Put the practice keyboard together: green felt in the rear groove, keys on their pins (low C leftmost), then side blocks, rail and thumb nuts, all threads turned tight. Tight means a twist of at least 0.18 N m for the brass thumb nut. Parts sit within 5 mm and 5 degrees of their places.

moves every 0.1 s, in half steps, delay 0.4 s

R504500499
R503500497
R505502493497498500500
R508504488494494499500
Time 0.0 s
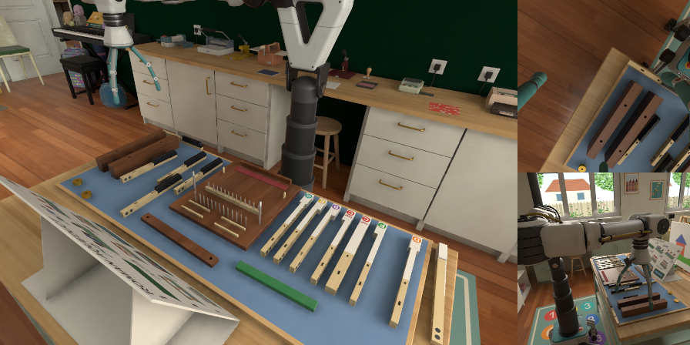C533 R391584498500600500584500446175t500404700i583548700m417548700e419509581

R514508479492490499500
R519510466489486499500
R524514457483484498500
R530514445479480496500e506530508
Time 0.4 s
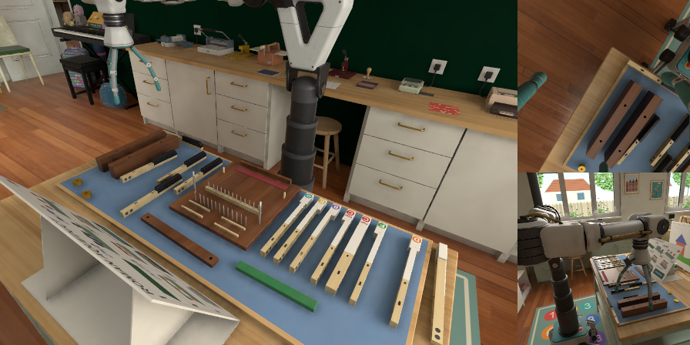C533 R391584497500600499585499447175t500404700i583548700m417548700e419509582

R537516437475476497500
R543514426469472497500
R547514415465470498500
R556510406460468499500
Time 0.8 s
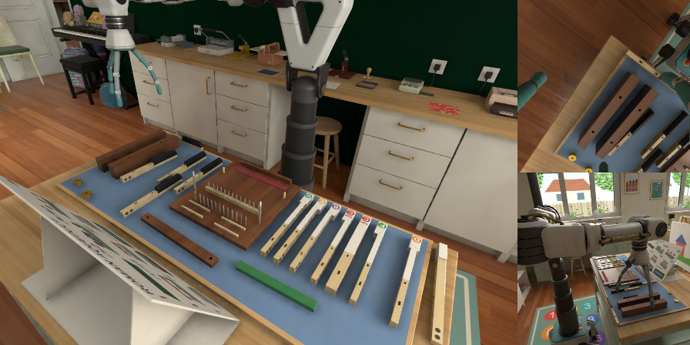C533 R395586491502600491589494455175t500404700i583548700m417548700e419510581

R561506397456466500500
R570498389453464499500e509566498
R575492383449464500500e509570495
R581482378444466501500e508560494
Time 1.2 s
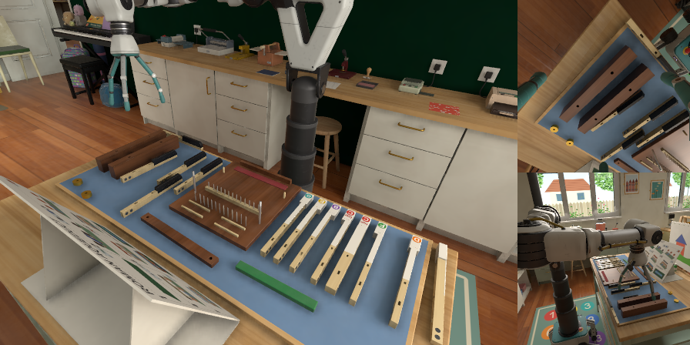C533 R404588475507595471596485475175t500404700i583548700m417548700e419511581

R583472377441468504500e506546495
R585462380438472506500e506536495
R585452382437476507500e505532493
R582444388435480509500e505530493
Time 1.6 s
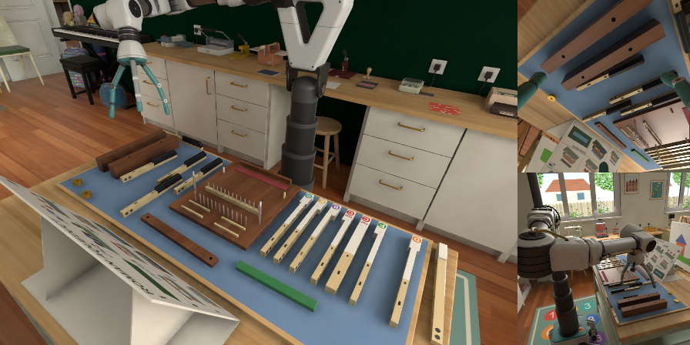C533 R415587457515585450598482498175t500404700i583548700m417548700e420520580

R577434392435486512500e502526490
R569428398436492513500e502528486
R563422406437500515500e503532485
R552420412439506516500e502536480
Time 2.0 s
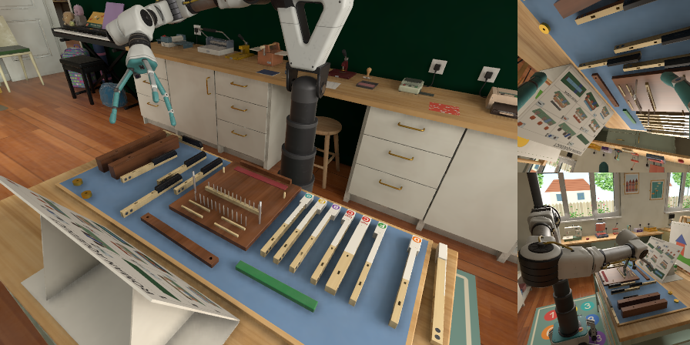C533 R430576434522560423598491520175t500404700i583548700m417548700e420526577

R544422421443514518500e504540479
R530430432451524522500e505546478
R517442448460532524500
R506454459469538525500
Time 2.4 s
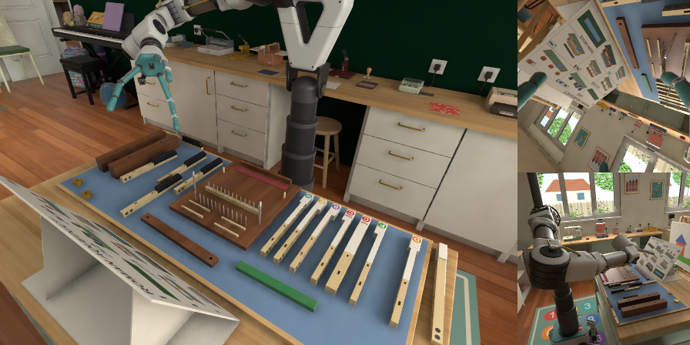C533 R438563420520535408597505523175t500404700i583548700m417548700e418528573

R494470474479542525500
R477486485490546526500e500524474
R458506495503552526500e493508472
R433524500519554523500e488496466
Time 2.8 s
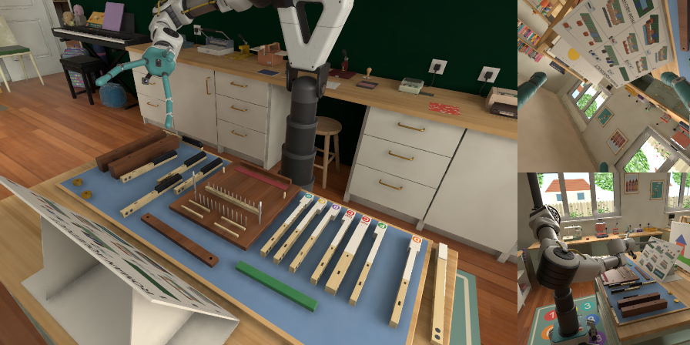C533 R438552412501512401598522504175t500404700i583548700m417548700e417532568

R416544501535554518500e483486460
R410558500546546509500e483480460
R418564500552538501500e481474464
R430564500552528494500e483470470
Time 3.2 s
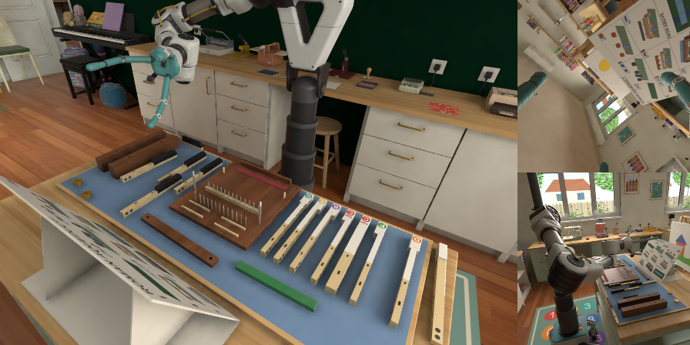C533 R427552410469511405590537475175t500404700i583548700m417548700e417538560

R444560501551520490500
R458558503551512487500
R474556506553508486500
R490554510553502483500e486464476
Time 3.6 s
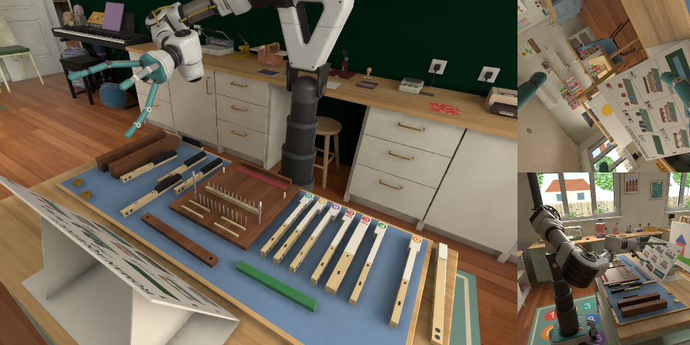C533 R412564411451536421583546469175t500404700i583548700m417548700e414537550

R504550515553498483500e486460476
R515544519550494483500e485456481
R524540524549490481500
R534534526549486481500
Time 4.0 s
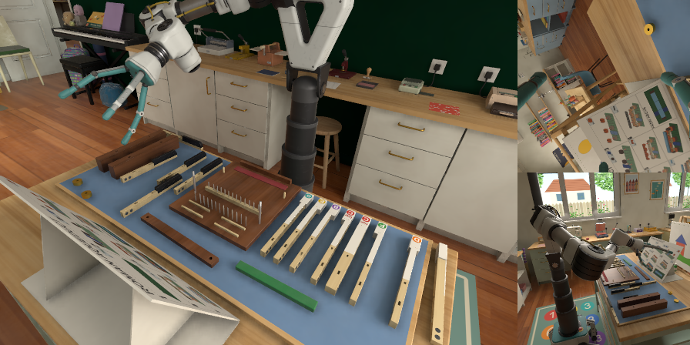C533 R407574413451558435586547478175t500404700i583548700m417548700e412533542

R541528531546482481500
R546520532543480480500e491460489
R550514534542480482500e491460492
R552508535539478481500e492460491
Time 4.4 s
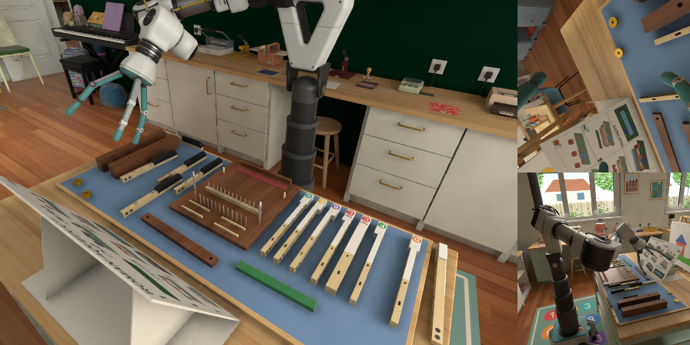C533 R410583418461579453591541495175t500404700i583548700m417548700e410527536

R553504537536478481500e495468494
R552498535533478481500e494468499
R552494535530478483500e494468502
R548492534529480485500e496472501
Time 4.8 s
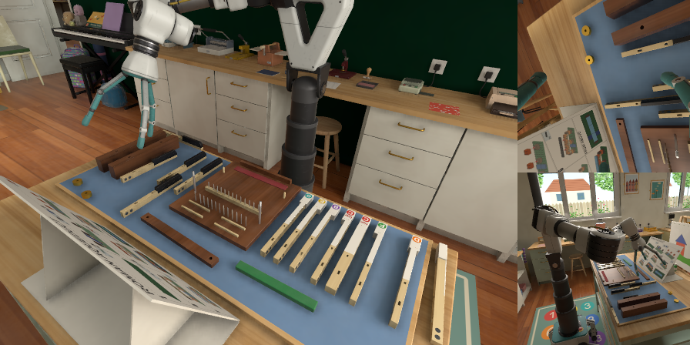C533 R419586424475592470594530514175t500404700i583548700m417548700e409522530

R544490532524480486500e497476503
R539488530521482485500e498480504
R536488525518484488500e496480511
R532490523517486489500e498482507
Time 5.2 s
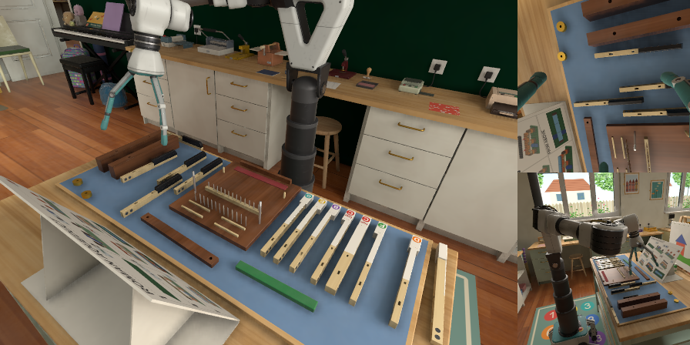C533 R428586432489598486593515532175t500404700i583548700m417548700e408517527

R528492519514488492500e498484510
R523492515509490492500
R517494512506494495500
R512496508505496496500
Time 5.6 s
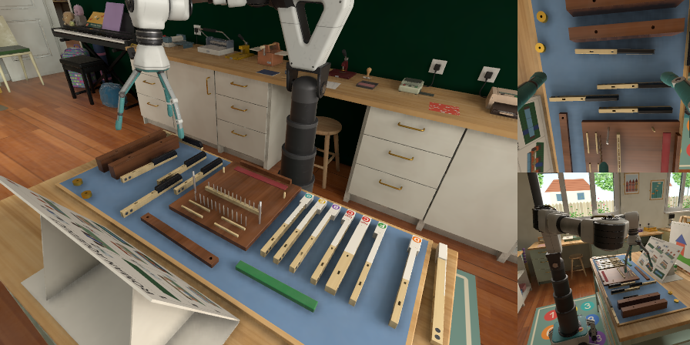C533 R434584436496600495591506541175t500404700i583548700m417548700e408513524

hold
hold
hold
hold
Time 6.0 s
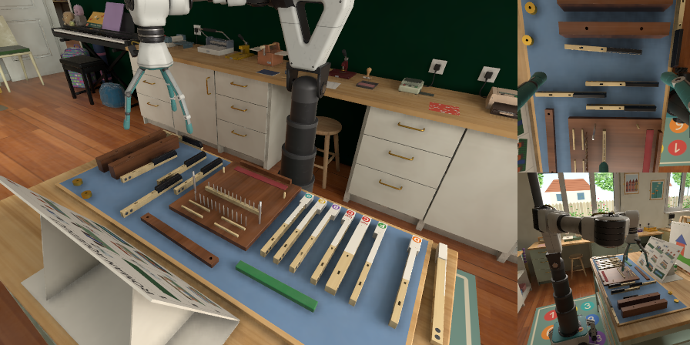C533 R437583439500600500589500545175t500404700i583548700m417548700e408512523

hold
hold
R506502501
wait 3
R509506480t500503500i497498500m503498500
R512512457t500509500i492496500m508496500
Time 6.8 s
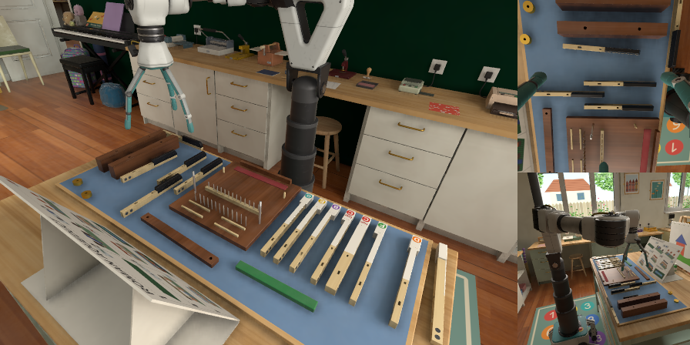C533 R437583439500600500589500546175t500404700i583548700m417548700e408512523

R518522427500492500500t500512500i490494500m510494500
R522528403500484500500t500511500i490494500m510494500
R526534389498472501500t500511500i490494500m509494500
R527534383498464501500t500511500i490495500m510495500
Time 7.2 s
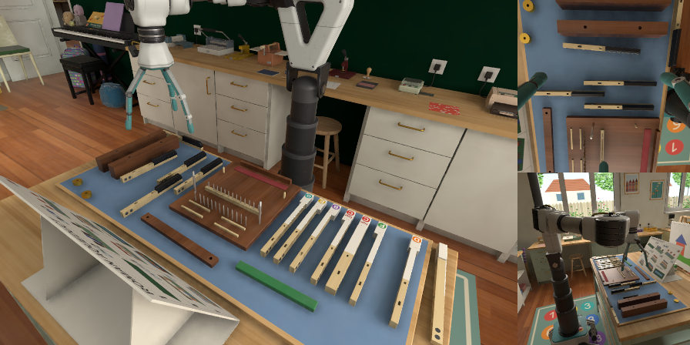C533 R438584437500600500589500546170t500408700i579546700m421546700e408512520

R527536383498460501500t500511500i490495500m510495500e534516411
R527534383498458501500t500511500i490494500m510495500e538510413
R525534382498458501500t500511500i491494500m509494500
R527534383498458501500t500511500i490494500m509494500
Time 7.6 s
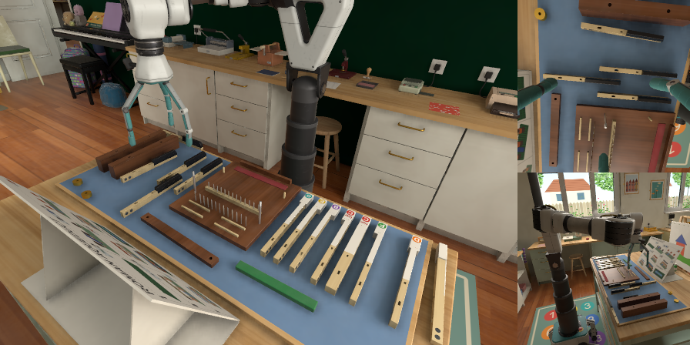C533 R441590417501600501580499560136t500426700i564537700m436537700e413515504

R525532387498462501500t500511500i490494500m510494500
R524530396497468503500t500511500i490494500m510494500
R521524414497478503500t500512500i490494500m510494500
R515520436t500512500i490494500m510494500
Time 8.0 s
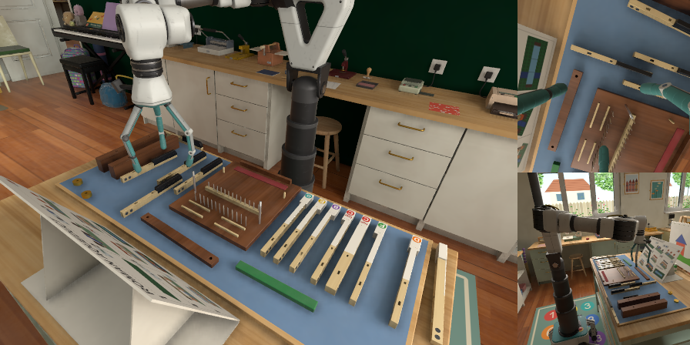C533 R445595397500600501563499577107t500440700i552530700m448530700e421517485

R510512464t500512500i490494500m510494500
Rt500512500i489494500m511494500
Rt500512500i489494500m511494500
R503500500t500501500i496498500m505497500
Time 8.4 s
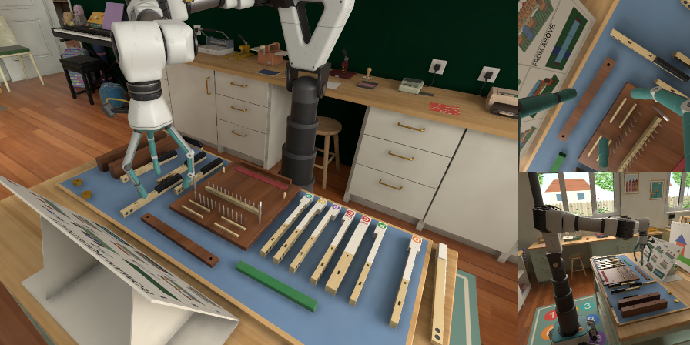C533 R448599383500600501553500585077t500456700i539522700m461522700e431519472

Rt500512497i486492496m514492496
R504500499t500503500i498499500m502499500
Rt500508498i490494498m510495498
Rt500498501i503502502m497502502 B500504500
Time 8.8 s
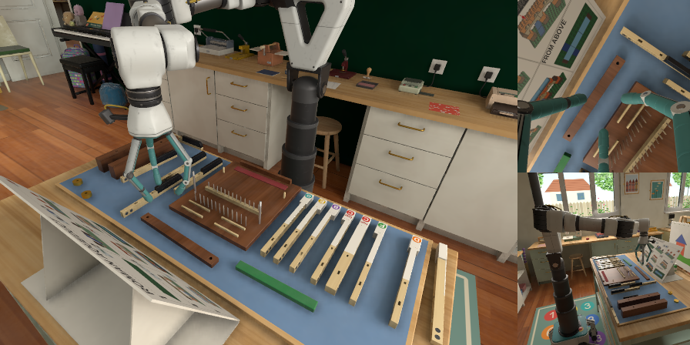C533 R448600382499600500553500585053t500467700i528516700m471516700e433519471

B500513500
R504500499500500500500m496502501 B500526500
B500538500
B500549499
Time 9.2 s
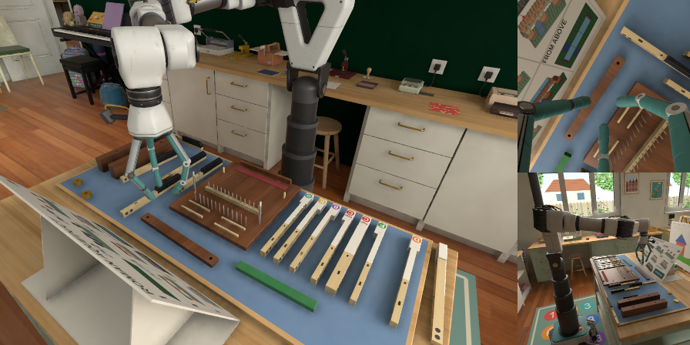C533 R448600382500600500553500585036t500474698i520512698m479512698e433519470

B500557499
B500565498
B500569501
B500568500
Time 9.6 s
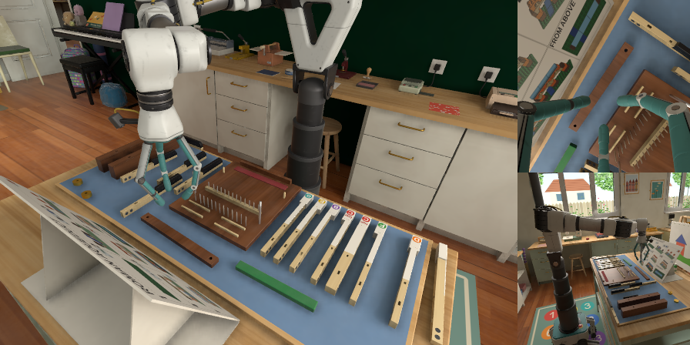C533 R460600373500600500553500585044t500472699i524514700m476514699e445519462

B500566500
B500563500
B500558500
B500551500
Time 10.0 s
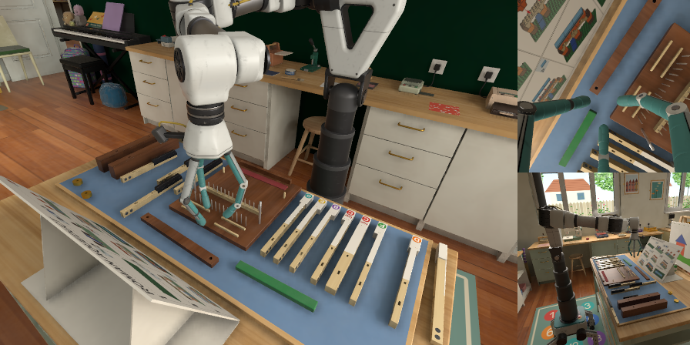C533 R487600356499600500553500585044t500472699i524514700m476514699e468520448

B500543500
B500533500
B500522500
hold
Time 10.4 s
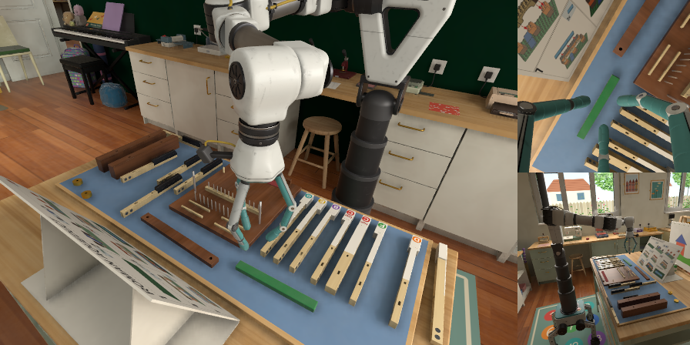C533 R506600344499600500553500585044t500472699i524514700m476514699e487520436

hold
hold
hold
hold
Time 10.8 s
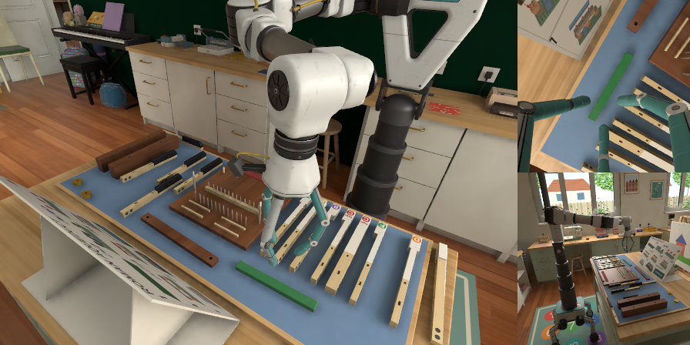C533 R513600340499600500553500585044t500472699i524514700m476514699e495520431

hold
hold
hold
hold
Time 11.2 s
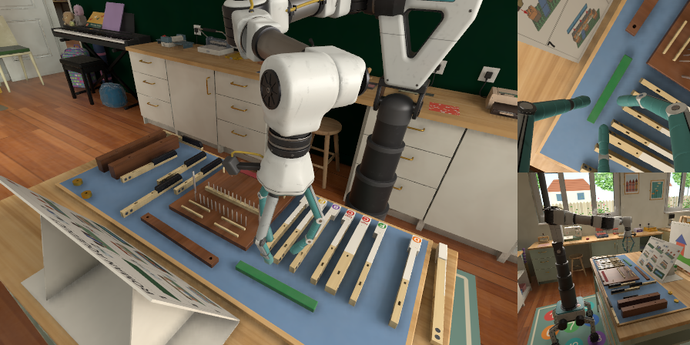C533 R511600341500600500553500585044t500472699i524514700m476514699e495520432

hold
hold
R498522504
R497544505
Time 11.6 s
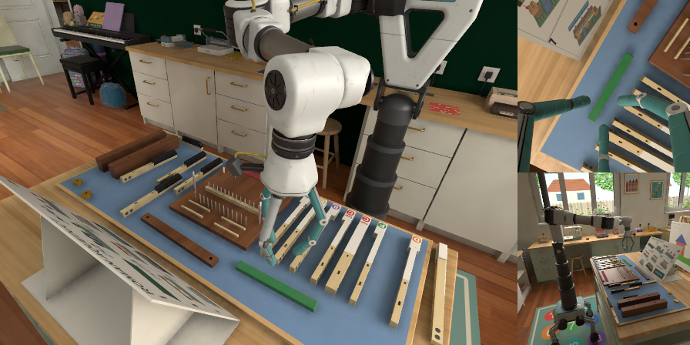C533 R512600340500600500553500585044t500472699i524514700m476514699e496520431

R495576507
R498590504
R501586504
R501568502500498500500
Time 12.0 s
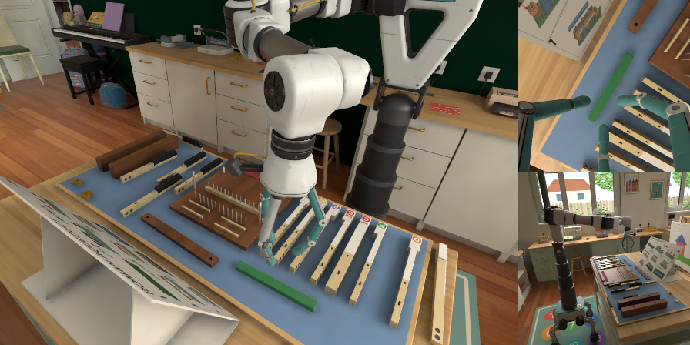C533 R511604341500600500553500585044t500472699i524514700m476514699e496521431

R504540502
R503520500
hold
hold
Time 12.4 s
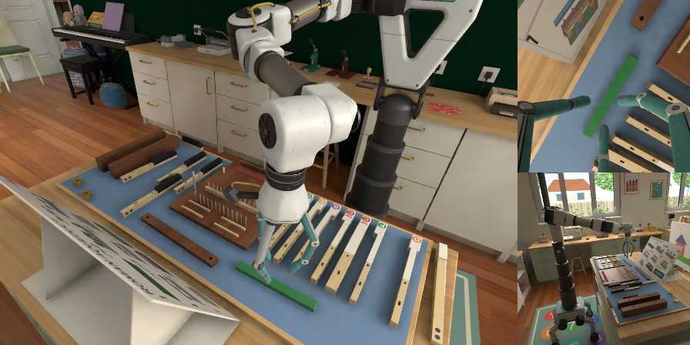C533 R511616341500600500553500585044t500472699i524514700m476514699e498528431

hold
Rt500513500i512507500m488507500
Rt500514501i520511501m480512501
Rt500512500i520511500m480512500
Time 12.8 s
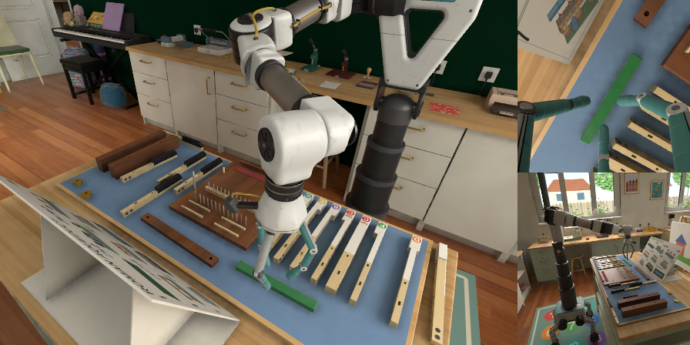C533 R511619341500600500553500585044t500472699i524514700m476514699e498529431

Ri513508499m487508500
hold
hold
Rm499500500
hold
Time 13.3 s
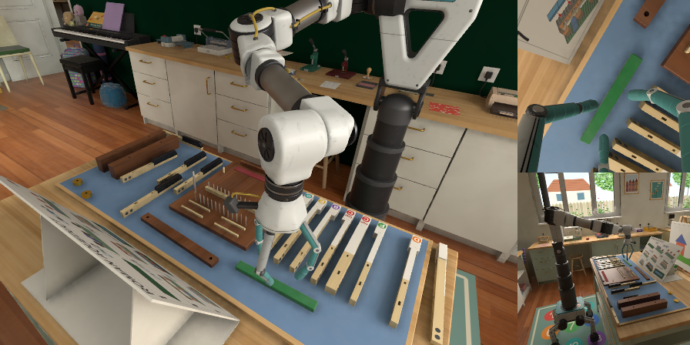C533 R511619341500600500553500585067t500486700i546526700m454527700e498529431

hold
R501516502
R501530504
R499544506
R499546506
R500540503
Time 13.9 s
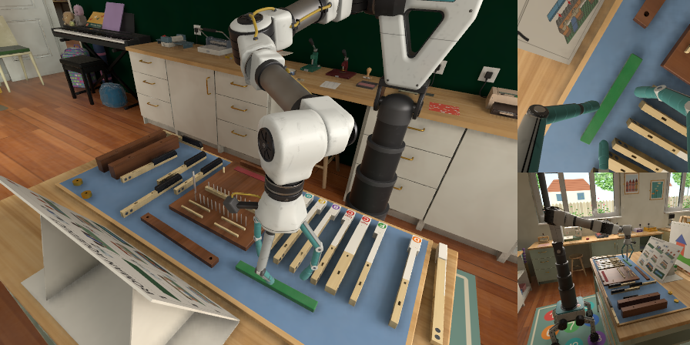C533 R511619341500600500553500585070t500486699i548528699m452528700e498529431

R501532502
R503520500
hold
hold
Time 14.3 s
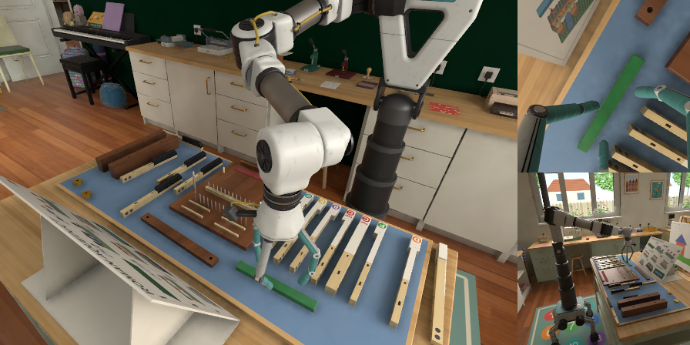C533 R510625342500600500553500585070t500486699i548528699m452528700e500533431

hold
Rt500510499i497498500m503498500
hold
Ri497498500
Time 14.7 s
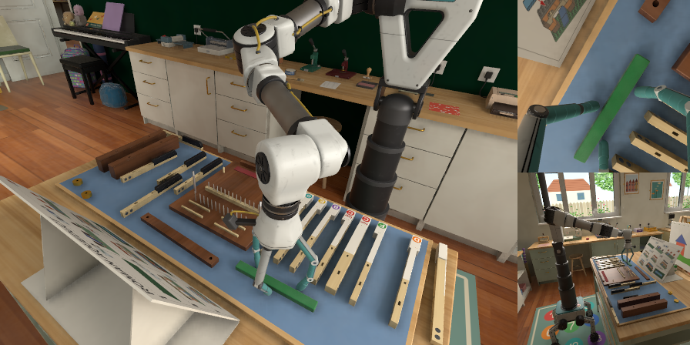C533 R510629342500600500553500585070t500486699i548528699m452528700e501534431

hold
Rt500503499i497498500m503498499
Rt500504499i496496500m504497499
Rt500505499i496495501m505497499
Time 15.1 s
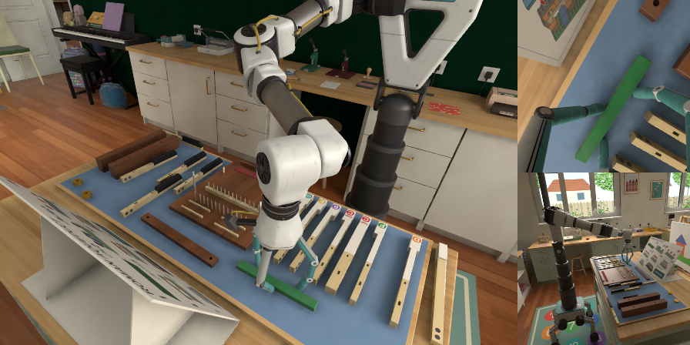C533 R511629342500600500553500585061t500495699i545527699m454527700e500534431

Rt500505499i495495501m505496500
Rt500506499i495495501
Rt500506498i495494500
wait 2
R501476502e492480499
R501448502
R498410504
R493392513502500499500
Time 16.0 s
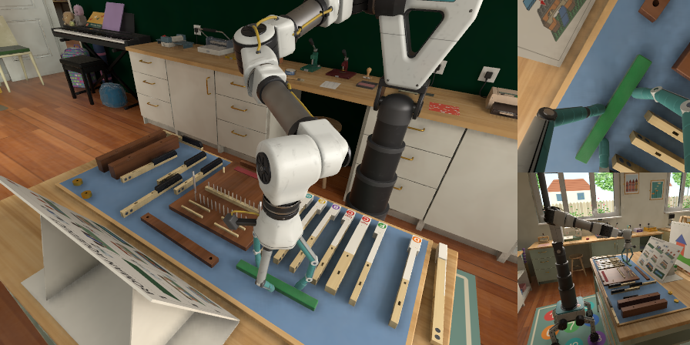C533 R510628342500600500553500585058t500496699i544526700m456526699e501534431

R474392534505500496500
R450408559508500494500
R430440582509500492500
R417466595509500492500e442474575
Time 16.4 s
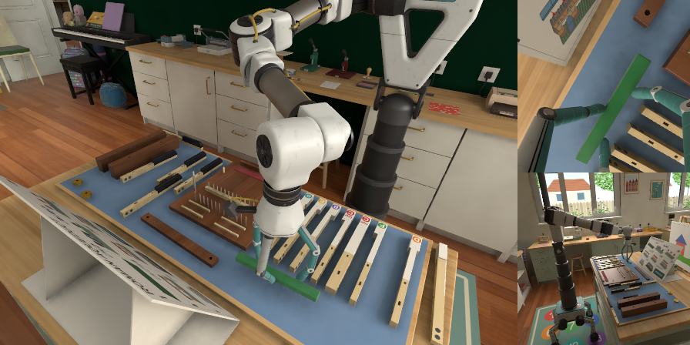C533 R510614343500600500553500585058t500496699i544525700m456527699e497528432

R412488602511500494500e447484581
R411496603509500495500e452486580
R411500603509500495500e457490581
R411502603509500495500e462490580
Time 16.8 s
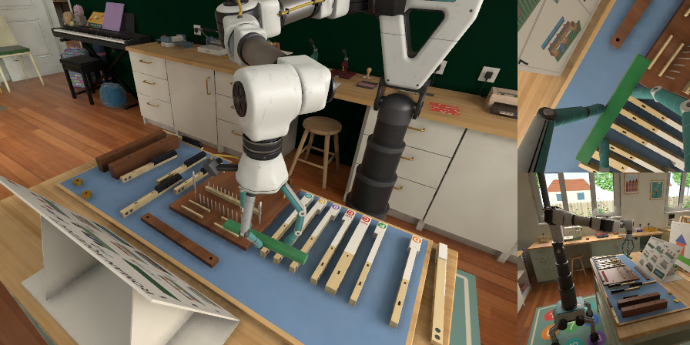C533 R500604354504600504553495585058t500496699i544525700m456527699e487522443

R414508603511500494500e469496576
R417520598511500494500e476500566
R437552574509502495500e488514543
R459584548507502497500
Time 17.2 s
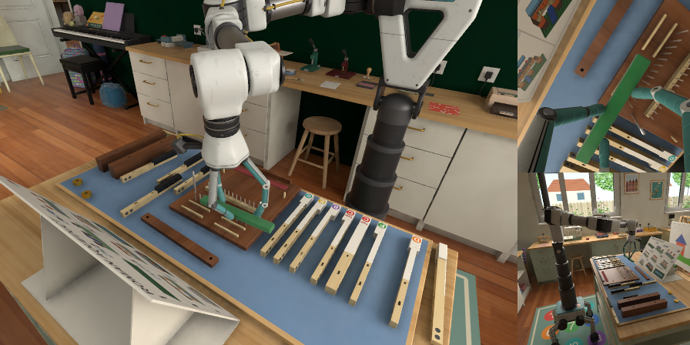C533 R483604374507599509552488584058t500496699i544525700m456527699e479520457

R482592522
R495576509
R503546503
R504522502
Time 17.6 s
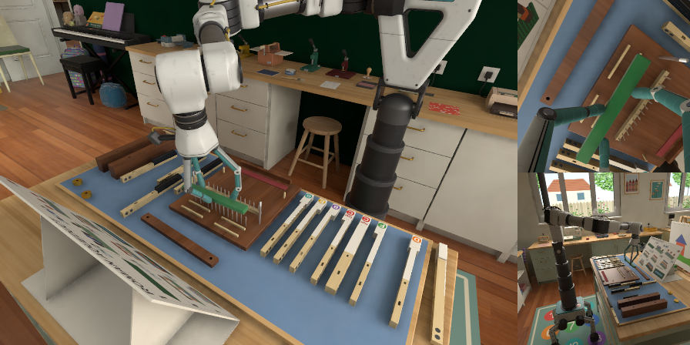C533 R473611386510599514553483583058t500496699i544525700m456527699e477521466

hold
hold
hold
hold
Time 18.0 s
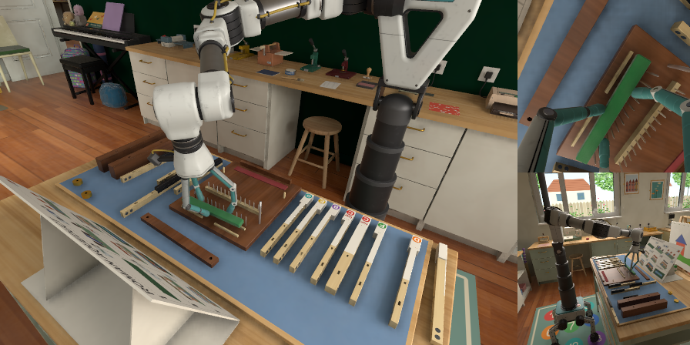C533 R472621387510598515553482583058t500496699i544525700m456527699e478526465

R503504500498504501500
R501510502498508501500
R503514503498508501500
R503516503500506500500
R503514500
R503510497
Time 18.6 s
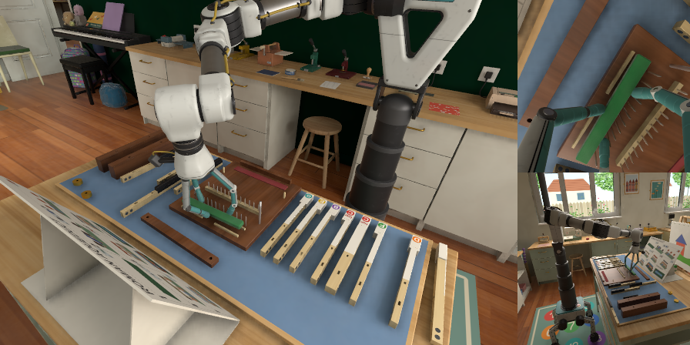C533 R472622387510599514555483582058t500496699i544525700m456527699e478526465

R503508497
R503506500
hold
R503504503
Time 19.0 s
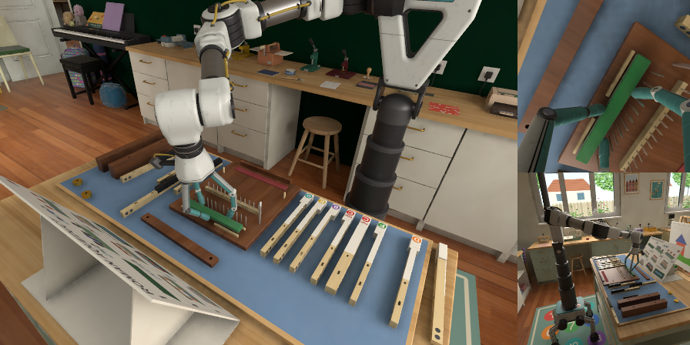C533 R472624387511598514556483581058t500496699i544525700m456527699e478527465

hold
hold
hold
Rt500494500i503502500m497502500
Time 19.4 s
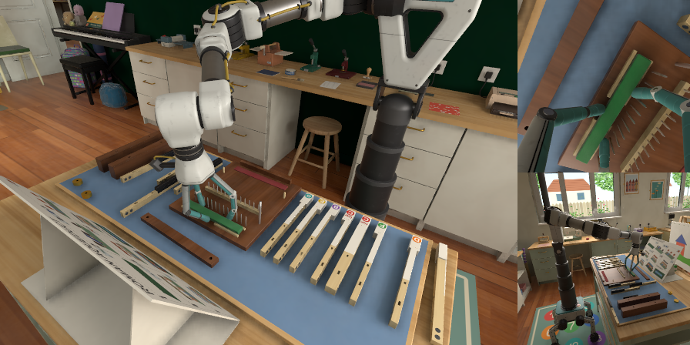C533 R472624387511598514556482581058t500496699i544525700m456527699e479528465

Rt500490500i505503500m495503500
Rt500487500i506503500m494504500
Rt500497500i505503500m498501500
Rt500504500i502501500m502499500
Rt500509500i498499500m503498500
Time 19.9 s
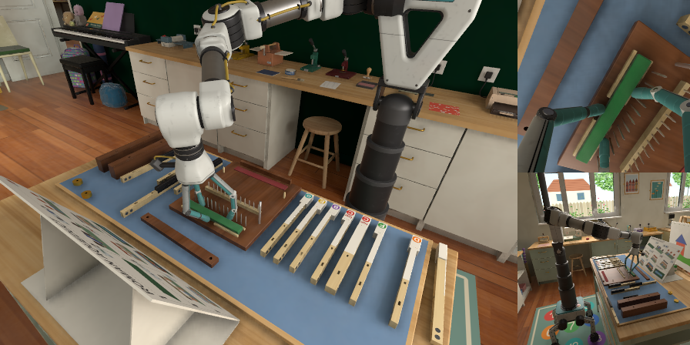C533 R472624387510598514556482581065t500491699i546526700m454528699e478528465

Rt500504500i497498500m502498500
Rt500500501i497498499
Rt500498500i496498499
Ri496498499
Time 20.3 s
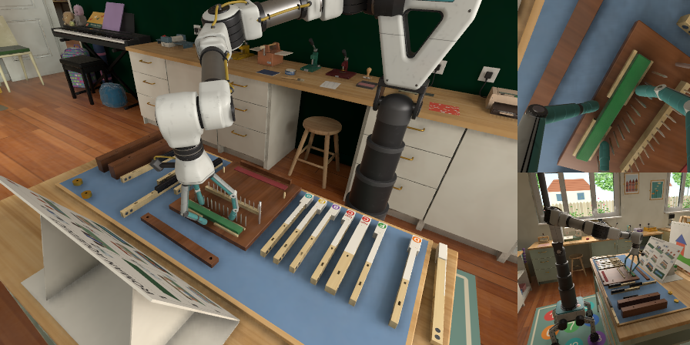C533 R472625387511598514556483581069t500490699i550529700m453529699e478528465

Rt500499500i499500500
Ri501500500
hold
Rm500499500
R503488500
R503464500
R507432499498506501500
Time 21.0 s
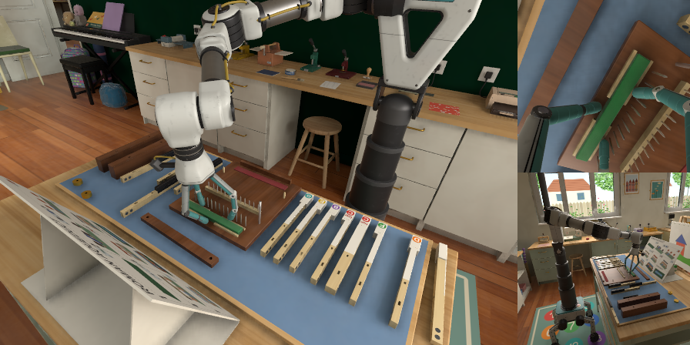C533 R472625387511598514556483581066t500489700i546526699m453528699e478528465

R516404497500518503500e485456517
R542400492501534507500e487456513
R576416480500552510500e493466501
R609448469502564512500e501486489
R625474464500572513500e507500477
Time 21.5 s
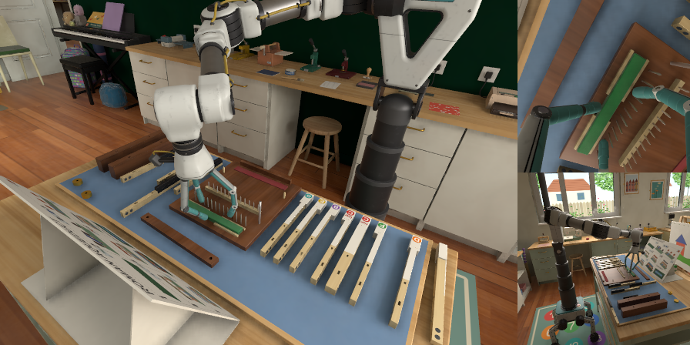C533 R473616387511599513559483579066t500489700i546526699m453527699e477524467

R632490460500574513500e514512463
R635498460499574511500e517514458
R636502462498574510500e521516452
R635502463498574510500
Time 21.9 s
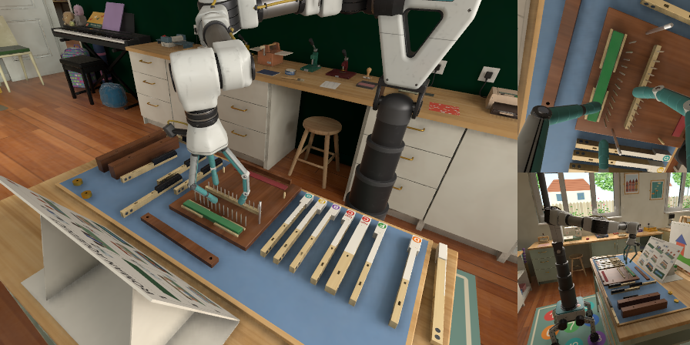C533 R487604382508599510582488555066t500489700i546526699m453527699e476520466

R635502463496576508500
R635500463496576508500
R634504462495576507500
R634510462495574507500
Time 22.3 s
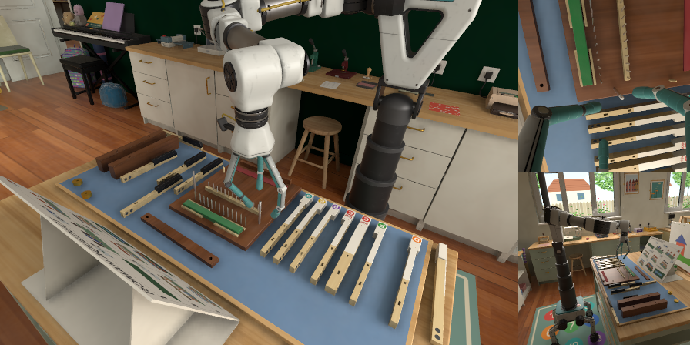C533 R506604376505600507597494521066t500489700i546526699m453527699e480522458

R620532464495570507500
R598562472495562504500e546546452
R566580483495546504500
R535578492
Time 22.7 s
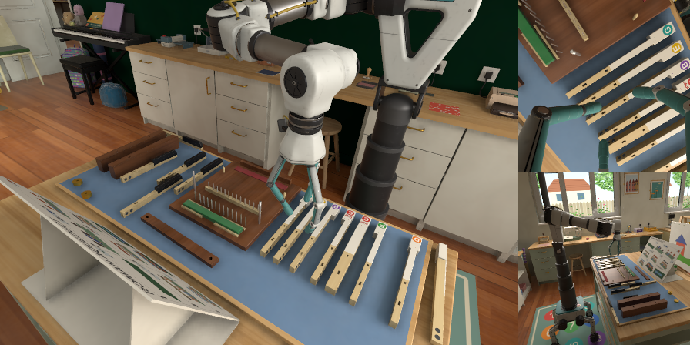C533 R528604369502600503598499478066t500489700i546526699m453527699e486527447

R513558497498512501500
hold
hold
hold
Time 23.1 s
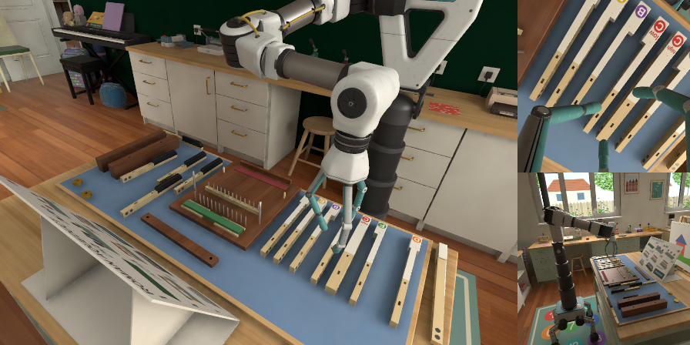C533 R543614364500600501585501447066t500490700i546526699m453527699e494535440

hold
Rt500495500i489494500m510494500
R503502500i485492500m516491500
hold
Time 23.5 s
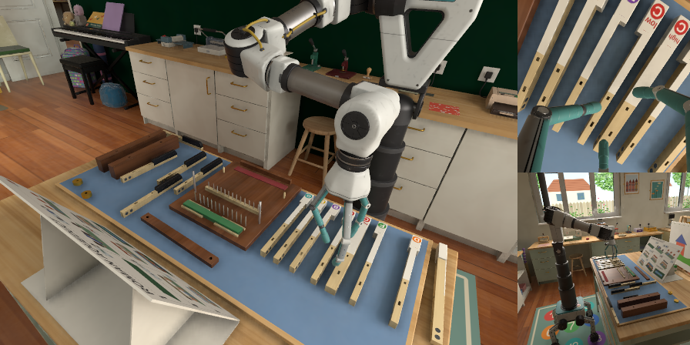C533 R544619364500600500583501445066t500490700i546526699m453527699e494537440

hold
hold
hold
hold
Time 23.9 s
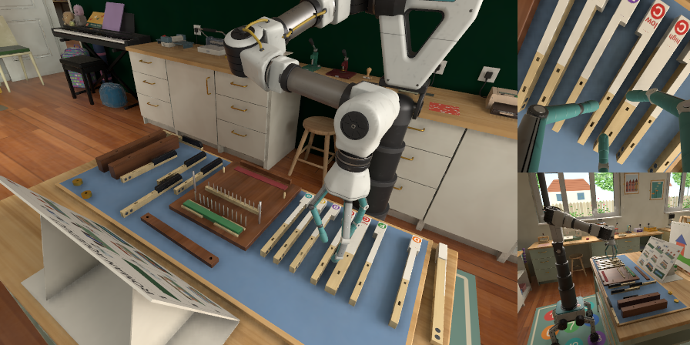C533 R544619364500600500583501445048t500485700i533519699m467519700e494537440

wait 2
R503520500499500498500
R503538500
R501548502
R503540500
R503526500
R504514502
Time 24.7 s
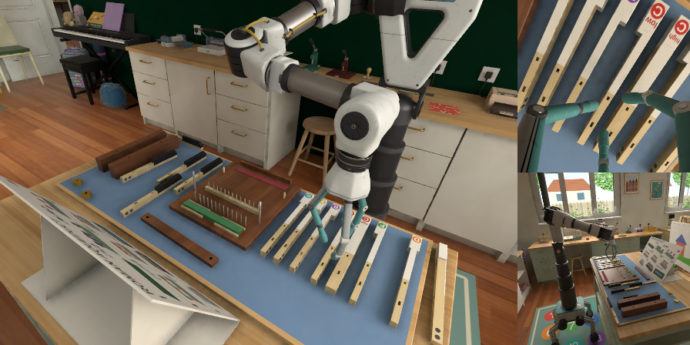C533 R544622364500600500583500445046t500485700i532518699m469518699e495538440

hold
R503502500
hold
hold
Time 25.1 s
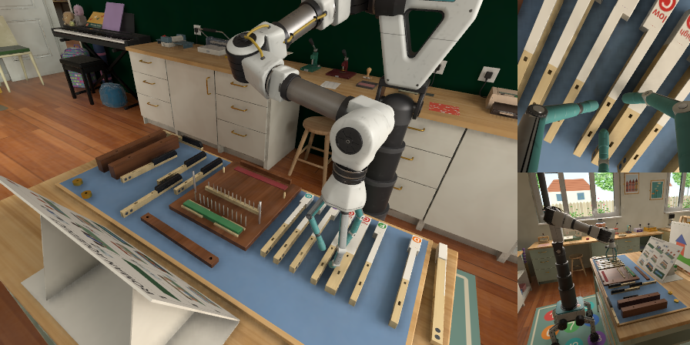C533 R544627364500600500583500445046t500485700i532518699m469518699e496541441

Rt500509500i493496500m506496500
hold
Ri495497500m505497500
Rt500505499
Rt500506498i498498500m503499500
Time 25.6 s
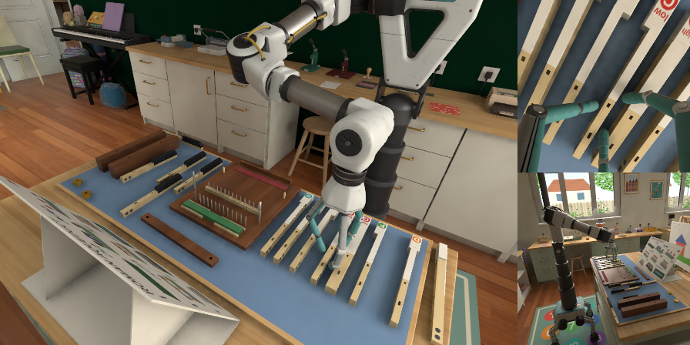C533 R544627364500600500583500445038t500489700i528516699m472516700e496541441

Rt500508498i497497500m504498500
Rt500508497i497495500m504496499
Ri496494500m504494499
Ri496492499m503492498
Rt500506498i496491498m503491498
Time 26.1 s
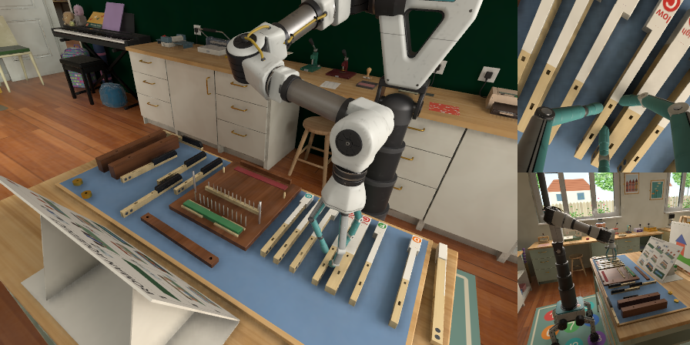C533 R544627364500600500583500445032t500493700i526516700m475516700e496541441

hold
hold
R503478500
R503454500
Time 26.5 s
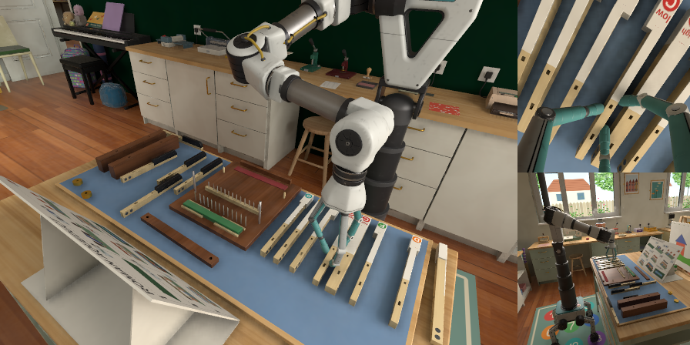C533 R544627364500600500583500445030t500493700i525514700m475515700e496541441

R503418500
R498398504
R486386511e468438508
R469390522500498500500
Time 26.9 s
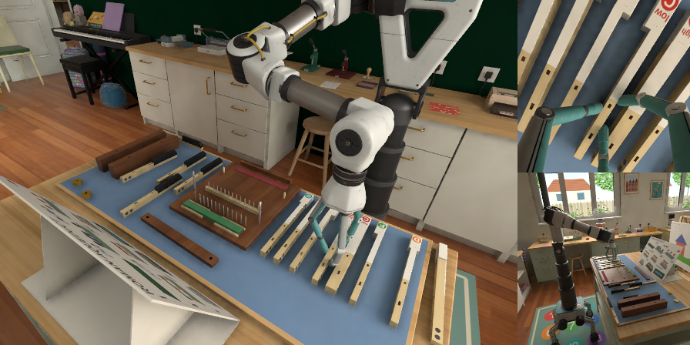C533 R544626364500600500583500445030t500492700i525513700m475514699e495540441

R442412539
R420440557
R402468566
R397486570
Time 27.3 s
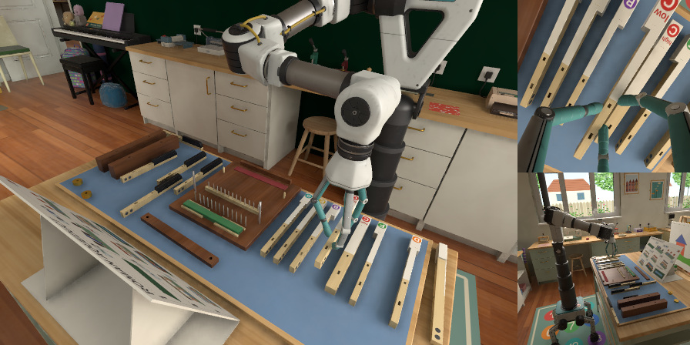C533 R542607365500600499583499445030t500492700i525513700m475514699e491531442

R396496571
R396500571501498502500
R396504571e464478601
R400512568
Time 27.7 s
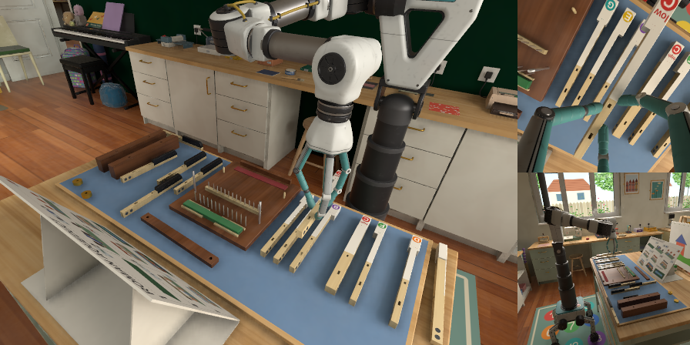C533 R529599374500600499584499445030t500492700i525513700m475514699e481526456

R419540555
R443568541
R469578522
R489566509
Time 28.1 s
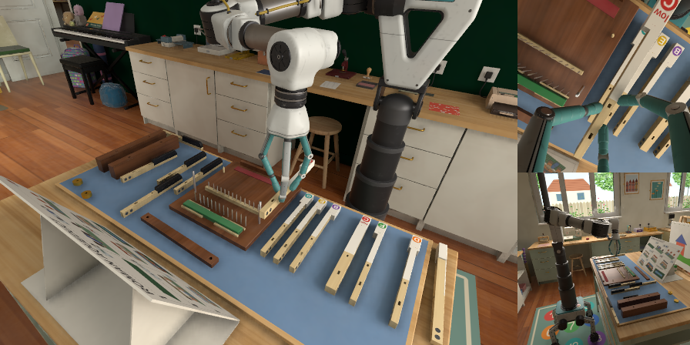C533 R511599386500600499584499446030t500492700i525513700m475514699e475523473

R498540501
hold
R503506500
hold
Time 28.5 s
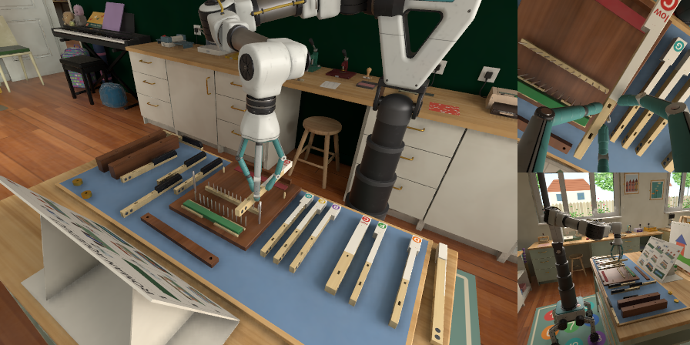C533 R501610392500600500584500446030t500492700i525513700m475514699e475526479

hold
hold
R503504500501500502500
R503506500504502505500
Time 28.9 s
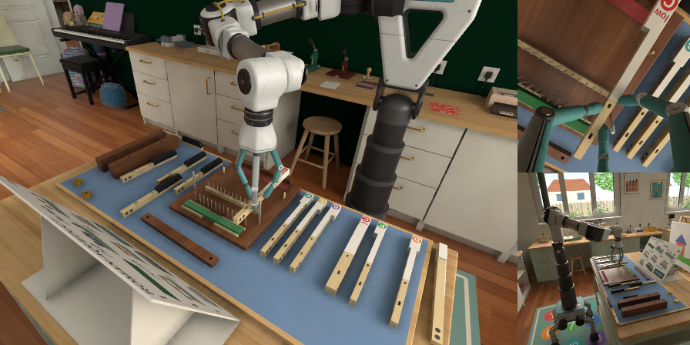C533 R501612392500600500584500446030t500492700i525513700m475514699e475528479

R504510502505504506500
R504510499505506506500
R506520501
R504530499
R504534502
R501532502
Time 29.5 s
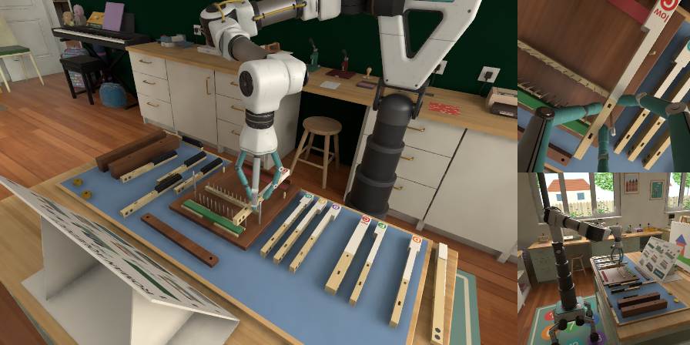C533 R501614393498600502584503445030t500492700i525513700m475514699e475528477

R501520502
hold
hold
hold
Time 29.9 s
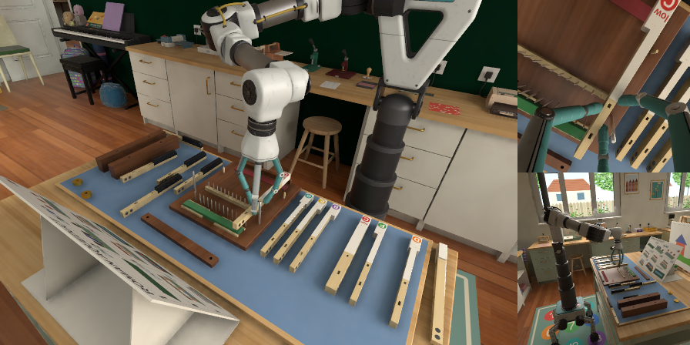C533 R501619392497600503583504444030t500492700i525513700m475514699e476531476

Rt500489500i508505500m492505500
Rt500488499i513508500m487508500
Rt500490498i517510499m483510499
R503502500t500496500i505503500m495503500
Rt500502500i496498500m504498500
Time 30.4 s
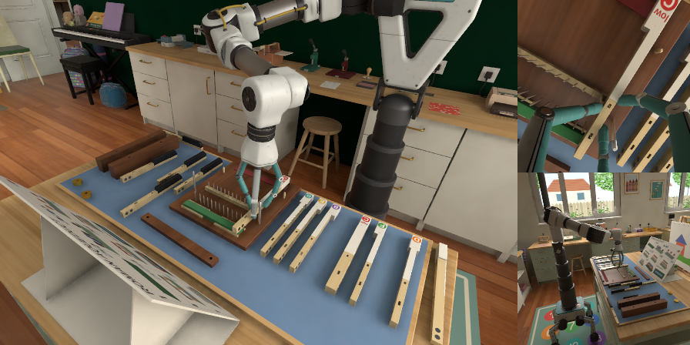C533 R501620393497600503583504444030t500492700i525513700m475514699e476531477

Rt500503501i492496501m508496501
Rt500504500i494497500
hold
Rm501499500
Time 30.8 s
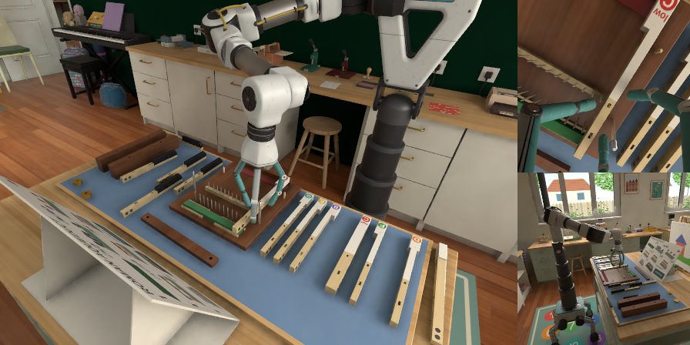C533 R501620393497600503583504444056t500481699i537520699m463521699e476531476

hold
hold
R503476500
R506450498
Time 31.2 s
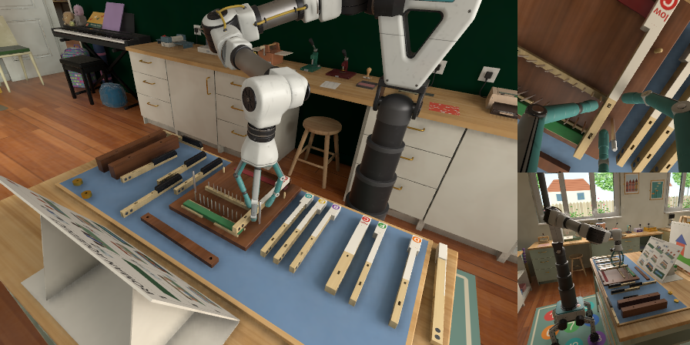C533 R501620393497600503583504444046t500484699i531518700m469518700e477531476

R521422488e493464488
R544414475
R573430454
R596456438
R613482430500498497500
R616494427
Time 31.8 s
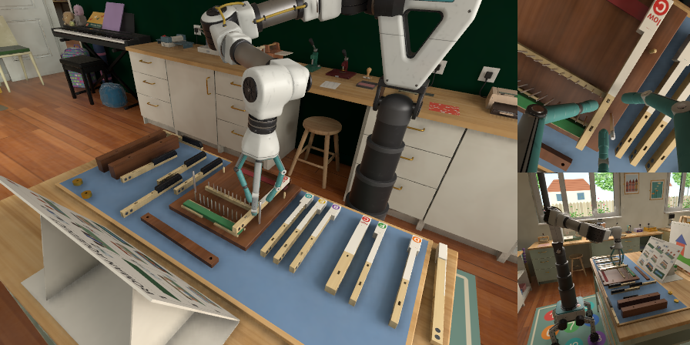C533 R504610391497600502583504444045t500484699i531518700m469518700e476527475

R619500427e546512401
R617500429499500498500e552510402
R617500426e557508402
R616500427497500500500e563510406
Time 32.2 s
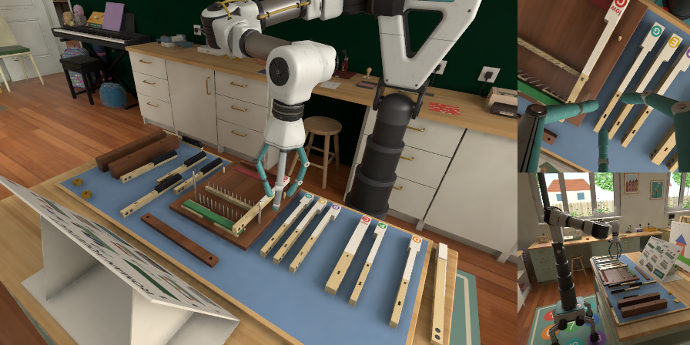C533 R518604381497600502583504444045t500484699i531518700m469518700e481528459

R617502426e570510408
R616500427497500500500e575510411
R617500426e580508415
R616502427497500497500e583504418
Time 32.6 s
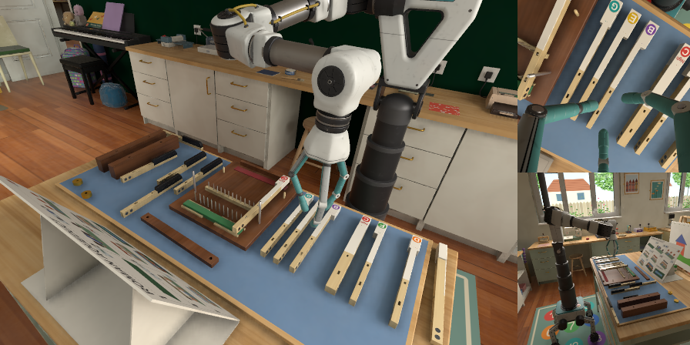C533 R537604369498600502583503445045t500484699i531518700m469518700e490530442

R616506427
R611516431
R596544441497498500500
R574572455
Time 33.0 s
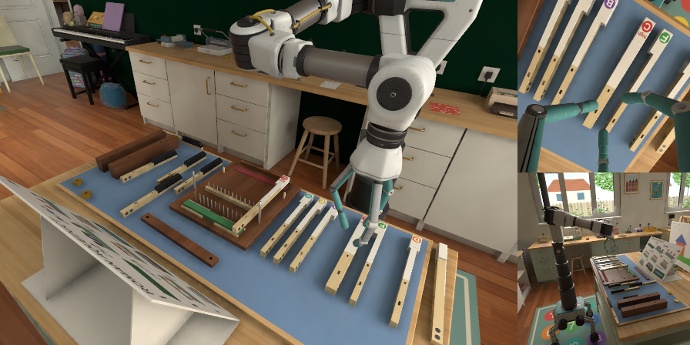C533 R556604356498600502583502444045t500484699i531518700m469518700e504531426

R544582475
R521570488
R506544498
hold
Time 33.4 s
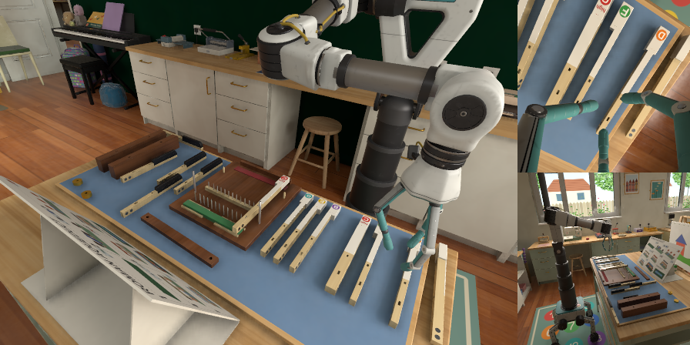C533 R575610344499600501584501445045t500484699i531518700m469518700e519534415

R501506502499500498500
hold
hold
hold
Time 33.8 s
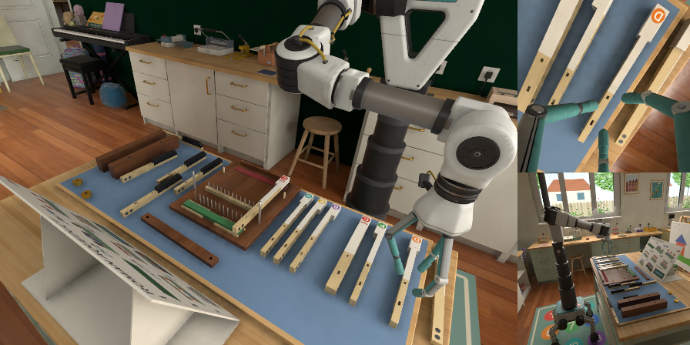C533 R578619342499600501584501445045t500484699i531518700m469518700e523538415

R503522500
R504542499498502501500
R504554499
R503546500
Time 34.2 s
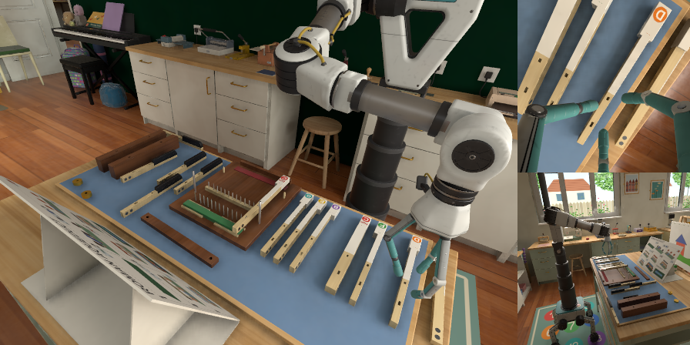C533 R577619342500600500584500445045t500484699i531518700m469518700e523539415

R503528500
hold
hold
hold
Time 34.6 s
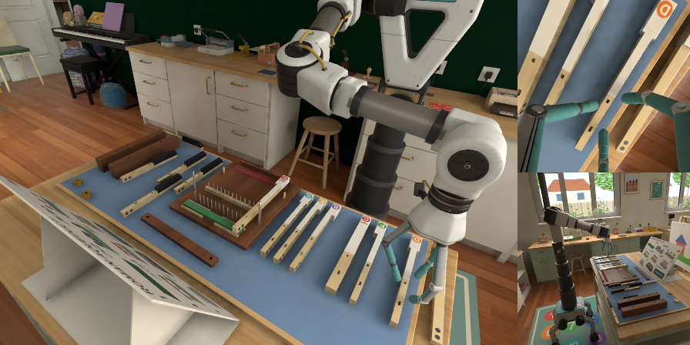C533 R578626342500600500583500445045t500484699i531518700m469518700e525542416

hold
Rt500509500i494497500m506497500
hold
hold
Rt500505500m502499500
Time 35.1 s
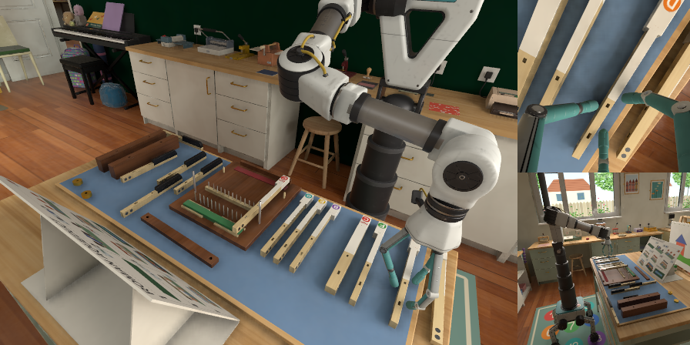C533 R578627342500600500583500445045t500484699i531518700m469518700e525543416

Rt500506500i498498500m503498500
Rt500507498i497497499m503497499
Rt500507497i497495499m504495498
Rt500506496i496494499m504494498
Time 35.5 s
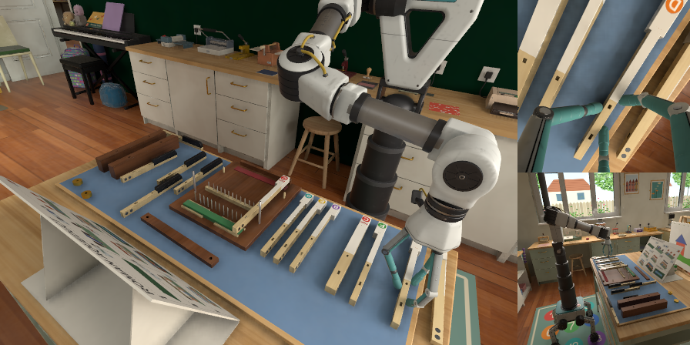C533 R578627342500600500583500445033t500492700i526516700m474516700e525543416

Rt500506496i496493499m505492498
Ri496492498
Ri496491498m504492499
hold
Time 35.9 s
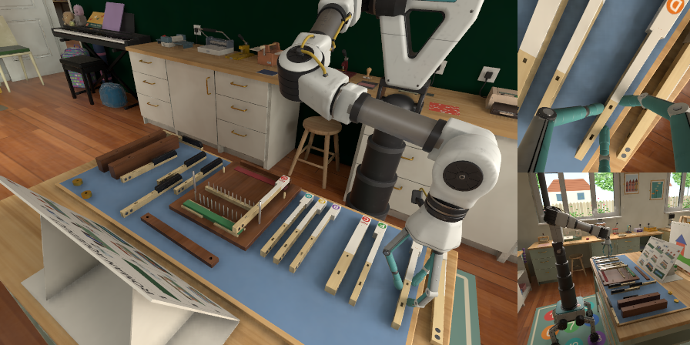C533 R578627342500600500583500444031t500494700i525516700m475516699e525543416

hold
R503478500
R501450502e487470493
R498414501e477454493
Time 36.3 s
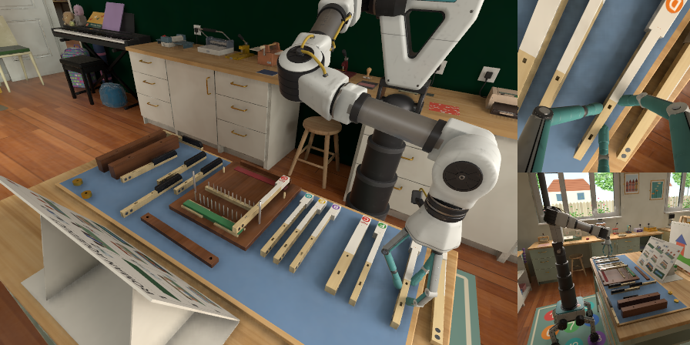C533 R578627342500600500583500445030t500492699i525513699m476513699e525543416

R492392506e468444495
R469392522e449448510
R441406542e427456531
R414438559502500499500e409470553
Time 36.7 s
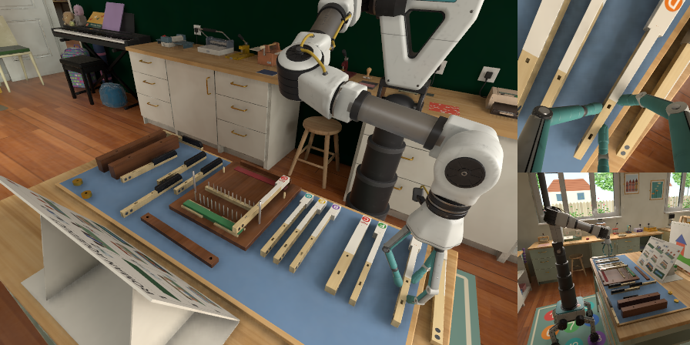C533 R578623342500600500583500445030t500492699i525513699m476513699e523539415

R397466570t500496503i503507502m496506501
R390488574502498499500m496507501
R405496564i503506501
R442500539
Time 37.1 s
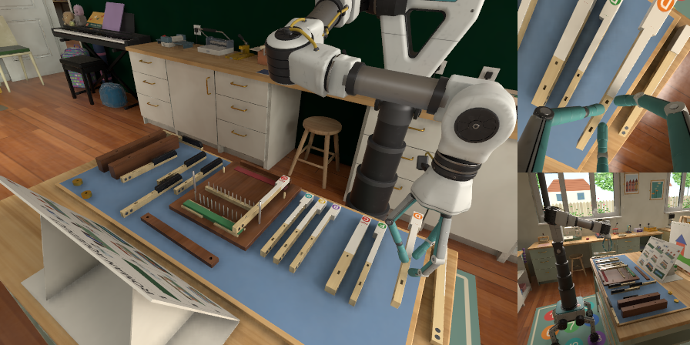C533 R569604347500600499583500444017t500500696i521507698m479507698e512532420

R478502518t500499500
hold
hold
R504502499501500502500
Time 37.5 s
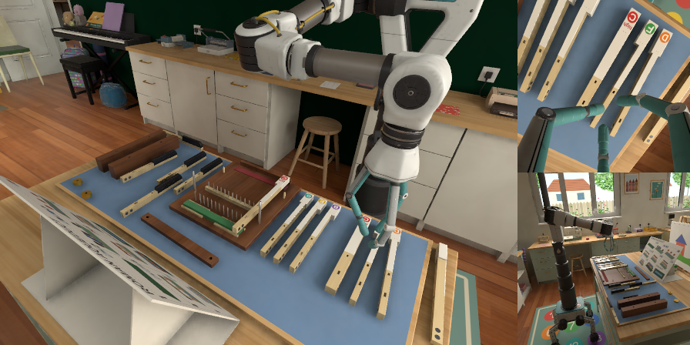C533 R553602358501600499584499445029t500494700i525514699m475514699e498531432

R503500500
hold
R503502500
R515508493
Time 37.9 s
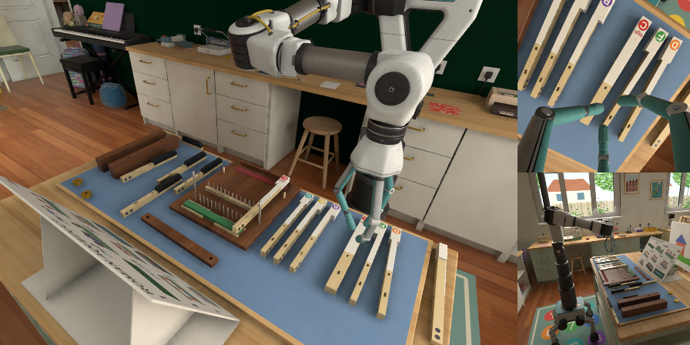C533 R552603358500600500584499445030t500493700i525514699m475514699e498531432

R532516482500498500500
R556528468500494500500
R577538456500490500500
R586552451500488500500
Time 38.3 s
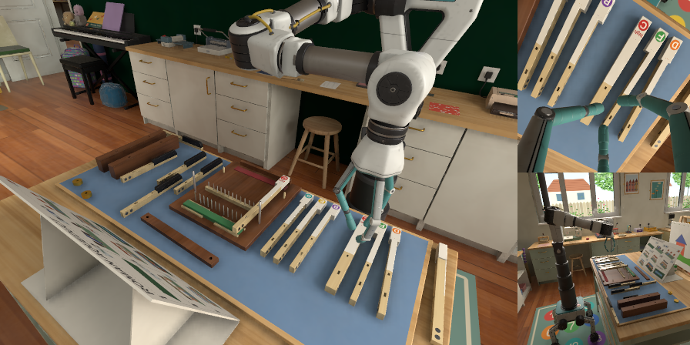C533 R553603358500600500584500445030t500493700i525514699m475514699e498531432

R582564452498488501500
R561568464498490501500
R539562479
R518544491
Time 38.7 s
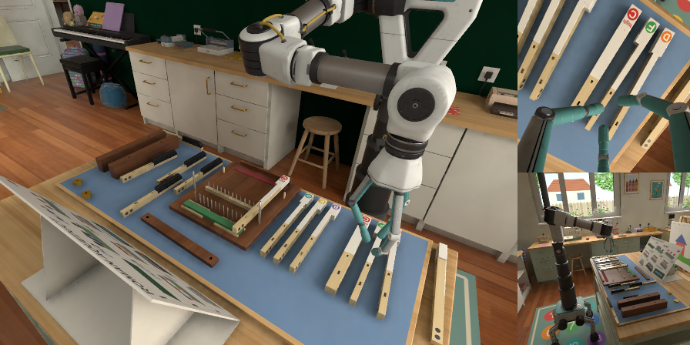C533 R565610351500600501587500450030t500493700i525514699m475514699e508534424

hold
hold
hold
hold
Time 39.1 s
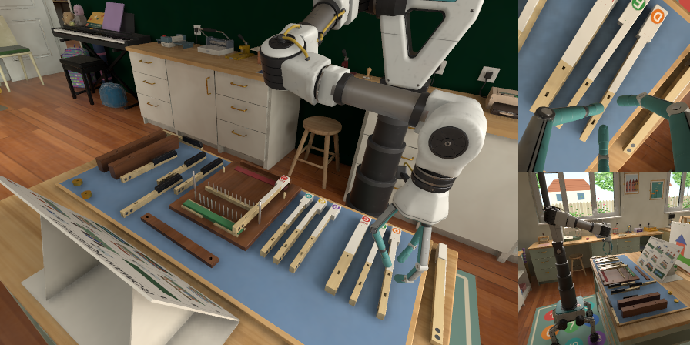C533 R571618347500600500588500453030t500493700i525514699m475514699e516539420

Rt500491500i506504500m494504500
hold
Ri505503500
hold
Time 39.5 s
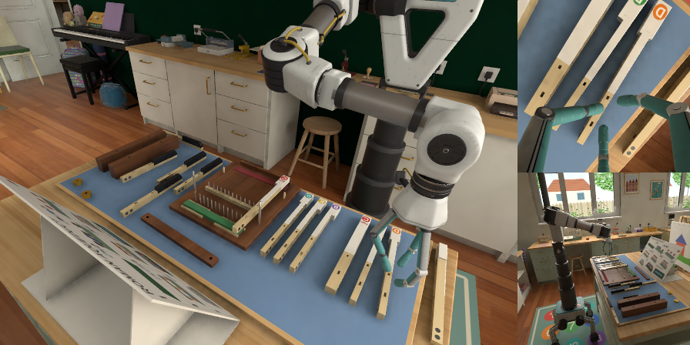C533 R571619347500600500588500453030t500493700i525514699m475514699e516539420

hold
hold
hold
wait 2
R504522502
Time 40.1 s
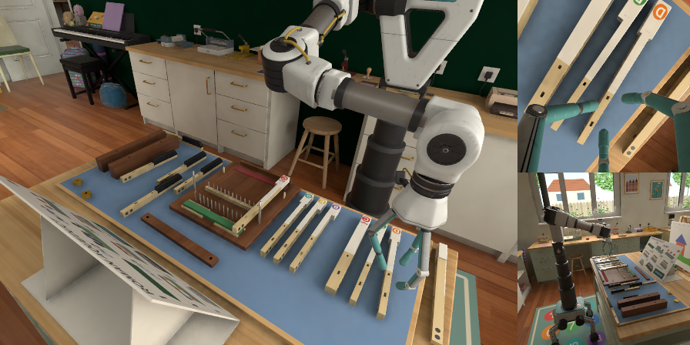C533 R571619347500600500588500453045t500485700i531518699m469518699e516539420

R504542502
R504552502
R503544500
R501528502
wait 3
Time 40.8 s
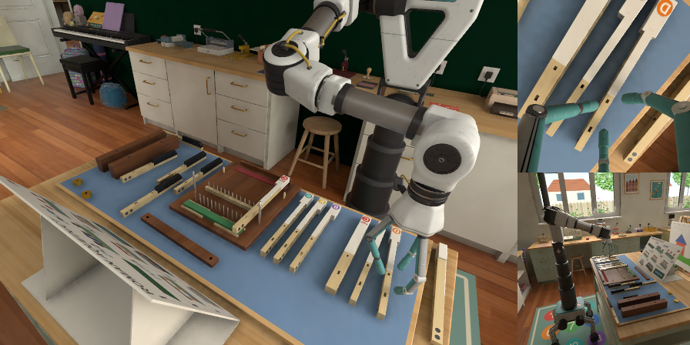C533 R571625347500600500588500453045t500485700i531518699m469518699e518542420

R503500500
hold
Rt500509500i494497500m506497500
hold
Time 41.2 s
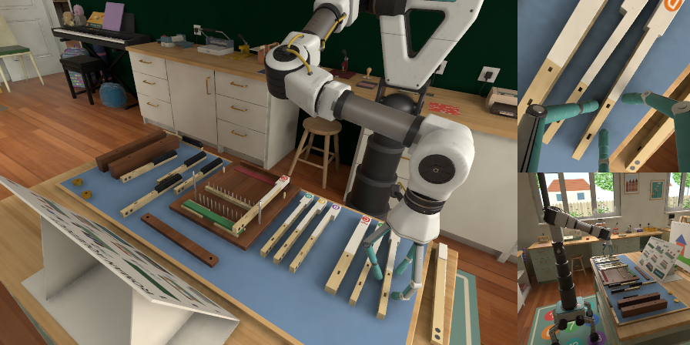C533 R571628347500600500588500453045t500485700i531518699m469518699e518543421

Rm505497500
Rt500505499
Rt500506499i499497500m502498500
Rt500507498i498496500m502497500
Ri498495500m503495501
Ri497493499m503494500
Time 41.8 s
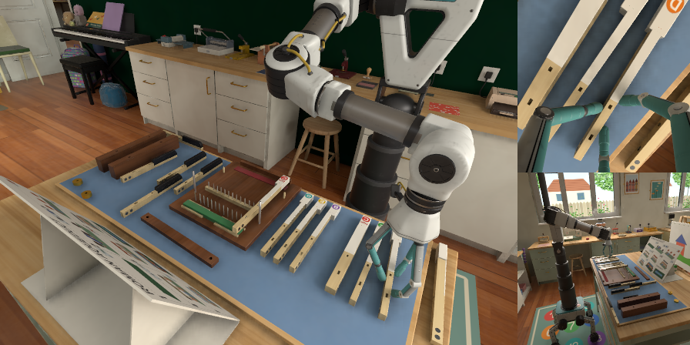C533 R571628347500600500588500453033t500492700i526516699m474516699e518543421

Rt500506497i497492499m504493500
Rm503492498
hold
hold
hold
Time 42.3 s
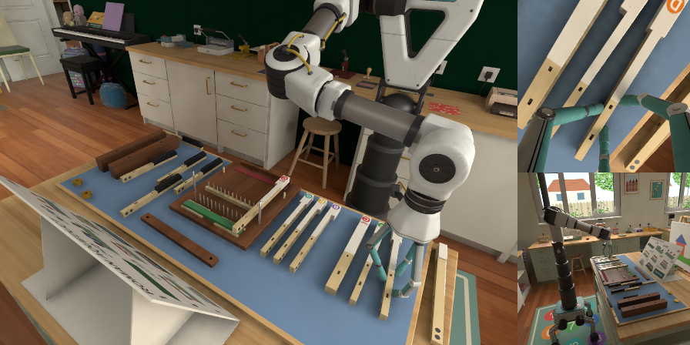C533 R571627347500600500588500453031t500493700i525514700m475515701e518543421

R503476500e495480491
R501448502
R498410501
R490390510
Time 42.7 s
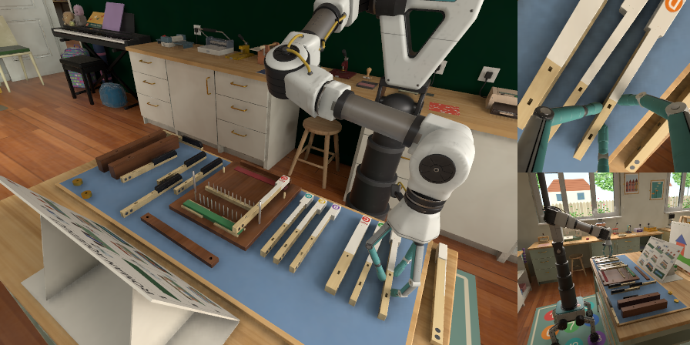C533 R571628347500600500588500453031t500492700i525513700m475513700e518543421

R465390526
R436408544501502502500
R407442563
R393468571503504500500
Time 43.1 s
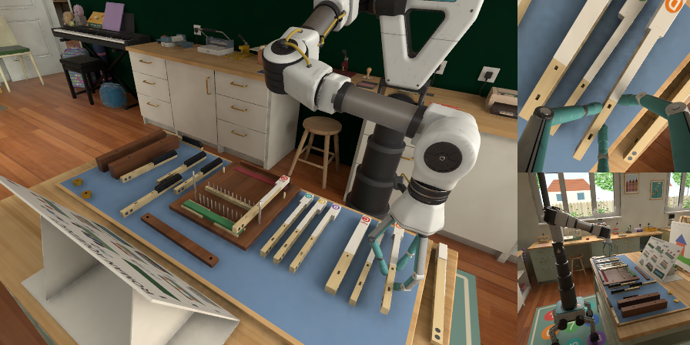C533 R571616347500600500588500453031t500492700i525513700m475513700e515537420

R387488576e409484591
R385498577502504499500e414486598
R384500576e420484601
R385502577501504502500
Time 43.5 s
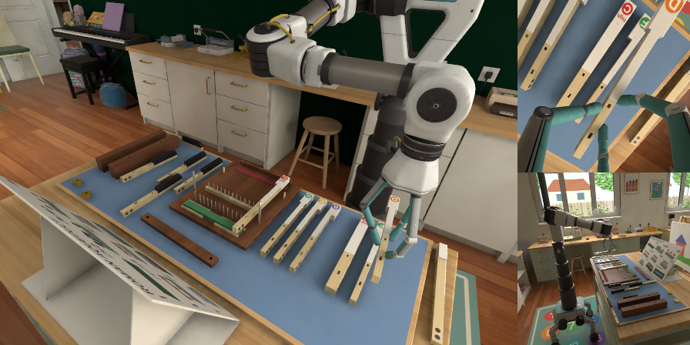C533 R557603356500600500588500452030t500492700i524513700m476513700e502532429

R385500577501504502500
R387500576
R387500576500504500500
R384502576
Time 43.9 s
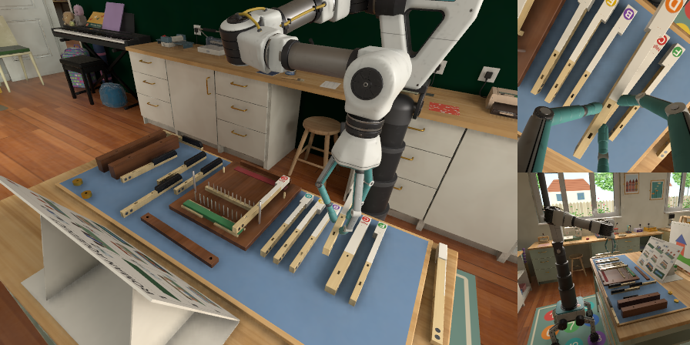C533 R537603369500600500587500450030t500492700i524513700m476513700e488529446

R384502576501504502500
R387504576e467474606
R396520569501504502500e475480597
R410542560
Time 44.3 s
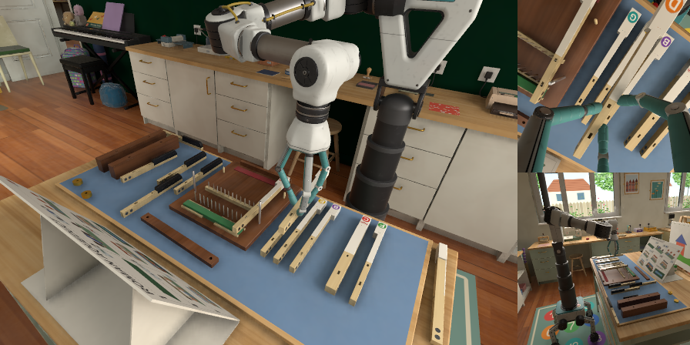C533 R518603382500600500586500448030t500492700i524513700m476513700e479527464

R440556541
R469558522
R492540506
R501522502
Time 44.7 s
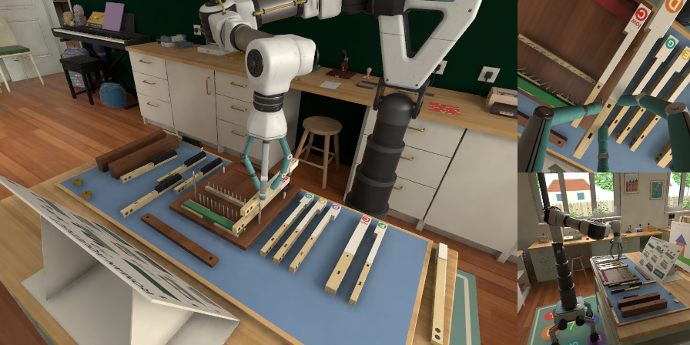C533 R501604392500600500585500447030t500492700i524513700m476513700e474524481

hold
hold
hold
R503504500498502501500
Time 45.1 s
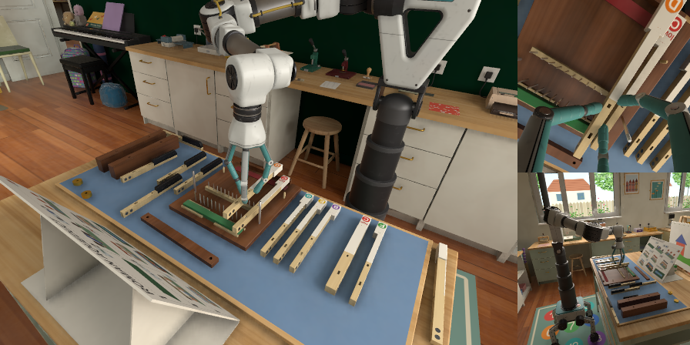C533 R495613396500600501584500446030t500492700i524513700m476513700e474527484

R504508502497504503500
R504520502
R504530502
R504536502
R503532500
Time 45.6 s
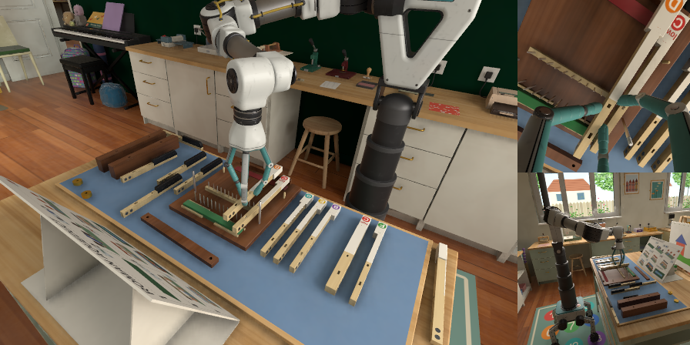C533 R495614396499600500584501446030t500492700i524513700m476513700e474527484

R503520500
hold
hold
hold
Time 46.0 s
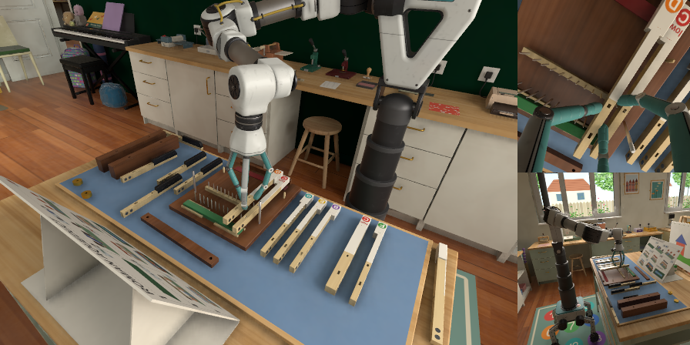C533 R495618396499600499583501445030t500492700i524513700m476513700e475530484

Rt500489500i503502500m497502500
Rt500488499i504503500m496503500
Rt500490498i506504500m494504500
Rt500496500i503502500m498501500
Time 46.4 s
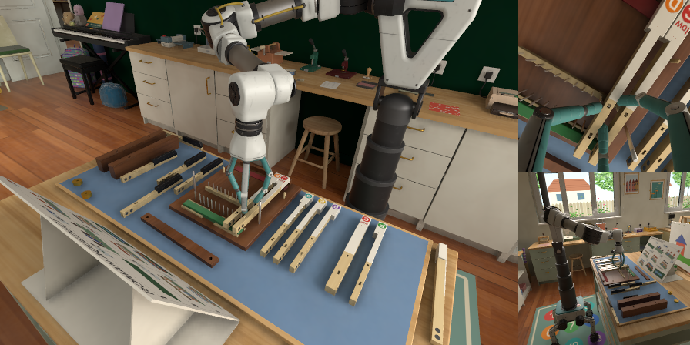C533 R495620396499600499584501445030t500491700i524513700m476513700e475530484

R503502500t500501501i499499500m501499500
Rt500503501
Rt500504500
Ri499500500m501500500
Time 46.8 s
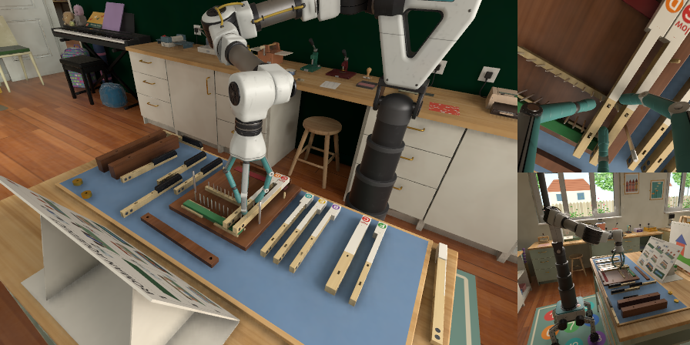C533 R495620396499600499584501445045t500479699i529516700m471516700e475530484

Rt500502500m500501500
hold
hold
R503476500
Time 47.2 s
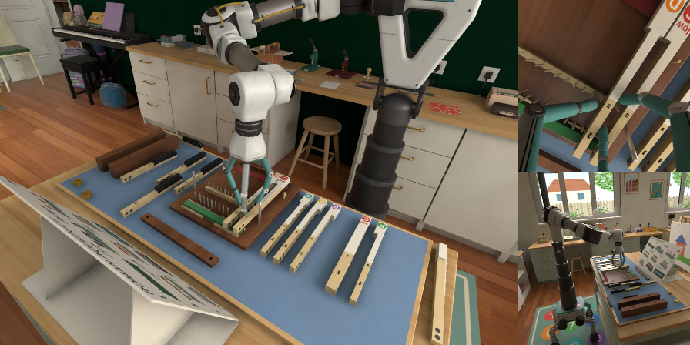C533 R495620396499600499584501445039t500484699i527515700m473515700e475530484

R507448499
R524420486500500500500
R549414471
R579432449502500499500e506484434
R601460434e515496411
R614488428e525508397
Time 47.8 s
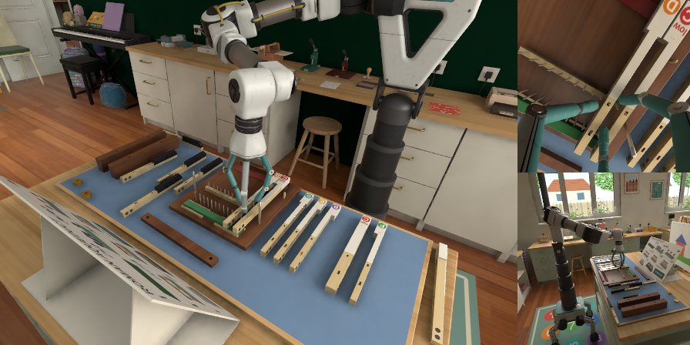C533 R495615396499600499584501445039t500484699i527515700m473515700e475528484

R613510427502500499500
R599542438
R576572451500500497500
R547582472
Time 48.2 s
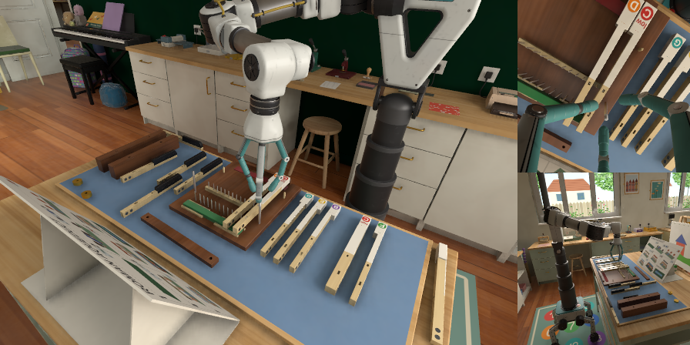C533 R508605388499600499584500445039t500484699i527515700m473515700e477527471

R524574488
R509546498
hold
hold
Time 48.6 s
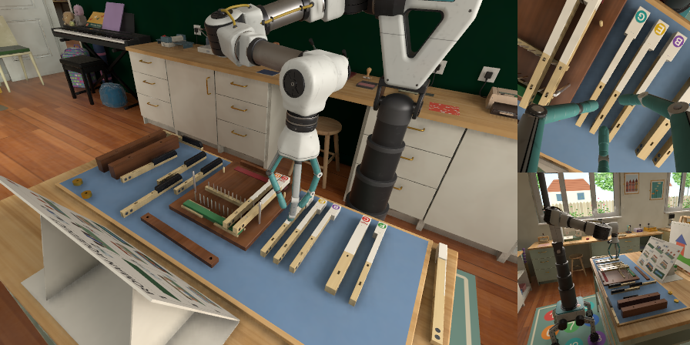C533 R524614377500600501583500445039t500485699i527515700m473515700e483533458

hold
hold
R503520500
R503538500
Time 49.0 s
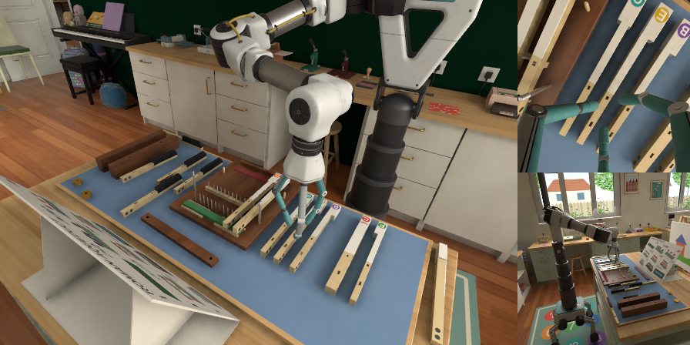C533 R525619377501600500584500445039t500485699i527515700m473515700e484536458

R504548502
R503540500498500501500
R503526500
hold
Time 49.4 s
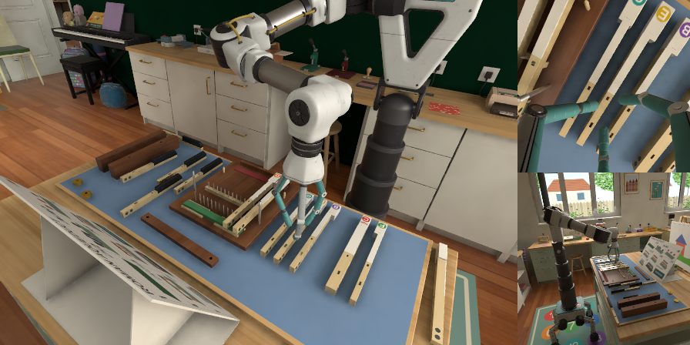C533 R525623377501600500584500445039t500485699i527515700m473515700e484537458

hold
hold
hold
Rt500509500i498499500m502499500
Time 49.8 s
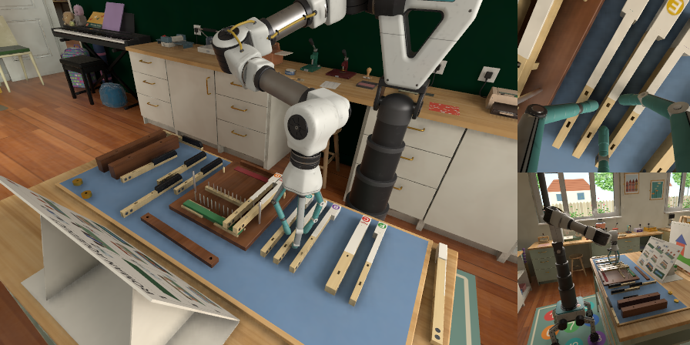C533 R525627377500600500584500445039t500485699i527515700m473515700e485540458

hold
hold
Rt500506500
Rt500507499i498499499m501499500
Rt500509499i497498499m502498500
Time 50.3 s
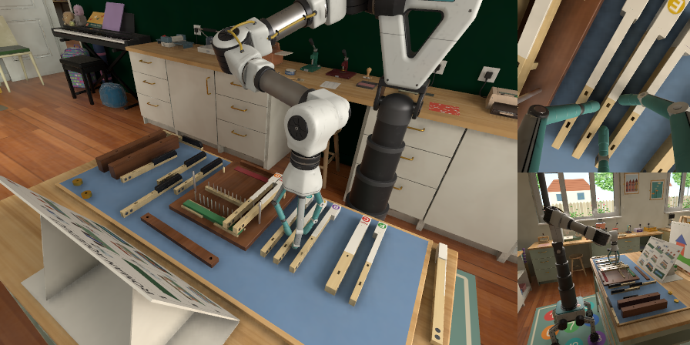C533 R525627377500600500584500445033t500491700i526515700m474515700e485540458

Rt500508497i497496498m502496499
Ri497493498m502494499
Rt500505496i497491498m503491499
hold
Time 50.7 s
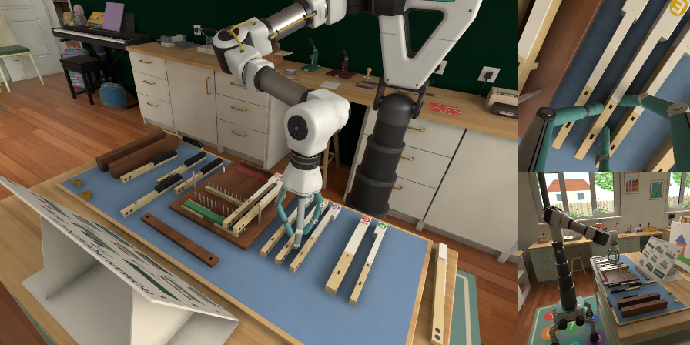C533 R525627377500600500584500445032t500494700i525517700m475517700e485540458

hold
hold
R503476500
R503448500
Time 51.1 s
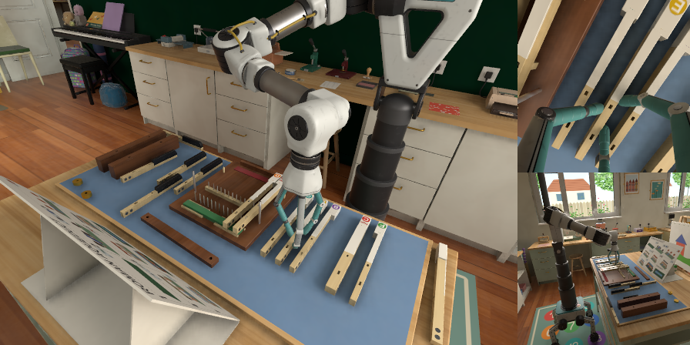C533 R525627376500600500584500445031t500492699i525514699m475514700e485540458

R500410503e480452501
R492388509
R466388525
R438406545
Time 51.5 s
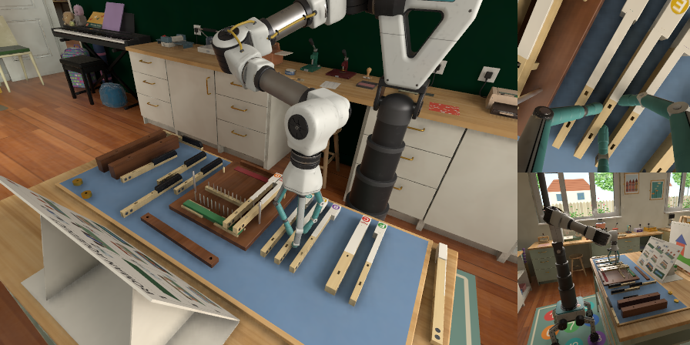C533 R525622376500600499583500445031t500492699i525514699m475514700e485539458

R411440562503500500500
R396466571
R387486576
R388498578
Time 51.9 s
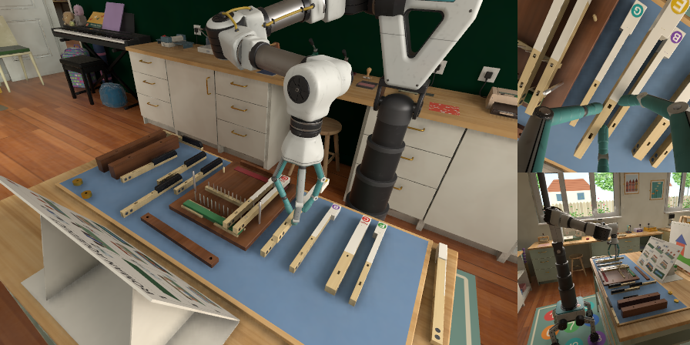C533 R518605381500600499584500445031t500492699i525514699m475514700e480529462

R396520571500498500500
R411542562e490490580
R441558542501498502500
R471558521
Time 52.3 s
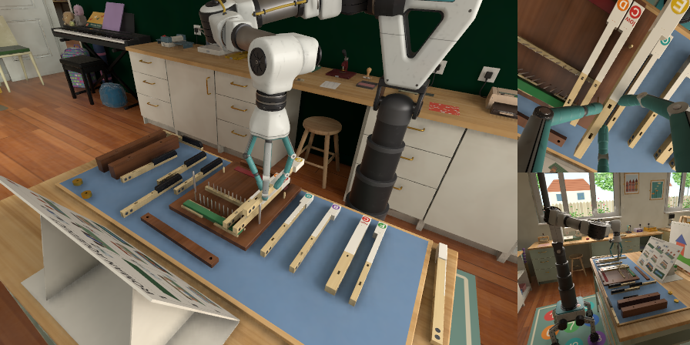C533 R502602392500600500584500445031t500492699i525514699m475514700e474524479

R493542508
hold
hold
hold
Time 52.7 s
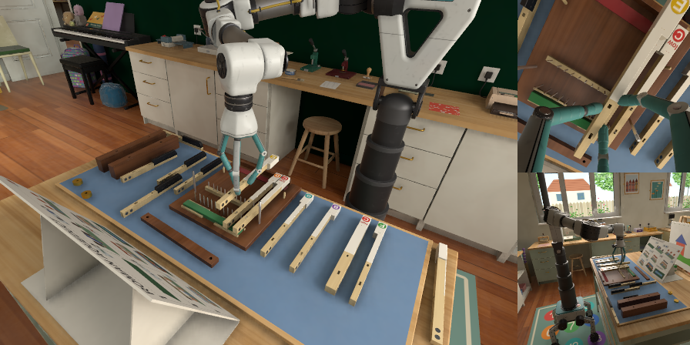C533 R490610400500600500584500446031t500492699i525514699m475514700e473524489

R503506500496502501500
R503514500493504501500
R501526502
R501534502
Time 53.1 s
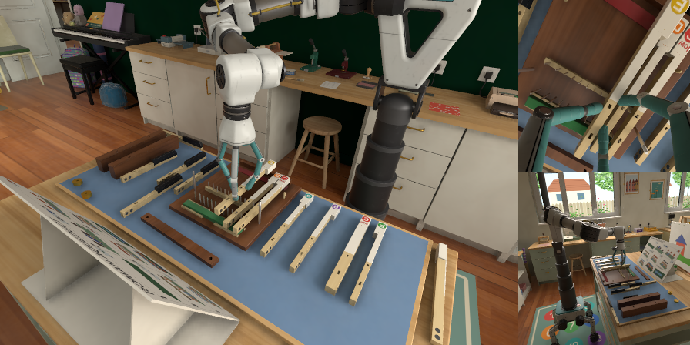C533 R489613401500600500584500446031t500492699i525514699m475514700e474525489

R501536502498500501500
R502532499
R503520500
hold
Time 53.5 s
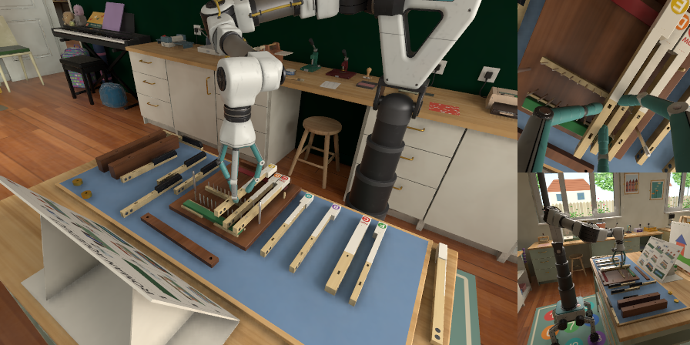C533 R489616401500600498583499445031t500492699i525514699m475514700e474527491

R503502500
hold
hold
Rt500488500i511506500m489506500
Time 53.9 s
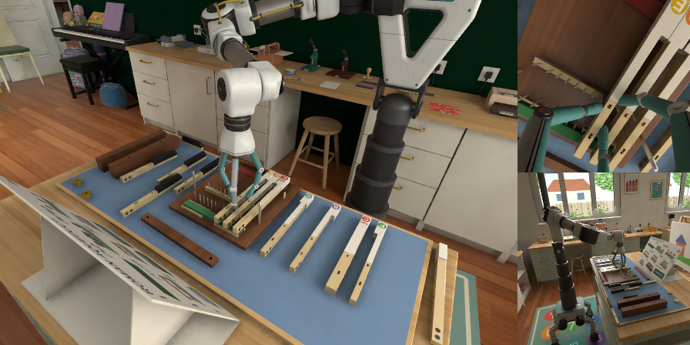C533 R489620400499600497583499445031t500492699i525514699m475514700e474528491

Rt500488499i516509499m484509499
Rt500488499i517510499m483510499
Rt500498500i506505500m492506500
Rt500504501i497503501m496504501
Ri489500502m499502503
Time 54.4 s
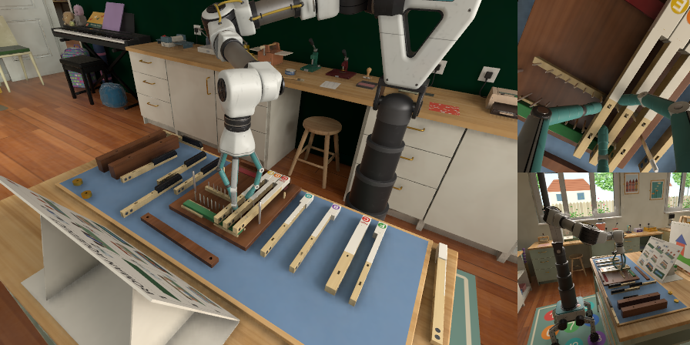C533 R489620401499600497583499445052t500481699i536518698m466518699e474528491

Rt500504501m503500504
Rt500502500m506498503
Ri496501501m507497501
hold
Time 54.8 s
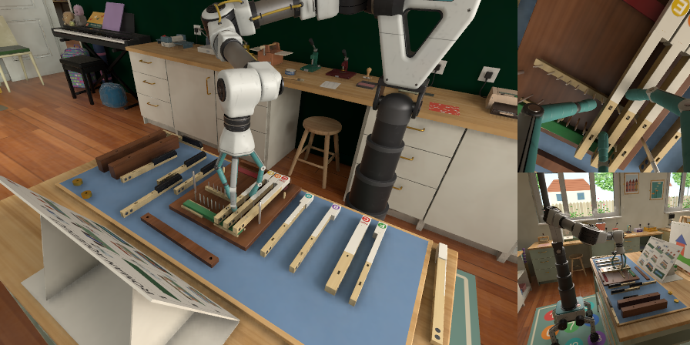C533 R489620401499600497583499445051t500484699i535519699m466519700e474528491

Ri496502501m498500496
R503502500m496501497
hold
Rm498502501
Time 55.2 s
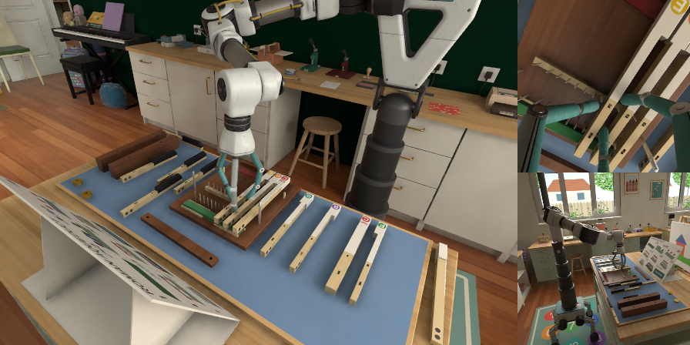C533 R489620400499600497583499445039t500486699i527518700m473515702e474528491

R503488500m498503501
R503468500m498504502
R512440493
R530418483i500501500m501500500
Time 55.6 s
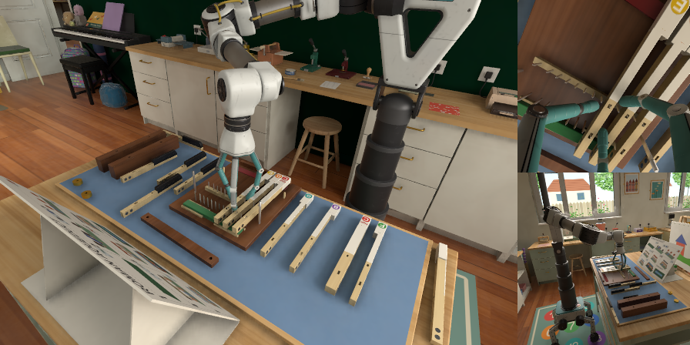C533 R489620400499600497583499445040t500486699i525518701m469516699e474528491

R553420467t500499500
R564444461m502498499e501488450
R549474471e501492463
Rm500499499
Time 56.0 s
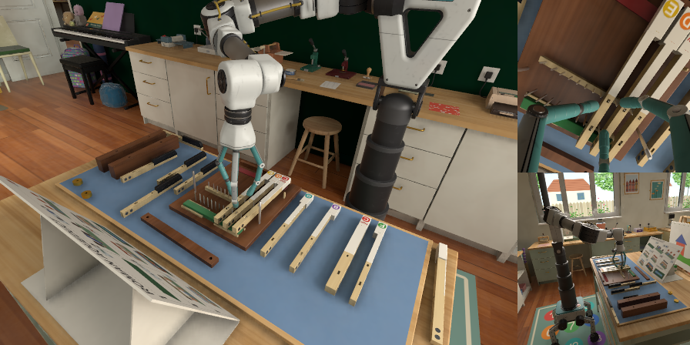C533 R491610399499600497583499445042t500486699i524519701m468519701e474526490

hold
hold
R520498489
R541496475
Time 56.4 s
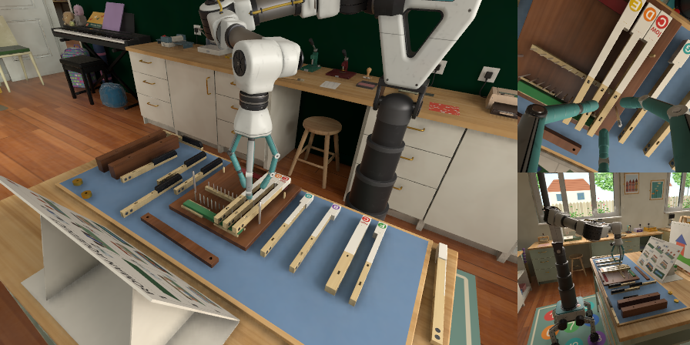C533 R498605394499600497583499445042t500485699i524519701m469518700e474524484

R572494455
R592496442
R605498433
R611500431503500500500
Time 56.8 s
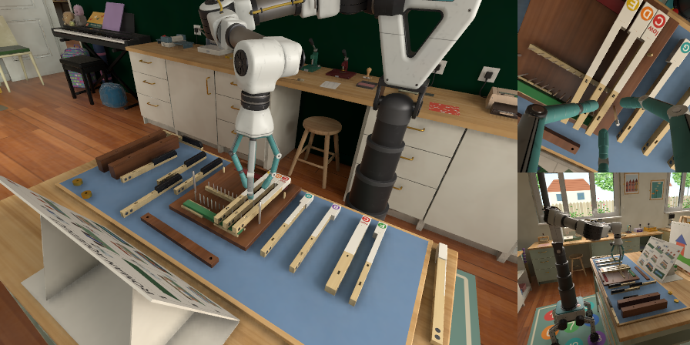C533 R501605393499600497583499445042t500485699i524519701m469517699e474525482

R613500430e538512395
R613500430
R613500430
R611500431
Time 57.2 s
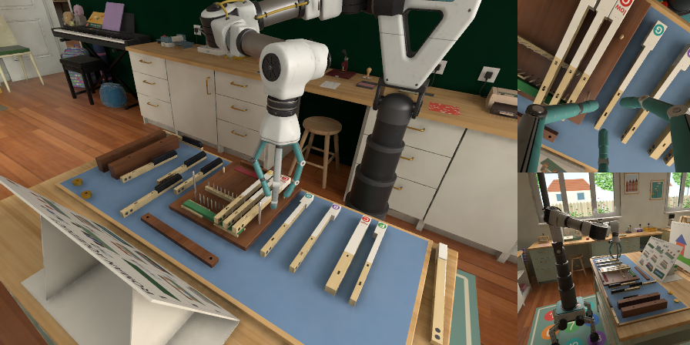C533 R519604381499600498583500445042t500485699i524519701m469517699e478528467

R613500430500500500500
R612502428502500499500
R610510429
R605520433
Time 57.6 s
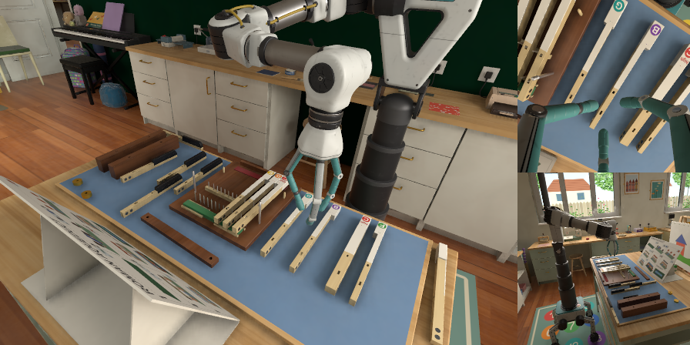C533 R537604369499600499583500445042t500485699i524519701m469517699e487531448

R590548446
R567572459500500500500
R539580479e538532480
R518568491
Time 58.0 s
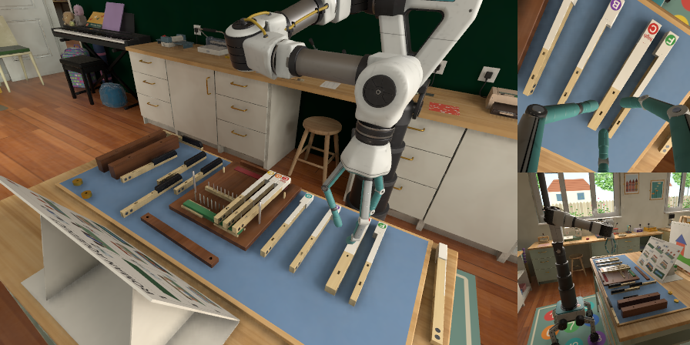C533 R555606357500600500583500445042t500485699i524519701m469517699e499533432

R506540498
R501520502
hold
hold
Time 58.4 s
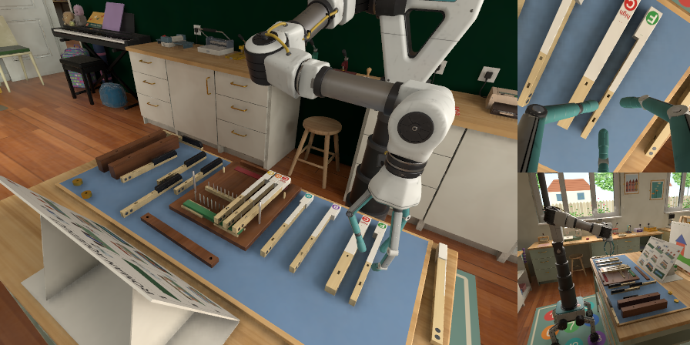C533 R561617353500600501583501445042t500485699i524519701m469517699e508538426

hold
R503520500
R504540499
R504550499
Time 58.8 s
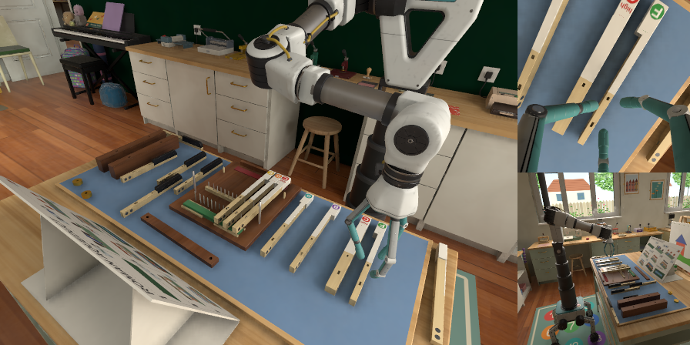C533 R561619353500600500583500445042t500485699i524519701m469517699e508539427

R504542499499500498500
R504526502
hold
hold
R503502500
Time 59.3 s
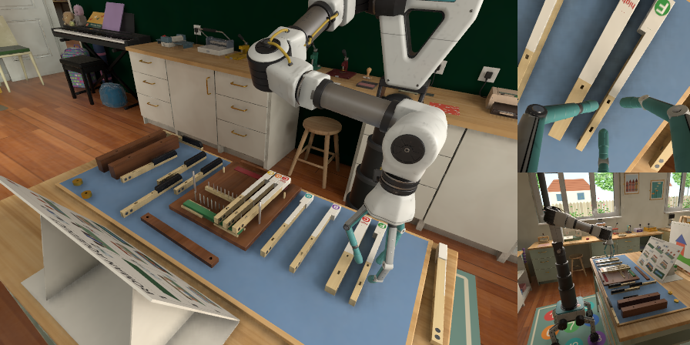C533 R561625352500600500583500445042t500485699i524519701m469517699e509543427

hold
hold
Rt500509500i501495499m506497500
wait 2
Rt500504500
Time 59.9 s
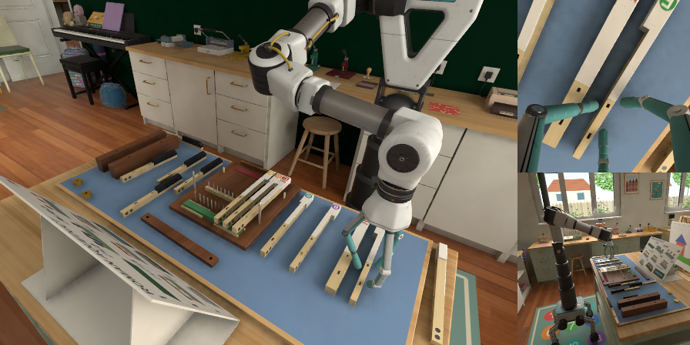C533 R562627353501600500583499445042t500485699i524519701m469517699e509543427

Rt500505499i500499499m502499500
Rt500506499i500498499m502498500
Rt500506498i500497499m503497500
Rt500506498i499496499m503495500
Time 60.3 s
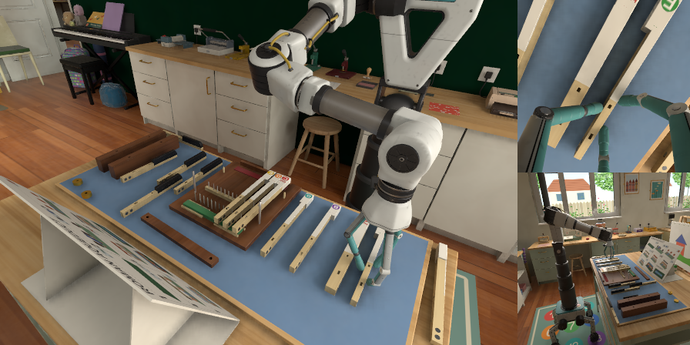C533 R562627353501600500583499445031t500493700i525516700m475516700e509543427

Rt500505497i499495499m503494499
Ri498494499m502493498
Ri498493500m502492498
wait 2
R503476500
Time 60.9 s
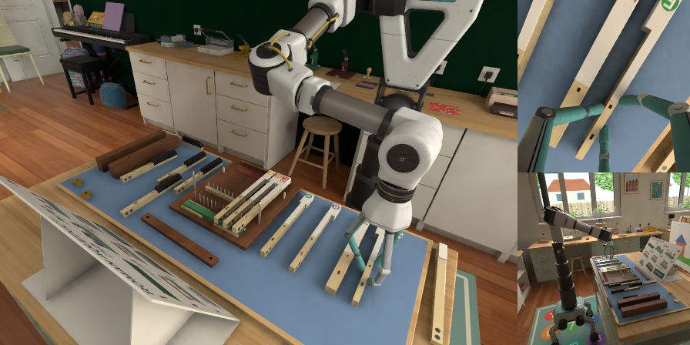C533 R562627353501600500583499445030t500493699i525514699m475514699e509543427

R501448502
R498410501
R489390509
R466390525e451442516
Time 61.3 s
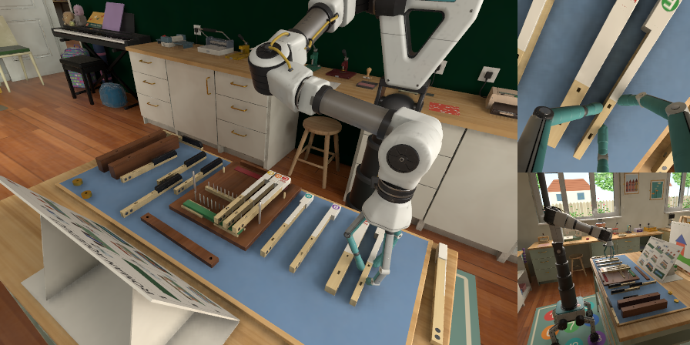C533 R562626353501600500583499445030t500492699i525513700m475513699e509543427

R437408543e433446541
R411440562
R394468573501498502500
R388488578
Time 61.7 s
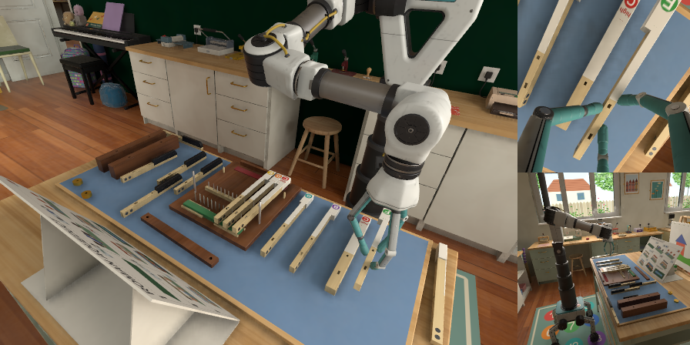C533 R558608355500600499583499445030t500492699i525513700m475513699e504536428

R385496577
R387500576
R387500576
R385500577
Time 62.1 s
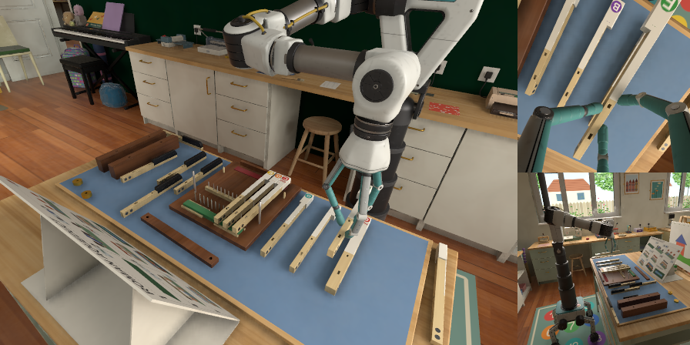C533 R541602366500600499584500445030t500492699i525513700m475513699e491531441

R385500577e451474611
R385500577501498502500e458472611
R387500576e465472610
R387500576e473476607
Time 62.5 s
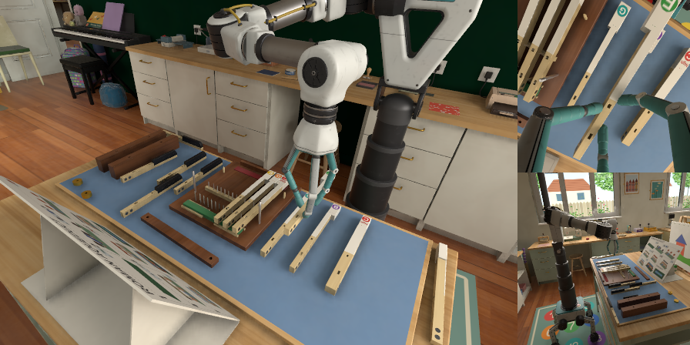C533 R523602378500600499584500445030t500492699i525513700m475513699e481529459

R388504575e479476604
R397522570e486484594
R411542562
R441558542
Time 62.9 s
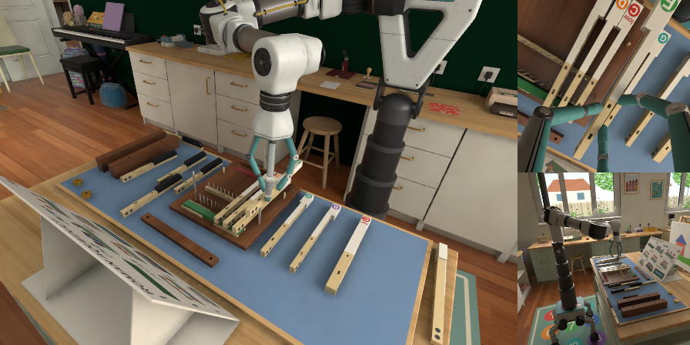C533 R504602391500600500584500446030t500492699i525513700m475513699e475525478

R469558522
R492540506
hold
hold
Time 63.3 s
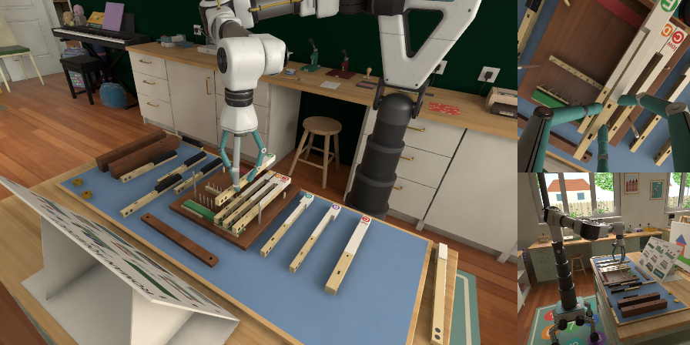C533 R488608402500600500584500446030t500492699i525513700m475513699e473523491

R504502502
hold
hold
hold
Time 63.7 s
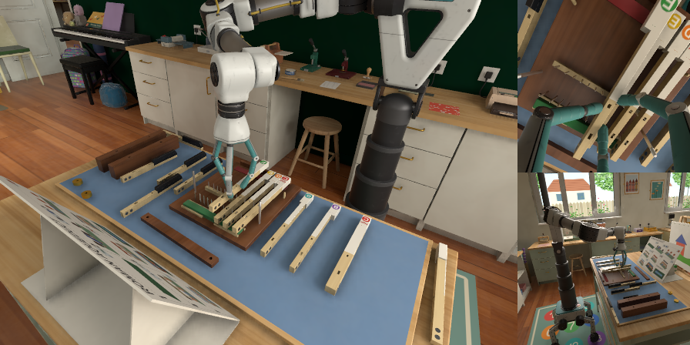C533 R486613402499600500584500446030t500492699i525513700m475513699e473525492

R503506500500502497500
R503510503
R501518502502502496500
R501520502
R503520500
R503518500
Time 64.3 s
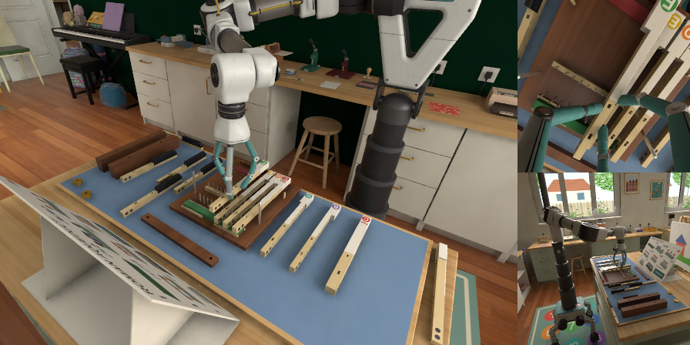C533 R486613402501600500584500446030t500492699i525513700m475513699e473525492

R503512500
hold
hold
hold
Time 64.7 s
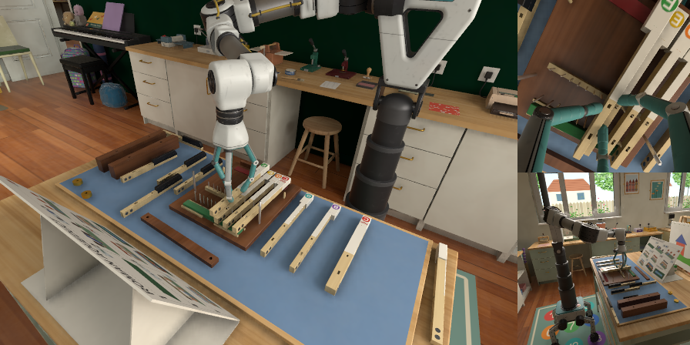C533 R486617403502600501584499445030t500492699i525513700m475513699e474527491

Rt500491500i508505500m492505500
Rt500487500i513508500m487508500
Rt500488499i517510499m483510499
Rt500496500i504503500m496503500
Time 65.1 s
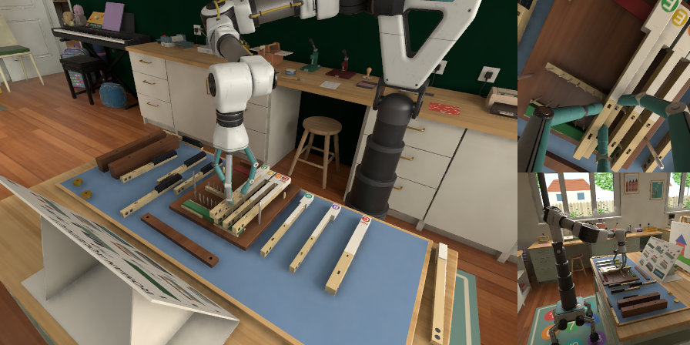C533 R486617403502600501584499445030t500492699i525513700m475513699e474527491

Rt500503500i496498500m504498500
Rt500505501i492496500m508496501
hold
Ri497499500m503499500
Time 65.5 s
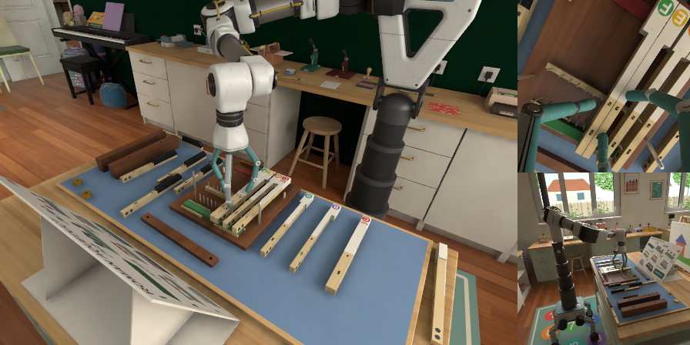C533 R486617403502600501584499445059t500480699i538521700m462521699e474527491

Rm503500500
hold
Rm501500500
hold
Rm499500500
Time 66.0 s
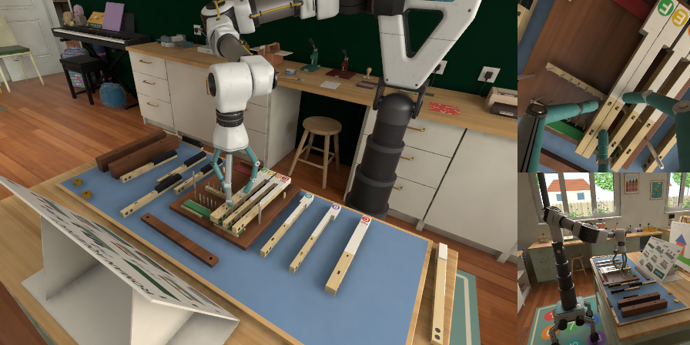C533 R486617403502600501584499445045t500484700i531518700m469518699e474527491

hold
R503488500
R504464499
R520440489
R547428472498500501500
R576436451e500486449
R602458436
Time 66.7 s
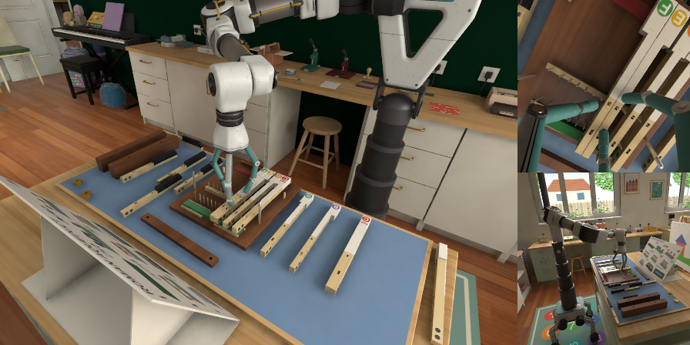C533 R486614403502600501584499445045t500484700i531518700m469518699e474526491

R613484427
R619502425
R607528432498502501500
R588560444
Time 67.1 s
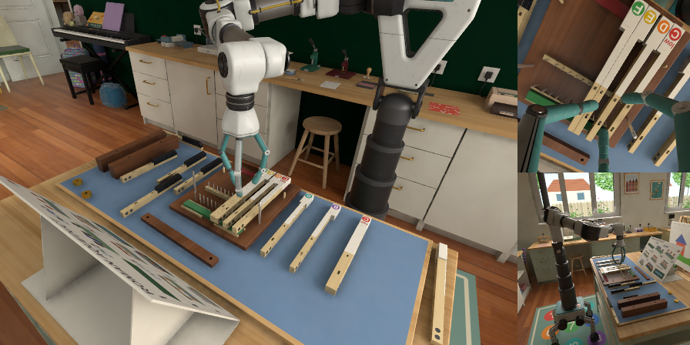C533 R499605394501600500584499445045t500484700i531518700m469518699e474524484

R561580464
R533580481498500501500
R513558494
R506534501
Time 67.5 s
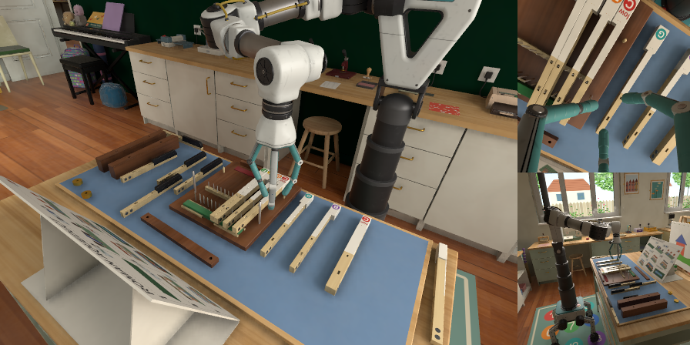C533 R514608384501600500583500445045t500484700i531518700m469518699e478530468

hold
R503504500
hold
hold
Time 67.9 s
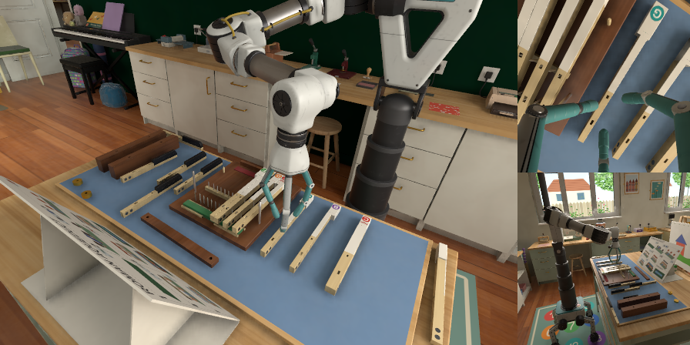C533 R518619381500600500583500445045t500484700i531518700m469518699e481536465

R501520502e500500500
R501538502
R501548502
R503542500
R503526500
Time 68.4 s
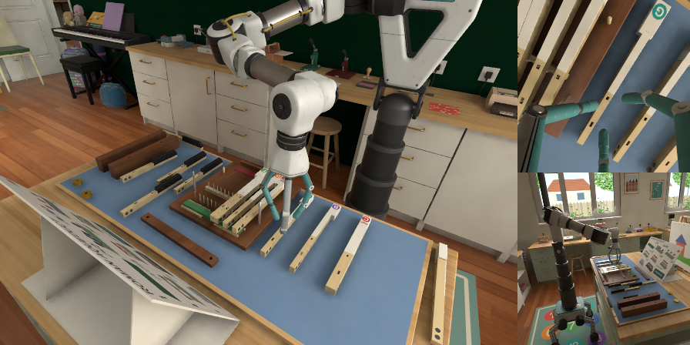C533 R518620381500600499583500445045t500484700i531518700m469518699e481536465

hold
R503504500
hold
hold
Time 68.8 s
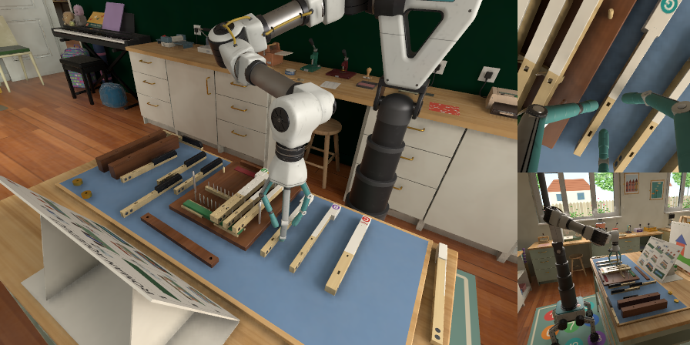C533 R518627381500600500583500445045t500484700i531518700m469518699e482538464

Rt500509500i494496500m506497500
hold
Ri495497500m505497500
Rt500503499
Rt500504499i498499500
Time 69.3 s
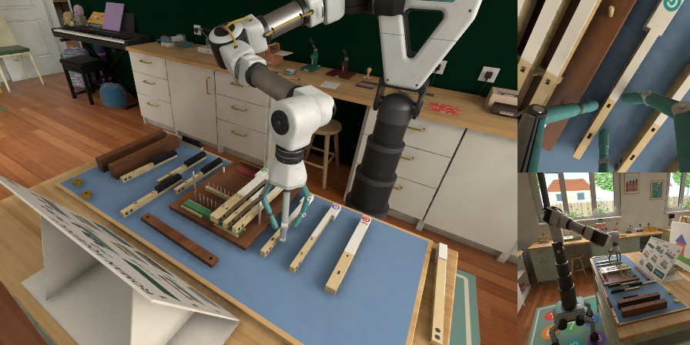C533 R518627381500600500583500445042t500487700i530517700m470517699e482539464

Rt500506498i497498499
Rt500507498m502498500
Ri497496499m502497500
Ri497495499m503495500
Ri498494499m503494499
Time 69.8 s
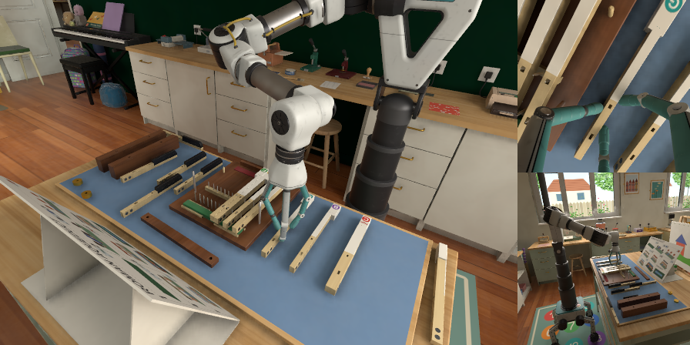C533 R518627381500600500583500445032t500493700i525515700m474515700e482539464

Rt500505498i498493499m503493499
hold
hold
R501474502
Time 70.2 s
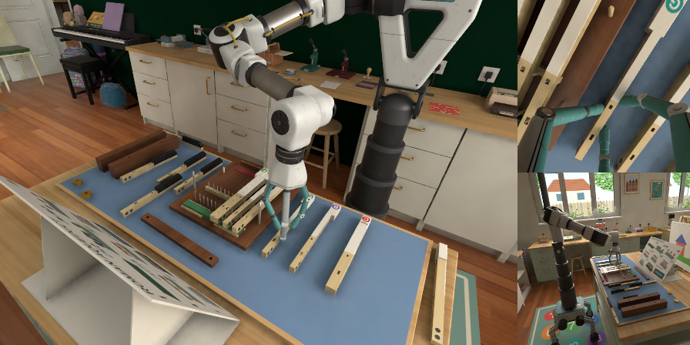C533 R518627381500600499583500445030t500494700i525515699m475515700e482539464

R501446502
R497408503
R489386509
R465390526503498500500
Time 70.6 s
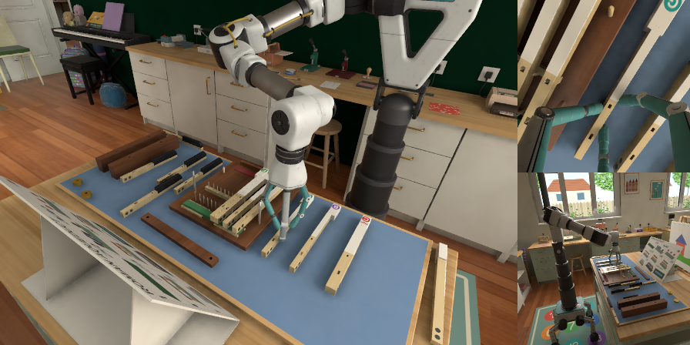C533 R518626382500600499583500445030t500493700i525514699m475514700e482538465

R436406544
R408442564e465448587
R393468574e469456602
R386488579e476464607
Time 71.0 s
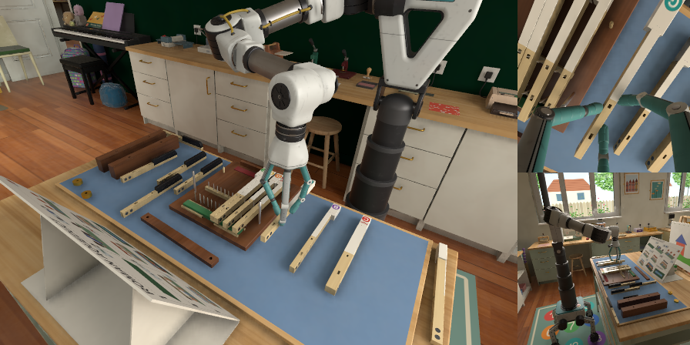C533 R516610383500600499583500445030t500493700i525514699m475514700e479531467

R386500579e483472603
R394520573501498502500
R408540564
R439556542
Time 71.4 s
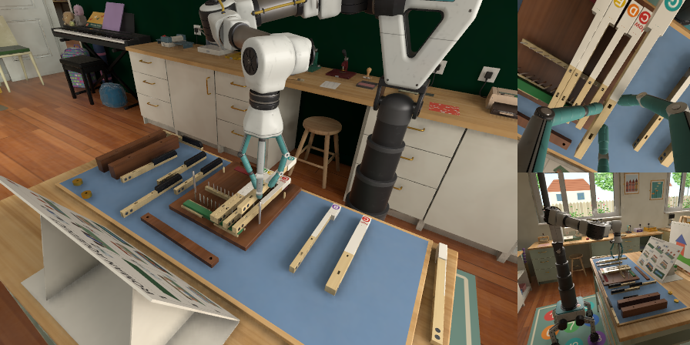C533 R496602396500600500584500445030t500493700i525514699m475514700e474523482

R469558522
R491542508
R501522502
hold
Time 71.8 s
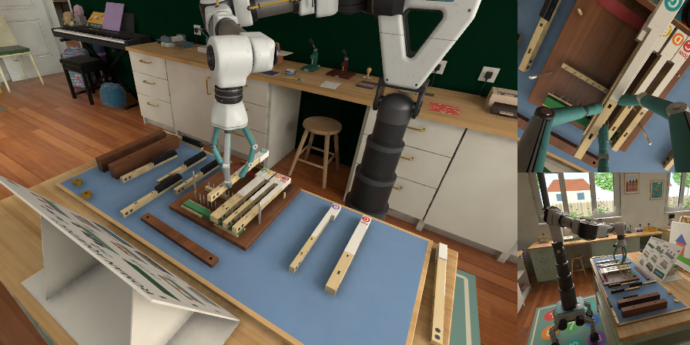C533 R482607405500600501584500446030t500493700i525514699m475514700e473522495

hold
hold
R503506500498502501500
R503514500496506501500
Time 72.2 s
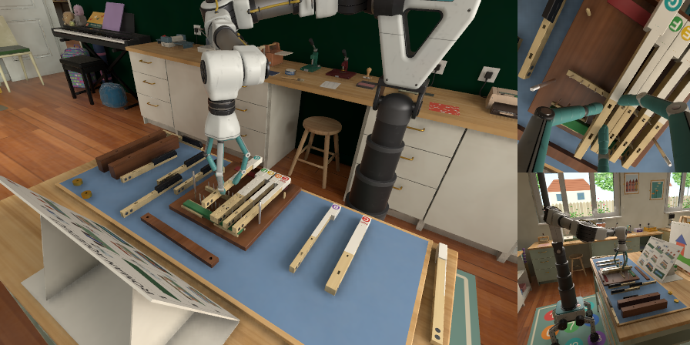C533 R481613406500600501584501446030t500493700i525514699m475514700e473524496

R503526500
R503534500
R503536500
R503532500
R504520502
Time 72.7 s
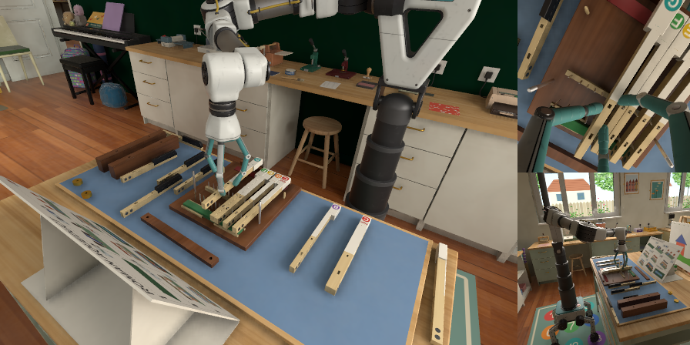C533 R481615406499600499583500444030t500493700i525514699m475514700e473524496

hold
R503502500
hold
hold
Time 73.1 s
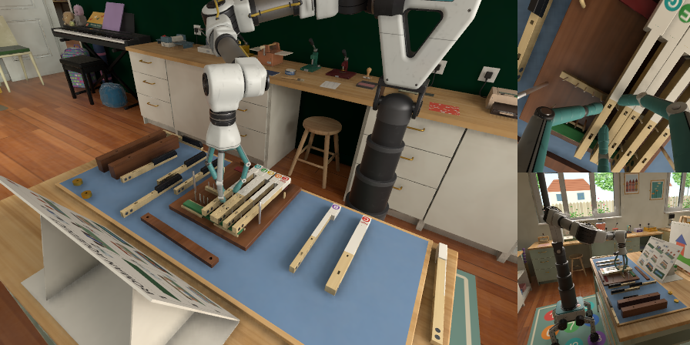C533 R481620406500600499583500444030t500493700i525514699m475514700e474527496

Rt500487500i511506500m489506500
Rt500490498i516509499m484509499
Rt500491497i517510499m483510499
Rt500497500i507507500m492507500
Rt500500502i499505502m495505502
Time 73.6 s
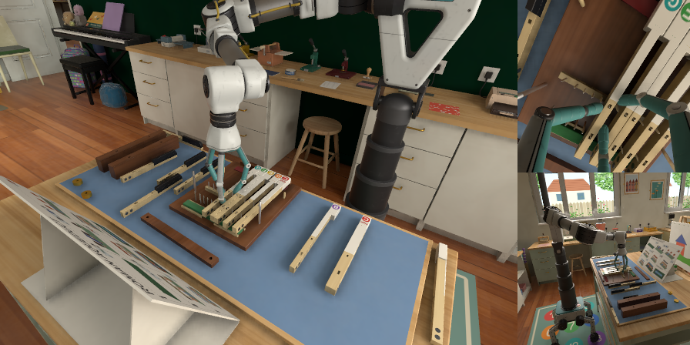C533 R481620406499600499583500444041t500487699i530515699m470516700e474527496

Rt500502502i491503502m499503503
Ri484501503m502501504
Ri480500501m505499503
R506502498i483499499m506498501
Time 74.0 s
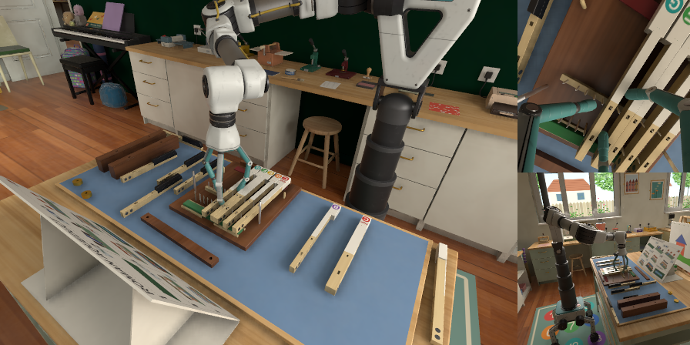C533 R480620407499600499583500444054t500482699i538519700m466519699e474527496

hold
Ri516500498m499500496
Ri517495497m493504496
Ri519492496m495503496
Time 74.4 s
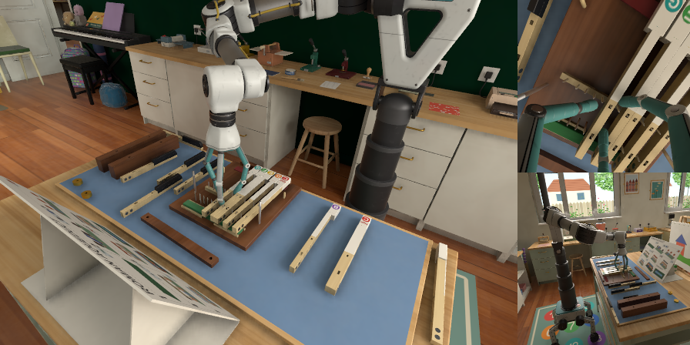C533 R481620406499600499583500444037t500483700i518516701m471516702e474527496

Ri507501499m496503499
Ri500506502m498504502
R503486500i494510504m499505504
R503462500i494505502m503505504
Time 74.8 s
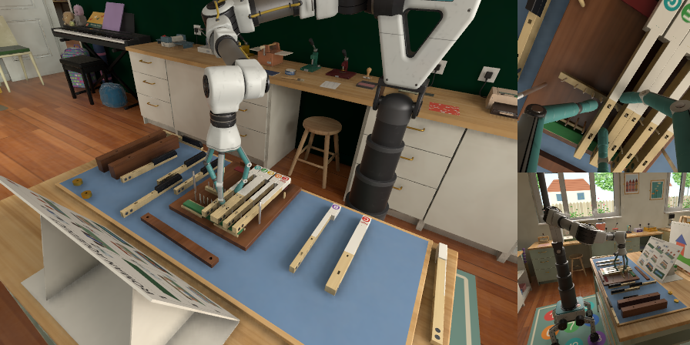C533 R481620406499600499583500444047t500483700i536512697m469516698e474527496

R517434492i491504501m504504503
R536414481i492501500m504502501
R564422464i498498499m500497498e495478465
R588444447501498502500t500501500i503497499
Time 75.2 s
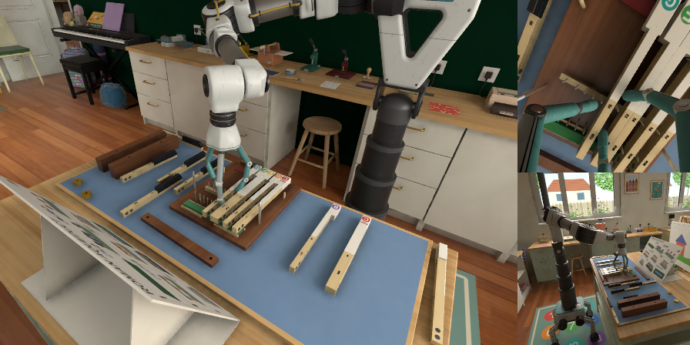C533 R481617406499600499583500444048t500483700i531520700m469521702e474526496

R608472436503498500500i505498499m498498498
R615490433503498500500
R618496430502498499500i502500500
R618498430
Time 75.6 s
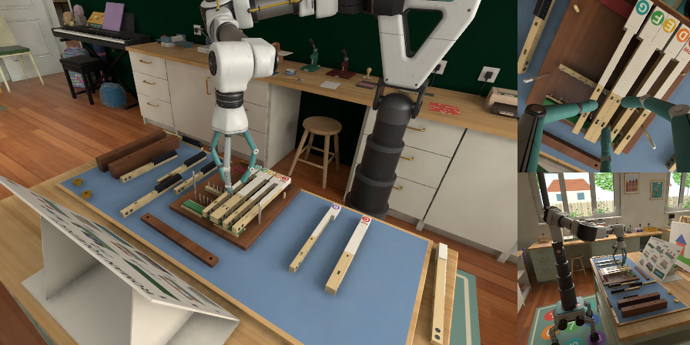C533 R491605400499600499583500444043t500484699i528518700m471518700e473523491

R618500430502498499500e528518401
R618500430e532514400
R618502430500496500500
R620502432
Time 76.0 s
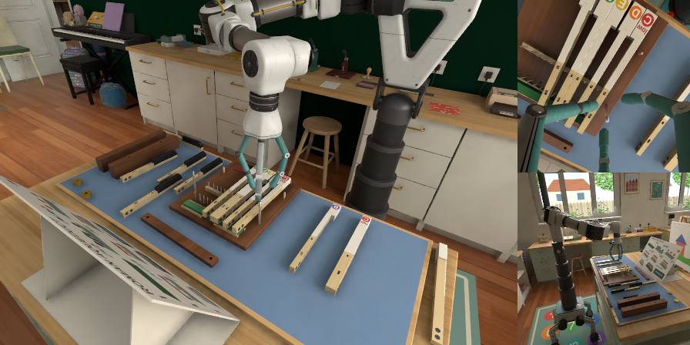C533 R510604388499600500584500445045t500484699i531518699m470518700e476527475

R620502432500496500500
R618500430502498499500
R618500430
R618500430
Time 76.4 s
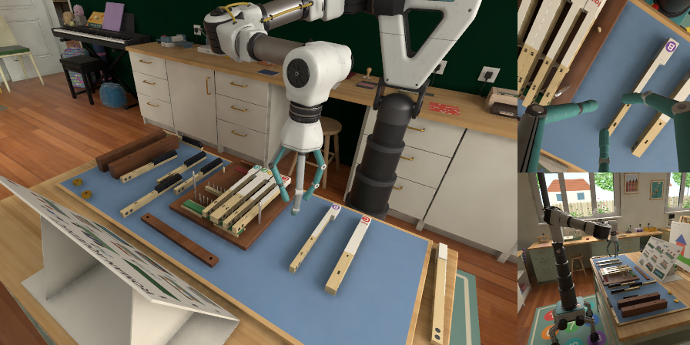C533 R530604376499600500585501447045t500484699i531518699m470518700e482530456

R620500432500498500500e574502407
R620500432
R618500430500496500500
R618502430
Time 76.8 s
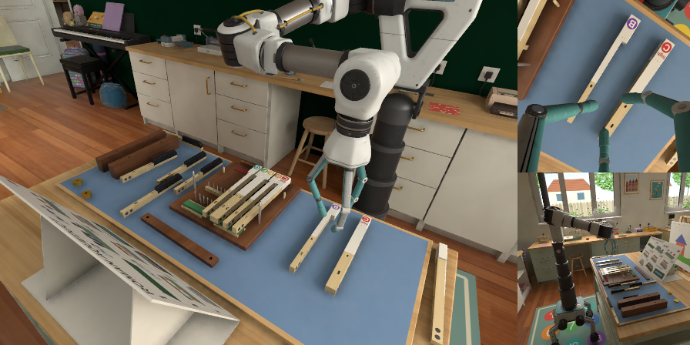C533 R549604364500600502585501447045t500484699i531518699m470518700e494533439

R617502431
R618502433499498498500
R617508431499498498500
R615518433
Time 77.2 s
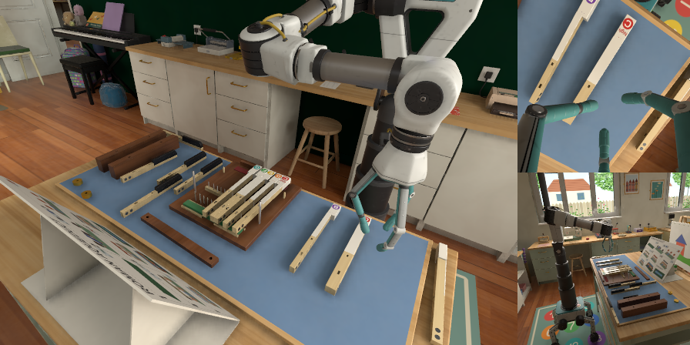C533 R569604352500600502586501449045t500484699i531518699m470518700e508533423

R598546444500498500500e606504453
R573576459
R542588476
R520582489499500498500
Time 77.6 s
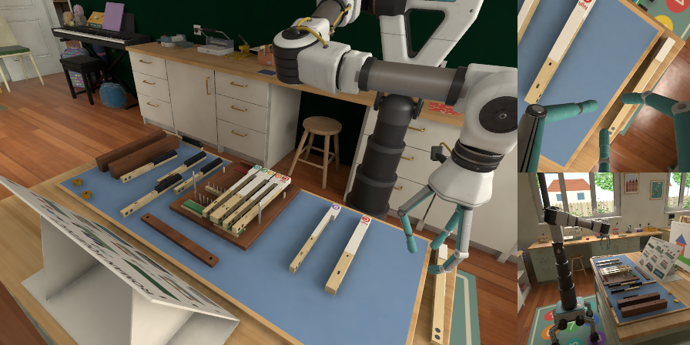C533 R588606340501600503586501450045t500484699i531518699m470518700e527533411

R506556498
R503530500
R501512502
hold
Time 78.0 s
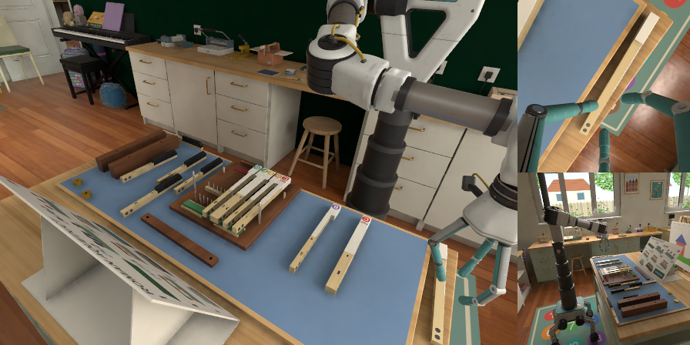C533 R595618336501600504587501450045t500484699i531518699m470518700e540537407

hold
hold
hold
hold
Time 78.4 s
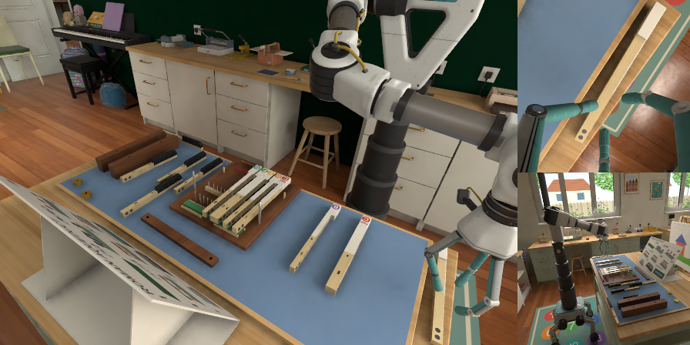C533 R595621336501600503587500450045t500484699i531518699m470518700e540539408

R500500503
hold
hold
R501502502
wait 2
Rt500493500
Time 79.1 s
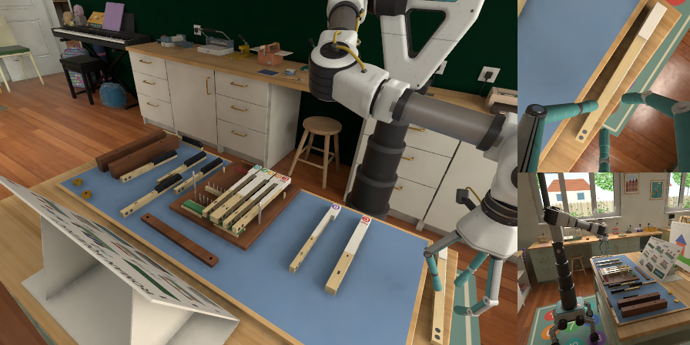C533 R595621336501600503587500450045t500484699i531518699m470518700e540539408

hold
Rt500495500
hold
hold
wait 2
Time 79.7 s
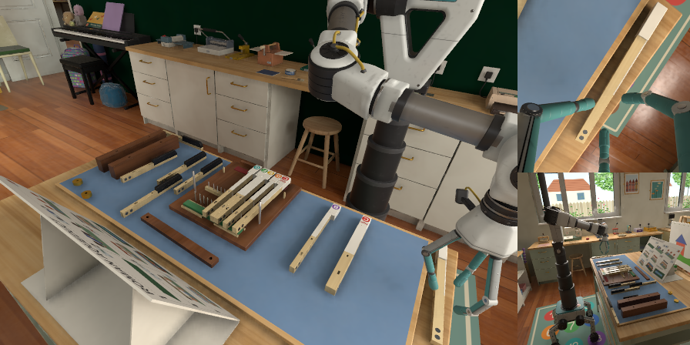C533 R595621336501600503587500450049t500478700i531518699m470518700e540539408

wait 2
R502516499
R500530497
R500542497
R500544497
R502538499
R501532502
hold
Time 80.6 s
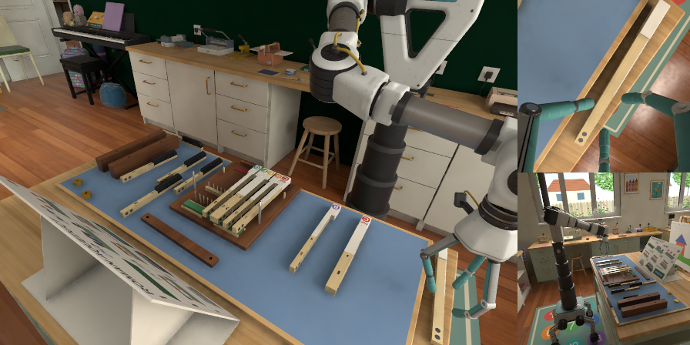C533 R595625336501600503587501450049t500478700i531518699m470518700e541540408

R501510502
hold
hold
hold
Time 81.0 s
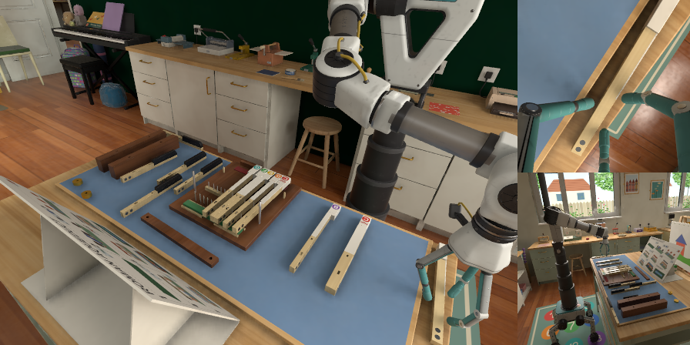C533 R595631336501600503587500450049t500478700i531518699m470518700e543543409

Rt500509500i494497500m505496500
hold
hold
Rt500503500
Rt500503500
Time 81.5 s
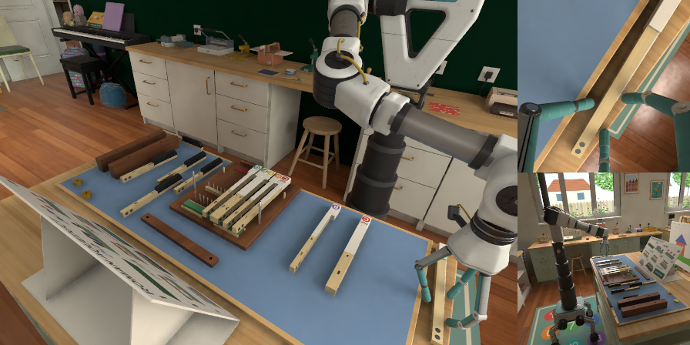C533 R595631335501600503587500450046t500480700i530517699m471518700e543543409

Ri500499500m502499499
Rt500504499i499498500m503498499
Rt500503498i499497500m503497498
Ri499496500m503496499
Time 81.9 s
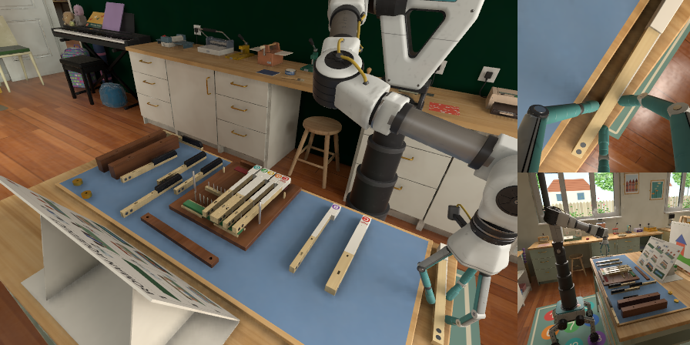C533 R595631335501600503587500450036t500486700i525515699m474515700e543543409

Rt500503498i499495500m502496499
Rm501496500
Ri498496499m500497501
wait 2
R501478502
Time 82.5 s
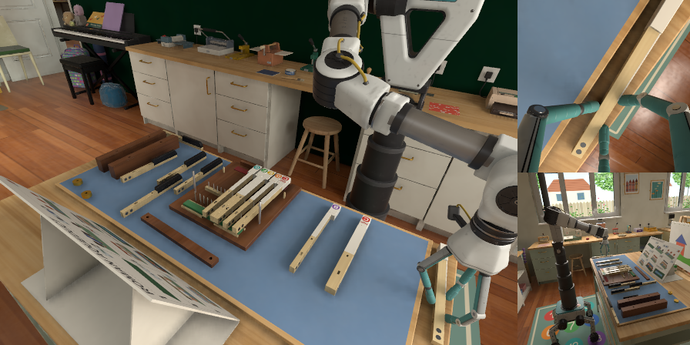C533 R595631335501600503587500450034t500486699i525514700m476514699e543543409

R495456504
R469442515499502498500
R437446530499504498500e414476521
R409468543500508500500
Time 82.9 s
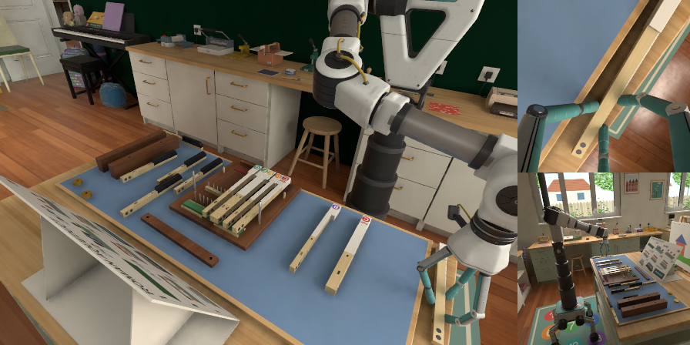C533 R595630336501600503587500450034t500486699i525513700m476514700e543543409

R400490545500508500500
R421516536
R452532523
R480530511
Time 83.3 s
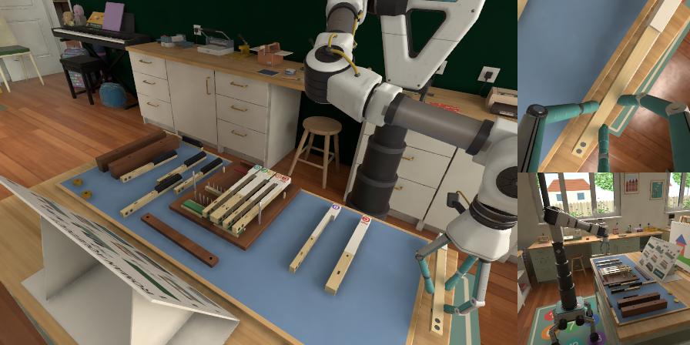C533 R586622339502600502586500449034t500486699i525513700m476514700e531540412

hold
hold
hold
hold
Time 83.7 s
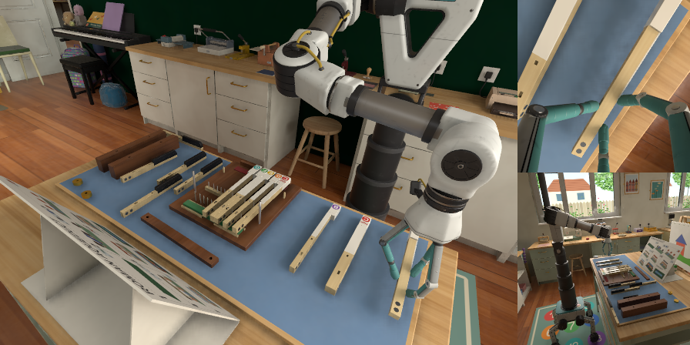C533 R576624344502600502584499446034t500486699i525513700m476514700e522542417

hold
R504504502
R503508500
R503512500
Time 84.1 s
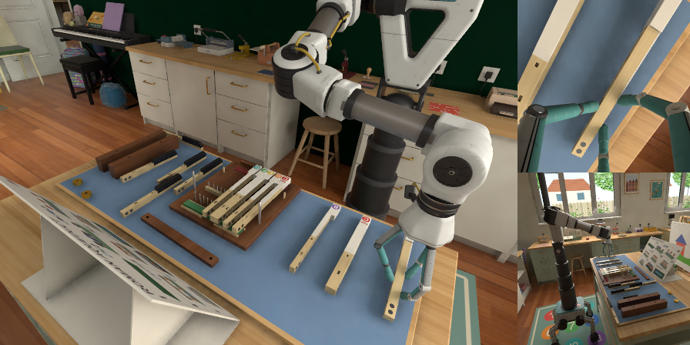C533 R575626344502600502584500446034t500486699i525513700m476514700e522542417

R501512502
R501510502
hold
R503504500
hold
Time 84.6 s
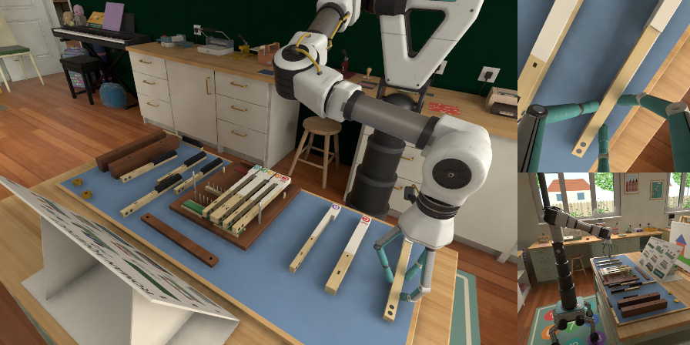C533 R576627344502600502584500446034t500486699i525513700m476514700e523543417

R503502500
hold
hold
Rt500488500i511506500m489506500
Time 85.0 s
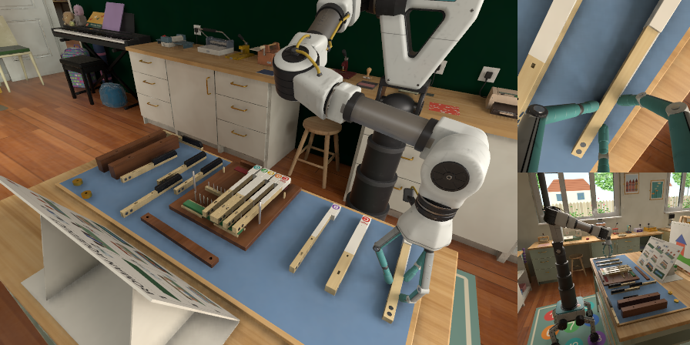C533 R576628344502600502584500446034t500486699i525513700m476514700e523543418

Rt500486499i516509499m484509499
Rt500486499i516509499m485509499
Rt500498500i501502500m499501500
Rt500504501i493497500m507497500
Rt500506501i491496501m508496500
hold
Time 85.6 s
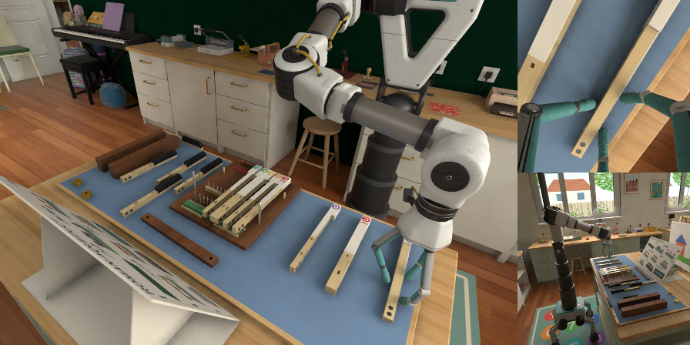C533 R575628344502600502584500446065t500472698i539521699m461522699e523543418

Rm502499500
hold
hold
R503484500
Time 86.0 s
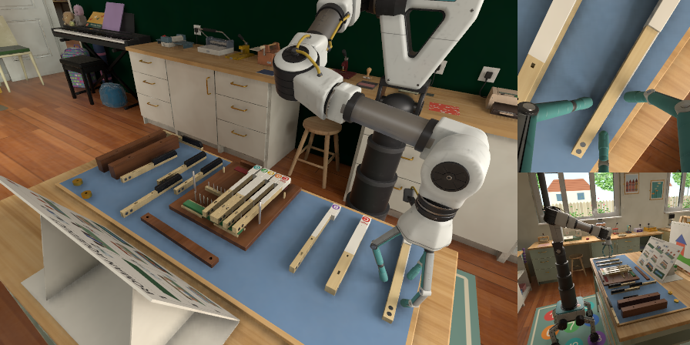C533 R575628344502600502584500446051t500477699i532518700m468518699e523543418

R501466502
R501454502
R503458503
R504472502
hold
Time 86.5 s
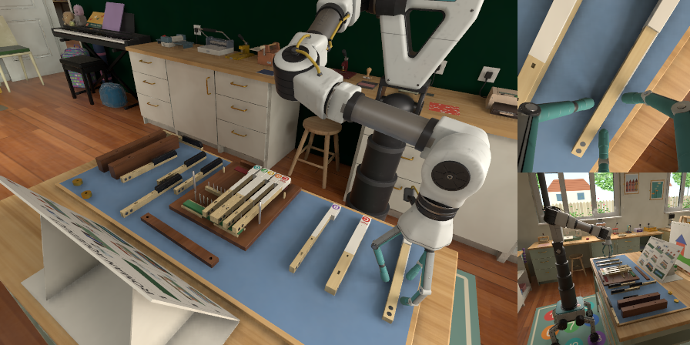C533 R575624344502600502584500446050t500477699i531518700m469518699e522542417

hold
hold
hold
Rt500506501i498499501m502499501
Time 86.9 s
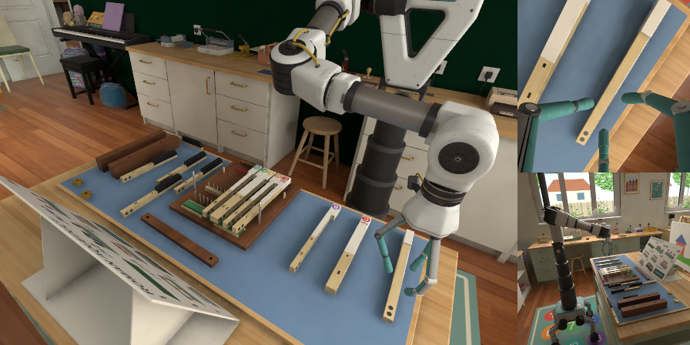C533 R575620344502600502584500446050t500477699i531518700m469518699e521540417

Rt500530503i492498506m507496507
Rt500561496i485497512m512492512
Rt500582479i473491510m524485510
Rt500567472i472489505m525484505
Ri480491501m518489501
Rt500512491m509495500
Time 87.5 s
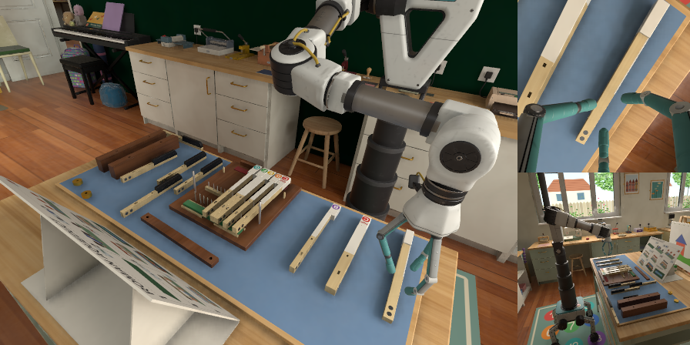C533 R575620344502600502584500446034t500510702i525517707m474515707e521540417

Rt500499501i497498499m504499499
Rt500485511i498496490m509497489
Rt500454522i499493467m497505467
Rt500437521i512500443m488511445
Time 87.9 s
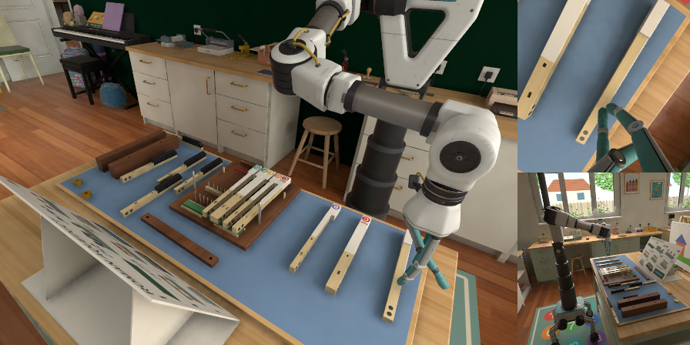C533 R575620344502600502584500446047t500576675i501509713m496499713e521540417

Rt500445512i515502450m482514453
Rm485513477
Rt500475507i502504489m498506490
Rt500494501i503502494m497503494
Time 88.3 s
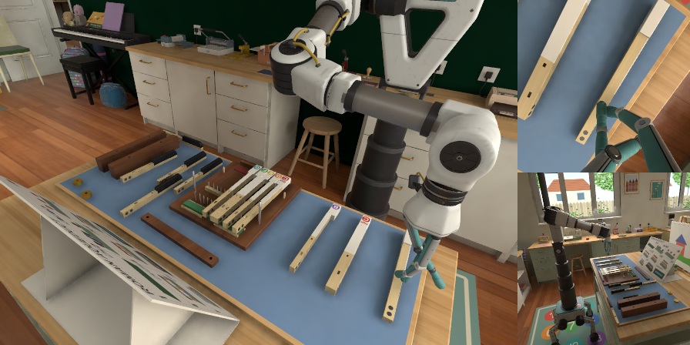C533 R576620344502600502584500446019t500535695i498505681m504494674e521540417

Ri502501494m498502494
R500502503500510500500
R495502504501530502500t500499500
R494504505501554502500e495508507
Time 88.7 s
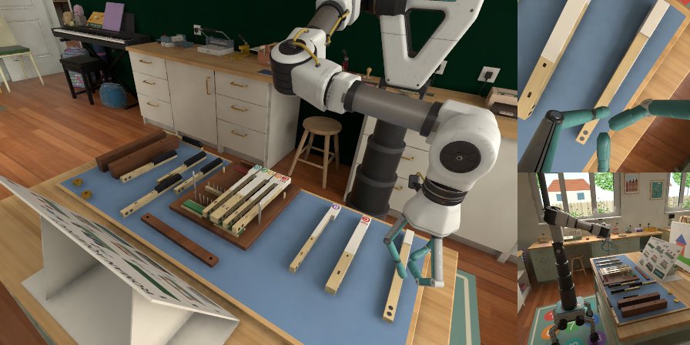C533 R575620344502600502584500446008t500503699i512507652m488505651e521540417

R495502504500576503500e498512507
R500502503500590503500
R501502502500598503500
R501504502500600503500
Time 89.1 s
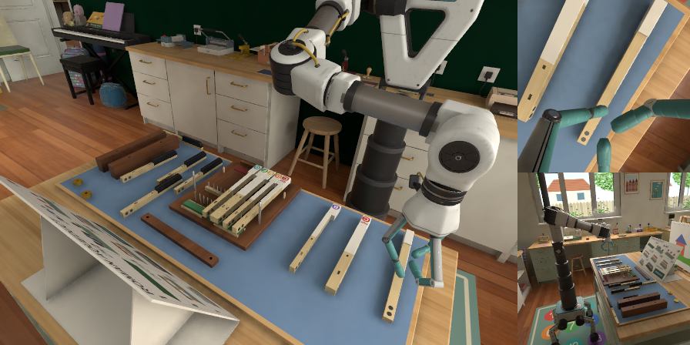C533 R575620344502600502579500439008t500500700i514508646m487508646e521541418

R503502500500600503500
R504502502500598503500
R504500502500598503500e509522508
R503504503500596503500
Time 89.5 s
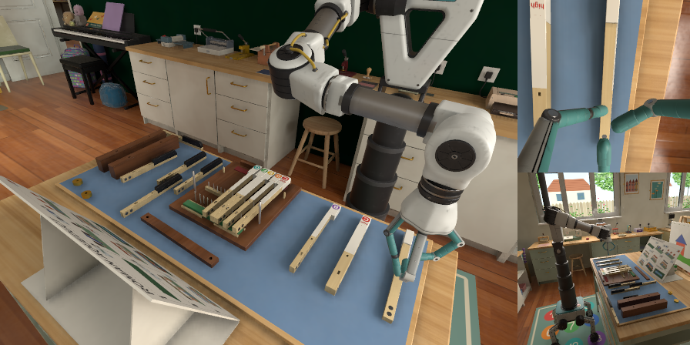C533 R574620345501600502532501405008t500500700i514508646m487508646e521544419

R501504502498590501500
R501506502498570501500
hold
hold
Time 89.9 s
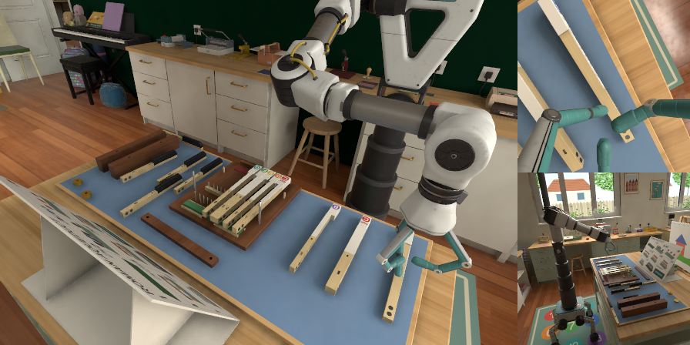C533 R574620345501600501476501403008t500500700i514508646m487508646e523549421

hold
R503502500
R503502500500500500500
R503504500
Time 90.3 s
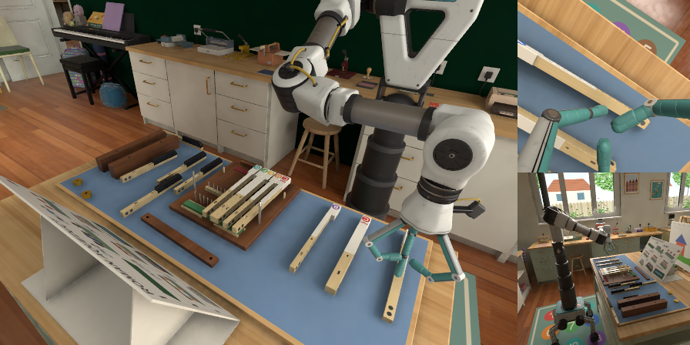C533 R574621345500600500448500415008t500500700i514508646m487508646e524552422

R504516502
R504528505
R504536505
R503534503
R504524502498500501500
R503512503
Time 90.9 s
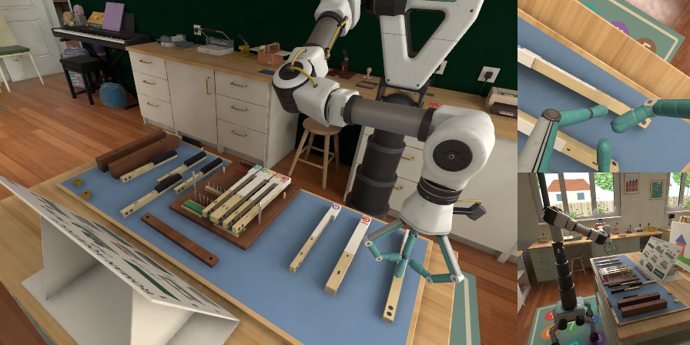C533 R574623345501600500447501415008t500500700i514508646m487508646e525553422

R495514507
R486516508
R479520512t500497502
R476522514
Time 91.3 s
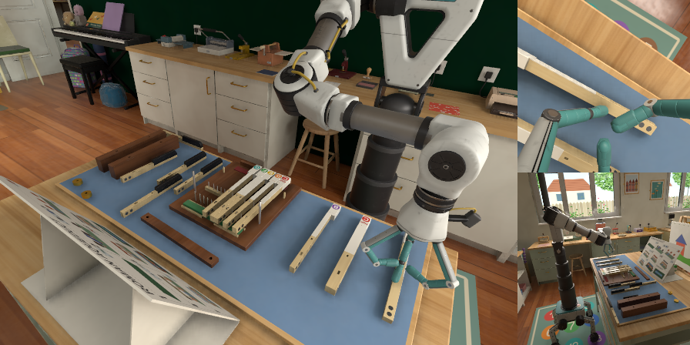C533 R574626346500600500448500415009t500502698i514508646m487508646e525554423

R480502514t500495503
R489476509t500494503e480484501
R497444503t500498501
R500438503t500501500
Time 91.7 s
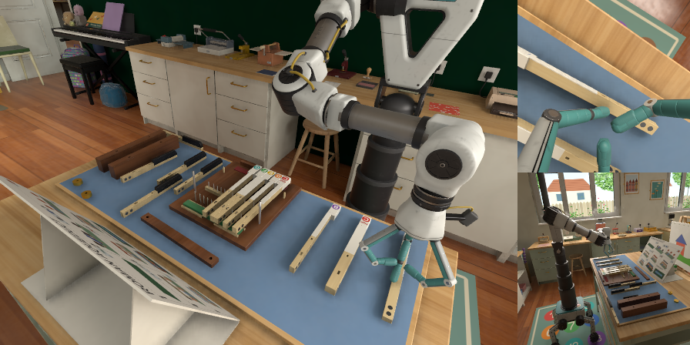C533 R573626347500600499448499415010t500503698i514508646m487508646e523555425

R503458503t500502499
hold
hold
hold
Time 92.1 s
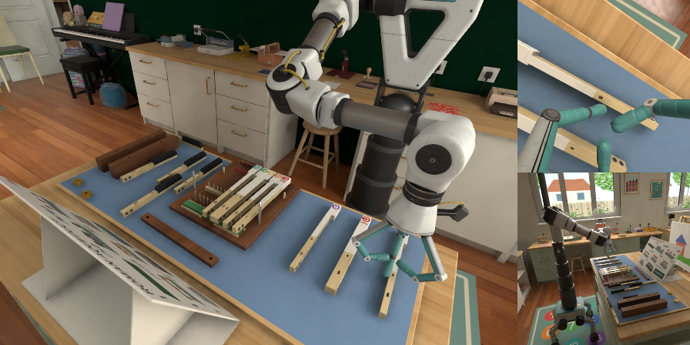C533 R570620348500600499448500415009t500498701i514508646m487508646e520552425

hold
Rt500499500i500500501m499500501
Rt500486504i505503515m494503515
Rt500455508i525514541m475514541
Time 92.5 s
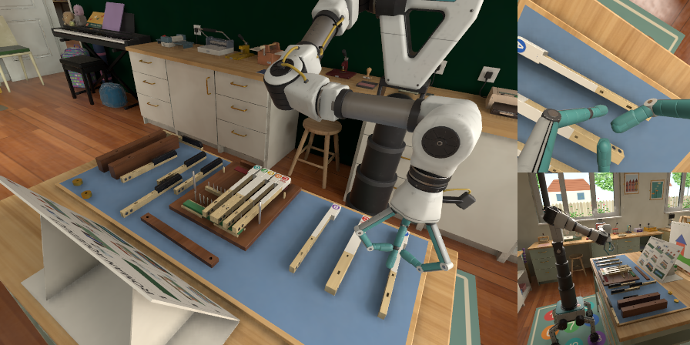C533 R570618348500600500447500415008t500500700i514508646m487508646e520551425

Rt500428505i552529550m449530550
Rt500426496i560534534m440535534
Rt500451491i540523511
Ri517510500m482510500
hold
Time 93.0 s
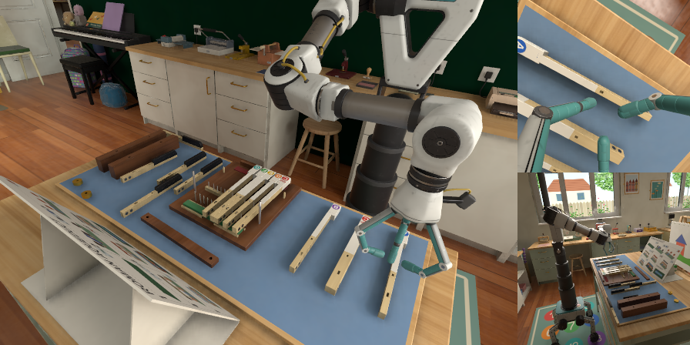C533 R570618348500600500447500415082t500453708i542524689m459524688e520551425

hold
Rt500506500i495498500m504498500
Rt500516503i487493503m513493503
Rt500529506i475486506m525486506
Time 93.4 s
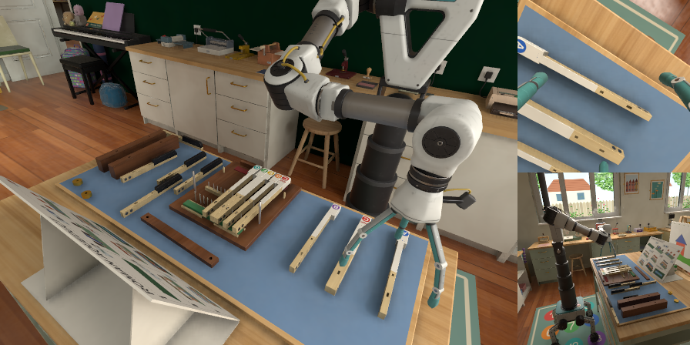C533 R570618348500600500447500415175t500404699i583548700m417548700e520551425

Rt500529505i475485506m525485506
Rt500529503i478487503m522487503
Rt500529500i486491500m515491500
Rt500529499i490494499m511494499
Rt500528497i491495498m509495498
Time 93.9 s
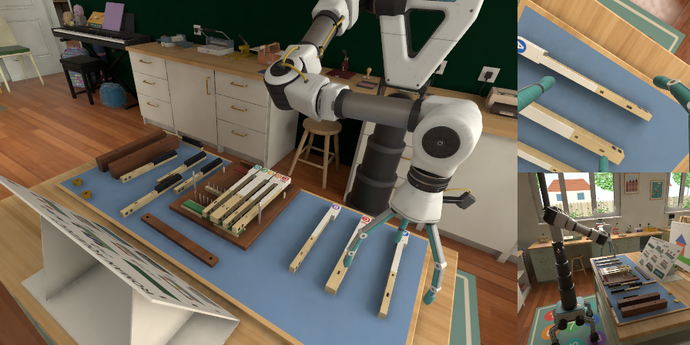C533 R570618348500600500447500415134t500428704i564537704m436537704e520551425

Rt500521495i492496497m508495497
Rt500514495i493496497m508496497
Ri493496497m508496497
Ri493496497m506496497
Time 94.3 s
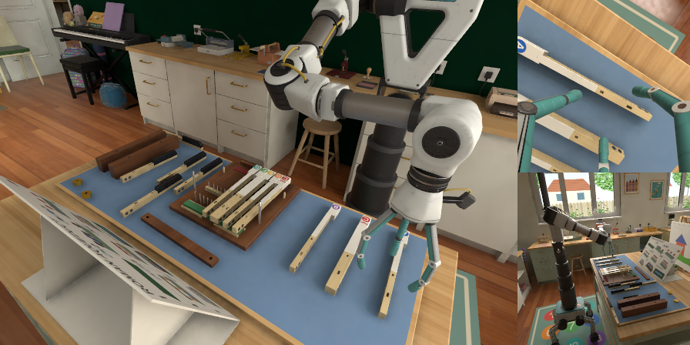C533 R570618348500600500447500415073t500471704i543525705m457525705e520551425

hold
Ri498499499
R504502499501486502500
R506502498501460502500
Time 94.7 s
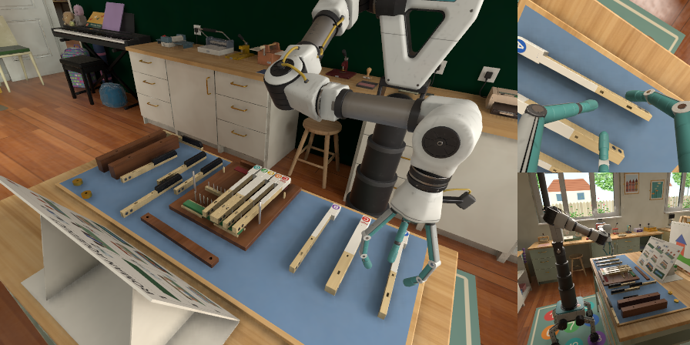C533 R570618348500600500447500415048t500485699i533519701m468519700e520551425

R509502495500434500500
R510500497500416500500
R509500498500408500500
R507502499500406500500
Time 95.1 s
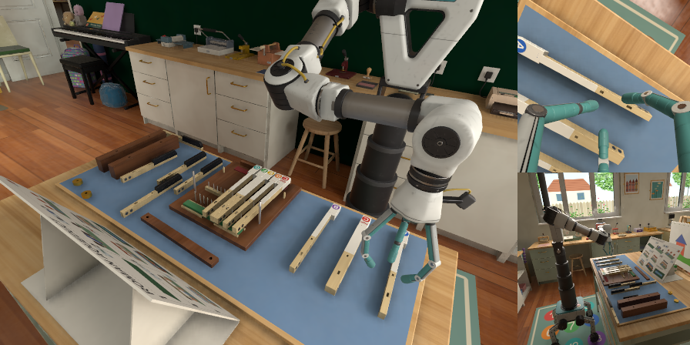C533 R570618348500600500451500413045t500485699i531518700m469517699e520551424

R507504497500406500500e492466486
R507504497500406500500
R507504497501404502500
R507504499501404502500
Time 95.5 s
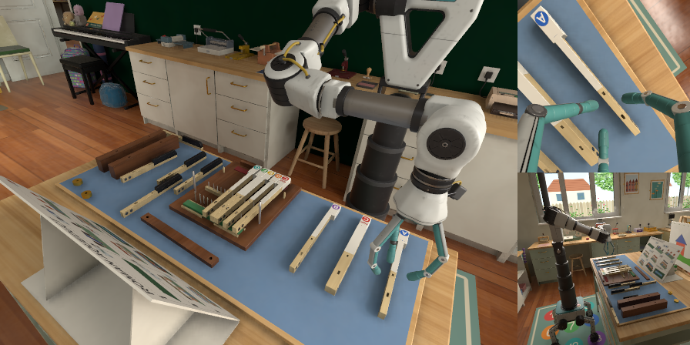C533 R571618347500600500503500400045t500485699i531518700m469517699e519547422

R507504499500408500500
R504508499500414500500
R504508499500432500500
R504506499500458500500
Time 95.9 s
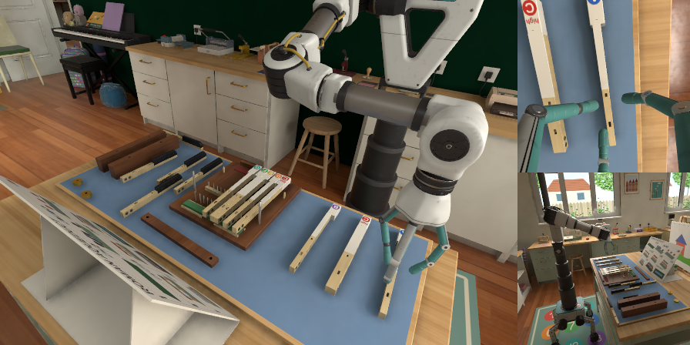C533 R572618347499600500555500416045t500485699i531518700m469517699e518542420

hold
R503502500
hold
hold
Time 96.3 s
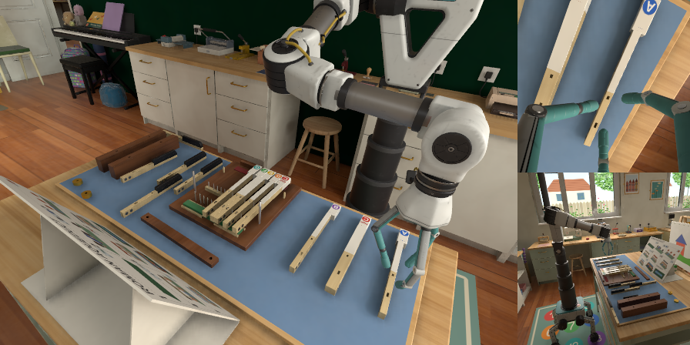C533 R573619347500600500583500444045t500485699i531518700m469517699e517539419

R503522500
R503540500
R504550502
R503544500
R504528502
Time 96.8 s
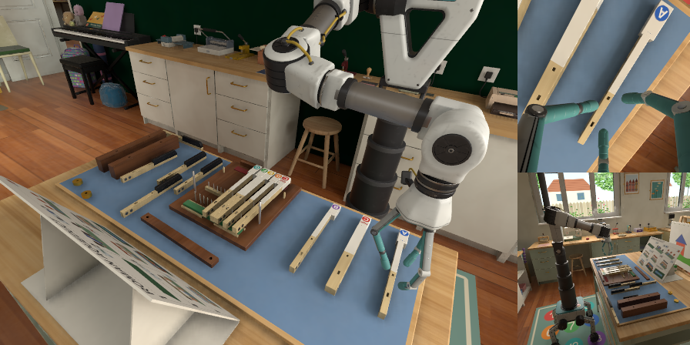C533 R573620346500600500585500448045t500485699i531518700m469517699e517539419

hold
hold
R503502500
hold
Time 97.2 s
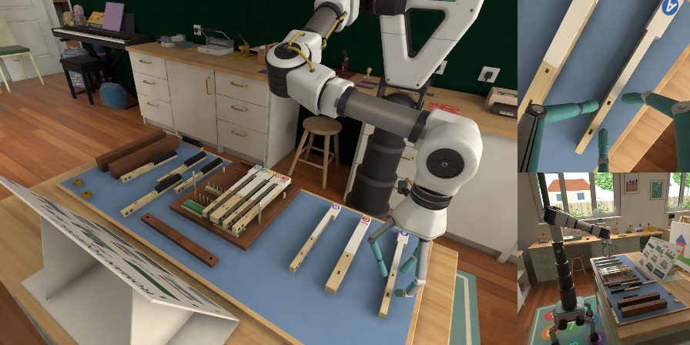C533 R573627346500600500585500448045t500485699i531518700m469517699e519543420

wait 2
Rt500509500i494497500m506497500
hold
Ri495497500
Rt500503500
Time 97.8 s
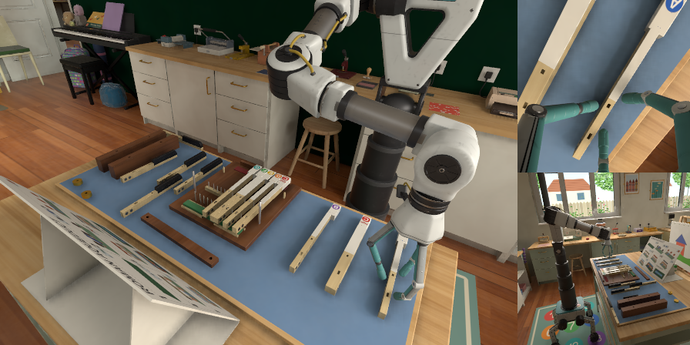C533 R573628346500600500585500448045t500485699i531518700m469517699e519543420

Rt500504500i499498500m502498500
Rt500505500i498497500m503497500
Rt500506499
Ri497496499m504496499
Rt500505497i497495498m504495499
Rt500505496i496494498
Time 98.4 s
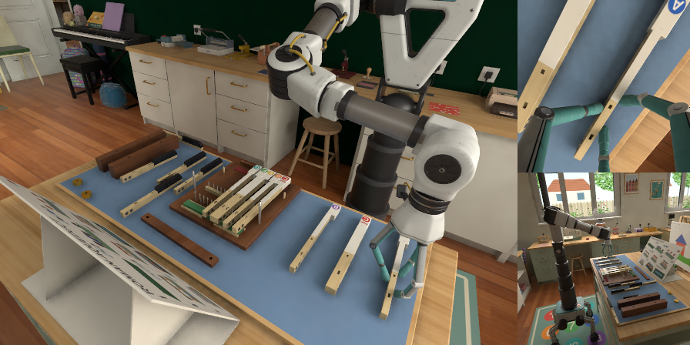C533 R573627346500600500585500448031t500493700i526515700m475515700e519543420

hold
hold
hold
R503476500e492480493
R501446502
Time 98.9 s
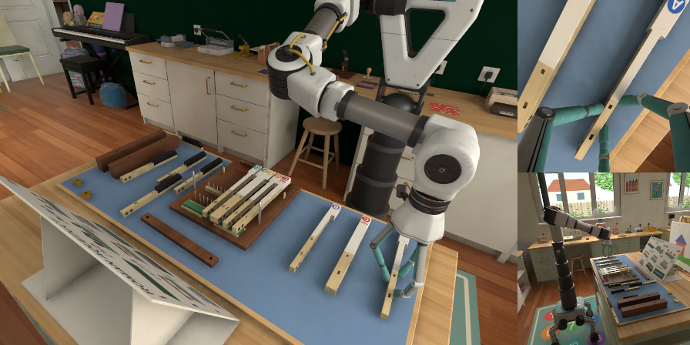C533 R573628346500600500585500448030t500493699i525514699m476515700e519543420

R497408503
R490388510
R462390526
R434408546
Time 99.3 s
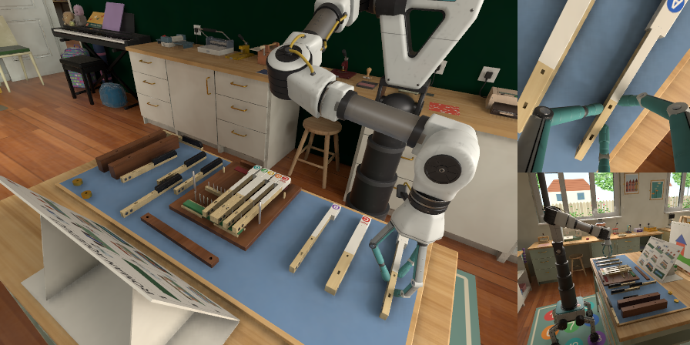C533 R573624346500600500585500448030t500493699i525514699m476515700e518541419

R405442564
R391468572
R384490576e408484590
R382498577503502500500
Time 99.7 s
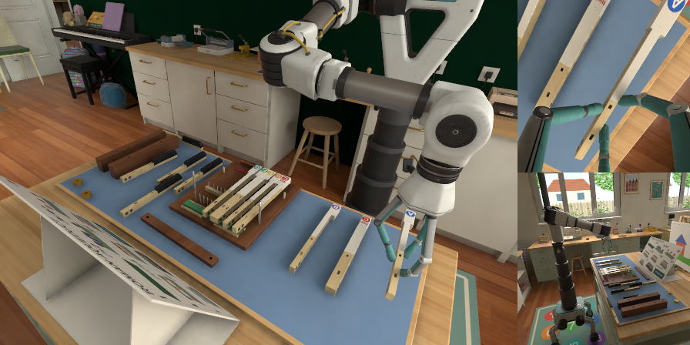C533 R568607350500600499585500448030t500493699i525514699m476515700e510533422

R382500577
R384500579
R385502577
R385502577
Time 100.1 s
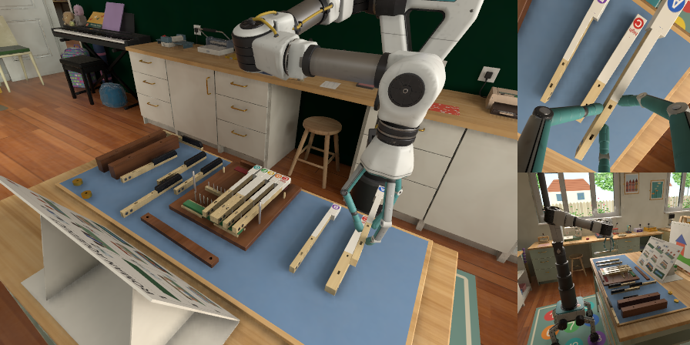C533 R551603360500600499585500448030t500493699i525514699m476515700e494531436

R384500576
R382500577e451474614
R382500577e458472614
R384500579500502500500e465472613
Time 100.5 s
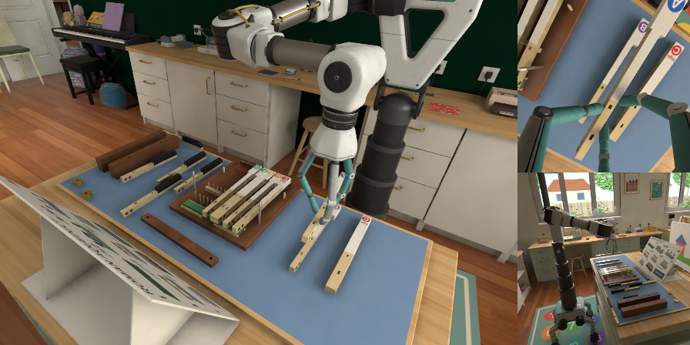C533 R529603375500600500585500447030t500493699i525514699m476515700e483529455

R382500577e473474609
R382500577e479474607
R382500577e485474602
R385504575e491478597
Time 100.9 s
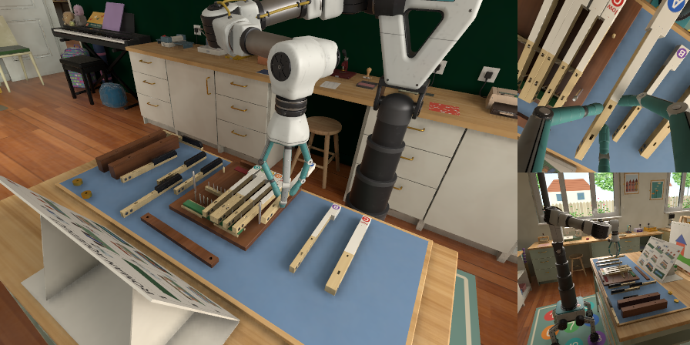C533 R511603387500600500585500447030t500493699i525514699m476515700e475525474

R394520570e495482583
R408540561
R439556542501500502500
R468558524
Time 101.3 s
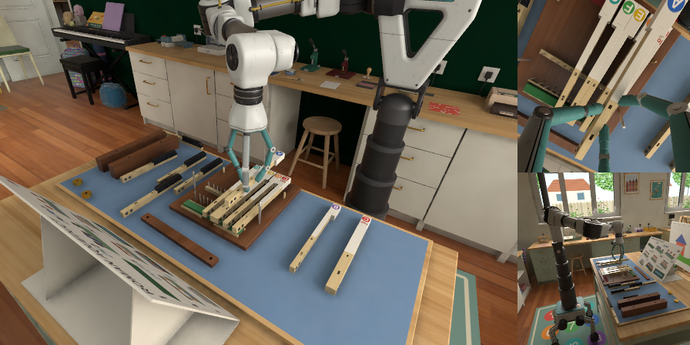C533 R491603400500600500584500446030t500493699i525514699m476515700e473521491

R492542509
hold
hold
hold
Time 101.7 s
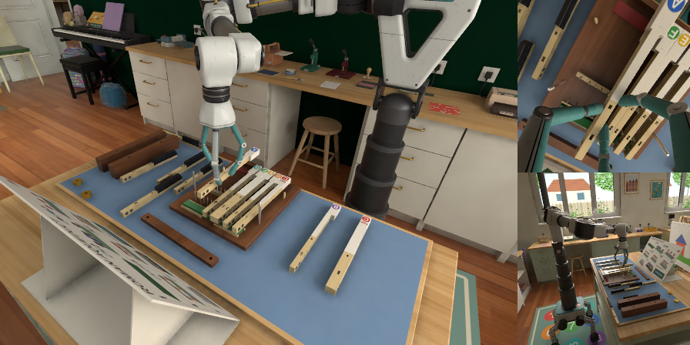C533 R476609409500600500584500446030t500493699i525514699m476515700e473521499

hold
hold
R504500499
hold
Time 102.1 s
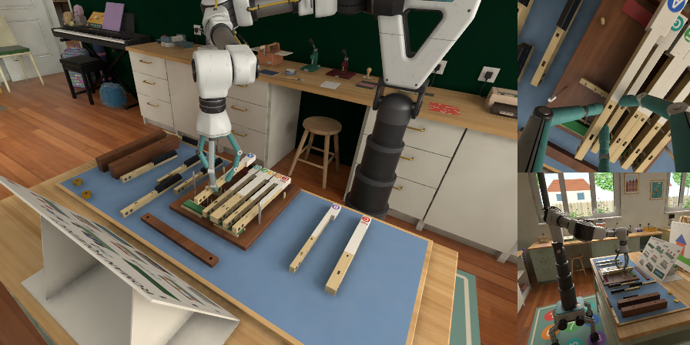C533 R475613410500600500584500446030t500493699i525514699m476515700e473522499

R504500499
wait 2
R501502502497502497500
R500504503495504494500
R498508504492504493500
R498510504492504493500
R500520503
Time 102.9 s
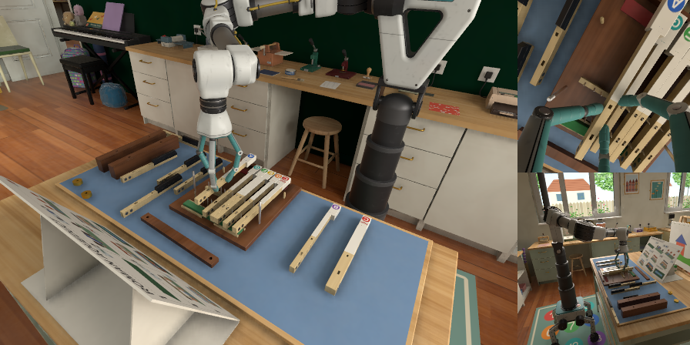C533 R476613410500600500584500446030t500493699i525514699m476515700e473522499

R501530502497502497500
R503536500
R503532500
R503520500
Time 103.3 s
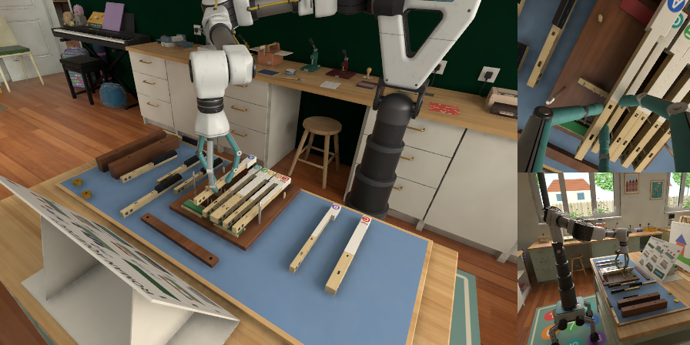C533 R475615410504600496583494444030t500493699i525514699m476515700e473522502

R503510500
hold
hold
hold
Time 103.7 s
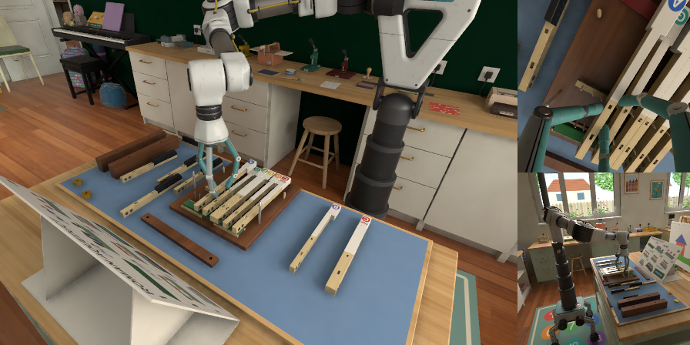C533 R475620410505600496583494444029t500493699i524514699m476515700e473524502

Rt500488500i510506500m489506500
Rt500488499i515509499m484509499
Rt500488498i517510499m483510499
Rt500498500i508506500m491508500
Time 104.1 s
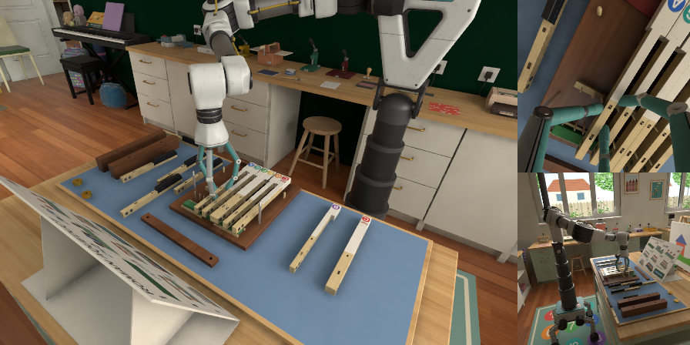C533 R475620410505600496583494444030t500493699i525514699m476515700e474524501

Rt500504501i501504501m495506501
Ri492502503m499504503
Rt500504501i485500503m502502504
Ri482500502m506500504
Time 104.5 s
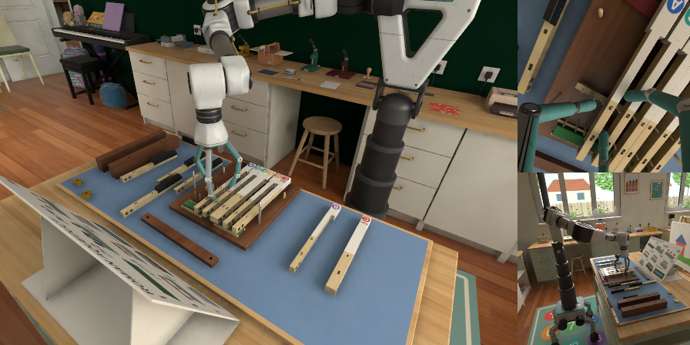C533 R475621411505600496583494444054t500481698i538519698m467520699e474524502

Ri483498499m508500502
hold
Ri514500497m499501496
Ri515495496m490504496
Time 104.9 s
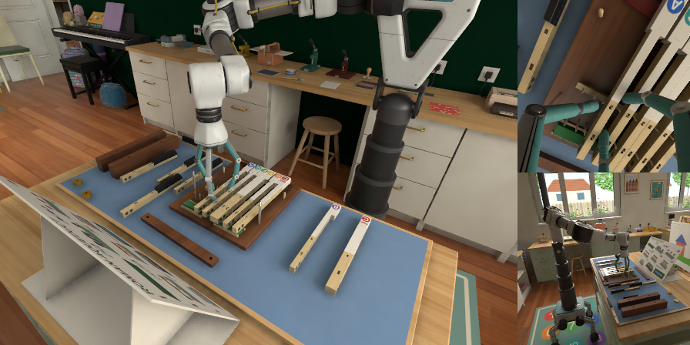C533 R475620410505600496583494444041t500486699i525518701m469519702e473524502

Ri516495496m490503496
Ri505501500m490505496
R503488500i500506503m494506498
R503462500i494509504m497507501
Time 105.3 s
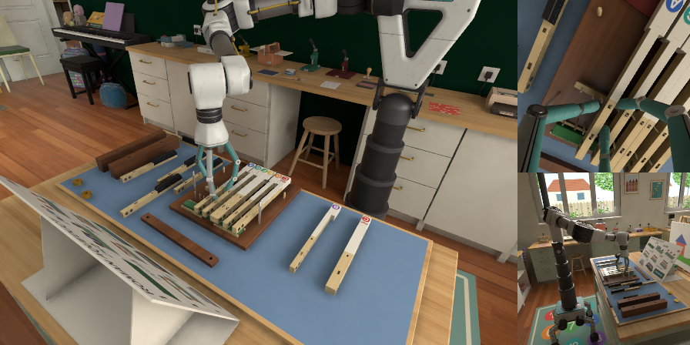C533 R475620410505600496583494444040t500486699i529515698m472516699e474524501

R514434492i495504502m504506504
R535414480501500502500i494501501m510500505
R562420463i499497499m505496502
R588442444t500499500i501497499m501495500e496494441
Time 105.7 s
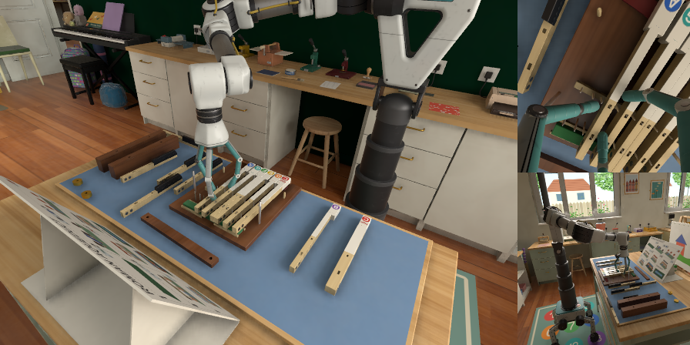C533 R475619410505600496583494444050t500486699i532519700m464521697e473523502

R610470432503500503500i503498499
R617488426m499498499
R621496423503498503500
R619500425
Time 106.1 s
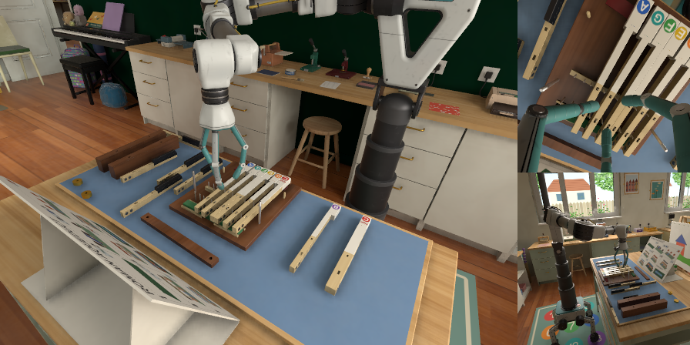C533 R485605403504600496583495444043t500485699i529518699m470519700e473521498

R619502425503498503500m499500500
R621502423503500503500e529518389
R621504423
R619508425503500503500
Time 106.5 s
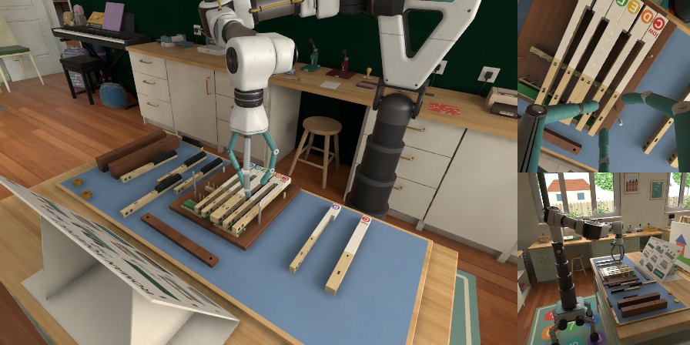C533 R505604390502600498583497444044t500485699i531518699m470518700e474525481

R608530433
R587560445
R561580464501500502500
R532580482
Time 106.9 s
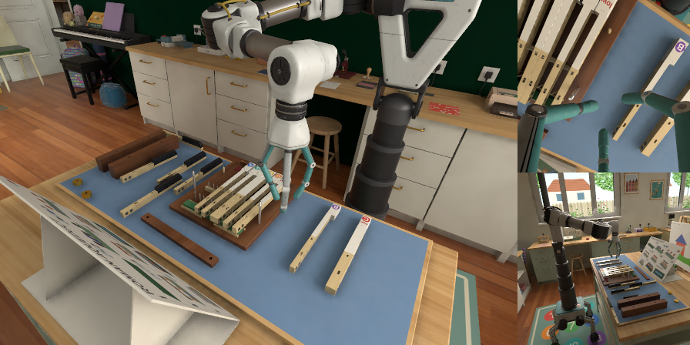C533 R522605379501600499583499444044t500485699i531518699m469518700e480528461

R515558493
R504534502
hold
hold
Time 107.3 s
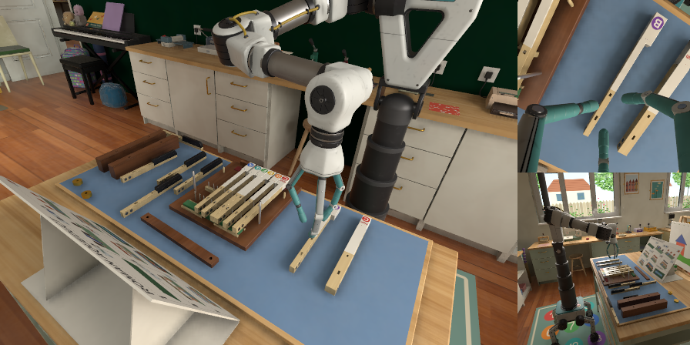C533 R533615371500600501583501444045t500485699i531518699m469518700e488535449

R503502500
hold
hold
hold
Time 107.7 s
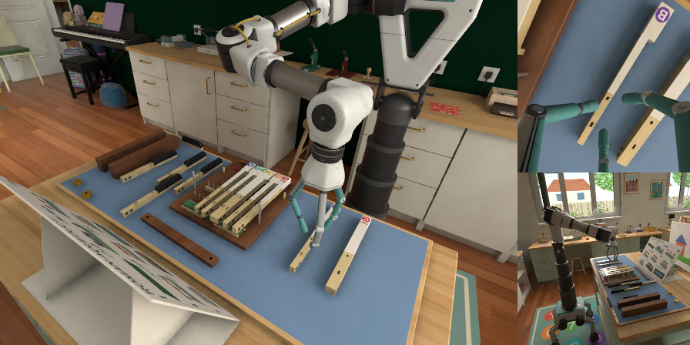C533 R534619371500600500583500445045t500485699i531518699m469518700e488537450

R503520500
R503538500
R503548500
R503542500e503510503
R503526500497500500500
R501514502
hold
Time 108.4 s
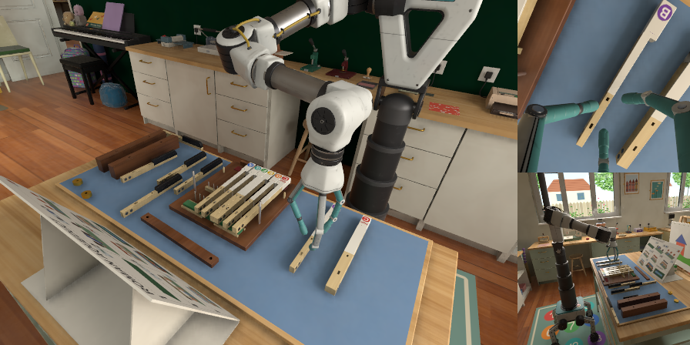C533 R534623371500600500583500445045t500485699i531518699m469518700e489540450

hold
hold
hold
hold
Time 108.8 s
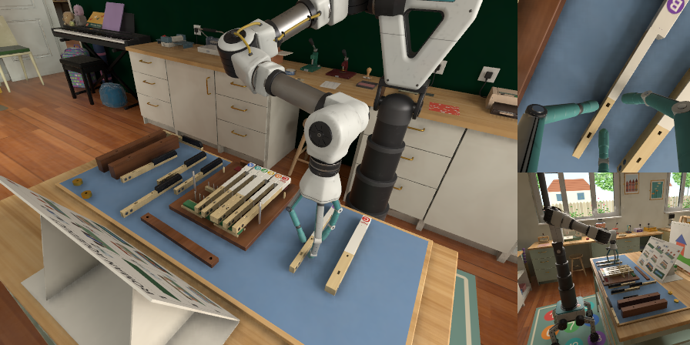C533 R533627371500600499583499445045t500485699i531518699m469518700e489540450

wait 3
Rt500509500i494497500m506497500
hold
hold
Rt500503500
Rt500504500i499498500m502498500
Rt500505500i498496500m502497499
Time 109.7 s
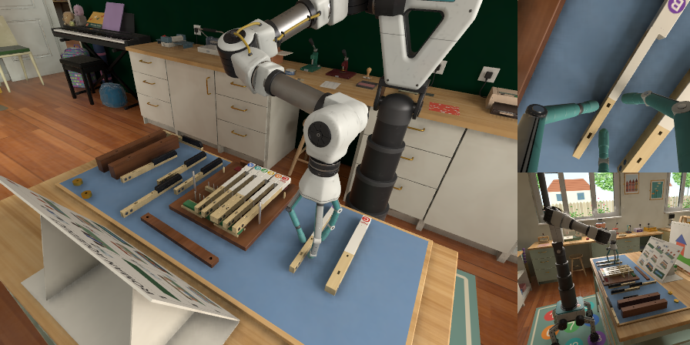C533 R533627371500600499583499445037t500490699i528516699m472516700e489540450

Ri498495500m503496499
Rt500505499i497494500m503495499
Rt500505497m503494499
Rt500505496i497494499m502494499
hold
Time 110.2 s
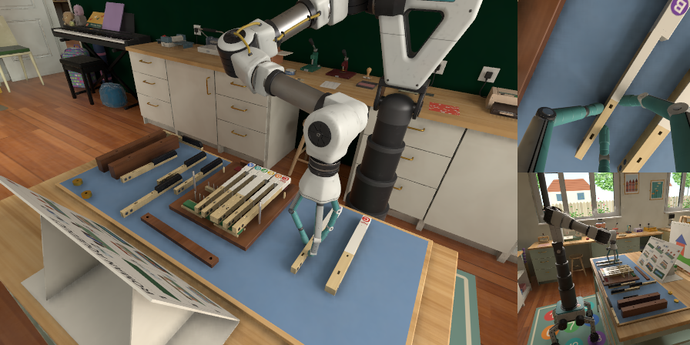C533 R533627371500600499583499445031t500494701i525515700m475515699e489540450

hold
hold
R503476500
R501450502
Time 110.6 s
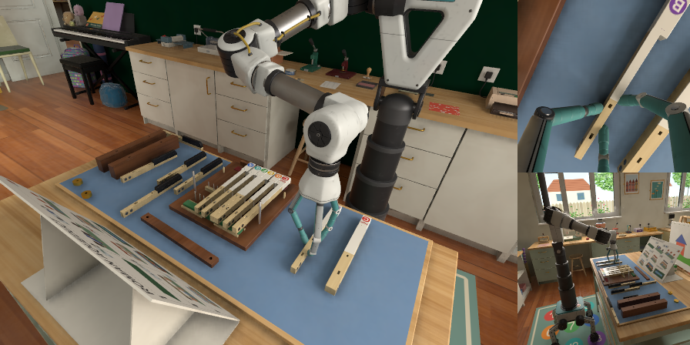C533 R533627371500600499583499445030t500492699i525514700m475514699e489540450

R500412503
R492390506
R468390524
R440404541503498500500
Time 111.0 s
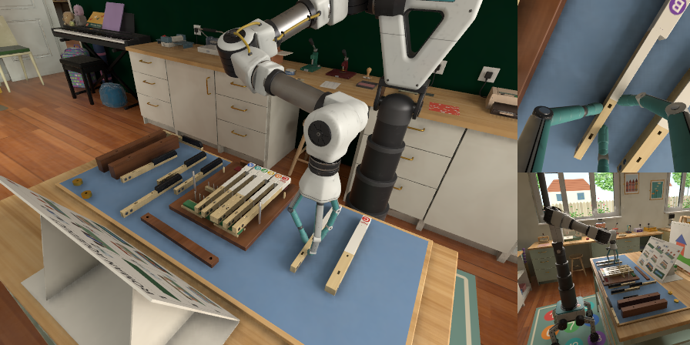C533 R533623371500600499583499445030t500492699i525513700m475514699e489539450

R412438560503498500500
R397464570
R389486576e456468608
R388496578e463470607
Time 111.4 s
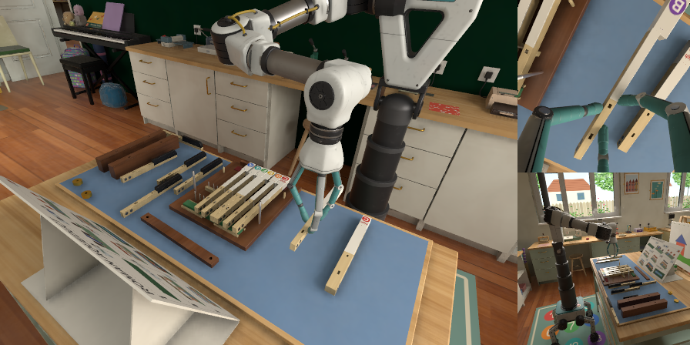C533 R527605375500600499584500445030t500492699i525513700m475514699e484531454

R389500576e469470608
R388500575501498502500
R388500575
R388500578
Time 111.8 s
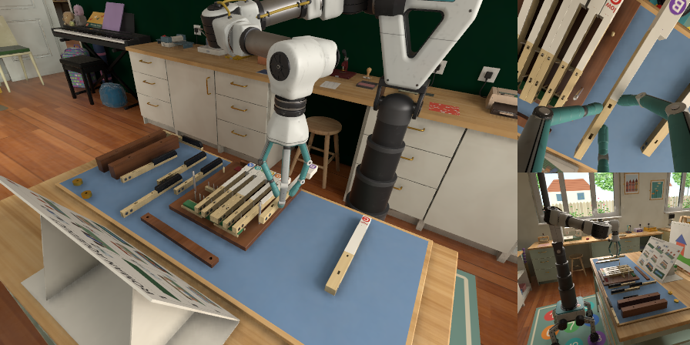C533 R511602386500600500584500445030t500492699i525513700m475514699e476525471

R388500578
R389504576
R399522569
R414542559
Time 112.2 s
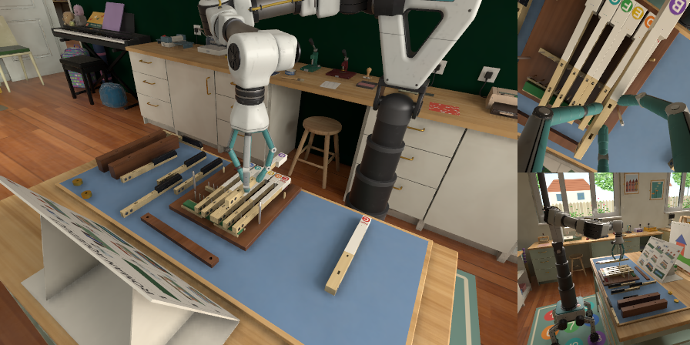C533 R489602401500600500584500446030t500492699i525513700m475514699e473521488

R443556541
R471556521
R492540506
hold
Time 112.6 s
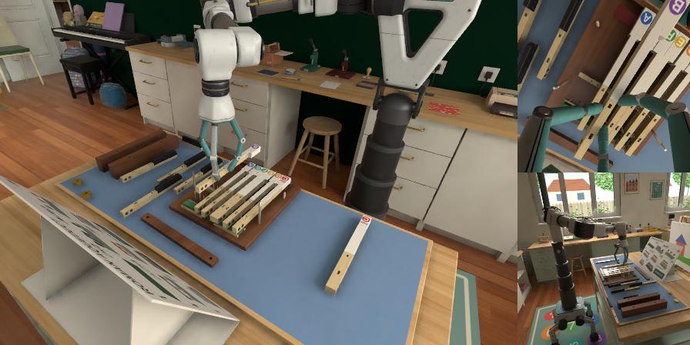C533 R474605411500600500584500446030t500492699i525513700m475514699e473519501

R503506500
hold
R504500502500498500500
hold
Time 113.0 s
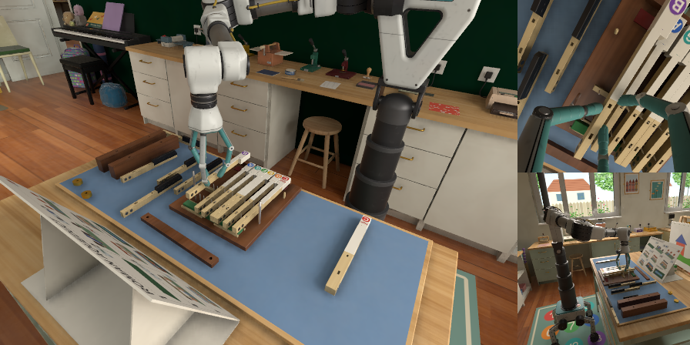C533 R470613414500600500584500446030t500492699i525513700m475514699e473521503

hold
hold
R500504500497502497500
R500506500496502495500
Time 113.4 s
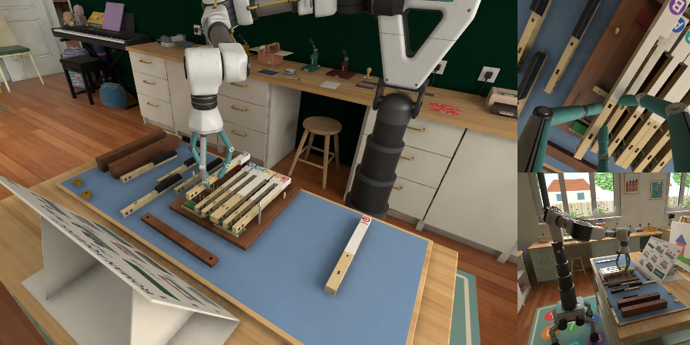C533 R470613414500600500585500447030t500492699i525513700m475514699e473521503

R498508501495504494500e499490508
R500510503495504494500e499490508
R501520502e501498507
R501530502
R503534500
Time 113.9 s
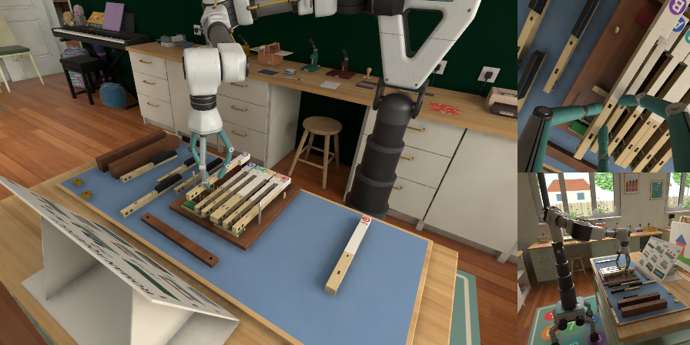C533 R470614414502600499584498446030t500492699i525513700m475514699e473521504

R503532500
hold
R503510500
hold
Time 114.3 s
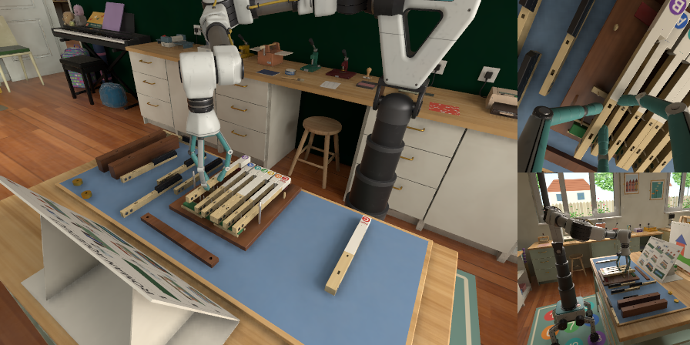C533 R469617414504600497583495445030t500492699i525513700m475514699e473521504

hold
hold
Rt500488499i511506500m489506500
Rt500491497i516509499m484509499
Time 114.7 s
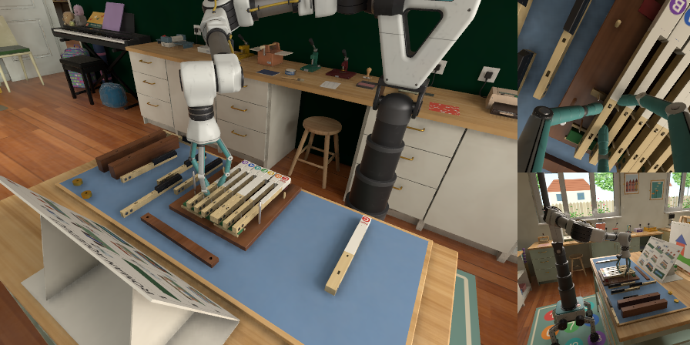C533 R469620413504600497583495445030t500492699i525513700m475514699e473522503

Rt500492496i517510499m483510499
Rt500488500i506505500m493506500
Rt500490503i497503502m496504502
Rt500494503i489500502m499502503
Ri488500502m501500504
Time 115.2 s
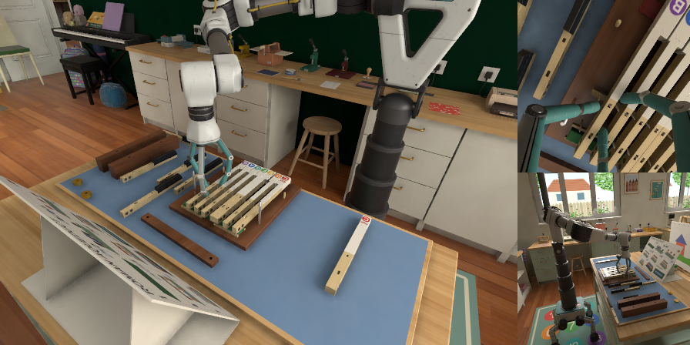C533 R469620414504600498583495445051t500483696i537518699m467518698e473522504

Rm503499503
Ri495501501m504498502
hold
Rm500501496
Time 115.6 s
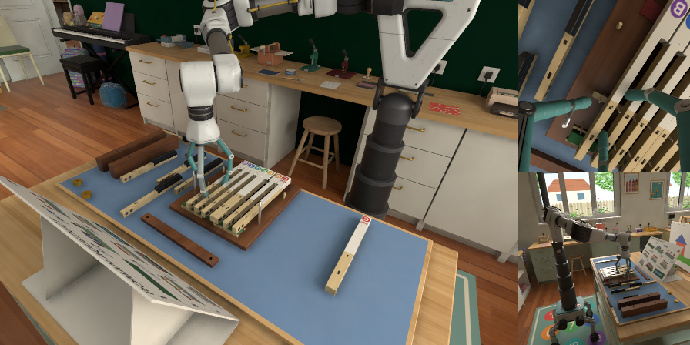C533 R469620414504600497583495445054t500474699i532518701m467518700e473522504

Rm494504495
Rm498502497
Rm497502499
R504488499m499502501
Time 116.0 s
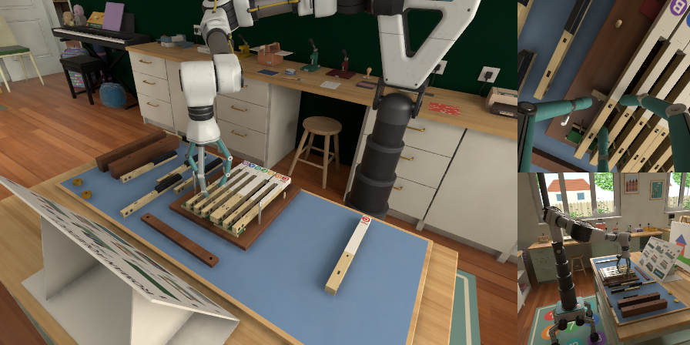C533 R469620414504600497583495445047t500474699i526517702m471516702e473522503

R504466499m500503502
R513438494m501503503
R530418483m501500502
R555420466t500500501m501498500
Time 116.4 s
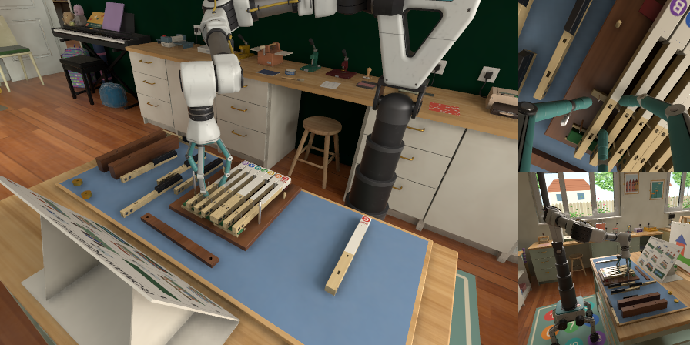C533 R469620414504600497583495445049t500474699i525517702m468517698e473522503

R567444459
R552474469t500499501
hold
hold
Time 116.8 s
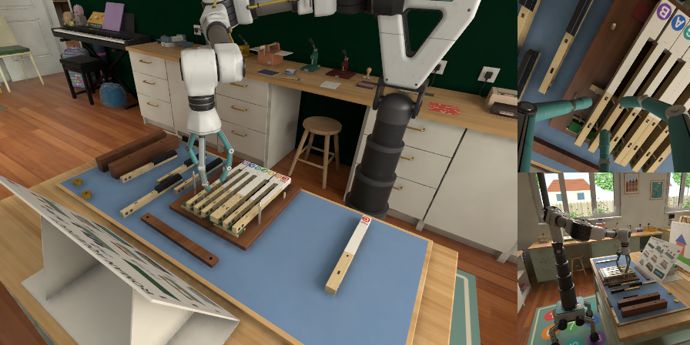C533 R472610412504600497583495445050t500474699i525519702m469519701e473519503

hold
R521498488
R543494473
R573494454
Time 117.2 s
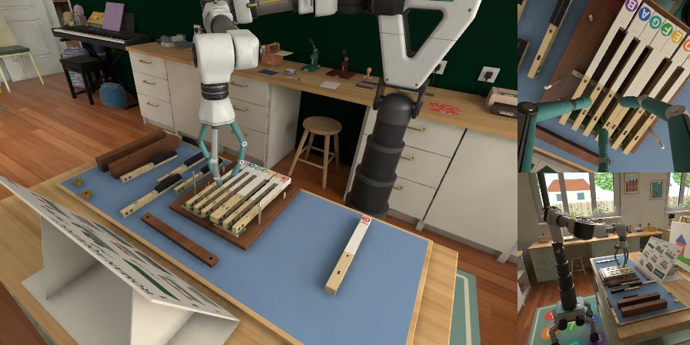C533 R479605407504600497583495445049t500473700i525519702m469518700e473520500

R593496440501500502500
R608498433
R614500428
R614500428501500502500e516520405
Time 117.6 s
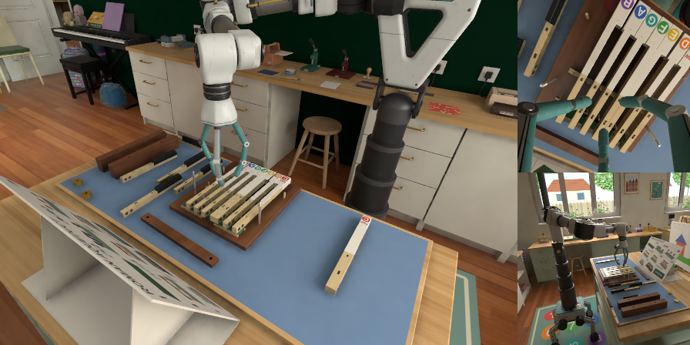C533 R483605405504600497583495445049t500473700i525519702m469517700e473521496

R614502428e520518401
R614500428500500503500e527516396
R614500428500500503500e532518397
R616500427500500503500e540518393
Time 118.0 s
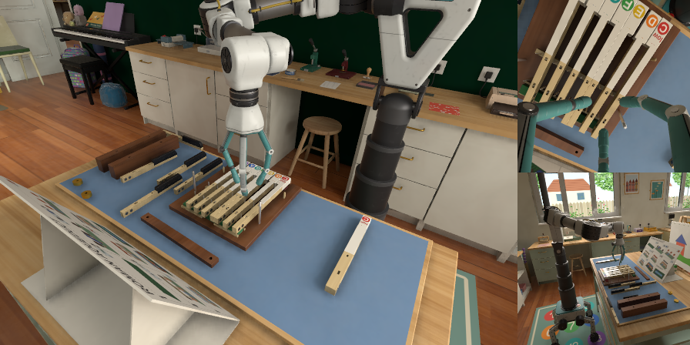C533 R500604393503600498583496445049t500473700i525519702m469518700e474525481

R614502428501500502500
R614502428501500502500
R614502428501500502500
R614506428
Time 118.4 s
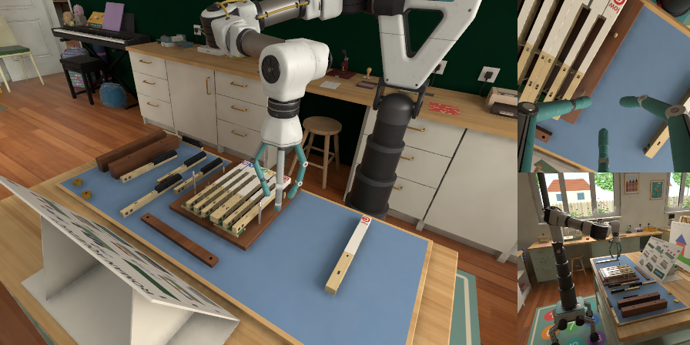C533 R521604379502600499583498445049t500473700i525519702m469518700e480528462

R610518429500500503500
R590546443
R569572458
R539580479e535534477
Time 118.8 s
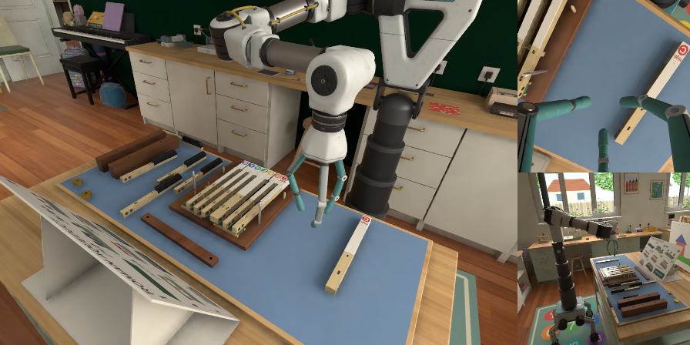C533 R540604367501600500583499445049t500473700i525519702m469518700e490531444

R521570491
R506542498
R503522500
hold
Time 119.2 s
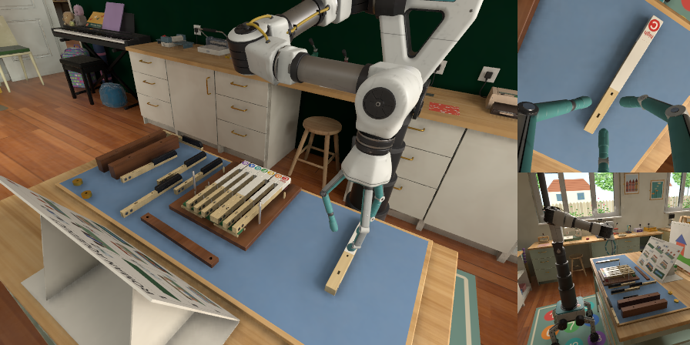C533 R552612359500600500583500445049t500473700i525519702m469518700e500537433

hold
hold
R503520500
R503540500
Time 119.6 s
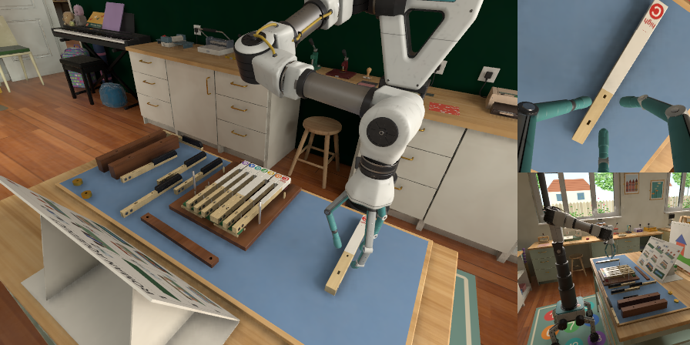C533 R553619358500600500583500445049t500473700i525519702m469518700e501539433

R504550502
R504542502
R503526500
R503512500500500500500
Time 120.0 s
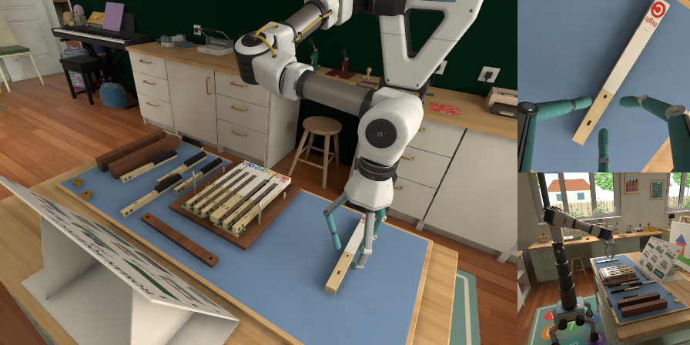C533 R553622358500600500583500445049t500473700i525519702m469518700e501540433

hold
hold
hold
Rt500511500i500496498m506497500
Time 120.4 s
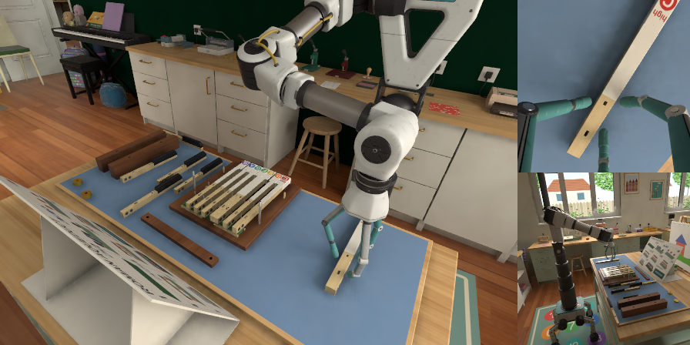C533 R553627358500600500583500445049t500473700i525519702m469518700e503543434

hold
hold
Rt500505499i501499499
Rt500506499i501497499m502498499
Rt500507498i501496498m502497498
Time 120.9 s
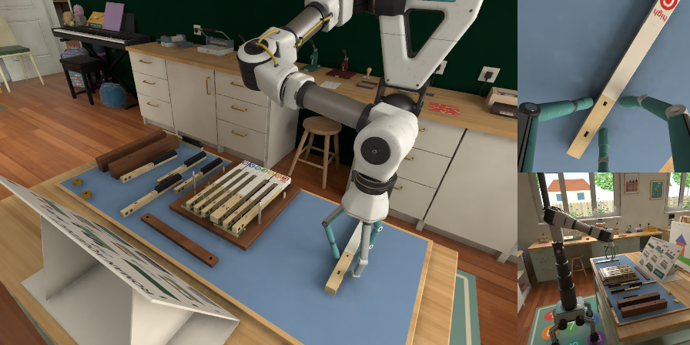C533 R553627358500600500583500445039t500482700i524516700m473515700e503543434

Rt500508498i501494498m502496498
Ri500494498m502495498
Rt500508497i499493500m502493499
Rt500509497i498494501m501492500
hold
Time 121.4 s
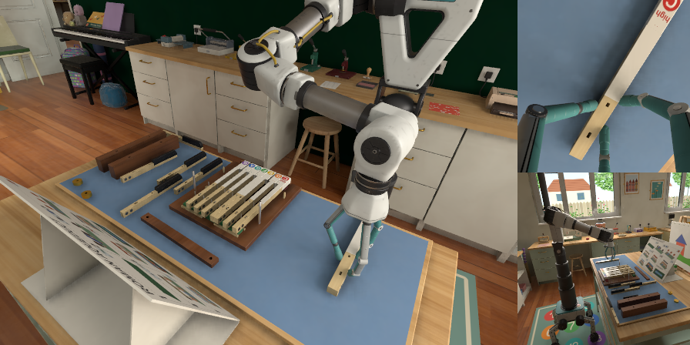C533 R553627358500600500583500445037t500484700i526515699m475516699e503543434

hold
hold
R503476500
R501448502
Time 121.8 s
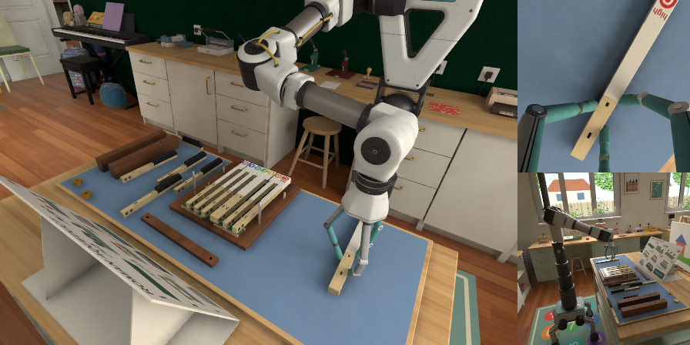C533 R553627358500600500583500445037t500484700i526514700m475515699e503543434

R498408501
R489388509
R465390526e454440522
R436408544
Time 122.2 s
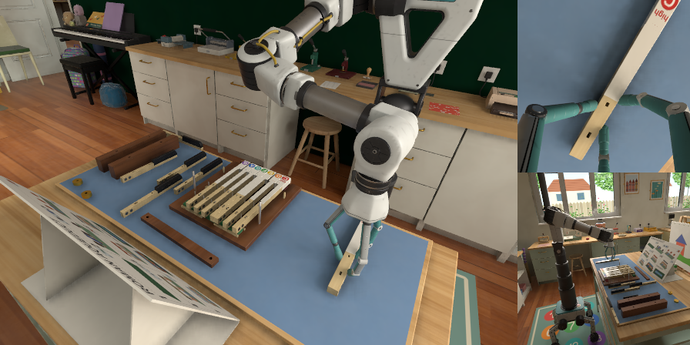C533 R553624358500600500583500445037t500484700i525514700m475515700e502542434

R408440564
R393468574
R386488579
R385496577
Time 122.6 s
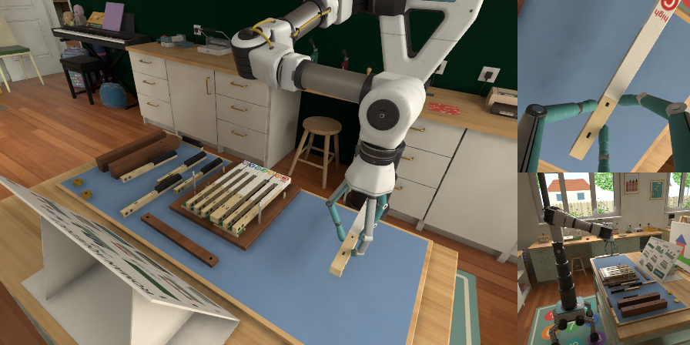C533 R548606361500600499583500445037t500484700i525514700m475515700e495533437

R385500577
R385500577501498502500e451474609
R385500577
R385500577
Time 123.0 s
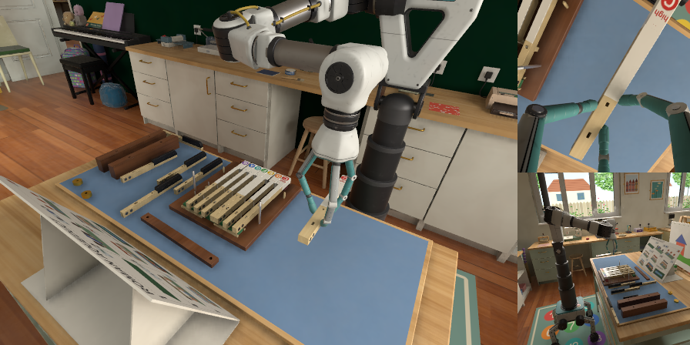C533 R529602374500600499583499445037t500484700i525514700m475515700e483529454

R386502579
R385502577
R384500579501500502500
R384500579
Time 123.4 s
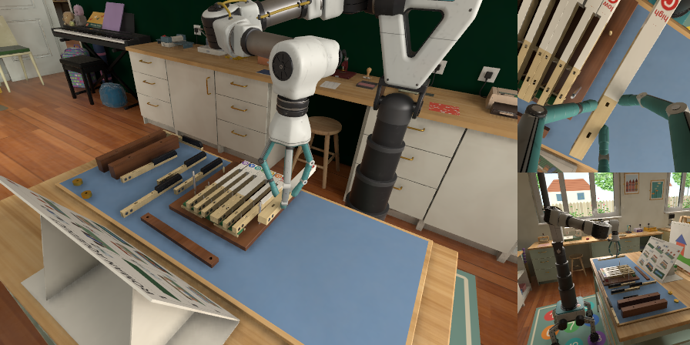C533 R512602385500600500584500445037t500484700i525514700m475515700e476525472

R384500579
R388504578e496472588
R396520571e499478572
R411540562
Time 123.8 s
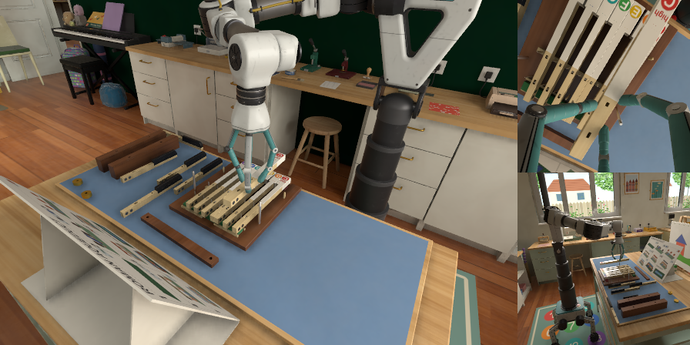C533 R492602399500600500584500446037t500484700i525514700m475515700e473522490

R439556542
R469558522
R491542508
R501520502
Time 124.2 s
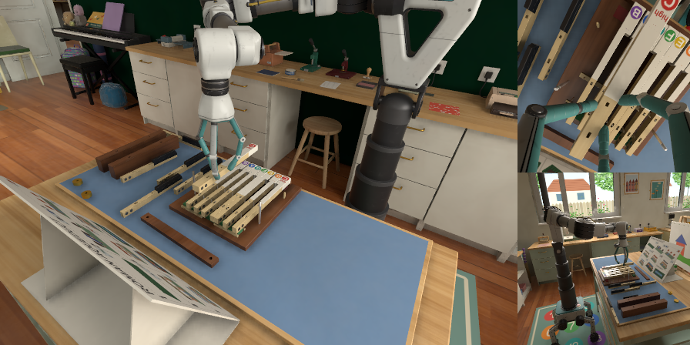C533 R471605413500600500584500446037t500484700i525514700m475515700e473518503

hold
hold
hold
R501506502500502500500
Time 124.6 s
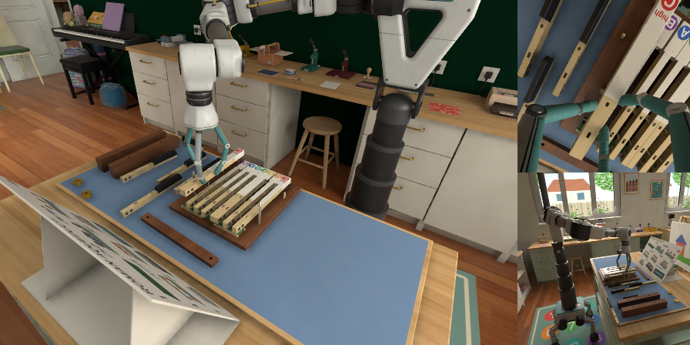C533 R467612415500600500584500446037t500484700i525514700m475515700e473520505

R500512503
R500518503499504498500
R501522502
R503520500
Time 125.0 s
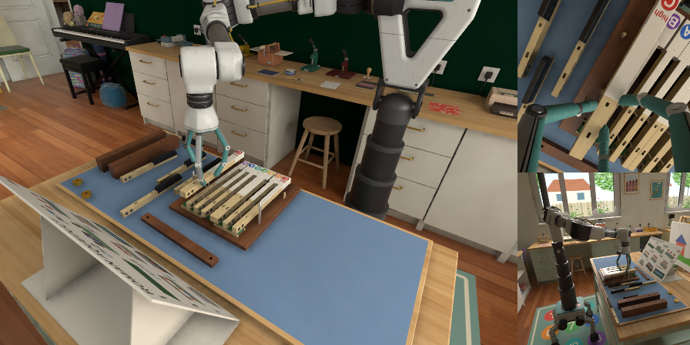C533 R467613416500600500584500445037t500484700i525514700m475515700e473520505

R502518499
R503512500
hold
hold
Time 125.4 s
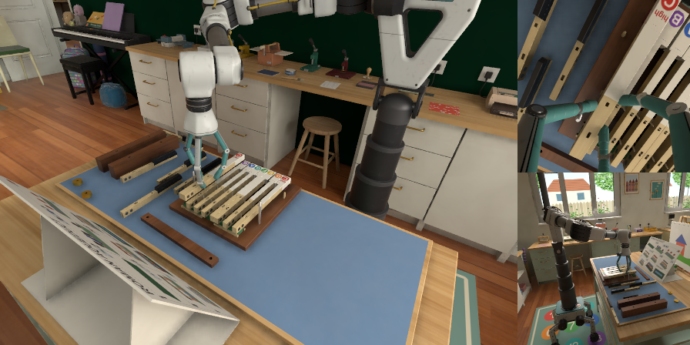C533 R466616416501600500583500444037t500484700i525514700m475515700e473521505

Rt500501500i500500499m500499500
Rt500502500
Rt500503499i500500499
Rt500487499i506503500m493503500
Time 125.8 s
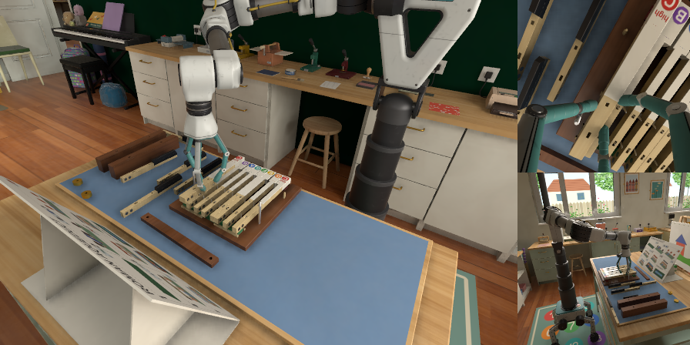C533 R466617416500600500583499444037t500484700i525514700m475515700e473522504

Rt500489498i510504500m490505500
Rt500488498i508503501m487506500
Rt500496500i500500501m490505500
Rt500500501i496498500m496502500
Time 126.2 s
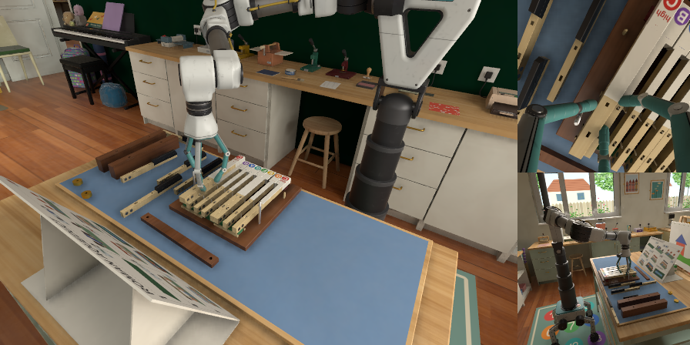C533 R466618416500600500583499444041t500481700i526516699m474515699e473522504

Ri492497501m505498501
Rt500502501i489496500m508496501
Ri489496500m509496500
Ri493497499m511495499
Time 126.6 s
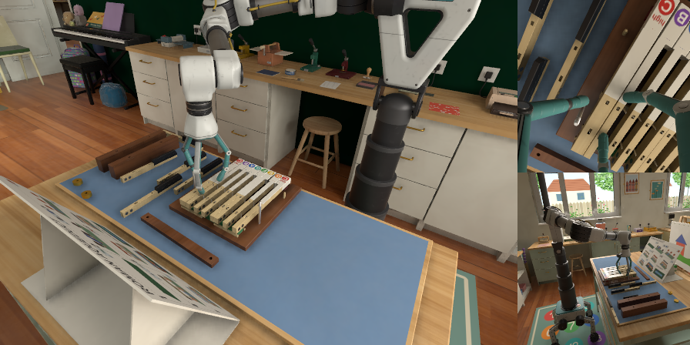C533 R467617416501600500583499444060t500470699i531518700m462521699e473522504

R503502500i502500499m512494498
Ri511504500m510495499
Ri515506500m501500500
Ri512505500m494503501
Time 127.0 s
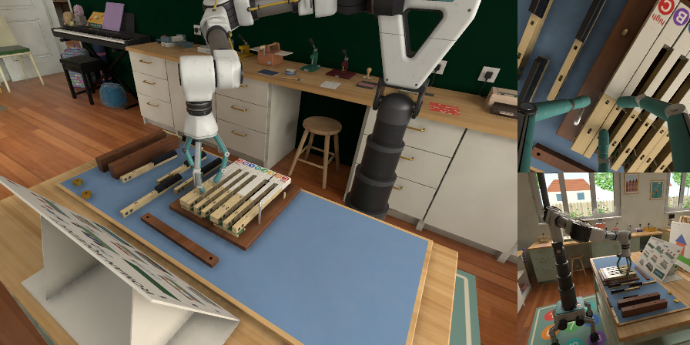C533 R466617416501600500583499444043t500472700i521514699m474516699e473522504

Ri509504501m492504501
R503496500i500500501m494503501
R501478502i494498501m491504501
R499454506i489496500m496502500
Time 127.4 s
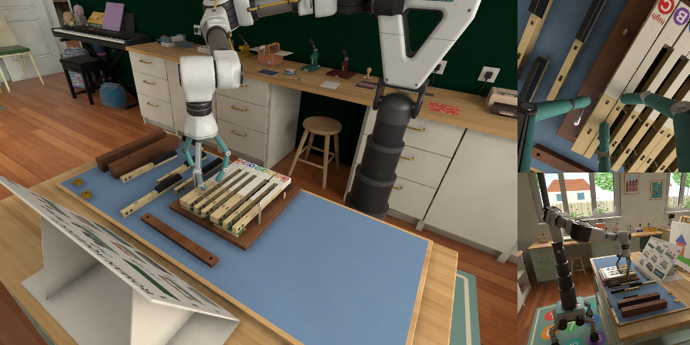C533 R466618416501600500583500444050t500472700i534519699m477514699e473522504

R489432527t500501500i495498500
R473426553i500500499
R459450582t500501500
R450486597501498502500
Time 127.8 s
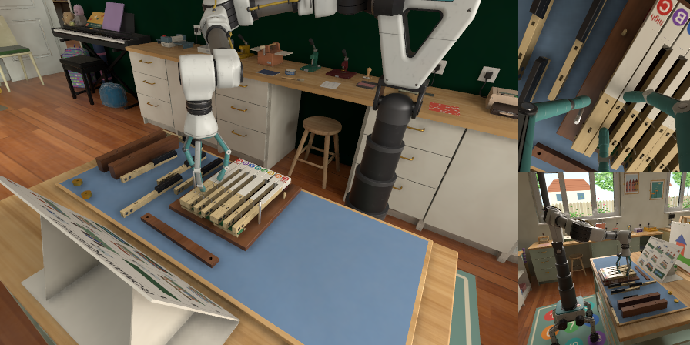C533 R466615416501600500583500444054t500472700i530518700m468518700e473521505

R455534590t500501500
R464568570i501500500
R480580542
R492568519
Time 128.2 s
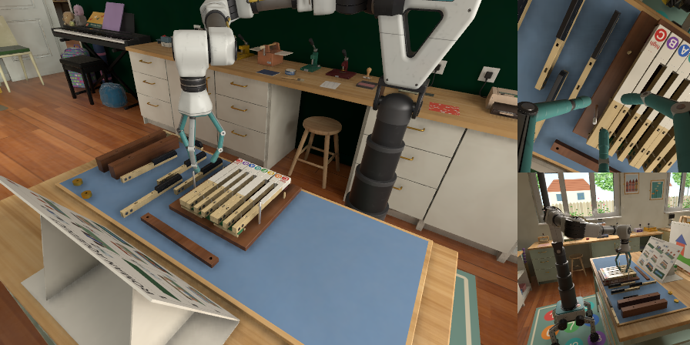C533 R460605427500600500583500444053t500473700i530518699m469518700e474515516

R499544506
hold
hold
hold
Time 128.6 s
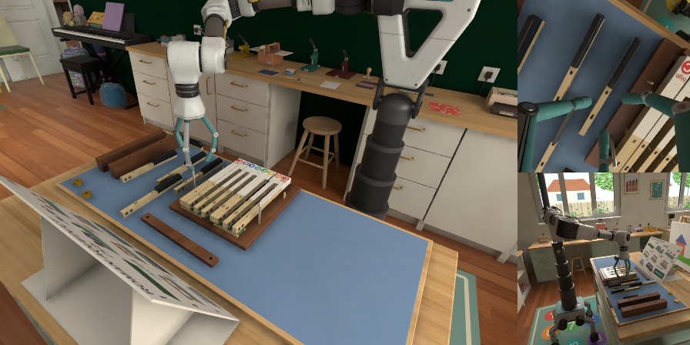C533 R455617436500600500583500445053t500473700i531518699m469518700e476516521

hold
Rt500511500
hold
hold
hold
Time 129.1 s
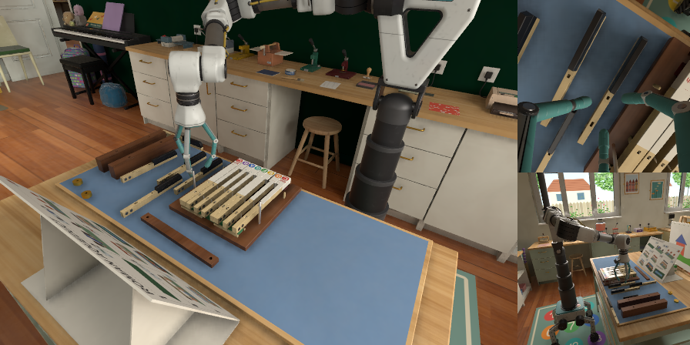C533 R455619436500600500583500445053t500473700i531518699m469518700e476517521

hold
hold
hold
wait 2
R504520502
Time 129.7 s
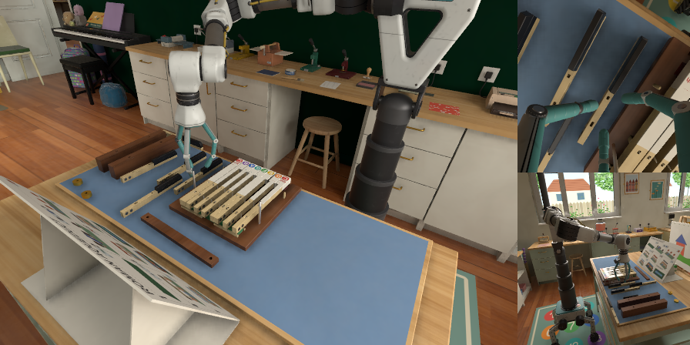C533 R455619436500600500583500445045t500484700i531518699m469518700e476517521

R504538502e498504491
R504548502
R501540502
R503526500
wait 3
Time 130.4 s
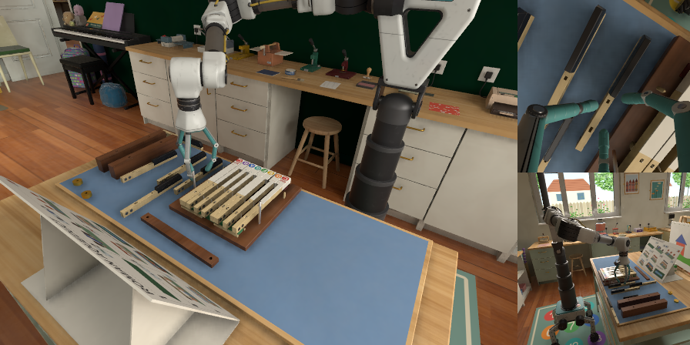C533 R455625436500600500583500445045t500484700i531518699m469518700e476518519

hold
Rt500509500i494497500m506496500
hold
hold
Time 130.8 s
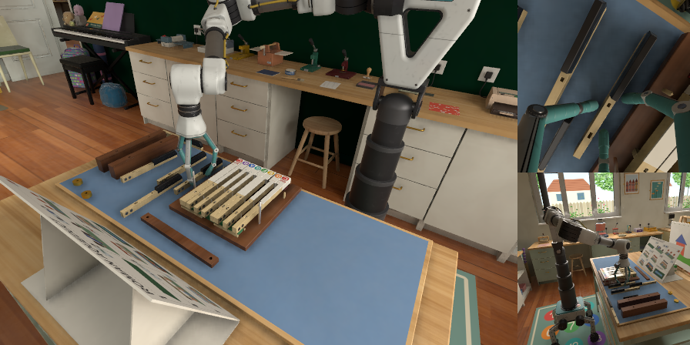C533 R455627436500600500583500445045t500484700i531518699m469518700e476519518

Rt500503499
Rt500504499i499499500
Rt500505498i499498500m502499499
Rt500505498i498497500
Rt500505498i498495500m503497499
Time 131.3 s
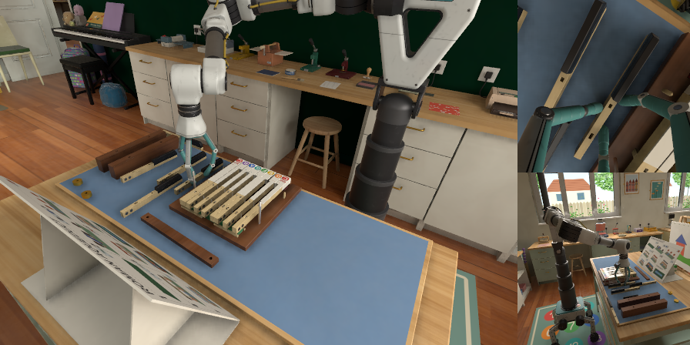C533 R455627436500600500583500445032t500492700i525515699m474515700e476519518

hold
Rt500504499i497494500m503495500
Ri497494499m502494499
hold
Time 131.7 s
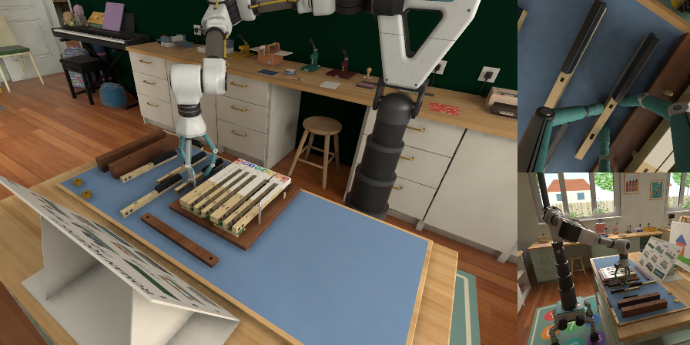C533 R455627436500600500583500445031t500494699i525515700m475516699e476519518

hold
R503478500
R503452500
R504416499
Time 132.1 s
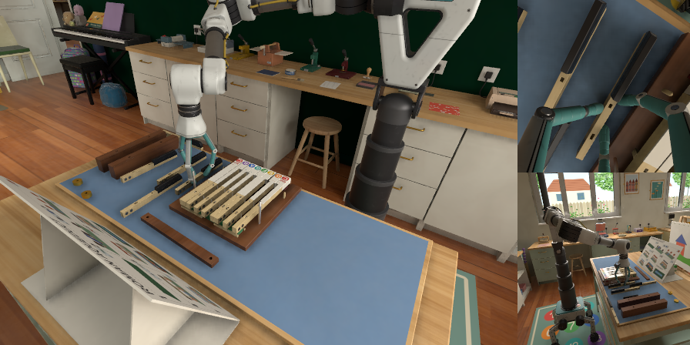C533 R455627436500600500583500445030t500493700i525513700m475514699e476519518

R509396495499500498500
R528392477
R549404455499498498500
R572432434
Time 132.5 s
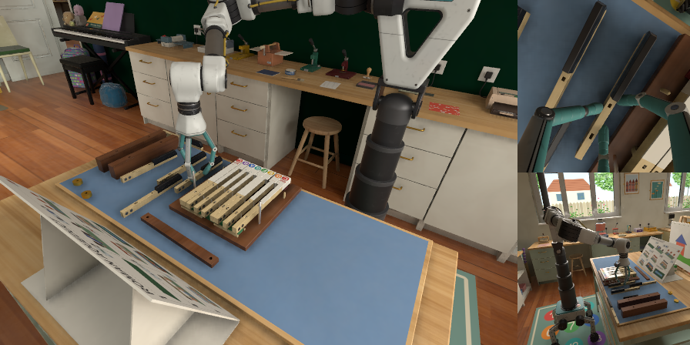C533 R455623436500600500583501445030t500493700i525513700m475514699e476517520

R585458421
R595482413
R595494411500498500500e487520418
R596500409e490520411
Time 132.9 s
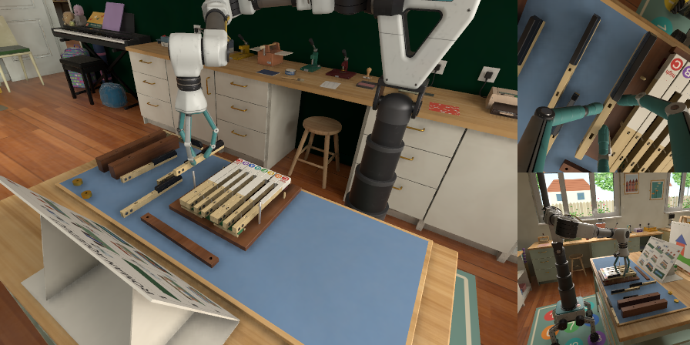C533 R460606432500600499584500445030t500493700i525513700m475514699e475514520

R596500409500498500500
R598500411
R596504412
R588524421
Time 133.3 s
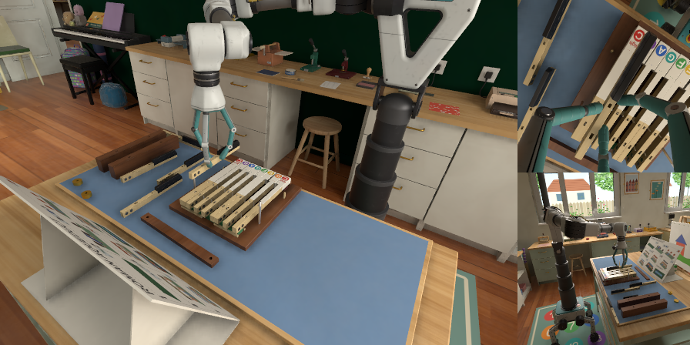C533 R477602415500600500584500446030t500493700i525513700m475514699e473517506

R574546435
R549558458
R525556480
R509538495
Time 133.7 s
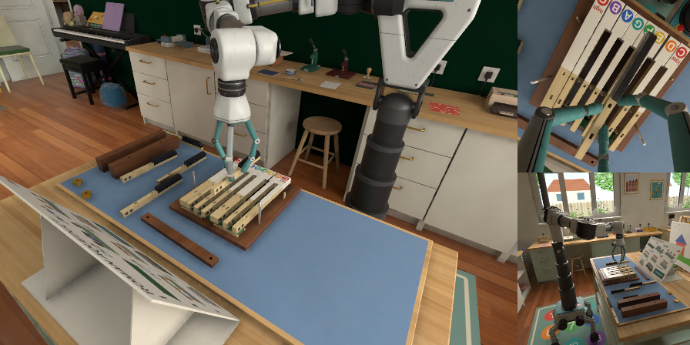C533 R492603400500600500584500446030t500493700i525513700m475514699e473522489

R503520500497498500500
hold
hold
R503500500500500500500
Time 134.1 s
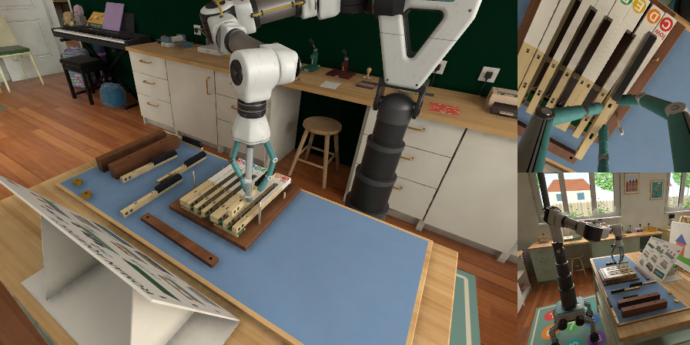C533 R498612395500600500584500446030t500493700i525513700m475514699e475528483

hold
R503502500501502502500
R503504500501504502500
R504508499501508502500
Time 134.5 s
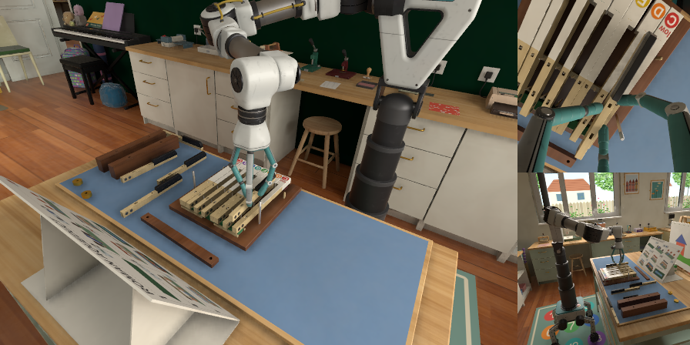C533 R498613395501600499585499447030t500493700i525513700m475514699e475528483

R504510499502510499500
R503512497
R502516499500506500500
R503520500
R503520500e500500500
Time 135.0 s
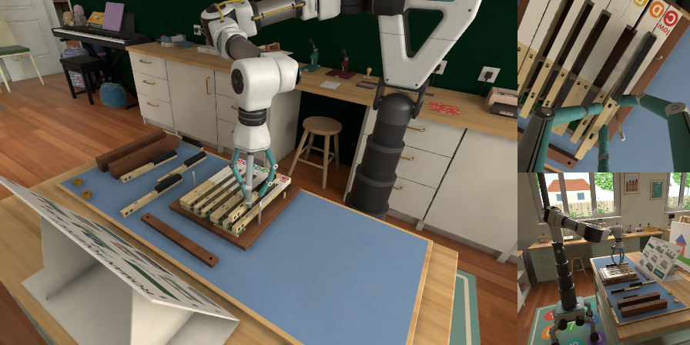C533 R498614395500600500582500443030t500493700i525513700m475514699e475529482

R503516500
hold
hold
Rt500501499i500502499m500501500
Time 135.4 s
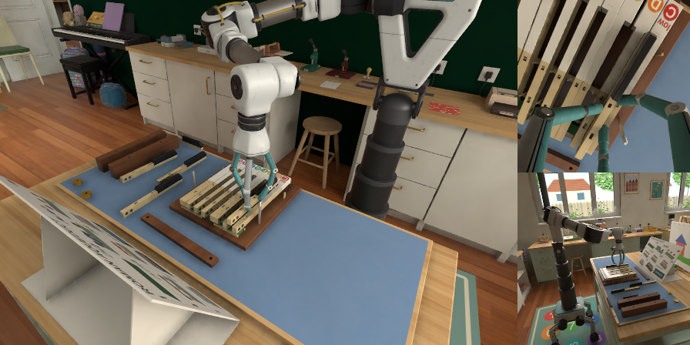C533 R498617395500600500581500442030t500493700i525513700m475514699e475530482

Rt500502499i501503499
Rt500503499i501504499m500501501
Rt500491499i507506499m494504500
Rt500489498i506503500m491505500
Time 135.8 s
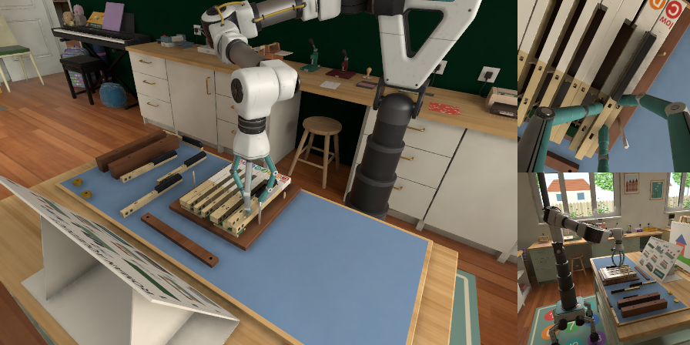C533 R498617394500600500581500442031t500492700i525514699m475515699e475530482

Rt500489499i504501501m488506500
Rt500495501i501499501m491504500
Rt500500502m496500500
Rt500502501m504496500
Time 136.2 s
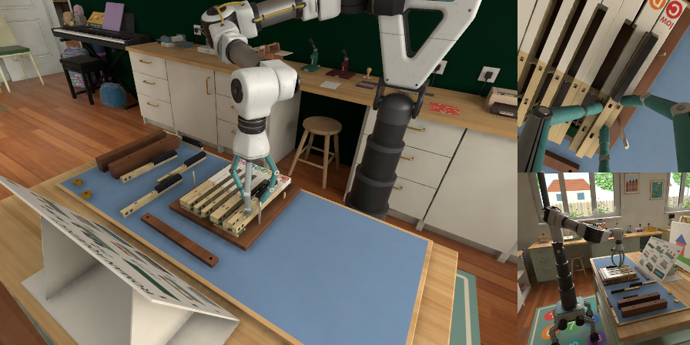C533 R498617394500600500581500442047t500484698i531519699m469519699e475530482

Ri500499500m508495500
Rt500501500m513494500
Rt500501500m515495499
Rm513496499
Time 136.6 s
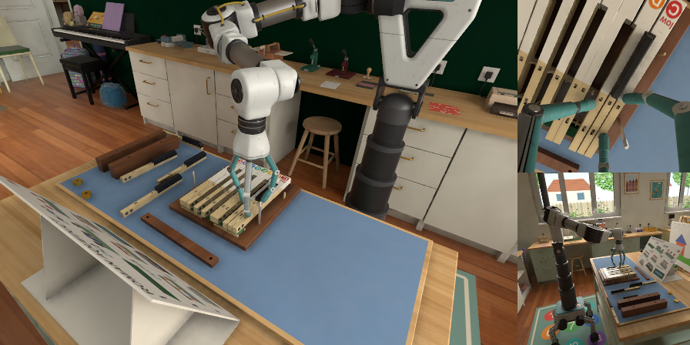C533 R498617394500600500581500442050t500482700i531519699m465519699e475530482

Rm503500500
Ri499500500m493503500
Rm490504501
Ri498499500
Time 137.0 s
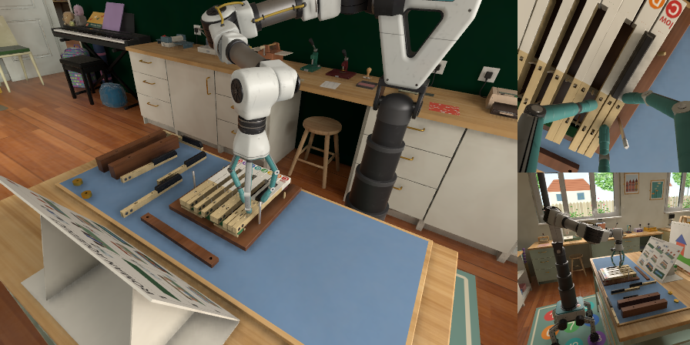C533 R498618394500600500581500442038t500483699i531518699m480514699e475530482

Rm496501500
R503488500i499499500m496501500
R501464502i501500500m495502500
R484440505m498501500
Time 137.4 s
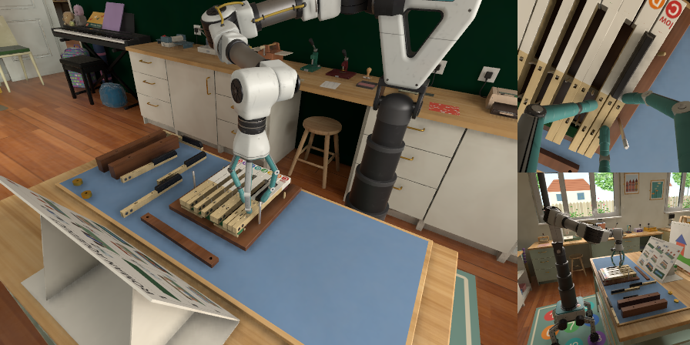C533 R498617394500600500581500442043t500483699i530518699m473517699e475530482

R453428512500498500500t500501500
R417436521
R389458528
R375480529500498500500
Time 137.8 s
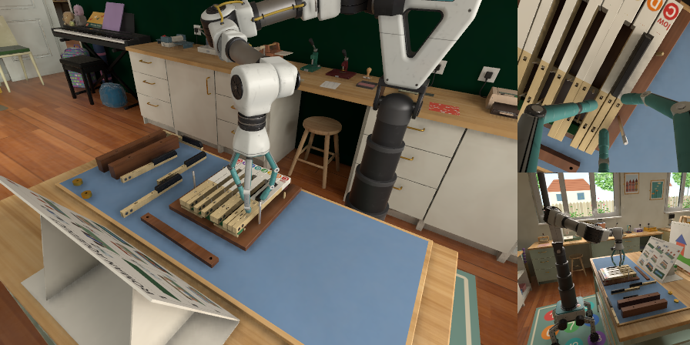C533 R497611395500600500581500442046t500483699i530518699m469518699e475528482

R369494531
R367498530501498502500e495480529
R369500531501498502500e496482521
R369500531e497484513
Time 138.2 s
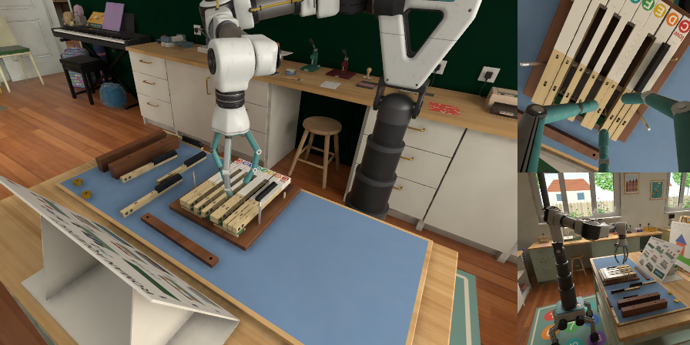C533 R481604399501600500582500442045t500484699i531518699m469518699e473522489

R367500533500498503500
R369502531498498501500
R369508531
R383528527498498501500
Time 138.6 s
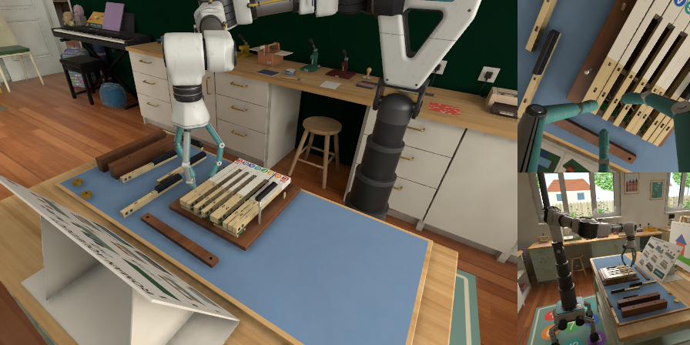C533 R458604404501600501583500444045t500484699i531518699m469518699e472519493

R404558524501498502500
R436576516
R465576508500498503500
R488558504
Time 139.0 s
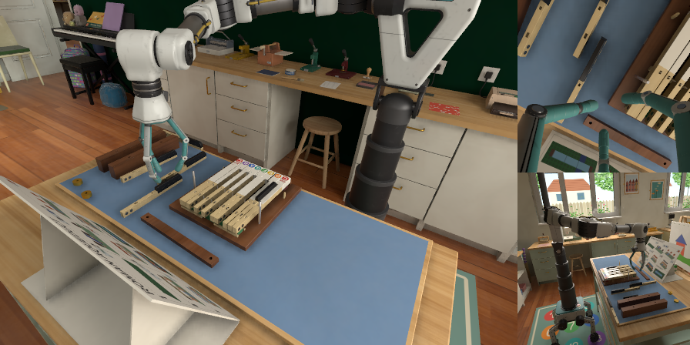C533 R434607409501600500583499445045t500484699i531518699m469518699e472519493

hold
R504512502
hold
hold
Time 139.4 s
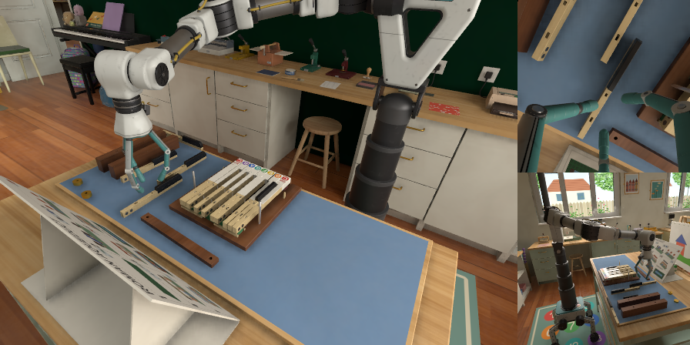C533 R427618411501600500584500445045t500484699i531518699m469518699e473524488

hold
hold
hold
hold
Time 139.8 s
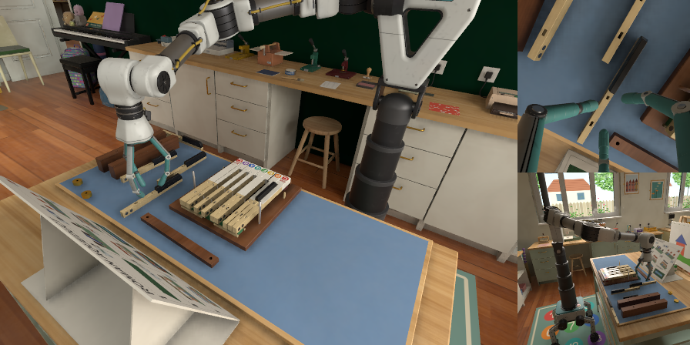C533 R427619411500600500584500445045t500484699i531518699m469518699e474525488

hold
R504498502
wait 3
R503520500
R501538502e502510480
R501548502
R501540502
R504526499
hold
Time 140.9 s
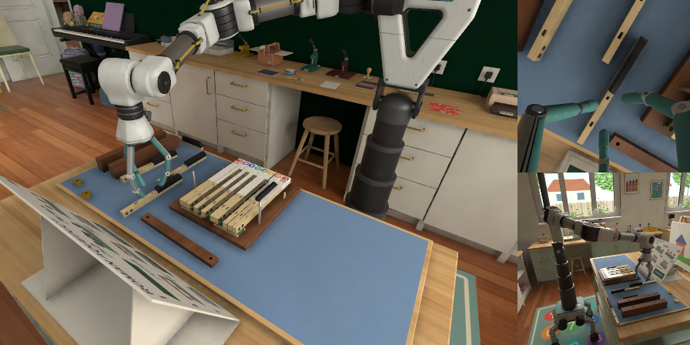C533 R427623411500600500584500445045t500484699i531518699m469518699e474525488

hold
R504500502
hold
hold
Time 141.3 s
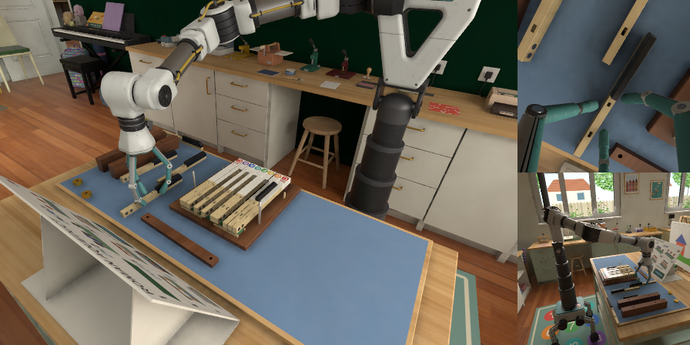C533 R427627411500600500584500445045t500484699i531518699m469518699e474527486

Rt500509500i494497500m506496500
hold
hold
Rt500503500i499499500
Rt500504500i499498500
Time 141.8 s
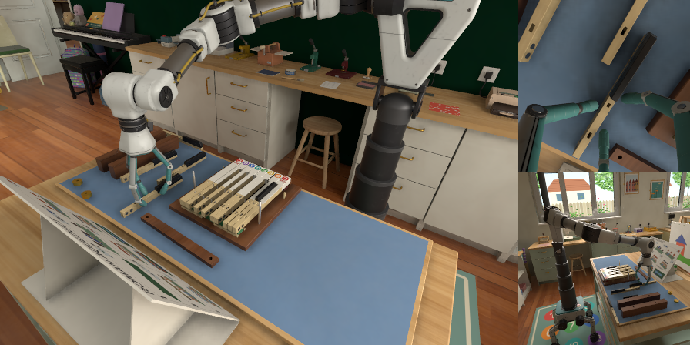C533 R427627411500600500584500445045t500485699i530518699m469518699e474527486

Rt500505499m501499500
Rt500506498i498497499m502499500
Ri498496499m503498500
Rt500505497i498495499m503496500
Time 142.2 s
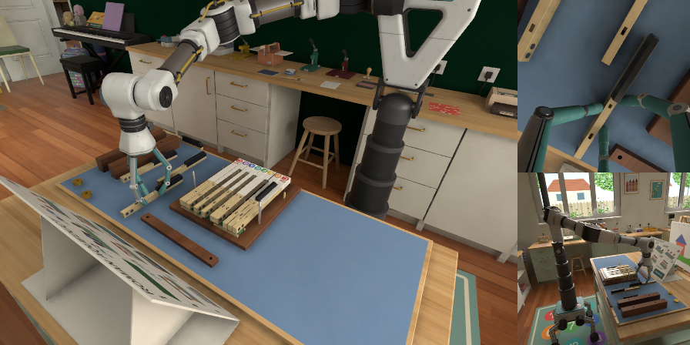C533 R427627411500600500584500445032t500492700i525515700m474515699e474527486

Rm503495500
Rt500504497i497495499m502493499
hold
hold
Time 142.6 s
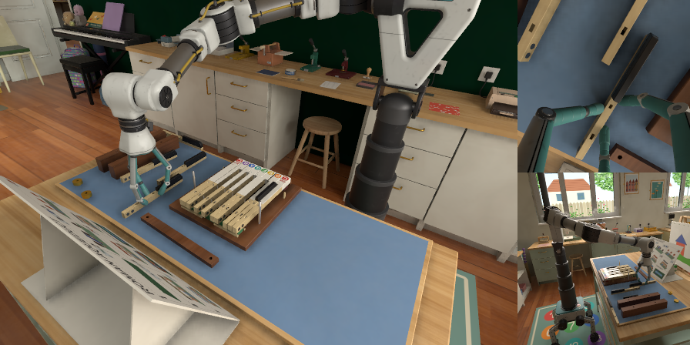C533 R427627411500600500584500445030t500494700i525515699m475516700e474527486

hold
R503474500
R503446500
R507408499
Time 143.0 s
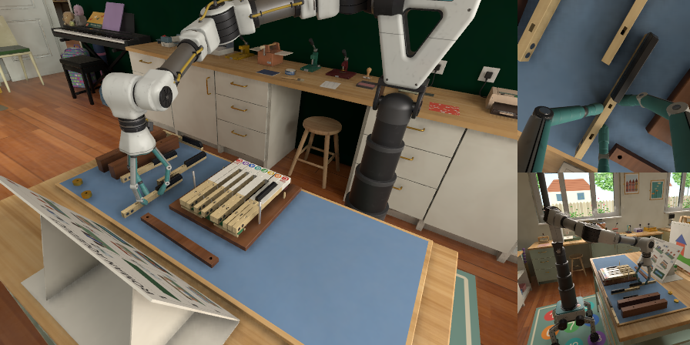C533 R427627411500600500584500445030t500493699i525514699m475513700e474527486

R517390499
R545390492
R580408484
R612438479
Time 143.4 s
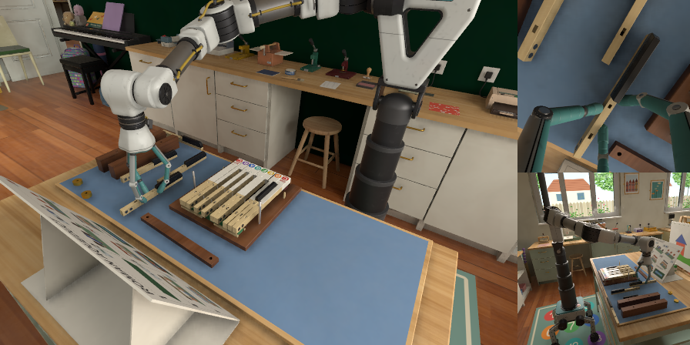C533 R427622411500600500584500445030t500493699i525514699m475513700e473524488

R629464478e497486518
R638486476
R639496475
R640500477502498499500
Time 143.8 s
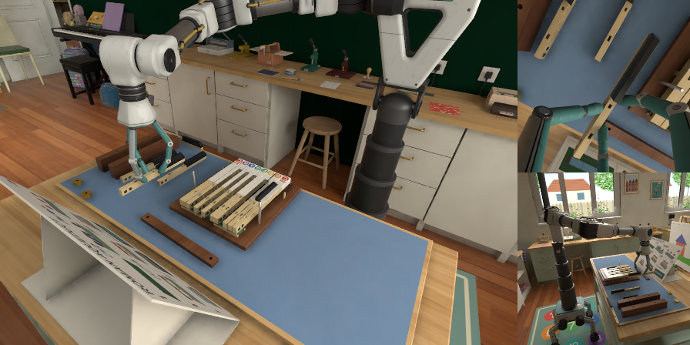C533 R437604409500600500584500445030t500492699i525514699m475513700e472519494

R640500477
R642500475
R638504473e503512472
R628522477e503514469
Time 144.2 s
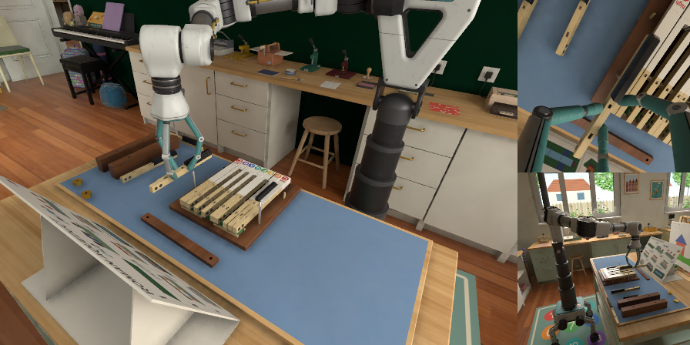C533 R457602405499600500584501445030t500493699i525514699m475513700e472519495

R609544482e506524467
R575558488
R542558495
R514540499
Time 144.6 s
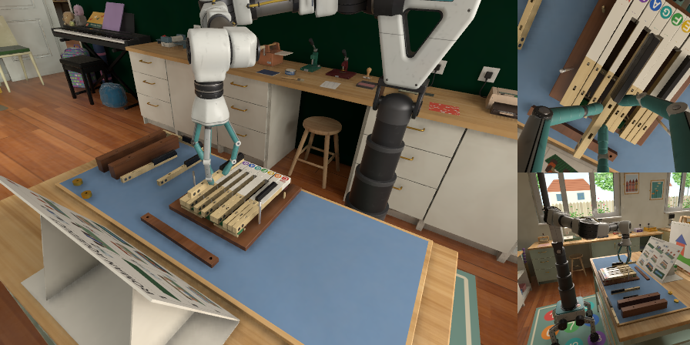C533 R480602401499600500584501446030t500493699i525514699m475513700e473521490

R504522502
hold
hold
hold
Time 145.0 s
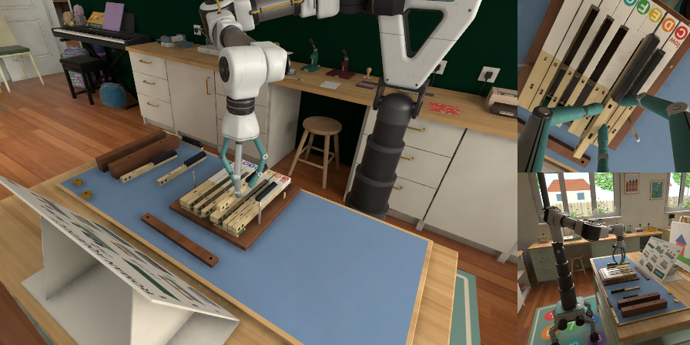C533 R492612399500600501584501446030t500493699i525514699m475513700e474526487

R503504500496500498500
R501506502492502493500
R500510503490502490500
R500510503491502489500
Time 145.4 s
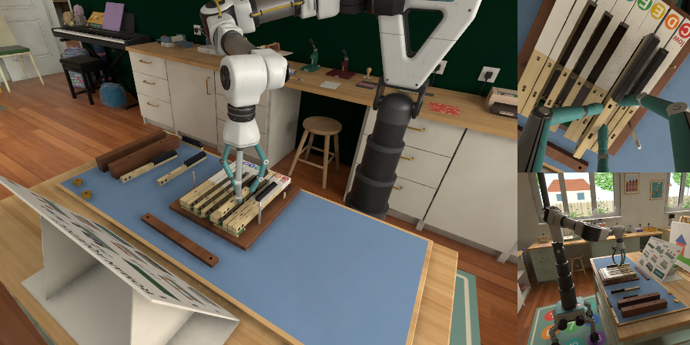C533 R492613399500600500584500446030t500493699i525514699m475513700e474526487

R501514504
R503516500
R503518500497500500500
R503516500
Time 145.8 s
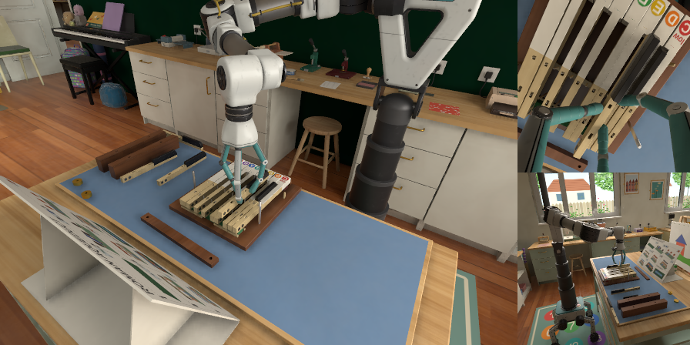C533 R492614399504600496584494445030t500493699i525514699m475513700e474526490

R503512500
hold
hold
hold
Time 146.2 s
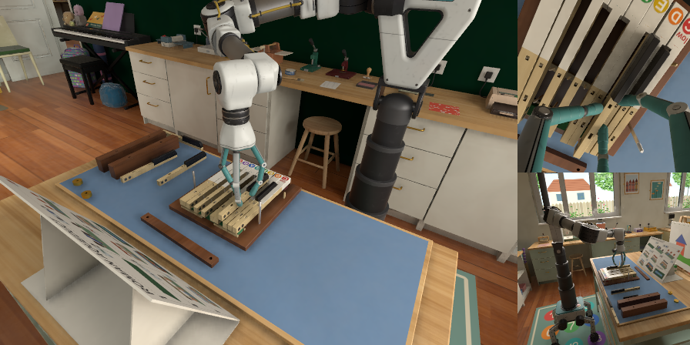C533 R492617398506600494583492445030t500493699i525514699m475513700e474527491

Rt500491500i508505500m492505500
Rt500487500i513508500m487508500
Rt500488499i517510499m483510499
Rt500496500i504502500m496503500
Rt500503501i495498501m505498500
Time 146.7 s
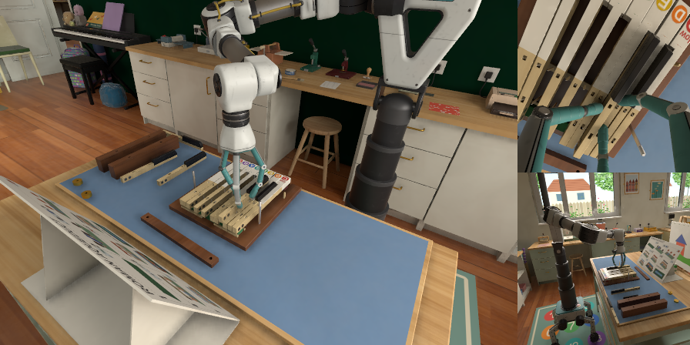C533 R492617398506600494583492445030t500492699i525514699m475513700e474528491

Rt500505501i487495501m508496500
Rm505497500
hold
hold
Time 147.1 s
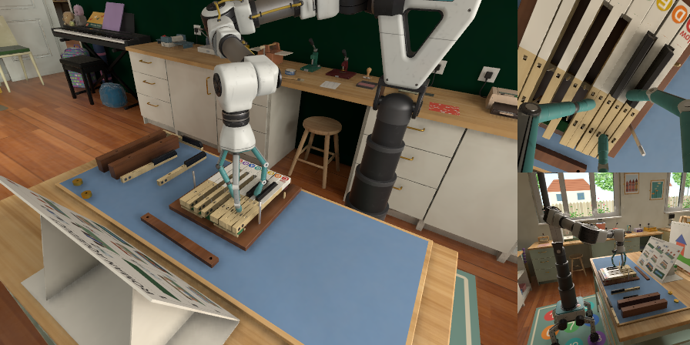C533 R492617398506600494583492445055t500481699i536520699m464520700e474528491

Rt500500501m501500500
hold
hold
hold
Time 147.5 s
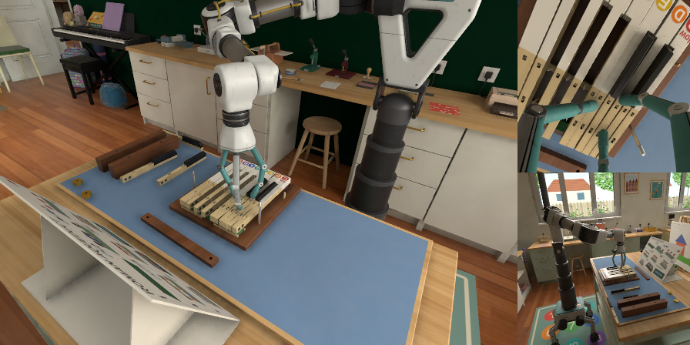C533 R492617398506600494583492445041t500485700i526516700m469518699e474528491

hold
Rt500500499
hold
R503504500
hold
Rt500500501
hold
Rt500499502
Rt500498502
R503500500
R501480502t500497501
R497458505t500497500
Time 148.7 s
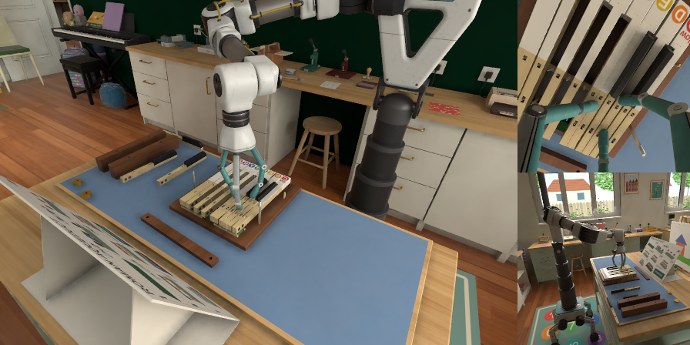C533 R492617398506600494583492445041t500485700i526516700m469518699e474528491

R476436524t500499499
R452430546501500502500t500501499
R429446568504500502500t500502499
R414468582504500502500
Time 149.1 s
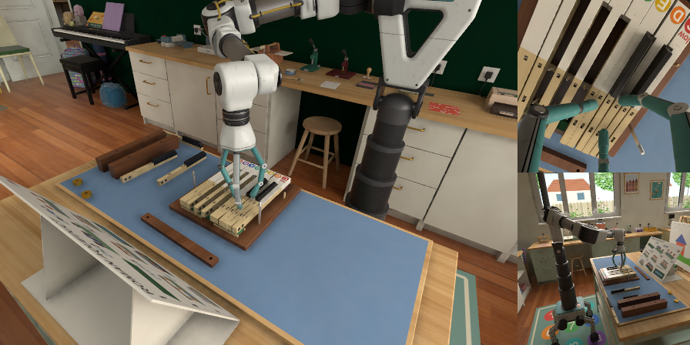C533 R492615398506600494583492445043t500483701i526516700m469518699e474527492

R407488588504500502500
R405498592503500503500e506464580
R405500592504500505500
R405500592504500505500
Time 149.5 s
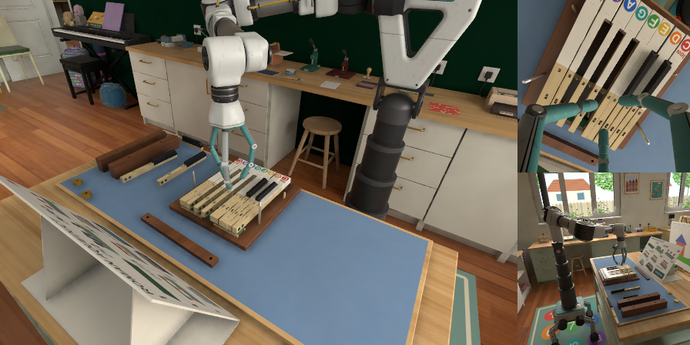C533 R479605410505600495583493445042t500484700i526516700m469518699e473520502

R404500591504500505500
R404502591504500505500
R404506591504500505500
R408516587
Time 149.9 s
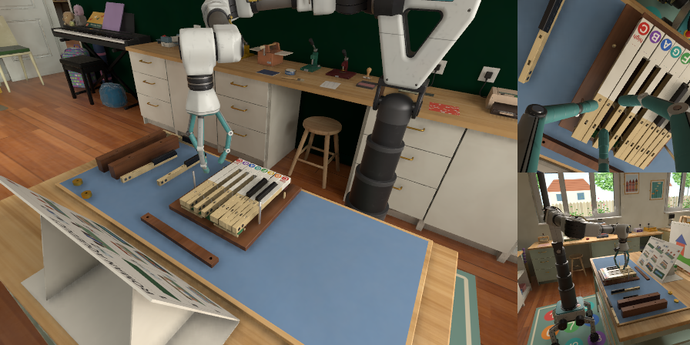C533 R465605423503600497584495445042t500484699i526516700m469518699e474515515

R424544574503500503500
R443570556503500503500
R468578534503500503500
R485568517
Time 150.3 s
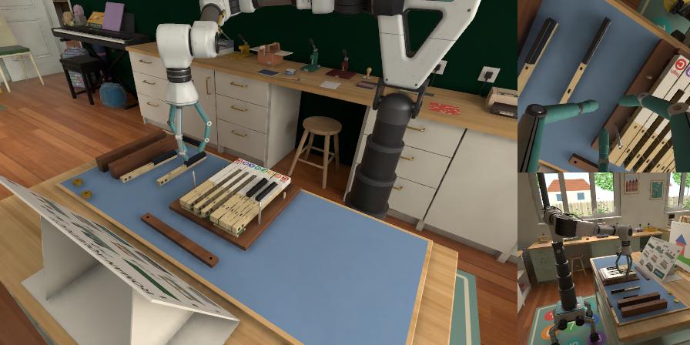C533 R448605439502600499584498445042t500484699i526516700m469518699e477512524

R498542504
R501520502
hold
hold
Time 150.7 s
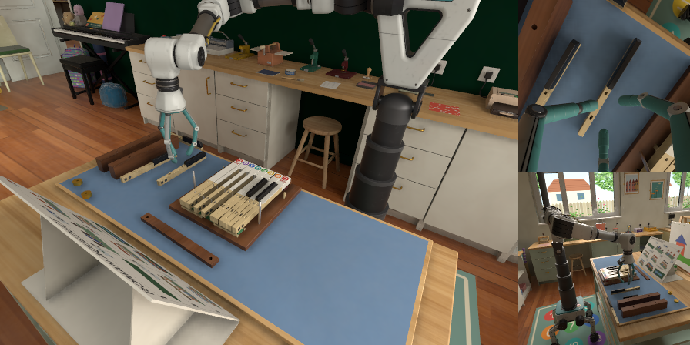C533 R440618446501600500584499445042t500484699i526516700m469518699e477514525

hold
hold
hold
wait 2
R504518499
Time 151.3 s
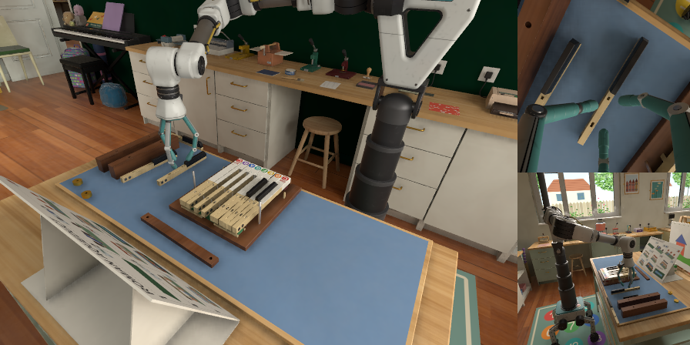C533 R440619446500600500584500445042t500484699i526516700m469518699e477515525

R504536499
R506546501
R503540500
R501526502
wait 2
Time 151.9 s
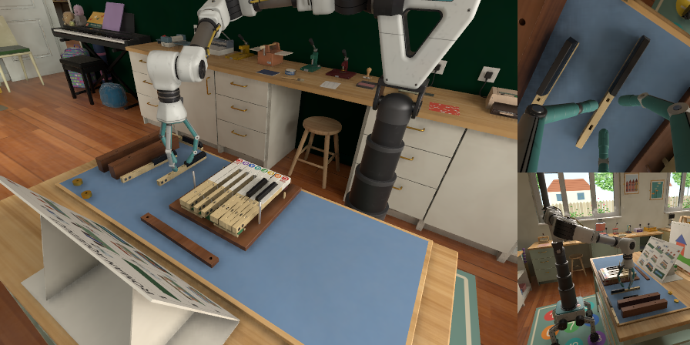C533 R441624446501600500584500445042t500484699i526516700m469518699e477516523

hold
hold
Rt500509500i497498500m506497500
Ri499498500
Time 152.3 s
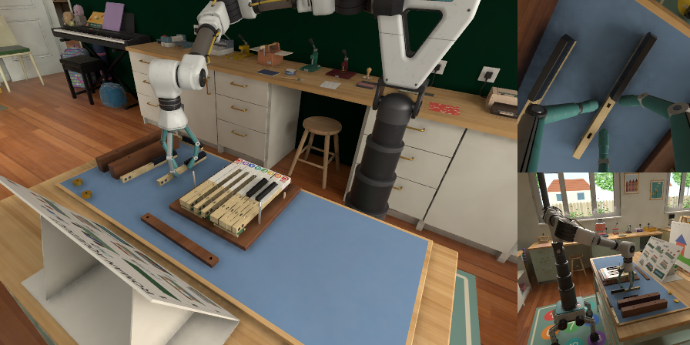C533 R440627446500600500584500445042t500484699i526516700m469518699e477517523

Rt500507500i500499500
Rt500504500
Rt500505499i502500499
Rt500506499i502499499m500499500
Rm501497500
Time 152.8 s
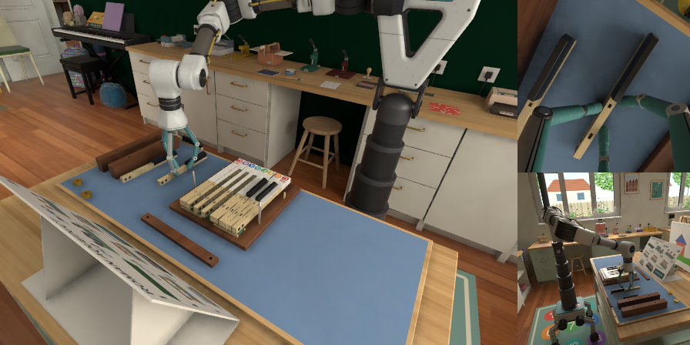C533 R440627446500600500584500445031t500492700i524515700m475515699e477517523

Rt500505498i501497500m501496500
Rt500504498i500495501m501494500
Rt500503497i499494501m501493499
Rt500503497i498494501m501493499
hold
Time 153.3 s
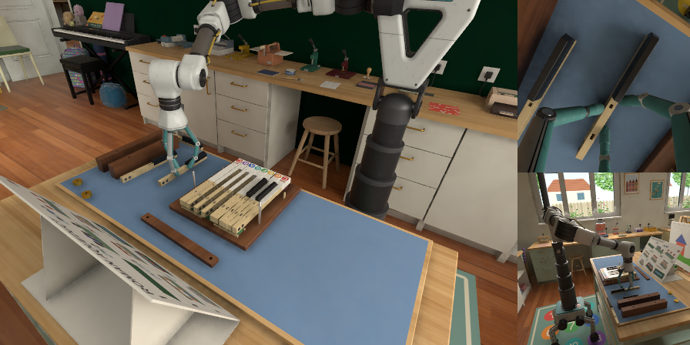C533 R440627446500600500584500445031t500494700i526516699m475516700e477517523

hold
R503476500
R504450499
R504416499
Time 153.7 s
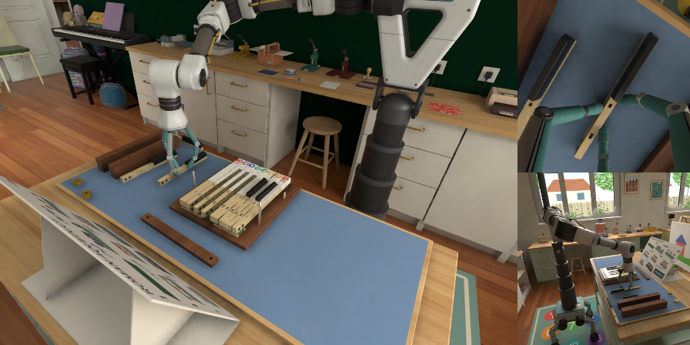C533 R440627446500600500584500445030t500492699i525513701m475513700e477517523

R511396494
R530394476
R550404454e496478495
R574434433
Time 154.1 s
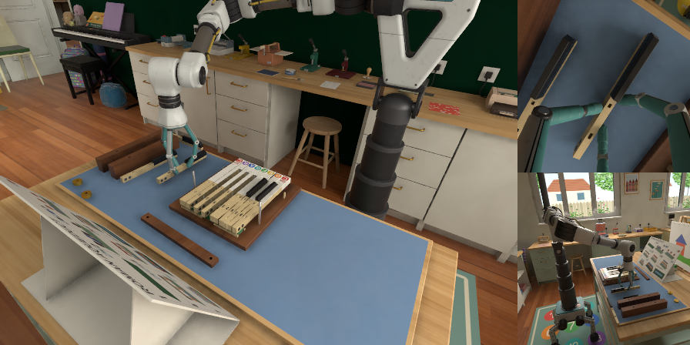C533 R440622446500600500584500445030t500492699i525513701m475512700e477515524

R587460420
R596484412
R596494409
R598498408
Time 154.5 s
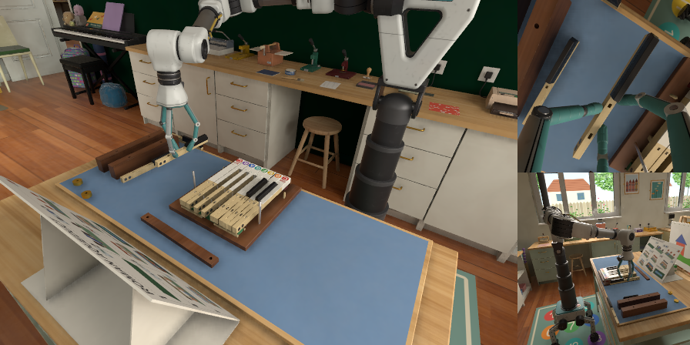C533 R445606442500600500584500445030t500492699i525513701m475512700e477511525

R599500410
R599500410e490520424
R598504411
R587522420498498501500
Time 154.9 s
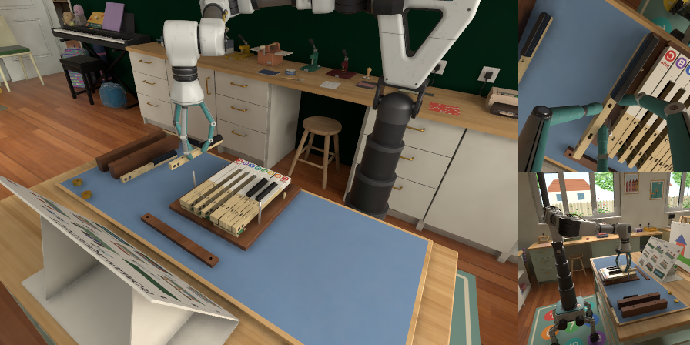C533 R460602427500600500584500445030t500492699i525513701m475512700e474515514

R575546434
R549558458
R526556479
R511538494
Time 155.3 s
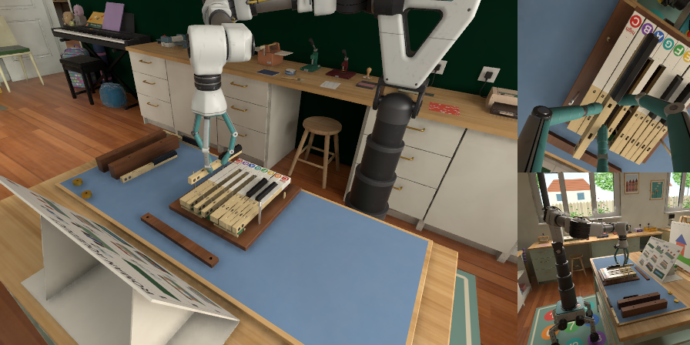C533 R478603410500600500584500445030t500492699i525513701m475512700e473519500

R503520500
hold
hold
R503500500
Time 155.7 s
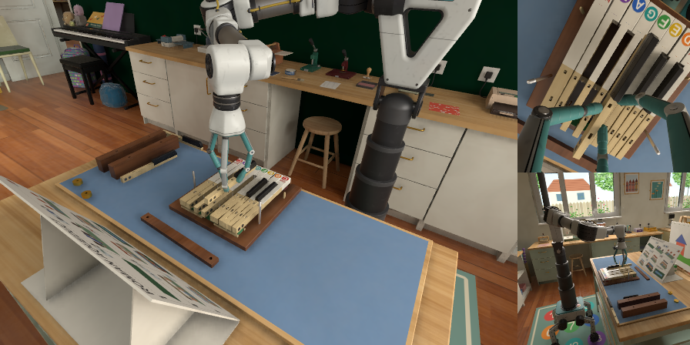C533 R484612404500600500584500446030t500492699i525513701m475512700e473525494

hold
R503502500499500498500
R501504502497502493500
R498508501494502487500
R497510503493502485500
R497514503494502487500
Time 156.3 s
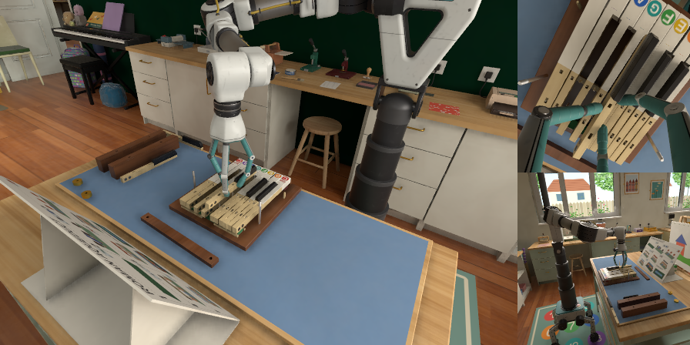C533 R484613404500600500584500446030t500492699i525513701m475512700e473525494

R500522503
R503522500
R503516500
hold
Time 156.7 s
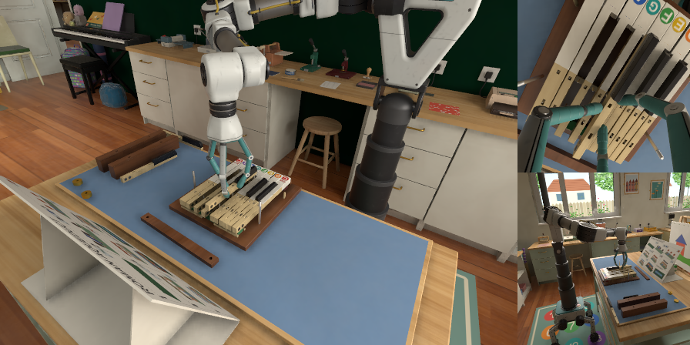C533 R484614404507600496583492445030t500492699i525513701m475512700e473525497

R503502500
hold
hold
Rt500492500i511506500m489506500
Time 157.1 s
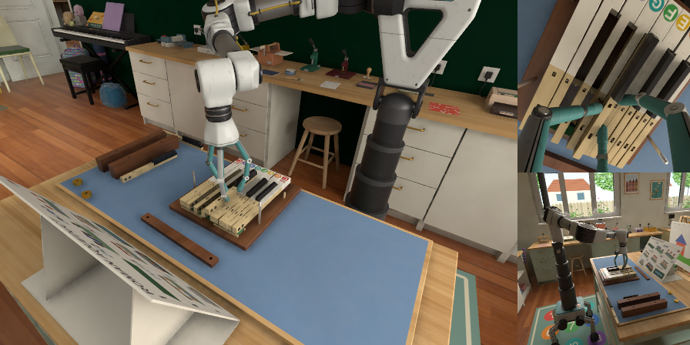C533 R484617404509599496583490445030t500492699i525513701m475512700e474526497

Rt500488500i516509500m484509500
Rt500486500i517510499m483510499
Rt500497500i502502499m498503499
Rt500504501i493497499m507498500
Rt500506501i491496500m510496501
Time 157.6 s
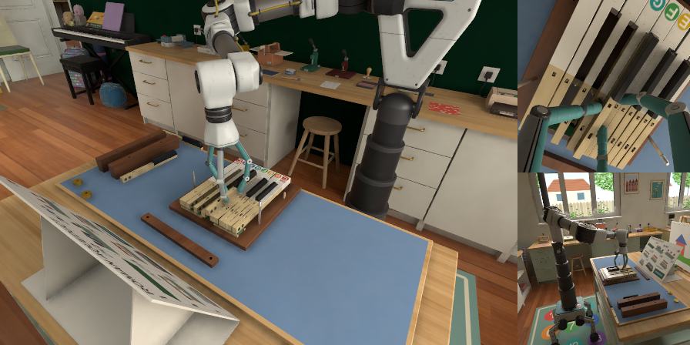C533 R484617404509599496583490445048t500485699i534518701m466517700e474526497

Ri494498500
Rt500502500i497499500m503499500
R503502500t500503500
Rt500504500
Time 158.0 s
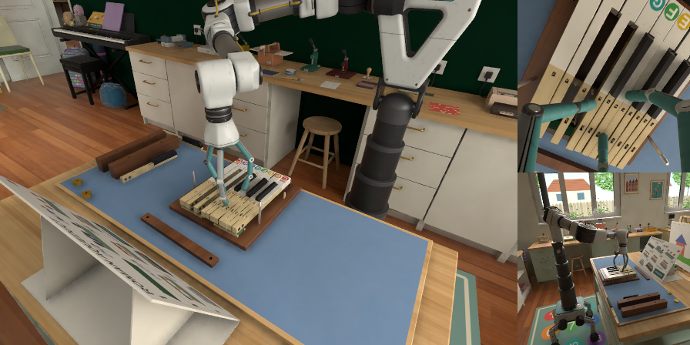C533 R484617404509599496583490445050t500483700i534519700m466519699e474526497

Rt500502500
Rt500499500
Rt500496499
Rt500494499
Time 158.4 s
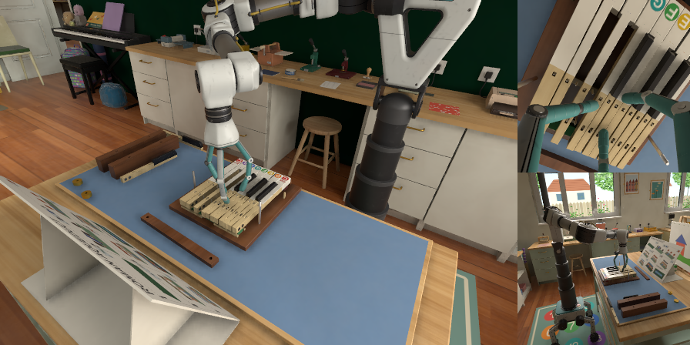C533 R483617404509600496583490445043t500487700i531518700m469518699e474526497

R501488502t500495500
R501466502t500500501
R486442511500504500500t500503501
R460430527501512502500
R431438545504524502500
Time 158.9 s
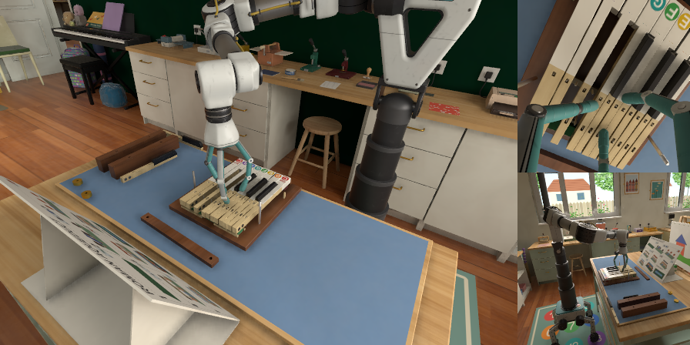C533 R484617404509599496583490445047t500482699i531518700m469518699e474526497

R410458560507538505500e497462551
R398480567507546505500
R390494571508552507500
R390498571508552507500
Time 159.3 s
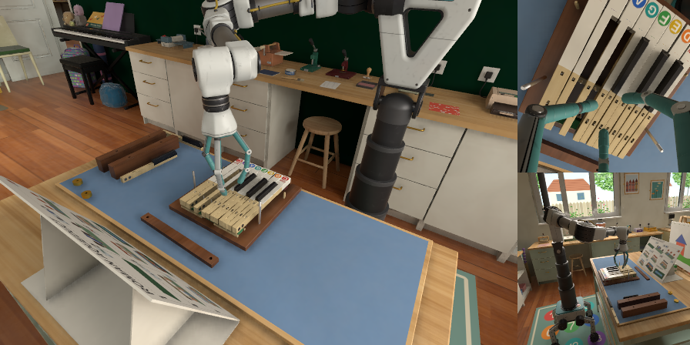C533 R480608406508600496581491442045t500484700i531518700m469518699e473521501

R390500571508554507500
R390500571506554508500
R390500571505554509500
R390500571506552511500
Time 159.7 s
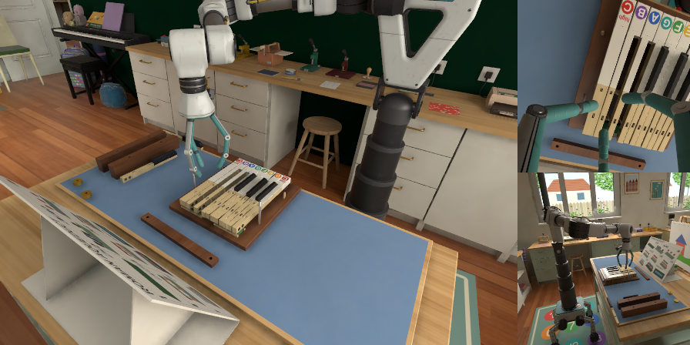C533 R460604419505600498560496420045t500485700i531518700m469518699e473517510

R390500571506552511500
R390502571505552509500
R392508570503554510500e500494503
R402528564502550512500
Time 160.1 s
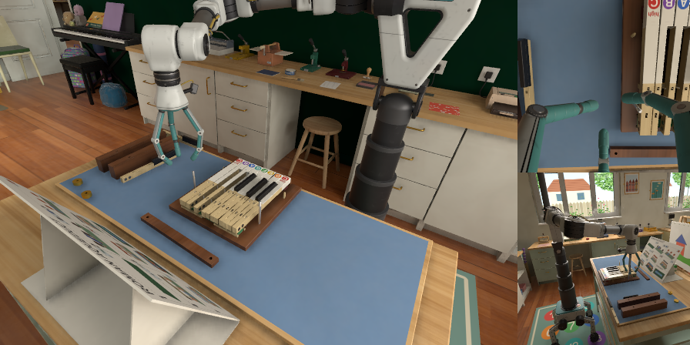C533 R443604430501600500536500407045t500485700i531518700m469518699e474515515

R422556553502544512500
R448574537501530507500
R472574520501518504500
R491554508
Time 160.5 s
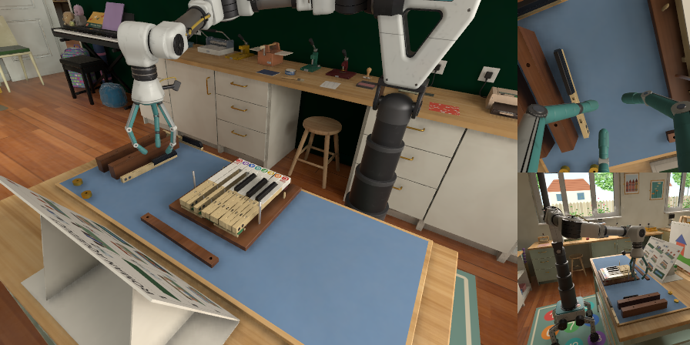C533 R421606443496600504502504400045t500485700i531518700m469518699e474515516

hold
R503510500
hold
hold
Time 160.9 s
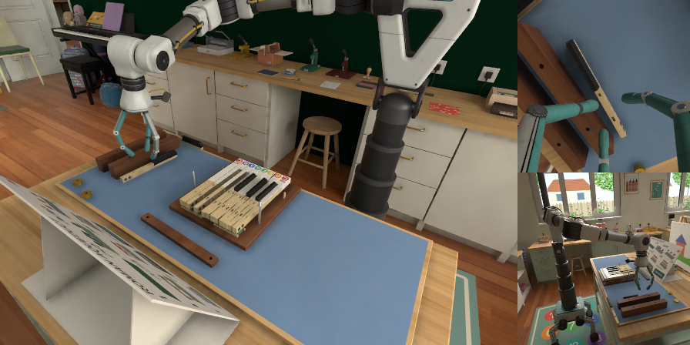C533 R414617448494600505488504401045t500485700i531518700m469518699e474518514

Rt500487500i490494500
Rt500485500i484491500
Rt500485500i484491500
Rt500491500
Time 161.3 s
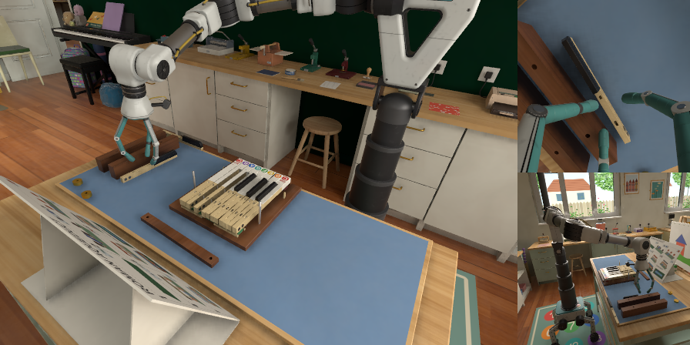C533 R414619448493600505488504401045t500485700i531518700m469518699e474519513

hold
hold
hold
hold
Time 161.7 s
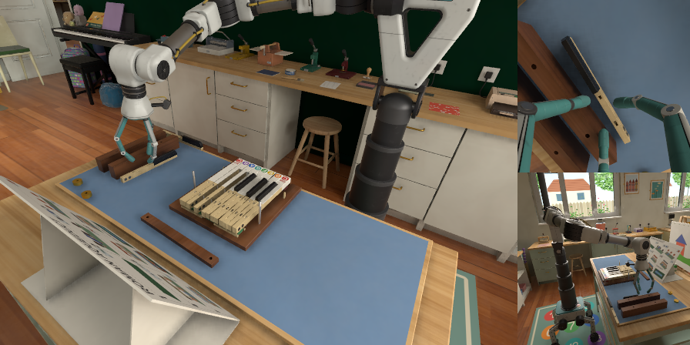C533 R414619448493600505488504401044t500468700i515509700m469518699e474519513

hold
R504522499
R504540499
R507552499
R503542500
R504526502
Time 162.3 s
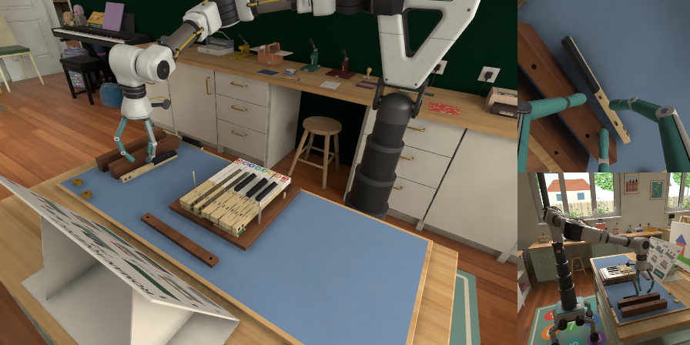C533 R414620448493600505488504401045t500465700i513508700m469518699e474519513

R503512500
hold
hold
hold
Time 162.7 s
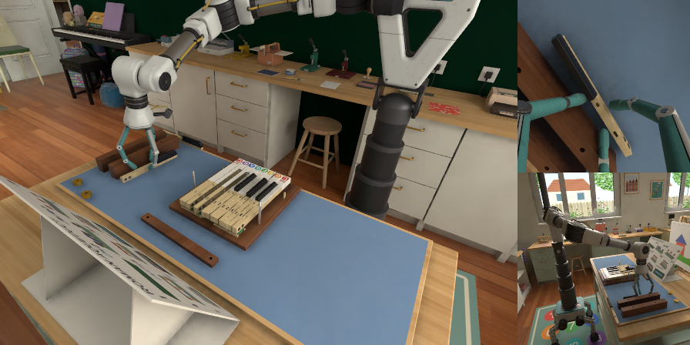C533 R414627448493600505488504401045t500465700i513508700m469518699e474522511

hold
Rt500506500i492496500m506497500
hold
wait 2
Ri498497499m502498500
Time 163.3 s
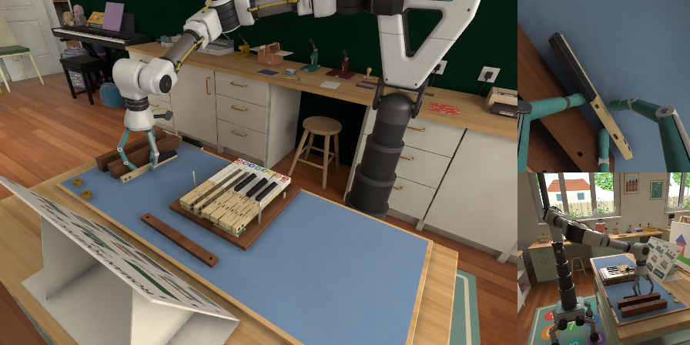C533 R414627448493600505488504401044t500465700i513508700m469518699e474522511

Rt500502500i496496498m503498500
Rt500502499i495496497m504498500
Rt500503498i494496496
Ri494496496
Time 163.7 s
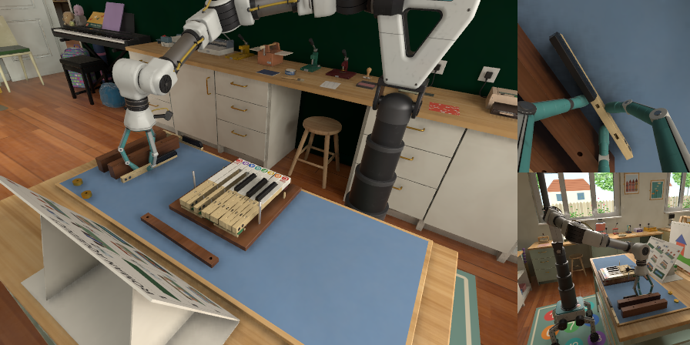C533 R414627448493600505488504401032t500470700i507504700m474514700e474522511

Rt500503499i493497497m503501499
Rt500503501m503503499
Ri492497499m503504498
Rt500501502m503504498
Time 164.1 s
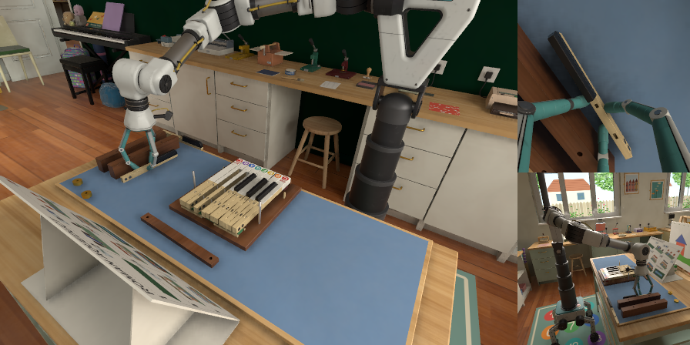C533 R414627448493600505488504401030t500471698i506503699m475513700e474522511

hold
R503486500
R503464500
R504430499
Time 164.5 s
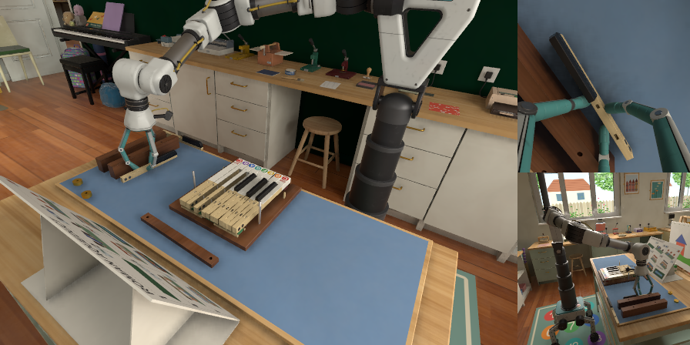C533 R414627448493600505488504401030t500473700i506504700m475515699e475522511

R509400498
R527388489501498502500
R553396470
R582422452500496500500e500474513
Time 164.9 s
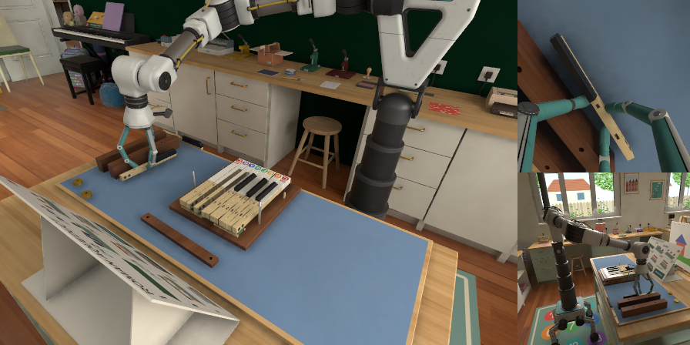C533 R414622447493600505488504401030t500472701i506504700m475516698e474520512

R603450437500496500500
R615476433500496500500
R620492432502496499500
R620498429500496500500
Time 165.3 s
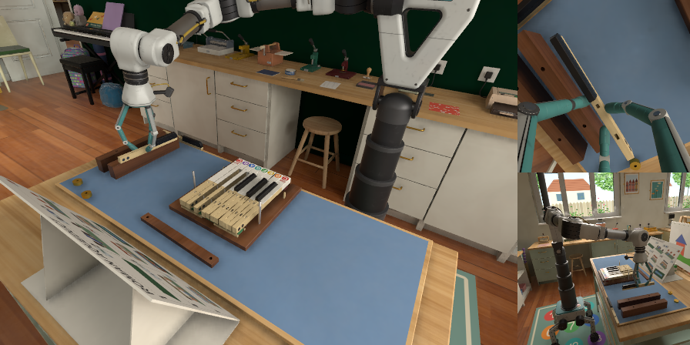C533 R421605443492600505489504401030t500472701i506504700m475516698e475515517

R620500429500496500500
R621500428500496500500
R620500429e494514451
R621500428499496498500e494514445
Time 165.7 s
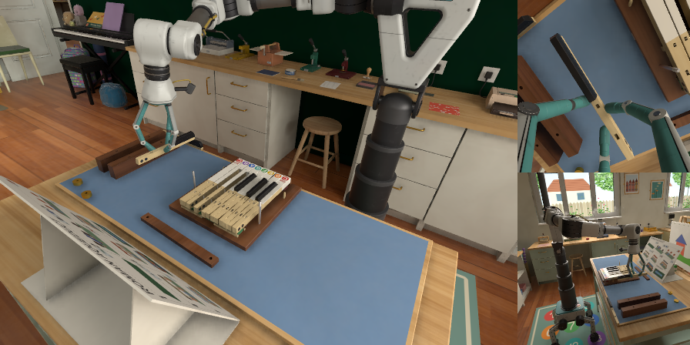C533 R442602430492600505492504400030t500472701i506504700m475516698e474515514

R620500429499496498500e495514440
R615512433499496498500
R603534440
R579552454502498499500
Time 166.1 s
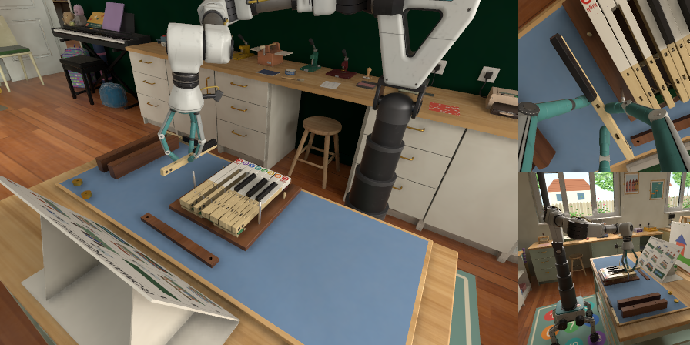C533 R462602418492600505494504400030t500472701i506504700m475516698e473518506

R548560474
R521548488
R507532499
hold
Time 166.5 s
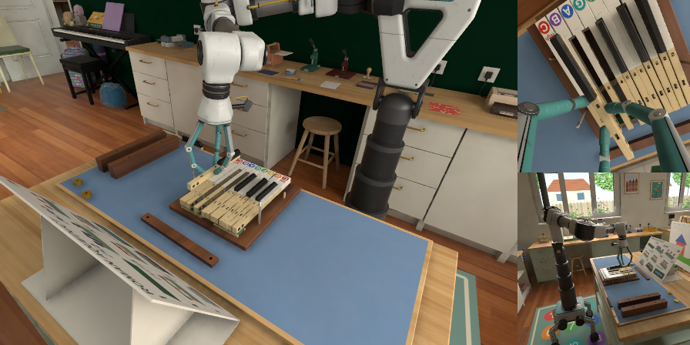C533 R477606409492600505495505400030t500472701i506504700m475516698e473523495

hold
R503500500498500501500
hold
hold
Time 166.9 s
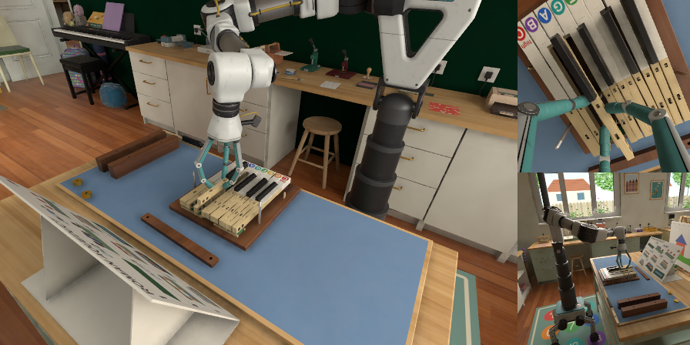C533 R479613407492600505495505400030t500472701i506504700m475516698e474526493

R503502503498500494500
R501502504496500488500
R498502504492502483500
R498500504491502482500
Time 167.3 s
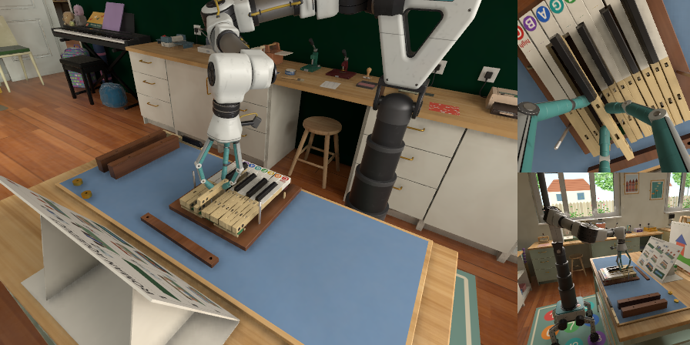C533 R479613407492600505495504400030t500472701i506504700m475516698e474526493

R498500501
hold
hold
R503500500
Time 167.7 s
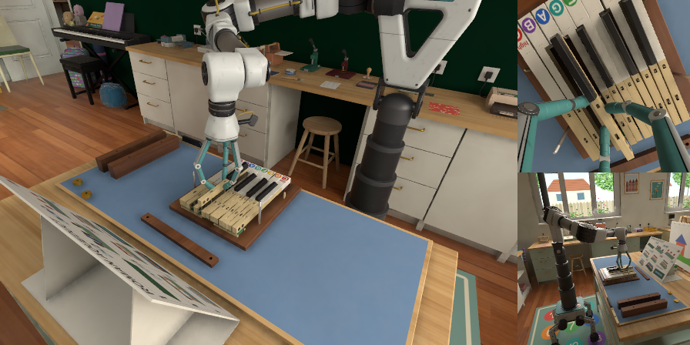C533 R479613407501600500495501400030t500472701i506504700m475516698e474525497

hold
hold
R503504500501502502500
R504510499503506503500
R504516499
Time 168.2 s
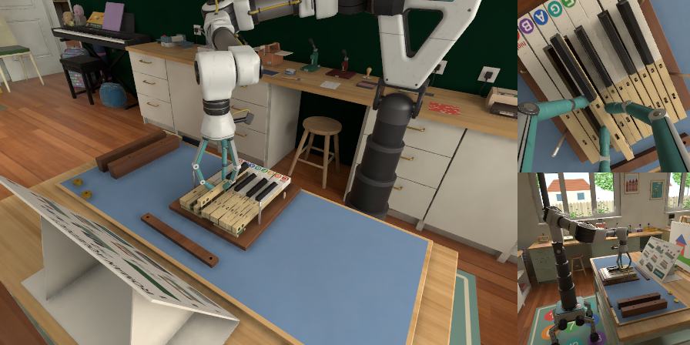C533 R479613407503600500495500400030t500472701i506504700m475516698e474525498

R503520500
R503520500
R504516502
R504510502
hold
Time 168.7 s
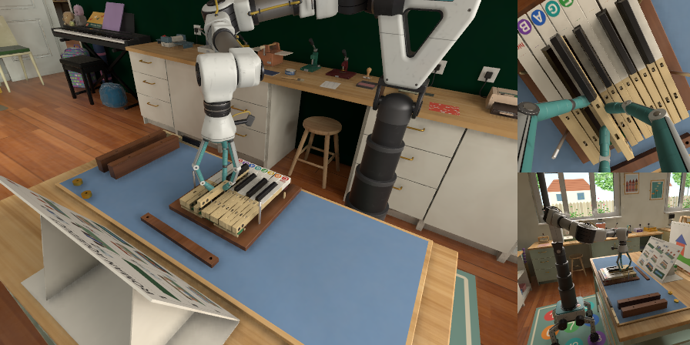C533 R479615407502600501492501400030t500472701i506504700m475516698e474526497

R503502500
hold
hold
hold
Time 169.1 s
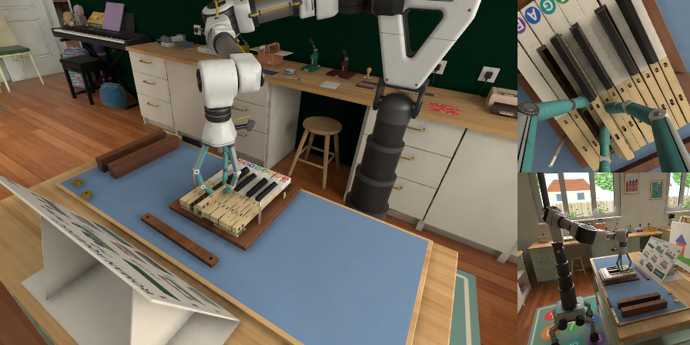C533 R479617407502600501492501400030t500472701i506504700m475516698e474527496

Rt500487500i507504500m495503500
Rt500483499i513507500m491505500
Rt500484499i512507499m489506500
Rt500490499i507504500m497501500
Rt500502500i500500501m503498500
Rt500508500i496498500m504497501
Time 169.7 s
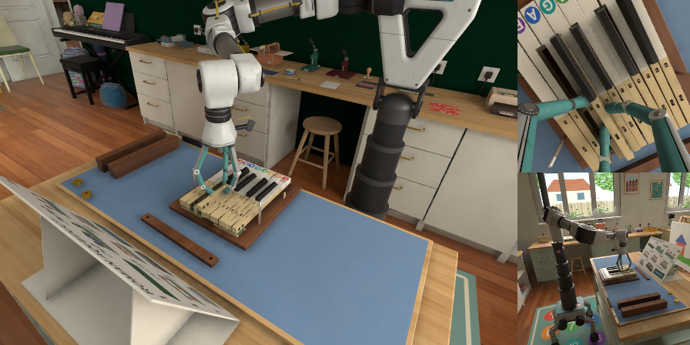C533 R479617407502600501492501400039t500465701i508506700m473517698e474527496

Rt500509500i493496500
Rt500505500i492495499
Rt500503500i498498500
Ri499498499
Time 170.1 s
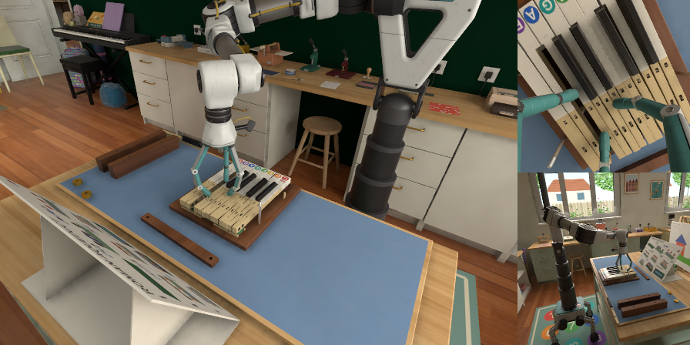C533 R479617407502600501492501400055t500455700i517511700m468519698e474527496

hold
Ri499498498
Ri501500499
Ri501501501
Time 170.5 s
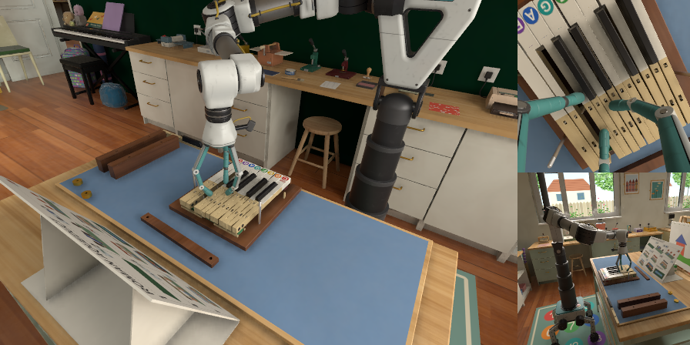C533 R479617407502600501492501400045t500463700i512507700m469518699e474527496

R501488502
R503464503t500501500i501501501
R492440519
R478428546500504500500
R460436578500508500500
R446458602500514500500e505448604
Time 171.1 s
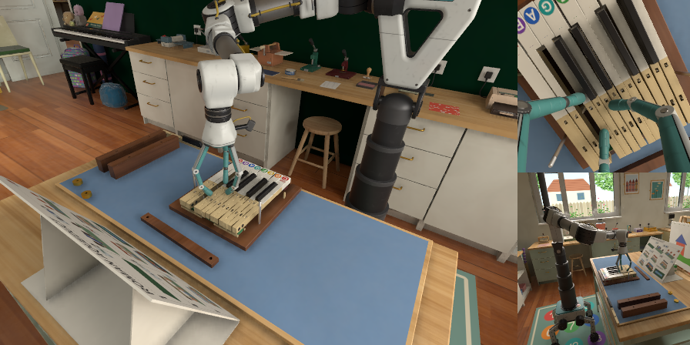C533 R479614407502600501492501400045t500464700i513507700m469518699e474526497

R439480616500516500500e511448609
R435494620501518502500
R436498621501518502500
R436500621501520502500
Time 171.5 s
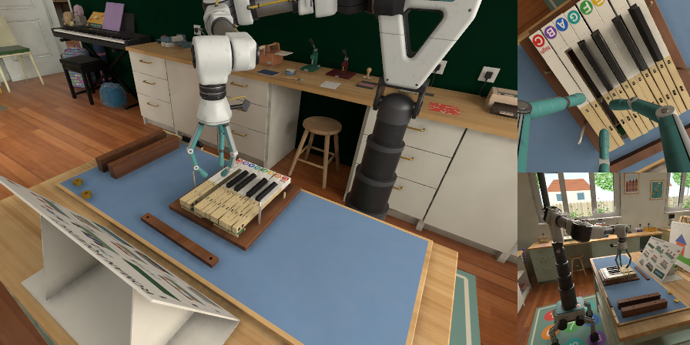C533 R474605418502600500488501401045t500464700i514507700m469518699e474520508

R436500621500520500500
R434500622500520500500
R436500621500520500500
R436500621501520502500
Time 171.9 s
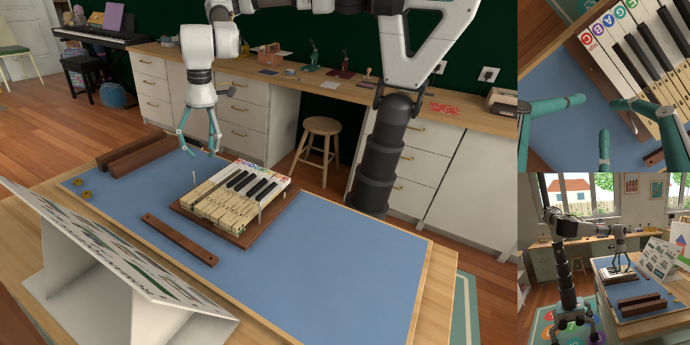C533 R462604438501600500478501402045t500464700i513507700m469518699e477512526

R437500623501518502500
R434500622500518503500
R436500624500518503500
R434500622501520502500
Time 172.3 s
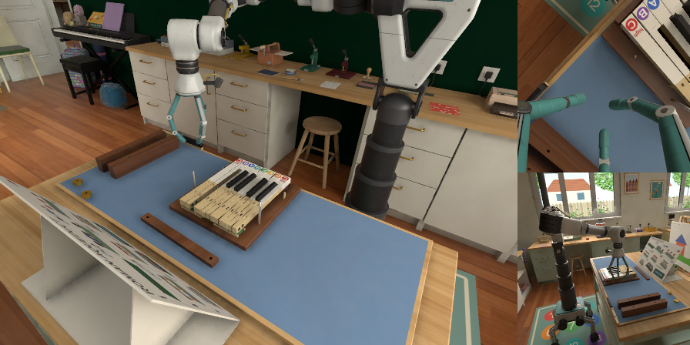C533 R451604458501600500467501406045t500464700i513507700m469518699e483505540

R436504621501520502500
R436508618500520500500e525484531
R441528609500518500500e515494519
R454556589498514501500e503506503
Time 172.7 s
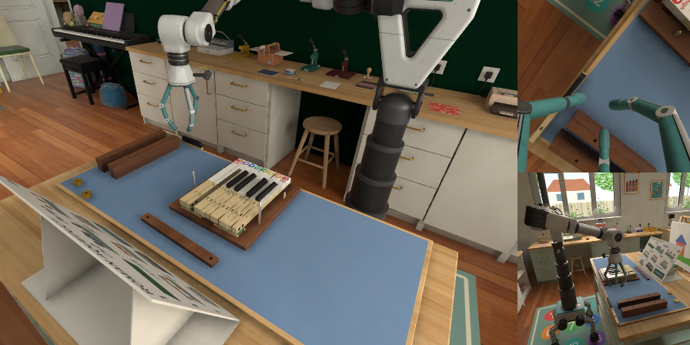C533 R440604479500600500457500410045t500464700i514507700m469518699e489498550

R468576562501510502500
R485578533
R496558514
hold
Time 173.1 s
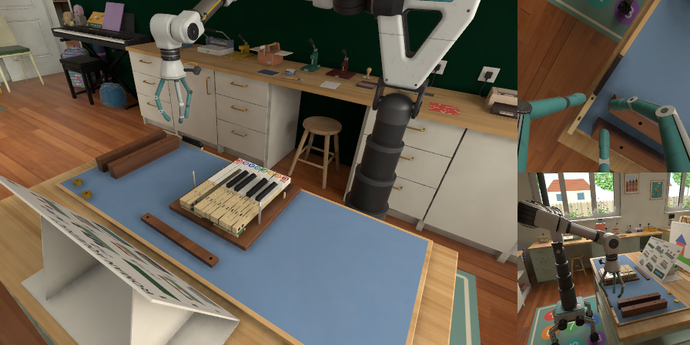C533 R429608498501600499447500415045t500464700i513507700m469518699e492496553

hold
hold
hold
Rt500517500i514508500
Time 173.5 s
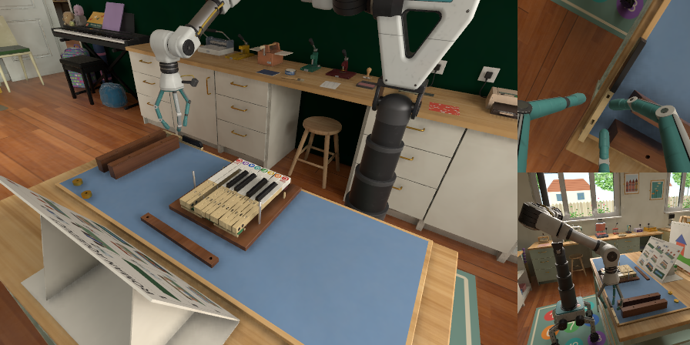C533 R427619502501600500445500416045t500464700i513507700m469518699e490499551

hold
Rt500516499i514509499
hold
Ri504502500
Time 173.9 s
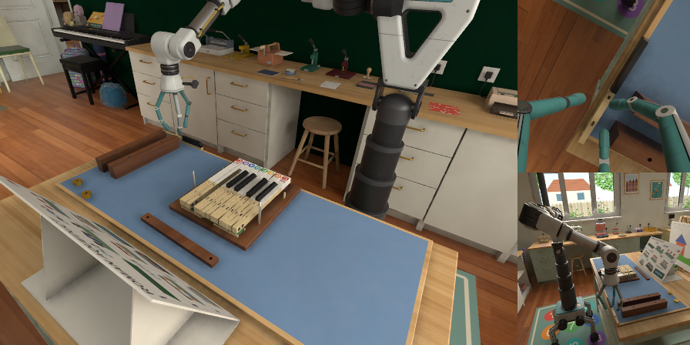C533 R427619502500600500445500416045t500468700i516509700m469518699e490499551

Rt500501500
hold
hold
hold
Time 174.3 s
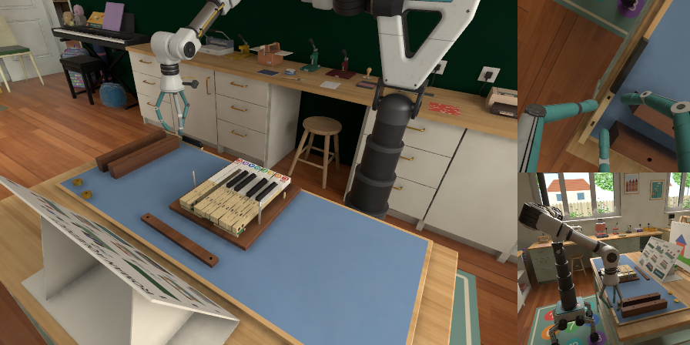C533 R427619502500600500445500416045t500484699i531518700m469518699e490499551

R503520500
R503540500498502501500
R504550499
R504544499
R503526500
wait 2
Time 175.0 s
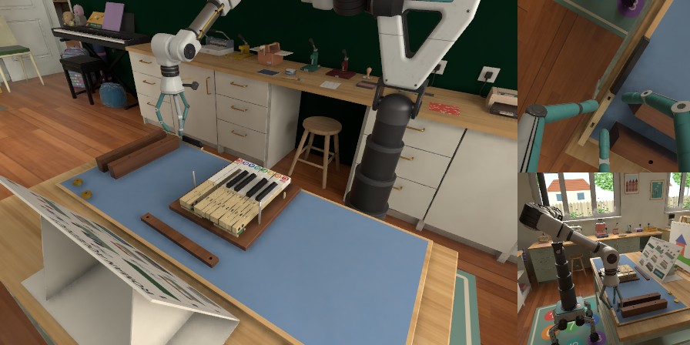C533 R427624502500600500445500417045t500484699i531518700m469518699e489500549

hold
Rt500509500i494497500m506496501
hold
hold
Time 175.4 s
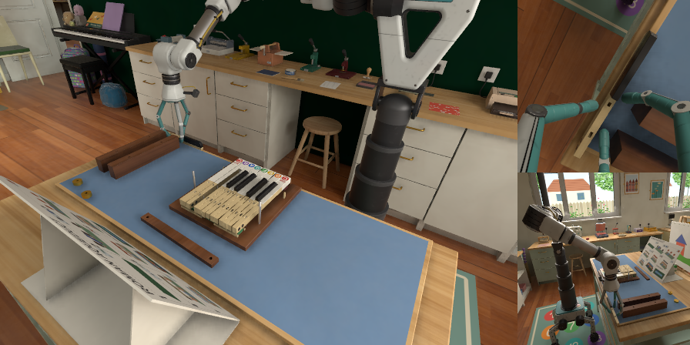C533 R427627502500600500445500417045t500484699i531518700m469518699e488501548

Rt500503500m501499500
Rt500504500i498499500
Rt500505499i498498499m501499499
Rt500505499i497497499m501498498
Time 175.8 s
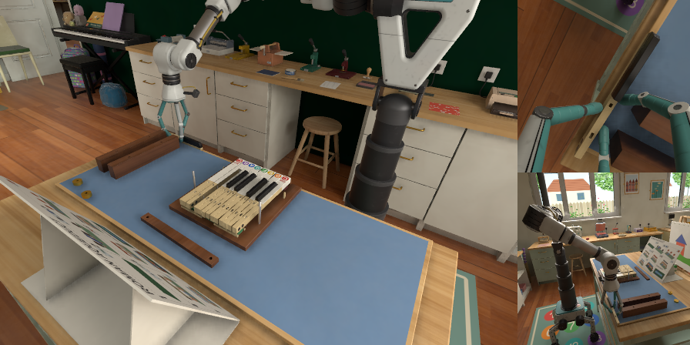C533 R427627502500600500445500417032t500492700i526515700m475515700e488501548

Rt500505498i497495499m502497498
Rm502496498
Rt500504497i497494499m502495499
Ri498494499m502495501
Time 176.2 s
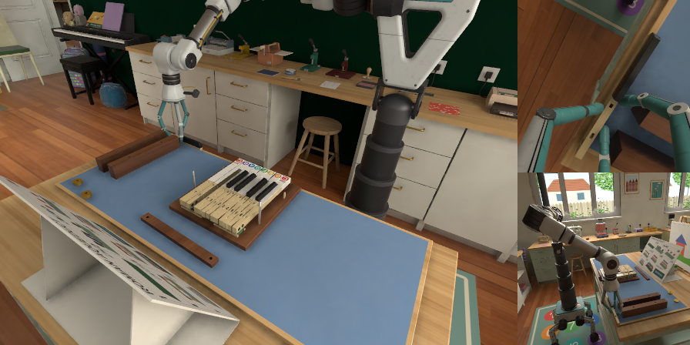C533 R427627502500600500445500417031t500494700i525516700m475515699e488501548

Rt500504497i498494499m502495502
hold
hold
R503476500
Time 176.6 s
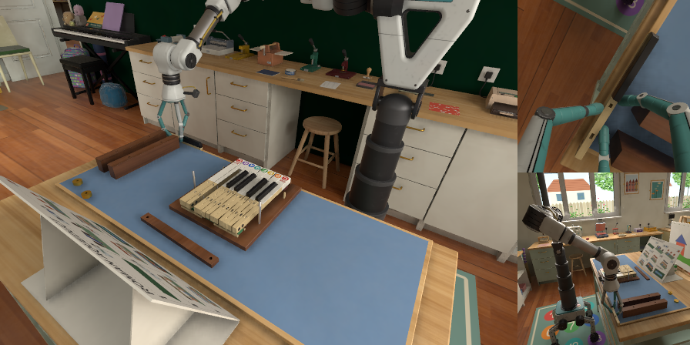C533 R427627502500600500445500417030t500493699i525514699m475514699e488501548

R504448499
R505410496500496500500
R510388490500488500500
R524388463500472500500
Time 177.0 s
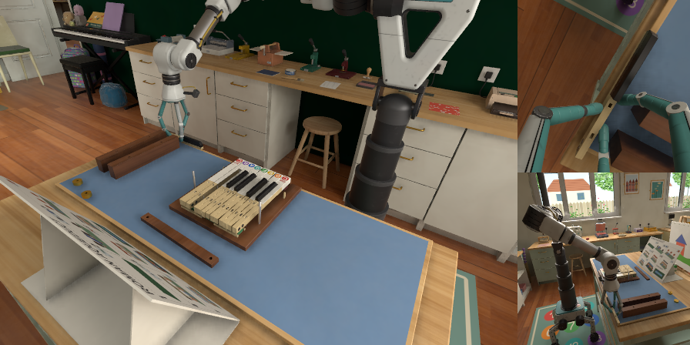C533 R427626502500600500445500417030t500492699i525513699m476514701e488501548

R540406432500458500500
R553438403500446500500
R561466384500440500500
R563486377500436500500
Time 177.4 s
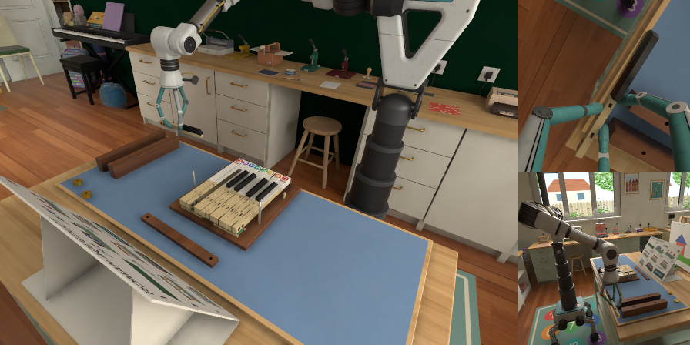C533 R428610500499600499450499413030t500492699i525513699m476514701e492496553

R566496375500436500500
R566500375500436500500
R566500375500436500500
R567500376500436500500
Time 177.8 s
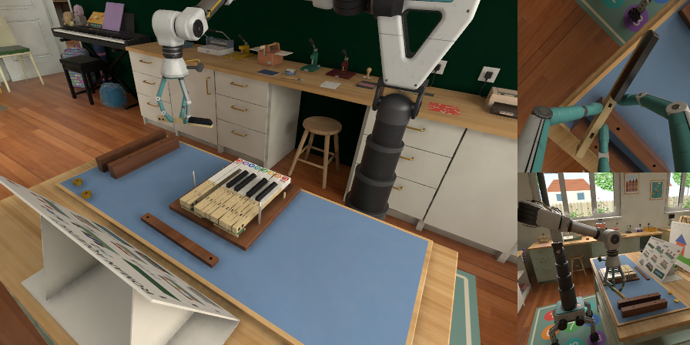C533 R438602480499600500486500401030t500492699i525513699m476514701e490497551

R567500376500436500500
R567500376500436500500e461542423
R564500376500436500500e463536416
R564500376498436501500e466536407
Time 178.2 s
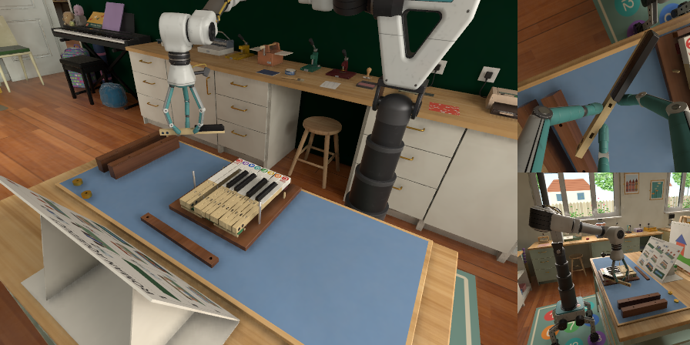C533 R447602461500600500518500402030t500492699i525513699m476514701e484504542

R567500376498436501500
R567500376500436500500
R567504379500438500500
R559522388500450500500
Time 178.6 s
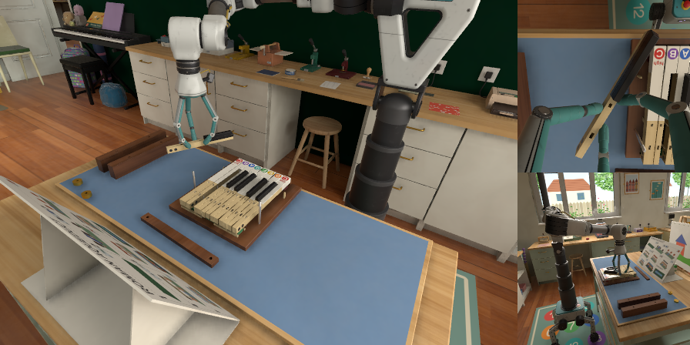C533 R458602440500600500553500415030t500492699i525513699m476514701e478511528

R551542405498464501500
R537556437498480501500
R522556467
R510540490
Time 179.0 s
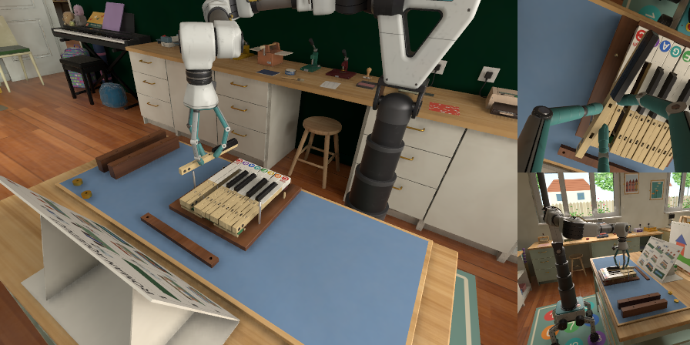C533 R468603420500600500579500439030t500492699i525513699m476514701e474518510

hold
hold
hold
hold
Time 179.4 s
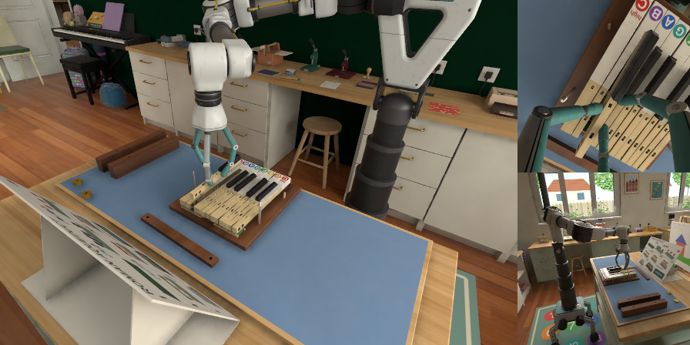C533 R473612411500600500584500446030t500492699i525513699m476514701e474524502

R500508503497504500500
R500514503496508498500
R499520506496510498500
R503520503
R501520502
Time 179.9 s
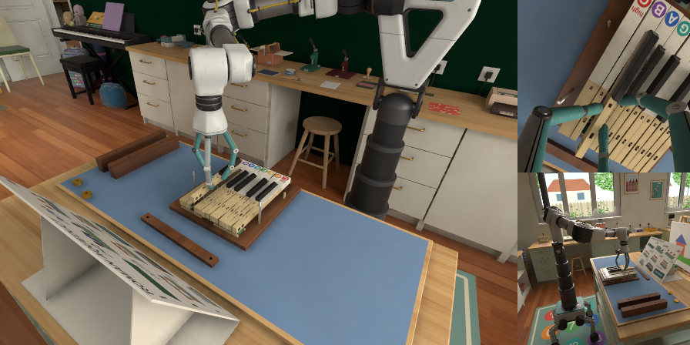C533 R473612411500600499584500446030t500492699i525513699m476514701e474524502

R503518500e499498496
R503512500
hold
hold
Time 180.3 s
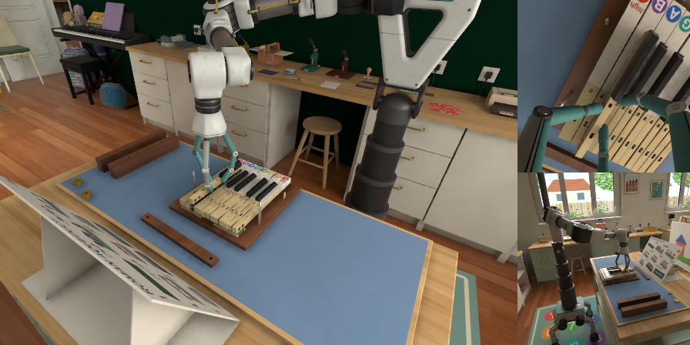C533 R472616411501600497582498442030t500492699i525513699m476514701e474525503

Rt500502502i500503501m498501498
Rt500504502i500505500m498502496
Rt500505503i500506501m497502496
Rt500505501i500502500m498500497
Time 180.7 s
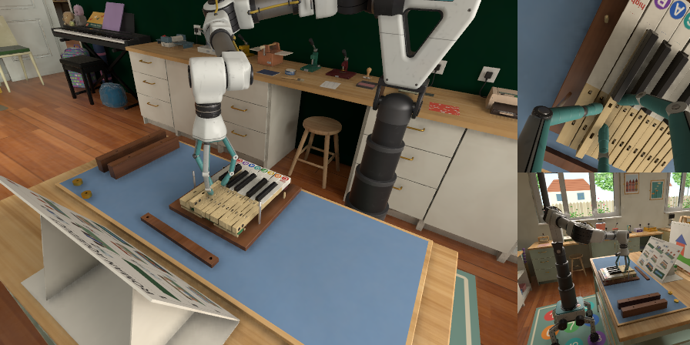C533 R472617411501600497582498442030t500492699i525513699m476514701e474524503

Rt500505499i500498500m500498500
Rt500503496m502497503
Rt500496496i500495499m506494504
Rt500491498i505500500m498500503
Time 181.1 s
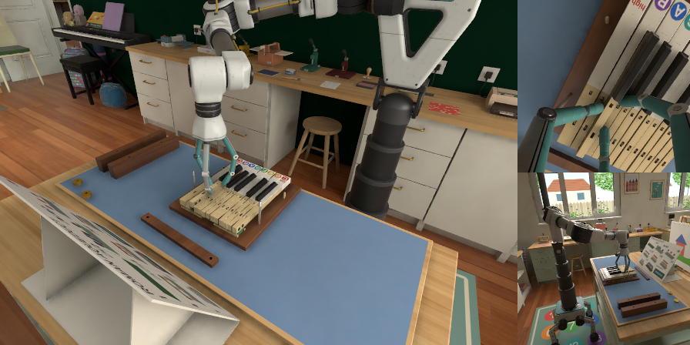C533 R472617412500600497582498442032t500495702i525518700m473516697e474524503

Rt500486500i508504499m492504500
Rt500491502i506506500m491506498
Rt500499502i505507501m495504498
Rt500504502i503508501m500501498
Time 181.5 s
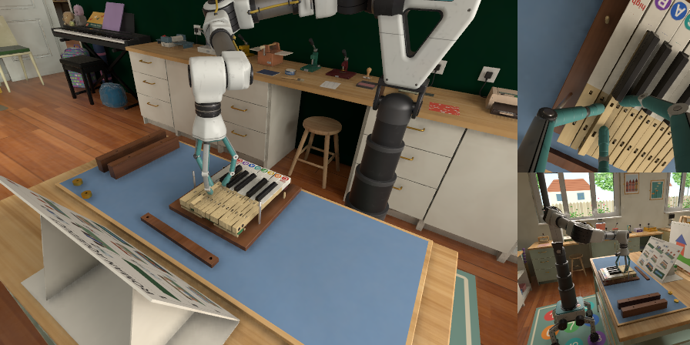C533 R472617411500600497582498442030t500493699i526515699m476513700e474524503

Rt500506503i502509502
Rt500506502i500509502m501500500
Rt500506501i498508501
Rt500502499i496507500
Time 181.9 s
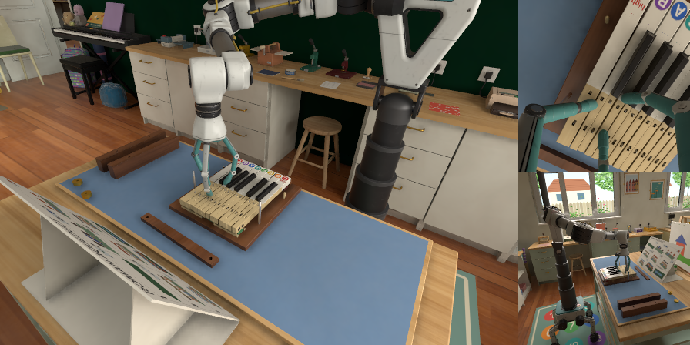C533 R472617412500600498582498442047t500485701i531519700m468519698e474524503

Rt500499497i495505499
Rt500493497i494503498
Rt500492497i495502498
Rt500496499i497502498
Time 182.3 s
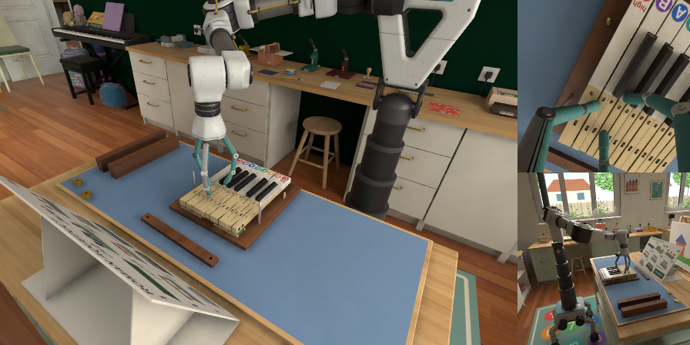C533 R472617412500600498582499443044t500489703i531521701m469519698e474524503

Rt500500501i501503500
R504500499500500500500t500504502i504504501
Rt500506502i508505503
R504502499t500507502i511505504
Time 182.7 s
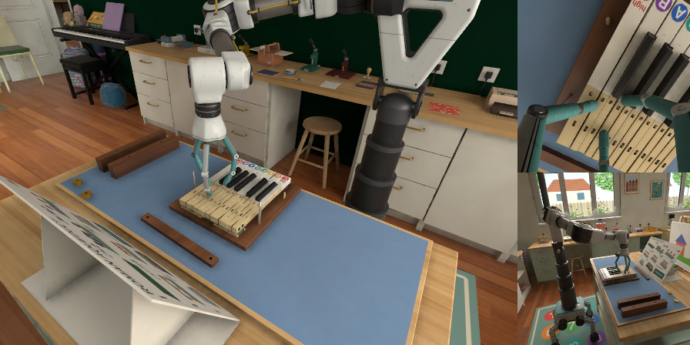C533 R472617412500600498582498443045t500482699i526519699m469519698e474524503

R504492499t500507502i511505504
R504468502t500504500i508505502
R492444512t500502498i502505500
R462428533t500498497i494503497
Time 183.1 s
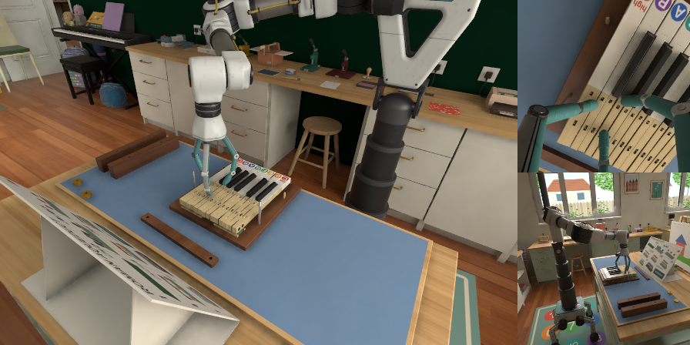C533 R472617412500600498582498443044t500486701i530519700m469519698e474524503

R430436559t500495498i492498496m501499500
R405458577i495495498m501499501
R393482587
R390496589503498500500t500499500i501497501m500500501
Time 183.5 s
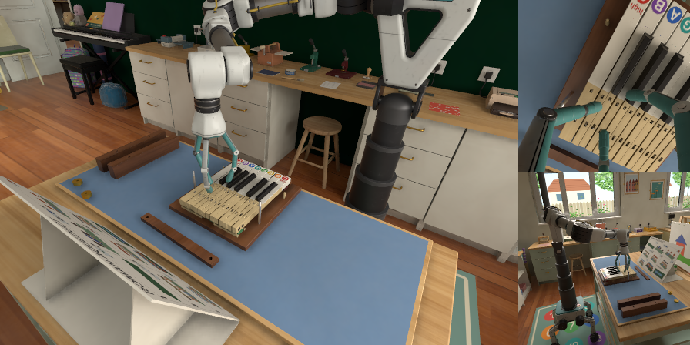C533 R470610413500600498582498443047t500489701i535524702m469519698e473521505

R390500589
R391500588i500499500
R390498589
R390500589
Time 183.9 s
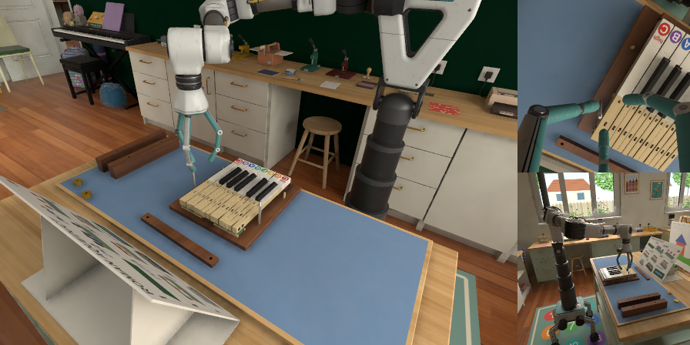C533 R453605427501600498582498443044t500486700i531519700m469518699e475516516

R390500589501498502500
R390500589
R390500589e497494497
R390500589e497498490
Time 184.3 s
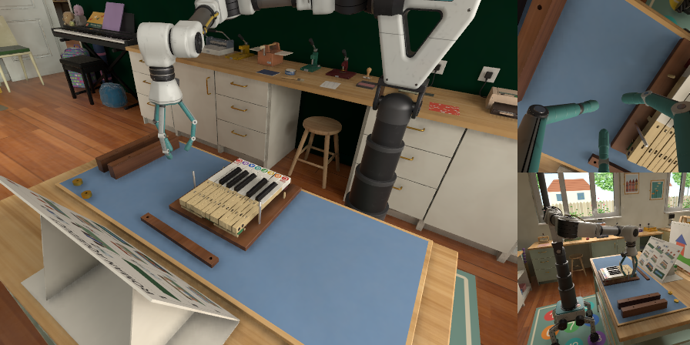C533 R436604440501600499582498443045t500485700i531518700m469518699e476513523

R391506588501498502500e495502478
R397520583
R414534569
R444546548
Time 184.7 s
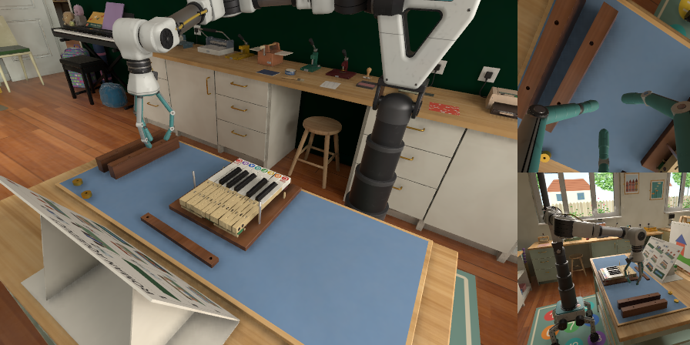C533 R415605457501600499583499444045t500485700i531518700m469518699e476512524

R473544527
R492530512
hold
hold
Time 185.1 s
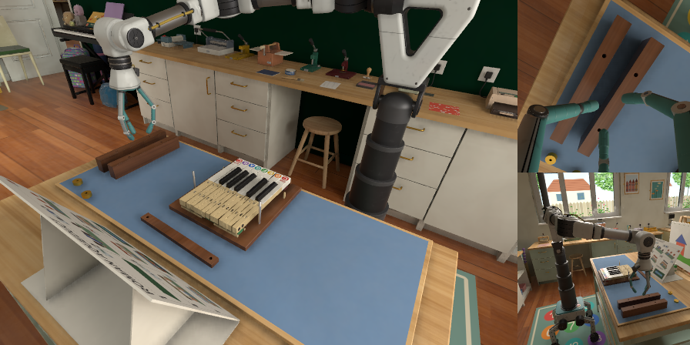C533 R400608468502600499583498445045t500485700i531518700m469518699e475515518

hold
R506498501501500502500t500490499
Rt500486499
Rt500486500
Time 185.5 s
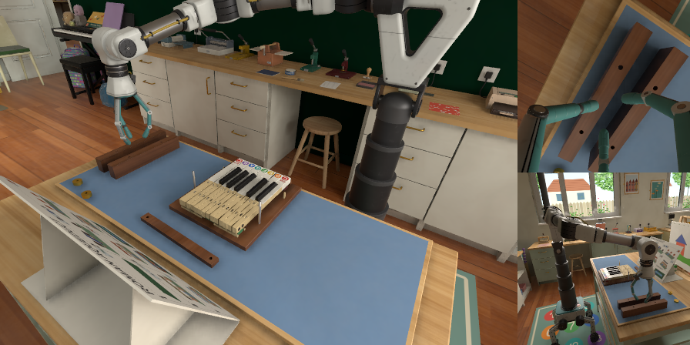C533 R398613471501600500583499445045t500485700i531518700m469518699e475516517

hold
R503500500
hold
hold
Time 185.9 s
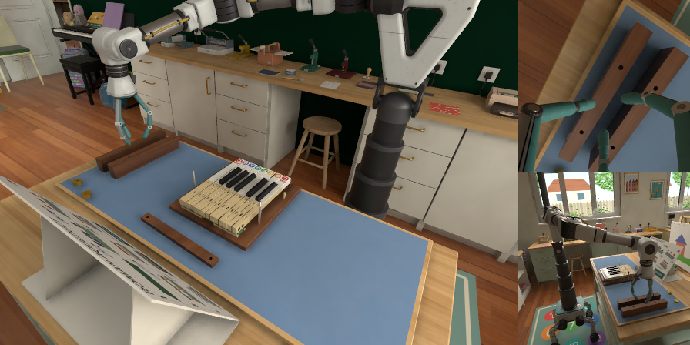C533 R398613471500600500584500445054t500472699i531518700m469518699e475516517

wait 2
R504518502
R505536503
R505546503
R504540502
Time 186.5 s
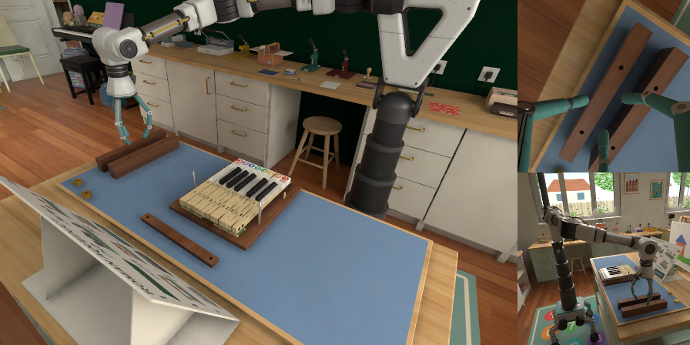C533 R398613471500600500583500445055t500469700i531518700m469518699e475516517

R503524500
R503510500500502503500
hold
hold
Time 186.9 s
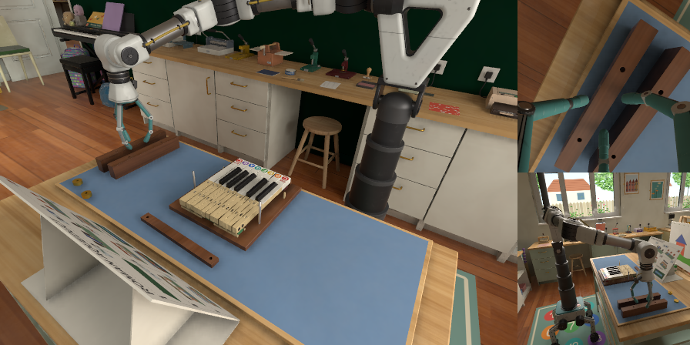C533 R398620471501600500584500445055t500469700i531518700m469518699e475519515

hold
Rt500511500i494497500m506496500
hold
hold
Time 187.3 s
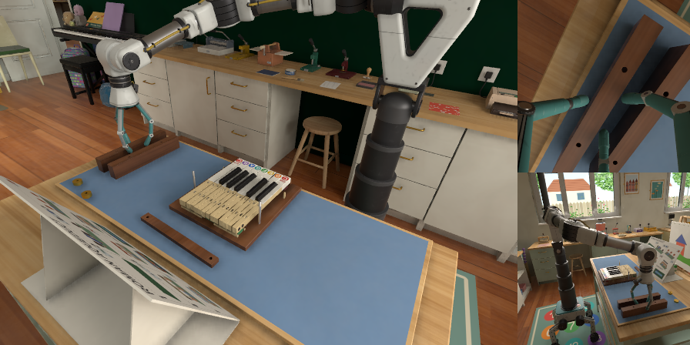C533 R398621471500600500583500444055t500469700i531518700m469518699e475519515

Rt500507499
Rt500509498i499498499m503497500
Rt500511497i498496499m504496500
Rt500511497i498494499m505494500
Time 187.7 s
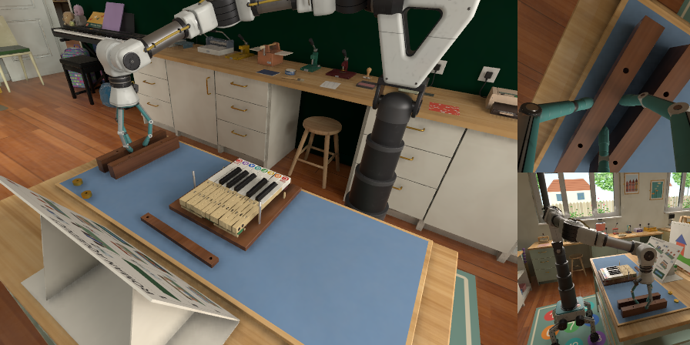C533 R398621471500600500583500444043t500478700i526516700m474516699e475519515

Rt500511496i498492499m506492499
Rt500511496i497490499m506491498
Ri496489499m505489497
hold
hold
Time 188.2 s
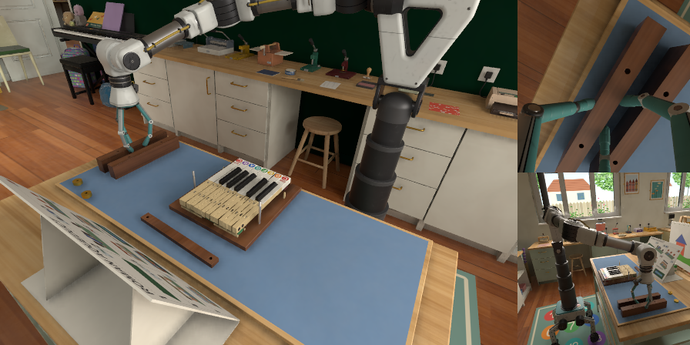C533 R398621471500600500583500444041t500480699i526516700m475516700e475519515

R504474502
R506444501
R506404501
R512378496
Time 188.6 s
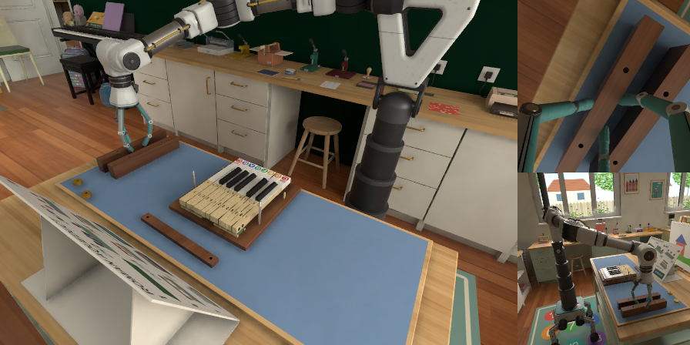C533 R398621471500600500583500444040t500478699i526514700m475514700e475519515

R530374483500498500500
R559388468
R591422450
R610452439
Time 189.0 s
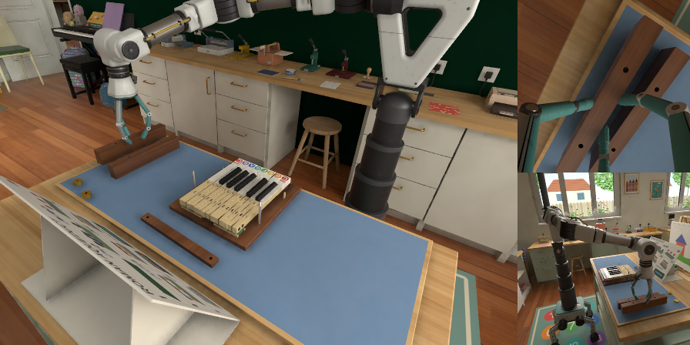C533 R398608471499600500583500444040t500478699i526514700m475514700e475515520

R622478432
R627492428
R627496428499498498500
R627498428
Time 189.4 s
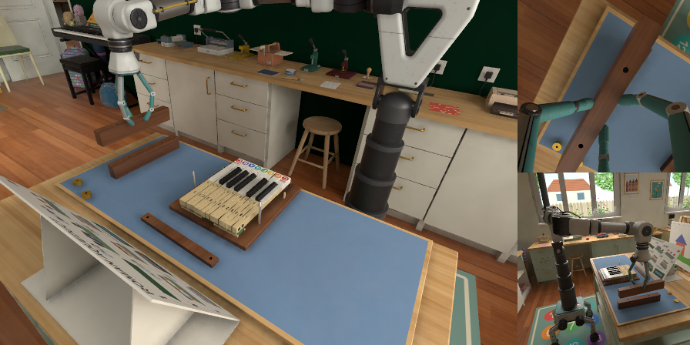C533 R412593462499600500584501445040t500478699i526514700m475515700e477509527

R627500428
R627500428
R627500428e490508475
R627498428500498497500e489506470
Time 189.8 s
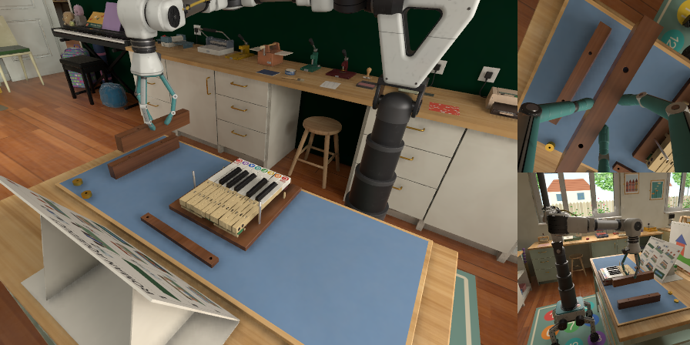C533 R433592450499600500584501446040t500478699i526514700m475515700e478508530

R626500429
R617504434
R592518449
R562530468
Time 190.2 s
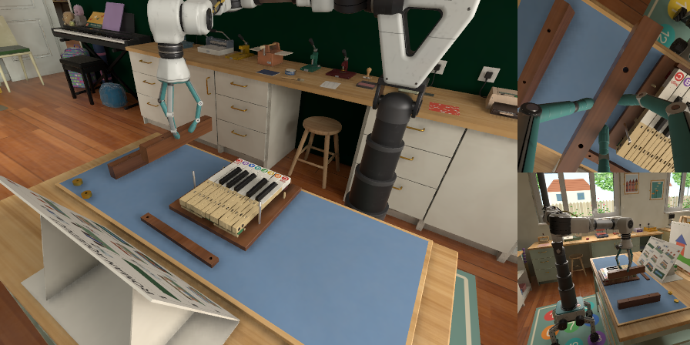C533 R451592439499600500584501446040t500478699i526514700m475515700e477510527

R531528485
hold
hold
hold
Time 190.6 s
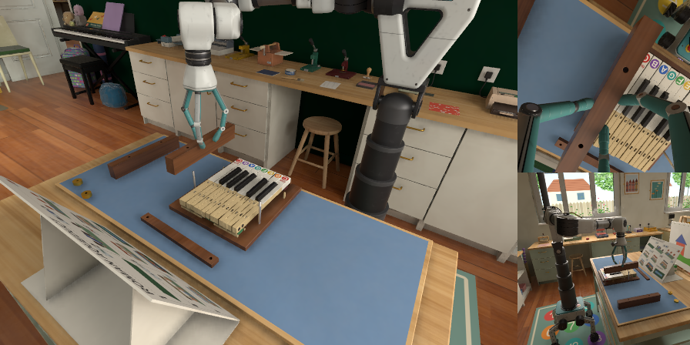C533 R467595429500600500584500446040t500478699i526514700m475515700e475513520

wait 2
R501500502
R501504502499504498500
R500508503499508496500
R500512503499510496500
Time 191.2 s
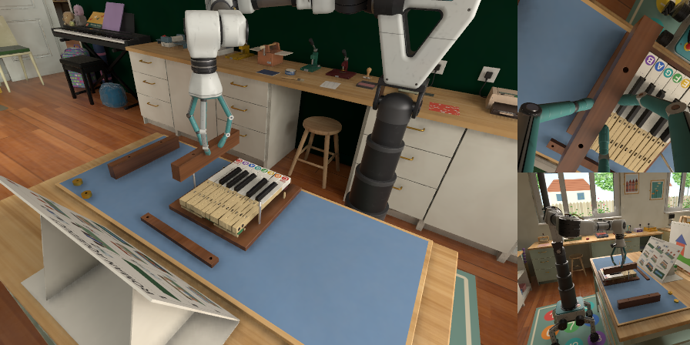C533 R469597429500600500584500446040t500478699i526514700m475515700e475513519

R498512501
R503514500
R503514500
R504514502
R503514500
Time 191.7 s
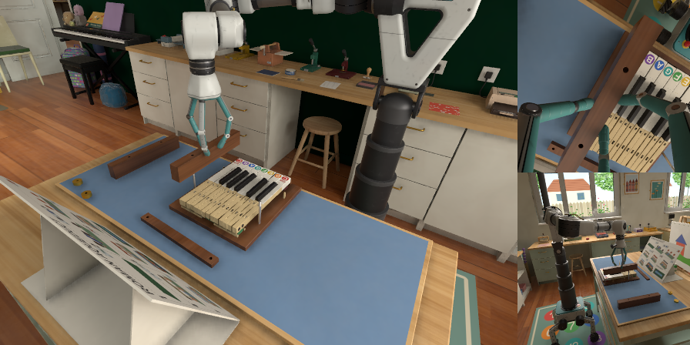C533 R468599429503600500582498443040t500478699i526514700m475515700e475514520

R503514500
R503514500
R503512500
hold
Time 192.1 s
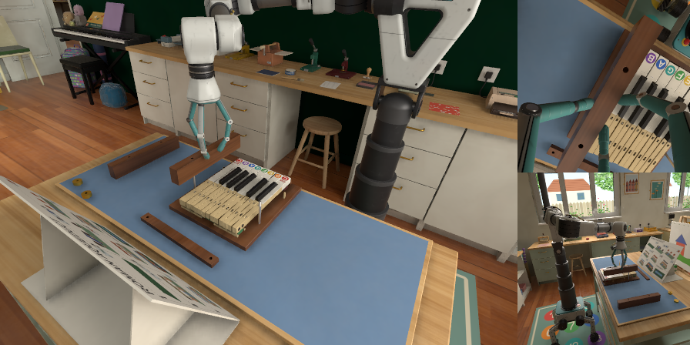C533 R468601429503600499582497443040t500478699i526514700m475515699e475514519

hold
hold
R504510502
R503522500
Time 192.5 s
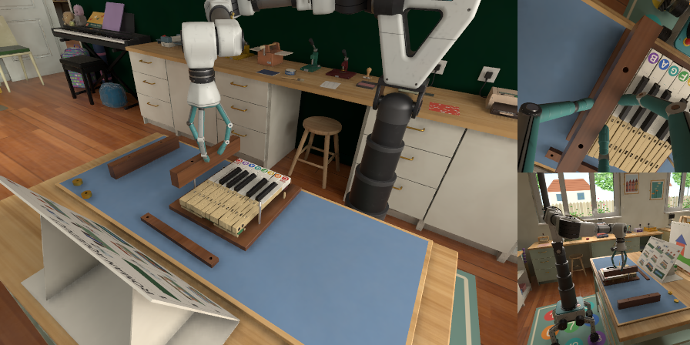C533 R468603429503600499582497443040t500478699i526514700m475515699e475515519

R503536500501498502500
R503542500
R504542499
R504538499
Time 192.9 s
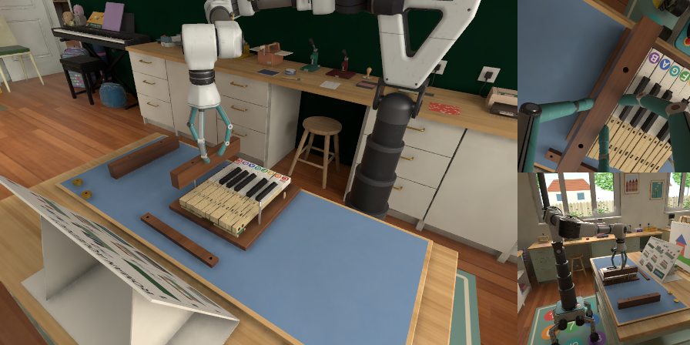C533 R468605429503600499582497443040t500478699i526514700m475515699e475515519

R503532500
R503528500
R504522502
R504518502
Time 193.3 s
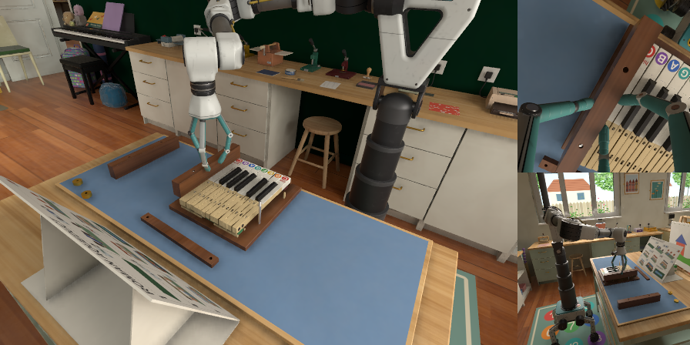C533 R468612429502600500582498443040t500478699i526514700m475515699e475518517

hold
hold
hold
hold
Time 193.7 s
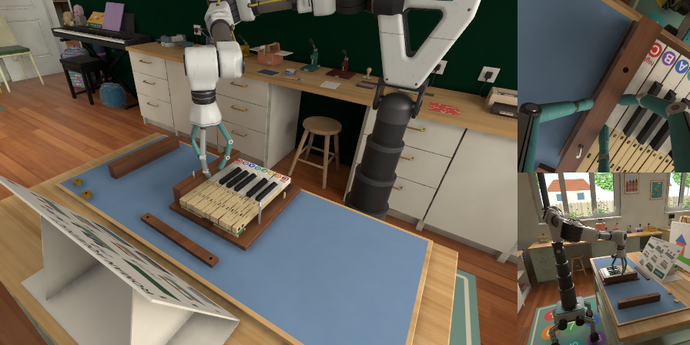C533 R468616429502600500582498443040t500478699i526514700m475515699e475519517

Rt500489500i505503500m492505500
Rt500484500i509505500m487508500
Rt500484499i512507499m483510499
Rt500494500i505503500m495503500
R503502500t500503500i498500500m504497500
Rt500506501i495498500m508495501
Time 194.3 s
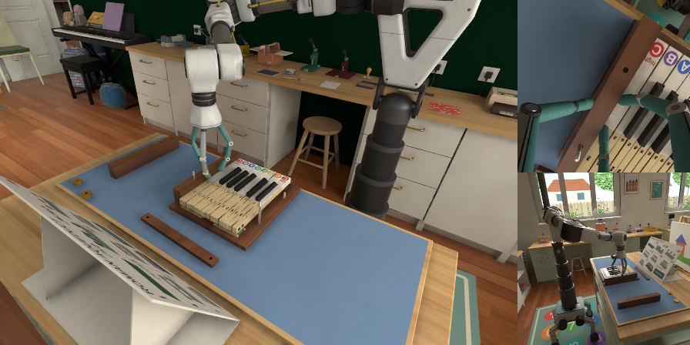C533 R468616429502600500582498443054t500469699i529516700m469518699e475520517

Rt500505500
Rt500503500
hold
hold
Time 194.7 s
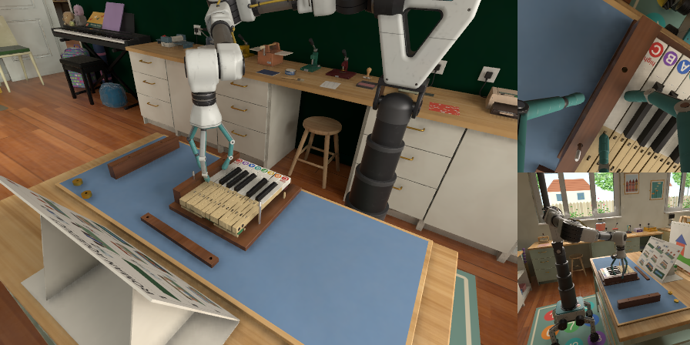C533 R468617429502600500582498443061t500466699i533518700m466519699e475520517

R501476502
R494452505
R468432518
R441434538
R412452553
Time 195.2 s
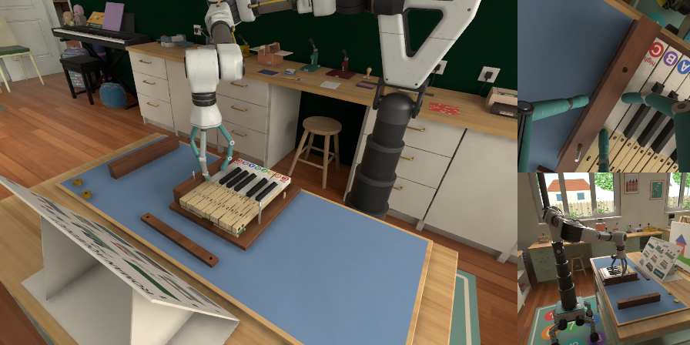C533 R468617429502600500582498443056t500469699i531518700m469518700e475519517

R397472563
R386490566
R385496567500500503500
R385500567500498503500
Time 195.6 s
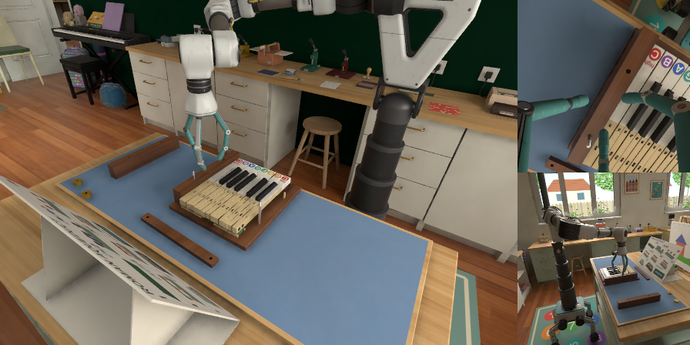C533 R460605434502600500582498443056t500469699i531518700m469518700e476515522

R384500570
R386500569500498503500e500490503
R386502569
R392514564
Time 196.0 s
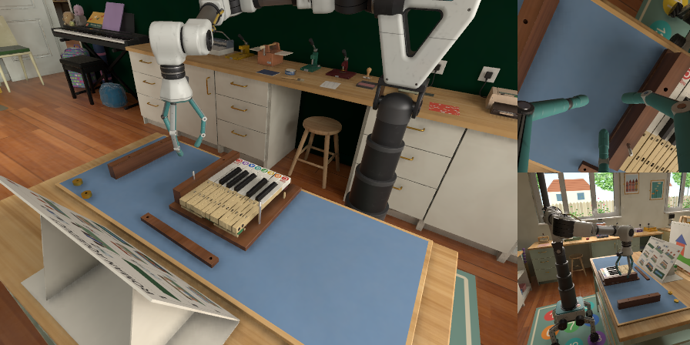C533 R443604443502600500582498443056t500469699i531518700m469518700e477512527

R403530558
R433546541
R460548524
R485534510501500504500
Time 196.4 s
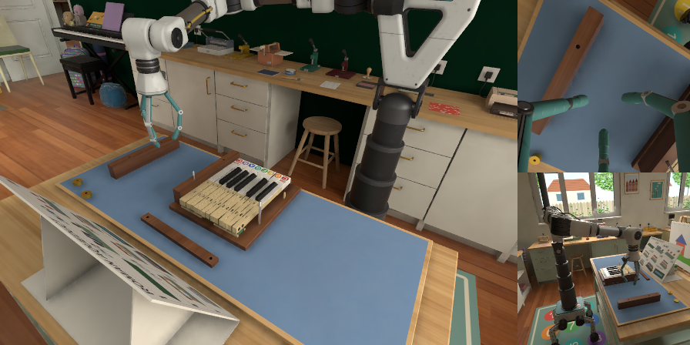C533 R423604455501600499583498444056t500469699i531518700m469518700e477511526

R498518504
hold
hold
hold
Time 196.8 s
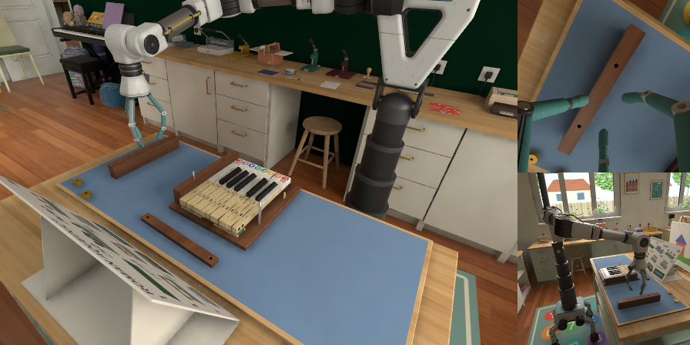C533 R411611462502600499583498444056t500469699i531518700m469518700e476514523

R503520500
R504538502500502500500
R504548502
R503540500
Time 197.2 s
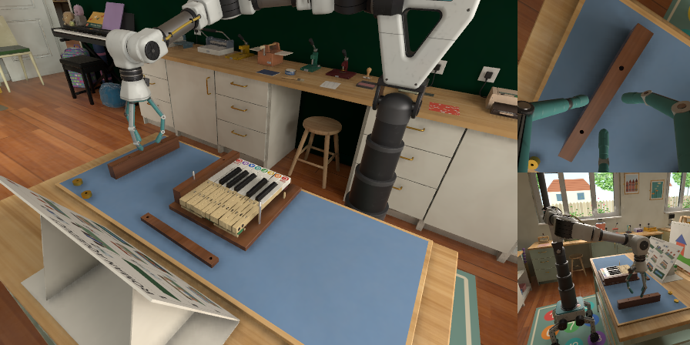C533 R411613462500600500583500444056t500469699i531518700m469518700e476514523

R503526500
hold
hold
R504500502
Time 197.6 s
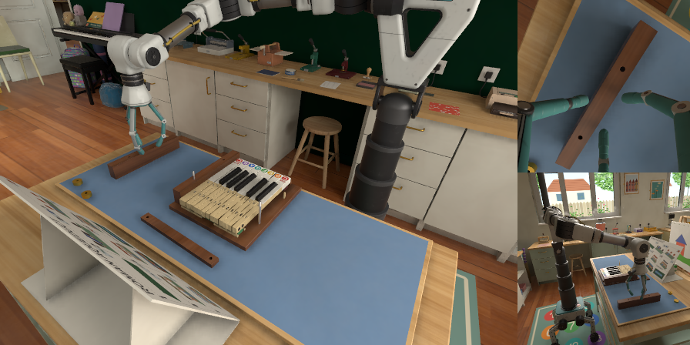C533 R411619462500600500583500444056t500469699i531518700m469518700e476516521

hold
hold
hold
Rt500511500i494497500m506496500
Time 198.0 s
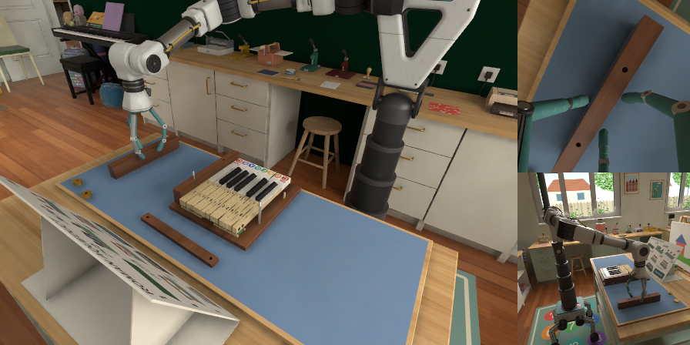C533 R411621462500600500583500444056t500469699i531518700m469518700e476517521

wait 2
Rt500507500i498499500
Rt500509499i497497499m503498499
Rt500511498i496496499m504497498
Rt500512498i495494499m505495498
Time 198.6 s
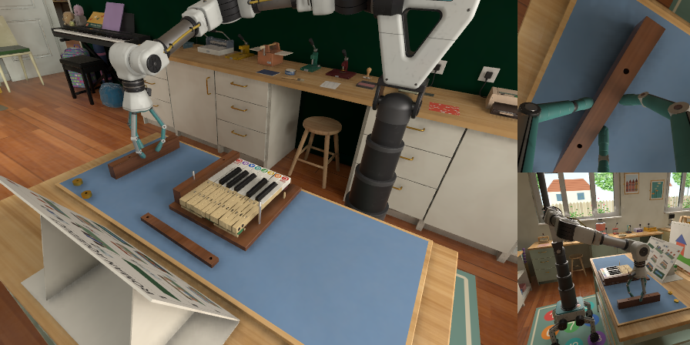C533 R411621462500600500583500444043t500477700i526516700m474515700e476517521

Rt500512497i495492499m506493498
Rt500511496i494490498m506491498
Rt500510495i494487497m506488498
hold
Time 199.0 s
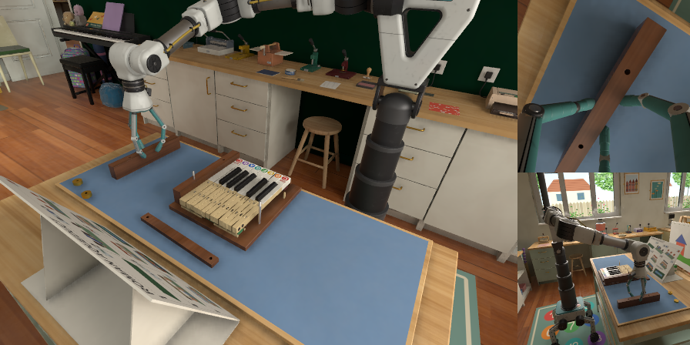C533 R411621462500600500583500444041t500481700i526517700m475517699e476517521

hold
hold
hold
hold
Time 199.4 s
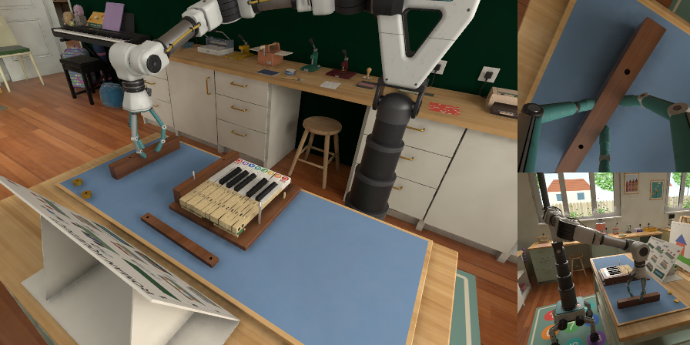C533 R411621462500600500583500444040t500479699i525514699m475515699e476517521

R504474499
R504448499
R503410500
R506386498
R524378488
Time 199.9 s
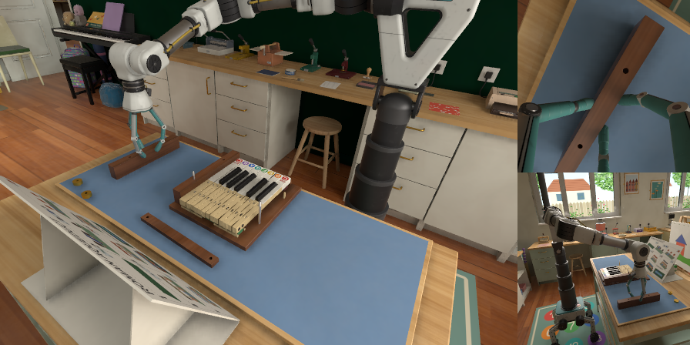C533 R411621462500600500583500444040t500478699i526514699m475514699e476517521

R545386474
R574414458
R596442443500498500500
R612472435
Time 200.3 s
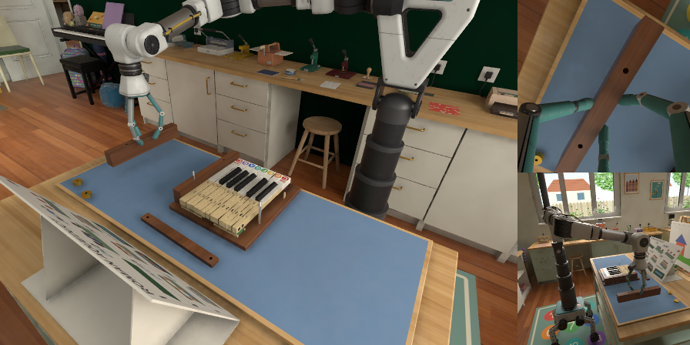C533 R413602461500600500583500444040t500478699i526514699m475514699e477512525

R617488431
R620498432
R620500432e494502487
R621500430500498497500e491504476
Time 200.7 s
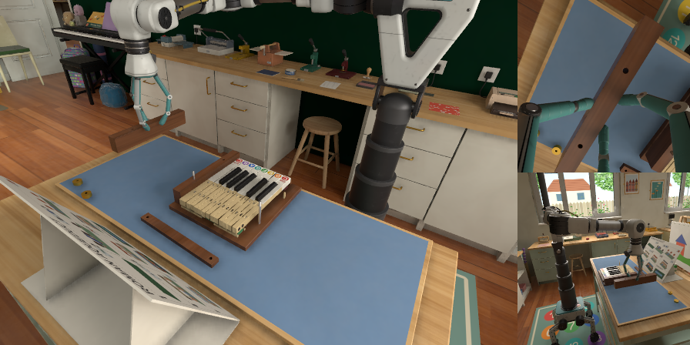C533 R425592453499600500583500444040t500478699i526514699m475514699e478509529

R620498429
R618498430
R620500432500498500500
R620500432
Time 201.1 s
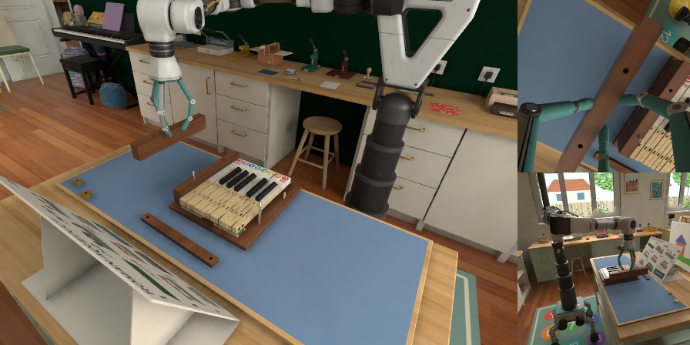C533 R445592441499600500583500444040t500478699i526514699m475514699e477509527

R620500432
R618500430
R620500432e489522432
R620500432e490518424
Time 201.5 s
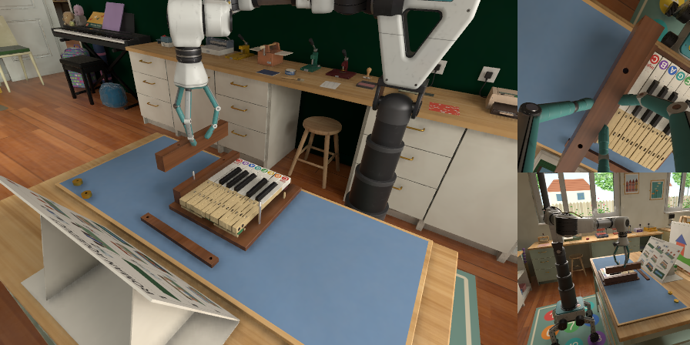C533 R464592429500600500584500445040t500478699i526514699m475514699e475512520

R620498432500498500500
R618498430
R618500430
R615502433
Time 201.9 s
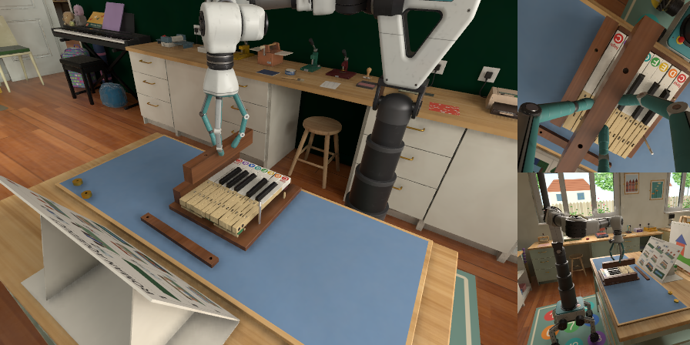C533 R486592416500600500584500445040t500478699i526514699m475514699e473516508

R609506438
R583518453
R554530472
R526526487499500498500
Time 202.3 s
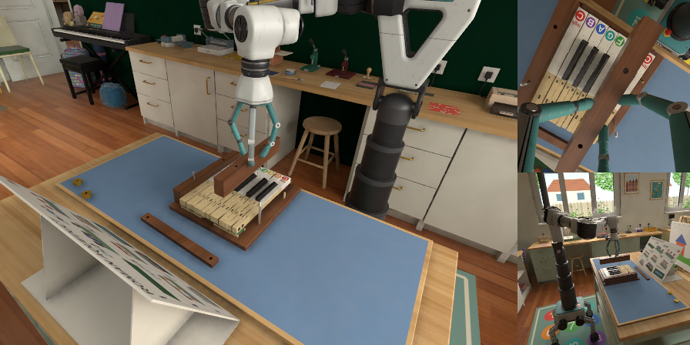C533 R503592405499600500584501446040t500478699i526514699m475514699e473521491

R510516497
hold
hold
hold
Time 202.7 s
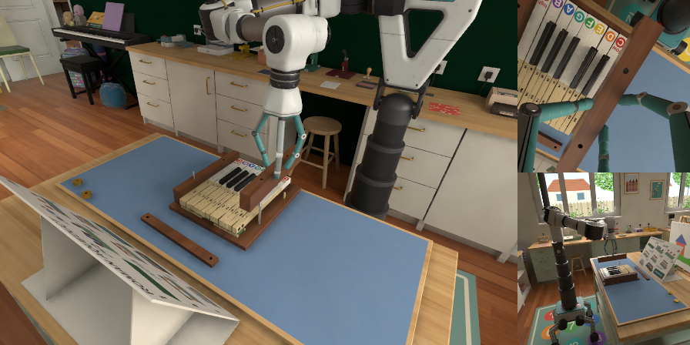C533 R514596399500600500584500446040t500478699i526514699m475514699e474526481

hold
R503504500498504501500
R502508499498506501500
R502512499497510500500
R502514499
R503514500
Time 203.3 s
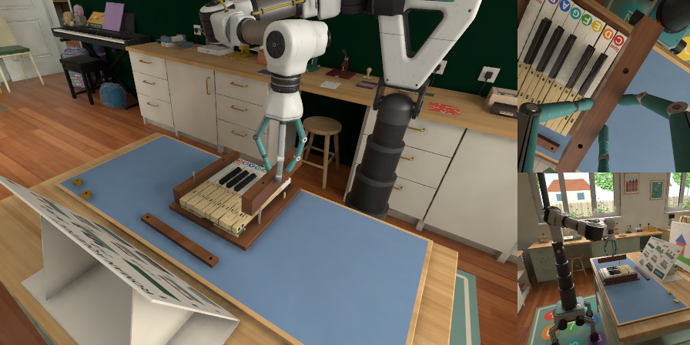C533 R514597399500600500584500446040t500478699i526514699m475514699e474526481

R503514500
R503514500
R503516500
R503516500
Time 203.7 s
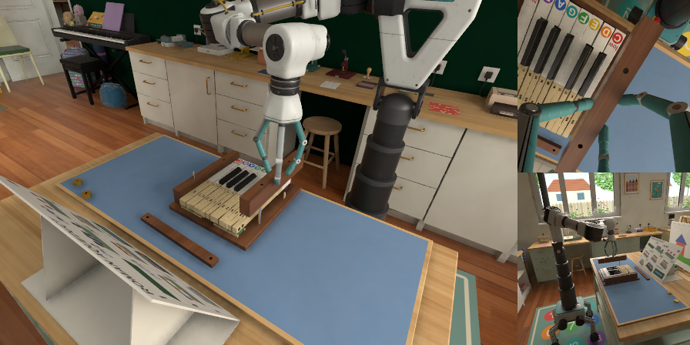C533 R514599398501600498582499442040t500478699i526514699m475514699e475527482

R503514500
R503512500
R503508500
hold
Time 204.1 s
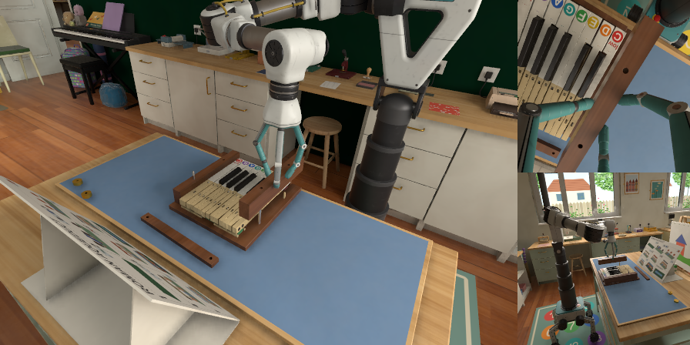C533 R514602398500600499582499442040t500478699i526514699m475514699e475528482

hold
hold
R503512500
R503524500
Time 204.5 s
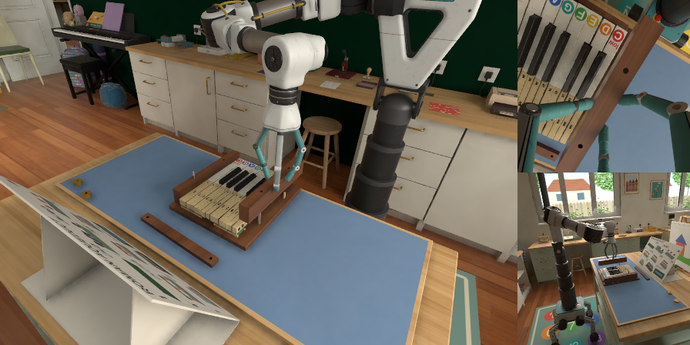C533 R514603398500600498582499442040t500478699i526514699m475514699e475529482

R503538500
R503542500e504510502
R503534500500498500500e503506500
R503522500
R503518503
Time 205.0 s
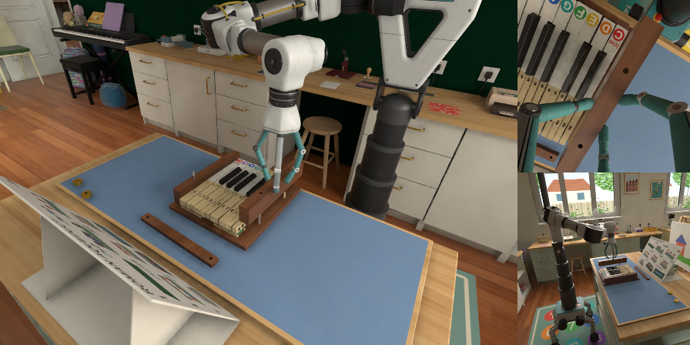C533 R514606398500600499582499442040t500478699i526514699m475514699e476530482

R501520502
R501524502
R503526500
R503524500
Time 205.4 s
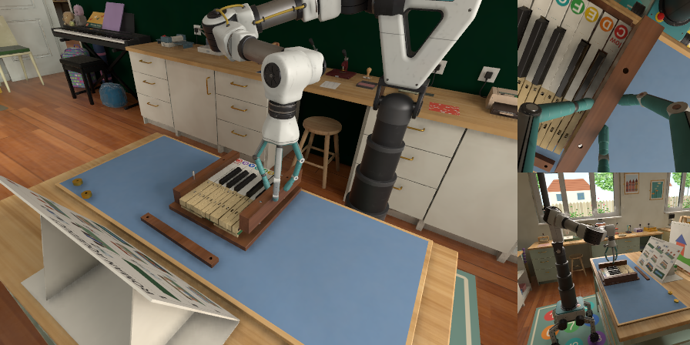C533 R514611398501600499582499443040t500478699i526514699m475514699e476532482

R503518500
R503510500
hold
hold
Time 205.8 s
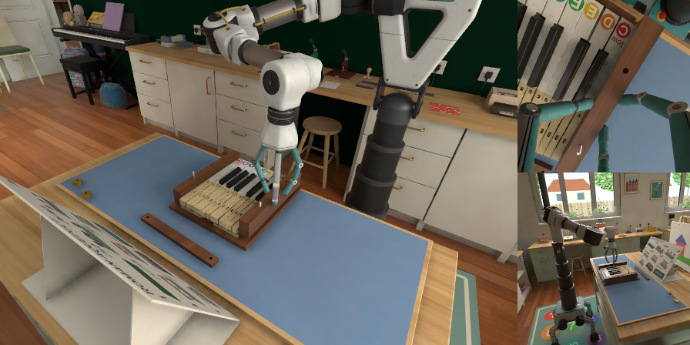C533 R514615398501600499582499443040t500478699i526514699m475514699e477534482

hold
Rt500492500i507504500m489506500
Rt500488500i511506500m484509500
Rt500485500i514508500m483510500
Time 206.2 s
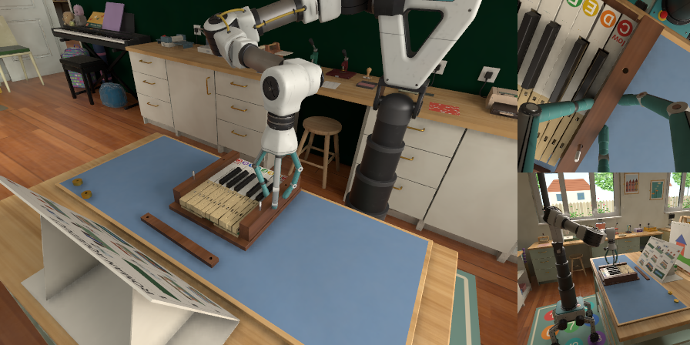C533 R514617398501600499582499443040t500478699i526513699m475514699e477534482

Rt500496500i504503500m496503500
R501502502t500503501i496498500m506497500
Rt500509501i493496500m509495500
Rt500512501i495497500m507496500
R503502500t500505500
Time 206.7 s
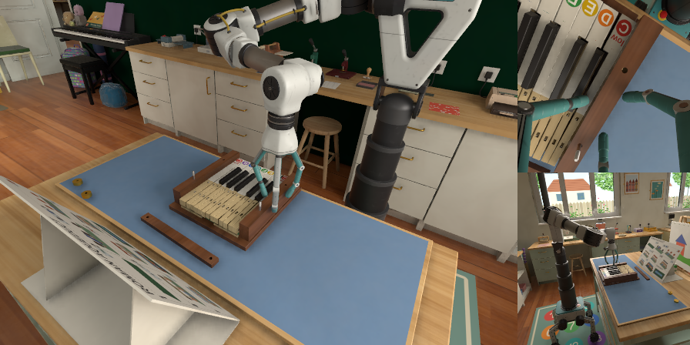C533 R514617398501600498582499443069t500468699i538520699m460523699e477534482

Rt500498499i499500500
Rt500494498
Rt500493499
Rt500498500
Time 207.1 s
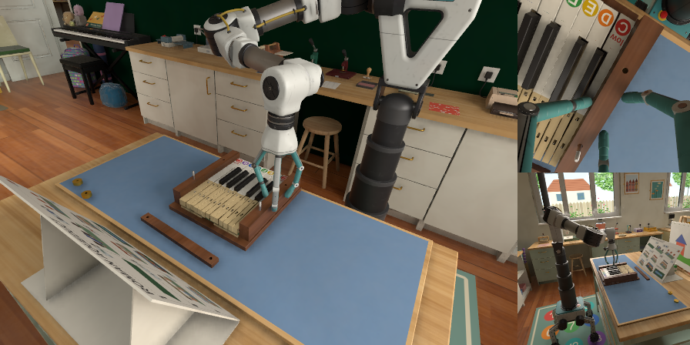C533 R514617398501600499582499443050t500477700i531517699m469518700e477534482

Rt500501501i500501500
Rt500503501
R501488502
R500464500
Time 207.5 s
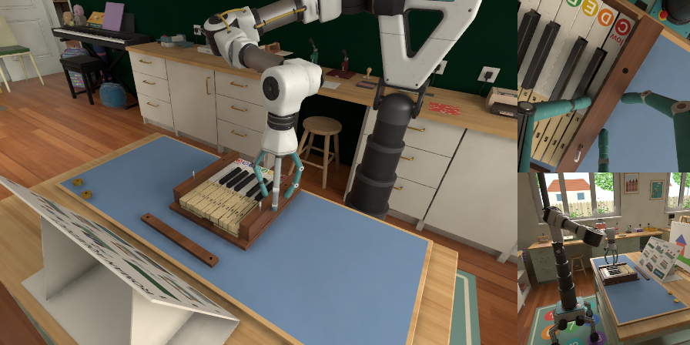C533 R514617398501600499582499443054t500471699i531517699m469518700e477534482

R480440491501488502500
R448428477501468502500
R414438464501444502500
R390462456501424502500
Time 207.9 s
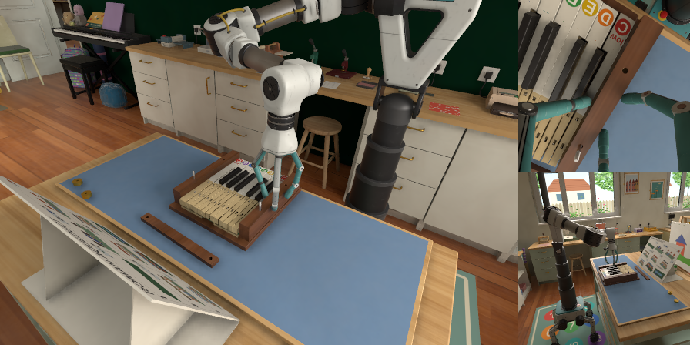C533 R514615398501600499582499443052t500473700i530518699m469518700e476533482

R377482450501410502500
R373494448500404503500
R372498447498400501500e499474470
R370500448498400501500
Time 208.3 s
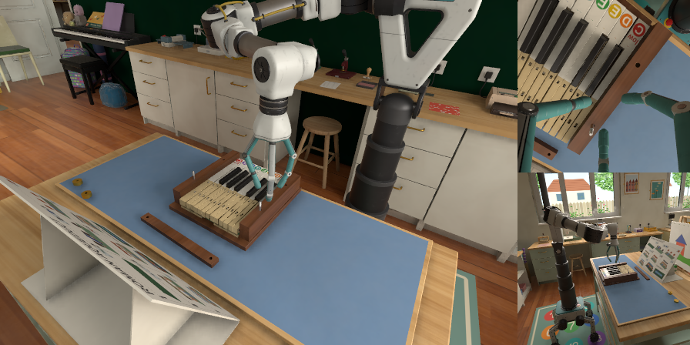C533 R504605394500600499592499460052t500473700i530518699m469518700e475527481

R370504451500400503500
R373510451500400503500
R387532455500404503500
R411564464500412503500
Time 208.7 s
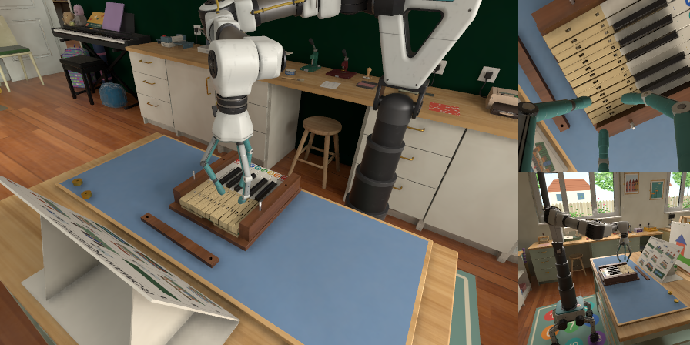C533 R483604386501600500599499514052t500473700i530518699m469518700e475523476

R443586477500432503500
R473584489498458504500
R492562496
R501534502
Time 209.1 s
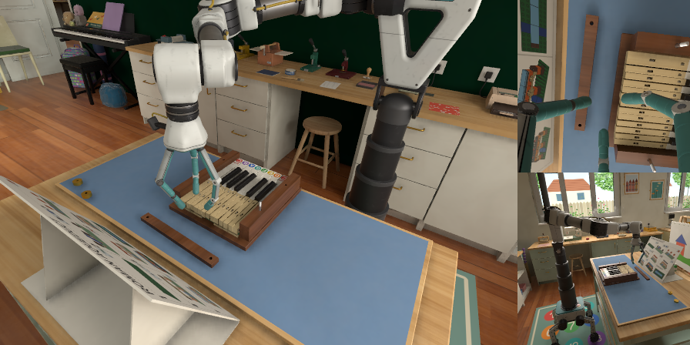C533 R460609377501600500572499569052t500473700i530518699m469518700e477523466

R504514502498498501500
hold
hold
hold
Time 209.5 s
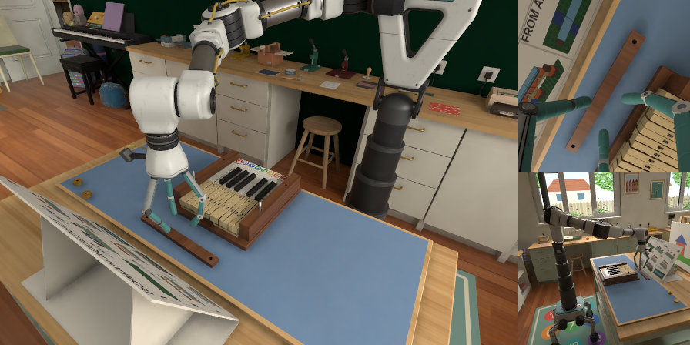C533 R456620376500600500558500581052t500473700i530518699m469518700e479528463

Rt500498500
hold
hold
hold
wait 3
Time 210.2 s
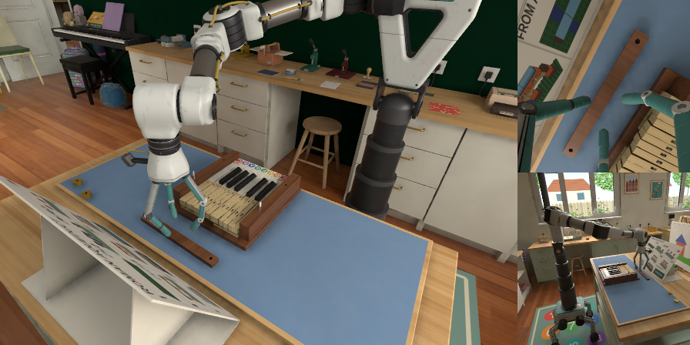C533 R456621376500600500558501582054t500471700i530518699m469518700e479528463

hold
hold
R500520500
R497538500e508510481
R500548500502502499500
R500540500
R501526502
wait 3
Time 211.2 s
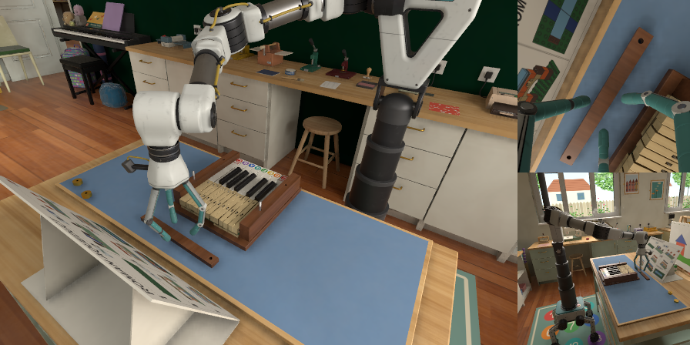C533 R455626375500600500558500581054t500471700i530518699m469518700e481530461

hold
Rt500511500i495497500m506497500
hold
hold
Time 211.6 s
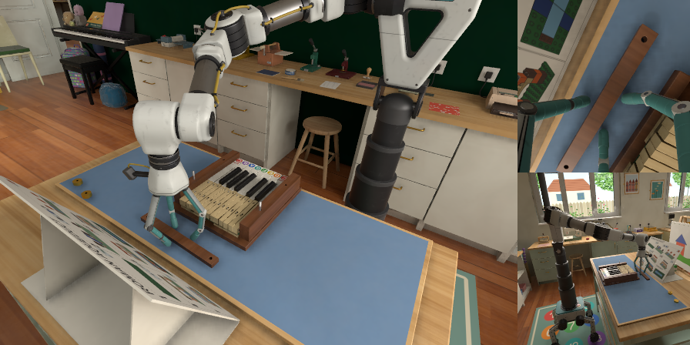C533 R455629375500600500558500581054t500471700i530518699m469518700e481531460

Rt500503499i498499500
Rt500504499i497498500m502498500
Rt500506498i496497500m502497499
Ri496496500m503495499
Rt500507499i496495500m503494499
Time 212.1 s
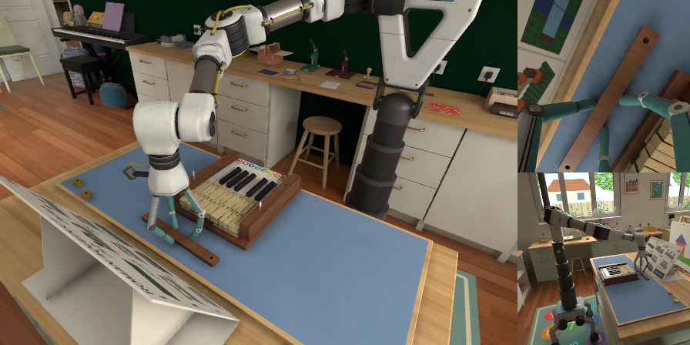C533 R455629375500600500558500581041t500481700i526516699m474516700e481531460

Ri497494499
Ri498493498m504494499
hold
hold
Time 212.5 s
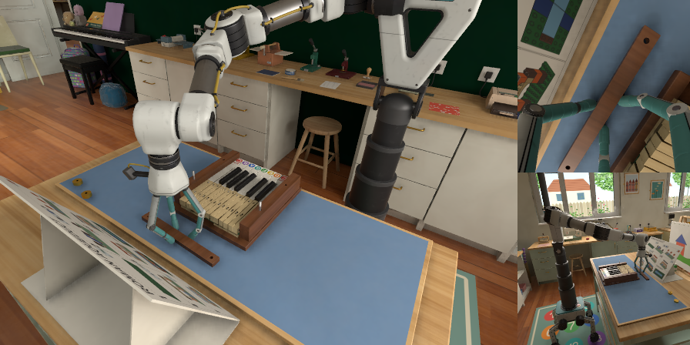C533 R455629375500600500558500581038t500482699i524515700m475515700e481531460

R503478500
R504454502
R503418500
R505398503500498500500
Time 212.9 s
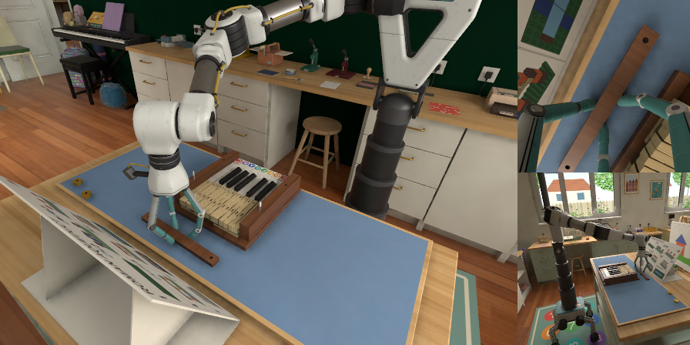C533 R455629375500600500558500581037t500481700i524514699m475514700e481531460

R514386514500496500500
R531390529500496500500
R553412553500496500500
R573440572500496500500e474470583
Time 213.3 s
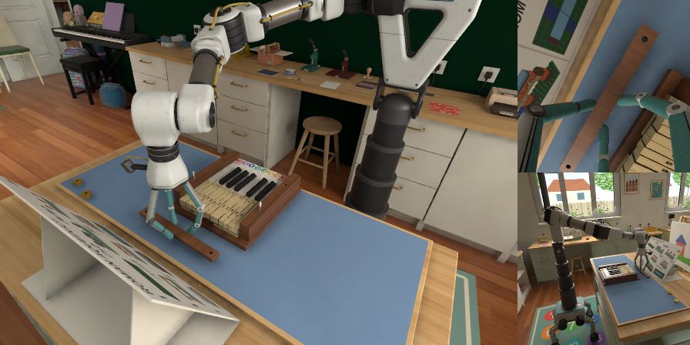C533 R455620375500600500558500581037t500481700i525513699m475514700e479526463

R586468585500494500500e478476590
R592486588e483484591
R592500588502496499500
R585508583
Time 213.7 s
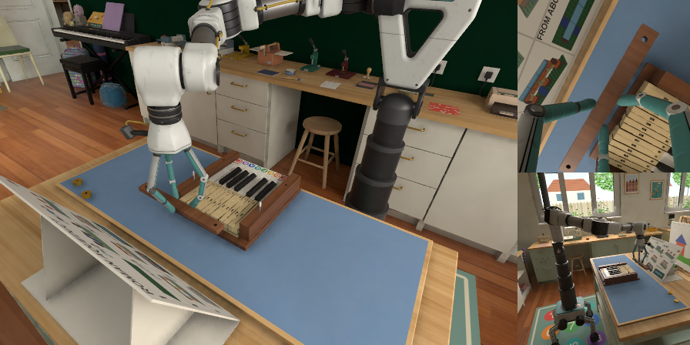C533 R460603381500600499557501582037t500481700i525513699m475514700e474520474

R563520562502498499500
R541530539
R521528516
R509516505
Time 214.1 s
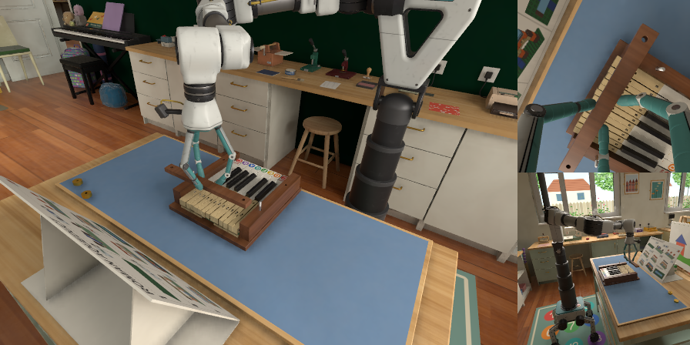C533 R477601397499600499554501584037t500481700i525513699m475514700e472518488

hold
hold
hold
hold
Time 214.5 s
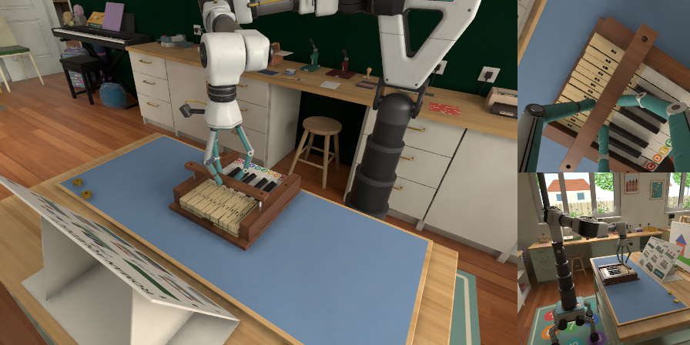C533 R482604401499600500554501584037t500481700i525513699m475514700e472520492

R501502502
R503504503497504500500
R503508503494506499500
R503508503493506501500
R503510503494506502500
R501510502
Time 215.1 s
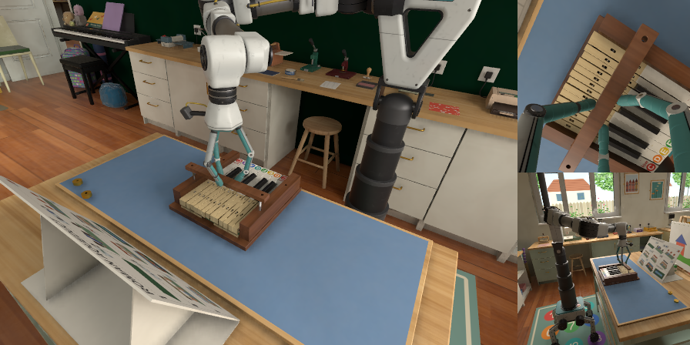C533 R482605402500600500554500584037t500481700i525513699m475514700e472520492

R503514500
R501514502
R504516502
R504514502
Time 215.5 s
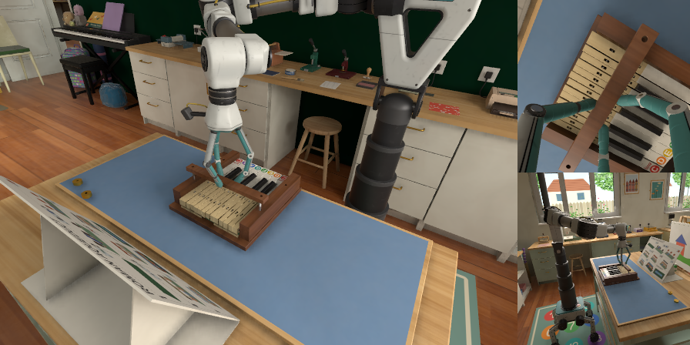C533 R482606402499600496557503582037t500481700i525513699m475514700e472520495

R503514500
R503514500
R503514500
R503514500
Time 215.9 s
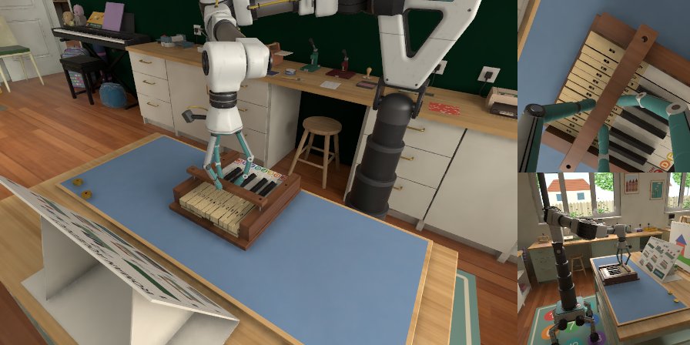C533 R481609402499600496557504582037t500481700i525513699m475514700e473521495

R503514500
R503514500
R503512500
R503496500
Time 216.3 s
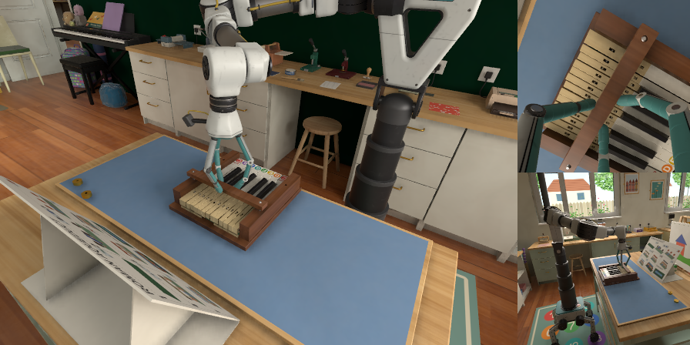C533 R481611402499600496557504582037t500481701i524513699m476514700e473522494

hold
hold
hold
hold
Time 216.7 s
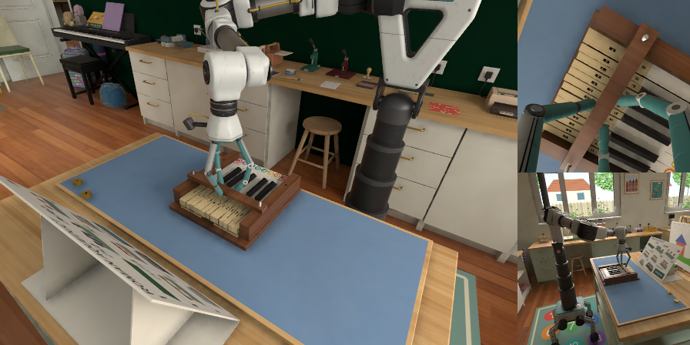C533 R481613402499600496557504582037t500481701i524513699m476514699e473523494

hold
R503500503499500498500
R503500503495500497500
R500502503493500495500
R501506502
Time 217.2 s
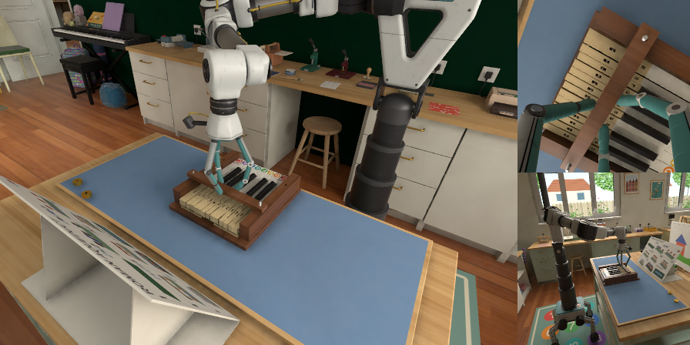C533 R481612402499600496557504582037t500481701i524513699m476514699e473522494

R503508500
R503510500
R503510500
hold
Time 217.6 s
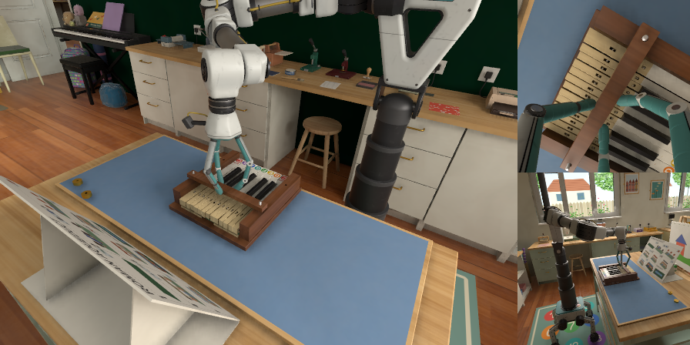C533 R481612402501600493557505582037t500481701i524513699m476514699e473522496

hold
R503500500
hold
hold
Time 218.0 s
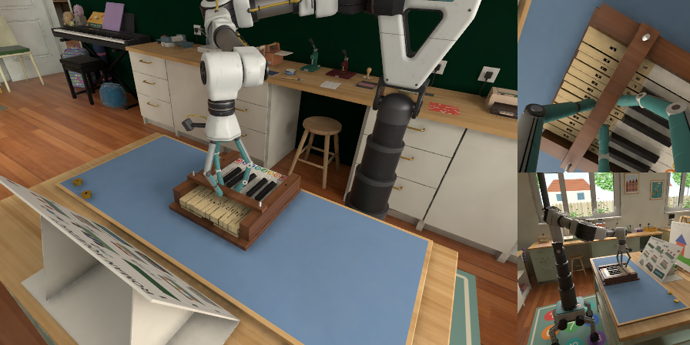C533 R481613402501600493557505582037t500481701i524513699m476514699e473523496

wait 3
Rt500487500i508505500m492505500
Rt500486499i513508500m487508500
Rt500486499i517510500m483510500
Rt500495499i504503500m496502500
Rt500502500i496498500m504497500
Rt500505500i493496500m507496500
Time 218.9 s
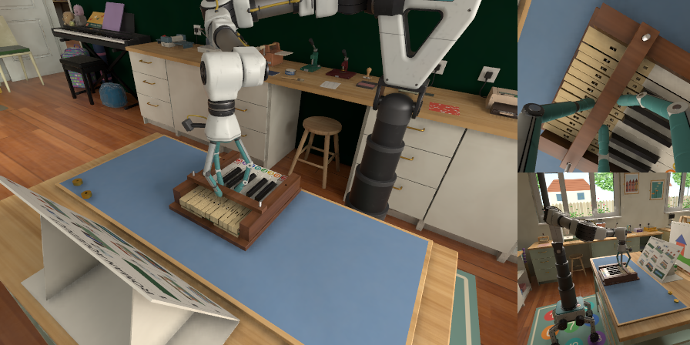C533 R481613402501600493557505582053t500471700i531517699m470518699e473523496

Ri495498500m505497500
hold
hold
hold
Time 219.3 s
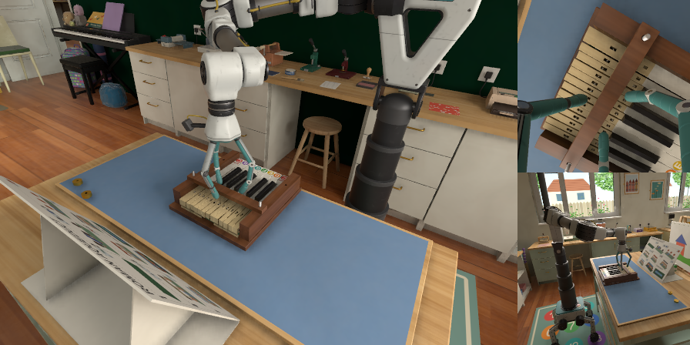C533 R481613402501600493557505582057t500470700i533518699m468519700e473523496

R501476502
R493454501
R463436496500506500500
R431438494504514499500
R399456489506522501500
R379478487507528499500
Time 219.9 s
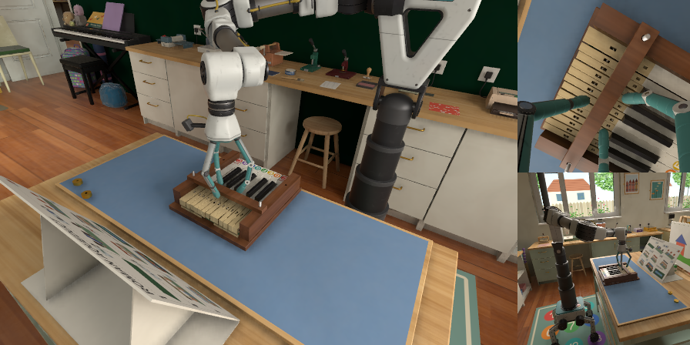C533 R481612402502600493557505582055t500471699i531518699m469518700e473522497

R371492486508530501500
R368498489507530502500
R371498486507528502500
R378500488505526503500e503496441
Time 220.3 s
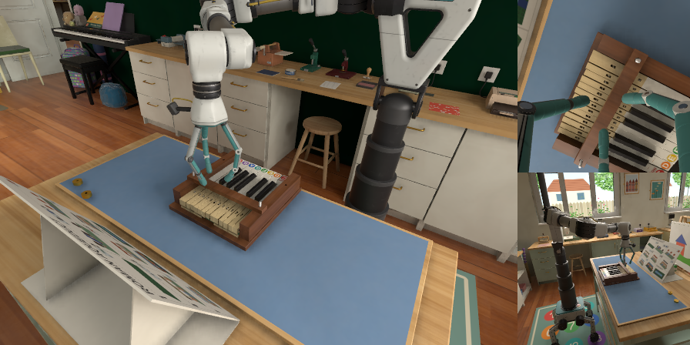C533 R466602401501600495566503576055t500471699i531518699m469518700e472518495

R400500491504518502500
R427500495
R459498497
R482498499
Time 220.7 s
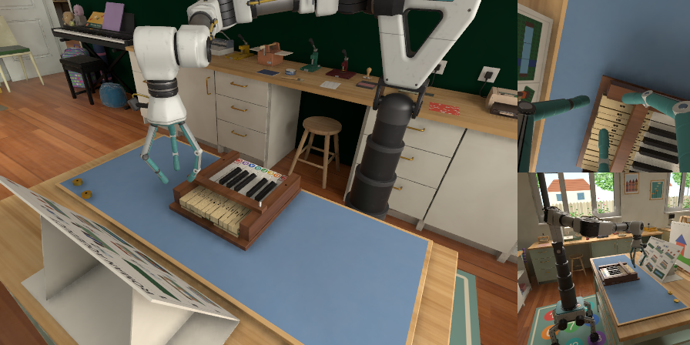C533 R444602399501600499577500563055t500471699i531518699m469518700e472519486

hold
hold
hold
hold
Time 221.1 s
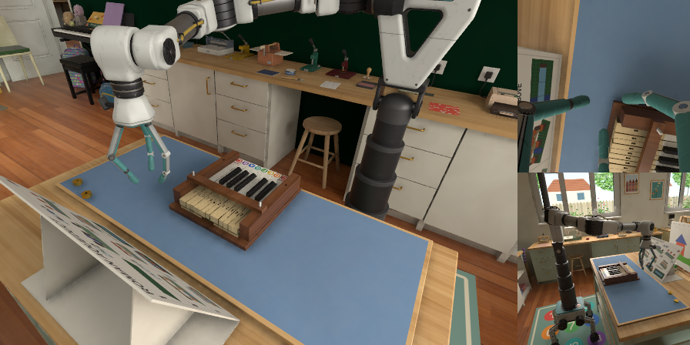C533 R434602398501600500580499560055t500471699i531518699m469518700e473518481

B501497500
B503488500
B507475500
B511462500
B515451500
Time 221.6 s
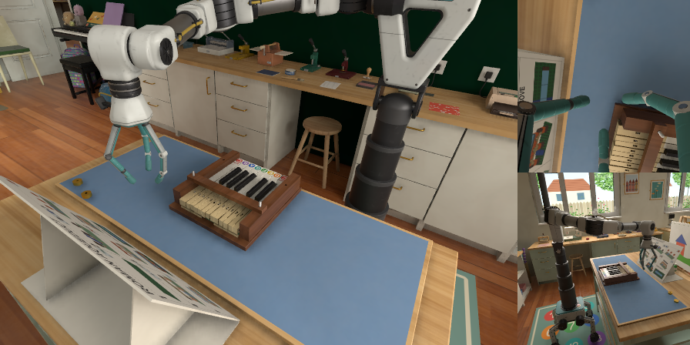C533 R433602398500600500580500560055t500471699i531518699m469518700e473518481

B517444500
B518441500
B517442500
B516446500
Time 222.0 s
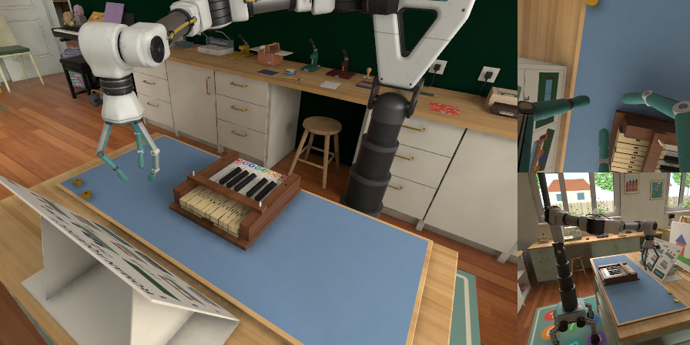C533 R424601400500600501580500560055t500471699i531518699m469518700e459518485

B514454500
B512463499
B508474499
B504487500
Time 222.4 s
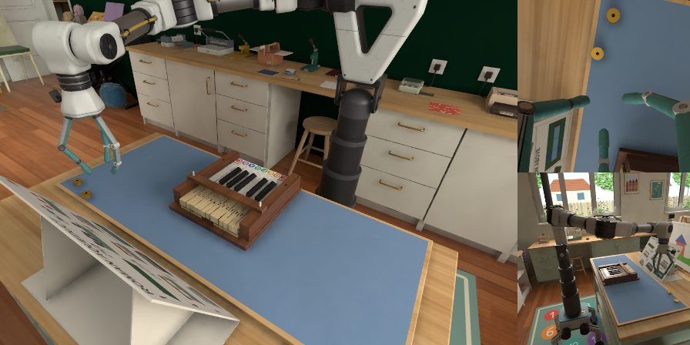C533 R397602409501600500580499560055t500471699i531518699m469518700e435518492

hold
hold
hold
hold
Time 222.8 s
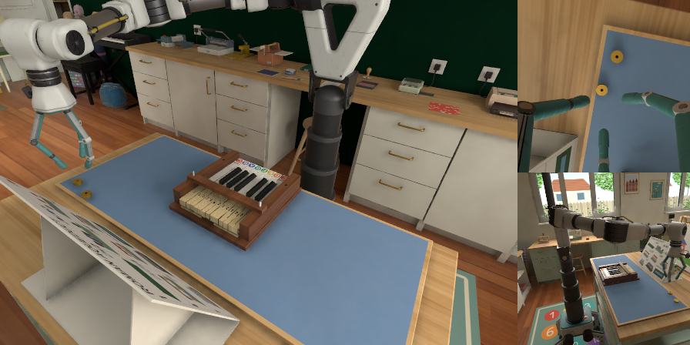C533 R383602413501600500580499560055t500471699i531518699m469518700e423518495

hold
hold
hold
hold
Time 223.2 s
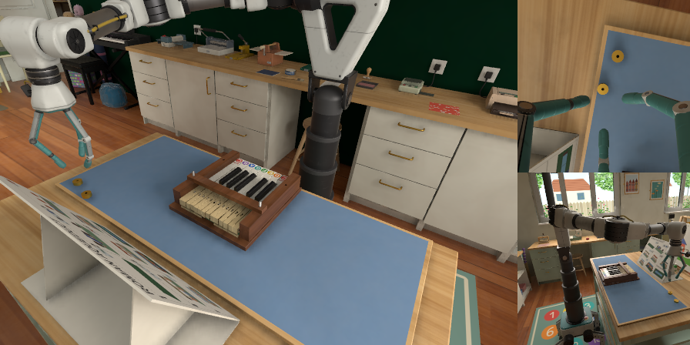C533 R385601412500600500580500560055t500471699i531518699m469518700e423518495

hold
hold
R504520499
R504544499
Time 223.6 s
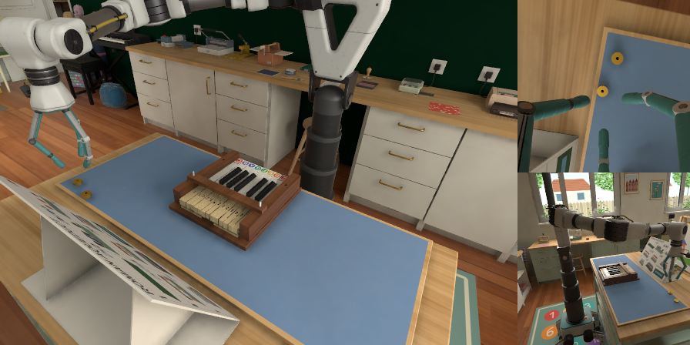C533 R383602413500600500580499560055t500471699i531518699m469518700e423518495

R504574499
R502588499
R503584500
R503566500498500501500
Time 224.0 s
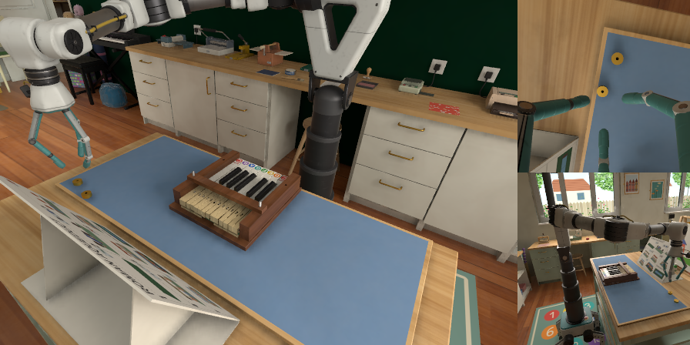C533 R384604412500600500580499560055t500471699i531518699m469518700e423519495

R503538500
hold
hold
hold
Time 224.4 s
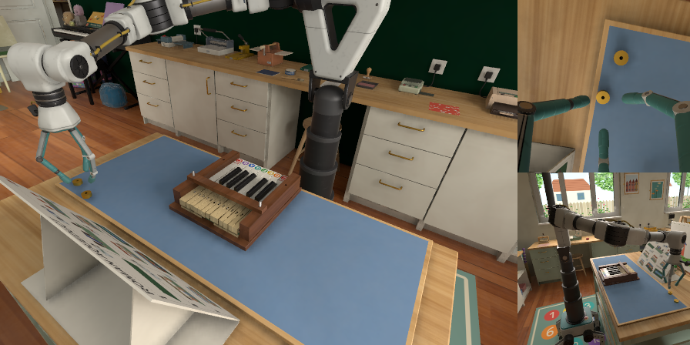C533 R383618412501600500580499560055t500471699i531518699m469518700e425525492

hold
hold
hold
R503500503
hold
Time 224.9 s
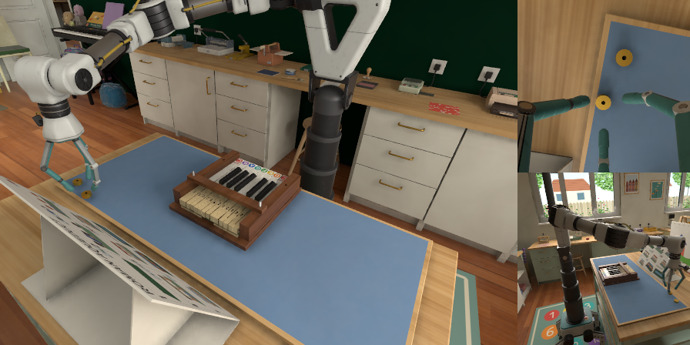C533 R383620412500600500580500560055t500471699i531518699m469518700e425526492

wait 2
R501518502t500503500i498499500m503499500
R500538500t500504500i493496500m507496500
R500548500t500501500i499499500m502499500
R502542499t500512497i486491497m514491496
R501526502t500501500i499499500m502499500
Ri497498501m503498501
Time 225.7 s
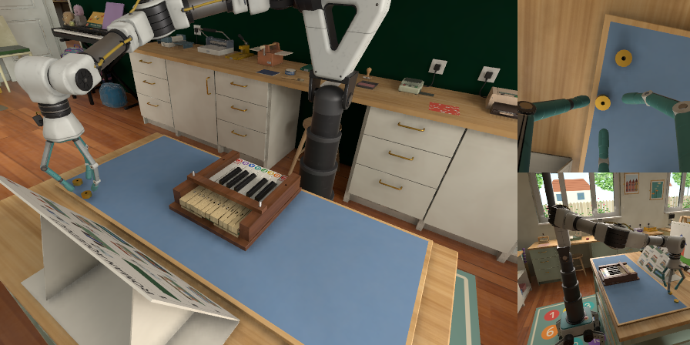C533 R383621412500600500580500560052t500472699i530518699m471517700e426527492

R504504502i501501502
hold
hold
hold
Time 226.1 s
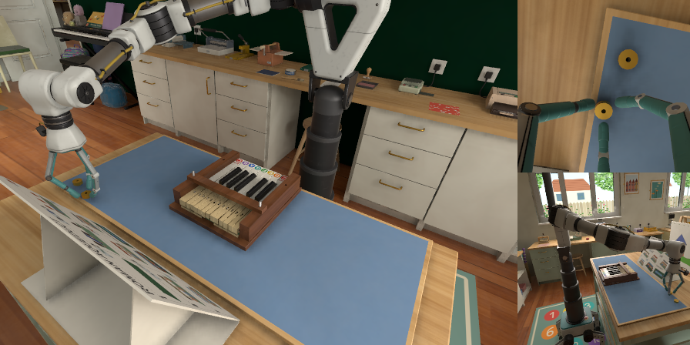C533 R383628412500600500580500560038t500476699i523513699m478513699e427530490

Rt500505500i495497500m505497500
hold
Rt500505500i495497500m505497500
Rt500505500i495497500m504497500
Rt500501499i498499499m502499499
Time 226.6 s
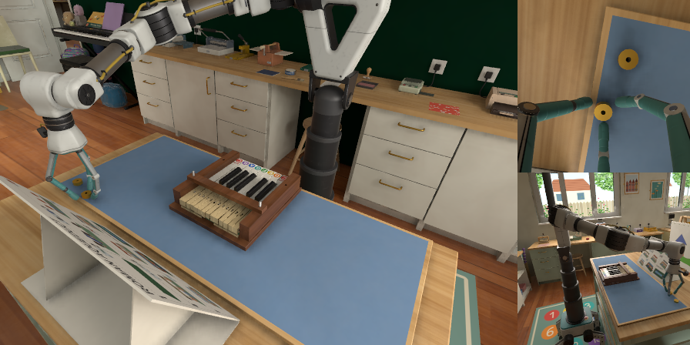C533 R383628412500600500580500560037t500475699i522513700m479512700e427530490

Rt500505498i493496497m508496497
Rt500509497i488493495m512493495
Rt500511497i487492495m514492495
hold
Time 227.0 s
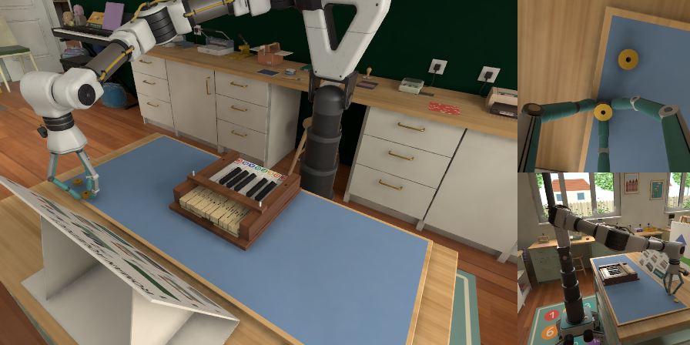C533 R383628412500600500580500560023t500482699i515509700m485509700e427530490

hold
R503474500
R503446500i487493496e491472508
R503410500500498500500e487458516
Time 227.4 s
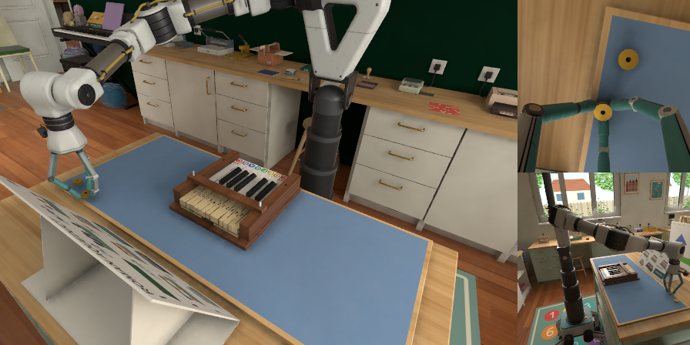C533 R383628412500600500580500560020t500483698i514508699m486508699e427530490

R507388502501494502500e485448520
R529380497500484500500
R556388490500472500500
R591418483500460500500
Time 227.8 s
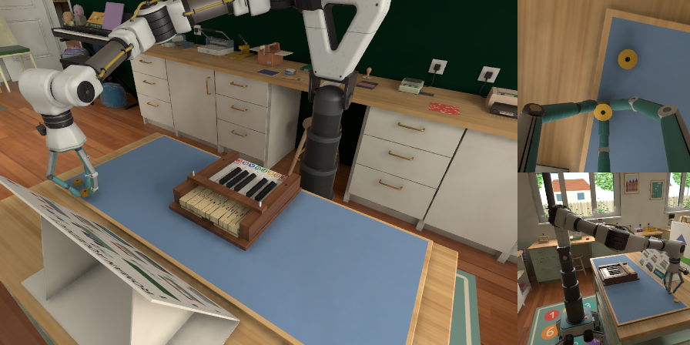C533 R383623412500600500580500560020t500483698i514508699m486508699e425526492

R615446477500454500500m512491495
R631476474502450499500
R635488473502450499500
R637498472502450499500e501500489
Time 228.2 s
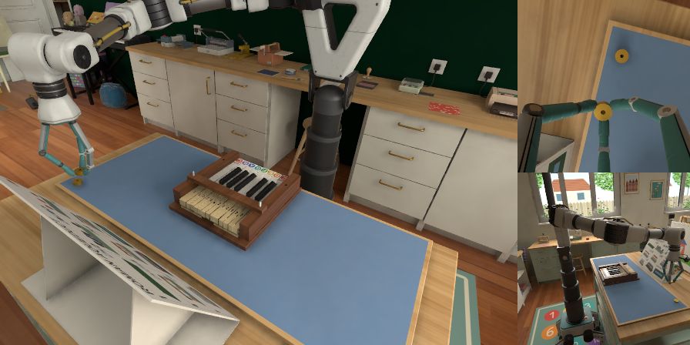C533 R388604411500600500573501568020t500483698i514508699m486508699e423519497

R637500472500450500500
R638500473500450500500
R639500472500450500500
R638502473502450499500
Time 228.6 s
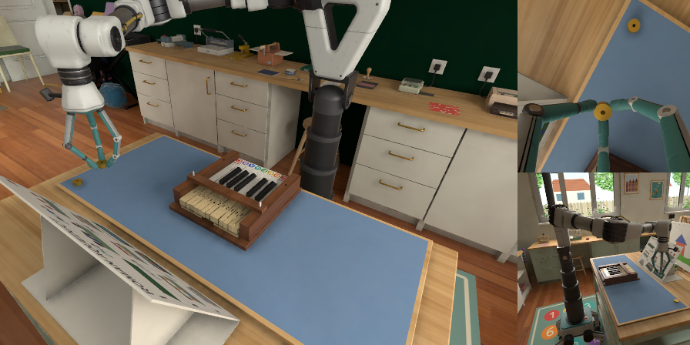C533 R409600407499600500551500586020t500483698i514508699m486508699e423519497

R638502473502450499500
R637502472500450497500e513506449
R639500472499452498500
R637500472499452498500
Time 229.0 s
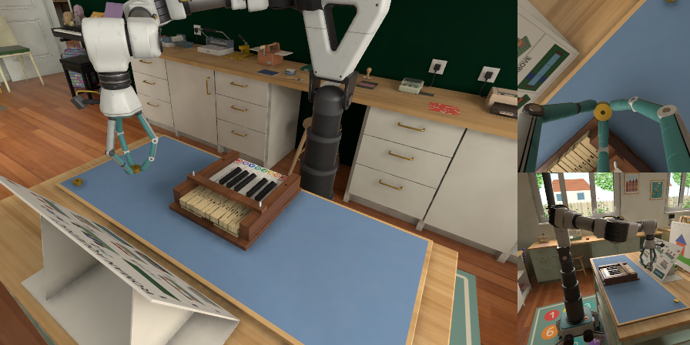C533 R432599402499600500524500597020t500483698i514508699m486508699e424520492

R638500473500450500500
R637502472500450500500
R637500472500450500500
R637500472499452498500
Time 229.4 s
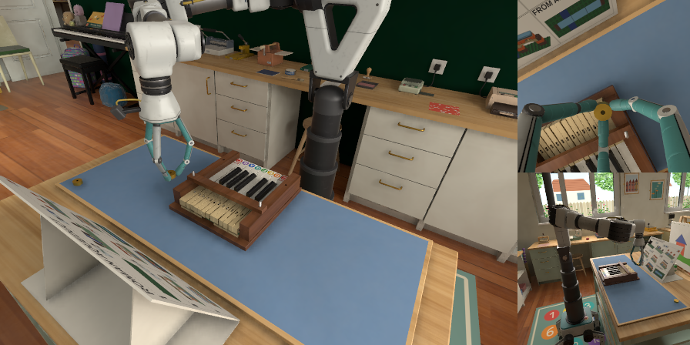C533 R457599396500600500492500600020t500483698i514508699m486508699e426521482

R638500473500456500500
R634504474500464500500
R626508475500474500500e550506419
R596520482
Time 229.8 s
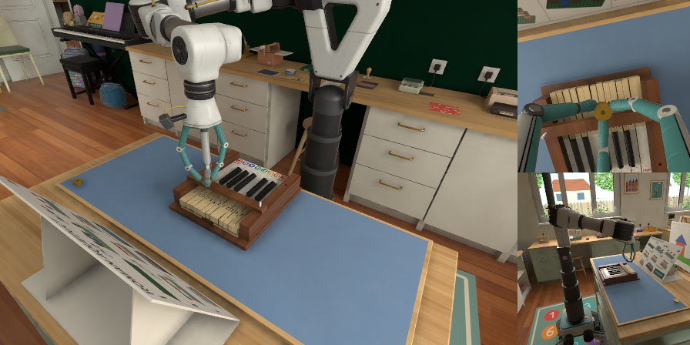C533 R480600391500600500463500593020t500483698i514508699m486508699e432524469

R562530488
R530528496
hold
hold
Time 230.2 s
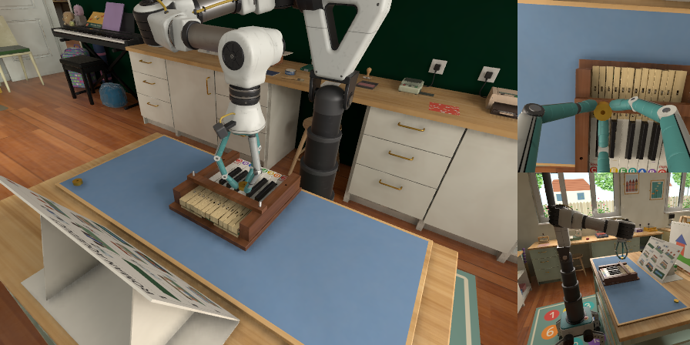C533 R501601387500600500448500585020t500483698i514508699m486508699e440525455

hold
hold
hold
hold
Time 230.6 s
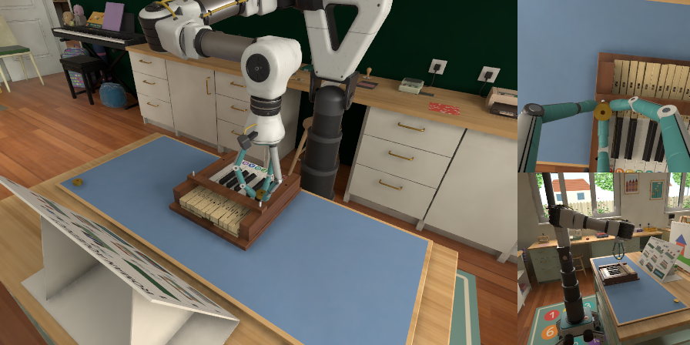C533 R504604386500600500447500585020t500483698i514508699m486508699e442527453

R503502500
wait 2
R500508500
R499514498
R500520500
R502520499
R503520500
R503516500
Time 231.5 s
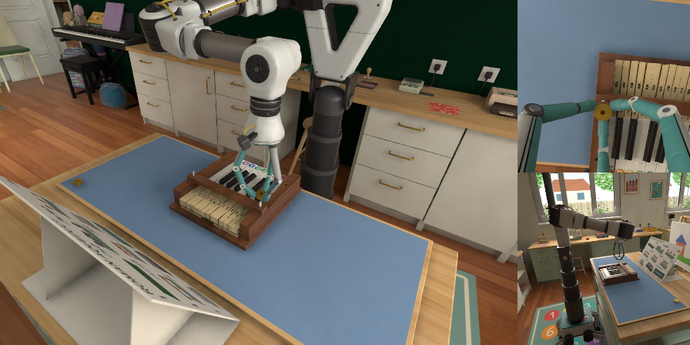C533 R504605386500600499447501585020t500483698i514508699m486508699e442528453

R503514500
R503510500i488492495
hold
hold
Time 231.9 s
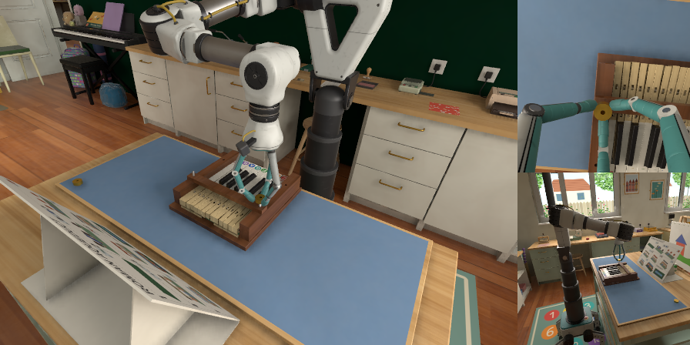C533 R504608386500600500447500585020t500483698i514508699m486508699e442529453

R503502500500512500500
R503502500500530500500
R503502500500570500500
R504502502500608500500
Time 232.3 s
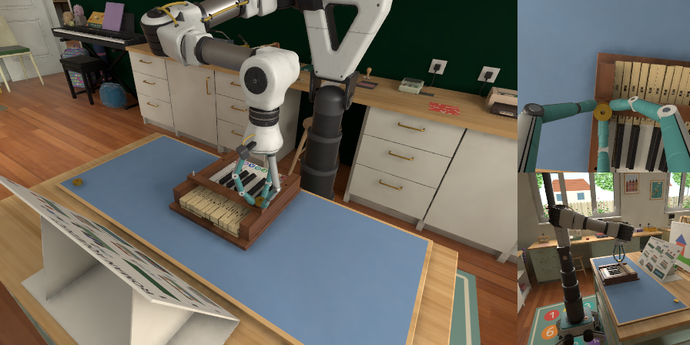C533 R504609386500600499447501585020t500483698i514508699m486508699e442530454

R504502502500638500500
R504502502500650500500
R504502502501654502500
R503502500501654502500
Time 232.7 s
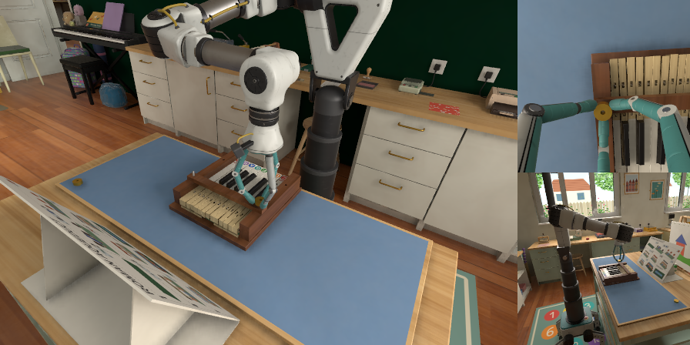C533 R504609386500600500477500597020t500483698i514507699m486508699e443532454

R503502500501654502500
R503502500500654500500
R503502500500654500500i487494496m511490496
R503502500500654500500
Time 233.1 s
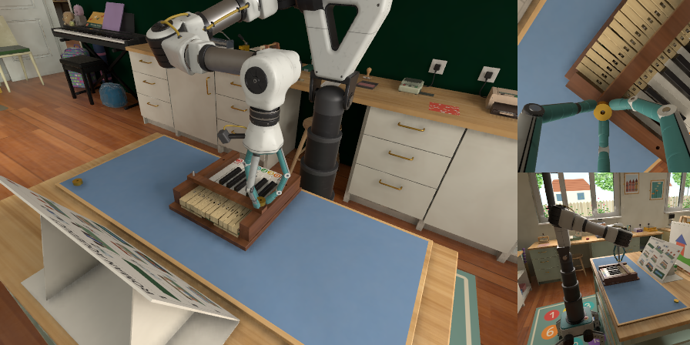C533 R504609386500600500560500580020t500483699i514507699m486508699e445539455

R503502500500654500500
R503502500500654500500e509518505
R503502500500654500500e505510503
R502502499501654502500e496492498
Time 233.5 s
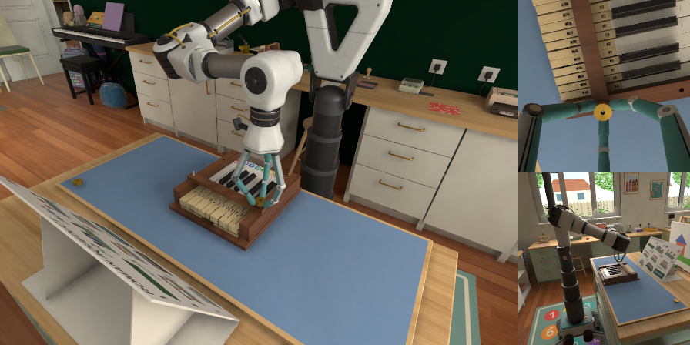C533 R504609386500600500600500493020t500483698i514508699m486508699e448546457

R503502500501656502500e500502500
R502502499500656500500e497494500
R503502500500654500500
R501502502500654500500e497500505
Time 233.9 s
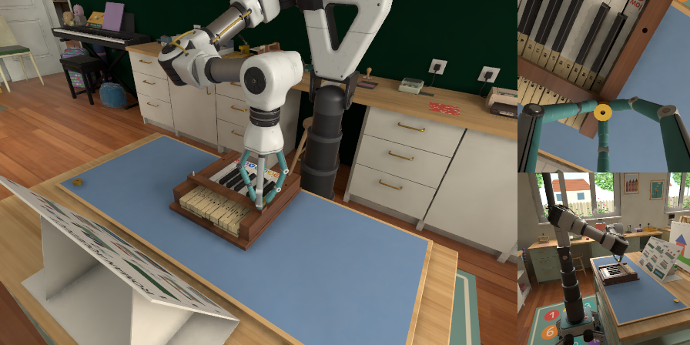C533 R504609386500600500557500418020t500483698i514508699m486508699e449549458

R501502502500654500500e501508504
R501502502500654500500e493494501
R501502502500654500500e499504506
R501502502500654500500e496494501
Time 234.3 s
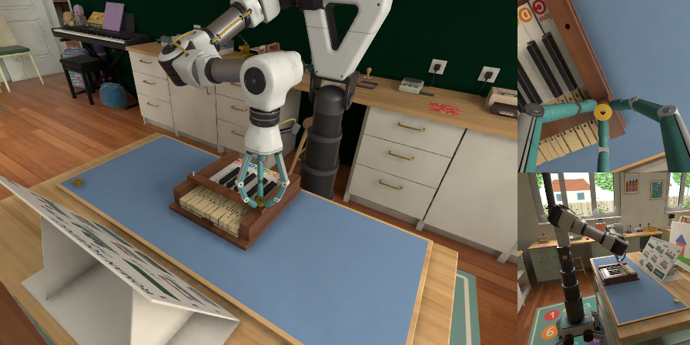C533 R504609385500600500483500402020t500483698i514508699m486508699e450550458

R501502502500654500500e501506504
R501502502500652500500
R503502503500632500500
R504502502500610500500
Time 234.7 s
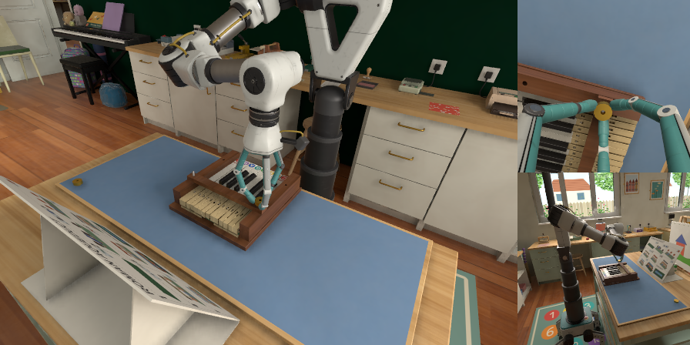C533 R504609385500600500408500462020t500483698i514508699m486508699e450550458

R504502502498592501500e528540509
R503502500498576501500e548564512
R503502500500548500500
R503502500500524500500
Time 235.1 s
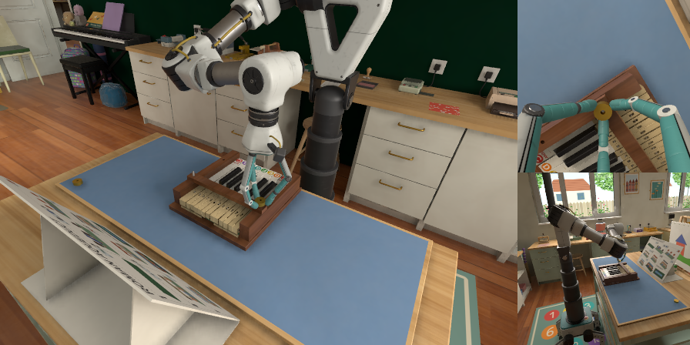C533 R504609386501600500406501535020t500483699i514508699m486508699e452555459

Ri488492495
hold
hold
R503502500500488500500t500506498i492496497m507494497
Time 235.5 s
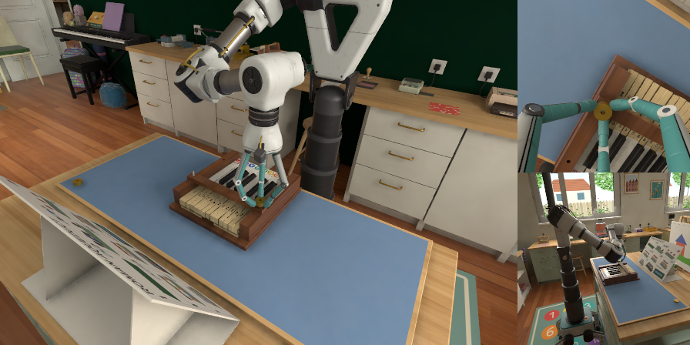C533 R504609386501600500419501559020t500483699i514508699m486508699e458563461

R503502500500470500500t500501500i499499500m501499500
R504502499500430500500t500499500i501500500m499500500
R504502499501392502500t500498500i501500500m499501500e457442488
R504502499501364502500t500498500i502501500m499501500e449426485
R503500500500352500500t500497500i502501500m499502500
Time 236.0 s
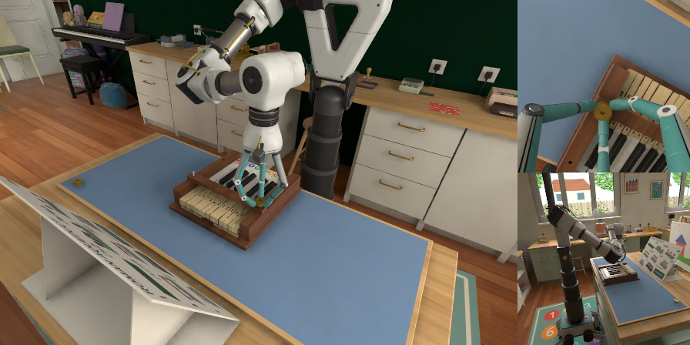C533 R504609386500600499416501554021t500483699i514508699m485508699e458563461

R501500502500350500500t500499500i502501500m499502500
R504500502499348498500i503501500m498502500e470446491
R503502500500348500500t500499500i502501500
R503502500500348500500i502501500m498501500
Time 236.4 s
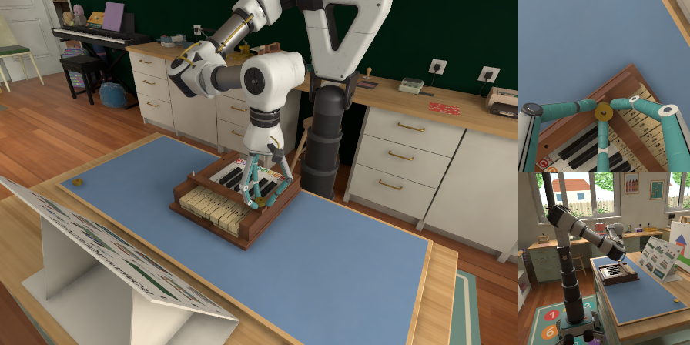C533 R504609385500600500401500489026t500480699i516509699m483509700e451553458

R501502502500348500500t500498501i501501500
R503500503500350500500
R501500502500350500500
R501500502500350500500e484452490
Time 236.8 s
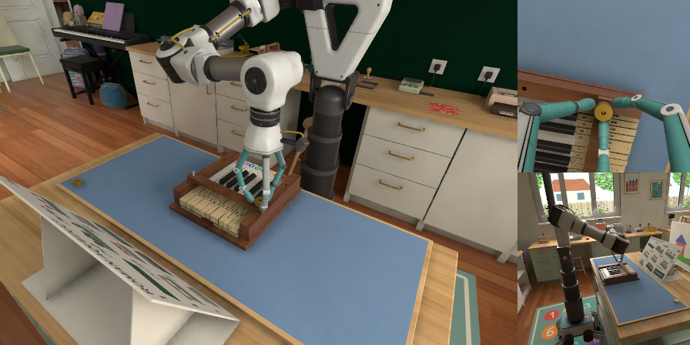C533 R504609385500600500437500423030t500479699i519510699m481511700e447545457

R503502500500348500500
R503502500500348500500
R503502500500348500500
R503500500500348500500
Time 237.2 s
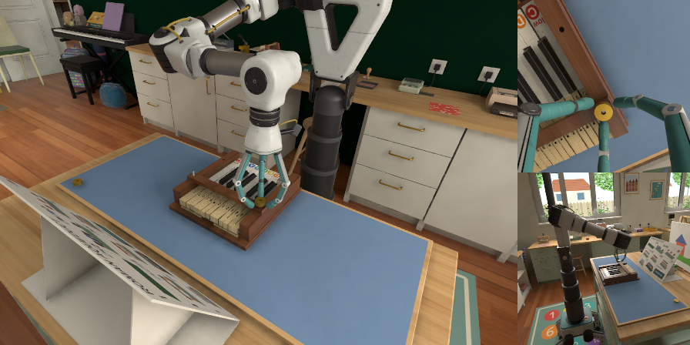C533 R504609386500600500518500402033t500477700i520511699m480511700e444538455

R503500500500348500500
R503500500500348500500
R503500500500348500500e494458489
R503502500500348500500
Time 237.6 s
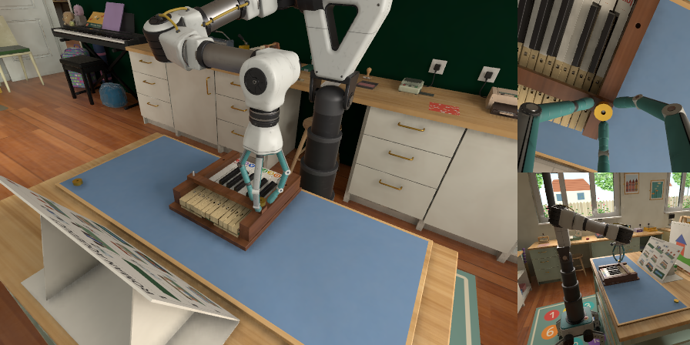C533 R504609386501600500587499451033t500477700i520511699m480511700e443531454

R503500500498348501500
R501502502500348500500
R501502502500348500500
R503500500500348500500
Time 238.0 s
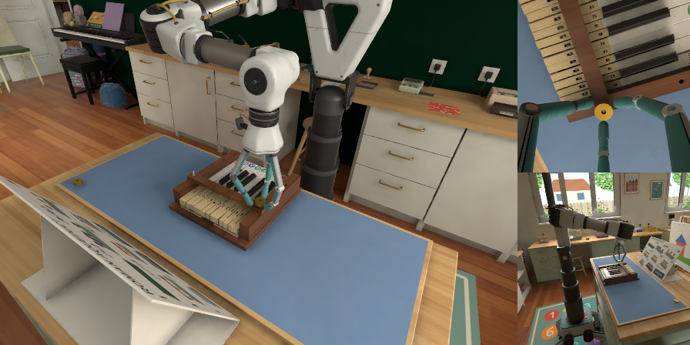C533 R504609386501600500589499546033t500477700i520511699m480511700e442525452

R503500500498348501500e498468494
R503500500498348501500
R501502502500350500500
R504502502500358500500
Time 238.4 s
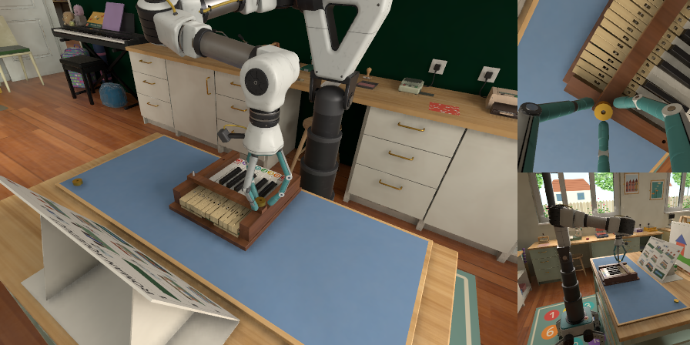C533 R504609386500600501531499595033t500477700i520511699m480511700e442521450

R503502500500398500500
R503500500500444500500
hold
hold
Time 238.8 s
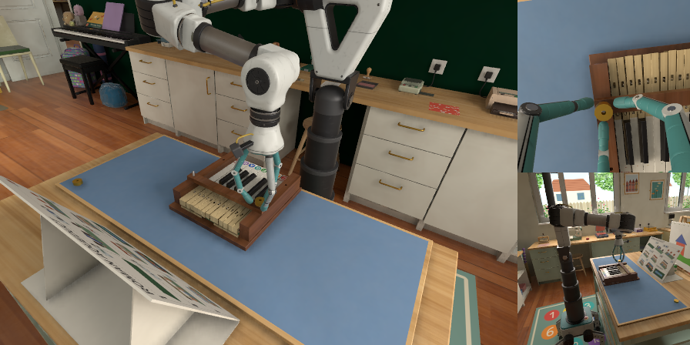C533 R504609386500600500447500585033t500477700i520511699m480511700e442516449

hold
hold
R503502500500512500500t500506500i496498500m505497500
R503502500500528500500
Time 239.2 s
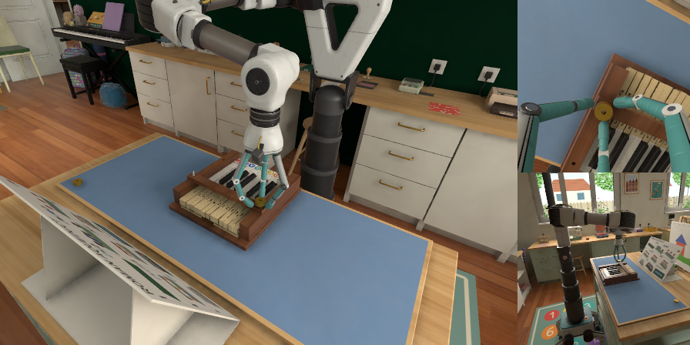C533 R504609386500600500422500562033t500477700i520511699m480511700e442515449

R503502500500570500500t500506500i496498500m505497500
R503502500500608500500t500502499m502499499e498510504
R503502500498636501500t500506498i494497498m507495497
R501502502498648501500t500505498
R501500502500652500500t500506498i493496498
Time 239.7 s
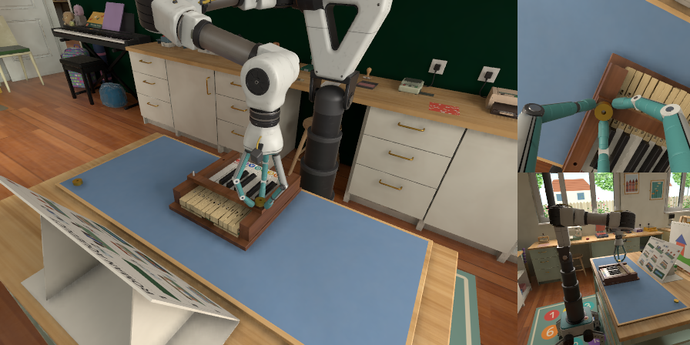C533 R504609386500600500432500573024t500482700i516509699m484509700e442516449

R501500502500652500500t500507498i492496497m507495497
R501500502500652500500m508495497
R501500502501652502500i492496497
R503502503500652500500
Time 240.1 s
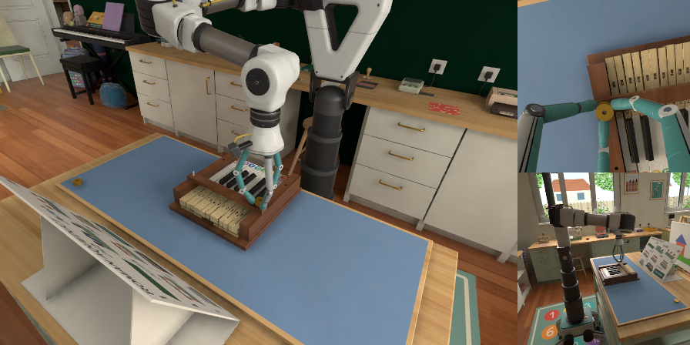C533 R504609386500600500506500600021t500483699i515508699m486508699e442519450

R504502502500652500500e502526509
R504500502500652500500
R504500502500652500500t500509497i491495497m509494497
R504500502500652500500t500508498i492496498m508495498
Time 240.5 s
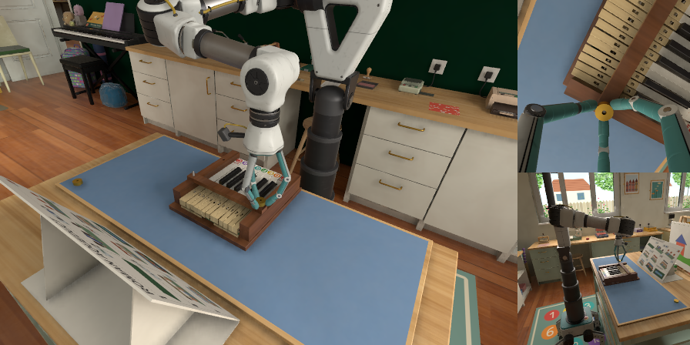C533 R504609385500600500581500559021t500483699i515508699m486508699e442525452

R504502502500652500500
R504500502500652500500i491496497m509494497e506530508
R504502502500652500500
R504502499500652500500
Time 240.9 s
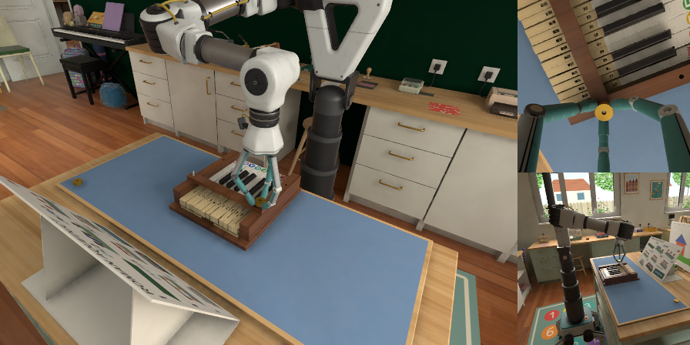C533 R504609386500600500599500486020t500483699i515508699m486508699e443530453

R504502499500652500500i492496497m508494497
R503502500500652500500t500509497i491495496m509494496
R503500500500652500500t500510497i489494496m511493496
R503500500500652500500t500511496i488493495m512492495e512538511
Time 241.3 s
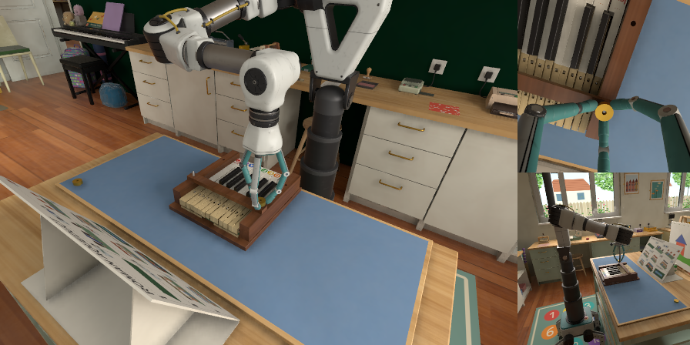C533 R504610386500600500553500415020t500484699i515508699m486508699e444536455

R504500499500652500500t500509497i489494496m510493496
R504502499498652501500t500507498i492495497m508495497
R503502500498650501500
R503500500500650500500e523544512
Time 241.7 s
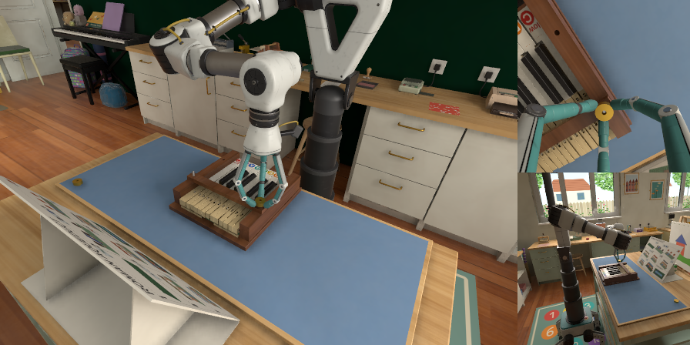C533 R504610386501600500458500409020t500484699i515508699m486508699e447544457

R503500500500648500500
R502502499500630500500
R503502500501610502500
R503500500501594502500
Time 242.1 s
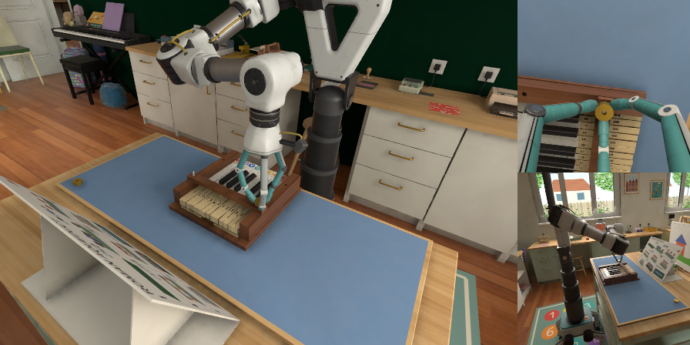C533 R504610386500600500407500463020t500484699i515508699m486508699e450552458

R503500500500574503500e539550510
R503502500498546501500
Ri491496497m507494497
R501500502500506500500
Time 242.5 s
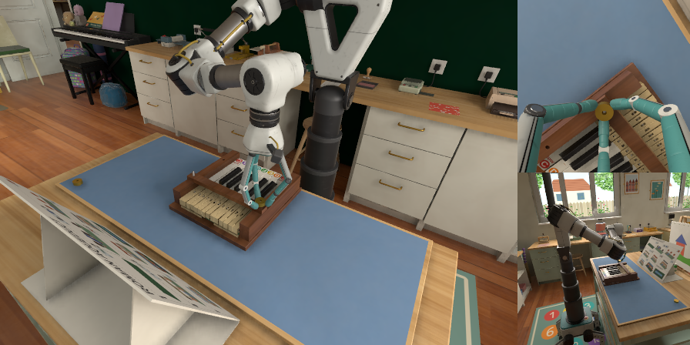C533 R504610386500600500409500541021t500484699i515508699m486508699e455558460

hold
hold
R503500500500488500500t500506498i493497498m505495498
R503500500500470500500t500502499i497499499m502498499
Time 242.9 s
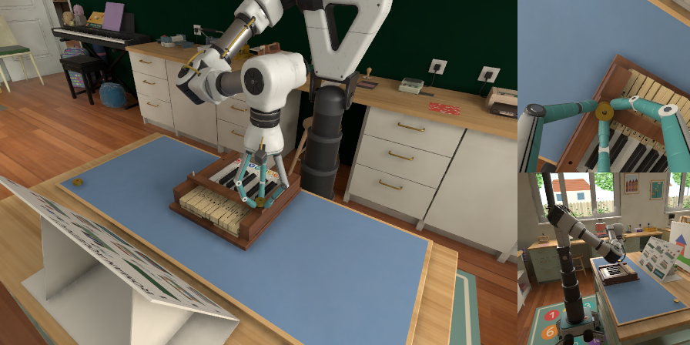C533 R504610386500600500419500559020t500484699i515508699m486508699e459564461

R503500500498430501500t500499500i501500500m500501500
R503500500498392501500t500499500m499501500e453438489
R501502502498364501500t500498500i502500500m499502500
R500502500500352500500t500497500i502500500m499502500e450424486
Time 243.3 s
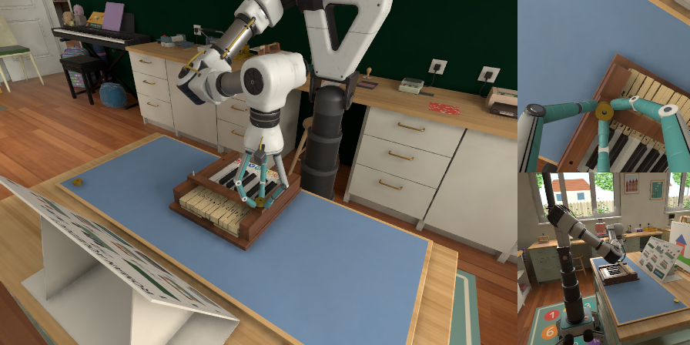C533 R504610386500600500418500557021t500484699i515509699m486508699e458563461

R501504502503350500500t500496500i503501500m498502500
R501500502502350499500i501501500m498501500
R501500502500350500500t500498500i501501500m498501500
R501500502500348500500e474450493
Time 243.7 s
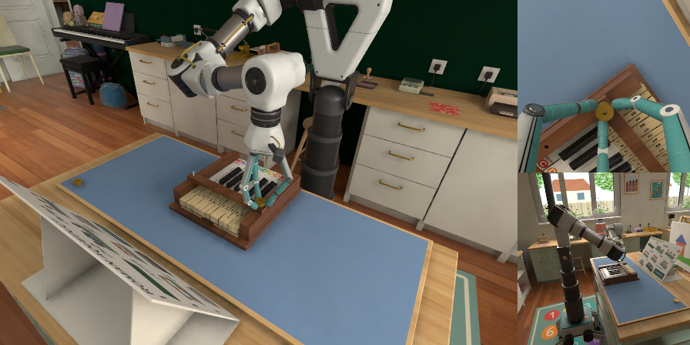C533 R504610386500600499401500488026t500481699i517510699m483509699e451553459

R503502500500348500500t500499500i501501500m499501500
R503502500500348500500
R503502500500348500500
R501500502500348500500
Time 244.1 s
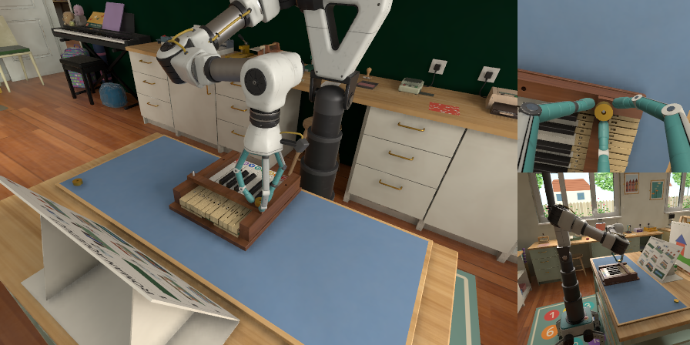C533 R504610386500600500436500423031t500478699i519511699m481511699e447545457

R503500500500348500500
R503500500500348500500
R503500500500348500500
R503502500500348500500
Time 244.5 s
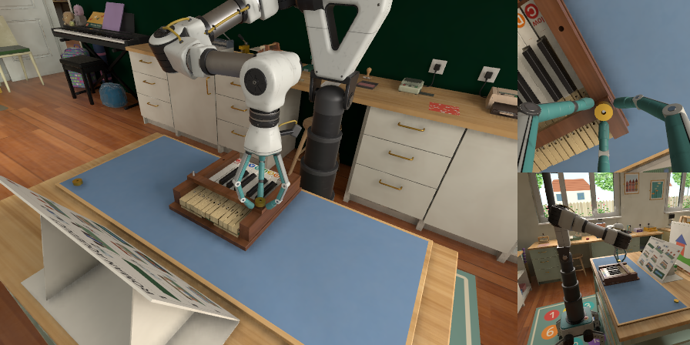C533 R504610386500600499519499402033t500477699i520511699m480511699e444538456

R503502500501350502500
R503502500501350502500
R503500500500348500500
R503500500500348500500
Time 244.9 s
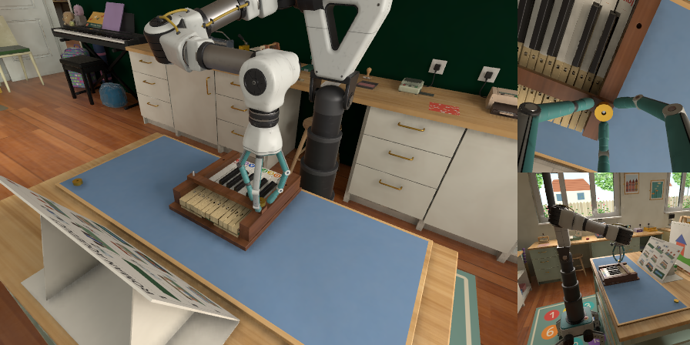C533 R504609386501600500588499452033t500477699i520511699m480511699e443532454

R503500500500348500500
R503500500500348500500
R503502500500348500500
R501502502500348500500
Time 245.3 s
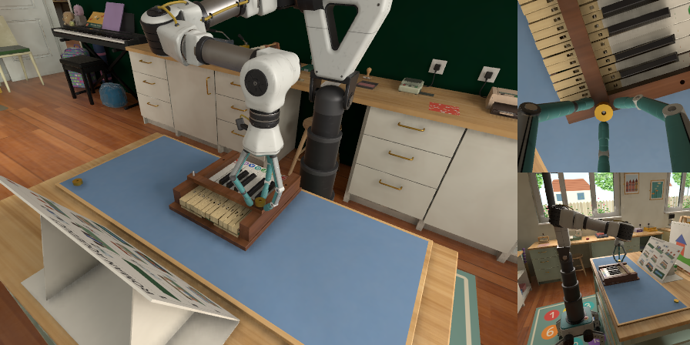C533 R504610386500600501589499546033t500477699i520511699m480511699e442527452

R501502502500348500500e497464493
R503500500500348500500e497450490
R503500500500348500500
R503500500500358500500
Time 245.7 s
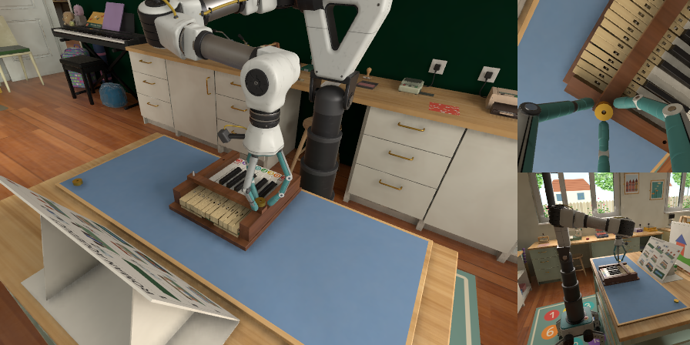C533 R504610386500600501521499598033t500477699i520511699m480511699e442523451

R501502502500398500500
R503502500500444500500
Re499488498
R503500500
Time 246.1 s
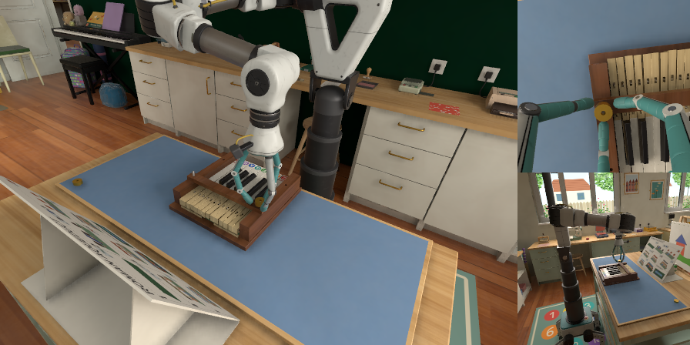C533 R504610386499600500439499579033t500477699i520511699m480511699e442516449

hold
hold
hold
R504502502500512500500t500504500i497498500m504498500
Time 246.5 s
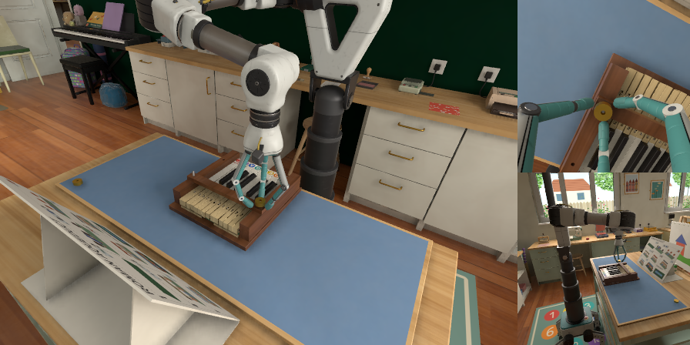C533 R504610385499600500421499562033t500477699i520511699m480511699e442514448

R503502500500530500500
R503502500500570500500t500504500i497498500m504498500
R503502500500608500500t500504500i497498500m503498500
R503502500500636500500t500501500i499500500m501499500
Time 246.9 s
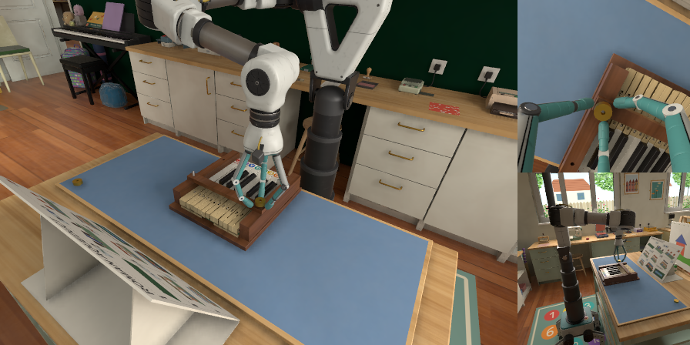C533 R504610386500600500422500563031t500478699i519511699m481511699e442514448

R501500502498648501500t500504499i494497498m506496498
R501500502498652501500t500508497i489494496m511493496
R501502502498652501500t500510496i487493495m513492495e499522508
R503502500500652500500t500508497i491496497m510493496
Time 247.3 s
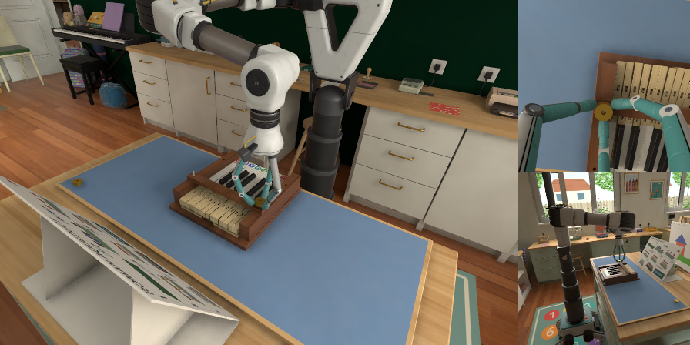C533 R504610386500600501473500596023t500482699i516509699m485509699e442517449

R503500500500652500500t500506498i493498498m507494497
R504500502500652500500
R503500503500652500500
R504502502500652500500
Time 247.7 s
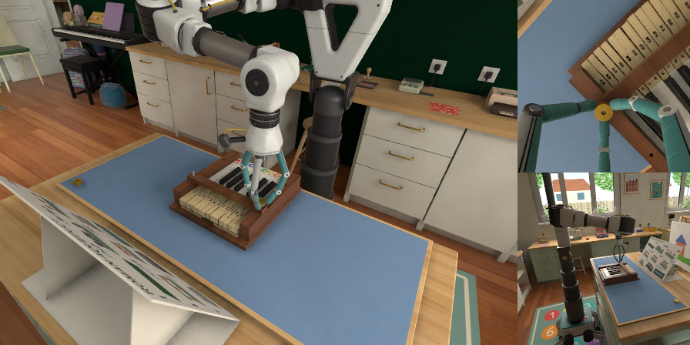C533 R504610386500600500548500588020t500483698i514507698m486509699e442521451

R503502500500652500500
R503502500500652500500e505532509
R503500500501652502500
R503500500501652502500
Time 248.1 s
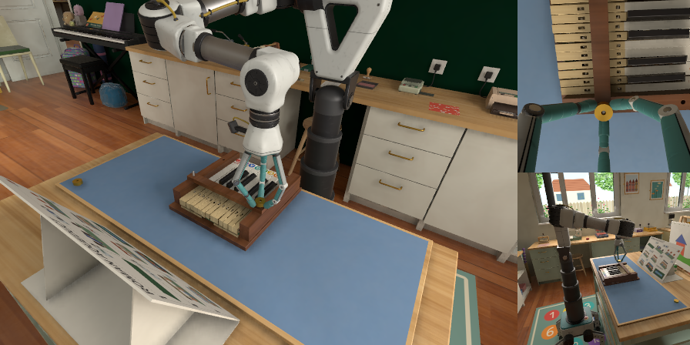C533 R504610386500600500598500519021t500483698i515508699m486509699e442527453

R504502502501652502500
R503500500500652500500e506532511
R503502500498652501500
R503502500498652501500
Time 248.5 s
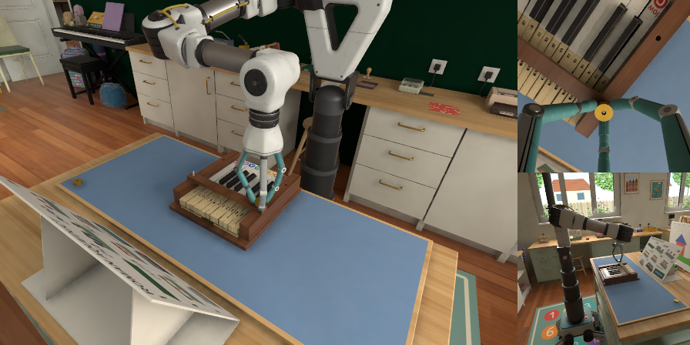C533 R504610386500600501570500429021t500483698i515508699m486509699e443533454

R503500500500652500500
R503502500500652500500
R503502500500652500500e514538511
R503502500500652500500
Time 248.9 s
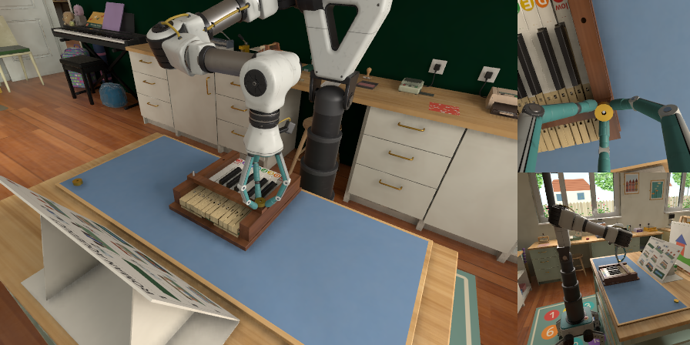C533 R504610386500600500490500401021t500483698i515508699m486509699e445539455

R503500500500652500500i492498498m507493497
R504502502500652500500
R504502502501646502500e524544511
R504502502501626502500
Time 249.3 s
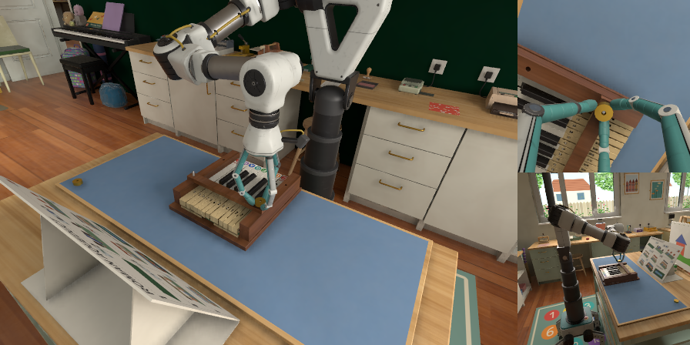C533 R504610386501600500424500436021t500483698i515508699m486509699e448546457

R503500500501602502500
R503500500498584501500i491496498m508493497
R503500500498574501500i492497498m507493497e536552512
R504502502498552501500e538554513
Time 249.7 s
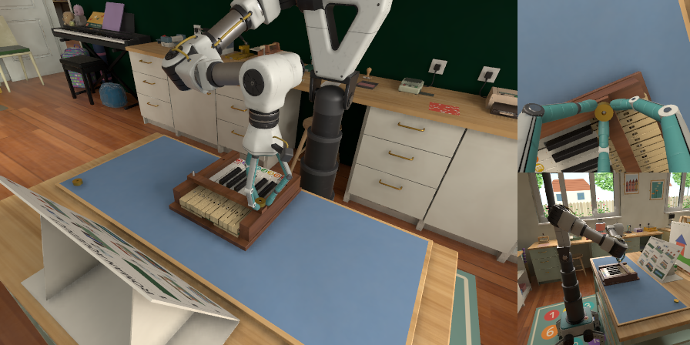C533 R504610386501600500401501514021t500483698i515509699m486508699e452554459

R504502502500530500500
Rt500507499i491496497m509493497
Rt500508498i489495496m510492496
Rt500507498i491496497m509493497
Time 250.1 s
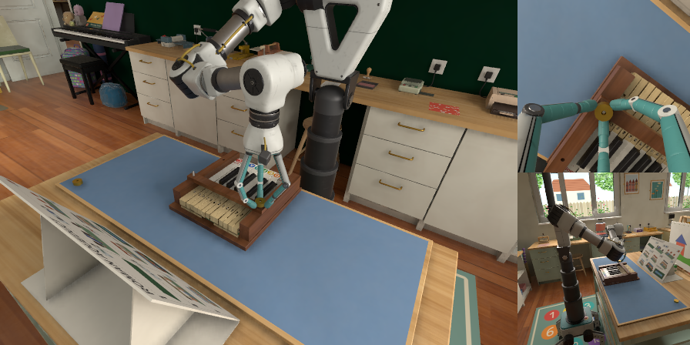C533 R504610386500600500417501555021t500483698i514508699m486508699e457562461

Rt500506498i492497497m507493497
R503502500500494500500t500503499i496498498m504496498
R503502500500482500500t500501500i499500500m501500500
R503500500500456500500t500499500i501500500m499500500
R503500500501414502500t500498500i501500500m499501500e468460492
R503500500501378502500t500497500i502500500m498501500e447430486
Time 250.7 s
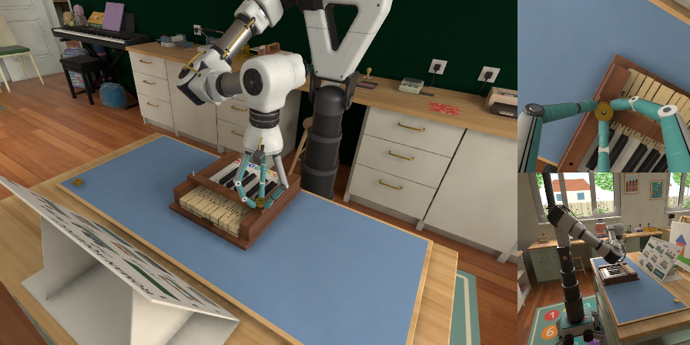C533 R504610386500600500419501559021t500483699i515509699m486508699e459564461

R501502502500358500500t500497500i502501500m498502500
R501502502500352500500i502501500e453428489
R501502502500350500500t500499500i502501500m498501500
R503500500500348500500t500499500
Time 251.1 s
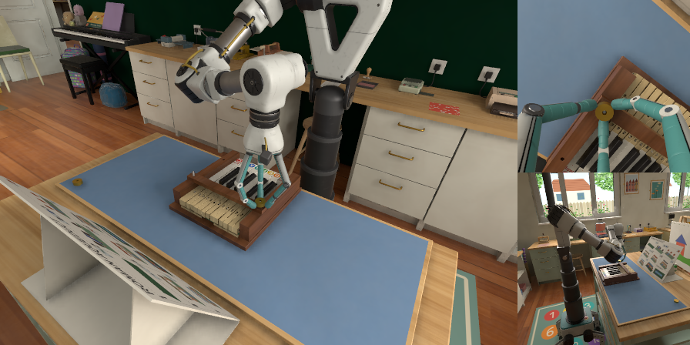C533 R504610386500600500405500532025t500481699i516510699m484509699e455558460

R503502500500348500500
R503502500502348499500t500499500m499501500
R501500502500348500500e478452492
R501500502500350500500
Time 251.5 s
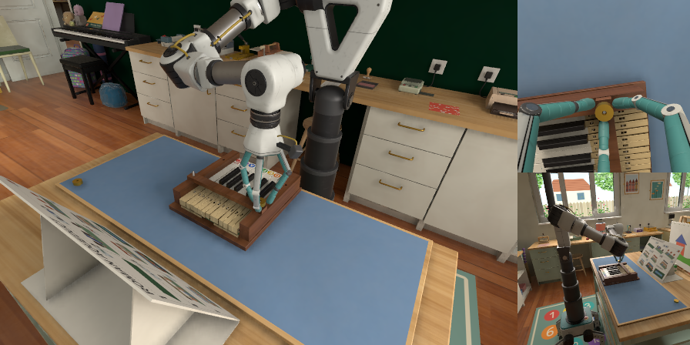C533 R504610386499600500420499440030t500479699i519511699m481511699e449548458

R503500500500350500500
R503502500500350500500
R503500500500348500500
R503500500500348500500
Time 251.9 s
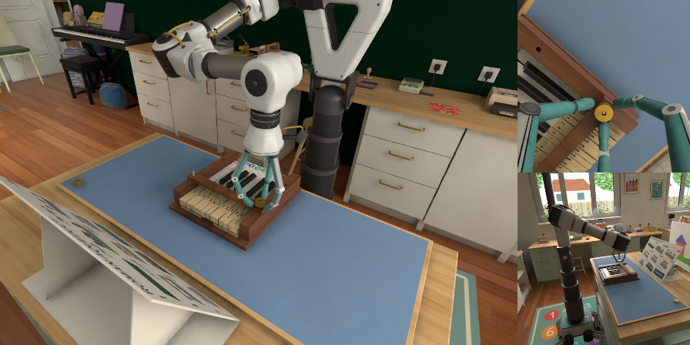C533 R504610386500600500484500401032t500478699i519511699m480511699e445540456

R503500500500348500500
R503502500500348500500
R503502500500348500500
R501502502501348502500
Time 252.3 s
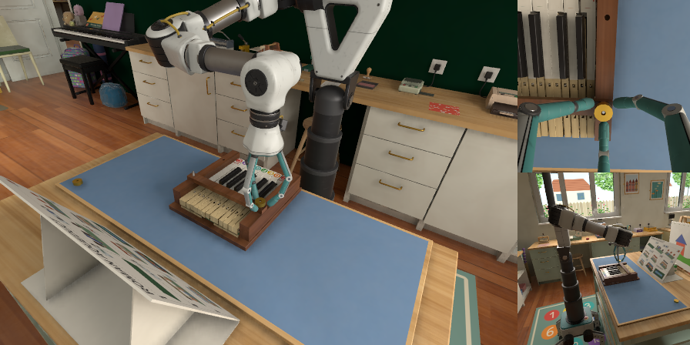C533 R504610386500600500573499432032t500478699i519511699m480512699e443534455

R503500500500348500500
R503500500500348500500
R503500500500348500500
R503502500500348500500
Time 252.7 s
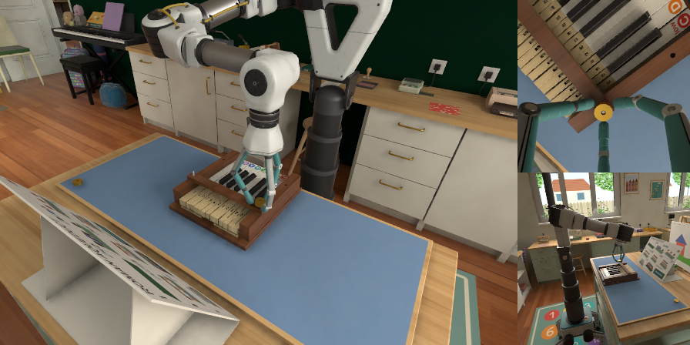C533 R504610386501600500599499513032t500478699i519511699m480512699e442529453

R503502500500348500500
R503502500500348500500
R501500502498348501500e497460493
R501500502498348501500e497448490
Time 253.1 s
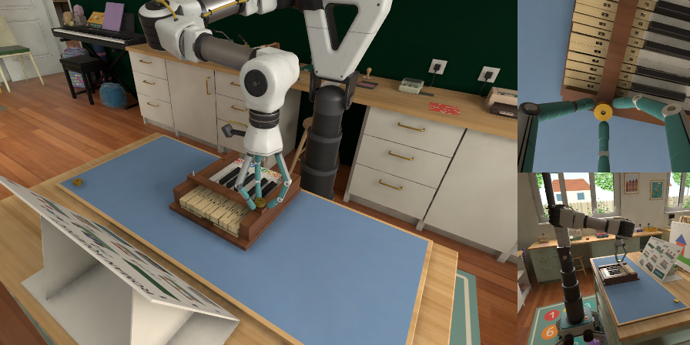C533 R504610386501600500562499578032t500478699i519511699m480512699e442524451

R501500502500350500500
R503502500500372500500
R503502500500416500500
hold
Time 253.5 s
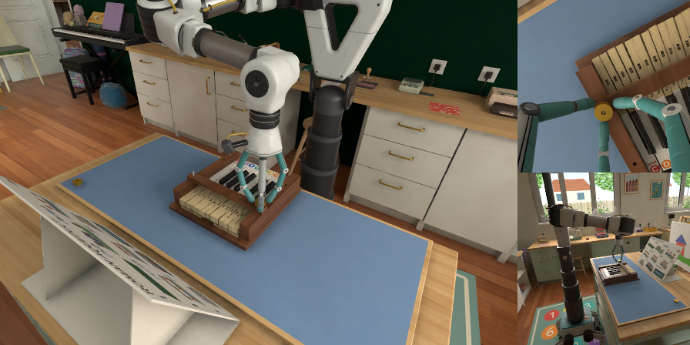C533 R504610386500600500479500598032t500478699i519511699m480512699e442518450

hold
hold
hold
R503500500500512500500i499500500m501499500
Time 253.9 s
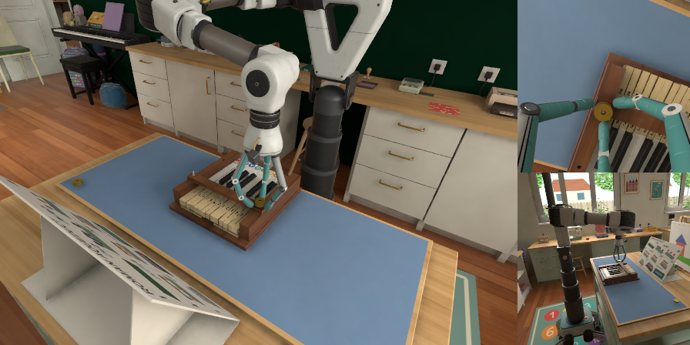C533 R504610386500600500422500562032t500478699i519511699m480512699e442514449

R503500500500530500500t500503500i496498500m504498500
R503500500500570500500
R503502500500608500500t500503500m504498500e496516508
R503502500500636500500t500503500i497498500m503498500
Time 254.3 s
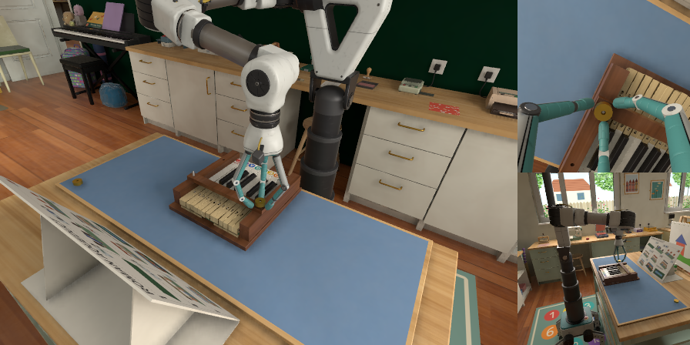C533 R504610386500600500422500563032t500478699i519511699m480512699e442514449

R503502500500648500500t500503500i501500500
R503502500500652500500t500500501i499499499
R501502502500652500500t500504499i492497498m506496498e498524510
R501502502500652500500t500508497i487494496m511493496
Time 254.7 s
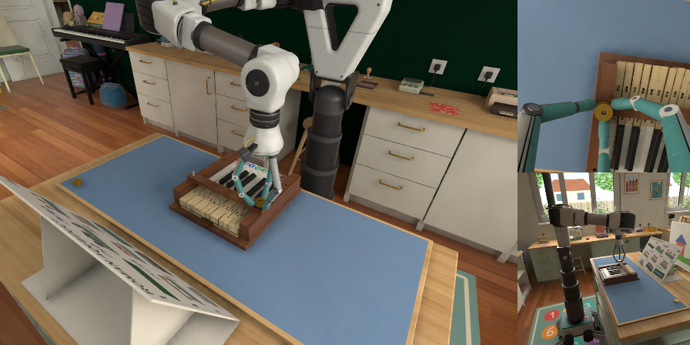C533 R504610386500600500473500596023t500482699i515508699m485510699e442517449

R503500500500652500500t500510497i486493496m512491495
R503500500500652500500t500509497i488493496m512491495
R503500500500652500500t500508497i489493496
R503500500500652500500
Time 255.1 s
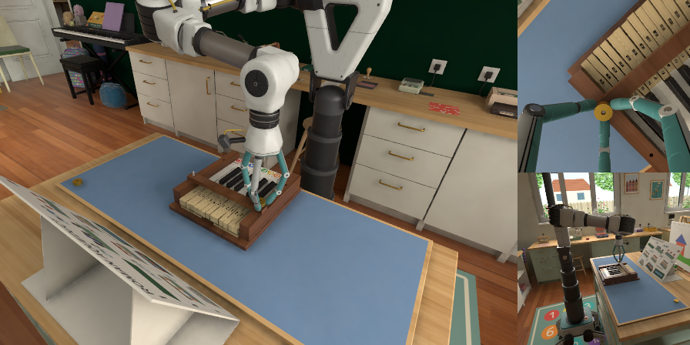C533 R504610386500600500557500582020t500483699i514508699m487509699e442521451

R503500500500652500500m511490495e502526509
R501500502500652500500
R501500502501652502500
R501500502501652502500
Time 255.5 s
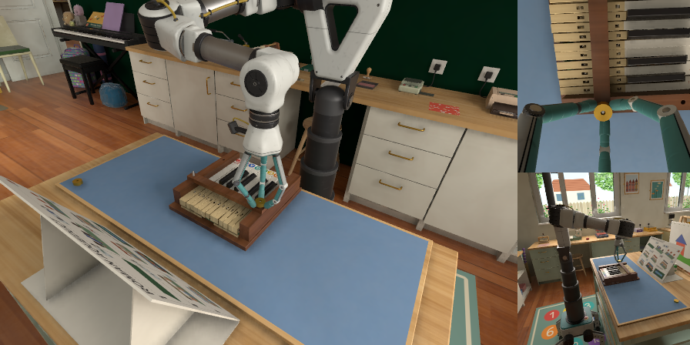C533 R504610386501600500598499519020t500483698i514507699m487509699e442527453

R503500500501652502500
R501500502500652500500
R503500503498652501500e509534511
R503500503500652500500
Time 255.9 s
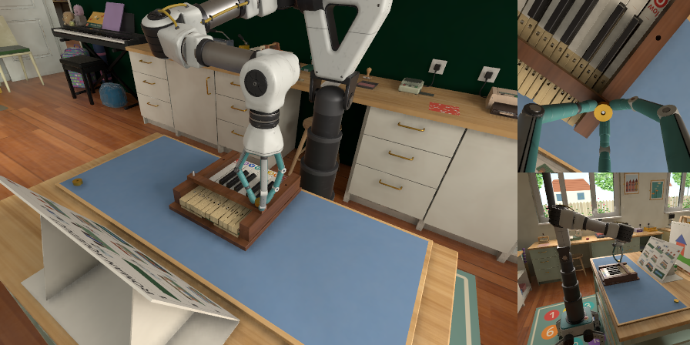C533 R504610386500600500578500437020t500483698i514508699m487509699e443533454

R504500502500652500500
R504500502500652500500
R504500502500652500500i488493495m510489495
R504498502501652502500e518540509
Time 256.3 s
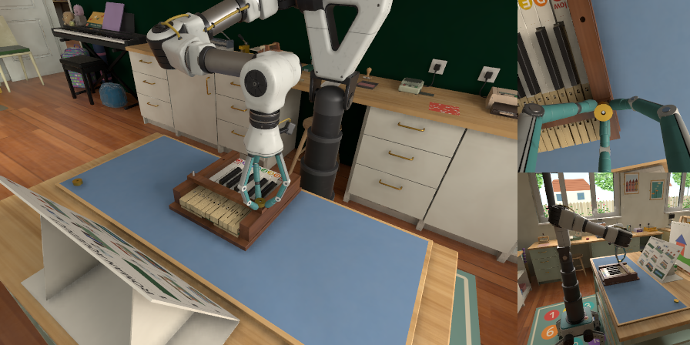C533 R504610385500600500501500400020t500483698i514507699m487509699e445539456

R504498502500652500500
R504498502500650500500
R507500502500646500500e523542510
R506498501500626500500
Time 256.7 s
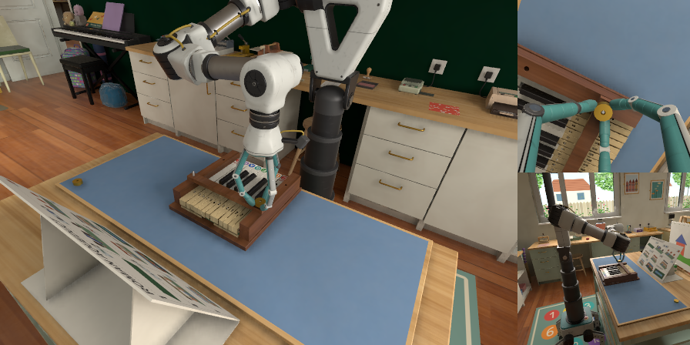C533 R504610385500600500423500436020t500483698i514507699m487509699e448547457

R506498501500602500500
R506498501500582500500
R507498499500572500500e538548508
R506498501500552500500e543554509
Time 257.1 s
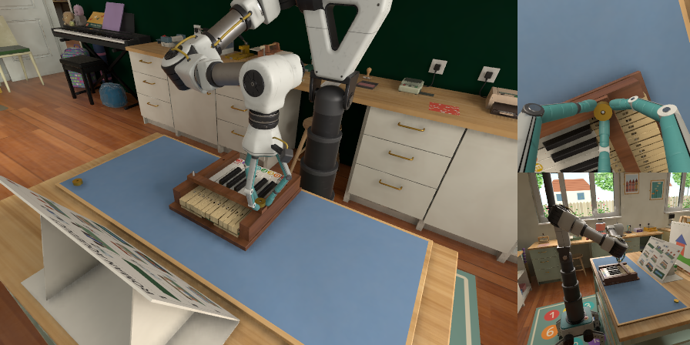C533 R504610386500600500402500521020t500483698i514507699m487509699e452554459

R506498501500530500500
hold
hold
R506498501498500501500
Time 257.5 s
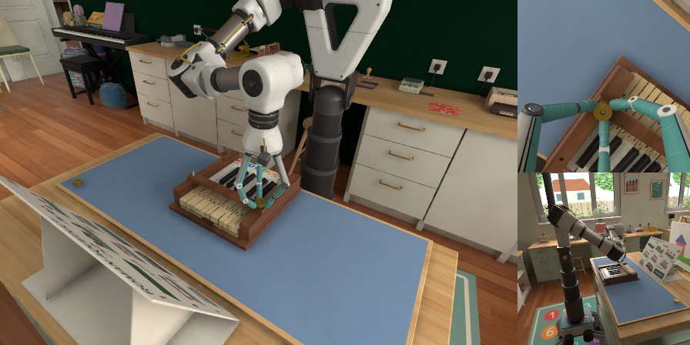C533 R504610386501600501416500555020t500483698i514507699m487509699e457561461

hold
hold
hold
R504498499500488500500t500505499i493495498m506493498
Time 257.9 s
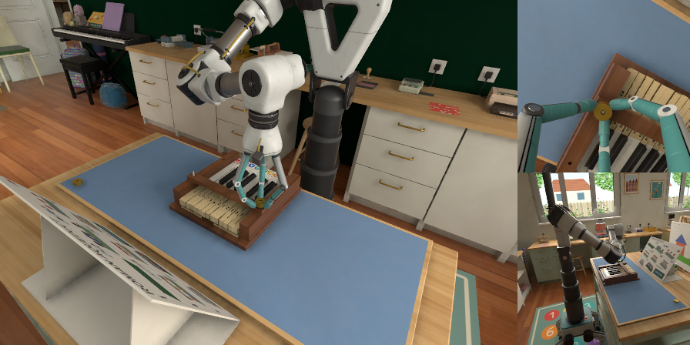C533 R504610386500600501419500559020t500483698i514507699m487508699e459564461

R506498498500470500500t500501500i499499500m501499500
R506498498500428500500t500499500i501500500m499500500
R506500498500390500500t500498500i501500500m499501500e453436486
R504500499500362500500t500497500i502499499m499501499e443420484
R502500499500352500500i501500499m499501499
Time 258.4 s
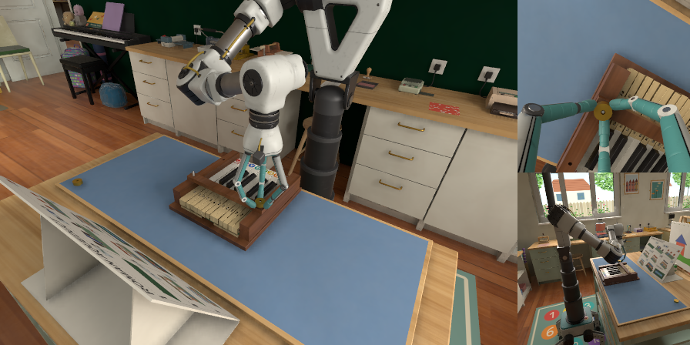C533 R504610386500600500418500557021t500482699i514507699m487509699e459563461

R501502502500350500500
R503500500500350500500
R504500502500350500500t500501500e472450491
R503500500500348500500
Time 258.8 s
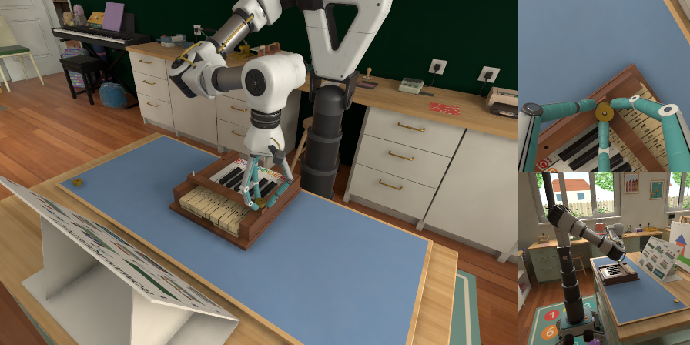C533 R504610385499600500401499488027t500480699i517509699m483510699e452553458

R503502500502348499500m501500500
R503502500502348499500t500499500i501501500m499501500
R503502500502348499500i502502501
R501500502500348500500t500498501e484454493
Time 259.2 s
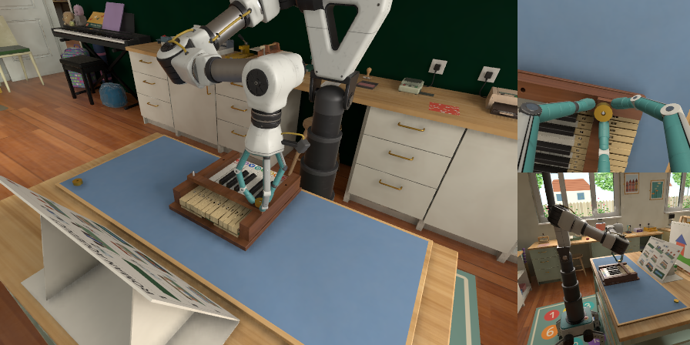C533 R504610385499600499445499416027t500480699i517509698m483511699e447545456

R501500502500348500500m499500501
R501500502500350500500i501501500
R503502503500350500500t500499500m499500500e492474496
R503500500500348500500m499500500
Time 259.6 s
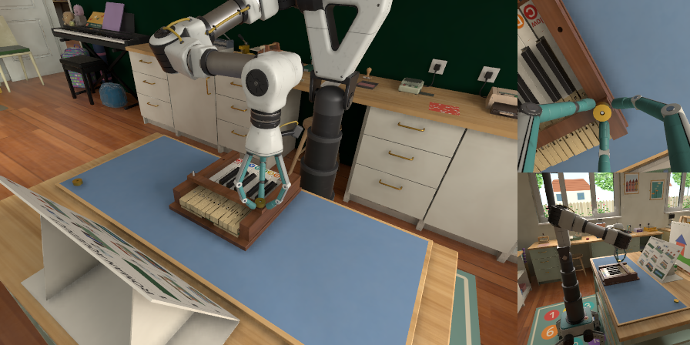C533 R504610385500600500530500404030t500479699i519510699m482511699e445538455

R503500500500348500500
R503500500500348500500
R503502500500348500500
R503500500500348500500
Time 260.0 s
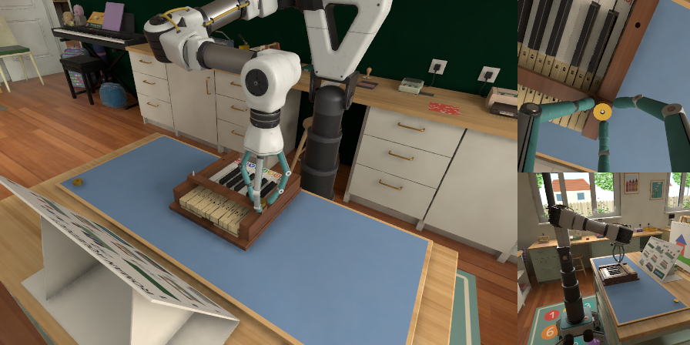C533 R504610386500600500592500461032t500477700i520511699m481511699e443532454

R503500500500348500500
R503500500500348500500e495462491
R503502500500348500500
R501500502498348501500
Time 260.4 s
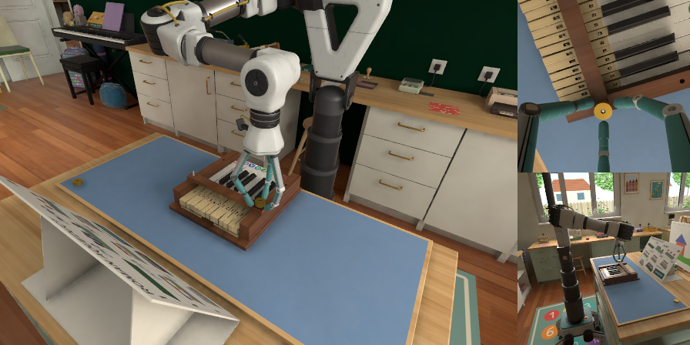C533 R504610386501600500589499546033t500477700i520511699m480511699e443527452

R501500502500348500500
R503500500500348500500e497456493
R503500500500350500500
R503500500500358500500e501456489
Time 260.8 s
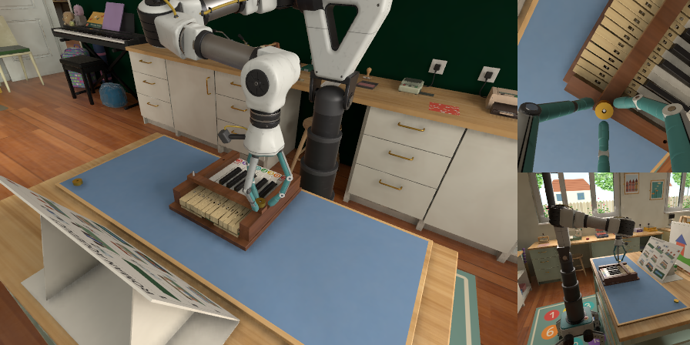C533 R504610385500600500521499598033t500477700i520511699m480511699e442522450

R503502500500398500500
R503502500500444500500
hold
hold
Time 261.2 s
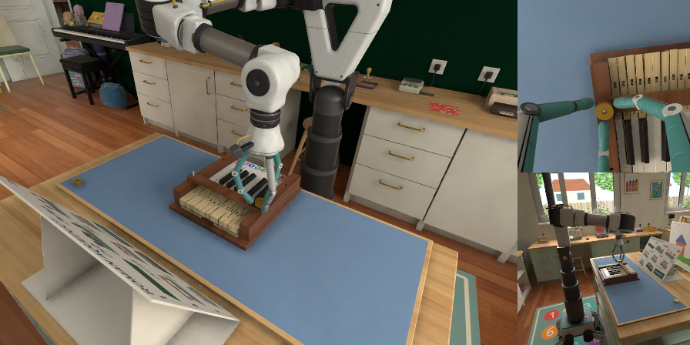C533 R504610385500600500439500579033t500477700i520511699m480511699e442515449

hold
hold
R501500502500512500500t500505500i496498500m504498500
R501502502500528500500
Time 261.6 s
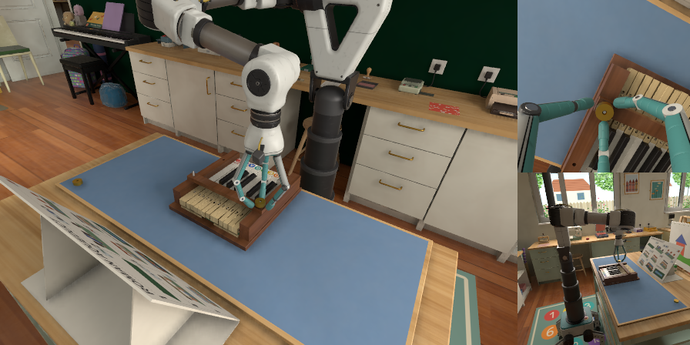C533 R504610385500600500421500562033t500477700i520511699m480511699e442514448

R501502502500568500500t500505500i496498500m504498500
R503502500500606500500t500501500i501500500m501500500
R501502502498634501500t500504498i495497498m505497498
R501502502498644501500t500508497i489494496m510494496e496522511
R501502502498646501500t500511496i485492495m514491495
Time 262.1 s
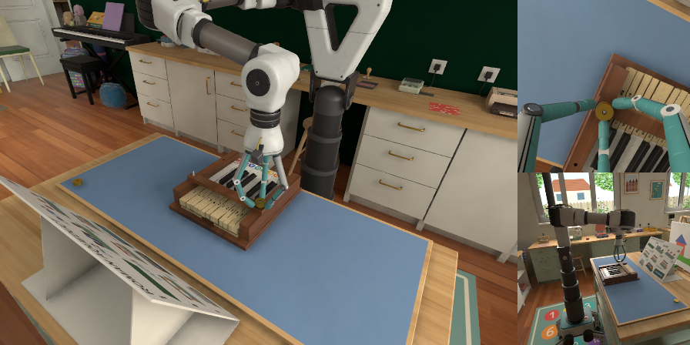C533 R504610386500600500432500573024t500482700i516509699m484510699e442514449

R501500502500648500500t500508498i488495497m510493497
R503502503500648500500t500508498i488496497m510493497
R504500502500648500500i488497497m510492496
R504502502500648500500t500509498m511492496e501526507
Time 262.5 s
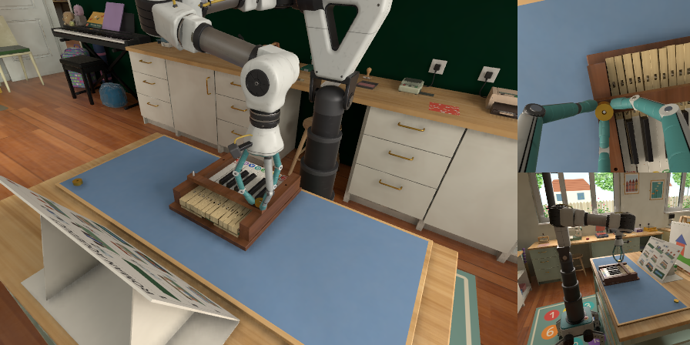C533 R504610385500600500493500600021t500484698i516507699m486509699e442519450

R504502502500648500500
R503502500500648500500t500510497i487496496m513492495
R504502502500646500500
R503502500500646500500
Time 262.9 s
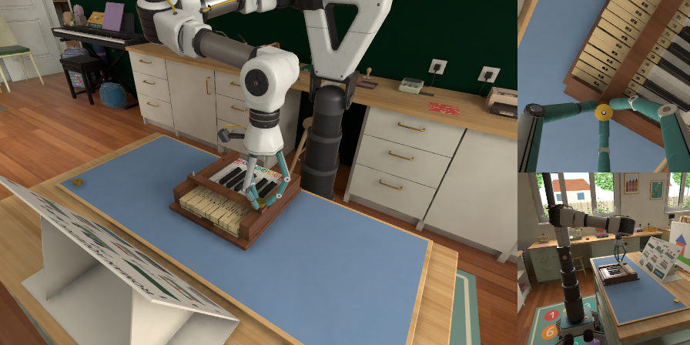C533 R504610386500600500571500571020t500484699i515507699m486508699e442524452

R503502500500640500500
R503502500500602500500
hold
hold
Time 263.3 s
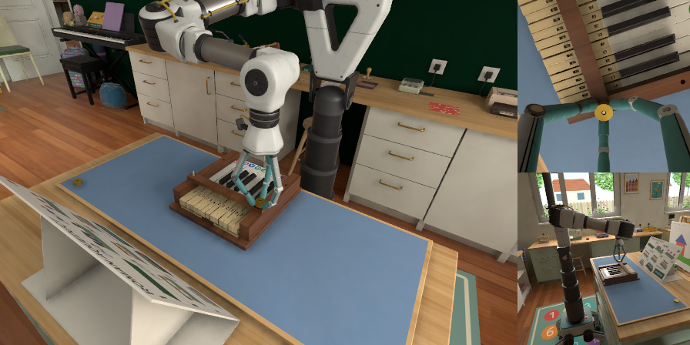C533 R504610386500600500599500483020t500484699i515507699m486509699e442529453

hold
hold
R503502500500512500500t500511496i483494494m516489494e499492498
R503502500500526500500t500518493i476490490m523485489
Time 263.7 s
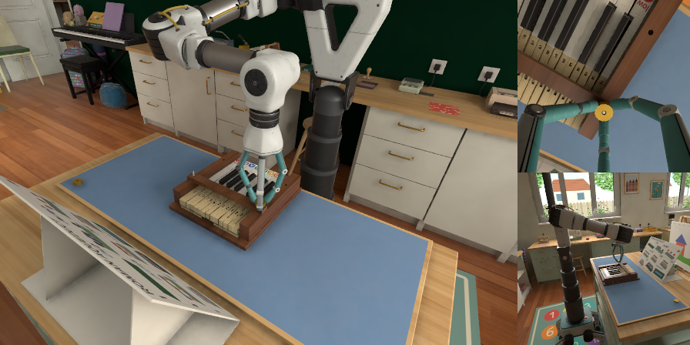C533 R504610386500600500582500443020t500485699i515508699m486509699e443533454

R503502500500542500500i475489489m524484489
R503502500500554500500
R504500499500562500500m525484489
R504500499500564500500
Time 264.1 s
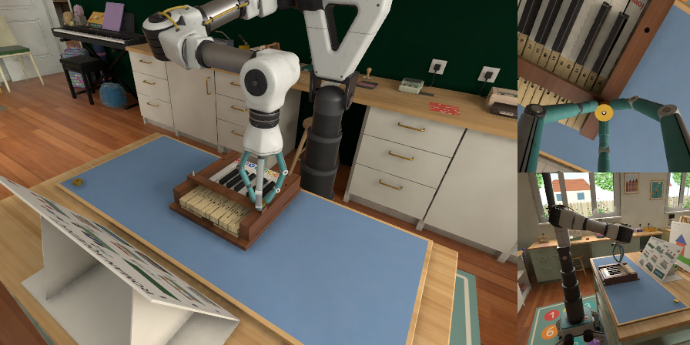C533 R504610386500600500578500438019t500485698i514507699m486509699e443532454

R503502500500566500500
R503502500500566500500
R503500500500566500500
R503500500501566502500i475490490
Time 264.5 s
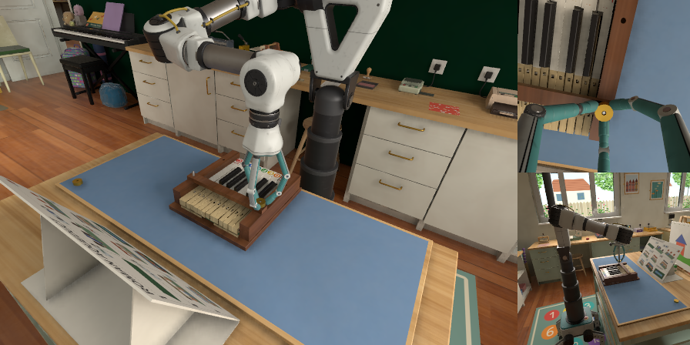C533 R504610386500600500550500413019t500485698i514507698m486509699e444535454

R503500500501566502500
R503502500500566500500
R503502500500564500500e501512507
R503500500500564500500
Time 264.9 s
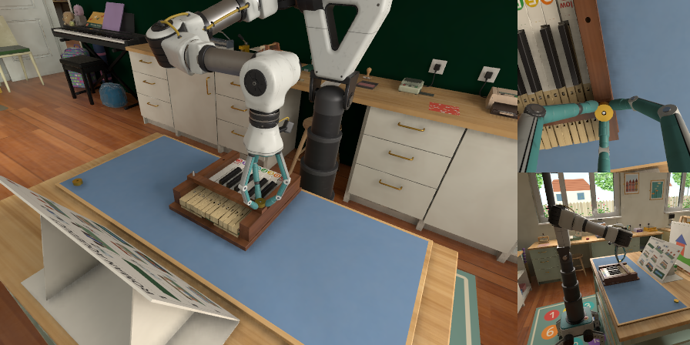C533 R504610386500600500513500401019t500485698i514507698m486509699e444538455

R502500499500566500500
R502500499500566500500t500517494i474491490m524483489
R501500502500566500500
R501500502500566500500
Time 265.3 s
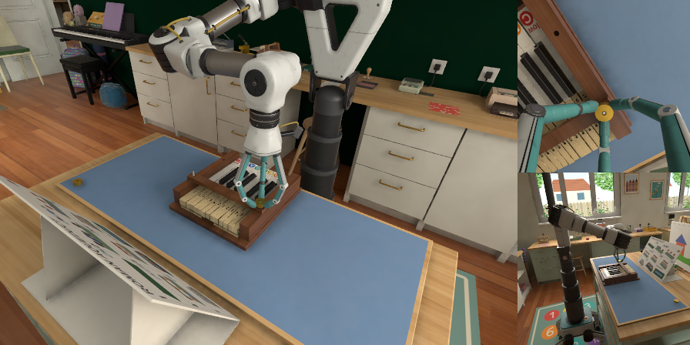C533 R504610386500600500481500402019t500486698i514507698m486509699e445540456

R503502500500566500500
R503502500500566500500
R501500502500566500500i473492489m524482488e505512503
R501500502501566502500
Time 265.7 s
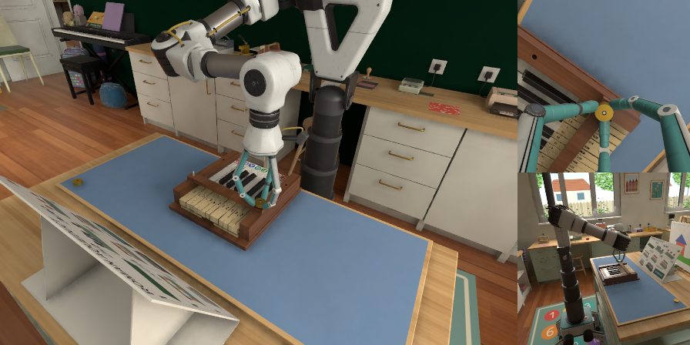C533 R504610386501600500445501416019t500485698i514507698m486509699e447544457

R503500500501566502500i472494489m523481488
R503500500500566500500
R503500500498566501500i471496489m522479488
R501500502498564501500
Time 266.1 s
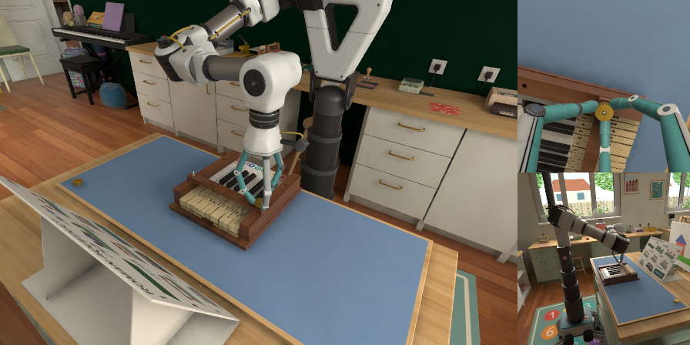C533 R504610386501600500418501443019t500485698i515506698m487510698e448547458

R503500500500552500500m520478489
R503500500500538500500i473491489m518477489
R503500500500528500500
R503500500500524500500
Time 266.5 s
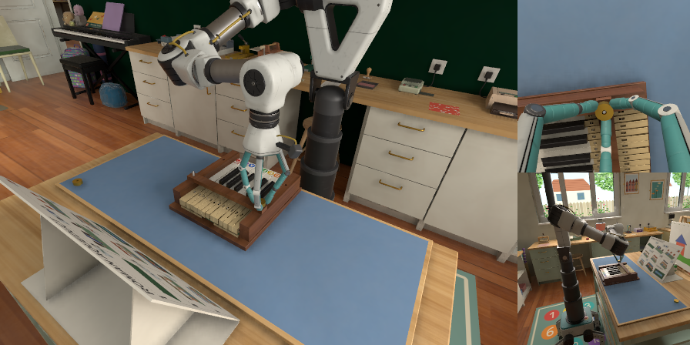C533 R504610386500600500402500481018t500485698i514509698m489511698e449550458

R503502500500494500500
Ri473491489m517476489
hold
hold
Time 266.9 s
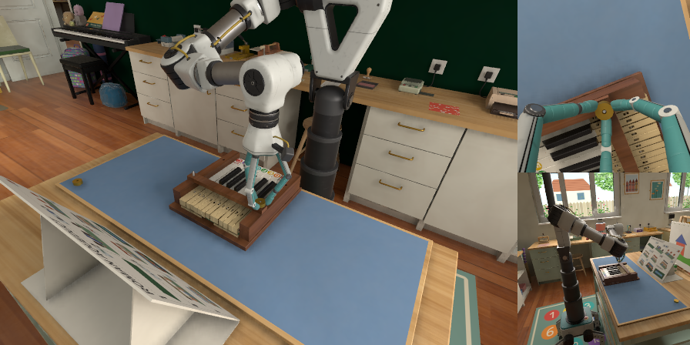C533 R504610386501600500400501496019t500485698i514509698m489511698e451552459

hold
Rt500493500i507504500m494504500
Rt500494499i506503499m495503498
hold
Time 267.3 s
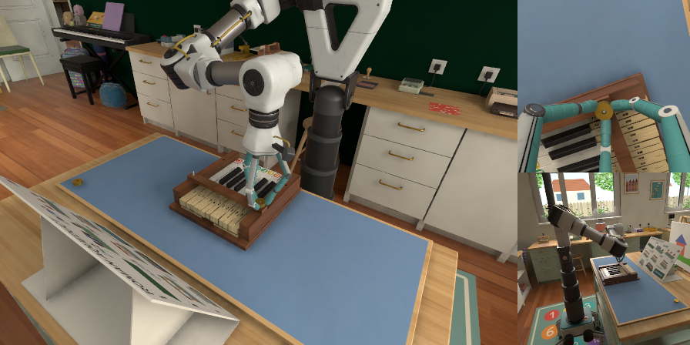C533 R504610386501600500401501490018t500485698i513509698m489510698e450552459

Rt500492500i507504500m493504500
Rt500495501i505502501m493502502
Rt500496502i503501502m494501503
Rm497499502
hold
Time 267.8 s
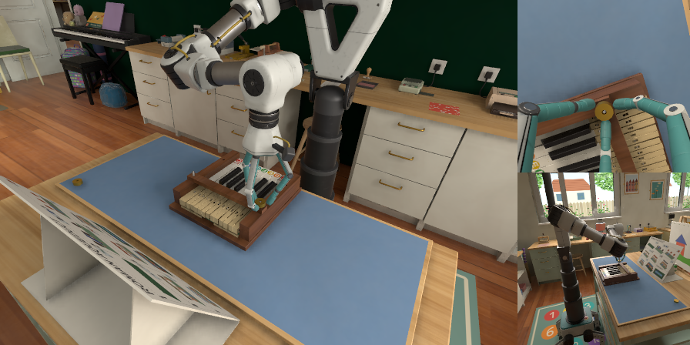C533 R504610386501600500400501490033t500477697i520513697m483513696e450552459

hold
hold
R487482506
R468466511e464460513
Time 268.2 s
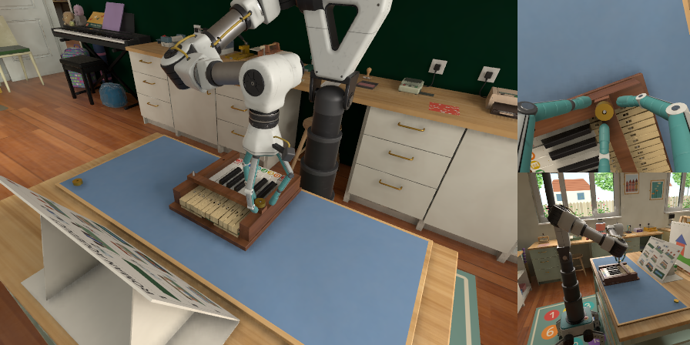C533 R504610386501600500400501490041t500473699i523514699m477514699e450552459

R432462521500494500500e438438535
R401472531500488500500e428438558
R378486540500476500500e428450579
R368494540500466500500e435458588
R366498541500458500500
R366500541500454500500
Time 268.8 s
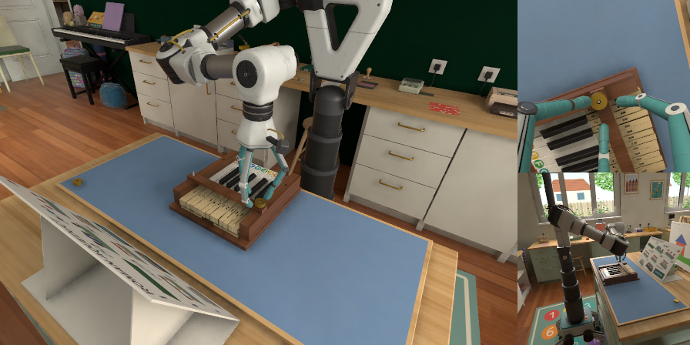C533 R497605388501600500401500489041t500473699i523514699m477514699e443545464

R366500541501452502500
R366500541500452503500
R368500540500452503500
R366500541500452500500
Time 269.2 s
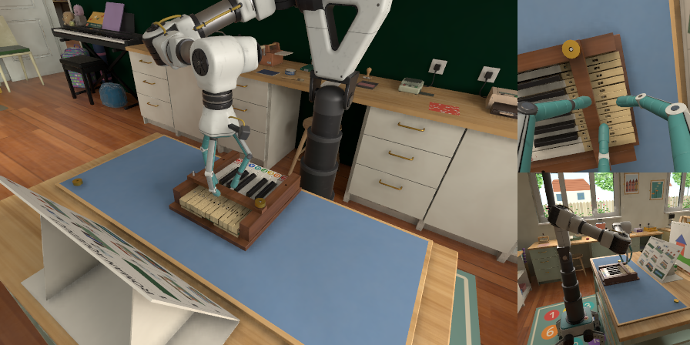C533 R475604395501600500405501470041t500473699i523514699m477514699e433538478

R366500541500452500500
R366500541500452500500
R366502541500452503500
R366500541500452503500
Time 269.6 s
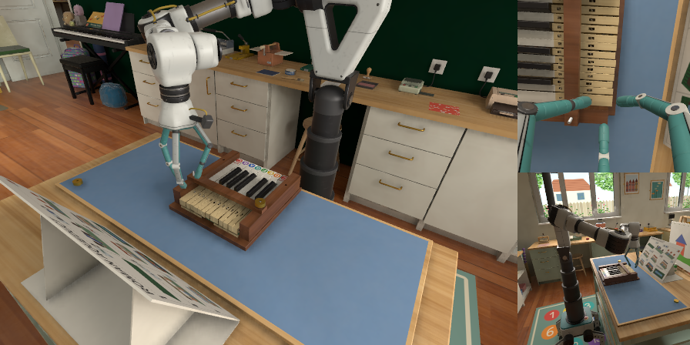C533 R452604402500600500417500445041t500473699i523514699m477514699e427533492

R366500541500452503500
R366500541500452500500
R368500540500452500500
R368500540498452501500
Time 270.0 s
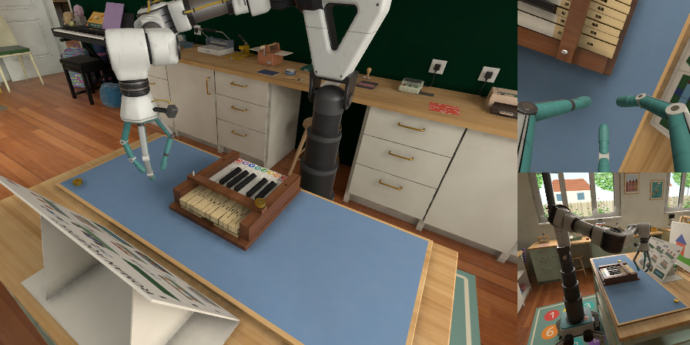C533 R429604409501600500435500424041t500473699i523514699m477514699e425528501

R368500540500452503500
R366500541500452503500
R366506541500452503500
R372518539500454503500e500492477
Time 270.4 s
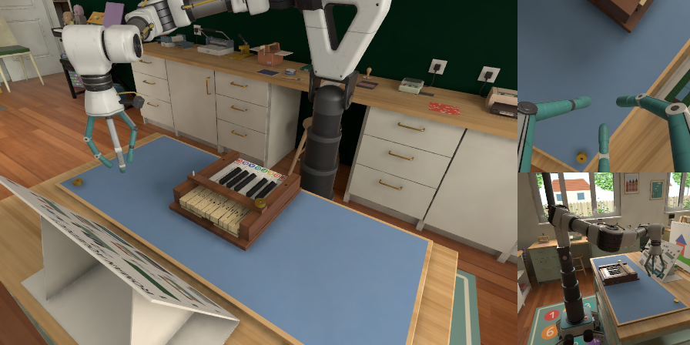C533 R403604416501600500462500408041t500473699i523514699m477514699e424525506

R396548533500462503500
R422574524500470503500
R459584515
R481574508
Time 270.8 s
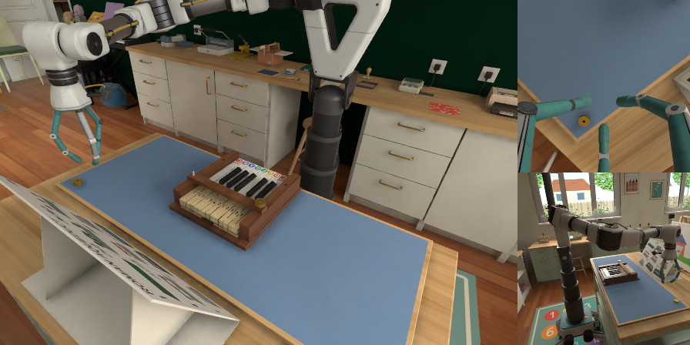C533 R380605423501600500488500401041t500473699i523514699m477514699e423524505

R497546503500496503500
hold
hold
hold
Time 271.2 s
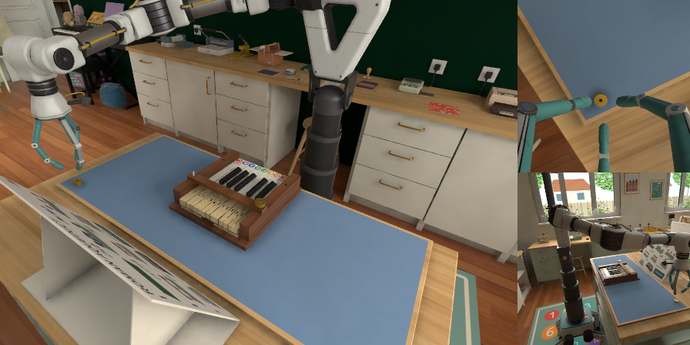C533 R370618426501600500501500400041t500473699i523514699m477514699e425528500

hold
hold
hold
hold
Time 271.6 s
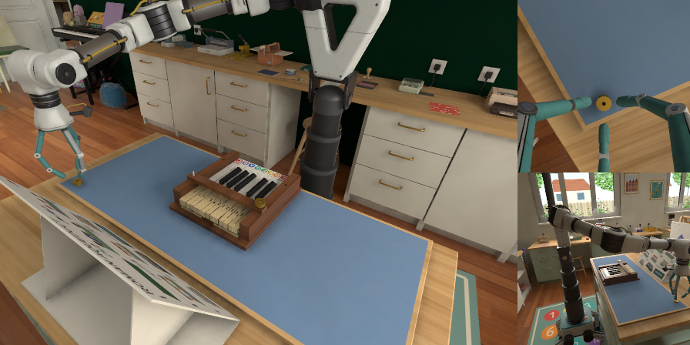C533 R369620426500600500502500400041t500473699i523514699m477514699e425529499

R506498501
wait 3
R504520502t500502500i499499500m502499500
R503538500502500499500t500507498i490494497m509494497
R503548500t500501500i499499500m501499500
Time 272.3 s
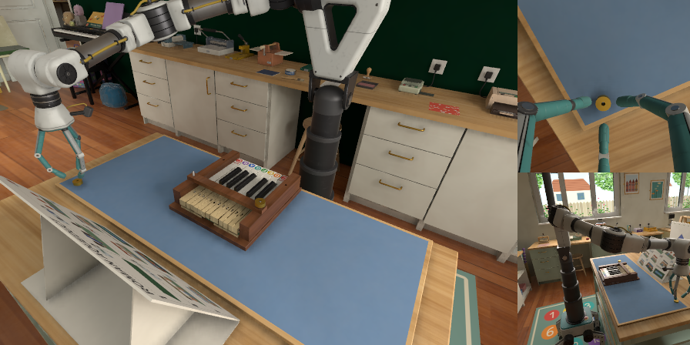C533 R370620426500600500502500400041t500473699i523514699m477514699e425529499

R503540500t500508498i490494497m510494497
R504526502t500497502i504502502m496502502
Rt500497501
Rm494504502
hold
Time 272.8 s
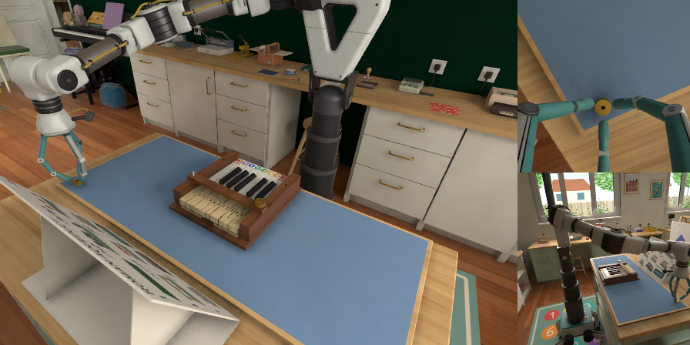C533 R370626426501600500502500400031t500477699i518511698m481511698e426532496

hold
hold
Rt500505500i495497500m504497500
hold
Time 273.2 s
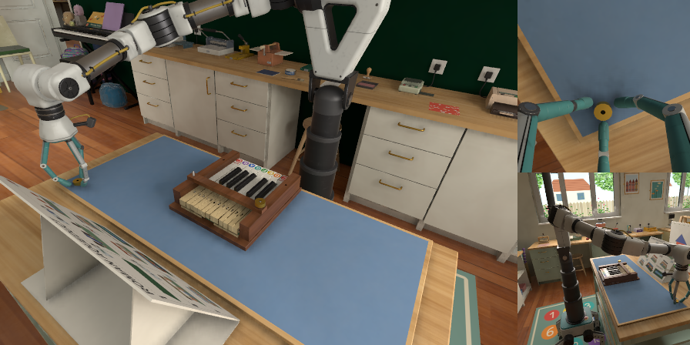C533 R370628427501600500502500400037t500475699i521512700m479512699e426532496

Rt500505500i495497500m504497500
Rt500505500i496498500m504498500
Rt500501500i499499500m501500500
Rt500505499i493496498m506497499
Rt500507498i489493496m510494497
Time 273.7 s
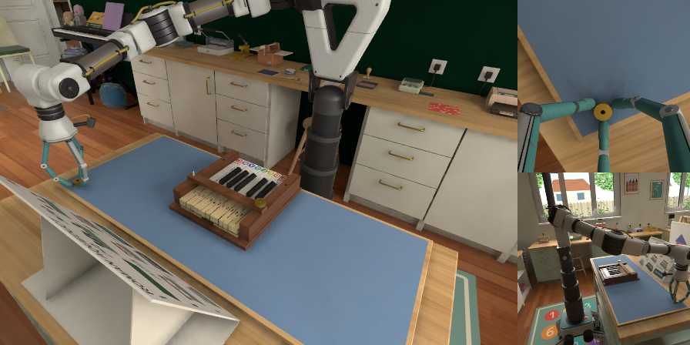C533 R370628427500600500502500400026t500480699i516509700m483510699e426532496

Rt500505499i493496498m506497498
Rt500505498i493496497m507496497
Rt500506498i492495497m508496497
Rt500507498i491494497m509495497
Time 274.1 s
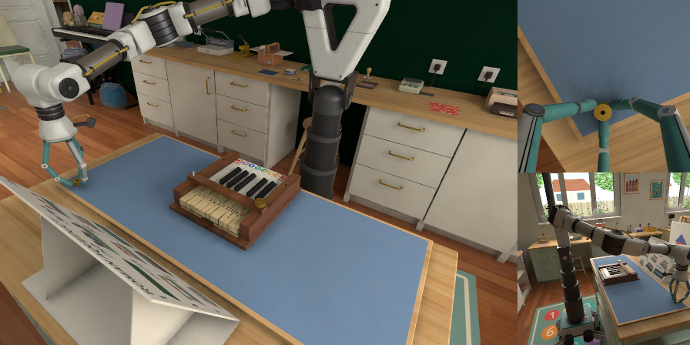C533 R370628427500600500502500400021t500483699i514508700m485509699e426532496

hold
hold
R503476500t500507498i490495496
R503448500i490494496m509494497
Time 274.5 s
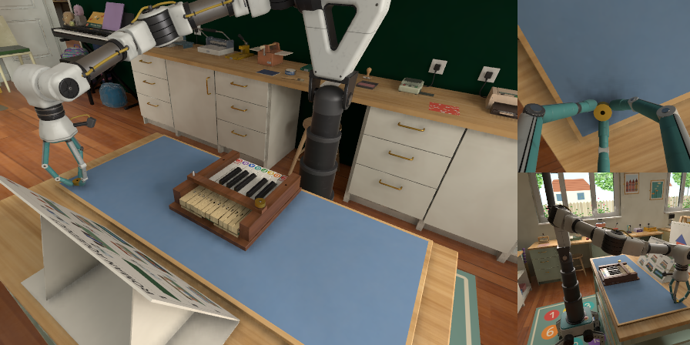C533 R370628427500600500502500400021t500483699i514508699m485509699e426532496

R503410500498492501500
R506390501500478500500i490494496m510494496e486452521
R518388501500452500500t500508497m511495496
R532400498500428500500
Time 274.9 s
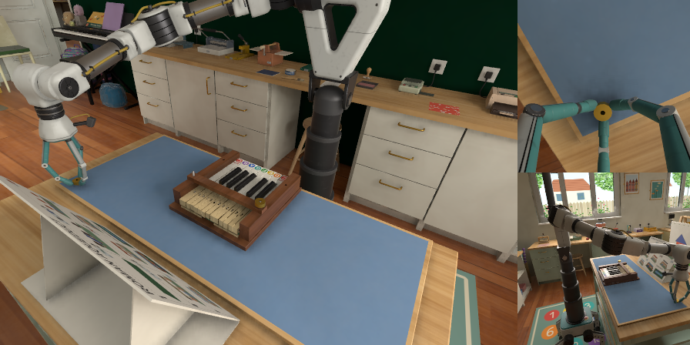C533 R370625426500600500502500400020t500483699i513508699m485508699e426531497

R553424496500412500500i489494496m511494496
R567446494500406500500
R582466493500404500500
R586480492500404500500i489493496
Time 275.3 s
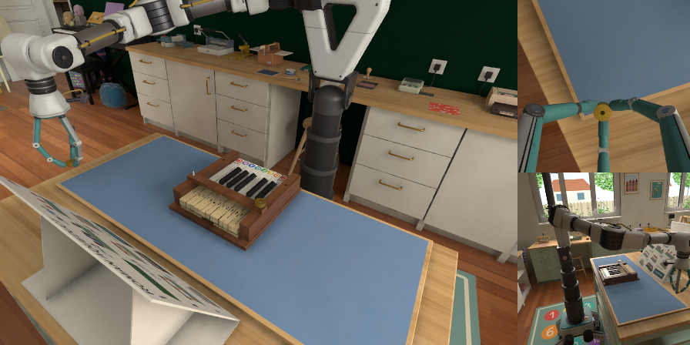C533 R371608426500600500524500403020t500483698i513508699m485509699e423523503

R591490491500404497500e498490520
R591496491500404497500
R591500491499404498500
R591502491500404500500
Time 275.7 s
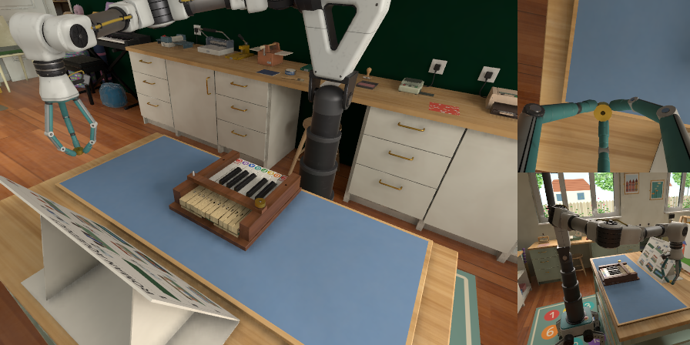C533 R385600425499600500576500435020t500483698i513508699m485509699e423521509

R591500491500404500500
R592500490500404500500
R592500490499404498500
R591500491499406498500e500498503
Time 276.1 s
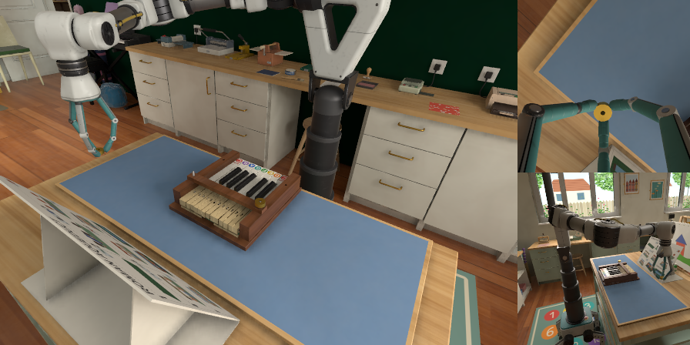C533 R400600423500600500599500486020t500483698i513508699m485509699e423520512

R589500492499406498500e499496496
R589500490500404500500e499496493
R589500490500404500500
R591500491500404500500
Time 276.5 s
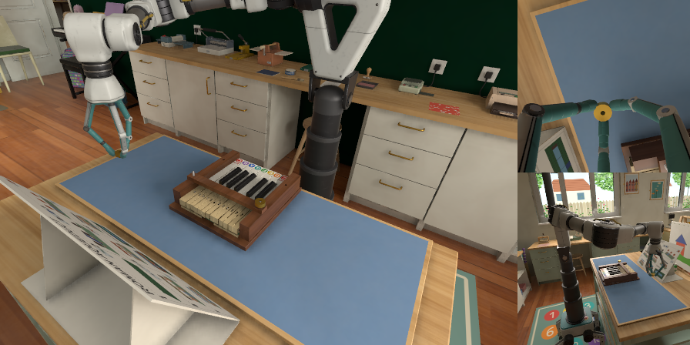C533 R413600421501600500594500534020t500483698i513508699m485509699e423520513

R591500491500404500500
R592502493500404500500
R591502491500404500500
R593502491500406500500
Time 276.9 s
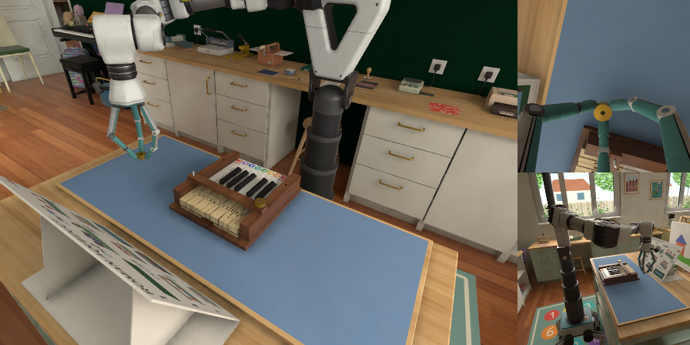C533 R427599419500600500562500579020t500483698i513508699m485509699e423520511

R602502490500418500500
R606506489499434498500e504510461
R589520490500460497500e504510466
R559530493i488494496m511493496
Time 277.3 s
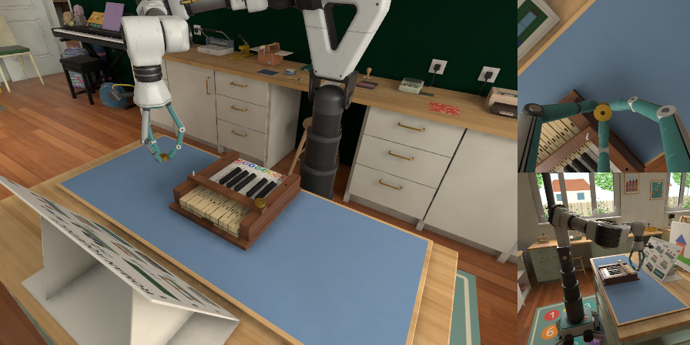C533 R442600418500600500511500599020t500483698i513508699m485509699e423522507

R530526499500494500500
R514516502
hold
hold
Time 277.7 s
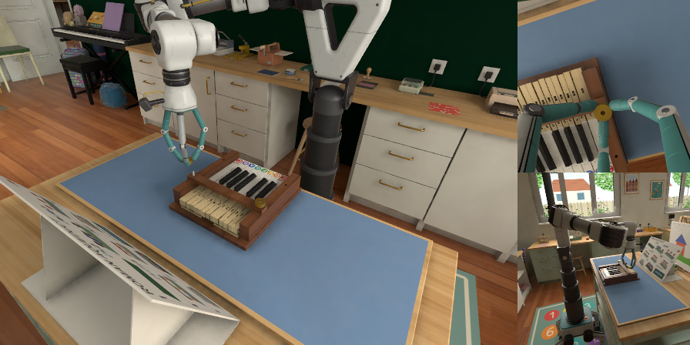C533 R458603416501600500481500598020t500483698i513508699m485508699e424524501

hold
hold
hold
hold
R500502500
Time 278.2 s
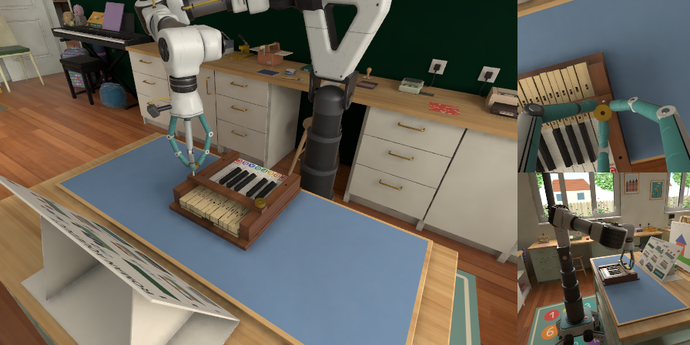C533 R459604416501600500480500598020t500483698i513508699m485508699e424525500

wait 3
R501506502
R501512502
R501518502
R503520500
R503518500t500507499i489493496m512494496
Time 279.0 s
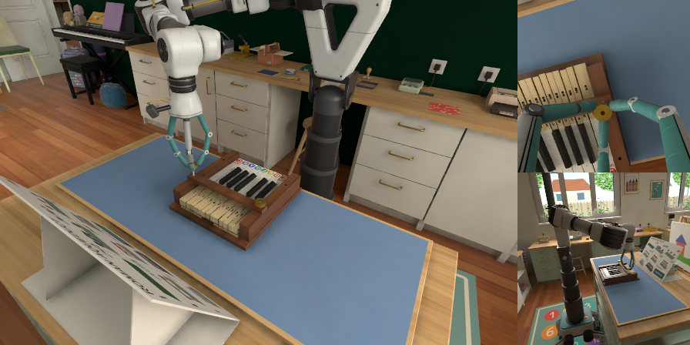C533 R458604416501600500480500598020t500483698i513508699m485508699e424525500

R503516500
R501512502
R503510500
hold
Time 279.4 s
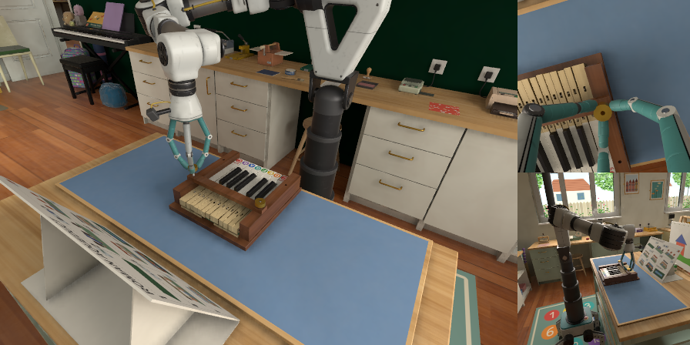C533 R458607416501600500480500598020t500483699i513508699m485508699e424526500

hold
R503504500500512500500t500509497i487493495m513492495
R503502500500530500500
R503502503500570500500
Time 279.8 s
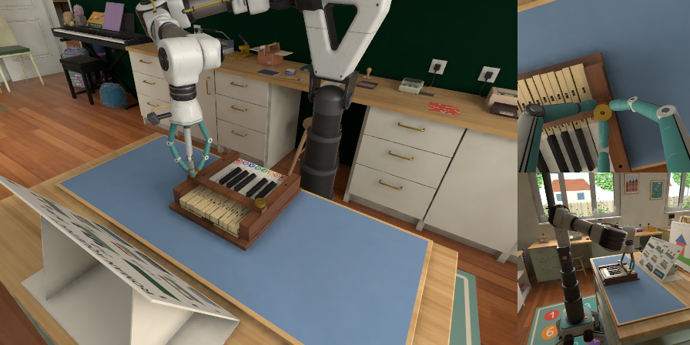C533 R458609416501600500480500598020t500483699i513508699m485509699e424527500

R503502503500610500500
R503504503500640500500
R504504502500650500500
R504504502501654502500
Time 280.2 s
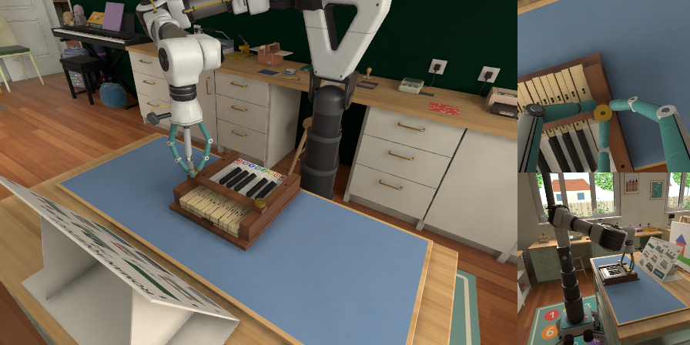C533 R458609416501600500495500600020t500484699i513508699m486509699e424527501

R504502502501654502500e503514507
R504502502500654500500
R504504502500654500500
R504504502500654500500
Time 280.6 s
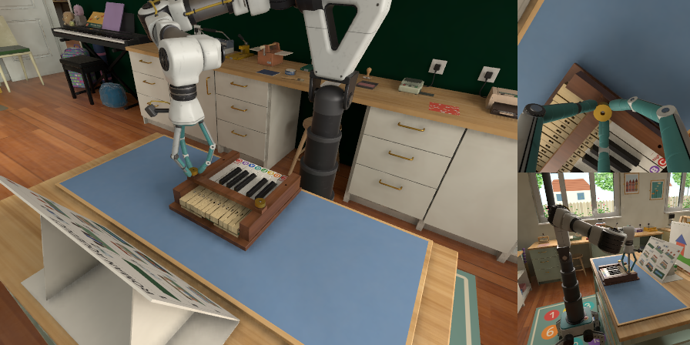C533 R458609416501600499562500579020t500483699i513508699m486509699e425531502

R504504499502654499500
R504502499500654500500
R504502499500654500500i486493495m513490494e505518503
R503502500500656500500
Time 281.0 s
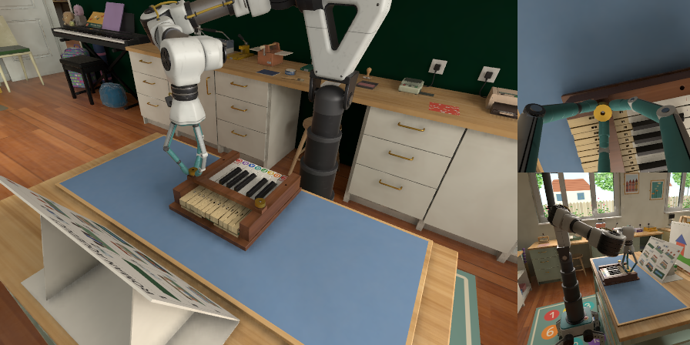C533 R459609417500600499600500490020t500484699i513508699m486509699e426534502

R503504500500656500500
R503504500500654500500
R503502500500654500500
R502502499500654500500
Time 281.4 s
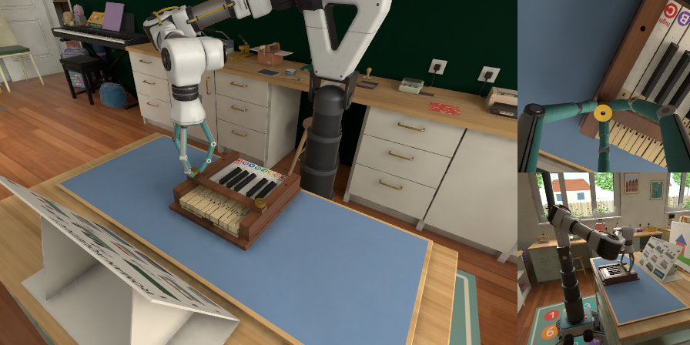C533 R459609416500600499555500417020t500484699i513508699m486509699e428538502

R502504499500654500500e510522502
R502504499500654500500
R500502500500654500500i486493495m512490495
R501502502500654500500
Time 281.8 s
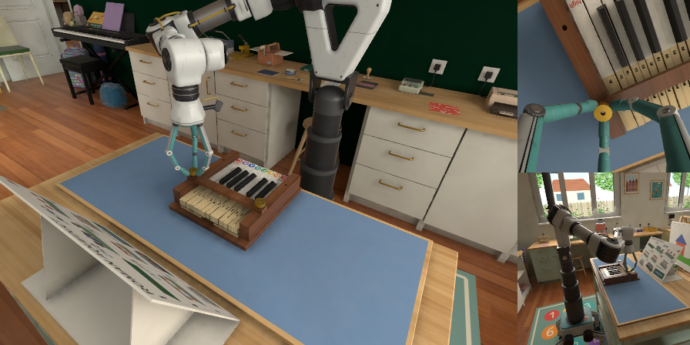C533 R459609416500600500480500402020t500484699i513508699m486509698e430542502

R501502502500654500500
R501504502500654500500
R501504502500650500500e517528505
R501502502500622500500
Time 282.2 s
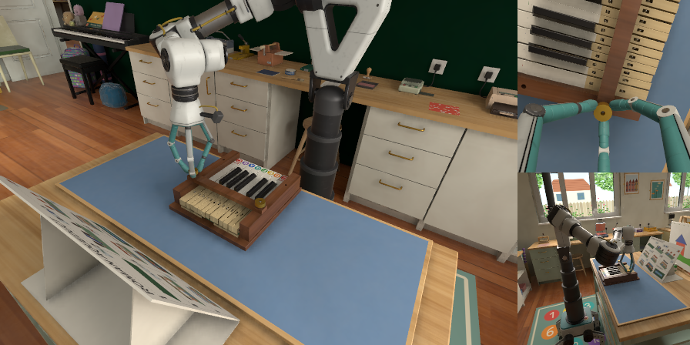C533 R458609416500600500407500464020t500483699i513508699m486508698e432547502

R503502500501590502500
R504502502501566502500
R504502502500556500500
R504502499500552500500
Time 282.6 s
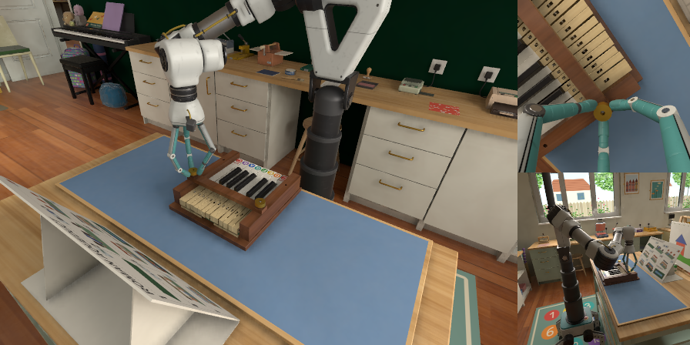C533 R458609416500600500411500546020t500483699i513508699m485508698e435552503

R504502499500546500500e544562498
R503502500500532500500e549568497
R504504502500518500500
hold
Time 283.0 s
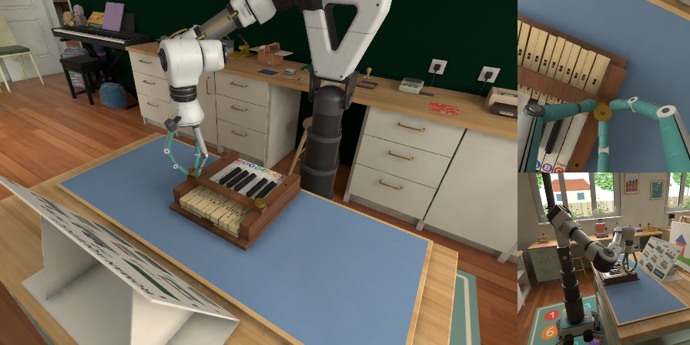C533 R458609416500600500434500575020t500483699i513508699m485508698e436555503

hold
hold
R503500500500500500500
hold
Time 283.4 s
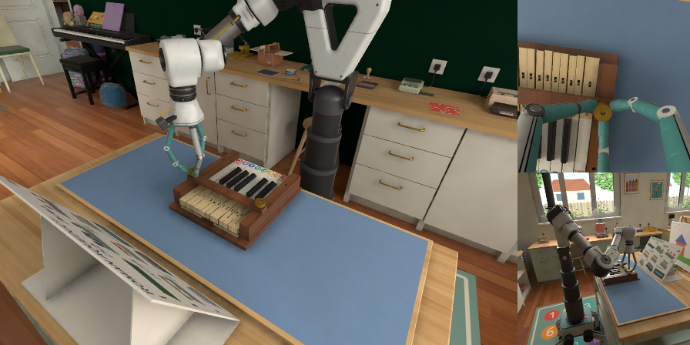C533 R458609416501600500445500584020t500483699i513508699m486508698e443564502

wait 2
R503502500500486500500t500507498i490494497m510493497
R504504499501468502500t500503499i496498499m504497499
R504504499501430502500t500499500i501500500m499500500
R504502499498394501500t500499500i501500500m499501500e458442508
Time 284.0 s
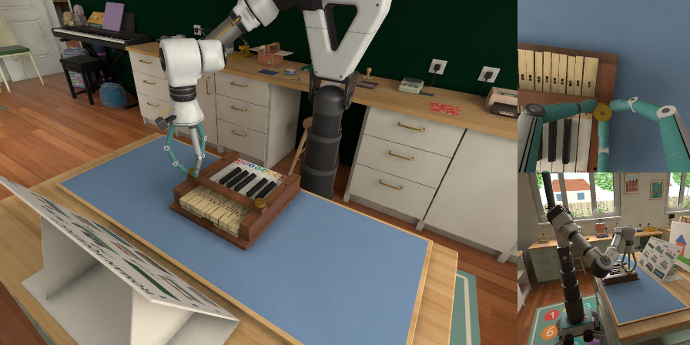C533 R458609416501600500446500584020t500483699i513508699m485508698e443564502

R506502501500368500500t500498500i502500500m499501500
R504500502500356500500t500497500i502501500m499502500
R504500502499354498500t500497500m499502500e468450508
R504500502499352498500t500499500
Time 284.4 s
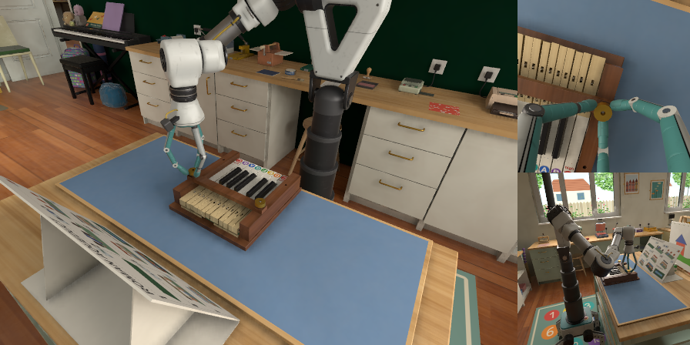C533 R458610416500600501422499562023t500482699i514509699m483508699e440561502

R504500502499354498500t500499500i503501500
R504502502500354500500m499500500
R503502500500354500500t500499500
R501500502500352500500m499501501
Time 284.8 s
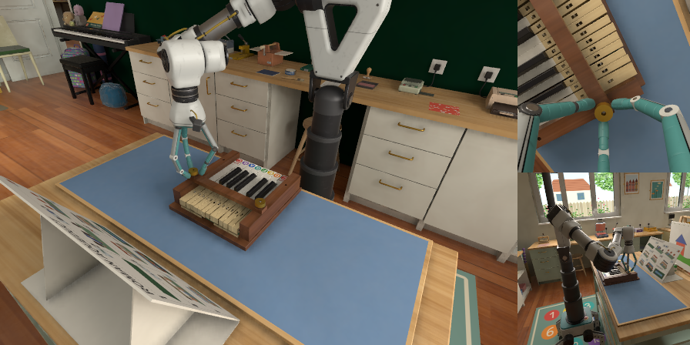C533 R458610416500600500404500473028t500479699i516510699m482511699e434551503

R501500502499352498500t500499501
R501500502499352498500i501500500m499501500
R501502502500352500500e484464503
R501500502500352500500
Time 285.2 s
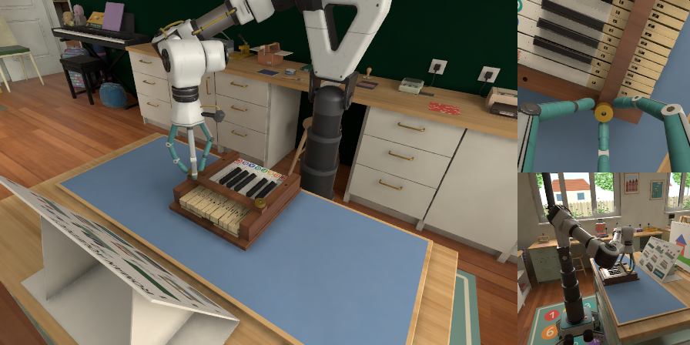C533 R459610416500600500447500415031t500478699i519511700m481511699e431546503

R503500500500352500500
R503500500500354500500
R503502500500354500500
R503500500500354500500
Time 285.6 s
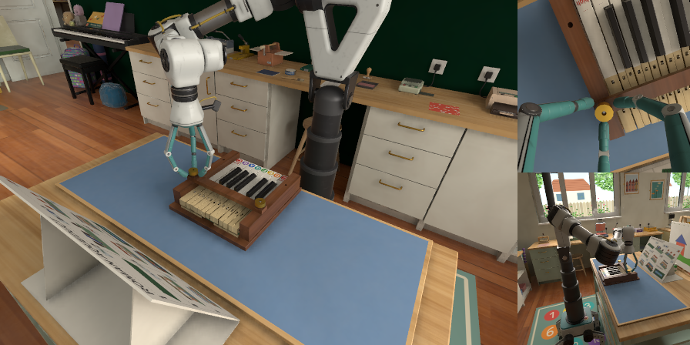C533 R458610416500600500540500408033t500477700i520511700m480512699e429541503

R503500500500352500500
R503500500500352500500
R503502500500352500500
R503502500500352500500
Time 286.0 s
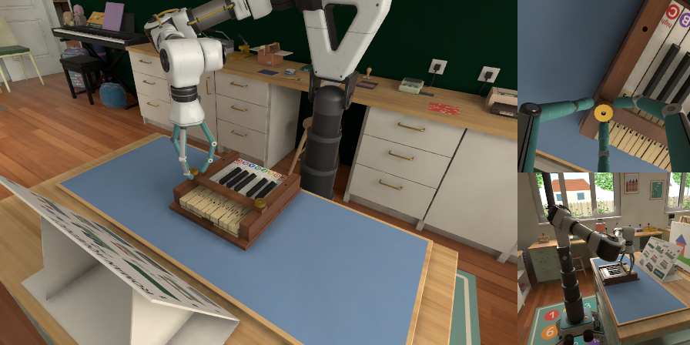C533 R458610416501600500595499469033t500477700i520511700m480512699e428538502

R503500500500352500500e490472500
R503500500498352501500
R503500500498354501500
R503500500500354500500
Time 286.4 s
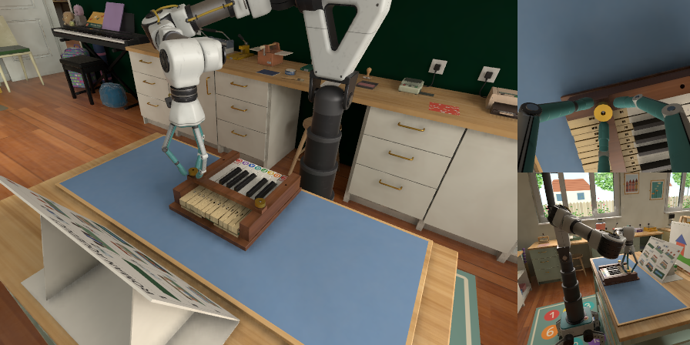C533 R458610416500600501586499552033t500477700i520511700m480512699e427535501

R503500500500354500500
R503500500500360500500
R503502500500400500500
R501500502500444500500
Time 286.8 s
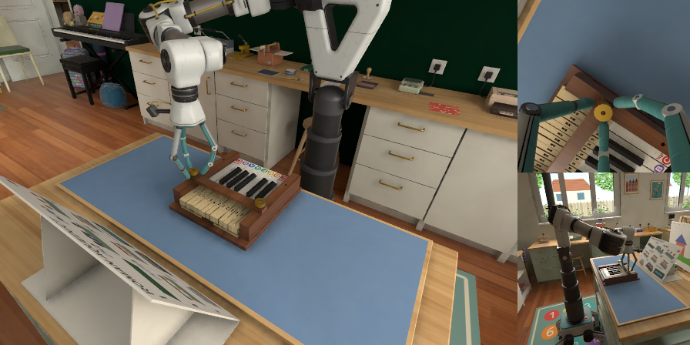C533 R458609416500600501518500598033t500477700i520511700m480512699e425531501

hold
hold
hold
hold
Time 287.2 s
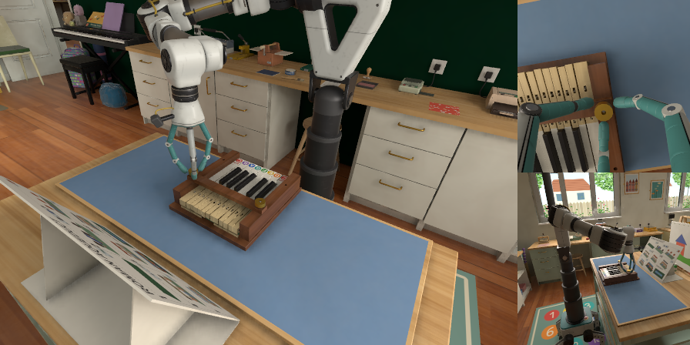C533 R458610416500600500465499594033t500477700i520511700m480512699e425529500

R503502500500512500500t500506500i495498500m504498500
R503502500500530500500
R503502500500570500500t500506500i495498500m504498500
R503500500500606500500t500501499i497498500m504498500
R503500500500634500500t500505498i496497498m503498499
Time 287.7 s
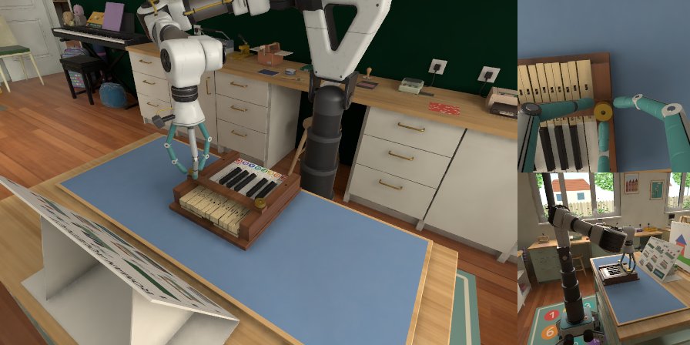C533 R458609416500600500464500593031t500479700i519511700m481511699e425529500

R501500502500644500500t500509497i490495496m508495497e503510507
R504502502500646500500t500512497i485494495m512491495
R504500502500646500500i486496495
R506500501501646502500t500510497
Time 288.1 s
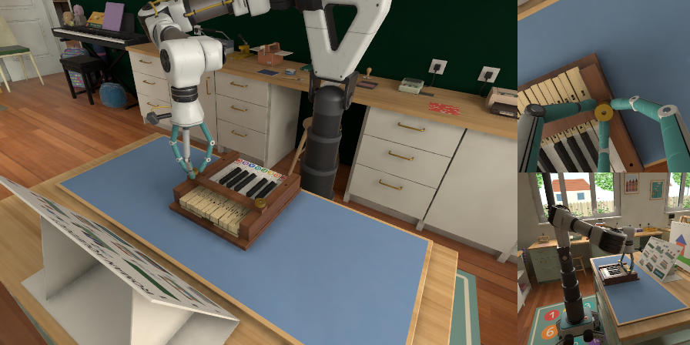C533 R458609416500600500514500599022t500483699i516508700m485510699e425531501

R506500501501648502500
R506500501501648502500
R504500499500648500500
R503500500500648500500e503514507
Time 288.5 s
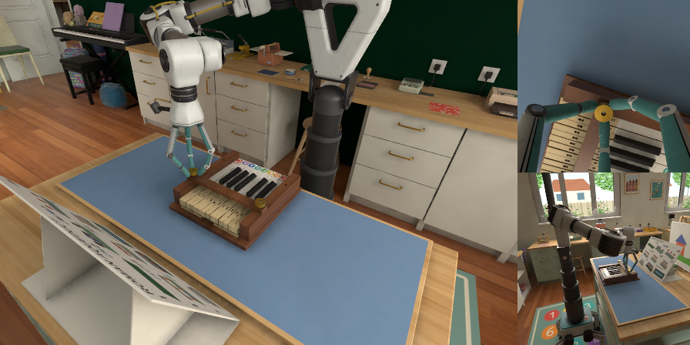C533 R458610416500600500584500555020t500484699i514507699m486509699e426533502

R503500500500648500500i486497496m512491495
R503500500500648500500
R503500500500648500500
R503500500500648500500
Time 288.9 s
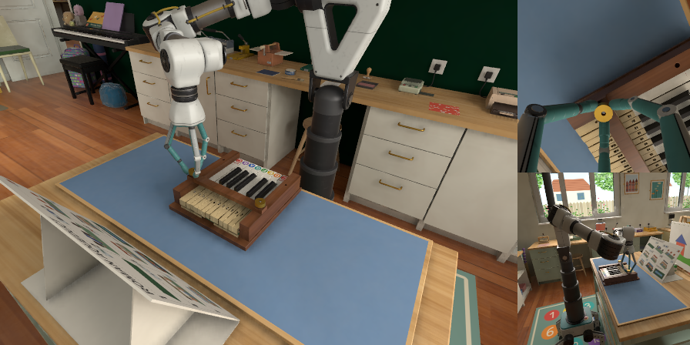C533 R458610416500600500593500463020t500484699i514507699m486509699e428537502

R502500499501648502500
R502500499501648502500
R502500499501648502500t500507498i488498496m510491496
R502500499500648500500t500509497i486497495m511490495e509520508
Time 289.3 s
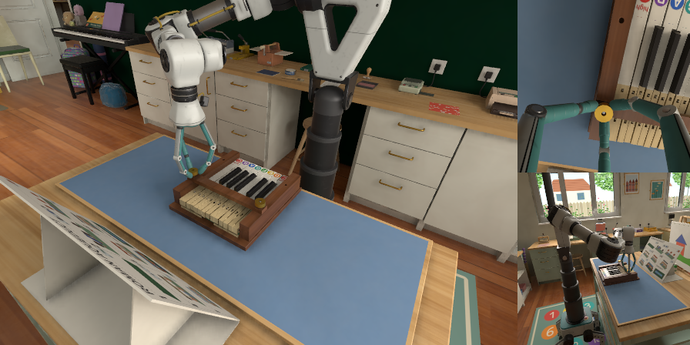C533 R459610416501600500533500406020t500485699i514508699m485509699e429541503

R501500502500646500500i485497495m512490495
R501500502500646500500
R501500502501648502500
R501500502501648502500
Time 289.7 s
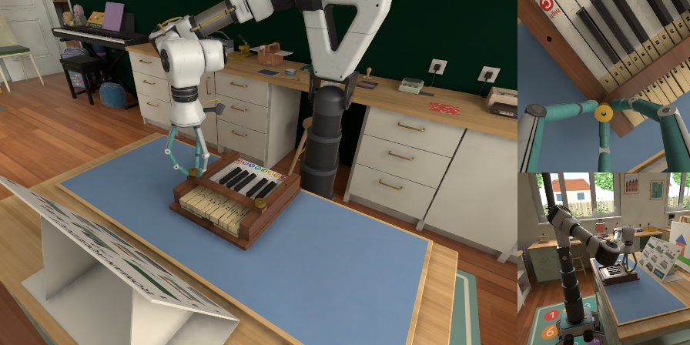C533 R459610416500600500460501408020t500485699i514508699m485509699e431546503

R501500502501648502500
R503500503500648500500e518528506
R503500503500644500500
R503500503500626500500
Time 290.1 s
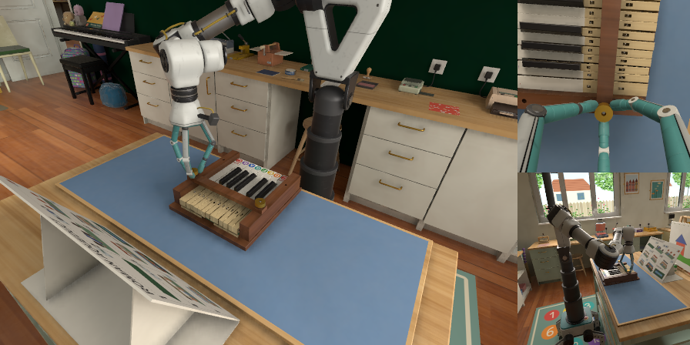C533 R459610416501600500402501480020t500485699i514508699m485509699e434550503

R503500503501608502500
R504498502501592502500e524536498
R505500503501572502500e537552495
R505500503
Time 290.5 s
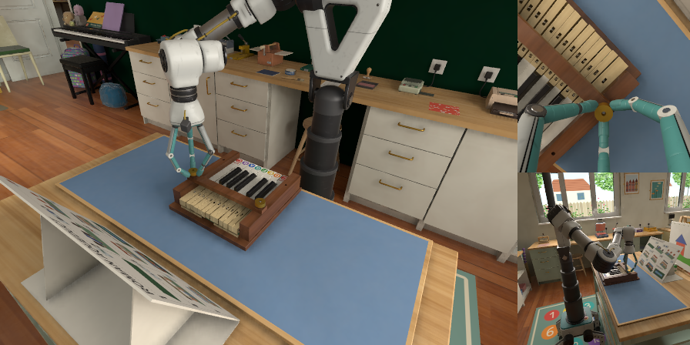C533 R458610416501600500413501549020t500485699i514508699m485509699e437556503

R505500503500518500500
Rm513491494
hold
hold
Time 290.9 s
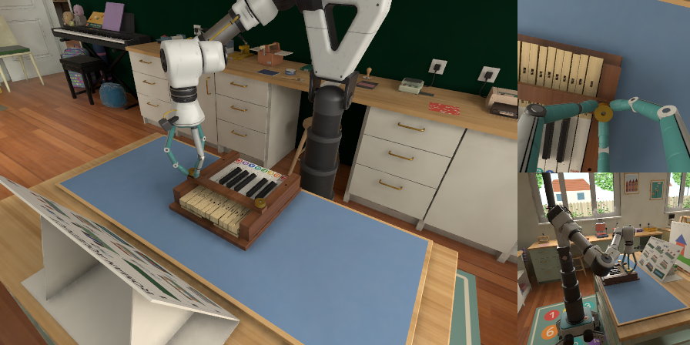C533 R458610416500600500444500583020t500484699i513508699m485509699e442563502

R505500503501488502500t500505499i493499498m507496498
R505500503501470502500t500501500i499500500m500500501
R507498502500430500500t500499500i501500500m499500500
R507500502500392500500t500499500i501501500m499501500e458444508
R507500502500364500500t500498499i502501499m498501499
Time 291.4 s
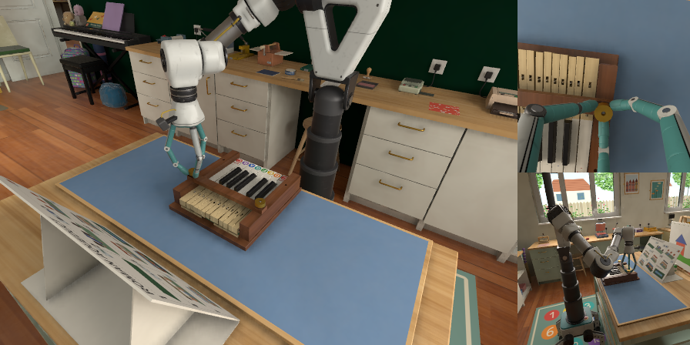C533 R458610416500600500445501584020t500484699i513508699m485509699e443564502

R504500502500354500500t500498500m497502500
R504500502500354500500t500497500i503501500e469450507
R504500502500354500500m499501500
R504500502500354500500t500498500
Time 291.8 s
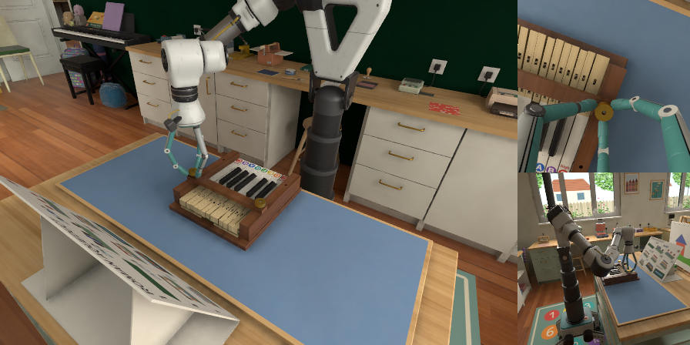C533 R459610416500600500416500555024t500482699i516510699m484509699e438557503

R504502502500352500500t500498500
R503500500499352498500i501500500m499501500
R501500502500352500500
R501500502500352500500
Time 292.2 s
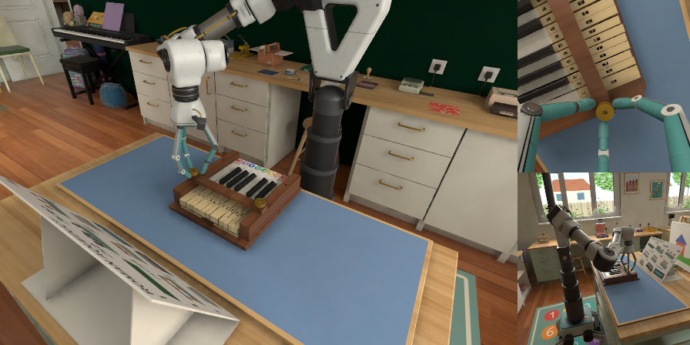C533 R459609416499600500404499474030t500479699i518511699m481511699e434550503

R501500502500352500500
R501500502500352500500
R501500502500354500500e484466503
R503502500500354500500
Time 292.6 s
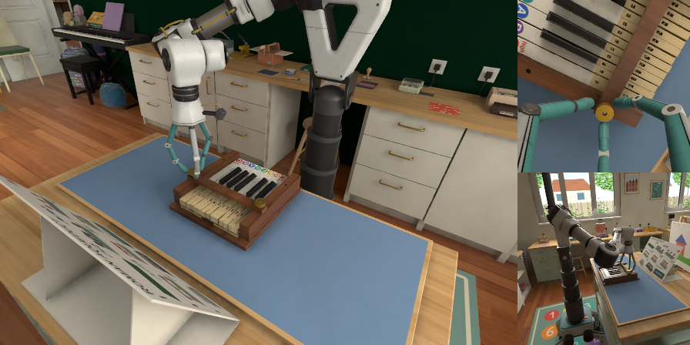C533 R459609417500600500467500406032t500477699i519511699m480511699e431545503

R504500499500354500500
R502500499500352500500
R503500500500352500500
R501500502500352500500
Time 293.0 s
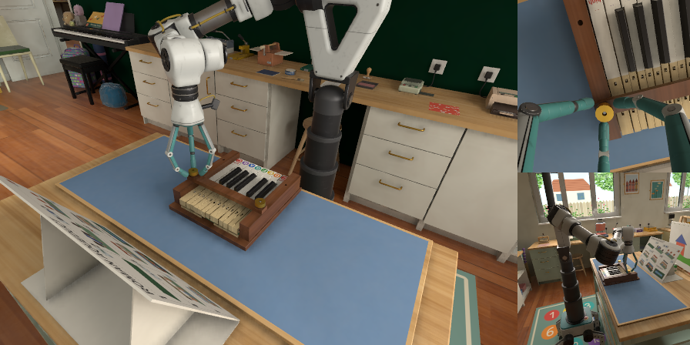C533 R459609417500600500539500408032t500477699i519511699m480512699e429541503

R503500500500352500500
R503500500500352500500
R503500500500352500500
R503500500500354500500e490472500
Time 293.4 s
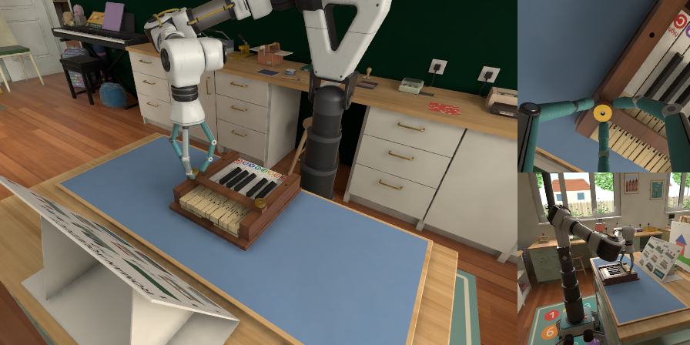C533 R459609417501600500598499480032t500477699i519511699m480512699e427537502

R503500500500354500500
R503500500498354501500
R503500500498352501500
R504502502500352500500
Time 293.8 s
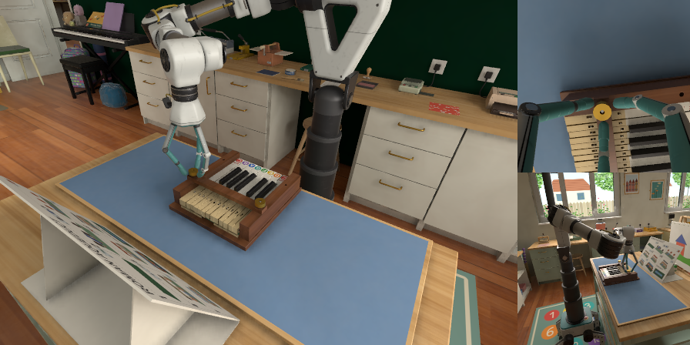C533 R459609417500600501580499560032t500477699i519511699m480512699e426534501

R503500500500360500500
R503500500500400500500
R503500500500446500500
hold
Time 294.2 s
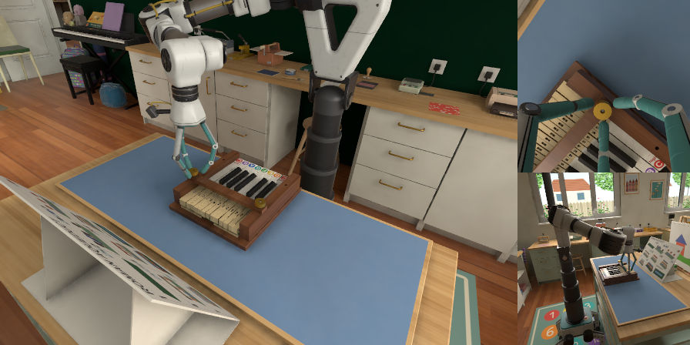C533 R459609416500600500507500600032t500477699i519511699m480512699e425530501

hold
hold
hold
R503500500500512500500t500505500i496498500m503498500
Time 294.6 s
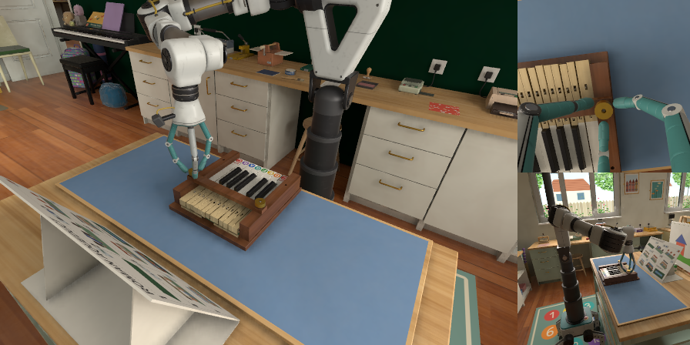C533 R459609417500600500464499593032t500477699i519511699m480512699e425529500

R503500500500528500500
R502500499500568500500t500505500
R502502499500606500500t500503500i497498500m503498500
R502502499500634500500t500499500i501500500m503498501
R502502499500644500500i500501500m503498501e503512507
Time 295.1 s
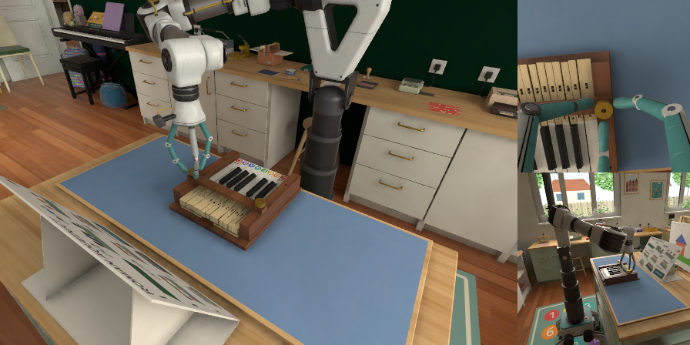C533 R459609416500600500467499594028t500480699i517510699m482511699e425529500

R503502500500646500500t500505498i494498498m503498499
R502500499500646503500t500510497i488494496m507496496
R502502499501648502500t500512496i486492495m511492494
R502500499500648500500t500508498i492495497m506494497
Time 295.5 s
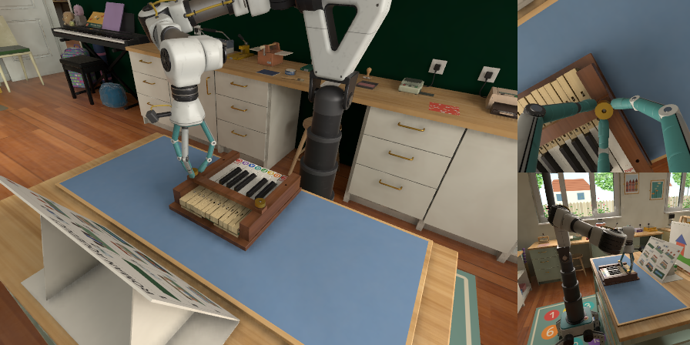C533 R459609416500600501525499597024t500481700i517509700m485508699e426532501

R501500502500648500500
R501500502500648500500
R501500502501648502500e505514506
R501500502501648502500
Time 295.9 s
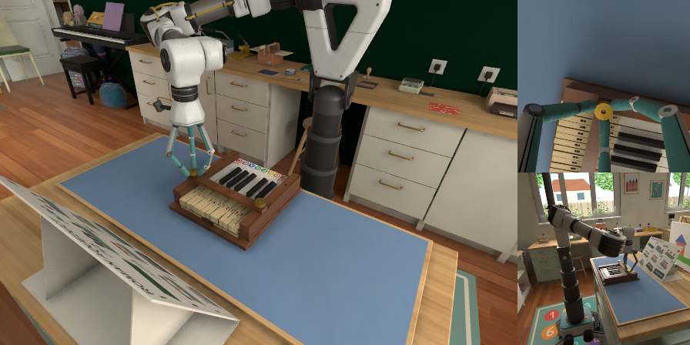C533 R459609416500600500593500536020t500484699i514509699m487509698e427535501

R501500502501648502500
R503500503500648500500t500508498i491494497m507493497
R503500503500646500500
R504500502500646500500i491493497m508492497
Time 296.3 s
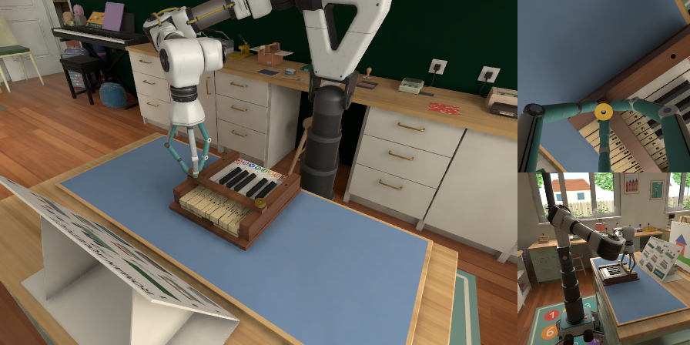C533 R458609416500600500588500453020t500484699i514509699m486509699e428538502

R503500500500646500500
R503502500500648500500t500509497i489492496m510491496e508520507
R504500502500648500500
R504500502501648502500m509492496
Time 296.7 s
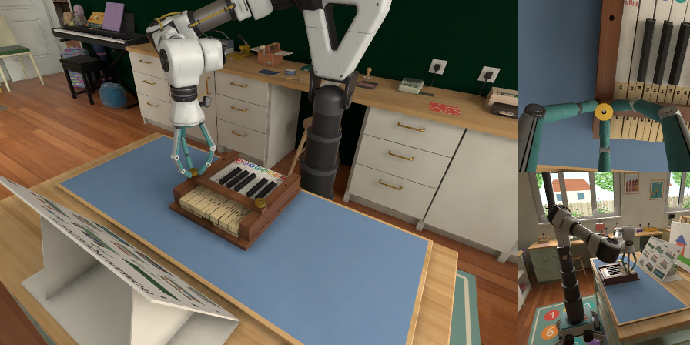C533 R458609416500600500533500406020t500484699i514510699m486510699e430542503

R504500502501648502500
R503500500501648502500i489492496m510491496
R503500500500648500500t500510497i488491495
R503500500500648500500
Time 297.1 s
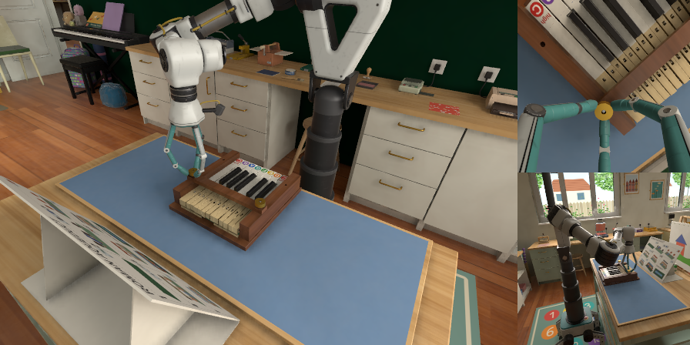C533 R458609416501600500451500413020t500484699i514509699m486509699e431546503

R503502500500648500500e518530506
R503502500501644502500
R503500500501632502500
R503500500501618502500
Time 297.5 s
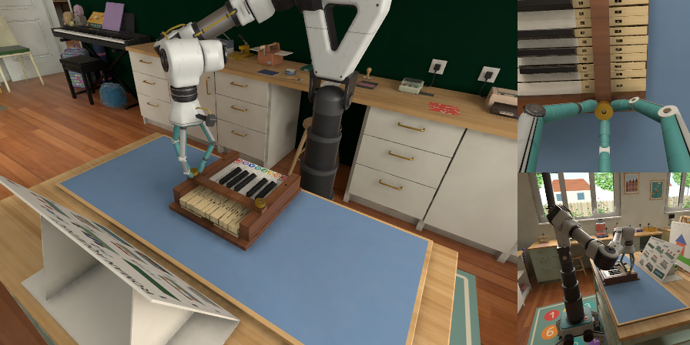C533 R458610416501600500402501480020t500484699i514509699m487509699e435552503

R503500500498600501500e536550500
R503500500498568501500
hold
Re510512500
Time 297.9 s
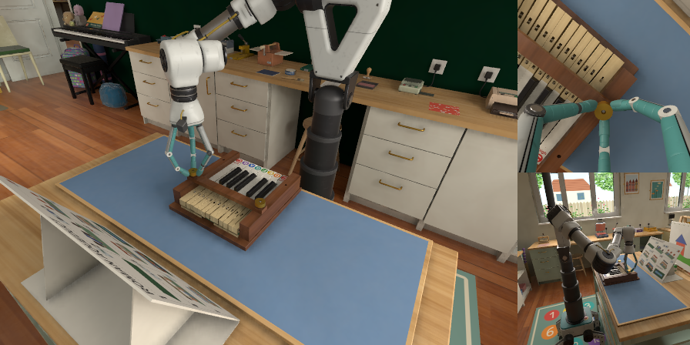C533 R458610416501600500423500564020t500484699i513509699m486509699e438558503

hold
hold
R503500500500498500500i489492496m509492496
R503500500500488500500t500505498i495496498m504496498
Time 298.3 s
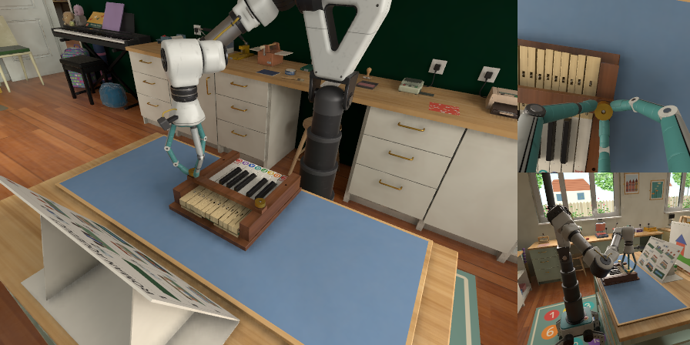C533 R458610416500600500445501583020t500484699i513509699m486509699e442564503

R503500500500472500500t500499500i501500500m500501500
R503500500501432502500i501500500m499501500e477470506
R503500500501394502500t500499500i502500500m499501500e455440508
R503500500500368500500t500498500i502500500m498501500
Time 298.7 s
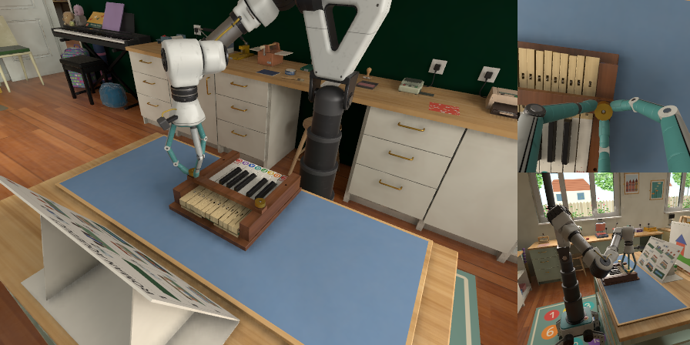C533 R458610416500600500444500583020t500484699i513509699m486509699e443564502

R503502500500358500500t500497500i503501500m497502500e458438508
R504502502499354498500t500497500i502501500m498501500
R504500502500352500500i502501500
R503500500500352500500m499500500
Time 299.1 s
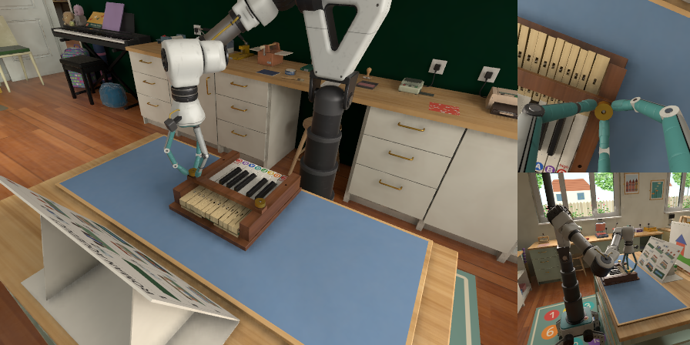C533 R458609416499600500411499545025t500481699i515510699m484510699e438557503

R501502502500354500500t500499500i502500500m498500500
R503502500500354500500
R501500502500354500500
R503500500500352500500
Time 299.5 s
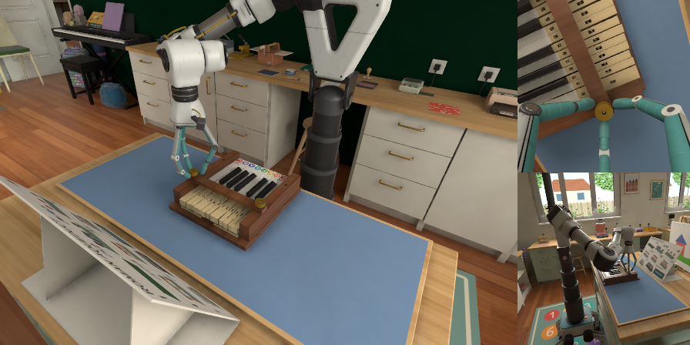C533 R458610416500600500404500473030t500478699i518511699m482511699e433550503

R503500500500352500500e483464504
R503502500500352500500
R501500502500352500500
R503500500500352500500
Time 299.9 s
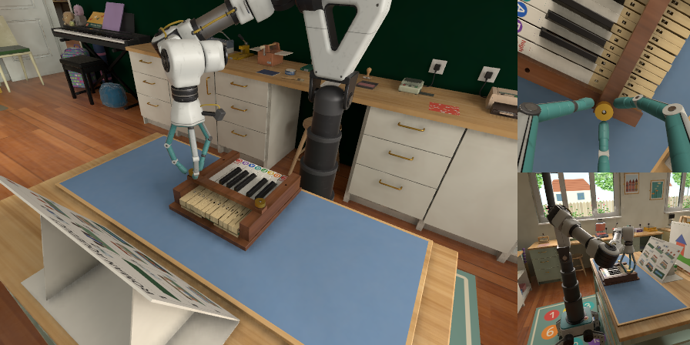C533 R458609416500600500466500406032t500477699i519511699m480511699e431545503

R503500500500354500500
R503500500500354500500
R503500500500354500500
R501502502500352500500
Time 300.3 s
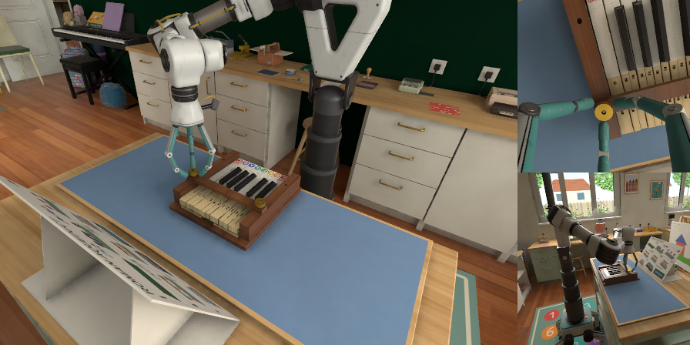C533 R458610416500600500549500413032t500477699i519511699m480511699e429540503

R503502500500352500500
R503500500500352500500
R503500500500352500500e490472498
R503500500500352500500
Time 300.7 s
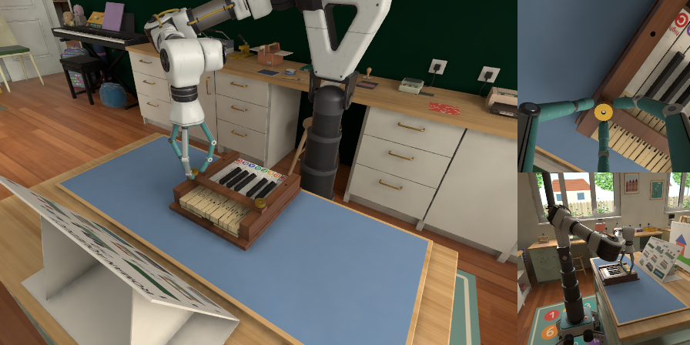C533 R458610416500600500598500479032t500477699i519511699m480511699e427537502

R503502500500352500500
R503500500500354500500
R503500500500354500500
R503500500500352500500
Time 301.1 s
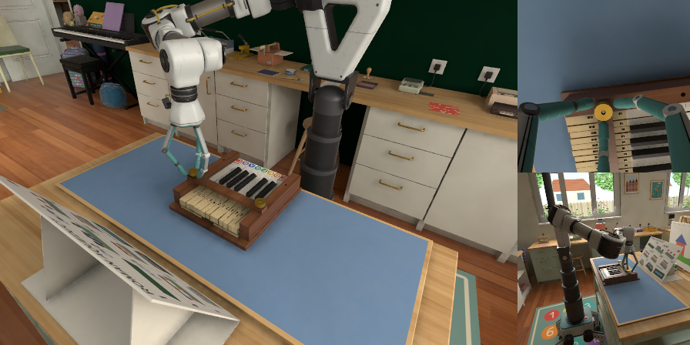C533 R458610416500600501580499560032t500477699i519511699m480511699e426533501

R503500500500360500500
R503500500500400500500
R503500500500446500500
hold
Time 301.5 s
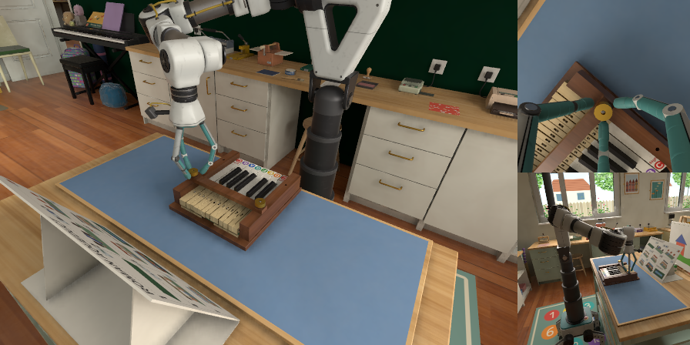C533 R458610416500600501518499598032t500477699i519511699m480511699e425531500

hold
hold
hold
R501502502500512500500t500504500i497498500m503498500
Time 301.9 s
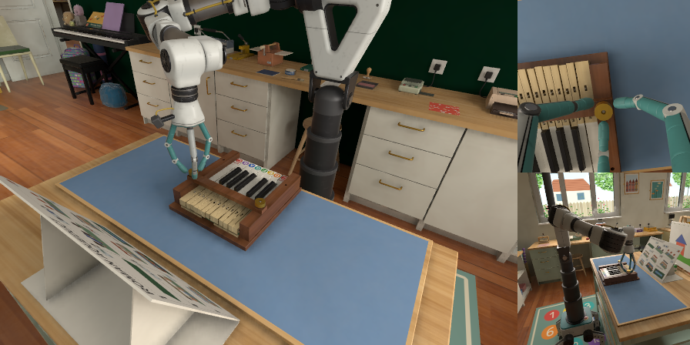C533 R458609416500600501464499593032t500477699i519511699m480511699e425529500

R501502502498530501500
R503502500498568501500t500504501i497498501m503498501
R503500500498606501500t500504501i497498501m503498501e501504507
R503500500500632500500t500501500i499500500m501500500
R503500500500644500500t500504498i495497498m505497498
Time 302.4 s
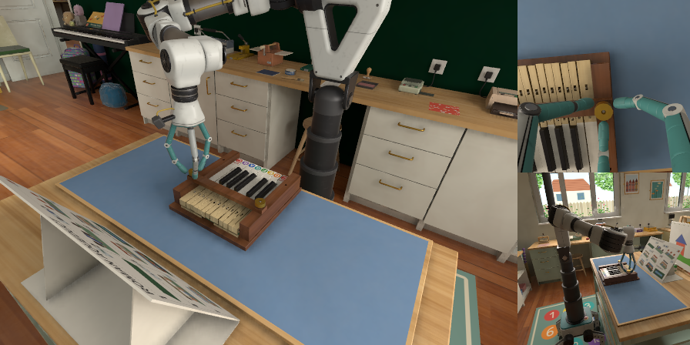C533 R458610416500600501466499594029t500480699i518510699m482510699e425529500

R504502502500646500500t500507497i490494496m510493496
R503502500500648500500t500510496i488493495m513491495
R503500500498648501500t500508497i490495496m509493496
R501500502500648500500i490496497
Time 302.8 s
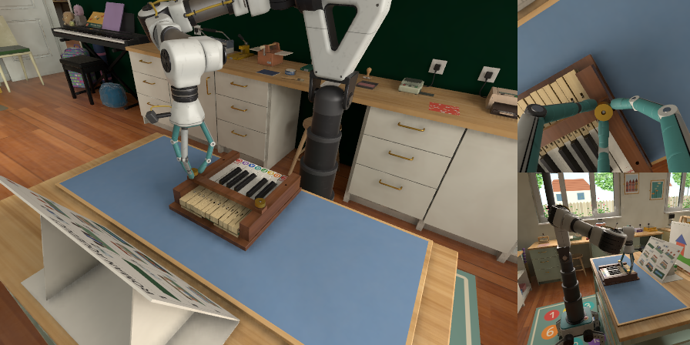C533 R458610416500600500525500597024t500482700i515509700m484510700e425531501

R504500502500648500500t500507498
R503500500500648500500
R503500500501648502500e505514503
R503500500501646502500
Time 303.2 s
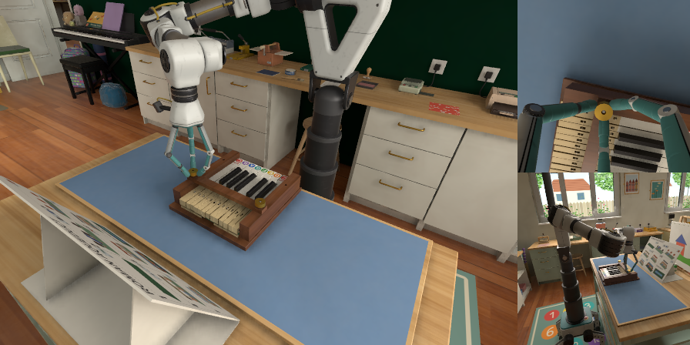C533 R458610416500600500589500545020t500483699i514508699m486509699e427535502

R503500500501646502500
R503500500500648500500
R503500500500648500500
R503500500500648500500t500505499i492496498m506494498
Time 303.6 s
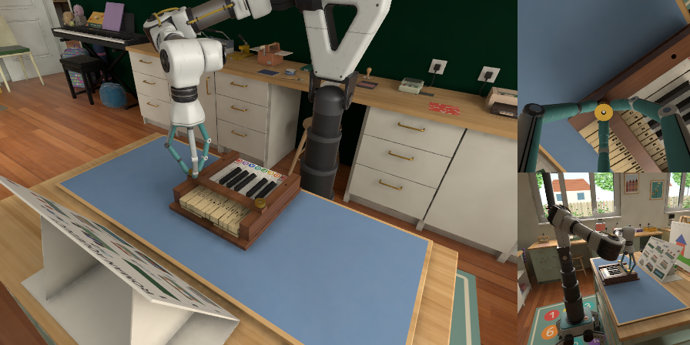C533 R458610416500600500588500453021t500483699i514508699m485509699e428538502

R503500500501648502500
R504502502500648500500i492496497
R503502503500648500500e509520508
R503502503500646500500
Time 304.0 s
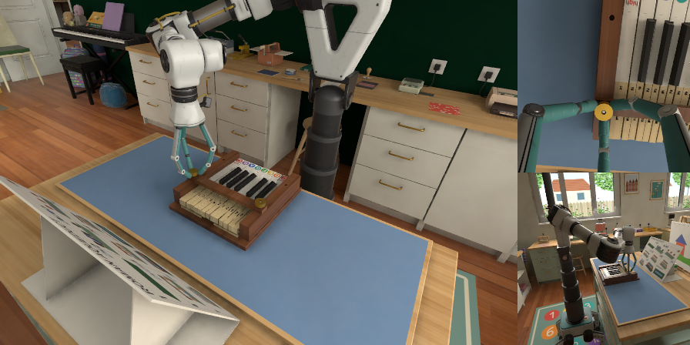C533 R458610416500600500533500406021t500483699i514508699m486509699e430542502

R503500500500646500500
R503500500500648500500
R503500500500648500500
R503500500500648500500
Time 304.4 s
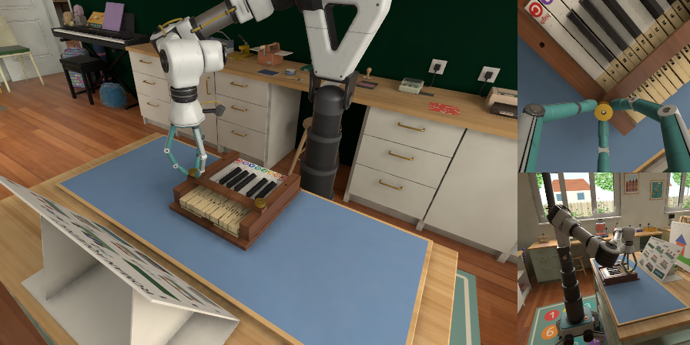C533 R458610416501600500450500413021t500483699i514508699m485508699e432547503

R503502500501648502500e518530503
R504502502501646502500
R503502500500634500500
R503500500500620500500
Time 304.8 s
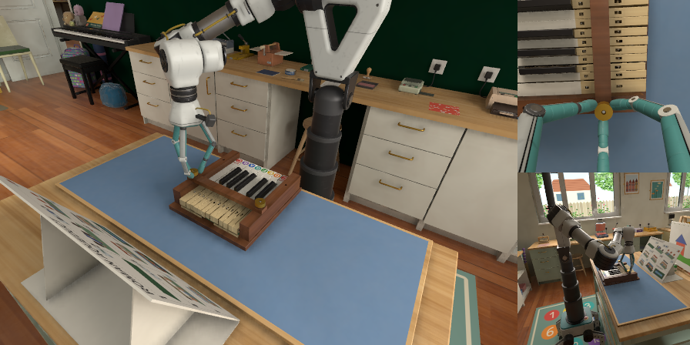C533 R458610416501600500402501480021t500483699i514508699m485508699e435552503

R503500500500600500500e536550500
R503500500501566502500m507496497
hold
hold
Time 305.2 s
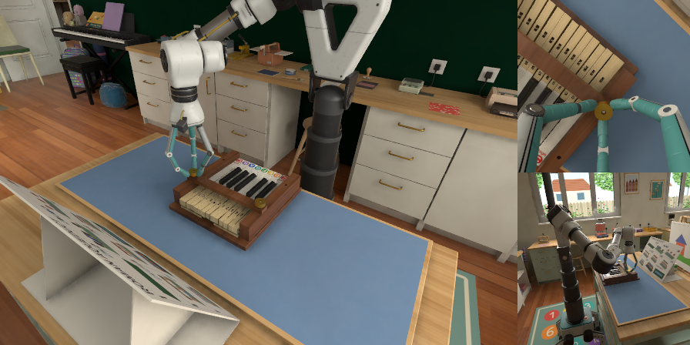C533 R458610416501600499423501564021t500483699i514508699m485508699e438558503

R503502500500502500500
hold
Rt500505498i493497497m506496498
R503500500500492500500t500502499i497498499m503498499
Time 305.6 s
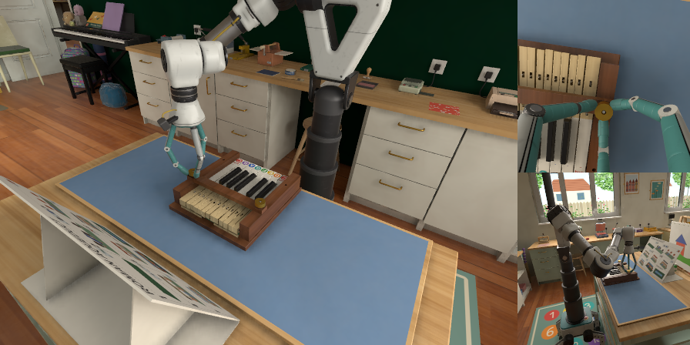C533 R458610416500600500445500583021t500483699i514508699m485508699e442563502

R503500500500480500500t500499500i500500501m499500500
R503500500500444500500i501500500
R503500500498404501500t500498500i501501500m499501500e468458508
R503500500498372501500t500497500i502501499m498502500e455438508
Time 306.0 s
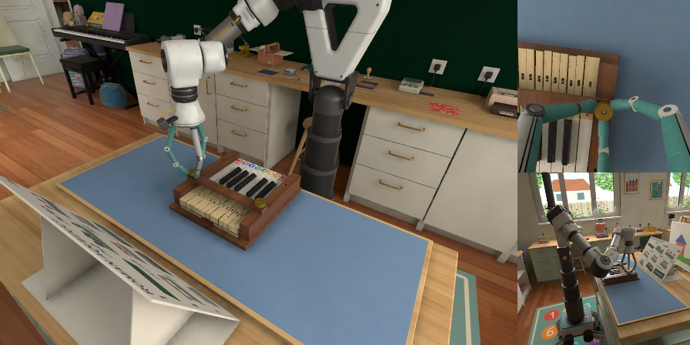C533 R458610416501600500444501583021t500483699i515508698m485508699e442563503

R503500500500358500500t500497500i502501500m498502500
R501502502500356500500
R503502500500354500500t500498500i502501500m499501500
R503502500500354500500i502501500
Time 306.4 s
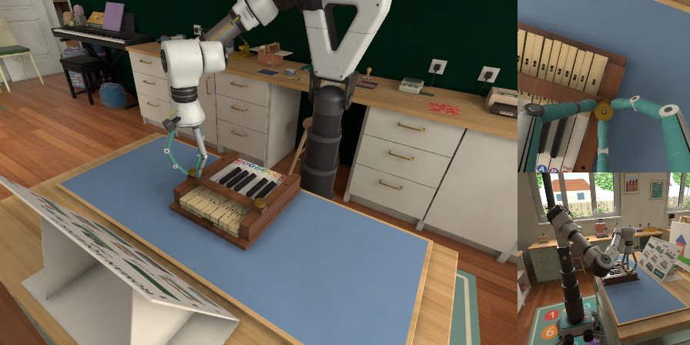C533 R458610416500600500414500550026t500481699i517510699m483509699e438558503

R504500502500352500500i502501501m499501501
R503500500500352500500e480460504
R501500502500352500500
R501500502500354500500t500500501
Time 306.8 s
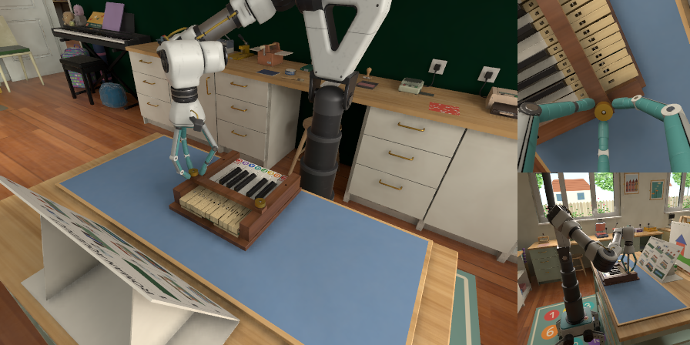C533 R458610416500600500402500480030t500478699i518511699m481511699e434551503

R503500500500354500500
R503500500500352500500
R503500500500352500500
R503502500500352500500
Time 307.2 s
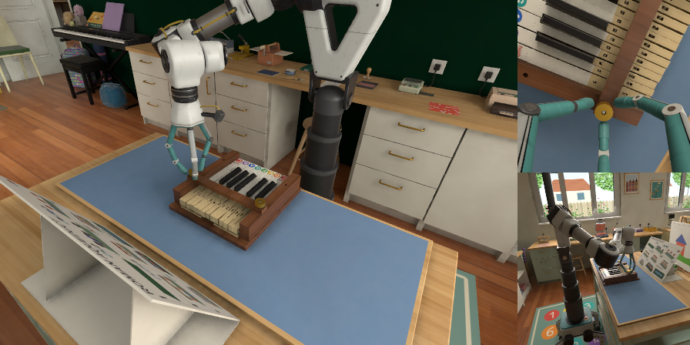C533 R458610416500600500451500413033t500477699i520512700m480511700e431545503

R503502500500354500500
R503500500500354500500
R503500500500352500500
R503500500500352500500e487470500
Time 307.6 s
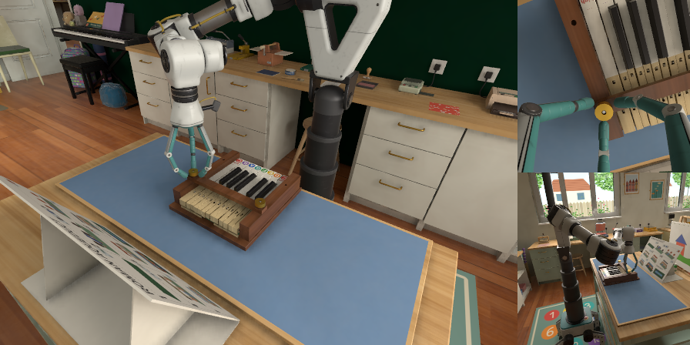C533 R458610416500600500543500410033t500477700i520512700m480511700e429541502

R501500502500352500500
R501500502500352500500
R503500500500352500500
R504502502500352500500
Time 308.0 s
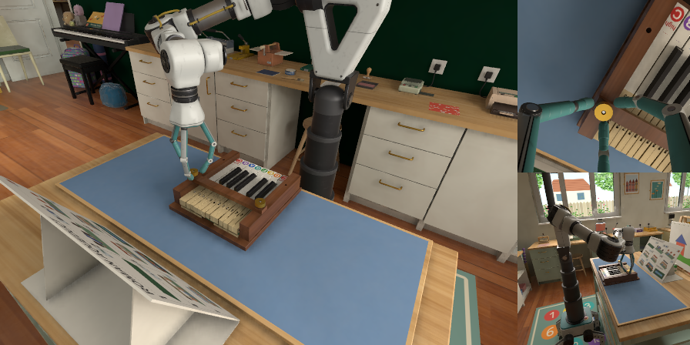C533 R458610416500600500596500473033t500477700i520512700m480511700e428537502

R503500500500354500500
R504502502500354500500
R503500500498354501500
R503502500500352500500e493476503
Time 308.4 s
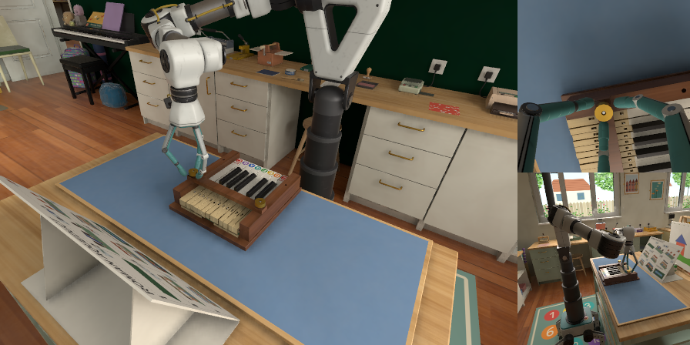C533 R458610416500600500583500555033t500477700i520512700m480511700e426534501

R503500500500354500500
R503500500500386500500
R503500500500432500500
hold
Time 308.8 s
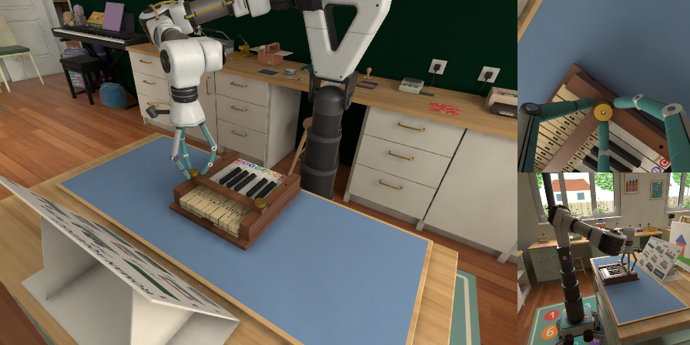C533 R458610416500600500524500597033t500477700i520512700m480511700e425531501

hold
hold
hold
R501502502500512500500t500505500i496498500m504498500
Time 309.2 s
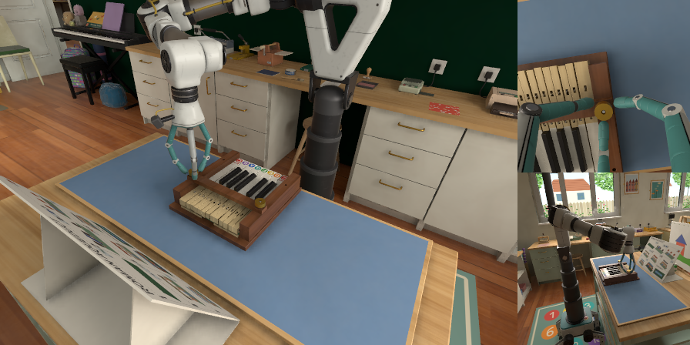C533 R458610416500600500465500594033t500477700i520512700m480511700e425529500

R503502500500530500500t500506500i495497500m505497500
R503502500500570500500t500506500i495497500m505497500
R503500500498608501500t500502499i498499499m502499499
R503500500498636501500t500506497i493496497m506496497
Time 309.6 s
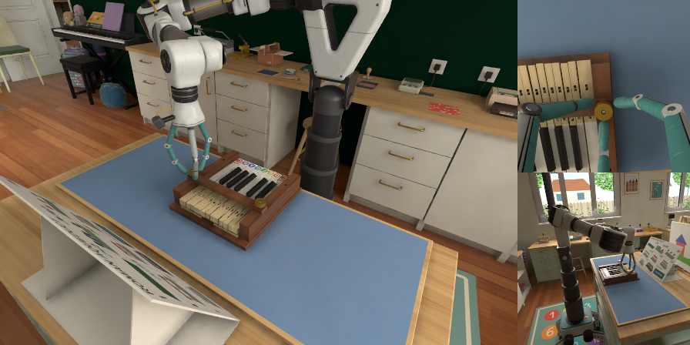C533 R458610416500600500466500594028t500480700i518511700m482510700e425529500

R503500500500648500500m507495497e503512507
R503502500500652500500t500507498i493497498m508493497
R503500500500652500500i492497498m508493497
R503500500500652500500m507492497
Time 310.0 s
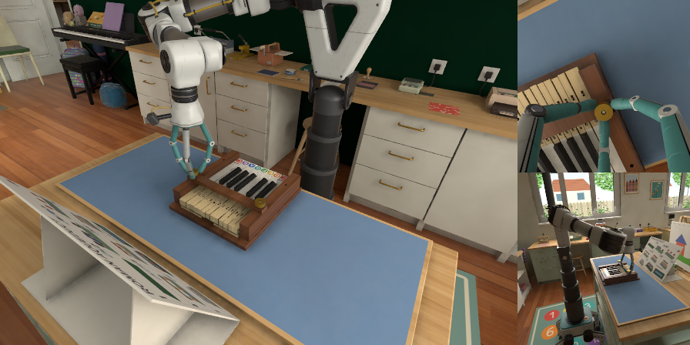C533 R458610416500600500515500599022t500483699i515508699m485510699e425531501

R503500500500652500500
R503500500500652500500
R503500500501652502500
R503500500500650500500e505516506
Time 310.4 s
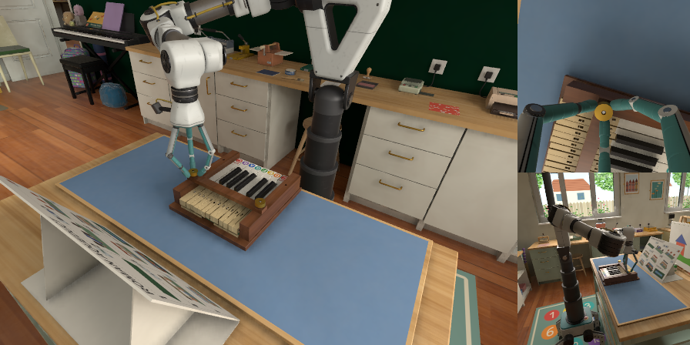C533 R458610416500600500591500542021t500483699i514508699m486509699e426534502

R503502500500652500500
R501500502500652500500
R501500502500652500500
R501500502500652500500
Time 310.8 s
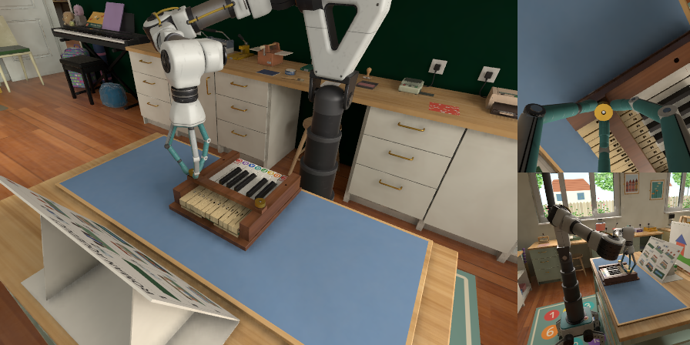C533 R458610416500600500594500467021t500483699i514509699m486509699e428538502

R503500500500644500500
R503500500500602500500
R503502500500556500500
hold
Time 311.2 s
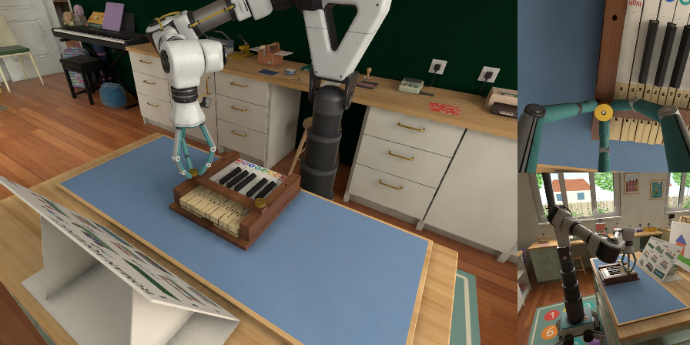C533 R458610416500600500525500403021t500484699i514509699m486509699e429542503

hold
hold
Rm507491497
R503500500500506500500t500510497i488493496m512488495
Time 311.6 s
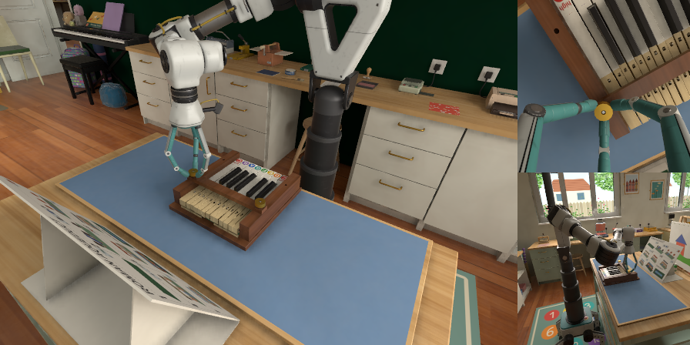C533 R458610416500600500490500400021t500483699i514509699m486509699e430544503

R503500500500516500500t500513496i485491494m515487493e497494503
R501500502500532500500m516487493
R503500503500548500500
R503500503500560500500
R504500502500564500500
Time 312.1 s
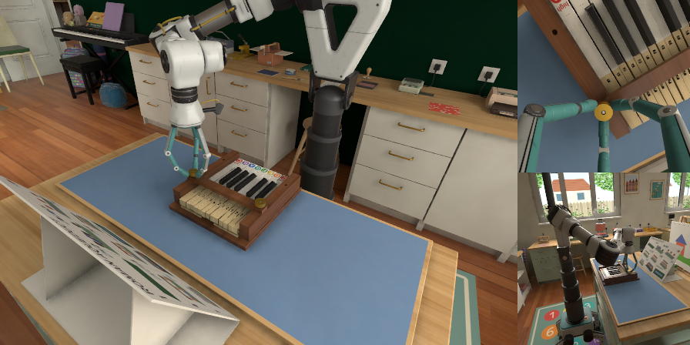C533 R458610416500600500487500401020t500483699i513508699m486508699e430544503

R504500502501566502500t500515495i483489493m517485492
R504500502501566502500t500517494i480488491m520484490
R504500502500566500500t500519493i478486490m522482489
R504500502500566500500
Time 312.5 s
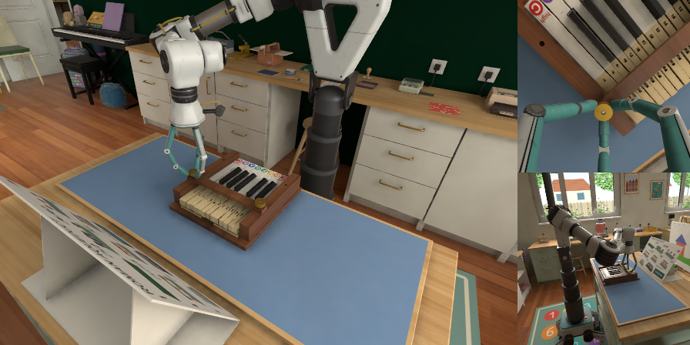C533 R458610416501600500458500409019t500484699i513508699m486509699e431545503

R504500502500566500500
R503500500500566500500
R503500500500566500500
R503500500500566500500e504506505
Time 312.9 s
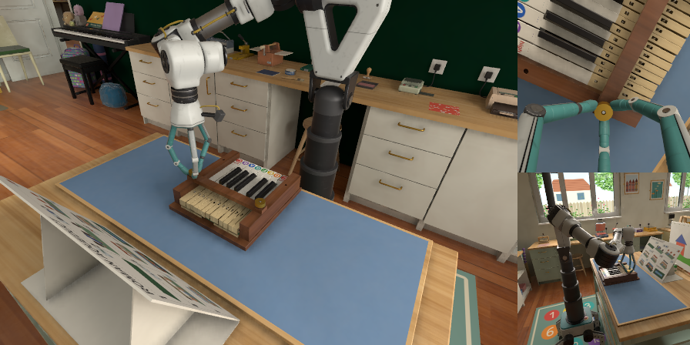C533 R458610416500600500430500428019t500484699i513508699m487509699e432548503

R504500502500566500500
R503500500500566500500m520480489
R503500500500566500500
R504500499500566500500i475489489
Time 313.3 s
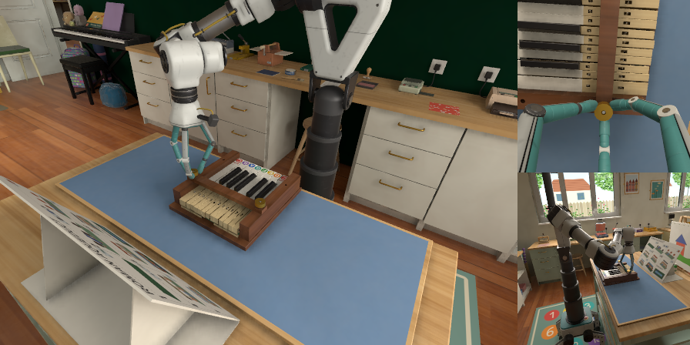C533 R458610416500600500407500464019t500484699i514508699m487509699e434550503

R504500499500566500500m520483490
R504500499500568500500
R502500499500568500500
R502500499500568500500i473490489
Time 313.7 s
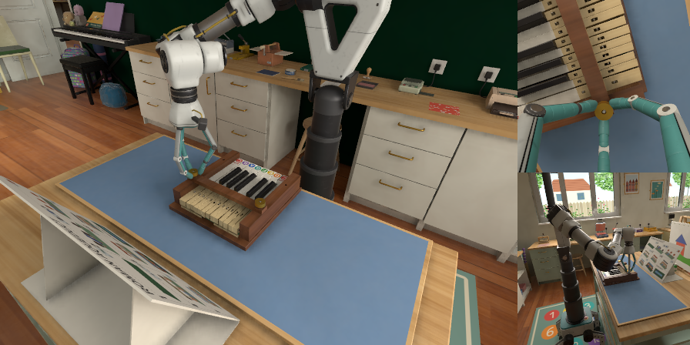C533 R458610416501600500400501496019t500484699i515506699m487507698e435553504

R502500499501558502500
R502500499501546502500i472492489m518482491
R500500497500534503500
R500500497498526501500i471494489m517481491e498498504
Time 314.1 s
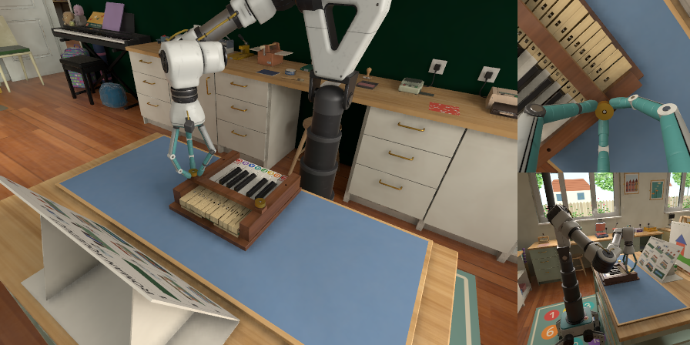C533 R459610417501600500408501539019t500484698i516506699m488507698e437556504

R503500500500498500500
Ri470495489
hold
hold
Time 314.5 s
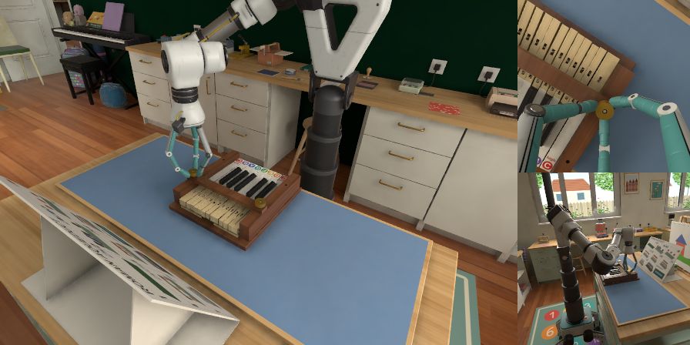C533 R459610417500600500418500557019t500485698i517505699m489508698e438558503

hold
Rt500493500i499502499m495502500
Rt500494499i506504499m495503499
hold
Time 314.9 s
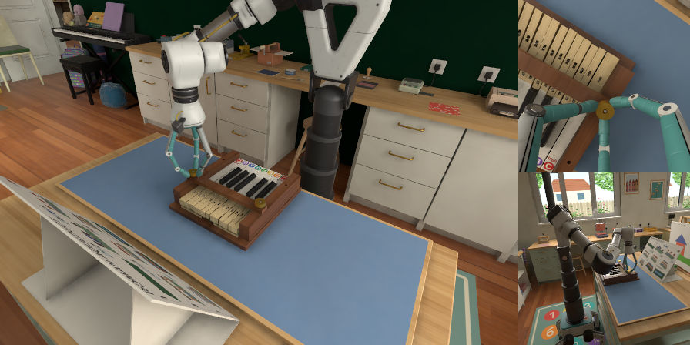C533 R459610417501600500416500555018t500485698i517506699m488508698e437557503

Rt500493500i507504500m494504499
Rt500495501i505503501m493504501
Rt500496502i501503501m494503502
Ri499502501m497501502
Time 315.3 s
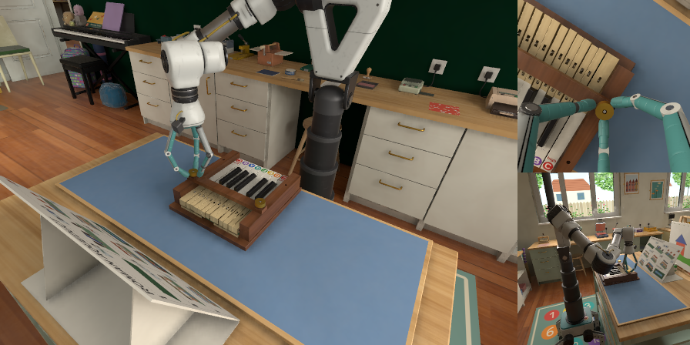C533 R459610416501600500416500555029t500479697i521509698m484510697e437557503

hold
hold
hold
R501480502t500497500i502502500m497501500
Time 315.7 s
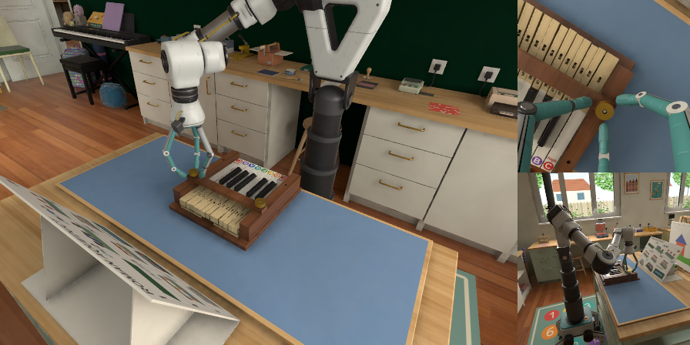C533 R459610417501600500416500555041t500474699i524513699m477513699e437557503

R500456503t500491500i507505500m492504500e483472498
R487428513t500486500i512507500m488507500e465442508
R474414529t500484500i514508500m486508500e450412525
R452420549m490506500e450406556
R434436568
R422452578
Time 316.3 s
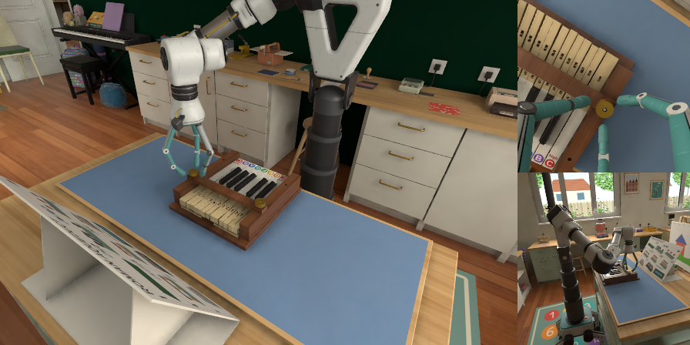C533 R458604417501600500416500555057t500465699i530518699m470517699e435553503

R417460582
R419464581
R423468577
R438474563
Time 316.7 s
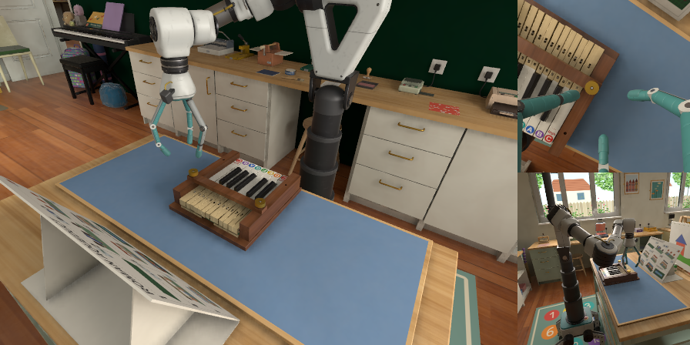C533 R450593425500600500416500555079t500454699i539523699m460523699e428539514

R454480548
R474488526
hold
R500500503
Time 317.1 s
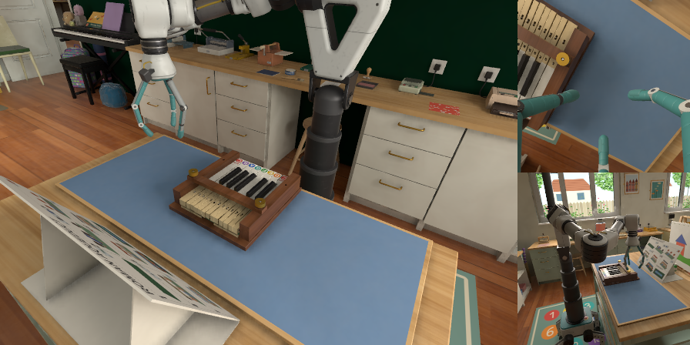C533 R435587440501600500416501555079t500454699i540523699m460523699e427528530

hold
hold
hold
hold
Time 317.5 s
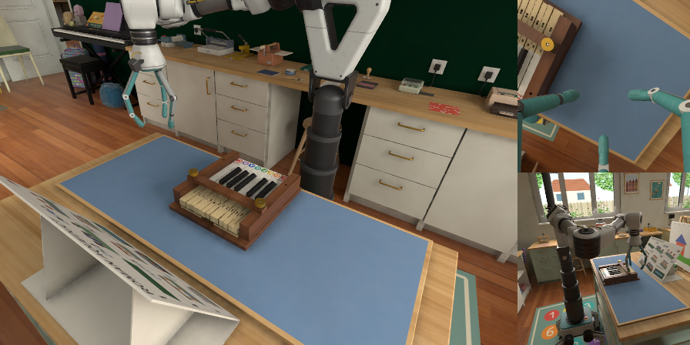C533 R431585443501600500416501555079t500454699i540523699m460523699e427525534

hold
hold
hold
hold
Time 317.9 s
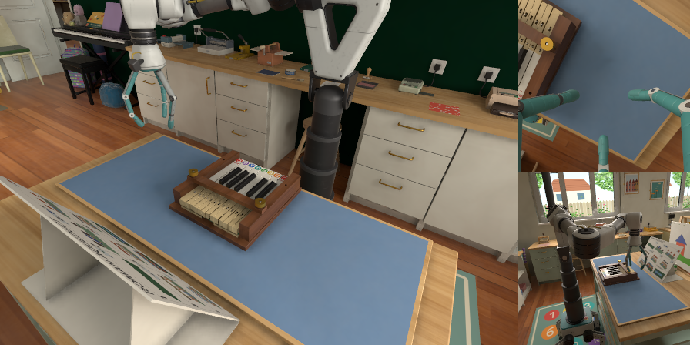C533 R431585443501600500416500555079t500454699i540523699m460523699e427525534

hold
hold
hold
hold
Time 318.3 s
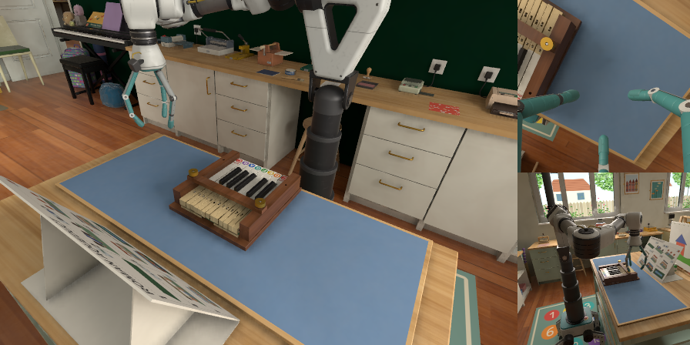C533 R431585443501600500416500555079t500454699i540523699m460523699e427525534

done
